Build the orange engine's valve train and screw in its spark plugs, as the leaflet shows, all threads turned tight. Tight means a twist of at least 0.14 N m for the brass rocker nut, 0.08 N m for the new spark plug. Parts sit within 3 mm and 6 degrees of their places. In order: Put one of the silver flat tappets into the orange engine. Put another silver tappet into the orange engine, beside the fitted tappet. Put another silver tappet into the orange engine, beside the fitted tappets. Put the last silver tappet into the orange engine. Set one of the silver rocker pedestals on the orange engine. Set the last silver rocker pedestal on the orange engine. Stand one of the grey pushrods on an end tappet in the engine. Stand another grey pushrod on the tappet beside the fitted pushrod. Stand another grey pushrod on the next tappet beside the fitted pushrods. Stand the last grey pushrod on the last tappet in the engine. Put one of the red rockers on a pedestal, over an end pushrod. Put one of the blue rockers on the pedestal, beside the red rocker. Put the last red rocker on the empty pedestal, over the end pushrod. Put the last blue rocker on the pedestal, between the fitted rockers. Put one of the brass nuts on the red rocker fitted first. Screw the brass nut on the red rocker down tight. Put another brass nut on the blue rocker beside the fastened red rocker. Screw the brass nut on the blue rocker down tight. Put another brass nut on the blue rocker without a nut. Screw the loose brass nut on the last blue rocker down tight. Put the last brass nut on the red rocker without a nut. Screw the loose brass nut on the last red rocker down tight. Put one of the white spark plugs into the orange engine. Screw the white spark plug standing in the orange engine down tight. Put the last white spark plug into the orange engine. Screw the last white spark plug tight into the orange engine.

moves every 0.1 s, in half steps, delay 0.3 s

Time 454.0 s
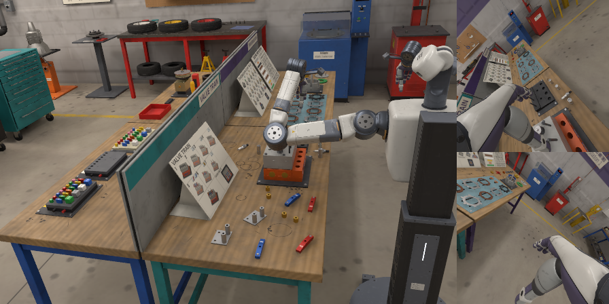C528 R699667717500600500526500597096t515488623i521606624m504606625r487607622l472604602e757642644 L574665683500600500474500403096t515512623i521394624m504394625r487393622l472396602e536673608

hold
R500496500 L500496500
R500488500e500488500 L500488500e500488500
R500474500e500474500 L500474500e500474500
R500462500e500460500 L500460500e500460500
R500452500e498454499 L501450498e499454502
R500446500e498452499 L500446500e501452504
R500448500e498452499 L500450500e501452504
R500456500e500456500 L499456502e500456500
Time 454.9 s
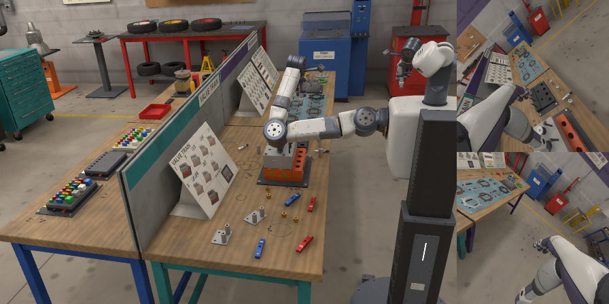C528 R699661717500600500526500597096t515488623i521606624m504606625r487607622l472604602e757634644 L574659683500600500474500403096t515512623i521394624m504394625r487393622l472396602e536666609

R500458500e500456500 L500458500e501456498
R500458500e500456500 L500456500e501456498
R500454500e500454500 L500454500e500456500
R500454500e500456500 L500454500e500456500
R500454500e500454500 L500456500e500456500
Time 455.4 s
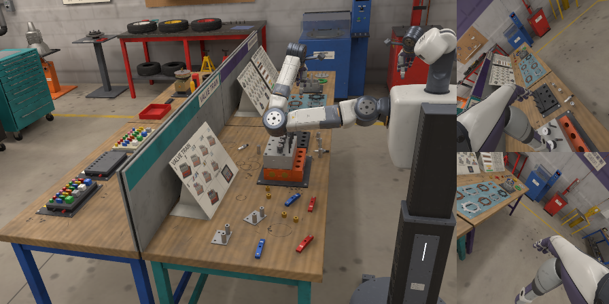C528 R699649717500600500526500597096t515488623i521606624m504606625r487607622l472604602e757623643 L574647683500600500474500403096t515512623i521394624m504394625r487393622l472396602e536654609

R500456500e500456500 L500456500e501456498
R500454500e500454500 L500456500e500454500
R500456500e500456500 L500456500e500456500
R500458500e500456500 L500458500e500456500
R500458500e500458500 L500456500e500456500
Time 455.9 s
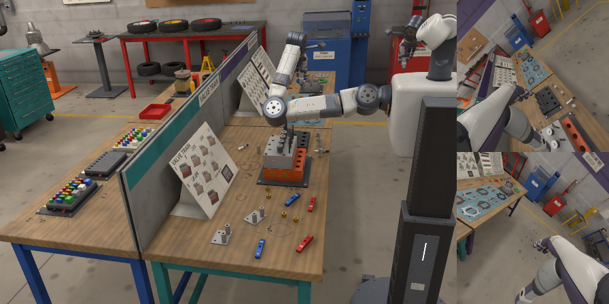C528 R699639717500600500526500597096t515488623i521606624m504606625r487607622l472604602e756614643 L574637683500600500474500403096t515512623i521394624m504394625r487393622l472396602e536645609

R500460500e502460501 L500460500e501458498
R500466500e504462501 L500466500e500462494
R500480500e504474501 L500480500e498474493
hold
hold
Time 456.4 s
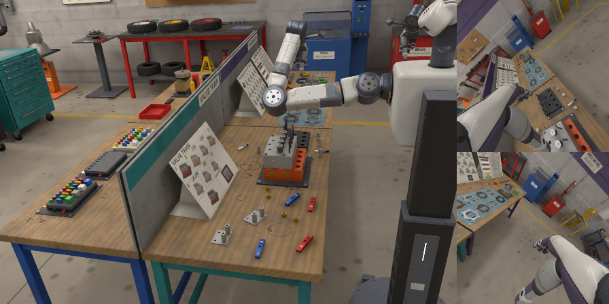C528 R699628717500600500526500597096t515488623i521606624m504606625r487607622l472604602e757603644 L574626683500600500474500403096t515512623i521394624m504394625r487393622l472396602e536634609

hold
hold
hold
hold
B501500503
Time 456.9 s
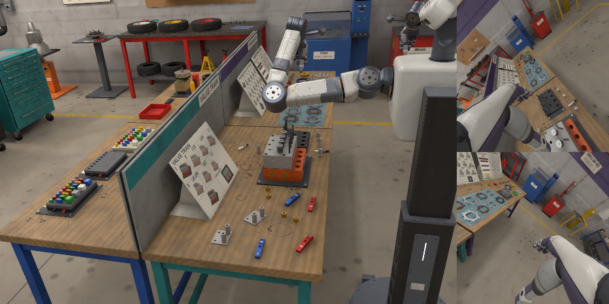C528 R699626717500600500526500597096t515488623i521606624m504606625r487607622l472604602e757600644 L574624683500600500474500403096t515512623i521394624m504394625r487393622l472396602e536631608

B503500511
B506500521
B509500530
B511500538
B514499547
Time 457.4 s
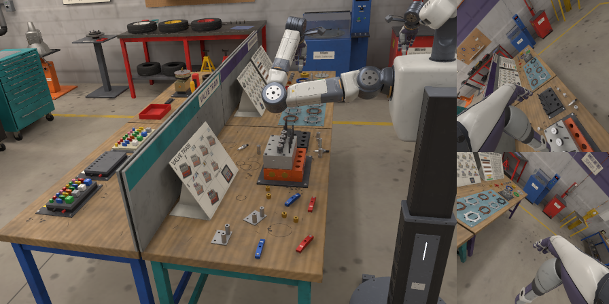C528 R695625719500600500523500597096t515488623i521606624m504606625r487607622l472604602e755600648 L571623681500600500477500403096t515512623i521394624m504394625r487393622l472396602e535631605

B516498555
B518498561
B520497567
B522496572
B524494577
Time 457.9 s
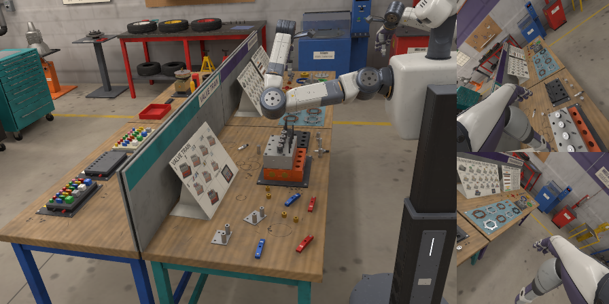C528 R672625727500600500507500600096t515488623i521606624m504606625r487607622l472604602e744600664 L556624670500600500493500400096t515512623i521394624m504394625r487393622l472396602e532631592

B524492580
B525490583
B524489582
B523488582
B522486581
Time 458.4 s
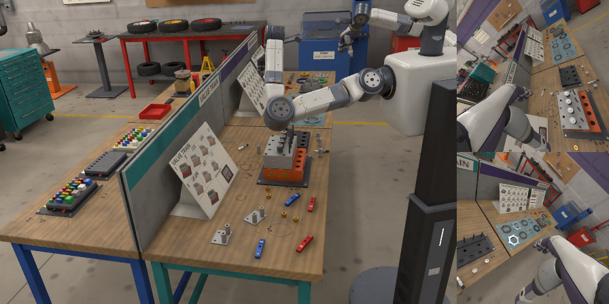C528 R627625734500600500476500597096t515488623i521606624m504606625r487607622l472604602e713600698 L534624644500600500524500403096t515512623i521394624m504394625r487393622l472396602e536631560

B520485578
B519485576
B516486570
B514486566
B511487559
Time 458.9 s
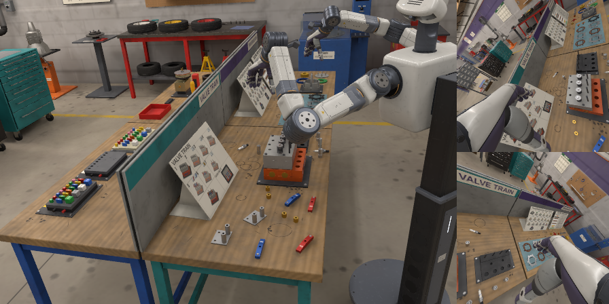C528 R592625728500600500451500587096t515488623i521606624m504606625r487607622l472604602e688600714 L527624616500600500549500413096t515512623i521394624m504394625r487393622l472396602e549631538

B509488552
B508490544
B506492536
B504494527
B502496517
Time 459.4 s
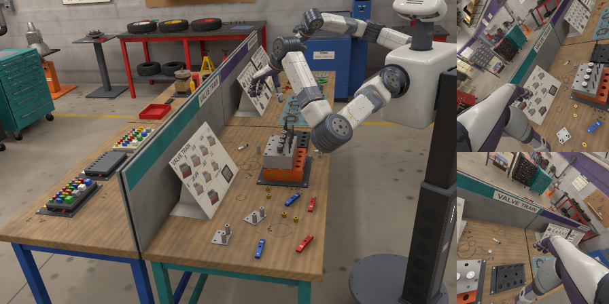C528 R568625715500600500433500574096t515488623i521606624m504606625r487607622l472604602e662600723 L529624591500600500567500426096t515512623i521394624m504394625r487393622l472396602e569631520

B501498508
hold
hold
hold
hold
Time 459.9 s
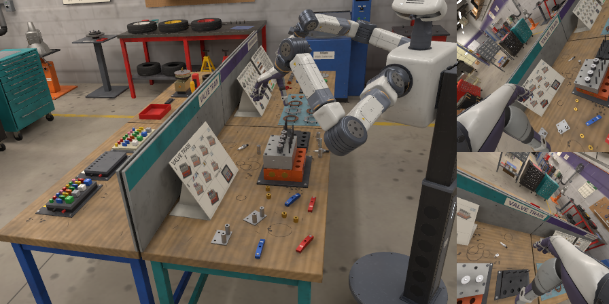C528 R561625709500600500428500569096t515488623i521606624m504606625r487607622l472604602e653600725 L531623583500600500572500431096t515512623i521394624m504394625r487393622l472396602e577631514

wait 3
L499502502
L496504505501502498500
L494508506501504498500
L493510508503506499500e496506505
L492512512503508497500e494510506
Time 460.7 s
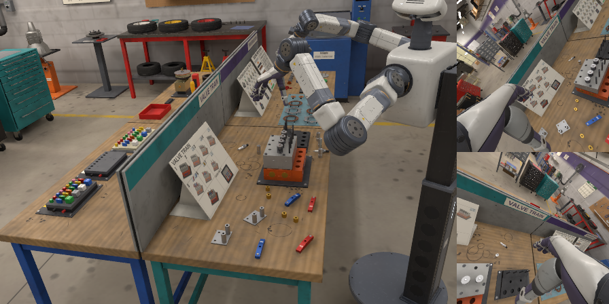C528 R561625710500600500428500569096t515488623i521606624m504606625r487607622l472604602e653600725 L531624584500600500572500430096t515512623i521394624m504394625r487393622l472396602e577631514

L489514513503508497500e494508506
L488518517502510494500e491506508
L487520521504512495500e491508510
L486522523504512495500e487510513
L484526524504514495500e487510513
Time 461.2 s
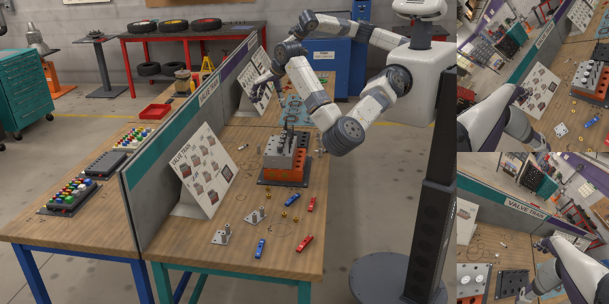C528 R561625710500600500428500569096t515488623i521606624m504606625r487607622l472604602e653600725 L529627586503600502568499426096t515512623i521394624m504394625r487393622l472396602e576632515

L483526526506514496500e487510515
L482528530506514496500e487510515
L481530532506516496500e487508513
L481532534505516497500e487506513
L481532534505516497500e484506518
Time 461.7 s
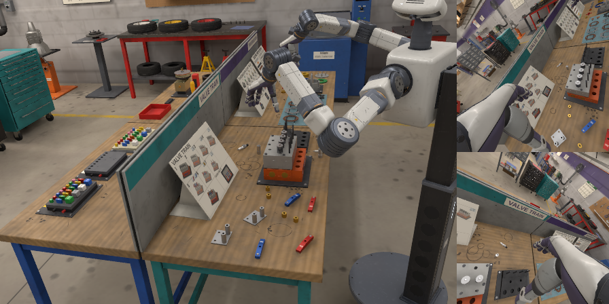C528 R561625710500600500428500569096t515488623i521606624m504606625r487607622l472604602e653600725 L525633593508600505559499419096t515512623i521394624m504394625r487393622l472396602e573634518

L482534536505516497500e484506518
L482536536505516497500e484504518
L480536536505516497500e484502518
L478536535504514499500e483502520
L478538535503514499500e483502520
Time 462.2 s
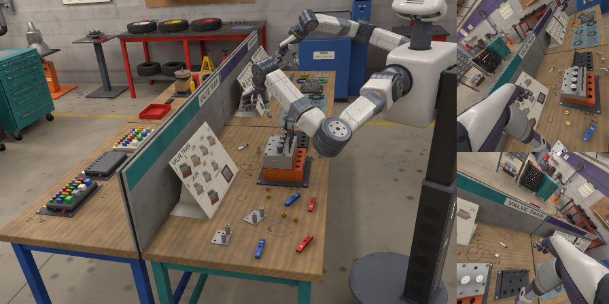C528 R561625710500600500428500569096t515488623i521606624m504606625r487607622l472604602e653600725 L520641601512599507547501411096t515512623i521394624m504394625r487393622l472396602e570635522

L478540535502514501500e483502520
L479538533502512501500e483500520
L477538530502512501500e486498517
L477538526501510503500e486496517
L476538522501510504500e487492515
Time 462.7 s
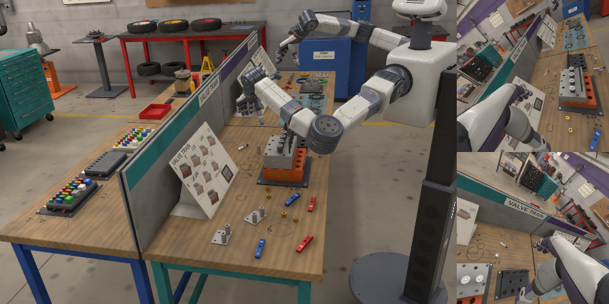C528 R561625710500600500428500569096t515488623i521606624m504606625r487607622l472604602e653600725 L515650610514599508535502406096t515512623i521394624m504394625r487393622l472396602e565635526

L477536518501508504500e487488513
L476534515501508504500e487486513
L475534513498506506500e491486510
L476532509498506506500e491486510
L475530505498506506500e494486506
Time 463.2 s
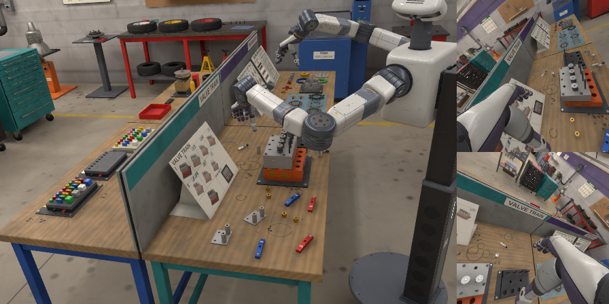C528 R561625710500600500428500569096t515488623i521606624m504606625r487607622l472604602e653600725 L509660616512599507526504403096t515512623i521394624m504394625r487393622l472396602e561633531

L477528501498504506500e494486506
L475528498498502508500e494488506
L478526497496502507500e494488506
L478522495496502507500e494488506
L479518493498502506500e497490503
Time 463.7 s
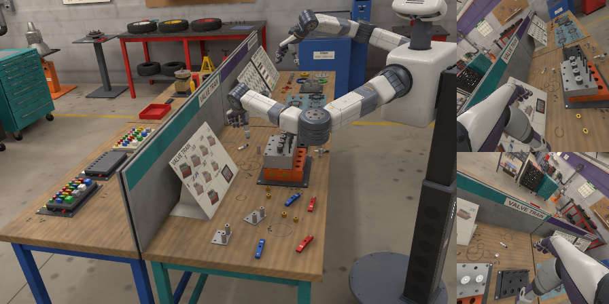C528 R561625710500600500428500569096t515488623i521606624m504606625r487607622l472604602e653600725 L503667617508600505522503402096t515512623i521394624m504394625r487393622l472396602e559630534

L480516491498502506500e497492503
L484516493496502505500e497490503
L485512493e496494505
L487510494499500504500e500496500
L489510494499500504500e500496500
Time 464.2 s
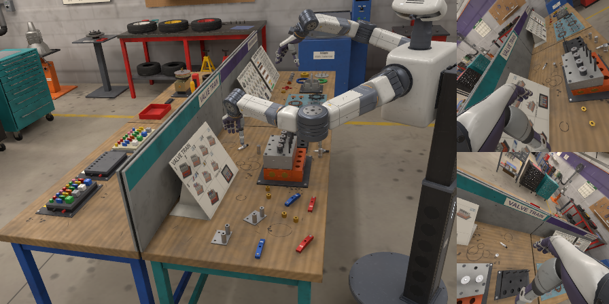C528 R561625710500600500428500569096t515488623i521606624m504606625r487607622l472604602e653600725 L497673615503600501520501402096t515512623i521394624m504394625r487393622l472396602e557627535

L493506496e501492498
L497502497e500498500
hold
L500502500
hold
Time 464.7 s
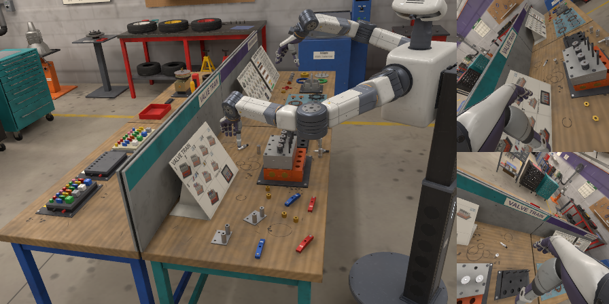C528 R561625710500600500428500569096t515488623i521606624m504606625r487607622l472604602e653600725 L495675614500600500519500402096t515512623i521394624m504394625r487393622l472396602e557626536

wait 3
R501504496498498499500
R501508490494498500500
R501514485487496500500
R501516479482494498500e506508506
R503520472477494499500e506504506
R505522466473492500500e508506509
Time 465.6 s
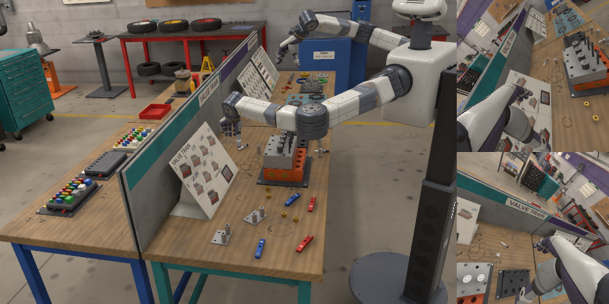C528 R561626709500600498427501569096t515488623i521606624m504606625r487607622l472604602e653600725 L495675614500600500519500402096t515512623i521394624m504394625r487393622l472396602e557626536

R507526458468492500500e509514511
R509524453463492498500e512522514
R511522447456492498500e510522514
R513518441452492499500e512520514
R517514436448492498500e514524515
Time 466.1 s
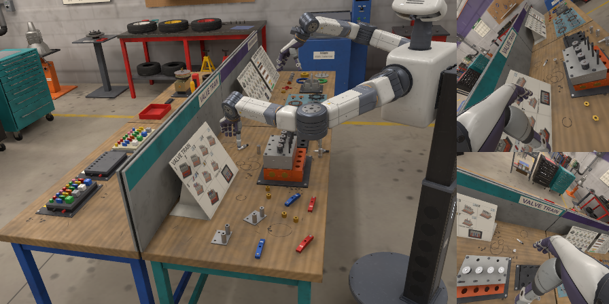C528 R562632699502597475423517562096t515488623i521606624m504606625r487607622l472604602e655604728 L495675614500600500519500402096t515512623i521394624m504394625r487393622l472396602e557627536

R518504432444494498500e516526516
R520494431437496498500e521532519
R522484433434498497500e520532517
R525472437428500495500e524532518 L500500500e500496500
R524462445427502493500e527532519
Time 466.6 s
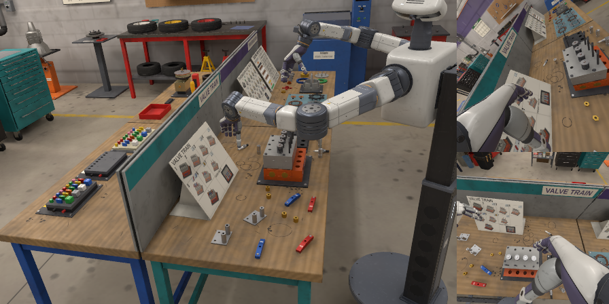C528 R566634684506581441420539546096t515488623i521606624m504606625r487607622l472604602e658609731 L495675614500600500519500402096t515512623i521394624m504394625r487393622l472396602e557627536

R522448452423506492500e526534517 L498498499499500502500e500494500
R520440464420508488500e528540518 Le500506500
R517432480416512485500e529544516
R511424499415514483500e534534518
R507426517414516480500e535538516 Le500500500
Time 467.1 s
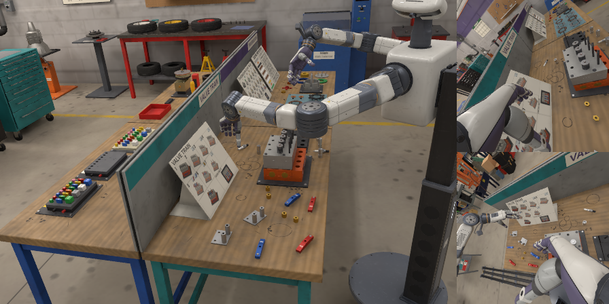C528 R571625667507533406423561515096t515488623i521606624m504606625r487607622l472604602e664616735 L495675614500600500519500402096t515512623i521394624m504394625r487393622l472396602e557625536

R501428534414518478500e536540514
R496432551414520474500e538538512 L500496500
R490448570415524470500e540536513
R485458585416526466500e542534512
R482476595419526463500e541526511
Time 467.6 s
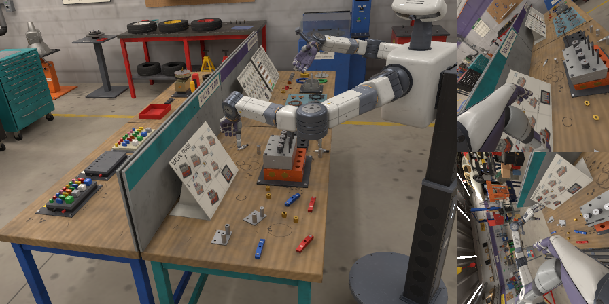C528 R573604668494462408432569475096t515488623i521606624m504606625r487607622l472604602e672625739 L494675614500600500519500402096t515512623i521394624m504394625r487393622l472396602e557626535

R480494601424528463500e547524511
R481518603430528458500e545520510
R484538602433528453500e549518510
R487560597436528450500e547512509
R494576584441526447500e546508509
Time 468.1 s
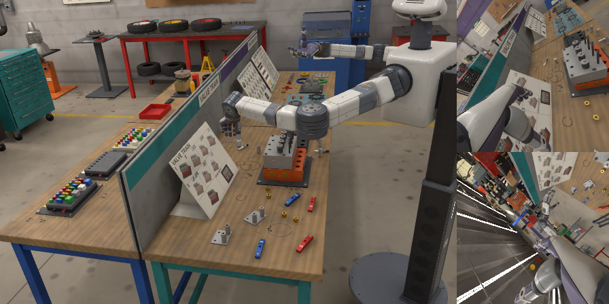C528 R568594693456418464443557441096t515488623i521606624m504606625r487607622l472604602e684633743 L495675614500600500519500402096t515512623i521394624m504394625r487393622l472396602e557626535

R502594572445522444500e546508507
R510606558448518441500
R522614543450516440500
R533616528455512439500e543506504
R542618512457506440500e543502504
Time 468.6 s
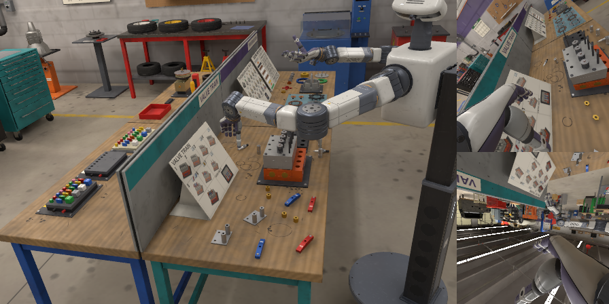C528 R564612717420442516451546426096t515488623i521606624m504606625r487607622l472604602e696636744 L495675614500600500519500402096t515512623i521394624m504394625r487393622l472396602e557626535

R552610496460502443500e539498502
R558606483462500443500e535498501
R563596474465498446500e532498500
R567588467464494448500e530498499
R569576462467492453500e534502499
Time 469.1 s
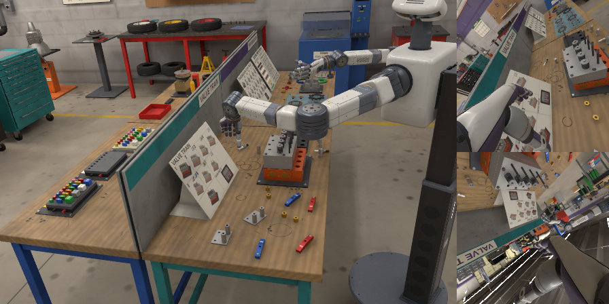C528 R572640722406492534466538414096t515488623i521606624m504606625r487607622l472604602e704637745 L495675614500600500519500402096t515512623i521394624m504394625r487393622l472396602e557626535

R571564458470490457500e528500499
R569552457473490462500e526500498
R564542458474490464500e521498499
R559532460476490469500e520498498
R552524464480490472500e515498499
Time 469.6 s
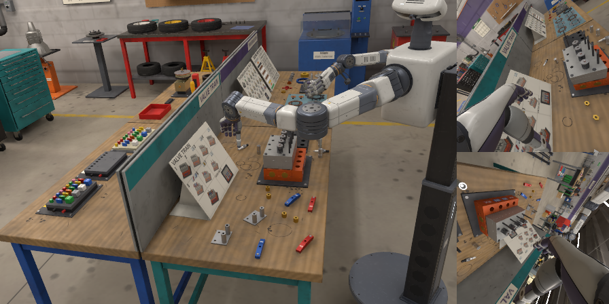C528 R589663713412540524484523404096t515488623i521606624m504606625r487607622l472604602e713637745 L495675614500600500519500402096t515512623i521394624m504394625r487393622l472396602e557626535

R546518469484490478500e513500498
R538514473485492482500e511502497
R530510478488494486500e509500499
R521506486491496489500e504498499
R513504492
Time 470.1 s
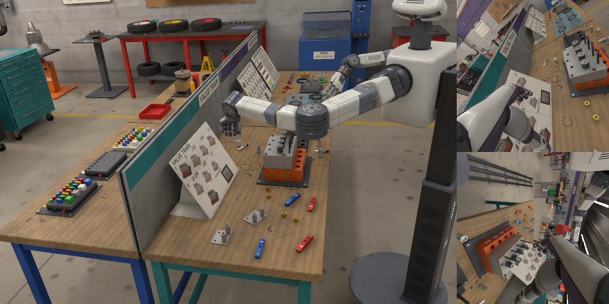C528 R606672702425566506497505400096t515488623i521606624m504606625r487607622l472604602e719636744 L495675614500600500519500402096t515512623i521394624m504394625r487393622l472396602e557626535

R506502496499498497500
hold
hold
hold
hold
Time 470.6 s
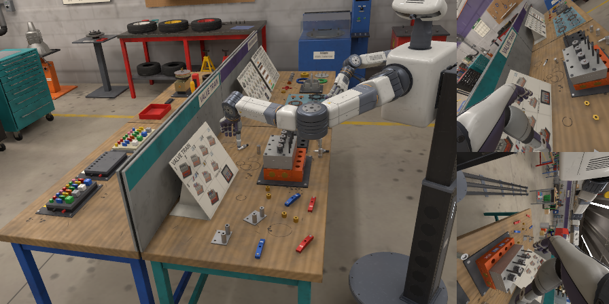C528 R610674699429571500500500400096t515488623i521606624m504606625r487607622l472604602e720636744 L495675614500600500519500402096t515512623i521394624m504394625r487393622l472396602e557626535

Ri499500500m500487500r500495501
Ri496500500m500461491r500472499l501485506
Ri495500500m501445468r501441477l505454502
Ri496500500m502456454r502443452l507438477
Rm502480462r504470449l505456453
Rl502485461
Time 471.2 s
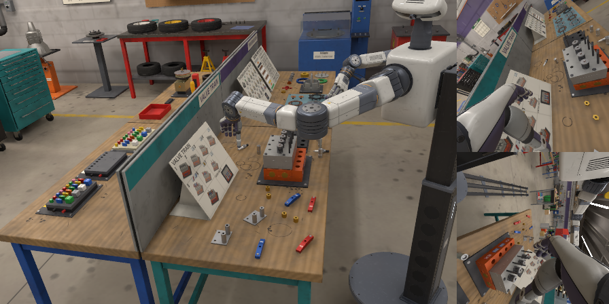C528 R610674699429571500500500400082t515488623i517606624m505564613r486570617l474582609e719636744 L495675614500600500519500402096t515512623i521394624m504394625r487393622l472396602e557626535

Rl500501480
Rl501501495
R497512501t500509501i500486501r500500499l501500497
R495540503t500512501i500483501
R489576503t500514501i500486501
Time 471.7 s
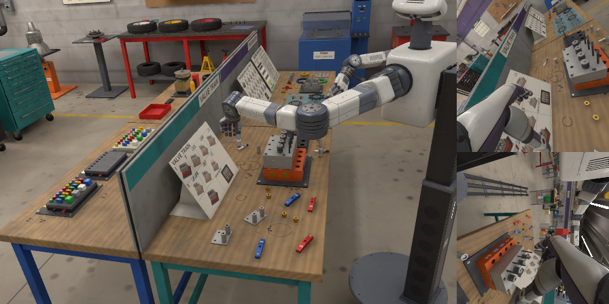C528 R610674699429571500500500400072t515488623i516605624m506544575r490540567l478539561e719636744 L495675614500600500519500402096t515512623i521394624m504394625r487393622l472396602e557626535

R484608505t500512500i500487500e482546490
R479630506t500513500i500487500e477556486
R481638506t500512500i500489500e474560483
R482638505t500511500i500495500
R484636505t500501500i500499500
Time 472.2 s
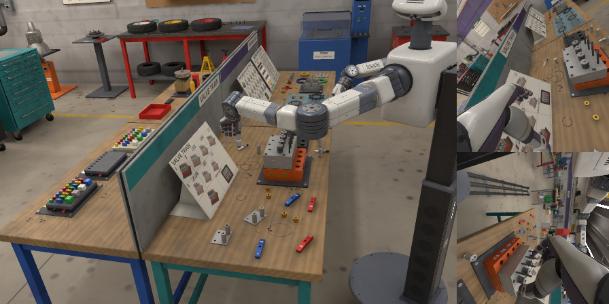C528 R607690700429571500500500400042t515506624i516582625m506544575r490540566l479539559e717642743 L495675614500600500519500402096t515512623i521394624m504394625r487393622l472396602e557626535

R486624504t500507499i500490498m500500498r500500499l500500499
R491600503t500503500i500498500m500500499r499500500l500500501e479552474
R496568501500502500500t500504500r500500501l500500501e485532482
R497534501t500506499i500495499r500500499l501500500
Rt500501500i500501500m500500501r501500500
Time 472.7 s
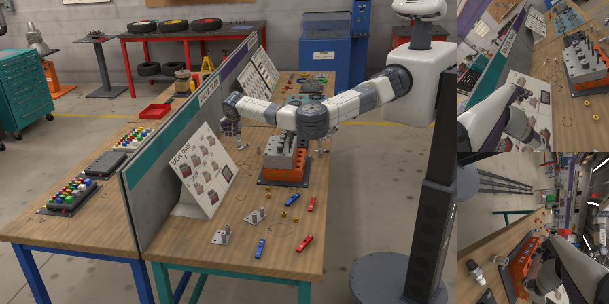C528 R603723701429571500500500400023t515518624i516570624m507544574r490540565l479539559e711659737 L495675614500600500519500402096t515512623i521394624m504394625r487393622l472396602e557626535

Rr500500501
Rr500500501
hold
R500512500
R501528498i499500500
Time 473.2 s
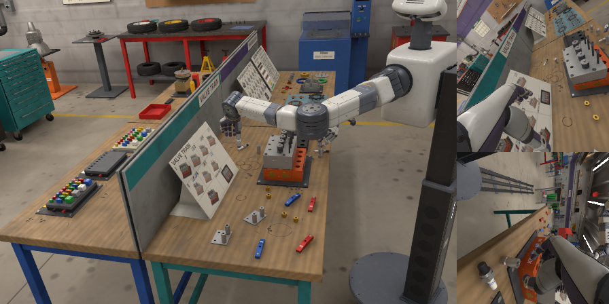C528 R602730701429571500500500400022t515521624i516573625m507544574r490540566l479539559e709664734 L495675614500600500519500402096t515512623i521394624m504394625r487393622l472396602e557626535

R501538498
R500536500
R500530500
R500524500
R501516498
hold
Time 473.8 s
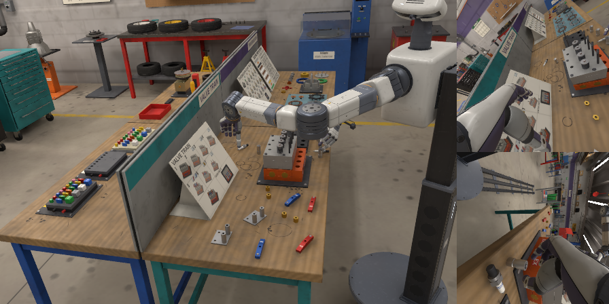C528 R602737701429571500500500400023t515521624i515573625m507544574r490540566l479539559e708668731 L495675614500600500519500402096t515512623i521394624m504394625r487393622l472396602e557626535

hold
hold
Rt500505500i500496500
hold
Rt500505500i500495500
Rt500504500i500495500
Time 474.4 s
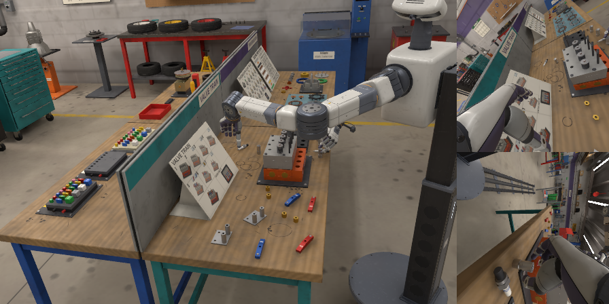C528 R602739701429571500500500400022t515521624i515573625m507544574r490540566l479539559e707669730 L495675614500600500519500402096t515512623i521394624m504394625r487393622l472396602e557626535

Rt500504500i500495500
Rt499504500i500495500
Rt500504500i501495500
Rt500504500i500497500
Rt500502499i500497499r500500499
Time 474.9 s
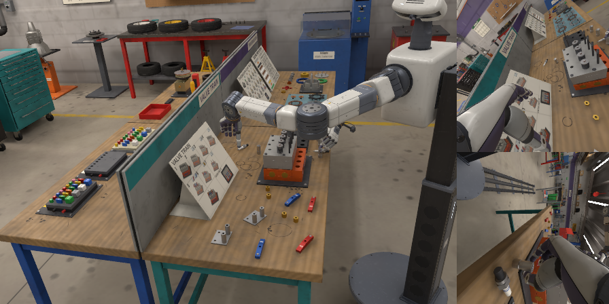C528 R602739701429571500500500400011t515528624i515565625m507544574r490540566l479539559e707669730 L495675614500600500519500402096t515512623i521394624m504394625r487393622l472396602e557626535

Rt501506498i501493498m500500497r500500497l500500498
R496488499500498500500
R492460491t500507498i501492498m500500497r500500497l500500497e497476516
R478432472500496500500i501493498m500500497r500500497e484464524
R453420438500490500500m500500497r500500497l500500498e453466521
R431424410500486500500m500500497r500500497l500500498e422478508
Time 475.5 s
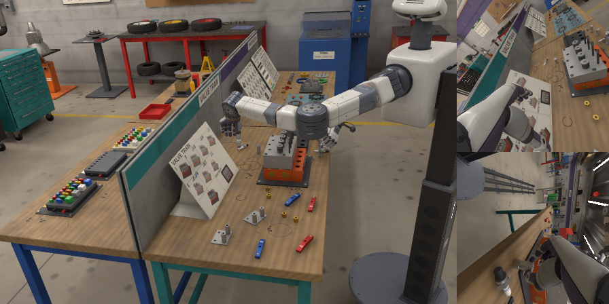C528 R602738701429571500500500400008t516530624i515563625m507544572r490540564l479539557e707668732 L495675614500600500519500402096t515512623i521394624m504394625r487393622l472396602e557626535

R417432393500482500500e398484496
R413444387500480500500m500500497r499501498l500501498e385488484
R413454387500478500500e382492470
R413462385500480500500e380496456
R412474383499482502500m500500498r500501499l500501499e380500442
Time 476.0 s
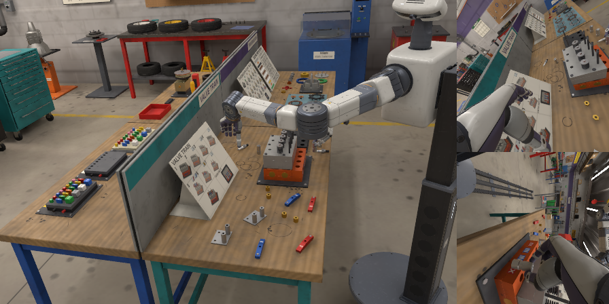C528 R590721685430571494509500400008t515530624i516562625m507544568r491540560l479539554e694662734 L495675614500600500519500402096t515512623i521394624m504394625r487393622l472396602e557626535

R424496397500486500500e399506435
R449526431500492500500e437520442
R475542467500496500500e474526458
R494532492e494518479
hold
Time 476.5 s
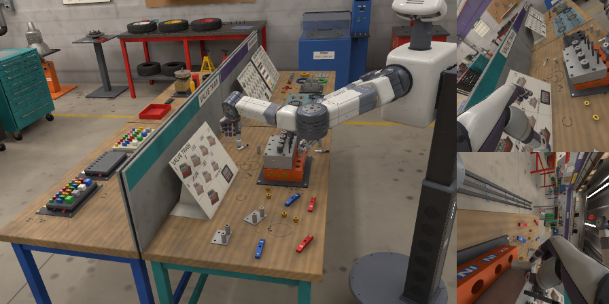C528 R568714656432571482525500403008t515530624i516562625m507544565r490541558l478541552e664662722 L495675614500600500519500402096t515512623i521394624m504394625r487393622l472396602e557626535

hold
hold
R502506501496500501500
R504514501494500500500
R504530501t502507498r500501499
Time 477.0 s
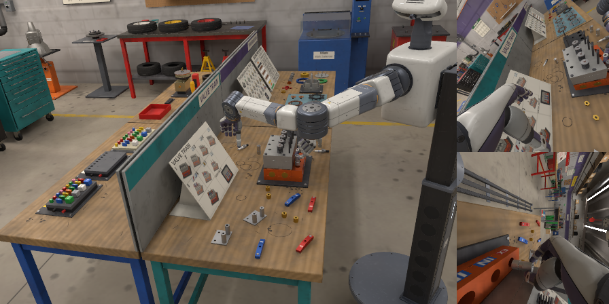C528 R565720652432571481527500404008t515530624i516562625m507544564r490541558l478541552e661665716 L495675614500600500519500402096t515512623i521394624m504394625r487393622l472396602e557626535

R502542501
R503548499
R500542500t500503500
R498524499
hold
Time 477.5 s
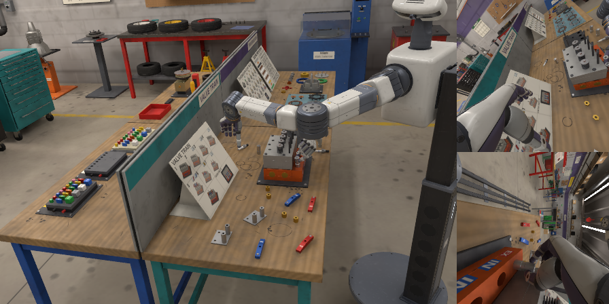C528 R566726652432570479527497404001t516535623i516558624m507544564r490542557l478541552e662670713 L495675614500600500519500402096t515512623i521394624m504394625r487393622l472396602e557626535

Rt500503500
Rt500503499
hold
R494492498
R494470498e495482515
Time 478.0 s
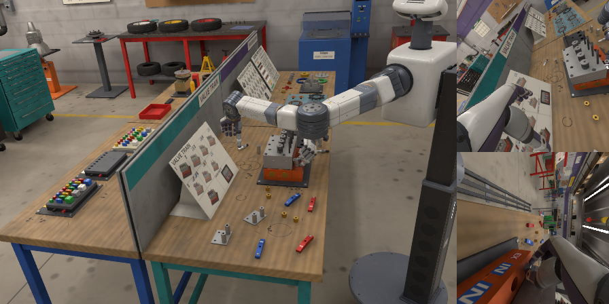C528 R566730652432570479527497404001t516534623i516558624m507544564r490542557l478541552e663672711 L495675614500600500519500402096t515512623i521394624m504394625r487393622l472396602e557626535

R494452500e494472523
R496444501i500498500e496468526
R502458501i500498500e498478518
Rt500501500i500498500e499488510
Rt499499502i499501502m499499510r500498509l501498507
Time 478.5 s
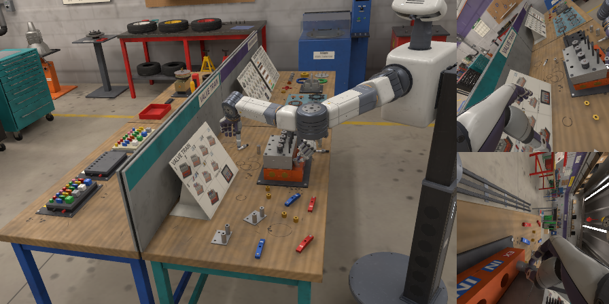C528 R566724652432570479527497404000t516537623i516557624m507544564r490542557l478541552e662669714 L495675614500600500519500402096t515512623i521394624m504394625r487393622l472396602e557626535

Ri499501502
R498500499t499501501i500498501
Rt500504501i501494500m500501502
Rt500505500
Rt500505500
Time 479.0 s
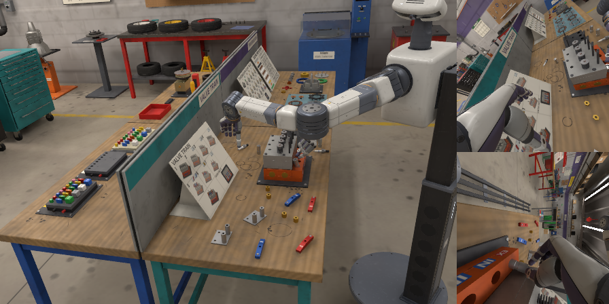C528 R566720652432570479527497404000t515536624i516557626m506543573r490540565l479539559e662666717 L495675614500600500519500402096t515512623i521394624m504394625r487393622l472396602e557626535

Rt501504498i501495498
R500486500t500503499i500496499
R500456500t500494500i499505501
R500430500t500485500i498518501
R499424502t500482500i498519500
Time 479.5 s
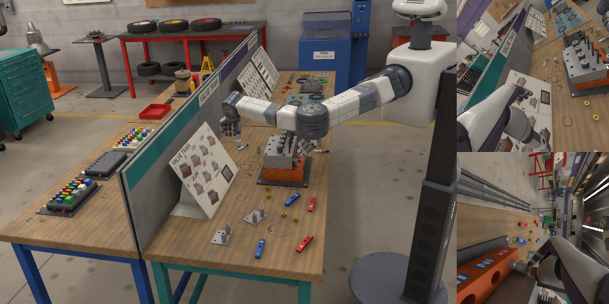C528 R566719652432570479527497404000t515540624i517552626m506544574r490540566l479539559e662666716 L495675614500600500519500402096t515512623i521394624m504394625r487393622l472396602e557626535

R500442500i499518499e493464521
R500470500i500508499
R500492500i500502499
hold
hold
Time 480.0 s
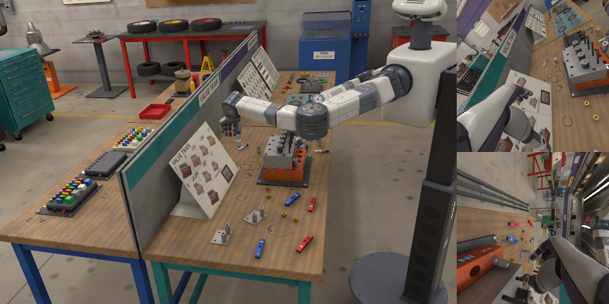C528 R566705652432570479527498404022t515522624i515573626m506544574r490540566l479539559e661658722 L495675614500600500519500402096t515512623i521394624m504394625r487393622l472396602e557626535

R497512495504514493500
R497528491511528487500
R494540485517540480500
R495546484518544478500e454456485
R492544485518546478500e459482472
R494542487515544480500e468508464
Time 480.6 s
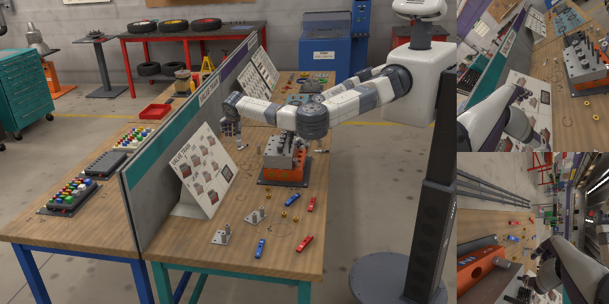C528 R565708651434575491515501401022t515521624i515572625m506544574r490540566l479539559e657653722 L495675614500600500519500402096t515512623i521394624m504394625r487393622l472396602e557626535

R490534492514536483500
R490532497
R487530500
R488528504
R489522503
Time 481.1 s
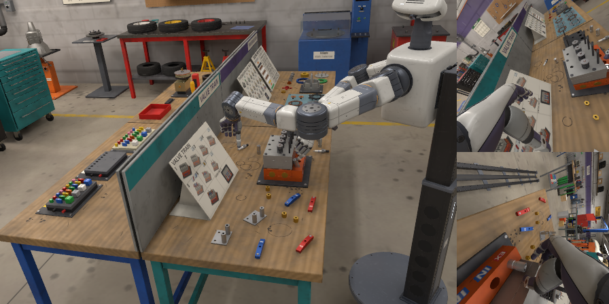C528 R564719649450584521482514403022t515521624i515573625m506544574r490540566l479539559e649652714 L495675614500600500519500402096t515512623i521394624m504394625r487393622l472396602e557626535

hold
R498504499
R500500500
hold
Rt500505500i500497500
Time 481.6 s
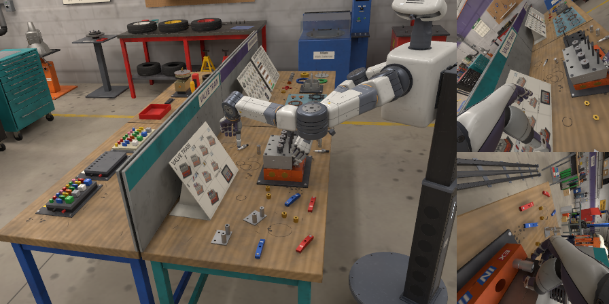C528 R562724650450584522482515403022t515521624i515573625m506544574r490540566l479539559e648654712 L495675614500600500519500402096t515512623i521394624m504394625r487393622l472396602e557626535

Rt500506500i500496500
Rt500506500i500496500
Rt500505500i500496500
Rt500504500i500496500
Rt500504500i500495500
Rt500504500i500495500
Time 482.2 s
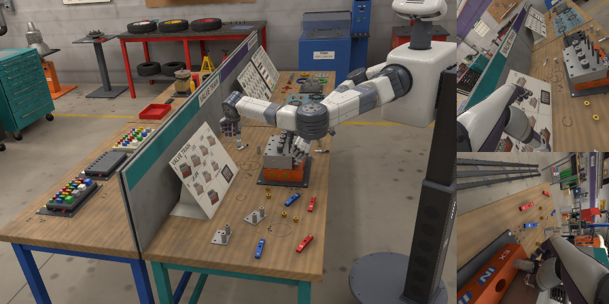C528 R562724650450584522482515403014t515527625i515569625m506544574r490540566l479539559e648654712 L495675614500600500519500402096t515512623i521394624m504394625r487393622l472396602e557626535

Rt500505500i500495500
Rt500503499i500498499
Rt501507498i501494498m500500498r500500498l500500499
Rt501511496i502490496m500500497r500500497l500500497
Ri502489497m500500497r500500497
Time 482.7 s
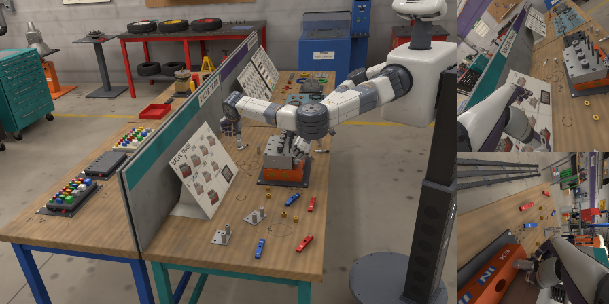C528 R562724650450584522482515403008t515531625i515564626m506544574r490540566l479539559e648654712 L495675614500600500519500402096t515512623i521394624m504394625r487393622l472396602e557626535

Rt500511497m500500497r500500497l501501497
R502500501499500502500t501511497m500500497r500500497
R504500501498500506500i501489497m500500497r500500497l501501498
R506500502496500513500m500500497r500500497l500500498
R510500503494500517500
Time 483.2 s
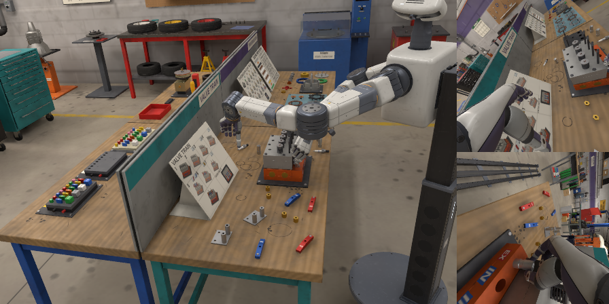C528 R562724650450584522482515403006t515532624i516563625m506544570r490540562l479540556e648654712 L495675614500600500519500402096t515512623i521394624m504394625r487393622l472396602e557626535

R511500504493500521500m500500497r500501497l500500498
R511500504493500523500
R511502504493500523500m500500497l500501498
R510500503493500521500
R508500502494500517500m500501498r499501499l500501499
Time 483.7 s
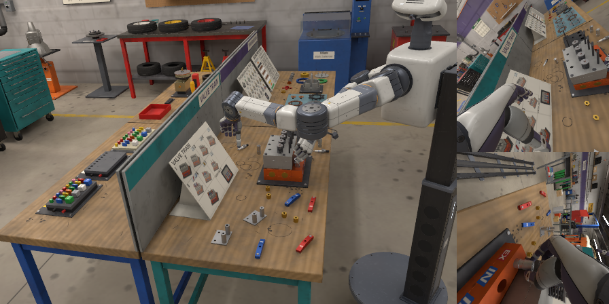C528 R563724651440578519480508402006t515532624i515563625m506544566r490541558l479540552e654658715 L495675614500600500519500402096t515512623i521394624m504394625r487393622l472396602e557626535

R506500502496500511500
R504502501498500508500
Rr500502499
hold
hold
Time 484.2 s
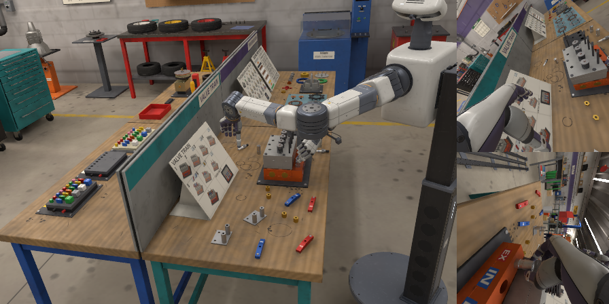C528 R565724651429569515479500402007t515532624i515563625m506545563r490542556l478542551e663667717 L495675614500600500519500402096t515512623i521394624m504394625r487393622l472396602e557626535

R497502501496500494500
R495504503493500489500
R494514504493500489500
R497524503
R500528500
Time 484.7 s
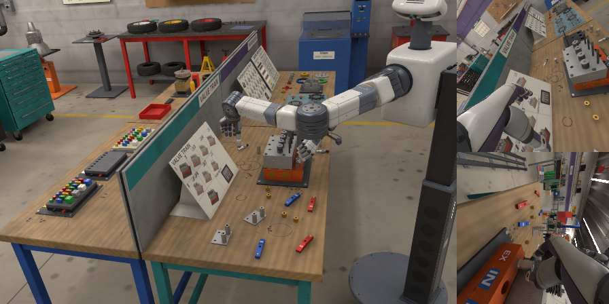C528 R565724651430570514479498402007t515532624i515563625m507545562r490543555l478542551e664667717 L495675614500600500519500402096t515512623i521394624m504394625r487393622l472396602e557626535

R503526499
R502516501
hold
hold
R500500500t500508498i501492498 L514484496500496500500
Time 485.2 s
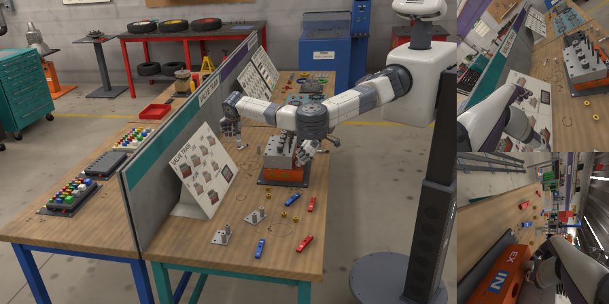C528 R564730652433573512479497402007t515532624i515563625m507545562r490543555l478542551e660665716 L495675614500600500519500402096t515512623i521394624m504394625r487393622l472396602e557626535

Rt500503499i500497499 L530466493500490500500
R500498500t500499500i500501500 L544448487500480500500
R502492501t500497500i500503500 L551440485500476500500
R502472501t500495500i500505500 L546446488499480502500
R503446499501504498500t500490500i500509500m500499505r500498504l500498504 L534460492500486500500
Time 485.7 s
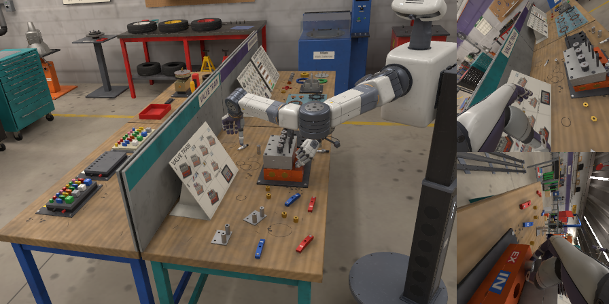C528 R564730652433573512479497402009t515531624i515564625m507545562r490543555l478542551e660665716 L500669613500600500526500403096t515512623i521394624m504394625r487393622l472396602e560623531

R506410496498514487500t500492500i500506500m500499506l500499503 L518480497
R511382493492528472500m500500506r500498507l501498505
R513362492486544460500m500500506r500499504l501499503e476462509 L500500500
R516354490480554451500m500500505l500500502
R518350491471562446500m500499504r500500502l500500502
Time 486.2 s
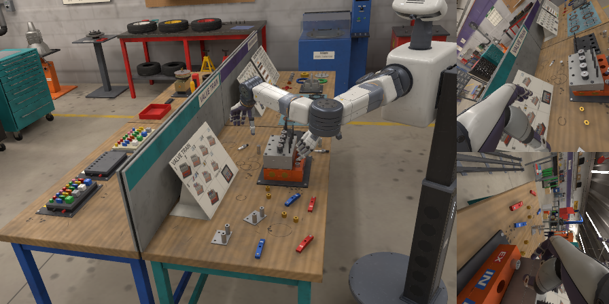C528 R566717651438577515473497404022t515522624i515573625m506544568r490541559l478540554e661663718 L507661611499600500536500407096t515512623i521394624m504394625r487393622l472396602e565619524

R519352494467564447500m500500502r500500502l501499502
R520356496462560454500r500500502l501499502
R520362496464552461500r500500502l500500502
R520386496473536474500
R516416497486520485500
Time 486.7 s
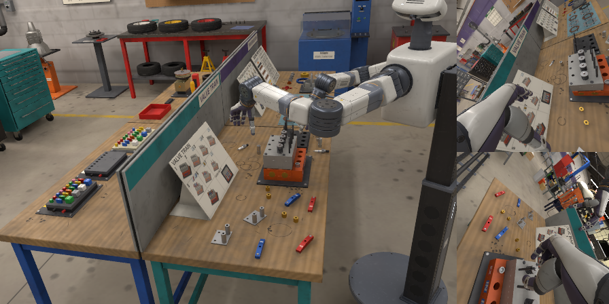C528 R572679650486598512427498431022t515521624i515573625m507544574r490540565l479539558e651649719 L507661611500600500536500407096t515512623i521394624m504394625r487393622l472396602e565620525

R509454499494508494500
R503482499
hold
hold
B500500503
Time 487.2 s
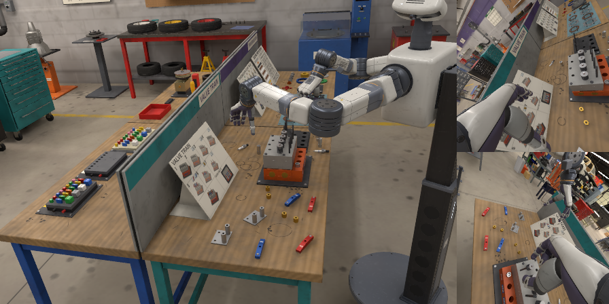C528 R576661649500600500416500446023t515521624i515573625m507544574r490541566l478539560e648642719 L507661611500600500536500407096t515512623i521394624m504394625r487393622l472396602e565620525

B500500514
B500499529
B501498543
R499500496 B501498555
B501498565
B501498570
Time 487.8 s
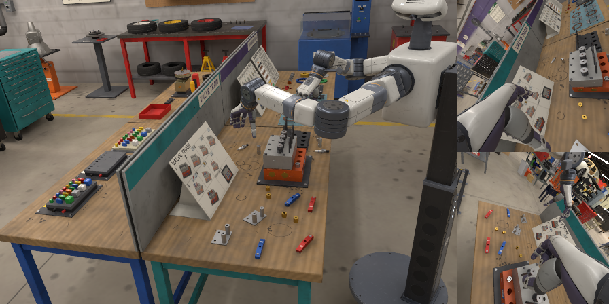C528 R574661643500600500419500441023t515521624i515573625m507544574r490541566l478539560e644642717 L507661601500600500541500409096t515512623i521394624m504394625r487393622l472396602e569620520

B501498573
B501498574
B500498569
B500498563
B500498553
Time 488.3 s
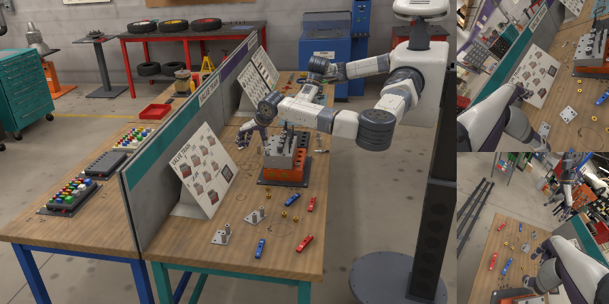C528 R569661616500600500437500423023t515521624i515573625m507544574r490541566l478539560e619642707 L515661559499600500563500422096t515512623i521394624m504394625r487393622l472396602e593620497

B500499539
L499500502498500499500 B500499525
hold
hold
hold
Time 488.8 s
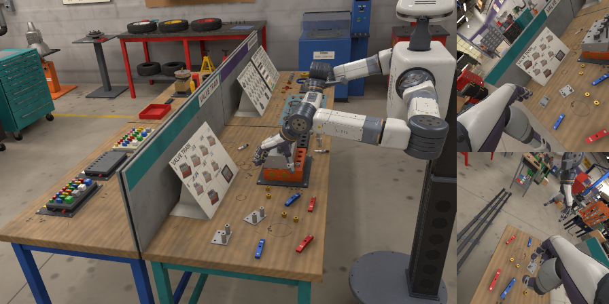C528 R571661594500600500454500411023t515521624i515573625m507544574r490541566l478539560e599642691 L529661527500600500577500436096t515512623i521394624m504394625r487393622l472396602e622620481

hold
hold
hold
R500504500 L500504500
R500516500e500516500 L500516500e500516500
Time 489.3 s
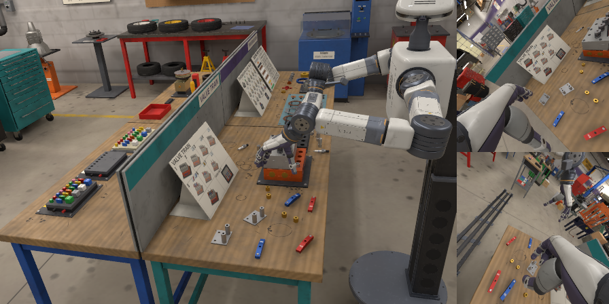C528 R571661595500600500454500411023t515521624i515573625m507544574r490541566l478539560e599642691 L529661528500600499577500437096t515512623i521394624m504394625r487393622l472396602e622620481

R499534502e500534500 L499534502e500534500
R500550500e500548500 L500550500e500546500
R498558499e502554501 L498558499e500548500
R501556498e502552501 L500554500e502548501
R500550500e500548500 L500548500e500546500
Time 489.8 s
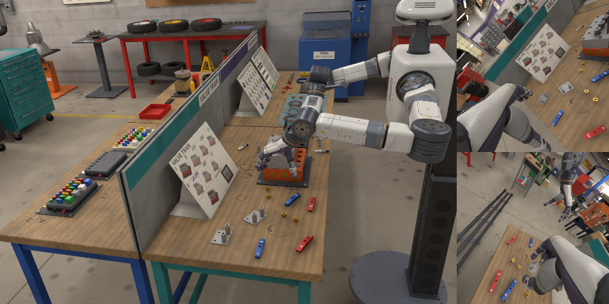C528 R571665595500600500454500411023t515521624i515573625m507544574r490541566l478539560e599645691 L529665528500600499577500437096t515512623i521394624m504394625r487393622l472396602e622623481

R500542500e500544500 L502544501e500546500
R499540502e498542499 L500540500e500546500
R500530500e496536499 L500532500e500544500
hold
hold
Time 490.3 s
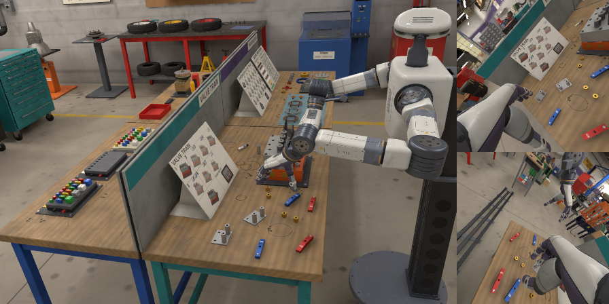C528 R571679594500600500454500411023t515521624i515573625m507544574r490541566l478539560e599660691 L529679528500600499577499437096t515512623i521394624m504394625r487393622l472396602e622637481

hold
hold
hold
R498502506
R487506534
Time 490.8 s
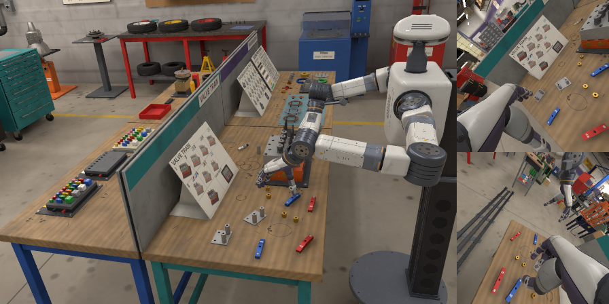C528 R571681594500600500454500411023t515521624i515573625m507544574r490541566l478539560e599662691 L529681528500600499577500437096t515512623i521394624m504394625r487393622l472396602e622640481

R476512568501498503500
R464518604503494509500
R456522627506490515500
R453526638509488518500
R453526638510486520500
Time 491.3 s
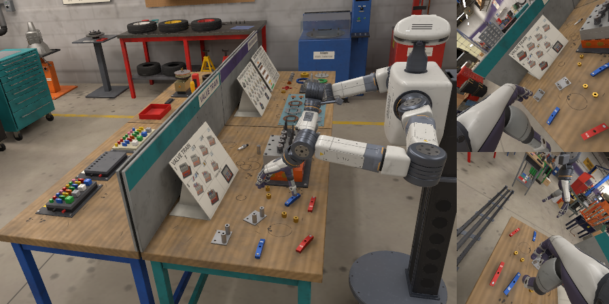C528 R568682603499600501455500411023t515521624i515573625m507544574r490541566l478539560e601663696 L529681527500600499577500437096t515512623i521394624m504394625r487393622l472396602e622640481

R453528636510484522500
R453528638509484524500
R453530638508484526500
R453532638510482528500
R453536638510482528500
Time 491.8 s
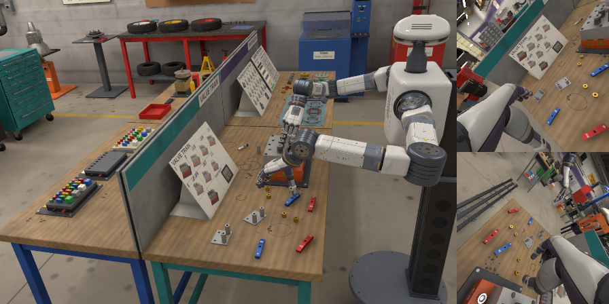C528 R554689641479597507467500406023t515521624i515573625m507544574r490541566l478539560e617667723 L529681527500600499577500437096t515512623i521394624m504394625r487393622l472396602e622640481

R453536638509482530500e565504551
R453540638507482530500
R455542637505482529500
R455548637503482528500
R453552636503484528500
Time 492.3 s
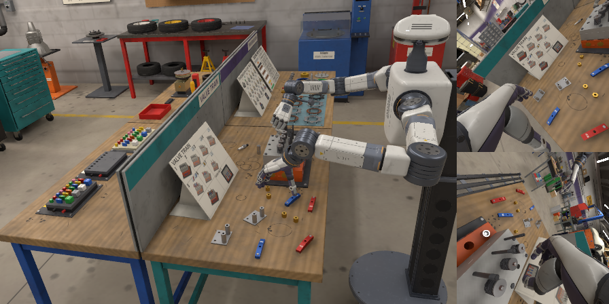C528 R542697672457590509480500402023t515521624i515573625m507544574r490541566l478539560e630668734 L529681528500600499577500437096t515512623i521394624m504394625r487393622l472396602e622640481

R452558634504484527500
R456566629503486522500
R460580617502488520500
R463592600503490518500
R477592564503494511500
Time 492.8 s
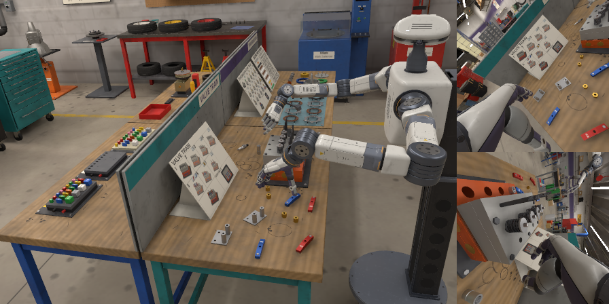C528 R530709706437577503494499400023t515521624i515573625m507544574r490541566l478539560e639673738 L529681528500600499577500437096t515512623i521394624m504394625r487393622l472396602e622640481

R488578530
R498546508
R499516502
R500502500
hold
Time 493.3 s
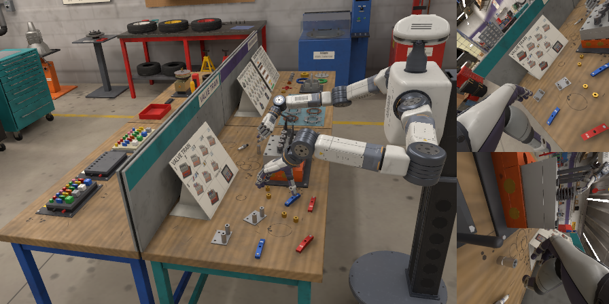C528 R524729723429571499500499400023t515521624i515573625m507544574r490541566l478539560e632680729 L529681528500600499577499437096t515512623i521394624m504394625r487393622l472396602e622640481

hold
R500524500
R501546498
R501552498
R498538499
R500522500
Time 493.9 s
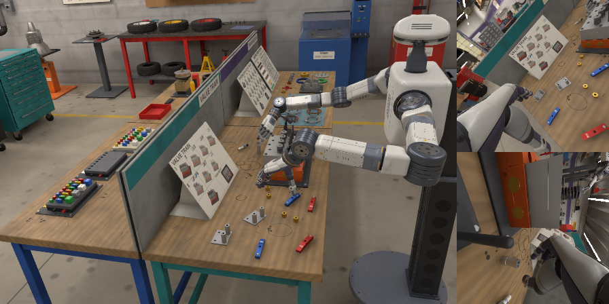C528 R524731723429571500500500400023t515521624i515573625m507544574r490541566l478539560e631681728 L529681528500600499577500437096t515512623i521394624m504394625r487393622l472396602e622640481

hold
hold
hold
hold
Rt500505500i500496500
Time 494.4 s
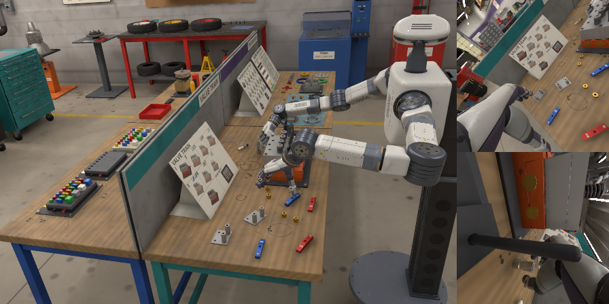C528 R524740723429571500500500400023t515521624i515573625m507544574r490541566l478539560e629683724 L529681528500600499577500437096t515512623i521394624m504394625r487393622l472396602e622640481

hold
Ri500495500
Rt500504500i500495500
Ri500495500
Rt500504500i500495500
Rt500504500i500495500
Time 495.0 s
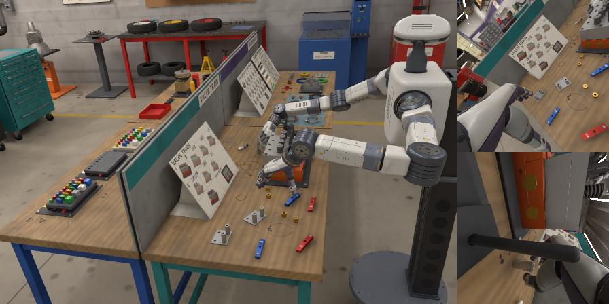C528 R524740723429571500500500400016t515525624i515569625m507544574r490541566l478539560e629683724 L529681528500600499577500437096t515512623i521394624m504394625r487393622l472396602e622640481

Rt500504500i500495500
Rt500501499i500497499
Rt500505498i501494498m500500498r500500498l501500498
R500496500t500507498i501493498m500500497r500500497
R500468500t501508498m500500497r500500497l501500497e510486520
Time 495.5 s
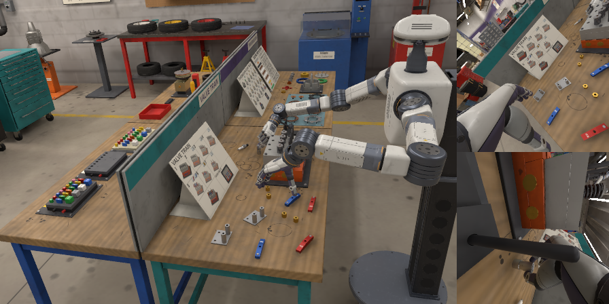C528 R524739723429571500500500400009t515529625i515563626m507544574r490541566l478539560e629683724 L529681528500600499577500437096t515512623i521394624m504394625r487393622l472396602e622640481

R500432500m500500497r500500497
R505392497500498500500m500500497r500500497l500500497
R511368493500494500500t500507499m500500497r500500497
R521356488500494500500
R529358482500494500500m500500497r500501498l500501498e533450549
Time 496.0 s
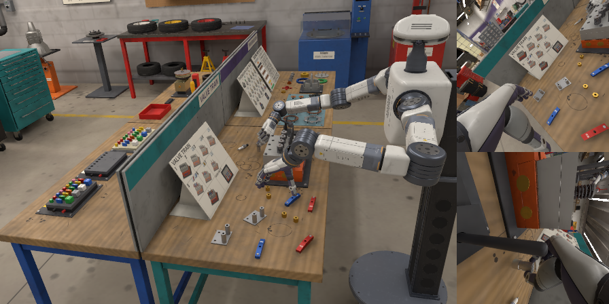C528 R524733723429571500500500400008t515529624i515562625m507544571r490540562l479539557e631681727 L529681528500600499577500437096t515512623i521394624m504394625r487393622l472396602e622640481

R545366473500492500500e541452549
R559374462500490500500e546456545
R580396448498490499500i501493498m500500498r500501499l500501499e560468543
R596416439498490499500e573472541
R612448429498490499500e584478538
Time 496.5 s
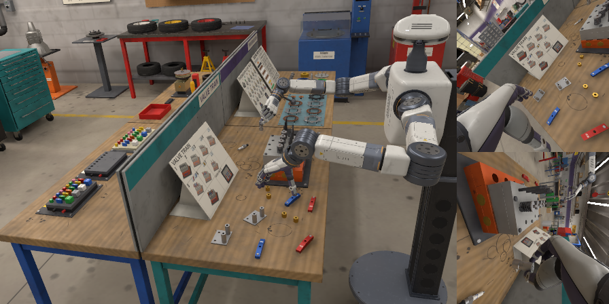C528 R531697718429571497505501400008t515530624i515562626m507544566r490541559l479540553e642668742 L529681528500600499577500437096t515512623i521394624m504394625r487393622l472396602e622640481

R618472423500490500500
R620492417498490499500
R615498411498490499500
R604500399498490499500
R585504389498488499500
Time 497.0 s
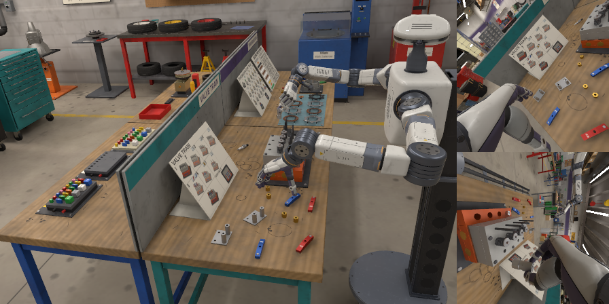C528 R554681703430571492512501401009t515529624i515562625m507544564r490542558l478541552e658663749 L529681528500600499577500437096t515512623i521394624m504394625r487393622l472396602e622640481

R532514382498490499500e466520489
R480532388498490499500e420546474
R453572411500492500500e419560465
R459612445500492500500
R476636471500494500500
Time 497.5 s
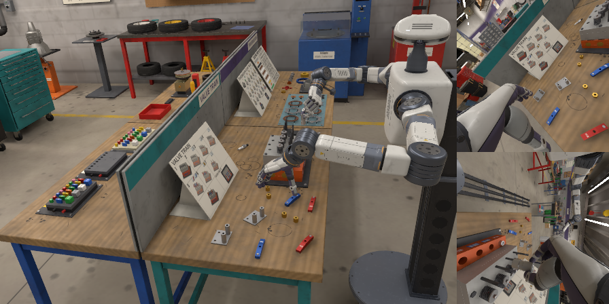C528 R576682678431571486520501402009t515529624i515562625m507544564r490542558l478541552e668662752 L529681528500600499577500437096t515512623i521394624m504394625r487393622l472396602e622640481

R491636489499494502500
R499618497
R498586499
R498548499
R500518500
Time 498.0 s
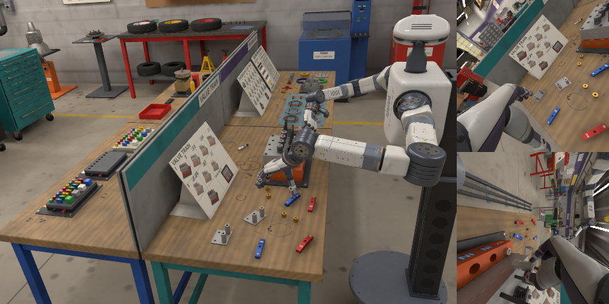C528 R568708664432571482526500403009t515529624i515562625m507544564r490542558l478541552e657677744 L529681528500600499577500437096t515512623i521394624m504394625r487393622l472396602e622640481

R502502501
hold
hold
R500506500498500499500
R501514498496500499500
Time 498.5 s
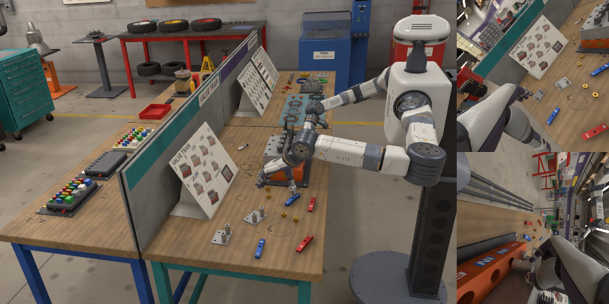C528 R568720664432571481527500404009t515529624i515562625m507544564r490542558l478541552e659682741 L529681528500600499577500437096t515512623i521394624m504394625r487393622l472396602e622640481

R503530499
R502542501
R502546501
R500540500
R500524500
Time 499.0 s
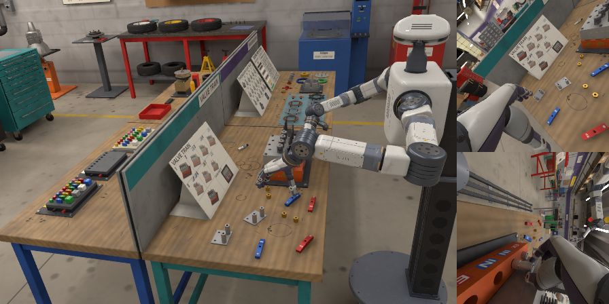C528 R568723664432571480527499404009t515529624i515562625m507544564r490542558l478541552e659683741 L529681528500600499577500437096t515512623i521394624m504394625r487393622l472396602e622640481

hold
R500500500
hold
L500500500
Rt500504499i500497499
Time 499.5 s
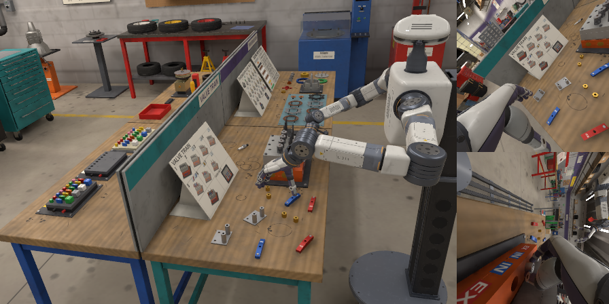C528 R568730664432571480527499404008t515529624i515562625m507544564r490542558l478541552e660686739 L529681528500600499577500437096t515512623i521394624m504394625r487393622l472396602e622640481

Rt500499500i500499500
Rt500498500i500502500
Rt500496500i500504500
Rt500491500i500510500m500500502r500500502l500500502
Rt501493500r500499505
Rm499499507l501497503
Ri500501500m499499507r500499505l501498503
Rm500500506r500499503l501499503
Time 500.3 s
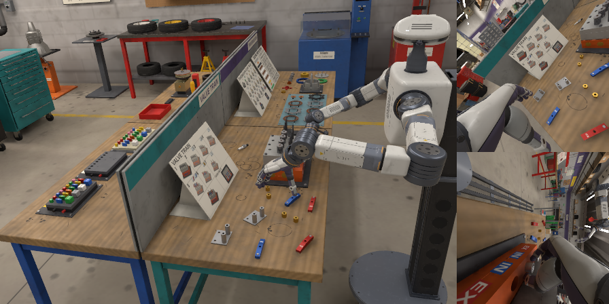C528 R568730664432571480527499404020t515522625i515570626m507544565r490542559l478541553e660686739 L529681528500600499577500437096t515512623i521394624m504394625r487393622l472396602e622640481

Rm500500502l500500502
R500498500m500500502r500500501l500500502
Rt500501500m500500501
R500482500
R500458500l500500501
R505432497501510490500e487464519
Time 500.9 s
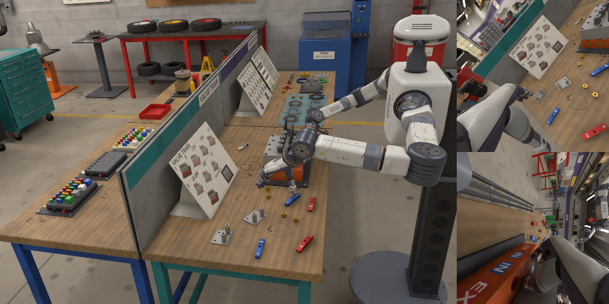C528 R568730664432571480527499404023t515520624i515573626m506543574r490540565l479539558e660686739 L529681527500600499577500437096t515512623i521394624m504394625r487393622l472396602e622640481

R511418491504526474500
R516408489506538462500e463462511
R519402487504550449500e450484492
R518396489500562437500
R518388489493568430500
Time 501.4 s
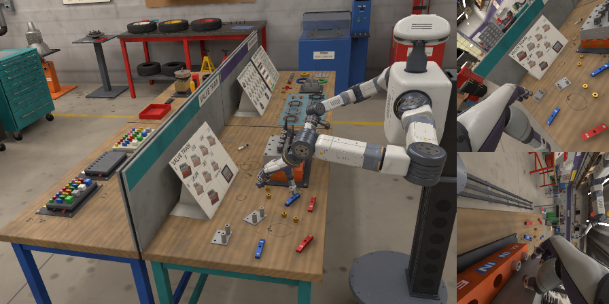C528 R570719663436576486519498402022t515521624i515573626m506543574r490540566l479539559e658680742 L529681528500600499577500437096t515512623i521394624m504394625r487393622l472396602e622640481

R520386490487570431500
R521394492484558444500
R521412494485540462500
R516444497490520480500
R509474499
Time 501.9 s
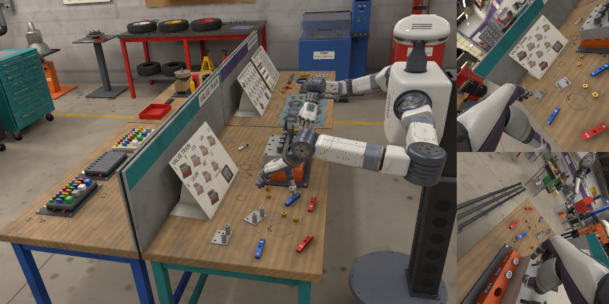C528 R576693661482598505468499405022t515521624i515573626m506543574r490540566l479539559e642673739 L529681527500600499577500437096t515512623i521394624m504394625r487393622l472396602e622640481

R502496501
hold
hold
B500500497
B500500487
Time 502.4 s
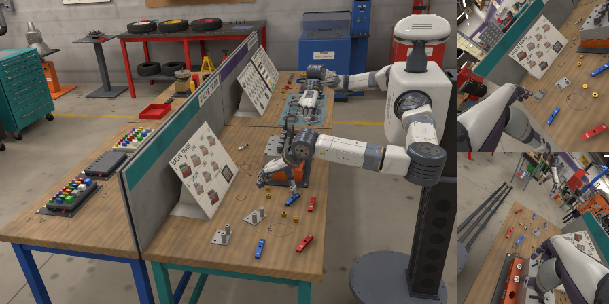C528 R580681660500600500451500413022t515521624i515573626m506543574r490540566l479539559e637668739 L529681528500600499577500437096t515512623i521394624m504394625r487393622l472396602e622640481

B500500469
B500500452
B500500441
B500500439
B500500442
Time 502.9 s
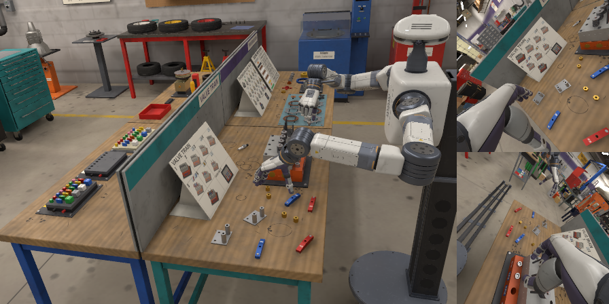C528 R583681666500600500446500416022t515521624i515573626m506543574r490540566l479539559e648668742 L524681536500600499573500432096t515512623i521394624m504394625r487393622l472396602e611640486

B500500454
B500500471
hold
hold
hold
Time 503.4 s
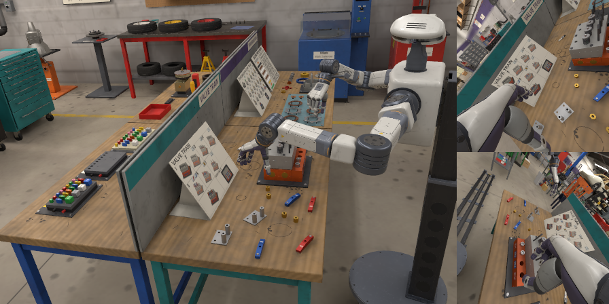C528 R595681684500600500431500428022t515521624i515573626m506543574r490540566l479539559e670668746 L513681568500600499559499419096t515512623i521394624m504394625r487393622l472396602e591640500

hold
hold
R506520525503494503500
R514540549510488509500
R524564575517474520500
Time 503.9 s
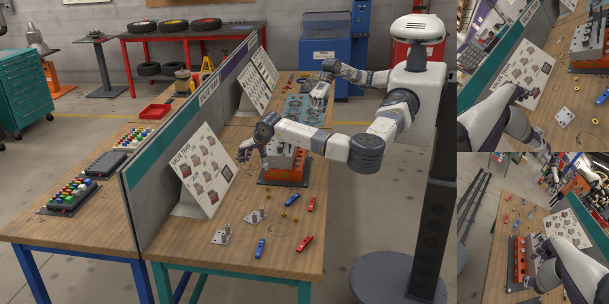C528 R597681685500600500430500429022t515521624i515573626m506543574r490540566l479539559e672668746 L512681571500600499558500418096t515512623i521394624m504394625r487393622l472396602e589640501

R530578590523460533500
R533588599527450545500
R533588597526444550500
R532584590522446549500
R528578583516452547500
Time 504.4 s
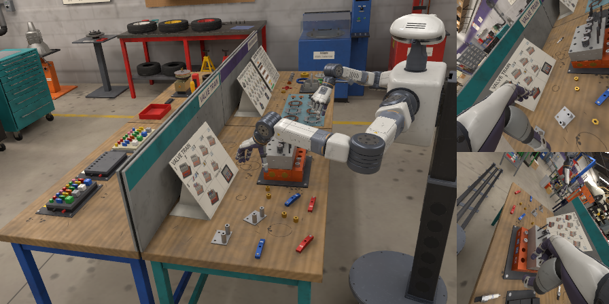C528 R600692699486599509443499418022t515521624i515573626m506543574r490540566l479539559e688670748 L512681571500600499558500418096t515512623i521394624m504394625r487393622l472396602e590640501

R525582580513456544500e569510481
R523592583509458543500e547534473
R520596574505464535500
R514584549503478524500
R506562521503490511500
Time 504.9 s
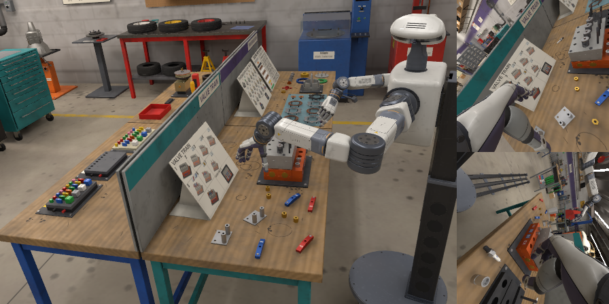C528 R606715723441580508486499401022t515521624i515573626m506543574r490540566l479539559e717671744 L512681571500600499558500418096t515512623i521394624m504394625r487393622l472396602e589640501

R501532504503496503500
hold
hold
hold
R499524502
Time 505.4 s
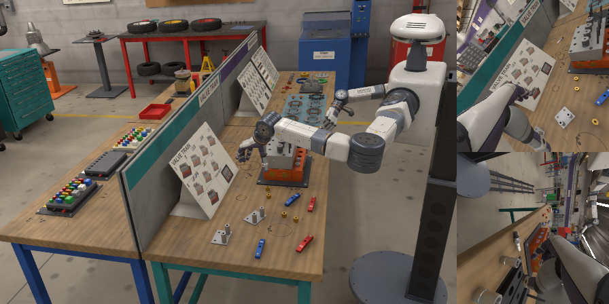C528 R608730731429570500500499400022t515521624i515573626m506543574r490540566l479539559e717678741 L512681571500600499558500418096t515512623i521394624m504394625r487393622l472396602e589640501

R499546502
R500554500
R498538499
R501522498
hold
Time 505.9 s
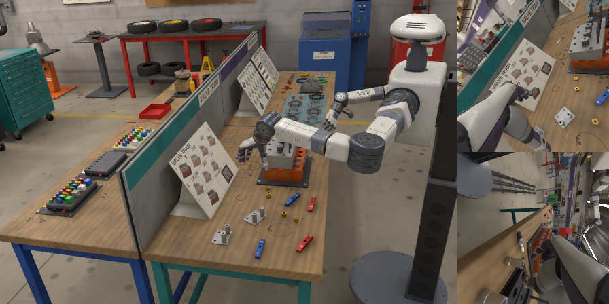C528 R608734732429571500500500400022t515521624i515573626m506543574r490540566l479539559e716681740 L512681571500600499558500418096t515512623i521394624m504394625r487393622l472396602e589640501

hold
hold
hold
Rt500505500i500494500
hold
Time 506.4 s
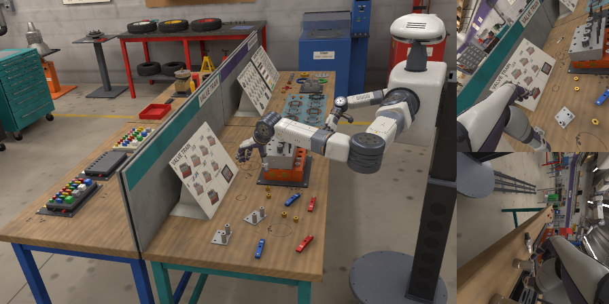C528 R608739731429571500500500400022t515521624i515573626m506543574r490540566l479539559e715683738 L512681571500600499558500418096t515512623i521394624m504394625r487393622l472396602e589640501

Rt500505500i500494500
Rt500504500i500494500
Rt499504500i500494500
Rt499504500i500493500
Rt500504500
Rt501503499i501495498
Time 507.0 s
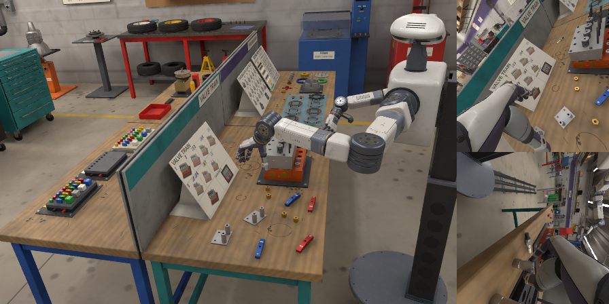C528 R608739731429571500500500400011t515528624i515565626m506543574r490540566l479539559e715683738 L512681571500600499558500418096t515512623i521394624m504394625r487393622l472396602e589640501

Rt501507498i502491497m500500498r500500498l500501498
Rm500500497r500500497l501500497
R497486497t501509498i501492498m500500497l501501497
R494460492m500500497r500500497l501501497
R480436472500502500500t500509498m500500497r499500497
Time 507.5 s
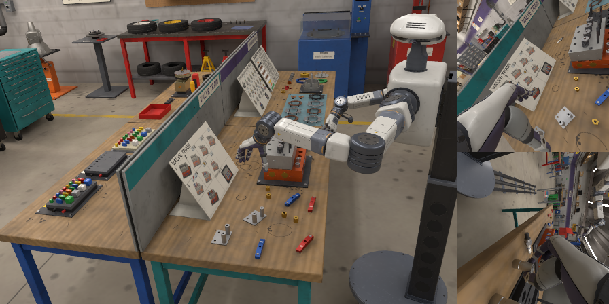C528 R608739731429571500500500400008t515529625i516561626m506543573r491540564l479539558e715683739 L512681571500600499558500418096t515512623i521394624m504394625r487393622l472396602e589640501

R460426441t500508498m500500497l500500498e484482516
R443430412500504500500m500500497r500501497l500500498e464494513
R432440398500504500500
R429450390500504500500m500500497r500501498l500501499
R429456390500506500500
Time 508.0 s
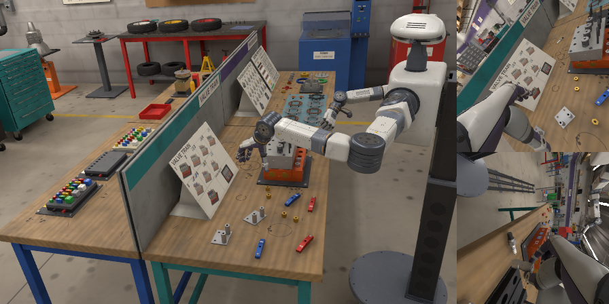C528 R601726721430571501498500400008t515529625i516561626m507544568r490540560l479540554e713680741 L512681571499600499558500418096t515512623i521394624m504394625r487393622l472396602e589640501

R429460390
R429464388498506499500
R427474388
R429490390500504500500
R443512410
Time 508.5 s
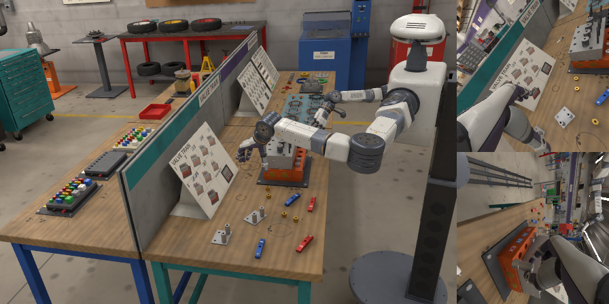C528 R585716697430571504495501400008t515529625i516561626m507544565r490541558l479541553e698686740 L512681571500600499558499418096t515512623i521394624m504394625r487393622l472396602e589640501

R469536448
R488540479
R499526496
hold
hold
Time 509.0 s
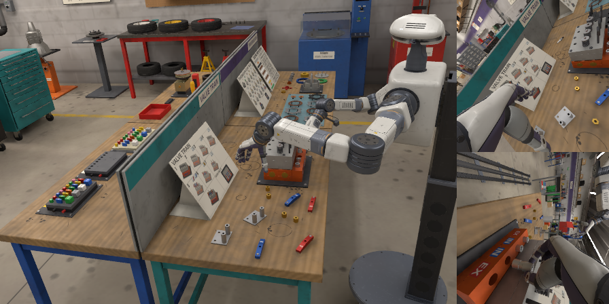C528 R571719676430572506492501400008t515529625i516561626m507544565r490541558l479541553e677695731 L512681571500600499558500418096t515512623i521394624m504394625r487393622l472396602e589640501

hold
R501506498503502503500
R501516496504502506500
R502532494504500506500
R501542498
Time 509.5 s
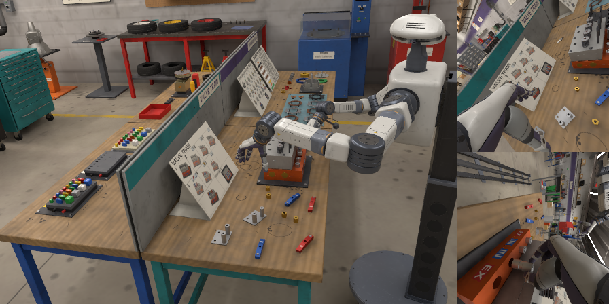C528 R571720676430571506492501400008t515529625i516561626m507544565r490541558l479541553e677696730 L512681571500600499558500418096t515512623i521394624m504394625r487393622l472396602e589640501

R500546500
R500540500
R500524500
hold
hold
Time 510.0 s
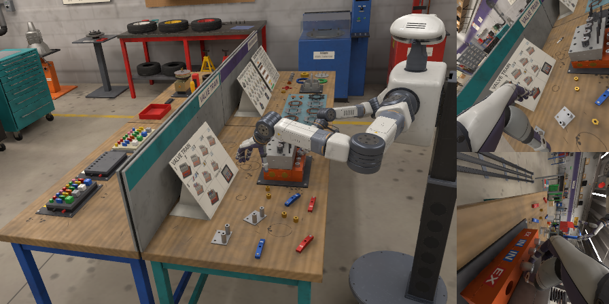C528 R571728675428569508492503400008t515529624i516561626m507544565r490541558l479541553e680698728 L512681571500600499558500418096t515512623i521394624m504394625r487393622l472396602e589640501

hold
Rt500504499i500496499
Rt500499500i500499500
Rt500498500i500502500
Rt500496500i500504500
Rt500490500i500512499m500500502r500500502l500500502
Rt500493500m500498504r500500503l501498503
Rt500497500i500507500m500500507r500500504l501498503
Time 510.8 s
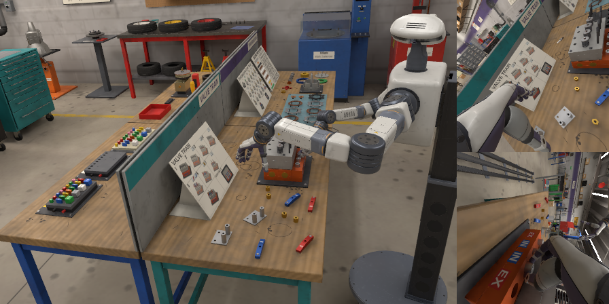C528 R572730675428569508492503400011t515527625i516563626m507544565r490541558l479541553e680699728 L512681571500600499558500418096t515512623i521394624m504394625r487393622l472396602e589640501

Ri500501500m500500506r500500504l500498503
Rm500501504l500500502
R500498500m500501502r500500502l500500502
R500484500r500500502
R502460501m500500501l500500502
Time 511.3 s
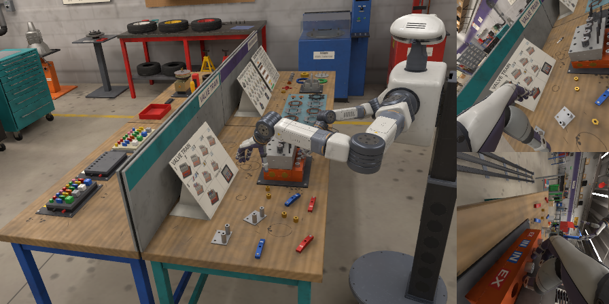C528 R572730675428569508492503400023t515520625i515574625m507543572r490541563l479539557e680699728 L512681571500600499558500418096t515512623i521394624m504394625r487393622l472396602e589640501

R512444523r500499501
R531444561499504497500r500499501
R548456598499506497500
R559472616498508499500
R563486624498508499500
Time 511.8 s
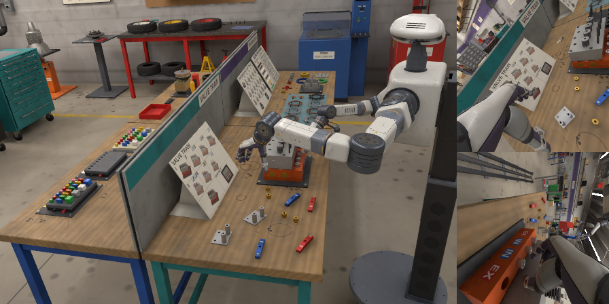C528 R574721680428569508491503400023t515521625i515573625m507543574r490540566l478539560e682695732 L512681571500600499558500418096t515512623i521394624m504394625r487393622l472396602e589640501

R564494626498510499500
R562498625498510499500
R561502627499510497500
R561508627499510497500
R564512626498510499500
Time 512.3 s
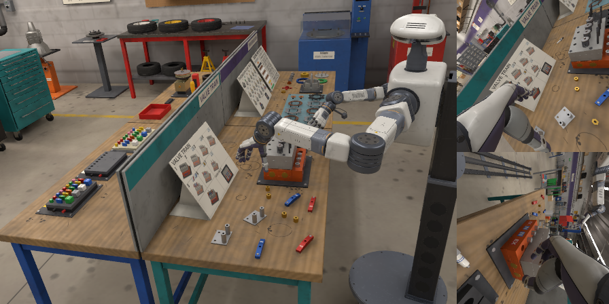C528 R588717708429570512484501401023t515521625i516573625m507543574r490540566l478539560e701684741 L512681571500600499558500418096t515512623i521394624m504394625r487393622l472396602e589640501

R565520624498510499500
R561532621500508500500
R547544595500506500500
R528556557
R511548525501502498500
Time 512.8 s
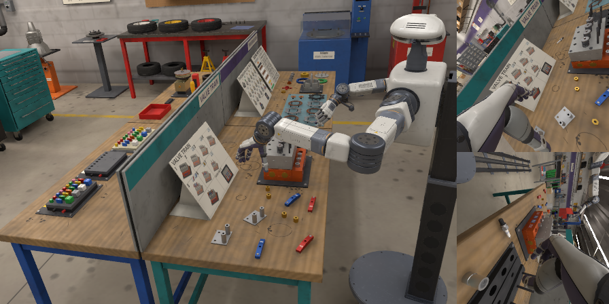C528 R604720739431571517476500403023t515521625i516573625m507543574r490540566l478539560e718672744 L512681571500600499558500418096t515512623i521394624m504394625r487393622l472396602e589640501

R502528507
hold
hold
hold
R501524498
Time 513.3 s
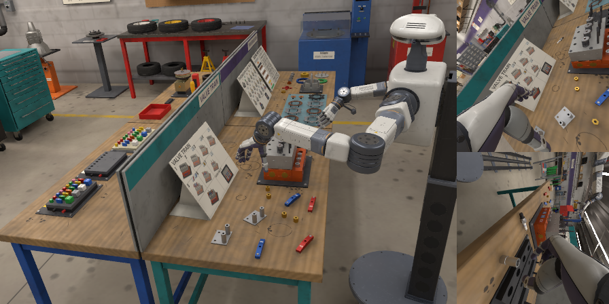C528 R609730750432571518474500403023t515521625i516573625m507543574r490540566l478539560e721675742 L512681571500600499558500418096t515512623i521394624m504394625r487393622l472396602e589640501

R501548498
R501554498
R500540500e492516493
R500520500
R500506500
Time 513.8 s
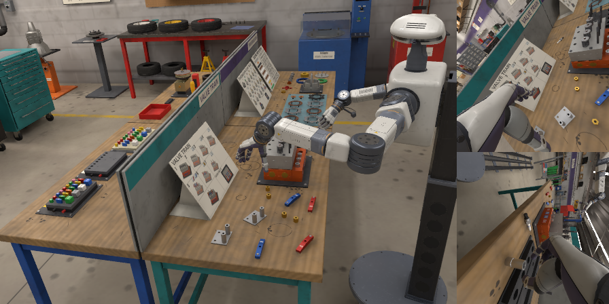C528 R609736750432571518474500403023t515521625i516573625m507543574r490540566l478539560e720677741 L512681571500600499558500418096t515512623i521394624m504394625r487393622l472396602e589640501

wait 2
Rt500506500i500495500
hold
Rt500505500i500495500
Rt500505500i500495500
Rt500505500i500495500
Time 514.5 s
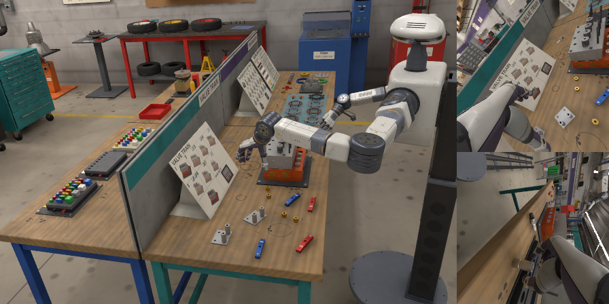C528 R609739750432571519474500403020t515522625i516572625m507543574r490540566l478539560e719679740 L512681571500600499558500418096t515512623i521394624m504394625r487393622l472396602e589639501

Rt500505500i500495500
Rt500505500i500495500
Rt500503499i500497499
Rt501507498i501493498m500500497r500500498l501501498
Rr500500497
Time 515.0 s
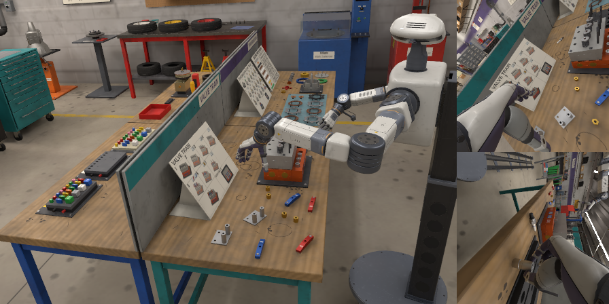C528 R609739750432571519474500403009t515530625i515564626m507543574r490540566l478539560e719679740 L512681571500600499558500418096t515512623i521394624m504394625r487393622l472396602e589639501

R497486495t500509498i501492498m500500497r500500497l501500497
R493458489t500508498m500500497r500500497l500500498
R480434466500494500500m500500497r500500497l500500498
R463426433500490500500m500500497r500500497l500500498
R446430402500484500500
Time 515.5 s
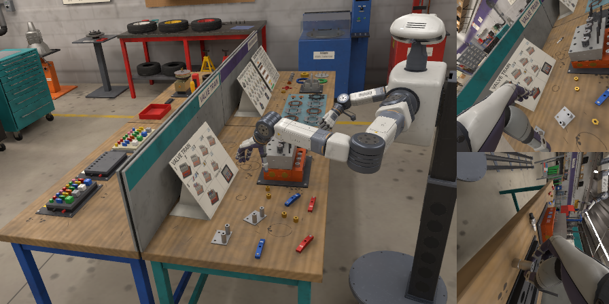C528 R609739749432571518474500403007t515531625i516563626m507543571r490540563l479540557e719679740 L512681571500600499558500418096t515512623i521394624m504394625r487393622l472396602e589639501

R437442391500480500500m500500497r500501498l500501498e453510510
R432450385499478502500e435522506
R433458383499476502500e424528500
R432460381500476500500m500501499r499501499l500501499
R432466381500476500500
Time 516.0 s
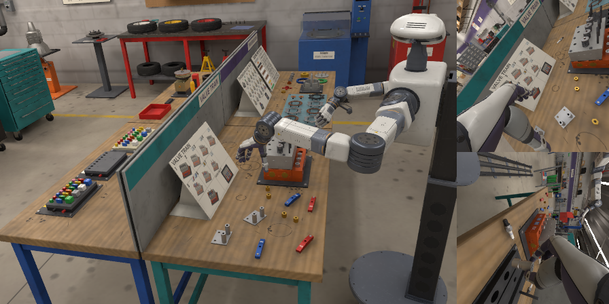C528 R598721729430571511485500401007t515531625i515563625m507544566r491541559l479540554e710678743 L512681571500600499558500418096t515512623i521394624m504394625r487393622l472396602e589640501

R432476381500478500500
R432490381500482500500
R445510404500488500500
R469534441
R488540477499498502500
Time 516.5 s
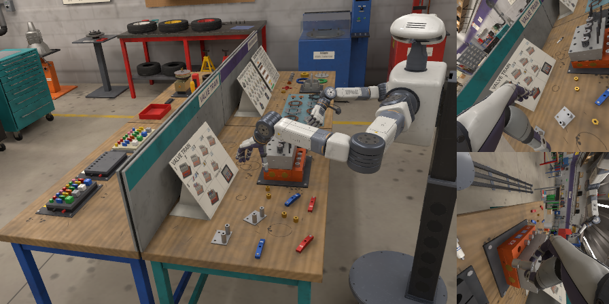C528 R582714702429571498503501400008t515531625i515563625m507545565r490542558l478541553e692685741 L512681571500600499558499418096t515512623i521394624m504394625r487393622l472396602e589640501

R500526494
hold
R500500500
hold
R500502500
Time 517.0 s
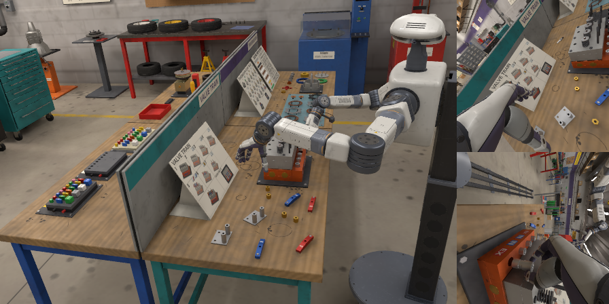C528 R574720688430571494509501400008t515531625i515563625m507545565r490542558l478541553e681691735 L512681571500600499558500418096t515512623i521394624m504394625r487393622l472396602e589640501

R500512500498500499500
R499524502496500499500
R499536502
R500540500
R501540498
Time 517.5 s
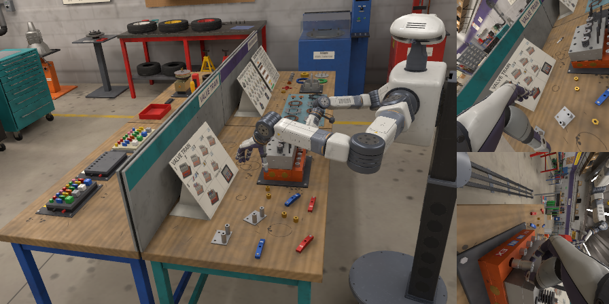C528 R574721688429571494509500400008t515531625i515563625m507545565r490542558l478541553e681691735 L512681571500600499558500418096t515512623i521394624m504394625r487393622l472396602e589640501

R500530500
R500518500
hold
hold
hold
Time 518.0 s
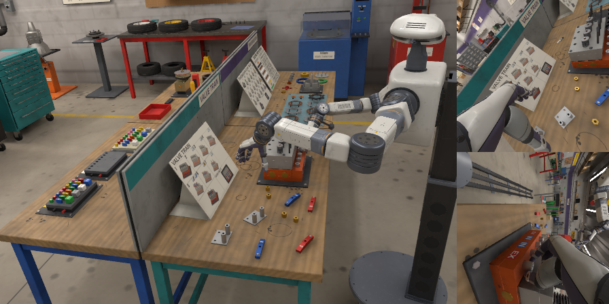C528 R574730688430571493509499400008t515531625i515563625m507545565r490542558l478541553e682695732 L512681571500600499558500418096t515512623i521394624m504394625r487393622l472396602e589640501

Lr500502500
Li501500500m501500500r500520501l501508504
Li502500500r501551487l503537506
Li502500500m502500500r502561457l507560486
Lr502539448l506551460
Lr502513465l506523456
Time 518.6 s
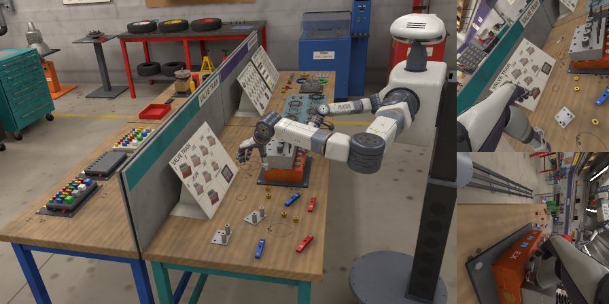C528 R574730688430571493509499400008t515531625i515563625m507545565r490542558l478541553e682695732 L512681571500600499558500418096t515512623i522395624m505394625r488408622l473402606e589640501

Lr501500486l501503473
Lr500500495l500500492
Rt501506499i501494499 L500504500t500495501i500507501m500506500l500500496
Rt500502500i500498500 L499530504t500488501i500508501m500512500l500500498
Rt500499500i500501500 L499562510t500492501i500507501
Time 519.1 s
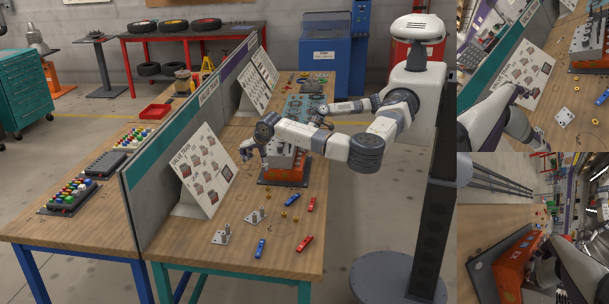C528 R574730688430571493509499400008t515531625i515563625m507545565r490542558l478541553e682695732 L512681571500600499558500418096t515512623i523394624m506394625r490460569l479461563e589640501

R499498502t500497500i500503500 L499600516500498500500t500495500i501505500m500505500
R497494501t500495500i500505500 L498614518500492500500t500496501i500503500
R499476502t500490499i500509499m500498503r500500502l500498502 L500594513500468500500t500489501i500505500m500504500r500499498l500500498
R503458503t501492499i500506499m499500506l500498503e496480518 L499556508500442500500t500499500i500500499m500501500r500499500l500500499
R513444523499504496500t501496500i500503500m499499507r500499506l500499502 L501530504500426500500t500503499i500499500m500499500
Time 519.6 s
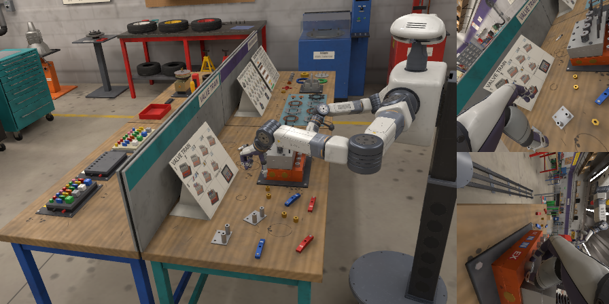C528 R574730688430571493509499400010t515529625i515565626m507545565r490542558l478541553e682695732 L512692573499600499558500419082t515502624i523404626m506405625r490460566l479461560e589641502

R527438553501514492500t500499500m500500506l501500502 L503522505500420500500r500500501l500500501
R539436580500526487500r500499505 L500520506501416503500
R547434600500538481500r500500502l500500502 L498522506501412503500
R553436608497548476500r500500501l500500502 L499522504499408502500
R556436613494556473500r500500501 L497522503500406500500e450534549
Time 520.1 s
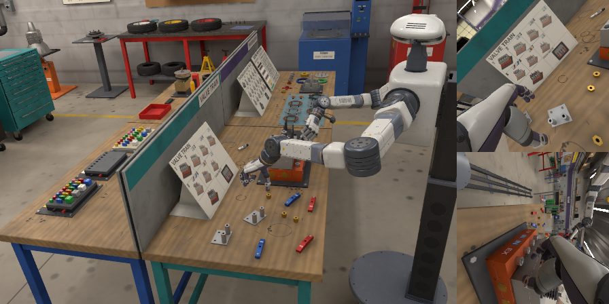C528 R577720693432573496505499400022t515521624i515573626m506543572r490540563l478540556e684689737 L512707575501600499588498453079t515500624i524406625m506406625r490459566l479461559e588643503

R554438617491562470500l501500502 L499524504500404500500
R552440618487566468500 L499526504498406499500
R552442618485568470500 L501536504498412499500
R553442620480570472500 L500556506498426499500
R553444620476568475500 L500570506498448499500
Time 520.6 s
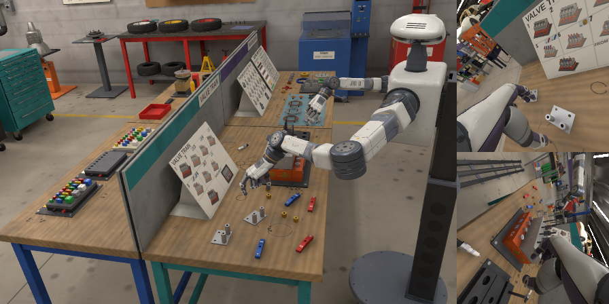C528 R592703723454587520458499409022t515521624i515573626m507543574r490540566l479540559e702670748 L512713576500600501593500536080t515501624i523406626m506405625r490460566l478461560e576653515

R555444623474568477500 L500574506498474499500
R556446624473566481500 L501560504e491518522
R558446624473562485500 L502532501e497508510
R558448624477556488500 L500508500500500500500e499502502
R559448622480548491500
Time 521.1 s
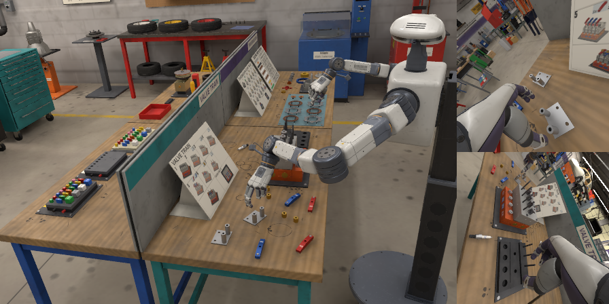C528 R607689754488598518415499448022t515521624i515573626m507543574r490540566l479540559e711658750 L512728577500600500567500574080t515501624i523406626m506405625r490460566l478461560e570662526

R554454612483538494500
R544464590488524498500
R530476562494512498500e492486504
R515488530e495490503
hold
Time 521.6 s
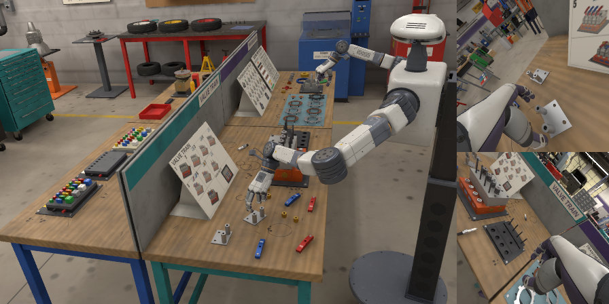C528 R621677782500600501401500488022t515521624i515573626m507543574r490540566l479540559e713653751 L512731578500600500567500574080t515501624i523406626m506405625r490460566l478461560e570663526

hold
hold
hold
hold
L500516500
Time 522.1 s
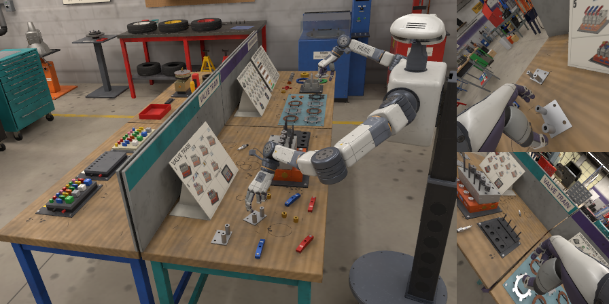C528 R624675788500600500400500491022t515521624i515573626m507543574r490540566l479540559e712651751 L512731577500600500567500574080t515501624i523406626m506405625r490460566l478461560e570663526

L500532500
L500542500
L499536502
R499500502 L501530503
L500522500
L500514500
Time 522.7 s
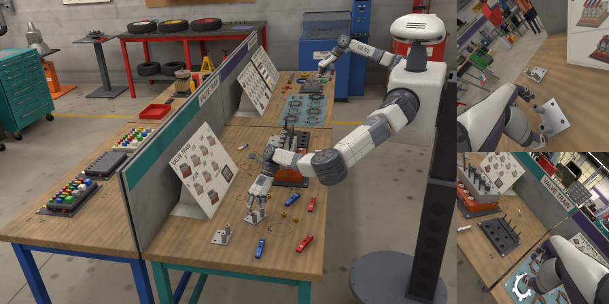C528 R624675788500600500400500491022t515521624i515573626m507543574r490540566l479540559e712651751 L512736578500600500567500574080t515501624i523406626m506405625r490460566l478461560e570665528

hold
hold
hold
Lt500494500i500504500m500505500
hold
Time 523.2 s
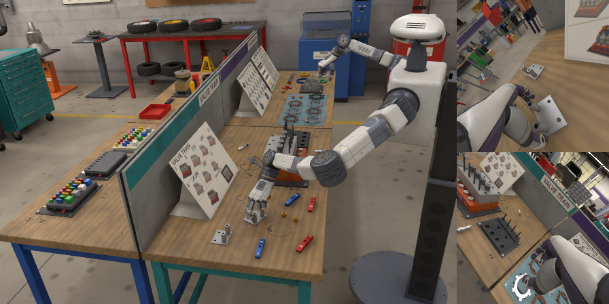C528 R624675788500600500400500491022t515521624i515573626m507543574r490540566l479540559e712651751 L512740578500600500567500574080t515501624i523406626m506405625r490460566l478461560e570667528

Lt500494500i500504500m500505500
Lt500494500i500504500m500505500
Lt500495500i500504500m500505500
Lt500495500i500504500m500505500
Lt499500500i500504500m501500500
Lt500501500i500504500
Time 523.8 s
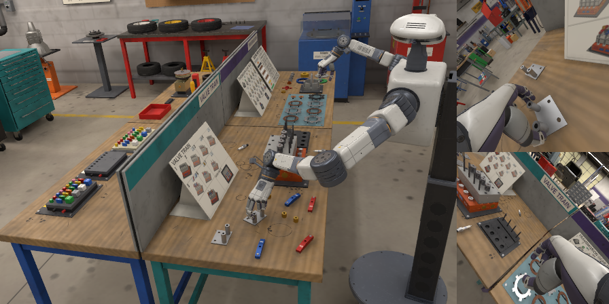C528 R624675788500600500400500491022t515521624i515573626m507543574r490540566l479540559e712651751 L512740578500600500567500574067t515493624i523411626m506412625r490460566l478461560e570667528

Li500505500
Lt500495500i500501500m500502500
Lt500486500i500504500m499506499r500500498l501499498
Lt501477498i499508499m499510498r500500497
L500484500t501476497i499511499m500512498r500500497l501500497
L502456501t501476497i499511499m500515498r500500497l501500498
L504418508500510500500t500476496m501517497r500500497l500500498
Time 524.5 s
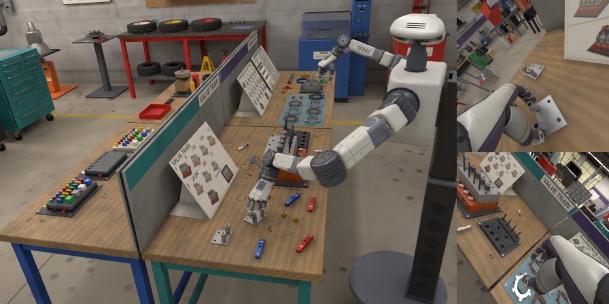C528 R624675788500600500400500491022t515521624i515573626m507543574r490540566l479540559e712651751 L512740578500600500567500574059t515490624i524418625m506413625r490459564l479460558e570667528

L510386522502528501500r500500497l500500498e504450470
L519372540502548501500r500500497l500500498e504442468
L528376557501560503500
L537390573502570501500r500499497l500499498
L542402590504578501500
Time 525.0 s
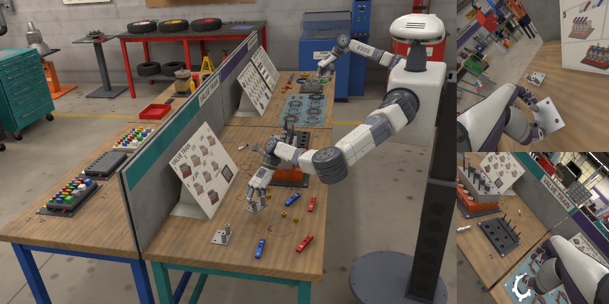C528 R624675788500600500400500491022t515521624i515573626m507543574r490540566l479540559e712651751 L514720582500600501579500562056t515488624i524422625m506413625r490460560l479460554e571658523

L546416597504582501500
L551424607504588501500i498507499r500499499l500499498
L553434610504590499500
L553444614505594497500
L553452616505594497500r499499499e476494536
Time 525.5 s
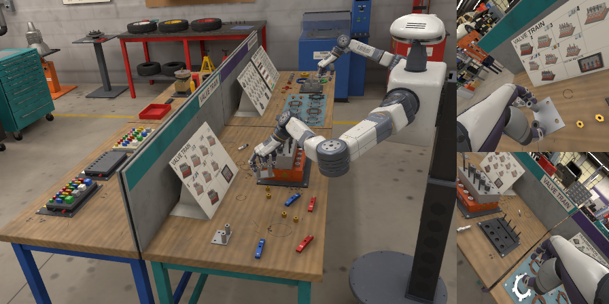C528 R624675788500600500400500491022t515521624i515573626m507543574r490540566l479540559e712651751 L524697604500600503600500499055t515488624i524422625m506413625r490459557l478459552e571652521

L554460617505594497500e469494549
L555462621505594497500e463494562
L557466622503592497500
L556466624503588497500
L558468626504586495500
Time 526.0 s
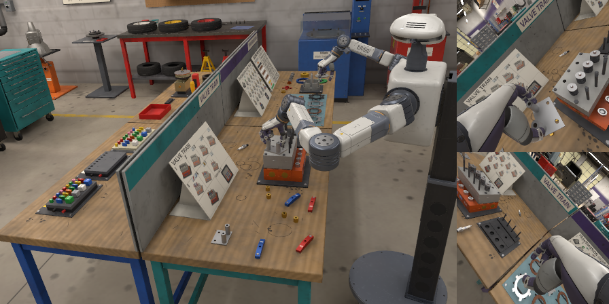C528 R624675788501600500400501491022t515521624i515573626m507543574r490540566l479540559e712651751 L537686629504600503574500432055t515488624i524422625m506413625r490457556l478459551e566650528

L557470628504580495500
L559474629501574496500
L558480624501564498500
L559490622501554498500e497496638
L548508598503538499500e505502607
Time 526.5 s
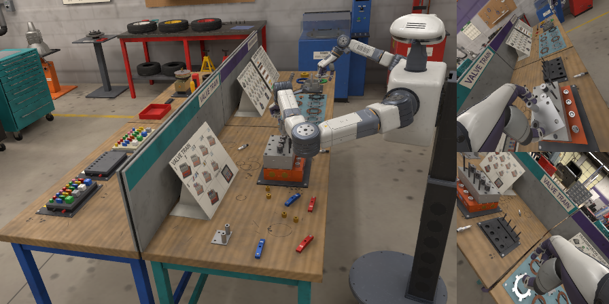C528 R624675788501600500400501491022t515521624i515573626m507543574r490540566l479540559e712651751 L551679660509600500509500400055t515488624i524422625m506413625r490457556l478459551e556651553

L531530561e507512561
L513538525500504500500
L503522505
L500504500
hold
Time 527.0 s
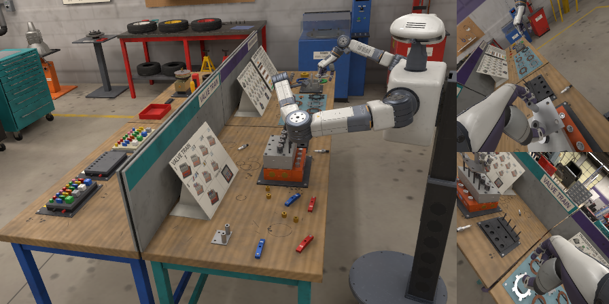C528 R624675789501600500400501491022t515521624i515573626m507543574r490540566l479540559e712651751 L563682684510599497475499403055t515488624i524422625m506413625r490457556l478459551e555653584

hold
L503508497501498496500
L505518491501496490500
L503534490501496492500
L501542496t502477496i497508499m502518497
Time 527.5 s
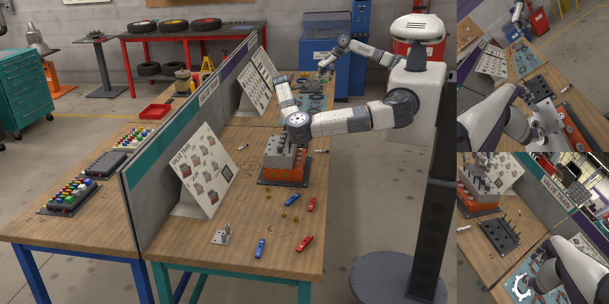C528 R624675788500600500400500491022t515521624i515573626m507543574r490540566l479540559e712651751 L563683684510599497475500403055t515488624i524422625m506413625r490457556l478459551e555654584

L502550501
L502552501
L502554501
L500552500
L500546500
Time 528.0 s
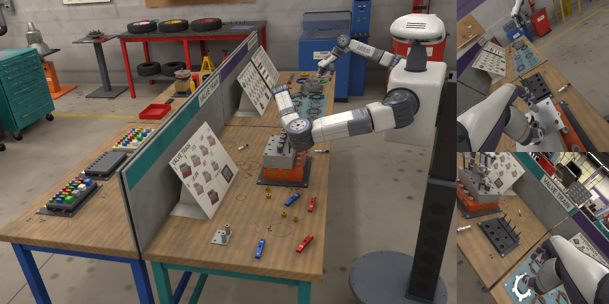C528 R624675788500600500400500491022t515521624i515573626m507543574r490540566l479540559e712651751 L563693683514599498477501403055t515488624i524422625m506413625r490457556l478459551e556659581

L500538500
L500520500
hold
hold
L501500498t501482497i498505499m501513498
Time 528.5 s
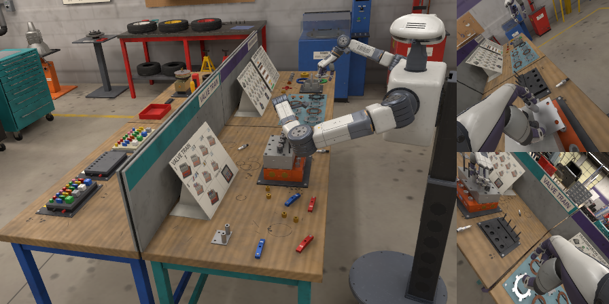C528 R624675788500600500400500491022t515521624i515573626m507543574r490540566l479540559e712651751 L563705683514599498477501403055t515488624i524422625m506413625r490457556l478459551e558666581

Lt500494500i499502500m500504500
Lt500501500i500499500m500499500
Lt500503500i500497500m500497500
Lt500505500i500495500m501495500
Lt500513500i499483500m501488500r500500503l500501504
Lt500510500i499483500m500491500r500501504l500501503
Li500491500m500498500r500502507l501502505
Lt500501500i500500499m500504500l500500503
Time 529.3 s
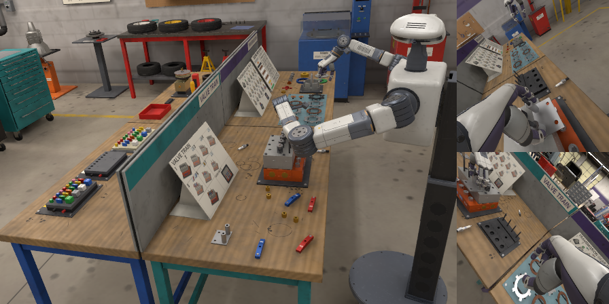C528 R624675788500600500400500491022t515521624i515573626m507543574r490540566l479540559e712651751 L564705683514599498477501403065t515493624i524417626m506408626r490457556l478459551e558666581

Li500502500r500499503l500500503
L500498500r500500502
Lt500499500r500500502l501500502
L500492500
L500474500r500501501e494480500
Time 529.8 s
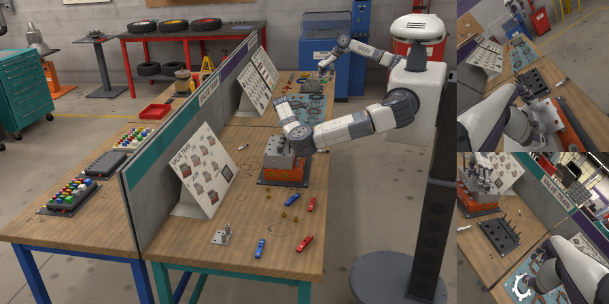C528 R624675788500600500400500491022t515521624i515573626m507543574r490540566l479540559e712651751 L564705683514599498477501403081t515501624i523405625m507405626r490459564l478460557e558666581

L497450497500498500500l500501501
L487428481500494500500
L472420457500488500500
L451428425500472500500
L437446397499458502500l501500500
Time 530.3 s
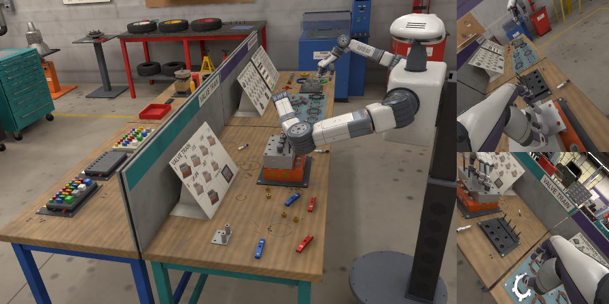C528 R624675788500600500400500491022t515521624i515573626m507543574r490540566l479540559e712651751 L563699683514599498478501402080t515500624i523405626m507405626r490460566l478461559e557663580

L427462382499446502500e504470373
L424472378499438502500e514472372
L423480380499432502500e525476380
L422486378497428503500e532474384
L424490378497424503500
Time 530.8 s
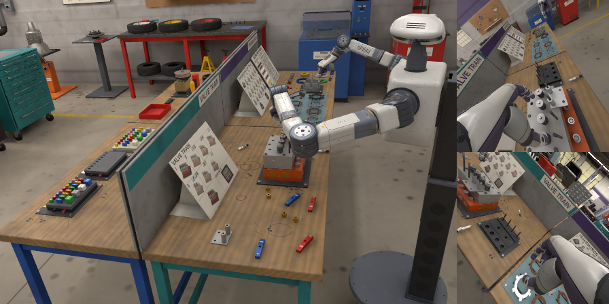C528 R624675788500600500400500491022t515521624i515573626m507543574r490540566l479540559e712651751 L549684661512599502510501401080t515500624i523405626m507405626r490460566l479461559e555655560

L424494378497418503500
L423494380497414503500
L423498380495414503500
L421500380496412501500
L423504380496410501500
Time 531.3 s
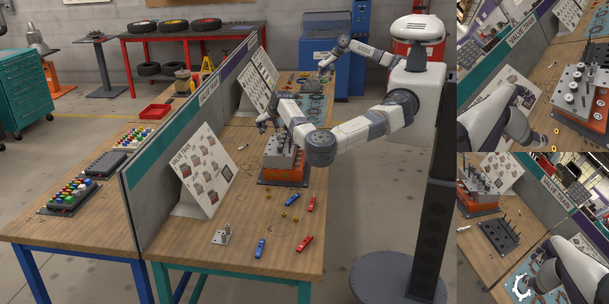C528 R624674788500600500400500491022t515521624i515573626m507543574r490540566l479540559e712652751 L528681628506600508574501433080t515500624i523405626m507405626r490460566l479461559e565649529

L423510380494410500500e513490481
L421514380494410500500
L421520382494412500500
L423528382494412498500
L424540385495414496500
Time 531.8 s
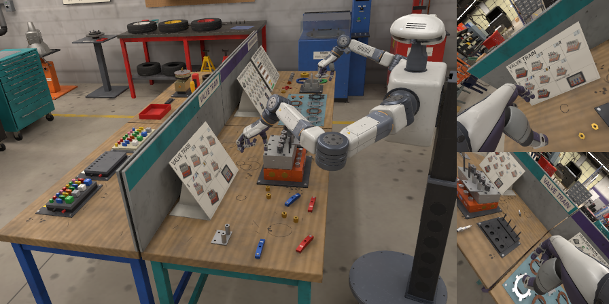C528 R624675788500600500400500491022t515521624i515573626m507543574r490540566l479540559e712652751 L511682600500600507600500495080t515500624i523405626m507405626r490460566l479461559e570647521

L425550389495418496500
L429564395495424496500e478514535
L434578400495428496500
L442596414496434499500
L452614428497440497500
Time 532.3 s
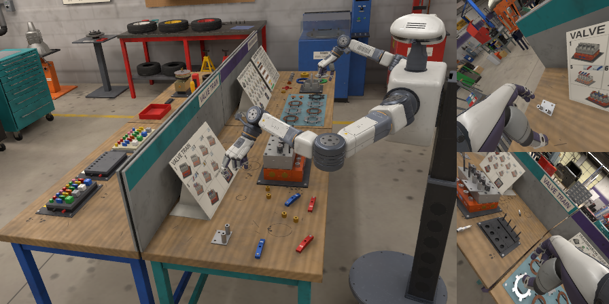C528 R624675788500600500400500491022t515521624i515573626m507543574r490540566l479540559e712651751 L490692569499600503573499568080t515500624i523405626m507405626r490460566l479461559e567649525

L466628449497450497500
L477632467499460497500
L489616484498476499500
L497584495e495530536
L501548503
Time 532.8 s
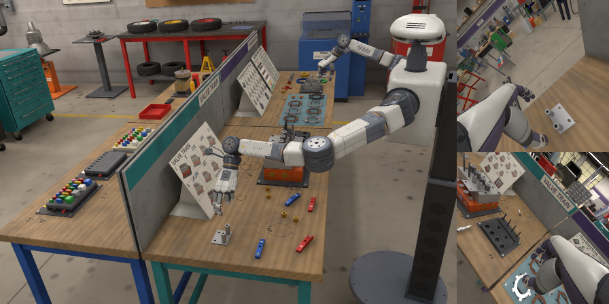C528 R624675788500600500400500491022t515521624i515573626m507543574r490540566l479540559e712651751 L479716552500600501536499593080t515500624i523405626m507405626r490460566l479461559e563656536

hold
L501504503
hold
hold
L499516502
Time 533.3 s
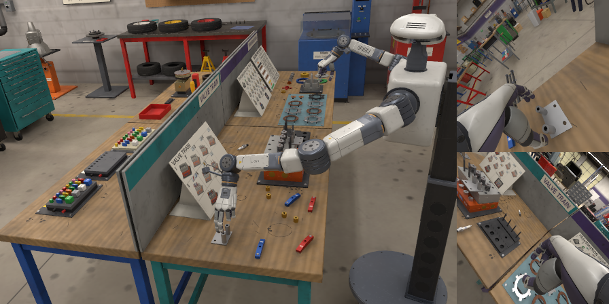C528 R624675788500600500400500491022t515521624i515573626m507543574r490540566l479540559e712651751 L478730551500600500529500596080t515500624i523405626m507405626r490460566l479461559e561663544

L501532503
L501542503
L501538503
L500532500
L500524500
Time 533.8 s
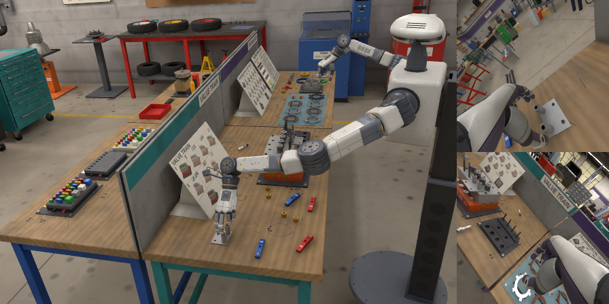C528 R624675788500600500400500491022t515521624i515573626m507543574r490540566l479540559e712651751 L479735551500600500529500596080t515500624i523405626m507405626r490460566l479461559e561666546

hold
L500504500
hold
hold
Lt500495500i500504500m500504500
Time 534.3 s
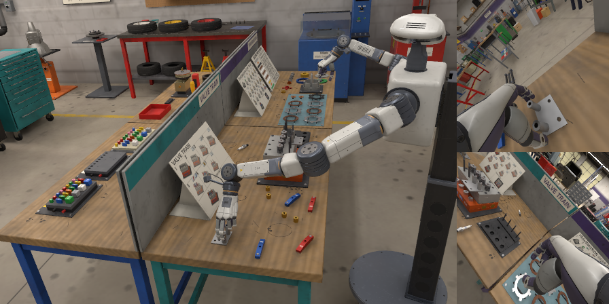C528 R624675788500600500400500491022t515521624i515573626m507543574r490540566l479540559e712651751 L479741551500600500529500596080t515500624i523405626m507405626r490460566l479461559e561668548

hold
Lt500496500i500504500m500504500
Lt500496500i500504500m500505500
Lt500496500i500504500m500505500
Lt500496500i500504500m500505500
Lt500496500i500504500m500505500
Lt500501500i500504500m500500499
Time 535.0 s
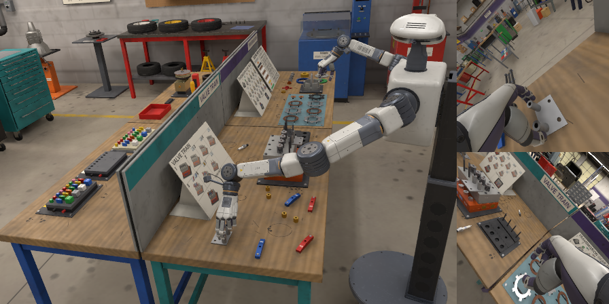C528 R624675788500600500400500491022t515521624i515573626m507543574r490540566l479540559e712651751 L479741551500600500529500596068t515494624i523412626m507412626r490460566l479461559e561668548

Li501500500
Lt500491500i500503500m500505499r500500499
Lt501482499i499508500m500509499r500500497l500500498
Lt501475497i499511499m500512498
L504484506i499511499m500512498r500500497l501500497
L510456514500502500500t500476497i499512499m500514498r500500497
L523432533502514501500m500516497l501499498
L540422557502532501500t500477496i498508499m500517497r500500497l500500498e514464431
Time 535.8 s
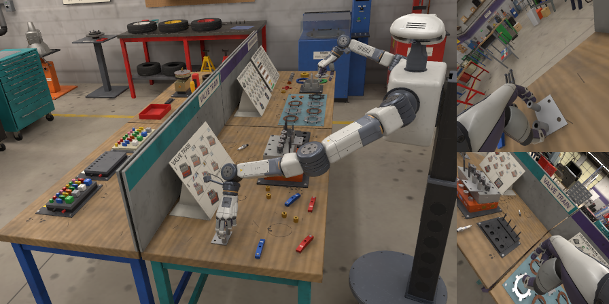C528 R624675788500600500400500491022t515521624i515573626m507543574r490540566l479540559e712651751 L478741551500600500529500596060t516490625i524417626m506414625r490460564l479461558e561668548

L557424576502548501500l500500498e520462425
L569426592501566503500r500499497l500500498e524462428
L574430602501580503500e529466432
L577432607502590501500r500499498l500499498e527466442
L575436605503596499500e524468451
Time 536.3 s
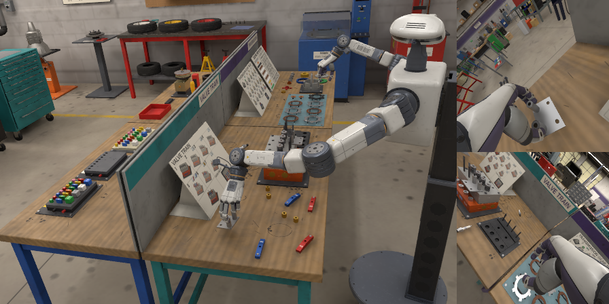C528 R624675788500600500400500491022t515521624i515573626m507543574r490540566l479540559e712651751 L487725564499600501551500586056t515488624i524421625m505414625r490460559l479461554e566660532

L572438601504600499500
L571440599504602499500m502517497r500499499l500499499
L569442598504602499500
L569446598504602499500
L567446598506602500500r499498499
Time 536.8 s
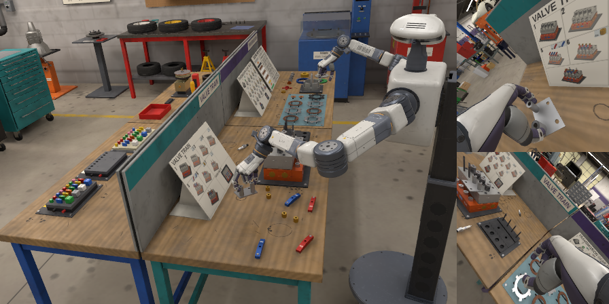C528 R624675788500600500400500491022t515521624i515573626m507543574r490540566l479540559e712651751 L504710587499600502595500532056t515488624i524422625m505414625r490459557l478459552e570654522

L567446598507602498500
L567446598505602497500e479486525
L567444604505602497500
L570442609505600497500
L575444613503598497500
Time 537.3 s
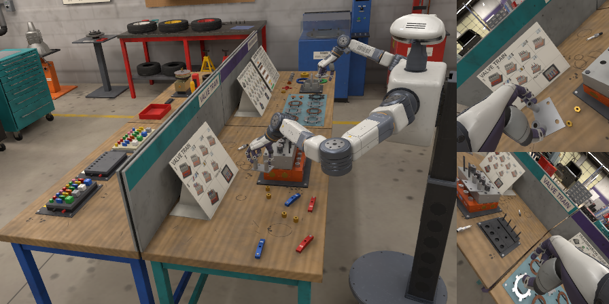C528 R624675788500600500400500491022t515521624i515573626m507543574r490540566l479540559e712652751 L523697613504600504581499441056t515489624i524422625m506414625r490457556l478459551e571649520

L578444616503594497500
L581448619503588497500
L581456619501574496500
L577470611501560496500e466496624
L558500580501536498500
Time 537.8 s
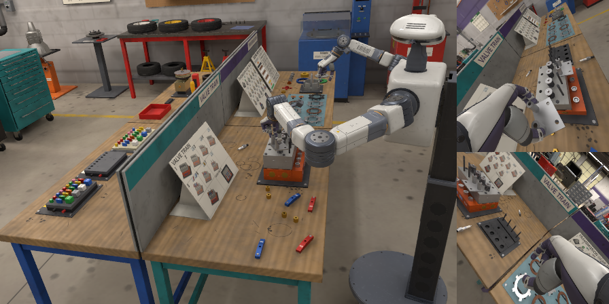C528 R624675788501600500400501491022t515521624i515573626m507543574r490540566l479540559e712652751 L540685637508600501517499402056t515489624i524422625m506414625r489457556l478459551e562650535

L534526545
L514526515
hold
hold
hold
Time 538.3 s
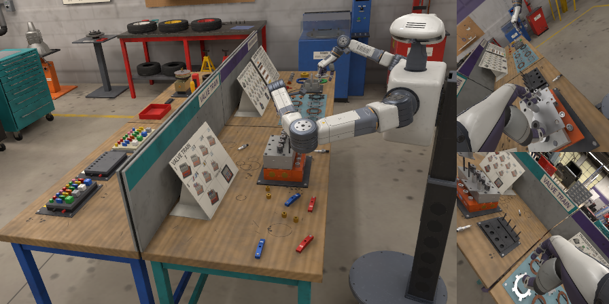C528 R624675789501600500400500491022t515521624i515573626m507543574r490540566l479540559e712651751 L556682660509600497474499403056t515489624i524422625m506414625r489457556l478459551e555652560

L502500501501500498500
L503508499500498494500
L504518495501496492500
L502532494501496492500
L501544496501498496500
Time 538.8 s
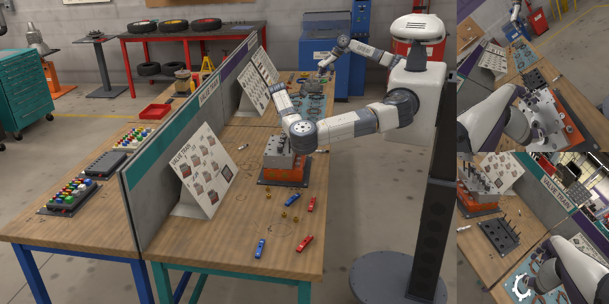C528 R624675788500600500400500491022t515521624i515573626m507543574r490540566l479540559e712651751 L557683660510599498475500403056t515489624i524422625m506414625r489457556l478459551e555652559

L500550500
L502552501
L502552501
L500552500
L500546500
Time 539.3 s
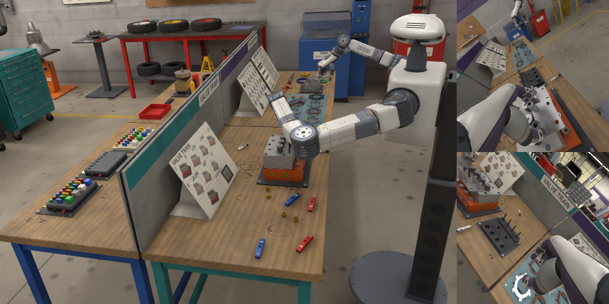C528 R624675788500600500400500491022t515521624i515573626m507543574r490540566l479540559e712651751 L557692659514599498477502403056t515489624i524422625m506414625r489457556l478459551e556657558

L500538500e503510499
L500520500
L500506500
hold
hold
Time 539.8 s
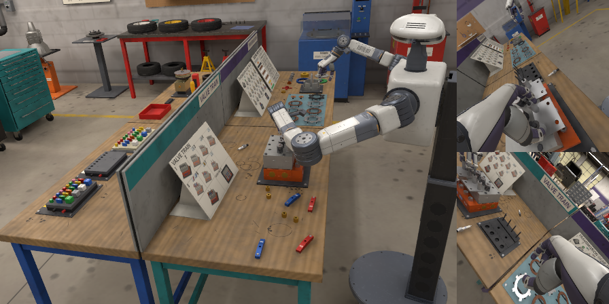C528 R624675788500600500400500491022t515521624i515573626m507543574r490540566l479540559e712651751 L557704659514599498477502403056t515489624i524422625m506414625r489457556l478459551e557662557

R476510482t500505500i500494500 L500500500t501483498i498505499m501513498
R452522461 Lt500494500i499502500m501505500
R423536439500496500500i500494500 Lt500501500i500499500m500499500
R407542430500494500500t500504500i500496500 L500498500t500503500i500497500m500497500
R397548422500492500500 Lt500504500i500495500m500495500
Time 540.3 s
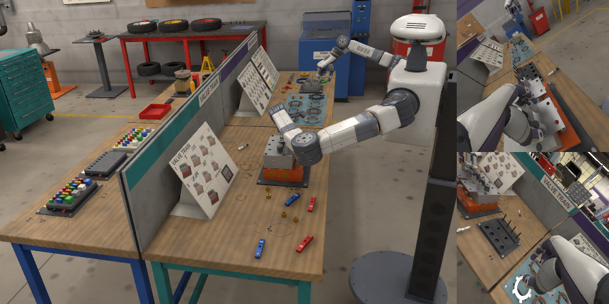C528 R621676786500600500400500491018t515523624i515570626m507543574r490540566l479540559e711652751 L557705659514599498477502403056t515489624i524422625m506414625r489457556l478459551e557662557

R396550420500492500500t500500499i500498499 L500494500t500512500i499483500m500487500r500502504l501501504
R398550420499492502500t500505499i500493498m500500499r500500499l500500499 L500474500t500510500i499485500m501491500r500501504l500501503
R398550418501490503500t500502500i499500500m500500501l500499500e423532490 L499448497t500505500i499492500m501499500r500502506l501502506
R398552420502490501500t500505499i500495499m499500500 L498420487500498500500r500500504l500500503
R400552421500492500500t501512497i502488496m500500497r500500497l500500498 L495404469499494502500i500501500r500500503l500500503
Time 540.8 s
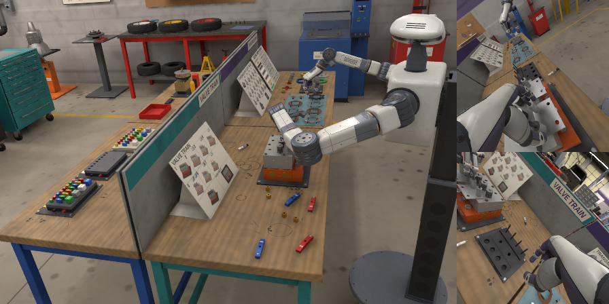C528 R598687768501600500401501485011t515527624i516564625m507543574r490540566l479540559e698660751 L557705659514599498477502403078t515499624i524408626m505403625r490458558l478459553e557662557

R398556420500492500500t500499501i500503501m500500501r500500501l500500501 L488406433499486504500i500501500r500500502l501501502
R400558421499492502500i499508502m500500502r500500501l500500501 L480422399501482504500m500501500r500500502l501501503
R405562423501492503500 L475450372501478504500r500500502l501500501e537464375
R415566430502494501500e426526461 L469472362501474504500l500500501e553468370
R442566454 L459484362499472504500r500501501
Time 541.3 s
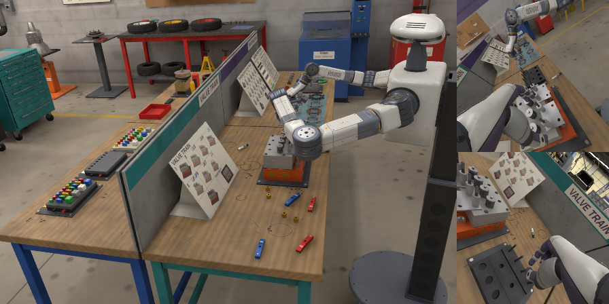C528 R570702747501600499403500477005t515532624i516562625m506543574r490540566l478539559e672670745 L555683648512599499485501401081t515501624i524405626m506405625r490459564l479461559e558652546

R470556477 L445488371499470504500
R492540493 L430492378498470506500
L420492383498470508500
L410492389496470507500
L403492391496470505500
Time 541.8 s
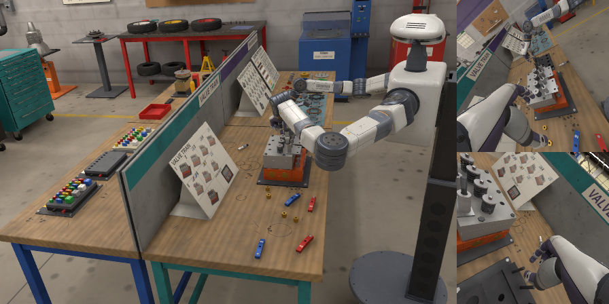C528 R557716736501600500403501474009t515530624i515564625m506543575r490540566l478539559e661675739 L545678617508600502507501400080t515501624i524405626m506406625r490460566l478461560e570647521

L399494396496472505500
L398494399498474506500
R499500502 L396492405498478506500
L399492410497482503500
L412494427497488503500e482498515
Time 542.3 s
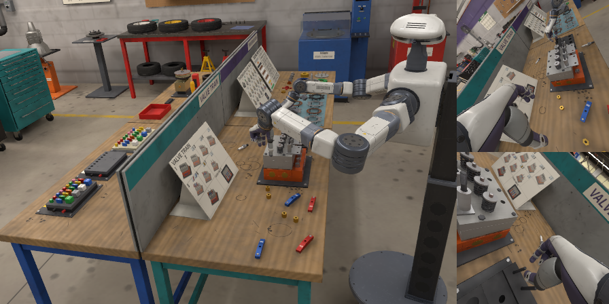C528 R557717736500600500403500474009t515530624i515564625m506543575r490540566l478539559e661676738 L521676590503600501531500405080t515501624i524405626m506406625r490460566l478461560e580643509

L435498447497492501500
L465498472
hold
hold
L499498502499500502500
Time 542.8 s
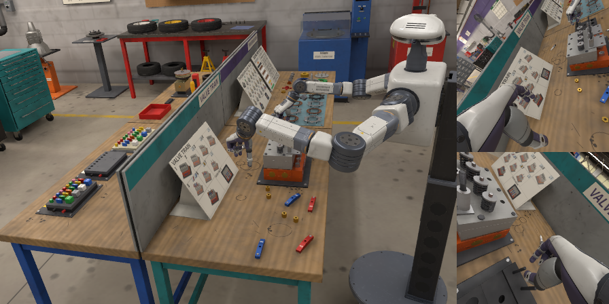C528 R557717736500600500403500474009t515530624i515564625m506543575r490540566l478539559e660676738 L500675572501600500543500410080t515501624i524405626m506406625r490460566l478461560e578643511

hold
R500512500
R501530498
R501542498
R499538497
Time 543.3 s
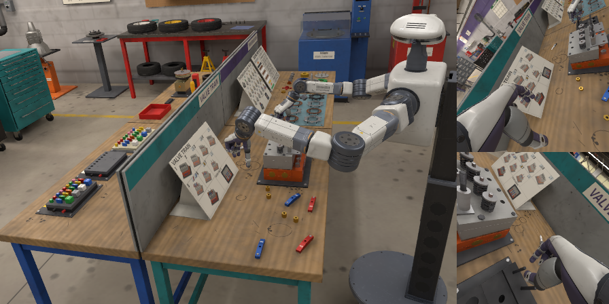C528 R557717736500600500403500474009t515530624i515564625m506543575r490540566l478539559e661676738 L500675571500600500543500410080t515501624i524405626m506406625r490460566l478461560e578643511

R498526499
R500512500
hold
hold
R500500500t500506500i500496500
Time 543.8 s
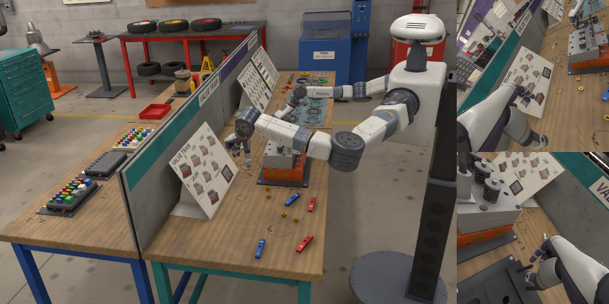C528 R557725736500600500403500474009t515530624i515564625m506543575r490540566l478539559e661679736 L500675571500600500543500410080t515501624i524405626m506406625r490460566l478461560e578643511

hold
Rt500506500i500495500
Rt500505500i501495500
Rt500505500i501495500
Rt500505500i501495500
Rt500503499i500497499m500500499
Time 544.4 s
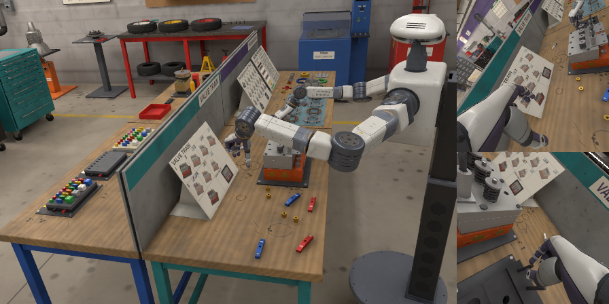C528 R557725736500600500403500474000t515536625i516559626m506543575r490540566l478539559e661679736 L500675571500600500543500410080t515501624i524405626m506406625r490460566l478461560e578643511

Rt501507497i501493497m500500497r500501498l501501498
R500496500t501508497i501492497r500500497
R500474500t500509497i501491497m500500497r500500497l501501497
R500446500m500500497r500500497
R500424500t501509497m500500497r500500497l500500498
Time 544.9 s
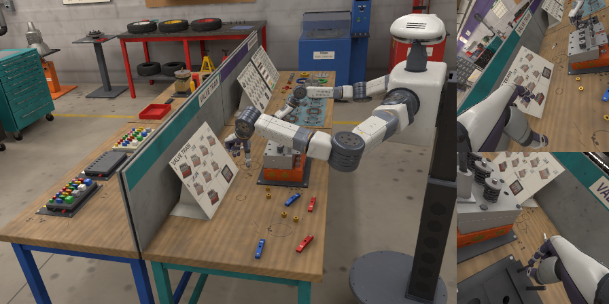C528 R557725736500600500403500474000t515538625i516557626m506543573r490540565l479539559e661679736 L500675571500600500543500410080t515501624i524405626m506406625r490460566l478461560e578643511

R501416496500496500500m500500497r500500497l500500498
R508400482500484500500
R519388462498468499500m500500497r500501497l500501498e494456517
R533394431498452499500e497460516
R546412404500440500500m500500497l500501498
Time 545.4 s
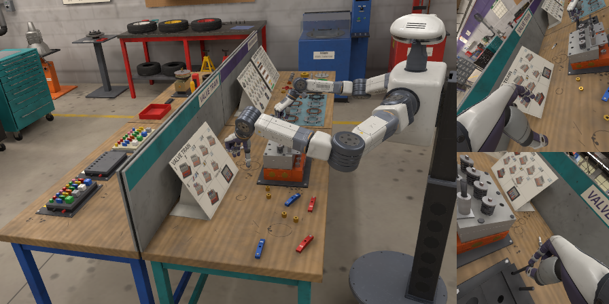C528 R557709735500600500404500473000t515539624i516556625m506544568r490540560l479540555e660673739 L500675571500600500543500410080t515501624i524405626m506406625r490460566l478461560e578643511

R556440381500432500500
R558458374498426499500m500501498r500501499
R552472366499420497500
R542476360499418497500
R524476356499418497500
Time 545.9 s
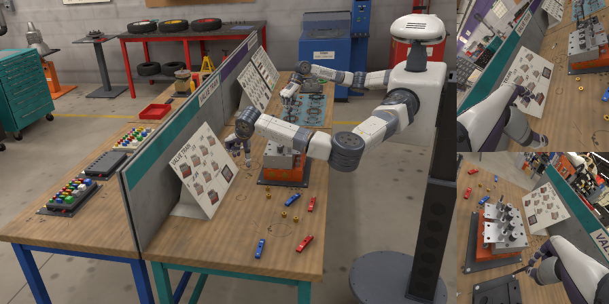C528 R566688718499600501422500438000t515539624i516557625m506544565r490541558l478541552e659667742 L500675571500600500543500410080t515501624i524405626m506406625r490460566l478461560e578643511

R506476353499420497500
R483474353498424499500
R462478357498430499500t501507498i501493498e388454413
R451492366498440499500t501506498m500500501e396444407
R451510379500452500500t501507498r500500501e413456404
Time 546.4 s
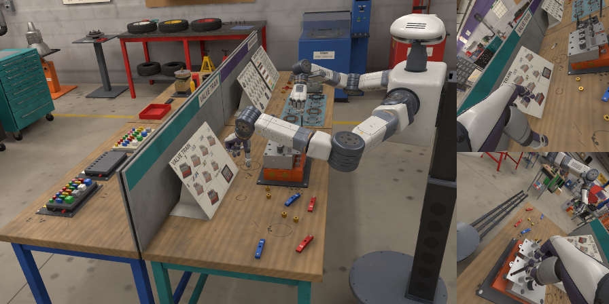C528 R574682684500600501479500402000t515539624i516557625m506545564r490542557l478541552e645667733 L500675571500600500543500410080t515501624i524405626m506406625r490460566l478461560e578643511

R468536418500472500500i502492497e448496426 L502500501
R484550459500488500500t502509497r500501500e480518460
R494542492i501492497m500500499
R499518502499500502500r499501499
hold
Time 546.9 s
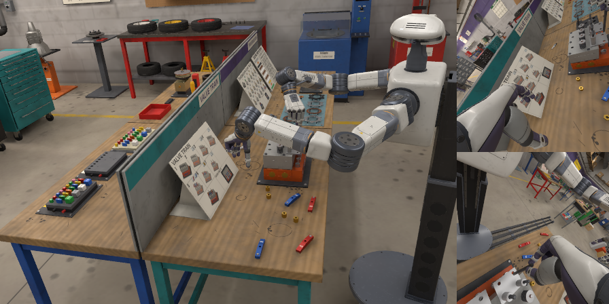C528 R564683652501600500526500403000t515538624i517556625m507545565r490542558l478541552e622660710 L500675571500600500543500410080t515501624i524405626m506406625r490460566l478461560e578643511

Rt501506498i501494498
Rt501504499i501495499m500499502r500499501l501499501
Rt501505499m500499503r500499502l501499502
Rr500499502
R500508500496500499500m500500502
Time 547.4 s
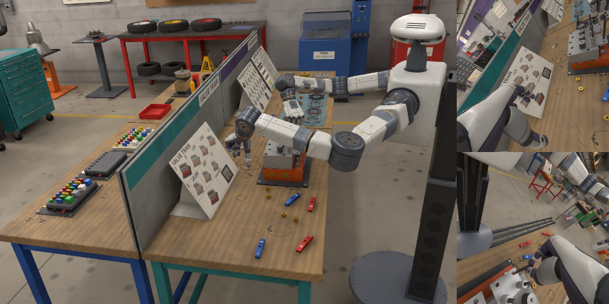C528 R564687652500600500527500404000t515539624i516557625m507545564r489543557l478541552e622661710 L500675571500600500543500410080t515501624i524405626m506406625r490460566l478461560e578643511

R498518499494500498500
R498532499494500498500
R498540499
R500548500
R500548500
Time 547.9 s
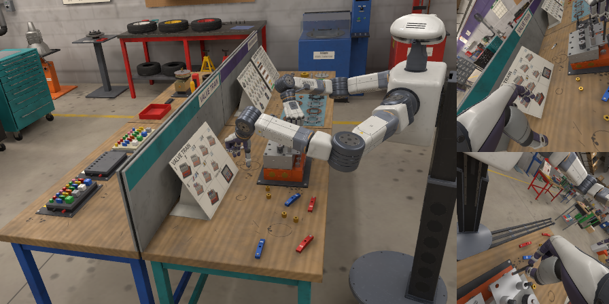C528 R564690651501600498527498404000t515538625i516557626m507544568r490542559l479540554e623663709 L500675571500600500543500410080t515501624i524405626m506406625r490460566l478461560e578643511

R500548500
R500546500
R500538500
R500530500
R500516500
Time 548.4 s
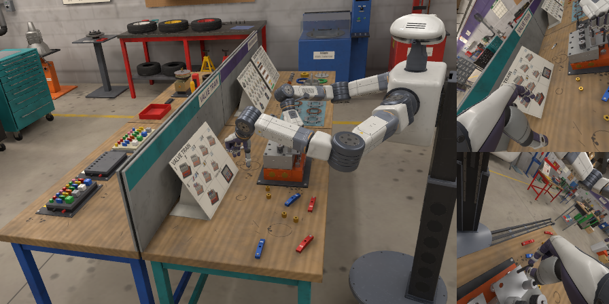C528 R564701651501600497527497404000t515538625i516557626m507544568r490542559l479540554e625669708 L500675571500600500543500410080t515501624i524405626m506406625r490460566l478461560e578643511

hold
R500502500
hold
hold
Rt501503499i500497499
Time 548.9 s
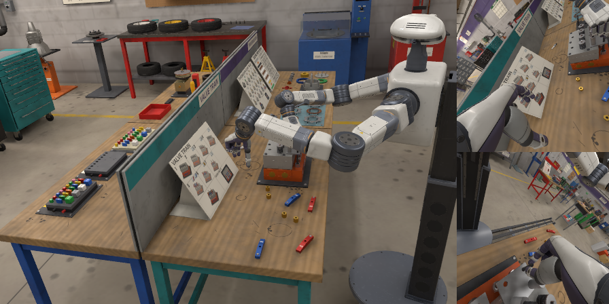C528 R564706651501600497527497404000t515538625i516557626m507544568r490542559l479540554e625671708 L500675571500600500543500410080t515501624i524405626m506406625r490460566l478461560e578643511

R500500500t500499500i500499500
Rt500498500i500502500
Rt500496500i500504500
Rt500491500i499509500m500500502r500500502l500500501
Rt500493500i499506500m500499503r500498503l500499503
Rm500499504r500499505l500499504
Rm500499503r500499503l500499504
Rm500500502r500500502l500500502
Rm500501502r500500502l501500501
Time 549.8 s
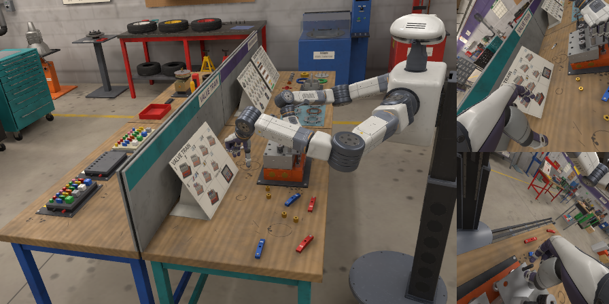C528 R564706651501600497527497404009t515529625i515564626m507543570r490540562l478540556e625671708 L500675571500600500543500410080t515501624i524405626m506406625r490460566l478461560e578643511

Rl501500501
R500498500
R500484500
R501458503e495476509
R510442527500506500500
R526444568500518500500
R543464607500532500500
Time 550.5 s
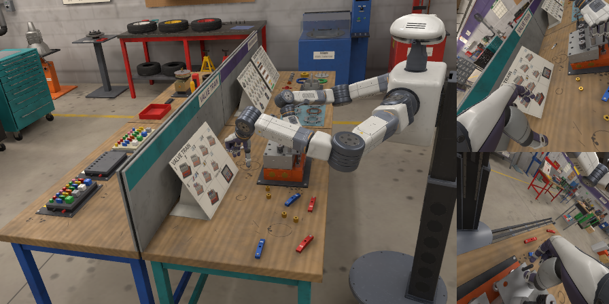C528 R564705651501600497527497404010t515529625i515565626m507544574r490540566l479539560e625671708 L500675571500600500543500410080t515501624i524405626m506406625r490460566l478461560e578643511

R552490631500544500500
R551508641501552498500e612514602
R540516641503558499500 L500500500
R521518642503564499500
R504520642503566499500
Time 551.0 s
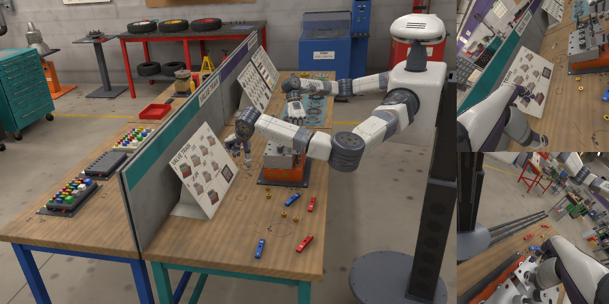C528 R572695673500600497503497400010t515529625i515565626m507544574r490540566l479539560e643670730 L500675571500600500543500410080t515501624i524405626m506406625r490460566l478461560e578643511

R486520647503566499500
R471520646503566499500
R460518643502564501500
R450520639502560501500
R448528634502554501500e485486499
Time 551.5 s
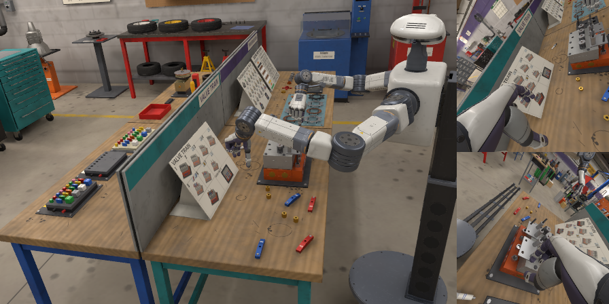C528 R575700705500600499455499411010t515529625i515565626m507544574r490540566l479539560e661670741 L500675571500600500543500410080t515501624i524405626m506406625r490460566l478461560e578643511

R448544628503548499500
R458558602502534501500
R474566561502518501500
R488554523
R495530503
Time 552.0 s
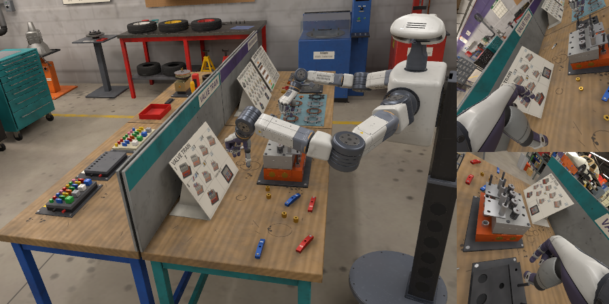C528 R563708743501600499416500446010t515529625i515565626m507544574r490540566l479539560e659668741 L500675571500600500543500410080t515501624i524405626m506406625r490460566l478461560e578642511

hold
hold
hold
hold
hold
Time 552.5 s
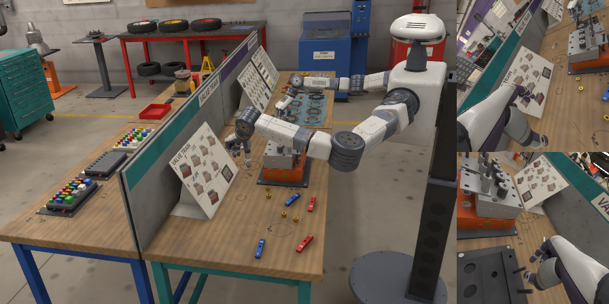C528 R560716748500600500413500450010t515529625i515565626m507544574r490540566l479539560e657670739 L500675571500600500543500410080t515501624i524405626m506406625r490460566l478461560e578643511

R500518500
R500538500
R498544499
R498534499
R500518500
hold
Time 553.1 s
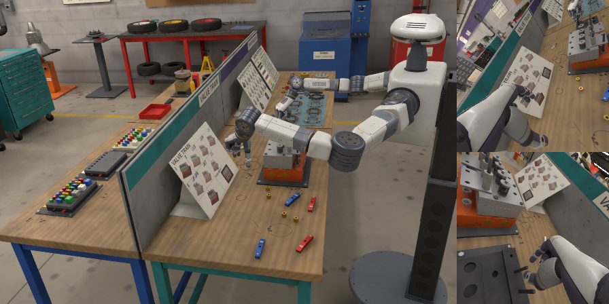C528 R560720748500600500413500450010t515529625i515565626m507544574r490540566l479539560e657671738 L500675571500600500543500410080t515501624i524405626m506406625r490460566l478461560e578643511

hold
hold
hold
Rt500506500i501493500
hold
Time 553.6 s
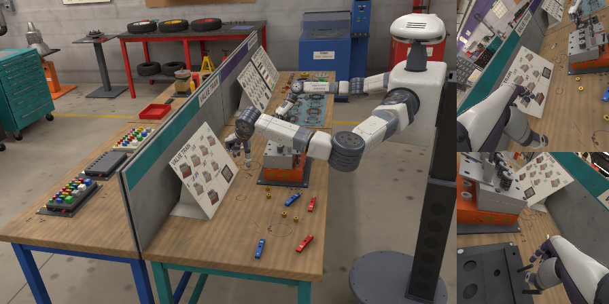C528 R560724748500600500413500450010t515529625i515565626m507544574r490540566l479539560e656673737 L500675571500600500543500410080t515501624i524405626m506406625r490460566l478461560e578643511

Rt500506500i501493500
Rt500506500i501493500
Rt500506500i501493500
Rt500502499i500495499
Rt500506497i500493497r500500499l500500499
Rt501510496i501490496m500500497r500500497l500500497
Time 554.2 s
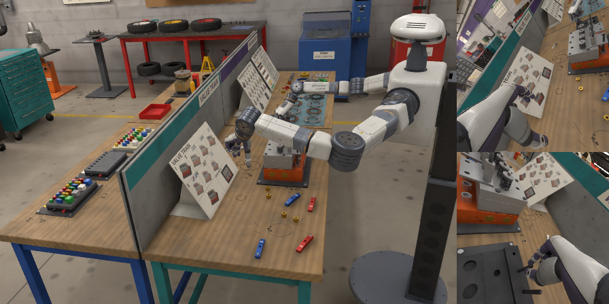C528 R560724748500600500413500450000t515536625i517556627m507544574r490540566l479539560e656673737 L500675571500600500543500410080t515501624i524405626m506406625r490460566l478461560e578643511

R500486500l501500497
R500462500m500500497r500500497
R500438500t501509497m500500497r500500497l501501498
R501428498m500500497l500500498
R509424480500494500500m500500497r500500497l500500498e513472519
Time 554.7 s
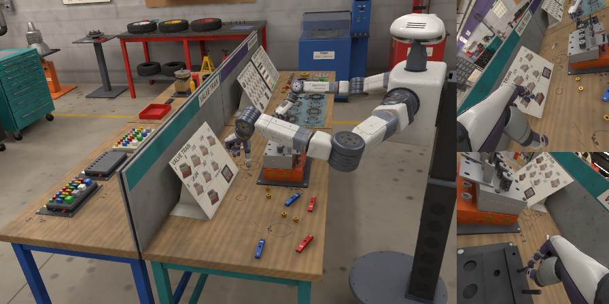C528 R560721748500600500413500450000t515537624i516554626m507544571r490540563l479539557e657672738 L500675571500600500543500410080t515501624i524405626m506406625r490460566l478461560e578643511

R522420451500482500500m500500497l500500498e524474523
R539426418500468500500
R551436395498456499500t502508498m500500497r500501498l500501498
R556450381499446497500
R555458377499440497500
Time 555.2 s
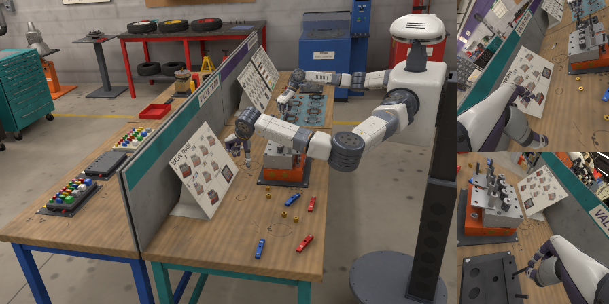C528 R563704742500600501417500444000t515537624i516554626m507544566r490540559l479540554e659667742 L500675571500600500543500410080t515501624i524405626m506406625r490460566l478461560e578643511

R547462374498434499500t501509497m500501499r500501499l500501499
R538462371498430499500e464494486
R522458368499430497500e439488474
R506456367499432497500e416484460
R485456365499434497500e398480444
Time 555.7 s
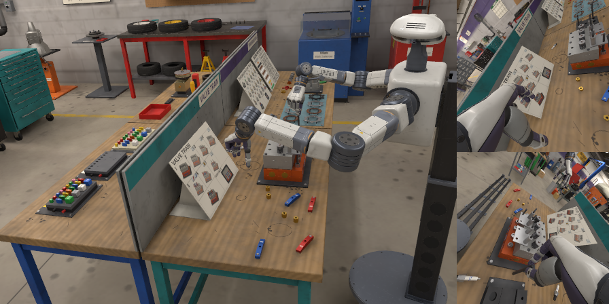C528 R576693713500600501453500411000t515537624i516554626m507545564r490541557l478541552e662666743 L500675571500600500543500410080t515501624i524405626m506406625r490460566l478461560e578643511

R467456369498438499500
R455466374500446500500
R450482376498454499500e400464413
R459510400500468500500e430470431
R476538446500484500500e466492462
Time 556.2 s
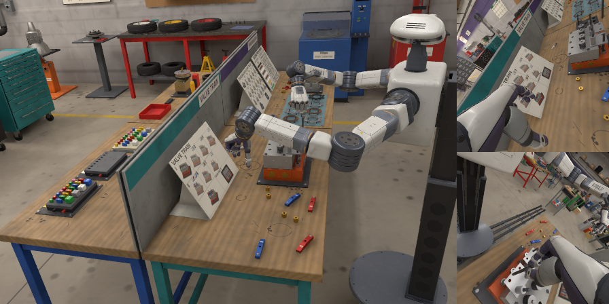C528 R574682680500600500508500400000t515537624i516554626m507545563r490542557l478541551e642662732 L500675571500600500543500410080t515501624i524405626m506406625r490460566l478461560e578643511

R491544482e496512488
R500528500
hold
hold
hold
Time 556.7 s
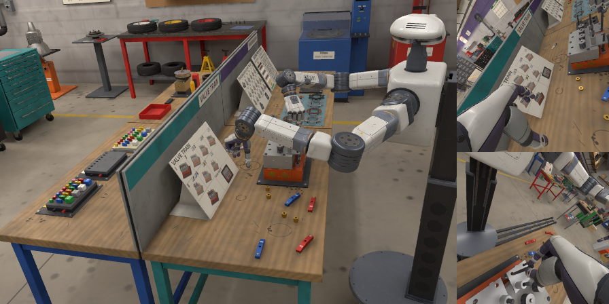C528 R567687664501600500527500404000t515537624i516554626m507545563r490542557l478541551e627658718 L500675571500600500543500410080t515501624i524405626m506406625r490460566l478461560e578643511

hold
hold
R502508501495500503500
R503518499491500503500
R503532499
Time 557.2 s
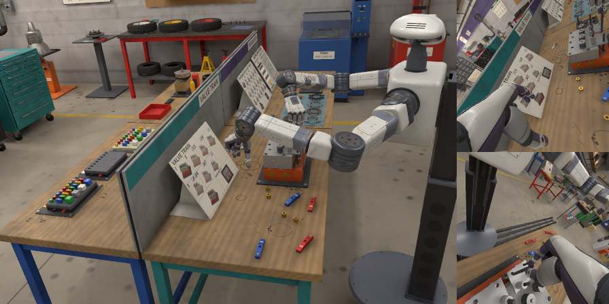C528 R567687664500600500527500404000t515537624i516554626m507545563r490542557l478541551e627659718 L500675571500600500543500410080t515501624i524405626m506406625r490460566l478461560e578643511

R500540500496500501500
R500546500
R500548500
R500548500
R500546500
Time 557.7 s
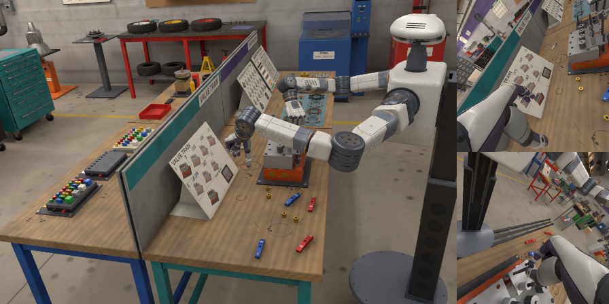C528 R567694663499600496527496404000t515537624i516554626m507545563r490542557l478541551e629663719 L500675571500600500543500410080t515501624i524405626m506406625r490460566l478461560e578643511

R500538500
R500530500
R500518500
hold
hold
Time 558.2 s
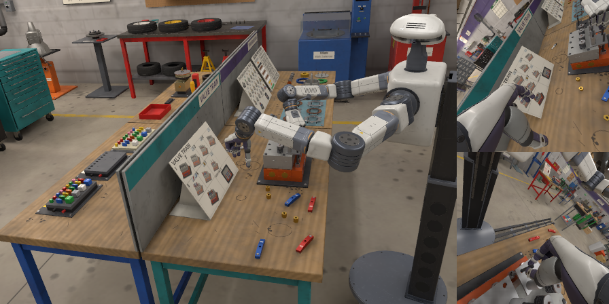C528 R567705663499600495527496404000t515537624i516554626m507545563r490542557l478541551e631669718 L500675571500600500543500410080t515501624i524405626m506406625r490460566l478461560e578643511

Rt502506498i501494498r500501500
R500500500t500502499i500498499
Rt500499500i500501500r500499500
Rt500497500i500503500r500499500
Rt500495500i499505500
Rt501492500i499510499m500499505r500499502l500499501
Rt500496500i499507499m500500504r500499506l501498505
Ri499504500m499499506l500499504
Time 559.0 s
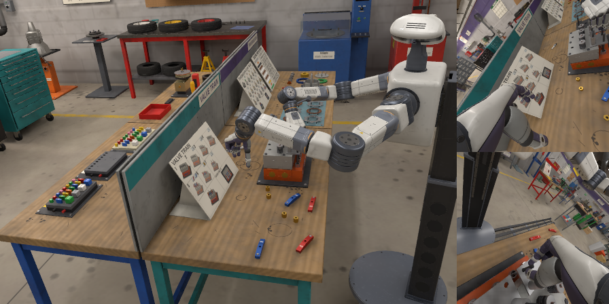C528 R567706663499600496527496404001t515534624i516557626m507545564r490541557l478541551e631670718 L500675571500600500543500410080t515501624i524405626m506406625r490460566l478461560e578643511

Rm499501504
R500498500m500500502r500500502l500500502
R500492500i500499500m500500502r500500502
R500470500m500500502r500500502
R503448509500502500500m500500502r500500502l500500502e498472514
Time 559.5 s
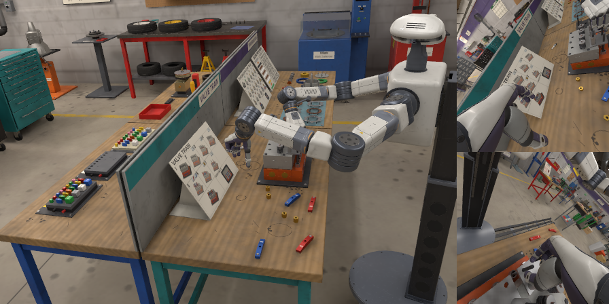C528 R567706663499600496527496404010t515529624i515565626m506545571r490540563l478540556e631670718 L500675571500600500543500410080t515501624i524405626m506406625r490460566l478461560e578643511

R517442545502512501500m500500502e524472543
R535454587503524499500e557480571
R549478621501538498500l501500501
R552500637500548500500m500499501
R544516643501556498500
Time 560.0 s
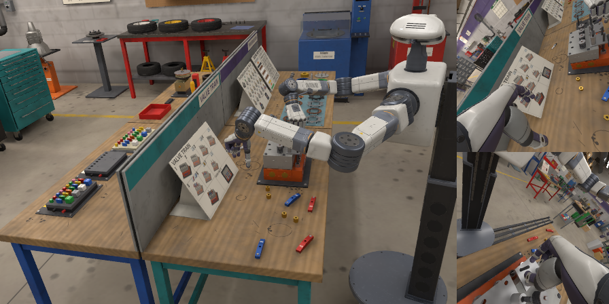C528 R570696671498600497519497402010t515529624i515564625m506544573r490540566l478540559e636665726 L500675571500600500543500410080t515501624i524405626m506406625r490460566l478461560e578643511

R531520645501562498500
R512520643501564498500e590496546
R494520647503568499500e572486536
R477518648503568499500e544490521
R464520644503566499500e518490510
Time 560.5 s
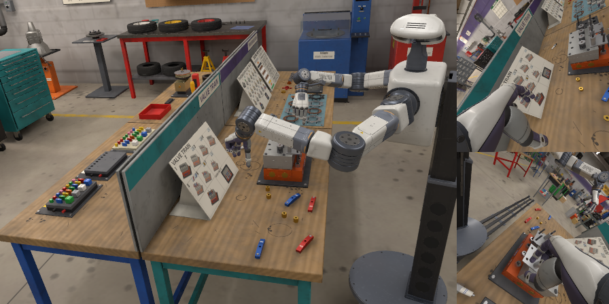C528 R579698703498600498477497403009t515529624i515564625m506543574r490540566l479540559e657667741 L500675571500600500543500410080t515501624i524405626m506406625r490460566l478461560e578643511

R454522641501562498500
R446524638503558499500
R445536629503550499500
R449548616503540499500
R465562581503524499500
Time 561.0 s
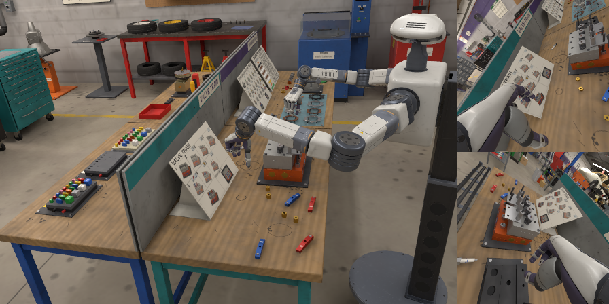C528 R572703739499600499428499431009t515529624i515564625m506543574r490540566l479540559e667664746 L500675571500600500543500410080t515501624i524405626m506406625r490460566l478461560e578642511

R480564542502510501500
R492544512502502501500
hold
hold
hold
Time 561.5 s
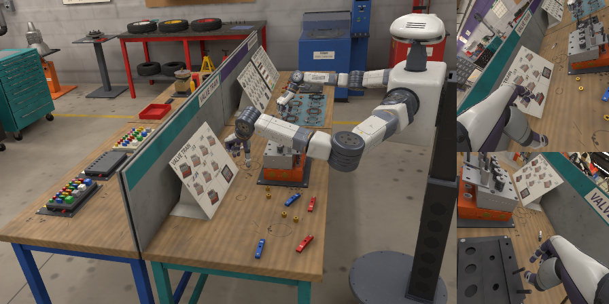C528 R563716760500600499413500450009t515529624i515564625m506543574r490540566l479540559e655665740 L500675571500600500543500410080t515501624i524405626m506406625r490460566l478461560e578642511

hold
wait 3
R499500497
hold
hold
hold
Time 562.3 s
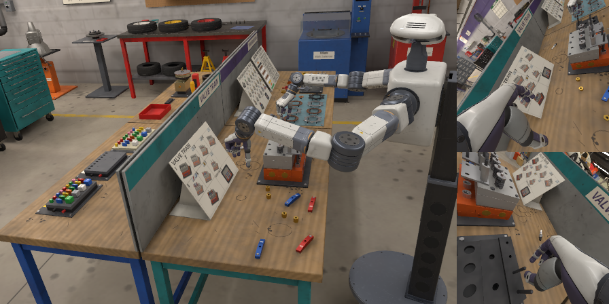C528 R563716760500600500413500450009t515529624i515564625m506543574r490540566l479540559e655665740 L500675571500600500543500410080t515501624i524405626m506406625r490460566l478461560e578642511

R500520500
R500540500
R500544500
R499532502
R500518500
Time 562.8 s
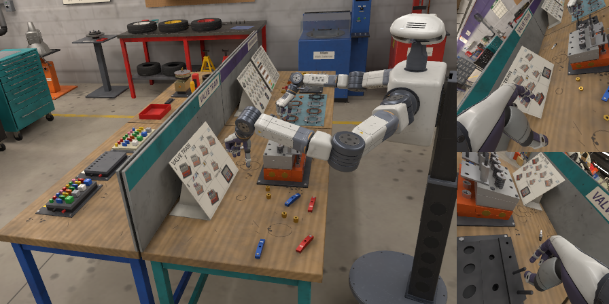C528 R563717760500600500413500450009t515529624i515564625m506543574r490540566l479540559e655666740 L500675571500600500543500410080t515501624i524405626m506406625r490460566l478461560e578642511

hold
hold
hold
hold
Rt501504500i501495500
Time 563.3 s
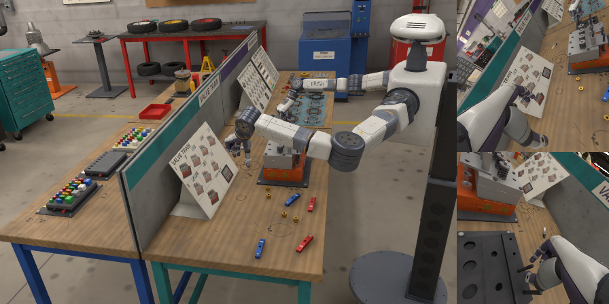C528 R563725760500600500413500450009t515529624i515564625m506543574r490540566l479540559e654669738 L500675571500600500543500410080t515501624i524405626m506406625r490460566l478461560e578642511

hold
Rt500504500i500494500
Rt500503500i500495500
Rt500503500i501495500
Rt500503500i501494500
Rt500504500i501494499
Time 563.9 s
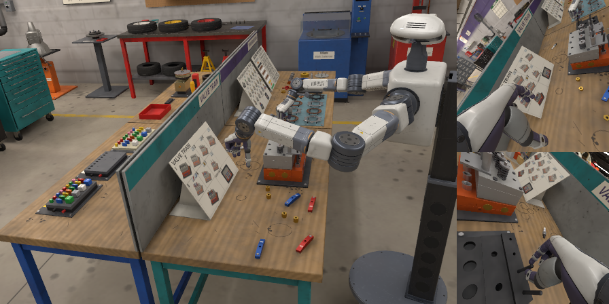C528 R563725760500600500413500450001t515534624i516558626m506543574r490540566l479540559e654669738 L500675571500600500543500410080t515501624i524405626m506406625r490460566l478461560e578642511

Rt500503499i500496498m500500499
Rt501507498i501494497m500500497r500500497l500500498
hold
R500486500t501508498i501492498m500500497r500500497l500500497
R500462500m500500497r500500497
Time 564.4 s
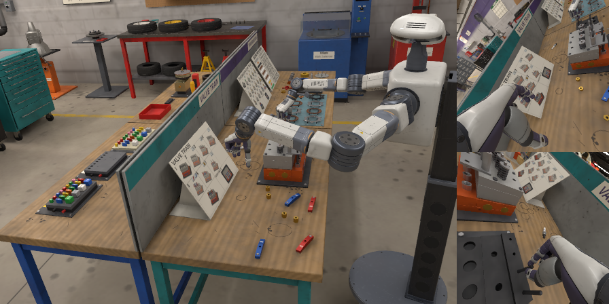C528 R563725760500600500413500450000t515535624i516554626m506543574r490540566l479540559e654669738 L500675571500600500543500410080t515501624i524405626m506406625r490460566l478461560e578642511

R500438500m500500497l501500498e513472519
R501426498m500500497r500500497l501501498
R508422482500494500500i501492497m500500497l500501498
R524420451500482500500m500500497r499501497l500500498
R539426418500468500500t501508497l500500498
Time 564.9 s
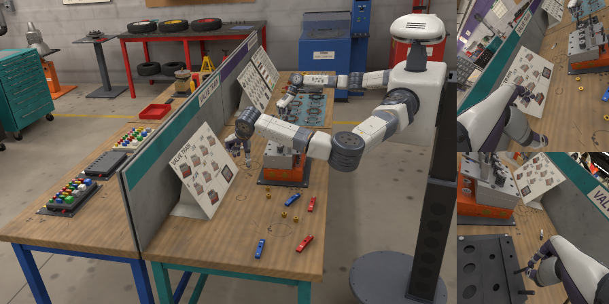C528 R563714760500600500413500450000t515536624i516554626m506543568r491540561l479540555e656664741 L500675571500600500543500410080t515501624i524405626m506406625r490460566l478461560e578643511

R551436397500456500500m500501498l500501498
R555450383498446499500
R555458377498440499500r500502499e520496509
R547462374498436499500
R538460371498432499500
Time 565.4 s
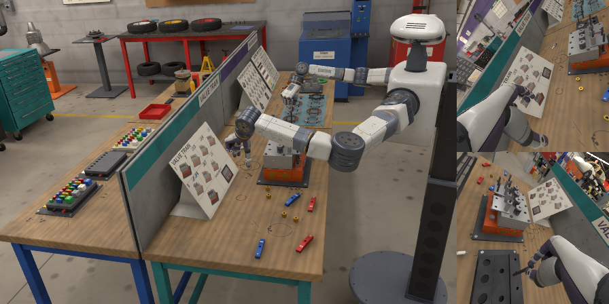C528 R571699743500600501428500431000t515536624i516554626m507544565r490541558l478541552e664662745 L500675571500600500543500410080t515501624i524405626m506406625r490460566l478461560e578643511

R522458368498430499500
R506456367498430499500
R487456367498434499500
R467456369499438497500e389476441
R455466374499446497500e388474430
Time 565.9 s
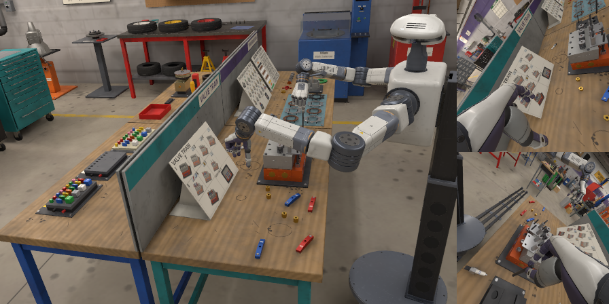C528 R581687709499600501481500402000t515536624i516554626m507544564r490542557l478541552e659661743 L500675571500600500543500410080t515501624i524405626m506406625r490460566l478461560e578643511

R450482376498454499500e395478422
R461510401498468499500e425494433
R477538442500484500500
R492544480500494500500
R498528499
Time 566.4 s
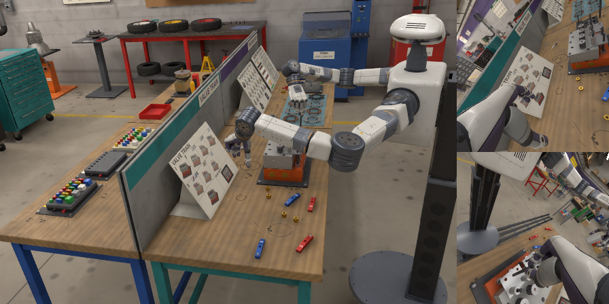C528 R572681680500600499522500403000t515536624i516554626m507544564r490542557l478541552e638657730 L500675571500600500543500410080t515501624i524405626m506406625r490460566l478461560e578643511

hold
R500500500
hold
hold
hold
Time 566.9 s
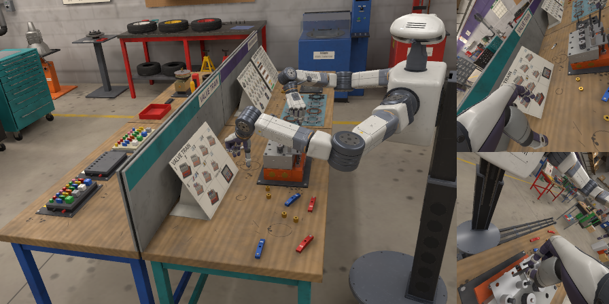C528 R570687676500600499527500404000t515536624i516554626m507544564r490542557l478541552e633659725 L500675571500600500543500410080t515501624i524405626m506406625r490460566l478461560e578643511

hold
hold
R502500501t502508498
hold
hold
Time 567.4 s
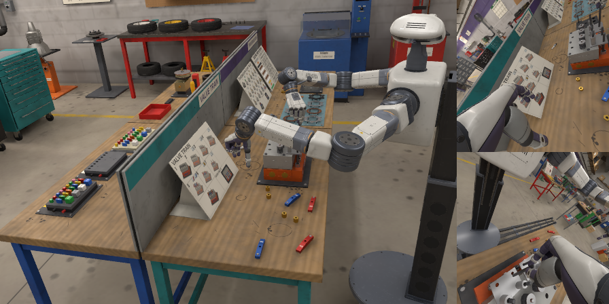C528 R570687676500600499527499404000t515536624i516554626m507544564r490542557l478541552e633659725 L500675571500600500543500410080t515501624i524405626m506406625r490460566l478461560e578643511

hold
R501508498494500498500
R501518496490500499500
R501532498
R500540500
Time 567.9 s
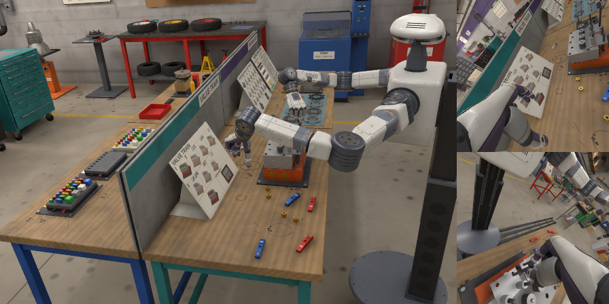C528 R570687676500600499527499404000t515536624i516554626m507544564r490542557l478541552e633659725 L500675571500600500543500410080t515501624i524405626m506406625r490460566l478461560e578643511

R500546500
R500548500
R500548500
R500548500
R500538500
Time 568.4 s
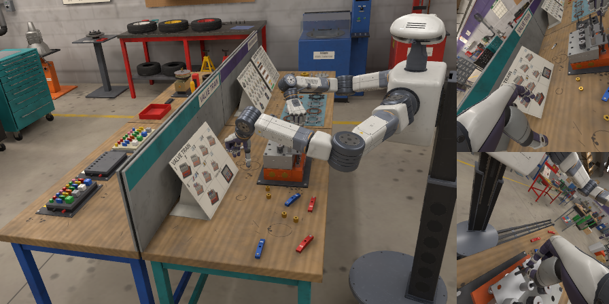C528 R570697675500600495527495404000t515536624i516554626m507544564r490542557l478541552e635665724 L500675571500600500543500410080t515501624i524405626m506406625r490460566l478461560e578643511

R500530500
R500516500
hold
hold
Rt501506498i501494498
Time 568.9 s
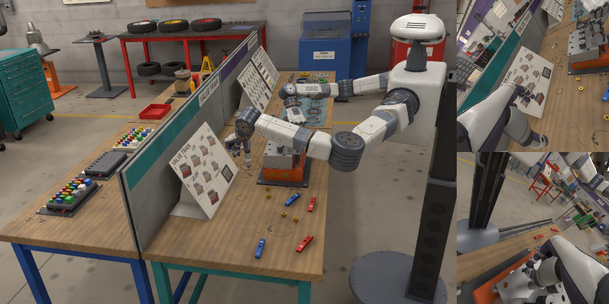C528 R570706675500600495527495404000t515536624i516554626m507544564r490542557l478541552e636669723 L500675571500600500543500410080t515501624i524405626m506406625r490460566l478461560e578643511

Rt500502499i500498499
Rt500499500i500501500
Rt500497500i500503500
Rt500495500i499505500
Rt500492500i499510499m500499504r500500503l500500502
Rt500496500i499508499m500500504r500499504l500499503
Ri499505500m500500503l500499503
R500498500m500500502r500497504l501497504
Rm500500502r500498504l501498503
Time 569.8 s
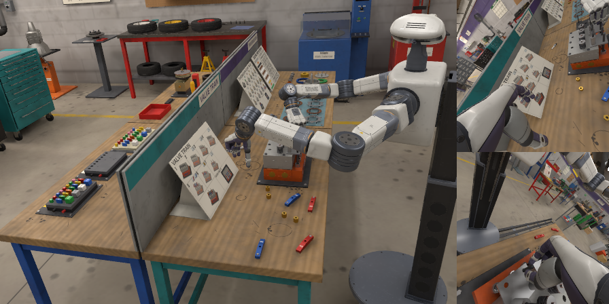C528 R570706675500600495527495404009t515529624i516562625m507544567r490542559l478541553e636670723 L500675571500600500543500410080t515501624i524405626m506406625r490460566l478461560e578643511

R500492500i500499500m500500502l501500504
R500472500m500500502r500500502l500500502
R503448509500502500500m500500502l500500501e499472515
R519442546500514500500m500500502r500501501l500500501
R536452590500530500500m499500502r500501501
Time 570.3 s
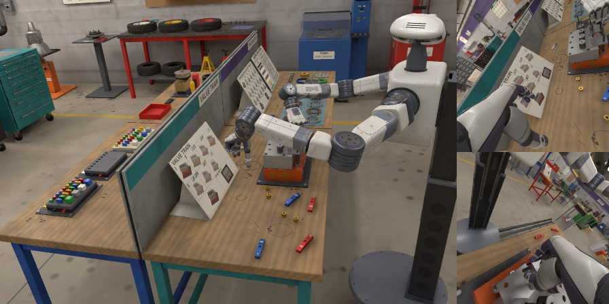C528 R570705675500600495527495404010t515529624i515565625m507544570r490540564l479539559e636669724 L500675571500600500543500410080t515501624i524405626m506406625r490460566l478461560e578643511

R548478623500546500500m499500502
R553500635501558498500m500500502
R544516641503568499500e621500569
R531520645503574499500m500500501e614494556
R512520645503578499500e594492539
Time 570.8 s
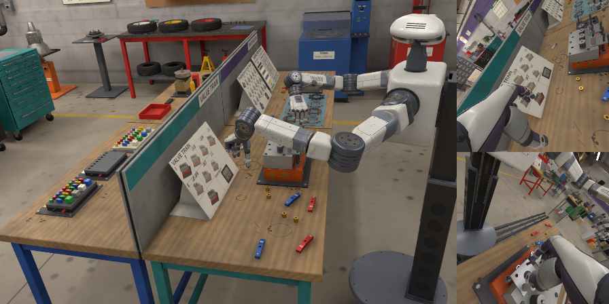C528 R576695690499600495509495401010t515529624i515564625m506543573r490540566l479539560e647666735 L500675571500600500543500410080t515501624i524405626m506406625r490460566l478461560e578643511

R495520646503580499500e570492525
R477518646503580499500
R464520644503578499500
R452522640503574499500
R446524638503570499500
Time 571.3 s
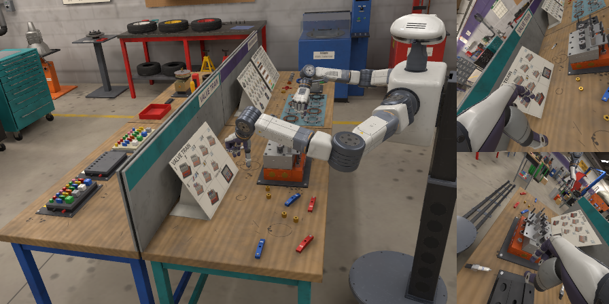C528 R582700730498600498442497419010t515529624i515564625m506543574r490540566l479539560e674664748 L500675571500600500543500410080t515501624i524405626m506406625r490460566l478461560e578643511

R445536631503560499500
R449550618503548499500
R463562581503530499500
R481562540
R492544512504504501500
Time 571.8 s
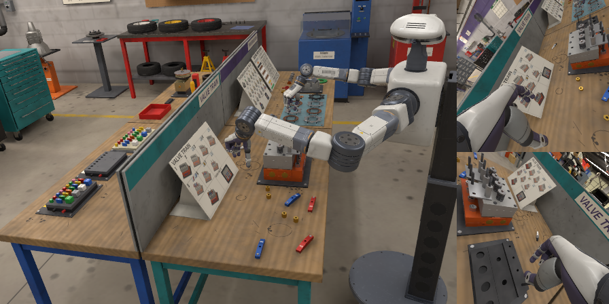C528 R570707764500600499406499465010t515529624i515564625m506543574r490540566l479539560e665664745 L500675571500600500543500410080t515501624i524405626m506406625r490460566l478461560e578643511

hold
R498502499502500501500
hold
hold
hold
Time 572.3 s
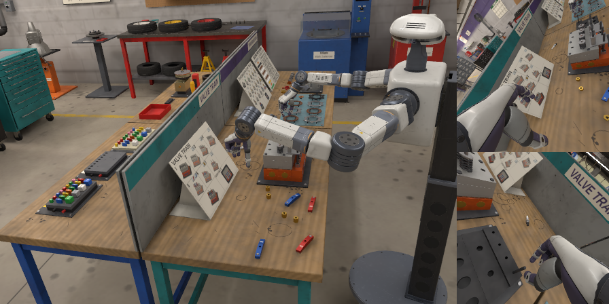C528 R567717773500600500403500475010t515529624i515564625m506543574r490540566l479539560e660666742 L500675571500600500543500410080t515501624i524405626m506406625r490460566l478461560e578643511

hold
hold
R499498497
hold
hold
hold
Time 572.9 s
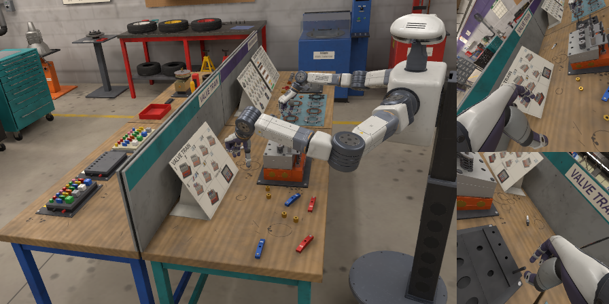C528 R566717773500600500403500474010t515529624i515564625m506543574r490540566l479539560e660666742 L500675571500600500543500410080t515501624i524405626m506406625r490460566l478461560e578643511

R500520500
R500540500
R501546498
R501534498
R500518500
hold
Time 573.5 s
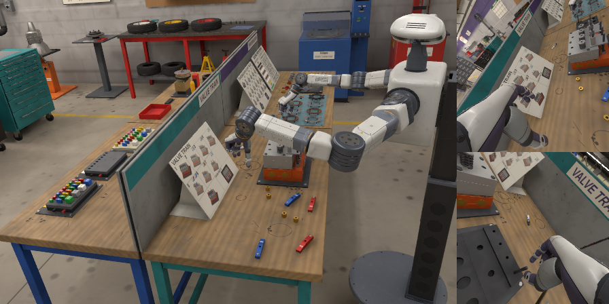C528 R566720772500600500403500474010t515529624i515564625m506543574r490540566l479539560e659667742 L500675571500600500543500410080t515501624i524405626m506406625r490460566l478461560e578643511

R500500500
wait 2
Rt500504500i501495500
hold
Rt500504500i500495500
Rt500503500i500495500
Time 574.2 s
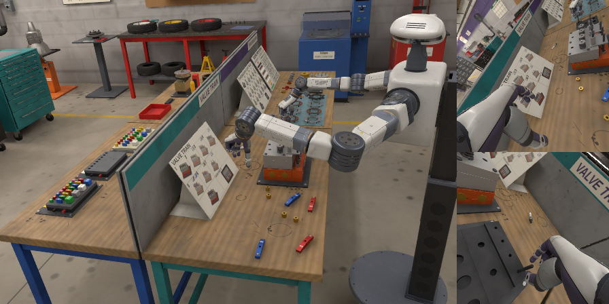C528 R566725772500600500403500474010t515529624i515564625m506543574r490540566l479539560e659669740 L500675571500600500543500410080t515501624i524405626m506406625r490460566l478461560e578643511

Rt500503500i500495500
Rt500503500i501495500
Rt500504501i501494500
Rt500501500i500497499
Rt501506498i501494497m500500498r500500498l500500498
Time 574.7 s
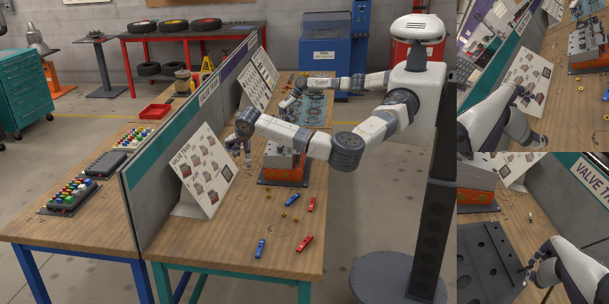C528 R566725772500600500403500474000t515535624i516556626m506543574r490540566l479539560e659669740 L500675571500600500543500410080t515501624i524405626m506406625r490460566l478461560e578643511

Rt501508497i501493497m500500497r500500497l501500497
R500486500t501509497i502492497m500500497r500500497e504488508
R500458500m500500497r500500497l501501497
R501432498m500500497r500500497
R502422494m500500497r500500497l500500498
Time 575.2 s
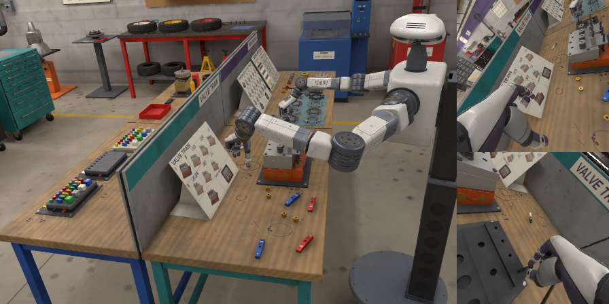C528 R566725772500600500403500474000t515536624i516554625m506543572r490540564l479539558e659668741 L500675571500600500543500410080t515501624i524405626m506406625r490460566l478461560e578643511

R501420471498488499500i500491497m500500497r500500497l500500498
R505418432498470499500
R507422395500450500500m500500497r500501498l500501498
R511430375500434500500e503484505
R510440366500422500500e480484496
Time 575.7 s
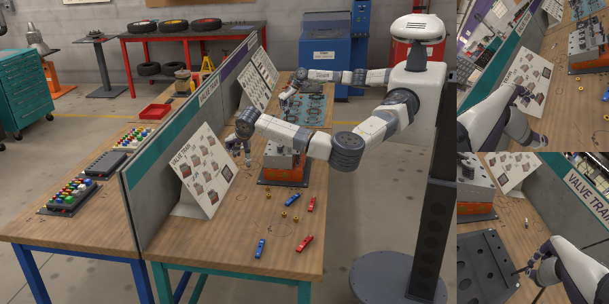C528 R567708769500600500405500469000t515536624i516554626m506544567r490540559l479540554e663662745 L500675571500600500543500410080t515501624i524405626m506406625r490460566l478461560e578643511

R511446363498412499500m500501498r499501499l500501499e460484487
R511450358498408499500
R511454358499406497500
R509456356498408499500
R509458356498412499500
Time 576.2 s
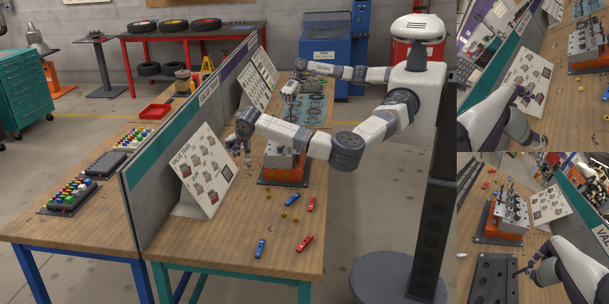C528 R569692737499600500440500420000t515536624i516554626m506544564r490542557l478541552e658659743 L500675571500600500543500410080t515501624i524405626m506406625r490460566l478461560e578642511

R509468356498422499500e430488456
R512480354499432497500
R509502381499450497500
R506530424498472499500
R503540465
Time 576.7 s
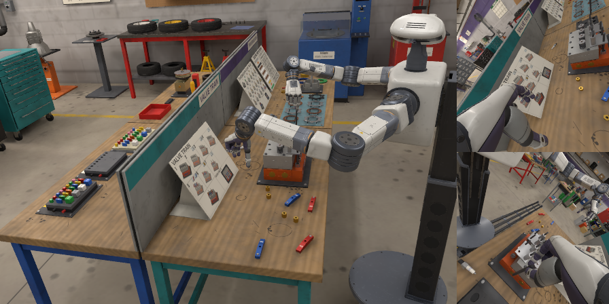C528 R572682705499600500503500400000t515536624i516554626m506545563r490542557l478542552e644657736 L500675571500600500543500410080t515501624i524405626m506406625r490460566l478461560e578643511

R501526490
hold
hold
hold
R499508496496500499500
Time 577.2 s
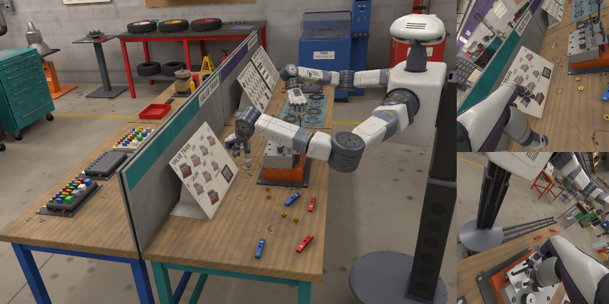C528 R573687688500600500527500404000t515536624i516554626m506545563r490542557l478542552e638660730 L500675571500600500543500410080t515501624i524405626m506406625r490460566l478461560e578643511

R499520496495500496500
R501532496
R501540498
R501546498
R500548500
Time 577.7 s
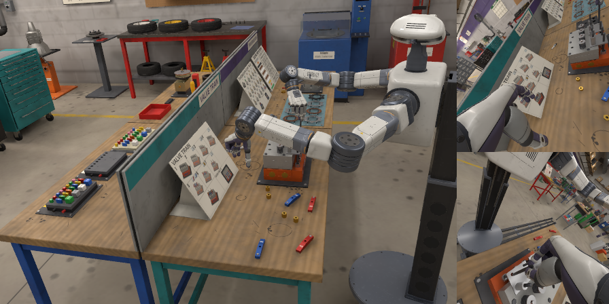C528 R573689687501600497526497404000t515536624i516554626m506545563r490542557l478542552e638661729 L500675571500600500543500410080t515501624i524405626m506406625r490460566l478461560e578643511

R500548500
R500546500e507514498
R500540500
R499530502
R500518500
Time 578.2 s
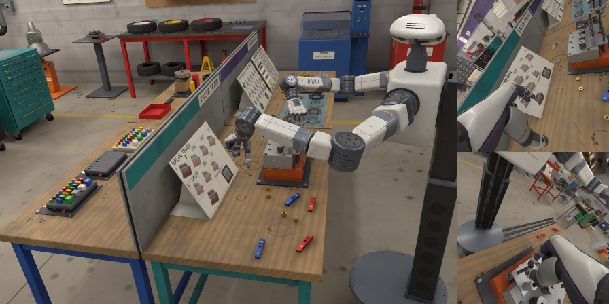C528 R573700687501600497526497404000t515536624i516554626m506545563r490542557l478542552e639667728 L500675571500600500543500410080t515501624i524405626m506406625r490460566l478461560e578643511

hold
hold
hold
Rt501506498i501494498r500501500
Rt500502499i500498499
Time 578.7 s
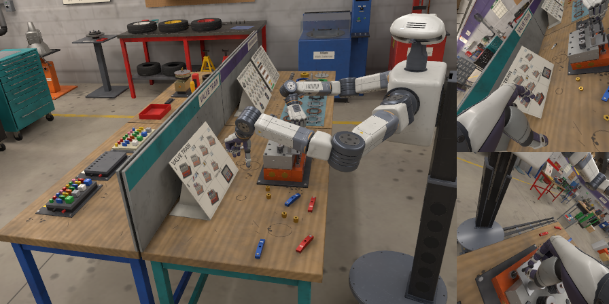C528 R573706687501600497526497404000t515536624i516554626m506545563r490542557l478542552e640669728 L500675571500600500543500410080t515501624i524405626m506406625r490460566l478461560e578642511

Rt500499500i500501500r500499500
Rt500497500i500503500r500499500
Rt500495500i499505500
Rt500492500i499510500m500500502r500499502l500500502
R500498500t500497500i499508500m500499507r500499506l500500503
Rm500500505l500499504
Ri500501500m500500502r500500503l501498505
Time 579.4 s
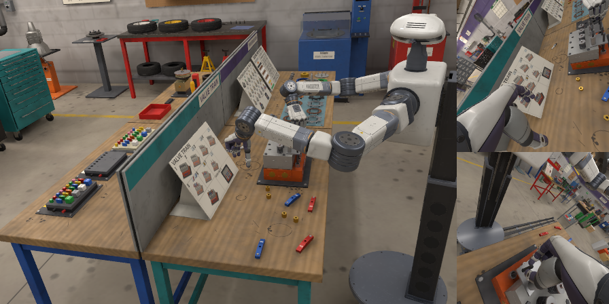C528 R573706687501600497526497404005t515531624i516558625m506545563r490541557l478541552e640669728 L500675571500600500543500410080t515501624i524405626m506406625r490460566l478461560e578642511

Rm500500502r500500502l501498503
R500494500r500500502l501499503
R502474501m500500502r500500502
R504448499500508500500m500500502r500500502
R516432497502536501500m500500502
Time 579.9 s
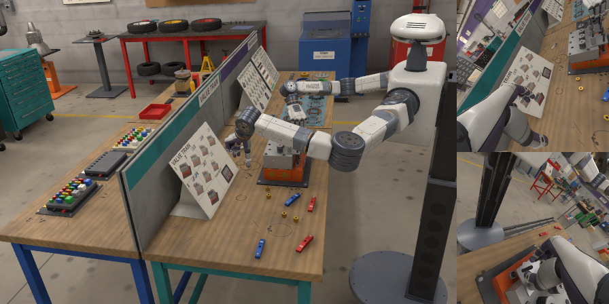C528 R573706687501600497526497404010t515529624i515565626m506544570r490540564l479539558e640668728 L500675571500600500543500410080t515501624i524405626m506406625r490460566l478461560e578642511

R530426493504566501500m500500502
R543430491504586501500m500500502e586488566
R545434490502590501500
R542442488500574500500m500500501
R535454488500552500500
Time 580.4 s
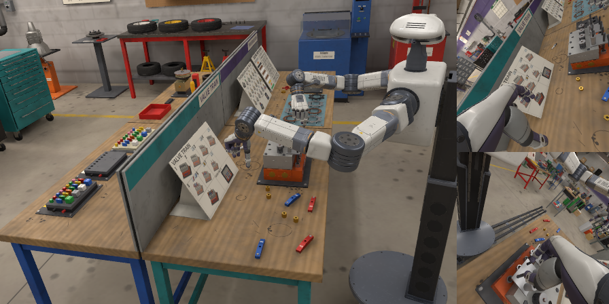C528 R578690686500600499489499401010t515530624i515565626m507544573r490540566l479539560e650665737 L500675571500600500543500410080t515501624i524405626m506406625r490460566l478461560e578643511

R520472492501528498500
hold
R500498500498502499500
hold
hold
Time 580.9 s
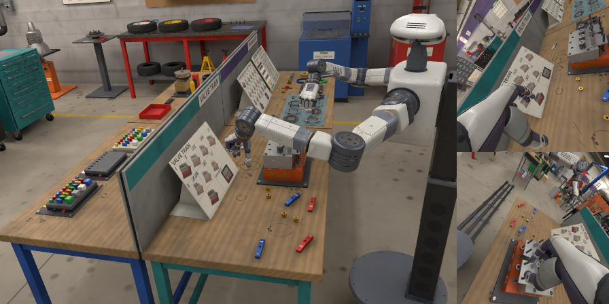C528 R585681684500600500451500413010t515530624i515565626m507544574r490540566l479539560e660662744 L500675571500600500543500410080t515501624i524405626m506406625r490460566l478461560e578643511

B500502501
B498509504
B495519508
B492530513
B490540517
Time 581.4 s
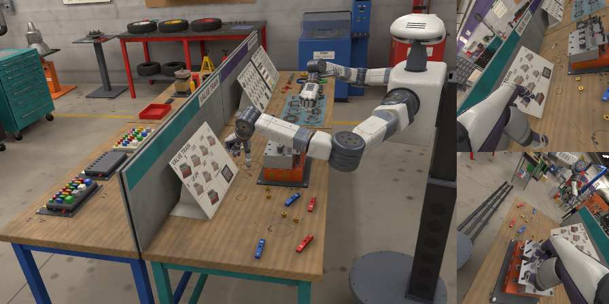C528 R585681683500600500451499413010t515530624i515565625m507544574r490540566l479539560e660662744 L500674571500600500543500410080t515501624i524405626m506406625r490460566l478461560e578643511

B488548520
B487555523
B487560525
B487564527
B488566528
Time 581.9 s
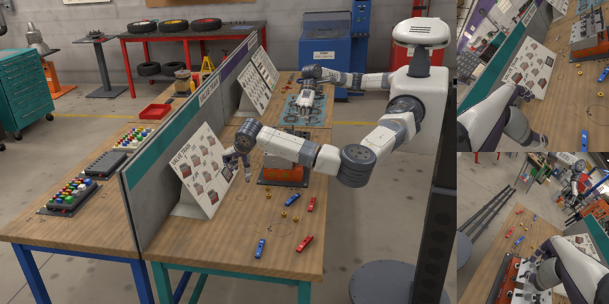C528 R574681654500600500457499410010t515530624i515565625m507544574r490540566l479539560e645662719 L497675536500600500549500413080t515501624i524405626m506406625r490460566l478461560e579643481

B490568529
B491568528
B492565527
B494560525
B496553523
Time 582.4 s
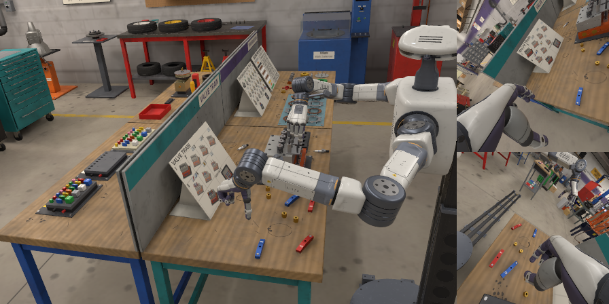C528 R559681608500600500467500406010t515530624i515565625m507544574r490540566l479539560e623662680 L494675482500600500558500418080t515501624i524405626m506406625r490460566l478461560e582643437

B498546519
B499538516
B499529512
B500518508
B500508503
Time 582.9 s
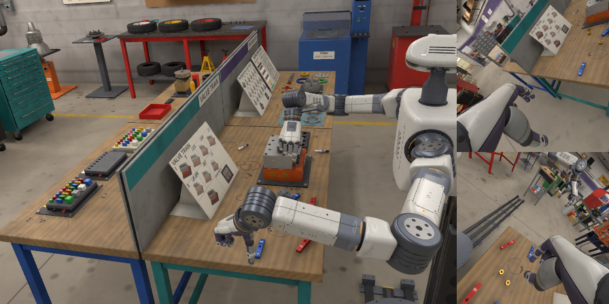C528 R549681574500600500474500403010t515530624i515565625m507544574r490540566l479539560e608662654 L494675444500600500564500423080t515501624i524405626m506406625r490460566l478461560e584643408

hold
hold
hold
hold
hold
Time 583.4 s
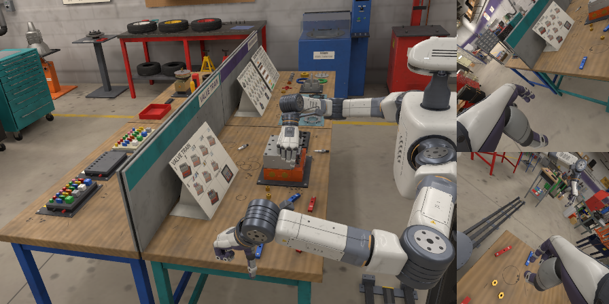C528 R547681567500600500476500403010t515530624i515565625m507544574r490540566l479539560e603662644 L494674436500600500565500424080t515501624i524405626m506406625r490460566l478461560e585643398

Rt500499500i500501500m500500501
Rt500491502i500511502m499501508
Rt500477502i502524502m498511531
Rt500467500i506532499m498539546
Rt500469497i505526497m499552539
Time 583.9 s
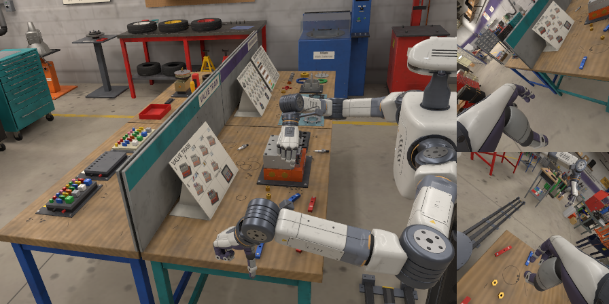C528 R546681566500600500476500403011t515529624i516566626m507544575r490540566l479539560e603662644 L494675435500600500565500424080t515501624i524405626m506406625r490460566l478461560e585643398

Ri506517497m502547517
Rm502527502
Rt500497499
hold
R504508506500496500500t500512501i500489501m500491500
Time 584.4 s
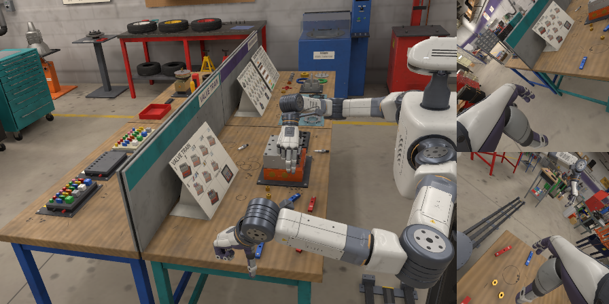C528 R546681566500600500476500403096t515489623i523606624m506602626r490540566l479539560e603662644 L494675435500600500565500424080t515501624i524405626m506406625r490460566l478461560e585643398

R517532520500486500500t500517501i500488501m500487500
R530560537500468500500t500515501i500487500m500487500
R543586554500440500500t500513500i500488500m500488500
R551600563500418500500t500514500i500488500m500488500
R552602561500406500500t500513500i500488500m500488500
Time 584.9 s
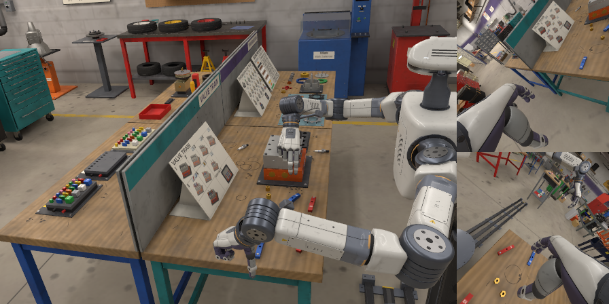C528 R549686570500600500485500401074t515504624i524593625m506593625r490540566l479539560e607665646 L494675435500600500565500424080t515501624i524405626m506406625r490460566l478461560e585643398

R549598556501400498500t500511500i500488500m500488500
R546598553503398499500t500508500i500489500m500489500
R545602555503400499500t500503500i500498500m500498500e494516487
R547608555500406500500t500498500i500499500m500499500e497500497
R542610552500420500500t500504499i500496499m500497499e495488503
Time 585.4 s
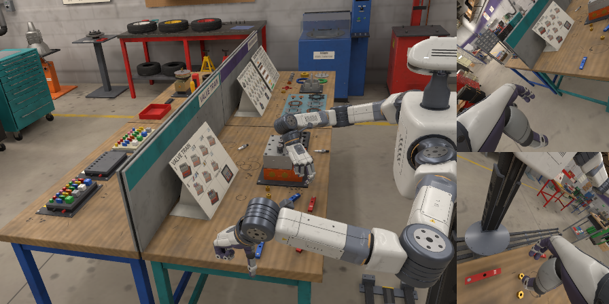C528 R561709583500600499552500415039t515521624i524575625m506575625r490540566l479539560e611672646 L494675435500600500565500424080t515501624i524405626m506406625r490460566l478461560e585643398

R530596537502450501500t500501500i500499500m500499500e496492501
R515572520502476501500t500506499i500498500m500498500e497504497
R506538506t500499500i500500501m500500501
R502514501t500505499i500497499m500498499
Rt500498501i500499500m500499500
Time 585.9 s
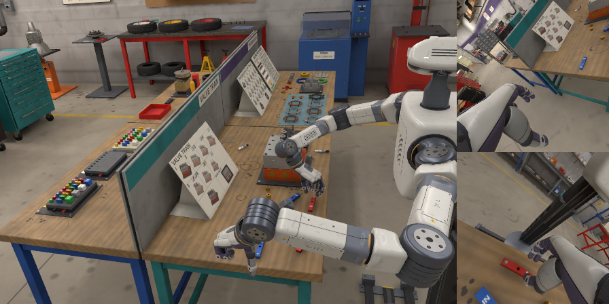C528 R570735595500600500593500463031t515525624i524571625m506572625r490540566l479539560e610673645 L494675435500600500565500424080t515501624i524405626m506406625r490460566l478461560e585643398

hold
hold
Rt500499500i500501500
hold
R499500502
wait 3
R501518503
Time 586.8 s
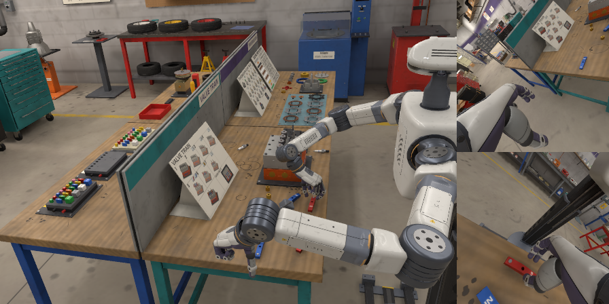C528 R570737595500600500593500464031t515524625i524570625m506570625r490540566l479539560e611674645 L494675435500600500565500424080t515501624i524405626m506406625r490460566l478461560e585643398

R501534504501500498500
R501540503
R499534502
R500530500
R500524500
R500514500
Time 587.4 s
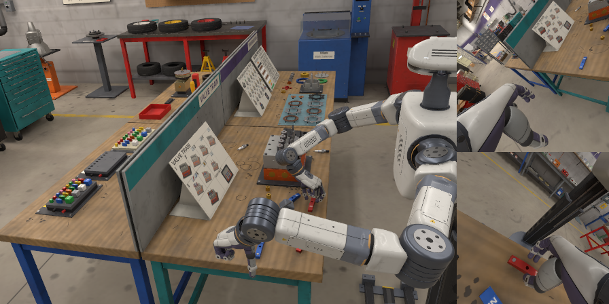C528 R571743596501600500593500464031t515524625i524570625m506570625r490540566l479539560e611676643 L494675435500600500565500424080t515501624i524405626m506406625r490460566l478461560e585643398

hold
hold
hold
Rt500506500i500495500m500495500
hold
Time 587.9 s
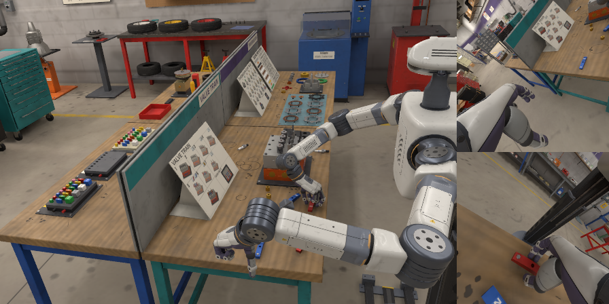C528 R571747596500600500593500464031t515524625i524570625m506570625r490540566l479539560e610678642 L494675435500600500565500424080t515501624i524405626m506406625r490460566l478461560e585643398

Rt500505500i500495500m500495500
Rt500505500i500495500m500495500
Rt500504500i500495500m500495500
Rt500505500i500495500m500495500
Rt500503499i500499499m500499499
Rt501510497i499496498m500497498r500500498l500500499
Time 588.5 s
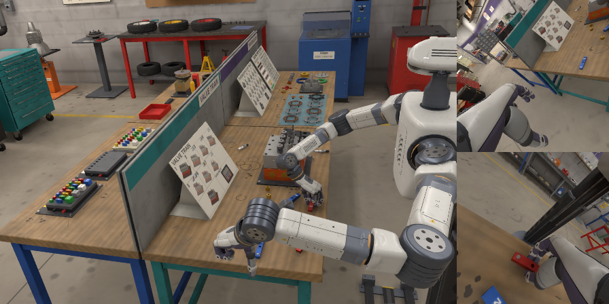C528 R571747596500600500593500464017t515531625i524563625m506563625r490540566l479539560e611678642 L494675435500600500565500424080t515501624i524405626m506406625r490460566l478461560e585643398

Rt501516495i498493498m500494497r500500497l500500497
Rt501517494i498492498m500492497r500500497
R501482503i499491497r500500497l501500497
R504452508m499491497r500500497
R511424531i499491497r500500497l501501498
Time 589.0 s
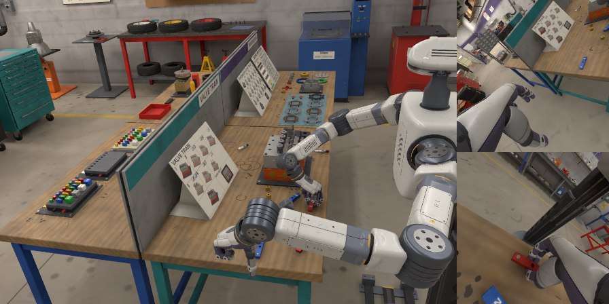C528 R571747596500600500593500464013t515533624i523562625m506562625r490540564l479539557e611678642 L494675435500600500565500424080t515501624i524405626m506406625r490460566l478461560e585643398

R522406562r500500497l500500498
R535404591e558438561
R541410606t502517494r500501498l500500498e567434560
R541420614e569426554
R533422618e565428545
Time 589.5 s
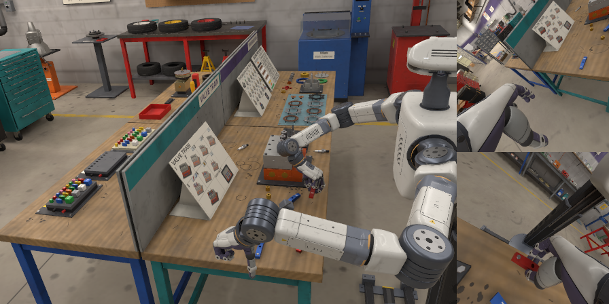C528 R575729607500600500593500464013t515533624i524561625m506561625r490540559l479539554e618668652 L494675435500600500565500424080t515501624i524405626m506406625r490460566l478461560e585643398

R522424621501514498500r500501499l500501499e560426536
R510430617501538498500e555444526
R498436609500564500500e553460519
R491448592500582500500r499501499l500501499e548474514
R487456578500592500500
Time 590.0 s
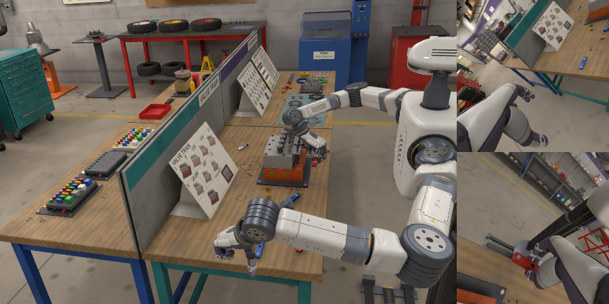C528 R582711633500600500591500459013t515533624i524561625m506561625r490541557l479540552e631654661 L494675435500600500565500424080t515501624i524405626m506406625r490460566l478461560e585643398

R483460572503598499500
R480460569502598501500
R476462572502600501500
R469458582500592500500
R460452596500576500500
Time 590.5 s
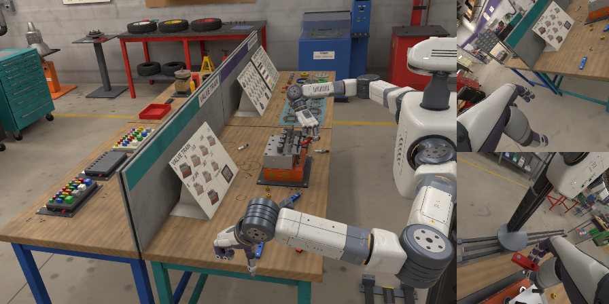C528 R579699655501600500539500408013t515533624i524561625m506561625r490542556l478541551e643647665 L494675435500600500565500424080t515501624i524405626m506406625r490460566l478461560e585643398

R454456601502552501500
R456468595e430488490
R461480582502506501500e407488482
R467494569e402484477
R478524548e421496476
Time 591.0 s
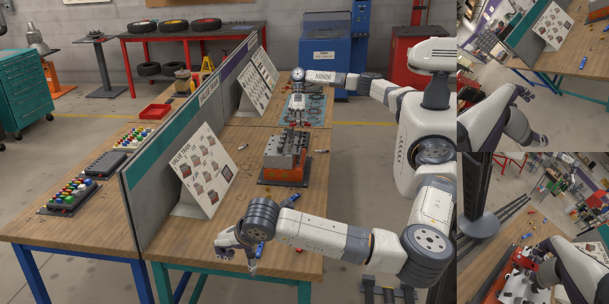C528 R570688677501600499475500403013t515533624i524561625m506561625r490542556l478542551e644645665 L494675435500600500565500424080t515501624i524405626m506406625r490460566l478461560e585643398

R489538526e449510483
R494530511e474512489
Re489506496
hold
R501498498
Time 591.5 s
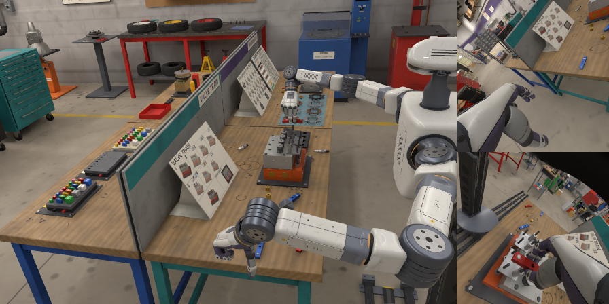C528 R564691690500600499474499403013t515533624i524561625m506561625r490542556l478542551e625643660 L493675435500600500565500424080t515501624i524405626m506406625r490460566l478461560e585642398

hold
hold
R500508500497498503500
R502516501496498505500
R502530501496498505500
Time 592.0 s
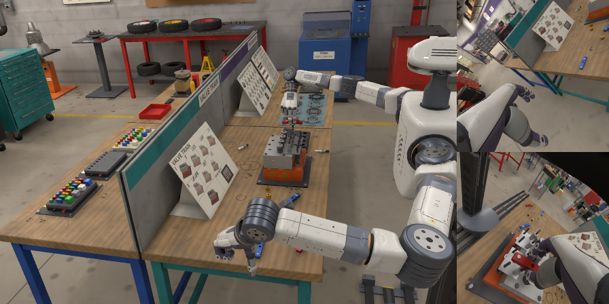C528 R564692690500600500475500403013t515533624i524561625m506561625r490542556l478542551e624644660 L494675435500600500565500424080t515501624i524405626m506406625r490460566l478461560e585642398

R502538501
R500540500
R498532499
R498518499
hold
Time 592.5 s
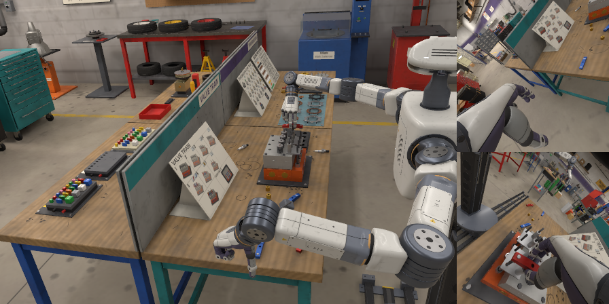C528 R564699690498600498476497403013t515533624i524561625m506561625r490542556l478542551e623648659 L494675435500600500565500424080t515501624i524405626m506406625r490460566l478461560e585642398

hold
R500502500t501512496i499494498m500493497r500501500
Rt500504499i500498499m500498499
R500500500t500499500i500501500m500501500r500499500
Rt500497500i500503500m500503500r500499500
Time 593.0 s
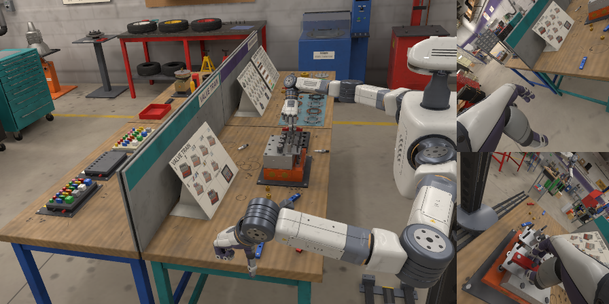C528 R564702690497600498476497403013t515533624i524561625m506561625r490542556l478542551e623649659 L494675435500600500565500424080t515501624i524405626m506406625r490460566l478461560e585642398

Rt500496500i500505500m500505500
Rt500492500i500508500m500508500r500500503l500499504
Rt500494500i500505500m500506500r500499504l500499503
Rm500503500r500499507l501498506
Rl501500503
R500498500r500500504l500500503
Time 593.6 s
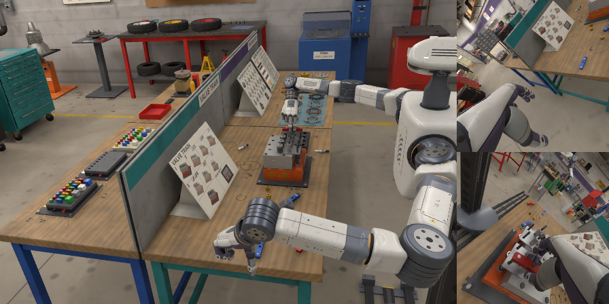C528 R564702690497600498476497403028t515526624i524569625m506569625r490542558l478541553e623649659 L494675435500600500565500424080t515501624i524405626m506406625r490460566l478461560e585642398

R500494500r500500502l500500502
R500474500r500500502
R502456494
R507452471500496500500l501500501e550482521
R516462444500490500500e575484527
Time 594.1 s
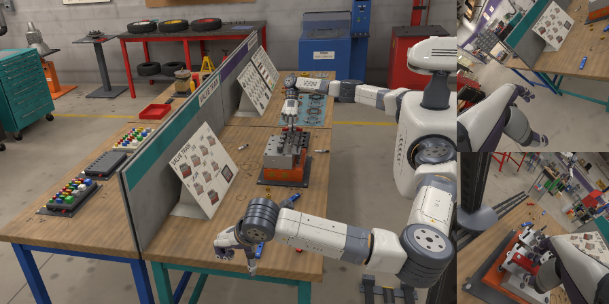C528 R564701690497600498476497403031t515524624i524569625m506570625r490541565l478540558e623648659 L494675435500600500565500424080t515501624i524405626m506406625r490460566l478461560e585642398

R524478420500484500500
R530498396498474499500
R531518380499466497500
R528532370501460498500
R518536367500456500500
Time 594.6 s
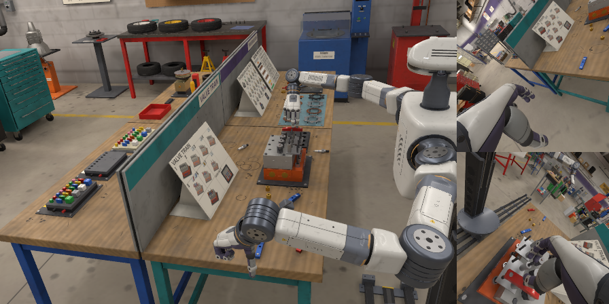C528 R567692681498600498482498402031t515524624i524569625m506570625r490541566l479540559e636645664 L494675435500600500565500424080t515501624i524405626m506406625r490460566l478461560e585643398

R506538367498452499500
R488540368498450499500e456516492
R468542372500450500500e427518485
R452540377500452500500
R440542381501452498500
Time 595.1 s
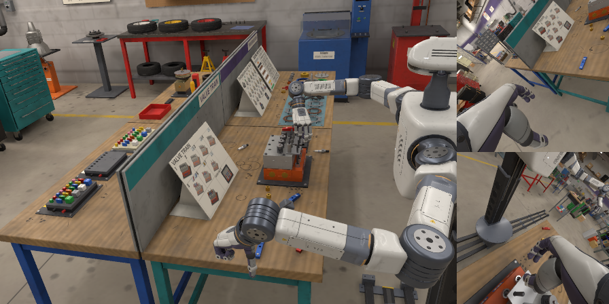C528 R572699649499600499516499401031t515524624i524569625m506570625r490541566l479540559e644648665 L494675435500600500565500424080t515501624i524405626m506406625r490460566l478461560e585643398

R434550392501454498500
R434566405500458500500
R443586418500462500500e403542435
R457606438499468502500e423542439
R473606462501476503500
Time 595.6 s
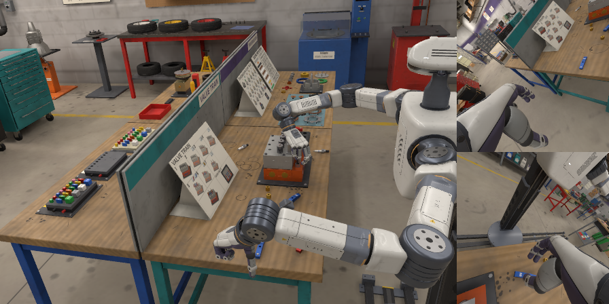C528 R561709619501600500555499416031t515524624i524569625m506570625r490541566l479540559e621654657 L494675435500600500565500424080t515501624i524405626m506406625r490460566l478461560e585643398

R489590482501486503500
R497564495
R502532501
hold
R500500500
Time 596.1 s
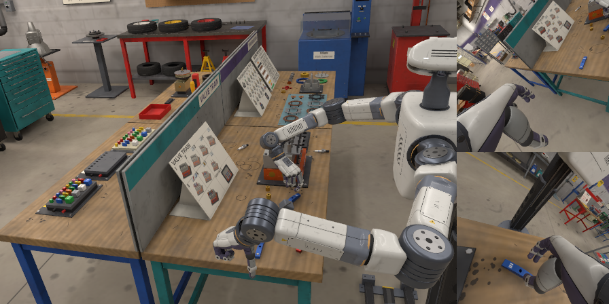C528 R551735605500600500574500433031t515524624i524569625m506570625r490541566l479540559e603667643 L493675435500600500565500424080t515501624i524405626m506406625r490460566l478461560e585643398

hold
R500502500
R500520500
R498544499
R498552499
R498542499
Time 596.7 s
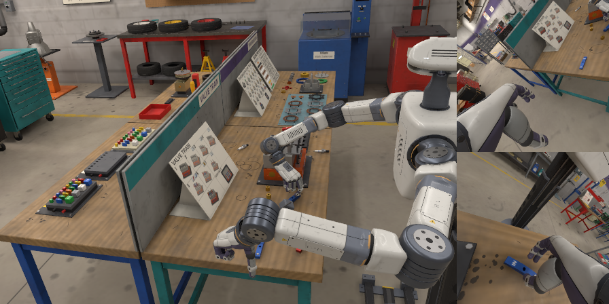C528 R551737606500600500574500433031t515524624i524569625m506570625r490541566l479540559e603668642 L494675435500600500565500424080t515501624i524405626m506406625r490460566l478461560e585643398

R500524500
R500510500500500500500
hold
hold
hold
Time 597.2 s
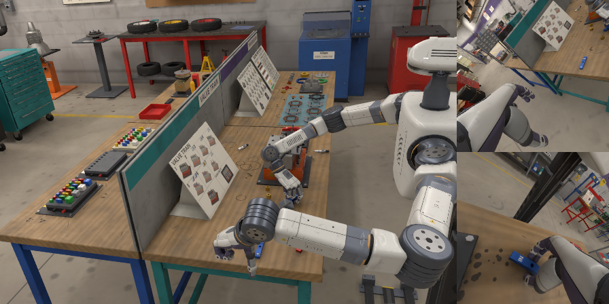C528 R551747606500600500574500433031t515524624i524569625m506570625r490541566l479540559e602672639 L494675435500600500565500424080t515501624i524405626m506406625r490460566l478461560e585643398

Rt500505500i500496500m500495500
hold
Ri500496500m500495500
Rt500504500i500496500m500495500
Ri500496500m500495500
Rt500503500i500496500m500495500
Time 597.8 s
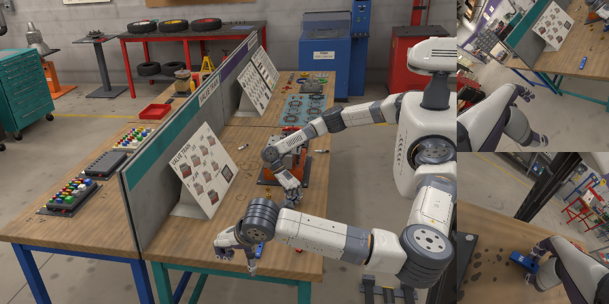C528 R551747606500600500574500433023t515528624i524566625m506566625r490541566l479540559e602672639 L494675435500600500565500424080t515501624i524405626m506406625r490460566l478461560e585643398

Rt500504500i500496500m500499500
Rt500499500i500495500
Rt501505498i499498499m500496498
R500500500t501512496i499496498m500493497r500500497l500500498
Rt502519494i498494497m500491496
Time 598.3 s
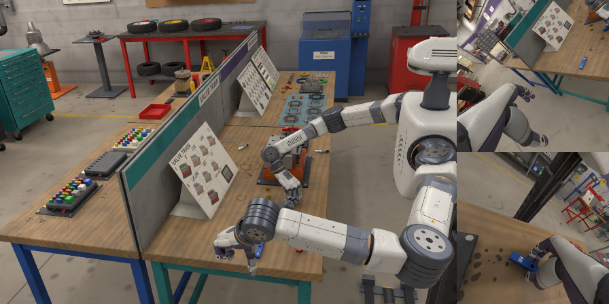C528 R551747605500600500574500433015t515531625i524561626m506561626r490541566l479540559e602672639 L494675435500600500565500424080t515501624i524405626m506406625r490460566l478461560e585643398

Rt502517495r500500497l501500497
R500486500500502500500i499493498r500500497
R500456500500506500500l501500498
R501424504500524500500t501515495r500500497l500500498e522462537
R501400509500556500500e548454558
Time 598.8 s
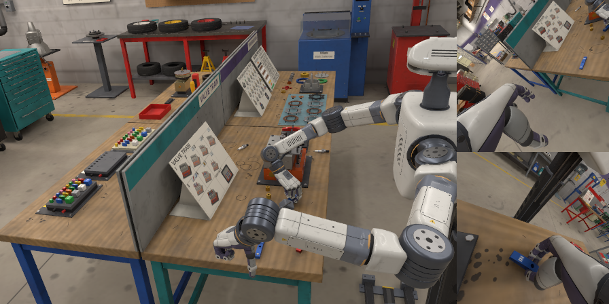C528 R551747606500600500574500433013t515532624i523561625m506560625r490541563l479540557e602672639 L494675435500600500565500424080t515501624i524405626m506406625r490460566l478461560e585643398

R503394516500584500500r500501497l500500498e574456568
R503398522498598499500e591458570
R506410527498602499500r500501497l500501498e597458563
R505420531500602500500e600458556
R504428533499600502500e600454547
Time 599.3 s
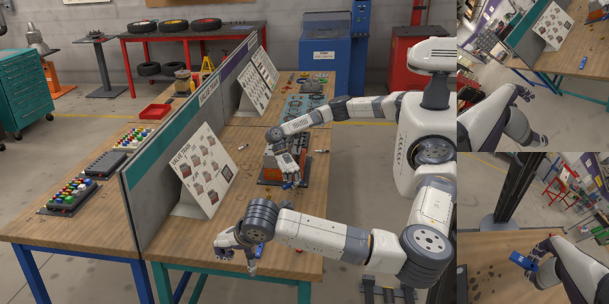C528 R551724608500600500532500405013t515532624i524561625m506560625r490541558l479540553e616662653 L494675435500600500565500424080t515501624i524405626m506406625r490460566l478461560e585643398

R505434537499600502500r499501499l500501499
R507440542498602499500
R508444547498602499500
R507452549500600500500
R507456551500600500500
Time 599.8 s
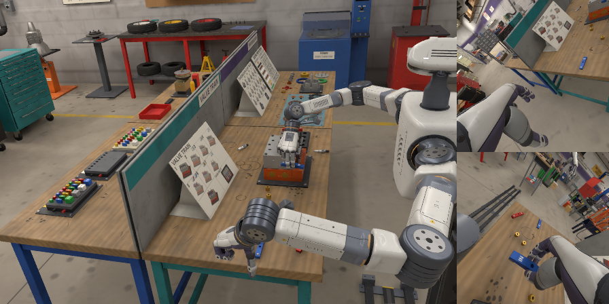C528 R552708616500600501455500411013t515532624i524561625m506560625r490542556l478541551e635653662 L494675435500600500565500424080t515501624i524405626m506406625r490460566l478461560e585643398

R506462552500600500500
R507464557500602500500
R508468559500602500500
R507472561500602500500
R509476564502602501500
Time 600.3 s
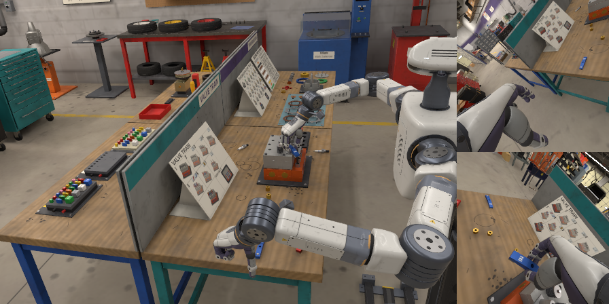C528 R554695630500600500401500485013t515532624i524561625m506560625r489542556l478542551e654645666 L494675435500600500565500424080t515501624i524405626m506406625r490460566l478461560e585643398

R507478568502602501500e471498499
R509480570501602498500e462494500
R509482575501600498500e453500497
R511484577501600498500e447506495
R511484582501602498500e443504494
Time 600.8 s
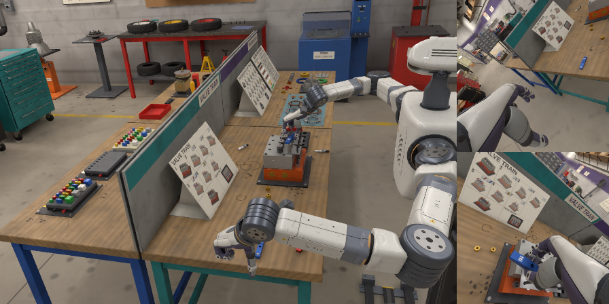C528 R556690645499600500419499559013t515532624i524561625m506560625r489542556l478542551e654644666 L494675435500600500565500424080t515501624i524405626m506406625r490460566l478461560e585643398

R513488590501602496500
R515494604499600496500
R514510599499586497500t500515495r500501499
R511534571501554498500
R507546536501524498500
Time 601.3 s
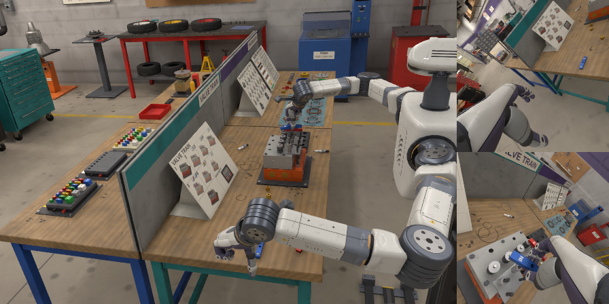C528 R559686665499600500492500600013t515532624i524561625m506560625r489542556l478542551e642644665 L494675435500600500565500424080t515501624i524405626m506406625r490460566l478461560e585643398

R504532512
hold
hold
hold
R500508500503496499500
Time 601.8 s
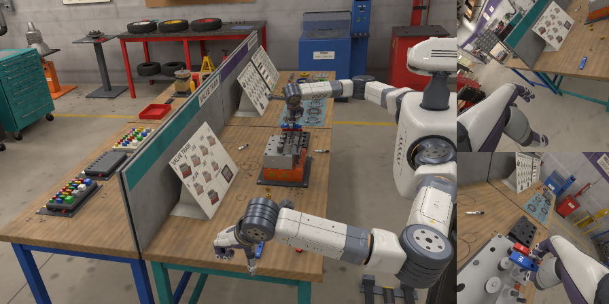C528 R561692678500600500526500597013t515532624i524561625m506560625r490543556l478542551e637647664 L494675435500600500565500424080t515501624i524405626m506406625r490460566l478461560e585643398

R500518500505494497500
R500530500504494499500
R500536500
R500538500
R500534500
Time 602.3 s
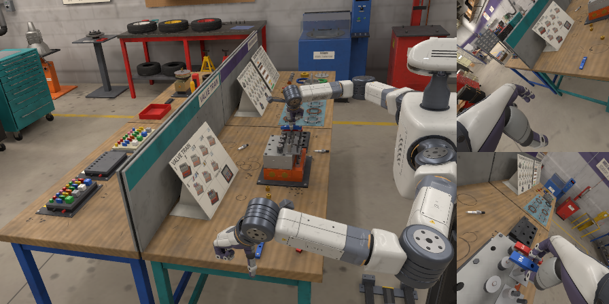C528 R561695678501600502523497597013t515532624i524561625m506560625r490543556l478542551e637648664 L494675435500600500565500424080t515501624i524405626m506406625r490460566l478461560e585643398

R500520500
hold
hold
R500502500t500508498i499496499m500496499
Rt499500500i500499500m500499500
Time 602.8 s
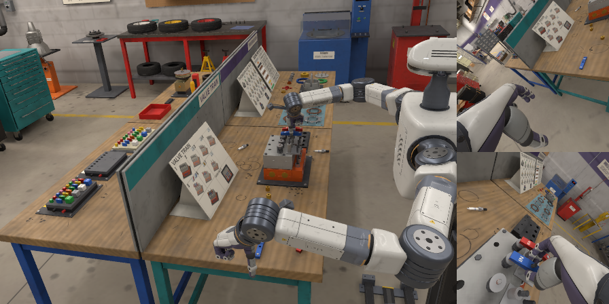C528 R561702678500600503522497597013t515532624i524560625m506560625r490543556l478542551e638650664 L494675435500600500565500424080t515501624i524405626m506406625r490460566l478461560e585643398

Rt500498500i500502500m500502500
Rt500496500i500504500m500504500
Rt500493500i500509500m500509500r500499502l500499501
Ri500507500m500508500r501497503l501497503
R500498500r500498506l501498505
Rm500505500r500499504l501499503
Rm500505500l500500502
R501498503m500505501r500500502l500500502
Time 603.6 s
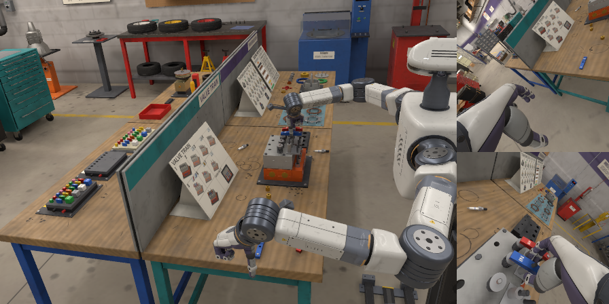C528 R561702678500600502522498597028t515525624i524569625m506566625r490541557l478540552e638650664 L494675435500600500565500424080t515501624i524405626m506406625r490460566l478461560e585643398

R502484501m500506501
R503462499m500506502r500500502l501500502
R506448475500492500500r500500502e510480503
R513448435500478500500m500498500r500500502l500500502e513476504
R520460395500456500500r500500502
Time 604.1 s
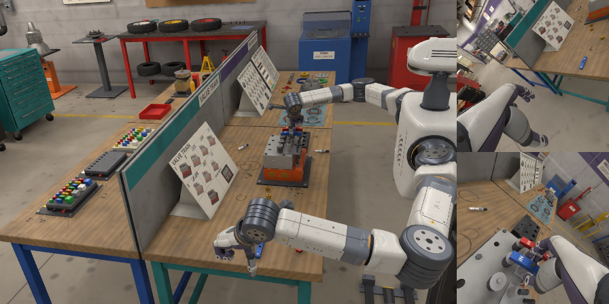C528 R561700678500600503522497597032t514523624i524570625m506572625r490540563l478539557e638649664 L494675435500600500565500424080t515501624i524405626m506406625r490460566l478461560e585643398

R526480374500436500500m500497499l500500501
R527494366498420499500
R527504366499410497500m500499500
R525508371499406497500
R521510377498402499500
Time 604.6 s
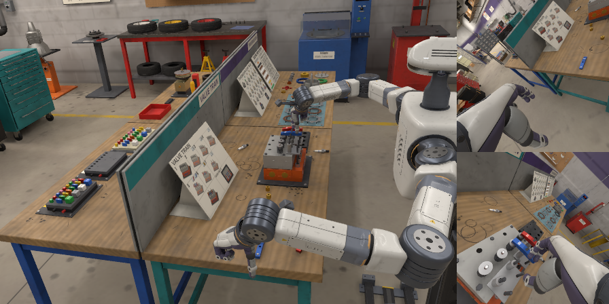C528 R565690657499600503489497599032t514523624i524570625m506570625r490540566l478539559e645645665 L494675435500600500565500424080t515501624i524405626m506406625r490460566l478461560e585643398

R518510382498402499500
R512510386498402499500
R508512391496402499500
R503510396496404499500e512492502
R500510397498404499500
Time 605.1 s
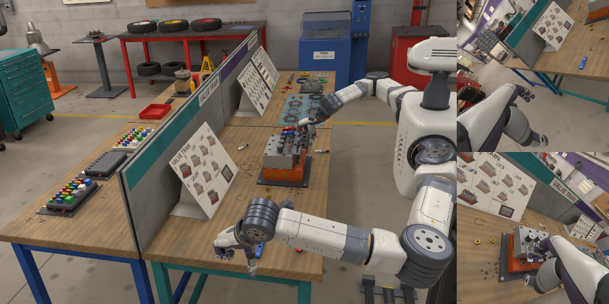C528 R571692626498600503420497560031t514523624i524570625m506570625r490540566l479539560e655645666 L494675435500600500565500424080t515501624i524405626m506406625r490460566l478461560e585643398

R496508396498402499500
R492510396498402499500
R484508400497404501500
R482510400497404501500
R478510400498404499500
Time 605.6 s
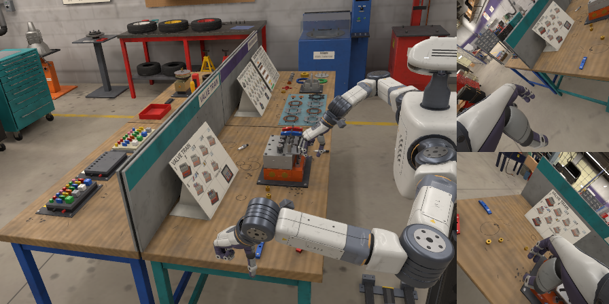C528 R572694600499600501402499481031t514523624i524570625m506570625r490540566l479539560e651645666 L494675435500600500565500424080t515501624i524405626m506406625r490460566l478461560e585643398

R472510398498404499500e380516469
R468510397498404499500
R465512394498404499500
R463518393498402499500
R463528393500404500500
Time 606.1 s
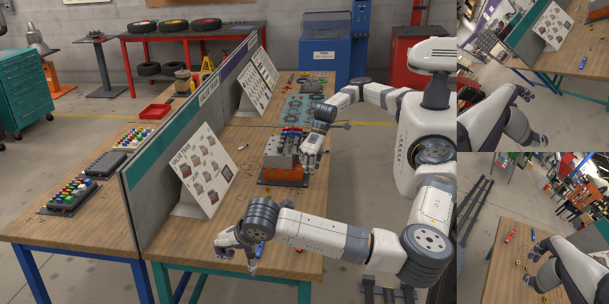C528 R567697575500600500447500415031t514523624i524570625m506570625r490540566l479539560e625650660 L494675435500600500565500424080t515501624i524405626m506406625r490460566l478461560e585643398

R461544393499404502500
R464564398499406502500e385540370
R467590407500410500500e404544361
R474610426499418502500e428548367
R483626448499430502500e456554385
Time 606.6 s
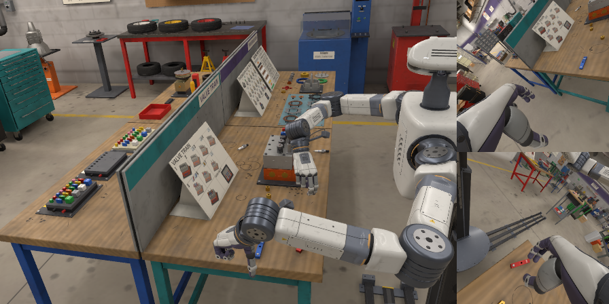C528 R558703551501600500519500402031t514523624i524570625m506570625r490540566l479539560e597657641 L494675435500600500565500424080t515501624i524405626m506406625r490460566l478461560e585643398

R490616472499450502500
R497594489499474502500
R498560499
R499528502
hold
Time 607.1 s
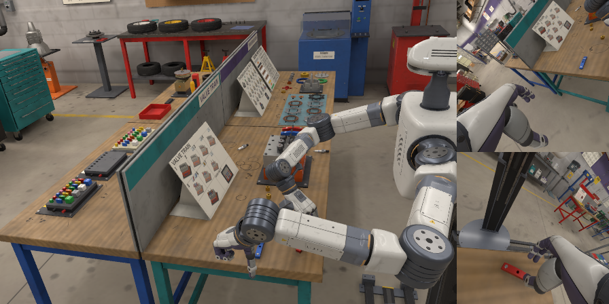C528 R553732534501600500576499435031t514523624i524570625m506570625r490540566l479539560e581671608 L493675435500600500565500424080t515501624i524405626m506406625r490460566l478461560e585643398

hold
R500500500
R500504500
R500526500502502501500
R500548500
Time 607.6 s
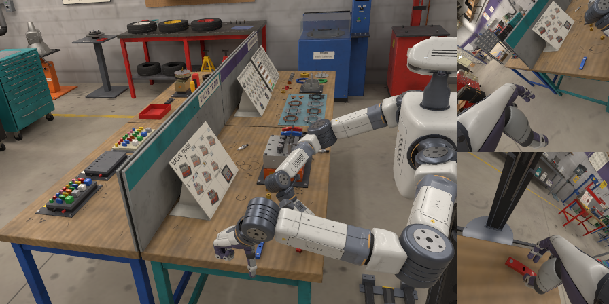C528 R553737534500600500577499436031t514523624i524570625m506570625r490540566l479539560e582673608 L494675435500600500565500424080t515501624i524405626m506406625r490460566l478461560e585643398

R500550500
R500538500
R500520500
hold
hold
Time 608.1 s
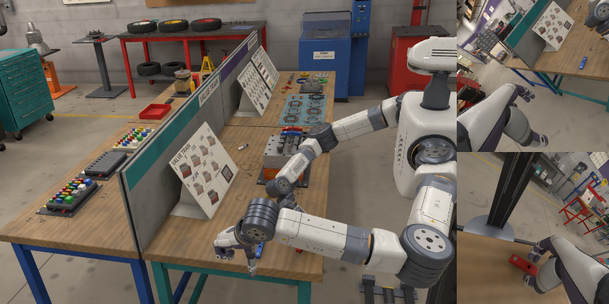C528 R553745534500600500576500435031t514523624i524570625m506570625r490540566l479539560e583677605 L494675435500600500565500424080t515501624i524405626m506406625r490460566l478461560e585643398

R501500498
hold
Rt501504500i500495500m500495500
hold
Rt500504500i500495500m500495500
Rt500504500i500495500m500495500
Ri500495500m500495500
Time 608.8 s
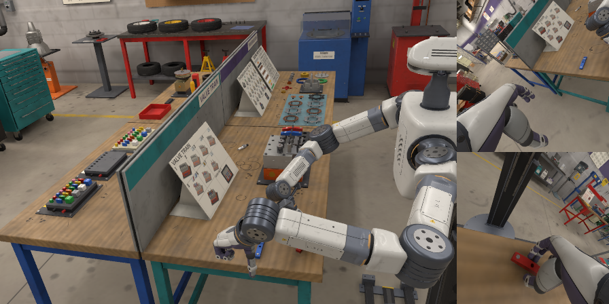C528 R553747534500600500576500435027t515525624i524567625m506567625r490540566l479539560e583678605 L494675435500600500565500424080t515501624i524405626m506406625r490460566l478461560e585643398

Rt500504500i500495500m500495500
Rt500504500i500495500m500495500
Rt500502499i499498499m500498499
Rt501509497i499496498m500496497r500500498l500501498
Rt501516495i498494497m500494496r500500497l501500497
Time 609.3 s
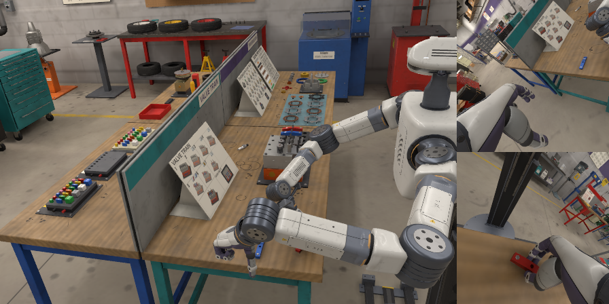C528 R553747534500600500576500435015t515530624i524560626m506560626r490540566l479539560e583678605 L494675435500600500565500424080t515501624i524405626m506406625r490460566l478461560e585643398

R500486506t502517495i499493498m499493497r500500497l501501497
R499458515r500500497l501501497e498474527
R500432540500506500500i499492497r500500497e502462553
R501420574500514500500t501515495m500492497r500500497l500500498e518456586
R502420604500524500500r500500497l500500498e536458609
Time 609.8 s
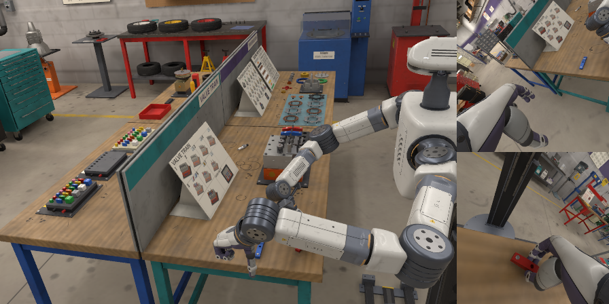C528 R553746534500600500576500435013t515531624i523560625m506559625r490540563l479539557e583678605 L494675435500600500565500424080t515501624i524405626m506406625r490460566l478461560e585643398

R503424619498530499500e551458615
R502430623499534497500r500501498l500501498e559460608
R503432627501536498500e570458603
R501436625501538498500e575462592
R503438627500542500500r500501499l500501499e581462586
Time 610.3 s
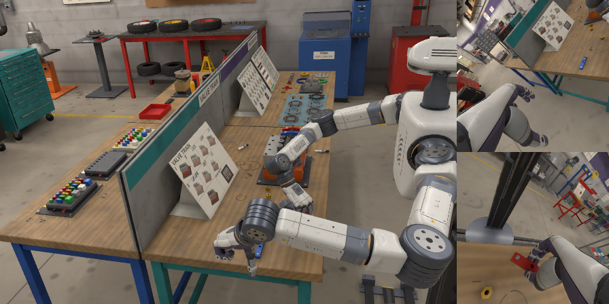C528 R553728553499600500566500425013t515531624i524559625m506559625r490540559l479540553e589667627 L494675435500600500565500424080t515501624i524405626m506406625r490460566l478461560e585643398

R503438627500544500500e585462576
R502440629501544498500e586462566
R501440631501544498500r499501499e581464554
R502442629501544498500e579462547
R503444627500542500500
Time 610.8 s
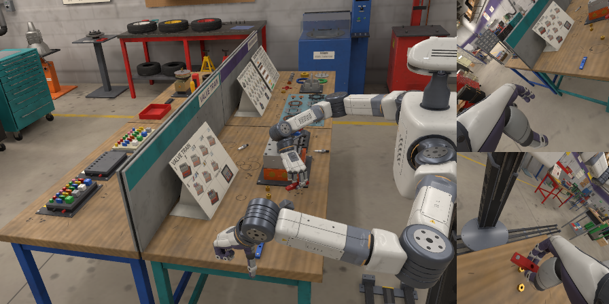C528 R554710588500600500533500406013t515531624i524559625m506559625r490542557l478542551e613656653 L494675435500600500565500424080t515501624i524405626m506406625r490460566l478461560e585643398

R502446629500540500500
R501448631501538498500
R501450631503534499500
R501454631502530501500
R503464633502526501500e523480507
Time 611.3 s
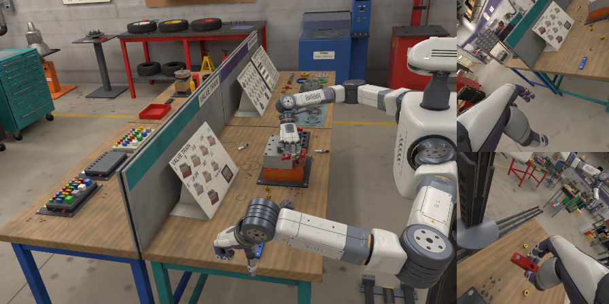C528 R554697617500600499500499400013t515531624i524559625m506559625r490543556l478542551e628649661 L494675435500600500565500424080t515501624i524405626m506406625r490460566l478461560e585643398

R503486613500518500500e510488503
R502518572e500498500
R500532534501502498500
R499522510
hold
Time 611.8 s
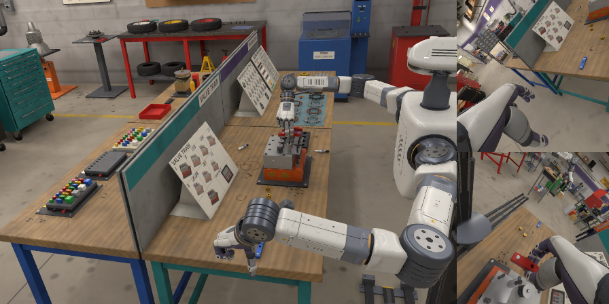C528 R555688651500600499475499403013t515531624i524559625m506559625r490543556l478542551e636645664 L494675435500600500565500424080t515501624i524405626m506406625r490460566l478461560e585643398

R501500498502500501500
R500500500
hold
R498508499501500503500
R499516496503498505500
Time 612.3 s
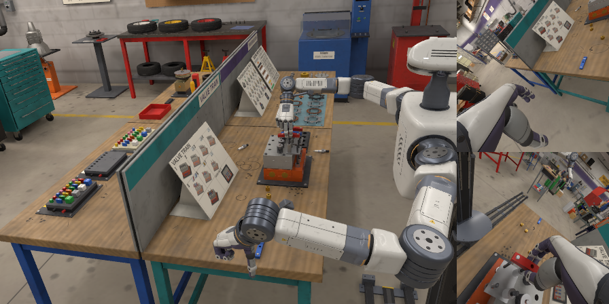C528 R555692654501600500475500403013t515531624i524559625m506559625r490543556l478542551e636646663 L494675435500600500565500424080t515501624i524405626m506406625r490460566l478461560e585643398

R501528496501498504500
R503536499
R502538501
R500534500
R500520500
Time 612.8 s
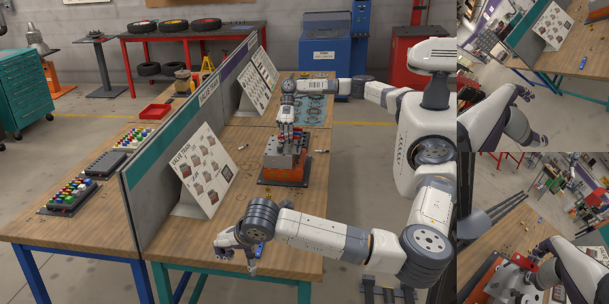C528 R554696653498600501476500403013t515531624i524559625m506559625r490543556l478542551e637647664 L494675435500600500565500424080t515501624i524405626m506406625r490460566l478461560e585643398

hold
R500500500
hold
hold
Rt500508498i499496499m500496498
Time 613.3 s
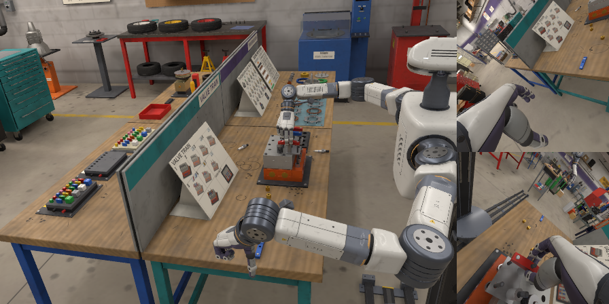C528 R555702653498600500476500403013t515531624i524559625m506559625r490543556l478542551e637649663 L494675435500600500565500424080t515501624i524405626m506406625r490460566l478461560e585643398

Rt499500500i500500501m500499500
Rt500498500i500502500m500502500
Rt500496500i500504500m500504500
Rt500493500i500509500m500510500r500499502l500499501
Ri500508500r501497503l501498505
Rt500498500r500499506l500499503
Rm500501500r500499504l501498503
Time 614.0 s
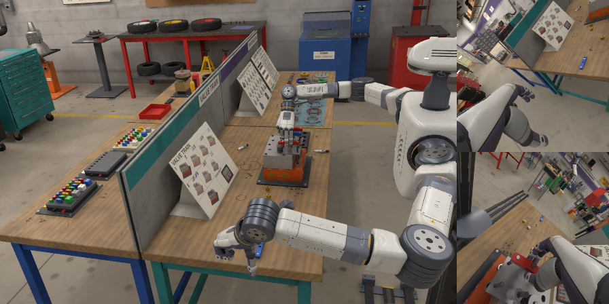C528 R555702653498600500475500403023t515526624i524565625m507565625r490542557l478542551e637649663 L494675435500600500565500424080t515501624i524405626m506406625r490460566l478461560e585643398

R500498500l501498503
Rr500500502
R500484500r500500502
R499462497r500500502l500500502
R498446474500504500500r500500502
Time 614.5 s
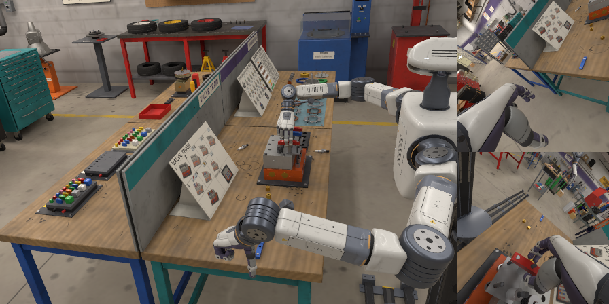C528 R555701653498600500476500403031t515524624i524570625m507570626r490540563l479538557e637649663 L494675435500600500565500424080t515501624i524405626m506406625r490460566l478461560e585643398

R496444434500510500500r500500502
R497460394500518500500l500501501e523486506
R494480370500528500500e522488505
R495498362500536500500e516494503
R493508359498540499500e502498501
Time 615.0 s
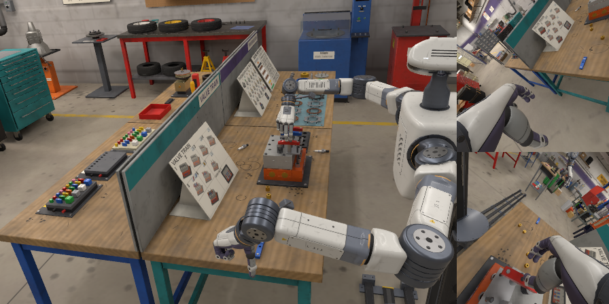C528 R554692645498600501471500404030t515524624i524570625m507570626r490540566l479538559e638647664 L494675435500600500565500424080t515501624i524405626m506406625r490460566l478461560e585643398

R490512358498544499500
R481516357497548501500
R473516358499550502500
R466516360499552502500
R454514363497554501500
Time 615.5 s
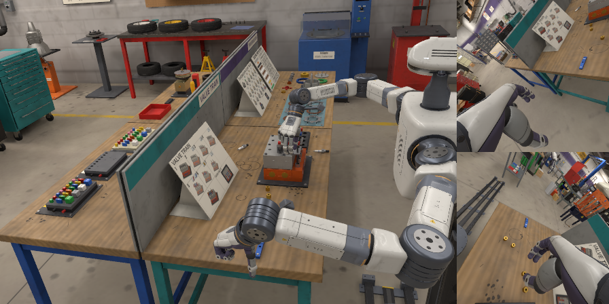C528 R552692611499600502442501419030t515524624i524570625m507570626r490540566l478539560e639645664 L494675435500600500565500424080t515501624i524405626m506406625r490460566l478461560e585643398

R447514367497554501500e375510444
R437514370498556499500e364516426
R431514376500556500500e360520402
R424516378500556500500e367524387
R419520381499552502500e378522372
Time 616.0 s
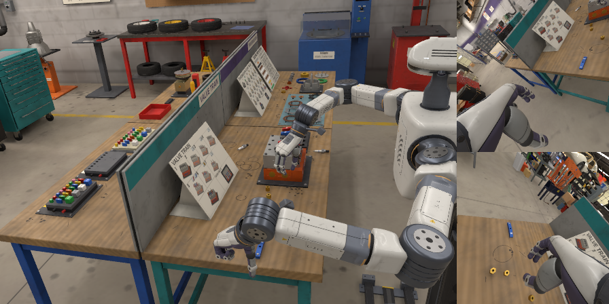C528 R542695577500600501412500452030t515524624i524570625m507570626r490540566l478539560e617648657 L494675435500600500565500424080t515501624i524405626m506406625r490460566l478461560e585643398

R419532387499550502500e395526365
R421548394500548500500e414534358
R428570405500546500500e434540361
R439594417502542501500e455550367
R453616438502538501500e478560388
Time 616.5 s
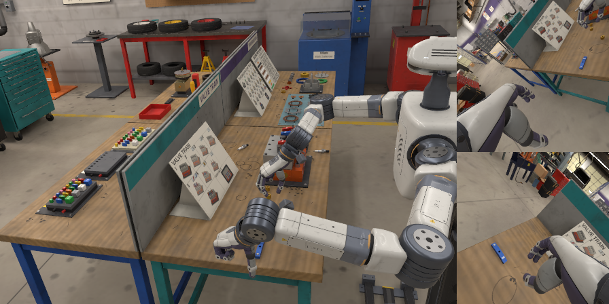C528 R523701548500600500400500494030t515524624i524570625m507570626r490540566l478539560e586653629 L494675435500600500565500424080t515501624i524405626m506406625r490460566l478461560e585643398

R469628458502530501500e496566410
R483620480499522502500e506560437
R494600494e510548463
R497566501
R499532502
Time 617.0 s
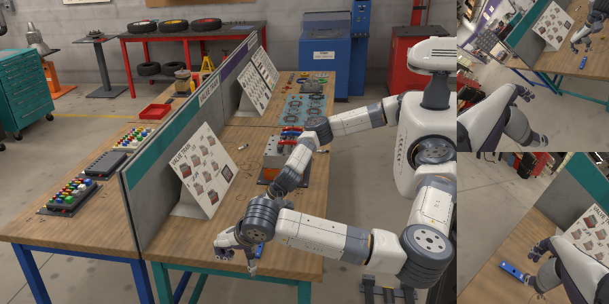C528 R510729530501600500404501527030t515524624i524570625m507570626r490540566l478539560e577668596 L494675435500600500565500424080t515501624i524405626m506406625r490460566l478461560e585643398

hold
hold
hold
hold
R501500503
hold
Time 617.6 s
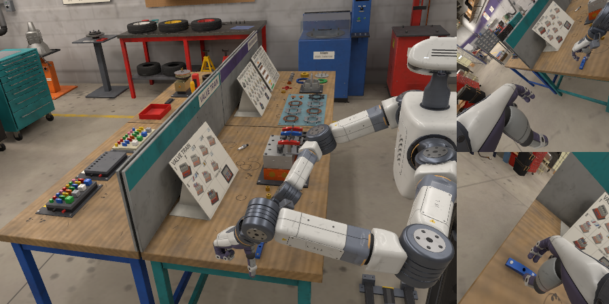C528 R510737530500600499404500528030t515524624i524570625m507570626r490540566l478539560e578672593 L494675435500600500565500424080t515501624i524405626m506406625r490460566l478461560e585643398

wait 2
R500518500
R501532498e509526490
R503540499e515538486
R502536501e513534487
R502532501502500501500
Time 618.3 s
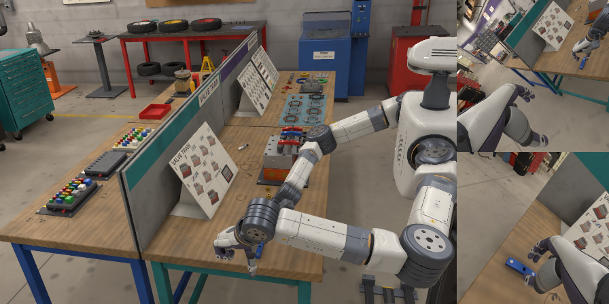C528 R510739531500600500404500528030t515524624i524570625m507570626r490540566l478539560e578673594 L494675435500600500565500424080t515501624i524405626m506406625r490460566l478461560e585643398

R500524500
R498512499500500500500
R500506500
hold
R500500500
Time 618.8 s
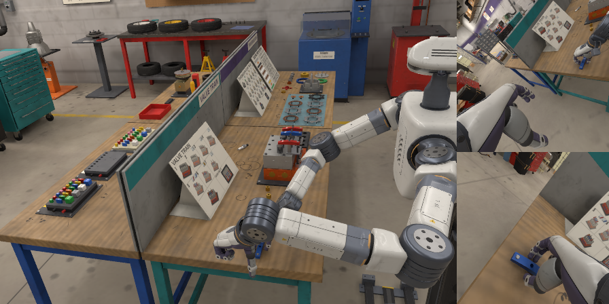C528 R510747531500600500404500528030t515524624i524570625m507570626r490540566l478539560e581679591 L494675435500600500565500424080t515501624i524405626m506406625r490460566l478461560e585643398

hold
Rt500504500i500495500m500494500
hold
Rt500504500i500495500m500494499
Rt500503500i500495500m500494499
Rt500503500i500495500m500495500
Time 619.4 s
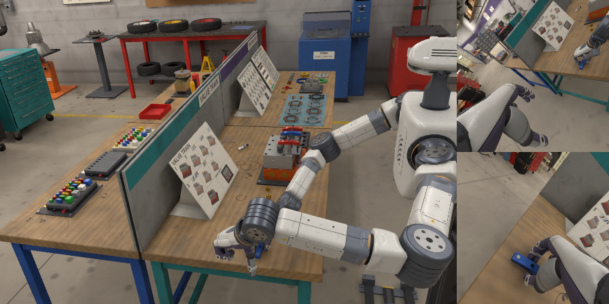C528 R510747531500600500404500528025t515526624i524567625m507566626r490540566l478539560e581680591 L494675435500600500565500424080t515501624i524405626m506406625r490460566l478461560e585643398

Rt500503500i500495500m500496500
Rt500499500i500495500m500501500
Rt500502499i500499499m500498499
Rt501510497i499497498m499495498r500501498l500500498
Rt502517495i499494497m499492497r500500497l501500497
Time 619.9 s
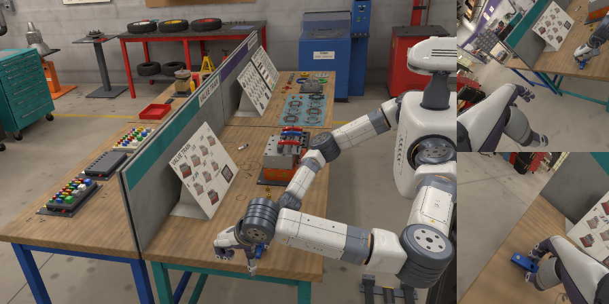C528 R510747531500600500404500528016t515529624i524560626m507560625r490540566l478539560e581680591 L494675435500600500565500424080t515501624i524405626m506406625r490460566l478461560e585643398

R502484507t502517495i499493498r500500497
R507458517r500500497l501501497
R515434545500492500500t501515496i498492498m500492497r500500497
R526422580500482500500r500500497l500500498e511460615
R537424611500472500500r500500497l500500498e528452646
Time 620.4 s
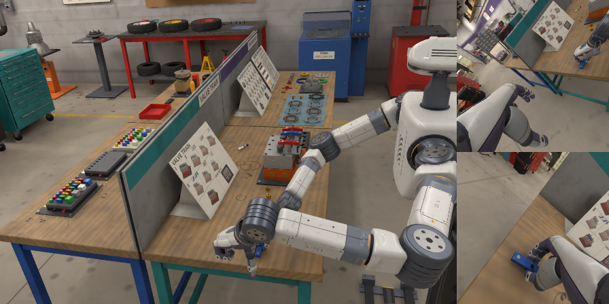C528 R511745531500600500404500529013t515531624i524560625m506559625r490540563l479539557e581679591 L494675435500600500565500424080t515501624i524405626m506406625r490460566l478461560e585643398

R543428626500464500500e548446657
R546434629499458497500r500501497l500501498e565442654
R546436629499454497500e581440644
R546440629499450497500e594438632
R546442631500446500500i499493497r499501499l500501499e603434618
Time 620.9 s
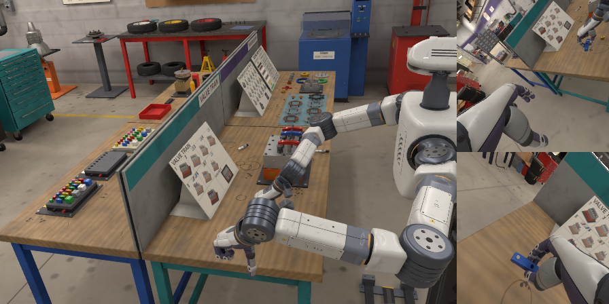C528 R520726557500600500400500505013t515531624i523559625m507559625r490540558l479540553e589667627 L494675436500600500565500424080t515501624i524405626m506406625r490460566l478461560e585643398

R544444630500444500500e606434600
R544446630498444499500e607438583
R544446628498444499500r500502499
R543448626498444499500
R543448628498444499500
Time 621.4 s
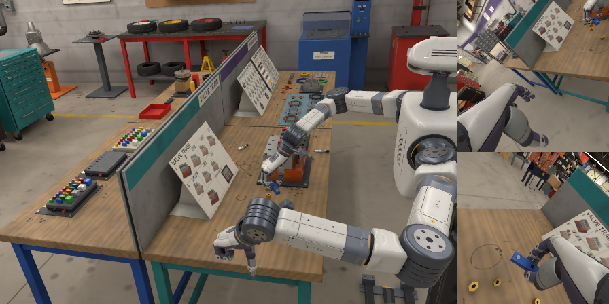C528 R530713586500600501406500465013t515531624i524559625m507559625r490542556l478542551e608655650 L494675435500600500565500424080t515501624i524405626m506406625r490460566l478461560e585643398

R542448629498444499500
R545450633498446499500
R544450634500448500500
R546452635501450498500e521484507
R546454635499454497500e510482503
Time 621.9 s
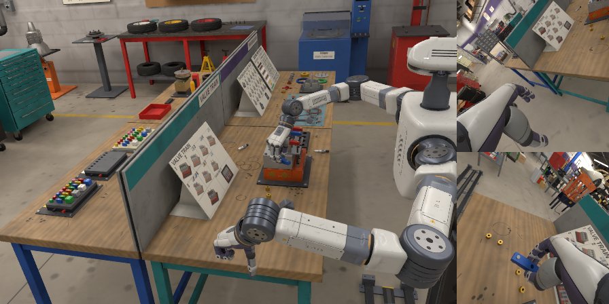C528 R541701617500600500432500426013t515531624i524559625m507559625r490543556l478542551e631646662 L494675435500600500565500424080t515501624i524405626m506406625r490460566l478461560e585643398

R546458637499460497500
R546466635500466500500
R541484621500472500500
R529514585501484498500
R516532547
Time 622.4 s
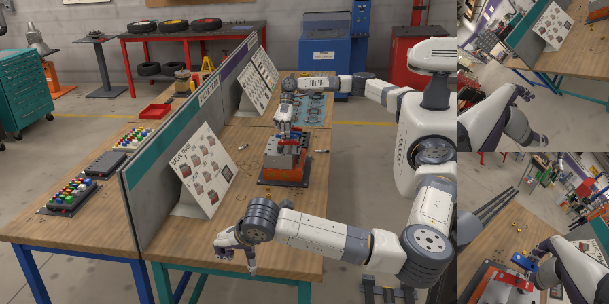C528 R552689651500600500465500406013t515531624i524559625m507559625r490543556l478542551e637643664 L494675435500600500565500424080t515501624i524405626m506406625r490460566l478461560e585643398

R506526519
hold
hold
hold
R501506498501496504500
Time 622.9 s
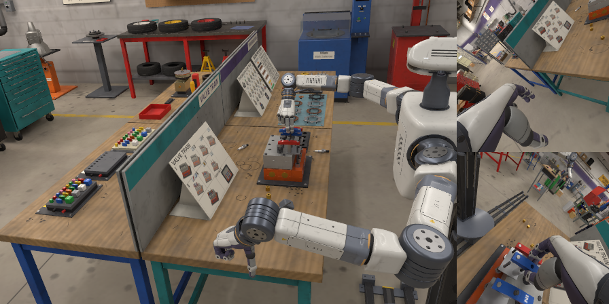C528 R558692666501600500475500403013t515531624i524559625m507559625r490543556l478542551e635645663 L494675435500600500565500424080t515501624i524405626m506406625r490460566l478461560e585643398

R499516496499494508500
R501528496
R501536498499498504500t500515495i499494498m499492496
R500538500
R500532500e498506499
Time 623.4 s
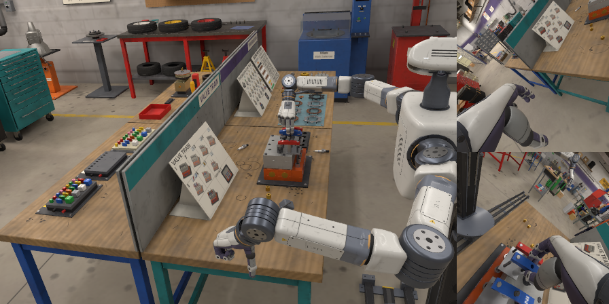C528 R558694665497600500477499403013t515531624i524559625m507559625r490543556l478542551e636645664 L494675435500600500565500424080t515501624i524405626m506406625r490460566l478461560e585643398

R500520500e503498499
hold
hold
hold
hold
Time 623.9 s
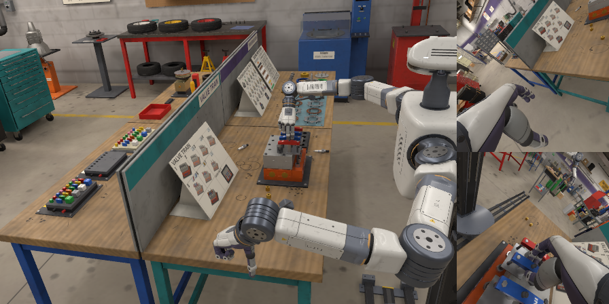C528 R558702665496600499477499403013t515531624i524559625m506559625r490543556l478542551e636647663 L494675435500600500565500424080t515501624i524405626m506406625r490460566l478461560e585642398

Rt500508498i500497499m500496498
Rt500499500i500499500m500499500
Rt500498500i500502500m500502500
Rt500496500i500504500m500504500
R500500500t500493500i500509500m500510500r500499502l500499501
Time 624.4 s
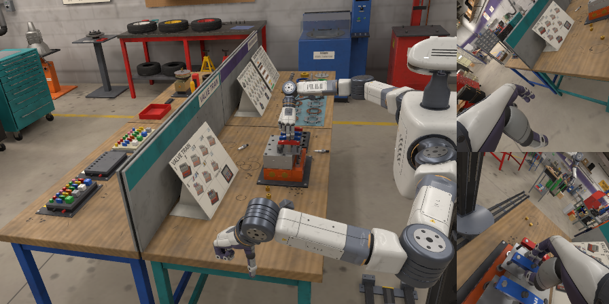C528 R558702665496600499477499403014t515531624i524560625m506559625r490543556l478542551e636647663 L494675435500600500565500424080t515501624i524405626m506406625r490460566l478461560e585643398

Rr500496504l500500503
Rt500498500i500505500r500499505l500499504
Rm500506501r500499503
Rm500507501r500501504l501498504
R499498496m500507501
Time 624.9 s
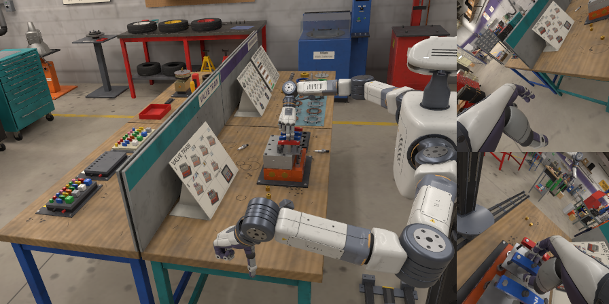C528 R558702666497600499477499403029t515523624i524568625m506565624r490540559l478541553e636647664 L494675436500600500565500424080t515501624i524405626m506406625r490460566l478461560e585642398

R497484495m500508501r500501503l501499503
R497462495r500500502
R483448480500514500500m500508501
R461452458501542498500m500501501r500499501l500500501
R443472437501568498500m500497500r500499501
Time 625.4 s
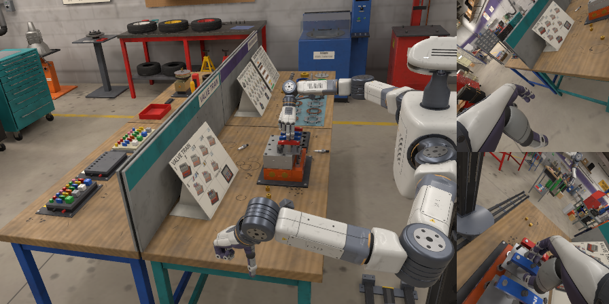C528 R558700666497600499477498403031t515524624i524569625m506571625r490541564l479539559e636647664 L494675436500600500565500424080t515501624i524405626m506406625r490460566l478461560e585643398

R436494431500584500500m500496499
R441510436500590500500m500497499
R447520443500588500500m500498500e518490504
R455522450500584500500
R460524455499580502500
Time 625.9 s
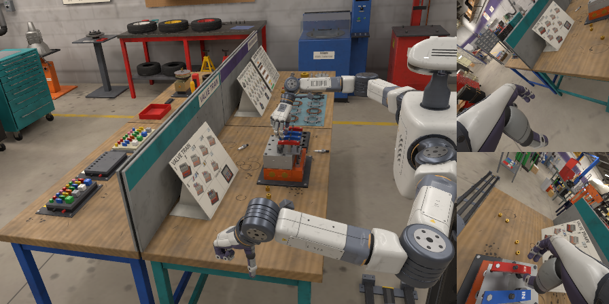C528 R545693652499600502430500429031t515524624i524569625m506571625r490540566l479539560e641644665 L494675435500600500565500424080t515501624i524405626m506406625r490460566l478461560e585643398

R463528458499578502500
R464534463499576502500
R465538465499578502500e459536489
R469544467500580500500
R470556469500588500500
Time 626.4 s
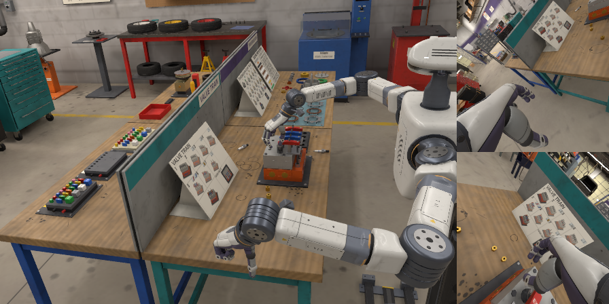C528 R535700641500600501400500490031t515524624i524569625m506570625r490540566l479539560e639643664 L494675435500600500565500424080t515501624i524405626m506406625r490460566l478461560e585643398

R471564472502592501500
R476576475502594501500
R482586479500596500500
R486600485500594500500e413562438
R490602491500580500500e429560439
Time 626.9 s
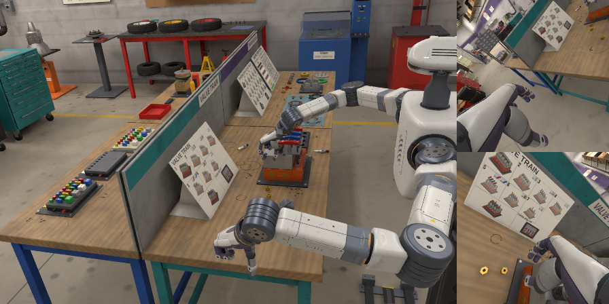C528 R528713633500600500420500560031t515524624i524569625m506570625r490540566l479539560e622655658 L494675435500600500565500424080t515501624i524405626m506406625r490460566l478461560e585642398

R496592494502550501500e454548453
R500568500503522499500
R502534501
hold
hold
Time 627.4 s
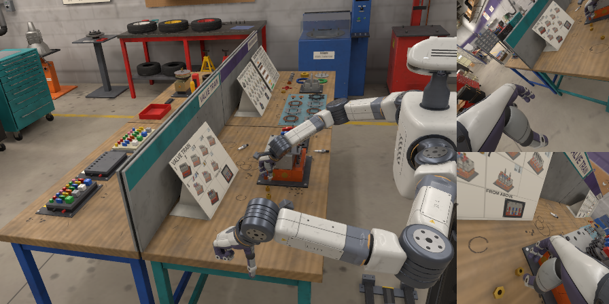C528 R526735631500600500463500593031t515524624i524569625m506570625r490540566l479539560e608668646 L493675435500600500565500424080t515501624i524405626m506406625r490460566l478461560e585643398

hold
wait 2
R502526501
R503548499
R501554498
R499540497499500502500
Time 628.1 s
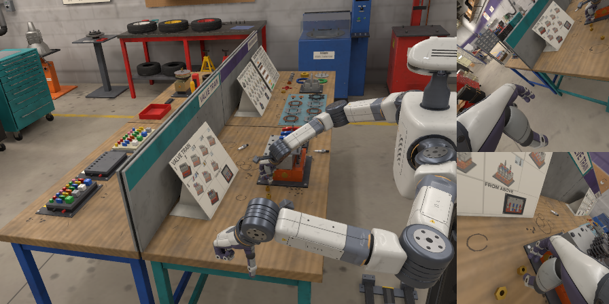C528 R526737631500600500463500593031t515524624i524569625m506570625r490540566l479539560e607669645 L494675435500600500565500424080t515501624i524405626m506406625r490460566l478461560e585643398

R500522500
hold
hold
R500500500
hold
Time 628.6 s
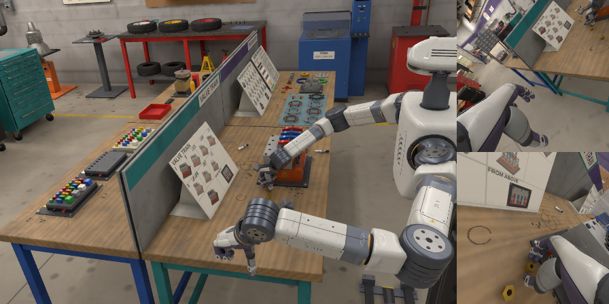C528 R526747631500600500463500593031t515524624i524569625m506570625r490540566l479539560e607673643 L494675435500600500565500424080t515501624i524405626m506406625r490460566l478461560e585643398

Rt500504500i500496500m500495500
hold
Rt500504500i500496500m500495500
Rt500504500i500496500m500495500
Ri500496500m500495500
Rt500503500i500496500m500495500
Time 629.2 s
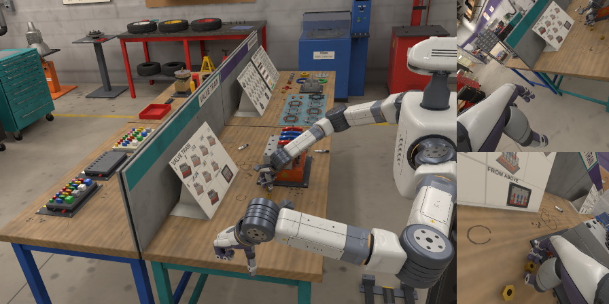C528 R526747631500600500463500593022t515528624i524565625m506565625r490540566l479539560e607673643 L494675435500600500565500424080t515501624i524405626m506406625r490460566l478461560e585643398

Rt500504500i500496500m500497500
Rt500499500i500495500m500500499
Rt500501500i500499500m500498499
Rt501508498i499498499m500495498r500500499l500500499
Rt501514496i499496498m500493498r500500497l501500497
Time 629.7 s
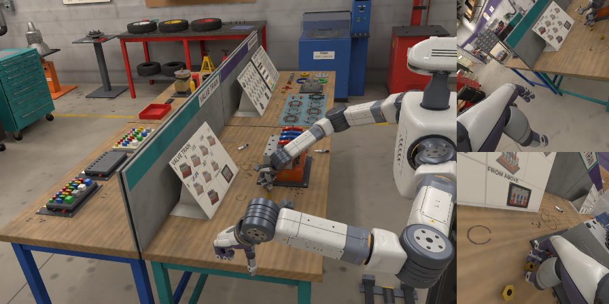C528 R526747631500600500463500593015t515530625i524560626m506560626r490540566l479539560e607673643 L494675435500600500565500424080t515501624i524405626m506406625r490460566l478461560e585643398

Rt501512497m500495499
R500484500t501512497m500494498r500500497l501501497
R500454500i499495498r500500497
R501416504m500494497l500500498e503460522
R504386508i498494498r500500497l500500498e507444530
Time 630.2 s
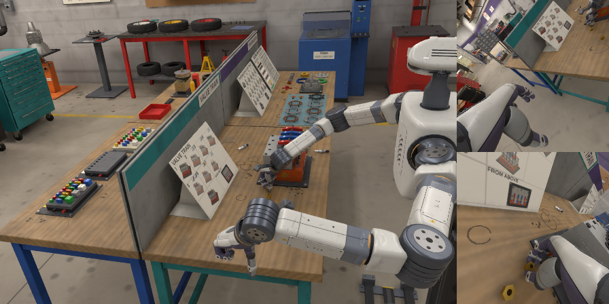C528 R526746631500600500463500593013t515532624i524560625m506559626r490540563l479539557e607673643 L494675435500600500565500424080t515501624i524405626m506406625r490460566l478461560e585643398

R508368513500492500500t501513496i498493498m499493497l500500498e517436537
R515364520500480500500t501515495r500501497l500501498
R517378526501458498500t501516495i499492498m500492497l500501498
R517398531499432497500i499492497l500501498
R519422532499412497500i498491497r500501499
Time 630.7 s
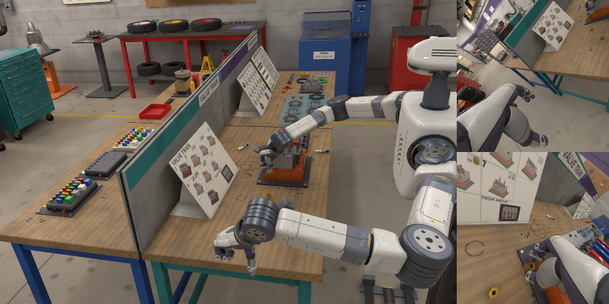C528 R527722633499600500460500592012t515532624i524560625m506558625r490540559l479540554e609663649 L494675435500600500565500424080t515501624i524405626m506406625r490460566l478461560e585643398

R521434532500404500500m499492496l500501499e600452547
R522444530499404502500
R519452532497410501500r499501499
R519460532498412499500
R520464536498414499500
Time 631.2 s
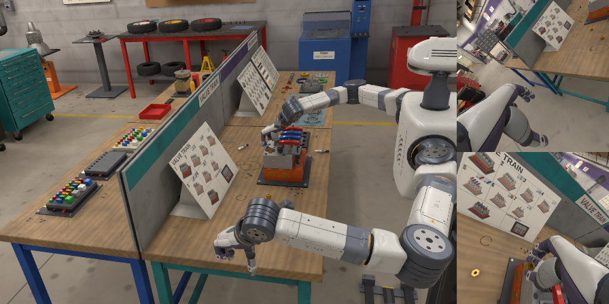C528 R533699641501600501409500541012t515532624i524560625m506558625r490542557l478542551e632648662 L494675435500600500565500424080t515501624i524405626m506406625r490460566l478461560e585643398

R520468536497414501500
R521472538497416501500
R523476539499416502500
R527476545500412500500
R530478550500408500500
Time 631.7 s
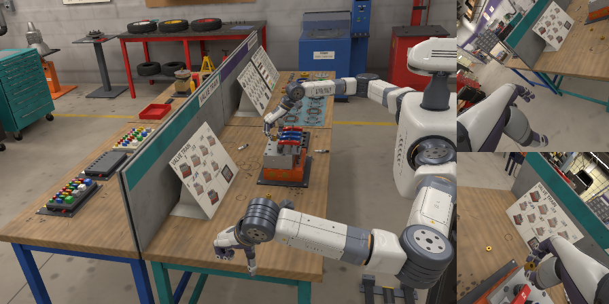C528 R537690648501600500403501476012t515532624i524560625m505558625r490542556l478542551e641645665 L494675435500600500565500424080t515501624i524405626m506406625r490460566l478461560e585643398

R536482558498404499500e437498486
R542484566498404499500e428488481
R553486583501422498500
R566488601501448498500
R575496613501474498500
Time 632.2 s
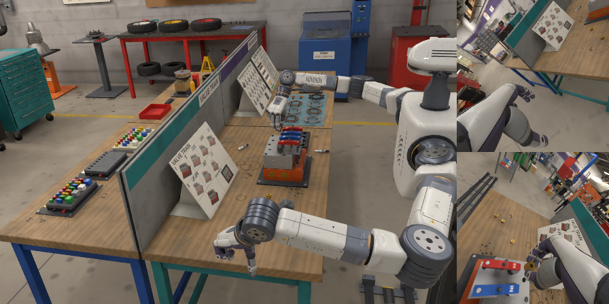C528 R545685661500600500447500415012t515532624i524560625m505558625r490542556l478542551e634646663 L494675435500600500565500424080t515501624i524405626m506406625r490460566l478461560e585643398

R575508613
R557530588
R533548553
R512544521
R504524506
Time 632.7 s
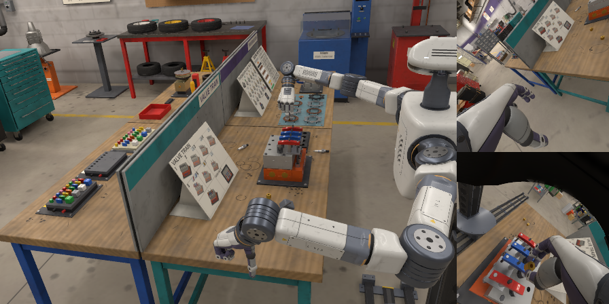C528 R561684686498600499477498403012t515532624i524560625m505558625r490542556l478542551e625643660 L494675435500600500565500424080t515501624i524405626m506406625r490460566l478461560e585643398

hold
hold
hold
hold
R497508501498500499500
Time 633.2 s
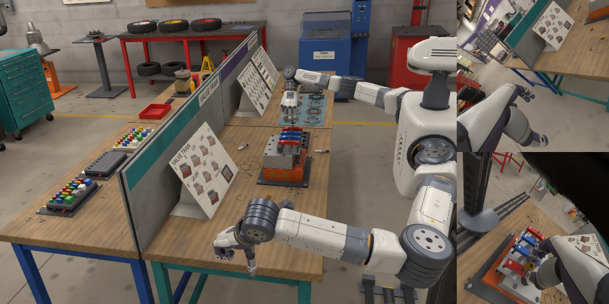C528 R564691690500600500477500403012t515532624i524560625m505558625r490542556l478542551e623645659 L494675435500600500565500424080t515501624i524405626m506406625r490460566l478461560e585643398

R498516499
R498522499498500499500
R500522500
R500514500
hold
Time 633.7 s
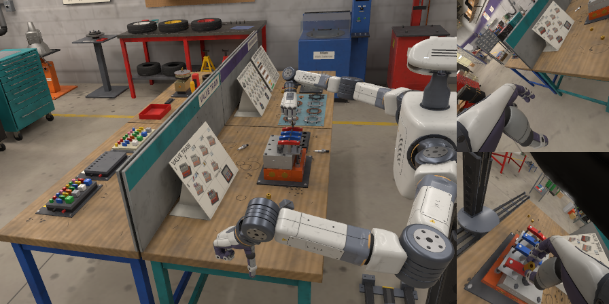C528 R564693690500600499477499403012t515532624i524560625m505558625r490542556l478542551e622645659 L494675435500600500565500424080t515501624i524405626m506406625r490460566l478461560e585643398

Rt500515495m500493497
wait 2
R499502502503524499500
R499502502503550499500e587504529
R502502501502584501500
R502502501502608501500
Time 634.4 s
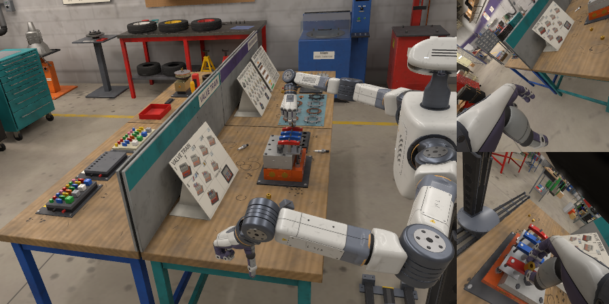C528 R564695690500600499477499403012t515532624i524560625m505558625r490542556l478542551e621646659 L494675435500600500565500424080t515501624i524405626m506406625r490460566l478461560e585643398

R502502501501620503500
R500502500499620502500
R500502500499608502500
R500502500499594502500t504514496
R501502498499588502500
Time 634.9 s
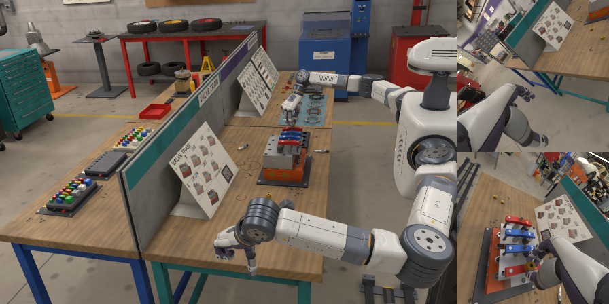C528 R564695690501600501413501450010t513533624i523560625m505557625r490542556l478542551e656645666 L494675435500600500565500424080t515501624i524405626m506406625r490460566l478461560e585643398

R501502498499586502500
R499502497500584500500
R499502497502584501500
R498502499500592500500
R498502499500600500500
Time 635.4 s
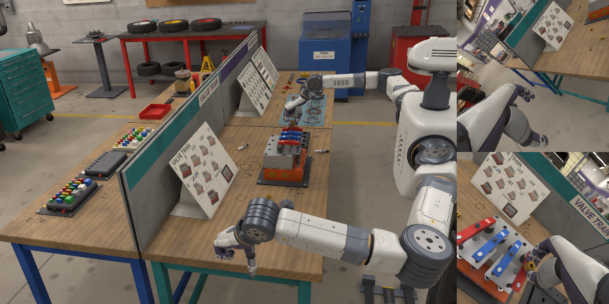C528 R564695690500600500402501521010t513533624i523560625m505557625r490542556l478542551e667642665 L494675435500600500565500424080t515501624i524405626m506406625r490460566l478461560e585643398

R498502499500606500500e441512506
R498502499501616498500
R498502499501624498500t505514495m500494497
R498502499501628498500
R496502501501624498500
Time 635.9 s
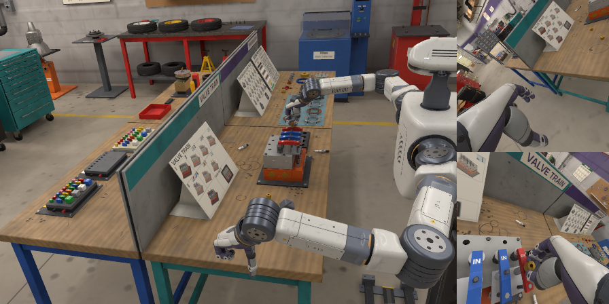C528 R564695690499600499447500585010t513533624i523560625m505557625r490542556l478542551e661643666 L494675435500600500565500424080t515501624i524405626m506406625r490460566l478461560e585643398

R496500501501612498500e391516479
R498502499499600497500e406502478
R497500501499568497500
R497500501499532497500
Rt506515496m500495498
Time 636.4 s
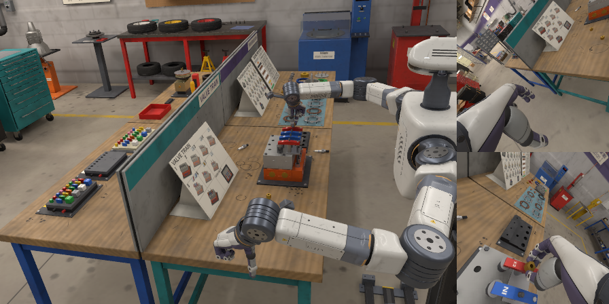C528 R564695690499600500553500585011t513532623i523559625m505557624r490542556l478542551e632649662 L494675435500600500565500424080t515501624i524405626m506406625r490460566l478461560e585643398

hold
hold
R497498501500498500500t504509497i499495498m500497498
R497496501500496500500t501502500i500499500m500499500
R497494501500490500500t500498500i500501500m500502500
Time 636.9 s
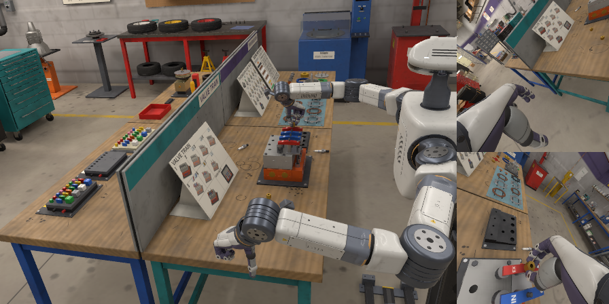C528 R564695690500600500570500571011t513532624i523559625m505557624r490542556l478542551e629649661 L494675435500600500565500424080t515501624i524405626m506406625r490460566l478461560e585643398

R497490501498478499500t500496500i500503500m500504500e519486506
R497490501498442499500t501494500i500507500m500509500r500499501l500499501e546482515
R500490500498404499500t501494500i500507500m500510500r500497503l500500503e579480522
R503494499500384500500t502498500m501508500r500499506l501498505e603484521
R504496499500378500500m501502500r500499505l501499503
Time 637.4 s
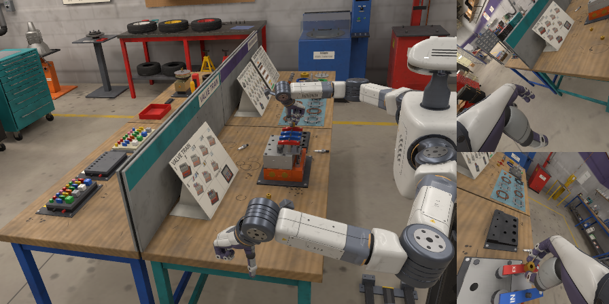C528 R564694690499600500561500579018t513529624i523562625m505561625r490542556l478542551e633647663 L494675435500600500565500424080t515501624i524405626m506406625r490460566l478461560e585643398

R503500499500378500500l501498503
R500500500500380500500r500500502l501499503
R500500500499386502500r500500502
R500500500499394502500r500500502l500500502
R502498501497402501500r500500502
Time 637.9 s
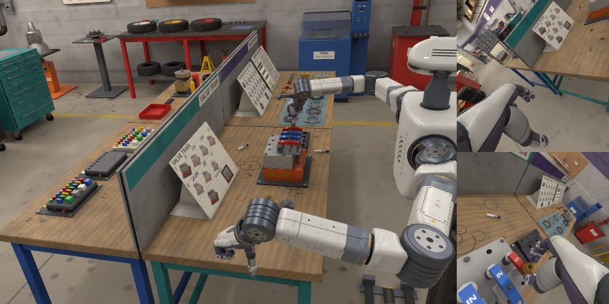C528 R564693690501600500467500595028t515526624i523568625m506569625r490540562l479539556e658643666 L494675435500600500565500424080t515501624i524405626m506406625r490460566l478461560e585643398

R501500503497408501500l500500501
R499498504499412502500r500500501
R497500503499412502500
R497500501499414502500
R500500500497412501500
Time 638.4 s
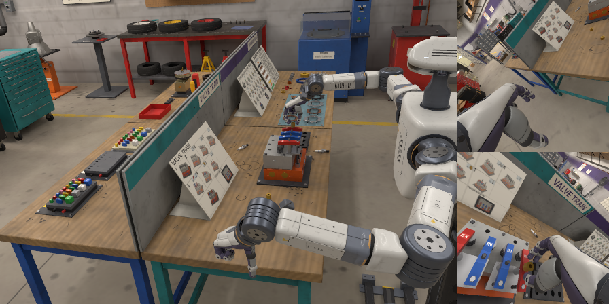C528 R564693690501600500410501543028t515526624i523568625m506569625r490540565l479539559e667641665 L494675435500600500565500424080t515501624i524405626m506406625r490460566l478461560e585643398

R500498500500404500500e437512505
R498500499500394500500
R497502501500388500500
R498506499498382499500
R498508499498394499500
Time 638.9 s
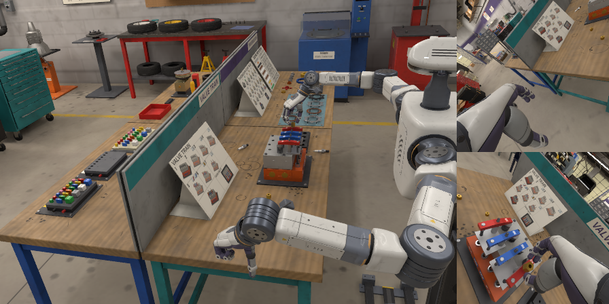C528 R564693690500600500408501461028t515526624i523568625m506569625r490540566l479539559e655643666 L494675435500600500565500424080t515501624i524405626m506406625r490460566l478461560e585643398

R499508497501408498500
R503510499501420498500
R503506499501442498500
R501502498501470498500
hold
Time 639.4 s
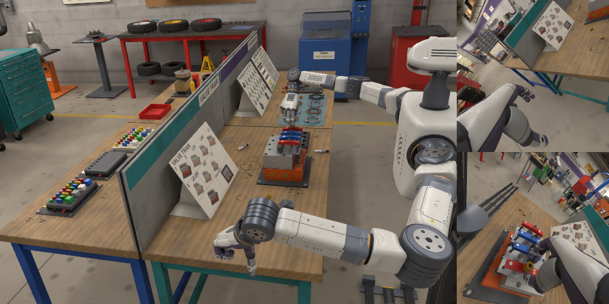C528 R564694690499600500472500404028t515526624i523568625m506569625r490540566l479539559e622645659 L493675435500600500565500424080t515501624i524405626m506406625r490460566l478461560e585643398

hold
hold
hold
hold
R499500497
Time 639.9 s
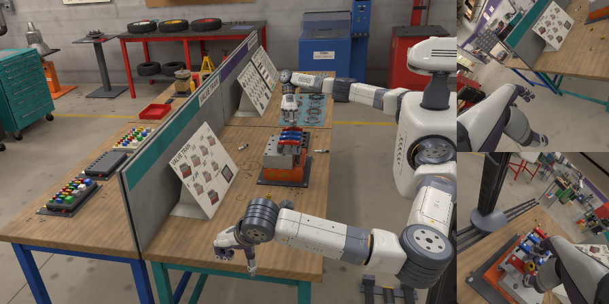C528 R564695690499600500492500400028t515526624i523568625m506569625r490540566l479539559e614644655 L494675435500600500565500424080t515501624i524405626m506406625r490460566l478461560e585643398

hold
hold
hold
hold
Rt500503500i500495500m500496500
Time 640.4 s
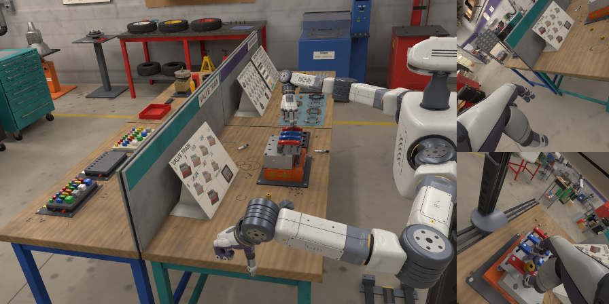C528 R564695690500600500492500400028t515526624i523568625m506569625r490540566l479539559e615645656 L494675435500600500565500424080t515501624i524405626m506406625r490460566l478461560e585643398

hold
Rt500503500i500495500m500496500
Rt500503500i500495500m500496500
Ri500495500m500496500
Rt500498500i500495500m500496500
Rm500496500
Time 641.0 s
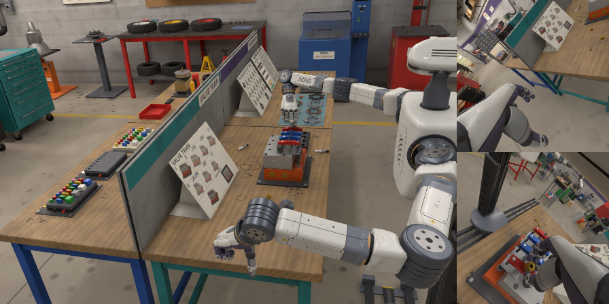C528 R564695690500600500492500400020t515528624i523563625m506564625r490540566l479539559e615645656 L494675435500600500565500424080t515501624i524405626m506406625r490460566l478461560e585643398

Ri500500499m500496500
Rm500495500
Rt500503500i500497500m500499500
Rt501508499i499494499m500497498r500501499l500500499
Rt501511498i499493498m500496497r500500497l501500497
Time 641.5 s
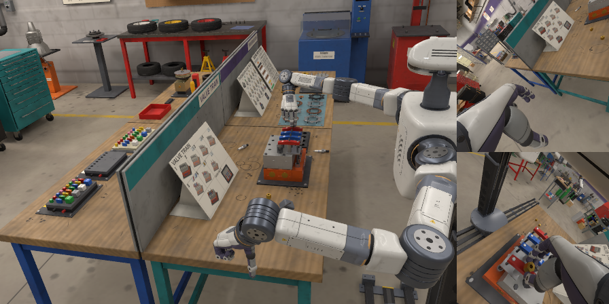C528 R564695690500600500492500400017t515527624i524559626m506559625r490540566l479539559e615645656 L494675435500600500565500424080t515501624i524405626m506406625r490460566l478461560e585643398

R501500503501506498500t501507498i499495498r500500497
R501500503501526498500t501508498i499494498r500500497l501501497e548500522
R501502503500550500500t501510498m499495498r500500497
R502502501500580500500t501511497i498492497m499494497r500500497l500500498
R501500503499602502500t501514496i498491497m499492497r500500497l500500498
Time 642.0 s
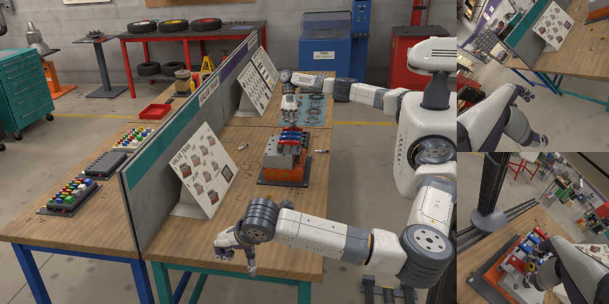C528 R564695690500600500490500400014t515529624i524558625m507558625r490540563l479539557e615645656 L494675435500600500565500424080t515501624i524405626m506406625r490460566l478461560e585643398

R501500503499612502500r500501497l500500498
R501500503499616502500l500501498
R502500501501610503500m500492496r500501498l500501498
R502500501501604503500r500501498
R502500501499596502500
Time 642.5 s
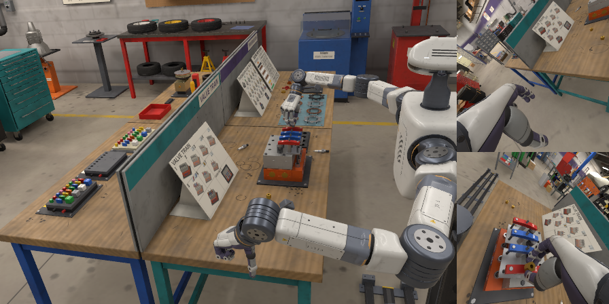C528 R564695690501600500430501429012t515531624i524557625m506559625r490540559l479540553e644646665 L494675435500600500565500424080t515501624i524405626m506406625r490460566l478461560e585643398

R502500501499590502500
R502500501501586503500t503514496r499502499l500501499
R503500499502586501500
R503500499500588500500
R502500501500590500500
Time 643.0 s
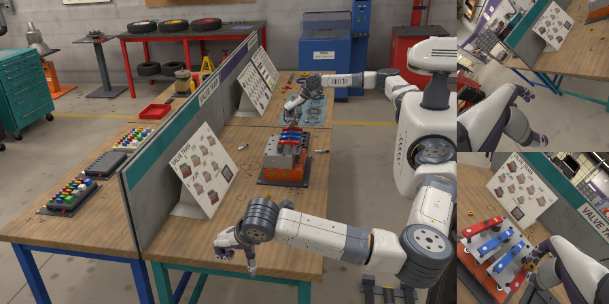C528 R564695690501600499401501514012t514531624i524557625m507559625r490542556l478541551e667641665 L494675435500600500565500424080t515501624i524405626m506406625r490460566l478461560e585643398

R503500499500600500500e462506507
R501500498500612500500
R501500498503618499500
R501500498503618499500e401514499
R501500498501620498500
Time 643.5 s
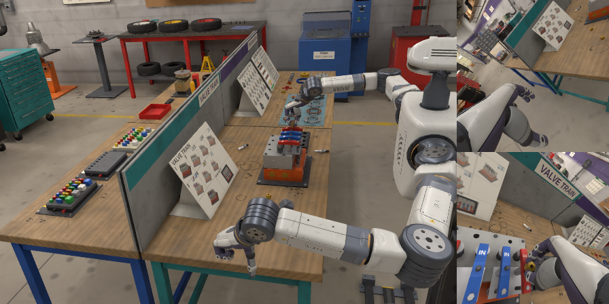C528 R564695690500600499433501574012t515531624i524557625m507559625r489543556l478542551e664642665 L494675435500600500565500424080t515501624i524405626m506406625r490460566l478461560e585643398

R501498498501618498500
R499500497501616498500
R499500497501608498500
R499500497501570498500
hold
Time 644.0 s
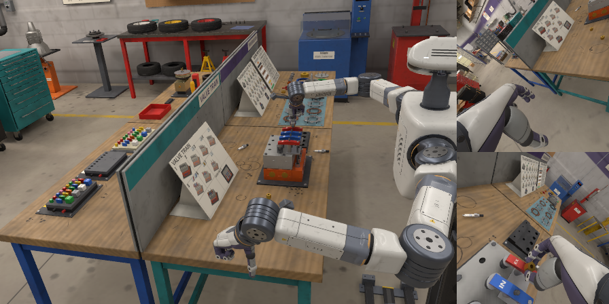C528 R564695690499600500527501596012t515531624i524557625m507559625r489543556l478542551e642646665 L494675435500600500565500424080t515501624i524405626m506406625r490460566l478461560e585643398

hold
R499498497t502513496m499492497
R499498497t501506499i499496499m499496499
R499498497500496500500t500499500i500501500m501500500
R499494497500490500500t500498500i500502500m501502500
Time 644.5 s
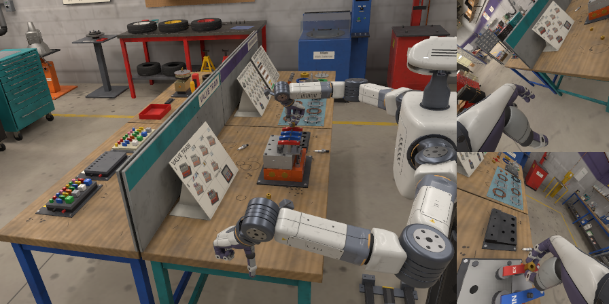C528 R564695690500600500570500572012t515531624i524557625m507559625r489543556l478542551e629648661 L494675435500600500565500424080t515501624i524405626m506406625r490460566l478461560e585643398

R501492498500478500500t500496500i500504500m500504500
R500490500500442500500t500493500i500510499m499508499r500498502l500499502
R500492500498404499500t500497500i499510499r500499504l500499503e586480522
R502494501500382500500i499506500m500504500r500498507l501498506e606474522
R504496501500378500500i500501500l501499503
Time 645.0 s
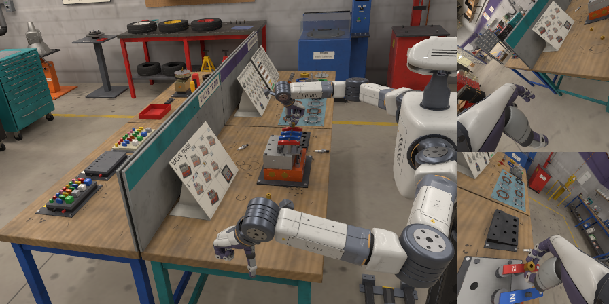C528 R564694690500600500561500579020t515528624i524561626m507563626r489543556l478542551e633647663 L494675435500600500565500424080t515501624i524405626m506406625r490460566l478461560e585643398

R502500501500378500500r500500504
R500500500497378501500i500499500r500500502l500500502
R500500500497386501500r500500502
R502498501499394502500
R502500501499402502500r500500502l501500502
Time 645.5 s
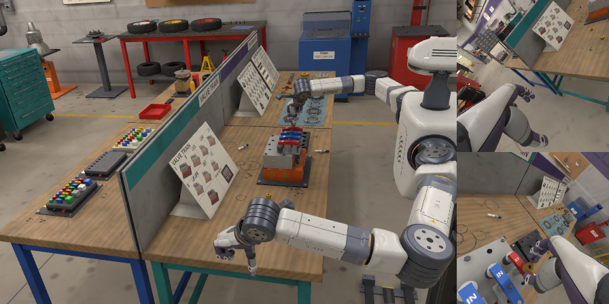C528 R564693690501600500476500597028t515525624i524569625m507569625r490541563l478540556e654643666 L494675435500600500565500424080t515501624i524405626m506406625r490460566l478461560e585643398

R499500502499410504500
R499500502499414504500
R499500502499416502500
R499500502499414502500r500499500
R497500501499412502500
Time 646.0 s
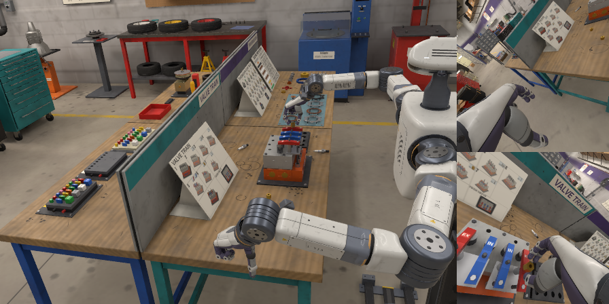C528 R564693690501600500407501536028t515525624i524568625m507569625r490541566l479540559e667641665 L494675435500600500565500424080t515501624i524405626m506406625r490460566l478461560e585643398

R499500502500404500500
R500500500500396500500e411514502
R498502499500386500500
R498504499500380500500
R499506497499394497500
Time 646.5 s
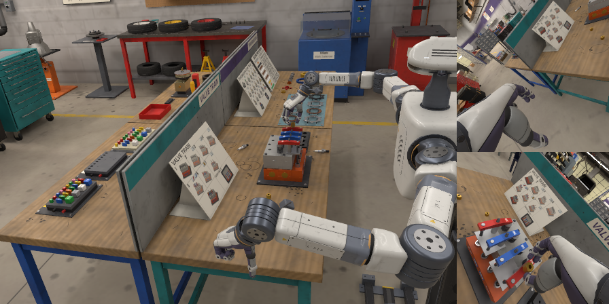C528 R564693690500600500408501460028t515525624i524568625m507569625r490540566l479540559e655644666 L494675435500600500565500424080t515501624i524405626m506406625r490460566l478461560e585643398

R499506497499418497500
R500506500501436498500
R502506501503442499500
R502504501503450499500
R502502501501470496500
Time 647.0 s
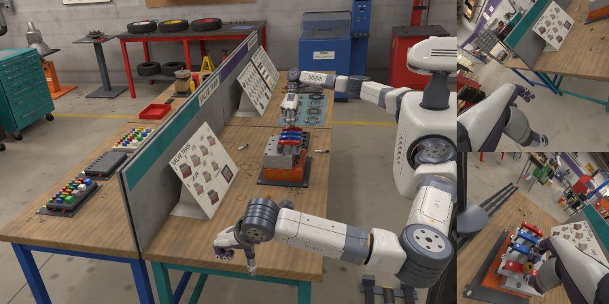C528 R564694690499600499464499407028t515525624i524568625m507569625r490540566l479540559e629646662 L493675435500600500565500424080t515501624i524405626m506406625r490460566l478461560e585643398

hold
R502500501
hold
hold
hold
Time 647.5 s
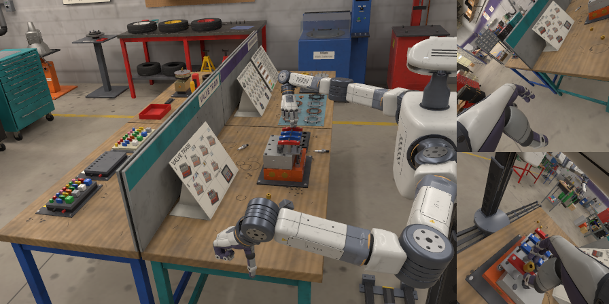C528 R564695690499600499497499400028t515525624i524568625m507569625r490540566l479540559e610643653 L493675435500600500565500424080t515501624i524405626m506406625r490460566l478461560e585643398

Rt500504500i500496500m500495500
hold
Rt500504500i500496500m500495500
Rt500503500i500496500m500495500
Rt500503500i500496500m500495500
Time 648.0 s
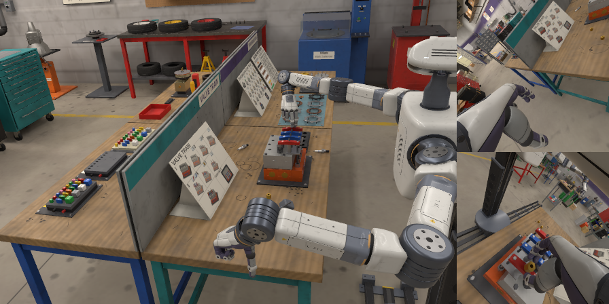C528 R564695690500600500497500400026t515526624i524567625m507567625r490540566l479540559e610643653 L494675435500600500565500424080t515501624i524405626m506406625r490460566l478461560e585643398

Rt500503500i500495500m500495500
Rt500498500i500495500m500500499
Rt500504499i500499499m499497498
Rt501511497i499497498m499494497r500500497l500500498
Rt501513496i499496498
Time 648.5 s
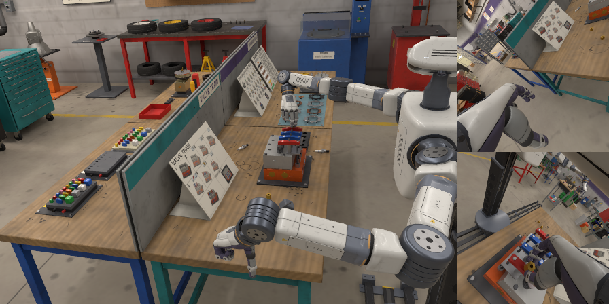C528 R564695690500600500497500400016t515529624i524560626m507561625r490540566l479540559e610643653 L494675435500600500565500424080t515501624i524405626m506406625r490460566l478461560e585643398

R500500500500506500500r500500497l501500497
R500500500500526500500t501510497i499495498r500500497
R500500500502552501500m500496499r500500497l501501498e607514554
R502500501502580501500t501512497i499494499r500500497l500500498
R502500501499598502500t502513496i498493498m500496498r500500497l500500498e651504547
R502500501499612502500t503515496i498492498m500495498r500501497l500500498
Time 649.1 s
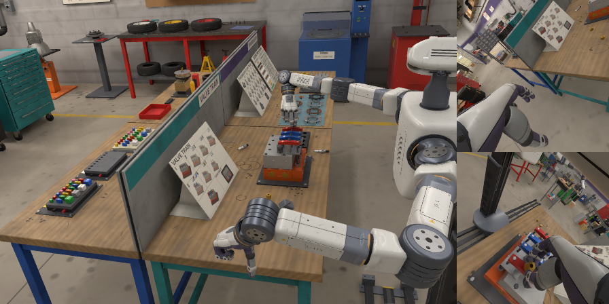C528 R564695690501600500490500400012t515532624i524561625m506559624r490540562l479540556e615644656 L493675435500600500565500424080t515501624i524405626m506406625r490460566l478461560e585643398

R501500498499616502500i498492497l500501498
R501500498499614502500r500501498l500501498
R501500498499606502500t504514495r500501498
R501500498499598502500
R499500497501592503500
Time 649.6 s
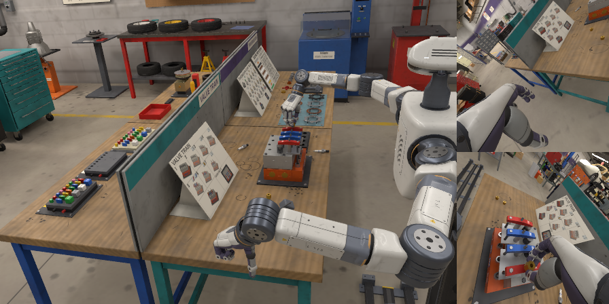C528 R564695690502600501420502440011t513533624i523560625m506558625r490540558l478540553e649645666 L494675435500600500565500424080t515501624i524405626m506406625r490460566l478461560e585643398

R499500497501586503500r500502499l500501499
R499500497501586503500
R499500497500586500500
R498500499500586500500
R498500499500596500500
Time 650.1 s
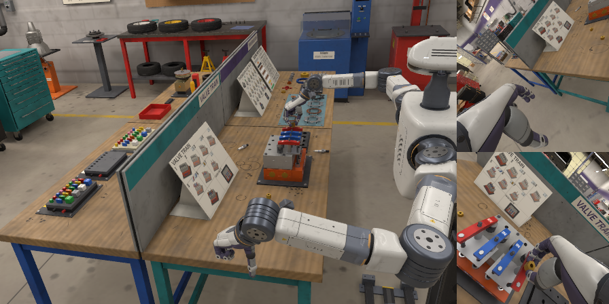C528 R564695690501600500403501525011t513533623i523560625m506559625r490542556l478542551e667641665 L494675435500600500565500424080t515501624i524405626m506406625r490460566l478461560e585643398

R496500499502608501500e443510507
R496500499503616499500
R496500501503618499500t505514496i499491497
R496500501501620498500
R497500501501620498500e391518487
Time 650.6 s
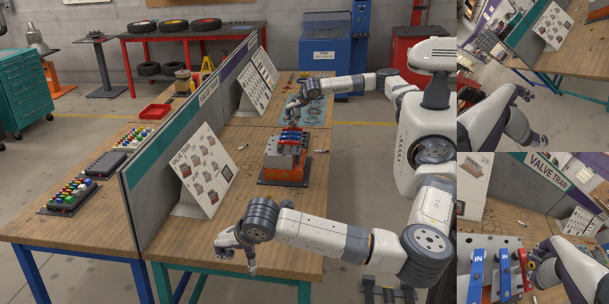C528 R564695690500600499444501583011t513533623i523561625m506559625r490543556l478542551e662642666 L494675435500600500565500424080t515501624i524405626m506406625r490460566l478461560e585643398

R497500501501620498500
R497500501501616498500
R498500499501580498500
hold
R497500501501508498500
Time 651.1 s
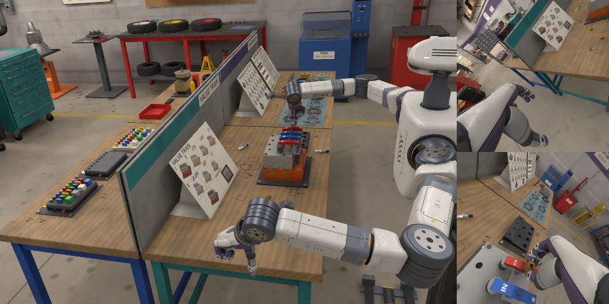C528 R564695690499600499541501591011t513533624i524560625m506558625r490543556l478542551e638647664 L494675435500600500565500424080t515501624i524405626m506406625r490460566l478461560e585643398

hold
hold
R497498501500498500500t503508498i499495499m500497499
R499498502500494500500t500501500i500499500m500499500
R499494502500488500500t500498500i500502500m500502500
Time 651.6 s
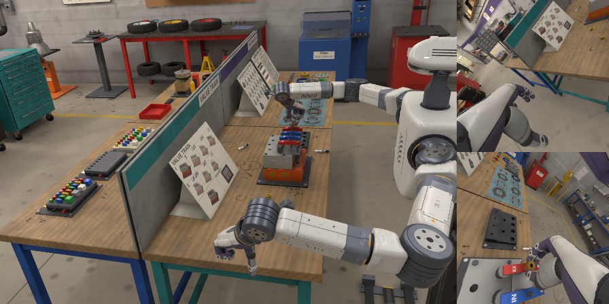C528 R564695690499600500570500571011t514533624i524560625m506558625r490543556l478542551e628649661 L494675435500600500565500424080t515501624i524405626m506406625r490460566l478461560e585643398

R499492502500478500500t500496500i500504500m500504500
R497490501500442500500t501494500i500507500m500509500r500499502l500499501e548480516
R500492500500406500500t501494500i500505500m500509500r500498504l500498504
R502494501500384500500t501497500r500499503l501497504
R504496499500380500500m500501500r500499506l501499505
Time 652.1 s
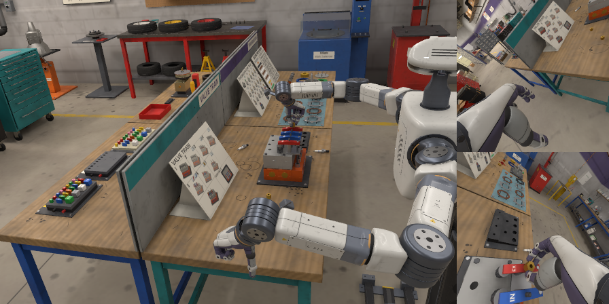C528 R564694690499600500564500577017t513530624i524563625m506561625r490543556l478542551e630648662 L494675435500600500565500424080t515501624i524405626m506406625r490460566l478461560e585643398

R502500501498378499500
R500500500498380499500l500500503
R498500499499386502500r500500502
R500500500499392504500r500500502l500500502
R502500501499400502500
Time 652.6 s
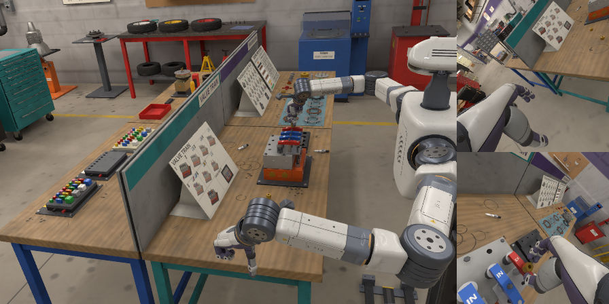C528 R564693690501600499467501594028t514525624i524568625m506569625r490541563l479540557e658643666 L494675435500600500565500424080t515501624i524405626m506406625r490460566l478461560e585643398

R501500503499408502500r500500501
R499500502499412502500
R497498501499414502500
R497498501497414501500
R500500500497412501500
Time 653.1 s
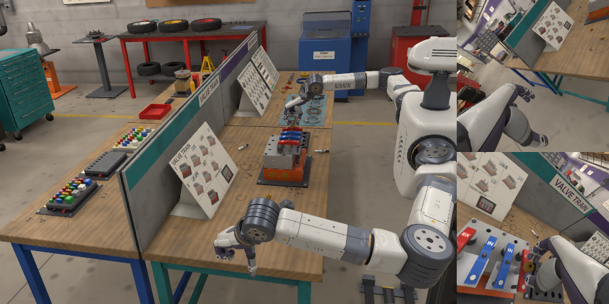C528 R564693690501600500409501542028t514525624i524568625m506568625r490541565l478539559e667641665 L494675435500600500565500424080t515501624i524405626m506406625r490460566l478461560e585643398

R499500502499402502500e433510505
R500502500500394500500
R498502499500386500500
R498506499500384500500
R498506499500394500500
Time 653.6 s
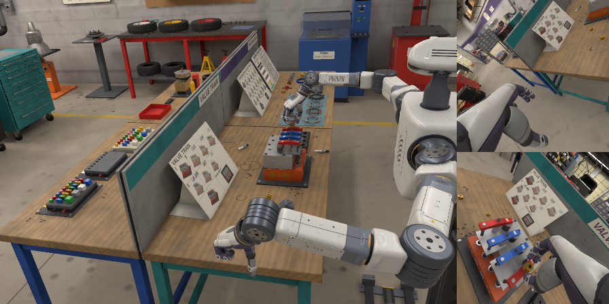C528 R564693690501600500409500459028t514525624i524568625m506568625r490541566l478539559e654643666 L494675435500600500565500424080t515501624i524405626m506406625r490460566l478461560e585643398

R499508497501410498500
R501508498501422496500
R501506498501440498500
R501502498501468498500
R502500501501490496500
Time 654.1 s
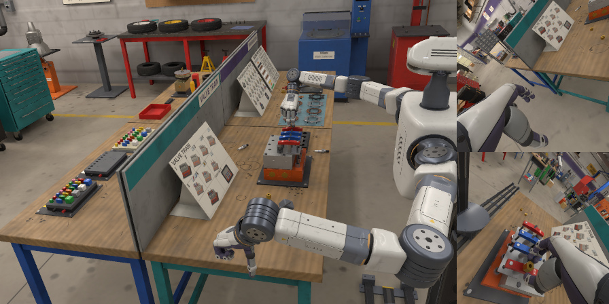C528 R564695690499600500474500404028t514525624i524568625m506568625r490541566l478539559e621645659 L494675435500600500565500424080t515501624i524405626m506406625r490460566l478461560e585643398

R504500501
hold
hold
Rt501504500i500495500m500495500
hold
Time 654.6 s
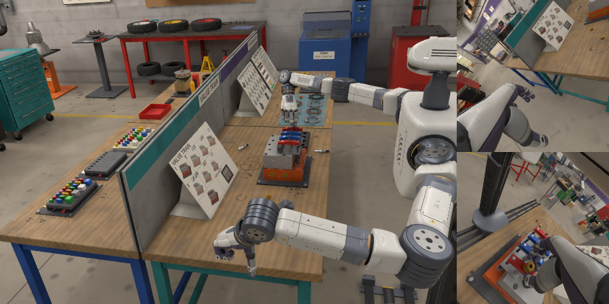C528 R564695690500600500494500400028t514525624i524568625m506568625r490541566l478539559e613644655 L494675435500600500565500424080t515501624i524405626m506406625r490460566l478461560e585643398

Ri499495500m500495500
Rt500503500i499495500m500495500
Rt500503500i500495500m500495500
Rt500499500i500495500m500495500
Rt500499500i500499500m500499500
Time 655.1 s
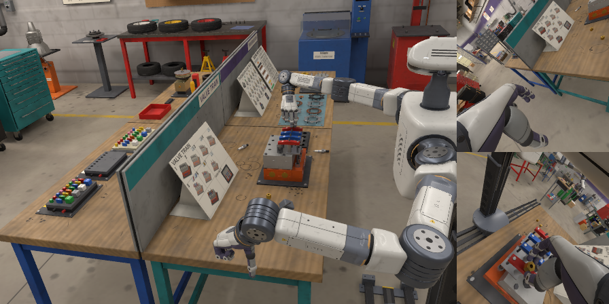C528 R564695690500600500494500400019t515529624i524562625m506563625r490541566l478539559e613644655 L494675435500600500565500424080t515501624i524405626m506406625r490460566l478461560e585643398

Rt501507499i499497499m500497499
Rt501515496i499495498m500495497r500500497l501500498
Rt502518495i499492497m500493496
R500500500500504500500r500500497l501501497
R500500500500524500500t501517495i498491497m499491496r500500497
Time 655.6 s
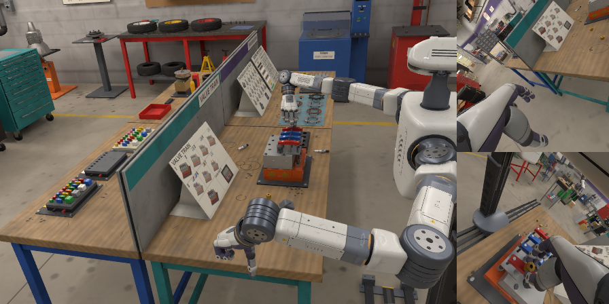C528 R564695690500600500494500400014t515530624i524559626m506559626r490541565l478539559e613644655 L494675435500600500565500424080t515501624i524405626m506406625r490460566l478461560e585643398

R500500500500548500500l500500498e590508540
R499502502502576501500r500500497l500500498
R499502502499598502500
R499500502499612502500t501516495r500501497l500501498
R499500502499616502500
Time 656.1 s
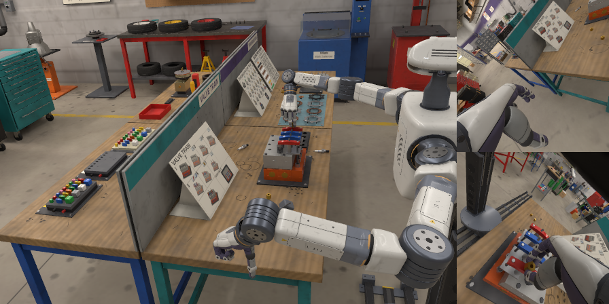C528 R564695690501600501465501406012t515532624i524558625m506559625r491541560l479540555e628646661 L494675435500600500565500424080t515501624i524405626m506406625r490460566l478461560e585643398

R500500500501612503500r499501498l500501498
R500500500501604503500
R499500502501598503500
R499502502499590502500r500501499l500500499
R499502502499588502500
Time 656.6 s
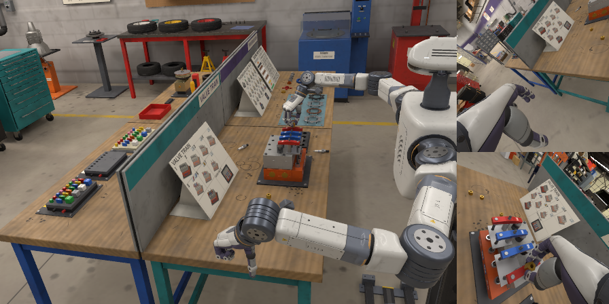C528 R564695690501600500406502465012t515532624i524558625m505559625r490542557l478541552e655644666 L494675435500600500565500424080t515501624i524405626m506406625r490460566l478461560e585643398

R500502500500586500500
R500502500500586500500
R499500502500590500500
R500500500500598500500e465506505
R500502500502606501500
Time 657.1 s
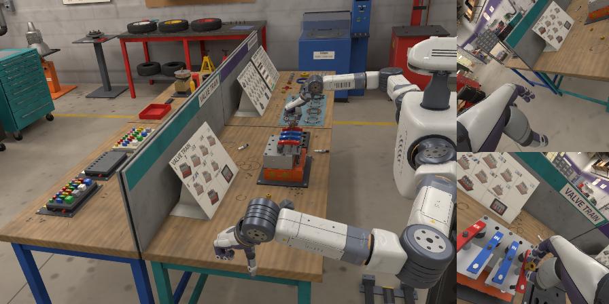C528 R564695690501600499411501546012t514532624i524558625m505559625r490542556l478542551e667641665 L494675435500600500565500424080t515501624i524405626m506406625r490460566l478461560e585643398

R500502500503614499500
R500500500501618498500e405514501
R500500500499620497500
R500500500501618498500
R500502500501618498500
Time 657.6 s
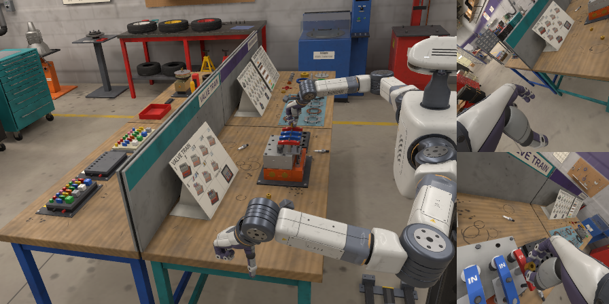C528 R564695690499600500482500598012t514532624i524558625m505559625r490542556l478542551e653644666 L494675435500600500565500424080t515501624i524405626m506406625r490460566l478461560e585642398

R501500498499614497500
R501500498499578497500
R501500498499536497500
hold
hold
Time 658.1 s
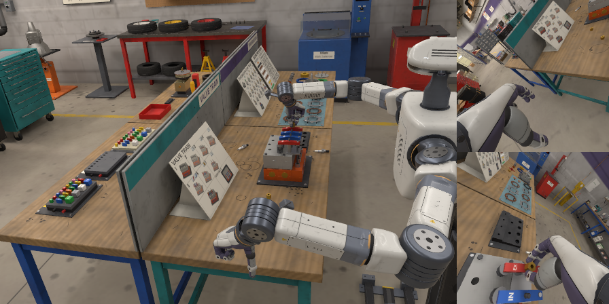C528 R564695690499600500565500576012t514532624i524557625m505559625r490542556l478542551e632648662 L494675435500600500565500424080t515501624i524405626m506406625r490460566l478461560e585643398

hold
R501500498500498500500t502509497i499496498m500495498
R501498498500494500500t500501500i500499500m500499500
R501496498500488500500t500498500i500502500m500502500
R501492498500478500500t500496500i500503500m500504500
R500490500499442502500t500493500i500509500m500508500r500499502l500499501
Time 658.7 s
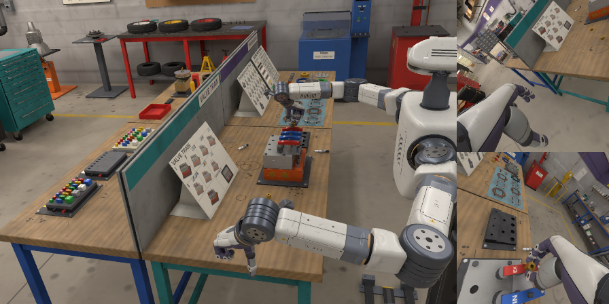C528 R564695690500600500570500571012t514531624i524558625m505559625r490542556l478542551e628648661 L494675435500600500565500424080t515501624i524405626m506406625r490460566l478461560e585643398

R500490500499404502500i500509500m500507500r500499504e587480522
R502494501500382500500t500498500i500506500l501498505e606476522
R502498501500378500500m501501500r500499506l501499504
R502500501498376499500t501501500
R500500500498378499500r500499505l500500502
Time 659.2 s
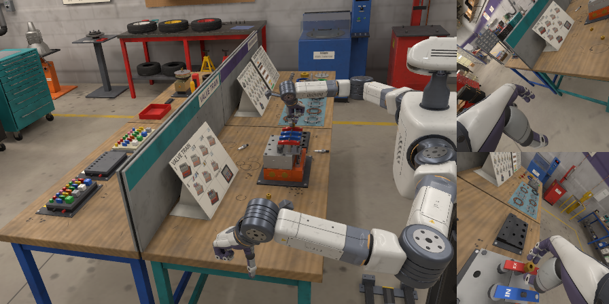C528 R564694690499600500538500592028t514524624i524567626m505567626r490541558l478541552e638646664 L493675435500600500565500424080t515501624i524405626m506406625r490460566l478461560e585643398

R500500500499386502500r500500502
R500500500499394504500i500499500r500500502l500500502
R502498501499402504500
R499498502499410502500l500500502
R499500502499414502500
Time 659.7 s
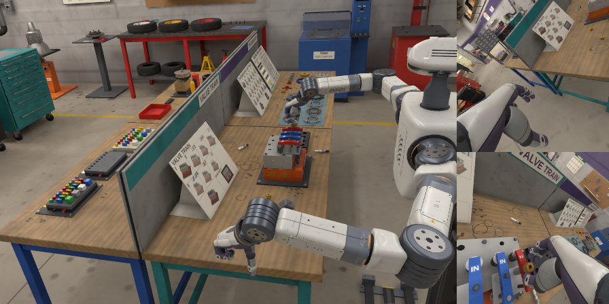C528 R564694690502600499440501580029t515525624i524569626m506568626r490540565l478539557e662642666 L494675435500600500565500424080t515501624i524405626m506406625r490460566l478461560e585643398

R499500502499414502500l501500501
R499500502499414502500
R499500502499412502500
R500500500500404500500e433512505
R498500499500394500500
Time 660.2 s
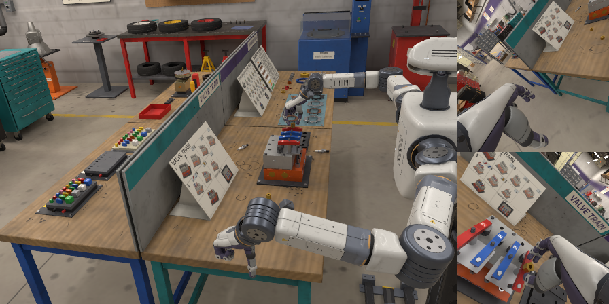C528 R564693690501600500401501515028t515525624i524568625m506568626r490540566l478539559e666641665 L494675435500600500565500424080t515501624i524405626m506406625r490460566l478461560e585643398

R498500499500386500500
R498506499498382499500
R498506499498394499500e358502470
R499506497500418500500
R500504500503438499500
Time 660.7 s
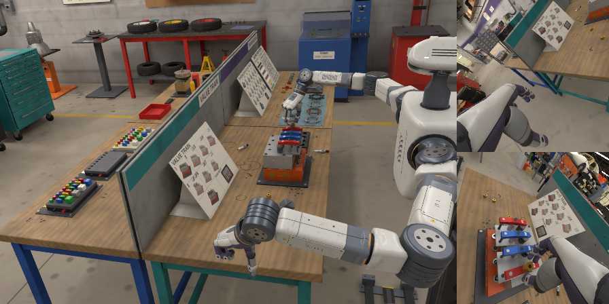C528 R564693690500600501424501435028t515525624i524568625m506568626r490540566l479539559e648645665 L494675435500600500565500424080t515501624i524405626m506406625r490460566l478461560e585643398

R502506501501444496500
R502506501501450496500
R501504498501468496500
hold
hold
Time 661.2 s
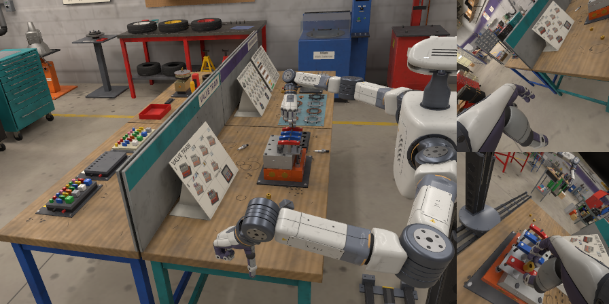C528 R564695690499600500488499401028t515525624i524568625m506568626r490540566l479539559e614644655 L494674435500600500565500424080t515501624i524405626m506406625r490460566l478461560e585642398

hold
hold
R498500499500500500500
Rt500505500i500495500m500494500
hold
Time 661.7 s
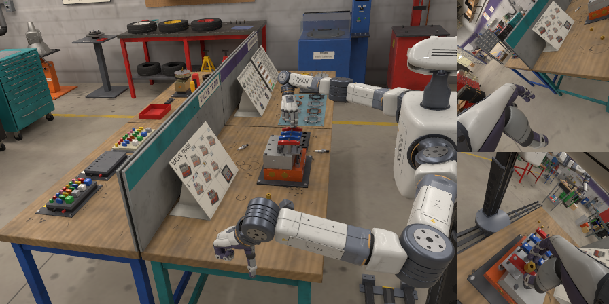C528 R564695690500600500497500400028t515525624i524568625m506568626r490540566l479539559e610643653 L494674435500600500565500424080t515501624i524405626m506406625r490460566l478461560e585642398

Rt500504500i500494500m500494500
Rt500504500i500494500m500494500
Rt500504500i500494500m500494500
Rt500499500i500498499m500498499
Rt500506498i499496498m500496497r500500499l500500499
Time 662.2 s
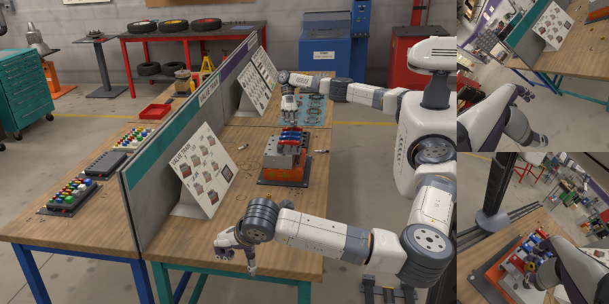C528 R564695690500600500497500400018t515529624i524563626m506562626r490540566l479539559e610643653 L494675435500600500565500424080t515501624i524405626m506406625r490460566l478461560e585642398

Rt501513496i498494498m499494497r500500497l500500497
R499500502500506500500t501517494i498492497m499492496
R499500502500526500500t501516495r500500497l501500497
R499500502502550501500t501513496m500493497r500500497
R499500502502574501500t501511497i499492498m500495498r500500497l501501498
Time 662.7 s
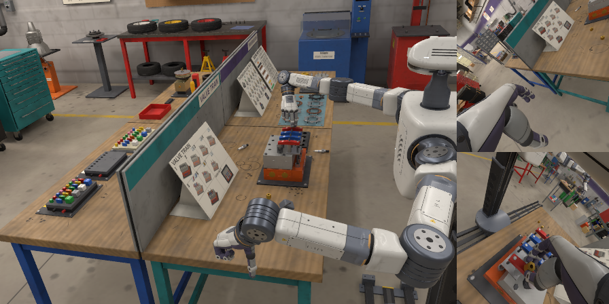C528 R564695690500600500497500400013t515531624i524560625m506560625r490540564l479540557e611644653 L494675435500600500565500424080t515501624i524405626m506406625r490460566l478461560e585642398

R500500500499594502500t502513496i498491497m500494498r500500497l500500498e646504548
R500500500499608502500t502515495i498490497m500493497r500500497l500500498
R500500500499614502500l500500498
R500500500499612502500r500501498l500501498
R500500500499608502500
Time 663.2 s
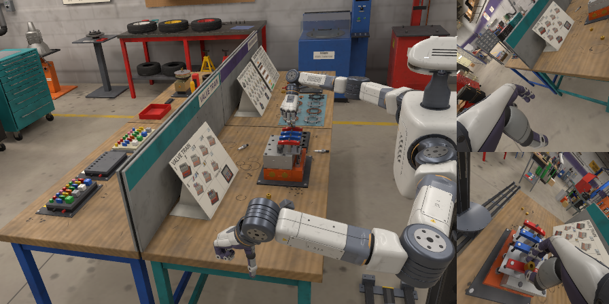C528 R564695690501600501445501417012t515532624i524560625m506558625r490540560l479540554e641646665 L494675435500600500565500424080t515501624i524405626m506406625r490460566l478461560e585643398

R500500500501600503500
R500500500501592503500t504516495r499501499l500501499
R500500500501588503500
R500500500500586500500
R500500500500586500500t505516495r500501499
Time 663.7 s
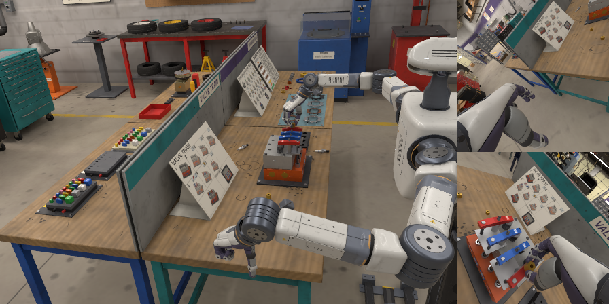C528 R564695690501600500401501485012t513532624i525559625m506559625r491541558l479541552e662643666 L494675435500600500565500424080t515501624i524405626m506406625r490460566l478461560e585643398

R498500499500588500500
R498500499502596501500
R498500499503604499500
R498500499501614498500e425512505
R498500499501618498500
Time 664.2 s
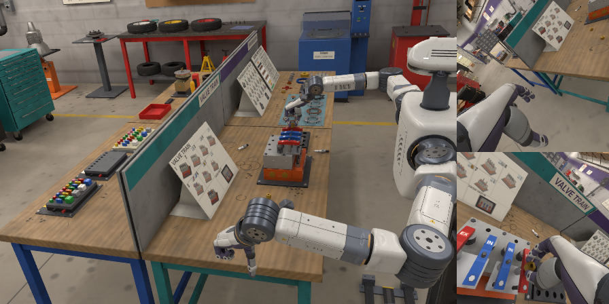C528 R564695690500600499417501556012t514532624i525559625m506559625r490542556l478542551e667641665 L494675435500600500565500424080t515501624i524405626m506406625r490460566l478461560e585643398

R498500499501620498500
R498500499503620499500
R498500499501620498500e384518481
R496500499501618498500
R496500499501588498500t506516495i497490496m500493498r500501499
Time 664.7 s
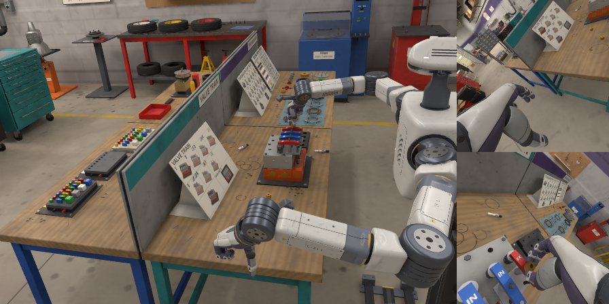C528 R564696690499600499508501600012t514532624i525559625m506559625r490542556l478542551e644646665 L494675435500600500565500424080t515501624i524405626m506406625r490460566l478461560e585643398

R498500499501544498500
hold
hold
hold
Rt503510497i498493498m500496498
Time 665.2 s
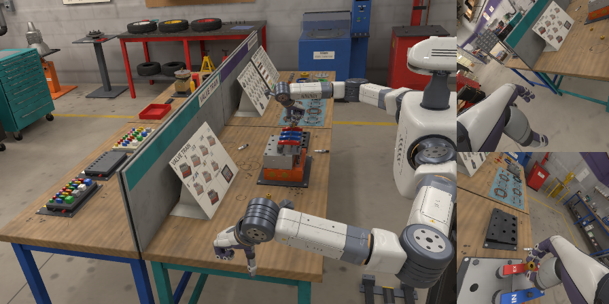C528 R564696690499600500570500572012t515532624i524560625m506559625r490543556l478542551e629649661 L494675435500600500565500424080t515501624i524405626m506406625r490460566l478461560e585643398

R496498501500496500500t501502500i500498500m500499500
R496494501500488500500t500498500i500501500m500502500
R497492501500476500500t500497500i500503500m500503500
R497490501500444500500t500494499i500507499m500508499r500499501l500500501
R498490499500410500500t500494500i500507499m500509499r500498504l500499504e577480521
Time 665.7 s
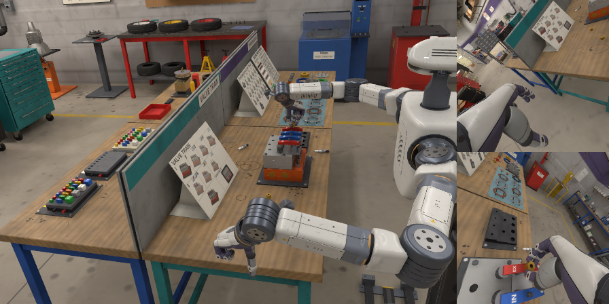C528 R564695690500600500569500573014t515531624i524561626m506559626r490543556l478542551e629649661 L494675435500600500565500424080t515501624i524405626m506406625r490460566l478461560e585643398

R502494501500390500500t500497501i500504500m500507499l500499503e598476522
R504498499500386500500m500502500r500499506l501498505
R502500501498384499500m500499500r500499505l500499503
R500500500498384499500r500500504l500500503
R500500500499386502500r500500502l500500502
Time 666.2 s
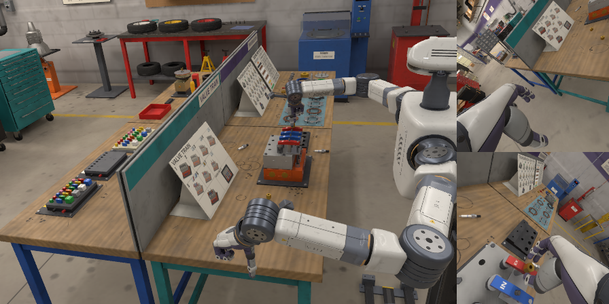C528 R564693690500600500501500600029t515525625i524569626m506570625r490541560l478540555e647644665 L494675435500600500565500424080t515501624i524405626m506406625r490460566l478461560e585643398

R502500501499390502500r500500502
R502500501499398502500
R501500503499406502500l501500501
R499500502499412502500
R499500502497414501500
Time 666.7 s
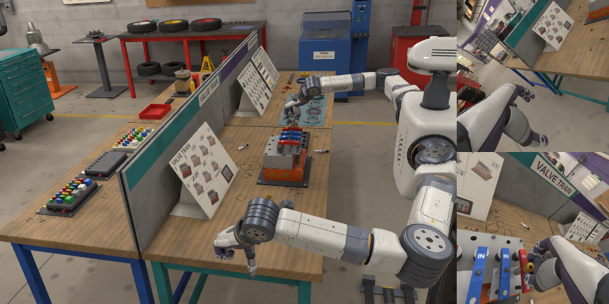C528 R564693690501600500424501565028t515525625i524568626m506569625r490540565l478540558e664642666 L494675435500600500565500424080t515501624i524405626m506406625r490460566l478461560e585643398

R499500502497416501500
R499500502499412502500
R499500502499404502500
R498502499500398500500e417514502
R498504499500392500500
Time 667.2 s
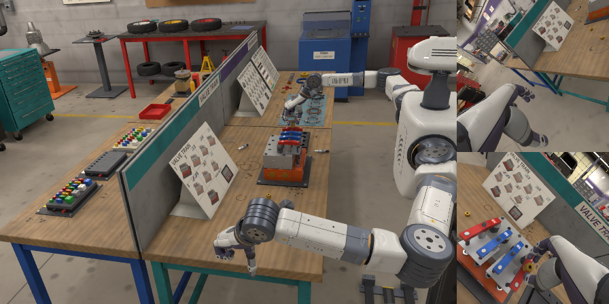C528 R564693690501600500401501488028t515525625i524568626m506569625r490540566l479540559e663642666 L494675435500600500565500424080t515501624i524405626m506406625r490460566l478461560e585643398

R498504499500388500500
R500510500500388500500
R500512500501398498500
R501508498501434498500
R501502496499472496500
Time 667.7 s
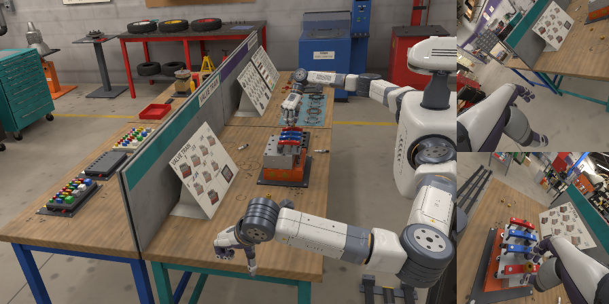C528 R564694690499600500441500419028t515525625i524568626m506569625r490540566l479540559e644645665 L494675435500600500565500424080t515501624i524405626m506406625r490460566l478461560e585643398

R504500501501494496500
hold
hold
Rt500506500i500494500m500496501
hold
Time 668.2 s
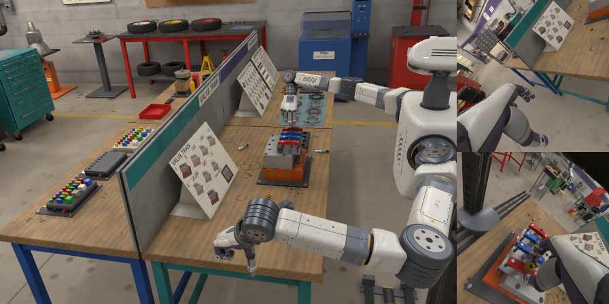C528 R564695690500600500476500403028t515525625i524568626m506569625r490540566l479540559e623646659 L494675435500600500565500424080t515501624i524405626m506406625r490460566l478461560e585643398

Rt500506500i500494500m500495500
Rt500501500i500494500m500494500
Ri500494500m500494500
Ri500497499m500494499
Rt500503499i499497499m500499499
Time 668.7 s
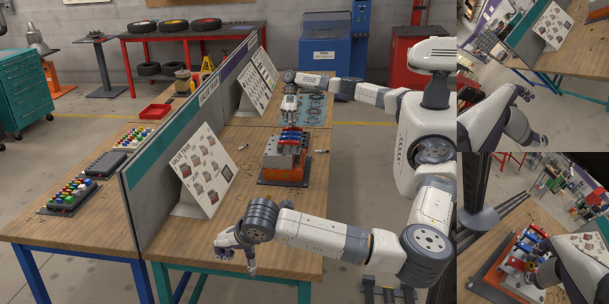C528 R564696690500600500476500403018t515530625i524562626m506564626r490540566l479540559e623646659 L494675435500600500565500424080t515501624i524405626m506406625r490460566l478461560e585643398

R500500500t501510497i499495498m500497498
Rt501516496i498492498m500495498r500500497l500500497
Rt501517495i498491497m499493497
R500498500500512500500r500500497
R500500500500534500500t501516495i498491497r500500497l501501498
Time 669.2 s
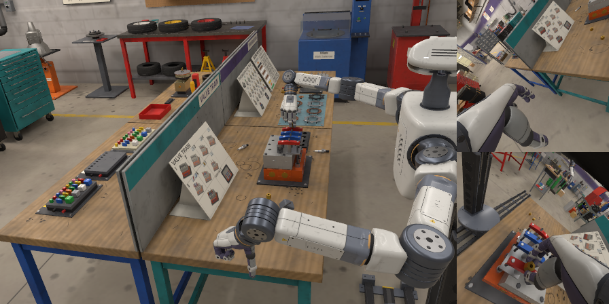C528 R564696690500600500476501403014t515530625i524559626m506560625r490540566l479540559e623646659 L494675435500600500565500424080t515501624i524405626m506406625r490460566l478461560e585643398

R500500500500566500500t501517495m500493497l501501498e602500529
R501500503502598501500i498491497r500500497l500500498
R502500501499614502500t502518494i498490497m500492497r500500497l500500498
R500500500499616502500l500500498
R499500502499608502500r500501498l500501498
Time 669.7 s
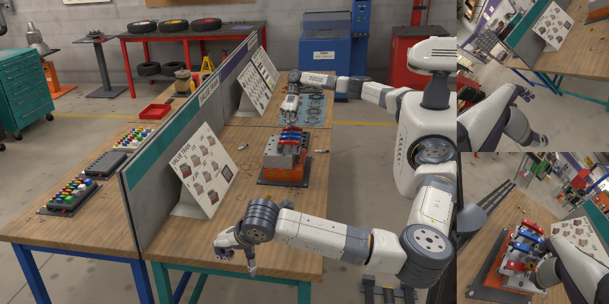C528 R564696690501600501448501415012t515531625i524558626m506559625r490540561l479541555e633646663 L494675435500600500565500424080t515501624i524405626m506406625r490460566l478461560e585643398

R500500500501598503500
R500500500501590503500
R500500500500586500500r499501499l500501499
R500500500500584500500
R500500500500584500500
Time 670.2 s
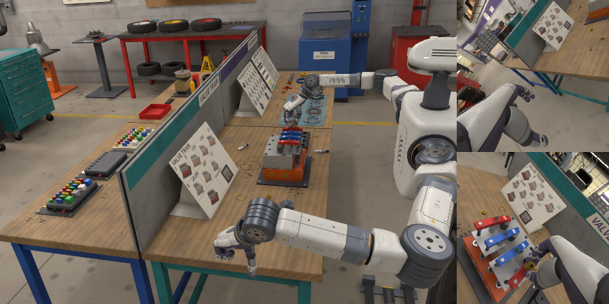C528 R564696690501600500400501490012t514532624i524558626m506560626r491541557l479541552e662643666 L494675435500600500565500424080t515501624i524405626m506406625r490460566l478461560e585643398

R500500500500586500500r500501499
R500500500500594500500
R500500500500602500500
R500500500500612500500e431512505
R500500500501620498500
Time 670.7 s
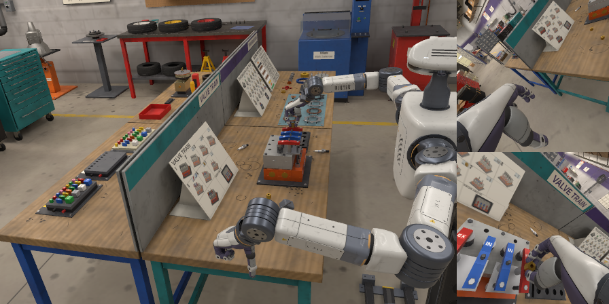C528 R564696690500600499419501559012t514532624i524558626m506560626r490542556l478542551e667641665 L494675435500600500565500424080t515501624i524405626m506406625r490460566l478461560e585643398

R499500502501626498500
R500500500501628498500e384518489
R500500500499628497500
R500500500499624497500t505518494m499491496r500501500
R499500497499590497500
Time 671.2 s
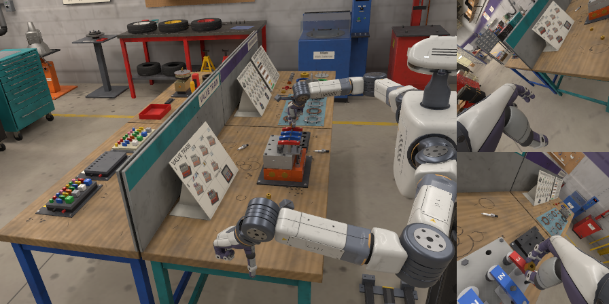C528 R564696690498600500516501599012t513531624i524557626m506560626r490542556l478542551e644646665 L494675435500600500565500424080t515501624i524405626m506406625r490460566l478461560e585642398

hold
R501500498499512497500
hold
hold
R498498499498498499500t501511497i499495498m500495498
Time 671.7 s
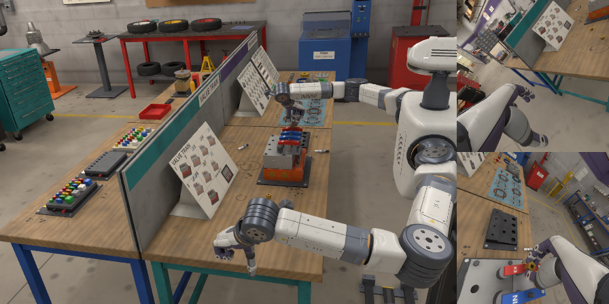C528 R564696690499600501570500572011t515532624i524557626m505559626r490543556l478542551e629648661 L494675435500600500565500424080t515501624i524405626m506406625r490460566l478461560e585643398

R500498500498494499500t500502500i500499500m500499500
R500494500500488500500t500498500i500501500m500502500
R501492498500478500500t500496500i500503500m500504500
R500490500500444500500t500493499i500511499m500508499r500499501l500499501
R500492500500410500500t500493500i500512499r500500503l500500503e577480521
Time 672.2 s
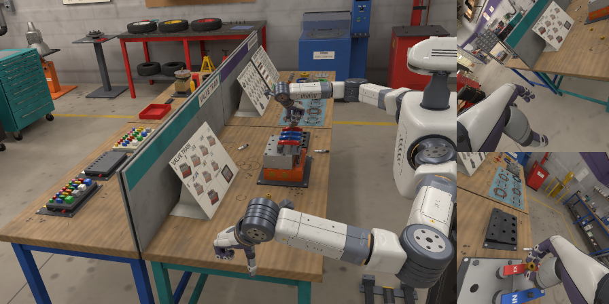C528 R564695690500600500567500574014t515530625i524559626m505561626r490543556l478542551e629648661 L494675435500600500565500424080t515501624i524405626m506406625r490460566l478461560e585643398

R502494501500388500500t500498500i499507500m501504500r500499504l500499504e598476522
R503498499498384499500i499501500r500497505l501498506
R503500499498384499500r500497504
R500500500499384502500r500498503l500500502
R500500500499386502500r500500502l500500502
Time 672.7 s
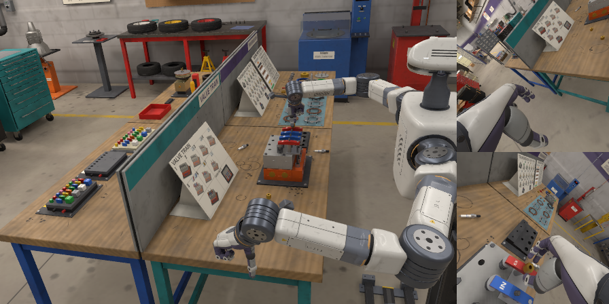C528 R564694690501600500501500600029t515524624i524570626m506568625r490541561l478540556e647644665 L494675435500600500565500424080t515501624i524405626m506406625r490460566l478461560e585643398

R500500500499388502500r500500502
R502500501499398502500
R501498503499408504500r500501501
R499500502499412502500r500501501l500499500
R497500501497414501500
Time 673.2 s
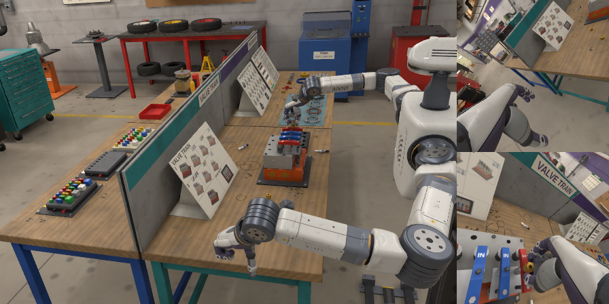C528 R564694690501600500419501559028t515525624i523569625m506568625r490539565l478540559e666641665 L494675435500600500565500424080t515501624i524405626m506406625r490460566l478461560e585643398

R499500502497414501500
R499500502499410502500
R500504500500404500500e439508505
R498506499500398500500
R498508499499392502500
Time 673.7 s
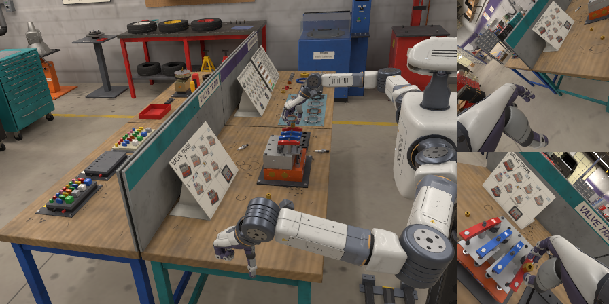C528 R564694690501600500400501496028t515525624i523569625m506568625r490540566l478539559e665642665 L494675435500600500565500424080t515501624i524405626m506406625r490460566l478461560e585643398

R498512499499400502500
R499508497500436500500
hold
R504500499501496498500
hold
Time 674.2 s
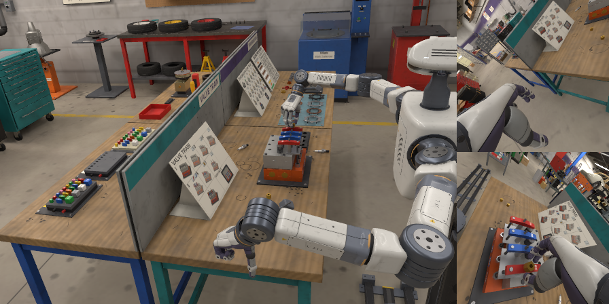C528 R564696690499600500437499423028t515525624i523569625m506568625r490540566l478539559e644645665 L494675435500600500565500424080t515501624i524405626m506406625r490460566l478461560e585643398

R500500500t500502500i500498500m500497500
Rt500505500i500495500m500495500
Rm500495500
Rt500504500i500495500m500494500
Rt500499500i500495500m500494500
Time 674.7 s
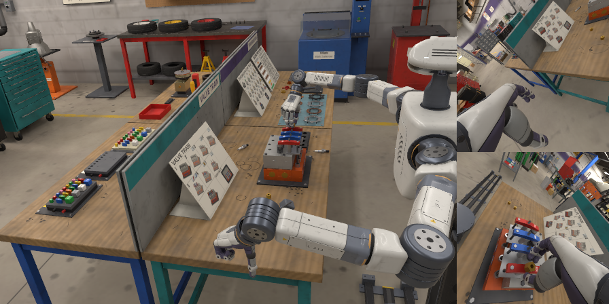C528 R564696690500600500441500419026t515526624i523568625m506567626r490540566l478539559e640646664 L494675435500600500565500424080t515501624i524405626m506406625r490460566l478461560e585643398

Ri500495500m500494500
Ri500495500m500499500
Ri500495500m500500499
Rt500502500i500498500m500498499
Rt500508498i499497498m500495498r500500499
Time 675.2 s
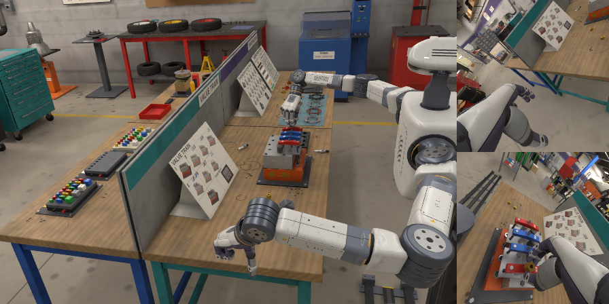C528 R564695690500600500441500419017t515527625i524559626m506559626r490540566l478539559e640646664 L494675435500600500565500424080t515501624i524405626m506406625r490460566l478461560e585643398

Rt500510498i499496498m500494498r500500497l501501497
R501502503500518500500
R501500503500540500500t500510497i499494498m499494497r500500497
R501500503501572498500t501512497m499493497r500500497l501500498
R501502503501596498500t501513496i499493497m499492496l500500498
R501500503500604500500t501515495i498492497m499491496r500500497l500500498
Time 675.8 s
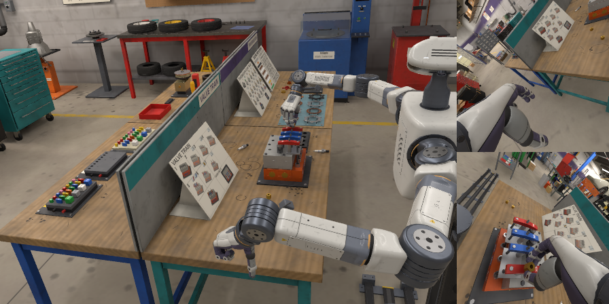C528 R564696690500600500435500424013t515529624i524558625m507558625r490540563l479540557e641646665 L493675435500600500565500424080t515501624i524405626m506406625r490460566l478461560e585643398

R503500503499600502500t501516495m500490496l500500498
R501500503501592503500m500490496r500501497l500501498
R502500501501586503500t501515496l500501498
R502500501501586503500
R502500501500586500500r499501499l500501499
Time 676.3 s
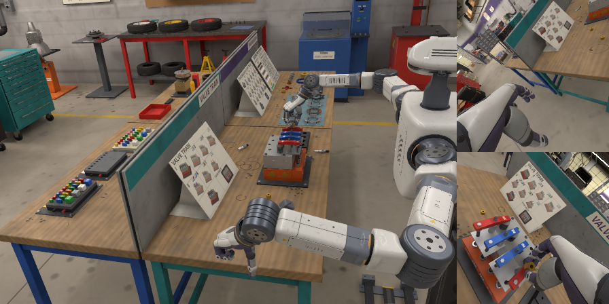C528 R564696690501600500400501492012t515531624i523558625m507558625r490540559l479540553e661643666 L494675435500600500565500424080t515501624i524405626m506406625r490460566l478461560e585643398

R502502501500588500500
R502502501500594500500
R502500501500602500500i499492497r500501499
R502502501501614498500e429510506
R500502500501622498500
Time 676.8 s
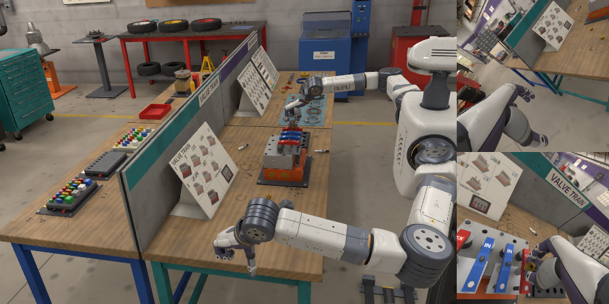C528 R564696690500600499421500561012t515531624i523558625m507558625r490542557l478541552e666641665 L494675435500600500565500424080t515501624i524405626m506406625r490460566l478461560e585643398

R500500500501628498500
R501500498501628498500
R501500498501628498500
R499500497499620496500
R499500497499580496500
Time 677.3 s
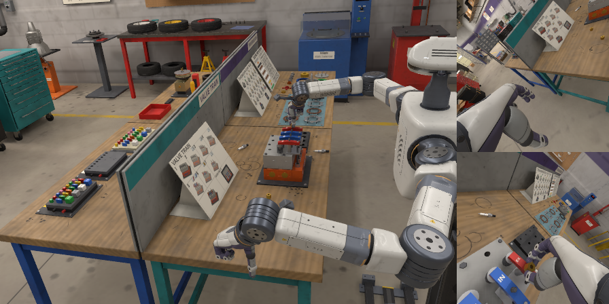C528 R564696690498600499510501600012t515530624i524557625m507558625r490542556l478542551e649644666 L494675435500600500565500424080t515501624i524405626m506406625r490460566l478461560e585643398

R499500497499534497500t503516495i499494498m499489495l500500499
hold
R499500497500500500500
R499500497t502510497i499496499m499491496r500501500
hold
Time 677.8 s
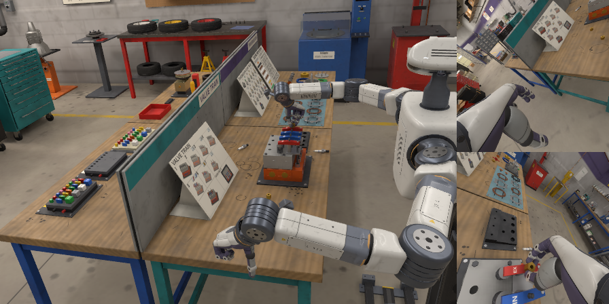C528 R564696690499600500570500571012t515530624i524557625m507558625r490542556l478542551e629649661 L494675435500600500565500424080t515501624i524405626m506406625r490460566l478461560e585643398

Rt502511497
Rt501506499i499498499m500495498
R498500499500498500500t499500500i500500499m501500500
R498498499500492500500t500498500i500502500m500502500e508492502
R498494499500486500500t500496500i500504500m500504500r500499500e509486505
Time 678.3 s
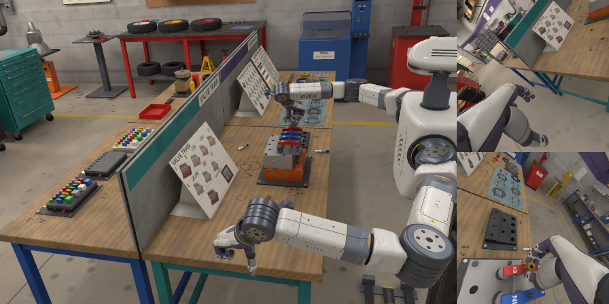C528 R564696690500600500570500571013t516530624i524558625m506558626r490543556l478542550e629649661 L494675435500600500565500424080t515501624i524405626m506406625r490460566l478461560e585643398

R500490500500460500500t500492500i500511500m500511499r500498502l500499501
R500490500498418499500t500495500m500510499r500499503l500499503
R502492501498386499500t500499500i500506500m500506500r500499507l501497504
R504496501500374500500m500501500r500499506l501499505
R502498501499372502500i499500500m500499500r500500504
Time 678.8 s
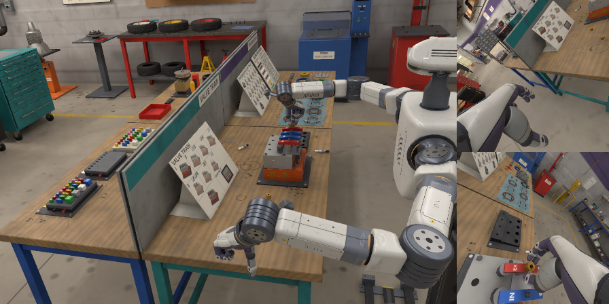C528 R564695690500600500555500584028t515524624i524566625m507567625r490542557l478541551e631647662 L493675435500600500565500424080t515501624i524405626m506406625r490460566l478461560e585643398

R501500498499372502500r500500502l501499503
R501500498499378502500r500500502l500500502
R502500501499390502500l500500502
R501498503499400502500r500499501
R499500502499408502500r500499501
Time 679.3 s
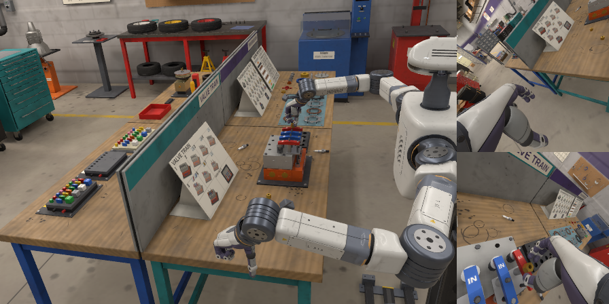C528 R564694690501600499453501588030t515524624i524569625m507570625r490541564l479539557e657643666 L494675435500600500565500424080t515501624i524405626m506406625r490460566l478461560e585643398

R499500502499412502500
R499500502499414502500
R499500502497412501500
R499502502497410501500
R497506501499406502500e439510505
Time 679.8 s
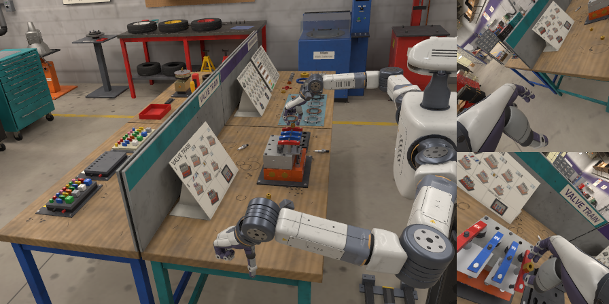C528 R564694690501600500403501525030t515524624i523569625m507570625r490540566l478539559e667641665 L494675435500600500565500424080t515501624i524405626m506406625r490460566l478461560e585643398

R497508501499396502500
R498508499500392500500
R499508497500420500500
R499504497500464500500
hold
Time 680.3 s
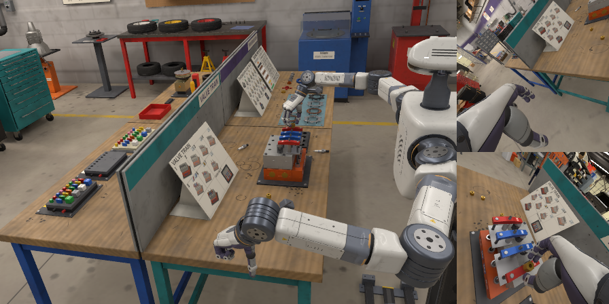C528 R564695690500600500416500446030t515524624i523569625m507570625r490540566l478539559e655643666 L494675435500600500565500424080t515501624i524405626m506406625r490460566l478461560e585643398

hold
R502500501500500500500
hold
hold
Rt500505500i500496500m500495500
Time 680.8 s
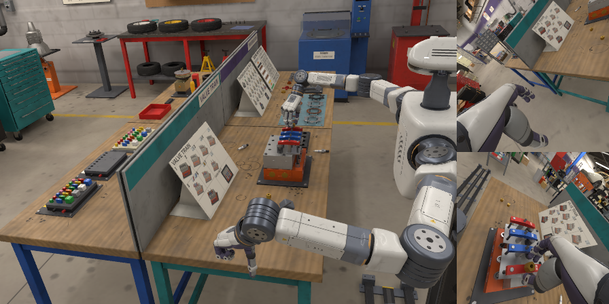C528 R564696690500600500432500427030t515524624i523569625m507570625r490540566l478539559e644646665 L494675435500600500565500424080t515501624i524405626m506406625r490460566l478461560e585643398

hold
Rt499505500i500496500m500495500
Rt499504500i500496500m500495500
Rt500504500i500496500m500495500
Rt500499500i500496500m500495500
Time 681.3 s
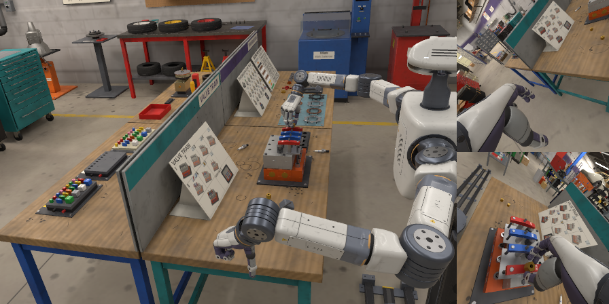C528 R564696690500600500432500427022t516528624i523566625m507565625r490540566l478539559e644646665 L494675435500600500565500424080t515501624i524405626m506406625r490460566l478461560e585643398

Ri500496500m500495500
Ri500496500m500500499
Ri500495500m500501499
Rt500503500i500499500m500498500
Rt501510498i499497499m499494499r500500499
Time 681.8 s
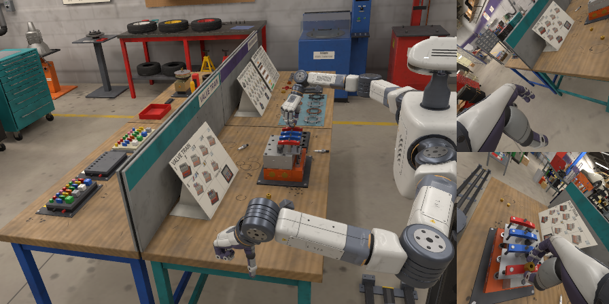C528 R564696690500600500432500427016t515528625i524560625m507559626r490540566l478539559e644646665 L494675435500600500565500424080t515501624i524405626m506406625r490460566l478461560e585643398

Rt501513497i499496498m499493498r500500497l501500497
R500502500500508500500t501514496i499494498m499492497
R500502500500526500500t501516495i499492497m500491496r500500497
R499502502500552500500t501516495r500500497l501501498
R499502502501580498500t501517494i498492497m499490495r500500497l501501498
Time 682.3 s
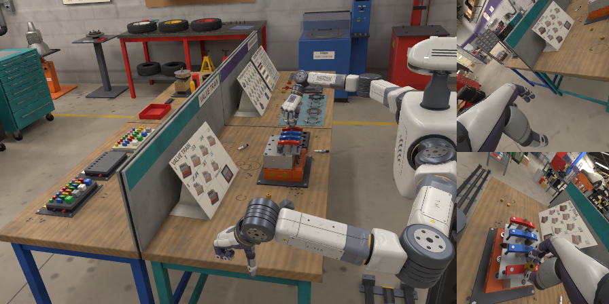C528 R564696690500600500432500427013t516531625i524559625m506559626r490540564l479539557e644646665 L494675435500600500565500424080t515501624i524405626m506406625r490460566l478461560e585643398

R499502502500598500500t501520493i498492497m499489495r500500497l500500498
R502502501499598502500t502522492i498490496m499488494r500500497l500500498
R501502503499590502500t502523492l500500498
R499502502500586500500r500501498l500501498
R500500500500584500500m499487494
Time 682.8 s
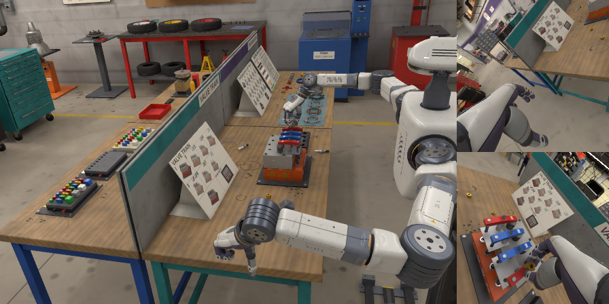C528 R564696690501600500401501485011t515532624i524558625m506559625r490540559l479540553e662642666 L494675435500600500565500424080t515501624i524405626m506406625r490460566l478461560e585643398

R500500500500584500500
R499502502500584500500t502515495i498494498m500490496r499501499l500501499
R501500503500578500500t504517494i498493497m500488494
R501500503502570501500t504515495i498495498m500489495r500501499
R501500503500566500500t506518494i498494497m499487494r500502499
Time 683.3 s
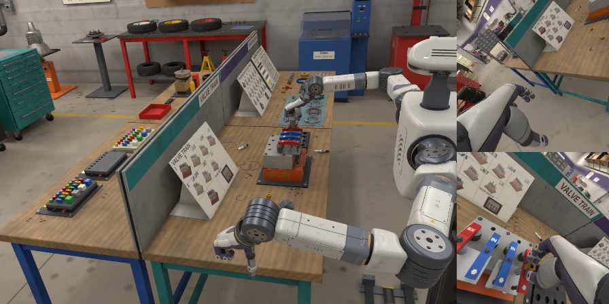C528 R564696690500600499416501554011t513532624i524557625m506560626r490541557l479541551e666641665 L494675435500600500565500424080t515501624i524405626m506406625r490460566l478461560e585643398

R502500501500564500500t506520493i498493497m498486493e463504505
R504500501500562500500t507523492i498492497m498485493
R504500501501560498500t508522492
R504500501499560497500t509523492m499483492
R504500501498558499500t510523492
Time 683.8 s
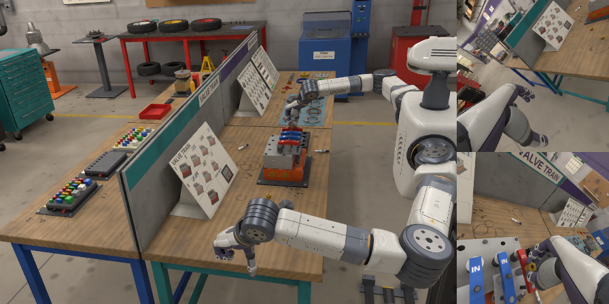C528 R563696690499600500457500590011t511532624i523556624m506561626r490543556l478541551e659643666 L493675435500600500565500424080t515501624i524405626m506406625r490460566l478461560e585643398

R504500501500556500500
R506500502501552498500t513522492i498492497e451502497
R506500502499548497500
R506500502498542499500
R506500500498526499500t515522492m501483491
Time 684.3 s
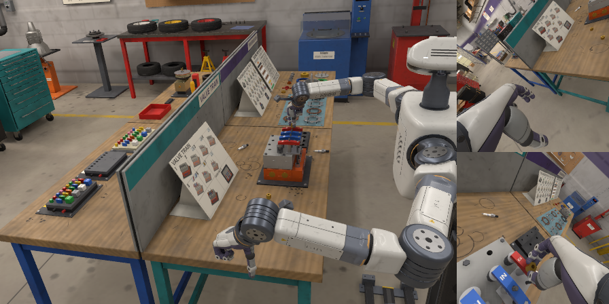C528 R563696690499600500503500600009t508534623i524555624m505560626r490543556l478541551e647645665 L493675435500600500565500424080t515501624i524405626m506406625r490460566l478461560e585643398

hold
Rt517522492m499482491
Ri497489496m497485493
Rm498488494
R494500498500500500500t506511497i499494498m500495498
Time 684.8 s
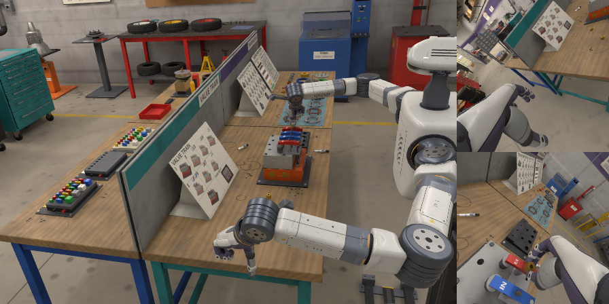C528 R565696690500600500522500598010t513532624i524558625m507557624r490543556l478541551e643645665 L494674435500600500565500424080t515501624i524405626m506406625r490460566l478461560e585643398

R494500498500498500500t499500500i501500500m501501500
R494498500500492500500t500498500i500502500m501503500
R494494498499486502500t501496500i500504500m501505500
R496492499497460501500t502491500i500510500m501511500r500499502l500499501
R498494499498424499500t503492500m500512500r500499504l500499503
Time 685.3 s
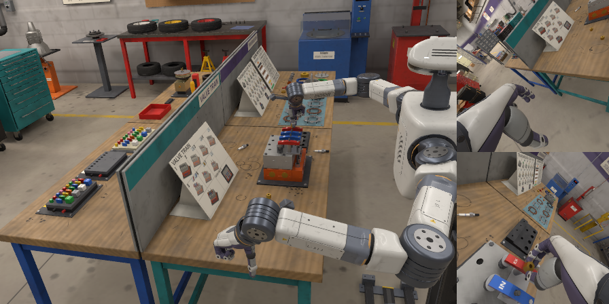C528 R564696690500600500520500598013t511530624i524560626m507558625r490543556l478541551e643645665 L494675435500600500565500424080t515501624i524405626m506406625r490460566l478461560e585643398

R502502501500398500500t502497500i500505500m499509500r500497505l501498506
R504508501500388500500t501501500m499502501r500499506
R502508501499414502500l500500502
R500504500499454502500m500498500r500501503l500500502
Rr500500502
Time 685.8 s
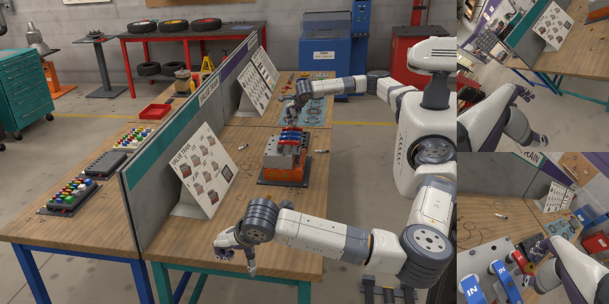C528 R564695690501600500467500594032t515523624i524569625m507572625r490540561l479539555e654644666 L494675435500600500565500424080t515501624i524405626m506406625r490460566l478461560e585643398

Rl500500502
Rr500499501l500500502
hold
Rr500500501
R502500501
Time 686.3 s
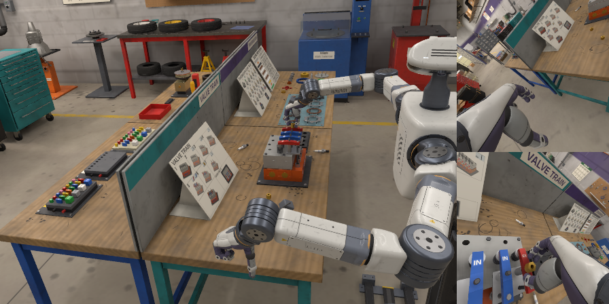C528 R564696690500600500440500580030t515524624i524569625m507570625r490540565l478539559e662642666 L494675435500600500565500424080t515501624i524405626m506406625r490460566l478461560e585643398

R502500501
hold
hold
Rt500505500i500495500m500495500
hold
Rt500504500i500494500m500495500
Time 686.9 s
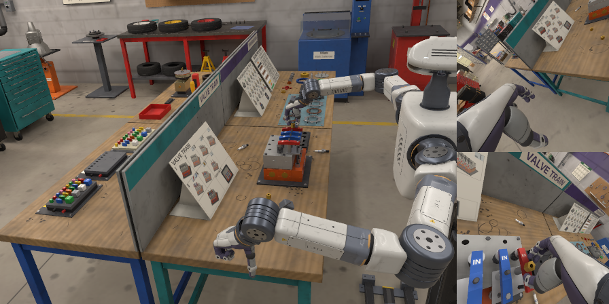C528 R564696690500600500441500580030t515524624i524569625m507570625r490540566l478539560e663642666 L494675435500600500565500424080t515501624i524405626m506406625r490460566l478461560e585643398

Rt500504500i500494500m500495500
Rt500504500i500494500m500495500
Rt500501500i500494500m500495500
Rt500499500i499499499m500495500
Rt501506498i499496498m499498499
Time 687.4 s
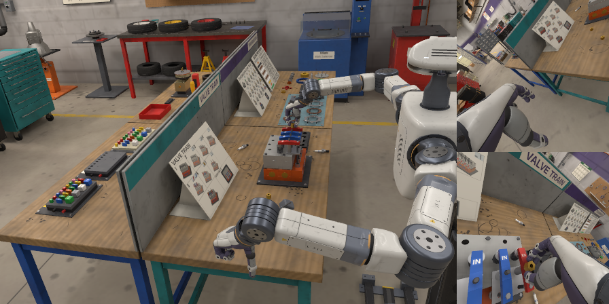C528 R564696690500600499441500580017t515530624i524561626m507562625r490540566l478539560e663642666 L494675435500600500565500424080t515501624i524405626m506406625r490460566l478461560e585643398

R500502500t502517495i498492497m499495497r500500497l501500498
Rt502523492i498489496m499492495
R502500501500504500500t501518495i498491497m500493497r500500497l501500497
R500500500500520500500r500500497
R500500500500536500500i498491497m500493497r500500497l501500497
R500500500502538501500t502518494i498490497r500500497
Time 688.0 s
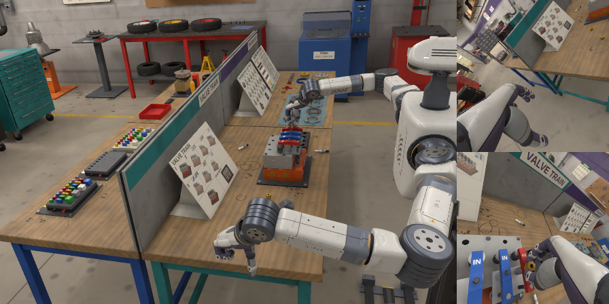C528 R564696690500600499441500580012t515532624i524559625m506559625r490540564l479539558e662642666 L494675435500600500565500424080t515501624i524405626m506406625r490460566l478461560e585643398

R502500501502534501500m499491496r500500497l500500498
R502500501500542500500l500500498
R501500503498552499500t506521493i498490496m499489495r500501497l500500498e456504500
R502500501501558498500t507522492i498489496m500488494l500501498
R502500501501558498500t508522492
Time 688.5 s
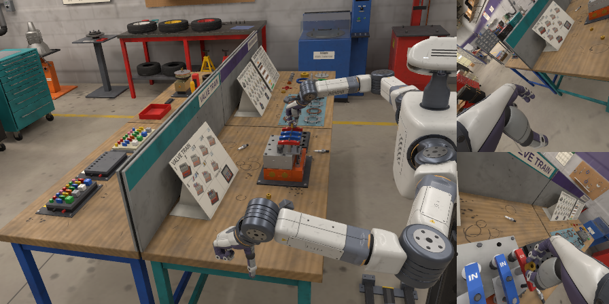C528 R564696690499600500464500593012t512532624i524558625m506561625r491540559l479539554e656644666 L493675435500600500565500424080t515501624i524405626m506406625r490460566l478461560e585643398

R504500501501554498500t509522492i497491496r499501499l500501499
R504498501500550500500t511521492m499487494l500501499
R504498501500546500500
R506498502500540500500t515521492m498485493r500502499
R506498500500526500500
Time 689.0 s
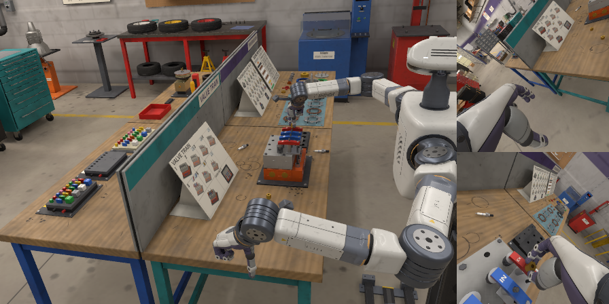C528 R563696690500600500511500599009t508534623i525555624m507561625r490541557l479541552e644646665 L493675435500600500565500424080t515501624i524405626m506406625r490460566l478461560e585643398

R500498500t515521492i497489496m499491496l500501500
R496498501498502499500t514522492i496487495m500494497
hold
hold
Rt513521492
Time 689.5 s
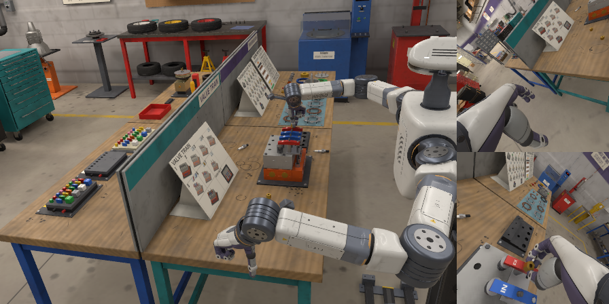C528 R565696690500600501533500594008t510534623i525558625m505556623r490543556l478542551e640647664 L494675435500600500565500424080t515501624i524405626m506406625r490460566l478461560e585643398

Rt507510497i499494498m500497499
Rt500499500i501500500m500501500
Rt500498500i500502500m500502500
Rt501496500i500504500m500504500
Rt503491501i500511500m500511501r500498502l500499502
Rt505491501i500510500m501513501r500499504l500499503
Rt504495501i499506500m501508501r500497504l501498505
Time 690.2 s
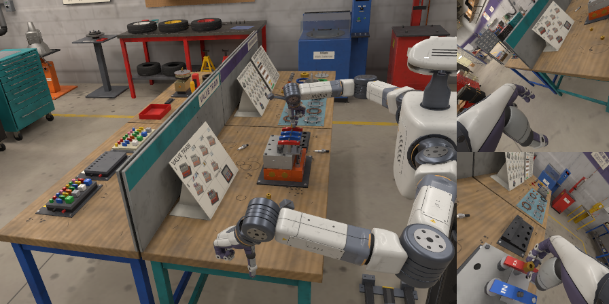C528 R564696690500600500533500594013t509531623i524560625m505558624r490543556l478542551e639647664 L494675435500600500565500424080t515501624i524405626m506406625r490460566l478461560e585643398

Rm501502501r500499505l501499503
Rt501501500r500500504l501498503
Rr500500504l501499503
Rr500500502
R500498500r500500502l500500502
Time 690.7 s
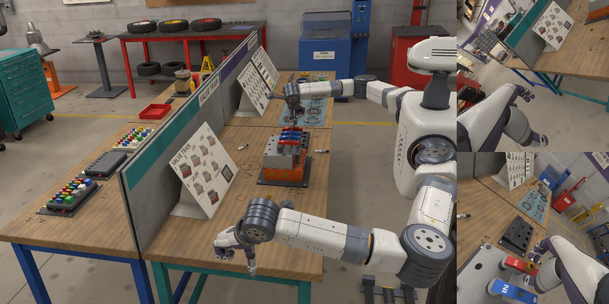C528 R564696690500600500533500594032t514523625i524570625m506570625r490540561l478540556e639647664 L494675435500600500565500424080t515501624i524405626m506406625r490460566l478461560e585643398

R501482498r500500502
R497456495e497480501
R482450465500492500500
R460462422500480500500
R442486387500468500500
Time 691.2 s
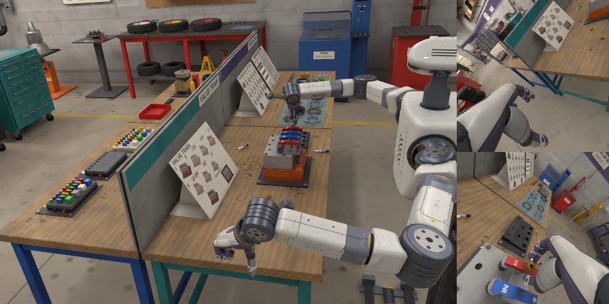C528 R564694690500600500533500594031t514524624i523570625m506570625r490541566l479539559e639645664 L494675435500600500565500424080t515501624i524405626m506406625r490460566l478461560e585643398

R432506373500458500500
R431522370500450500500
R433528371500444500500e452508484
R435532371500440500500
R436538374500436500500
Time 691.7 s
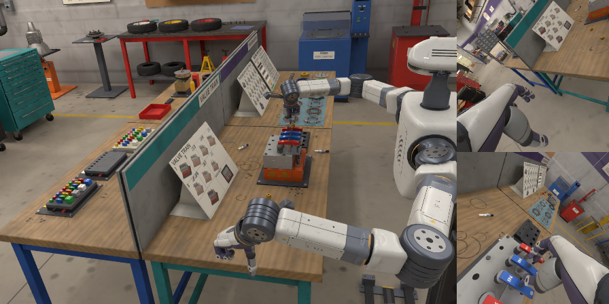C528 R552689667500600500510500600031t514524624i523570625m506570625r490541566l479539559e630646662 L494675435500600500565500424080t515501624i524405626m506406625r490460566l478461560e585643398

R437552376498436499500
R440566381498436499500
R446584394498440499500e460532474
R453600407499444502500e466536474
R462616429499452502500e475544475
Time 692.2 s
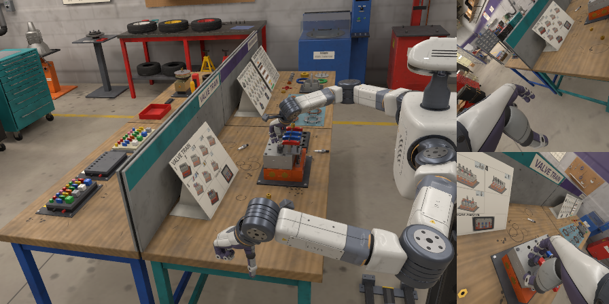C528 R536699636500600500458500591031t514524624i523570625m506570625r490541566l479539559e617651656 L494675435500600500565500424080t515501624i524405626m506406625r490460566l478461560e585643398

R475630448499458502500e486552479
R486622472499472502500e494550481
R493602489499484502500e499542485
R498564499
hold
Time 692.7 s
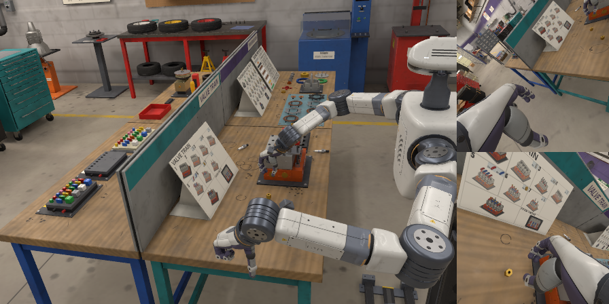C528 R527722617500600500426500567031t514524624i523570625m506570625r490541566l479539559e611659651 L494675435500600500565500424080t515501624i524405626m506406625r490460566l478461560e585643398

hold
hold
hold
hold
hold
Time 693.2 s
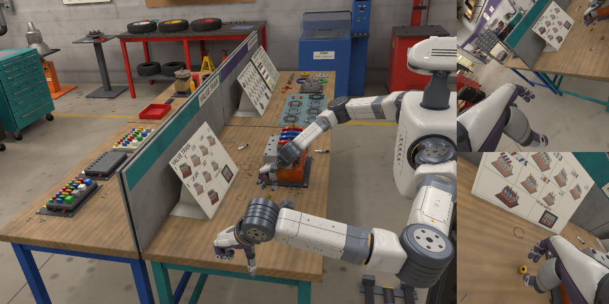C528 R526737615500600500421500561031t514524624i523570625m506570625r490541566l479539559e611665648 L494675435500600500565500424080t515501624i524405626m506406625r490460566l478461560e585643398

hold
R497500501
hold
R498500499
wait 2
R500516500500502500500
R503532499
R503540499
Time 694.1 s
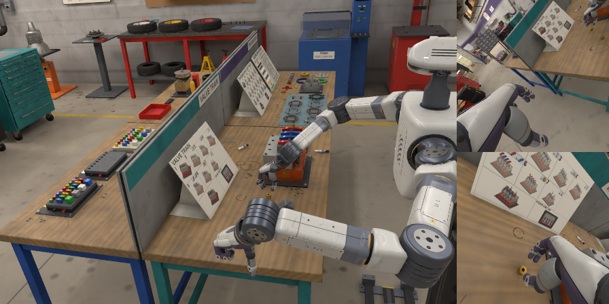C528 R526737615500600500421500562031t514524624i523570625m506570625r490541566l479539559e610665648 L494675435500600500565500424080t515501624i524405626m506406625r490460566l478461560e585643398

R500536500
R500532500
R500524500
R500514500
hold
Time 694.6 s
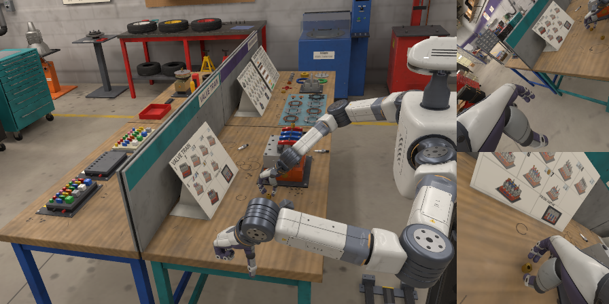C528 R526745615500600500422500562031t514524624i523570625m506570625r490541566l479539559e610669646 L494675435500600500565500424080t515501624i524405626m506406625r490460566l478461560e585643398

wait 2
Rt501505500i500495500m500495500
hold
Rt500505500i500495500m500494500
Rt500504500i500495500m500494500
Rt500504500i500495500m500494500
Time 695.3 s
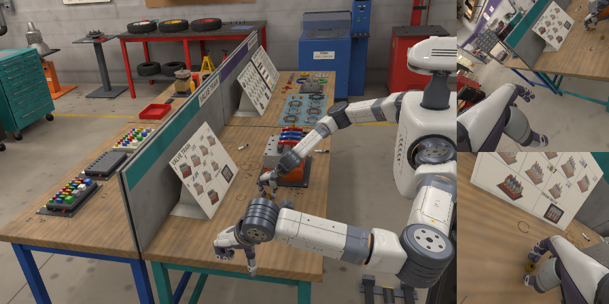C528 R526747615500600500422500562026t515526624i523568625m506567626r490541566l479539559e610670646 L494675435500600500565500424080t515501624i524405626m506406625r490460566l478461560e585643398

Rt500504500i500495500m500494500
Rt500499500i500494500m500500499
Rt500504499i500498499m500497498
Rt501511497i499497499m500494498r500500498l500500499
Rt501515496i499496498m500493498r500500497l501500497
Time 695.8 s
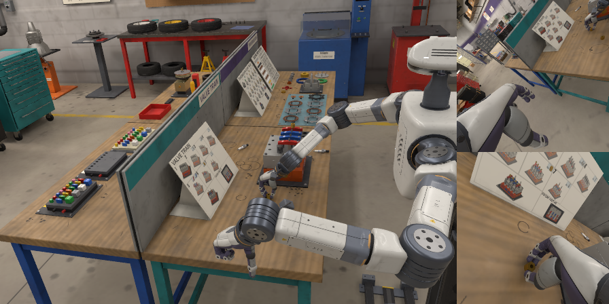C528 R526746615500600500422500562015t515530625i524561626m506560626r490541566l479539559e610670646 L494675435500600500565500424080t515501624i524405626m506406625r490460566l478461560e585643398

R500482500
R502450501501496498500i499494498r500500497l501501497e503470516
R503410505500480500500r500500497e517446533
R506378513498454499500r500500497l500500498
R513362525498430499500t501514496m499493497r500500497l500500498
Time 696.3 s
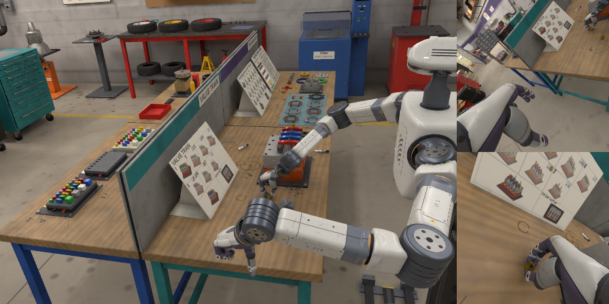C528 R526746615500600500422500562013t515531624i524560625m506560626r490540564l479539557e610670646 L494675435500600500565500424080t515501624i524405626m506406625r490460566l478461560e585643398

R521364538499416497500t501516495i499493497m499492496l500500498e581408560
R527378547500412500500t501518494i499492497m500491496r500501497l500501498e577400548
R528404549500420500500l500501498e569406535
R526426549498430499500e558436523
R527438553498434499500m499490496r499501499l500501499
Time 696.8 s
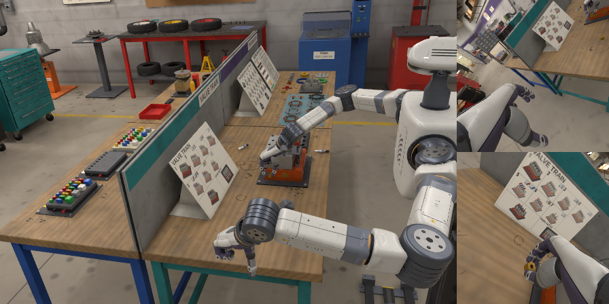C528 R529718620501600500403501525012t515532624i524559625m506560626r490540559l479540553e621653658 L494675435500600500565500424080t515501624i524405626m506406625r490460566l478461560e585643398

R529446558498434499500
R531452561498434499500
R534456564498430499500r500501499e516496503 Le501500498
R540458576498422499500e502498501
R549460590498416499500e489498496
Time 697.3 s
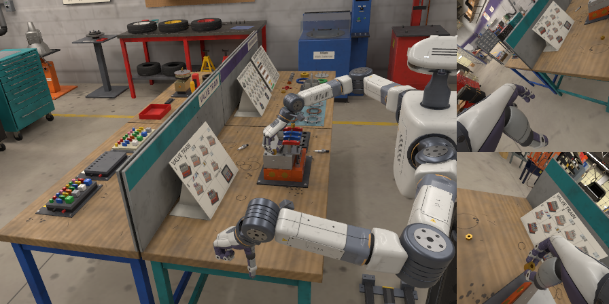C528 R537697634501600501409501458012t515532624i524559625m506560626r490542557l478541551e637639664 L494675435500600500565500424080t515501624i524405626m506406625r490460566l478461560e585642398

R558462607498408499500e471498493
R564466620498404499500e450492486
R568476625499412497500
R568488621501426498500
R553516589501450498500
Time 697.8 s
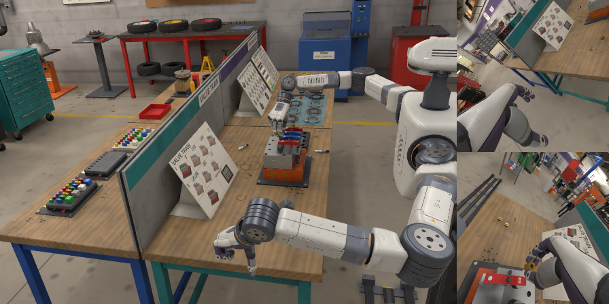C528 R548687656499600501458500409012t515533624i524559625m506560626r490543556l478542551e633638663 L494675435500600500565500424080t515501624i524405626m506406625r490460566l478461560e585642398

R531542552501476496500
R514540521
R504520508t500512497i498496499m500492497
hold
hold
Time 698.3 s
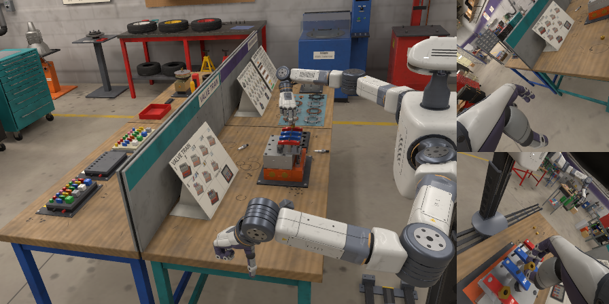C528 R561689678499600500502500400012t515533624i524559625m506560626r490543556l478542551e624640660 L494675435500600500565500424080t515501624i524405626m506406625r490460566l478461560e585642398

hold
R502506501499500504500
R504512499498500508500
R504520499498500508500
R502522501
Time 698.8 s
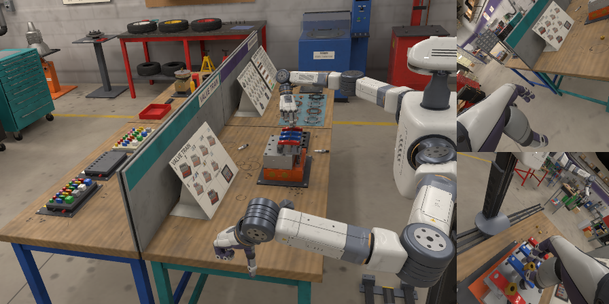C528 R561691678500600500502500400012t515532625i523559625m506560626r490543556l478542551e623640660 L494675435500600500565500424080t515501624i524405626m506406625r490460566l478461560e585642398

R500516500
hold
hold
Rt500514495i499495498m500492496
Rt500513496
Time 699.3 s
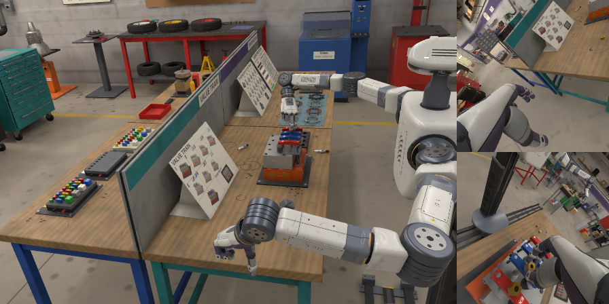C528 R561694678496600499502499400012t515532625i523559625m506560626r490543556l478542551e626642661 L494675435500600500565500424080t515501624i524405626m506406625r490460566l478461560e585642398

R500500500499512497500i500496499
R498500499501534492500m500493497
R498500499502564492500e556494521
R500502500502594494500t500514496m500492497
R502502501500612500500
R501502503500620500500t500515495i498495498m500491496
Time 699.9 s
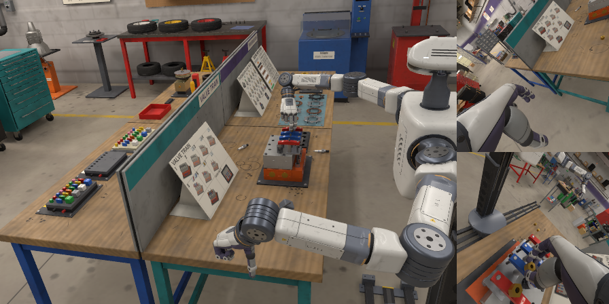C528 R561695678498600499493499400012t515532624i524559625m506560626r490543556l478542551e628642661 L494675435500600500565500424080t515501624i524405626m506406625r490460566l478461560e585642398

R501502503499614502500t501517494i498494498
R500502500501606503500t502517494m499489496
R500502500501596503500i499493498
R499500502500590500500
R501502503500588500500
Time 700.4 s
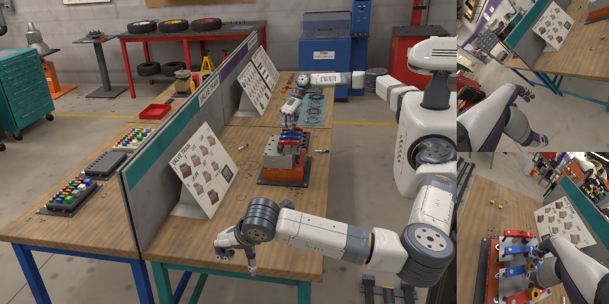C528 R561695678501600500412501452012t515532624i524559625m507560626r490543556l478542551e658640666 L494675435500600500565500424080t515501624i524405626m506406625r490460566l478461560e585642398

R502502501500586500500
R502502501502586501500
R500502500501588498500
R500502500501592498500e467496504
R500502500501602498500 Le499506502
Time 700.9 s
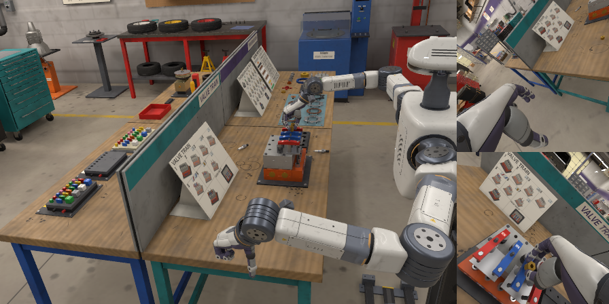C528 R561695678500600499402500519011t515533624i524559625m506560626r490543556l478542551e666640665 L494675435500600500565500424080t515501624i524405626m506406625r490460566l478461560e585642398

R500502500503612499500e425494503 Le500508500
R499502502503618499500
R499500502501620498500
R499500502501622498500e386498488 Le501500498
R500500500499622497500
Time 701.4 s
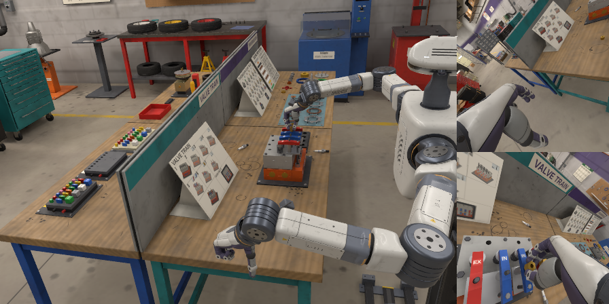C528 R561695678499600499456500590011t515533624i524559625m505560626r490543556l478542551e653639666 L494675435500600500565500424080t515501624i524405626m506406625r490460566l478461560e585643398

R500500500499622497500
R500500500499610496500e409502475
R500500500501568496500
hold
R500500500
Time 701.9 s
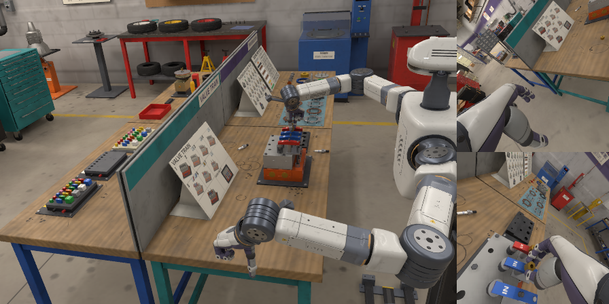C528 R561695678498600500555501584011t515532624i524558625m505559626r490543556l478542551e628640662 L494675435500600500565500424080t515501624i524405626m506406625r490460566l478461560e585643398

hold
Rt502515495m500491495
Rt501507498i499497499m500496498
R500498500498496499500t500499500i500501500m500501500
R500496500498490499500t500497500i500503500m500502500
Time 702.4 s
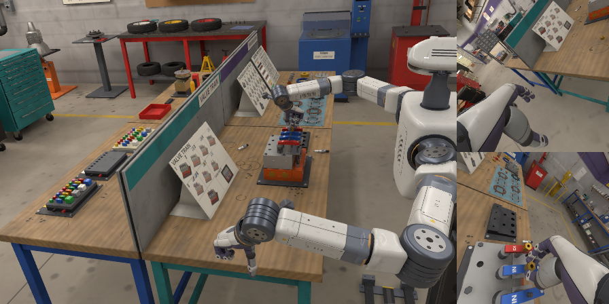C528 R561695678500600500570500571011t515532624i524559625m505559626r490543556l478542551e625640661 L494675435500600500565500424080t515501624i524405626m506406625r490460566l478461560e585643398

R500492500500484500500t500496500i500505500m500504500
R500490500499456502500t500493500i500509500m500509500r500498502l500499502
R500490500499418502500t500496500m501507499r500498506l500498505
R502494501500390500500i499504500m501504499r500500505l500499504e594488522
R503496499500382500500m501500500r500500503
R503500499500382500500r500500502l501500502
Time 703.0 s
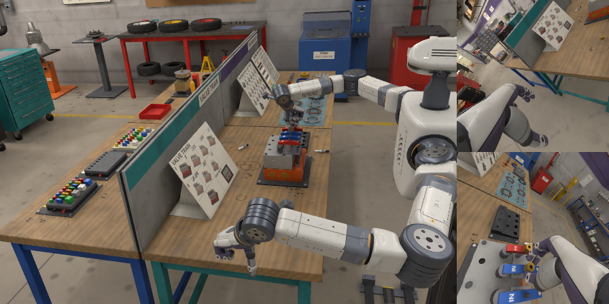C528 R561694678500600500559500581023t515527624i524565625m505565626r490542557l478541551e628639662 L494675435500600500565500424080t515501624i524405626m506406625r490460566l478461560e585643398

R500500500499382502500r500500502
R500502500499384502500r500500502l500500502
R500500500499386502500r500500502l500500502
R500500500499394502500r500500502
R499500502499402502500
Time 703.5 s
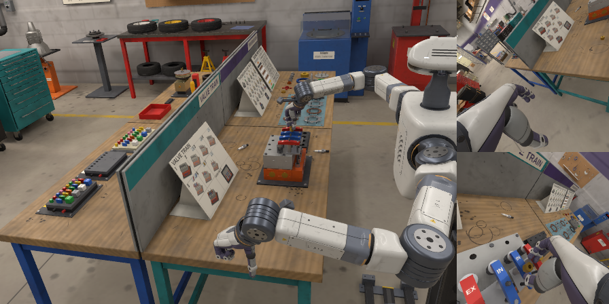C528 R561693678501600499466501594029t515525624i523569625m507569626r490541563l479540557e652638666 L494675435500600500565500424080t515501624i524405626m506406625r490460566l478461560e585643398

R499498502499408502500r500499501l500499501
R499498502499414502500r500499501
R499500502497416501500
R499500502497414501500l501500500
R497500501497410501500e456496505
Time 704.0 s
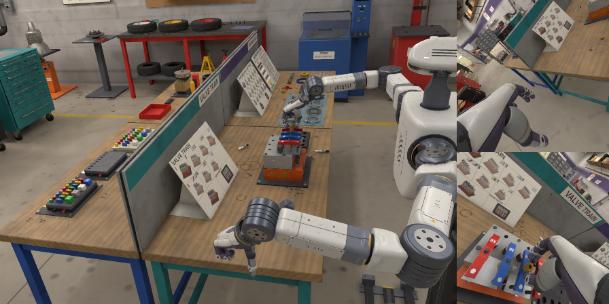C528 R561693678501600501405501532029t515525624i523569625m507569626r490541565l478539559e666639665 L494675435500600500565500424080t515501624i524405626m506406625r490460566l478461560e585643398

R498500499500406500500
R498500499500398500500
R500502500500390500500e399502499
R500500500500384500500
R498498499500382500500
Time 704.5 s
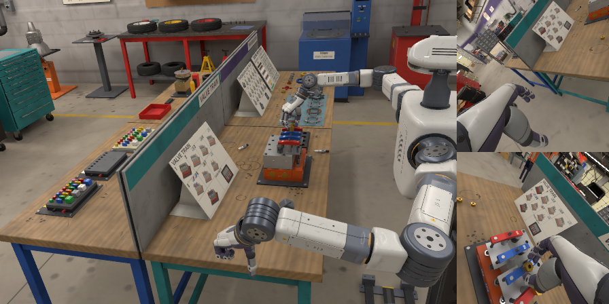C528 R561693678501600500409501459029t515525624i523569625m507569626r490540566l479539559e658639666 L494674435500600500565500424080t515501624i524405626m506406625r490460566l478461560e585642398

R498502499498382499500e362500465
R500506500501382498500
R500504500501394498500
R501506498501414496500e414494459
R501508498501430496500e436478464 Le501500498
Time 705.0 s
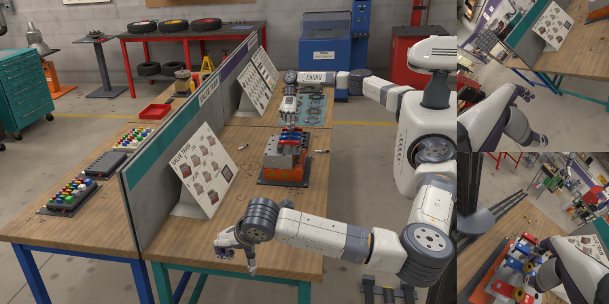C528 R561693678499600500493500400028t515525624i523569625m507569626r490540566l479539559e624640660 L494675435500600500565500424080t515501624i524405626m506406625r490460566l478461560e585643398

R501506503503438499500e449468469 Le501500498
R501502503503458499500
R501500503503480499500
hold
hold
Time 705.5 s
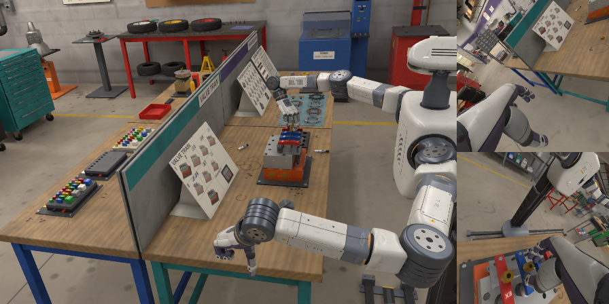C528 R561695678499600500557500418028t515525624i523569625m507569626r490540566l479539559e608636652 L494675435500600500565500424080t515501624i524405626m506406625r490460566l478461560e585642398

R500502500
hold
R499502497
hold
hold
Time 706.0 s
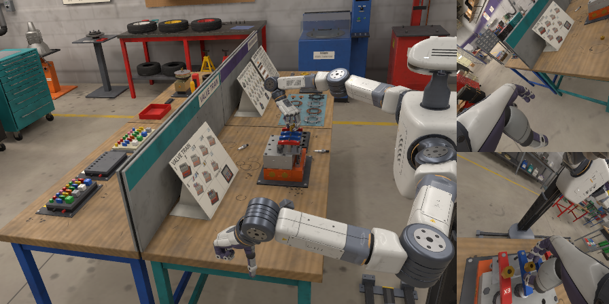C528 R561695678500600500560500420028t515525624i523569625m507569626r490540566l479539559e608636652 L494675435500600500565500424080t515501624i524405626m506406625r490460566l478461560e585642398

hold
Rt500504500i500495500m500494500
hold
Rt500504500i500495500m500494499
Rt500504500i500495500m500494499
Ri500495500m500495500
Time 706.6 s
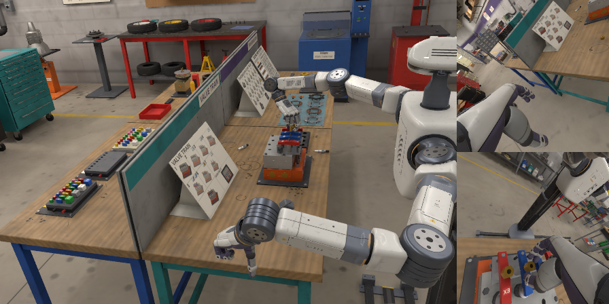C528 R561695678500600501560501420023t515527624i523566625m507565626r490540566l479539559e608636652 L494675435500600500565500424080t515501624i524405626m506406625r490460566l478461560e585642398

Rt500499500i500495500m500495500
Rt500502499i500499499m500499499
Rt501510498i499497499m499497498r500500499l500500499
Rt502517496i499494498m499494497r500500497l500500497
Rt502518495i499492498m499492497
R500500500500508500500i499492497r500500497l501501497
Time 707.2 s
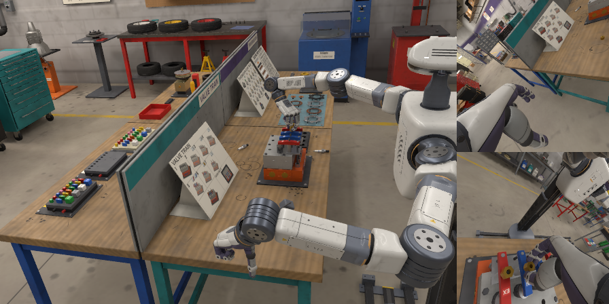C528 R561695678500600501560500420016t515529624i524560626m507559626r490540566l479539559e608636652 L494675435500600500565500424080t515501624i524405626m506406625r490460566l478461560e585642398

R500500500498530499500t501515495r500500497
R502500501498558499500t501512496i499494498m500493497r500500497l501501498
R502500501499590502500r500500497l500500498e575488541
R502500501501614503500t501513496l500500498
R502500501499626502500t502515496i498493498m500492497r500501497l500500498
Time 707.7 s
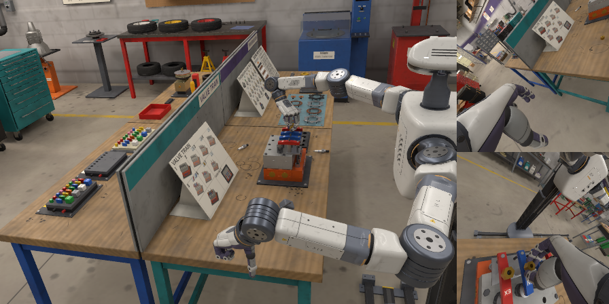C528 R561695678500600500554500416013t515531624i524559625m506559625r490540562l479540555e609636652 L494675435500600500565500424080t515501624i524405626m506406625r490460566l478461560e585642398

R502500501499628502500t502517495i498492497l500501498e647490546
R500500500499626502500m499491496
R500500500499624502500r499501499l500501499
R500500500499612502500l500501499
R500500500499602502500
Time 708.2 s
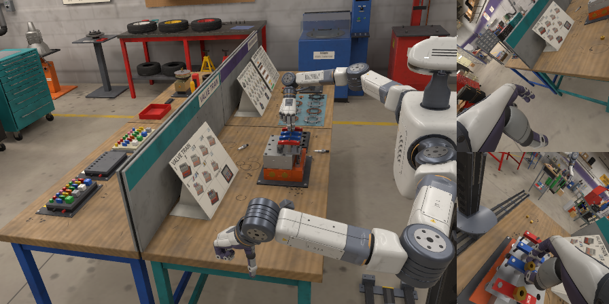C528 R561695678501600501455501411013t514531624i524559625m507559625r490541557l479541552e641633665 L494675435500600500565500424080t515501624i524405626m506406625r490460566l478461560e585643398

R500500500501592503500m500491496r500501499
R500500500501586503500
R500500500501582503500
R500500500500582500500
R500500500500584500500
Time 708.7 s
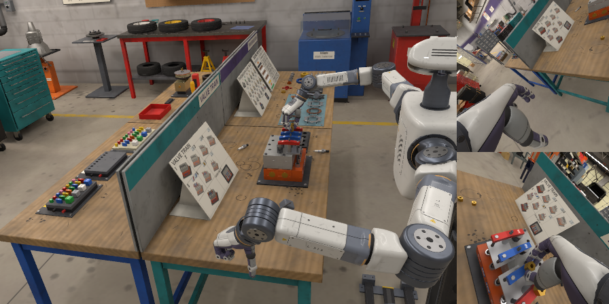C528 R561695678501600500402501480012t514531624i523559625m506559625r490542556l478542551e663636666 L494675435500600500565500424080t515501624i524405626m506406625r490460566l478461560e585643398

R500500500500584500500
R500500500500588500500
R500500500500598500500
R500500500500606500500
R500500500501616498500
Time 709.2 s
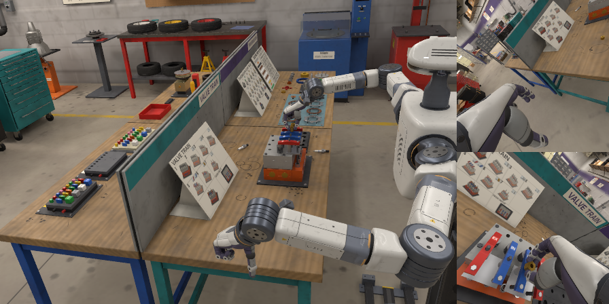C528 R561695678500600500413500549012t514532624i523559625m506559625r490542556l478542551e664637665 L494675435500600500565500424080t515501624i524405626m506406625r490460566l478461560e585642398

R500500500501624498500e391470494
R500500500501628498500
R500500500501628498500e377474477
R500500500501628498500
R500500500501616498500
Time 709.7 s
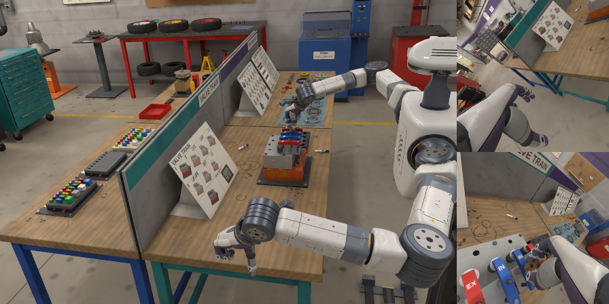C528 R561695678499600499490500599012t514531624i523559625m506559625r490542556l478542551e643632665 L494675435500600500565500424080t515501624i524405626m506406625r490460566l478461560e585643398

R499500497499574497500
R499500497499530497500
hold
Rt503514495i499495498r500501500
Rt502512497i499496499m500493497
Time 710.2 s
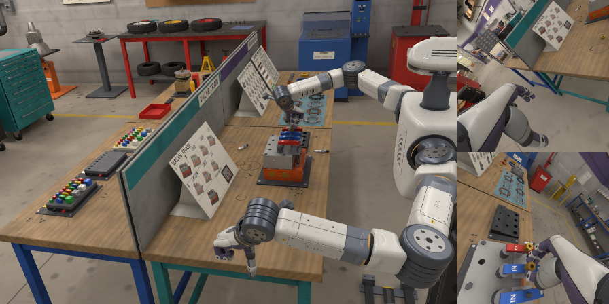C528 R561695678499600501569500572012t514532624i523558625m506559625r490542556l478542551e624631660 L493675435500600500565500424080t515501624i524405626m506406625r490460566l478461560e585643398

hold
Ri499495499
R500498500
hold
hold
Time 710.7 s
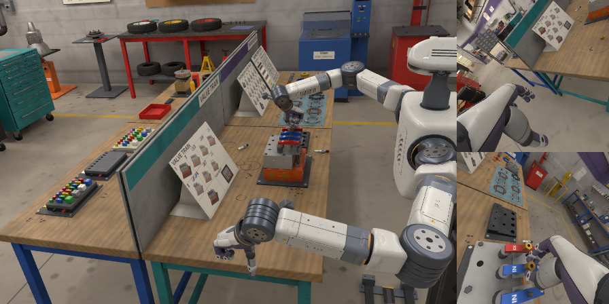C528 R561695678500600500570500572013t515532624i524559626m506560625r490543556l478542551e624631660 L494675435500600500565500424080t515501624i524405626m506406625r490460566l478461560e585643398

Rt501508498i499496499m500494498
R500496500500496500500t500502499i500499499m500498499e500494500
R500494500500490500500t500499500i500501500m500501500e504492501
R500492500500476500500t500497500i500503500m500503500e515490505
R500490500500442500500t500495500i500507500m500506500e546492515
R500490500500406500500t500493500i500508500m500508499r500500503l500499501e577494523
R503494499500384500500t500497500i500505500m500505500r500499504l501498505e601504527
R503498499500378500500m500502500r500498507l500498504
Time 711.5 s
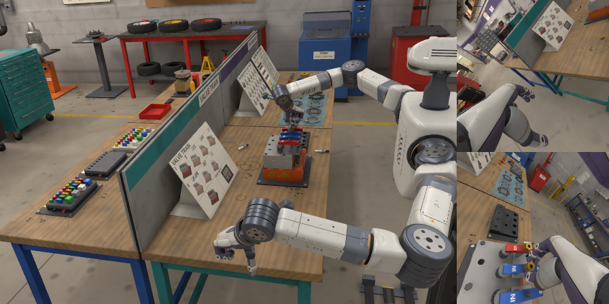C528 R561694678500600500564500577017t515529624i524561626m506562626r490543556l478542551e625630660 L494675435500600500565500424080t515501624i524405626m506406625r490460566l478461560e585643398

R502500501500378500500l501498504
R500502500498380499500r500500503l501498503
R500500500499384502500r500500502
R500500500499390502500l500500502
R502500501499400502500r500499501
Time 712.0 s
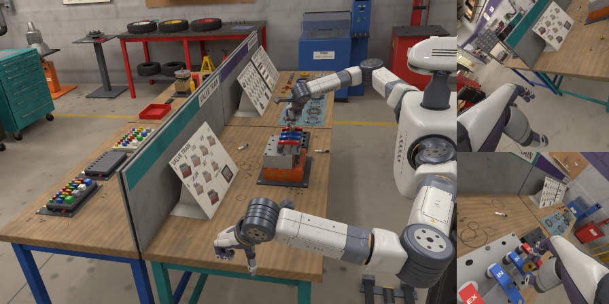C528 R561693678501600500467500595029t514525624i524568626m506569626r490541563l479539556e653633666 L494675435500600500565500424080t515501624i524405626m506406625r490460566l478461560e585643398

R499500502497408501500r500499501
R499500502497414501500l500501501
R499500502497418501500r500500501
R499500502497418501500
R499500502499416502500e470490501
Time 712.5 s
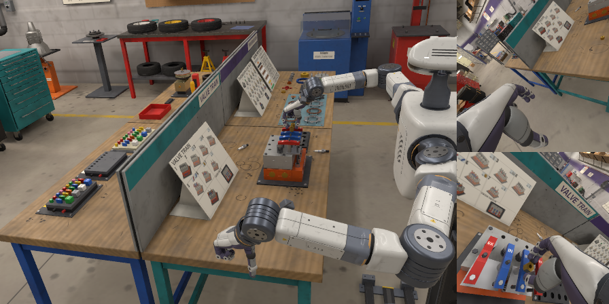C528 R561693677501600500409501541029t514525624i524568626m506569626r490540565l479538559e665637665 L494675435500600500565500424080t515501624i524405626m506406625r490460566l478461560e585643398

R499500502499410502500
R499498502499404502500
R498500499499398502500
R498500499500388500500
R498502499500382500500
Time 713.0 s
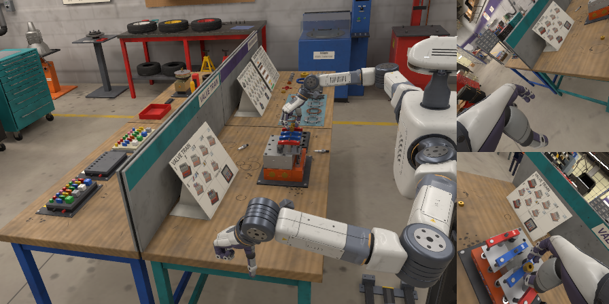C528 R561693678501600500404501471029t514525624i524568626m506569626r490540566l479539559e661636666 L494675435500600500565500424080t515501624i524405626m506406625r490460566l478461560e585642398

R498504499498378499500e358500470
R499508497499378497500
R499508497501378498500
R501510498501400498500e392502450
R503506499501442498500e438498471
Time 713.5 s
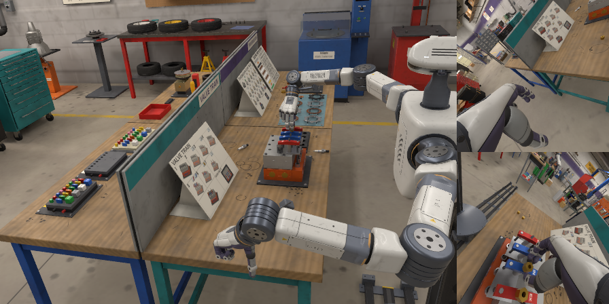C528 R561694678499600500479499402029t514525624i524568626m506569626r490540566l479539559e627636661 L494675435500600500565500424080t515501624i524405626m506406625r490460566l478461560e585643398

hold
hold
R501500503
hold
Rt501505500i500495500m500495500
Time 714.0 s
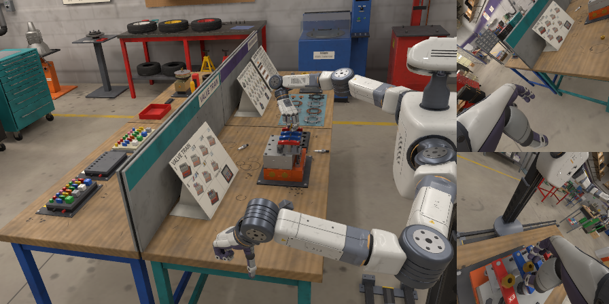C528 R561695677499600499535499406029t514525624i524568626m506569626r490540566l479539559e613636655 L493675435500600500565500424080t515501624i524405626m506406625r490460566l478461560e585643398

hold
Rt500505500i500494500m500494500
Rt500505500i500494500m500494500
Rt500499500i500494500m500494500
Ri500494500m500494500
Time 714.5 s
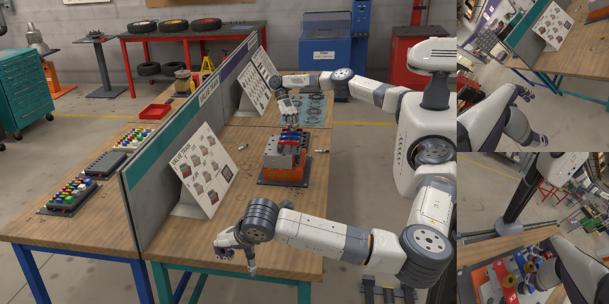C528 R561695678500600500534500406021t515528624i524564626m506565626r490540566l479539559e613637655 L494675435500600500565500424080t515501624i524405626m506406625r490460566l478461560e585643398

Rt501505499i500498499m500498499
Rt501514497i499496498m500497498r500500498l500500499
Rt502520494i498494497m499494496r500500497l501500497
Rt502520494i498492497m499493496r500500497
R501500498500502500500i498491497m499491496r500500497l501501497
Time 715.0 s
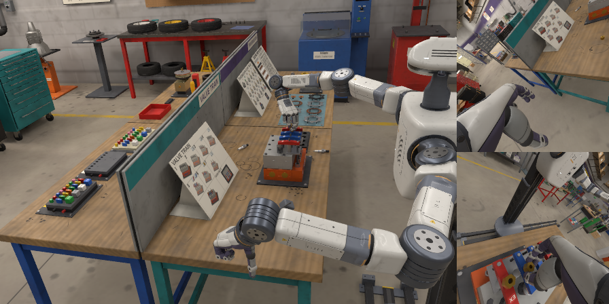C528 R561695678500600500534500406015t515528625i524558626m507558626r490540566l479539559e613636655 L494675435500600500565500424080t515501624i524405626m506406625r490460566l478461560e585643398

R499500497500520500500t501518494r500500497
R498500499501546498500r500500497l500500498
R498500499502576501500r500500497l500500498
R500502500502600501500t500513496i499494498m500494497l500500498e612490545
R500500500499616502500r500501497l500501498
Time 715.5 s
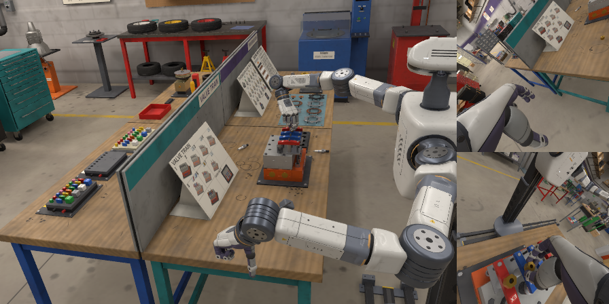C528 R561695678500600500526500403012t515531624i523558625m506559625r490540561l479540555e617637657 L494675435500600500565500424080t515501624i524405626m506406625r490460566l478461560e585643398

R499502502499618502500t501514496l500501498
R499502502499620502500t502516496i499493498m500492497
R499502502500616500500t502517495i499492498r499501499l500501499e621502508
R500502500499608502500t502515496i499493498
R500502500499596502500t502517495i498492497m499491496r500501499
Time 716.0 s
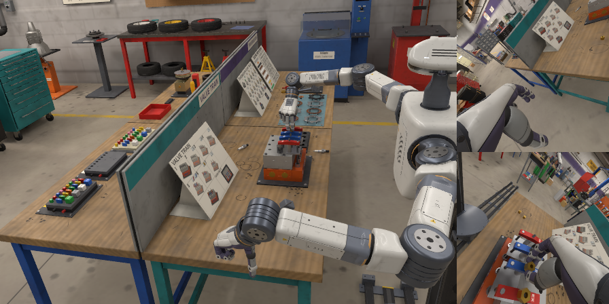C528 R561695678501600501450501414013t514531624i524558625m506559625r490541557l479541552e640635665 L494675435500600500565500424080t515501624i524405626m506406625r490460566l478461560e585643398

R500502500500588500500t503518494m499490496r500501499
R500502500500586500500
R500502500500584500500
R500502500500582500500r500501500
R499502502500584500500
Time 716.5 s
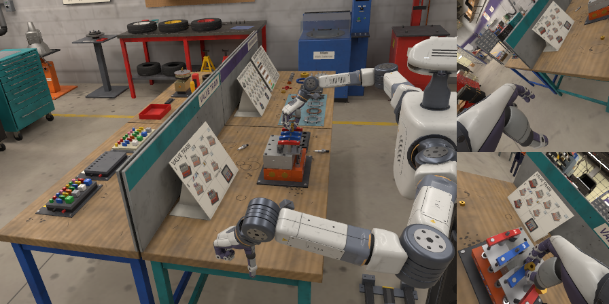C528 R561695678501600500401501485012t513532624i524558625m506560625r490542556l478542551e663637666 L494675435500600500565500424080t515501624i524405626m506406625r490460566l478461560e585643398

R499502502500588500500
R500502500501596498500e457482503
R500502500501604498500
R500502500501612498500e410470500
R500502500501618498500
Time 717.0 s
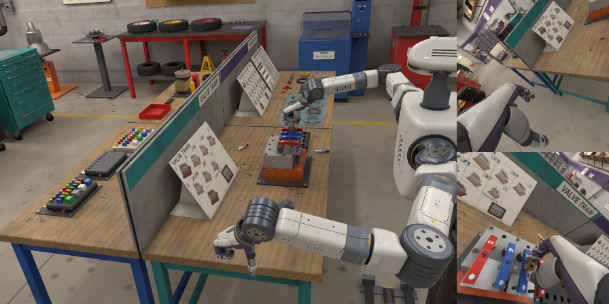C528 R561695678499600499420500560012t514532624i524558625m506560626r490543556l478542551e663637666 L494675435500600500565500424080t515501624i524405626m506406625r490460566l478461560e585642398

R500500500501618496500e384470487
R500502500501618496500
R500500500501620498500t504517494
R500500500499622497500e396492470
R498500499499596497500
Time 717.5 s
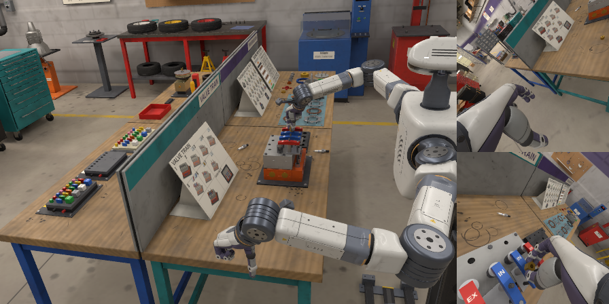C528 R561695678498600499494500600012t514532624i524558625m506560626r490543556l478542551e645631665 L494675435500600500565500424080t515501624i524405626m506406625r490460566l478461560e585643398

R499500497499550496500
R501500498499516497500
hold
hold
Rt502513497i499494498m500492497
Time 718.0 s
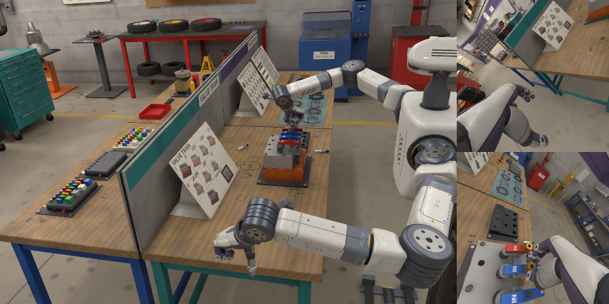C528 R561695678499600501570500572011t515532624i524558625m506560626r490543556l478542551e624630660 L494675435500600500565500424080t515501624i524405626m506406625r490460566l478461560e585643398

R499498497498496499500t501504499i500498499m500497499
R499496497500490500500t500499500i500501500m500501500
R498492499500476500500t500497500i500503500m500503500
R500490500500442500500t500495500i500504500m500505500
R500490500500406500500t500493500i499509500m500508499r500498503l500498504
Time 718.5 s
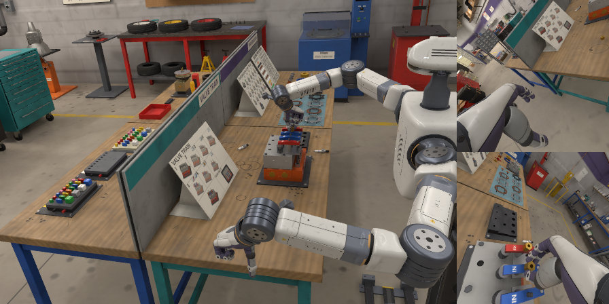C528 R561695678500600500568500574014t515531624i524559626m506561626r490543556l478542551e625630660 L494675435500600500565500424080t515501624i524405626m506406625r490460566l478461560e585643398

R502494501500384500500t500496500i499507500m500506499r500499503l500499503e599506526
R504498501500378500500t500499500m500503500r500498506l501499506
R502502501500376500500i500501500r500500504l501499504
R500502500499378502500m500499500r500500504l501499504
R500500500499384502500r500500502l500500502
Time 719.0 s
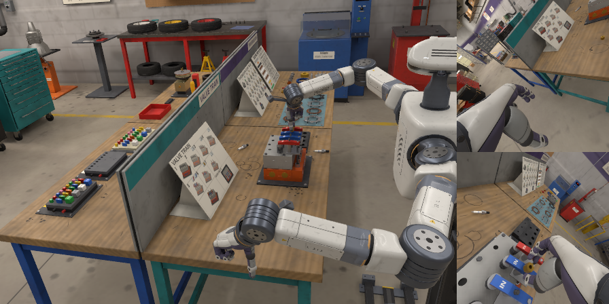C528 R561693678500600500498500600029t515525624i523568626m507569625r490541560l478540555e643631665 L494675435500600500565500424080t515501624i524405626m506406625r490460566l478461560e585643398

R502498501499392502500r500500502
R502498501499402502500l500500501
R499500502499408502500r500499501
R499502502497412501500r500499501
R499500504497416501500
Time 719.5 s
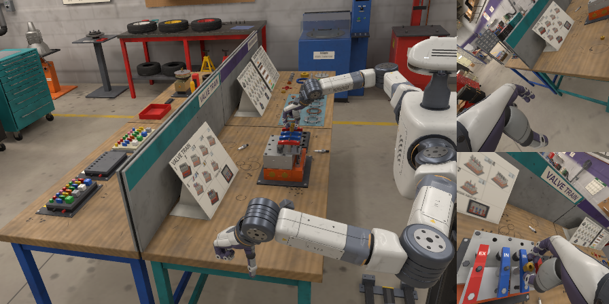C528 R561693678501600500416501555028t515525624i524568626m507568625r490541565l479539559e664637665 L494675435500600500565500424080t515501624i524405626m506406625r490460566l478461560e585643398

R499500502497416501500
R497500501499414502500e468486502 Le501500498
R499500502499410502500
R497498501499406502500
R500500500500400500500
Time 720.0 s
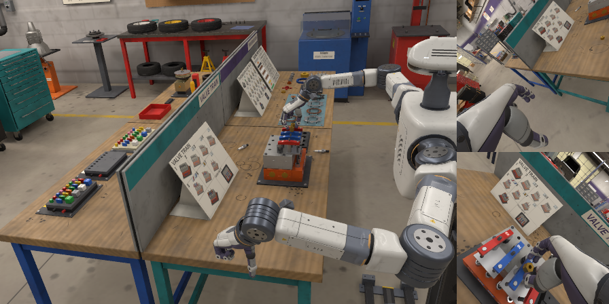C528 R561693678501600500401501485028t515525624i524568626m507568625r490540566l479539560e663637666 L494675435500600500565500424080t515501624i524405626m506406625r490460566l478461560e585643398

R498500499500390500500
R498502499500380500500
R499504497500378500500
R499508497501378498500
R501510498501376498500e357506447
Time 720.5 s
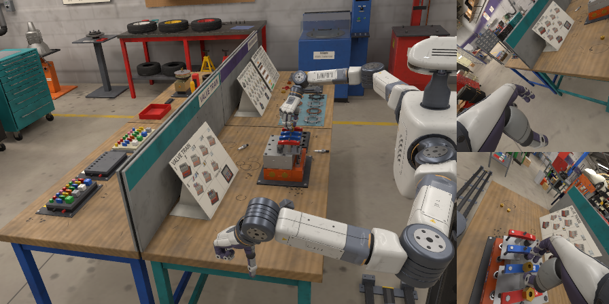C528 R561693678500600500441500419028t515525624i524568626m507568625r490540566l479539560e647635666 L494675435500600500565500424080t515501624i524405626m506406625r490460566l478461560e585643398

R501510498499394497500e381502446
R500504500501436496500
hold
hold
hold
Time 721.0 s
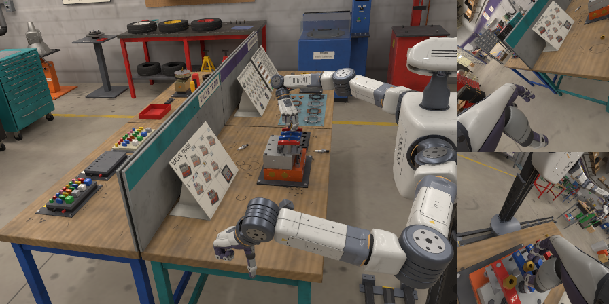C528 R560695678499600499536500407028t515525624i524568626m507568625r490540566l479539560e612637654 L493675435500600500565500424080t515501624i524405626m506406625r490460566l478461560e585643398

R500500500500500500500
hold
Rt500505500i500495500m500495500
hold
Rt500505500i500494500m500495500
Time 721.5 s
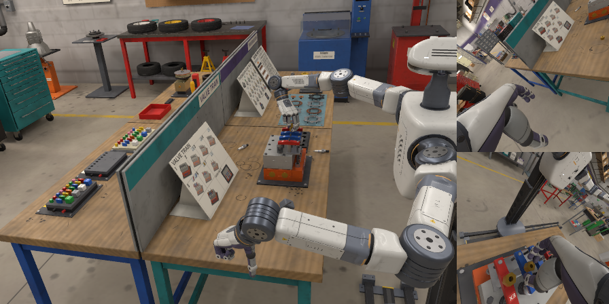C528 R561695678500600500538500407028t515525624i524568626m507568625r490540566l479539560e612637654 L494675435500600500565500424080t515501624i524405626m506406625r490460566l478461560e585643398

Rt500500499i500494500m500495500
Rt500499500i500494500m500495500
R500500500m500495500
Ri500499499m500494499
Rt501504499i499496499m500498499
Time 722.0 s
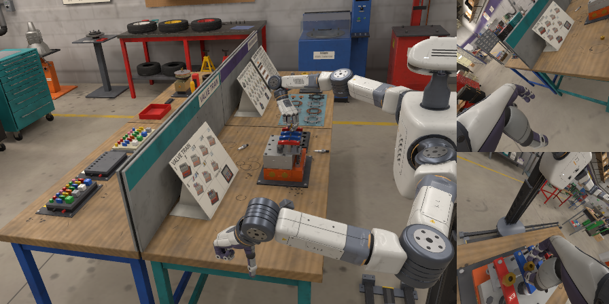C528 R561695678500600500538500407017t515528624i524560626m507560626r490540566l479539560e612637654 L494675435500600500565500424080t515501624i524405626m506406625r490460566l478461560e585643398

Rt501510498i499493498m499496498r500500498l500500498
Rt501516495i498490497m499493496r500500497
R499502502500508500500t501517495i498490496m499491496l501500497
R500502500500530500500t501515496i498490497r500500497
R500500500500558500500t501512497i499491497m500493497r500500497l501501498
R499502502500588500500t501511497r500500497l500500498
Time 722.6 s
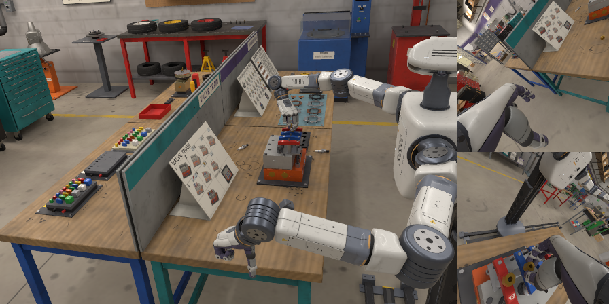C528 R561695678500600500538500407013t515530624i524559626m506558625r490540563l479539558e612637654 L494675435500600500565500424080t515501624i524405626m506406625r490460566l478461560e585643398

R499502502500608500500t502513496r500500497l500500498e618490545
R501502503500618500500t502515496m500493497l500500498
R501502503499620502500t502516495i497491497m499492496r500501498l500501498
R501502503501620503500t503517495m499491496l500501498
R502502501501616503500r499501498l500501498
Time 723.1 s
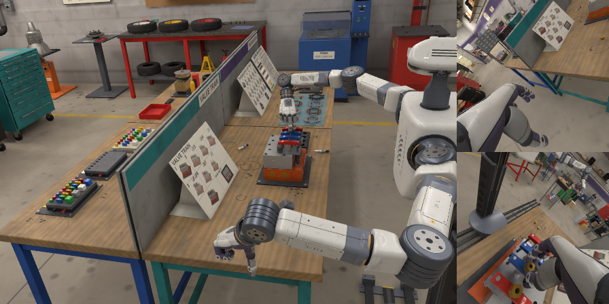C528 R561695678501600501474501403013t514530624i525557625m506558625r491540559l479540554e634635663 L494675435500600500565500424080t515501624i524405626m506406625r490460566l478461560e585643398

R502502501499606502500i498490496
R502502501499594502500
R502502501500588500500r500502499l500501499
R502502501502584501500
R503502499500584500500
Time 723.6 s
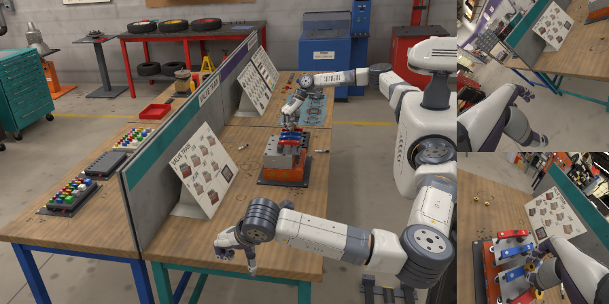C528 R561695678501600500409501459012t514530624i524557626m506558625r490541557l478541551e658637666 L494675435500600500565500424080t515501624i524405626m506406625r490460566l478461560e585643398

R503502499500584500500
R503502499500584500500e491492501
R501502498503586499500
R501502498503596499500
R501502498503610499500
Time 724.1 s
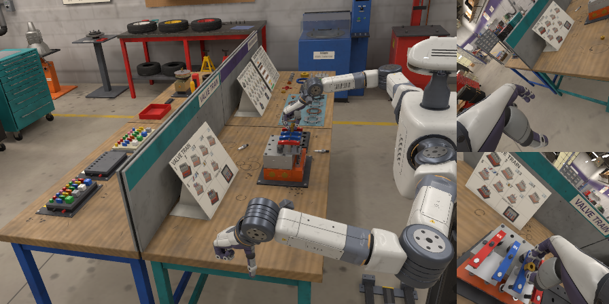C528 R561695678500600499405501531012t514531624i524557625m506558625r490543556l478542551e666638665 L494675435500600500565500424080t515501624i524405626m506406625r490460566l478461560e585643398

R501502498501618498500e406480499
R501502498501622498500
R501500498501622498500
R499502497501620496500e383480479
R499500497501618496500
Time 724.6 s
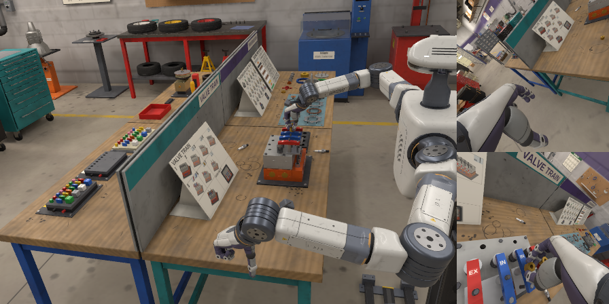C528 R561695678499600499471501596012t514531624i524557625m506558625r490543556l478542551e648634666 L494675436500600500565500424080t515501624i524405626m506406625r490460566l478461560e585643398

R499500497501614496500e401490470
R497500495501578498500
R497500495501536498500
hold
hold
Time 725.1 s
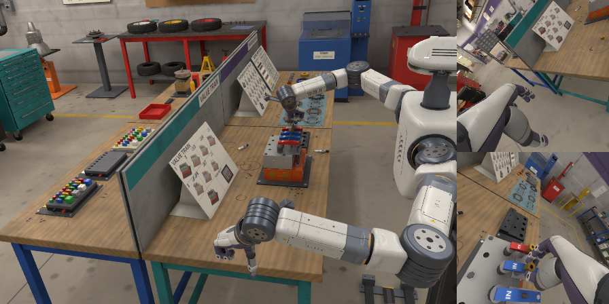C528 R561695678499600500564501577012t514531624i524557625m506558625r490543556l478542551e625631660 L494675435500600500565500424080t515501624i524405626m506406625r490460566l478461560e585643398

hold
R497500497500496500500t501509498i499495498m500494498
R497498497500494500500t500501500i500499500m500499500
R499496497500488500500t500498500i500502500m500502500
R498492499499476497500t500496500i500503500m500504500
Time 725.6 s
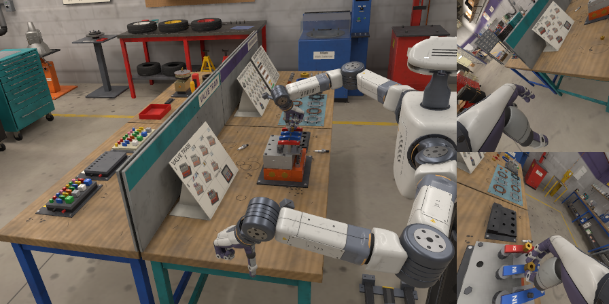C528 R561695678499600500570500571012t515531624i524557625m506559625r490543556l478542551e624631660 L494674436500600500565500424080t515501624i524405626m506406625r490460566l478461560e585643398

R498490499499442497500t500492500i500509499m500509499r500499502l500499501
R500490500500406500500t500495500i500510499m500509499r500498504l500498504
R502494501499382502500t500499500i499507500m500505499r500499503l501497504e605498526
R504498501500378500500i499502500m500501500r500499506l501499505
R502500501500378500500m500499500
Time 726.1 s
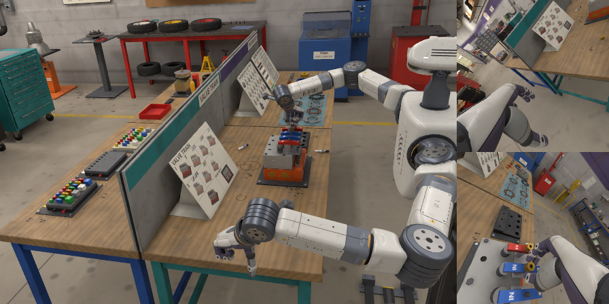C528 R560694678500600500555500584022t515526624i524562625m506564626r490543556l478542551e628631661 L493675435500600500565500424080t515501624i524405626m506406625r490460566l478461560e585643398

R500502500500378500500i500499500r500499504l500500503
R500502500499382502500m500499500r500500502
R500500500499390502500r500500502l500500502
R502500501499400502500
R501500503499410502500
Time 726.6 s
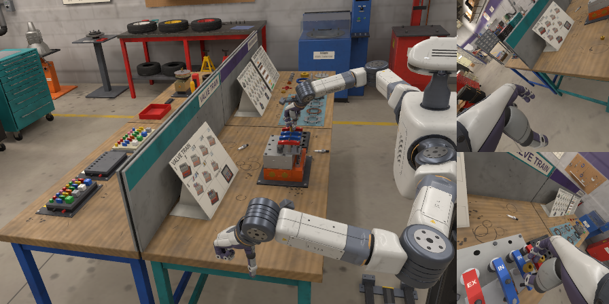C528 R561693678501600499448501585029t515525624i524569625m506569625r490540564l478539558e658635666 L494675435500600500565500424080t515501624i524405626m506406625r490460566l478461560e585643398

R499500502499414502500
R499500502499416502500
R499500502499416502500
R499500502497418501500e470490501
R499500502498414499500
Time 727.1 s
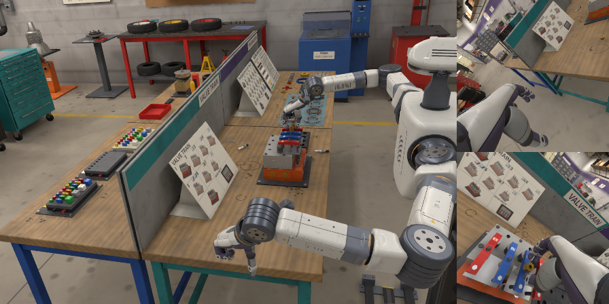C528 R561693678501600500404501527028t515525624i524568625m506568625r490540566l478539559e666638665 L494675435500600500565500424080t515501624i524405626m506406625r490460566l478461560e585643398

R497498501500408500500
R498502499500400500500
R498500499499390502500
R499502497500380500500
R499504497500376500500e358498472
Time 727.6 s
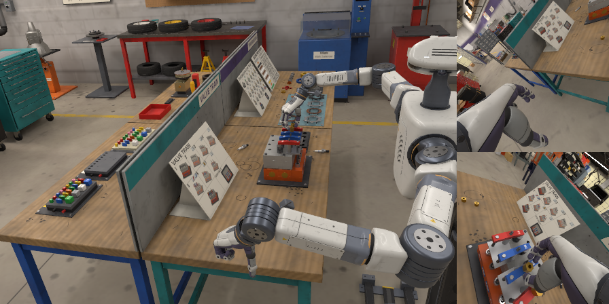C528 R561693678501600500410501456028t515525624i524568625m506568625r490540566l478539559e657636666 L494675435500600500565500424080t515501624i524405626m506406625r490460566l478461560e585643398

R499506497499376497500
R500508500501378498500
R501510498501392498500e386508448
R503506499501432498500
R502500501
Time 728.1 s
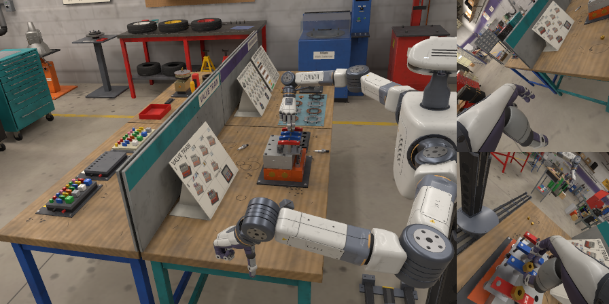C528 R561694678499600500489500401028t515525624i524568625m506568625r490540566l478539559e627636661 L494675435500600500565500424080t515501624i524405626m506406625r490460566l478461560e585643398

hold
hold
hold
hold
Rt500505500i500496500m500495500
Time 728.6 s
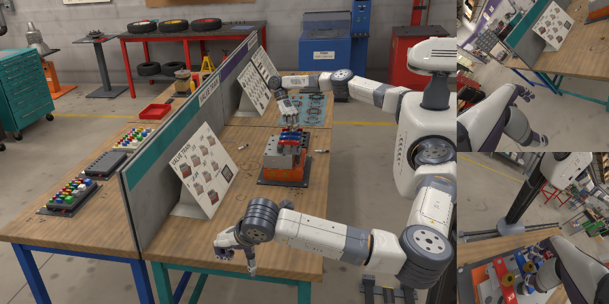C528 R561695678499600500539500408028t515525624i524568625m506568625r490540566l478539559e612637654 L494675435500600500565500424080t515501624i524405626m506406625r490460566l478461560e585643398

hold
Rt500505500i500496500m500495500
Rt500499500i500496500m500495500
Ri500496500m500495500
R500500500t501499500i500496500m500495500
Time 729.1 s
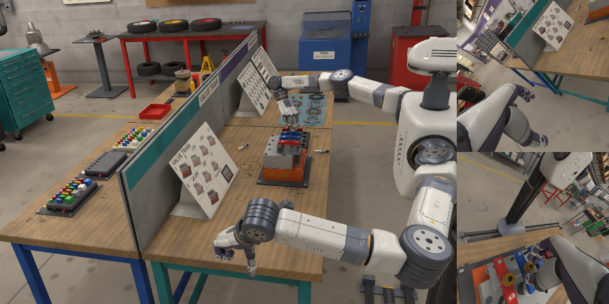C528 R561695678500600500539500408021t515528624i524565625m506565625r490540566l478539559e612637654 L494675435500600500565500424080t515501624i524405626m506406625r490460566l478461560e585643398

Ri500495500m500495500
Ri500495500m500500499
Rt500506499i499498499m500498498
Rt501513497i499496498m500495497r500500498l501500498
R499502502500506500500t501513497m500494498r500500497
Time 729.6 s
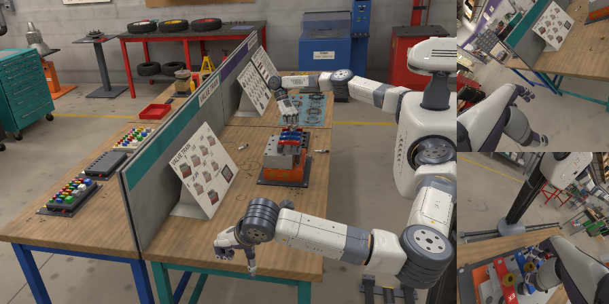C528 R561695678500600500539500408017t515528625i524560626m506559626r490540566l478539559e612637654 L494675435500600500565500424080t515501624i524405626m506406625r490460566l478461560e585643398

R500500500501528498500i499494498m499493498r500500497l501501497
R500502500501554498500r500500497
R501502503500586500500r500500497l500500498e586492539
R501502503499606502500t501513496i499493498m500493497r500500497l500500498
R501502503499618502500t501515495m500492496r500500497l500500498
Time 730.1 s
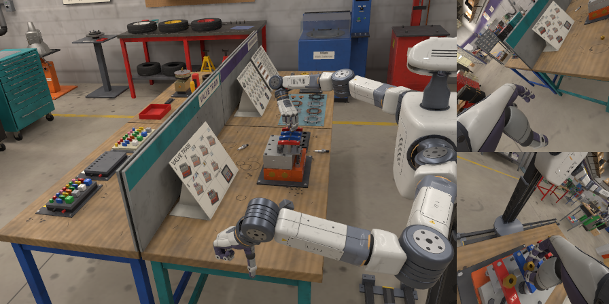C528 R561695678501600501527500404013t515530624i524559625m506558625r490540563l479540556e614637655 L494675435500600500565500424080t515501624i524405626m506406625r490460566l478461560e585643398

R502502501499620502500t502516495i498492497m500491496l500501498
R502502501500620500500r500501497l500501498e635496519
R502502501499616502500l500501498
R502502501499606502500l500501498
R503502499501596503500r499501499
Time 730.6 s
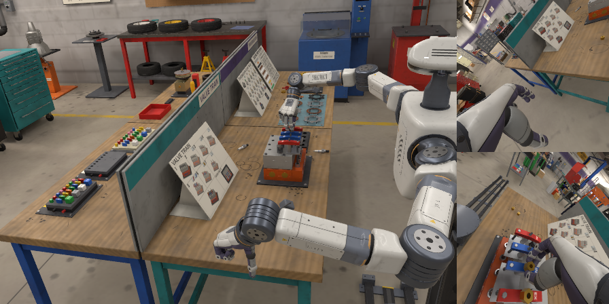C528 R561695678501600500432501427013t515530624i524559625m506558625r490541558l478541553e647636666 L494675435500600500565500424080t515501624i524405626m506406625r490460566l478461560e585643398

R503502499500588500500
R501502498500584500500
R501502498500582500500
R501502498502582501500
R501502498502584501500
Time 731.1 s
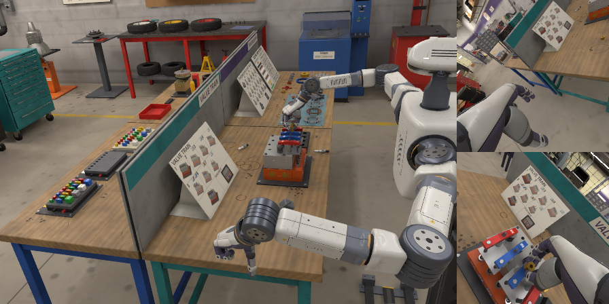C528 R561695678501600499400501494013t515530624i523559625m506558625r490542556l478542551e663638666 L494675435500600500565500424080t515501624i524405626m506406625r490460566l478461560e585643398

R501502498503586499500
R499502497501594498500e457484503
R499502497501604498500
R499500497501614498500e410470500
R499502497503618499500
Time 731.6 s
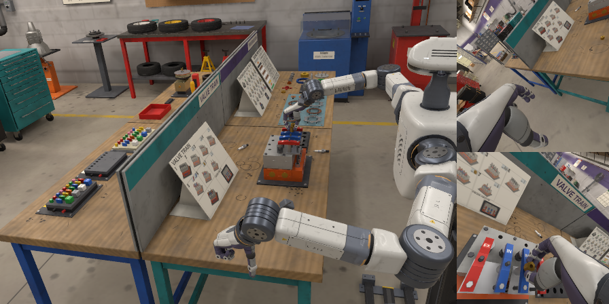C528 R561696678500600499427501568012t515530624i523558625m506558625r490542556l478542551e662637666 L494675435500600500565500424080t515501624i524405626m506406625r490460566l478461560e585643398

R499500497503620499500
R499500497501620498500e382482480
R496500499501620498500
R496500499501618496500t502516495i499493498m500490495r500501500
R497500497501586496500
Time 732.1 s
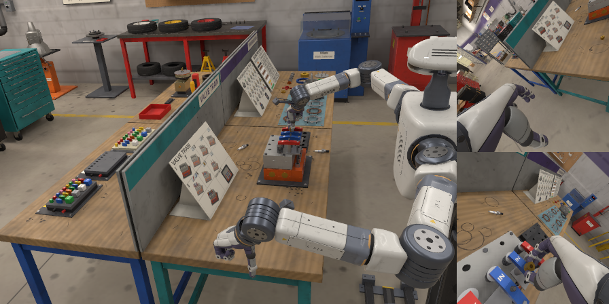C528 R561696678498600499508501600013t515531624i523559625m506558625r490542556l478542551e644633665 L494675435500600500565500424080t515501624i524405626m506406625r490460566l478461560e585643398

R497500497501544498500
R496500499
hold
hold
Rt501510497i499496498m499493497
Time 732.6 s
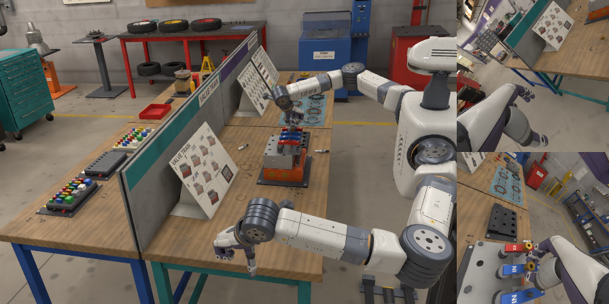C528 R561696678499600500570500571013t515531624i524558625m507558625r490543556l478542551e625632660 L494675435500600500565500424080t515501624i524405626m506406625r490460566l478461560e585643398

R496498499501494498500t500502500i500499500m500498500
R496496499500488500500t500498500i500501500m500501500
R497492501498476499500t500496500i500503500m500503500e513488504
R497490501498442499500t500494500i500508500m500508499r500500501l500500501e540488513
R498490499500404500500i500508500m500509499r500499502l500498504e573494522
R503494499500384500500t501499500r500498506l500499503e603502525
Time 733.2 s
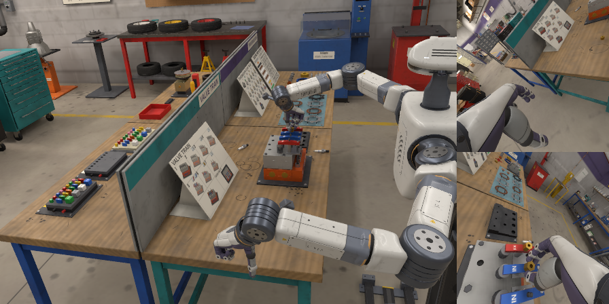C528 R561695678499600501568500574015t514530624i524560626m507560626r490543556l478542551e625632660 L494675435500600500565500424080t515501624i524405626m506406625r490460566l478461560e585643398

R504496501500378500500m499502500r500499504l501498505
R502500501500378500500m499499500l500500503
R500500500500380500500r500500502l500500502
R500502500499384502500l500500502
R502500501499390502500r500500502
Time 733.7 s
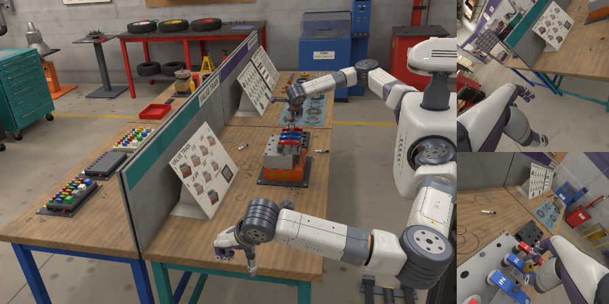C528 R561694678500600499498501600029t515525624i524569625m507570625r490541561l478540555e643632665 L494675435500600500565500424080t515501624i524405626m506406625r490460566l478461560e585643398

R501500503499398502500r500500502
R501500503499408502500r500500502l501500501
R499500502499414502500
R499500502499416502500r500499501e501496498
R499500502497416501500r500499501l500499501
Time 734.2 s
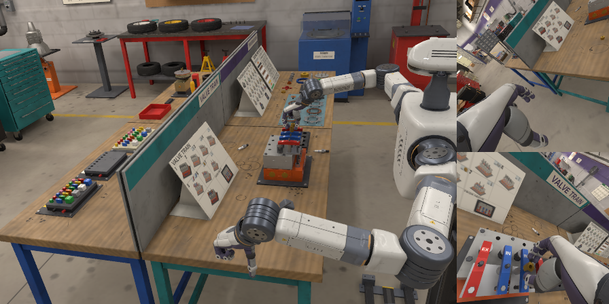C528 R561694678501600500412501548028t515525624i524569625m506568625r490541564l478540558e665638665 L494675435500600500565500424080t515501624i524405626m506406625r490460566l478461560e585643398

R499500502497416501500
R499500502500412500500
R497500501499406502500
R498500499499398502500
R498500499500390500500
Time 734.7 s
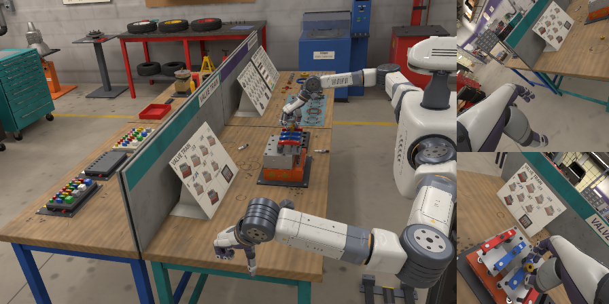C528 R561694678501600499402501478028t515525624i524569625m506568625r490540566l478539560e661637666 L494675435500600500565500424080t515501624i524405626m506406625r490460566l478461560e585643398

R498500499500382500500e373498484
R498504499500380500500
R499508497500378500500e357502460
R501512498501378498500e359504448
R501508498501400496500e388502451
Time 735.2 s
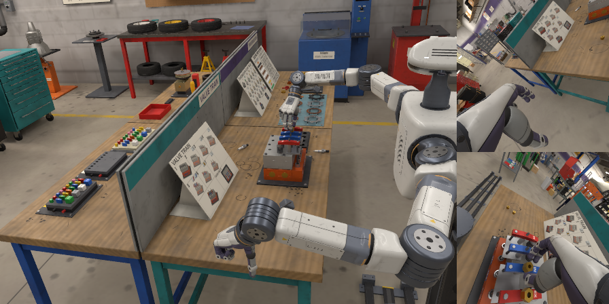C528 R561694678500600500450500414028t515525624i524569625m506568625r490540566l478539560e641637665 L494675435500600500565500424080t515501624i524405626m506406625r490460566l478461560e585643398

R501504498501442496500
hold
hold
R503500503
Rt500504500i499495500m500496500
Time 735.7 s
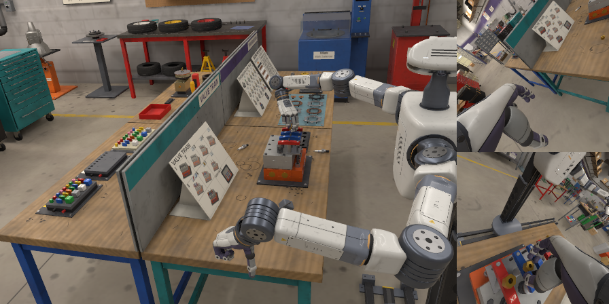C528 R560695677500600499533500406028t515525624i524569625m506568625r490540566l478539560e613637655 L493675435500600500565500424080t515501624i524405626m506406625r490460566l478461560e585643398

hold
Rt500504500i500495500m500496500
Rt500503500i500495500m500496500
Rt500499500i500495500m500496500
Ri500495500m500496500
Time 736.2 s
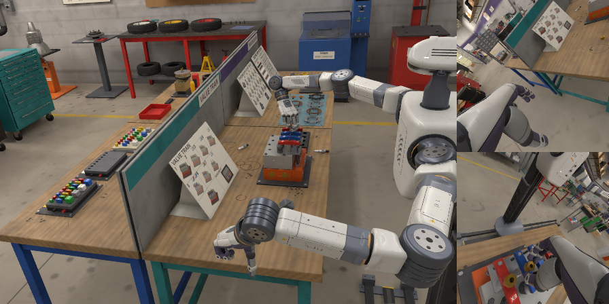C528 R561696678500600500534500406022t515528624i523565625m506565625r490540566l478539560e613637655 L494675435500600500565500424080t515501624i524405626m506406625r490460566l478461560e585643398

Ri500499500m500496500
Rm500496500
Rm500498500
Rt500506499i499495499m500498499l501500499
Rt501513497i499492497m500495497r500500497l501500497
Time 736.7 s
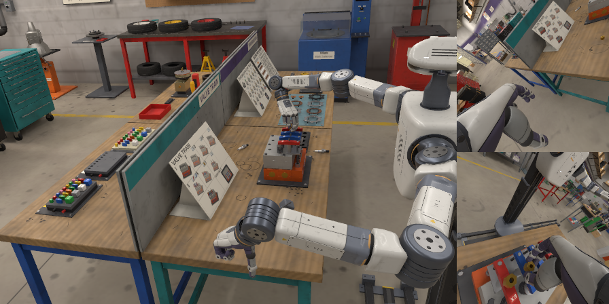C528 R561695678501600500534500406017t515528624i524560626m506560625r490540566l478539560e613637655 L494675435500600500565500424080t515501624i524405626m506406625r490460566l478461560e585643398

Rt501517495i498490496m500493496
R500500500500502500500t501511497i499493497m500495497r500500497l501500497
R500500500500520500500t501510497i499493498m500495498r500500497l501501497
R499500502500544500500
R501502503500576500500r500500497l500500498
R501502503502600501500r500501497l500500498e610492544
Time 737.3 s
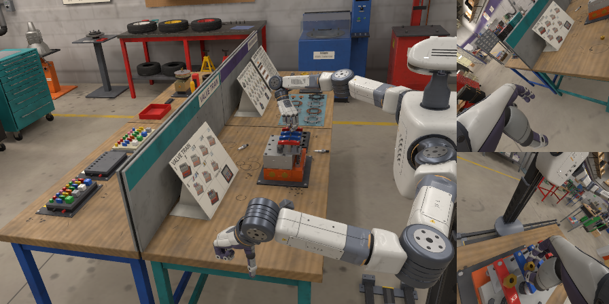C528 R561696678501600500532500405013t515530624i524559625m506559625r490540562l479539556e613637655 L494675435500600500565500424080t515501624i524405626m506406625r490460566l478461560e585643398

R501500503501614503500t501512497m499494497l500500498
R501502503499620502500t501513496i498492497m499493497r500501498l500501498
R501502503499620502500t502515496m499492497r500501498e634496521
R501502503499618502500l500501499
R501502503499610502500i498491497r500501499l500501499
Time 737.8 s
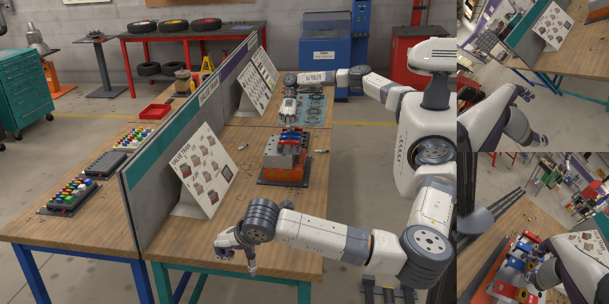C528 R561696678501600501450501413012t515531624i524558625m506559625r490541558l479540552e640637665 L494675435500600500565500424080t515501624i524405626m506406625r490460566l478461560e585643398

R502502501499596502500r499501499
R502502501502590501500
R502502501502586501500
R502502501502584501500
R502502501500582500500
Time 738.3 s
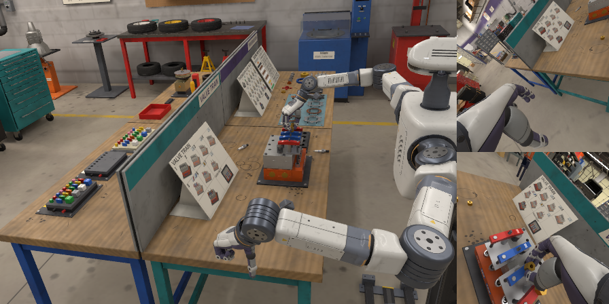C528 R561696678501600499403501477012t515531624i524558625m506559625r490542556l478541551e660637666 L494675435500600500565500424080t515501624i524405626m506406625r490460566l478461560e585643398

R500502500500584500500
R500502500502586501500
R500502500503594499500e460486502
R500502500501604498500
R500502500501612498500
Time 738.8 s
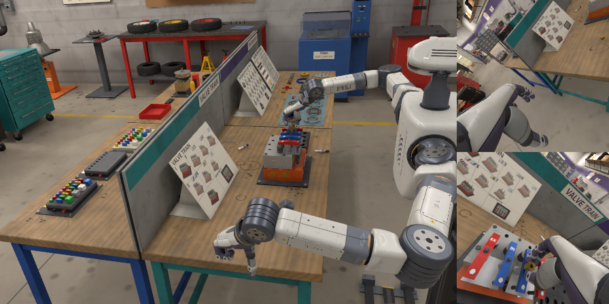C528 R561696678500600499416500554012t515531624i524558625m506559625r490542556l478541551e665638665 L494675435500600500565500424080t515501624i524405626m506406625r490460566l478461560e585643398

R500502500503616499500e396474496
R500502500503616497500
R500500500501618496500
R500502500501620498500e390492477
R500502500501620498500
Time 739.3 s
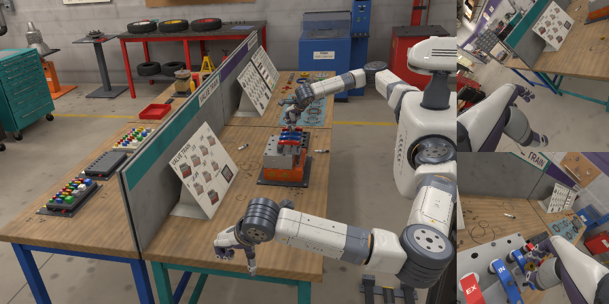C528 R561696678498600499484501599012t515531624i524558625m506559625r490542556l478541551e650634666 L494675435500600500565500424080t515501624i524405626m506406625r490460566l478461560e585643398

R501500498501594498500
R499500497499550497500
R499500497499516497500
hold
hold
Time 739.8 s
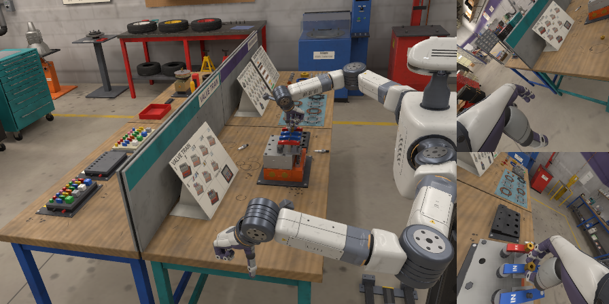C528 R561696678499600500569501572012t514531624i524557625m506559625r490542556l478541551e625633660 L493675435500600500565500424080t515501624i524405626m506406625r490460566l478461560e585643398

R498500499501498498500t502509497i499495498m500495497r500501500
R498498499500494500500t501503499i500498499m500498499
R500496500500488500500t500499500i500501500m500501500r500499500
R500492500500478500500t500497500i500503500m500503500r500499500e513488504
R500490500500446500500t499495500i500504500m500505500e538488512
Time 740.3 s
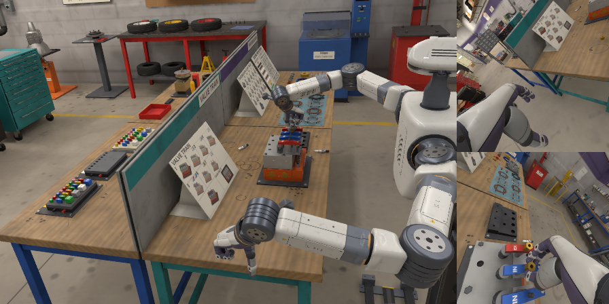C528 R561696678500600500570500572012t515531624i524558625m506559625r490542556l478541551e624633660 L494675435500600500565500424080t515501624i524405626m506406625r490460566l478461560e585643398

R500490500500412500500t500492500i500511500m500509500r500500503l500500503e571494521
R502494501500390500500t500496500i500509500m500507500r500499504l500499503e595502525
R502498501500386500500i499505500r500499507l501498506
R502500501499386502500
R502502501499386502500r500500504l500500503
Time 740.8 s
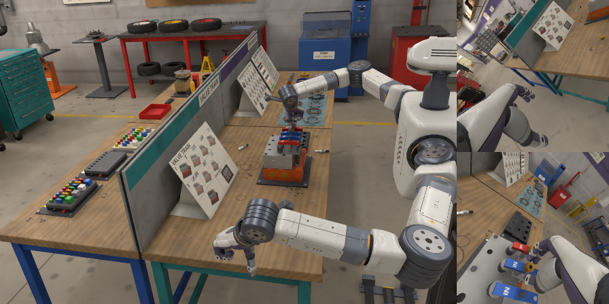C528 R561694678500600500522500598030t515523624i524568625m506569625r490541559l478541553e637631664 L494675435500600500565500424080t515501624i524405626m506406625r490460566l478461560e585643398

R500500500499386502500r500500502l500500502
R500500500499386502500r500500502
R502498501499396502500
R501498503499406502500l501500501
R499500502499412502500
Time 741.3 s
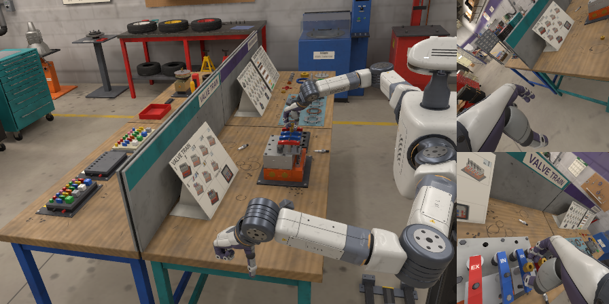C528 R561694678501600499431501572031t515524624i523569625m506570625r490540565l478539559e661637666 L494675435500600500565500424080t515501624i524405626m506406625r490460566l478461560e585643398

R499502504499416502500
R499500504497418501500
R499500502497418501500
R498502499499414502500e457488503 Le501500498
R498506499500410500500
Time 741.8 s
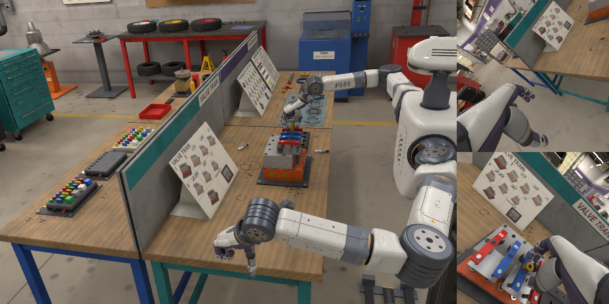C528 R561694678501600500400501504031t515524624i523569625m506570625r490540566l479539560e665638665 L494675435500600500565500424080t515501624i524405626m506406625r490460566l478461560e585643398

R497506501500402500500
R500510500500400500500
R498508499499430502500
R499504497498470499500
hold
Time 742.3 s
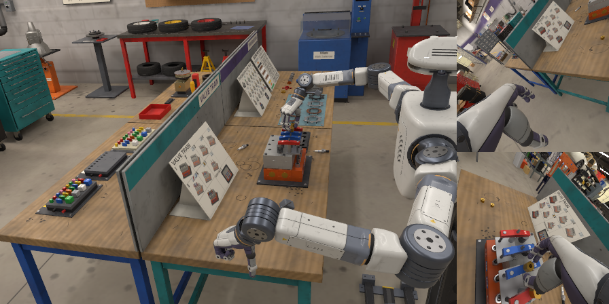C528 R561695678501600500427501432031t515524624i523569625m506570625r490540566l479539560e649636666 L494675435500600500565500424080t515501624i524405626m506406625r490460566l478461560e585643398

R503500499500500500500
hold
hold
Rt500504500i500495500m501495500
hold
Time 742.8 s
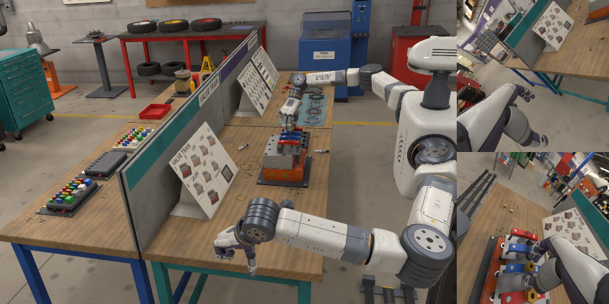C528 R561696678500600500437500423031t515524624i523569625m506570625r490540566l479539560e645636665 L494675435500600500565500424080t515501624i524405626m506406625r490460566l478461560e585643398

R502500501i500495500m500495500
Rt500503500i500495500m500495500
Rt500503500i500495500m500495500
Rt500503500i500495500m500495500
Rt500503500i500495500m500495500
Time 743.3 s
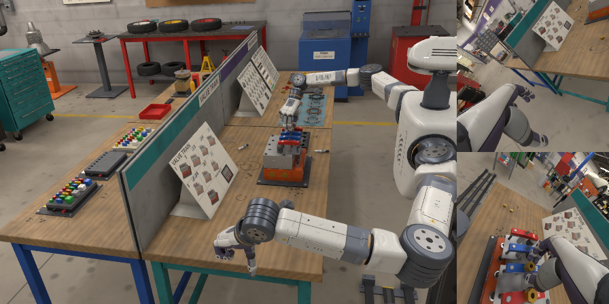C528 R561696678500600500437500423020t515528624i523563625m506563625r490540566l479539560e646637665 L494675435500600500565500424080t515501624i524405626m506406625r490460566l478461560e585643398

Ri500498499m500498499
Rt501510497i499495498m500496497r500500498l500500498
Rt502518494i498492497m499492496r500500497
Rt502521492i498490496m499490495r500500497l500500497
Rt501521493i498488496m499489495r500500497
R500498500500510500500r500500497l501501498
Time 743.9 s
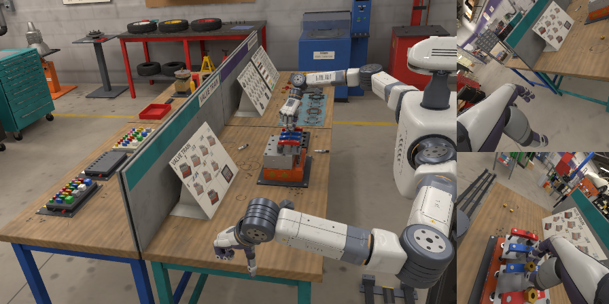C528 R561696678500600500437500423013t515531624i524559625m507560625r490540565l479539558e646637665 L494675435500600500565500424080t515501624i524405626m506406625r490460566l478461560e585643398

R500500500500528500500r500500497l501501498e529494501
R499500502502552501500t502522492m500489495r500500497l501501498
R499500502502576501500l500500498
R501500503500590500500r500501497l500500498
R501500503500590500500l500500498
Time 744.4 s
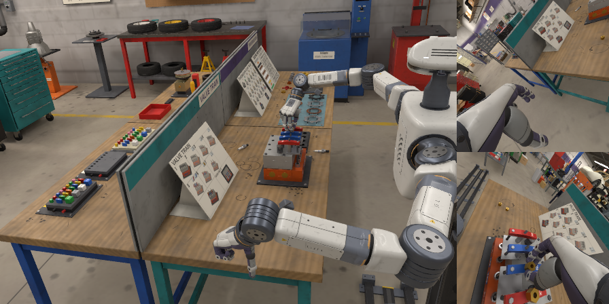C528 R561696678501600500424500435011t515532624i524558625m506559625r490540560l479540554e651636666 L494675435500600500565500424080t515501624i524405626m506406625r490460566l478461560e585643398

R499502502500584500500
R500502500500582500500
R502502501500582500500r500501499l500501499
R501502503500580500500
R501500503500580500500
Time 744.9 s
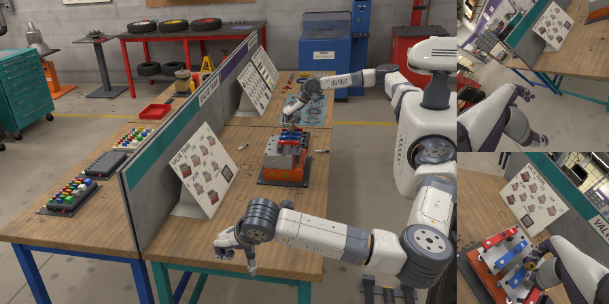C528 R561696678501600500400501503011t515532624i524558625m507559625r490541557l479540552e665638665 L494675435500600500565500424080t515501624i524405626m506406625r490460566l478461560e585643398

R499500502500576500500m498488495r499501499
R499500502502570501500e470488501
R501500503502566501500
R501500503500564500500t507522492m500487494r500501500
R501500503500562500500
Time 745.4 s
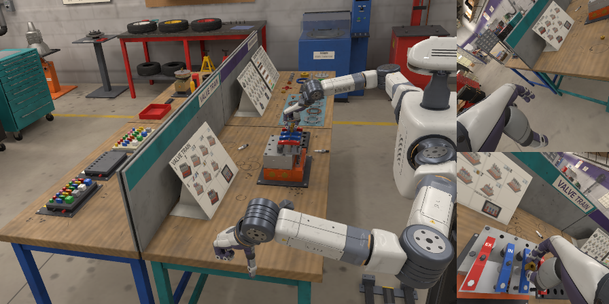C528 R561696678500600499419500559011t512532624i524557625m506560625r490542556l478541551e664638665 L494675435500600500565500424080t515501624i524405626m506406625r490460566l478461560e585643398

R501500503501562498500e450482498
R502500501501560498500
R501498503499558497500t511521492m498486493
R504500501498556499500
R504500501500552500500
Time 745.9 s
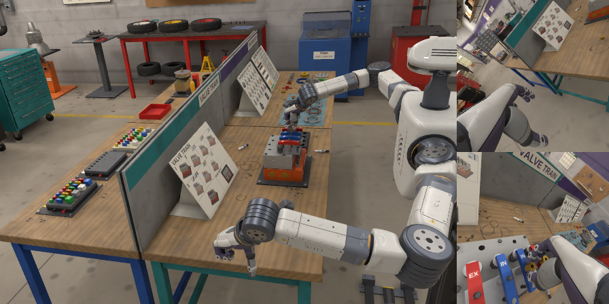C528 R561696678499600500465499594010t510533623i524555625m507561626r490543556l478541551e652634666 L494675435500600500565500424080t515501624i524405626m506406625r490460566l478461560e585644398

R504500501500548500500t513521492
R504498501498542499500
R506498502498528499500t515521492i497492496
R506500502
hold
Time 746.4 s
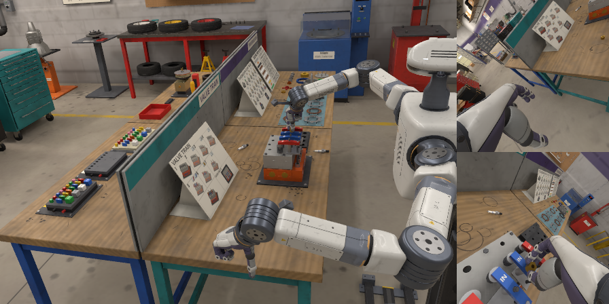C528 R560696678499600500503500600009t509534623i524555625m505560625r490543556l478541551e642632665 L493675435500600500565500424080t515501624i524405626m506406625r490460566l478461560e585643398

hold
R506500502498512499500t516521492m500485493
R506500502498520499500
R506500502500524500500t517521492i497491496
R506498502500522500500
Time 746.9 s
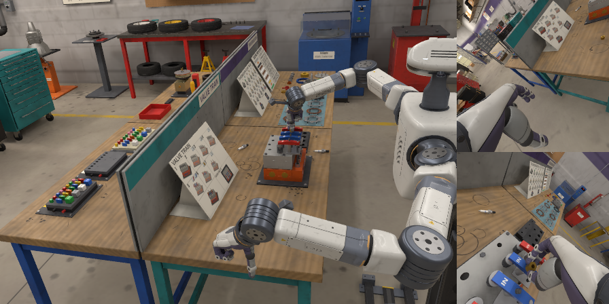C528 R560696678499600500513500599009t510534623i524555624m505560625r490543556l478541551e639632664 L493675435500600500565500424080t515501624i524405626m506406625r490460566l478461560e585643398

R506498502498516499500e489490496
hold
hold
hold
Rt509511497i498495498m501492497
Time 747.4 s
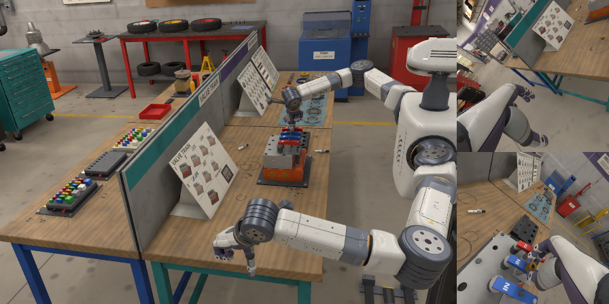C528 R560696678500600500526500597009t510533623i525555624m505560625r490543556l478541551e635630663 L493675435500600500565500424080t515501624i524405626m506406625r490460566l478461560e585643398

Rt500501500i500499500m500499500
Rt500498500i500502500m500502500
Rt501497500i500504500m499504500
Rt502492500i500511500m500509500r500499502l500499501
Rt504492500i500513500r500500504l501497503
Rt504496501i499509501m501505500r500499504l501498505
Rr500497504
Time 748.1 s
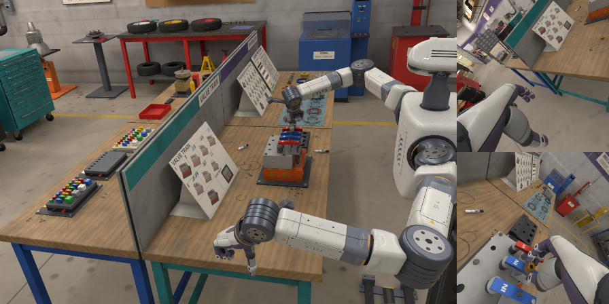C528 R561696678500600500527500596015t509530623i525558625m505562625r490543556l478541551e635630663 L494675435500600500565500424080t515501624i524405626m506406625r490460566l478461560e584643398

Rt502501501i499500500m501501500r500498504l500500502
R500498500r500499505l500500502
R498484499m501501500
R499462496l500500502
R493452470500492500500
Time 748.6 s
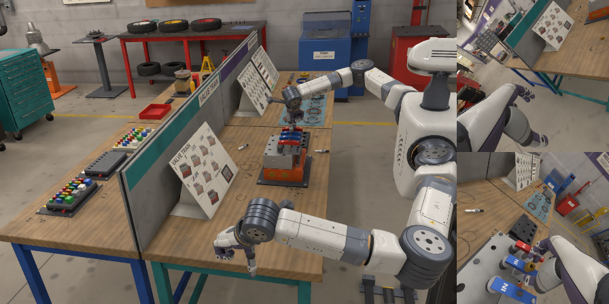C528 R561696678500600500527501596031t514524625i524570625m506569625r490540563l479539556e635630663 L494675435500600500565500424080t515501624i524405626m506406625r490460566l478461560e585643398

R484458427500476500500l501500502
R475478389500456500500
R471496371500438500500e485490495
R469510368500426500500e485490495
R469516368500416500500e485494495
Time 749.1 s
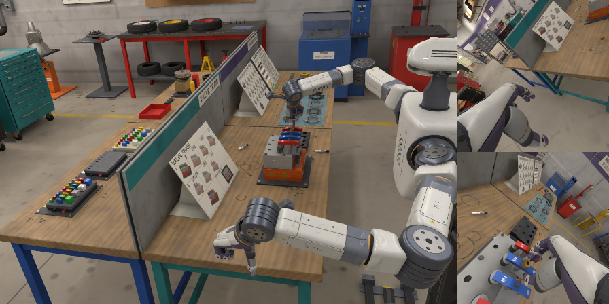C528 R559687669499600500517500599031t515524625i524570625m507570625r490540566l479539559e635628663 L494675435500600500565500424080t515501624i524405626m506406625r490460566l478461560e585643398

R471520369500410500500e485498495
R472522373498406499500
R473524377498406499500
R471528381498406499500
R473534382498406499500e477508494
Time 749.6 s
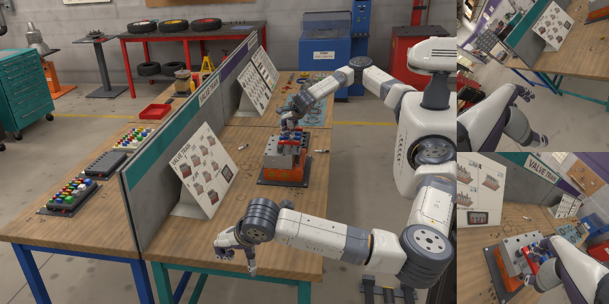C528 R552690639500600500458500591031t515524625i524570625m507570625r490540566l479539560e632627662 L494675435500600500565500424080t515501624i524405626m506406625r490460566l478461560e585643398

R473540384497406501500e470506490
R474550386497404501500e461510485
R473560388497406501500e451516482
R475576395497410501500e439522474
R475594401497414501500
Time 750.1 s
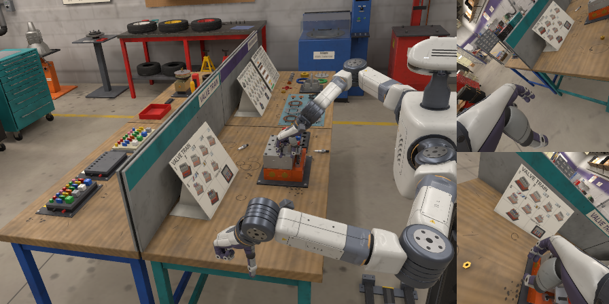C528 R546697609501600500405501532031t515524625i524570625m507570625r490540566l479539560e625628660 L494675435500600500565500424080t515501624i524405626m506406625r490460566l478461560e585643398

R479608422499424502500
R485622443499436502500
R492614468497456501500
R496594488497478501500
R498560499e483532486
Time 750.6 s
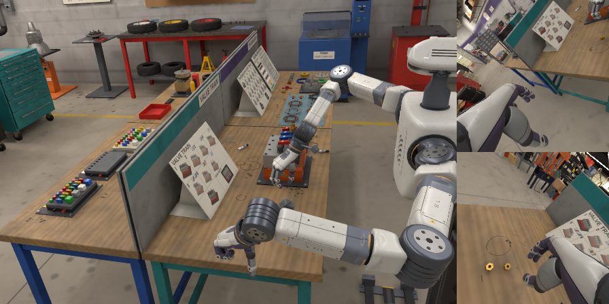C528 R540717584501600501409501458031t515524625i524570625m507570625r490540566l479539560e609634653 L494675435500600500565500424080t515501624i524405626m506406625r490460566l478461560e585643398

R499530502e494518494
R499508502500500500500e497506497
Re500500500
hold
hold
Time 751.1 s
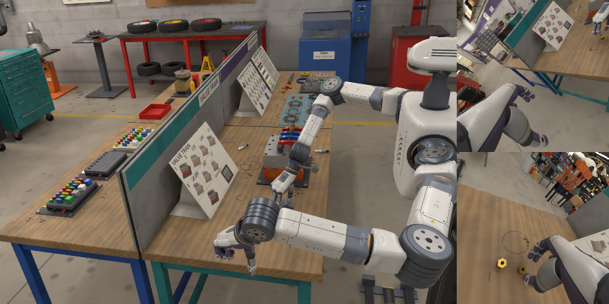C528 R539737579500600500419500441031t515524625i524570625m507570625r490540566l479539560e602643647 L494675435500600500565500424080t515501624i524405626m506406625r490460566l478461560e585643398

hold
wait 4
R500516500
R500532500
R500540500
R500538500
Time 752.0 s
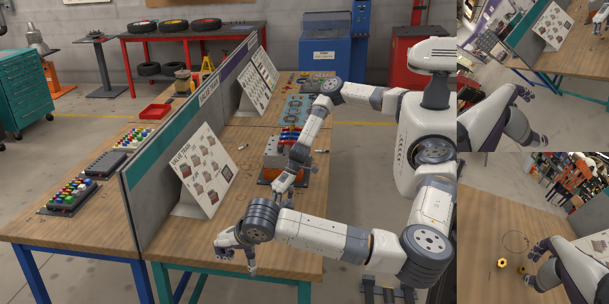C528 R539737580500600500420500441031t515524625i524570625m507570625r490540566l479539560e602643647 L494675435500600500565500424080t515501624i524405626m506406625r490460566l478461560e585643398

R500532500
R500524500
R500512500
hold
hold
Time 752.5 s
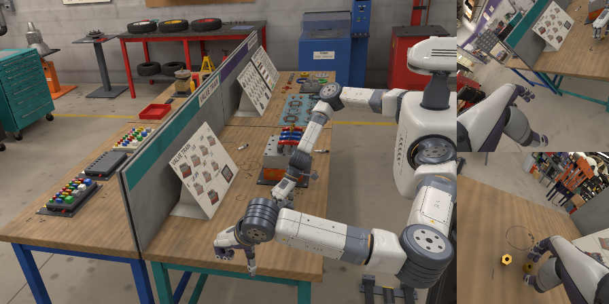C528 R539745579501600500420500440031t515524625i524570625m507570625r490540566l479539560e601649646 L494675435500600500565500424080t515501624i524405626m506406625r490460566l478461560e585643398

hold
Rt500506500i500496500m500495500
hold
Rt500506500i500496500m500495500
Rt500505500i500496500m500495500
Rt500505500i500496500m500495500
Rt500505500i500496500m500495500
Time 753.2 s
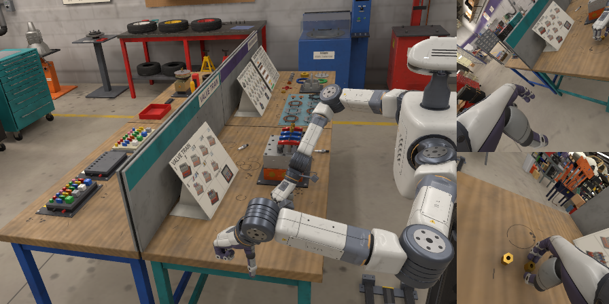C528 R539747579500600500420500441023t515528625i524567625m507567625r490540566l479539560e601651646 L494675435500600500565500424080t515501624i524405626m506406625r490460566l478461560e585643398

Rt500500499i500495500m500500499
R500500500502500501500t501507497i499498499m499496498l500500499
Rt502515495i499496498m499494497r500500497l500500498
Rl501500497
R501482503t501512497i499494498r500500497
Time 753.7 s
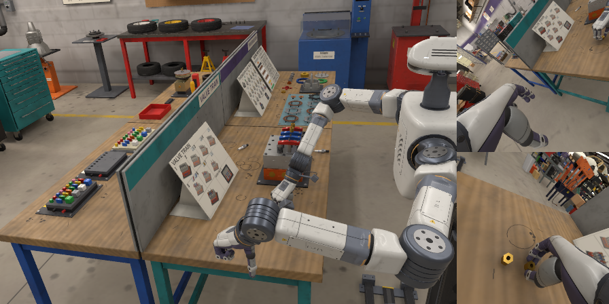C528 R539747579500600500420500441015t515531625i524561626m507562625r490540566l479539560e601651646 L494675435500600500565500424080t515501624i524405626m506406625r490460566l478461560e585643398

R500452506500498500500r500500497l501501497
R503426518500492500500i498492498r500500497
R507416536500484500500r500500497l500500498e522418522 Le500502500
R511414550500478500500t501513496m500494498r500500497l500500498e543430531
R514422561498474499500t501515495i498491497l500500498e564470542
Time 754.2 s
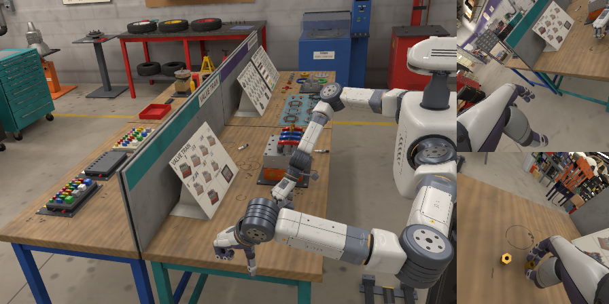C528 R539741581500600501420500440012t515535624i524563625m506561625r490540562l479539555e602644647 L494675435500600500565500424080t515501624i524405626m506406625r490460566l478461560e585643398

R514432566498472499500t502516495i498490497m500493498r500501498l500501498e576508546
R516440568499470497500m500493497r500501498e575524541 Le498496499
R518436580501464498500l500501499e569520535
R523428598500454500500r499501499l500501499e562510529
R526424614500446500500e555500520
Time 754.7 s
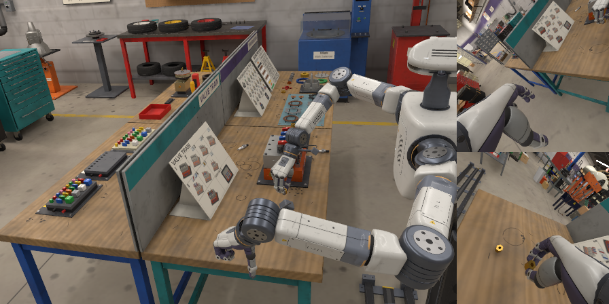C528 R541723592500600500432500427012t514535624i524563625m506560625r490540558l479540552e614636655 L494675435500600500565500424080t515501624i524405626m506406625r490460566l478461560e585644398

R527424623498442499500e534498513
R526428626501440498500r500502499l500501500e515494505
R527432631501442498500e500488500
R527434631501444498500e487486496
R529436631501448498500e477480493
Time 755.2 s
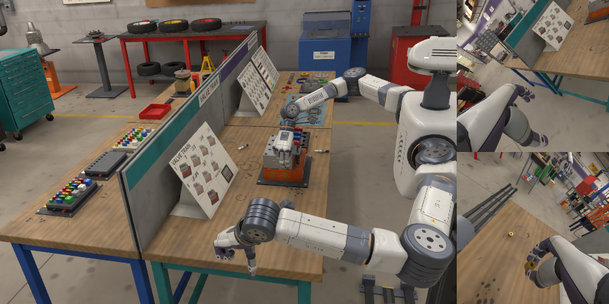C528 R547706617499600500465500406012t514535624i524563625m506560625r490542557l478541551e629638662 L494675435500600500565500424080t515501624i524405626m506406625r490460566l478461560e585642398

R529444631501454498500
R529454636503460497500e461478485
R523480615503472497500
R516514575503486497500
R507534536
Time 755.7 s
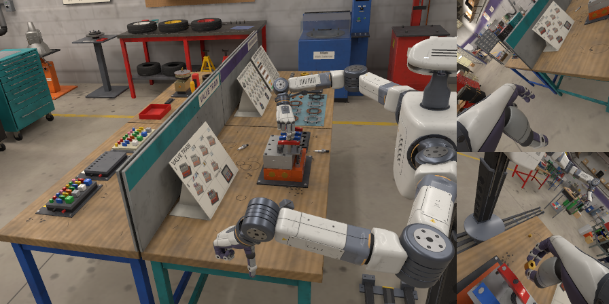C528 R554689649499600499510499401012t514535624i524563625m506560625r490543556l478542551e627635661 L494675435500600500565500424080t515501624i524405626m506406625r490460566l478461560e585642398

R503524516
hold
hold
hold
R497508501499498497500
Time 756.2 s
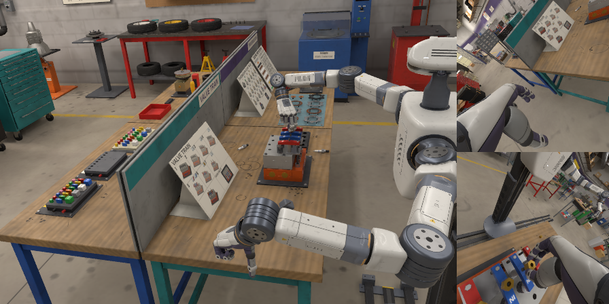C528 R558690666500600499523499403012t514535624i524563625m506560625r490543556l478542551e621635659 L494675435500600500565500424080t515501624i524405626m506406625r490460566l478461560e585642398

R497518501496498494500
R497524501496500494500
R497522501
R500514500
Rt501515495m500494498
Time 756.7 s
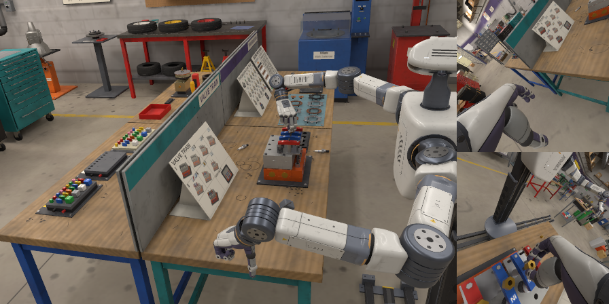C528 R558692666502600499524498403012t514535624i524563625m506560625r490543556l478542551e619636658 L494675435500600500565500424080t515501624i524405626m506406625r490460566l478461560e585642398

hold
R500502500
hold
R500502500502512501500
R501502498505534504500
R503502499506566506500e582490533
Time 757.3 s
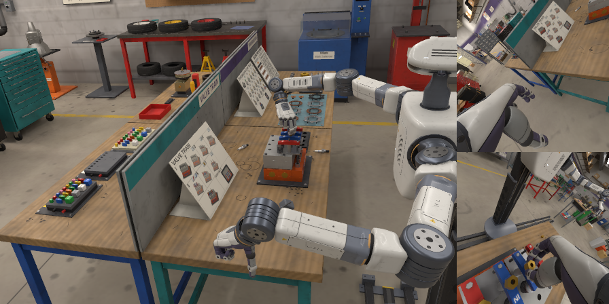C528 R557695666503600498523497403011t514534624i524562625m506560625r490543556l478542551e618638657 L494675435500600500565500424080t515501624i524405626m506406625r490460566l478461560e585642398

R503502499505598504500
R502502501501620503500
R500502500499628502500t504516495i499491497m500496499
R500502500499622502500
R498502499499610502500
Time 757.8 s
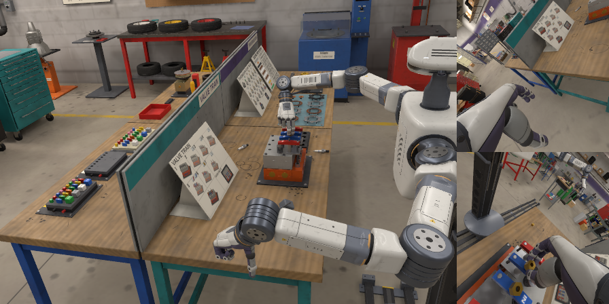C528 R558695666501600501473501404010t512535624i523561625m506559625r490543556l478542551e638637664 L494675435500600500565500424080t515501624i524405626m506406625r490460566l478461560e585642398

R498502499499600502500
R498502499499592502500t506516495m500495498
R498502499501586503500
R496502499502582501500
R496502499502582501500
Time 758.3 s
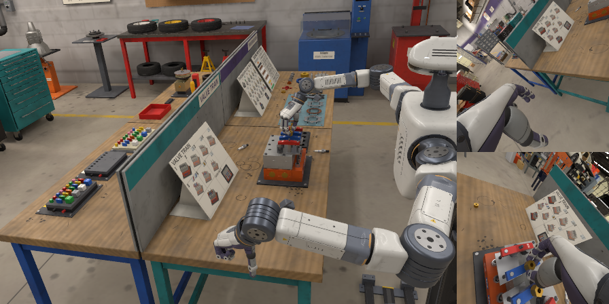C528 R558695666501600500405501468010t512535624i524561625m506559625r490543556l478542551e661638666 L494675435500600500565500424080t515501624i524405626m506406625r490460566l478461560e585642398

R496502499500584500500e491490501 Le501500498
R496502499500586500500
R496502501503594499500
R496502501503604499500t507516495
R496502501503616499500e408480497
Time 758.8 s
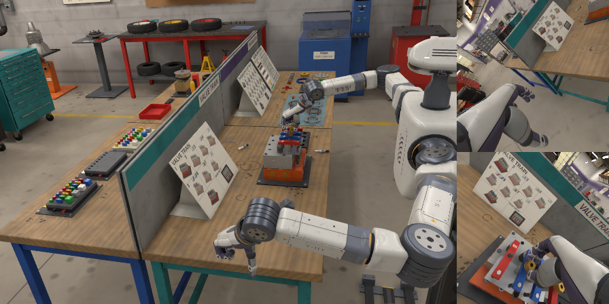C528 R558695666500600499407501538010t512535624i524561625m506559625r490543556l478542551e662637666 L494674435500600500565500424080t515501624i524405626m506406625r490460566l478461560e585642398

R495502503503624499500
R495500503503626499500
R495502503501630498500e378482475
R494502504501628498500 Le503494499
R494500504501628496500t508517494i498491497m500496498
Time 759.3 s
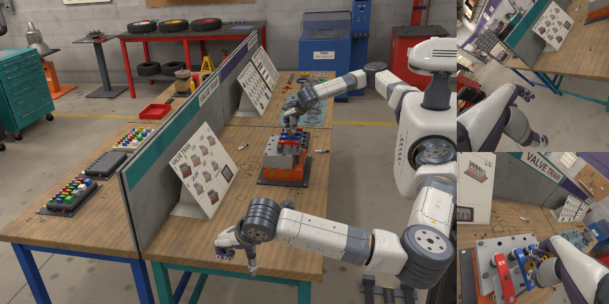C528 R558695666499600499476501597010t513534624i524561625m506559625r490543556l478542551e641634665 L494675435500600500565500424080t515501624i524405626m506406625r490460566l478461560e585643398

R497502503501602496500
R497502503501556496500
hold
hold
hold
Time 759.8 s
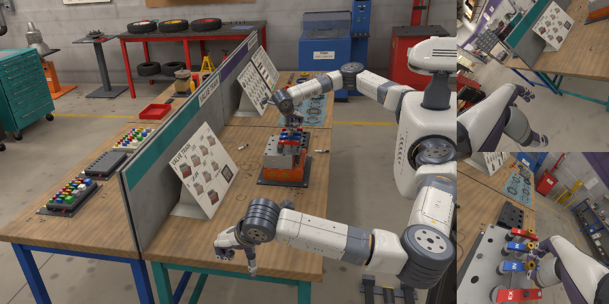C528 R558695665499600500564501577010t513534624i524561625m506559625r490543556l478542551e622632659 L494675435500600500565500424080t515501624i524405626m506406625r490460566l478461560e585643398

R498498506500498500500t506512496i498493497m500497498
R498496506500496500500t502504499i499498499m500499499
R498492506500490500500t500499500i500501500m500501500
R498488506501478498500t500497500i501503500m500503500
R499488504501440498500t501496500i501505500m500505500e536488514
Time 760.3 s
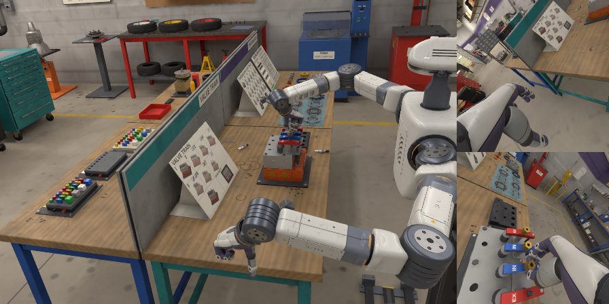C528 R558695665499600500569501572011t513534624i524561625m507559625r490543556l478542551e621633658 L494675435500600500565500424080t515501624i524405626m506406625r490460566l478461560e585643398

R499490502500402500500t502493500i500506501m500508500r500498503l501498503e566488524
R502494501500382500500i500503501m500507500l500499503e594492529
R504498501500378500500t501497500m500503500r500498506l500499504
R502500501500376500500r500500504l500499502
R500498500500376500500r500500503l500500502
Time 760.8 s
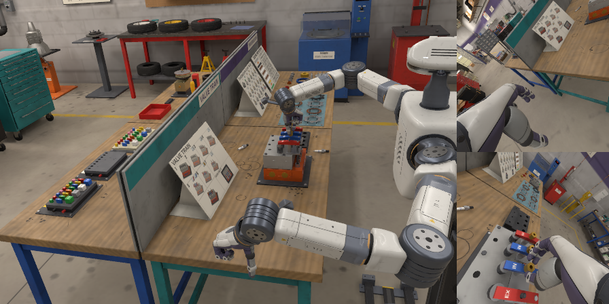C528 R557693666500600500537500593023t514528624i524567625m507566625r490543557l478542552e628631661 L493675435500600500565500424080t515501624i524405626m506406625r490460566l478461560e585642398

R500500500500382500500i499501500r500500502l500500502
R502500501499386502500r500500502
R502500501499396502500r500500502l501500502
R499498502499406502500r500500502
R499500504499412502500
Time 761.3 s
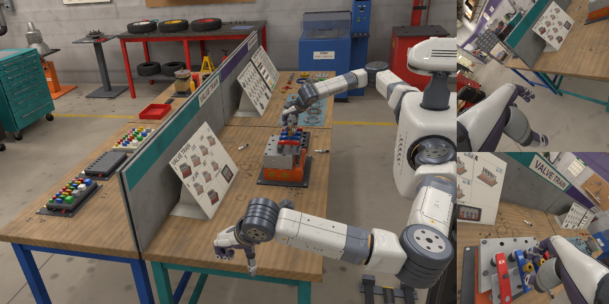C528 R558693666501600500439501579028t514525624i524568626m507569625r490541563l478540556e654635666 L494675435500600500565500424080t515501624i524405626m506406625r490460566l478461560e585643398

R499500504499414502500r500499501l500499501e509498497
R499500502497416501500
R499500502498416499500
R499500502500414500500
R499500502500408500500l501500501
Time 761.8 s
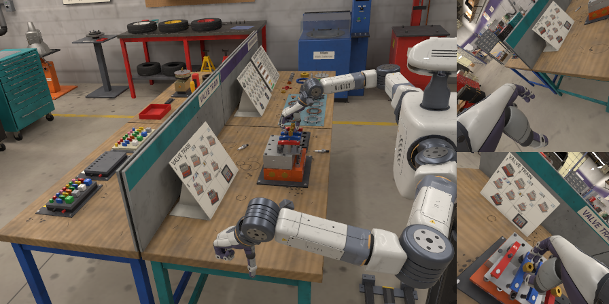C528 R558693666501600501400501501029t514525624i523569626m507569625r490540566l478540559e663637666 L494675435500600500565500424080t515501624i524405626m506406625r490460566l478461560e585642398

R498500499499402502500
R498500499498390499500
R498500499500380500500
R498500499500374500500e371498477
R499502497500374500500
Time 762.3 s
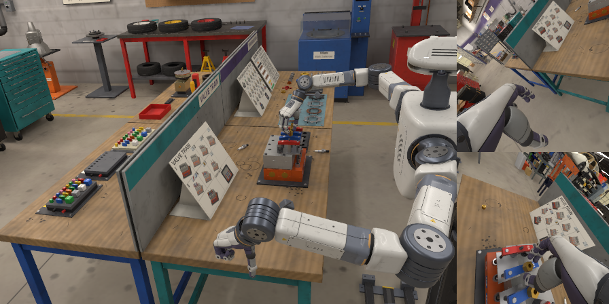C528 R558693666500600501428500431029t515525624i523569626m507569625r490540566l479539560e648637666 L494675435500600500565500424080t515501624i524405626m506406625r490460566l478461560e585642398

R501502498501376498500e373488458
R501506498501374498500
R499508502503374499500
R500510500501390496500
R501506503503432497500e463494479
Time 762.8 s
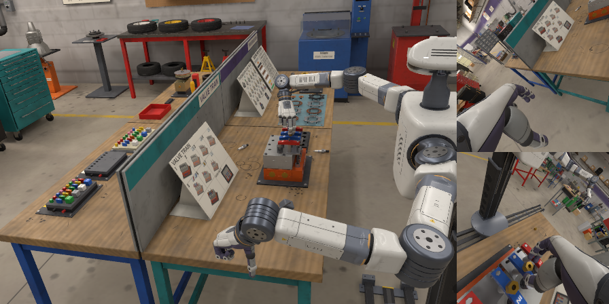C528 R558693666499600500515500401029t515525624i523569626m507569625r490540566l479539560e624636660 L494675435500600500565500424080t515501624i524405626m506406625r490460566l478461560e585643398

R501502503503474497500
hold
hold
Rt500503500i500496500m500498501
Rt500506500i500494500m500496501
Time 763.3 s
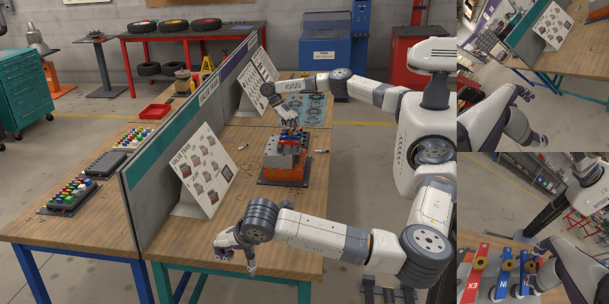C528 R558695666500600500577500436029t515525624i523569626m507569625r490540566l479539560e610635653 L494675435500600500565500424080t515501624i524405626m506406625r490460566l478461560e585643398

Ri500493500m500495500
Rt500505500i500493500m500494500
Rt500504500i500493500m500494500
Rt501500500i500499499m500494500
Rt501503499i500496499m500498499
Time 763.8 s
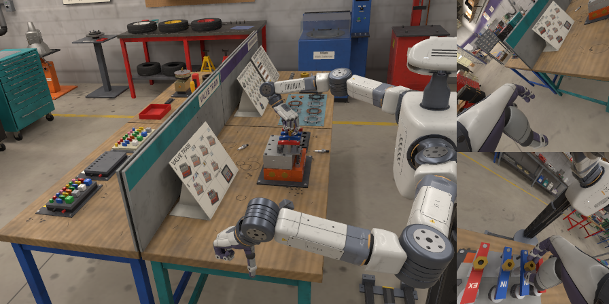C528 R558695666500600500577500436018t515530625i523562626m507564626r490540566l479539560e610635653 L494675435500600500565500424080t515501624i524405626m506406625r490460566l478461560e585643398

Rt501510497i499493498m499496497r500500499l500500498
Rt501514496i499491498m499494497r500500497
R500500500500516500500l501500497
R500500500500540500500i498492497m500494497r500500497
R500502500500570500500m500493497r500500497l501500498
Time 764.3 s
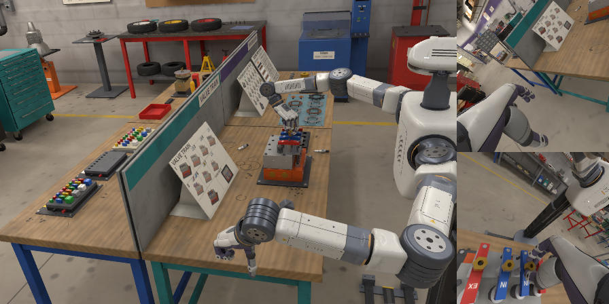C528 R558695666500600500577500436013t515532624i524559626m506561625r490540565l479539559e610635653 L494675435500600500565500424080t515501624i524405626m506406625r490460566l478461560e585643398

R500502500500598500500t502513496r500500497l500500498e562504531
R500500500499616502500r500500497l500500498
R500500500499620502500t502515495i498492497m500492497r500500497l500500498e605496545
R500500500499622502500t502517494i498491496r500501497l500501498
R500500500500622500500l500501498
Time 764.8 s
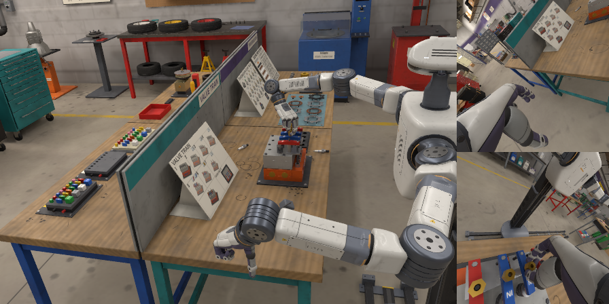C528 R558695666501600501533500406012t515533624i524558626m506561625r490540561l479540555e621637659 L494675435500600500565500424080t515501624i524405626m506406625r490460566l478461560e585643398

R498500499500620500500i498490497l500501498
R497500501499618502500t502516495m499491496r500501499
R499500502501610503500e598500503
R499502502501598503500
R499502502500590500500r499501499l500501499
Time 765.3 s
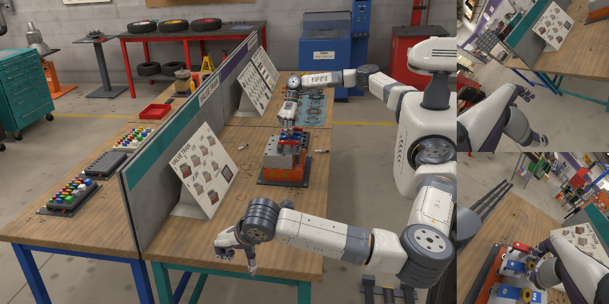C528 R558695666501600500444501417012t515533624i524559625m507561625r490540557l479541552e645637665 L494675435500600500565500424080t515501624i524405626m506406625r490460566l478461560e585643398

R499502502500586500500
R499502502500584500500
R499502502500584500500
R499502502500586500500
R499500502502588501500
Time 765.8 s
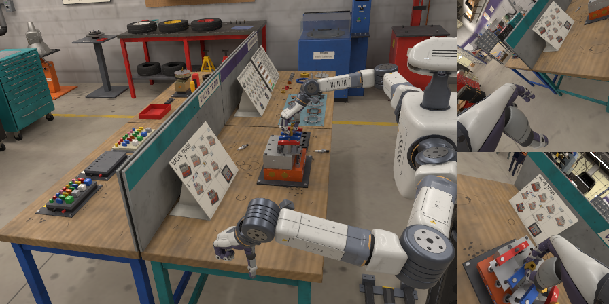C528 R558695666501600500401501487011t515533624i524558626m506560625r490542556l478542551e662637666 L494675435500600500565500424080t515501624i524405626m506406625r490460566l478461560e585643398

R499500502502594501500e460488502
R499502502500606500500
R499500502500616500500e408476497
R499500502502622501500
R499500502502622501500e387474484
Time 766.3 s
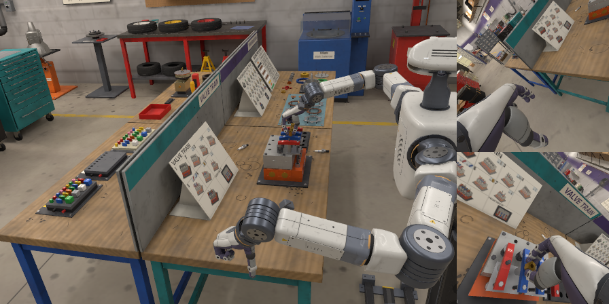C528 R558695666500600500424501565011t515533624i524558626m506560625r490542556l478542551e656636666 L494675435500600500565500424080t515501624i524405626m506406625r490460566l478461560e585643398

R501500503501622498500
R501500503499622497500
R502500501499622497500
R500500500501608498500e419498469
R500500500501566498500
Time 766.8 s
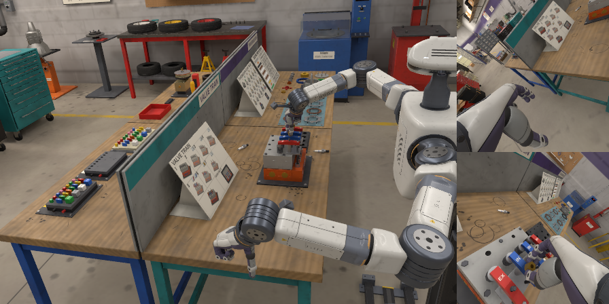C528 R558695666499600500506500600012t514532624i524557626m506560625r490542556l478542551e636632663 L494675435500600500565500424080t515501624i524405626m506406625r490460566l478461560e585643398

R502500501500526500500
R503500499
hold
Rt502516495i499493497m500494497r500501500
R500500500500498500500t501507498i499497499m500497499
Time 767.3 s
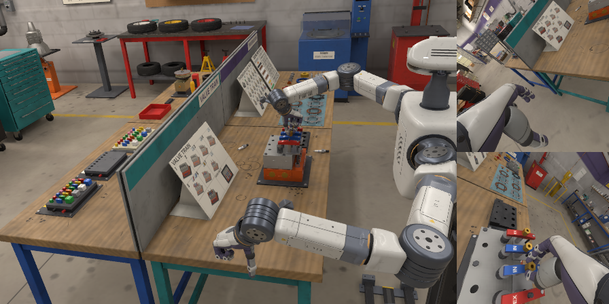C528 R558695666500600500570500571011t514532624i524557626m506560625r490542556l478542551e620632658 L493675435500600500565500424080t515501624i524405626m506406625r490460566l478461560e585643398

R500498500500496500500t500499500i500501500m500501500r500499500
R500496500500490500500t500497500i500502500m500502500r500499500
R500494500500484500500t500496500i500504500m500504500
R500490500500452500500t500493500i500511500m500508500r500500503l500499501
R502490501500414500500t500495500i500509500m500505500r500499504l501498505e562488522
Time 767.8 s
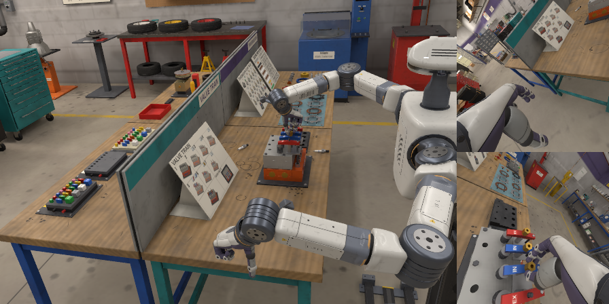C528 R558695666500600500569500572015t514531624i524559626m506562625r490542556l478542551e620632658 L494675435500600500565500424080t515501624i524405626m506406625r490460566l478461560e585643398

R502492501500386500500t501498500i500505500m500503500r500499507l500499504e589492529
R502498501500378500500l500499502e606500528
R502500501500376500500r500500504l501499504
R500500500498376499500l501499504
R500500500497382501500r500500502l501500504
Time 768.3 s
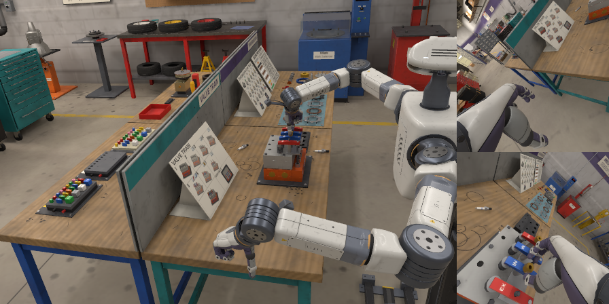C528 R558693666500600500513500599029t515525624i524569626m506568625r490540562l478540555e631630662 L494675435500600500565500424080t515501624i524405626m506406625r490460566l478461560e585643398

R500500500499386502500e596520504
R502500501499394502500r500500501l500500501
R499498502499404504500
R499502502497412503500
R497500501497416501500
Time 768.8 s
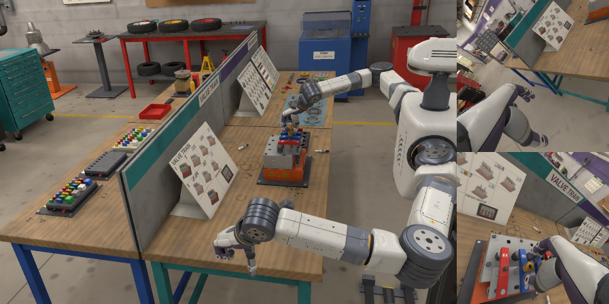C528 R558693666501600500417501556029t515525624i524569626m506569625r490540566l479539560e660635666 L494674435500600500565500424080t515501624i524405626m506406625r490460566l478461560e585643398

R499500502499418502500
R499498502499418502500
R499498502499414502500
R499500502500410500500
R498500499500404500500
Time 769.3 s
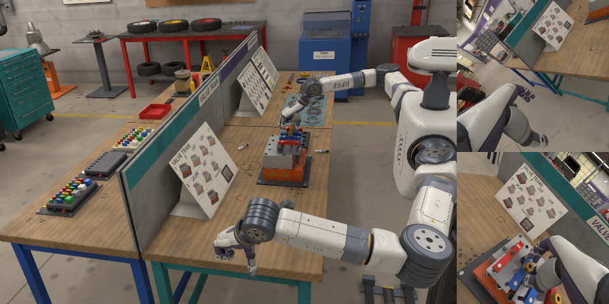C528 R558693666500600500401500486029t515525624i524569626m506569625r490540566l479539560e663637666 L494675435500600500565500424080t515501624i524405626m506406625r490460566l478461560e585643398

R498500499498394499500
R498500499498384499500
R498502499500378500500
R498506499500376500500e371502470
R499510497501376498500e370492460
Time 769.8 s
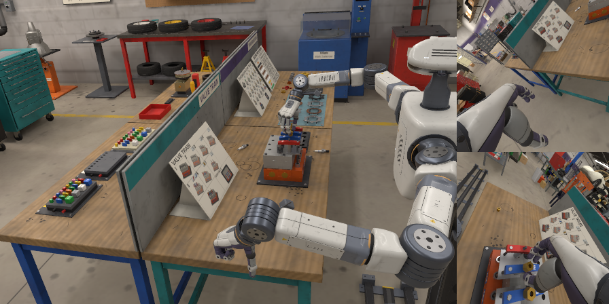C528 R558693666500600500446500416029t515525624i524569626m506569625r490540566l479539560e644636665 L494675435500600500565500424080t515501624i524405626m506406625r490460566l478461560e585643398

R501512498501382498500e386494456
R500506500501418498500e423496466
hold
hold
hold
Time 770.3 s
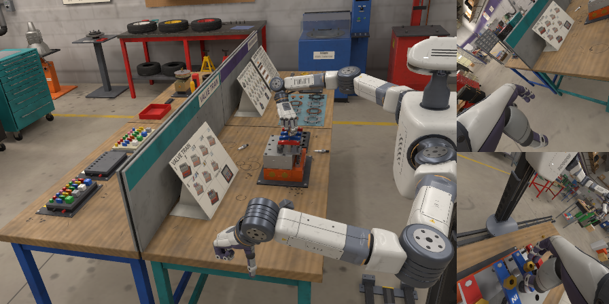C528 R558695666499600499535500406029t515525624i524569626m506569625r490540566l479539560e621636659 L494675435500600500565500424080t515501624i524405626m506406625r490460566l478461560e585643398

hold
hold
Rt500505500i500494500m500495500
Ri500493500
Rt500505500i500493500m500495500
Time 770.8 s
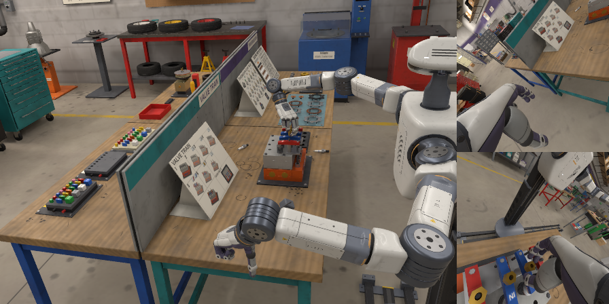C528 R558695666500600500542500409029t515525624i524569626m506569625r490540566l479539560e616636657 L494675435500600500565500424080t515501624i524405626m506406625r490460566l478461560e585643398

Rt500504500i500493500m500495500
Rt500504500i500493500m500495500
Rt500499500i499497499m500495500
Rt500504499i499496498m500498499
Rt501512496i498493497m500496497r500500498l500500498
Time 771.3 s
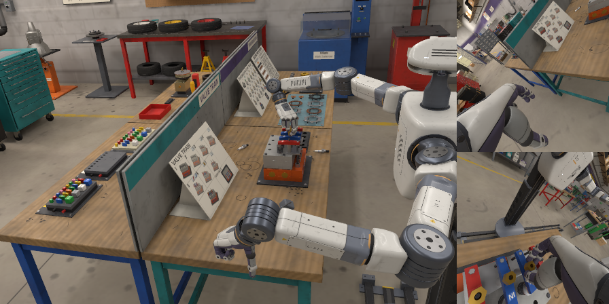C528 R558695666500600500542500409015t515530625i525560627m506561626r490540566l479539560e616636657 L494675435500600500565500424080t515501624i524405626m506406625r490460566l478461560e585643398

Rt502518494i498490497m499494496r500500497l501500497
Rt501518495i498490497m499493497r500500497
R500500500500502500500t501516495r500500497l501501497
R498500499500520500500m500492497r500500497
R499500497502544501500r500500497l500500498
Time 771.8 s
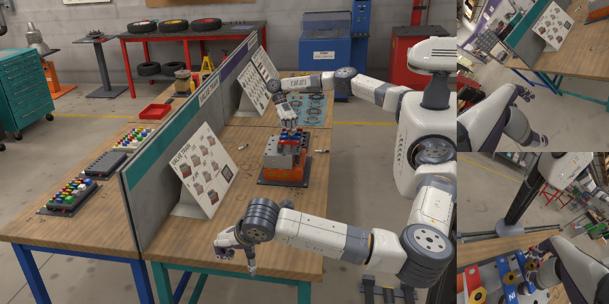C528 R558695666500600500542500409012t516532624i524559626m506560625r490540564l479539557e616636657 L494675435500600500565500424080t515501624i524405626m506406625r490460566l478461560e585643398

R498500499502576501500r500500497l500500498
R498500499500602500500
R500500500499616502500r500501497l500501498e615494535
R500500500499620502500
R498502499499618502500
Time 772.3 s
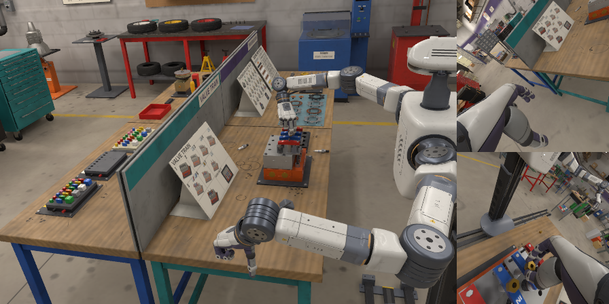C528 R558695666501600501506501400012t515532624i524558626m506560625r490540559l479540554e623636660 L494675435500600500565500424080t515501624i524405626m506406625r490460566l478461560e585643398

R497502501500616500500r500501499l500501499
R497500501499608502500
R499502502499596502500
R499502502500588500500r499501499
R499502502500586500500
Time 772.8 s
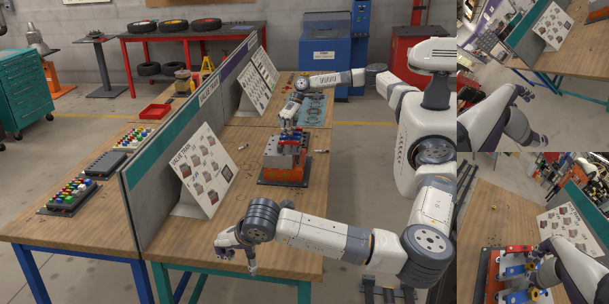C528 R558695666501600500414501449012t515532624i524557626m506560625r490542557l478542551e655637666 L494675435500600500565500424080t515501624i524405626m506406625r490460566l478461560e585643398

R499502502500584500500
R499502502500584500500
R499500502500586500500e490492499
R499500502502588501500
R499500502502596501500
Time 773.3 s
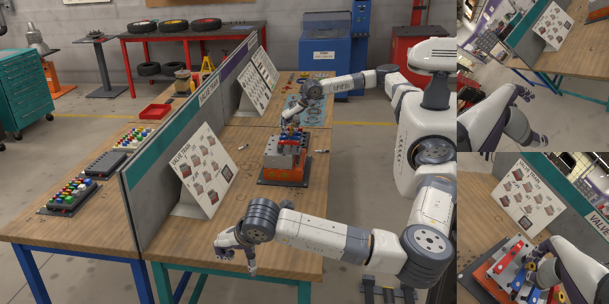C528 R558695666501600499401501513011t514532624i524557626m506560625r490542556l478542551e663638666 L494675435500600500565500424080t515501624i524405626m506406625r490460566l478461560e585643398

R499502502500606500500e429480500
R499500502500616500500
R499500502500620500500
R499500502501622498500e386476482
R500500500501622498500
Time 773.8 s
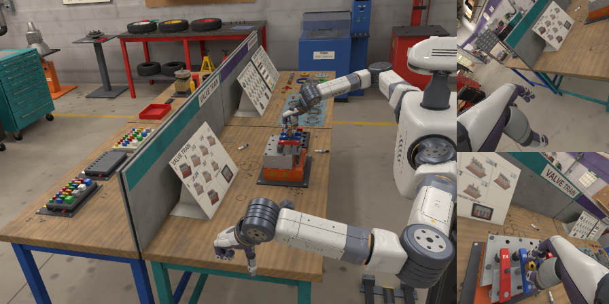C528 R558695666500600499442501581012t514532624i524557626m506560625r490542556l478542551e655635666 L494675435500600500565500424080t515501624i524405626m506406625r490460566l478461560e585643398

R500500500501622498500
R500500500501622498500t504517495r500501500
R500500500499600497500e429502473
R501500498498554499500
R501500498500520500500
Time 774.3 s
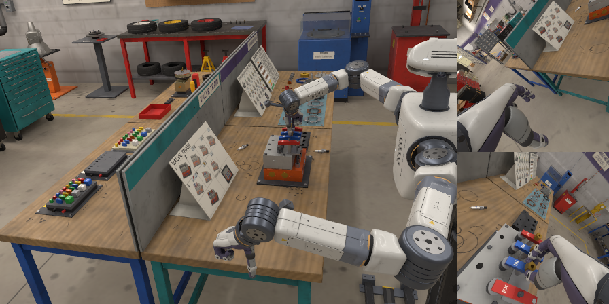C528 R558695666499600500541500591011t514532624i524557626m506560625r490542556l478542551e629631662 L493675435500600500565500424080t515501624i524405626m506406625r490460566l478461560e585643398

hold
hold
R500500500498496499500t502513496i498493498m500494497
R500498500500494500500t501505499i499497499m500498499
R500494500500488500500t500499500i500501500m500501500
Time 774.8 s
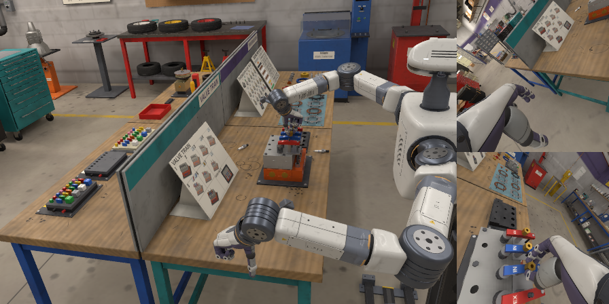C528 R558695666500600500570500571011t515532624i524557626m506560625r490543556l478542551e620632658 L494675435500600500565500424080t515501624i524405626m506406625r490460566l478461560e585643398

R500492500500478500500t500497500i500503500m500503500
R500490500499442502500t500495500i500504500m500505500
R502490501499406502500t500492500i500511499m500508500r500500503l500500502
R502494501500384500500t500496500i500508499m500505500r500499504l500500503e593498530
R502498501500380500500t500499500r500496505l500499503
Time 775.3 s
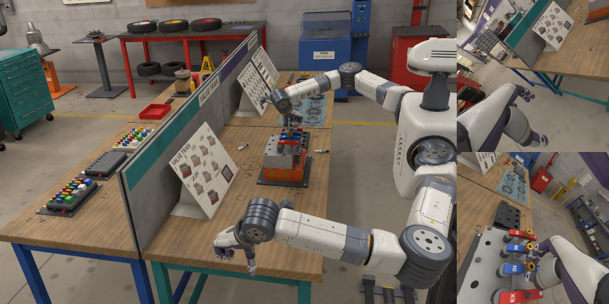C528 R557694666500600500561500580017t515530624i524560626m506563625r490543556l478542551e621631658 L494675435500600500565500424080t515501624i524405626m506406625r490460566l478461560e585643398

R500500500500378500500r500498505l501498506
R500502500500378500500r500500504l501497504
R500500500499382502500r500501503l501499503
R502500501499386502500r500500502l500500502
R502500501499396502500i500499500
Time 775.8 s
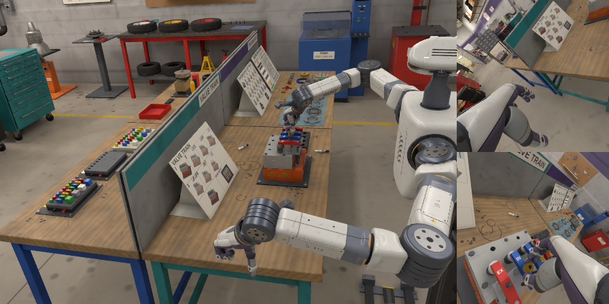C528 R558693666501600500467501594029t515525625i524569625m506569625r490540563l478540557e643632665 L494675435500600500565500424080t515501624i524405626m506406625r490460566l478461560e585642398

R499500502499406502500r500500501
R499500502497412501500r500500501
R499500502497414501500
R499500502497416501500
R499500502497416501500e476490503 Le501500498
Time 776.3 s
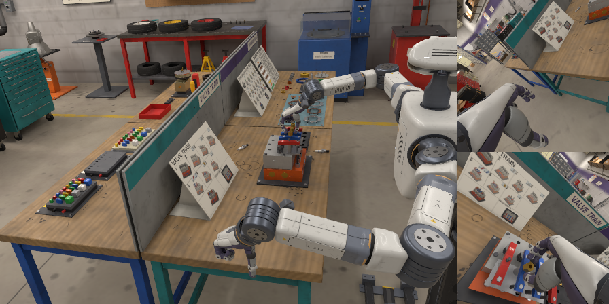C528 R558693666501600501405501531028t515525625i524568625m506569625r490540566l478539560e662637666 L494675435500600500565500424080t515501624i524405626m506406625r490460566l478461560e585642398

R497500501497412501500
R497498501499408502500
R498500499500400500500
R500500500500390500500
R498502499500382500500
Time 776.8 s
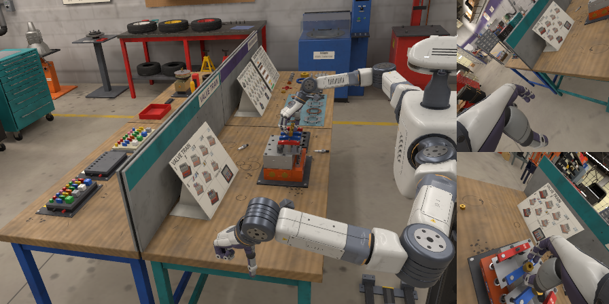C528 R558693666501600500412501452028t515525625i524568625m506569625r490540566l478539560e657636666 L494675435500600500565500424080t515501624i524405626m506406625r490460566l478461560e585642398

R498504499500378500500
R499508497500376500500e370504468
R501512498501376498500e377494458
R501508498501402498500
R500502500501448496500
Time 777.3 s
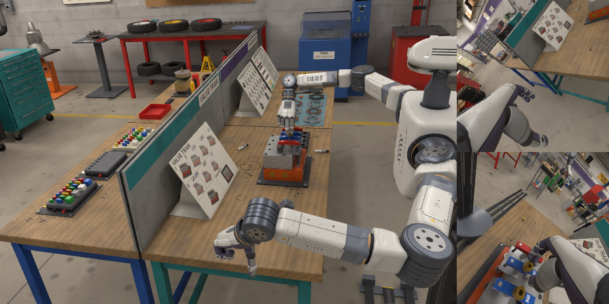C528 R558694666499600500493500400028t515525625i524568625m506569625r490540566l478539560e630637662 L494675435500600500565500424080t515501624i524405626m506406625r490460566l478461560e585643398

hold
hold
hold
hold
hold
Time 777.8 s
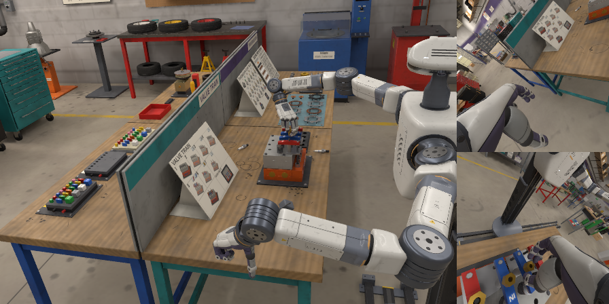C528 R558695666500600500536500407028t515525625i524568625m506569625r490540566l478539560e618636657 L494675435500600500565500424080t515501624i524405626m506406625r490460566l478461560e585643398

Rt500506500i500496500m500495500
hold
Rt500505500i500496500m500495500
Ri500496500m500495500
Rt500499500i500496500m500495500
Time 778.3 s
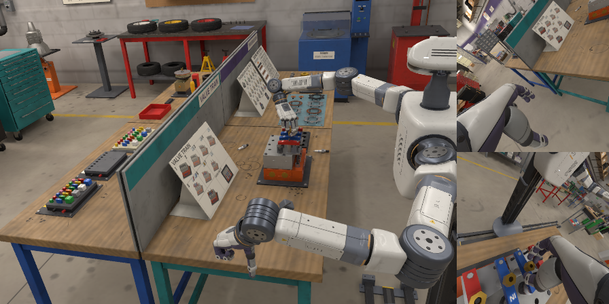C528 R558695666500600500536500407023t515528625i524566625m506566625r490540566l478539560e618636657 L494675435500600500565500424080t515501624i524405626m506406625r490460566l478461560e585643398

Ri500496500m500495500
Ri500495500m500500499
Ri499495500
Rt500506499i499499500m500496499
Rt501512497i499497498m500493498r500500497l501500497
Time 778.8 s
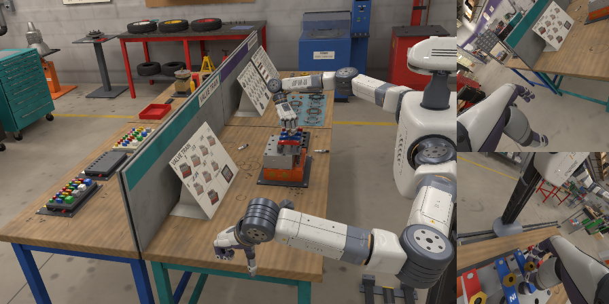C528 R558695666500600500536500407016t515529625i524560625m507560626r490540566l478539560e618636657 L494675435500600500565500424080t515501624i524405626m506406625r490460566l478461560e585643398

Rt500509498m500494499
Rt500510497i499496498m499494498r500500497
R500500500500512500500t500511497i499495498m499493497r500500497l501500497
R500500500500534500500t501512497
R500502500499564502500r500500497l500500498
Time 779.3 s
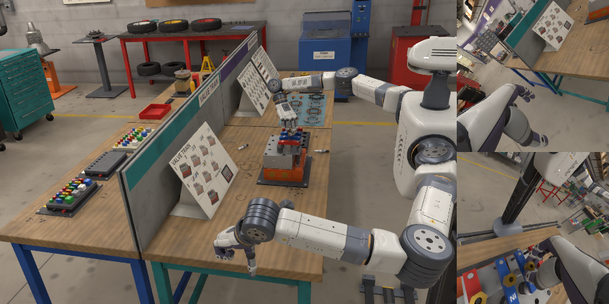C528 R558695666500600500536500407013t515531624i524559625m507559626r490540563l479539557e618636657 L494675435500600500565500424080t515501624i524405626m506406625r490460566l478461560e585643398

R498502499499592502500r500501497l500500498e586498532
R500500500500610500500l500500498
R500500500500618500500t500513496i499495499m500492497r500501497l500501498
R499500502500618500500t500515495i498494498m500491496
R499500502499614502500t501517495i498493498r500501498l500501499e611496509
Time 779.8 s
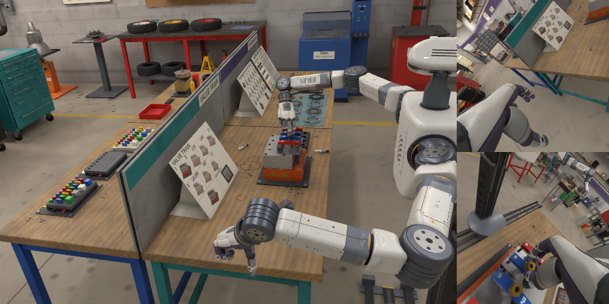C528 R558695666501600501478501402013t516531624i524559625m506559625r490541559l479539553e633636663 L494675435500600500565500424080t515501624i524405626m506406625r490460566l478461560e585643398

R500502500499608502500m499490496l500501499
R500502500501598503500r499501499
R500502500502590501500r499501499l500501499
R500502500500584500500
R500502500500582500500
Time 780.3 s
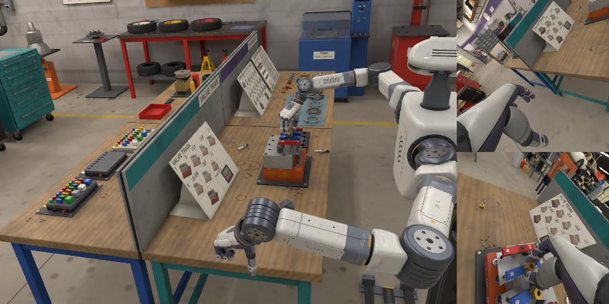C528 R558695666501600500408501462012t515531624i523558625m507559625r490542556l478541551e658636666 L494675435500600500565500424080t515501624i524405626m506406625r490460566l478461560e585643398

R500502500500582500500
R500502500500586500500
R500502500500588500500
R500502500500594500500
R500502500501604498500e430480500
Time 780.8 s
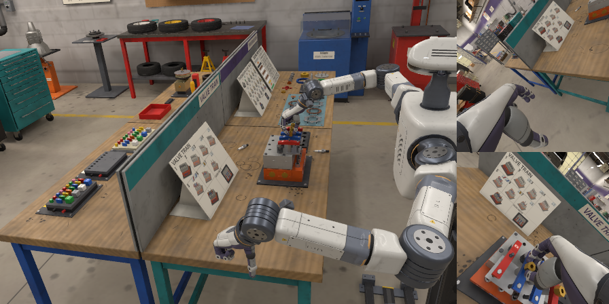C528 R558695666500600499405500531012t515531624i523558625m506559625r490543556l478542551e663637666 L494675435500600500565500424080t515501624i524405626m506406625r490460566l478461560e585643398

R500502500501612498500
R500502500501618498500
R500502500501620498500i499494498m499489495e387478484
R500502500501622496500
R498500499501622496500
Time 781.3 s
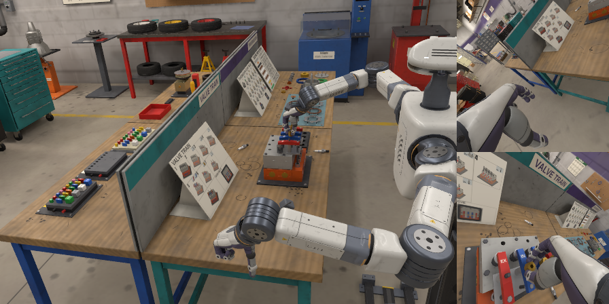C528 R558695666498600499465500593012t514531624i523558625m506559626r490543556l478542551e647634665 L494675435500600500565500424080t515501624i524405626m506406625r490460566l478461560e585643398

R498500499499620496500e399502469
R499500497499610497500
R499500497499568497500
R499500497499528497500
hold
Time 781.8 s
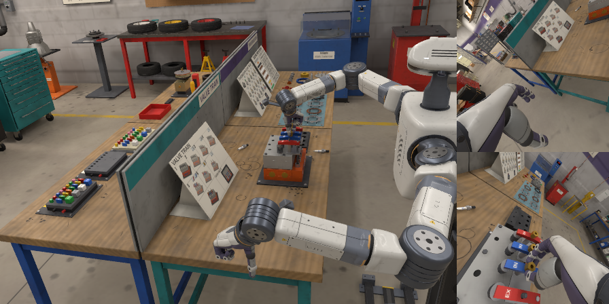C528 R558695666499600500553501585012t514531624i523558625m506559625r490543556l478542551e626632661 L494675435500600500565500424080t515501624i524405626m506406625r490460566l478461560e585643398

hold
Rt502513496i499497499m500490495
Rt501506498i500498499m500495498
R499498497500496500500t500499500i500500499m499500500
R499496497500488500500t500498500i500502500m500502500
R500492500500476500500t500496500i500504500m500504500
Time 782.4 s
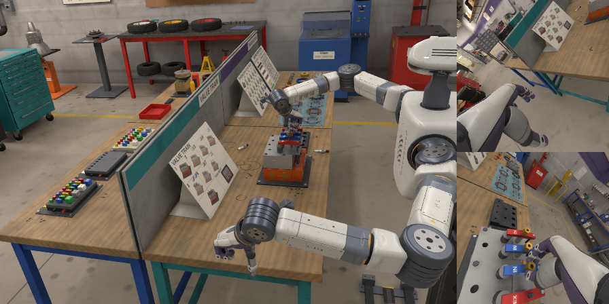C528 R558695666499600500570500572012t514531624i523558625m506559625r490543556l478542551e620633658 L494675435500600500565500424080t515501624i524405626m506406625r490460566l478461560e585643398

R500490500500442500500t500493500i500508500m500508499r500499502l500499502e536486514
R500490500500406500500t500496500i500507500m500508499r500499503l500499503e567482522
R503494499500384500500m500504500r500498507l501498506 Le500500500
R504498501500378500500r500500505l501499504
R502500501500378500500r500500503l500501503
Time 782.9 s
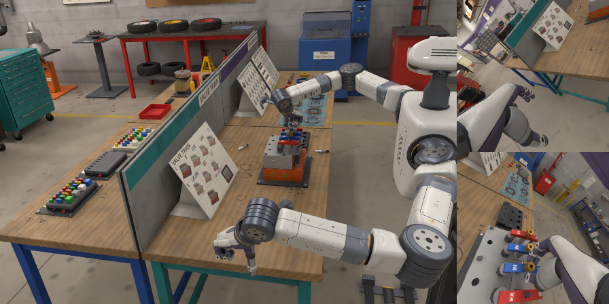C528 R557694666499600500554500584022t514527624i524564625m506565625r490542556l478542551e624632660 L493675435500600500565500424080t515501624i524405626m506406625r490460566l478461560e585643398

R502504501500380500500r500500502l500500502
R500500500500384500500r500500502
R500500500499386502500r500500502
R499500502499394502500r500500502l501500501
R501500503499406502500
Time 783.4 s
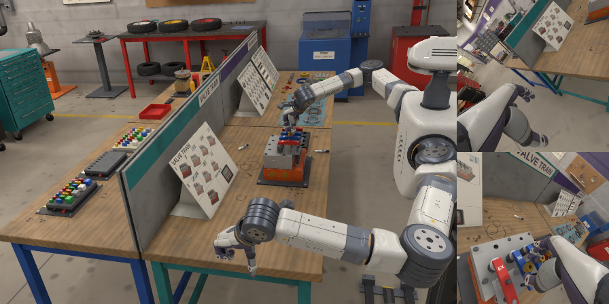C528 R558694666501600500449501586029t514525624i524568625m506569625r490541563l478540558e653634666 L494675435500600500565500424080t515501624i524405626m506406625r490460566l478461560e585643398

R501500503497412501500r500499501l501500501
R499500502497414501500l500499501
R499500504497416501500
R499500502500416500500
R499500502500412500500
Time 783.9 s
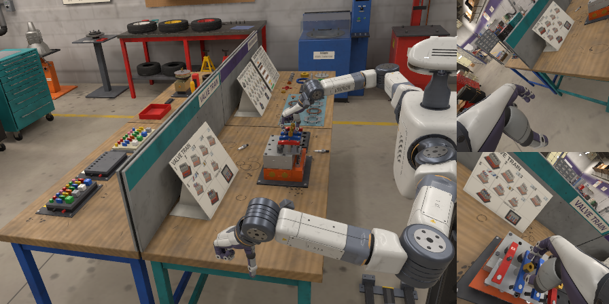C528 R558693665501600500403501525029t514525624i524568625m506569625r490541566l479540559e663637666 L494675435500600500565500424080t515501624i524405626m506406625r490460566l478461560e585643398

R499500502499408502500
R498500499497400501500
R498500499498390499500
R498502499500380500500e384498487
R498504499500378500500
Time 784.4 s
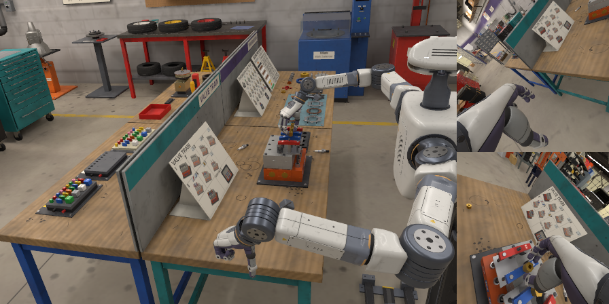C528 R558694666501600501412501453029t514525624i524568625m506569625r490540566l478539560e657637666 L494675435500600500565500424080t515501624i524405626m506406625r490460566l478461560e585643398

R498506499500378500500e370498468
R501510498501378498500e376498460
R501510498501402498500e403494462
R501506498501446496500
hold
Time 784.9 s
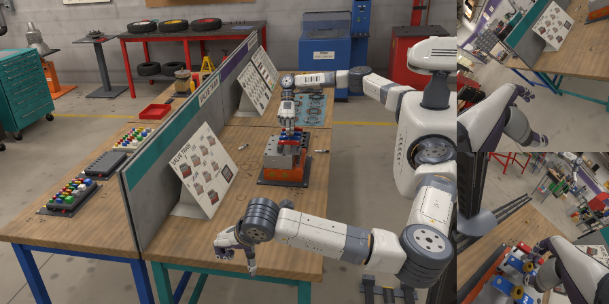C528 R557694666499600500502500400029t514525624i524568625m506569625r490540566l478539560e625637660 L494675435500600500565500424080t515501624i524405626m506406625r490460566l478461560e585643398

R503498503
hold
Rt501505500i500496500m500495500
R498502499500500500500
Rt500505500i500496500m500495500
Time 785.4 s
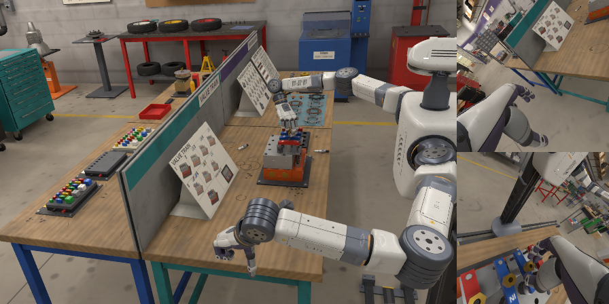C528 R558695666500600500535500406029t514525624i524568625m506569625r490540566l478539560e618636657 L494675435500600500565500424080t515501624i524405626m506406625r490460566l478461560e585643398

R500500500t500504500i500496500m500495500
Rt500499500i500496500m500495500
Ri500496500m500494500
Ri500495500m500497500
Rt500502500i499500500m500499499
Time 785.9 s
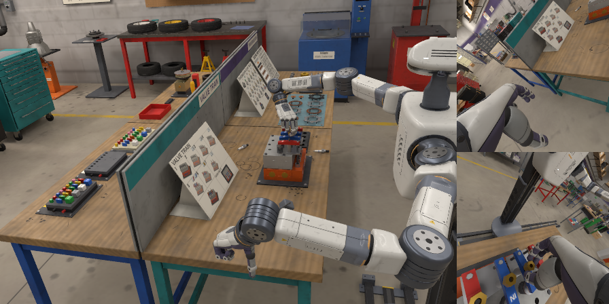C528 R558695666500600500535500406017t515530625i524562625m506561626r490540566l478539560e618636657 L494675435500600500565500424080t515501624i524405626m506406625r490460566l478461560e585643398

Rt501509498i499498499m500496498r500500499l501500499
Rt501515496i499495498m500494497r500500497l501500497
R500500500500504500500t501512497
R502500501500524500500t501512497i499493498m500492497r500500497l501500497
R502500501500548500500r500500497
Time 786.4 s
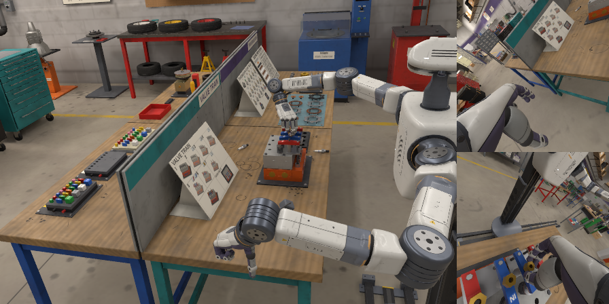C528 R558695666500600500535500406015t515530625i523561625m506559626r490540566l479539560e618636657 L494675435500600500565500424080t515501624i524405626m506406625r490460566l478461560e585643398

R501500503502580501500l501501498
R501500503502602501500t501515496r500500497l500500498e603494534
R501500503500616500500t502516495i499493497m499491496l500500498
R502502501499618502500t502517495i499492497r500501497l500500498
R502500501499616502500l500501498
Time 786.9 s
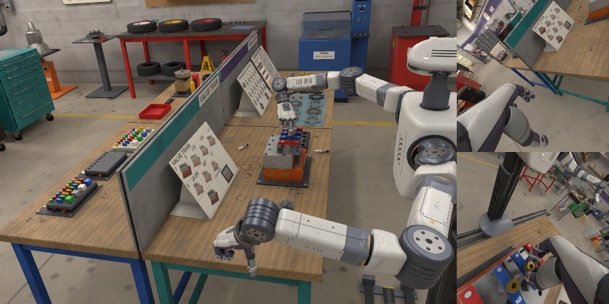C528 R558695666501600501506501400013t515531624i524559625m507558626r490540561l479539555e625637661 L494675435500600500565500424080t515501624i524405626m506406625r490460566l478461560e585643398

R502500501499610502500r500501498
R502500501499602502500
R502502501501594503500r500501499l500501499
R501502498502588501500
R501502498500584500500
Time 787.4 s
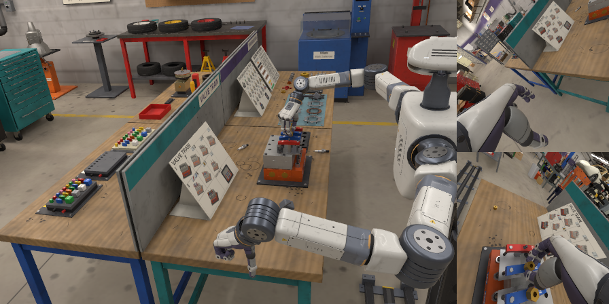C528 R558695666501600500421501439012t515531624i524559625m506559626r490541557l479540552e653637666 L494675435500600500565500424080t515501624i524405626m506406625r490460566l478461560e585643398

R501502498500582500500r500502499l500501499
R500502500500582500500
R500500500502586501500e485490501 Le501500498
R500500500502592501500
R498500499502600501500
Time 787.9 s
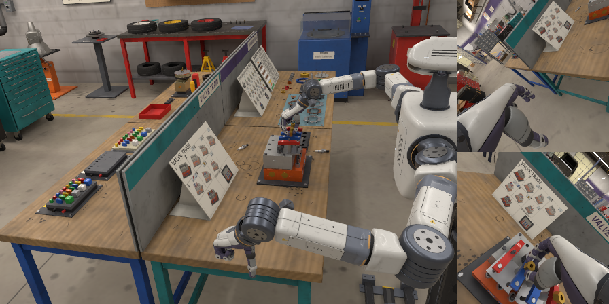C528 R558695666501600499401501517012t515531624i524559625m506559626r490543556l478542551e663638666 L494675435500600500565500424080t515501624i524405626m506406625r490460566l478461560e585643398

R498502499501610498500e422478500
R498500499501616498500
R498500499503618499500
R498500499503620499500
R498500499501620498500e389486474
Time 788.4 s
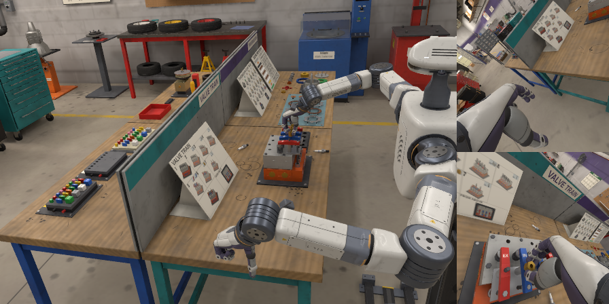C528 R558696666500600498448501585012t515531624i524559625m506559626r490543556l478542550e649634666 L494675435500600500565500424080t515501624i524405626m506406625r490460566l478461560e585644398

R498500499501620496500 Le503496499
R498500499501616496500
R498500499501590498500i498495498r499500500
R498500499501546498500
R500500500501514498500
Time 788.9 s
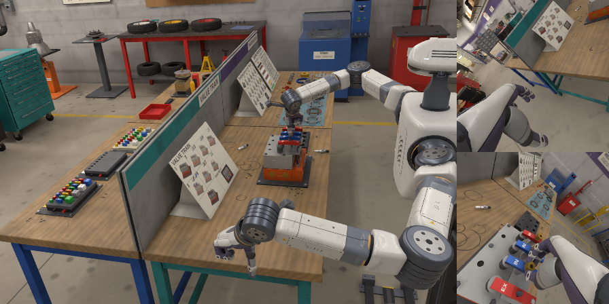C528 R558696666499600499536501593012t515531624i524558625m506559626r490543556l478542550e628631661 L494675435500600500565500424080t515501624i524405626m506406625r490460566l478461560e584644398

hold
Rt502514496i499495499m500491496
Rt501508498i500497500m500495498
R500500500500498500500t500502499i500499499m500498499
R500498500500494500500t500499500i500501499m500501500
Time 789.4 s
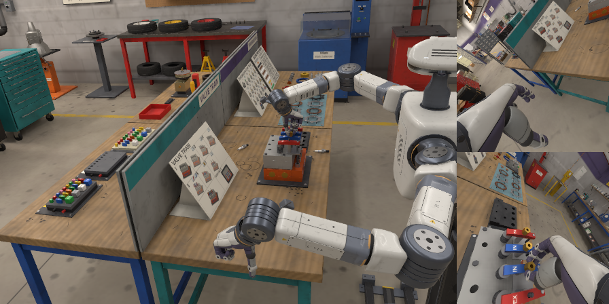C528 R558696666500600500570500571012t515531624i523559625m506559626r490543556l478542550e620632658 L494675435500600500565500424080t515501624i524405626m506406625r490460566l478461560e585643398

R500496500500488500500t500497500i500503500m500503500
R498492499500476500500t500495500i500505500m500506500
R500490500500440500500t500494499i500507500m500509499r500499502l500499501
R501490503500406500500t500497500m500506500r500498506l501498505
R502494501498386499500i500503501m500503500r500499504l501497505
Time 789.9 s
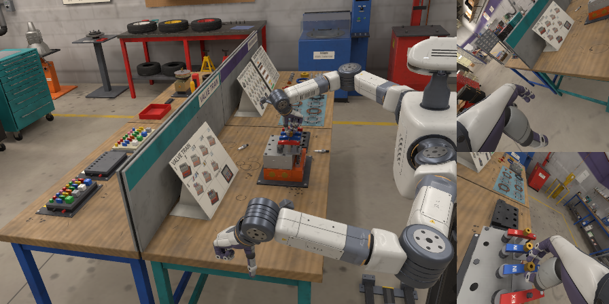C528 R558695666500600500566500575018t515528625i524561625m506562626r490543556l478542550e621632658 L494675435500600500565500424080t515501624i524405626m506406625r490460566l478461560e585643398

R502498501498384499500t500501500r501497504l501499505e599504526
R500500500499382502500r501498504l500500504
R500502500499382502500r500499503l500500504
R500500500499384502500l500500502
R502500501499386502500r500500502
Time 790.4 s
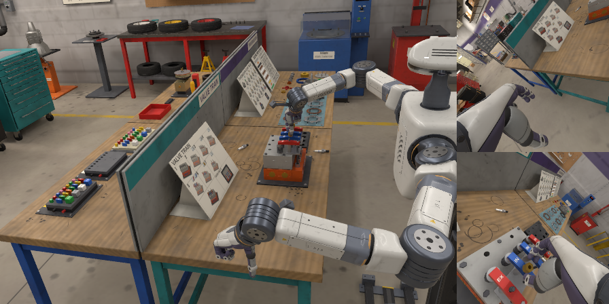C528 R558694666501600499477501597028t515525624i524568626m506569626r491539563l478539557e643632665 L494674435500600500565500424080t515501624i524405626m506406625r490460566l478461560e585642398

R502500501499394502500r500501502
R499500502499404502500
R499500502497410501500
R499500502497414501500
R499500502497416501500
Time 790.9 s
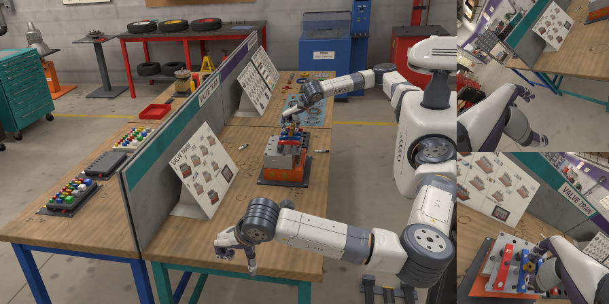C528 R558694666501600500411501546028t515525624i524568626m506569626r490540566l478539559e660637666 L494675435500600500565500424080t515501624i524405626m506406625r490460566l478461560e585642398

R497500501497414501500
R497500501497412501500e460490502 Le501500498
R498500499499406502500
R500498500500398500500
R500500500500388500500
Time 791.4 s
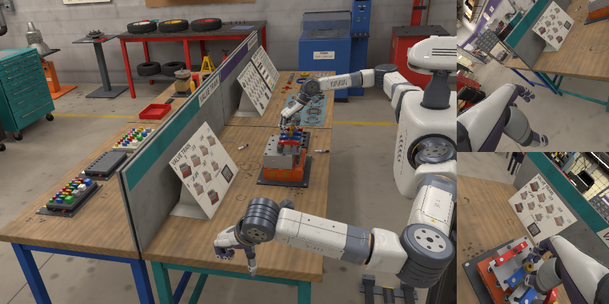C528 R558694666501600500404501474028t515525624i524568626m506569626r490540566l478539559e662637666 L494675435500600500565500424080t515501624i524405626m506406625r490460566l478461560e585642398

R498502499500384500500e389496487
R498506499498382499500
R498510499500380500500e371498469
R499512497501392498500e390502464
R501508498501430498500e431500473
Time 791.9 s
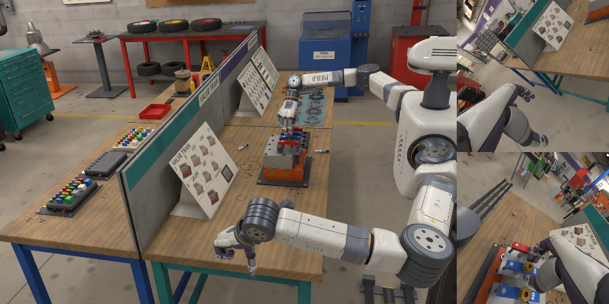C528 R558694666500600501472501404028t515525624i524568626m506569626r490540566l478539559e636636664 L494675435500600500565500424080t515501624i524405626m506406625r490460566l478461560e585643398

hold
hold
hold
hold
hold
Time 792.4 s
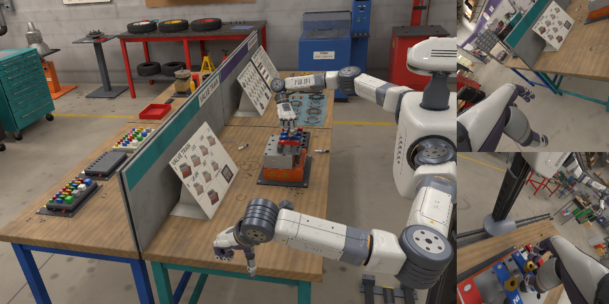C528 R558696666499600500522500402028t515525624i524568626m506569626r490540566l478539559e622636659 L493675435500600500565500424080t515501624i524405626m506406625r490460566l478461560e585643398

Rt500504501i500494500m500494500
hold
Rt500505500i500494500m500494500
Rt500506500i500494500m500494500
Rt500506500i500494500m500494500
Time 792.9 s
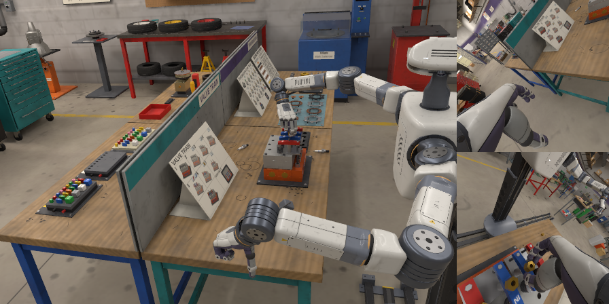C528 R558696666500600500522500402023t515527625i524565626m506566626r490540566l478539559e621636659 L494675435500600500565500424080t515501624i524405626m506406625r490460566l478461560e585643398

Rt500502499i500498499m500499499
Rt501508497i499496498m500496498r500500499
Rt502515495i498493497m500494496r500500497l501500497
R500500500500504500500t502519494i498491497m500491496
R500500500500524500500r500500497
R498500499500552500500r500500497l501501498
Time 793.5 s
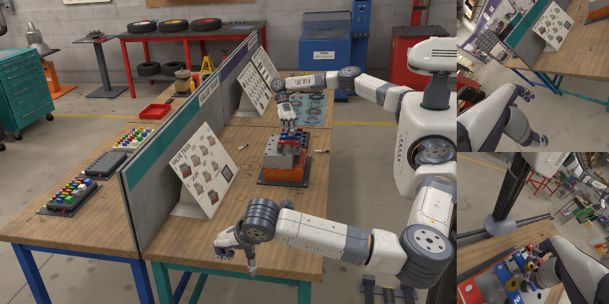C528 R558696666500600500522500402014t515531625i524559626m506560626r490540566l478539559e621636659 L494675435500600500565500424080t515501624i524405626m506406625r490460566l478461560e585643398

R500500500500586500500r500500497l501501498
R500500500500612500500r500500497l500500498e614498531
R500500500500624500500r500500497l500500498
R500500500499622502500
R500500500499612502500r500501498l500501498
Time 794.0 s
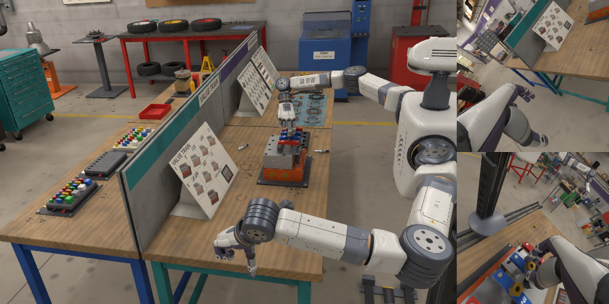C528 R558696666501600501490501401012t515532624i524558625m507560625r490540561l479540555e630636662 L494675435500600500565500424080t515501624i524405626m506406625r490460566l478461560e585643398

R500500500499600502500
R500500500502592501500
R500500500502586501500r499501499l500501499
R500500500499584502500
R500500500499582502500
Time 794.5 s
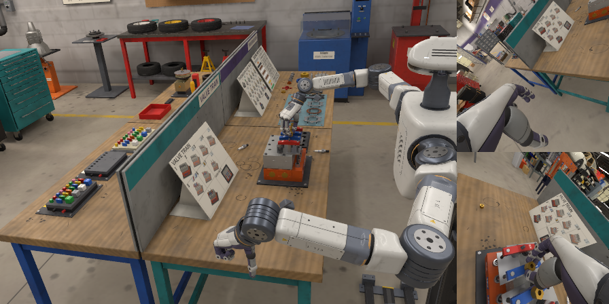C528 R558696666501600500411501454012t515532624i524558625m507560625r490541558l479541552e657637666 L494675435500600500565500424080t515501624i524405626m506406625r490460566l478461560e585643398

R499500502500584500500r500501499
R497500501500584500500e483488501 Le501500498
R498500499500588500500
R500500500500598500500
R499500502501606498500
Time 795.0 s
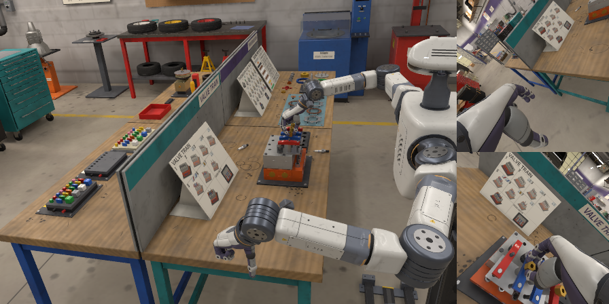C528 R558696666500600499405501531012t515532624i524558625m507560625r490542556l478542551e663637666 L494675435500600500565500424080t515501624i524405626m506406625r490460566l478461560e585643398

R499500502501616498500
R500500500501624498500
R500500500501628498500e380482480
R500500500501628498500
R500500500501628496500
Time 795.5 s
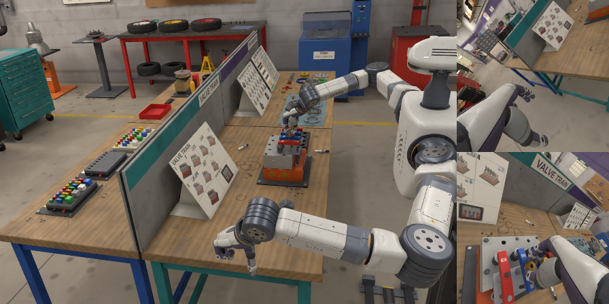C528 R558696666499600499454501589012t515532624i524558625m507560625r490542556l478542551e650635666 L494675435500600500565500424080t515501624i524405626m506406625r490460566l478461560e585643398

R500500500499624497500e406500467
R500500500499584497500
hold
R501500498499508497500t505517495r500501500
hold
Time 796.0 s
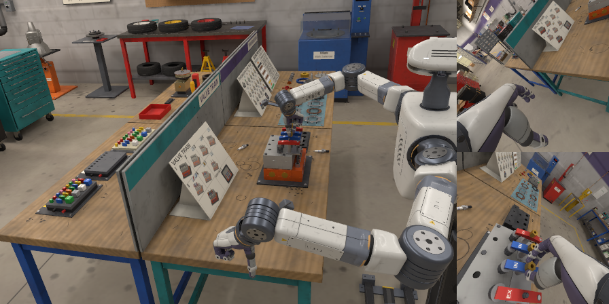C528 R558696666499600500557501582012t514532624i524558625m507560625r490542556l478542551e624633660 L493675435500600500565500424080t515501624i524405626m506406625r490460566l478461560e585643398

hold
R500498500500498500500t502510497i499496499m499495498
R500498500500496500500t500501500i500499500m500499500
R500494500500490500500t500498500i500502500m500502500
R500492500500478500500t500496500i500504500m500504500
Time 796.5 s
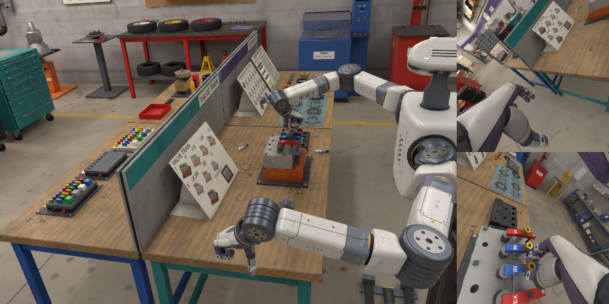C528 R558696666500600500570500572012t515532624i524558625m507560625r490543556l478542551e620633658 L494675435500600500565500424080t515501624i524405626m506406625r490460566l478461560e585643398

R500490500500444500500t500492499i500510499m500509499r500499501l500499501
R502492501500408500500r500498504l501498503
R502494501498388499500t500497500m500504500l501497504
R502498501500384500500i499502500r500498504l500499505e599502526
R500500500499382502500r500499506
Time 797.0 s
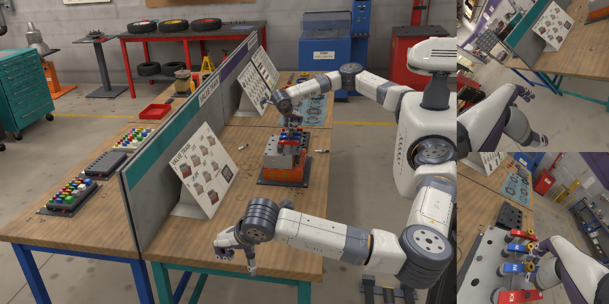C528 R557695666500600500555500584022t515527624i524563625m506566625r490543556l478542551e624632660 L493675435500600500565500424080t515501624i524405626m506406625r490460566l478461560e585643398

R501500498499382502500l501499502
R500500500499384502500l501500502
R500500500499386502500
R500500500499394502500r500500501
R499500502499404502500l500500501
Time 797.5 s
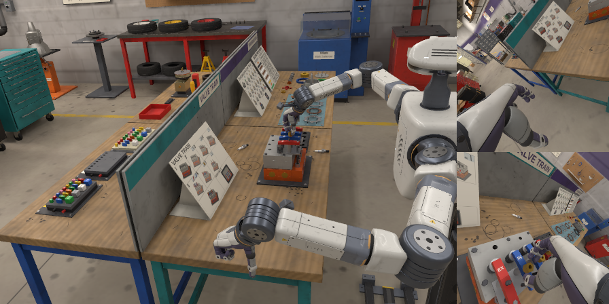C528 R558694666500600499460501592030t515524624i523569625m506570625r490540565l478539557e648634665 L494675435500600500565500424080t515501624i524405626m506406625r490460566l478461560e585643398

R499500502497410501500
R499500502497414501500
R499500502497416501500
R499500502497416501500e479492501
R499504502499414502500
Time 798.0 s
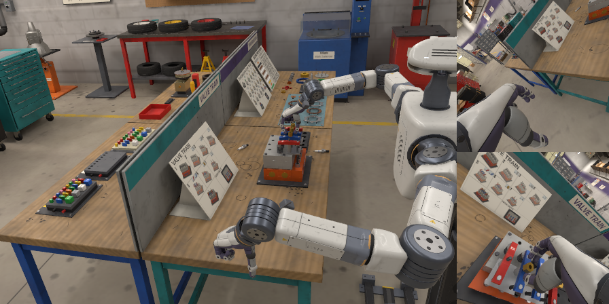C528 R558694666501600500402501519030t515524624i523569625m506570625r490540566l479539559e664638666 L494675435500600500565500424080t515501624i524405626m506406625r490460566l478461560e585643398

R497504501499412502500
R498508499500404500500
R498510499500398500500e411494494
R498508499500424500500
R498502499500462500500
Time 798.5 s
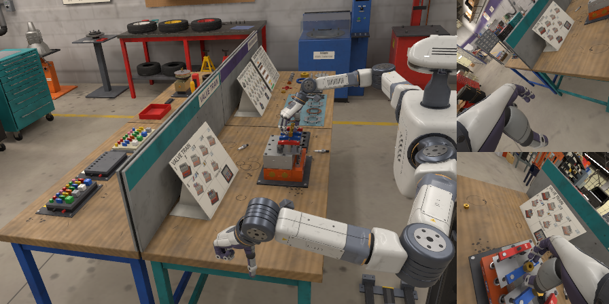C528 R558695666500600500411500455030t515524624i523569625m506570625r490540566l479539559e657637666 L494675435500600500565500424080t515501624i524405626m506406625r490460566l478461560e585642398

hold
R504500499500500500500
hold
hold
hold
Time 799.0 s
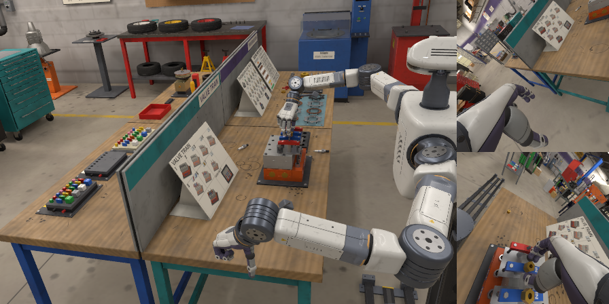C528 R557696666500600500444500417030t515524624i523569625m506570625r490540566l479539559e645636665 L493675435500600500565500424080t515501624i524405626m506406625r490460566l478461560e585643398

Rt500504500i500498501m500496500
Rt500505500i500497501m500495500
Rt500505500i500495500m500495500
Rt500505500i500494500m500495500
Rt500504500i500494500m500495500
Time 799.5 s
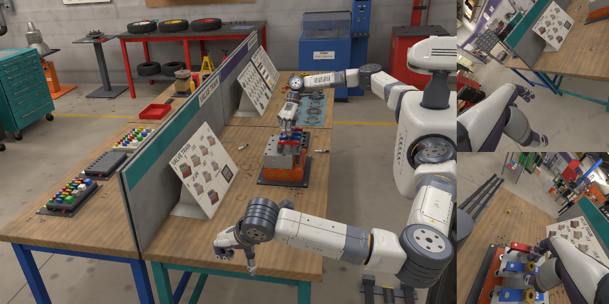C528 R558696666500600500444500417027t515526624i523568626m506567625r490540566l479539559e645636665 L494675435500600500565500424080t515501624i524405626m506406625r490460566l478461560e585643398

Rt500499500i500494500m500495500
Ri500494500m500495500
Rt500503499i500498499m500498499
Rt501514496i499495498m500496497r500501498l500500499
Rt502523493i499492497m499492496r500500497l500500497
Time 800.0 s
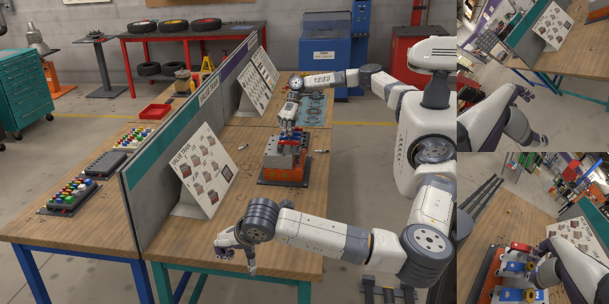C528 R558696666500600500444500417016t515530625i523561626m506561626r490540566l479539559e645636665 L494675435500600500565500424080t515501624i524405626m506406625r490460566l478461560e585643398

Rt503526491i498489496m499489495r500500497l501500497
R498500499500516500500t502522492m499490495r500500497
R498500499500536500500t501516495i498492497m500492496r500500497l501501498
R498500499500558500500t501517494m500491496r500500497l501501498
R497500501500574500500r500500497l500500498
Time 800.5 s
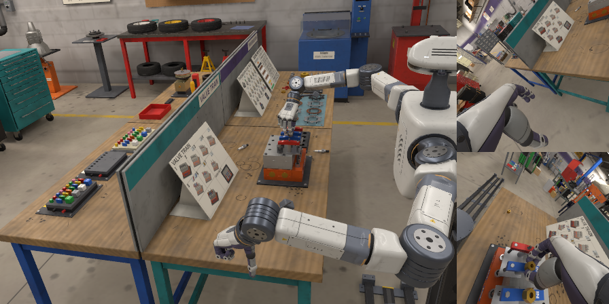C528 R558696666500600500443500418012t516532624i524559625m506560625r490540563l479539557e645636665 L494675435500600500565500424080t515501624i524405626m506406625r490460566l478461560e585643398

R497500501500584500500m499492497r500500497l500500498
R499500502500588500500t502517495l500500498
R499500502499586502500
R497500501501584503500m500491496r499501498l500501499
R497500501502578501500
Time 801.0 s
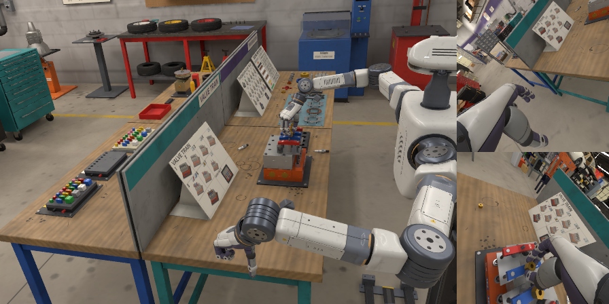C528 R558696666501600500408501461012t514532624i524558625m506560625r491540559l479540553e659637666 L494675435500600500565500424080t515501624i524405626m506406625r490460566l478461560e585643398

R499500502500574500500
R499500504500568500500t506518494i499494498r500502499l500501499
R499500504500564500500t507520494i499494498m499488495
R501500504500562500500t508522492i498493497m499486494e476488503 Le501500498
R501500504500564500500t508524491i498493497m499485493
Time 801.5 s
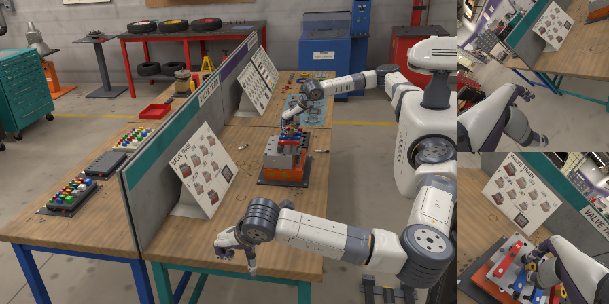C528 R558696665500600500402500521011t512532624i523557625m507561626r490541557l478541552e663638666 L494675435500600500565500424080t515501624i524405626m506406625r490460566l478461560e585643398

R501500504500562500500t509523491
R501500504500560500500
R501500503501556498500t511523491
R503498503501554498500
R503498505501550498500t514522491e457484496
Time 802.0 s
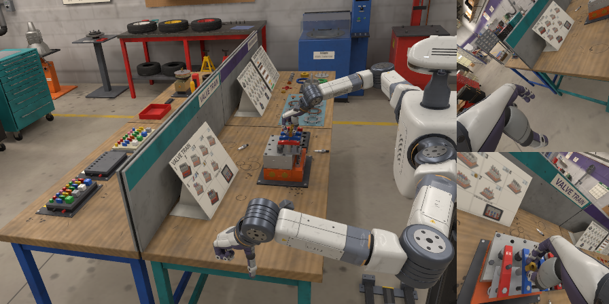C528 R557696665499600499427500568010t510533624i524556624m507561626r490542556l478542551e657636666 L494675435500600500565500424080t515501624i524405626m506406625r490460566l478461560e585643398

R503498505500546500500t515522492i498493497m499484492
R503498503500532500500t517523491
R500498500498516499500i497490496m499489494
hold
hold
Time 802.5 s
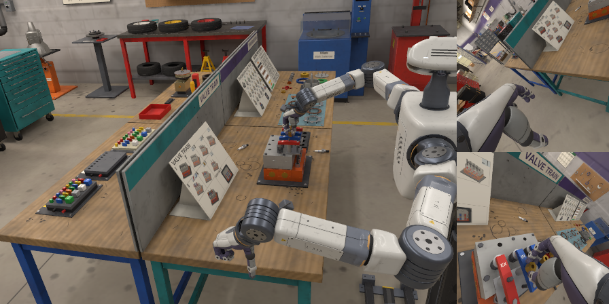C528 R558696666499600500462499593009t509533623i524557625m507558625r490542556l478542551e647633665 L493675435500600500565500424080t515501624i524405626m506406625r490460566l478461560e585643398

hold
Rt510516495i498493497m499494497
Rt503504499i500498499m500498499
Rt500498500i500501500m500501500
Rt500497500i500503500m500504500
Rt502494500i500507500m500507500r500500501l500500501
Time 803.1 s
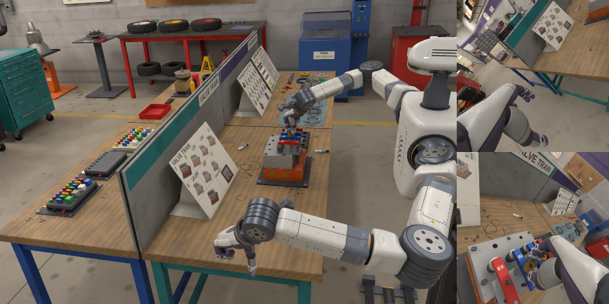C528 R558696666499600500469500595011t510532624i524558625m507558624r490542556l478542551e646633665 L494675435500600500565500424080t515501624i524405626m506406625r490460566l478461560e585643398

Rt504492500i500510500m500511500r500500503l500498504
Rt505493500m500508501r500499503l500499503
Rt503498500r500498506l501498505
R500500500l500500503
Rt500501501r500500504l500500503
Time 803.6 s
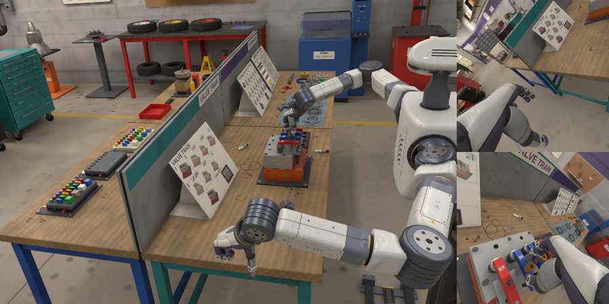C528 R558696666499600500469500595028t513524624i524567625m507568624r490542558l478540553e645633665 L494675435500600500565500424080t515501624i524405626m506406625r490460566l478461560e585643398

R501490498r500500502
R500468494r500500502l501500501
R497454476500490500500r500500502l501500501
R493464430500468500500
R490490387500442500500r500500501l500499501
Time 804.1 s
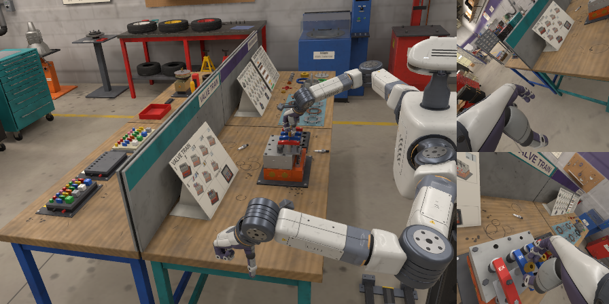C528 R558695666500600499469500595031t514523625i524570625m507570625r490541564l478540558e645633665 L494675435500600500565500424080t515501624i524405626m506406625r490460566l478461560e585643398

R488512368500418500500e504498499
R489524372500406500500
R490530381500400500500
R492532390498400499500
R492532396498400499500
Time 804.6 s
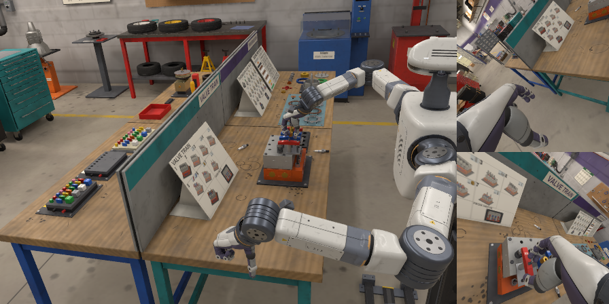C528 R556690644500600500432500573031t514524625i524570625m507570625r490540566l478539559e646632665 L494675435500600500565500424080t515501624i524405626m506406625r490460566l478461560e585643398

R491532400497398501500e484500497
R490534402497398501500
R491534406497400501500
R490536408498400499500
R489538410498402499500
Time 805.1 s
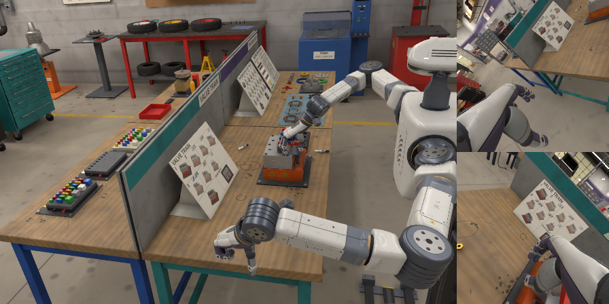C528 R553699615501600500401501487031t514524625i524570625m507570625r490540566l478539559e644633665 L494675435500600500565500424080t515501624i524405626m506406625r490460566l478461560e584643398

R489544406497402501500
R489550404497402501500
R491562400498400499500e388542455
R491574400498402499500
R491594405497406501500
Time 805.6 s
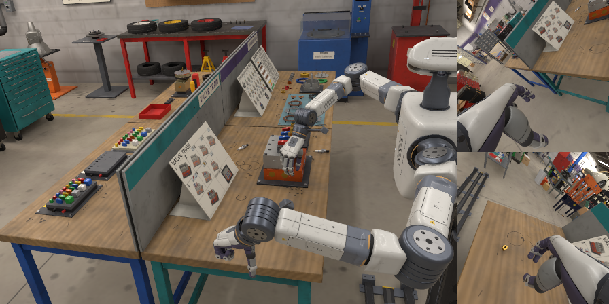C528 R551709591501600501444501417031t514524625i524570625m507570625r490540566l478539559e624636660 L494675435500600500565500424080t515501624i524405626m506406625r490460566l478461560e584643398

R493606420497420501500
R497598453499450502500e439562442
R501578479
R501542498
R502516501500500500500
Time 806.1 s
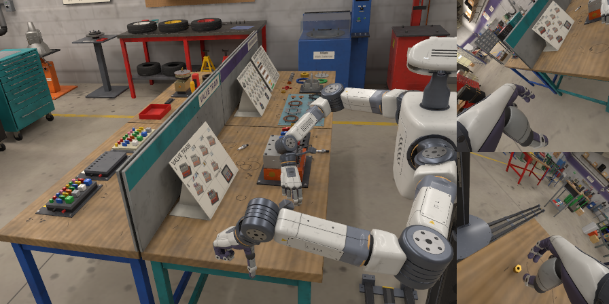C528 R549729571501600500509500400031t514524625i524570625m507570625r490540566l478539559e602650647 L493675435500600500565500424080t515501624i524405626m506406625r490460566l478461560e585643398

hold
hold
R498504499
R499524502
R501546503499500502500
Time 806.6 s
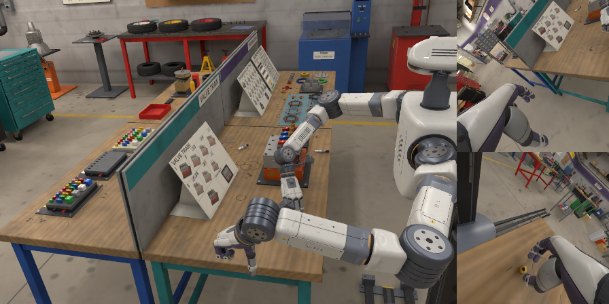C528 R549737570501600500513500401031t514524625i524570625m507570625r490540566l478539559e598655642 L494675435500600500565500424080t515501624i524405626m506406625r490460566l478461560e585643398

R502552501
R500538500
R498520499
R500508500
hold
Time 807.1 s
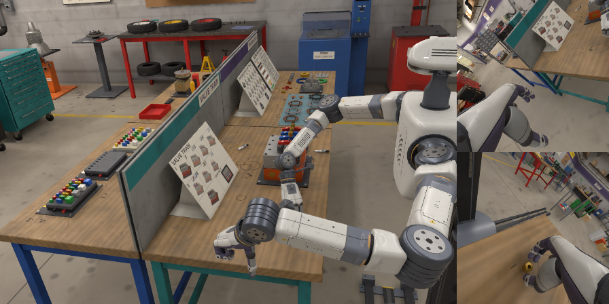C528 R549746570500600500513500401031t514524625i524570625m507570625r490540566l478539559e598661640 L494675435500600500565500424080t515501624i524405626m506406625r490460566l478461560e585643398

hold
R500500500t501506500i500497501m499496501
hold
Rt500506500i500495500m500495500
Rt500505500i500493500m500494500
Rt500505500i500494500m500494500
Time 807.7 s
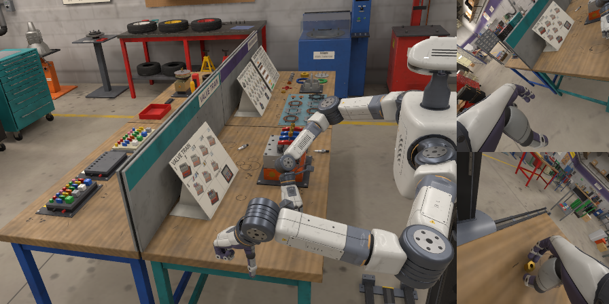C528 R549747570500600500513500401026t515527625i524568626m506568626r490540566l478539559e598662640 L494675435500600500565500424080t515501624i524405626m506406625r490460566l478461560e585643398

Rt500505500i500494500m500494500
Rt500503499i499497499m500498499
Rt501510497i499495498m500496498r500500498l501500499
Rt502517494i498492497m500494496r500500497l501500497
Rt502519493i498491497m500493496r500500497
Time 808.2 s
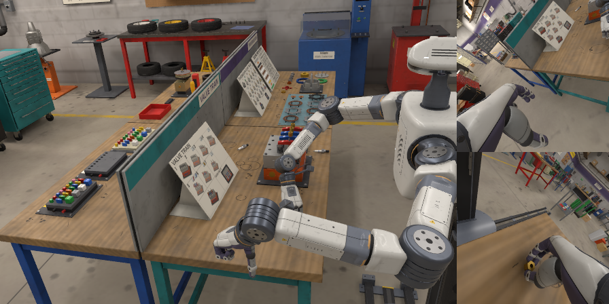C528 R549746570500600500513500401015t515531625i524562626m506561626r490540566l478539559e598662640 L494675435500600500565500424080t515501624i524405626m506406625r490460566l478461560e585643398

R501484504t502518494i498490497m499492497r500500497l501500497
R501458511r500500497e504470514
R500428532500498500500t502514496m500494498r500500497l500500498e514454528
R504412560500496500500t502511496i499491497m500496498r500500497l500500498e533446542
R505406588500492500500t502512496l500501498
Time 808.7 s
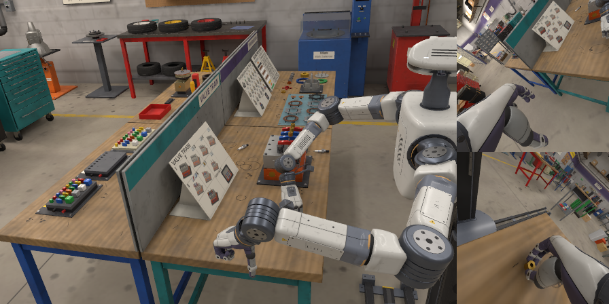C528 R549745571500600500513500401011t515534624i524562626m506559625r490540562l479539556e599659641 L494675435500600500565500424080t515501624i524405626m506406625r490460566l478461560e585643398

R506408603501488498500t502514496i498490497m500495498r500501497l500501498
R508412610499486497500t502516495i498490497m500494498
R508416612499486497500t503517494i497489496l500501499e548458534
R507420614501484498500r499501499l500501499e541458528
R505420613501484498500m500494497e533464521 Le500494500
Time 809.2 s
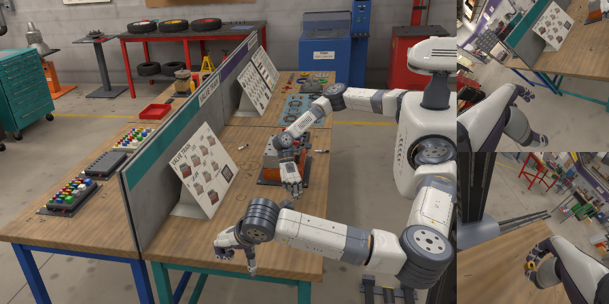C528 R550725586499600500518500402011t514534624i525561626m506559625r490540558l479540553e607649650 L494675435500600500565500424080t515501624i524405626m506406625r490460566l478461560e585643398

R506422616501484498500e529472516
R505422620500484500500r500501499l500501499e523472512
R508430618503484499500e515476507
R506428622503486499500e511474504
R505434620501488498500e498478499
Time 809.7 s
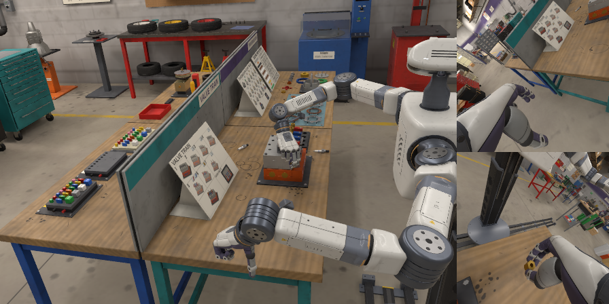C528 R552703617500600499532500405011t515534624i524561626m506559625r490542557l478541551e618639658 L494674435500600500565500424080t515501624i524405626m506406625r490460566l478461560e585642398

R506444624501490498500e491482495
R506472603501492498500e484488493
R505510569
R500528532
R499524510t503514496i499490497m500496499r500501500
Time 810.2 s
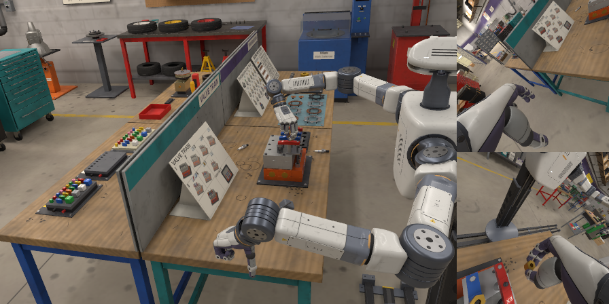C528 R554687647500600499542500409011t515534624i524561626m506559625r490542556l478542551e619635658 L494675435500600500565500424080t515501624i524405626m506406625r490460566l478461560e585643398

R499508502t502512497i499491497m500497499
hold
hold
R499506502499500502500t503512496
R499514502497500501500
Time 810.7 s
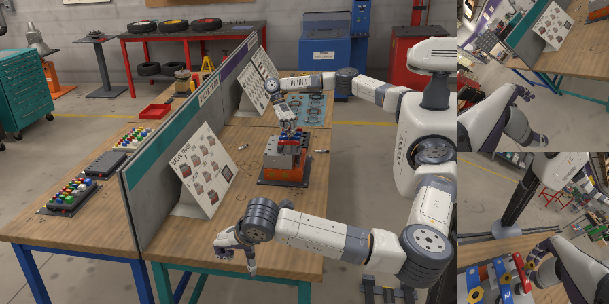C528 R554691654500600500543499410012t515534624i524561626m506559625r490543556l478542551e617636657 L494675435500600500565500424080t515501624i524405626m506406625r490460566l478461560e585643398

R499522502
R500522500498500499500
R500514500
hold
hold
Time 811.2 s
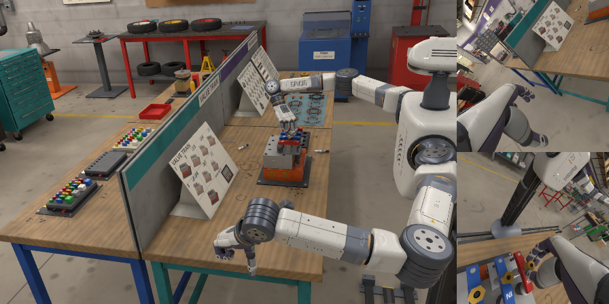C528 R554693654500600499543499410012t515533624i524561626m506559625r490543556l478542551e617637657 L494675435500600500565500424080t515501624i524405626m506406625r490460566l478461560e585643398

R500500500502522501500
R500500500504550499500
R500500500503582499500e573498528
R500500500502604501500t504513496i498491497
R502500501500618500500t504515496i498490497m500496499
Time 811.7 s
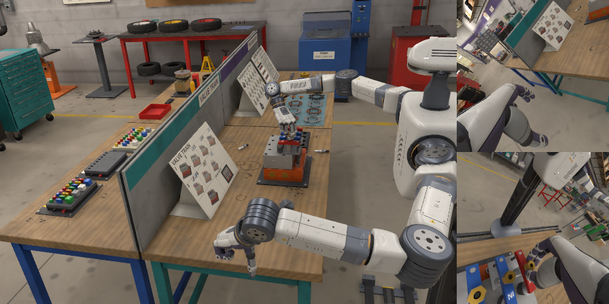C528 R554695654500600499534499406011t514534624i524561626m506559625r490543556l478542551e621638659 L493675435500600500565500424080t515501624i524405626m506406625r490460566l478461560e585643398

R503500499499622502500t504517494i497489496m500495498e618498526
R501500498499618502500
R501500498499612502500
R499500497499602502500t505517494
R499500497501592503500
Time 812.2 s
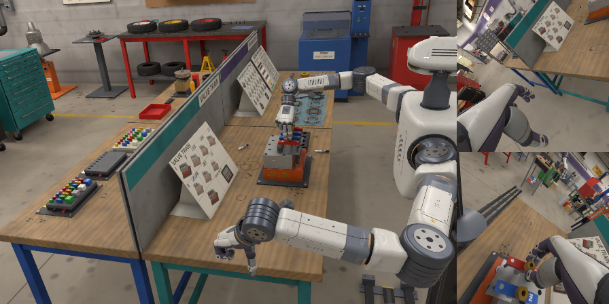C528 R554695654501600501455501411011t514534624i524561625m506558625r490543556l478542551e641638665 L494675435500600500565500424080t515501624i524405626m506406625r490460566l478461560e585642398

R499502497501586503500
R499502497500584500500
R499500497500584500500
R497500497502584501500
R497500497502588501500e475492498
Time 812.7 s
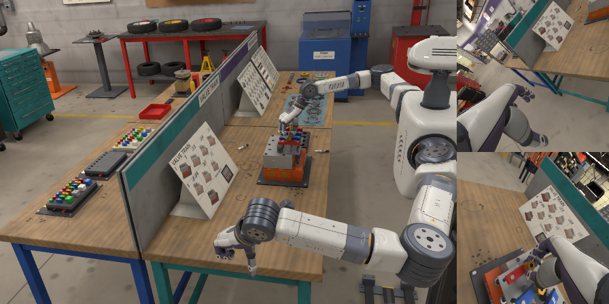C528 R555695654501600500403501476011t514533624i523561625m506558625r490543556l478542551e658638666 L494675435500600500565500424080t515501624i524405626m506406625r490460566l478461560e585642398

R496500499502592501500
R496500499502602501500
R496500499502612501500
R494500498503618499500e391486487
R494500498501620498500
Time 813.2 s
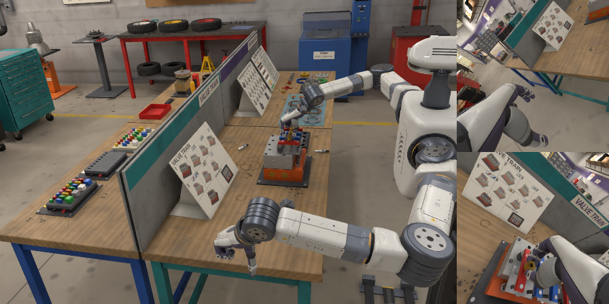C528 R555695654500600499412501548011t514533624i523560625m506558625r490543556l478542551e656637666 L494674435500600500565500424080t515501624i524405626m506406625r490460566l478461560e585642398

R494500500501620498500
R496500501503622499500
R496500501503622497500e399488463
R496502501501622498500e405462456
R496500501501598498500e430454462
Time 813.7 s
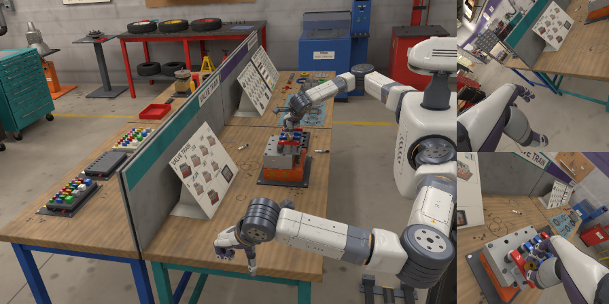C528 R555695654499600499492501600011t514533624i523560625m506558625r490543556l478542551e633635663 L494675435500600500565500424080t515501624i524405626m506406625r490460566l478461560e585643398

R496498501501552498500
hold
hold
Rt507517494
Rt505513496i499491497m500496498
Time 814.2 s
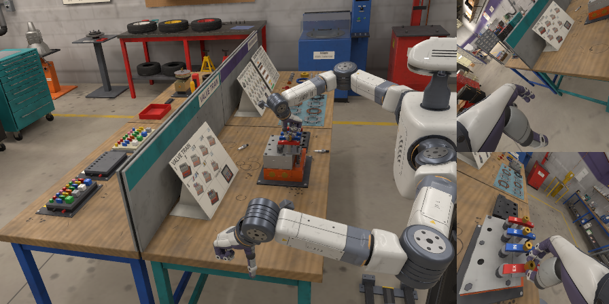C528 R555695653500600500569500572011t514534624i523561625m506559625r490543556l478542551e614629655 L494675435500600500565500424080t515501624i524405626m506406625r490460566l478461560e585643398

R497498503t502504499i500497499m500499499
R497496503500496500500t500499500i500501500m500501500e499486497
R497492503500488500500t500497500i499503500m500503500e503480499
R497490501500476500500t500495500i499505500m500505500e508476501
R499490502500440500500t501493500i500507500m500508500r500498503l500498504
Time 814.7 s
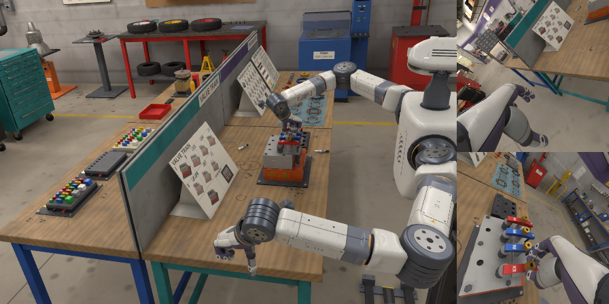C528 R555695653500600500570500572012t514533624i524562625m506559625r490543556l478542551e614629655 L494675435500600500565500424080t515501624i524405626m506406625r490460566l478461560e585643398

R499490502500404500500t501495500i501504500m500508500r500497504l500499503
R502494501500380500500r500498506l501498506
R502498501500376500500m500501500l501500503
R502500501500376500500m500498500l500500503
R500500500500376500500r500500502l500500502e617524530
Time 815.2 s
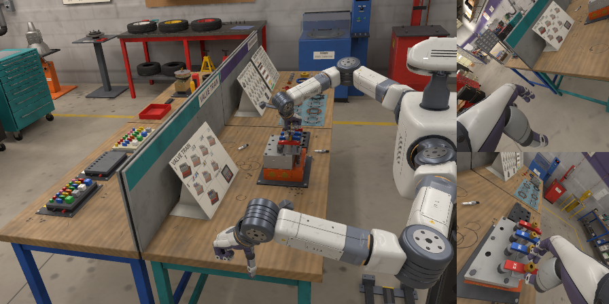C528 R554693654500600499537501593028t514526624i523569625m506568625r490541559l478541553e620625657 L493675435500600500565500424080t515501624i524405626m506406625r490460566l478461560e585643398

R500500500499378502500r500500502
R500500500499382502500r500500502
R502500501499392502500r500500502l500500501
R501500503499402502500
R499500502499410502500
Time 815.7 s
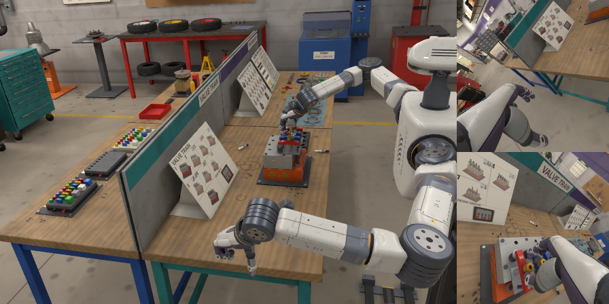C528 R554693654501600499437501578028t514525624i524569625m506568625r490540564l478540558e646630665 L494675435500600500565500424080t515501624i524405626m506406625r490460566l478461560e585643398

R497500501497416501500l501499501
R497498501497418501500
R499500502497420501500e488490498
R499500502499418502500
R499498502499416502500
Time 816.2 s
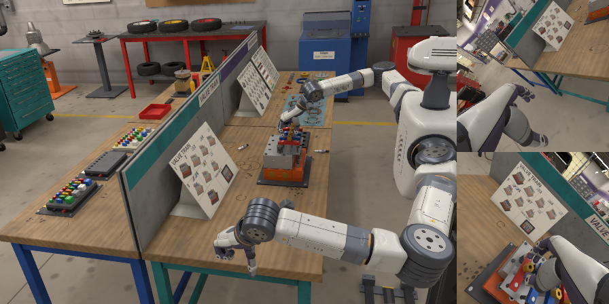C528 R554693654501600500400501498028t514525624i524569625m506568625r490540566l479539560e659635666 L494675435500600500565500424080t515501624i524405626m506406625r490460566l478461560e585643398

R500500500500410500500
R500502500500400500500e420490495
R498500499500388500500
R498500499498380499500
R499500497499376497500e378496468
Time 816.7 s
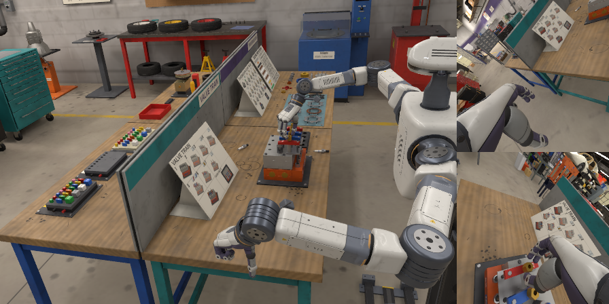C528 R555693654500600501427501432028t514525624i524569625m506568625r490540566l479539560e648633665 L494675435500600500565500424080t515501624i524405626m506406625r490460566l478461560e585643398

R499504497501374498500
R500506500501374498500e389498453
R500510500501374498500
R500510500501382498500e418498456
R500508500503424499500
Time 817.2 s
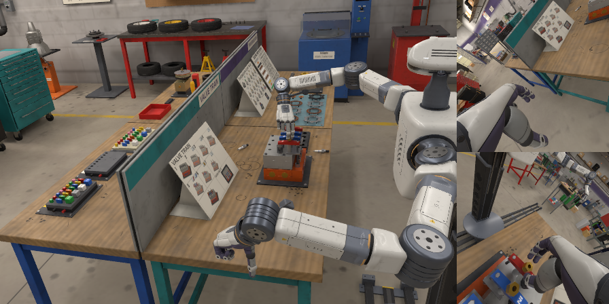C528 R554693654499600500511500401028t514525624i524569625m506568625r490540566l479539560e625632660 L494675435500600500565500424080t515501624i524405626m506406625r490460566l478461560e585643398

R501502503503468499500
R503500503
hold
hold
hold
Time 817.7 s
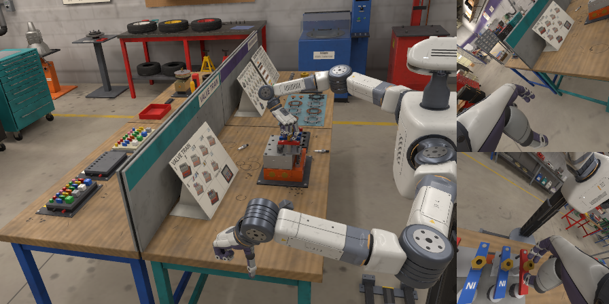C528 R554695653499600499577500436028t514525624i524569625m506568625r490540566l479539560e610632652 L493675435500600500565500424080t515501624i524405626m506406625r490460566l478461560e585643398

Rt501504500i500495500m500495500
hold
Rt500504500i500495500m501495500
Rt500503500i500495500m501495500
Rt500503500i500495500m500495500
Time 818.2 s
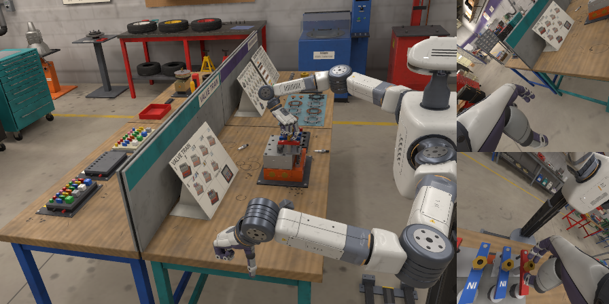C528 R554695654500600500577500436026t515526624i524567625m506567625r490540566l479539560e609632652 L494675435500600500565500424080t515501624i524405626m506406625r490460566l478461560e585643398

Rt500503500i500494500m500495500
Ri499498499m500498499
Rt501509497i498496498m500496497r500500498l500500498
Rt502516495i498493497m499493496r500500497
Rt502516494i499492497m499492496r500500497l501500497
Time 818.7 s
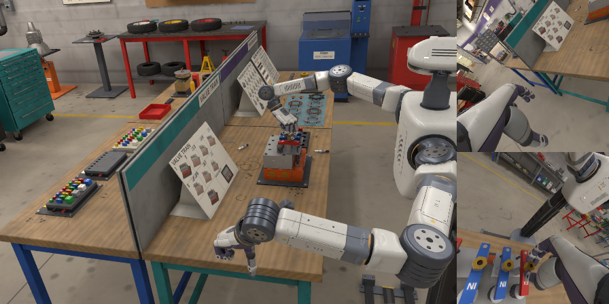C528 R555695654500600500577500436015t515530625i524560626m507560626r490540566l479539560e610632652 L494675435500600500565500424080t515501624i524405626m506406625r490460566l478461560e585643398

R500500500500502500500t501515495i499491497m499491496r500500497
R500500500501522498500t500510497i499494498m500494498r500500497l501501497
R500500500501548498500r500500497
R500500500500580500500r500500497l500500498e546500526
R500500500499604502500r500501497l500500498
R500500500500618500500
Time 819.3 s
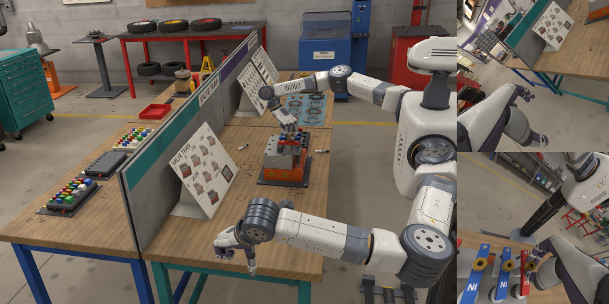C528 R554695654500600500574500433013t515532624i524560625m506560625r490540562l479539556e610632653 L494675435500600500565500424080t515501624i524405626m506406625r490460566l478461560e585643398

R500500500500622500500t501512497i499494498m499492497r500501498l500501498e610498542
R500500500500622500500t501511497m499493497
R500500500499620502500t501513496i498493498m499492497r499501499
R500500500499616502500t501515496r499501499l500501499
R498500499499610502500t501512496i499494498m500493497e597504511
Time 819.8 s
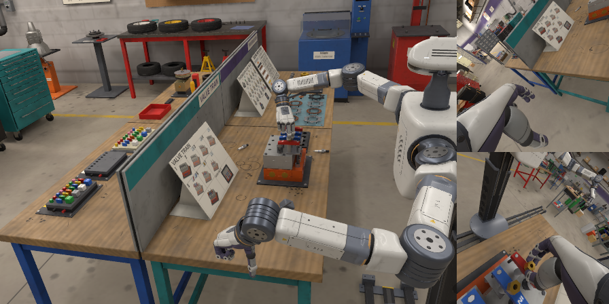C528 R555695654501600500497501400013t515532624i524560625m506560625r491541558l479540553e628633661 L494675435500600500565500424080t515501624i524405626m506406625r490460566l478461560e585643398

R498502499500600500500r500501499
R498502499500590500500t502514496m500492497
R498500499500584500500t502516495i498493498
R500500500500580500500r500501500
R500502500500580500500
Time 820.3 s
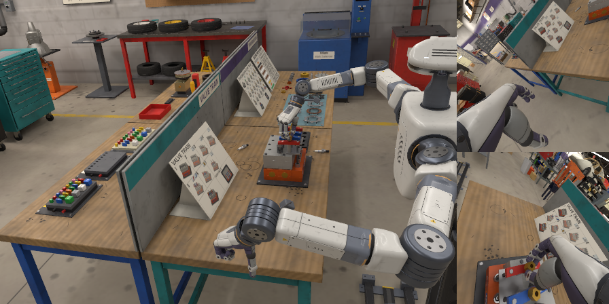C528 R555695654501600500416501446012t514532624i524559625m506560625r490542556l478541551e653633666 L494675435500600500565500424080t515501624i524405626m506406625r490460566l478461560e585643398

R500502500502578501500m500492496
R498502499502584501500e489506503
R497500501500590500500
R497500501500600500500
R497500501500608500500
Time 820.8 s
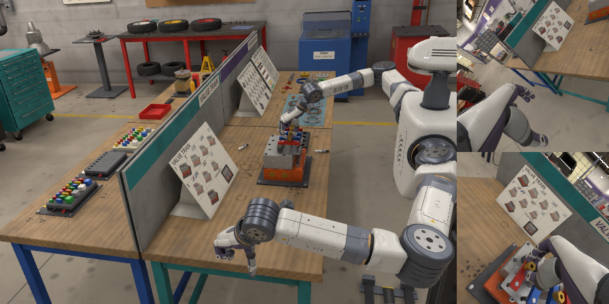C528 R555695654500600500402500518012t514532624i523559625m506560625r490543556l478541551e659635666 L494675435500600500565500424080t515501624i524405626m506406625r490460566l478461560e585643398

R498500499503618499500
R498500499501622498500e382474480
R498500499501624498500
R499500502501622498500
R500500500501624496500
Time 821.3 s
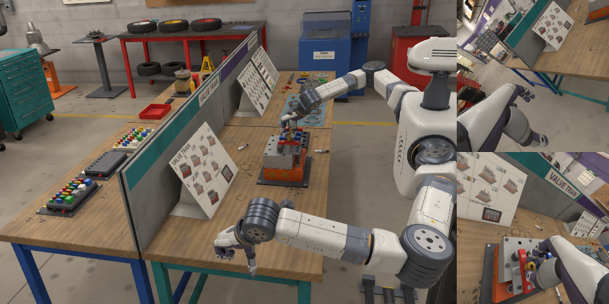C528 R555695654499600499453500588012t514532624i523558625m507560625r490543556l478541551e640632664 L494675435500600500565500424080t515501624i524405626m506406625r490460566l478461560e585643398

R498500499499622496500e406490461
R498500499499612496500e419472459
R499500497501572498500t504516495i499494498
hold
hold
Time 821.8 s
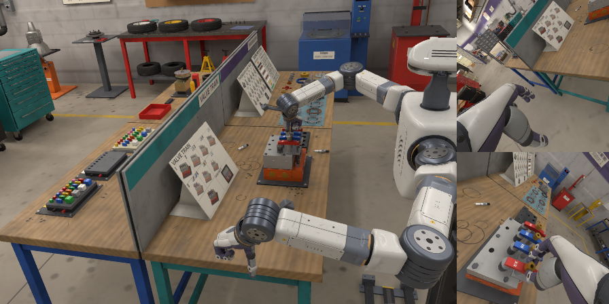C528 R555695654499600500544501590012t513532624i523558625m507560625r490543556l478541551e620631658 L494675435500600500565500424080t515501624i524405626m506406625r490460566l478461560e585643398

R500500500t504515496
Rt502507498i499497499m500496498
R498498499498496499500t499500500i500501500m500501500
R498494499498490499500t500498500i500502500m500502500
R500492500500476500500t500496500i500504500m500504500e511486504
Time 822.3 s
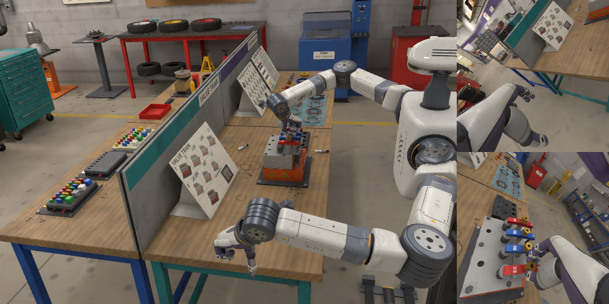C528 R555695654499600501570500572012t514532624i524559625m507560625r490543556l478541551e614628655 L494675435500600500565500424080t515501624i524405626m506406625r490460566l478461560e585643398

R502490501500440500500t500493500i500508500m500506500r500498502l500499501e535484516
R502490501500404500500t501496500r500497504l500499503e561484526
R502494501500382500500r500497504l501497504e584490534
R502498501500376500500t501500500i500501500r500499506l501499505
R500500500500376500500
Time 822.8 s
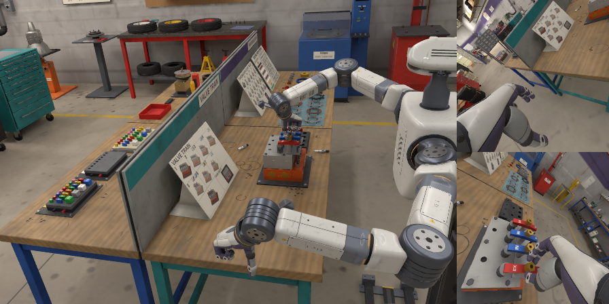C528 R554694654500600500546500589025t514526624i524566625m507567625r490542557l478541552e621625657 L493675435500600500565500424080t515501624i524405626m506406625r490460566l478461560e585643398

R500502500500376500500r500501503l500500502
R500502500499378502500r500500502l500500502e615528521
R502500501499384502500r500500502
R500498500499394502500l500500502
R499500502499406502500
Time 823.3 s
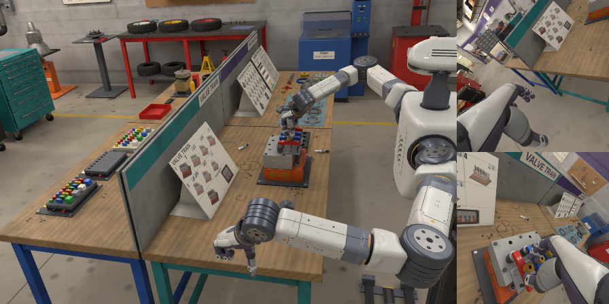C528 R554693654501600500446500584028t515526624i524568626m507569626r490540564l479539557e646629665 L494675435500600500565500424080t515501624i524405626m506406625r490460566l478461560e585643398

R499500502497412501500
R499500502497416501500
R499500502497420501500
R499500502498420499500
R499500502498418499500
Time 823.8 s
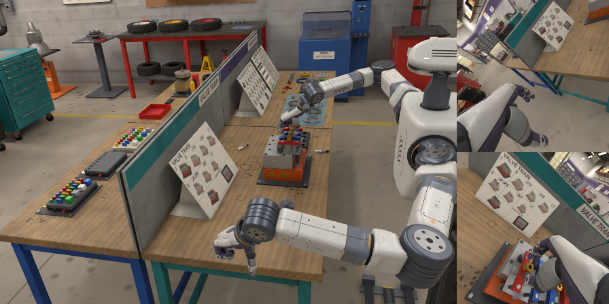C528 R555693653501600500402501521028t515526624i524568626m507569626r490540566l478539560e659634666 L494675435500600500565500424080t515501624i524405626m506406625r490460566l478461560e585643398

R497500501500414500500e460506502
R497500501499410502500
R500500500500396500500
R500500500500382500500
R499504497498376499500
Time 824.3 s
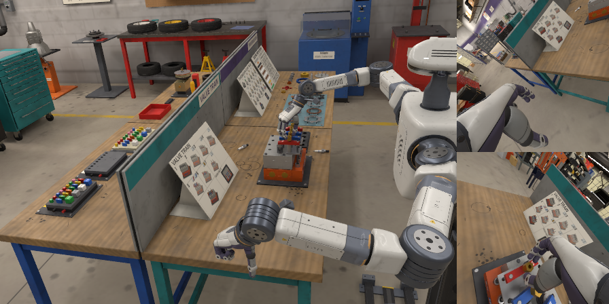C528 R554693654501600500416501446028t515526624i524568626m507569626r490540566l478539560e652635666 L494675435500600500565500424080t515501624i524405626m506406625r490460566l478461560e585643398

R499506497498374499500
R498510499500374500500e378502462
R500510500501382498500e390498458
R500506500501422498500e430496469
hold
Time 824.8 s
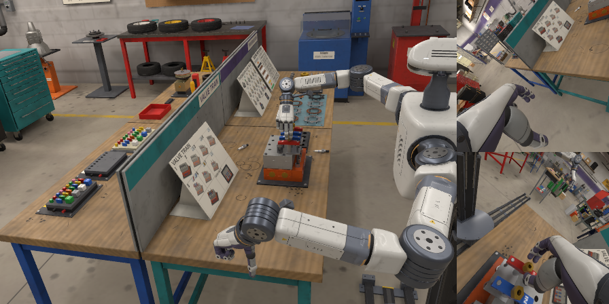C528 R554694654500600500490500401028t515526624i524568626m507569626r490540566l478539560e631636663 L494675435500600500565500424080t515501624i524405626m506406625r490460566l478461560e585643398

R503500503503494499500
hold
hold
hold
Rt500504501i500494500m500494500
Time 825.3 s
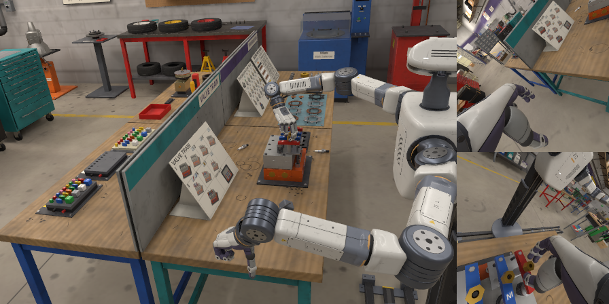C528 R555695654500600499544500410028t515526624i524568626m507569626r490540566l478539560e617636657 L494675435500600500565500424080t515501624i524405626m506406625r490460566l478461560e585643398

hold
Rt500505500i500494500m500494500
Rt500506500i500494500m500494500
Rt500501500i500494500m500494500
Rt500502499i500498499m499498499
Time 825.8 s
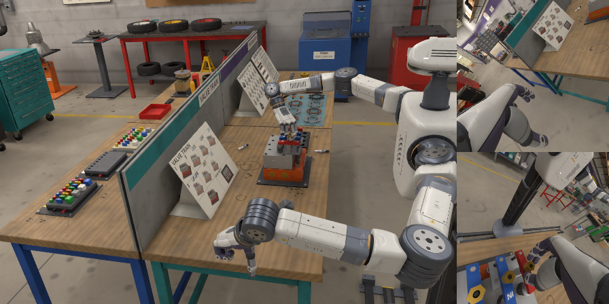C528 R554695654500600500544500410021t515528625i524564626m507564626r490540566l478539560e617636657 L494675435500600500565500424080t515501624i524405626m506406625r490460566l478461560e585643398

Rt501509497i499496498m499497497r500500499l501500499
Rt502516496i498494498m499494497r500500497l501500497
R500500500500504500500t502520494i498492497m500492497
R498500499500524500500t501515495m500493497r500500497l501500497
R499502497500548500500t501512497i499494498m500494498r500500497
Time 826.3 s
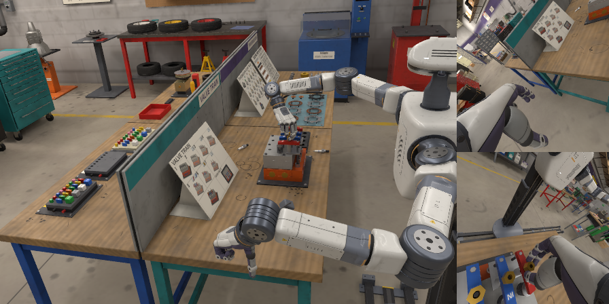C528 R555695654500600500544500410014t515530625i524560625m506560625r490540566l479539560e617636657 L494675435500600500565500424080t515501624i524405626m506406625r490460566l478461560e585643398

R500502500502580501500t501512496r500500497l500500498
R500502500502604501500m500495498r500500497l500500498e594496535
R500502500500618500500t501515496i499493498m499494498r500500497l500500498
R500500500497622501500t501516495m499493497l500501498
R500500500499616502500t501515496m500494498r500501498l500501498
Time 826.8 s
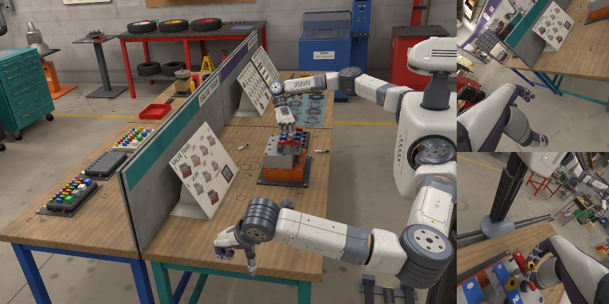C528 R554695654501600501506501400013t515531624i524559625m506559625r490540560l479539555e629636662 L494675435500600500565500424080t515501624i524405626m506406625r490460566l478461560e585643398

R498502499499608502500t502517495i498493498m500493497
R498502499500600500500t502518494i498493497m500492496l500501499
R500502500500592500500t502516495i498494498m499493497r499501499e557496500
R497502501500586500500t503518494i498493498m499492497l500501499
R498502499499584502500r499501499l500501499
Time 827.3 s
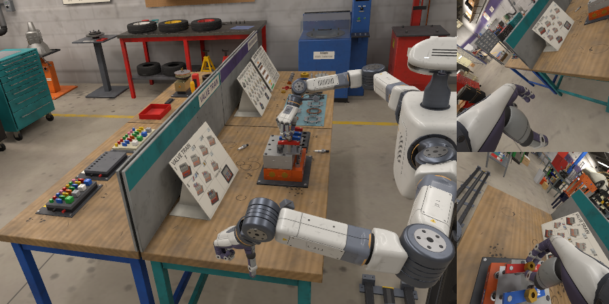C528 R555695654501600500420501440012t514531624i524558625m506559625r491541557l479540552e653637666 L494675435500600500565500424080t515501624i524405626m506406625r490460566l478461560e585643398

R500502500499582502500r500502499
R499502502500582500500i499493497
R497502501501586498500
R497502501500592500500
R497500501502602501500
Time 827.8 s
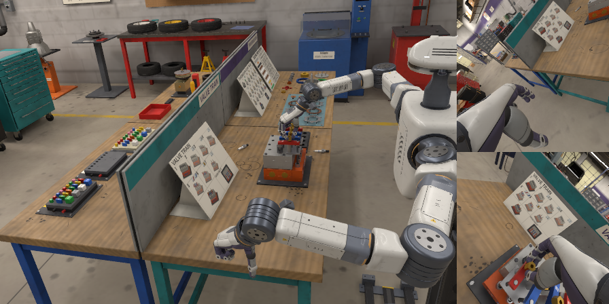C528 R555695654500600499400500501012t514532624i523558625m506560625r490542556l478542551e660636666 L494675435500600500565500424080t515501624i524405626m506406625r490460566l478461560e585642398

R497500501500610500500
R497502501501618498500e396484489
R498502499501622498500
R498500499501624498500e381476472
R498500499501624498500
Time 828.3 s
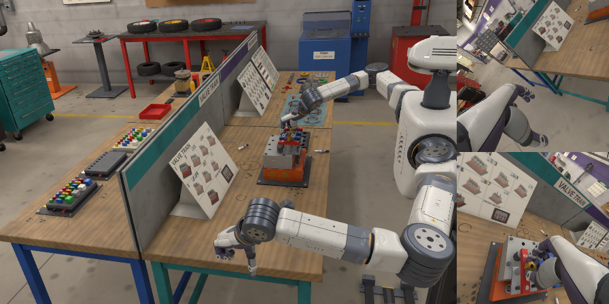C528 R555695654499600499440501580012t514532624i524558625m506560625r490543556l478542551e644635665 L494675435500600500565500424080t515501624i524405626m506406625r490460566l478461560e585642398

R500500500501622498500
R500502500499620497500e411490463
R498500499499604497500e428474464
R498500499499564497500
hold
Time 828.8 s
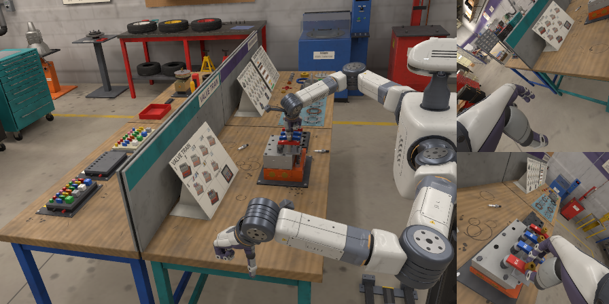C528 R554695654498600500529500596012t514532624i524558625m506560625r490543556l478542551e624633660 L494675435500600500565500424080t515501624i524405626m506406625r490460566l478461560e585643398

hold
R501500498498498499500t502514495i499494498m500492496
R501498498500496500500t501506498i499498499m500497498
R498494499500490500500t500499500i500501500m500501500e504486499
R498492499500478500500t500497500i500503500m500503500e510486503
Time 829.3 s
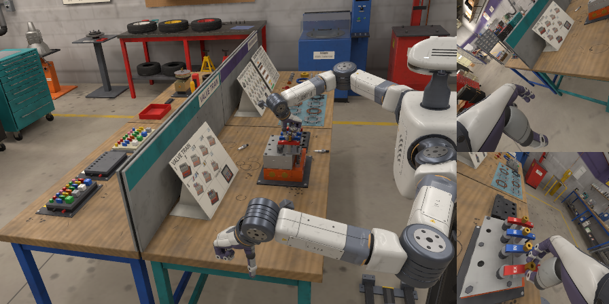C528 R554695654499600500570500572012t514532624i524558625m506560626r490543556l478542551e614630655 L494675435500600500565500424080t515501624i524405626m506406625r490460566l478461560e585642398

R500488500500442500500t500496500i500504500m500504500e533486515
R502490501500404500500t500493500i500508500m500507500r500499504l500499503e562490529
R502494501500382500500t501496500e582492533
R502498501500378500500m500503500r500498507l501498506
R502500501500378500500l500499503
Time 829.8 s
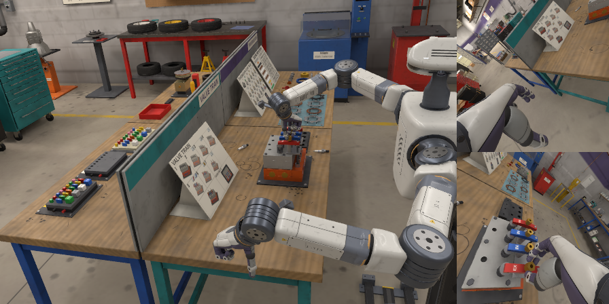C528 R554694654499600500547500588020t514528624i524563625m506564625r490543556l478542551e621627658 L493675435500600500565500424080t515501624i524405626m506406625r490460566l478461560e585642398

R500502500500380500500r500501503l500500503
R500500500500380500500r500500502l500500502e611524520
R500500500499384502500r500500502
R500500500497392501500
R500500500497404501500m501500500r500499501l501500501
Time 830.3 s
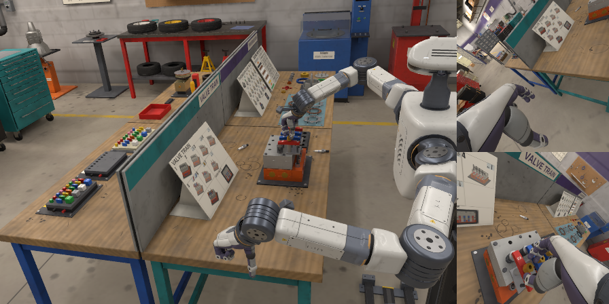C528 R554693654500600500456501590028t515525624i524568625m506569625r490541563l478540557e641629664 L494675435500600500565500424080t515501624i524405626m506406625r490460566l478461560e585643398

R499500502497412501500
R499500502497414501500
R499500504497418501500l500499501
R499500502499418502500e487496500
R499500502499418502500
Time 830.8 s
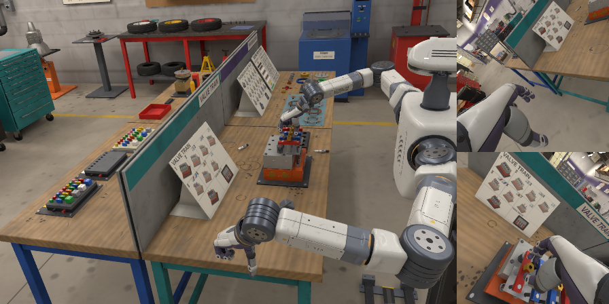C528 R555693653501600500402501522028t515525624i524568625m507569625r490540566l479540559e658635666 L494675435500600500565500424080t515501624i524405626m506406625r490460566l478461560e585643398

R497498501499416502500e460502502
R500500500498412499500e447518502
R500502500498398499500
R500502500500384500500
R498502499500376500500
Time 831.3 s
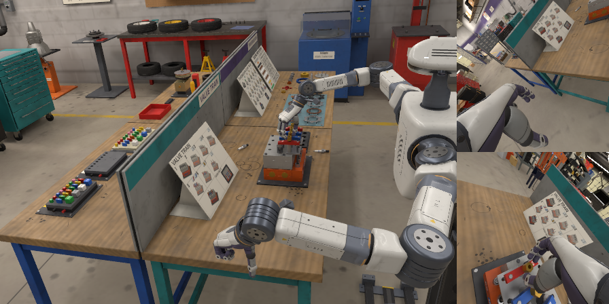C528 R554693654500600500412501453028t515525624i524568625m507569625r490540566l479539560e655635666 L494675435500600500565500424080t515501624i524405626m506406625r490460566l478461560e585643398

R499506497500376500500
R499510497500376500500e378496462
R500510500501392498500e395488461
R499504502503434499500
R501502503503474499500
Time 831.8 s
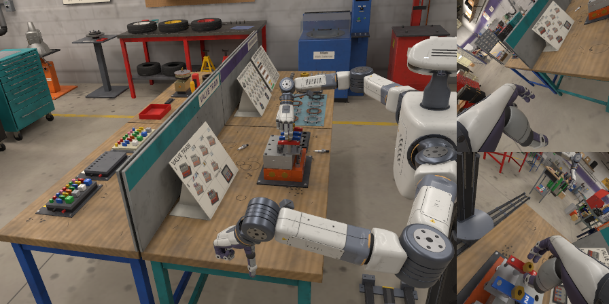C528 R554694654500600500489500401028t515525624i524568625m507569625r490540566l479539560e632638663 L494675435500600500565500424080t515501624i524405626m506406625r490460566l478461560e585643398

hold
hold
hold
hold
Rt500504500i500496500m500494500
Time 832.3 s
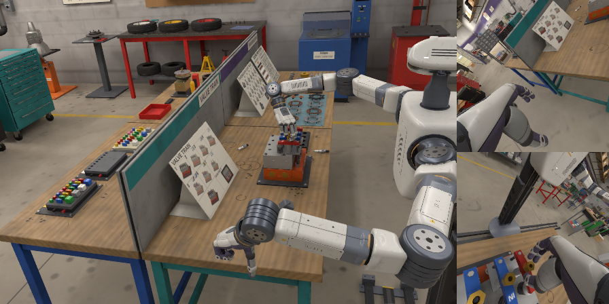C528 R555695654500600500538500408028t515525624i524568625m507569625r490540566l479539560e618637658 L494675435500600500565500424080t515501624i524405626m506406625r490460566l478461560e585642398

hold
Rt500504500i500496500m500494499
Rt500503500i500496500m500494499
Rt500503500i500496500m500495500
Rt500499500i500495500m500498500
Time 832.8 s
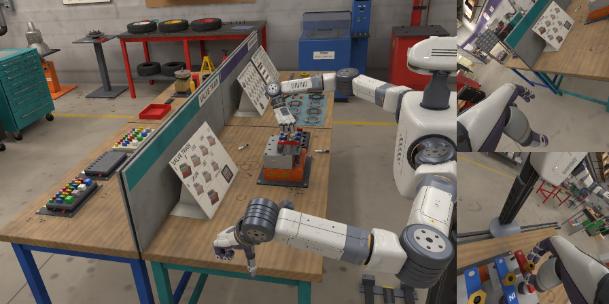C528 R554695654500600500538500407022t515528624i524565625m507564626r490540566l479539560e618637658 L494675435500600500565500424080t515501624i524405626m506406625r490460566l478461560e585642398

Ri500495500m499501500
R500500500t500502500i499500500m499498500
Rt501509498i499497498m500495498r500500499l500501499
Rt501513497i499496498m500493498r500500497l501500497
R500500500500506500500t501511497i499495498l501501497
R500500500500526500500t500511497m499494497r500500497
R500500500500554500500r500500497l501500498
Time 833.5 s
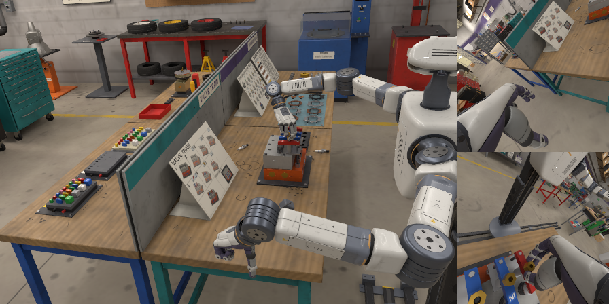C528 R555695654500600500538500407015t515530624i524560625m506559626r490540566l479539559e618637658 L494675435500600500565500424080t515501624i524405626m506406625r490460566l478461560e585642398

R500500500500586500500r500500497l500500498
R500498500500608500500r500500497l500500498e599498532
R500498500500618500500
R500500500499616502500t501512497i499495499r500501497l500501498
R500500500499612502500t501514496i499494498m500493497l500501498
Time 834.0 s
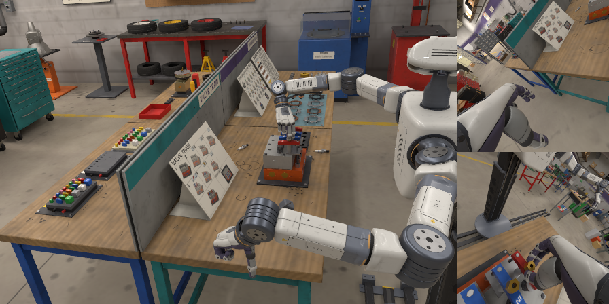C528 R555695654501600501495501400013t515531624i523560625m506559625r490540560l479540555e632637663 L494675435500600500565500424080t515501624i524405626m506406625r490460566l478461560e585642398

R500500500499606502500t502516495i499493498m500492497l500501498
R498500499499598502500r499501499
R498500499499588502500l500501499
R500500500500582500500m500491496r500501499
R500500500500582500500
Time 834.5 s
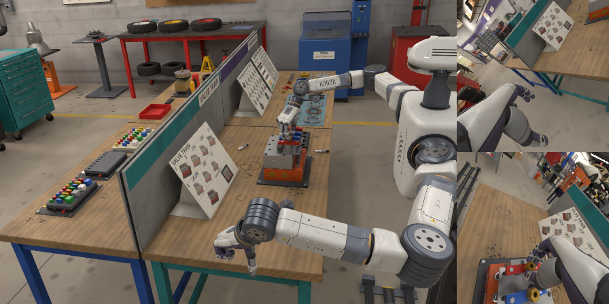C528 R555695654501600500420501439013t515531624i523559625m506559625r490541557l479541552e652637666 L494675435500600500565500424080t515501624i524405626m506406625r490460566l478461560e585642398

R498500499500582500500e504492499 Le501500498
R498500499500584500500r499501499
R498500499500590500500
R498500499500596500500
R498500499501606498500e427484497
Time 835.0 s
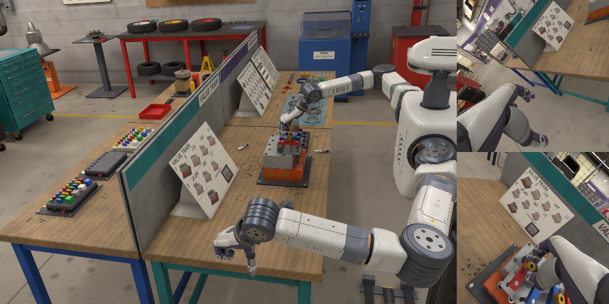C528 R555695654500600499400500508012t515531624i524559625m507559625r490542556l478542551e660637666 L494675435500600500565500424080t515501624i524405626m506406625r490460566l478461560e585642398

R498500499501614498500
R498500499503618499500
R498500499503620499500e382482476
R498500499501622496500
R498498499499620496500
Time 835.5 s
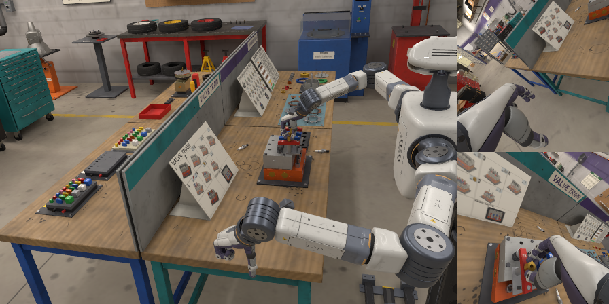C528 R555695654499600498448501585012t514531624i524559625m507559625r489542556l478542551e642634665 L494675435500600500565500424080t515501624i524405626m506406625r490460566l478461560e585643398

R499500497499622496500e404502465
R499500497499618497500t504516495i499496498r500501500e412482461
R499498497501588498500e437472467
R499498497501542498500
R498498499499512497500
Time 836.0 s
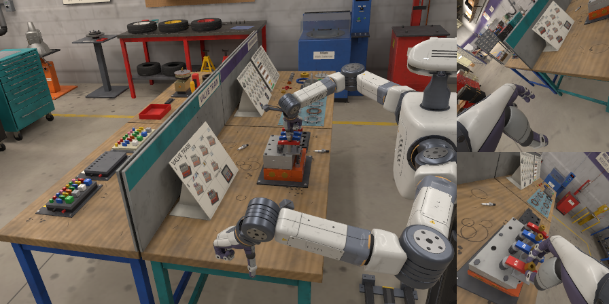C528 R555696654498600500547501588012t514531624i524558625m507559625r489542556l478542551e618632657 L494674435500600500565500424080t515501624i524405626m506406625r490460566l478461560e585642398

R498498499499502497500
hold
Rt501510497i499496499m499493497
R498498499498498499500t500502500i500499500m500498500e497488497
R498496499498494499500t500498500i500502500m500501500e499484497
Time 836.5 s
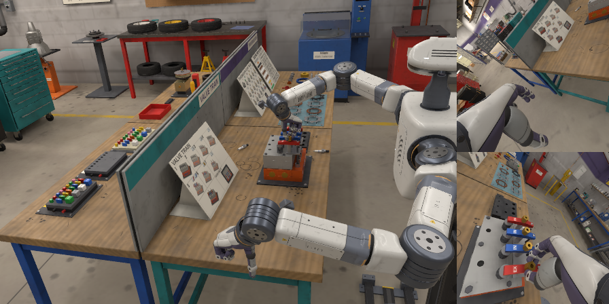C528 R555696654499600501570500571012t515532624i523560625m507560625r490543556l478542551e614630655 L494675435500600500565500424080t515501624i524405626m506406625r490460566l478461560e585643398

R498494499500488500500t500497500i500504500m500503500e503482499
R498492499501472498500t500494500i500506500m500508499r500499501l500500501
R500490500499434497500t500495500i500506500m500508499r500498504l501498503e537484516
R502492501498400499500t500497500m500505499r500499503l500499503e568490531
R504494499500382500500m500501500r500499506l501498505
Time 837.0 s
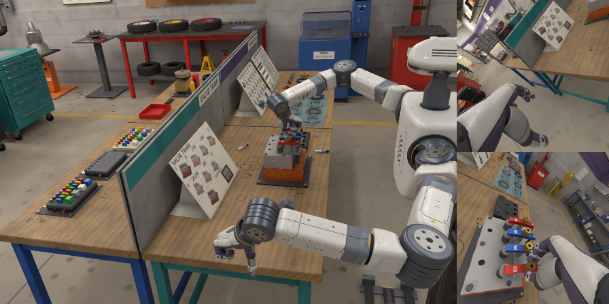C528 R554695654499600500567500574017t515530624i524562625m506562626r490543556l478542551e614627655 L494675435500600500565500424080t515501624i524405626m506406625r490460566l478461560e585643398

R504498501500378500500l500500503
R500500500500378500500r500500504l500500503
R500502500500378500500m500499500r500500502l500500502
R500502500499382502500r500500502e611530520
R502500501499386502500
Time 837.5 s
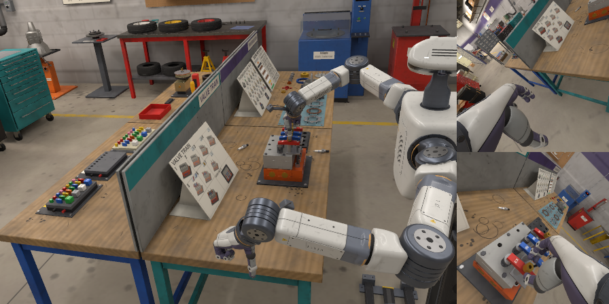C528 R554693654500600499483501598028t515525624i524568625m506569625r490541563l478540557e636627663 L494675435500600500565500424080t515501624i524405626m506406625r490460566l478461560e585643398

R502498501499396502500l501500501
R501500503497404501500r500499501
R499502502498410499500l501499501
R499502502498416499500
R499500502497418501500
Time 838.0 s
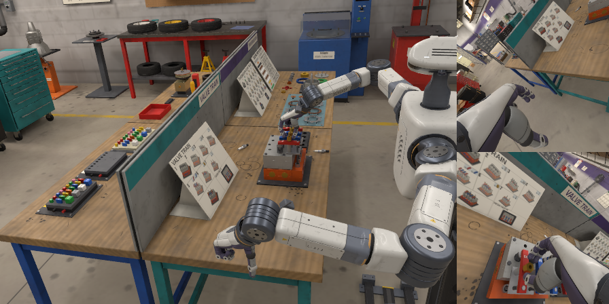C528 R555693653501600500409501541028t515525624i524568625m506568625r490541565l479540559e657634666 L494675435500600500565500424080t515501624i524405626m506406625r490460566l478461560e585642398

R499500502497418501500
R497498501499416502500
R497498501499414502500
R497500501500406500500e441512500
R498500499498394499500
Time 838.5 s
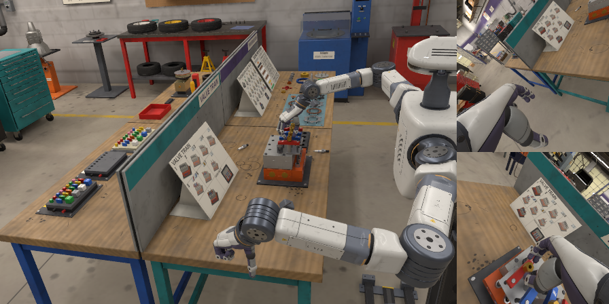C528 R555694654501600500405501470028t515525624i524568625m506568625r490540566l479539560e656635666 L494675435500600500565500424080t515501624i524405626m506406625r490460566l478461560e585642398

R501504498498386499500
R498504499500380500500e385500479
R500508500500378500500
R499510497500376500500e380496461
R501510498501402498500e404492465
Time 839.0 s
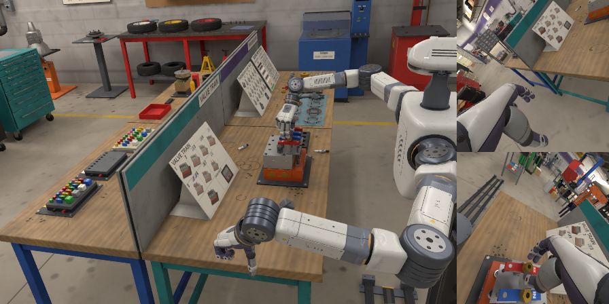C528 R554693654501600500452500412028t515525624i524568625m506568625r490540566l479539560e642637665 L494675435500600500565500424080t515501624i524405626m506406625r490460566l478461560e585643398

R500504500501448498500
hold
R503500503503498499500
hold
hold
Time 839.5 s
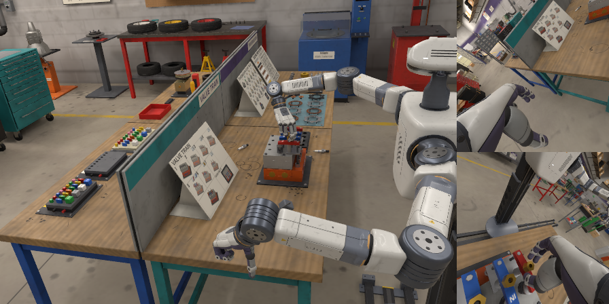C528 R554695653500600499535500406028t515525624i524568625m506568625r490540566l479539560e619636658 L493675435500600500565500424080t515501624i524405626m506406625r490460566l478461560e585643398

R498500499t500504500i500497500m500495500
hold
Rt500504500i500497500m500495500
Rt500504500i500497500m500495500
Ri500497500m500495500
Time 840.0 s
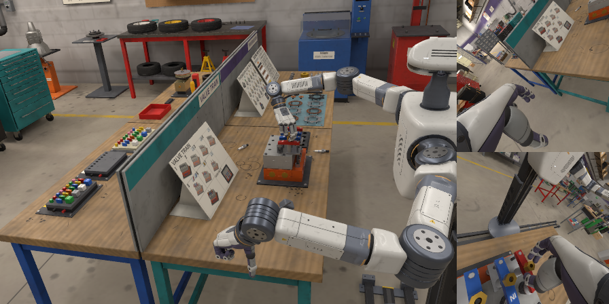C528 R554695654500600500536500407024t515527624i524566625m506565625r490540566l479539560e618636658 L493675435500600500565500424080t515501624i524405626m506406625r490460566l478461560e585643398

Rt500499500i500497500m500495500
Rt500498500i500497501m500500499
Ri500496501
Ri500495500m500501500
Rt500504499i500498499m500499500
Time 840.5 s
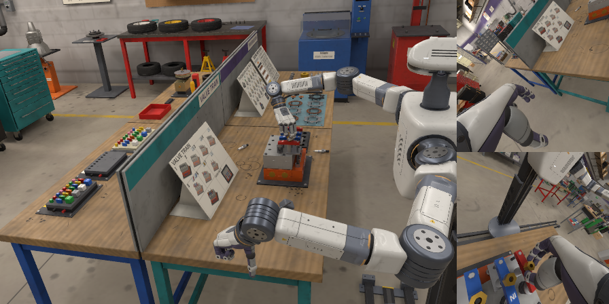C528 R554695654500600501536500407016t515530624i524562625m506560626r490540566l479539560e619636658 L494675435500600500565500424080t515501624i524405626m506406625r490460566l478461560e585643398

Rt501508498i499496498m500496499r500501498l500501498
Rt501509498r500500497l500500497
R500500500500504500500i499495498r500500497l501500497
R500500500500522500500t501509498i499494498m499496498r500500497l501500497
R500500500500548500500t501511497m499495498r500500497
R500500500500580500500r500500497l500500498
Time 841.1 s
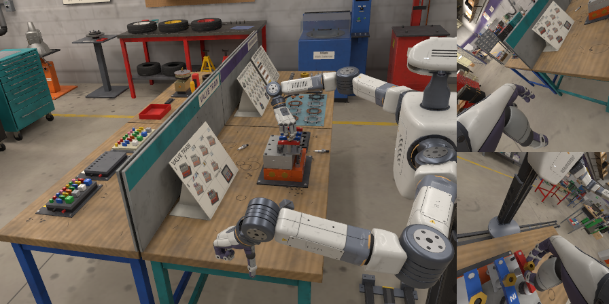C528 R554695654500600501536500407014t515530624i524560626m507560625r490540564l479539558e619636658 L494675435500600500565500424080t515501624i524405626m506406625r490460566l478461560e585643398

R500500500499604502500r500500497l500500498e599494532
R500500500499614502500l500500498
R500500500499616502500t501512497i499493498m500494498r500501497l500501498
R500500500500612500500t501514496
R500500500499606502500t502515495i498492497m500493497l500501499
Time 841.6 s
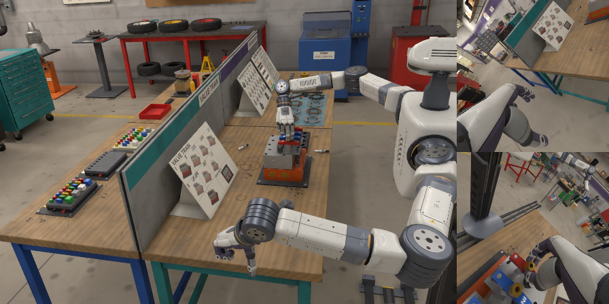C528 R554696654501600501486501401013t515531624i524559625m506559625r490540560l479539554e631636663 L494675435500600500565500424080t515501624i524405626m506406625r490460566l478461560e585643398

R500500500499598502500r500501499l500501499
R500500500499590502500
R498500499500584500500r500501499l500501499
R498500499500582500500e520496498
R498500499500582500500
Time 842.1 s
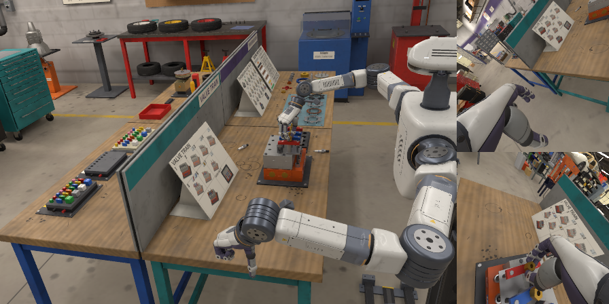C528 R555696654501600500412501452012t514531624i524559625m506559625r490541557l478541552e655637666 L494675435500600500565500424080t515501624i524405626m506406625r490460566l478461560e585643398

R500500500500584500500i499493498r499502499
R498500499500588500500
R498500499500592500500
R498500499501598498500
R498500499501608498500
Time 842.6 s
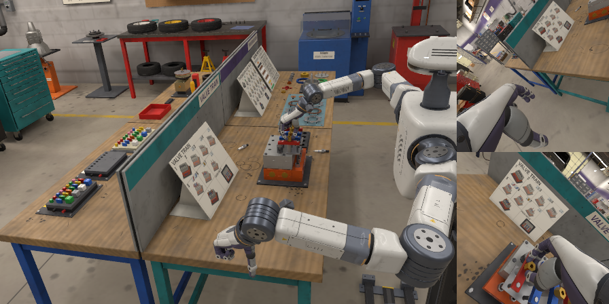C528 R555696654500600499402500520012t514531624i524558625m506559625r490542556l478542551e659636666 L494675435500600500565500424080t515501624i524405626m506406625r490460566l478461560e585643398

R498500499503616499500
R498500499503620499500e385480479
R498500499501620498500e382474470
R498500499501620496500
R498500499499620496500t504515496m499492496
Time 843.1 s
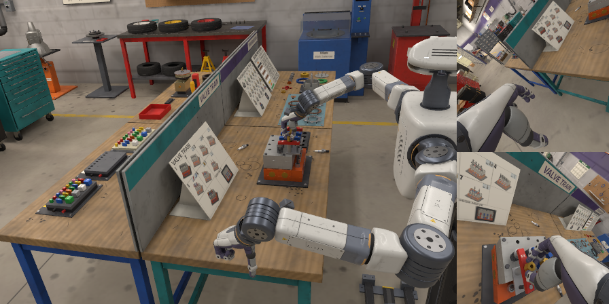C528 R555696654498600499462500592012t514531623i524558625m506559625r490543555l478542551e638633664 L494675435500600500565500424080t515501624i524405626m506406625r490460566l478461560e585643398

R499500497499620497500e412486461
R499500497499600497500e430470462
R499498497501556498500
R499498497499520497500
hold
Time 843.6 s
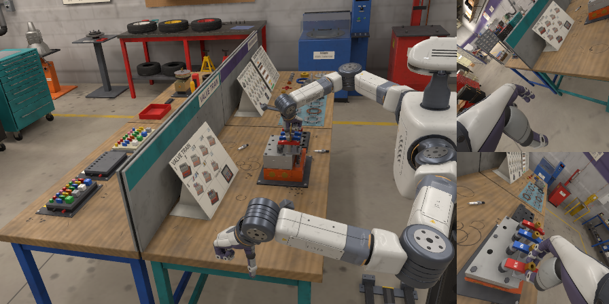C528 R555696654498600500558501582012t514532624i524558625m505560625r490543555l478542551e616629656 L494675435500600500565500424080t515501624i524405626m506406625r490460566l478461560e585643398

hold
R499498497499498497500t502511497i499495498m500492497
R499498497501496498500t501504499i499498499m500497499
R499494497500490500500t500499500i500501500m500501500
R500492500500476500500t500497500i500503500m500503500
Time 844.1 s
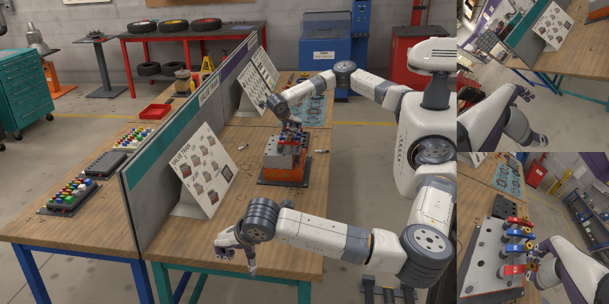C528 R554696654499600500570501572012t515532624i524558625m505560625r490543555l478542551e614628655 L494675435500600500565500424080t515501624i524405626m506406625r490460566l478461560e585643398

R500490500500440500500t500495500i500504500m500504500
R500490500500402500500t500494500i500508500m500506500r500499502l500499501e561484526
R502494501500380500500t500496500m501505500r500498506l501498505e584488534
R504498501500376500500r500498504l501498504
R502500501500374500500r500499506l501499506
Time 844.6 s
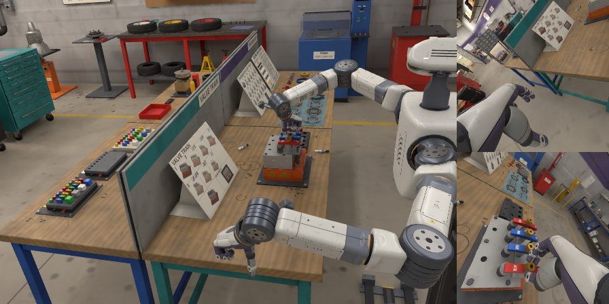C528 R554694654499600500546500589020t515528624i524563625m505564625r490543555l478542551e621626658 L493675435500600500565500424080t515501624i524405626m506406625r490460566l478461560e585643398

R500500500500374500500r500499505
R500500500498380499500t500500501r500499505l500500504e611528520
R502500501497384501500r500500502
R502500501499394502500r500500501
R501500503499404502500
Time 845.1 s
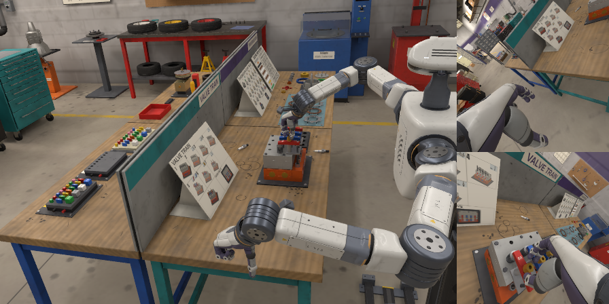C528 R554694654501600500444501583028t515525624i524569625m506568625r490540564l479539558e647630665 L494675435500600500565500424080t515501624i524405626m506406625r490460566l478461560e585643398

R499502502497412501500
R497502501497416501500e517502499
R499502502497418501500
R499498502497420501500
R499500502498416499500
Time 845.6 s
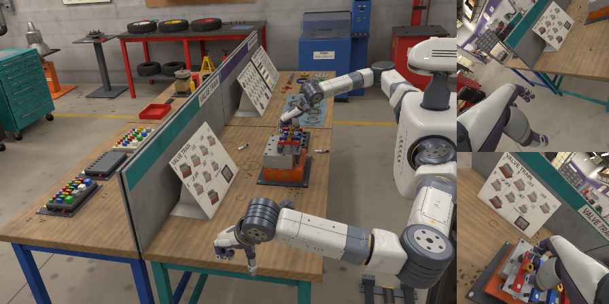C528 R555694653501600500402501519028t515525625i524569625m506568625r490540566l478539560e659635666 L494675435500600500565500424080t515501624i524405626m506406625r490460566l478461560e585643398

R499500502500410500500e455512502
R497502501500404500500
R500504500498392499500
R498504499497380501500
R498510499499376502500
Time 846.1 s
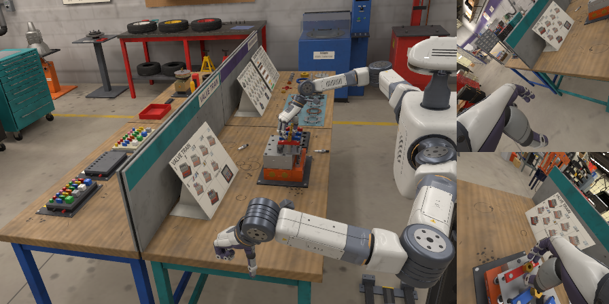C528 R555694654501600500418501443028t515525625i524569625m506568625r490540566l478539560e651636666 L494675435500600500565500424080t515501624i524405626m506406625r490460566l478461560e585643398

R498512499500384500500
R501508498501426498500
hold
hold
R501498503
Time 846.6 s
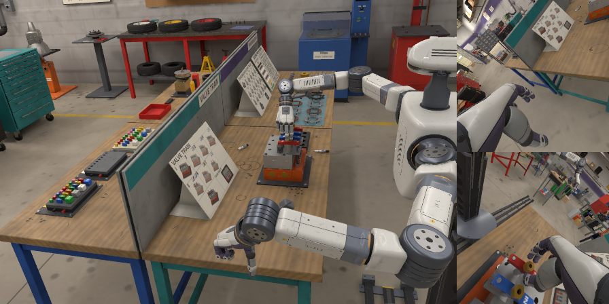C528 R554696654500600500501500400028t515525625i524569625m506568625r490540566l478539560e627638661 L494675435500600500565500424080t515501624i524405626m506406625r490460566l478461560e585643398

hold
Rt500502500i500498500m500499500
Rt500506500i500495500m500495500
Rt500506500i500495500
Rt500506500i500494500m500495500
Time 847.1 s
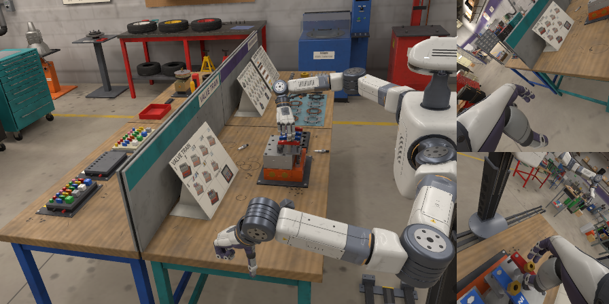C528 R554695654500600500506500400028t515525625i524569625m506568625r490540566l478539560e626638661 L494674435500600500565500424080t515501624i524405626m506406625r490460566l478461560e585643398

Rt500503500i500494500m500495500
Rt500500499i500494500m500495500
Ri499499499m500495500
Rt501508498i499496499m500499499
Rt502516496i498494498m500497498r500500498l501500498
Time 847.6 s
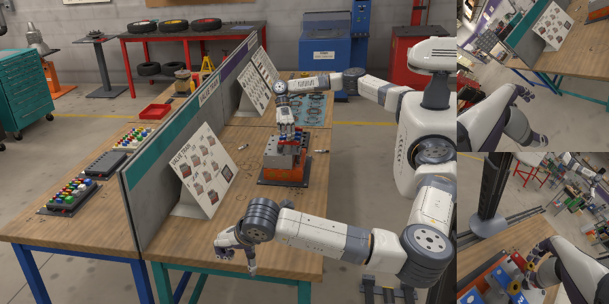C528 R554695654500600500506500400016t515531625i524562626m506562625r490540566l478539560e626638661 L494675435500600500565500424080t515501624i524405626m506406625r490460566l478461560e585643398

Rt502516496i499492498r500500497
Rt501514496m500495497r500500497l501500497
R501500498500514500500r500500497
R501500498500536500500i498492497m499495498r500500497l501500498
R502502501500566500500m499497499r500500497l500500498
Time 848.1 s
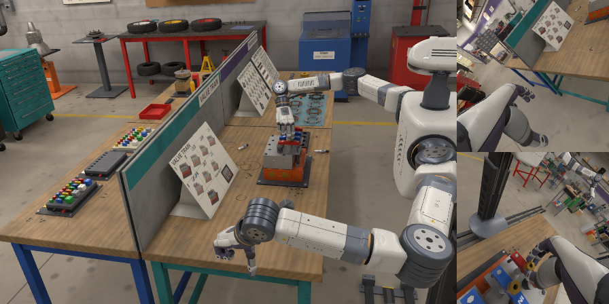C528 R554696654500600500506500400013t515533624i524561626m506560625r490540564l479539558e626638661 L494675435500600500565500424080t515501624i524405626m506406625r490460566l478461560e585643398

R502502501500596500500t503514496i498492497m500497499r500500497l500500498e592496522
R500500500500612500500l500500498
R501500498499616502500t506515496i498491497m500497499r500501497l500501498
R501500498499608502500t506517494i497490496m500495498l500501498
R501500498499598502500l500501498
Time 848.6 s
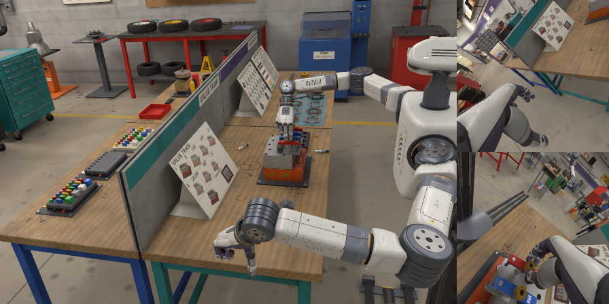C528 R554696654501600501457501410010t512534624i525560625m506558624r490540559l479540554e643637665 L494675435500600500565500424080t515501624i524405626m506406625r490460566l478461560e585642398

R499502497501590503500t507517494r500501499
R499502496502584501500t507517495i498490497l500501499
R499500496500582500500
R499500497500582500500r500502499
R499502497500584500500e488494498
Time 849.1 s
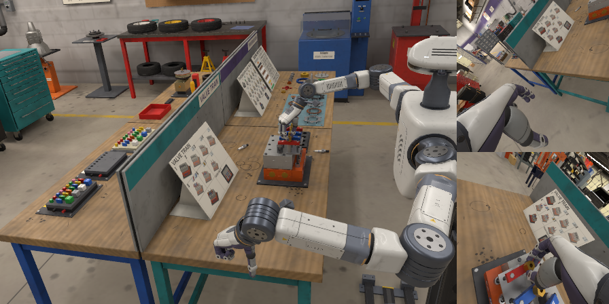C528 R555696654501600500405501468010t512534624i524560625m506558624r490541557l478541552e657638666 L494675435500600500565500424080t515501624i524405626m506406625r490460566l478461560e585642398

R497500497502588501500
R497500497502594501500
R495502496502604501500t508517494
R495502496502614501500
R494500498503620499500
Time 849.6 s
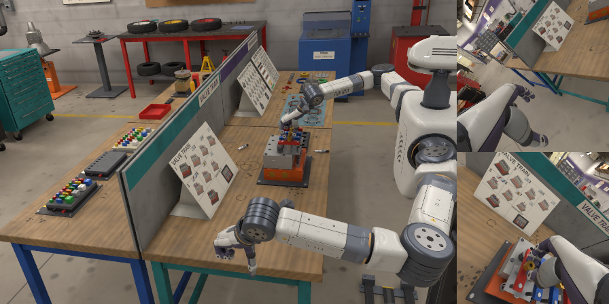C528 R555696654500600499411501545010t512534624i524560625m506558624r490543556l478542551e655637666 L494674435500600500565500424080t515501624i524405626m506406625r490460566l478461560e585642398

R494500498501624498500e379484477 Le501500498
R494500500501624498500
R494500500503622499500t509518494i498489496e390490464
R494502500501622498500e403490462
R494500500501618498500e412472459
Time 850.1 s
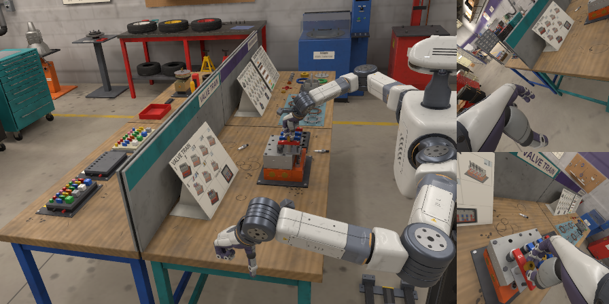C528 R555696654499600499478501598010t512534624i524560626m506558624r490543556l478542551e636636664 L494674435500600500565500424080t515501624i524405626m506406625r490460566l478461560e585642398

R494500500501582498500e441468468
hold
R495500503501508498500
hold
hold
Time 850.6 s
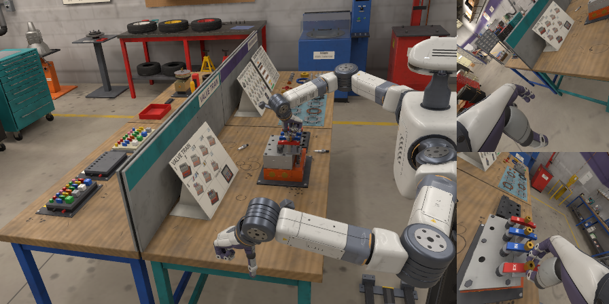C528 R555696653499600500567501574010t513534624i524561626m506558624r490543556l478542551e615631656 L494675435500600500565500424080t515501624i524405626m506406625r490460566l478461560e585642398

hold
Rt509517495m499495498
hold
hold
hold
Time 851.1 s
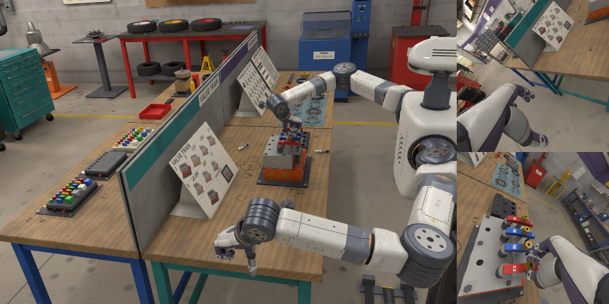C528 R555696653500600500570500571010t513534624i524561626m506558624r490543556l478542551e614630655 L494675435500600500565500424080t515501624i524405626m506406625r490460566l478461560e585642398

R497500503500498500500t509515495m500496498
R496498505500494500500t504507498i499495498m500498499e501486498
R496496505500488500500t500499500i500501500m500501500e503480499
R497492503500478500500t500498500i500503500m500503500
R497490503500444500500t500496500i500504500m500505500
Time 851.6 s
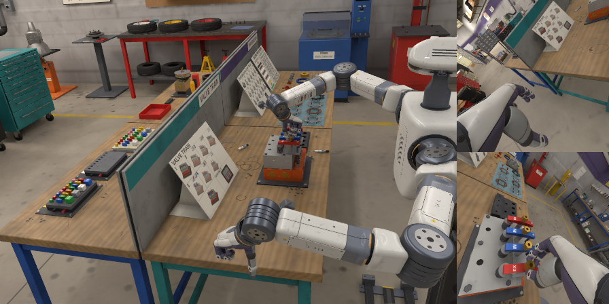C528 R555696653500600500569500572010t513534624i524561626m505558624r490543556l478542551e614630655 L494675435500600500565500424080t515501624i524405626m506406625r490460566l478461560e585642398

R499490504500406500500t501491500i500508500m500509500r500499502l500499501e559484526
R499492502500386500500i500506500m501510500r500498506l501498505e578490532
R503496499500382500500t502495500i500503500m501506501r500499504l500499504e594504535
R503500499500380500500t501499500m501501501r500497504l500499502
R502500501500380500500i500499500r500498504l501498503
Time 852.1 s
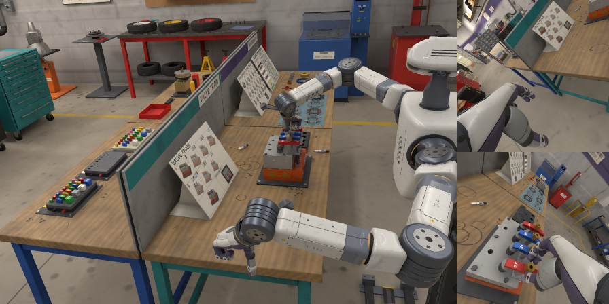C528 R554694654500600500529500596026t513527624i524569626m505567625r490542557l478541552e620626657 L493675435500600500565500424080t515501624i524405626m506406625r490460566l478461560e585642398

R499502502500382500500
R502500501499382502500e605528513
R502500501499394502500r500500502l500500501
R500500500499404502500
R499502502497412501500r500501501l500501501
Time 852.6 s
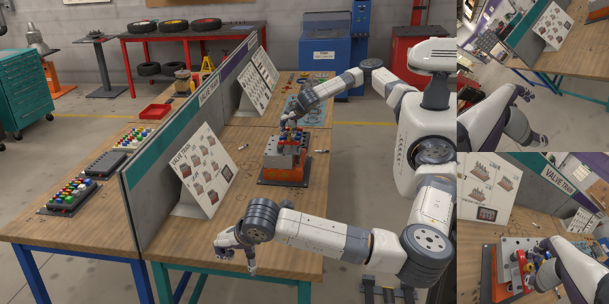C528 R554694654501600500433501575030t515524624i524569626m507570626r490539564l479538558e645630665 L494675435500600500565500424080t515501624i524405626m506406625r490460566l478461560e585643398

R499500504497416501500
R499500504497418501500l500501501
R499500502498418499500
R499500502500418500500
R498500499499418502500
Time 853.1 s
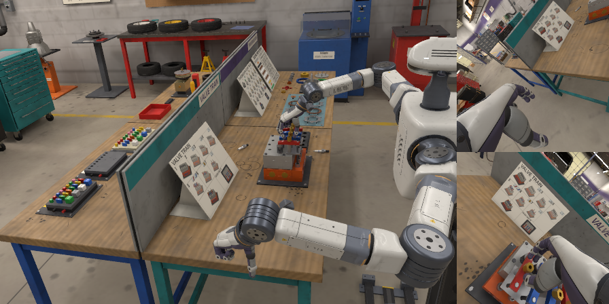C528 R555694654501600500400501496030t515524624i524569626m507570626r491540566l479539559e659635666 L494675435500600500565500424080t515501624i524405626m506406625r490460566l478461560e585642398

R498500499499410502500e451510501
R500504500500398500500
R500508500498386499500
R498510499498380499500
R499510497498404499500
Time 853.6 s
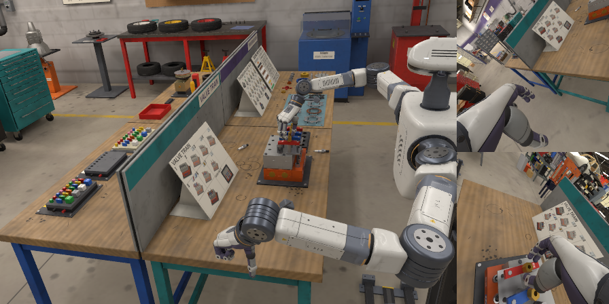C528 R555694654501600501430501429030t515524624i524569626m507570626r491540566l479539559e649636666 L494675435500600500565500424080t515501624i524405626m506406625r490460566l478461560e585643398

R499506497500448500500
hold
hold
hold
Rt500505500i500494500m500494500
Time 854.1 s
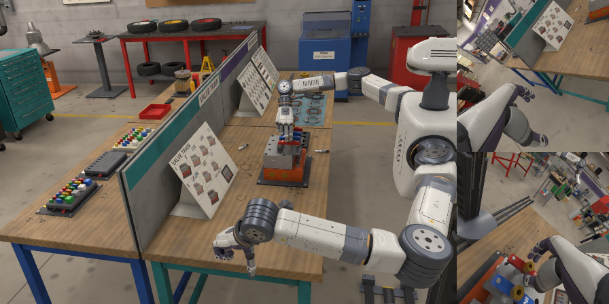C528 R554696653500600500486500401030t515524624i524569626m507570626r491540566l479539559e632638663 L493675435500600500565500424080t515501624i524405626m506406625r490460566l478461560e585643398

hold
Rt500505500i500493500m500494500
Rt500505500i500493500m500494500
R502500501t501500500i500493500m500494500
Rt500499500m500494500
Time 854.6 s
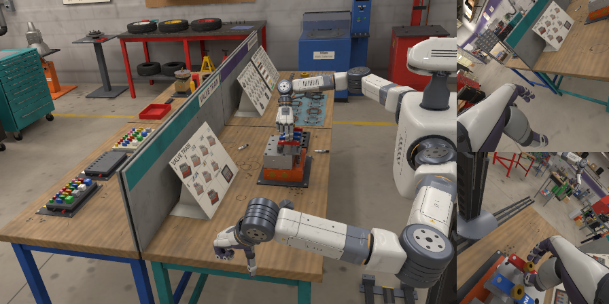C528 R554696654500600500486500401020t515528625i524563626m507564626r491540566l479539559e632638663 L493675435500600500565500424080t515501624i524405626m506406625r490460566l478461560e585643398

Ri500499499
Rt501512497i499494498m499496498l500500499
Rt502522493i498490496m499493495r500500497l500500497
Rl501500497
R500500500500502500500t502518494i498490496m500492496r500500497
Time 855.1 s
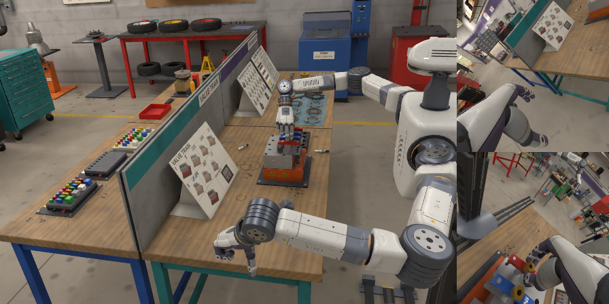C528 R554696653500600500486500401016t515528625i524559626m507558626r491540566l479539559e632638663 L494675435500600500565500424080t515501624i524405626m506406625r490460566l478461560e585643398

R500500500500518500500t502517495r499500497l501501498
R500500500500540500500l500500498e539492509
R501500503500570500500r500500497l500500498
R501500503500594500500i497491497r500501497l500500498
R501500503502604501500t502519494i497490497m499491496l500501498
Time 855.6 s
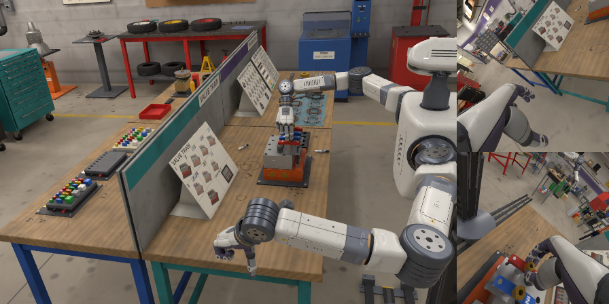C528 R554696654500600500473500404012t514531624i525557625m507559625r490540561l479540555e636638664 L494675435500600500565500424080t515501624i524405626m506406625r490460566l478461560e585642398

R501500503502604501500t503522492i497488496m499489495r500501498l500501498
R500500500499598502500t503524491i497487495m499488494r500501498
R499500502499588502500l500501499
R499500502500580500500t504524491r500501499l500501499
R499500502500574500500
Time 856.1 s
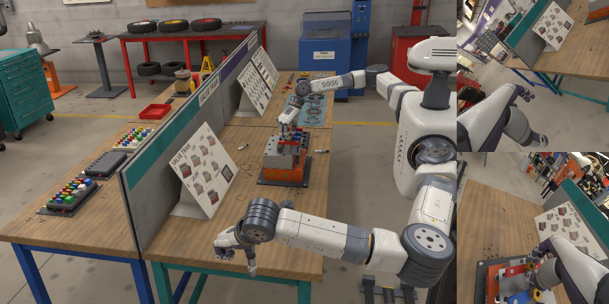C528 R555696654501600500411501455012t514531624i524557626m507559625r490541557l478541552e655637666 L494675435500600500565500424080t515501624i524405626m506406625r490460566l478461560e585642398

R499500502500570500500
R501500503500566500500t507524492m499487494r499501499
R501500503502562501500e488492498
R501500503502562501500t509523492
R501500503500562500500
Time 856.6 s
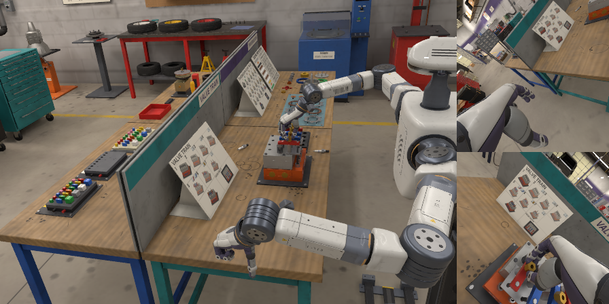C528 R554696653500600499401501510011t511532624i524556625m507560625r490542556l478542551e660638666 L494675435500600500565500424080t515501624i524405626m506406625r490460566l478461560e585642398

R501500503500560500500t511523492m499485493
R501500504500558500500
R501500504501554498500e459486497
R501500503501552498500
R503500505501548498500t514523492m498484492
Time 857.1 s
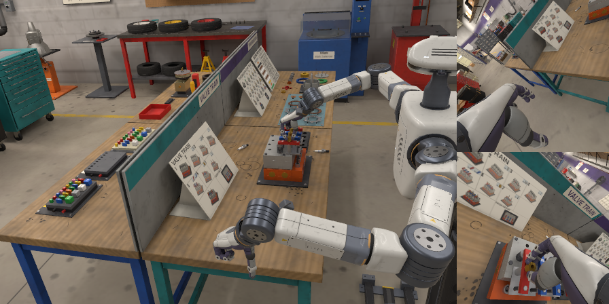C528 R554696653499600500418500558010t510533624i524555625m507561626r490543556l478542551e655636666 L493675435500600500565500424080t515501624i524405626m506406625r490460566l478461560e585642398

R503500505500542500500
Rt517523492
hold
R504498506499504497500
Rt518523491
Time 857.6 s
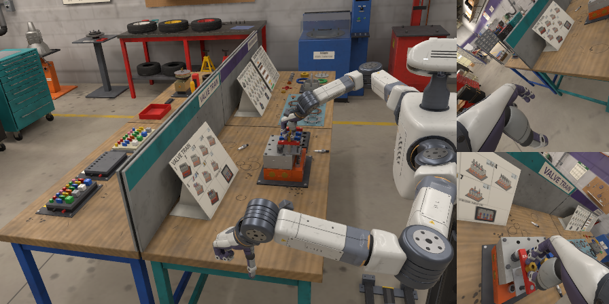C528 R554696653499600500446499584008t508533623i524554625m505560625r490543556l478542551e644634665 L493675435500600500565500424080t515501624i524405626m506406625r490460566l478461560e585643398

hold
hold
R504500506500508500500
R503500505500516500500
R503500505500522500500
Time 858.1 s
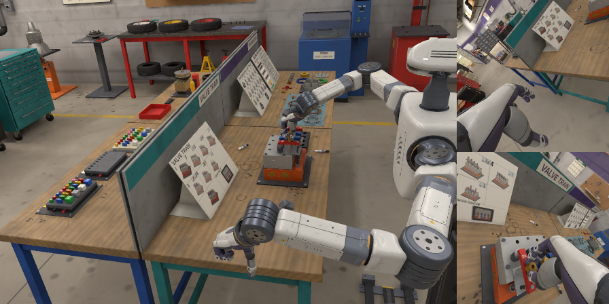C528 R554696653500600500447500585009t509533623i524554625m505560625r490543556l478542551e644634665 L493675435500600500565500424080t515501624i524405626m506406625r490460566l478461560e585643398

R503500505498522499500
R504498506498516499500
hold
R504500506501504498500
hold
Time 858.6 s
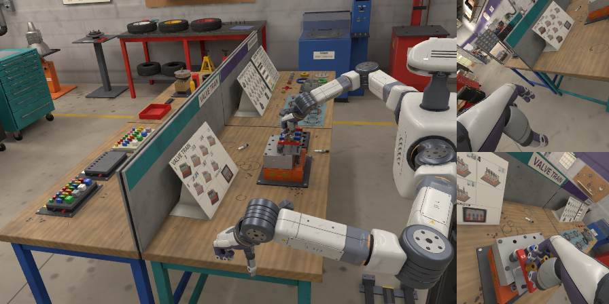C528 R554696653499600500458500591009t509533623i524554625m505560626r490543556l478542551e641634665 L493675435500600500565500424080t515501624i524405626m506406625r490460566l478461560e585643398

hold
Rt512516495i498493497m500489495 L527472496500490500500
R505498504t503504499i499498499m500497499 L552444490500478500500
R505496504t500499500i500502500m500502500 L566430484500474500500
R505492504t501497500i500504500m500504500 L559440488502478501500
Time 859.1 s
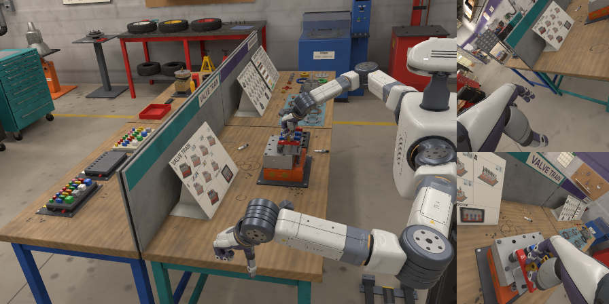C528 R554696653499600500459500591009t509533623i524554625m505560625r490543556l478542551e640634664 L494675435500600500565500424080t515501624i524405626m506406625r490460566l478461560e585643398

R504472501498498499500t501494500i500507500m500507500r500500501l500500501 L536464493502486501500
R505446497498490499500t504491500i500513500m500508500r500498504l501498503 L514486496
R515420492498462499500t505495501i499512500m501505500r500499503l501498505
R531402489501432498500i499506500r500499506l500499503
R544398489500412500500i499500500l500500502
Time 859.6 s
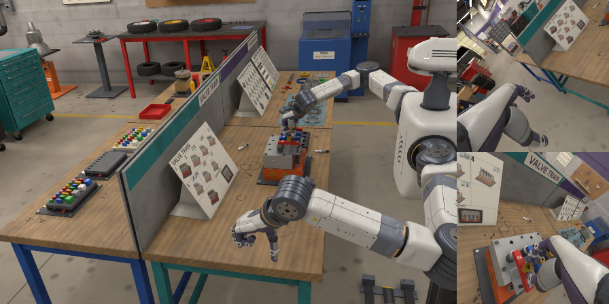C528 R555692654499600500459500591021t509527624i525561625m505566625r490543557l478542552e641633665 L506662433499600500577501437080t515501624i524405626m506406625r490460566l478461560e597639392

R547402490500410500500t501501500r500500503l500500502
R540414492499426502500t501501500r500500502
R530432491500450500500r500500502l501500502
R516460495498474499500
Rl500500502
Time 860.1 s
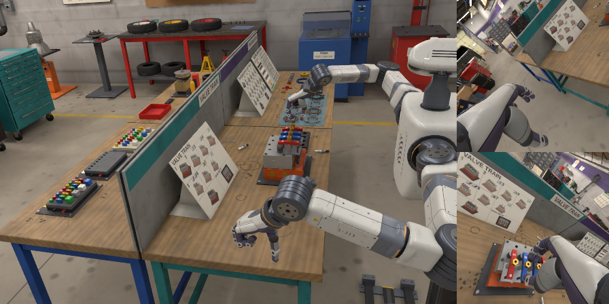C528 R564669652500600500414500551030t514524624i524569625m506569625r490541563l478540557e661634666 L506662432500600501577501437080t515501624i524405626m506406625r490460566l478461560e597639392

Rr500499501l500500501
hold
Rl501499501
hold
R499500497 B500499500
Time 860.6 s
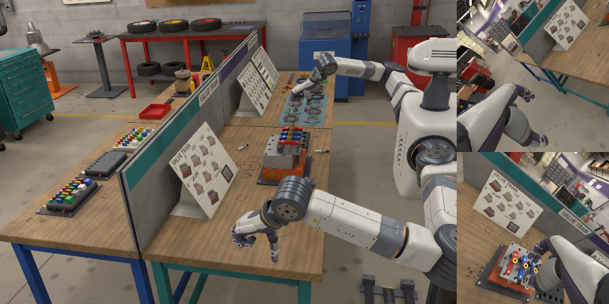C528 R567662651500600499407500536029t514524624i524569625m506569625r490540566l478540559e667636665 L506662432500600501577501437080t515501624i524405626m506406625r490460566l478461560e597639392

B500494502
B500485506
B500475510
R501504509500500500500 B500465514
L502496507498500499500 B499455517
B498447520
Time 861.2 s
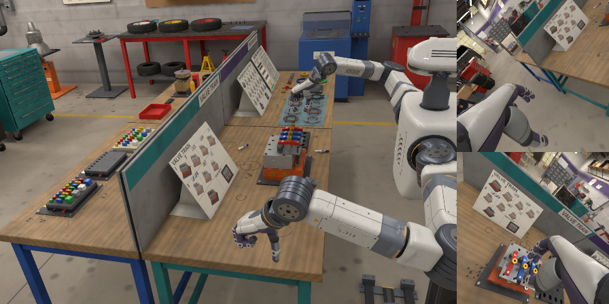C528 R566661652500600500407500536029t514524624i524569625m506569625r490540566l479539560e666636668 L507662433500600501578501437080t515501624i524405626m506406625r490460566l478461560e599639394

R503500503 B498441523
B497437525
B495434527
B493432528
B492431527
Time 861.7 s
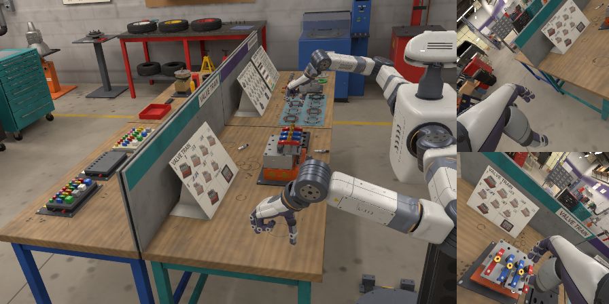C528 R564662670500600500404500529029t514524624i524569625m506569625r490540566l479539560e663636692 L520662448500600500582500442080t515501624i524405626m506406625r490460566l478461560e613639415

B491434526
B490438525
B490443523
B490449521
L499502497 B491457517
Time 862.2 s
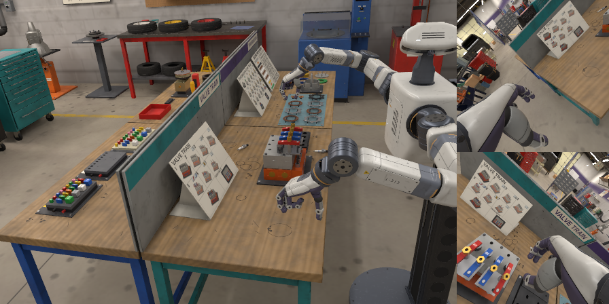C528 R562662697500600499402500519029t514524624i524569625m506569625r490540566l479539560e656636732 L542661471500600500588500452080t515501624i524405626m506406625r490460566l478461560e640639451

B492466514
B494476510
B496485506
hold
hold
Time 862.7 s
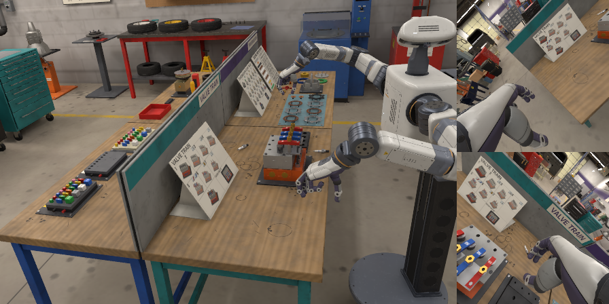C528 R561662712500600499401500513029t514524624i524569625m506569625r490540566l479539560e654636750 L555661486500600500590500457080t515501624i524405626m506406625r490460566l478461560e653639468

hold
hold
hold
hold
hold
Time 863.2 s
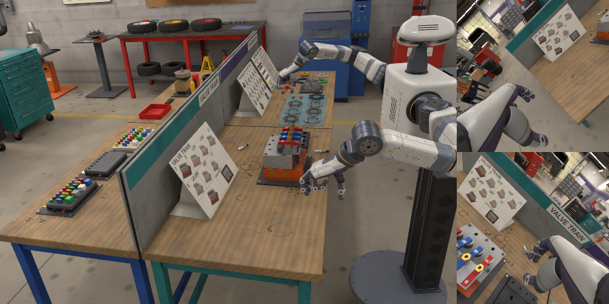C528 R561662713500600500401500512029t514524624i524569625m506569625r490540566l479539560e653636753 L557662487500600500591500458080t515501624i524405626m506406625r490460566l478461560e655639472

hold
hold
R500506500e500506500 L500506500e500506500
R500520500e500520500 L500520500e500520500
R500538500e500536500 L500536500e500536500
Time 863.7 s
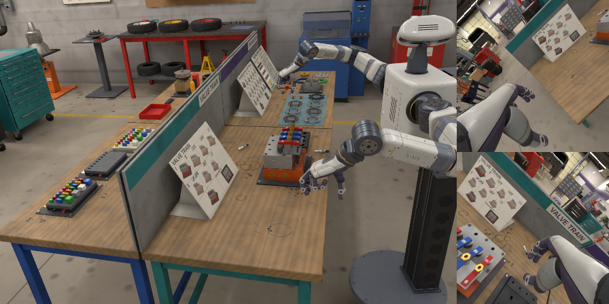C528 R561662714500600500401500512029t514524624i524569625m506569625r490540566l479539560e653636753 L557662487500600500591500458080t515501624i524405626m506406625r490460566l478461560e655639472

R500552500e502546501 L500552500e502544501
R500556500e502548501 L500558500e504546499
R500550500e502546501 L500552500e503544499
R500542500e500544500 L500542500e500544500
R500542500e500544500 L500542500e500544500
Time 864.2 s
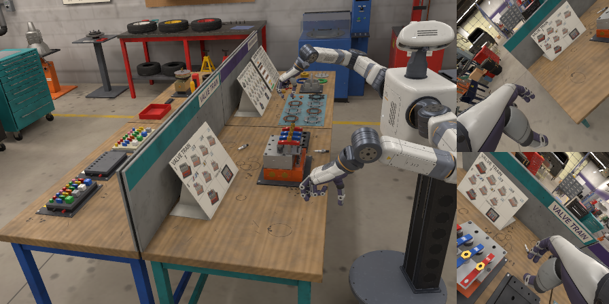C528 R561670714500600500401500512029t514524624i524569625m506569625r490540566l479539560e654644753 L557670487500600500591500458080t515501624i524405626m506406625r490460566l478461560e656647472

R500538500e498542499 L500536500e498544499
R500524500e496534499 L500524500e496536501
hold
R500500500
hold
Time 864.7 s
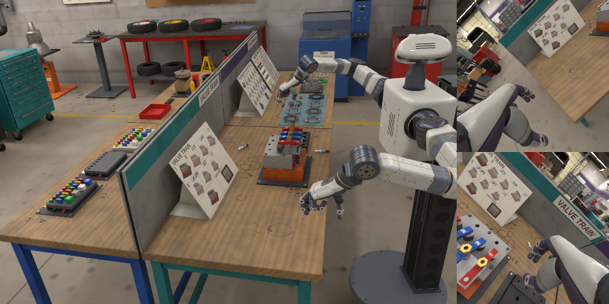C528 R561681714500600500401500512029t514524624i524569625m506569625r490540566l479539560e654654753 L557681487500600500591500458080t515501624i524405626m506406625r490460566l478461560e655658472

hold
hold
Ri500501500
Rt500495501i499507502m500495497 L500500500
Rt500484502i497519503m499482484
Rt501472500i495526500m499475465
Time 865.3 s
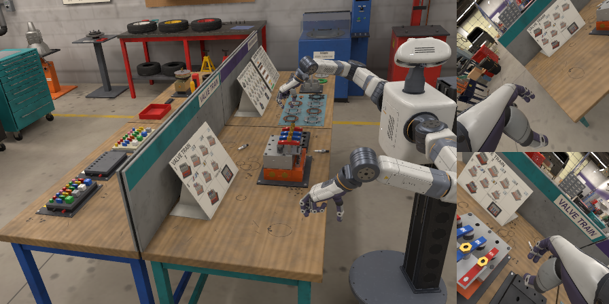C528 R561681714500600500401500512030t514524624i524569625m506569625r490540566l479539560e653655753 L557681487500600500591500458080t515501624i524405626m506406625r490460566l478461560e655658472

Rt501471497i494526496m500484462
Rt500480497i494517496m501495470
Rt500490498
Rm500499493
Rm500499497
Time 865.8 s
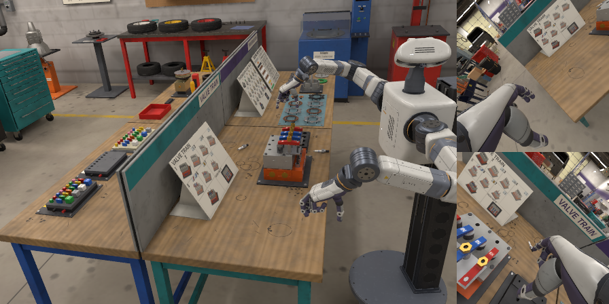C528 R561681714500600500401500512067t515491624i517603624m506544581r490540566l479539560e653655753 L557681487500600500591500458080t515501624i524405626m506406625r490460566l478461560e655658472

R504506499t500511502i500494502
R523530499t500516501i500489501
R544554502500494500500t500514500i500488501
R554564503500468500500t500510500i500489500
R548556501498440499500t500513500i500488500
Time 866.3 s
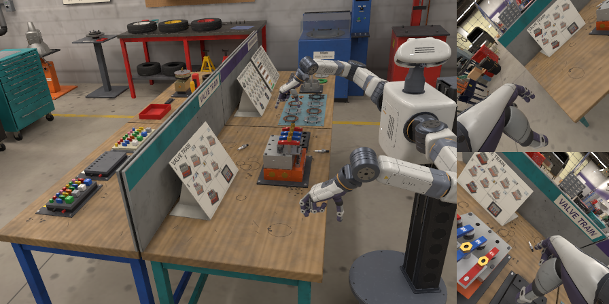C528 R561682714500600500401500512063t515495625i515602625m506543574r490540566l479539560e654655753 L557681487500600500591500458080t515501624i524405626m506406625r490460566l478461560e655658472

R535544501496418499500t500514500i500488500
R525532502492406498500t500511500i500489500
R518526502489400494500t500509500i500488500
R516526503484400491500t500508500i500488500
R516528501480402483500t500502499i500496499l500500499
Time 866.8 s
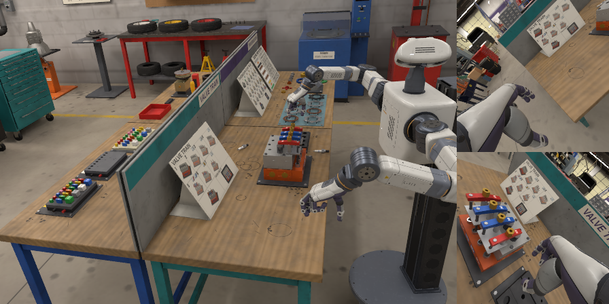C528 R573696714502600498408501461029t515518625i515579626m506543574r490540566l479539560e669661754 L557681487500600500591500458080t515501624i524405626m506406625r490460566l478461560e655658472

R516532501478406472500t501513497i501487497m500500498r500501498l500501498
R519540500477418455500t500502499i500496499m500501500r501500500l500501500e378472486
R528556499478432440500t501511498i502488498m500500498r500500498l500500499e375478478 Le503494499
R549580499484458446500t499495501i499505501m500500501r500500501l500500501e420494480
R567602501492482461500t500505499i500495499m500500499r500500499l501500500
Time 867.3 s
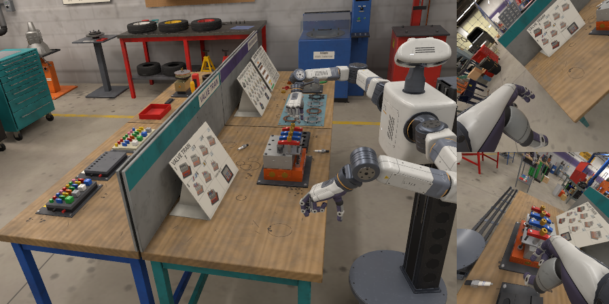C528 R578702714521597491458500409010t516529623i516564624m506543573r490541565l478539559e657658754 L557681487500600500591500458080t515501624i524405626m506406625r490460566l478461560e655658472

R579614503496496480500t499495502i498506502m500500502r500500501l501500501
R575616503r500500501
R554602503
R525576500
R507542498
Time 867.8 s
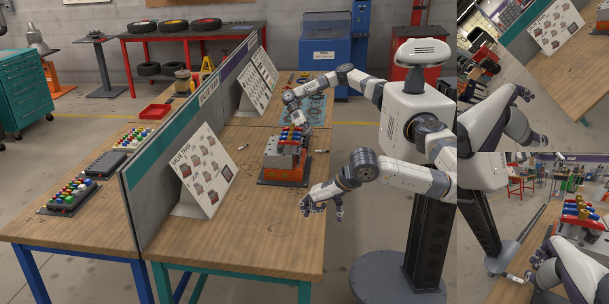C528 R595727714554584490483499401011t515528624i515566625m506543574r490540566l479539559e644660752 L557681487500600500591500458080t515501624i524405626m506406625r490460566l478461560e655658472

hold
hold
hold
hold
hold
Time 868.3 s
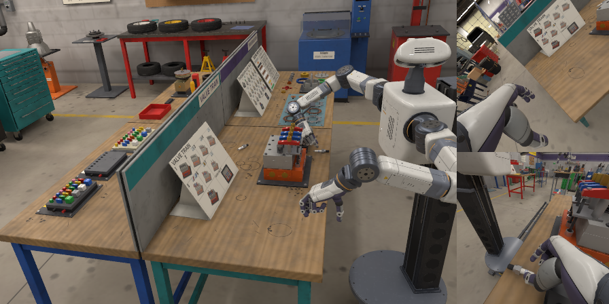C528 R598738714554584490483500401013t515527625i515567626m506543574r490540566l479539560e644662752 L557681487500600500591500458080t515501624i524405626m506406625r490460566l478461560e655658472

R498500499
hold
hold
R500504500
R500526500
R500546500
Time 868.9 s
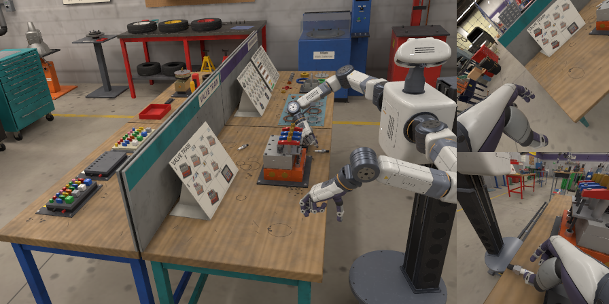C528 R598738714554584490483500402013t515527625i515567626m506543574r490540566l479539560e644662752 L557681487500600500591500458080t515501624i524405626m506406625r490460566l478461560e655658472

R500550500
R500540500
R500522500
R500508500502500501500
hold
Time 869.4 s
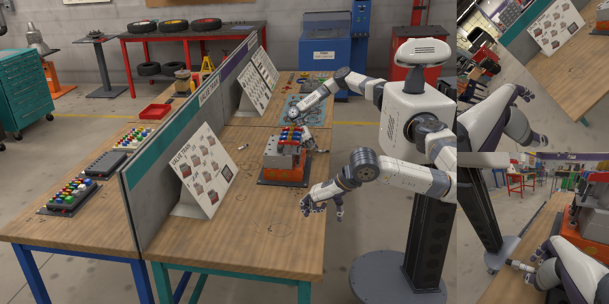C528 R598746714554584490483500402013t515527625i515567626m506543574r490540566l479539560e641663751 L557681487500600500591500458080t515501624i524405626m506406625r490460566l478461560e655658472

hold
hold
Rt500507500i500494500
hold
Rt500507500i501493500
Rt500506500i501493500
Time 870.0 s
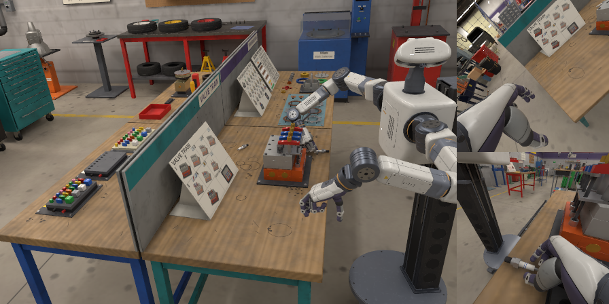C528 R598747714554584491483500402011t515528625i515566626m506543574r490540566l479539560e640664750 L557681487500600500591500458080t515501624i524405626m506406625r490460566l478461560e655658472

Rt500505500i501493500
Rt500502499i500497499
Rt501507497i501492497m500500499r500500499l500500499
Rt502512495i502488495m500500497r500500497l500500497
Rt502515495i503486495
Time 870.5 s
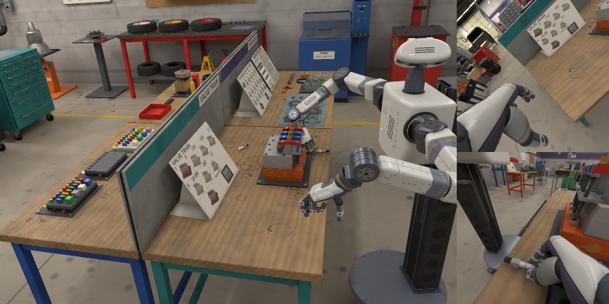C528 R598747714554584491483500402001t515535625i516559627m506543574r490540566l479539560e640664750 L557681487500600500591500458080t515501624i524405626m506406625r490460566l478461560e655658472

Ri502487495m500500497r500500497l501500497
R500484500m500500497r500500497
R500454500m500500497r500500497l501501498e515482507
R498416499m500500497r500500497l500500498
R495384496
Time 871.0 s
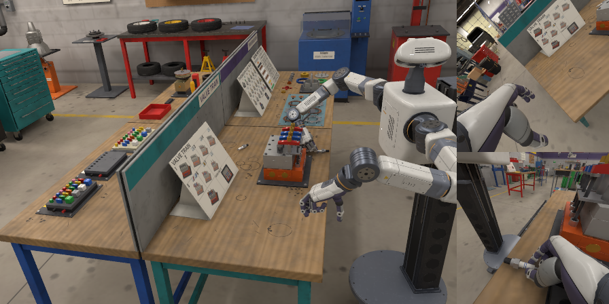C528 R598747714554584491483500402000t515536624i516557626m506544571r490540562l479539556e640664750 L557681487500600500591500458080t515501624i524405626m506406625r490460566l478461560e655658472

R494366494m500500497r500501497l500500498
R489358490
R482356486m500500497l500501498
R475360481
R466364474m500501498r499501499l500501499
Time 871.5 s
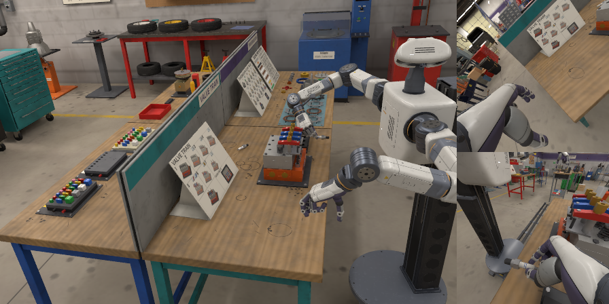C528 R597722713553584491483500402000t515536624i516557626m506544566r491541558l479540553e648660752 L557681487500600500591500458080t515501624i524405626m506406625r490460566l478461560e655658472

R456368467e456466488
R444380459503504511500
R436392450508514534500m500500499r500502499l500501500
R435414443514524555500
R439438442521530572500
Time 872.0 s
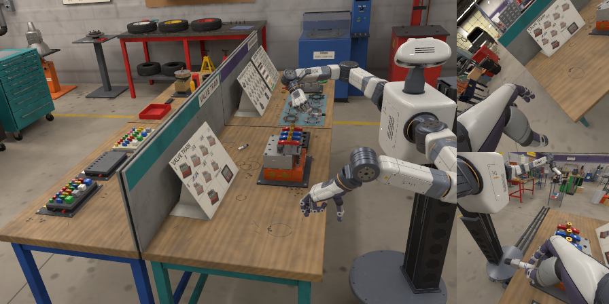C528 R589688707553584491482500402000t515536624i516557626m506545564r490542556l478541551e645655752 L557681487500600500591500458080t515501624i524405626m506406625r490460566l478461560e655658472

R443462443528534581500
R443480443533536585500
R443492443538534582500
R443502443540532576500
R443508442543530569500e466474489
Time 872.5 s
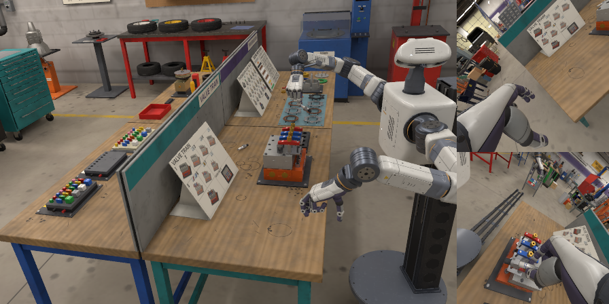C528 R572672694501600502460502408000t515536624i516557626m506545563r490543556l478542551e645650751 L557681487500600500591500458080t515501624i524405626m506406625r490460566l478461560e655659472

R440516440545528563500e434456476
R433520436546528559500e396450458
R421532428536520545500
R408548421522512528500
R411574431510504514500
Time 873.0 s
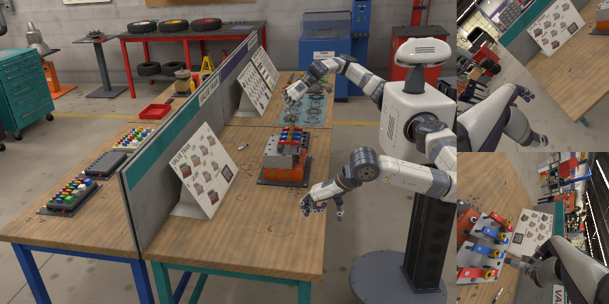C528 R553672680450573546434502425000t515536624i516557626m506545563r490543556l478542551e634643747 L557681487500600500591500458080t515501624i524405626m506406625r490460566l478461560e655658472

R428600445
R454604466501500503500e439536461
R480592485e465534478
R495560496
hold
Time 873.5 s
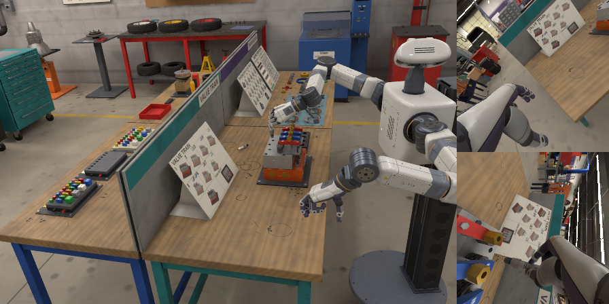C528 R535687666444561556430500429000t515536624i516557626m506545563r490543556l478542551e611642734 L557681487500600500591500458080t515501624i524405626m506406625r490460566l478461560e655658472

hold
hold
hold
R500502500
hold
R502502501
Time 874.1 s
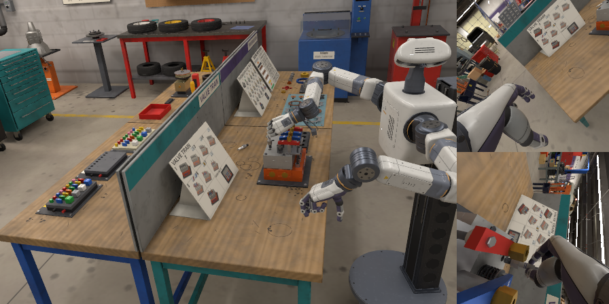C528 R534697665443560556430500429000t515536624i516557625m506545563r490543556l478542551e606647731 L557681487500600500591500458080t515501624i524405626m506406625r490460566l478461560e655658472

hold
hold
hold
R501502498501500504500
R503504499501500509500
R503508497502500513500
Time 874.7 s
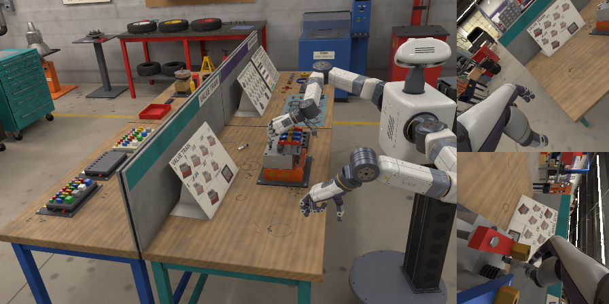C528 R534698665443560556430500429000t515536624i516557625m506545563r490543556l478542551e607647731 L557681487500600500591500458080t515501624i524405626m506406625r490460566l478461560e655658472

R503510497502500513500
R503524499
R502534501501500504500
R500526500
R500512500
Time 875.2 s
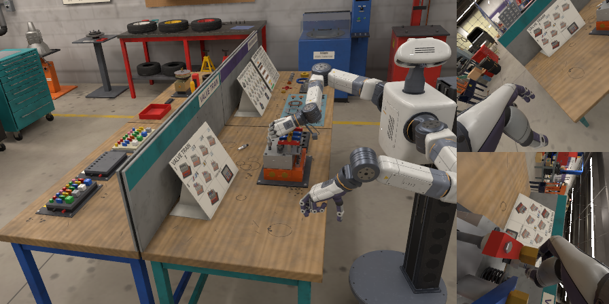C528 R534699665439555557430495429000t515536624i516557625m506545563r490543556l478542551e606650731 L557681487500600500591500458080t515501624i524405626m506406625r490460566l478461560e655658472

hold
hold
hold
Rt501507498i501493498
R503504499t501500500i500499500
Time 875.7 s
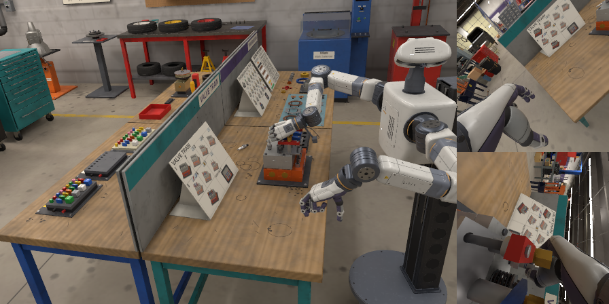C528 R534703665439555556430494429000t515536624i516557625m506545563r490543556l478542551e606653731 L557681487500600500591500458080t515501624i524405626m506406625r490460566l478461560e655658472

Rt500498500i500502500
Rt500496500i500504500
Rt500492499i499510499m500500502r500499502l500499501
Rt500491500m500500504r500496504l501498505
Rt501492500i499505500m500499504r500499505l500499503
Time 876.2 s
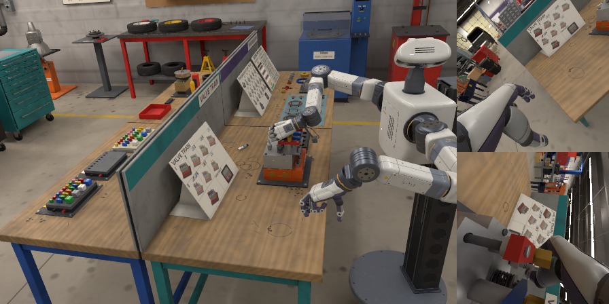C528 R534703665439555556430495429003t515533624i516559626m506545563r490543556l478542551e606652731 L557681487500600500591500458080t515501624i524405626m506406625r490460566l478461560e655658472

Rt501495500m500499507r500499503l501498503
R503504499m500500504r500500502l501498503
R503502499m500501504r500500502
R503490499501498503500m500500502r500500502
R502470501502496501500t501501501i500499500m500500502r500500502l500500502
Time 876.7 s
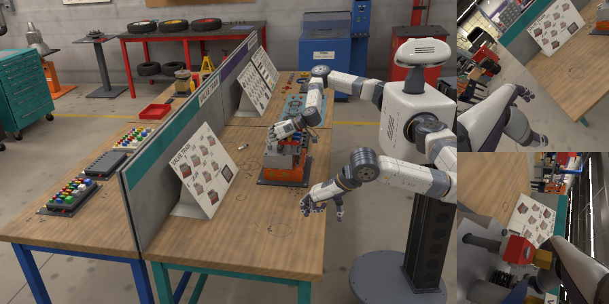C528 R534703665439555557430495429018t515523624i515568626m507544570r490541561l479539556e605652730 L557681487500600500591500458080t515501624i524405626m506406625r490460566l478461560e655658472

R503462503496482494500m500500502r500500502e535472528
R502468507487458481500t500503500r500500502
R503480511483446474500t500503500m500500502r500500502l500501501
R501486509487450477500e565474540
R499492504490460480500e540466519
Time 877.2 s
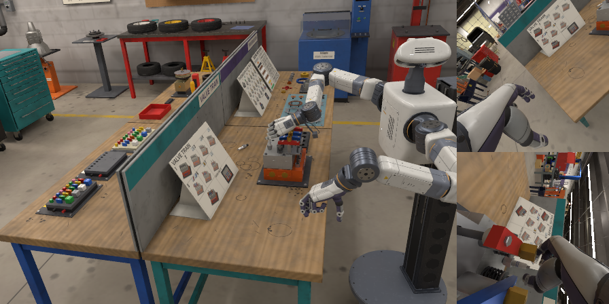C528 R534698664436558551435496424017t515524625i515568626m507544573r490541564l479538559e608650732 L557681487500600500591500458080t515501624i524405626m506406625r490460566l478461560e655658472

R497494501492464480500e525462506
R497494503492466480500
R498492506493468483500e510482501
R496492507497468482500e501504503
R496496505498468480500e493524502
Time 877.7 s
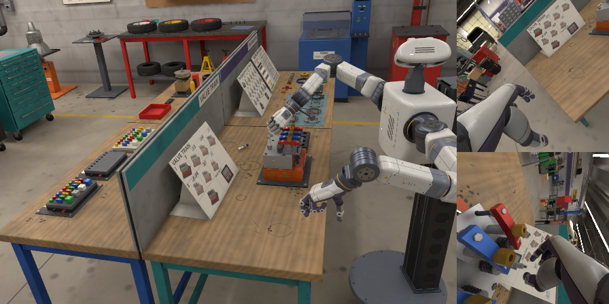C528 R534696665437575517470497404014t515526625i515567626m507544574r490541566l478539560e622640741 L557681487500600500591500458080t515501624i524405626m506406625r490460566l478461560e655658472

R497496501498466480500
R498494499498466480500e478538495
R497494501502454475500
R494494504505438464500
R491490503511424459500
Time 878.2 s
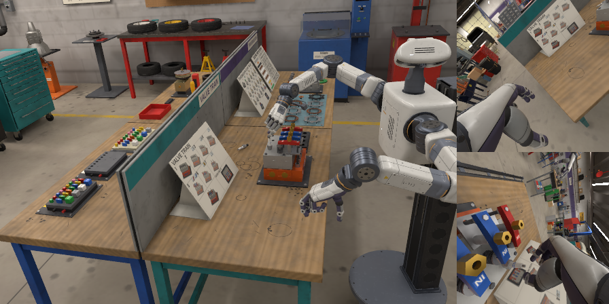C528 R534695666445584501494498400014t515526625i515567626m507544574r490541566l478539560e622643741 L557681487500600500591500458080t515501624i524405626m506406625r490460566l478461560e655659472

R490488499516418457500
R490488497524420459500
R491488495528422465500
R495488496528434471500e417480368
R496488499526450479500e446476390
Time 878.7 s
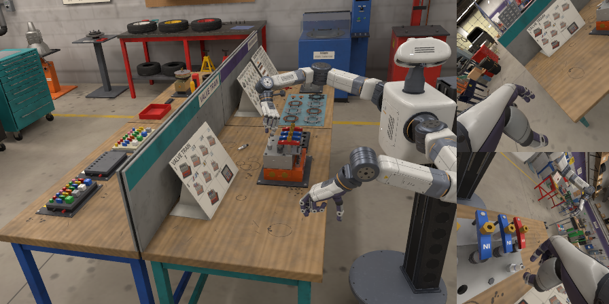C528 R533693666478597486549499413014t515526625i515567626m507544574r490541566l478539560e604648729 L557681487500600500591500458080t515501624i524405626m506406625r490460566l478461560e655658472

R497490501518470489500
hold
R501500503504496499500
hold
hold
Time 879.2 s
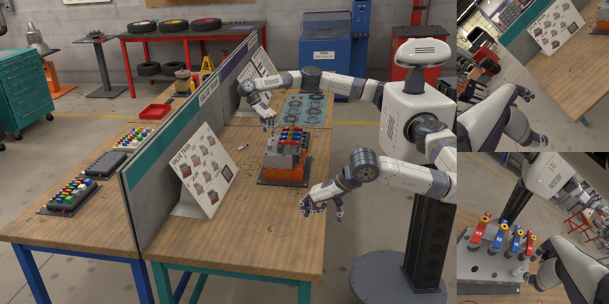C528 R533691665500600499582499443014t515526625i515567626m507544574r490541566l478539560e586644701 L557681487500600500591500458080t515501624i524405626m506406625r490460566l478461560e655658472

Ri500501500
Rt499494501i501508501m499500506
Rt499482502i502520502m498504524
R499500502t500470500i505529500m497528544
Rt501470497i504527497m501559540
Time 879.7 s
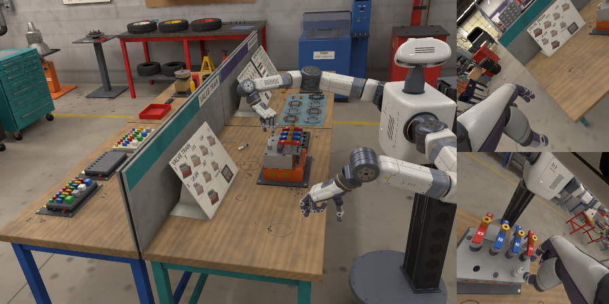C528 R533691666500600500582500443015t515526625i515568626m507544575r490541566l478539560e586644701 L557681487500600500591500458080t515501624i524405626m506406625r490460566l478461560e655658472

Rt501480496i505517497m502555522
Ri504508498m501532504
Rt500496499m501511499
Rm500504500
Rt500510502i501493501m500493500
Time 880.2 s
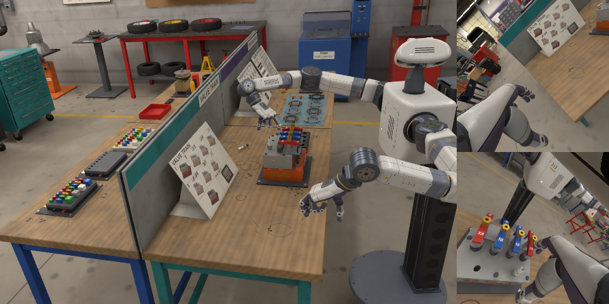C528 R533691666500600500582500443096t515490623i522605624m506600626r490541566l478539560e586644701 L557681487500600500591500458080t515501624i524405626m506406625r490460566l478461560e655658472

Rt500518501i500484501m500487500
Rt500515501i500486501m500488500
Rt500511500i500489500m500488500
Rt499513500i500489500m500488500
Rt500513500i500489500m500488500
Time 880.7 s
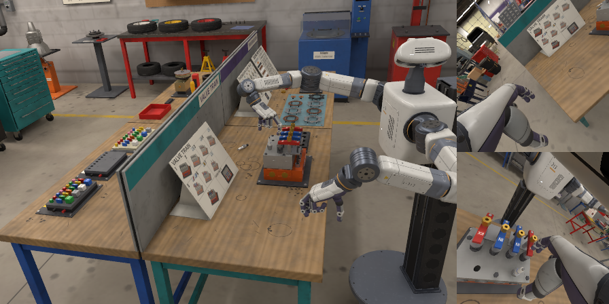C528 R533691666500600500582500443074t516503624i523591625m506594625r490541566l478539560e586644701 L557681487500600500591500458080t515501624i524405626m506406625r490460566l478461560e655658472

Rt500511500i500489500m500488500
Rt500509500i500488500m500488500
Rt500509500i500487500m500488500
Rt500510500i500488500m500488500
Rt500509500i500494500m500495500
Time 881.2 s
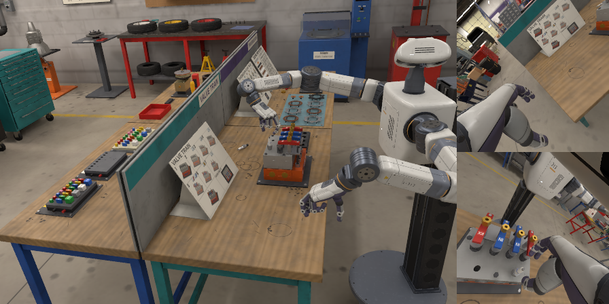C528 R533691666500600500582500443042t515519625i524576626m506577625r490541566l478539560e586644701 L557681487500600500591500458080t515501624i524405626m506406625r490460566l478461560e655658472

Rt500504500i500496500m500495500
Rt500501499i500497499m500498499
Rt501508497i499494498m500494498r500500498l500500498
Rt500501500i500501500m500499500r500499500l501500500
Ri500502501r500500501
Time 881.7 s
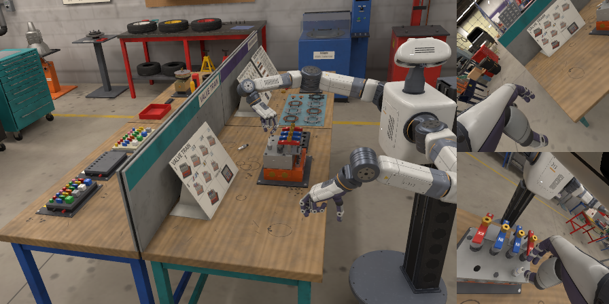C528 R533691666500600500582500443017t515530624i524561626m506563625r490541566l478539560e586644701 L557681487500600500591500458080t515501624i524405626m506406625r490460566l478461560e655658472

Rl500500501
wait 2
R500522500
R500546500
R500560500
R500552500
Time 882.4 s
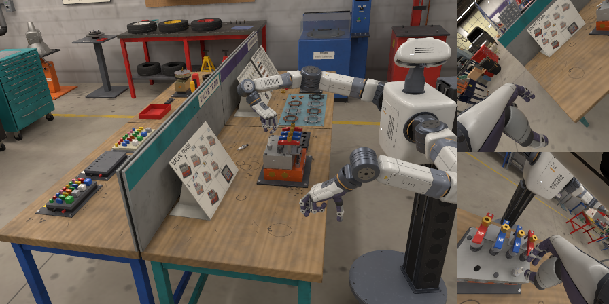C528 R533691666500600500582500443015t515531624i523562626m506562625r490540566l478539560e586644701 L557681487500600500591500458080t515501624i524405626m506406625r490460566l478461560e655658472

R500532500
R500512500
hold
R500500500
hold
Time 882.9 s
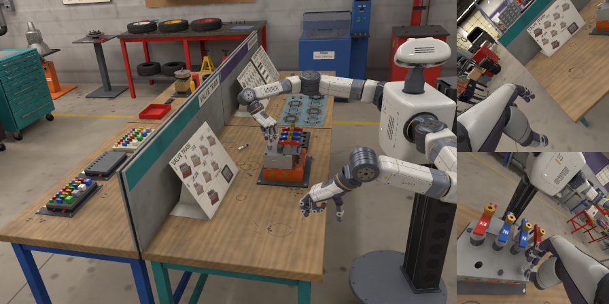C528 R533702666500600500582500443015t515531624i523562626m506562625r490540566l478539560e586650702 L557681487500600500591500458080t515501624i524405626m506406625r490460566l478461560e655658472

Rt500505500i500494500m500495500
hold
Rt500505500i500493500m500495500
Rt500500499i500493500m500495500
Ri500498499m500495500
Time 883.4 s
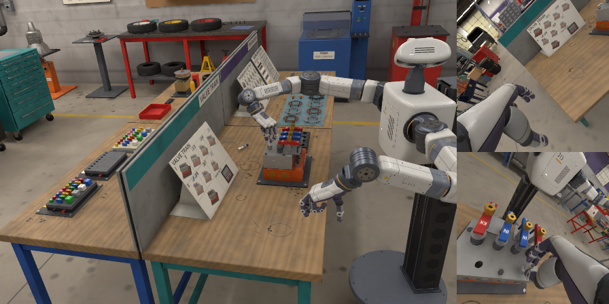C528 R533702666500600500582500443010t515534624i524559626m506559625r490540566l478539560e586650702 L557681487500600500591500458080t515501624i524405626m506406625r490460566l478461560e655658472

Rm500495500
Rt501507499i499494498m500499499r500500499
Rt501512497i499491498m499498498r500500497l501500497
Rt501512497m499497497
Rr500500497
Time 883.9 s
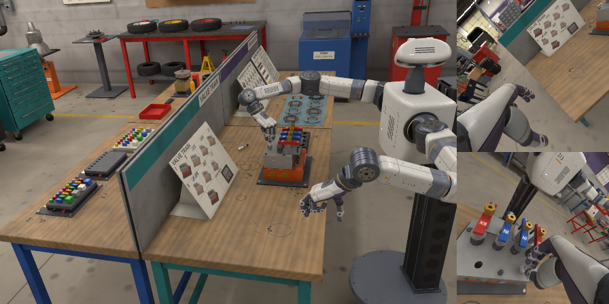C528 R533702666500600500582500443005t515534624i524554626m507554626r490540566l478539560e586650702 L557681487500600500591500458080t515501624i524405626m506406625r490460566l478461560e655658472

R500500500500512500500m500496498r500500497l501500497
R500500500500536500500r500500497e512490529
R500500500500566500500i497494498r500500497l500500498
R500500500500596500500t502510497r500500497l500500498
R500500500500614500500e569490605
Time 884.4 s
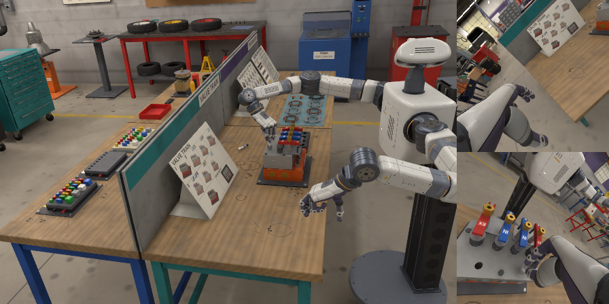C528 R533702666500600500576500435002t514536624i525552626m506554625r490540561l479539555e587649704 L557681487500600500591500458080t515501624i524405626m506406625r490460566l478461560e655658472

R498500499499622502500i498493497r500501498l500501498
R498500499499620502500t503512497i498492497m500495498e576470584
R498500499499616502500t503513496i497491497m500494497r499501498
R498500499497606501500t503514496r499501499l500501499e558452542
R498500499497592501500t503514495i497491496
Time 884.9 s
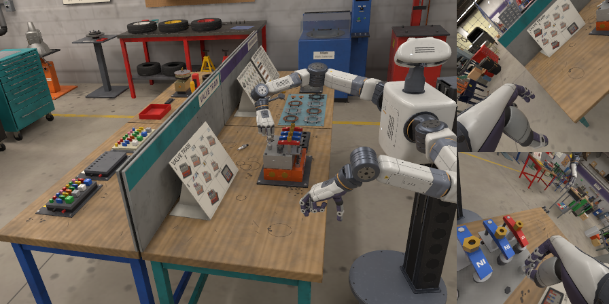C528 R533702666500600501503501400002t514536624i524552626m506554625r491541558l479540552e599647722 L557681487500600500591500458080t515501624i524405626m506406625r490460566l478461560e655658472

R498500499497582501500r500501499l500501499
R498500499500576500500r500501499e518428485
R498500499500572500500e509428473
R498500499500568500500t503512496i498492497m499495497r500501500e501452477
R498500499500568500500t502510497i498493498m499495498e495488490
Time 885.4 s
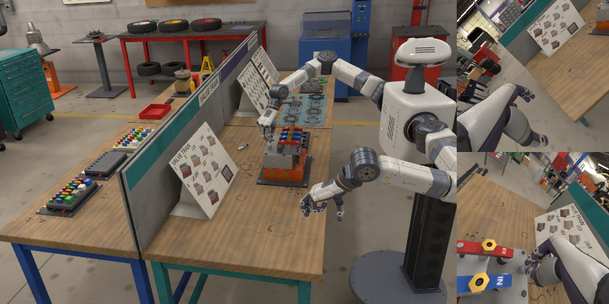C528 R533702666500600500429500430001t515536624i524552626m506554625r490542556l478541551e612635732 L557681487500600500591500458080t515501624i524405626m506406625r490460566l478461560e655658472

R498500499500572500500t503512496i497492497m500495497e486516498
R498500499500586500500t503514495m500494497e471536493
R498500499500600500500
R498500499500614500500i497491496
R498500499501620498500
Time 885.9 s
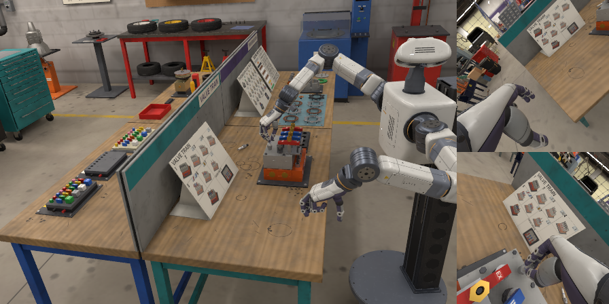C528 R533702666500600500402500482001t514536624i524552626m506554625r490543556l478542551e612627728 L557681487500600500591500458080t515501624i524405626m506406625r490460566l478461560e655658472

R498500499501624498500
R498500499503626499500e436494399
R498500499503624499500
R498500499501624498500e448512407
R498500499501624498500e456518414
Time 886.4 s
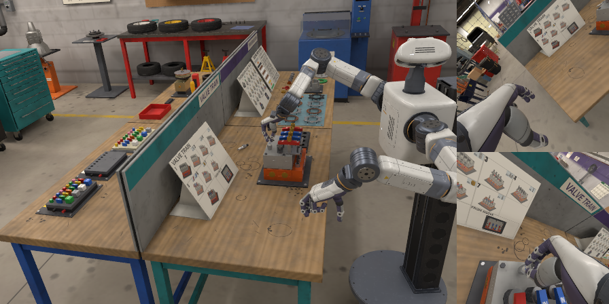C528 R533702666500600499431501572002t514536624i524552626m506554625r490543556l478542551e599628715 L557681487500600500591500458080t515501624i524405626m506406625r490460566l478461560e655658472

R500500500501620498500
R500500500501582498500
hold
R500498500498508499500
hold
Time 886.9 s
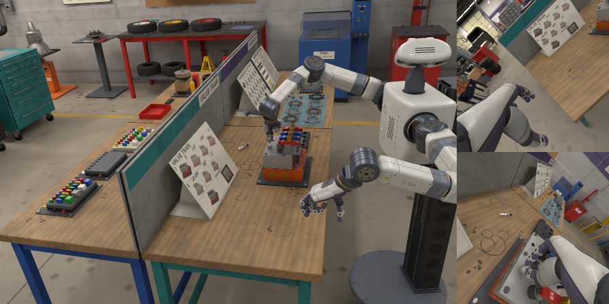C528 R533702666499600501526500597002t514536624i524552626m506554625r490543556l478542551e587631693 L557681487500600500591500458080t515501624i524405626m506406625r490460566l478461560e655658472

hold
Rt502508498i499495499m500497499
R500500500499496497500t500501500i500499500m500499500
R500500500499490497500t500498500i500502500m500502500
R500500500498478499500t500496500i500504500m500504500
R500500500498444499500t501495500i500510500m500507500r500499502l500499501e517474525
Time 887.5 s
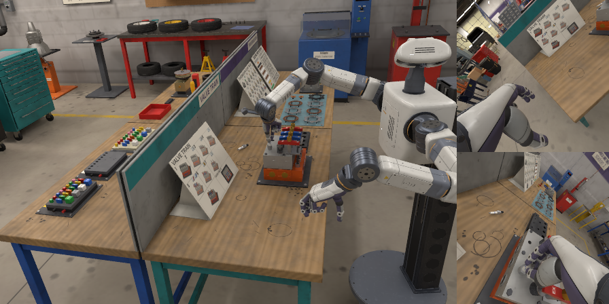C528 R533702666499600500534500594002t514536624i524552626m506554625r490543556l478542551e586633691 L557681487500600500591500458080t515501624i524405626m506406625r490460566l478461560e655658472

R501500498500408500500i500509498m500507500l500499504
R503500499501386498500t501500500i500510498m500504500r500498506l500499503
R503500499500382500500i500504499r500499504l501499505e544478578
R500500500500384500500i500501501l500500503
R499500502500384500500r500500502l500500503e557494590
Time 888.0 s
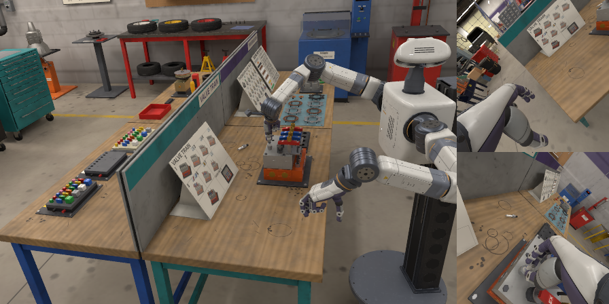C528 R533702666500600500487500599015t514530624i523559625m506562625r490542558l478540553e591628700 L557681487500600500591500458080t515501624i524405626m506406625r490460566l478461560e655658472

R501500503498384499500
R502500501498384499500r500500502e561540602
R500500500498388499500r500500502l501500501
R499502502499394502500r500500502
R499500502497404501500
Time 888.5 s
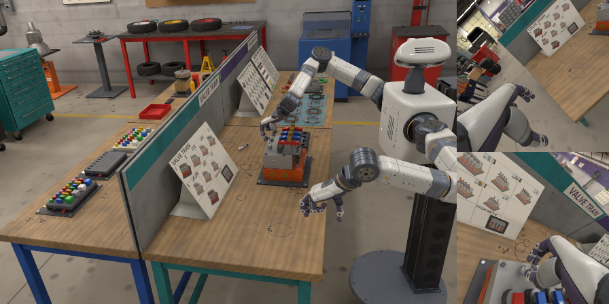C528 R533702666501600500414500551015t515532624i524562626m506562625r490541563l478540558e601626717 L557681487500600500591500458080t515501624i524405626m506406625r490460566l478461560e655658472

R497500501497414501500l500499501
R497500501498422499500
R497502501498422499500
R497500501498420499500
R497500503498418499500
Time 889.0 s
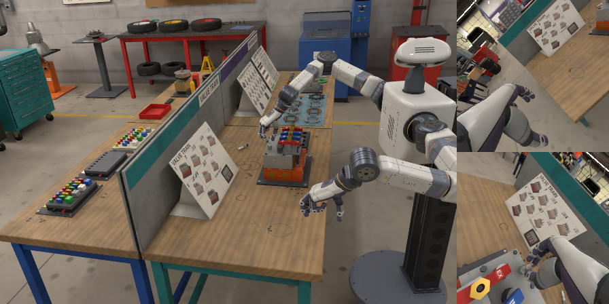C528 R533702665500600501406500466015t515532624i524562626m506562625r490541565l479540559e612636733 L557681487500600500591500458080t515501624i524405626m506406625r490460566l478461560e655658472

R499500502500412500500
R500502500500404500500
R500502500500396500500e445532455
R501502498498388499500
R499500497500384500500
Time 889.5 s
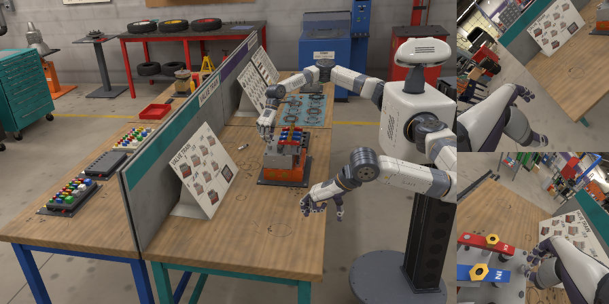C528 R533702666500600501449501414015t515532624i524562626m506562625r490541565l478539560e610646733 L557681487500600500591500458080t515501624i524405626m506406625r490460566l478461560e655658472

R501500498501380498500e425510400
R500500500503380499500
R500500500502382501500
R500500500503406499500e456496408
R500498500503450499500
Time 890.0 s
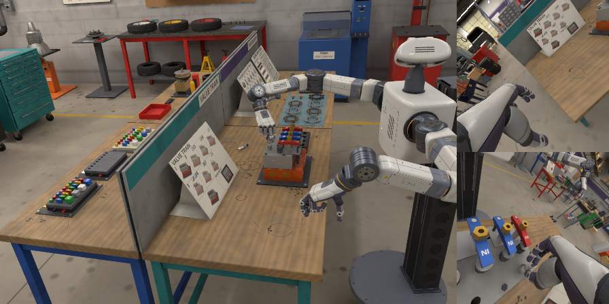C528 R533702666500600499550499413015t515532624i524562626m506562625r490541565l478539560e591653712 L557681487500600500591500458080t515501624i524405626m506406625r490460566l478461560e655658472

hold
hold
hold
Rt500505500i500494500m501496500
hold
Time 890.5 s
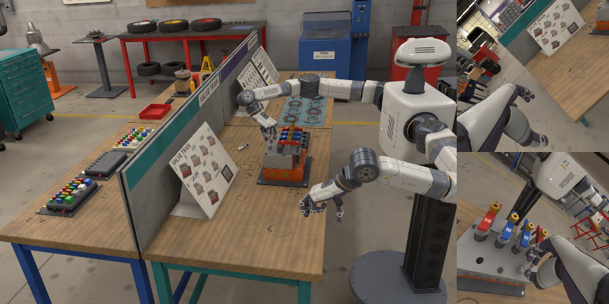C528 R533702665500600499587499450015t515532624i524562626m506562625r490541565l478539560e585653700 L557681487500600500591500458080t515501624i524405626m506406625r490460566l478461560e655658472

Rt500505500i500494499m500495500
Rt500499500i500493500m500495500
Rt500499500i500499500m500495500
Rm500495500
Rt501505498i499495498m500499499
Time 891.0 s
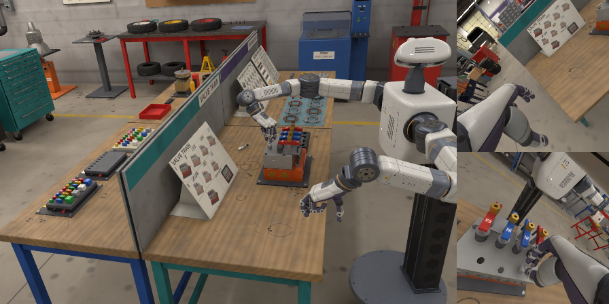C528 R533702666500600500587500450007t515535625i524556626m506557625r490541565l478539560e585652700 L557681487500600500591500458080t515501624i524405626m506406625r490460566l478461560e655658472

Rt501511497i499492498m499498498r500500499l501500498
R499500502500504500500t501512497i498491498m499497498r500500497
R499500502500522500500m500496498l501500497
R500502500502548501500r500500497
R498502499502582501500r500500497l501500497e538502576
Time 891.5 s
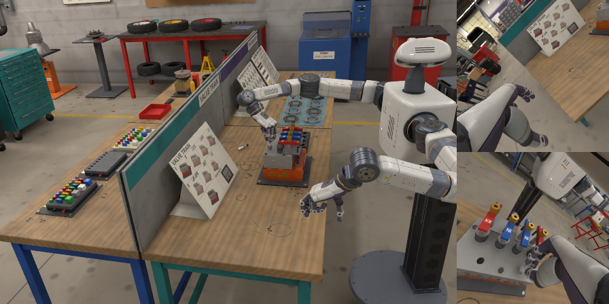C528 R533702666500600500587500450004t515535624i524554626m506555625r490541565l479539559e585652700 L557681487500600500591500458080t515501624i524405626m506406625r490460566l478461560e655658472

R497502501500608500500t502511496r500500497
R497502501499622502500t503512496i498492497m499495498r500500497l500500498e573488610
R499502502499624502500t503513495m499494497r500501497l500500498
R498502499499620502500t503513496i498491497l500501498
R498502499497614501500i498491496r499501498e569474567
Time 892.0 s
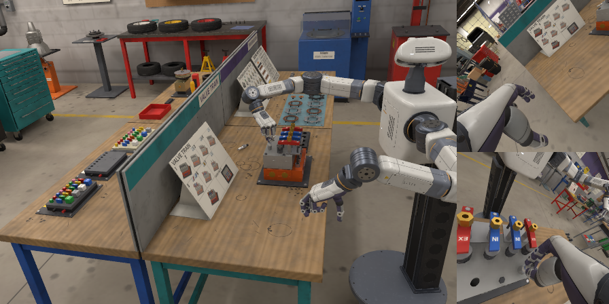C528 R533702666500600501551501414002t514536624i524553626m507555625r490540560l480539555e591653713 L557681487500600500591500458080t515501624i524405626m506406625r490460566l478461560e655658472

R498500499497604501500l500501499
R498500499497592501500t504514495r499501499l500501499e545452529
R498500499499584502500
R498500499500580500500
R498500499500578500500t505514496r500501499l500501499
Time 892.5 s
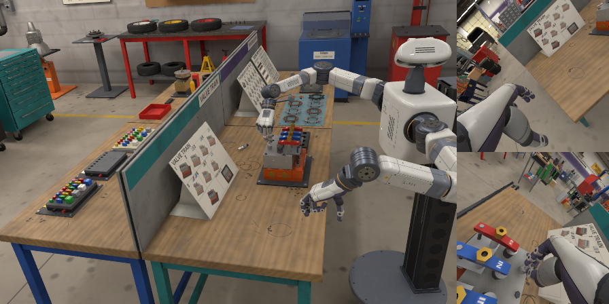C528 R533702666501600501456501410001t513537624i525551626m506554624r490541557l479540552e609647732 L557681487500600500591500458080t515501624i524405626m506406625r490460566l478461560e655658472

R498500499500578500500e498482493
R498500499500582500500e487512494
R498502499500594500500e470520482
R498502499500606500500
R496500499502618501500
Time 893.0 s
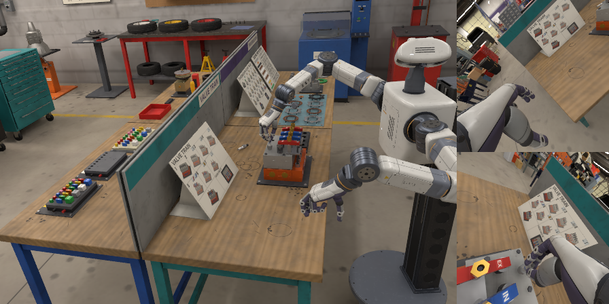C528 R533702666501600500406501465001t513537624i525552625m506554624r490543556l478542551e612638733 L557681487500600500591500458080t515501624i524405626m506406625r490460566l478461560e655658472

R496500499503622499500t506514495i496492497e432478419
R496500499503626499500
R496500501501628498500e433492402
R497500501501630498500
R498502499503628499500e448496401
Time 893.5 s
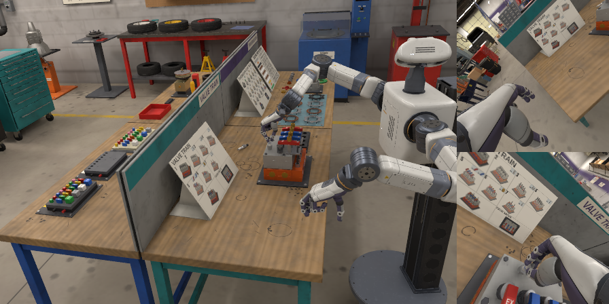C528 R533702666500600499411501546001t513537624i525552626m506553624r490543556l478542551e602637723 L557681487500600500591500458080t515501624i524405626m506406625r490460566l478461560e655658472

R498502499503626499500e458484398
R498500499501620498500e467484407
R498500499501580498500
hold
R499500502499508497500
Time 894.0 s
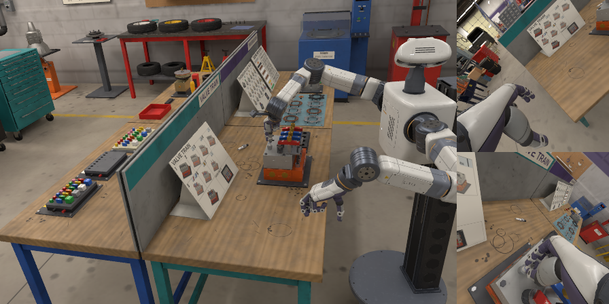C528 R533702666499600500499500600001t513536624i524552626m506553624r490543556l478542551e588635699 L557681487500600500591500458080t515501624i524405626m506406625r490460566l478461560e655658472

hold
hold
R498500499500498500500t504507498i499495498m500498499
R500500500500496500500t500499500i500499500m500499500
R499500502498490499500t500498500i500502500m500502500
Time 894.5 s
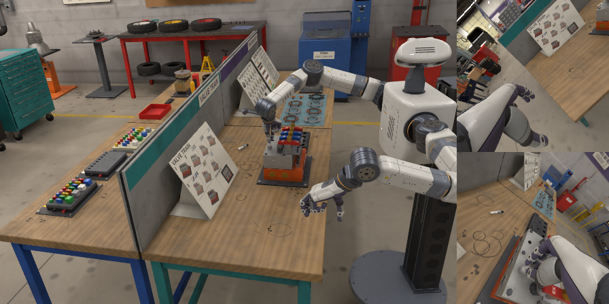C528 R533702666499600500534500594001t513537624i524552626m506554624r490543556l478542551e586635692 L557681487500600500591500458080t515501624i524405626m506406625r490460566l478461560e655658472

R499500502499478497500t500496500i499505500m500504500
R498500499499442497500t501495500i500509499m500508500r500499502l500499501e515480524
R500500500501408498500t502495500i500509500m501508501r500497503l501497503
R502500501500388500500t502499500i500505500m501504501r500498506l501498505e538470565
R503500499500382500500t501501500i500501500r500499504
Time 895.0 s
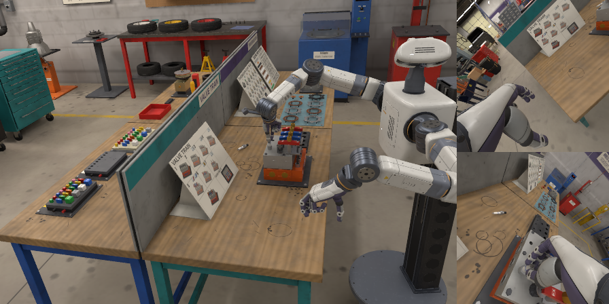C528 R533702666499600500523500597008t513533624i523556626m505557624r490543556l478542551e587633695 L557681487500600500591500458080t515501624i524405626m506406625r490460566l478461560e655658472

R502500501500384500500m500499500l500500502e550488584
R500502500500384500500t500501500r500500502l500500503
R500500500498384499500e561510591
R500500500498384499500r500500502
R502500501498390499500r500500502l501500502e559524578
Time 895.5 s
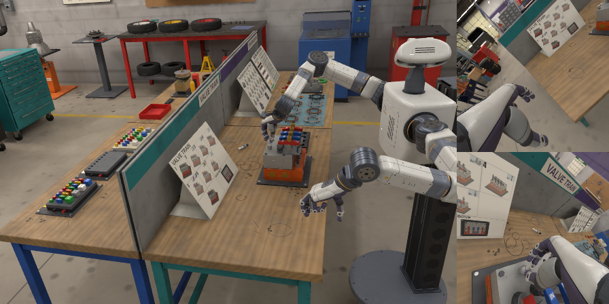C528 R533702666500600500440500580016t515531624i524562626m506562625r490540562l478539556e595629709 L557681487500600500591500458080t515501624i524405626m506406625r490460566l478461560e655658472

R501502503498394499500r500500502
R499500502497404501500r500500502
R497500501497414501500
R497500501497420501500
R497500501498422499500
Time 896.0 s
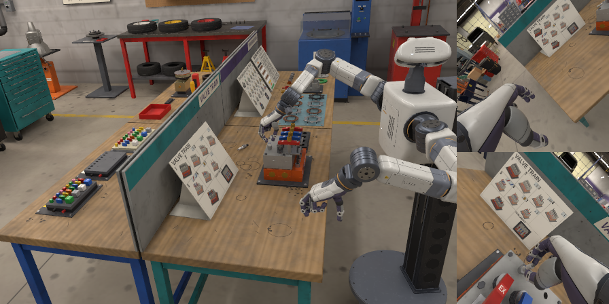C528 R533702666501600500400501496015t515531624i524562626m506562625r490540565l479539559e609633729 L557681487500600500591500458080t515501624i524405626m506406625r490460566l478461560e655658472

R497500501498420499500
R497500501498420499500
R500502500500414500500
R500502500500404500500
R500500500500396500500e442530452
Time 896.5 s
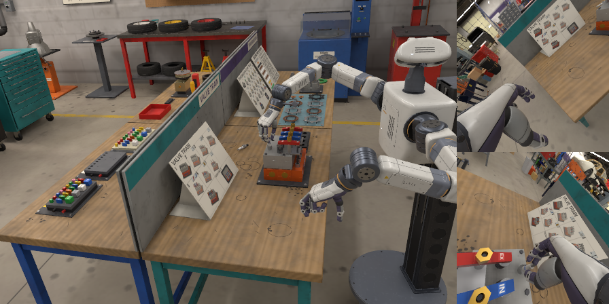C528 R533702666501600500432501427015t515531624i524562626m506562625r490540566l479539560e611644734 L557681487500600500591500458080t515501624i524405626m506406625r490460566l478461560e655658472

R498500499500388500500
R499500497500384500500
R501500498500382500500e421508401
R501500498501382498500
R500500500503382499500
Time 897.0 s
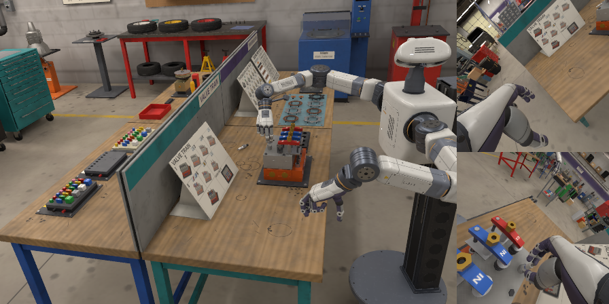C528 R533702666500600501502501400015t515531624i524562626m506562625r490540566l479539560e601651726 L557681487500600500591500458080t515501624i524405626m506406625r490460566l478461560e655658472

R501500498503406499500
R500500500503450499500
hold
R501500504
R499500502502500501500
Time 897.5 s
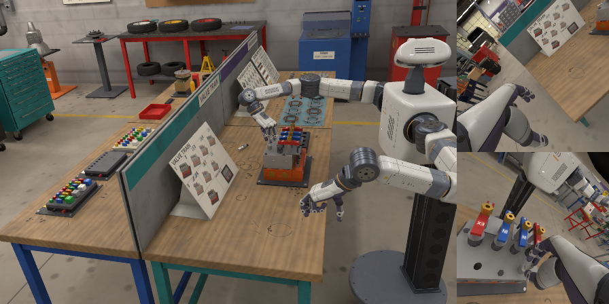C528 R533702665500600499583499444015t515531624i524562626m506562625r490540566l479539560e586653702 L557681487500600500591500458080t515501624i524405626m506406625r490460566l478461560e655659472

Rt500505500i500495500m500495500
hold
Rt500505500i500494500m500495500
Rt500505500i500494500m500495500
Rt500499500m500495500
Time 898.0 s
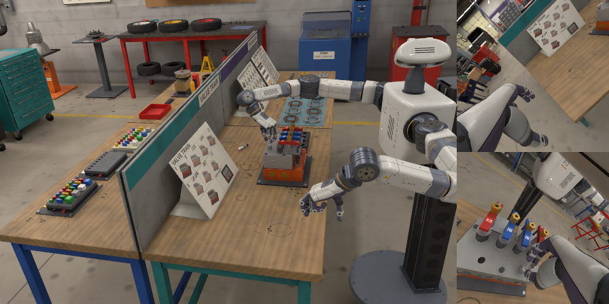C528 R533702666500600500587500450010t515534624i524560626m506559625r490540566l479539560e585653700 L557681487500600500591500458080t515501624i524405626m506406625r490460566l478461560e655659472

Rt501503499i499497499m500499499
R500500500t501509497i499496498m500497498r500500499l500500499
Rt502515495i498494497m500495497r500500497l500500497
R500500500500504500500t502516495i498493497m499494497
R500498500500522500500i498492497r500500497l501500497e507492517
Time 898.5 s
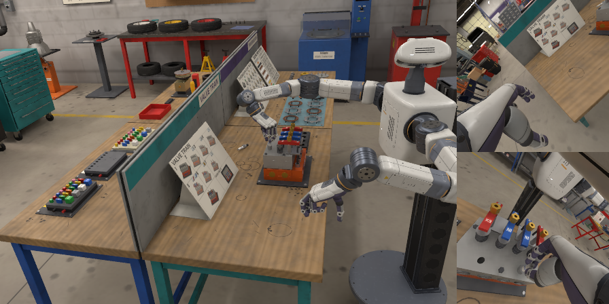C528 R533702666500600500587500450004t515536625i524555626m506555625r490540566l479539560e585653700 L557681487500600500591500458080t515501624i524405626m506406625r490460566l478461560e655659472

R500498500502548501500m499493497r500500497
R502500501502582501500m500495497l501501498
R502500501499608502500r500500497l500500498e556498605
R502500501499622502500
R500500500499626502500m500495498r500501497l500500498e580484604
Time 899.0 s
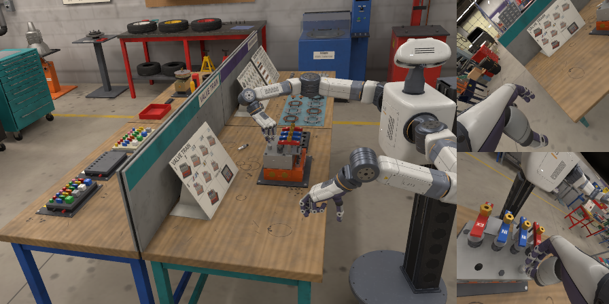C528 R533702666500600502574501433001t514538624i524555626m506554625r490540561l479539556e586652703 L557681487500600500591500458080t515501624i524405626m506406625r490460566l478461560e655659472

R501500498497620501500
R501500498497614501500
R499500497497602501500r500501499l500501499e557462546
R499500497497592501500
R499500497500586500500e530444512
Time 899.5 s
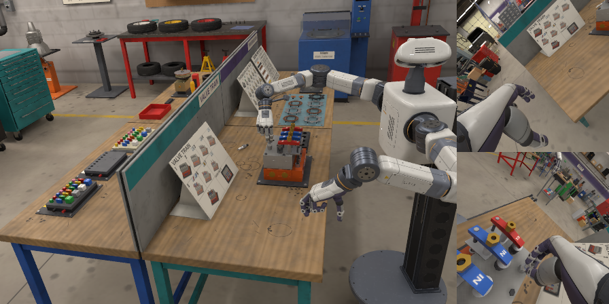C528 R533702666501600501472501404001t514538624i524555626m506554625r490541558l479540553e606649731 L557681487500600500591500458080t515501624i524405626m506406625r490460566l478461560e655658472

R499500497500582500500r499501499l500501499
R496500499500578500500
R498500499500576500500e498482493
R498500499500580500500e484514491
R496500499500592500500e470522482
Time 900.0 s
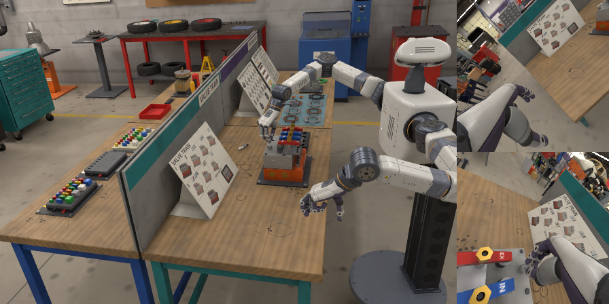C528 R533702666501600500419501442001t514537624i524554625m506554625r490542556l478541551e613639734 L557681487500600500591500458080t515501624i524405626m506406625r490460566l478461560e655658472

R496500499500602500500
R496500499502612501500
R496500499503622499500e432476419
R496500501503626499500
R496500501503628499500e431490402
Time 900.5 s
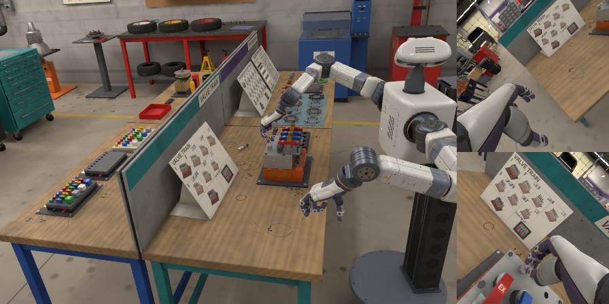C528 R533702666501600498403501524001t514538624i524554625m506554625r490542556l478542551e606638727 L557681487500600500591500458080t515501624i524405626m506406625r490460566l478461560e655658472

R496500501503628499500
R496500501503628499500e446502402
R497500501503628499500e457488400
R497500501503622499500e469484408
R497498501501584498500
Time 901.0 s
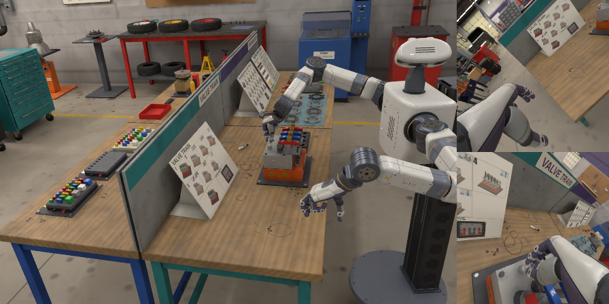C528 R533702666499600498475501597001t514537624i524554625m506554625r490542556l478542551e590636705 L557681487500600500591500458080t515501624i524405626m506406625r490460566l478461560e655658472

R497498501501538498500e492498472
hold
hold
hold
R499498504500498500500t502508498i499496499m500497499
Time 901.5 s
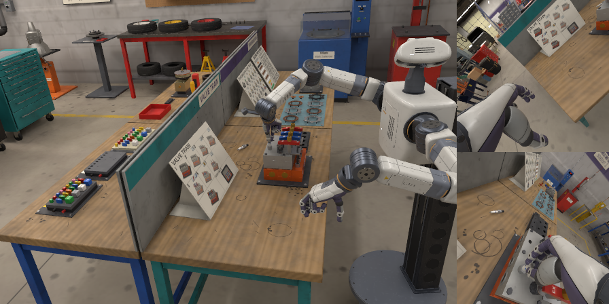C528 R533702666499600500533501594001t513538624i524554625m506554625r490542556l478542551e586634692 L557681487500600500591500458080t515501624i524405626m506406625r490460566l478461560e655658472

R499498504500496500500t500501500i500499500m500499500
R499498504500490500500t500498500i500502500m500502500
R499500502501478498500t500497500i500504500m500504500
R497500501501444498500t501495499i501508500m500507500r500499502l500500501
R498500499501408498500t502496499i500506500m500507500r500500504e527474547
R502498501500388500500t502498500m500504500r500499503l501498505
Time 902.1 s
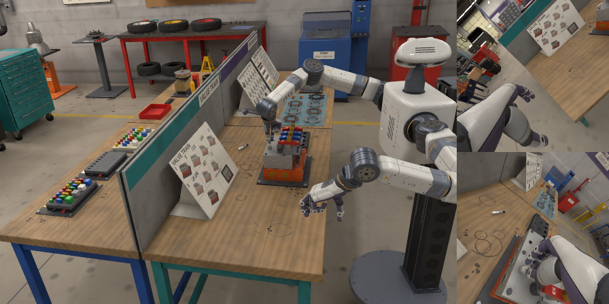C528 R533702666499600500530501595004t513535625i524555626m506554625r490542556l478542551e586634693 L557681487500600500591500458080t515501624i524405626m506406625r490460566l478461560e655658472

R504498501500384500500t501500500r500499506l501499503e545476576
R502500501500382500500l501498504
R500500500500382500500r500499505l501498503e556498588
R500502500498384499500r500500502l501499503
R500500500498384499500r500500502e562520588
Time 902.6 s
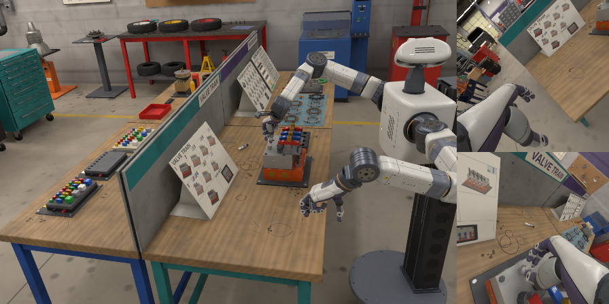C528 R533702666500600499449500586016t515531624i524562626m506562625r490541562l478540555e596628709 L557681487500600500591500458080t515501624i524405626m506406625r490460566l478461560e655658472

R499500502500390500500
R499500502500396500500l500500501
R499500502498404499500
R497500501497414501500e527524532
R497500503497420501500
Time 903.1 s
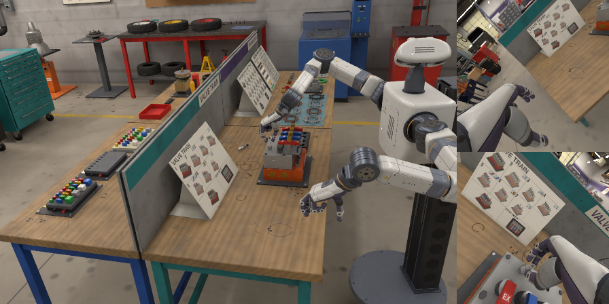C528 R533702666501600500400501504016t515531624i524562626m506562625r490540566l479539559e609633729 L557681487500600500591500458080t515501624i524405626m506406625r490460566l478461560e655658472

R497500501498424499500
R497500501498420499500
R497500501498418499500
R497500501500412500500
R500500500500404500500
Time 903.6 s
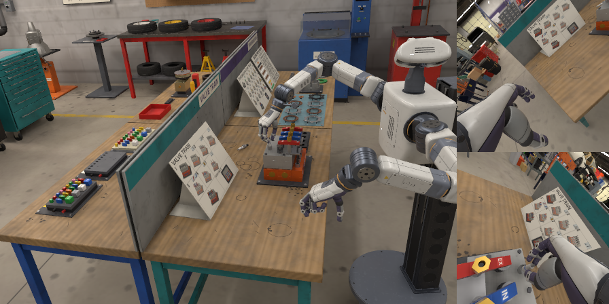C528 R533702666501600501418501442016t515531624i524562626m506562625r490540566l479539559e613639734 L557681487500600500591500458080t515501624i524405626m506406625r490460566l478461560e655658472

R501502498500394500500
R500502500500388500500e431524433
R498500499500384500500
R498498499500382500500
R501500498501380498500e430506391
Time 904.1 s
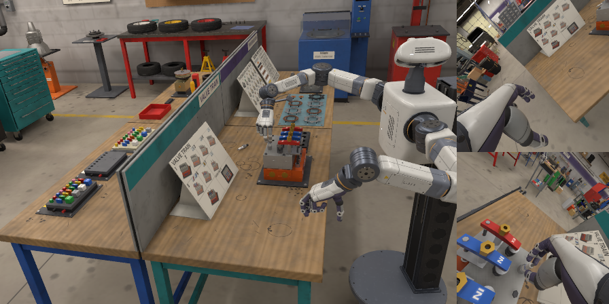C528 R533702666500600501483501401016t515531624i524562626m506562625r490540566l479539559e604650729 L557681487500600500591500458080t515501624i524405626m506406625r490460566l478461560e655658472

R501502498503382499500
R501500498503408499500
R500500500503450499500
hold
hold
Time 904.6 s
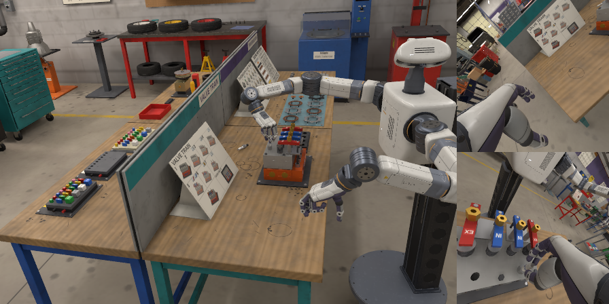C528 R533702666499600499580500440016t515531624i524562626m506562625r490540566l479539559e586653702 L557681487500600500591500458080t515501624i524405626m506406625r490460566l478461560e655658472

hold
R500500500502500501500t500504500i500494499m501496500
Ri500494499
Rt500504500i499495500m500496500
Rt500504500i499496500m500495500
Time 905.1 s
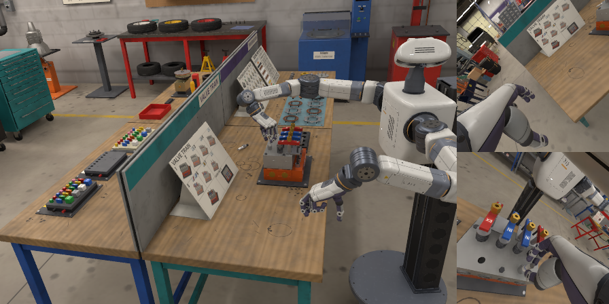C528 R533702666500600500587500450016t515531624i524562626m506562625r490540566l479539559e585653700 L557681487500600500591500458080t515501624i524405626m506406625r490460566l478461560e655658472

R500500500t500499500i500496500
Ri500501500m500495500
Rt501505499i499498499m500499499r500500499
Rt501511497i499496498m499497497r500500497l500501498
R499502502500504500500t501511497i499495498m499496497l501500497
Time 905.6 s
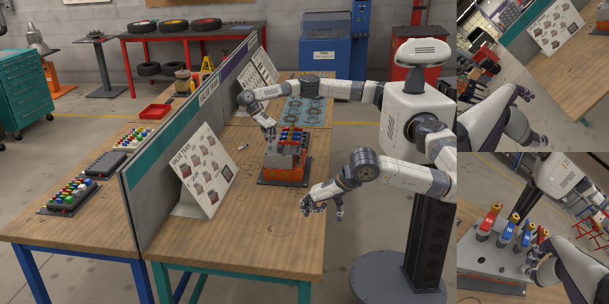C528 R533702666500600500587500450006t515534624i524555626m507556626r490540566l479539559e585653700 L557681487500600500591500458080t515501624i524405626m506406625r490460566l478461560e655658472

R500500500500522500500r500500497l501501497
R500500500500548500500i499495498r500500497l501501497e518494542
R500500500500582500500r500500497
R500500500500608500500r500500497l500500498
R500500500500624500500e575496613
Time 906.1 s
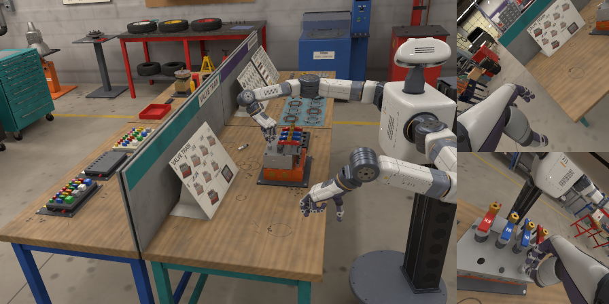C528 R533702666500600501584501446003t515537624i524555625m506555624r490540563l479539557e585653701 L557681487500600500591500458080t515501624i524405626m506406625r490460566l478461560e655658472

R500500500499624502500t502510497i498495498m500497499r500501497l500500498
R500500500499620502500t503511496i498494498l500501498e577474586
R500500500497612501500t503513496m500495498r500501498
R498500499497602501500r500501498l500501499
R499500497497592501500l500501499e542454526
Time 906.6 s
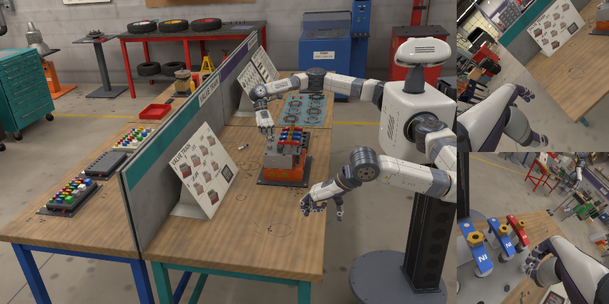C528 R533702666501600502510502401002t514537624i524555625m506554624r490540559l479540553e599651724 L557681487500600500591500458080t515501624i524405626m506406625r490460566l478461560e655658472

R499500497499584502500r500501499
R498500499500580500500
R498502499498578499500
R496502499498576499500e496484492
R498502499500582500500e485512493
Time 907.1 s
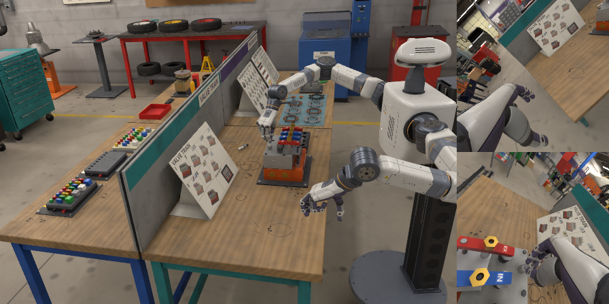C528 R533702666501600501432501427002t514537624i524555625m506554624r490542556l478542551e612641734 L557681487500600500591500458080t515501624i524405626m506406625r490460566l478461560e655659472

R496502499500592500500e470520482
R496502499500602500500
R496502499501614498500
R496502501503622499500e430480418
R496500501503626499500
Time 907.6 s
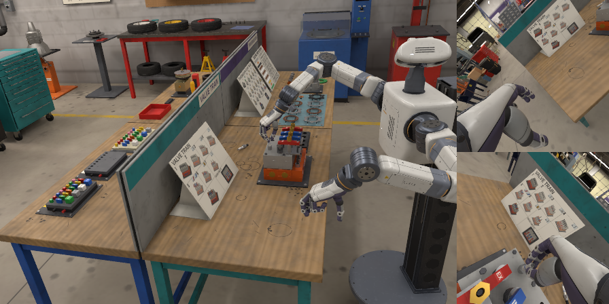C528 R533702666501600499400501496002t514537624i524555625m506554624r490542556l478542551e609639730 L557681487500600500591500458080t515501624i524405626m506406625r490460566l478461560e655658472

R496500501503626499500e431490402
R496502501501628498500
R497502501501630498500e446502402
R497502501501630498500e457488400
R497502501501622498500e467490409
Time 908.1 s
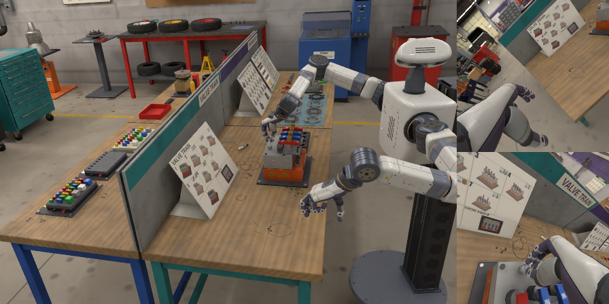C528 R533702666499600498445501583002t513537624i524554625m506554624r490542556l478542551e593636710 L557681487500600500591500458080t515501624i524405626m506406625r490460566l478461560e655658472

R497500501501582498500
R499500502501538498500
hold
hold
hold
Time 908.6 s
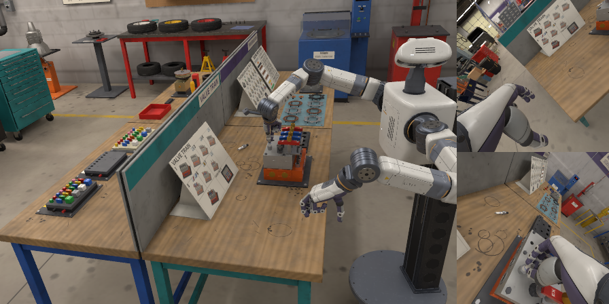C528 R533702666498600500530501595002t513537624i524554625m506554625r490542556l478542551e586635694 L557681487500600500591500458080t515501624i524405626m506406625r490460566l478461560e655659472

R499500502499498497500t502508497i499497499m500497498
R499500502499496497500t500501500i500499500m500499500
R499500502501490498500t500498500i500502500m500502500
R499500502500478500500t500496500i500504500m500504500
R500502500498444499500t501496500i500505500m500505500
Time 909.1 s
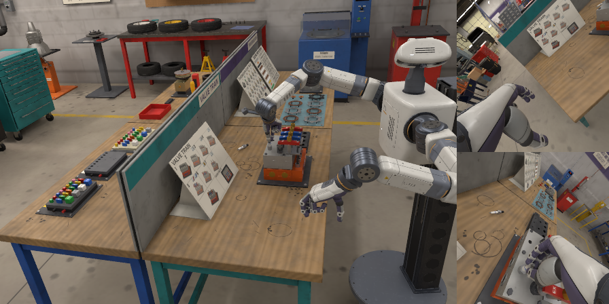C528 R533702666499600500533501594002t513537624i524554625m506554624r490542556l478542551e586635693 L557681487500600500591500458080t515501624i524405626m506406625r490460566l478461560e655658472

R500502500499410497500e526474549
R502500501501390498500t501499500i500502500m500503500r500499502l500499501
R502498501500386500500t501500500i500502500r500500504l501498503
R503500499500386500500t501500500m500502501r500499503l501498505e549488581
R500500500500386500500t501500500r500499506
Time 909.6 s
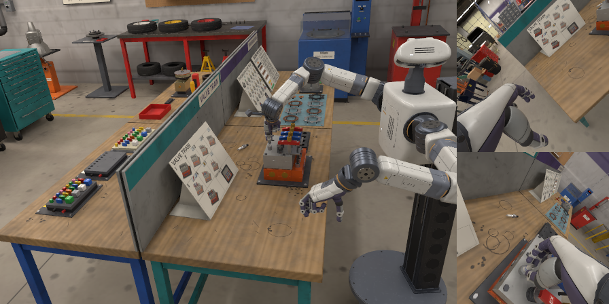C528 R533703666499600499488501599013t513532624i524559625m506559624r490542556l478542551e590631702 L557681487500600500591500458080t515501624i524405626m506406625r490460566l478461560e655658472

R500500500500386500500i500501500e560506587
R500500500498388499500m501500500r500499504l500500502
R500500500498392499500r500500502e557524576
R499500502498396499500r500500502l500500502
R497500501499428502500l500500502
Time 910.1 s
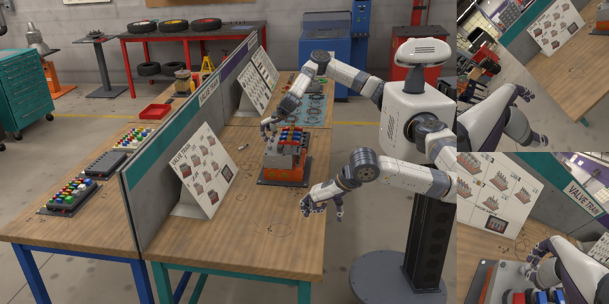C528 R533703666500600500415501553014t514532624i524561625m506562625r490540563l479539556e601630718 L557681487500600500591500458080t515501624i524405626m506406625r490460566l478461560e655658472

R497500501497468501500
hold
hold
R500500500500500500500
R499500502
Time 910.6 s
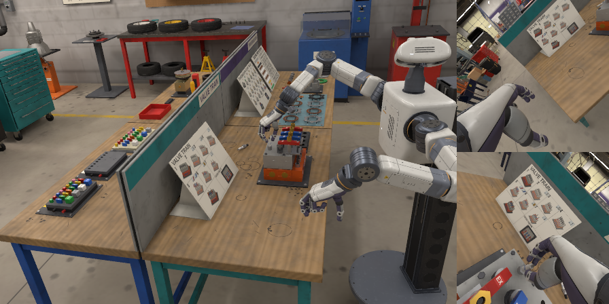C528 R533702666500600500401500485015t514532624i524562625m507562625r490540566l478539559e611635731 L557681487500600500591500458080t515501624i524405626m506406625r490460566l478461560e655658472

hold
hold
Rt501505500i500496500m500495500
hold
Rt500505500i500496500m500495500
Rt500499500i500496501m500495500
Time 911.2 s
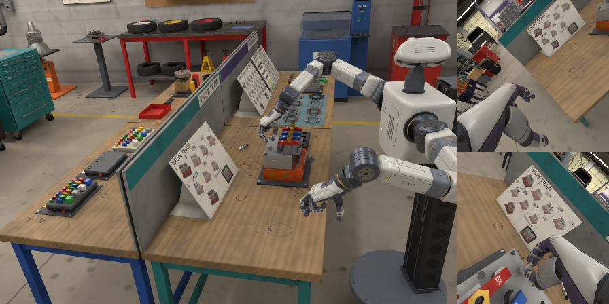C528 R533702666501600499401501485014t515532624i524561625m507561625r490540566l478539559e611636731 L557681487500600500591500458080t515501624i524405626m506406625r490460566l478461560e655658472

Ri500496501m500495500
Ri500494500m500495500
Rt501506499i499498499m499499499
Rt501511497i499498498m499498498r500500498l501500499
Rt501514496i499497498m499497497r500500497l501500497
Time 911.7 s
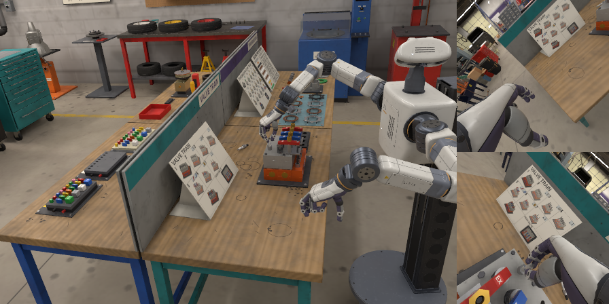C528 R533702666501600499401501485006t515533625i524556626m507554626r490540566l478539559e611636731 L557681487500600500591500458080t515501624i524405626m506406625r490460566l478461560e655658472

Rt501512497
R498500499500510500500i499494498m500496498r500500497l501500497
R498500499500530500500t501511497r500500497e489486484
R499500497500556500500t501512496i498493498r500500497l500500498
R499500497502582501500t502514495i498493497m500495498r500500497l500500498
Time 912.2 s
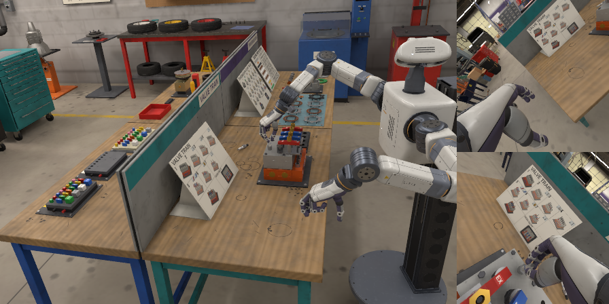C528 R533703666501600499401501485003t515536624i524555626m506553625r490540564l479539557e611636731 L557681487500600500591500458080t515501624i524405626m506406625r490460566l478461560e655658472

R498500499502600501500t503515495l500500498e446476432
R498500499500608500500m500494497r500501497l500501498
R498500499500610500500e442484414
R498500499502610501500r499501498l500501499
R496500499502610501500e448502414
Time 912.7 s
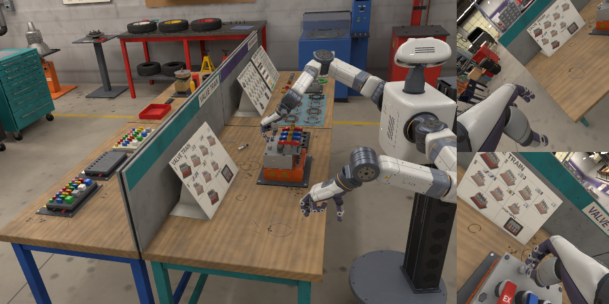C528 R533703666501600499407501536002t513536624i524554625m506553625r491540559l479539553e604631723 L557681487500600500591500458080t515501624i524405626m506406625r490460566l478461560e655658472

R496500499500608500500
R496500499500608500500r500502499l500501499
R496500499500608500500e465526434
R496500499500594500500e475512441
R498500499500556500500t506514495m499493497
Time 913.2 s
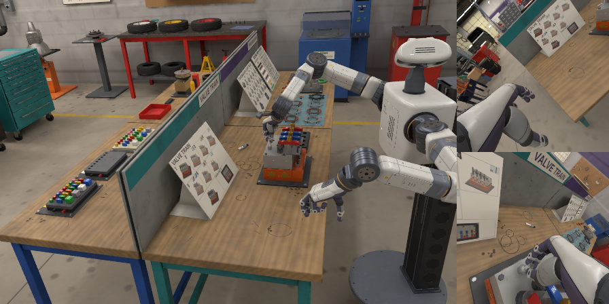C528 R533703666500600499482501598002t513536624i524554625m507553625r490541557l479541552e589632700 L557681487500600500591500458080t515501624i524405626m506406625r490460566l478461560e655658472

hold
R500500500500504500500t508514495i498495498m499490495
hold
Rt508512496i499496498m499492496
R498500499500498500500t503505499i500498500m499497499
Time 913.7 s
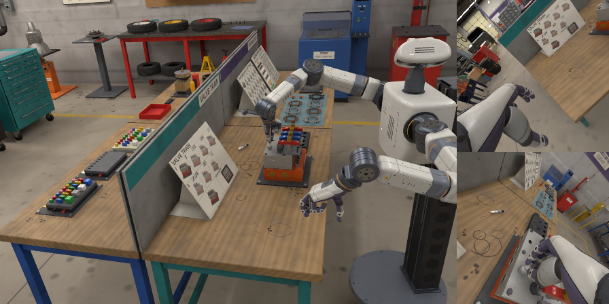C528 R533703666500600500533501594002t511537624i524553625m507555626r490543556l478542551e586634692 L557681487500600500591500458080t515501624i524405626m506406625r490460566l478461560e655658472

R498500499500496500500t500499500i500501500m500501500
R500500500500492500500t500497500i500503500m500503500
R499500502500486500500t500495500i500505500m500505500
R499500502500454500500t502487500i501514500m500515500r500500503l500499503
R500500500500416500500t503490500i500513500r500499504
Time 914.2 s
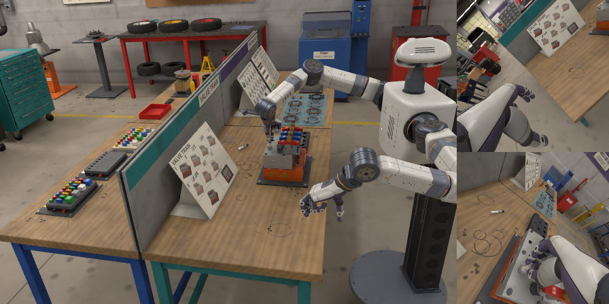C528 R533703666500600500532500595004t510536624i524555625m507556626r490543556l478542551e586634692 L557681487500600500591500458080t515501624i524405626m506406625r490460566l478461560e655658472

R502500501500390500500t503494500m500507499r500498507l501498506e536468562
R502498501499384502500
R502500501500382500500t501500500m500499500r500501503l500500503
R500500500498384499500r500500502l500500502e554496587
R498500499498384499500
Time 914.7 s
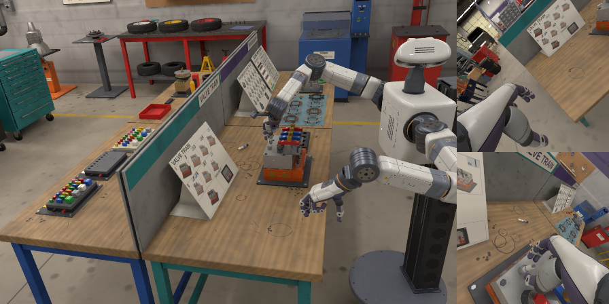C528 R533703666500600500463500593030t514524624i524569625m507570625r490541563l479539557e592629704 L557681487500600500591500458080t515501624i524405626m506406625r490460566l478461560e655658472

R500500500498384499500e562514588
R502500501499388502500r500499501l500500501
R499500502497392501500
R497500501497402501500r500500501e542528552
R497500501497412501500
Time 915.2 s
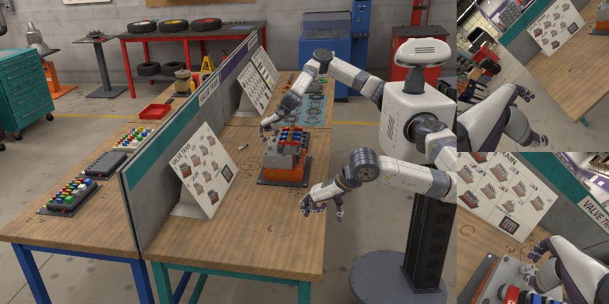C528 R533703666501600500404501528030t514524624i524570625m507569625r490541565l479539559e603630721 L557681487500600500591500458080t515501624i524405626m506406625r490460566l478461560e655658472

R497500501498420499500
R497500501498422499500
R497504501498420499500e495568515
R497506501498420499500e488586511
R499520502498438499500
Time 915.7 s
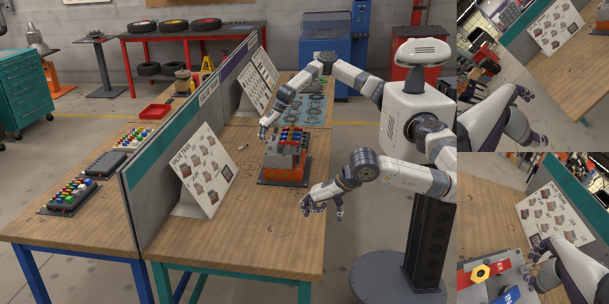C528 R533703666501600501416501446030t514524624i524570625m507569625r490540566l478539560e613638733 L557681487500600500591500458080t515501624i524405626m506406625r490460566l478461560e655658472

R499532502500468500500
R503538499
R503532499
R500524500
R499516502
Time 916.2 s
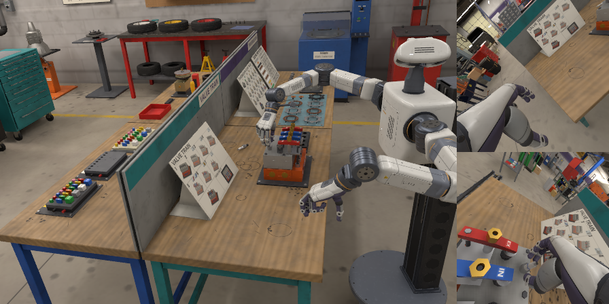C528 R533708666501600500445501416030t514524624i524570625m507569625r490540566l478539560e610651734 L557681487500600500591500458080t515501624i524405626m506406625r490460566l478461560e655658472

hold
hold
R501500498
hold
hold
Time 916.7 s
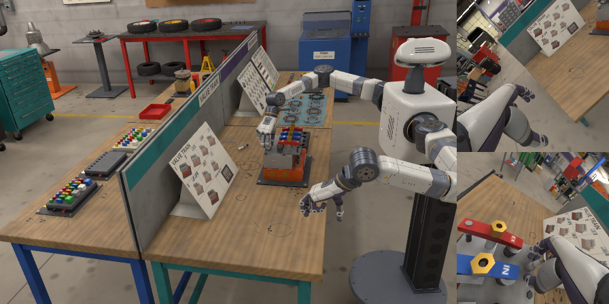C528 R533711666501600501445501417030t514524624i524570625m507569625r490540566l478539560e610653734 L557681487500600500591500458080t515501624i524405626m506406625r490460566l478461560e655658472

Rt501504500i500496500m500495500
hold
Ri500496500m500495500
Rt500503500i500496500m500495500
Ri500496500m500495500
Rt500503500i500496500m500495500
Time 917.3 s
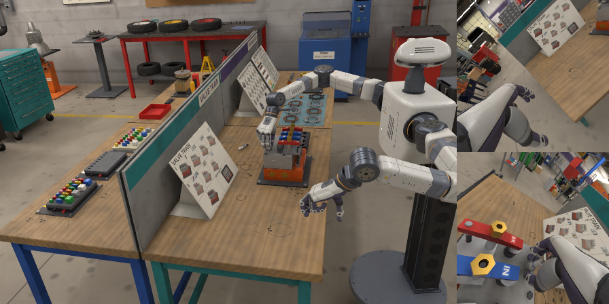C528 R533711666501600501445501417023t515528624i524566625m507565625r490540566l478539560e610653734 L557681487500600500591500458080t515501624i524405626m506406625r490460566l478461560e655658472

Rt500498500i500496500m500500499
Ri500496500
Rt500501500i499500500m499498499
Rt501511498i499496499m499493499r500500499l501500499
Rt501516496i498494497m499491497r500500497l501500497
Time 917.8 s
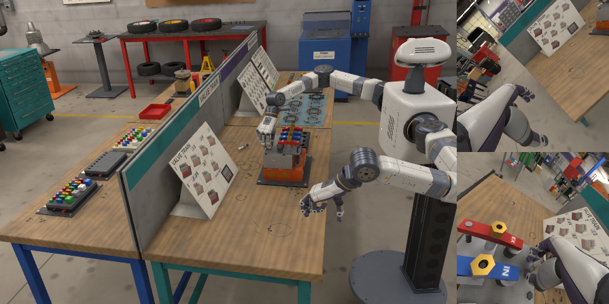C528 R533711666501600501445501417018t515528624i524561625m507562625r490540566l478539560e610653734 L557681487500600500591500458080t515501624i524405626m506406625r490460566l478461560e655658472

Rt501512497i499494498m500493497
R499500502499504502500t501514496i499494498m500492496r500500497l501500497
R499500502499520502500t501517495i499493498m500491496r500500497
R499500502499540502500r500500497l500500498
R499500502500556500500i498492498m499490496r500500497l500500498
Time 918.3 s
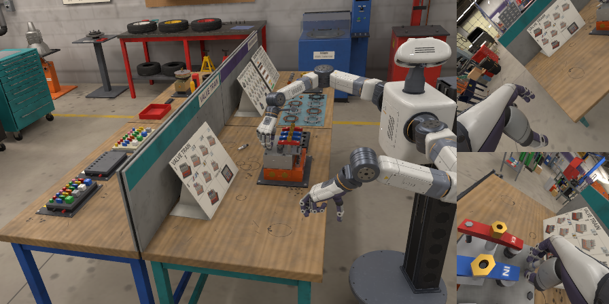C528 R533711666501600500444501417015t515530624i524560625m506560625r490540563l479539556e610653734 L557681487500600500591500458080t515501624i524405626m506406625r490460566l478461560e655658472

R499500502500564500500t503518494i498492497m499489495r500500497l500500498
R497500501500564500500l500501498
R497500503500558500500t505520493i499491497m499487494r500501498l500501498
R499500504500548500500t506523492i498491497m499486494
R499500504499538502500m499485493r499501499l500501499
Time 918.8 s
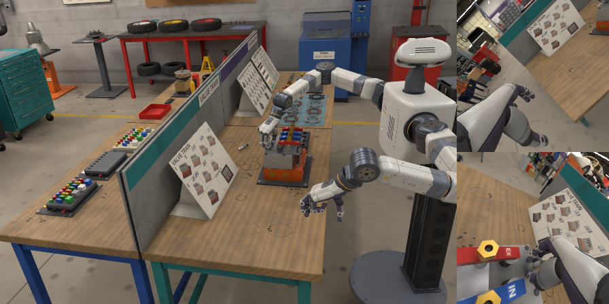C528 R533711665500600500414500449014t512531624i523559625m507561625r491540558l479540553e612648735 L557681487500600500591500458080t515501624i524405626m506406625r490460566l478461560e655658472

R499500502500522500500r499501499
R499500504500510500500t508523492l500501499
Rt510524492r500501499
hold
Rt510523492
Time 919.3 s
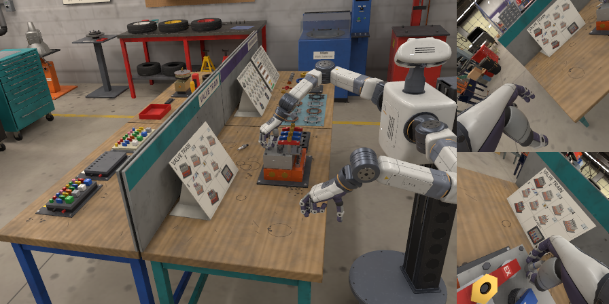C528 R533711665500600500404500473013t510531624i523558625m507561626r490541557l478541551e611648734 L557681487500600500591500458080t515501624i524405626m506406625r490460566l478461560e655658472

Rt505511497i499496499m499493497
R499500504501498498500t500499500i500501500m500500501
R499500504501494498500t500498500i500502500m500502500
R499500504501490498500t500496500i500504500m500504500
R499502504500472500500t502492500i500510500m500510499r500499502l500499502e507492504
R499500502500448500500t503493500i500511499m499508499r500499503l500499503
R500500500500432500500t503497500i500508500r500499507l501497504
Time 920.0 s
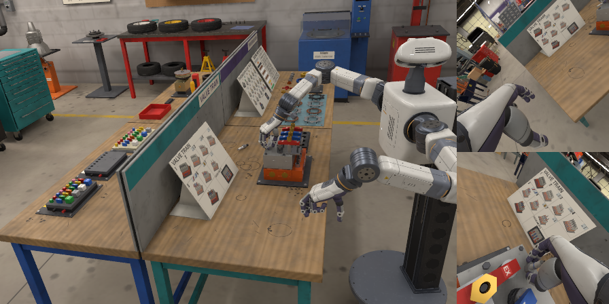C528 R533711665500600500404500471017t510529624i524560625m508563626r490542556l478542551e611648734 L557681487500600500591500458080t515501624i524405626m506406625r490460566l478461560e655658472

R501500498498426499500t502500500i500502500m499500500r500499506l501499505
R500500500498422499500e492550499
R500500500500416500500t501501500r500500502l500500503e480576491
R500500500500408500500r500500502e465588472
R500502500500394500500r500500502l500500502
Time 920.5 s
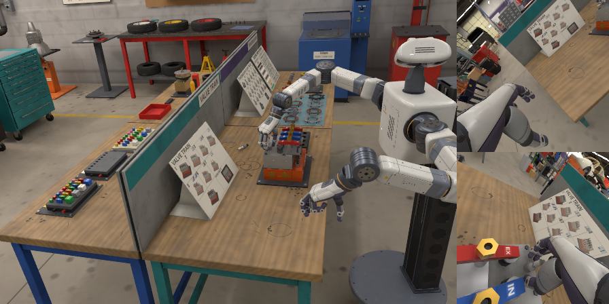C528 R533711666500600500430500429034t514522624i524571625m506571625r490540563l479539557e611652735 L557681487500600500591500458080t515501624i524405626m506406625r490460566l478461560e655658472

R500502500498396499500l500500501
R499500497498432499500
R501498498500472500500
R502498501502494501500
hold
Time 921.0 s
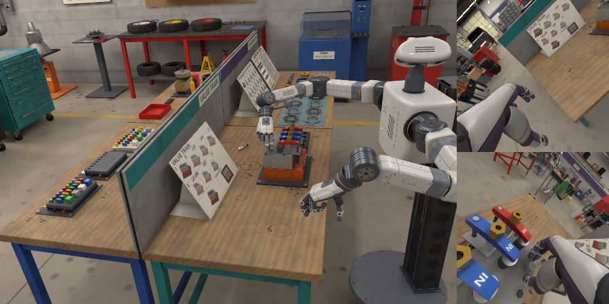C528 R533712666500600500496500400033t514523624i524571625m506571625r490540566l479539559e602665727 L557681487500600500591500458080t515501624i524405626m506406625r490460566l478461560e655658472

Rt501501501i500499501m500497500
Rt501504501i500496501m500495500
Rt500504500i500495500m500495500
Rt500506500i500493500m500495500
R500500500t500505500i500493500m500495500
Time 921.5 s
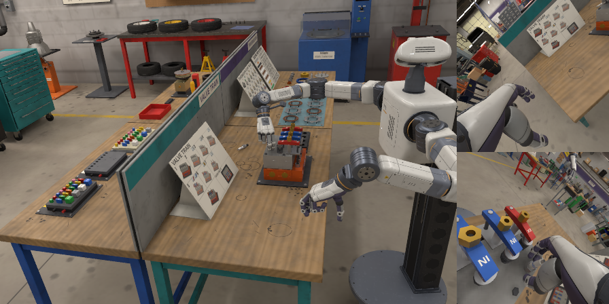C528 R533711666500600500509500400032t515523624i524571625m506570625r490540566l478539559e600665725 L557681487500600500591500458080t515501624i524405626m506406625r490460566l478461560e655658472

Rt500505500i500494500m500495500
Rt500500499i500493500m500495500
Rt500503499i499497499m500499499
Rt501514496i498494497m500495497r500500498l501500499
Rt502524493i498490496m499491496r500500497l501500497
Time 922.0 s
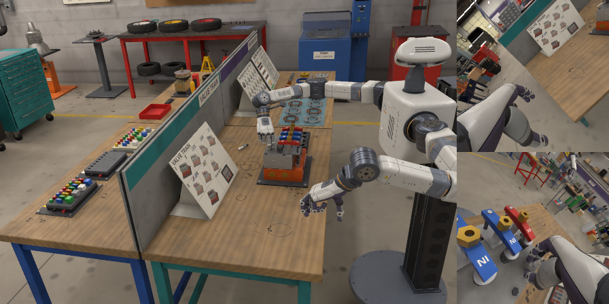C528 R533711666500600500509500400017t515529625i524562626m506562626r490540566l478539559e600665725 L557681487500600500591500458080t515501624i524405626m506406625r490460566l478461560e655658472

Rt503527490i498488495m499489495r500500497
R498500499500514500500r500500497l501500497
R498500499502532501500t502525490i497487495m500488494r500500497
R498500499500538500500r500500497l500500498
R497500501500530500500r500500497l500500498
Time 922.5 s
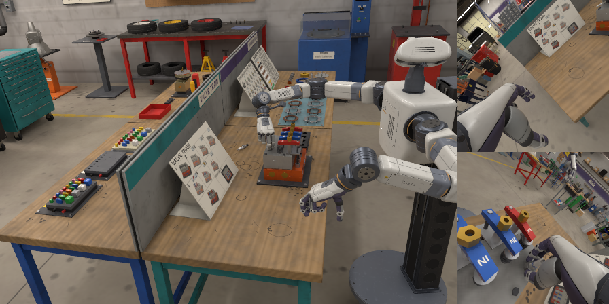C528 R533712666500600500508500400013t516532624i524560625m506561625r490540563l479539557e600665725 L557681487500600500591500458080t515501624i524405626m506406625r490460566l478461560e655658472

R496500501500536500500
R496500501500552500500t506525491i498488496m498486494r500501498l500501498
R496500501499562502500
R495500503499562502500t510525491r499501498
R496498501499554502500
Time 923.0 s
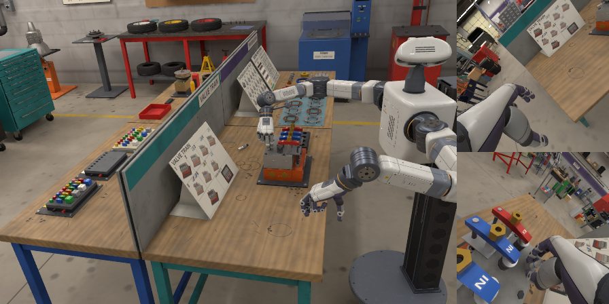C528 R533712666501600500483501401013t512532624i524559625m507562625r490540559l479539554e604665729 L557681487500600500591500458080t515501624i524405626m506406625r490460566l478461560e655658472

R493498502500546500500t514524491r500501499l500501499
R493498502500530500500
R493498502499516502500t517524491i496490496m500486494r500502499l500501499
Rt516524491i496487495m500489495
hold
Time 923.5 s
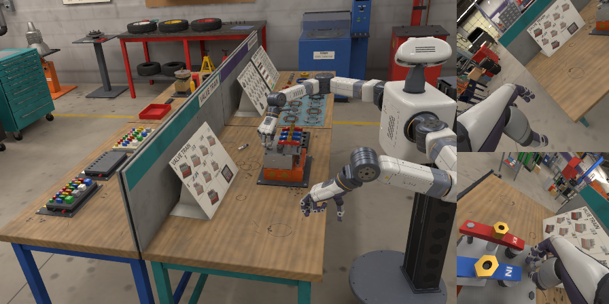C528 R534712666501600500441500419010t506534623i525557625m505561625r490541557l478541552e611663735 L557681487500600500591500458080t515501624i524405626m506406625r490460566l478461560e655658472

Rt516525490
hold
Rt514523491i496488495m500491496
Rt507510497i498494498m500496498
Rt500499500i500501500m500501500
R500498500503502499500t500497500i500502500m500502500
Rt501496500i500504500m500504500
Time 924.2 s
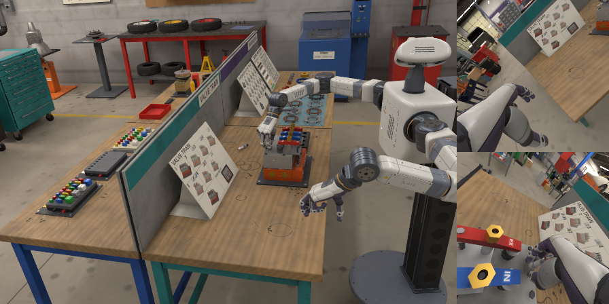C528 R533712666500600499436500423010t509533623i525559625m505558624r490543556l478542551e611662736 L557681487500600500591500458080t515501624i524405626m506406625r490460566l478461560e655658472

Rt503490500i501512499m500511500r500498502l500499501
Rt505491501i499511500r500497504l501498505
Rt504495501i499507500m501506501r500498506l500499504
Rt503500500i498501500l500499503
Rt502501500l500500502
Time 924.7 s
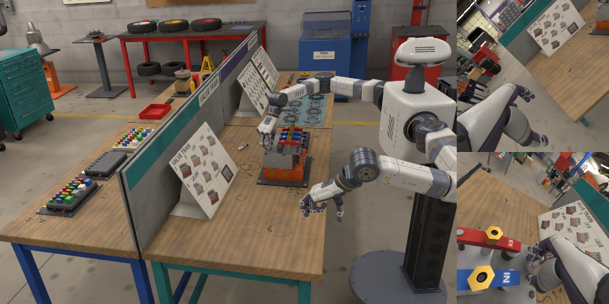C528 R533711666501600500435501424031t511523624i525570625m505569625r490541558l478540553e611662736 L557681487500600500591500458080t515501624i524405626m506406625r490460566l478461560e655658472

R500498500r500500502
R500480500r500500502l500500502
R500454500r500500502e499478502
R500432500r500500502l500500502e500470500
R499424502r500500502l501500501e500472500
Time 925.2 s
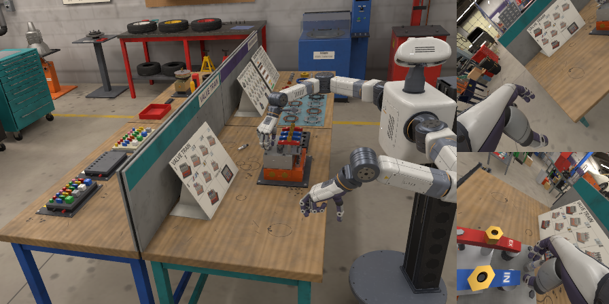C528 R533710666501600501435501424033t515523624i524571625m506570626r490540564l478540557e611662736 L557681487500600500591500458080t515501624i524405626m506406625r490460566l478461560e655658472

R500440500l501500501e497480497
R500472500e502486501
Rl500499501e500498500
hold
hold
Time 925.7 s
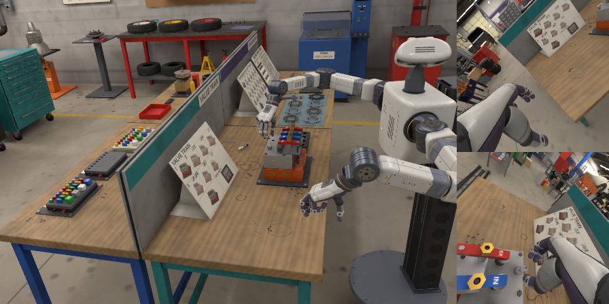C528 R533696666500600501435501424033t515523624i524571625m506570626r490540566l479540559e611656735 L557681487500600500591500458080t515501624i524405626m506406625r490460566l478461560e655658472

hold
hold
Rt500495501i499507502m500495497
Rt500483502i497519502m499482483
Rt500473500i494525500m499474463
Rt501472498i493524497m500483462
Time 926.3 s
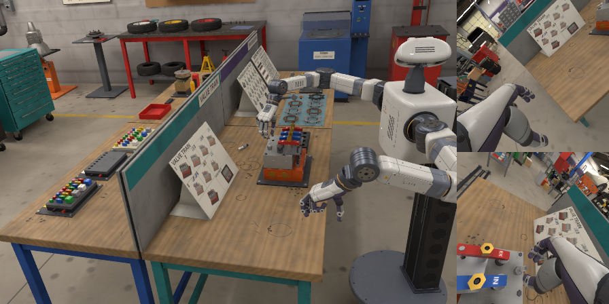C528 R533696666501600501435501424034t515522624i523573626m506569625r490540566l478539560e611656735 L557681487500600500591500458080t515501624i524405626m506406625r490460566l478461560e655658472

Ri495516497m501494471
hold
Rt500497499m500499494
Rm500499497
R496500505t500508501i500496501
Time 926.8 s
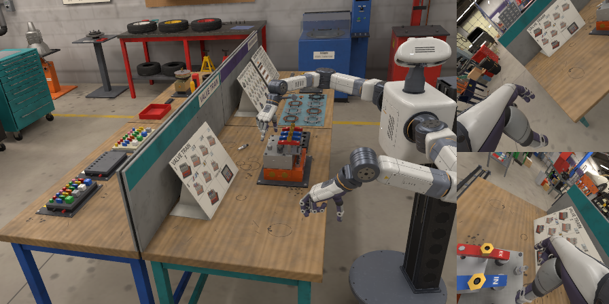C528 R533696666501600500435501424070t515490623i516604624m506544578r490540566l478539560e611656735 L557681487500600500591500458080t515501624i524405626m506406625r490460566l478461560e655658472

R481498538499512502500t500517501i500488501m500500499
R461498580501530503500t500516501i500488500
R445516610501550503500t500513500i500492499
R439538621504566501500t499514500i499490499e517500512
R438554625504580501500t500514500i500487500e510500508
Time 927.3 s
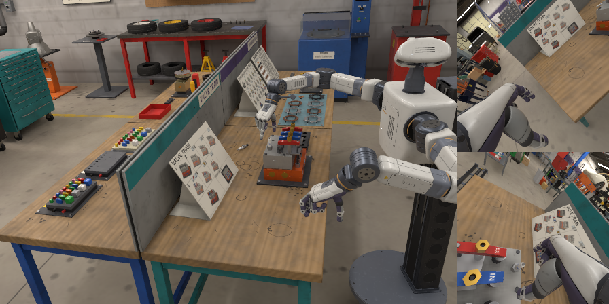C528 R530696671500600500431500427053t515501624i515594626m506543574r490540566l478539560e611656736 L557681487500600500591500458080t515501624i524405626m506406625r490460566l478461560e655658472

R436558624506588502500t500512500i500487500
R439560621506592502500t500509500i500488500
R439566621508594502500t500501500i500495500
R438570619508590501500t500504499i500493499m500500499r500500499l500500499
R439574615508584501500t500501500i500497500m500500501r500501500l501500500
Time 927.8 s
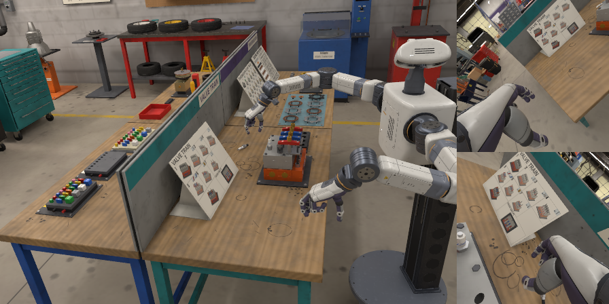C528 R515706701501600503402501482024t515520624i515576625m506543574r490540566l478539560e615657738 L557681487500600500591500458080t515501624i524405626m506406625r490460566l478461560e655659472

R444578608506574500500t500503500i500496500m500500501r500501500e440524440
R449580597504560499500t500502500i500498500r500500501
R462578572504542499500t501514497i502486497m500500498r500500498l500501498
R478576541504522501500t500505499i500495499m500501500r500500499l500500499
R491556516504508501500t501513497i501488497m500500498r500500498l500500498
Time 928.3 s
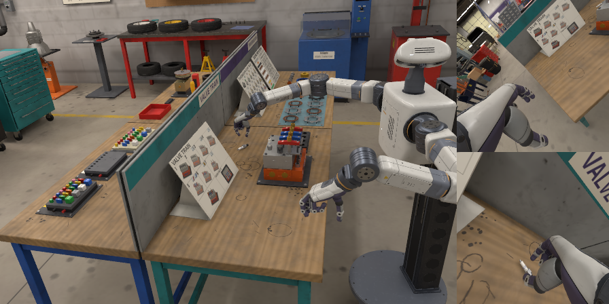C528 R501724730505600505413501550016t515524624i515569625m506543574r490541566l479539560e604662729 L557681487500600500591500458080t515501624i524405626m506406625r490460566l478461560e655659472

R496528505502502501500t499494502i498507502m500500501r500500501l500500501
Rm500500501
Ri499508502
hold
Ri500501500
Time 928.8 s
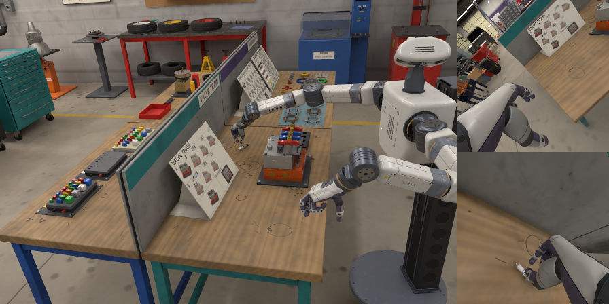C528 R497737738506600506422501562005t515532623i516562624m506543573r490540565l479539559e595670718 L557681487500600500591500458080t515501624i524405626m506406625r490460566l478461560e655658472

hold
R500510500
R500524500500502500500
R499538497
R499540497
R498536499
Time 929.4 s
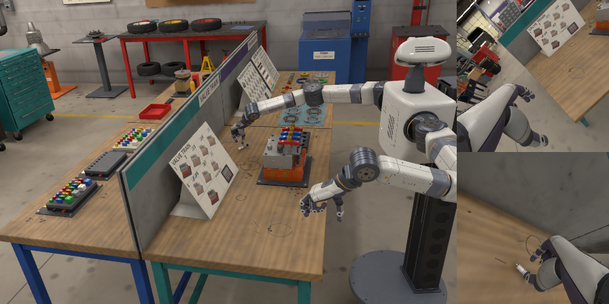C528 R497738738506600506422500562013t515527625i515567625m506543574r490541566l479539559e595671717 L557681487500600500591500458080t515501624i524405626m506406625r490460566l478461560e655658472

R500526500
R501518498
hold
hold
hold
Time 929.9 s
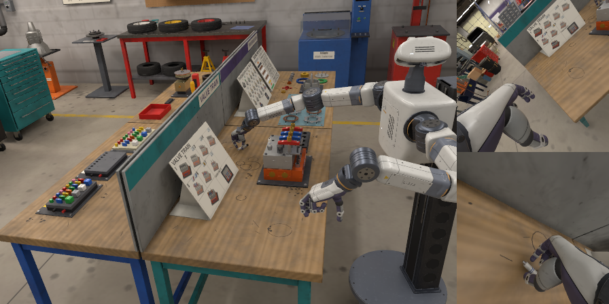C528 R497747737506600506422501563013t515527625i515567625m506543574r490541566l479539559e593676713 L557681487500600500591500458080t515501624i524405626m506406625r490460566l478461560e655658472

Rt500506500i500495500
hold
Rt500506500i500495500
Rt500505500i500495500
Rt500505500i500495500
Rt500505500i501494500
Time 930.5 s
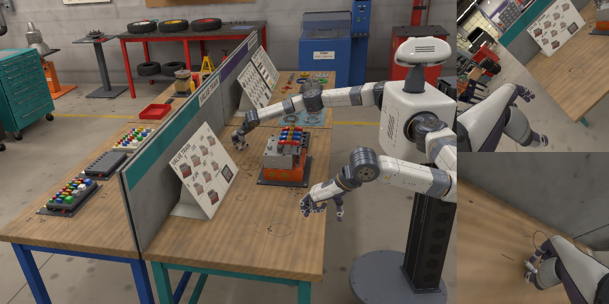C528 R497747737506600506422501563006t515532625i515563626m506543574r490541566l479539559e593676713 L557681487500600500591500458080t515501624i524405626m506406625r490460566l478461560e655658472

Rt501504499i501496499
Rt501509497i502491497m500500498r500500498l500500499
Rt501514495i502487495m500500497r500500497l500500497
Rt501514495i502487495m500500497l501500497
R500494500t502515495i502486495m500500497r500500497
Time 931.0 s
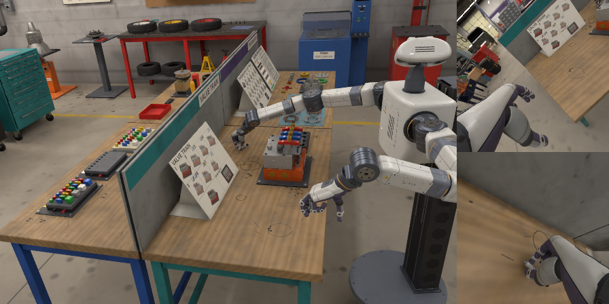C528 R497747737506600506422501563001t515535625i516559626m506543574r490541566l479539559e593676713 L557681487500600500591500458080t515501624i524405626m506406625r490460566l478461560e655658472

R506468496499498504500m500500497r500500497l501501498
R512438489494492506500m500500497l500500498
R526422477481480513500m500500497r500500497l500500498e564452593
R541420465468470519500e584458603
R553420454455460523500m500500497r500501497l500501498e606472602
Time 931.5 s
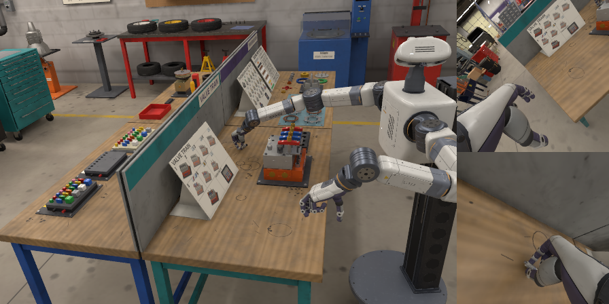C528 R497745737505600506422500563000t515536625i516558625m506544570r490540561l479540556e594675715 L557681487500600500591500458080t515501624i524405626m506406625r490460566l478461560e655658472

R560420446441450525500e609498586
R560420444431444524500t503516495m500500497r499501498l500501498e593524562
R557428449428442521500e565548534
R550430449426442514500e529554507
R552434445422440506500t503515495m500501499r500502499l500501499
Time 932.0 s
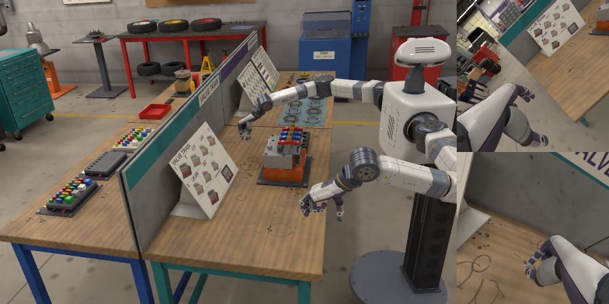C528 R508724725491595471406502534000t514536625i516557625m506544565r491541557l479541552e620669741 L557681487500600500591500458080t515501624i524405626m506406625r490460566l478461560e655658472

R551436439420438499500
R556436432418438492500
R561438423423440483500
R568442415433446478500
R564460420448456479500e483548469
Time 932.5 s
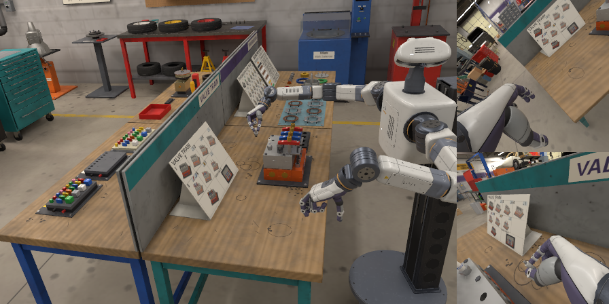C528 R522706709514559420401501484000t515536625i516558626m506545563r490543556l478542551e618680738 L557681487500600500591500458080t515501624i524405626m506406625r490460566l478461560e655658472

R548500444469472486500e497554476
R526528471485486493500
R510526489
R501510496
R501502498498500499500
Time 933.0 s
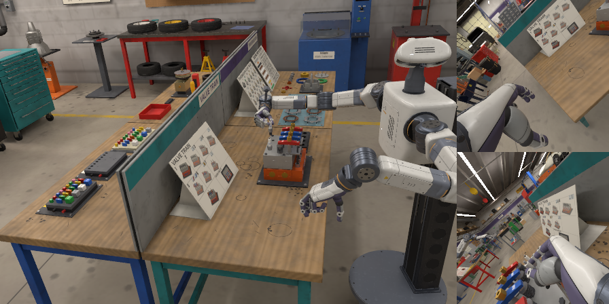C528 R538696692549518415413500450000t515536625i516558626m506545563r490543556l478542551e615690731 L557681487500600500591500458080t515501624i524405626m506406625r490460566l478461560e655659472

R500500500
hold
R500506500494500500500
R500514500488500498500
R500526500488500498500e494528479
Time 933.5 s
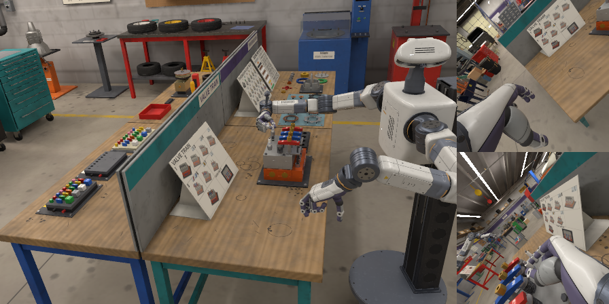C528 R539698691550516415414500449000t515536625i516558626m506545563r490543556l478542551e615691731 L557681487500600500591500458080t515501624i524405626m506406625r490460566l478461560e655659472

R500536500
R501532498
hold
hold
R500500500500500500500
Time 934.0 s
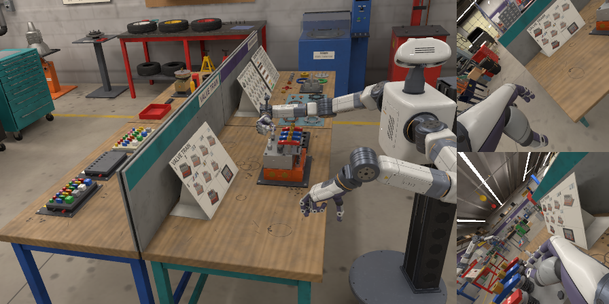C528 R539703691550510414414497449000t515536625i516558626m506545563r490543556l478542551e614695728 L557681487500600500591500458080t515501624i524405626m506406625r490460566l478461560e655658472

hold
hold
Rt503509497i501492497
Rt500502500i500499500
Rt500498500i500502500
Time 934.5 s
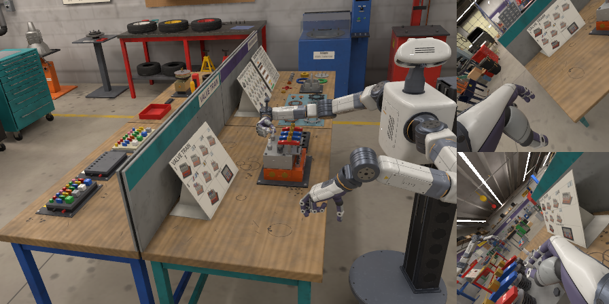C528 R538704691550509414414497449002t515535625i516558626m506545563r490543556l478542551e613695727 L557681487500600500591500458080t515501624i524405626m506406625r490460566l478461560e655658472

Rt500497500i500504500
Rt500492499i499507499m500500502r500499501l500499501
Rt500491500i499508500m500500504r500499502
R500498500t500494500m500500505r500498506l501498505
Rt500498500m500497505r500499504l501499504
Rm500498505r500499507l501499506
Ri500499500m500501504
R500490500m500501504r500499503l500499503
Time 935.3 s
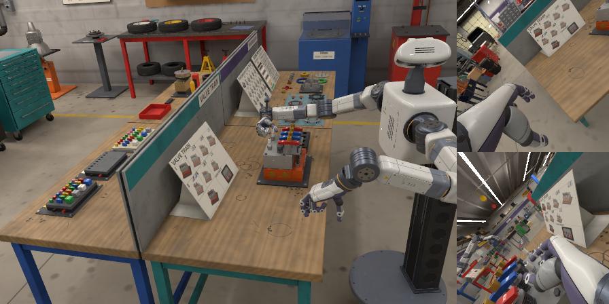C528 R539704691550509414414497449015t515526625i515568626m506544568r490541561l479540555e614695727 L557681487500600500591500458080t515501624i524405626m506406625r490460566l478461560e655658472

R500470500504500501500r500500501
R500456500516500509500r500500501l500500501
R501460498543496524500
R502470494563492539500
R502474492573484547500
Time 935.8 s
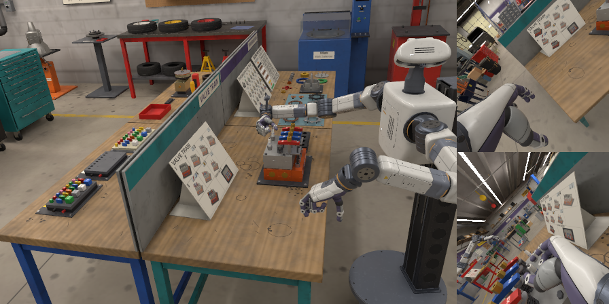C528 R538700691550514415414498449014t515526625i515567626m507543574r490540566l478539559e614693729 L557681487500600500591500458080t515501624i524405626m506406625r490460566l478461560e655658472

R502478492573474553500
R501480490569462554500e482446505
R502482488560450555500e476452496
R504484489549438556500
R505488491536430552500
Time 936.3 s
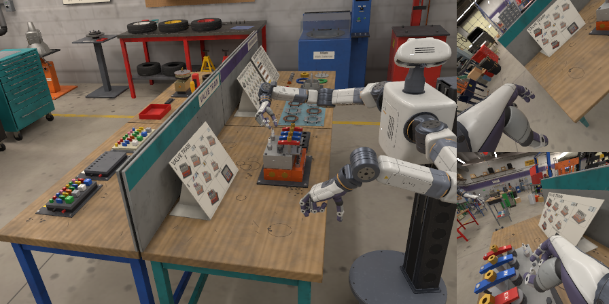C528 R539696691544570444423498436014t515526625i515567626m507543574r490540566l479539560e614683734 L557681487500600500591500458080t515501624i524405626m506406625r490460566l478461560e655658472

R505488491525422546500
R504490493516416541500
R504492495508412534500
R505492497501408528500e467470472
R503492499498406520500e467450472
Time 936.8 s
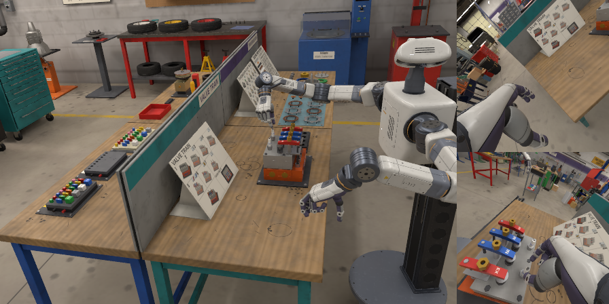C528 R539694690519598496479500402014t515526625i515567626m507543574r490540566l479539560e606674730 L557681487500600500591500458080t515501624i524405626m506406625r490460566l478461560e655658472

R503492499495410515500e465440472
R501494498495420509500e471438472
R501494498496432505500e476426475 Le500502500
R500494500497438503500e481416473
R500492500497446501500e487416470
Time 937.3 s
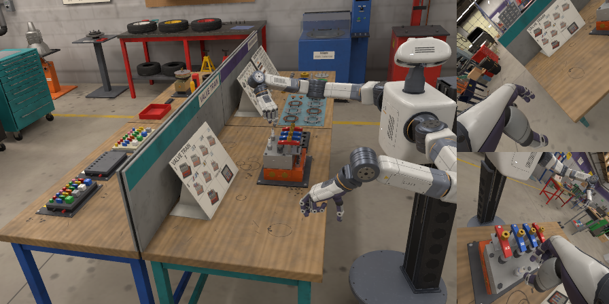C528 R539692690502600501547500412014t515526625i515567626m507543574r490540566l479539560e599666724 L557681487500600500591500458080t515501624i524405626m506406625r490460566l478461560e655658472

R502494501500458500500e490432472
hold
R499500502500492500500
R499502502
hold
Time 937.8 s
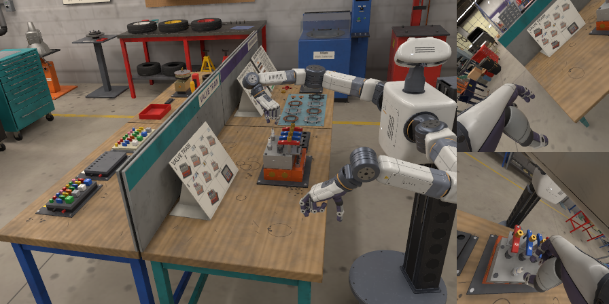C528 R539690690500600500582500442014t515526625i515567626m507543574r490540566l479539560e595647717 L557681487500600500591500458080t515501624i524405626m506406625r490460566l478461560e655658472

hold
Rt500498501i500504501m499500503
Rt500488502i500515502m499501517
Rt500474501i503525501m498519539
Rt501468498i506529498m498552545
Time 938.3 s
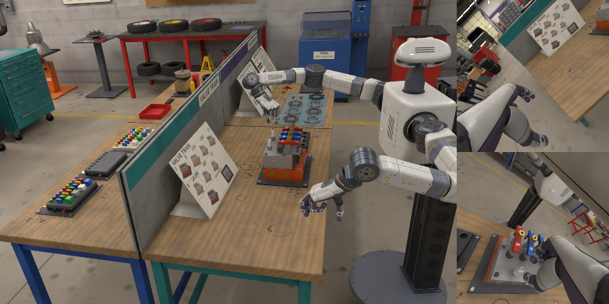C528 R539690690500600500582500443014t515526625i515567626m507543574r490540566l479539560e594646716 L557681487500600500591500458080t515501624i524405626m506406625r490460566l478461560e655658472

Rt501475496i506521497m500554530
Ri505512497m502539510
Ri503505499m502518500
Rm501508499
hold
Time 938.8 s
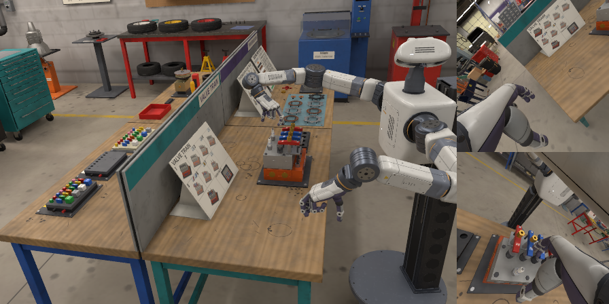C528 R539690690500600500582500443096t515489623i522604625m505598626r490540566l479539560e594646716 L557681487500600500591500458080t515501624i524405626m506406625r490460566l478461560e655658472

Rt500516502i500485501m500489500
Rt500518502i500488501
Rt500515501i500489500m500488500
Rt500511500i500489500m500488500
Rt499512500i500488500m500488500
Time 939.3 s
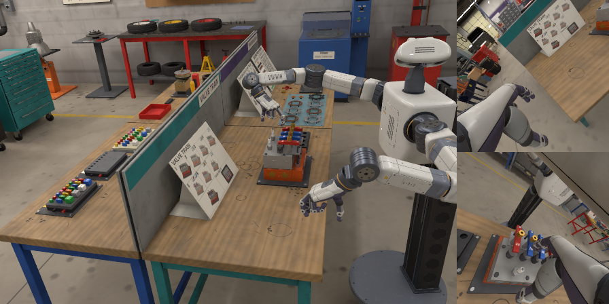C528 R539690690500600500582500443079t515501625i524594626m506596625r490540566l479539560e594646716 L557681487500600500591500458080t515501624i524405626m506406625r490460566l478461560e655658472

Rt500513500i500489500m500488500
Rt500511500i500488500m500488500
Rt500509500i500488500m500488500
Rt500509500i500487500m500488500
Rt500510500i500494500m500488500
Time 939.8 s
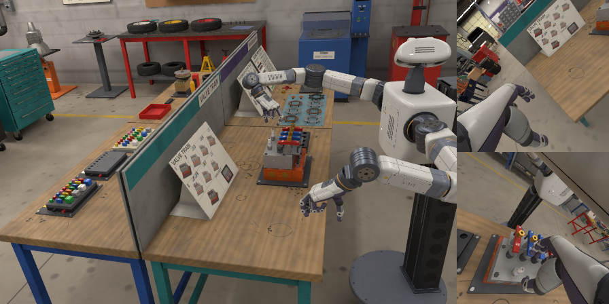C528 R539690690500600500582500443043t515519625i524577626m506578626r490540566l479539560e594646716 L557681487500600500591500458080t515501624i524405626m506406625r490460566l478461560e655658472

Rt500504500i500494500m500494500
Rt500502500i500498500
Rt500507498i500494499m500497499r500500499l500500499
Rt500503500i500498500m500498500r499500500l501500500
Rt500506498i500496499m500497499r500500499l500500499
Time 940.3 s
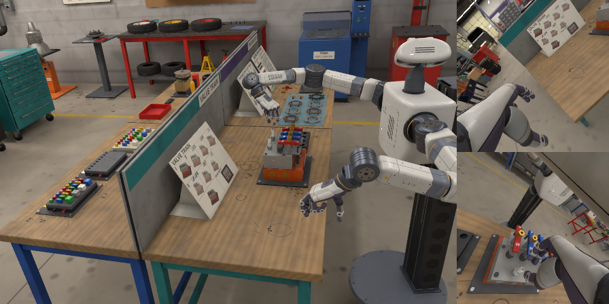C528 R539690690500600500582500443020t515529625i524564626m506564626r490540566l479539560e594646716 L557681487500600500591500458080t515501624i524405626m506406625r490460566l478461560e655658472

Rt500498500i500501500m501500500r500500501l500500501
Rm500501500
Rt500497501
hold
R500502500
R500520500
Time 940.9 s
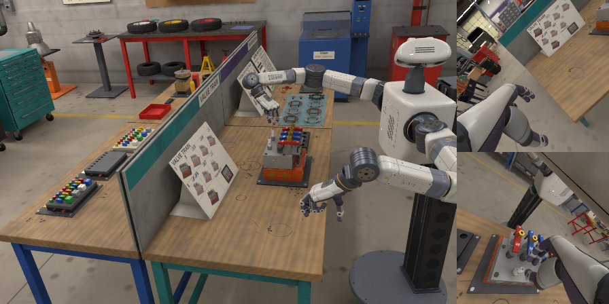C528 R539690690500600500582500443015t515532624i524562625m506562625r490540567l478539560e594646716 L557681487500600500591500458080t515501624i524405626m506406625r490460566l478461560e655658472

R500542500
R500556500e499520504
R500554500e497514501
R500536500e501512503
Re501508503
hold
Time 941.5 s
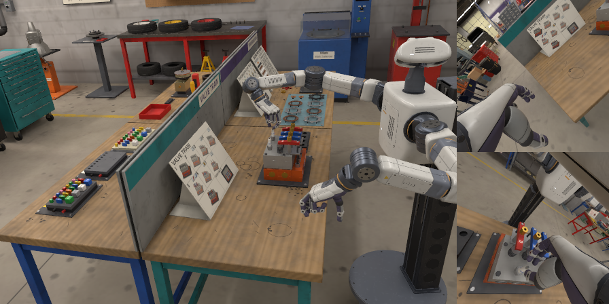C528 R539699690500600500582500443015t515532624i524562625m506562625r490540567l478539560e594649717 L557681487500600500591500458080t515501624i524405626m506406625r490460566l478461560e655659472

hold
hold
Rt500505500i500495500m500495500
hold
Rt500505500i500495500m500495500
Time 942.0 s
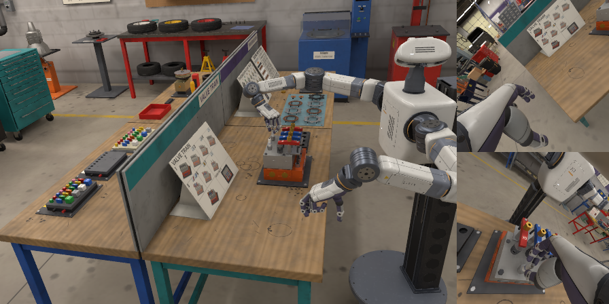C528 R539702690500600500582500443015t515532624i524562625m506562625r490540567l478539560e594650717 L557681487500600500591500458080t515501624i524405626m506406625r490460566l478461560e655658472

Rt499500500i500495500m500495500
Rt500499500i500495500m500495500
Ri500499500m500497500
Rt501508498i499498499m500499499r500500499l500500499
Rt501514496i499496498m500497498r500500497l501500497
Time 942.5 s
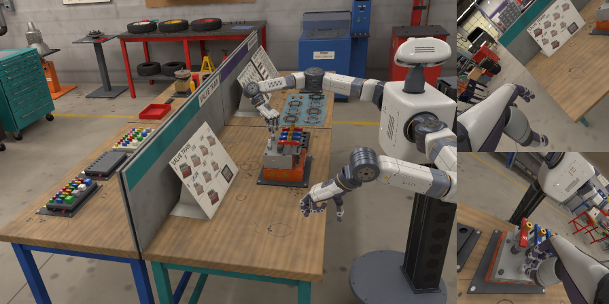C528 R539702690500600500582500443006t515534625i524555626m506555626r490540567l478539560e594650717 L557681487500600500591500458080t515501624i524405626m506406625r490460566l478461560e655658472

Rt501517494i498493497m500495496
Rt501515495m500494496r500500497l501501497
R501500498500512500500i498492497m500493497r500500497l501500497
R501500498500532500500r500500497l500500498
R500500500500562500500t502514495m499493497r500500497l500500498e534498543
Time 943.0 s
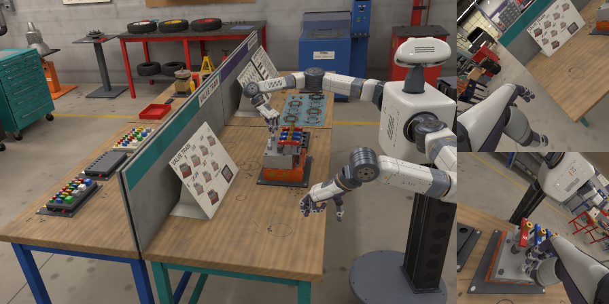C528 R539702690500600500582500443003t515537624i524555625m506555625r490540564l479539557e594650717 L557681487500600500591500458080t515501624i524405626m506406625r490460566l478461560e655658472

R502500501500592500500
R500500500500614500500r500501497l500501498
R500500500500620500500e592498585
R500500500499622502500
R501500498499620502500r500501498l500501498e593486564
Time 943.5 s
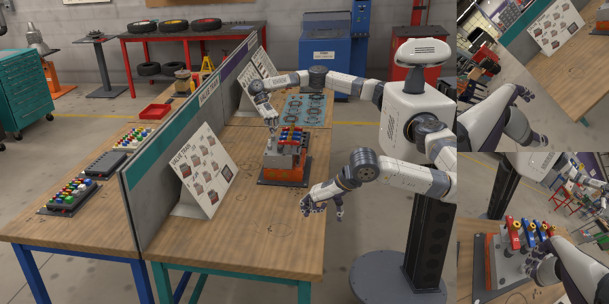C528 R539702690500600501546501411002t514537624i524554625m506555625r490540560l479540554e601651725 L557681487500600500591500458080t515501624i524405626m506406625r490460566l478461560e655658472

R499500497497614501500
R498500499497602501500e565480534
R498500499499590502500r499501499
R498500499499584502500
R498500499500584500500
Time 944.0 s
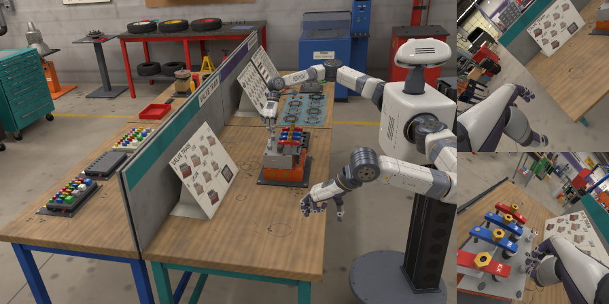C528 R539702690501600500448501414002t514537624i524554625m506554625r490542556l478541551e622649742 L557681487500600500591500458080t515501624i524405626m506406625r490460566l478461560e655659472

R498500499500584500500
R498500499500586500500e489502494
R498500499500592500500
R498500499500600500500t504514496r500501500
R496500499500610500500
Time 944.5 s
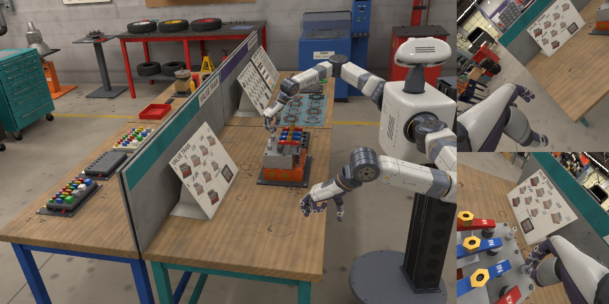C528 R540702690500600500405500469002t514537624i524554625m506554625r490542556l478541551e630644746 L557681487500600500591500458080t515501624i524405626m506406625r490460566l478461560e655658472

R496500501500618500500
R496500501503624499500e407472430
R497500501503624499500
R497500501503624499500t505515495e413482417
R497500501501624498500e422490418
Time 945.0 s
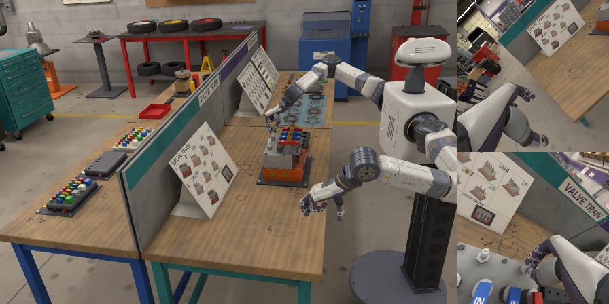C528 R540702690499600499417500556002t514537624i524554625m506554625r490543556l478541551e619642739 L557681487500600500591500458080t515501624i524405626m506406625r490460566l478461560e655658472

R497500501501626496500e432476412
R497500501501620496500e444468414
R498500499501584498500e465474438
hold
R499500502
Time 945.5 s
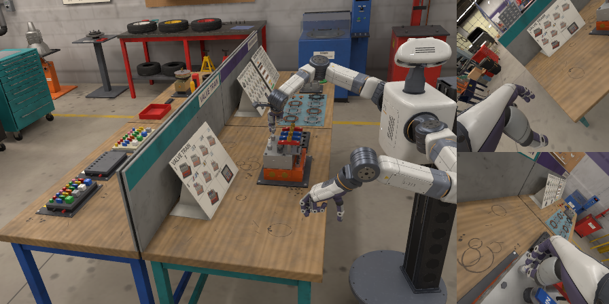C528 R539702690499600500518500598002t514537624i524553625m506554625r490543556l478541551e597636716 L557681487500600500591500458080t515501624i524405626m506406625r490460566l478461560e655658472

hold
hold
Rt503508498i499496499m500496499
R499500502501496498500t500501500i500499500m500499500
R499500502501490498500t500498500i500502500m500502500
R499500502501478498500t500496500i500504500m500504500
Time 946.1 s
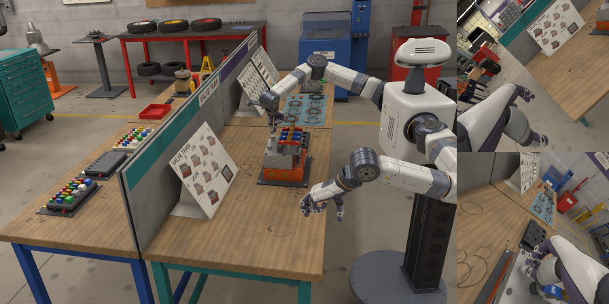C528 R539702690499600500533500594002t514537624i524554625m506554625r490543556l478541551e595634713 L557681487500600500591500458080t515501624i524405626m506406625r490460566l478461560e655659472

R499500502499444497500t501495500i500507500m500507500r500499502l500499501
R500500500498408499500i500506500m500506500r500497503l500499503e539484547
R502500501500386500500t501499500r500497504
R504500499500384500500m501501500r500499506l501499505
R502500501500384500500e574508577
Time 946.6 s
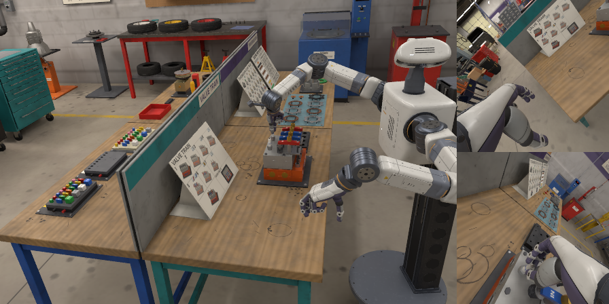C528 R539702690500600500507500600013t514532625i524559625m506560625r490542557l478541552e600632718 L557681487500600500591500458080t515501624i524405626m506406625r490460566l478461560e655659472

R500500500500384500500r500500502l500500503
R501502498498382499500r500500502l500500502
R502502501498384499500r500500502
R499500502497392501500r500500502
R499498502499400502500l501500501
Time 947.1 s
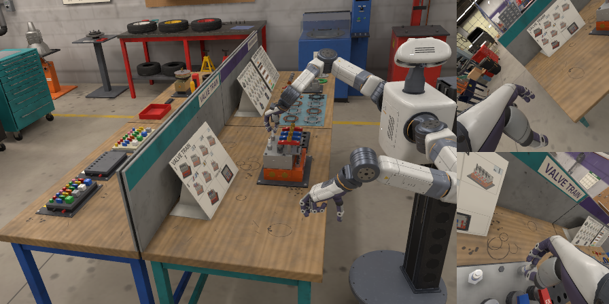C528 R539702690500600500426500567015t514531625i524562625m507562625r490540563l478540557e613633732 L557681487500600500591500458080t515501624i524405626m506406625r490460566l478461560e655658472

R499500502497406501500
R499500502497414501500
R497500501498418499500
R497500501498418499500e490508497
R497500501498416499500
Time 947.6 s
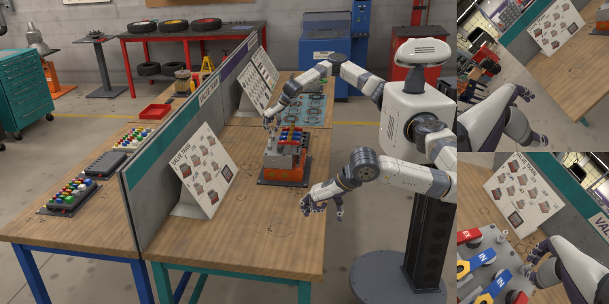C528 R539702690500600501403500475015t514532625i524562625m507562625r490540566l479539559e630644745 L557681487500600500591500458080t515501624i524405626m506406625r490460566l478461560e655658472

R498498499497416501500
R500500500500408500500
R500502500500396500500e436510464
R500502500500388500500
R499500497500384500500
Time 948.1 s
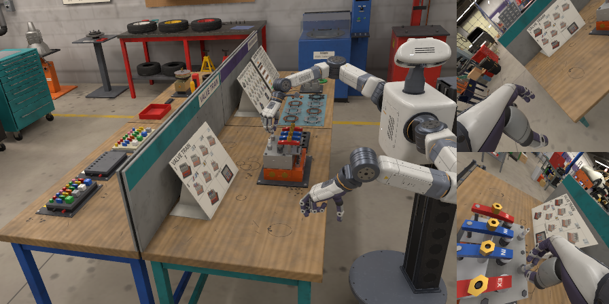C528 R539702690500600500437500422015t514532625i524562625m507562625r490540566l479539559e626646744 L557681487500600500591500458080t515501624i524405626m506406625r490460566l478461560e655659472

R499500497501382498500e408510426
R501500498501382498500
R500500500501382498500e418496410
R500502500503384499500
R500498500503414499500
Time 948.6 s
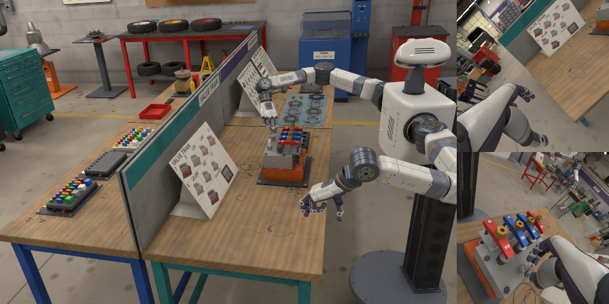C528 R539702690499600500535500406015t514532625i524562625m507562625r490540566l479539559e603650728 L557681487500600500591500458080t515501624i524405626m506406625r490460566l478461560e655658472

R500498500503456499500
hold
hold
hold
Rt501506500i500495500m500495500
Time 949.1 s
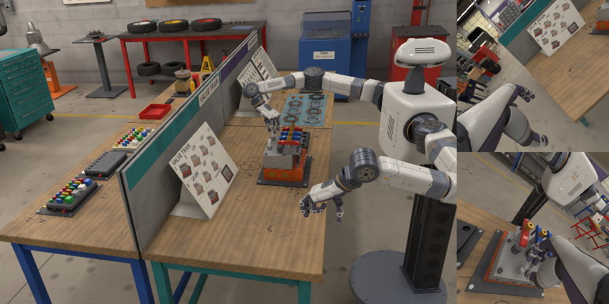C528 R539702690500600499587499450015t514532625i524562625m507562625r490540566l479539559e593650716 L557681487500600500591500458080t515501624i524405626m506406625r490460566l478461560e655659472

hold
Rt500506500i500494500m500494500
Rt500501500i500494500m500494500
Ri500494500m500494500
Rt501506498i499498499m499499499
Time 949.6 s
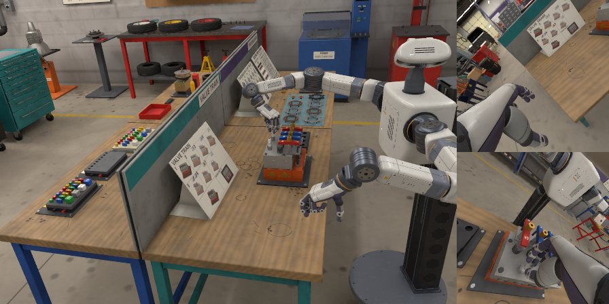C528 R539702690500600500587500450008t515535625i524558626m507558626r490540566l479539559e593649715 L557681487500600500591500458080t515501624i524405626m506406625r490460566l478461560e655659472

Rt501512496i498497498m499498497r500500499l500500499
Rt502518494i498495497m499495496r500500497l500500497
R500502500500506500500t502514496m500495498
R502500501500528500500t502511497m500496499r500500497l501500498
R502500501500556500500t502512497r500500497l501501498e526500538
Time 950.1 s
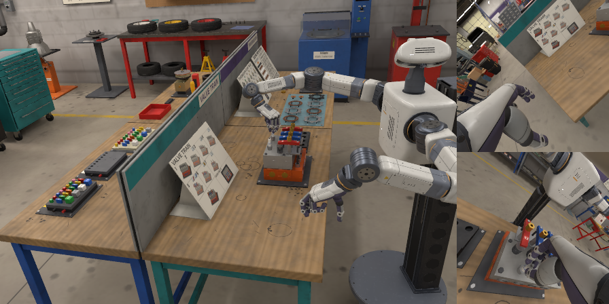C528 R539702690500600500587500450003t514537625i524555626m506555625r490540565l479540559e593649715 L557681487500600500591500458080t515501624i524405626m506406625r490460566l478461560e655659472

R502502501500588500500t502514496m500495498l501501498
R500502500500612500500t503515494i498493497m500495497r500500497l500500498e574498583
R502502501500624500500t503516494m499494497l500500498
R502502501500628500500r500501497l500500498e597488584
R500500500499626502500l500501498
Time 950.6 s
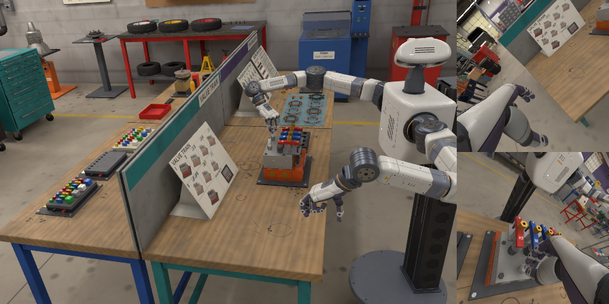C528 R539702690500600501565501424002t514537625i524555625m506555625r490540561l479540555e598650722 L557681487500600500591500458080t515501624i524405626m506406625r490460566l478461560e655658472

R501500498499620502500r500501498
R499500497497606501500e574488543
R499500497497594501500e556476527
R499500497499588502500i498492497r500501499l500501499
R499500497499584502500
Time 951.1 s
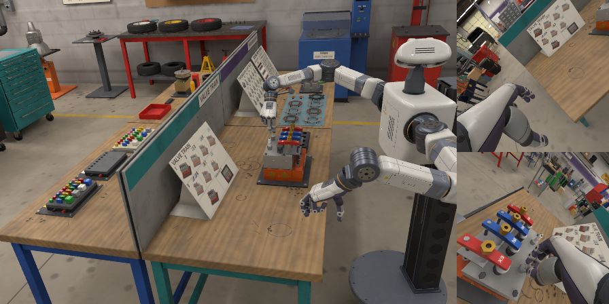C528 R539702690501600502466502406001t514538624i524556625m505554625r490541557l478541552e620648741 L557681487500600500591500458080t515501624i524405626m506406625r490460566l478461560e655659472

R498500499499580502500e515490505
R496500499500580500500r499502499e501508503
R496500499500584500500e484524497
R496502499502592501500e471520491
R496500499502598501500
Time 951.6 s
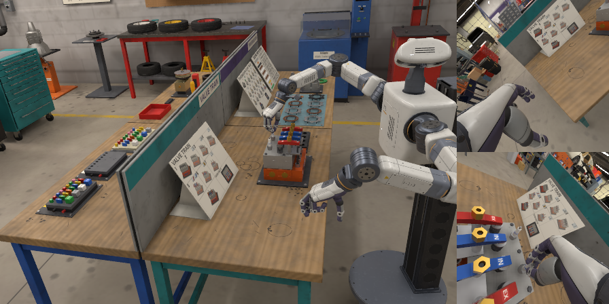C528 R540702690500600500408500461001t513538624i523555625m505553625r490542556l478542551e630644745 L557681487500600500591500458080t515501624i524405626m506406625r490460566l478461560e655658472

R496500501502610501500
R496500501501622498500
R496500501501626498500e407474430
R496500501503628499500
R495500503503628499500e413484417
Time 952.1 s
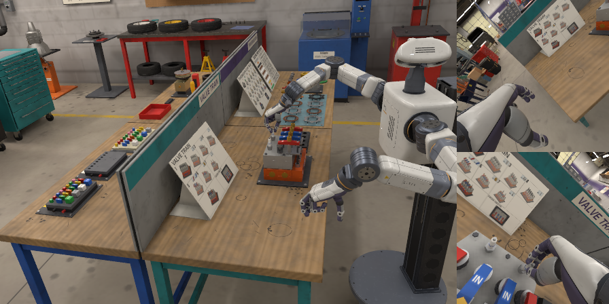C528 R540702690500600499405500533001t513538624i523555625m505553625r490543555l478542551e622645742 L557681487500600500591500458080t515501624i524405626m506406625r490460566l478461560e655658472

R497502501503628497500e424474412
R497502503503626497500e436458407
R497500503503608497500e452464421
R499500502503566499500
hold
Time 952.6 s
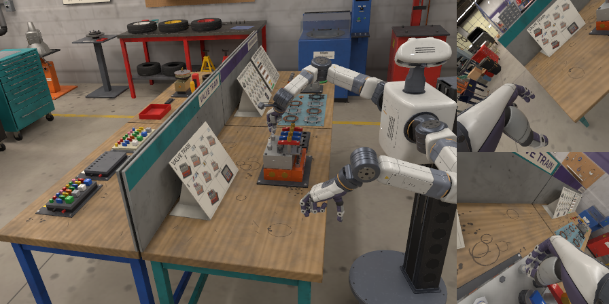C528 R539702690499600498485501599001t513538624i523555625m505553625r490543555l478542551e601640723 L557681487500600500591500458080t515501624i524405626m506406625r490460566l478461560e655658472

R501500504
hold
Rt504513496m500496499
Rt502505498i499497499m500498499
R499500504499498497500t500499500i500501500m500501500
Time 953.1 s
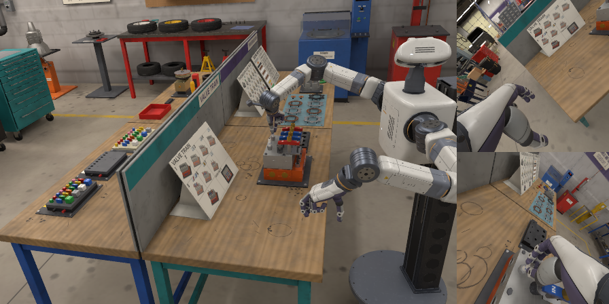C528 R539702690499600500533500594001t513538624i523555625m505553625r490543555l478542551e595635713 L557681487500600500591500458080t515501624i524405626m506406625r490460566l478461560e655658472

R499500504499492497500t500498500i500503500m500503500
R499500502501482498500t500496500i500505500m500505500
R499500502500450500500t501496500i500506500m500508500r500498504l500498503
R500500500500414500500t503496499i500504500m501506500l500499503e538484544
R502500501498390499500t502499500r500498507l501497504
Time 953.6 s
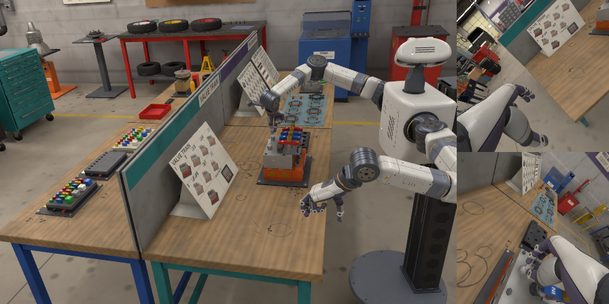C528 R539702690499600500530500595006t512535625i523557625m505555625r490543555l478542551e595635714 L557681487500600500591500458080t515501624i524405626m506406625r490460566l478461560e655658472

R504498501501384498500r500500504l501499505e566492570
R502500501500382500500r500500504l500500503
R500500500500384500500l500500503e580514577
R500502500500384500500r500500502
R500500500500382500500r500500502
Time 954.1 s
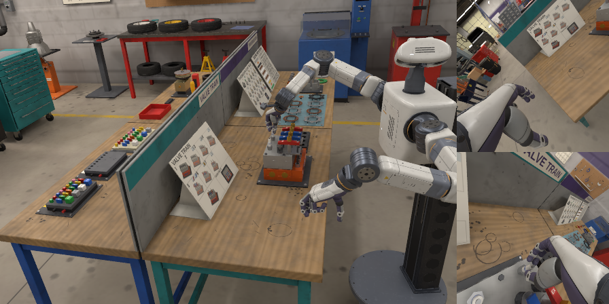C528 R539702690500600500453500588016t515531624i523562625m506562625r490541563l478539557e605633725 L557681487500600500591500458080t515501624i524405626m506406625r490460566l478461560e655658472

R502500501498390499500l501500501e574534556
R501500503497400501500r500499501
R499500502497406501500
R497500501497414501500
R497498501498416499500
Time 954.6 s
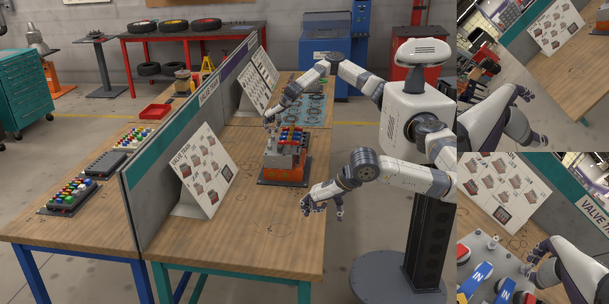C528 R540702690501600500400501510015t515532624i523562625m506562625r490541566l479539559e624639741 L557681487500600500591500458080t515501624i524405626m506406625r490460566l478461560e655658472

R497500501498420499500
R497500501498418499500
R497500501498416499500
R500500500500408500500
R500500500500398500500e439512467
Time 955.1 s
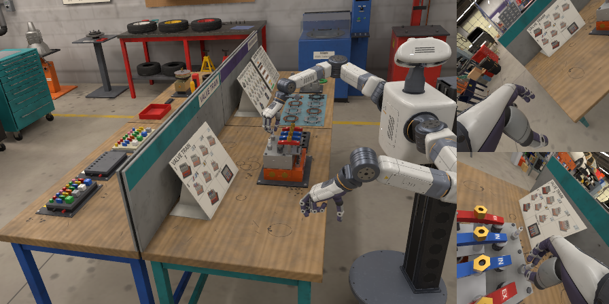C528 R539702690501600500424501435015t515532624i523562625m506562625r490540566l479539559e628646745 L557681487500600500591500458080t515501624i524405626m506406625r490460566l478461560e655658472

R500500500500388500500
R498500499498384499500e414508440
R499502497498382499500
R499502497500380500500e410498416
R500502500502382501500
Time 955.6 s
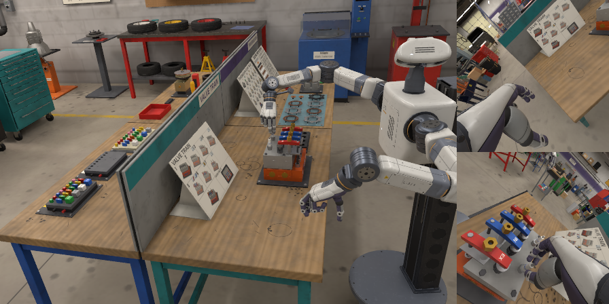C528 R539702690500600500501500400015t515532624i523562625m506562625r490540566l479539559e613650736 L557681487500600500591500458080t515501624i524405626m506406625r490460566l478461560e655658472

R500498500503384499500
R500498500503406499500
R500500500503448499500
hold
hold
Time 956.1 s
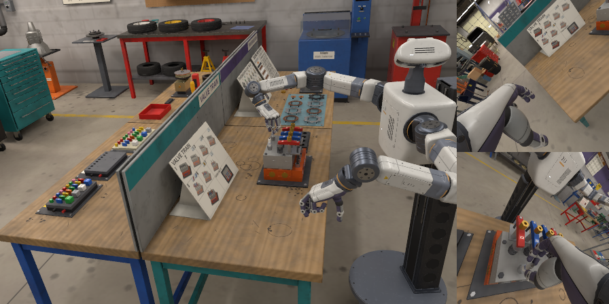C528 R539702690500600499579500439015t515532624i523562625m506562625r490540566l479539559e597650720 L557681487500600500591500458080t515501624i524405626m506406625r490460566l478461560e655659472

hold
Rt500505500i500496500m500496500
hold
Rt500505500i500496500m500496500
Ri500496500m500496500
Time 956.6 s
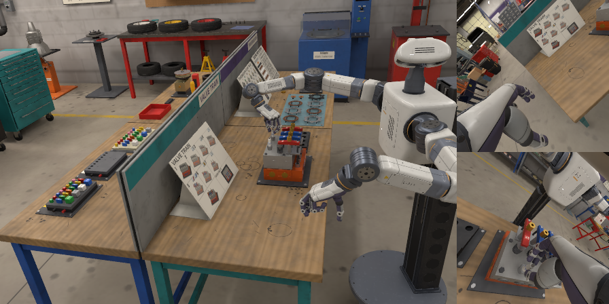C528 R539702690500600500587500450013t515533625i523561625m506561625r490540566l479539559e593651716 L557681487500600500591500458080t515501624i524405626m506406625r490460566l478461560e655659472

Rt500500499i500496500m500496500
Ri500499500m500496500
Rt501505499i500499500m500500499
Rt501511498i499497499m500498499r500500498l500500499
Rt502516496i499494498m500496498r500500497l500500497
Rt502515495i499493497m500494497r500500497
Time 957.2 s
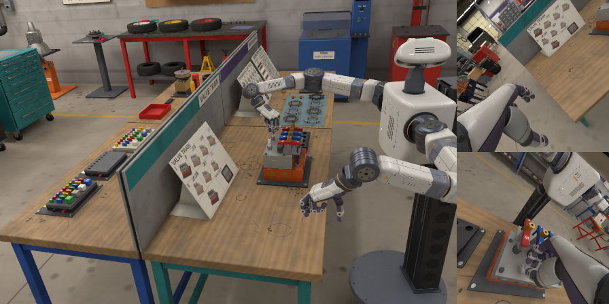C528 R539702690500600500587500450006t515535624i524556626m506555625r490540566l479539559e593650716 L557681487500600500591500458080t515501624i524405626m506406625r490460566l478461560e655659472

R502500501500504500500t502515495i499492497m500493497r500500497l501501497
R502500501500522500500i498492497r500500497e508494513
R502500501500548500500m499494497r500500497l501501498
R502500501502582501500r500500497l500500498
R502500501500608500500e567498579
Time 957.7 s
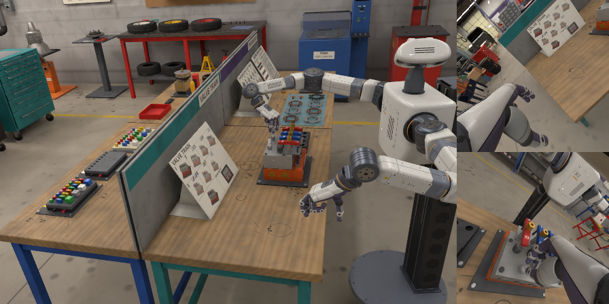C528 R539702690500600500585500448003t515538625i524555625m507555625r490540562l479540556e594650717 L557681487500600500591500458080t515501624i524405626m506406625r490460566l478461560e655659472

R502500501500624500500r500501497l500500498
R500500500498626499500
R500500500499624502500e595492575
R500500500499622502500t504515495r500501499l500501499
R501500498499610502500
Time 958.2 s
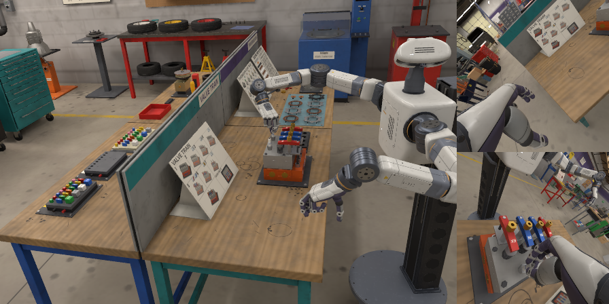C528 R539702690501600501532501405002t514538624i524555625m506555625r490540558l479540553e605650730 L557681487500600500591500458080t515501624i524405626m506406625r490460566l478461560e655658472

R498500499497596501500e560478530
R498500499499590502500r500501499
R498500499499586502500
R499500497499582502500
R498500499499580502500e504500501
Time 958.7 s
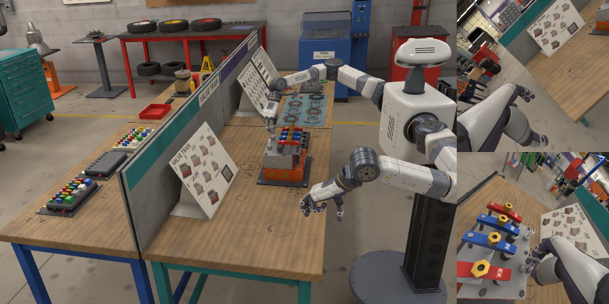C528 R539702690502600500440501420002t514538624i524555625m506555625r490542557l478541551e625647744 L557681487500600500591500458080t515501624i524405626m506406625r490460566l478461560e655659472

R498500499500586500500e490518499
R496500499500590500500
R496500499500598500500
R496500499502610501500
R496500501503620499500
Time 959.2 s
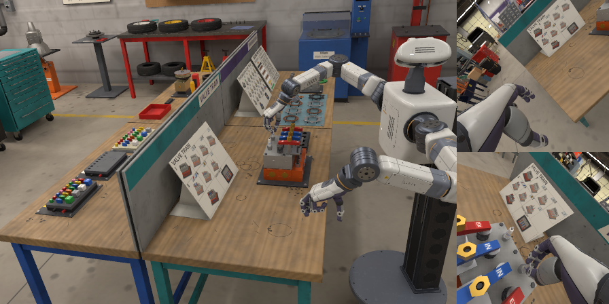C528 R540702690501600499402500480002t514538624i524556625m506554624r490542556l478541551e629645745 L557681487500600500591500458080t515501624i524405626m506406625r490460566l478461560e655658472

R496500501503626499500e407474430
R496500501501628498500
R497500501503630499500e412486416
R497500501503630499500e422486416
R497500501503628499500e434472411
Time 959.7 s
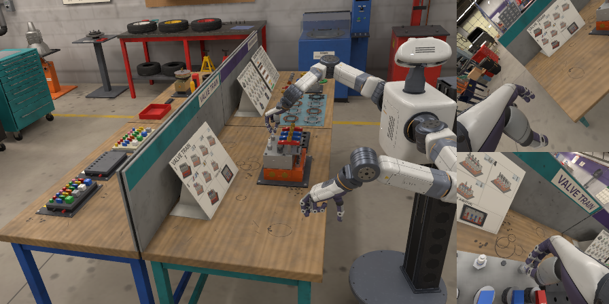C528 R540702690499600499433501574002t513538625i524555625m506554624r490542556l478541551e610640732 L557681487500600500591500458080t515501624i524405626m506406625r490460566l478461560e655658472

R497500501501614498500t505516494m500496498r499501500e450474423
R497498501501570498500
R499500504501526498500
hold
hold
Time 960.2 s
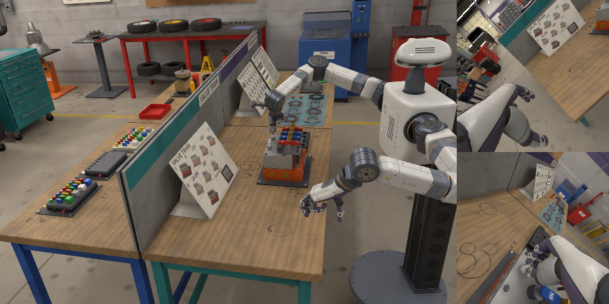C528 R539702690498600500523501597002t513538624i524555625m506554624r490542556l478541551e596636716 L557681487500600500591500458080t515501624i524405626m506406625r490460566l478461560e655659472

Rt505514495
R499500504499496497500t502506498i499497499m500498499
R499498504499490497500t500499500i500501500m500501500
R499498504501478498500t500498500i500503500m500503500
R499500502500444500500t501496500i500505500m500505500
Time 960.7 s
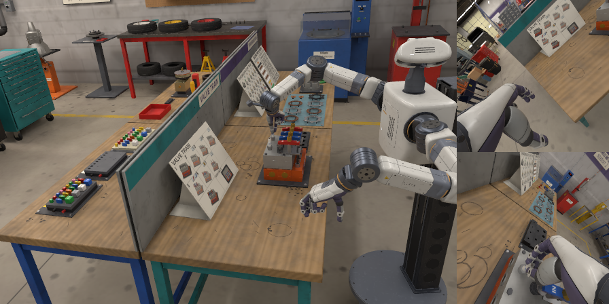C528 R539702690499600500533500594002t513538624i524555625m506554624r490543556l478541551e595636714 L557681487500600500591500458080t515501624i524405626m506406625r490460566l478461560e655658472

R500500500498408499500t502496499i500505500m500506500r500499502l500499502
R502500501499388497500m500505501r500500504l500499503e557488565
R504500501501382498500t501499500i500502500m500502501r500499504l501497504
R502500501500382500500r501497504l501499505e576504575
R501502498500384500500r500498504
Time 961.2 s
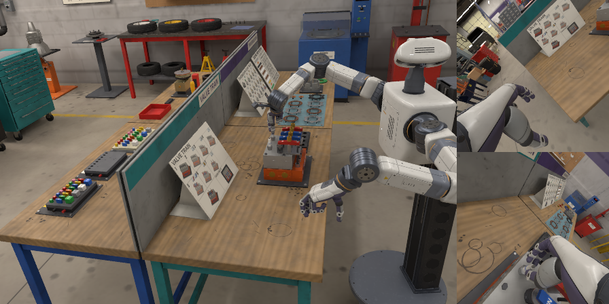C528 R539702690499600499487500599013t514532624i523560625m506560624r490542557l478541552e599635719 L557681487500600500591500458080t515501624i524405626m506406625r490460566l478461560e655658472

R500500500500384500500r500499505l500501503
R502500501498386499500m501500500l500500502e582534565
R501500503497392501500
R500500500497400501500
R497500501497408501500
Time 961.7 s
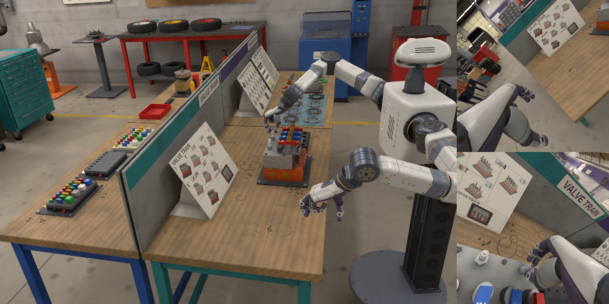C528 R539702690501600500406501533015t514531624i523562625m506562625r490540565l478539559e621639740 L557681487500600500591500458080t515501624i524405626m506406625r490460566l478461560e655658472

R497500501498414499500e521516513
R497500501498418499500
R497500501498418499500
R499500502498416499500
R500500500498414499500
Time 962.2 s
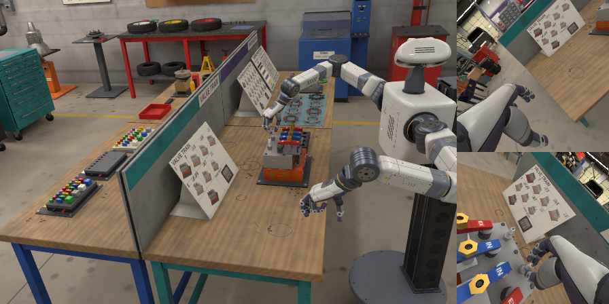C528 R539702690501600500407501462015t514531624i523562625m507562625r490540566l478539559e629644745 L557681487500600500591500458080t515501624i524405626m506406625r490460566l478461560e655658472

R500500500500408500500
R498500499500398500500
R499500497500388500500e419512451
R499500497498384499500
R500500500500382500500e408502426
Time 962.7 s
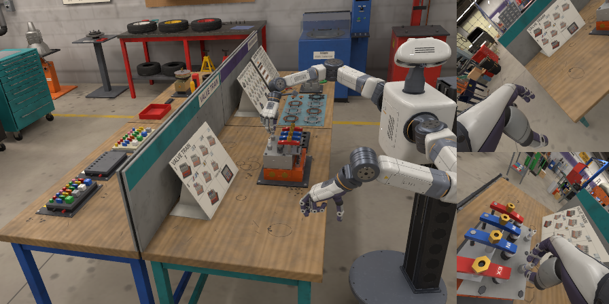C528 R539702690501600501458501409015t514531624i523562625m507562625r490540566l478539559e623648743 L557681487500600500591500458080t515501624i524405626m506406625r490460566l478461560e655659472

R500502500500380500500
R500500500503382499500e416494409
R501502498503382499500
R500498500503414499500
hold
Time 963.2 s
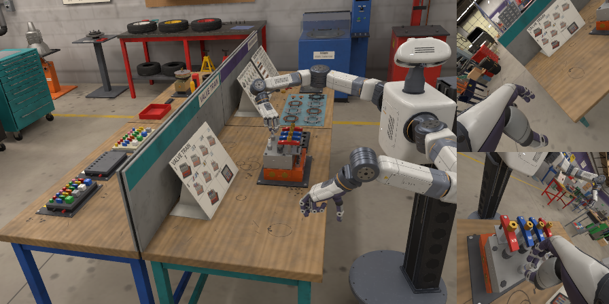C528 R539703690500600500562500421015t514531624i523562625m507562625r490540566l478539559e599651723 L557681487500600500591500458080t515501624i524405626m506406625r490460566l478461560e655659472

R501498504503490499500
R501500503
hold
Rt501505500i500496500m500495500
hold
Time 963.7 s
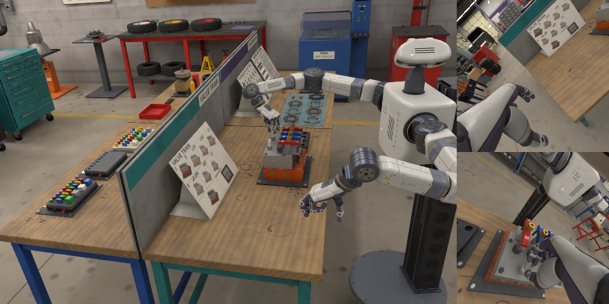C528 R539702690500600500587500450015t514531624i523562625m507562625r490540566l478539559e593651716 L557681487500600500591500458080t515501624i524405626m506406625r490460566l478461560e655659472

Rt500505500i500496500m500495500
Rt500499500i500496500m500495500
Rt500499500i500496500m500495500
Ri500495500m499500500
Rt500503499i500499500m499498499
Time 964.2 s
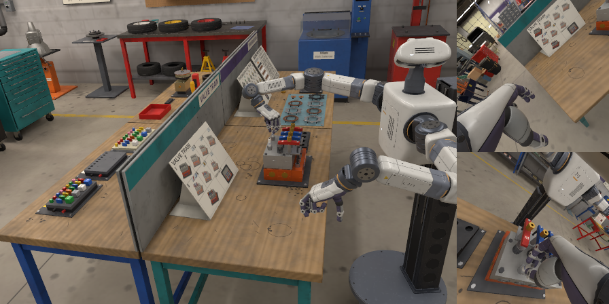C528 R539702690500600500587500450007t515535625i524557625m507556626r490540566l478539559e593651715 L557681487500600500591500458080t515501624i524405626m506406625r490460566l478461560e655659472

Rt501509498i499498499m499496498r500500499l501500499
Rt501512496i499497498m500494497r500500497l501500497
Rt501510497i499496498
R500500500500506500500i499495498m500494497r500500497l501500497
R500500500500526500500r500500497
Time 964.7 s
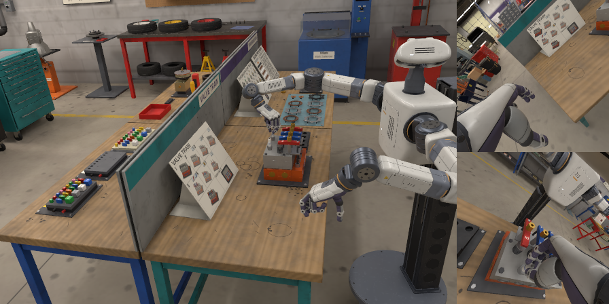C528 R539702690500600500587500450004t515536624i524555626m506554626r490540565l479539559e593651716 L557681487500600500591500458080t515501624i524405626m506406625r490460566l478461560e655659472

R500500500502554501500r500500497l501500498e526498536
R499500502502588501500r500500497l500500498
R499500502499614502500e571498584
R499500502499626502500t501511496i499494498m499493497r500501497l500501498
R499500502499626502500t501513496e600494587
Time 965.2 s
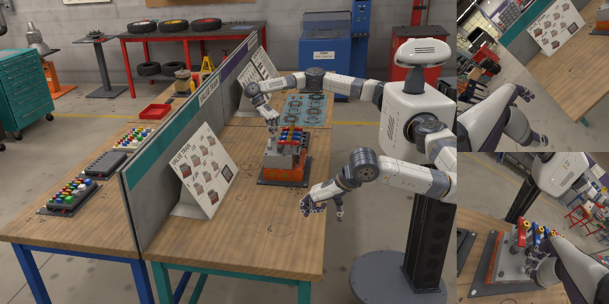C528 R539702690500600502565501424003t515536624i524555625m506554625r490539560l479539554e598651722 L557681487500600500591500458080t515501624i524405626m506406625r490460566l478461560e655658472

R500500500499624502500i498493498m499492497l500501498
R500500500499620502500i498493497r500501499l500501499e590484559
R500500500497610501500m500493497l500501499
R500502500497598501500t502513496r499502499l500501499e558476527
R498502499499590502500
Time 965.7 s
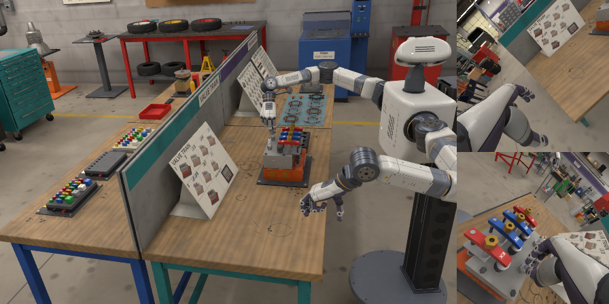C528 R539702690501600501466502406001t514537624i524554625m505553625r490541557l478541552e620649741 L557681487500600500591500458080t515501624i524405626m506406625r490460566l478461560e655658472

R500500500499586502500
R500500500500582500500
R498502499500582500500e501508503
R498502499500586500500e484522497
R498502499500592500500
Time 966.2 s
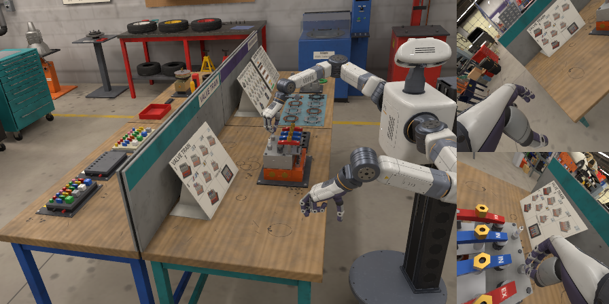C528 R539702690500600500413500451001t515537624i524554625m506553625r490542556l478542551e629645745 L557681487500600500591500458080t515501624i524405626m506406625r490460566l478461560e655659472

R498502499500602500500
R498502499500614500500
R498500499500622500500
R498500499501626498500e408474428
R498500499501626498500
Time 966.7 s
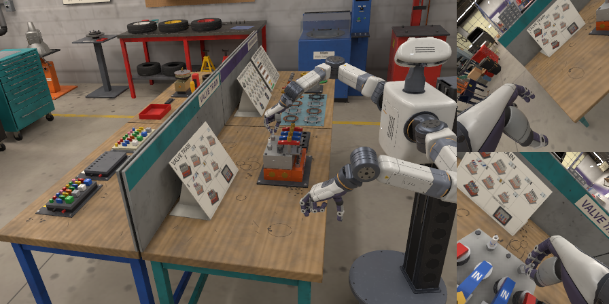C528 R540702690500600499407500537002t514537624i524554625m506553625r490542556l478542551e621644741 L557681487500600500591500458080t515501624i524405626m506406625r490460566l478461560e655658472

R498500499501626498500e414486415
R498502499501626496500e425478413
R498502499501628496500e435468409
R498500499501602498500e454472428
R498500499501556498500
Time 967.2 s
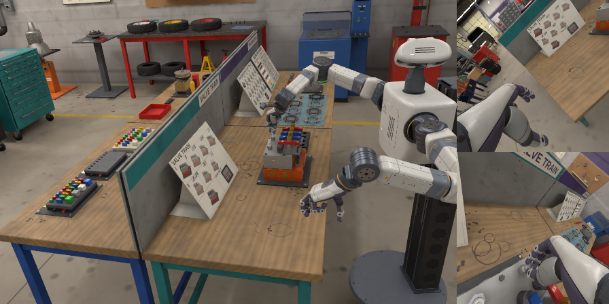C528 R540703690499600499488501599002t514536624i524554625m506553625r490542556l478542551e601640723 L557681487500600500591500458080t515501624i524405626m506406625r490460566l478461560e655659472

hold
hold
hold
Rt502511496i498495498m500495497
R497500501500496500500t501504499i499498499m500498499
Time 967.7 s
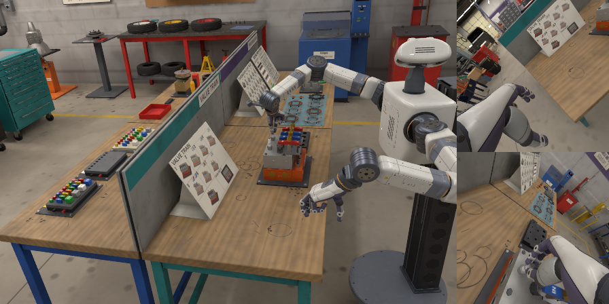C528 R539703690499600500533500594002t514536624i524554625m506553625r490542556l478542551e595636714 L557681487500600500591500458080t515501624i524405626m506406625r490460566l478461560e655658472

R497500501500490500500t500499500i500501500m500501500
R497500501500478500500t500497500i500503500m500503500
R497500501498446499500t500495500i501505500m500505500
R499500502499412497500t501495500i500507500m500510500r500500503l500498504e538486544
R500500500499394497500t501498500i500504501m500509500r500499504l500499503
R503500499500390500500t501501500m500504500r500498507l501498506
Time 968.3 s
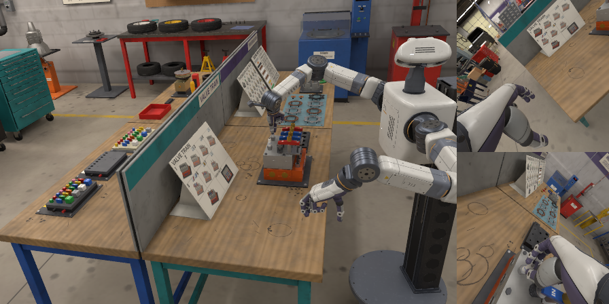C528 R539703690499600500516500599009t514533624i524557625m506556625r490542556l478542551e597635716 L557681487500600500591500458080t515501624i524405626m506406625r490460566l478461560e655658472

R503500499500388500500m500499500l501500503e569504571
R502500501500388500500r500501503l500500503
R500502500500390500500r500500502l500500502
R500502500498390499500r500500502l501499503e579530566
R500500500498394499500l501500501
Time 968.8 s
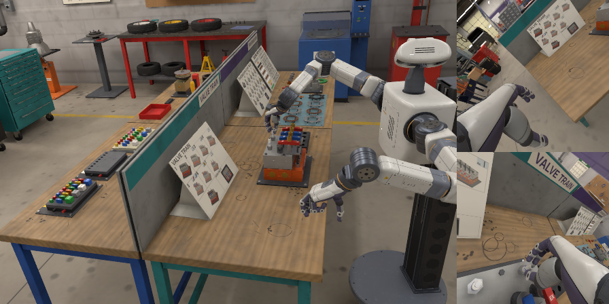C528 R539703690500600500430500571015t515532624i524561626m506562625r490541564l478540557e612635732 L557681487500600500591500458080t515501624i524405626m506406625r490460566l478461560e655659472

R499498502497400501500l500500501
R499500502499430502500
R499500502499468502500
hold
R500500500498500499500
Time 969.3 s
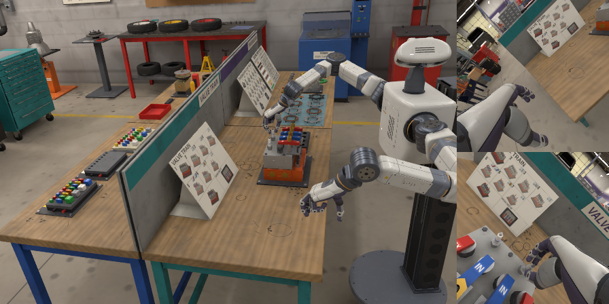C528 R539703690501600500400501499014t515532624i524561626m506562625r490541566l478539559e626641743 L557681487500600500591500458080t515501624i524405626m506406625r490460566l478461560e655658472

hold
R499500502
Rt500505500i499494500m500495500
hold
Rt500505500i500493500m500495500
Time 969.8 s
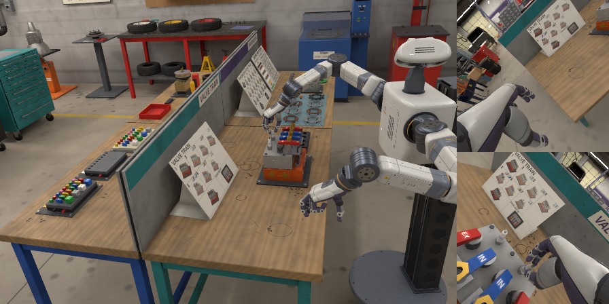C528 R539702690500600500400500492014t515532624i524561626m506562625r490541566l478539560e628643744 L557681487500600500591500458080t515501624i524405626m506406625r490460566l478461560e655658472

Rt500500499i500493500m500495500
Ri500496499m500495500
Ri499499499m500495500
Rt501508499i499496499m500499499
Rt502514497i499493498m500499498r500500497l501500498
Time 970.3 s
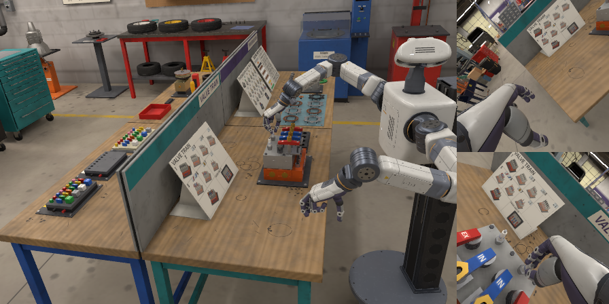C528 R539702690500600499400500492005t515533624i524553626m506554626r490541566l478539560e628643744 L557681487500600500591500458080t515501624i524405626m506406625r490460566l478461560e655658472

R502500501500508500500m500498498
R500500500500530500500m500497498r500500497l501501497e490486492
R500502500500556500500t501511497r500500497
R498502499501580498500i497493497l501500498
R498500499501596498500t502511496r500500497l500500498e437468454
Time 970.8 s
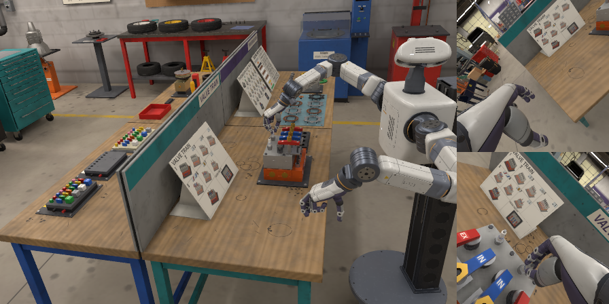C528 R539703690500600499400500496002t515536624i525553626m506554625r490541563l479539558e628643744 L557681487500600500591500458080t515501624i524405626m506406625r490460566l478461560e655658472

R497500501500604500500t503512496i497493497m500495498l500500498
R497500501502606501500t505514495i498492497m500494497r500501497l500500498
R499500502502604501500r500501497l500501498e424478429
R498500499503604499500t505515495l500501498
R498500499501606498500r500501498l500501498
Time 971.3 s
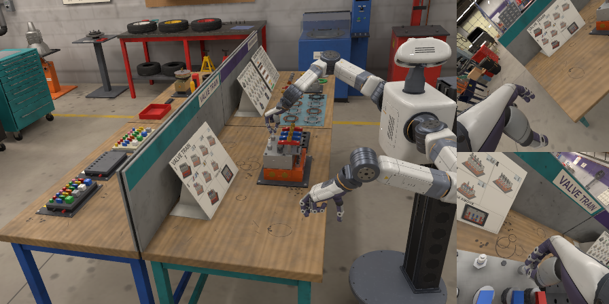C528 R539703690500600499429501571001t513536624i524552626m506554625r490541559l479540554e613636733 L557681487500600500591500458080t515501624i524405626m506406625r490460566l478461560e655658472

R498500499500604500500e443504435
R497500501500604500500
R497500501500590500500
R498500499499552497500
R500500500498520499500t508515496r500501500
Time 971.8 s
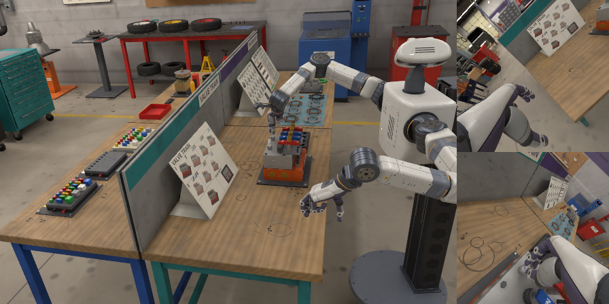C528 R539703690499600500502500600001t513536624i525551626m506554625r490542556l478541551e600635720 L557681487500600500591500458080t515501624i524405626m506406625r490460566l478461560e655658472

hold
Rt510514495m499492496
Rt508512496i498495498m499493497
R499500502500498500500t503505499i499498499m500497499
R499500502500496500500t500499500i500501500m500501500
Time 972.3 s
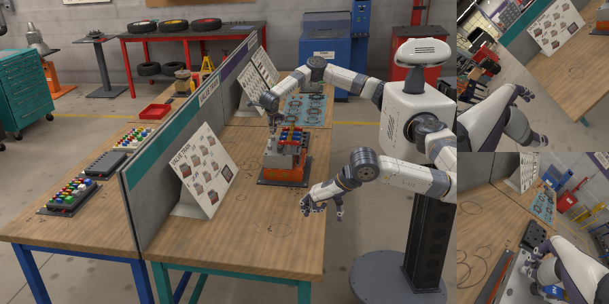C528 R539703690499600500534501594001t511537624i525550625m507555625r490543556l478541551e595637714 L557681487500600500591500458080t515501624i524405626m506406625r490460566l478461560e655659472

R499500502500492500500t500497500i500503500m500503500
R500500500500486500500t500496500i500505500m500505500
R500500500500452500500t502487500i501516500m500515500r500498503l500500502e518486521
R500500500500412500500t504487500i500517500m500512500r500497504l500499503
R502498501500384500500t503493500i499512500m500507500r500498506l501498506e559484565
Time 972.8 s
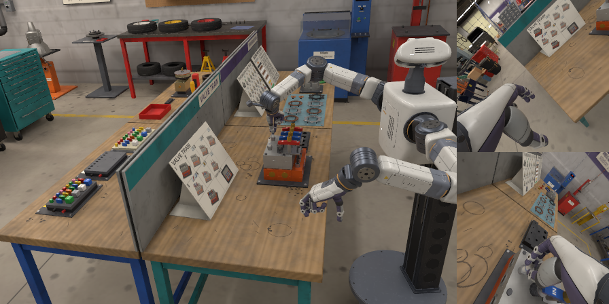C528 R539703690499600500529500596007t510534624i525554625m506558625r490543556l478541551e596637715 L557681487500600500591500458080t515501624i524405626m506406625r490460566l478461560e655659472

R502500501500376500500t502499500i499504500
R500500500500376500500l500500503e579506580
R500502500498374499500t501501500r500500502l500500502
R500500500498378499500r500500502l500500502e587526575
R502500501497382501500r500500502
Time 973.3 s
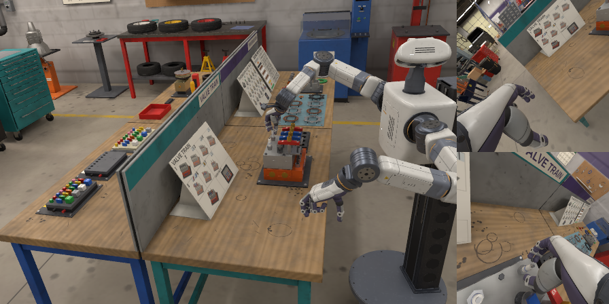C528 R539703690500600500442500581031t514523624i524570625m506570625r490540563l479539557e609635729 L557681487500600500591500458080t515501624i524405626m506406625r490460566l478461560e655658472

R500498500499392502500r500500502
R500500500499402502500e552526534
R498500499497410501500
R497500501497414501500
R497498501497418501500
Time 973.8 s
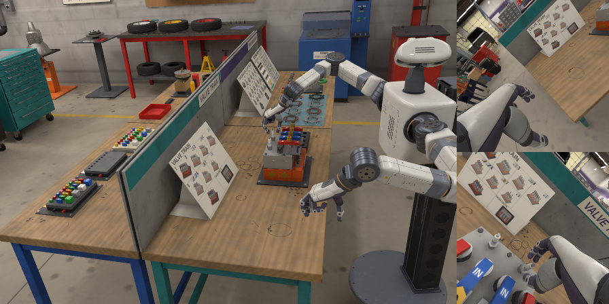C528 R540703690501600501400501498031t515524624i524570625m506570625r490540566l478539559e627642743 L557681487500600500591500458080t515501624i524405626m506406625r490460566l478461560e655658472

R497498501498420499500e494538504
R499500502498416499500e478550497
R499502502498408499500e465564491
R500502500498400499500
R500506500500388500500
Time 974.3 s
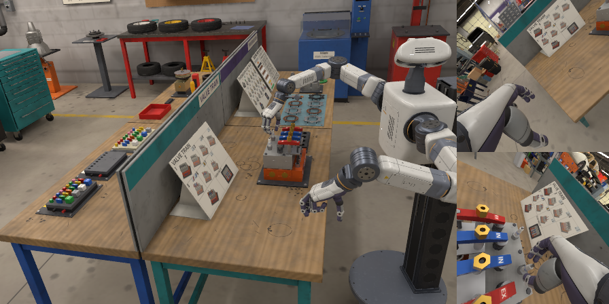C528 R539703690501600501427501432031t515524624i524570625m506570625r490540566l478539559e627649745 L557681487500600500591500458080t515501624i524405626m506406625r490460566l478461560e655659472

R498510499499390502500
R499524497500426500500
R499536497500470500500
R502536501
R501528503
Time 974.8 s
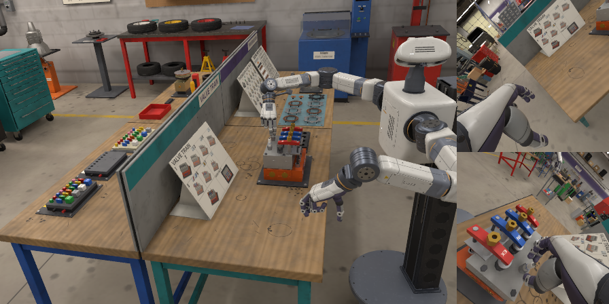C528 R539704690500600500497500400031t515524624i524570625m506570625r490540566l478539559e615657739 L557681487500600500591500458080t515501624i524405626m506406625r490460566l478461560e655658472

R499516502
R498510499
hold
R501502498
hold
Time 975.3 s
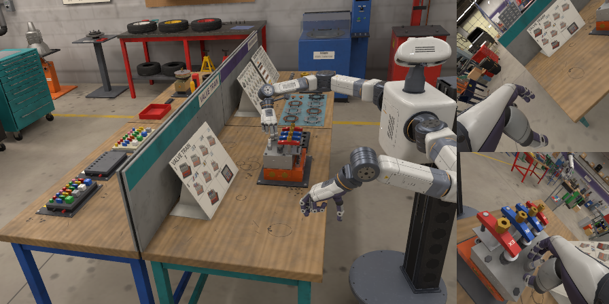C528 R539711690500600500503500400031t515524624i524570625m506570625r490540566l478539559e612660737 L557681487500600500591500458080t515501624i524405626m506406625r490460566l478461560e655658472

hold
Rt500501500i500499500m500499500
Rt500505500i500495500m500495500
hold
Rt500504500i500495500m500495500
Rt500504500i500495500m500495500
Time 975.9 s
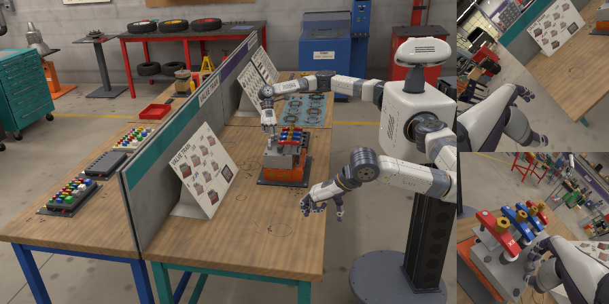C528 R539712690500600500503500400029t515525624i524569625m506569625r490540566l478539559e612660736 L557681487500600500591500458080t515501624i524405626m506406625r490460566l478461560e655658472

Rt500504500i500495500m500495500
Rt500499500i500495500m500495500
Rt500505499i499497499m500498499
Rt501515496i498494498m499494497r500501498l501500498
Rt502525491i498490496m499490495r500500497
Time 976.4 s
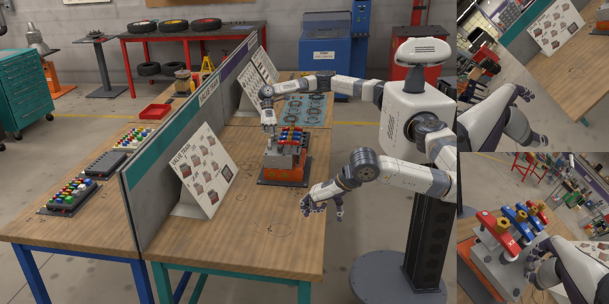C528 R539711690500600500503500400017t515529625i524562626m506562626r490540566l478539559e612660736 L557681487500600500591500458080t515501624i524405626m506406625r490460566l478461560e655658472

R499500502t503526490i498489495m499489494l501500497
R500500500500512500500i498487495m500487494r500500497
R500500500500530500500t502524491r500500497l500500498
R500500500500560500500r500500497l500500498
R499500502500586500500i497489496r500500497l500500498
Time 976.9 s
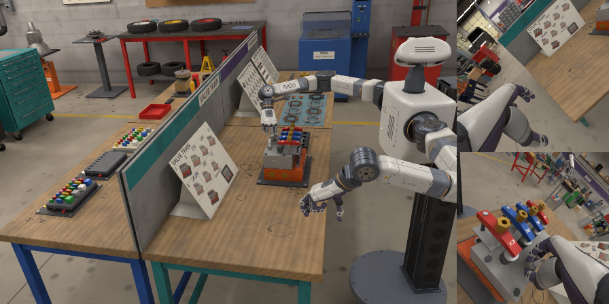C528 R539712690500600500502500400013t515532624i524560625m506561625r490540563l479540557e612660737 L557681487500600500591500458080t515501624i524405626m506406625r490460566l478461560e655658472

R499500502500598500500
R497500501499588502500t506524491r499501497l500501498e552482528 Le500502500
R497500501499576502500
R497500503499566502500t509524491m498485493l500501498
R494500504500556500500t512524491i498491497m498484493r500501499
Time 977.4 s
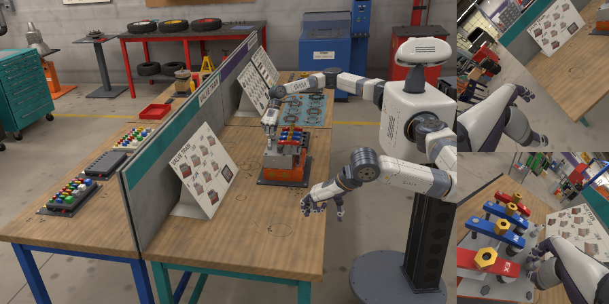C528 R540712690501600500439501421013t511532624i524559625m508562625r490540558l479540553e625658745 L557681487500600500591500458080t515501624i524405626m506406625r490460566l478461560e655658472

R494500504500546500500t515524491l500501499
R496498505500534500500
R500498500500518500500t515524491i497489496m499489495r500502499
R500498500
R500498500502502501500
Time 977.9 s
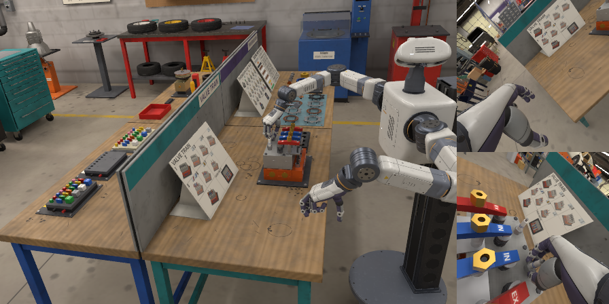C528 R539712690500600499411500454010t509533623i525559625m507559624r490541556l478542551e629657747 L557681487500600500591500458080t515501624i524405626m506406625r490460566l478461560e655658472

Rt516524491
hold
Rt517524490i496488495
hold
hold
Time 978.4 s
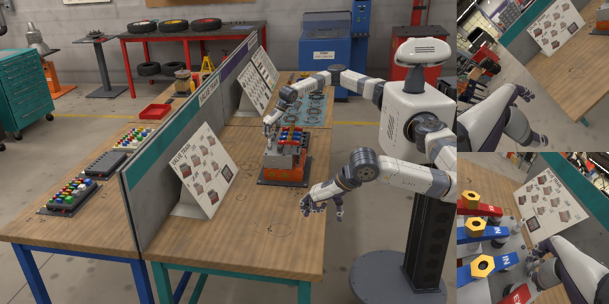C528 R539712690500600500410500456010t509534623i524559625m506559625r490543556l478542551e629657747 L557681487500600500591500458080t515501624i524405626m506406625r490460566l478461560e655658472

R501498498t518524490i497487495
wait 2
Rt511514496i499493497m499494497
R501496498t501501500i500499500m500499500
Rt500498500i500502500m500502500
Rt501496500i499504500m500504500
Rt503492500i500509500m500509500r500499502l500499501
Rt505491500i500509500m500510500r500498504l501498503
Rt505494500r500497505l501498505
Rt503498501r500499506l500500504
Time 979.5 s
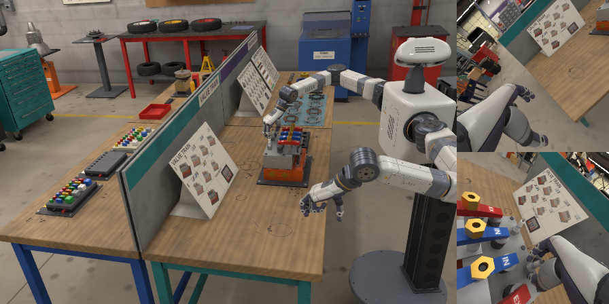C528 R539711690500600500410500457018t509529623i524563625m506562625r490543556l478542551e629657747 L557681487500600500591500458080t515501624i524405626m506406625r490460566l478461560e655658472

Rt502500501l500500502
R500498500r500501503l500500502
R500486500r500500502
R500462500r500500502l500500502
R502440501
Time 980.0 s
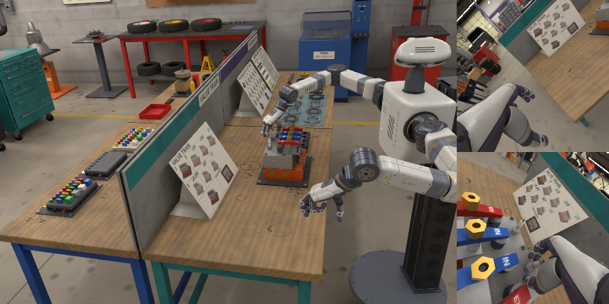C528 R539711690500600500410500457033t514522624i524571625m506571625r490541563l478540556e629656747 L557681487500600500591500458080t515501624i524405626m506406625r490460566l478461560e655658472

R502428501e501476498
R505422516500496500500l501500501
R511420550500488500500
R520424587501478498500r500499500l500499501
R529432612499468497500
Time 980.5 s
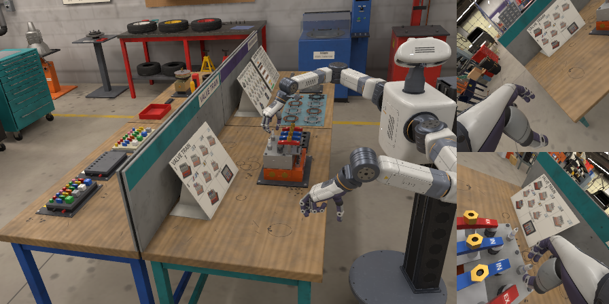C528 R540697691500600500410500456033t515522624i524571625m506571625r490541566l478540559e630653747 L557681487500600500591500458080t515501624i524405626m506406625r490460566l478461560e655659472

R532440628498462499500
R532446633500458500500
R532450633500456500500
R532454633501458498500l501500500e495486496
R531460624501466498500e487482494
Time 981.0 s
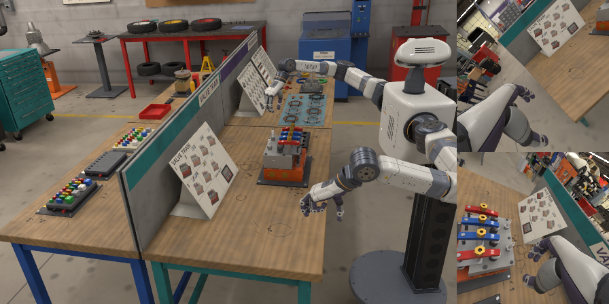C528 R546681715500600499422500437033t515522624i524571625m506571625r490540566l478539560e638653750 L557681487500600500591500458080t515501624i524405626m506406625r490460566l478461560e655659472

R525468599503480499500
R517480564503490499500
R507492532503496499500
hold
R498500499
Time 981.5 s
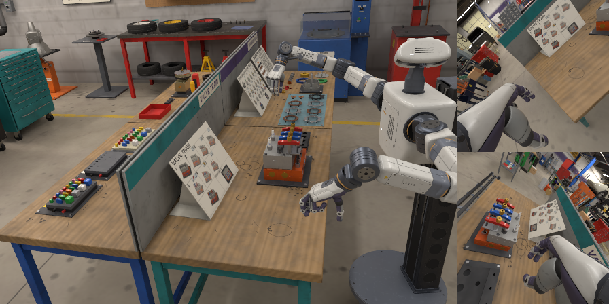C528 R553671743500600499442499418033t515522624i524571625m506571625r490540566l479539560e638650750 L557681487500600500591500458080t515501624i524405626m506406625r490460566l478461560e655659472

hold
hold
hold
hold
hold
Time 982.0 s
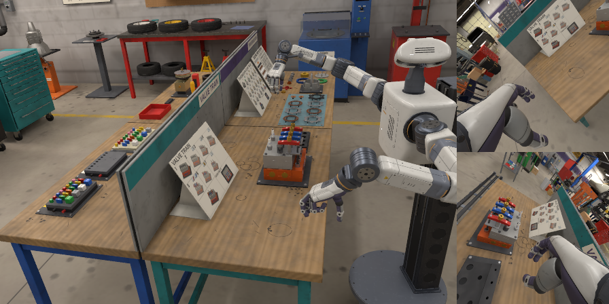C528 R553671746500600500443500417033t515522624i524571625m506571625r490540566l479539560e637650749 L557681487500600500591500458080t515501624i524405626m506406625r490460566l478461560e655659472

hold
hold
hold
hold
hold
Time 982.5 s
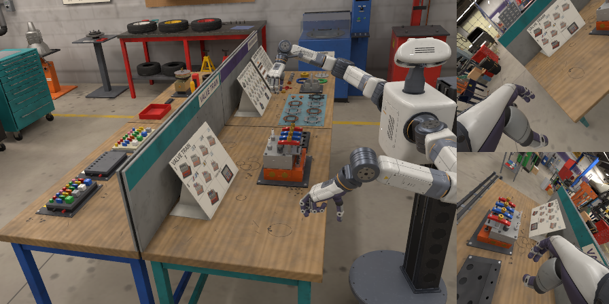C528 R553671746500600500443500418033t515522624i524571625m506571625r490540566l479539560e637650749 L557681487500600500591500458080t515501624i524405626m506406625r490460566l478461560e655659472

done
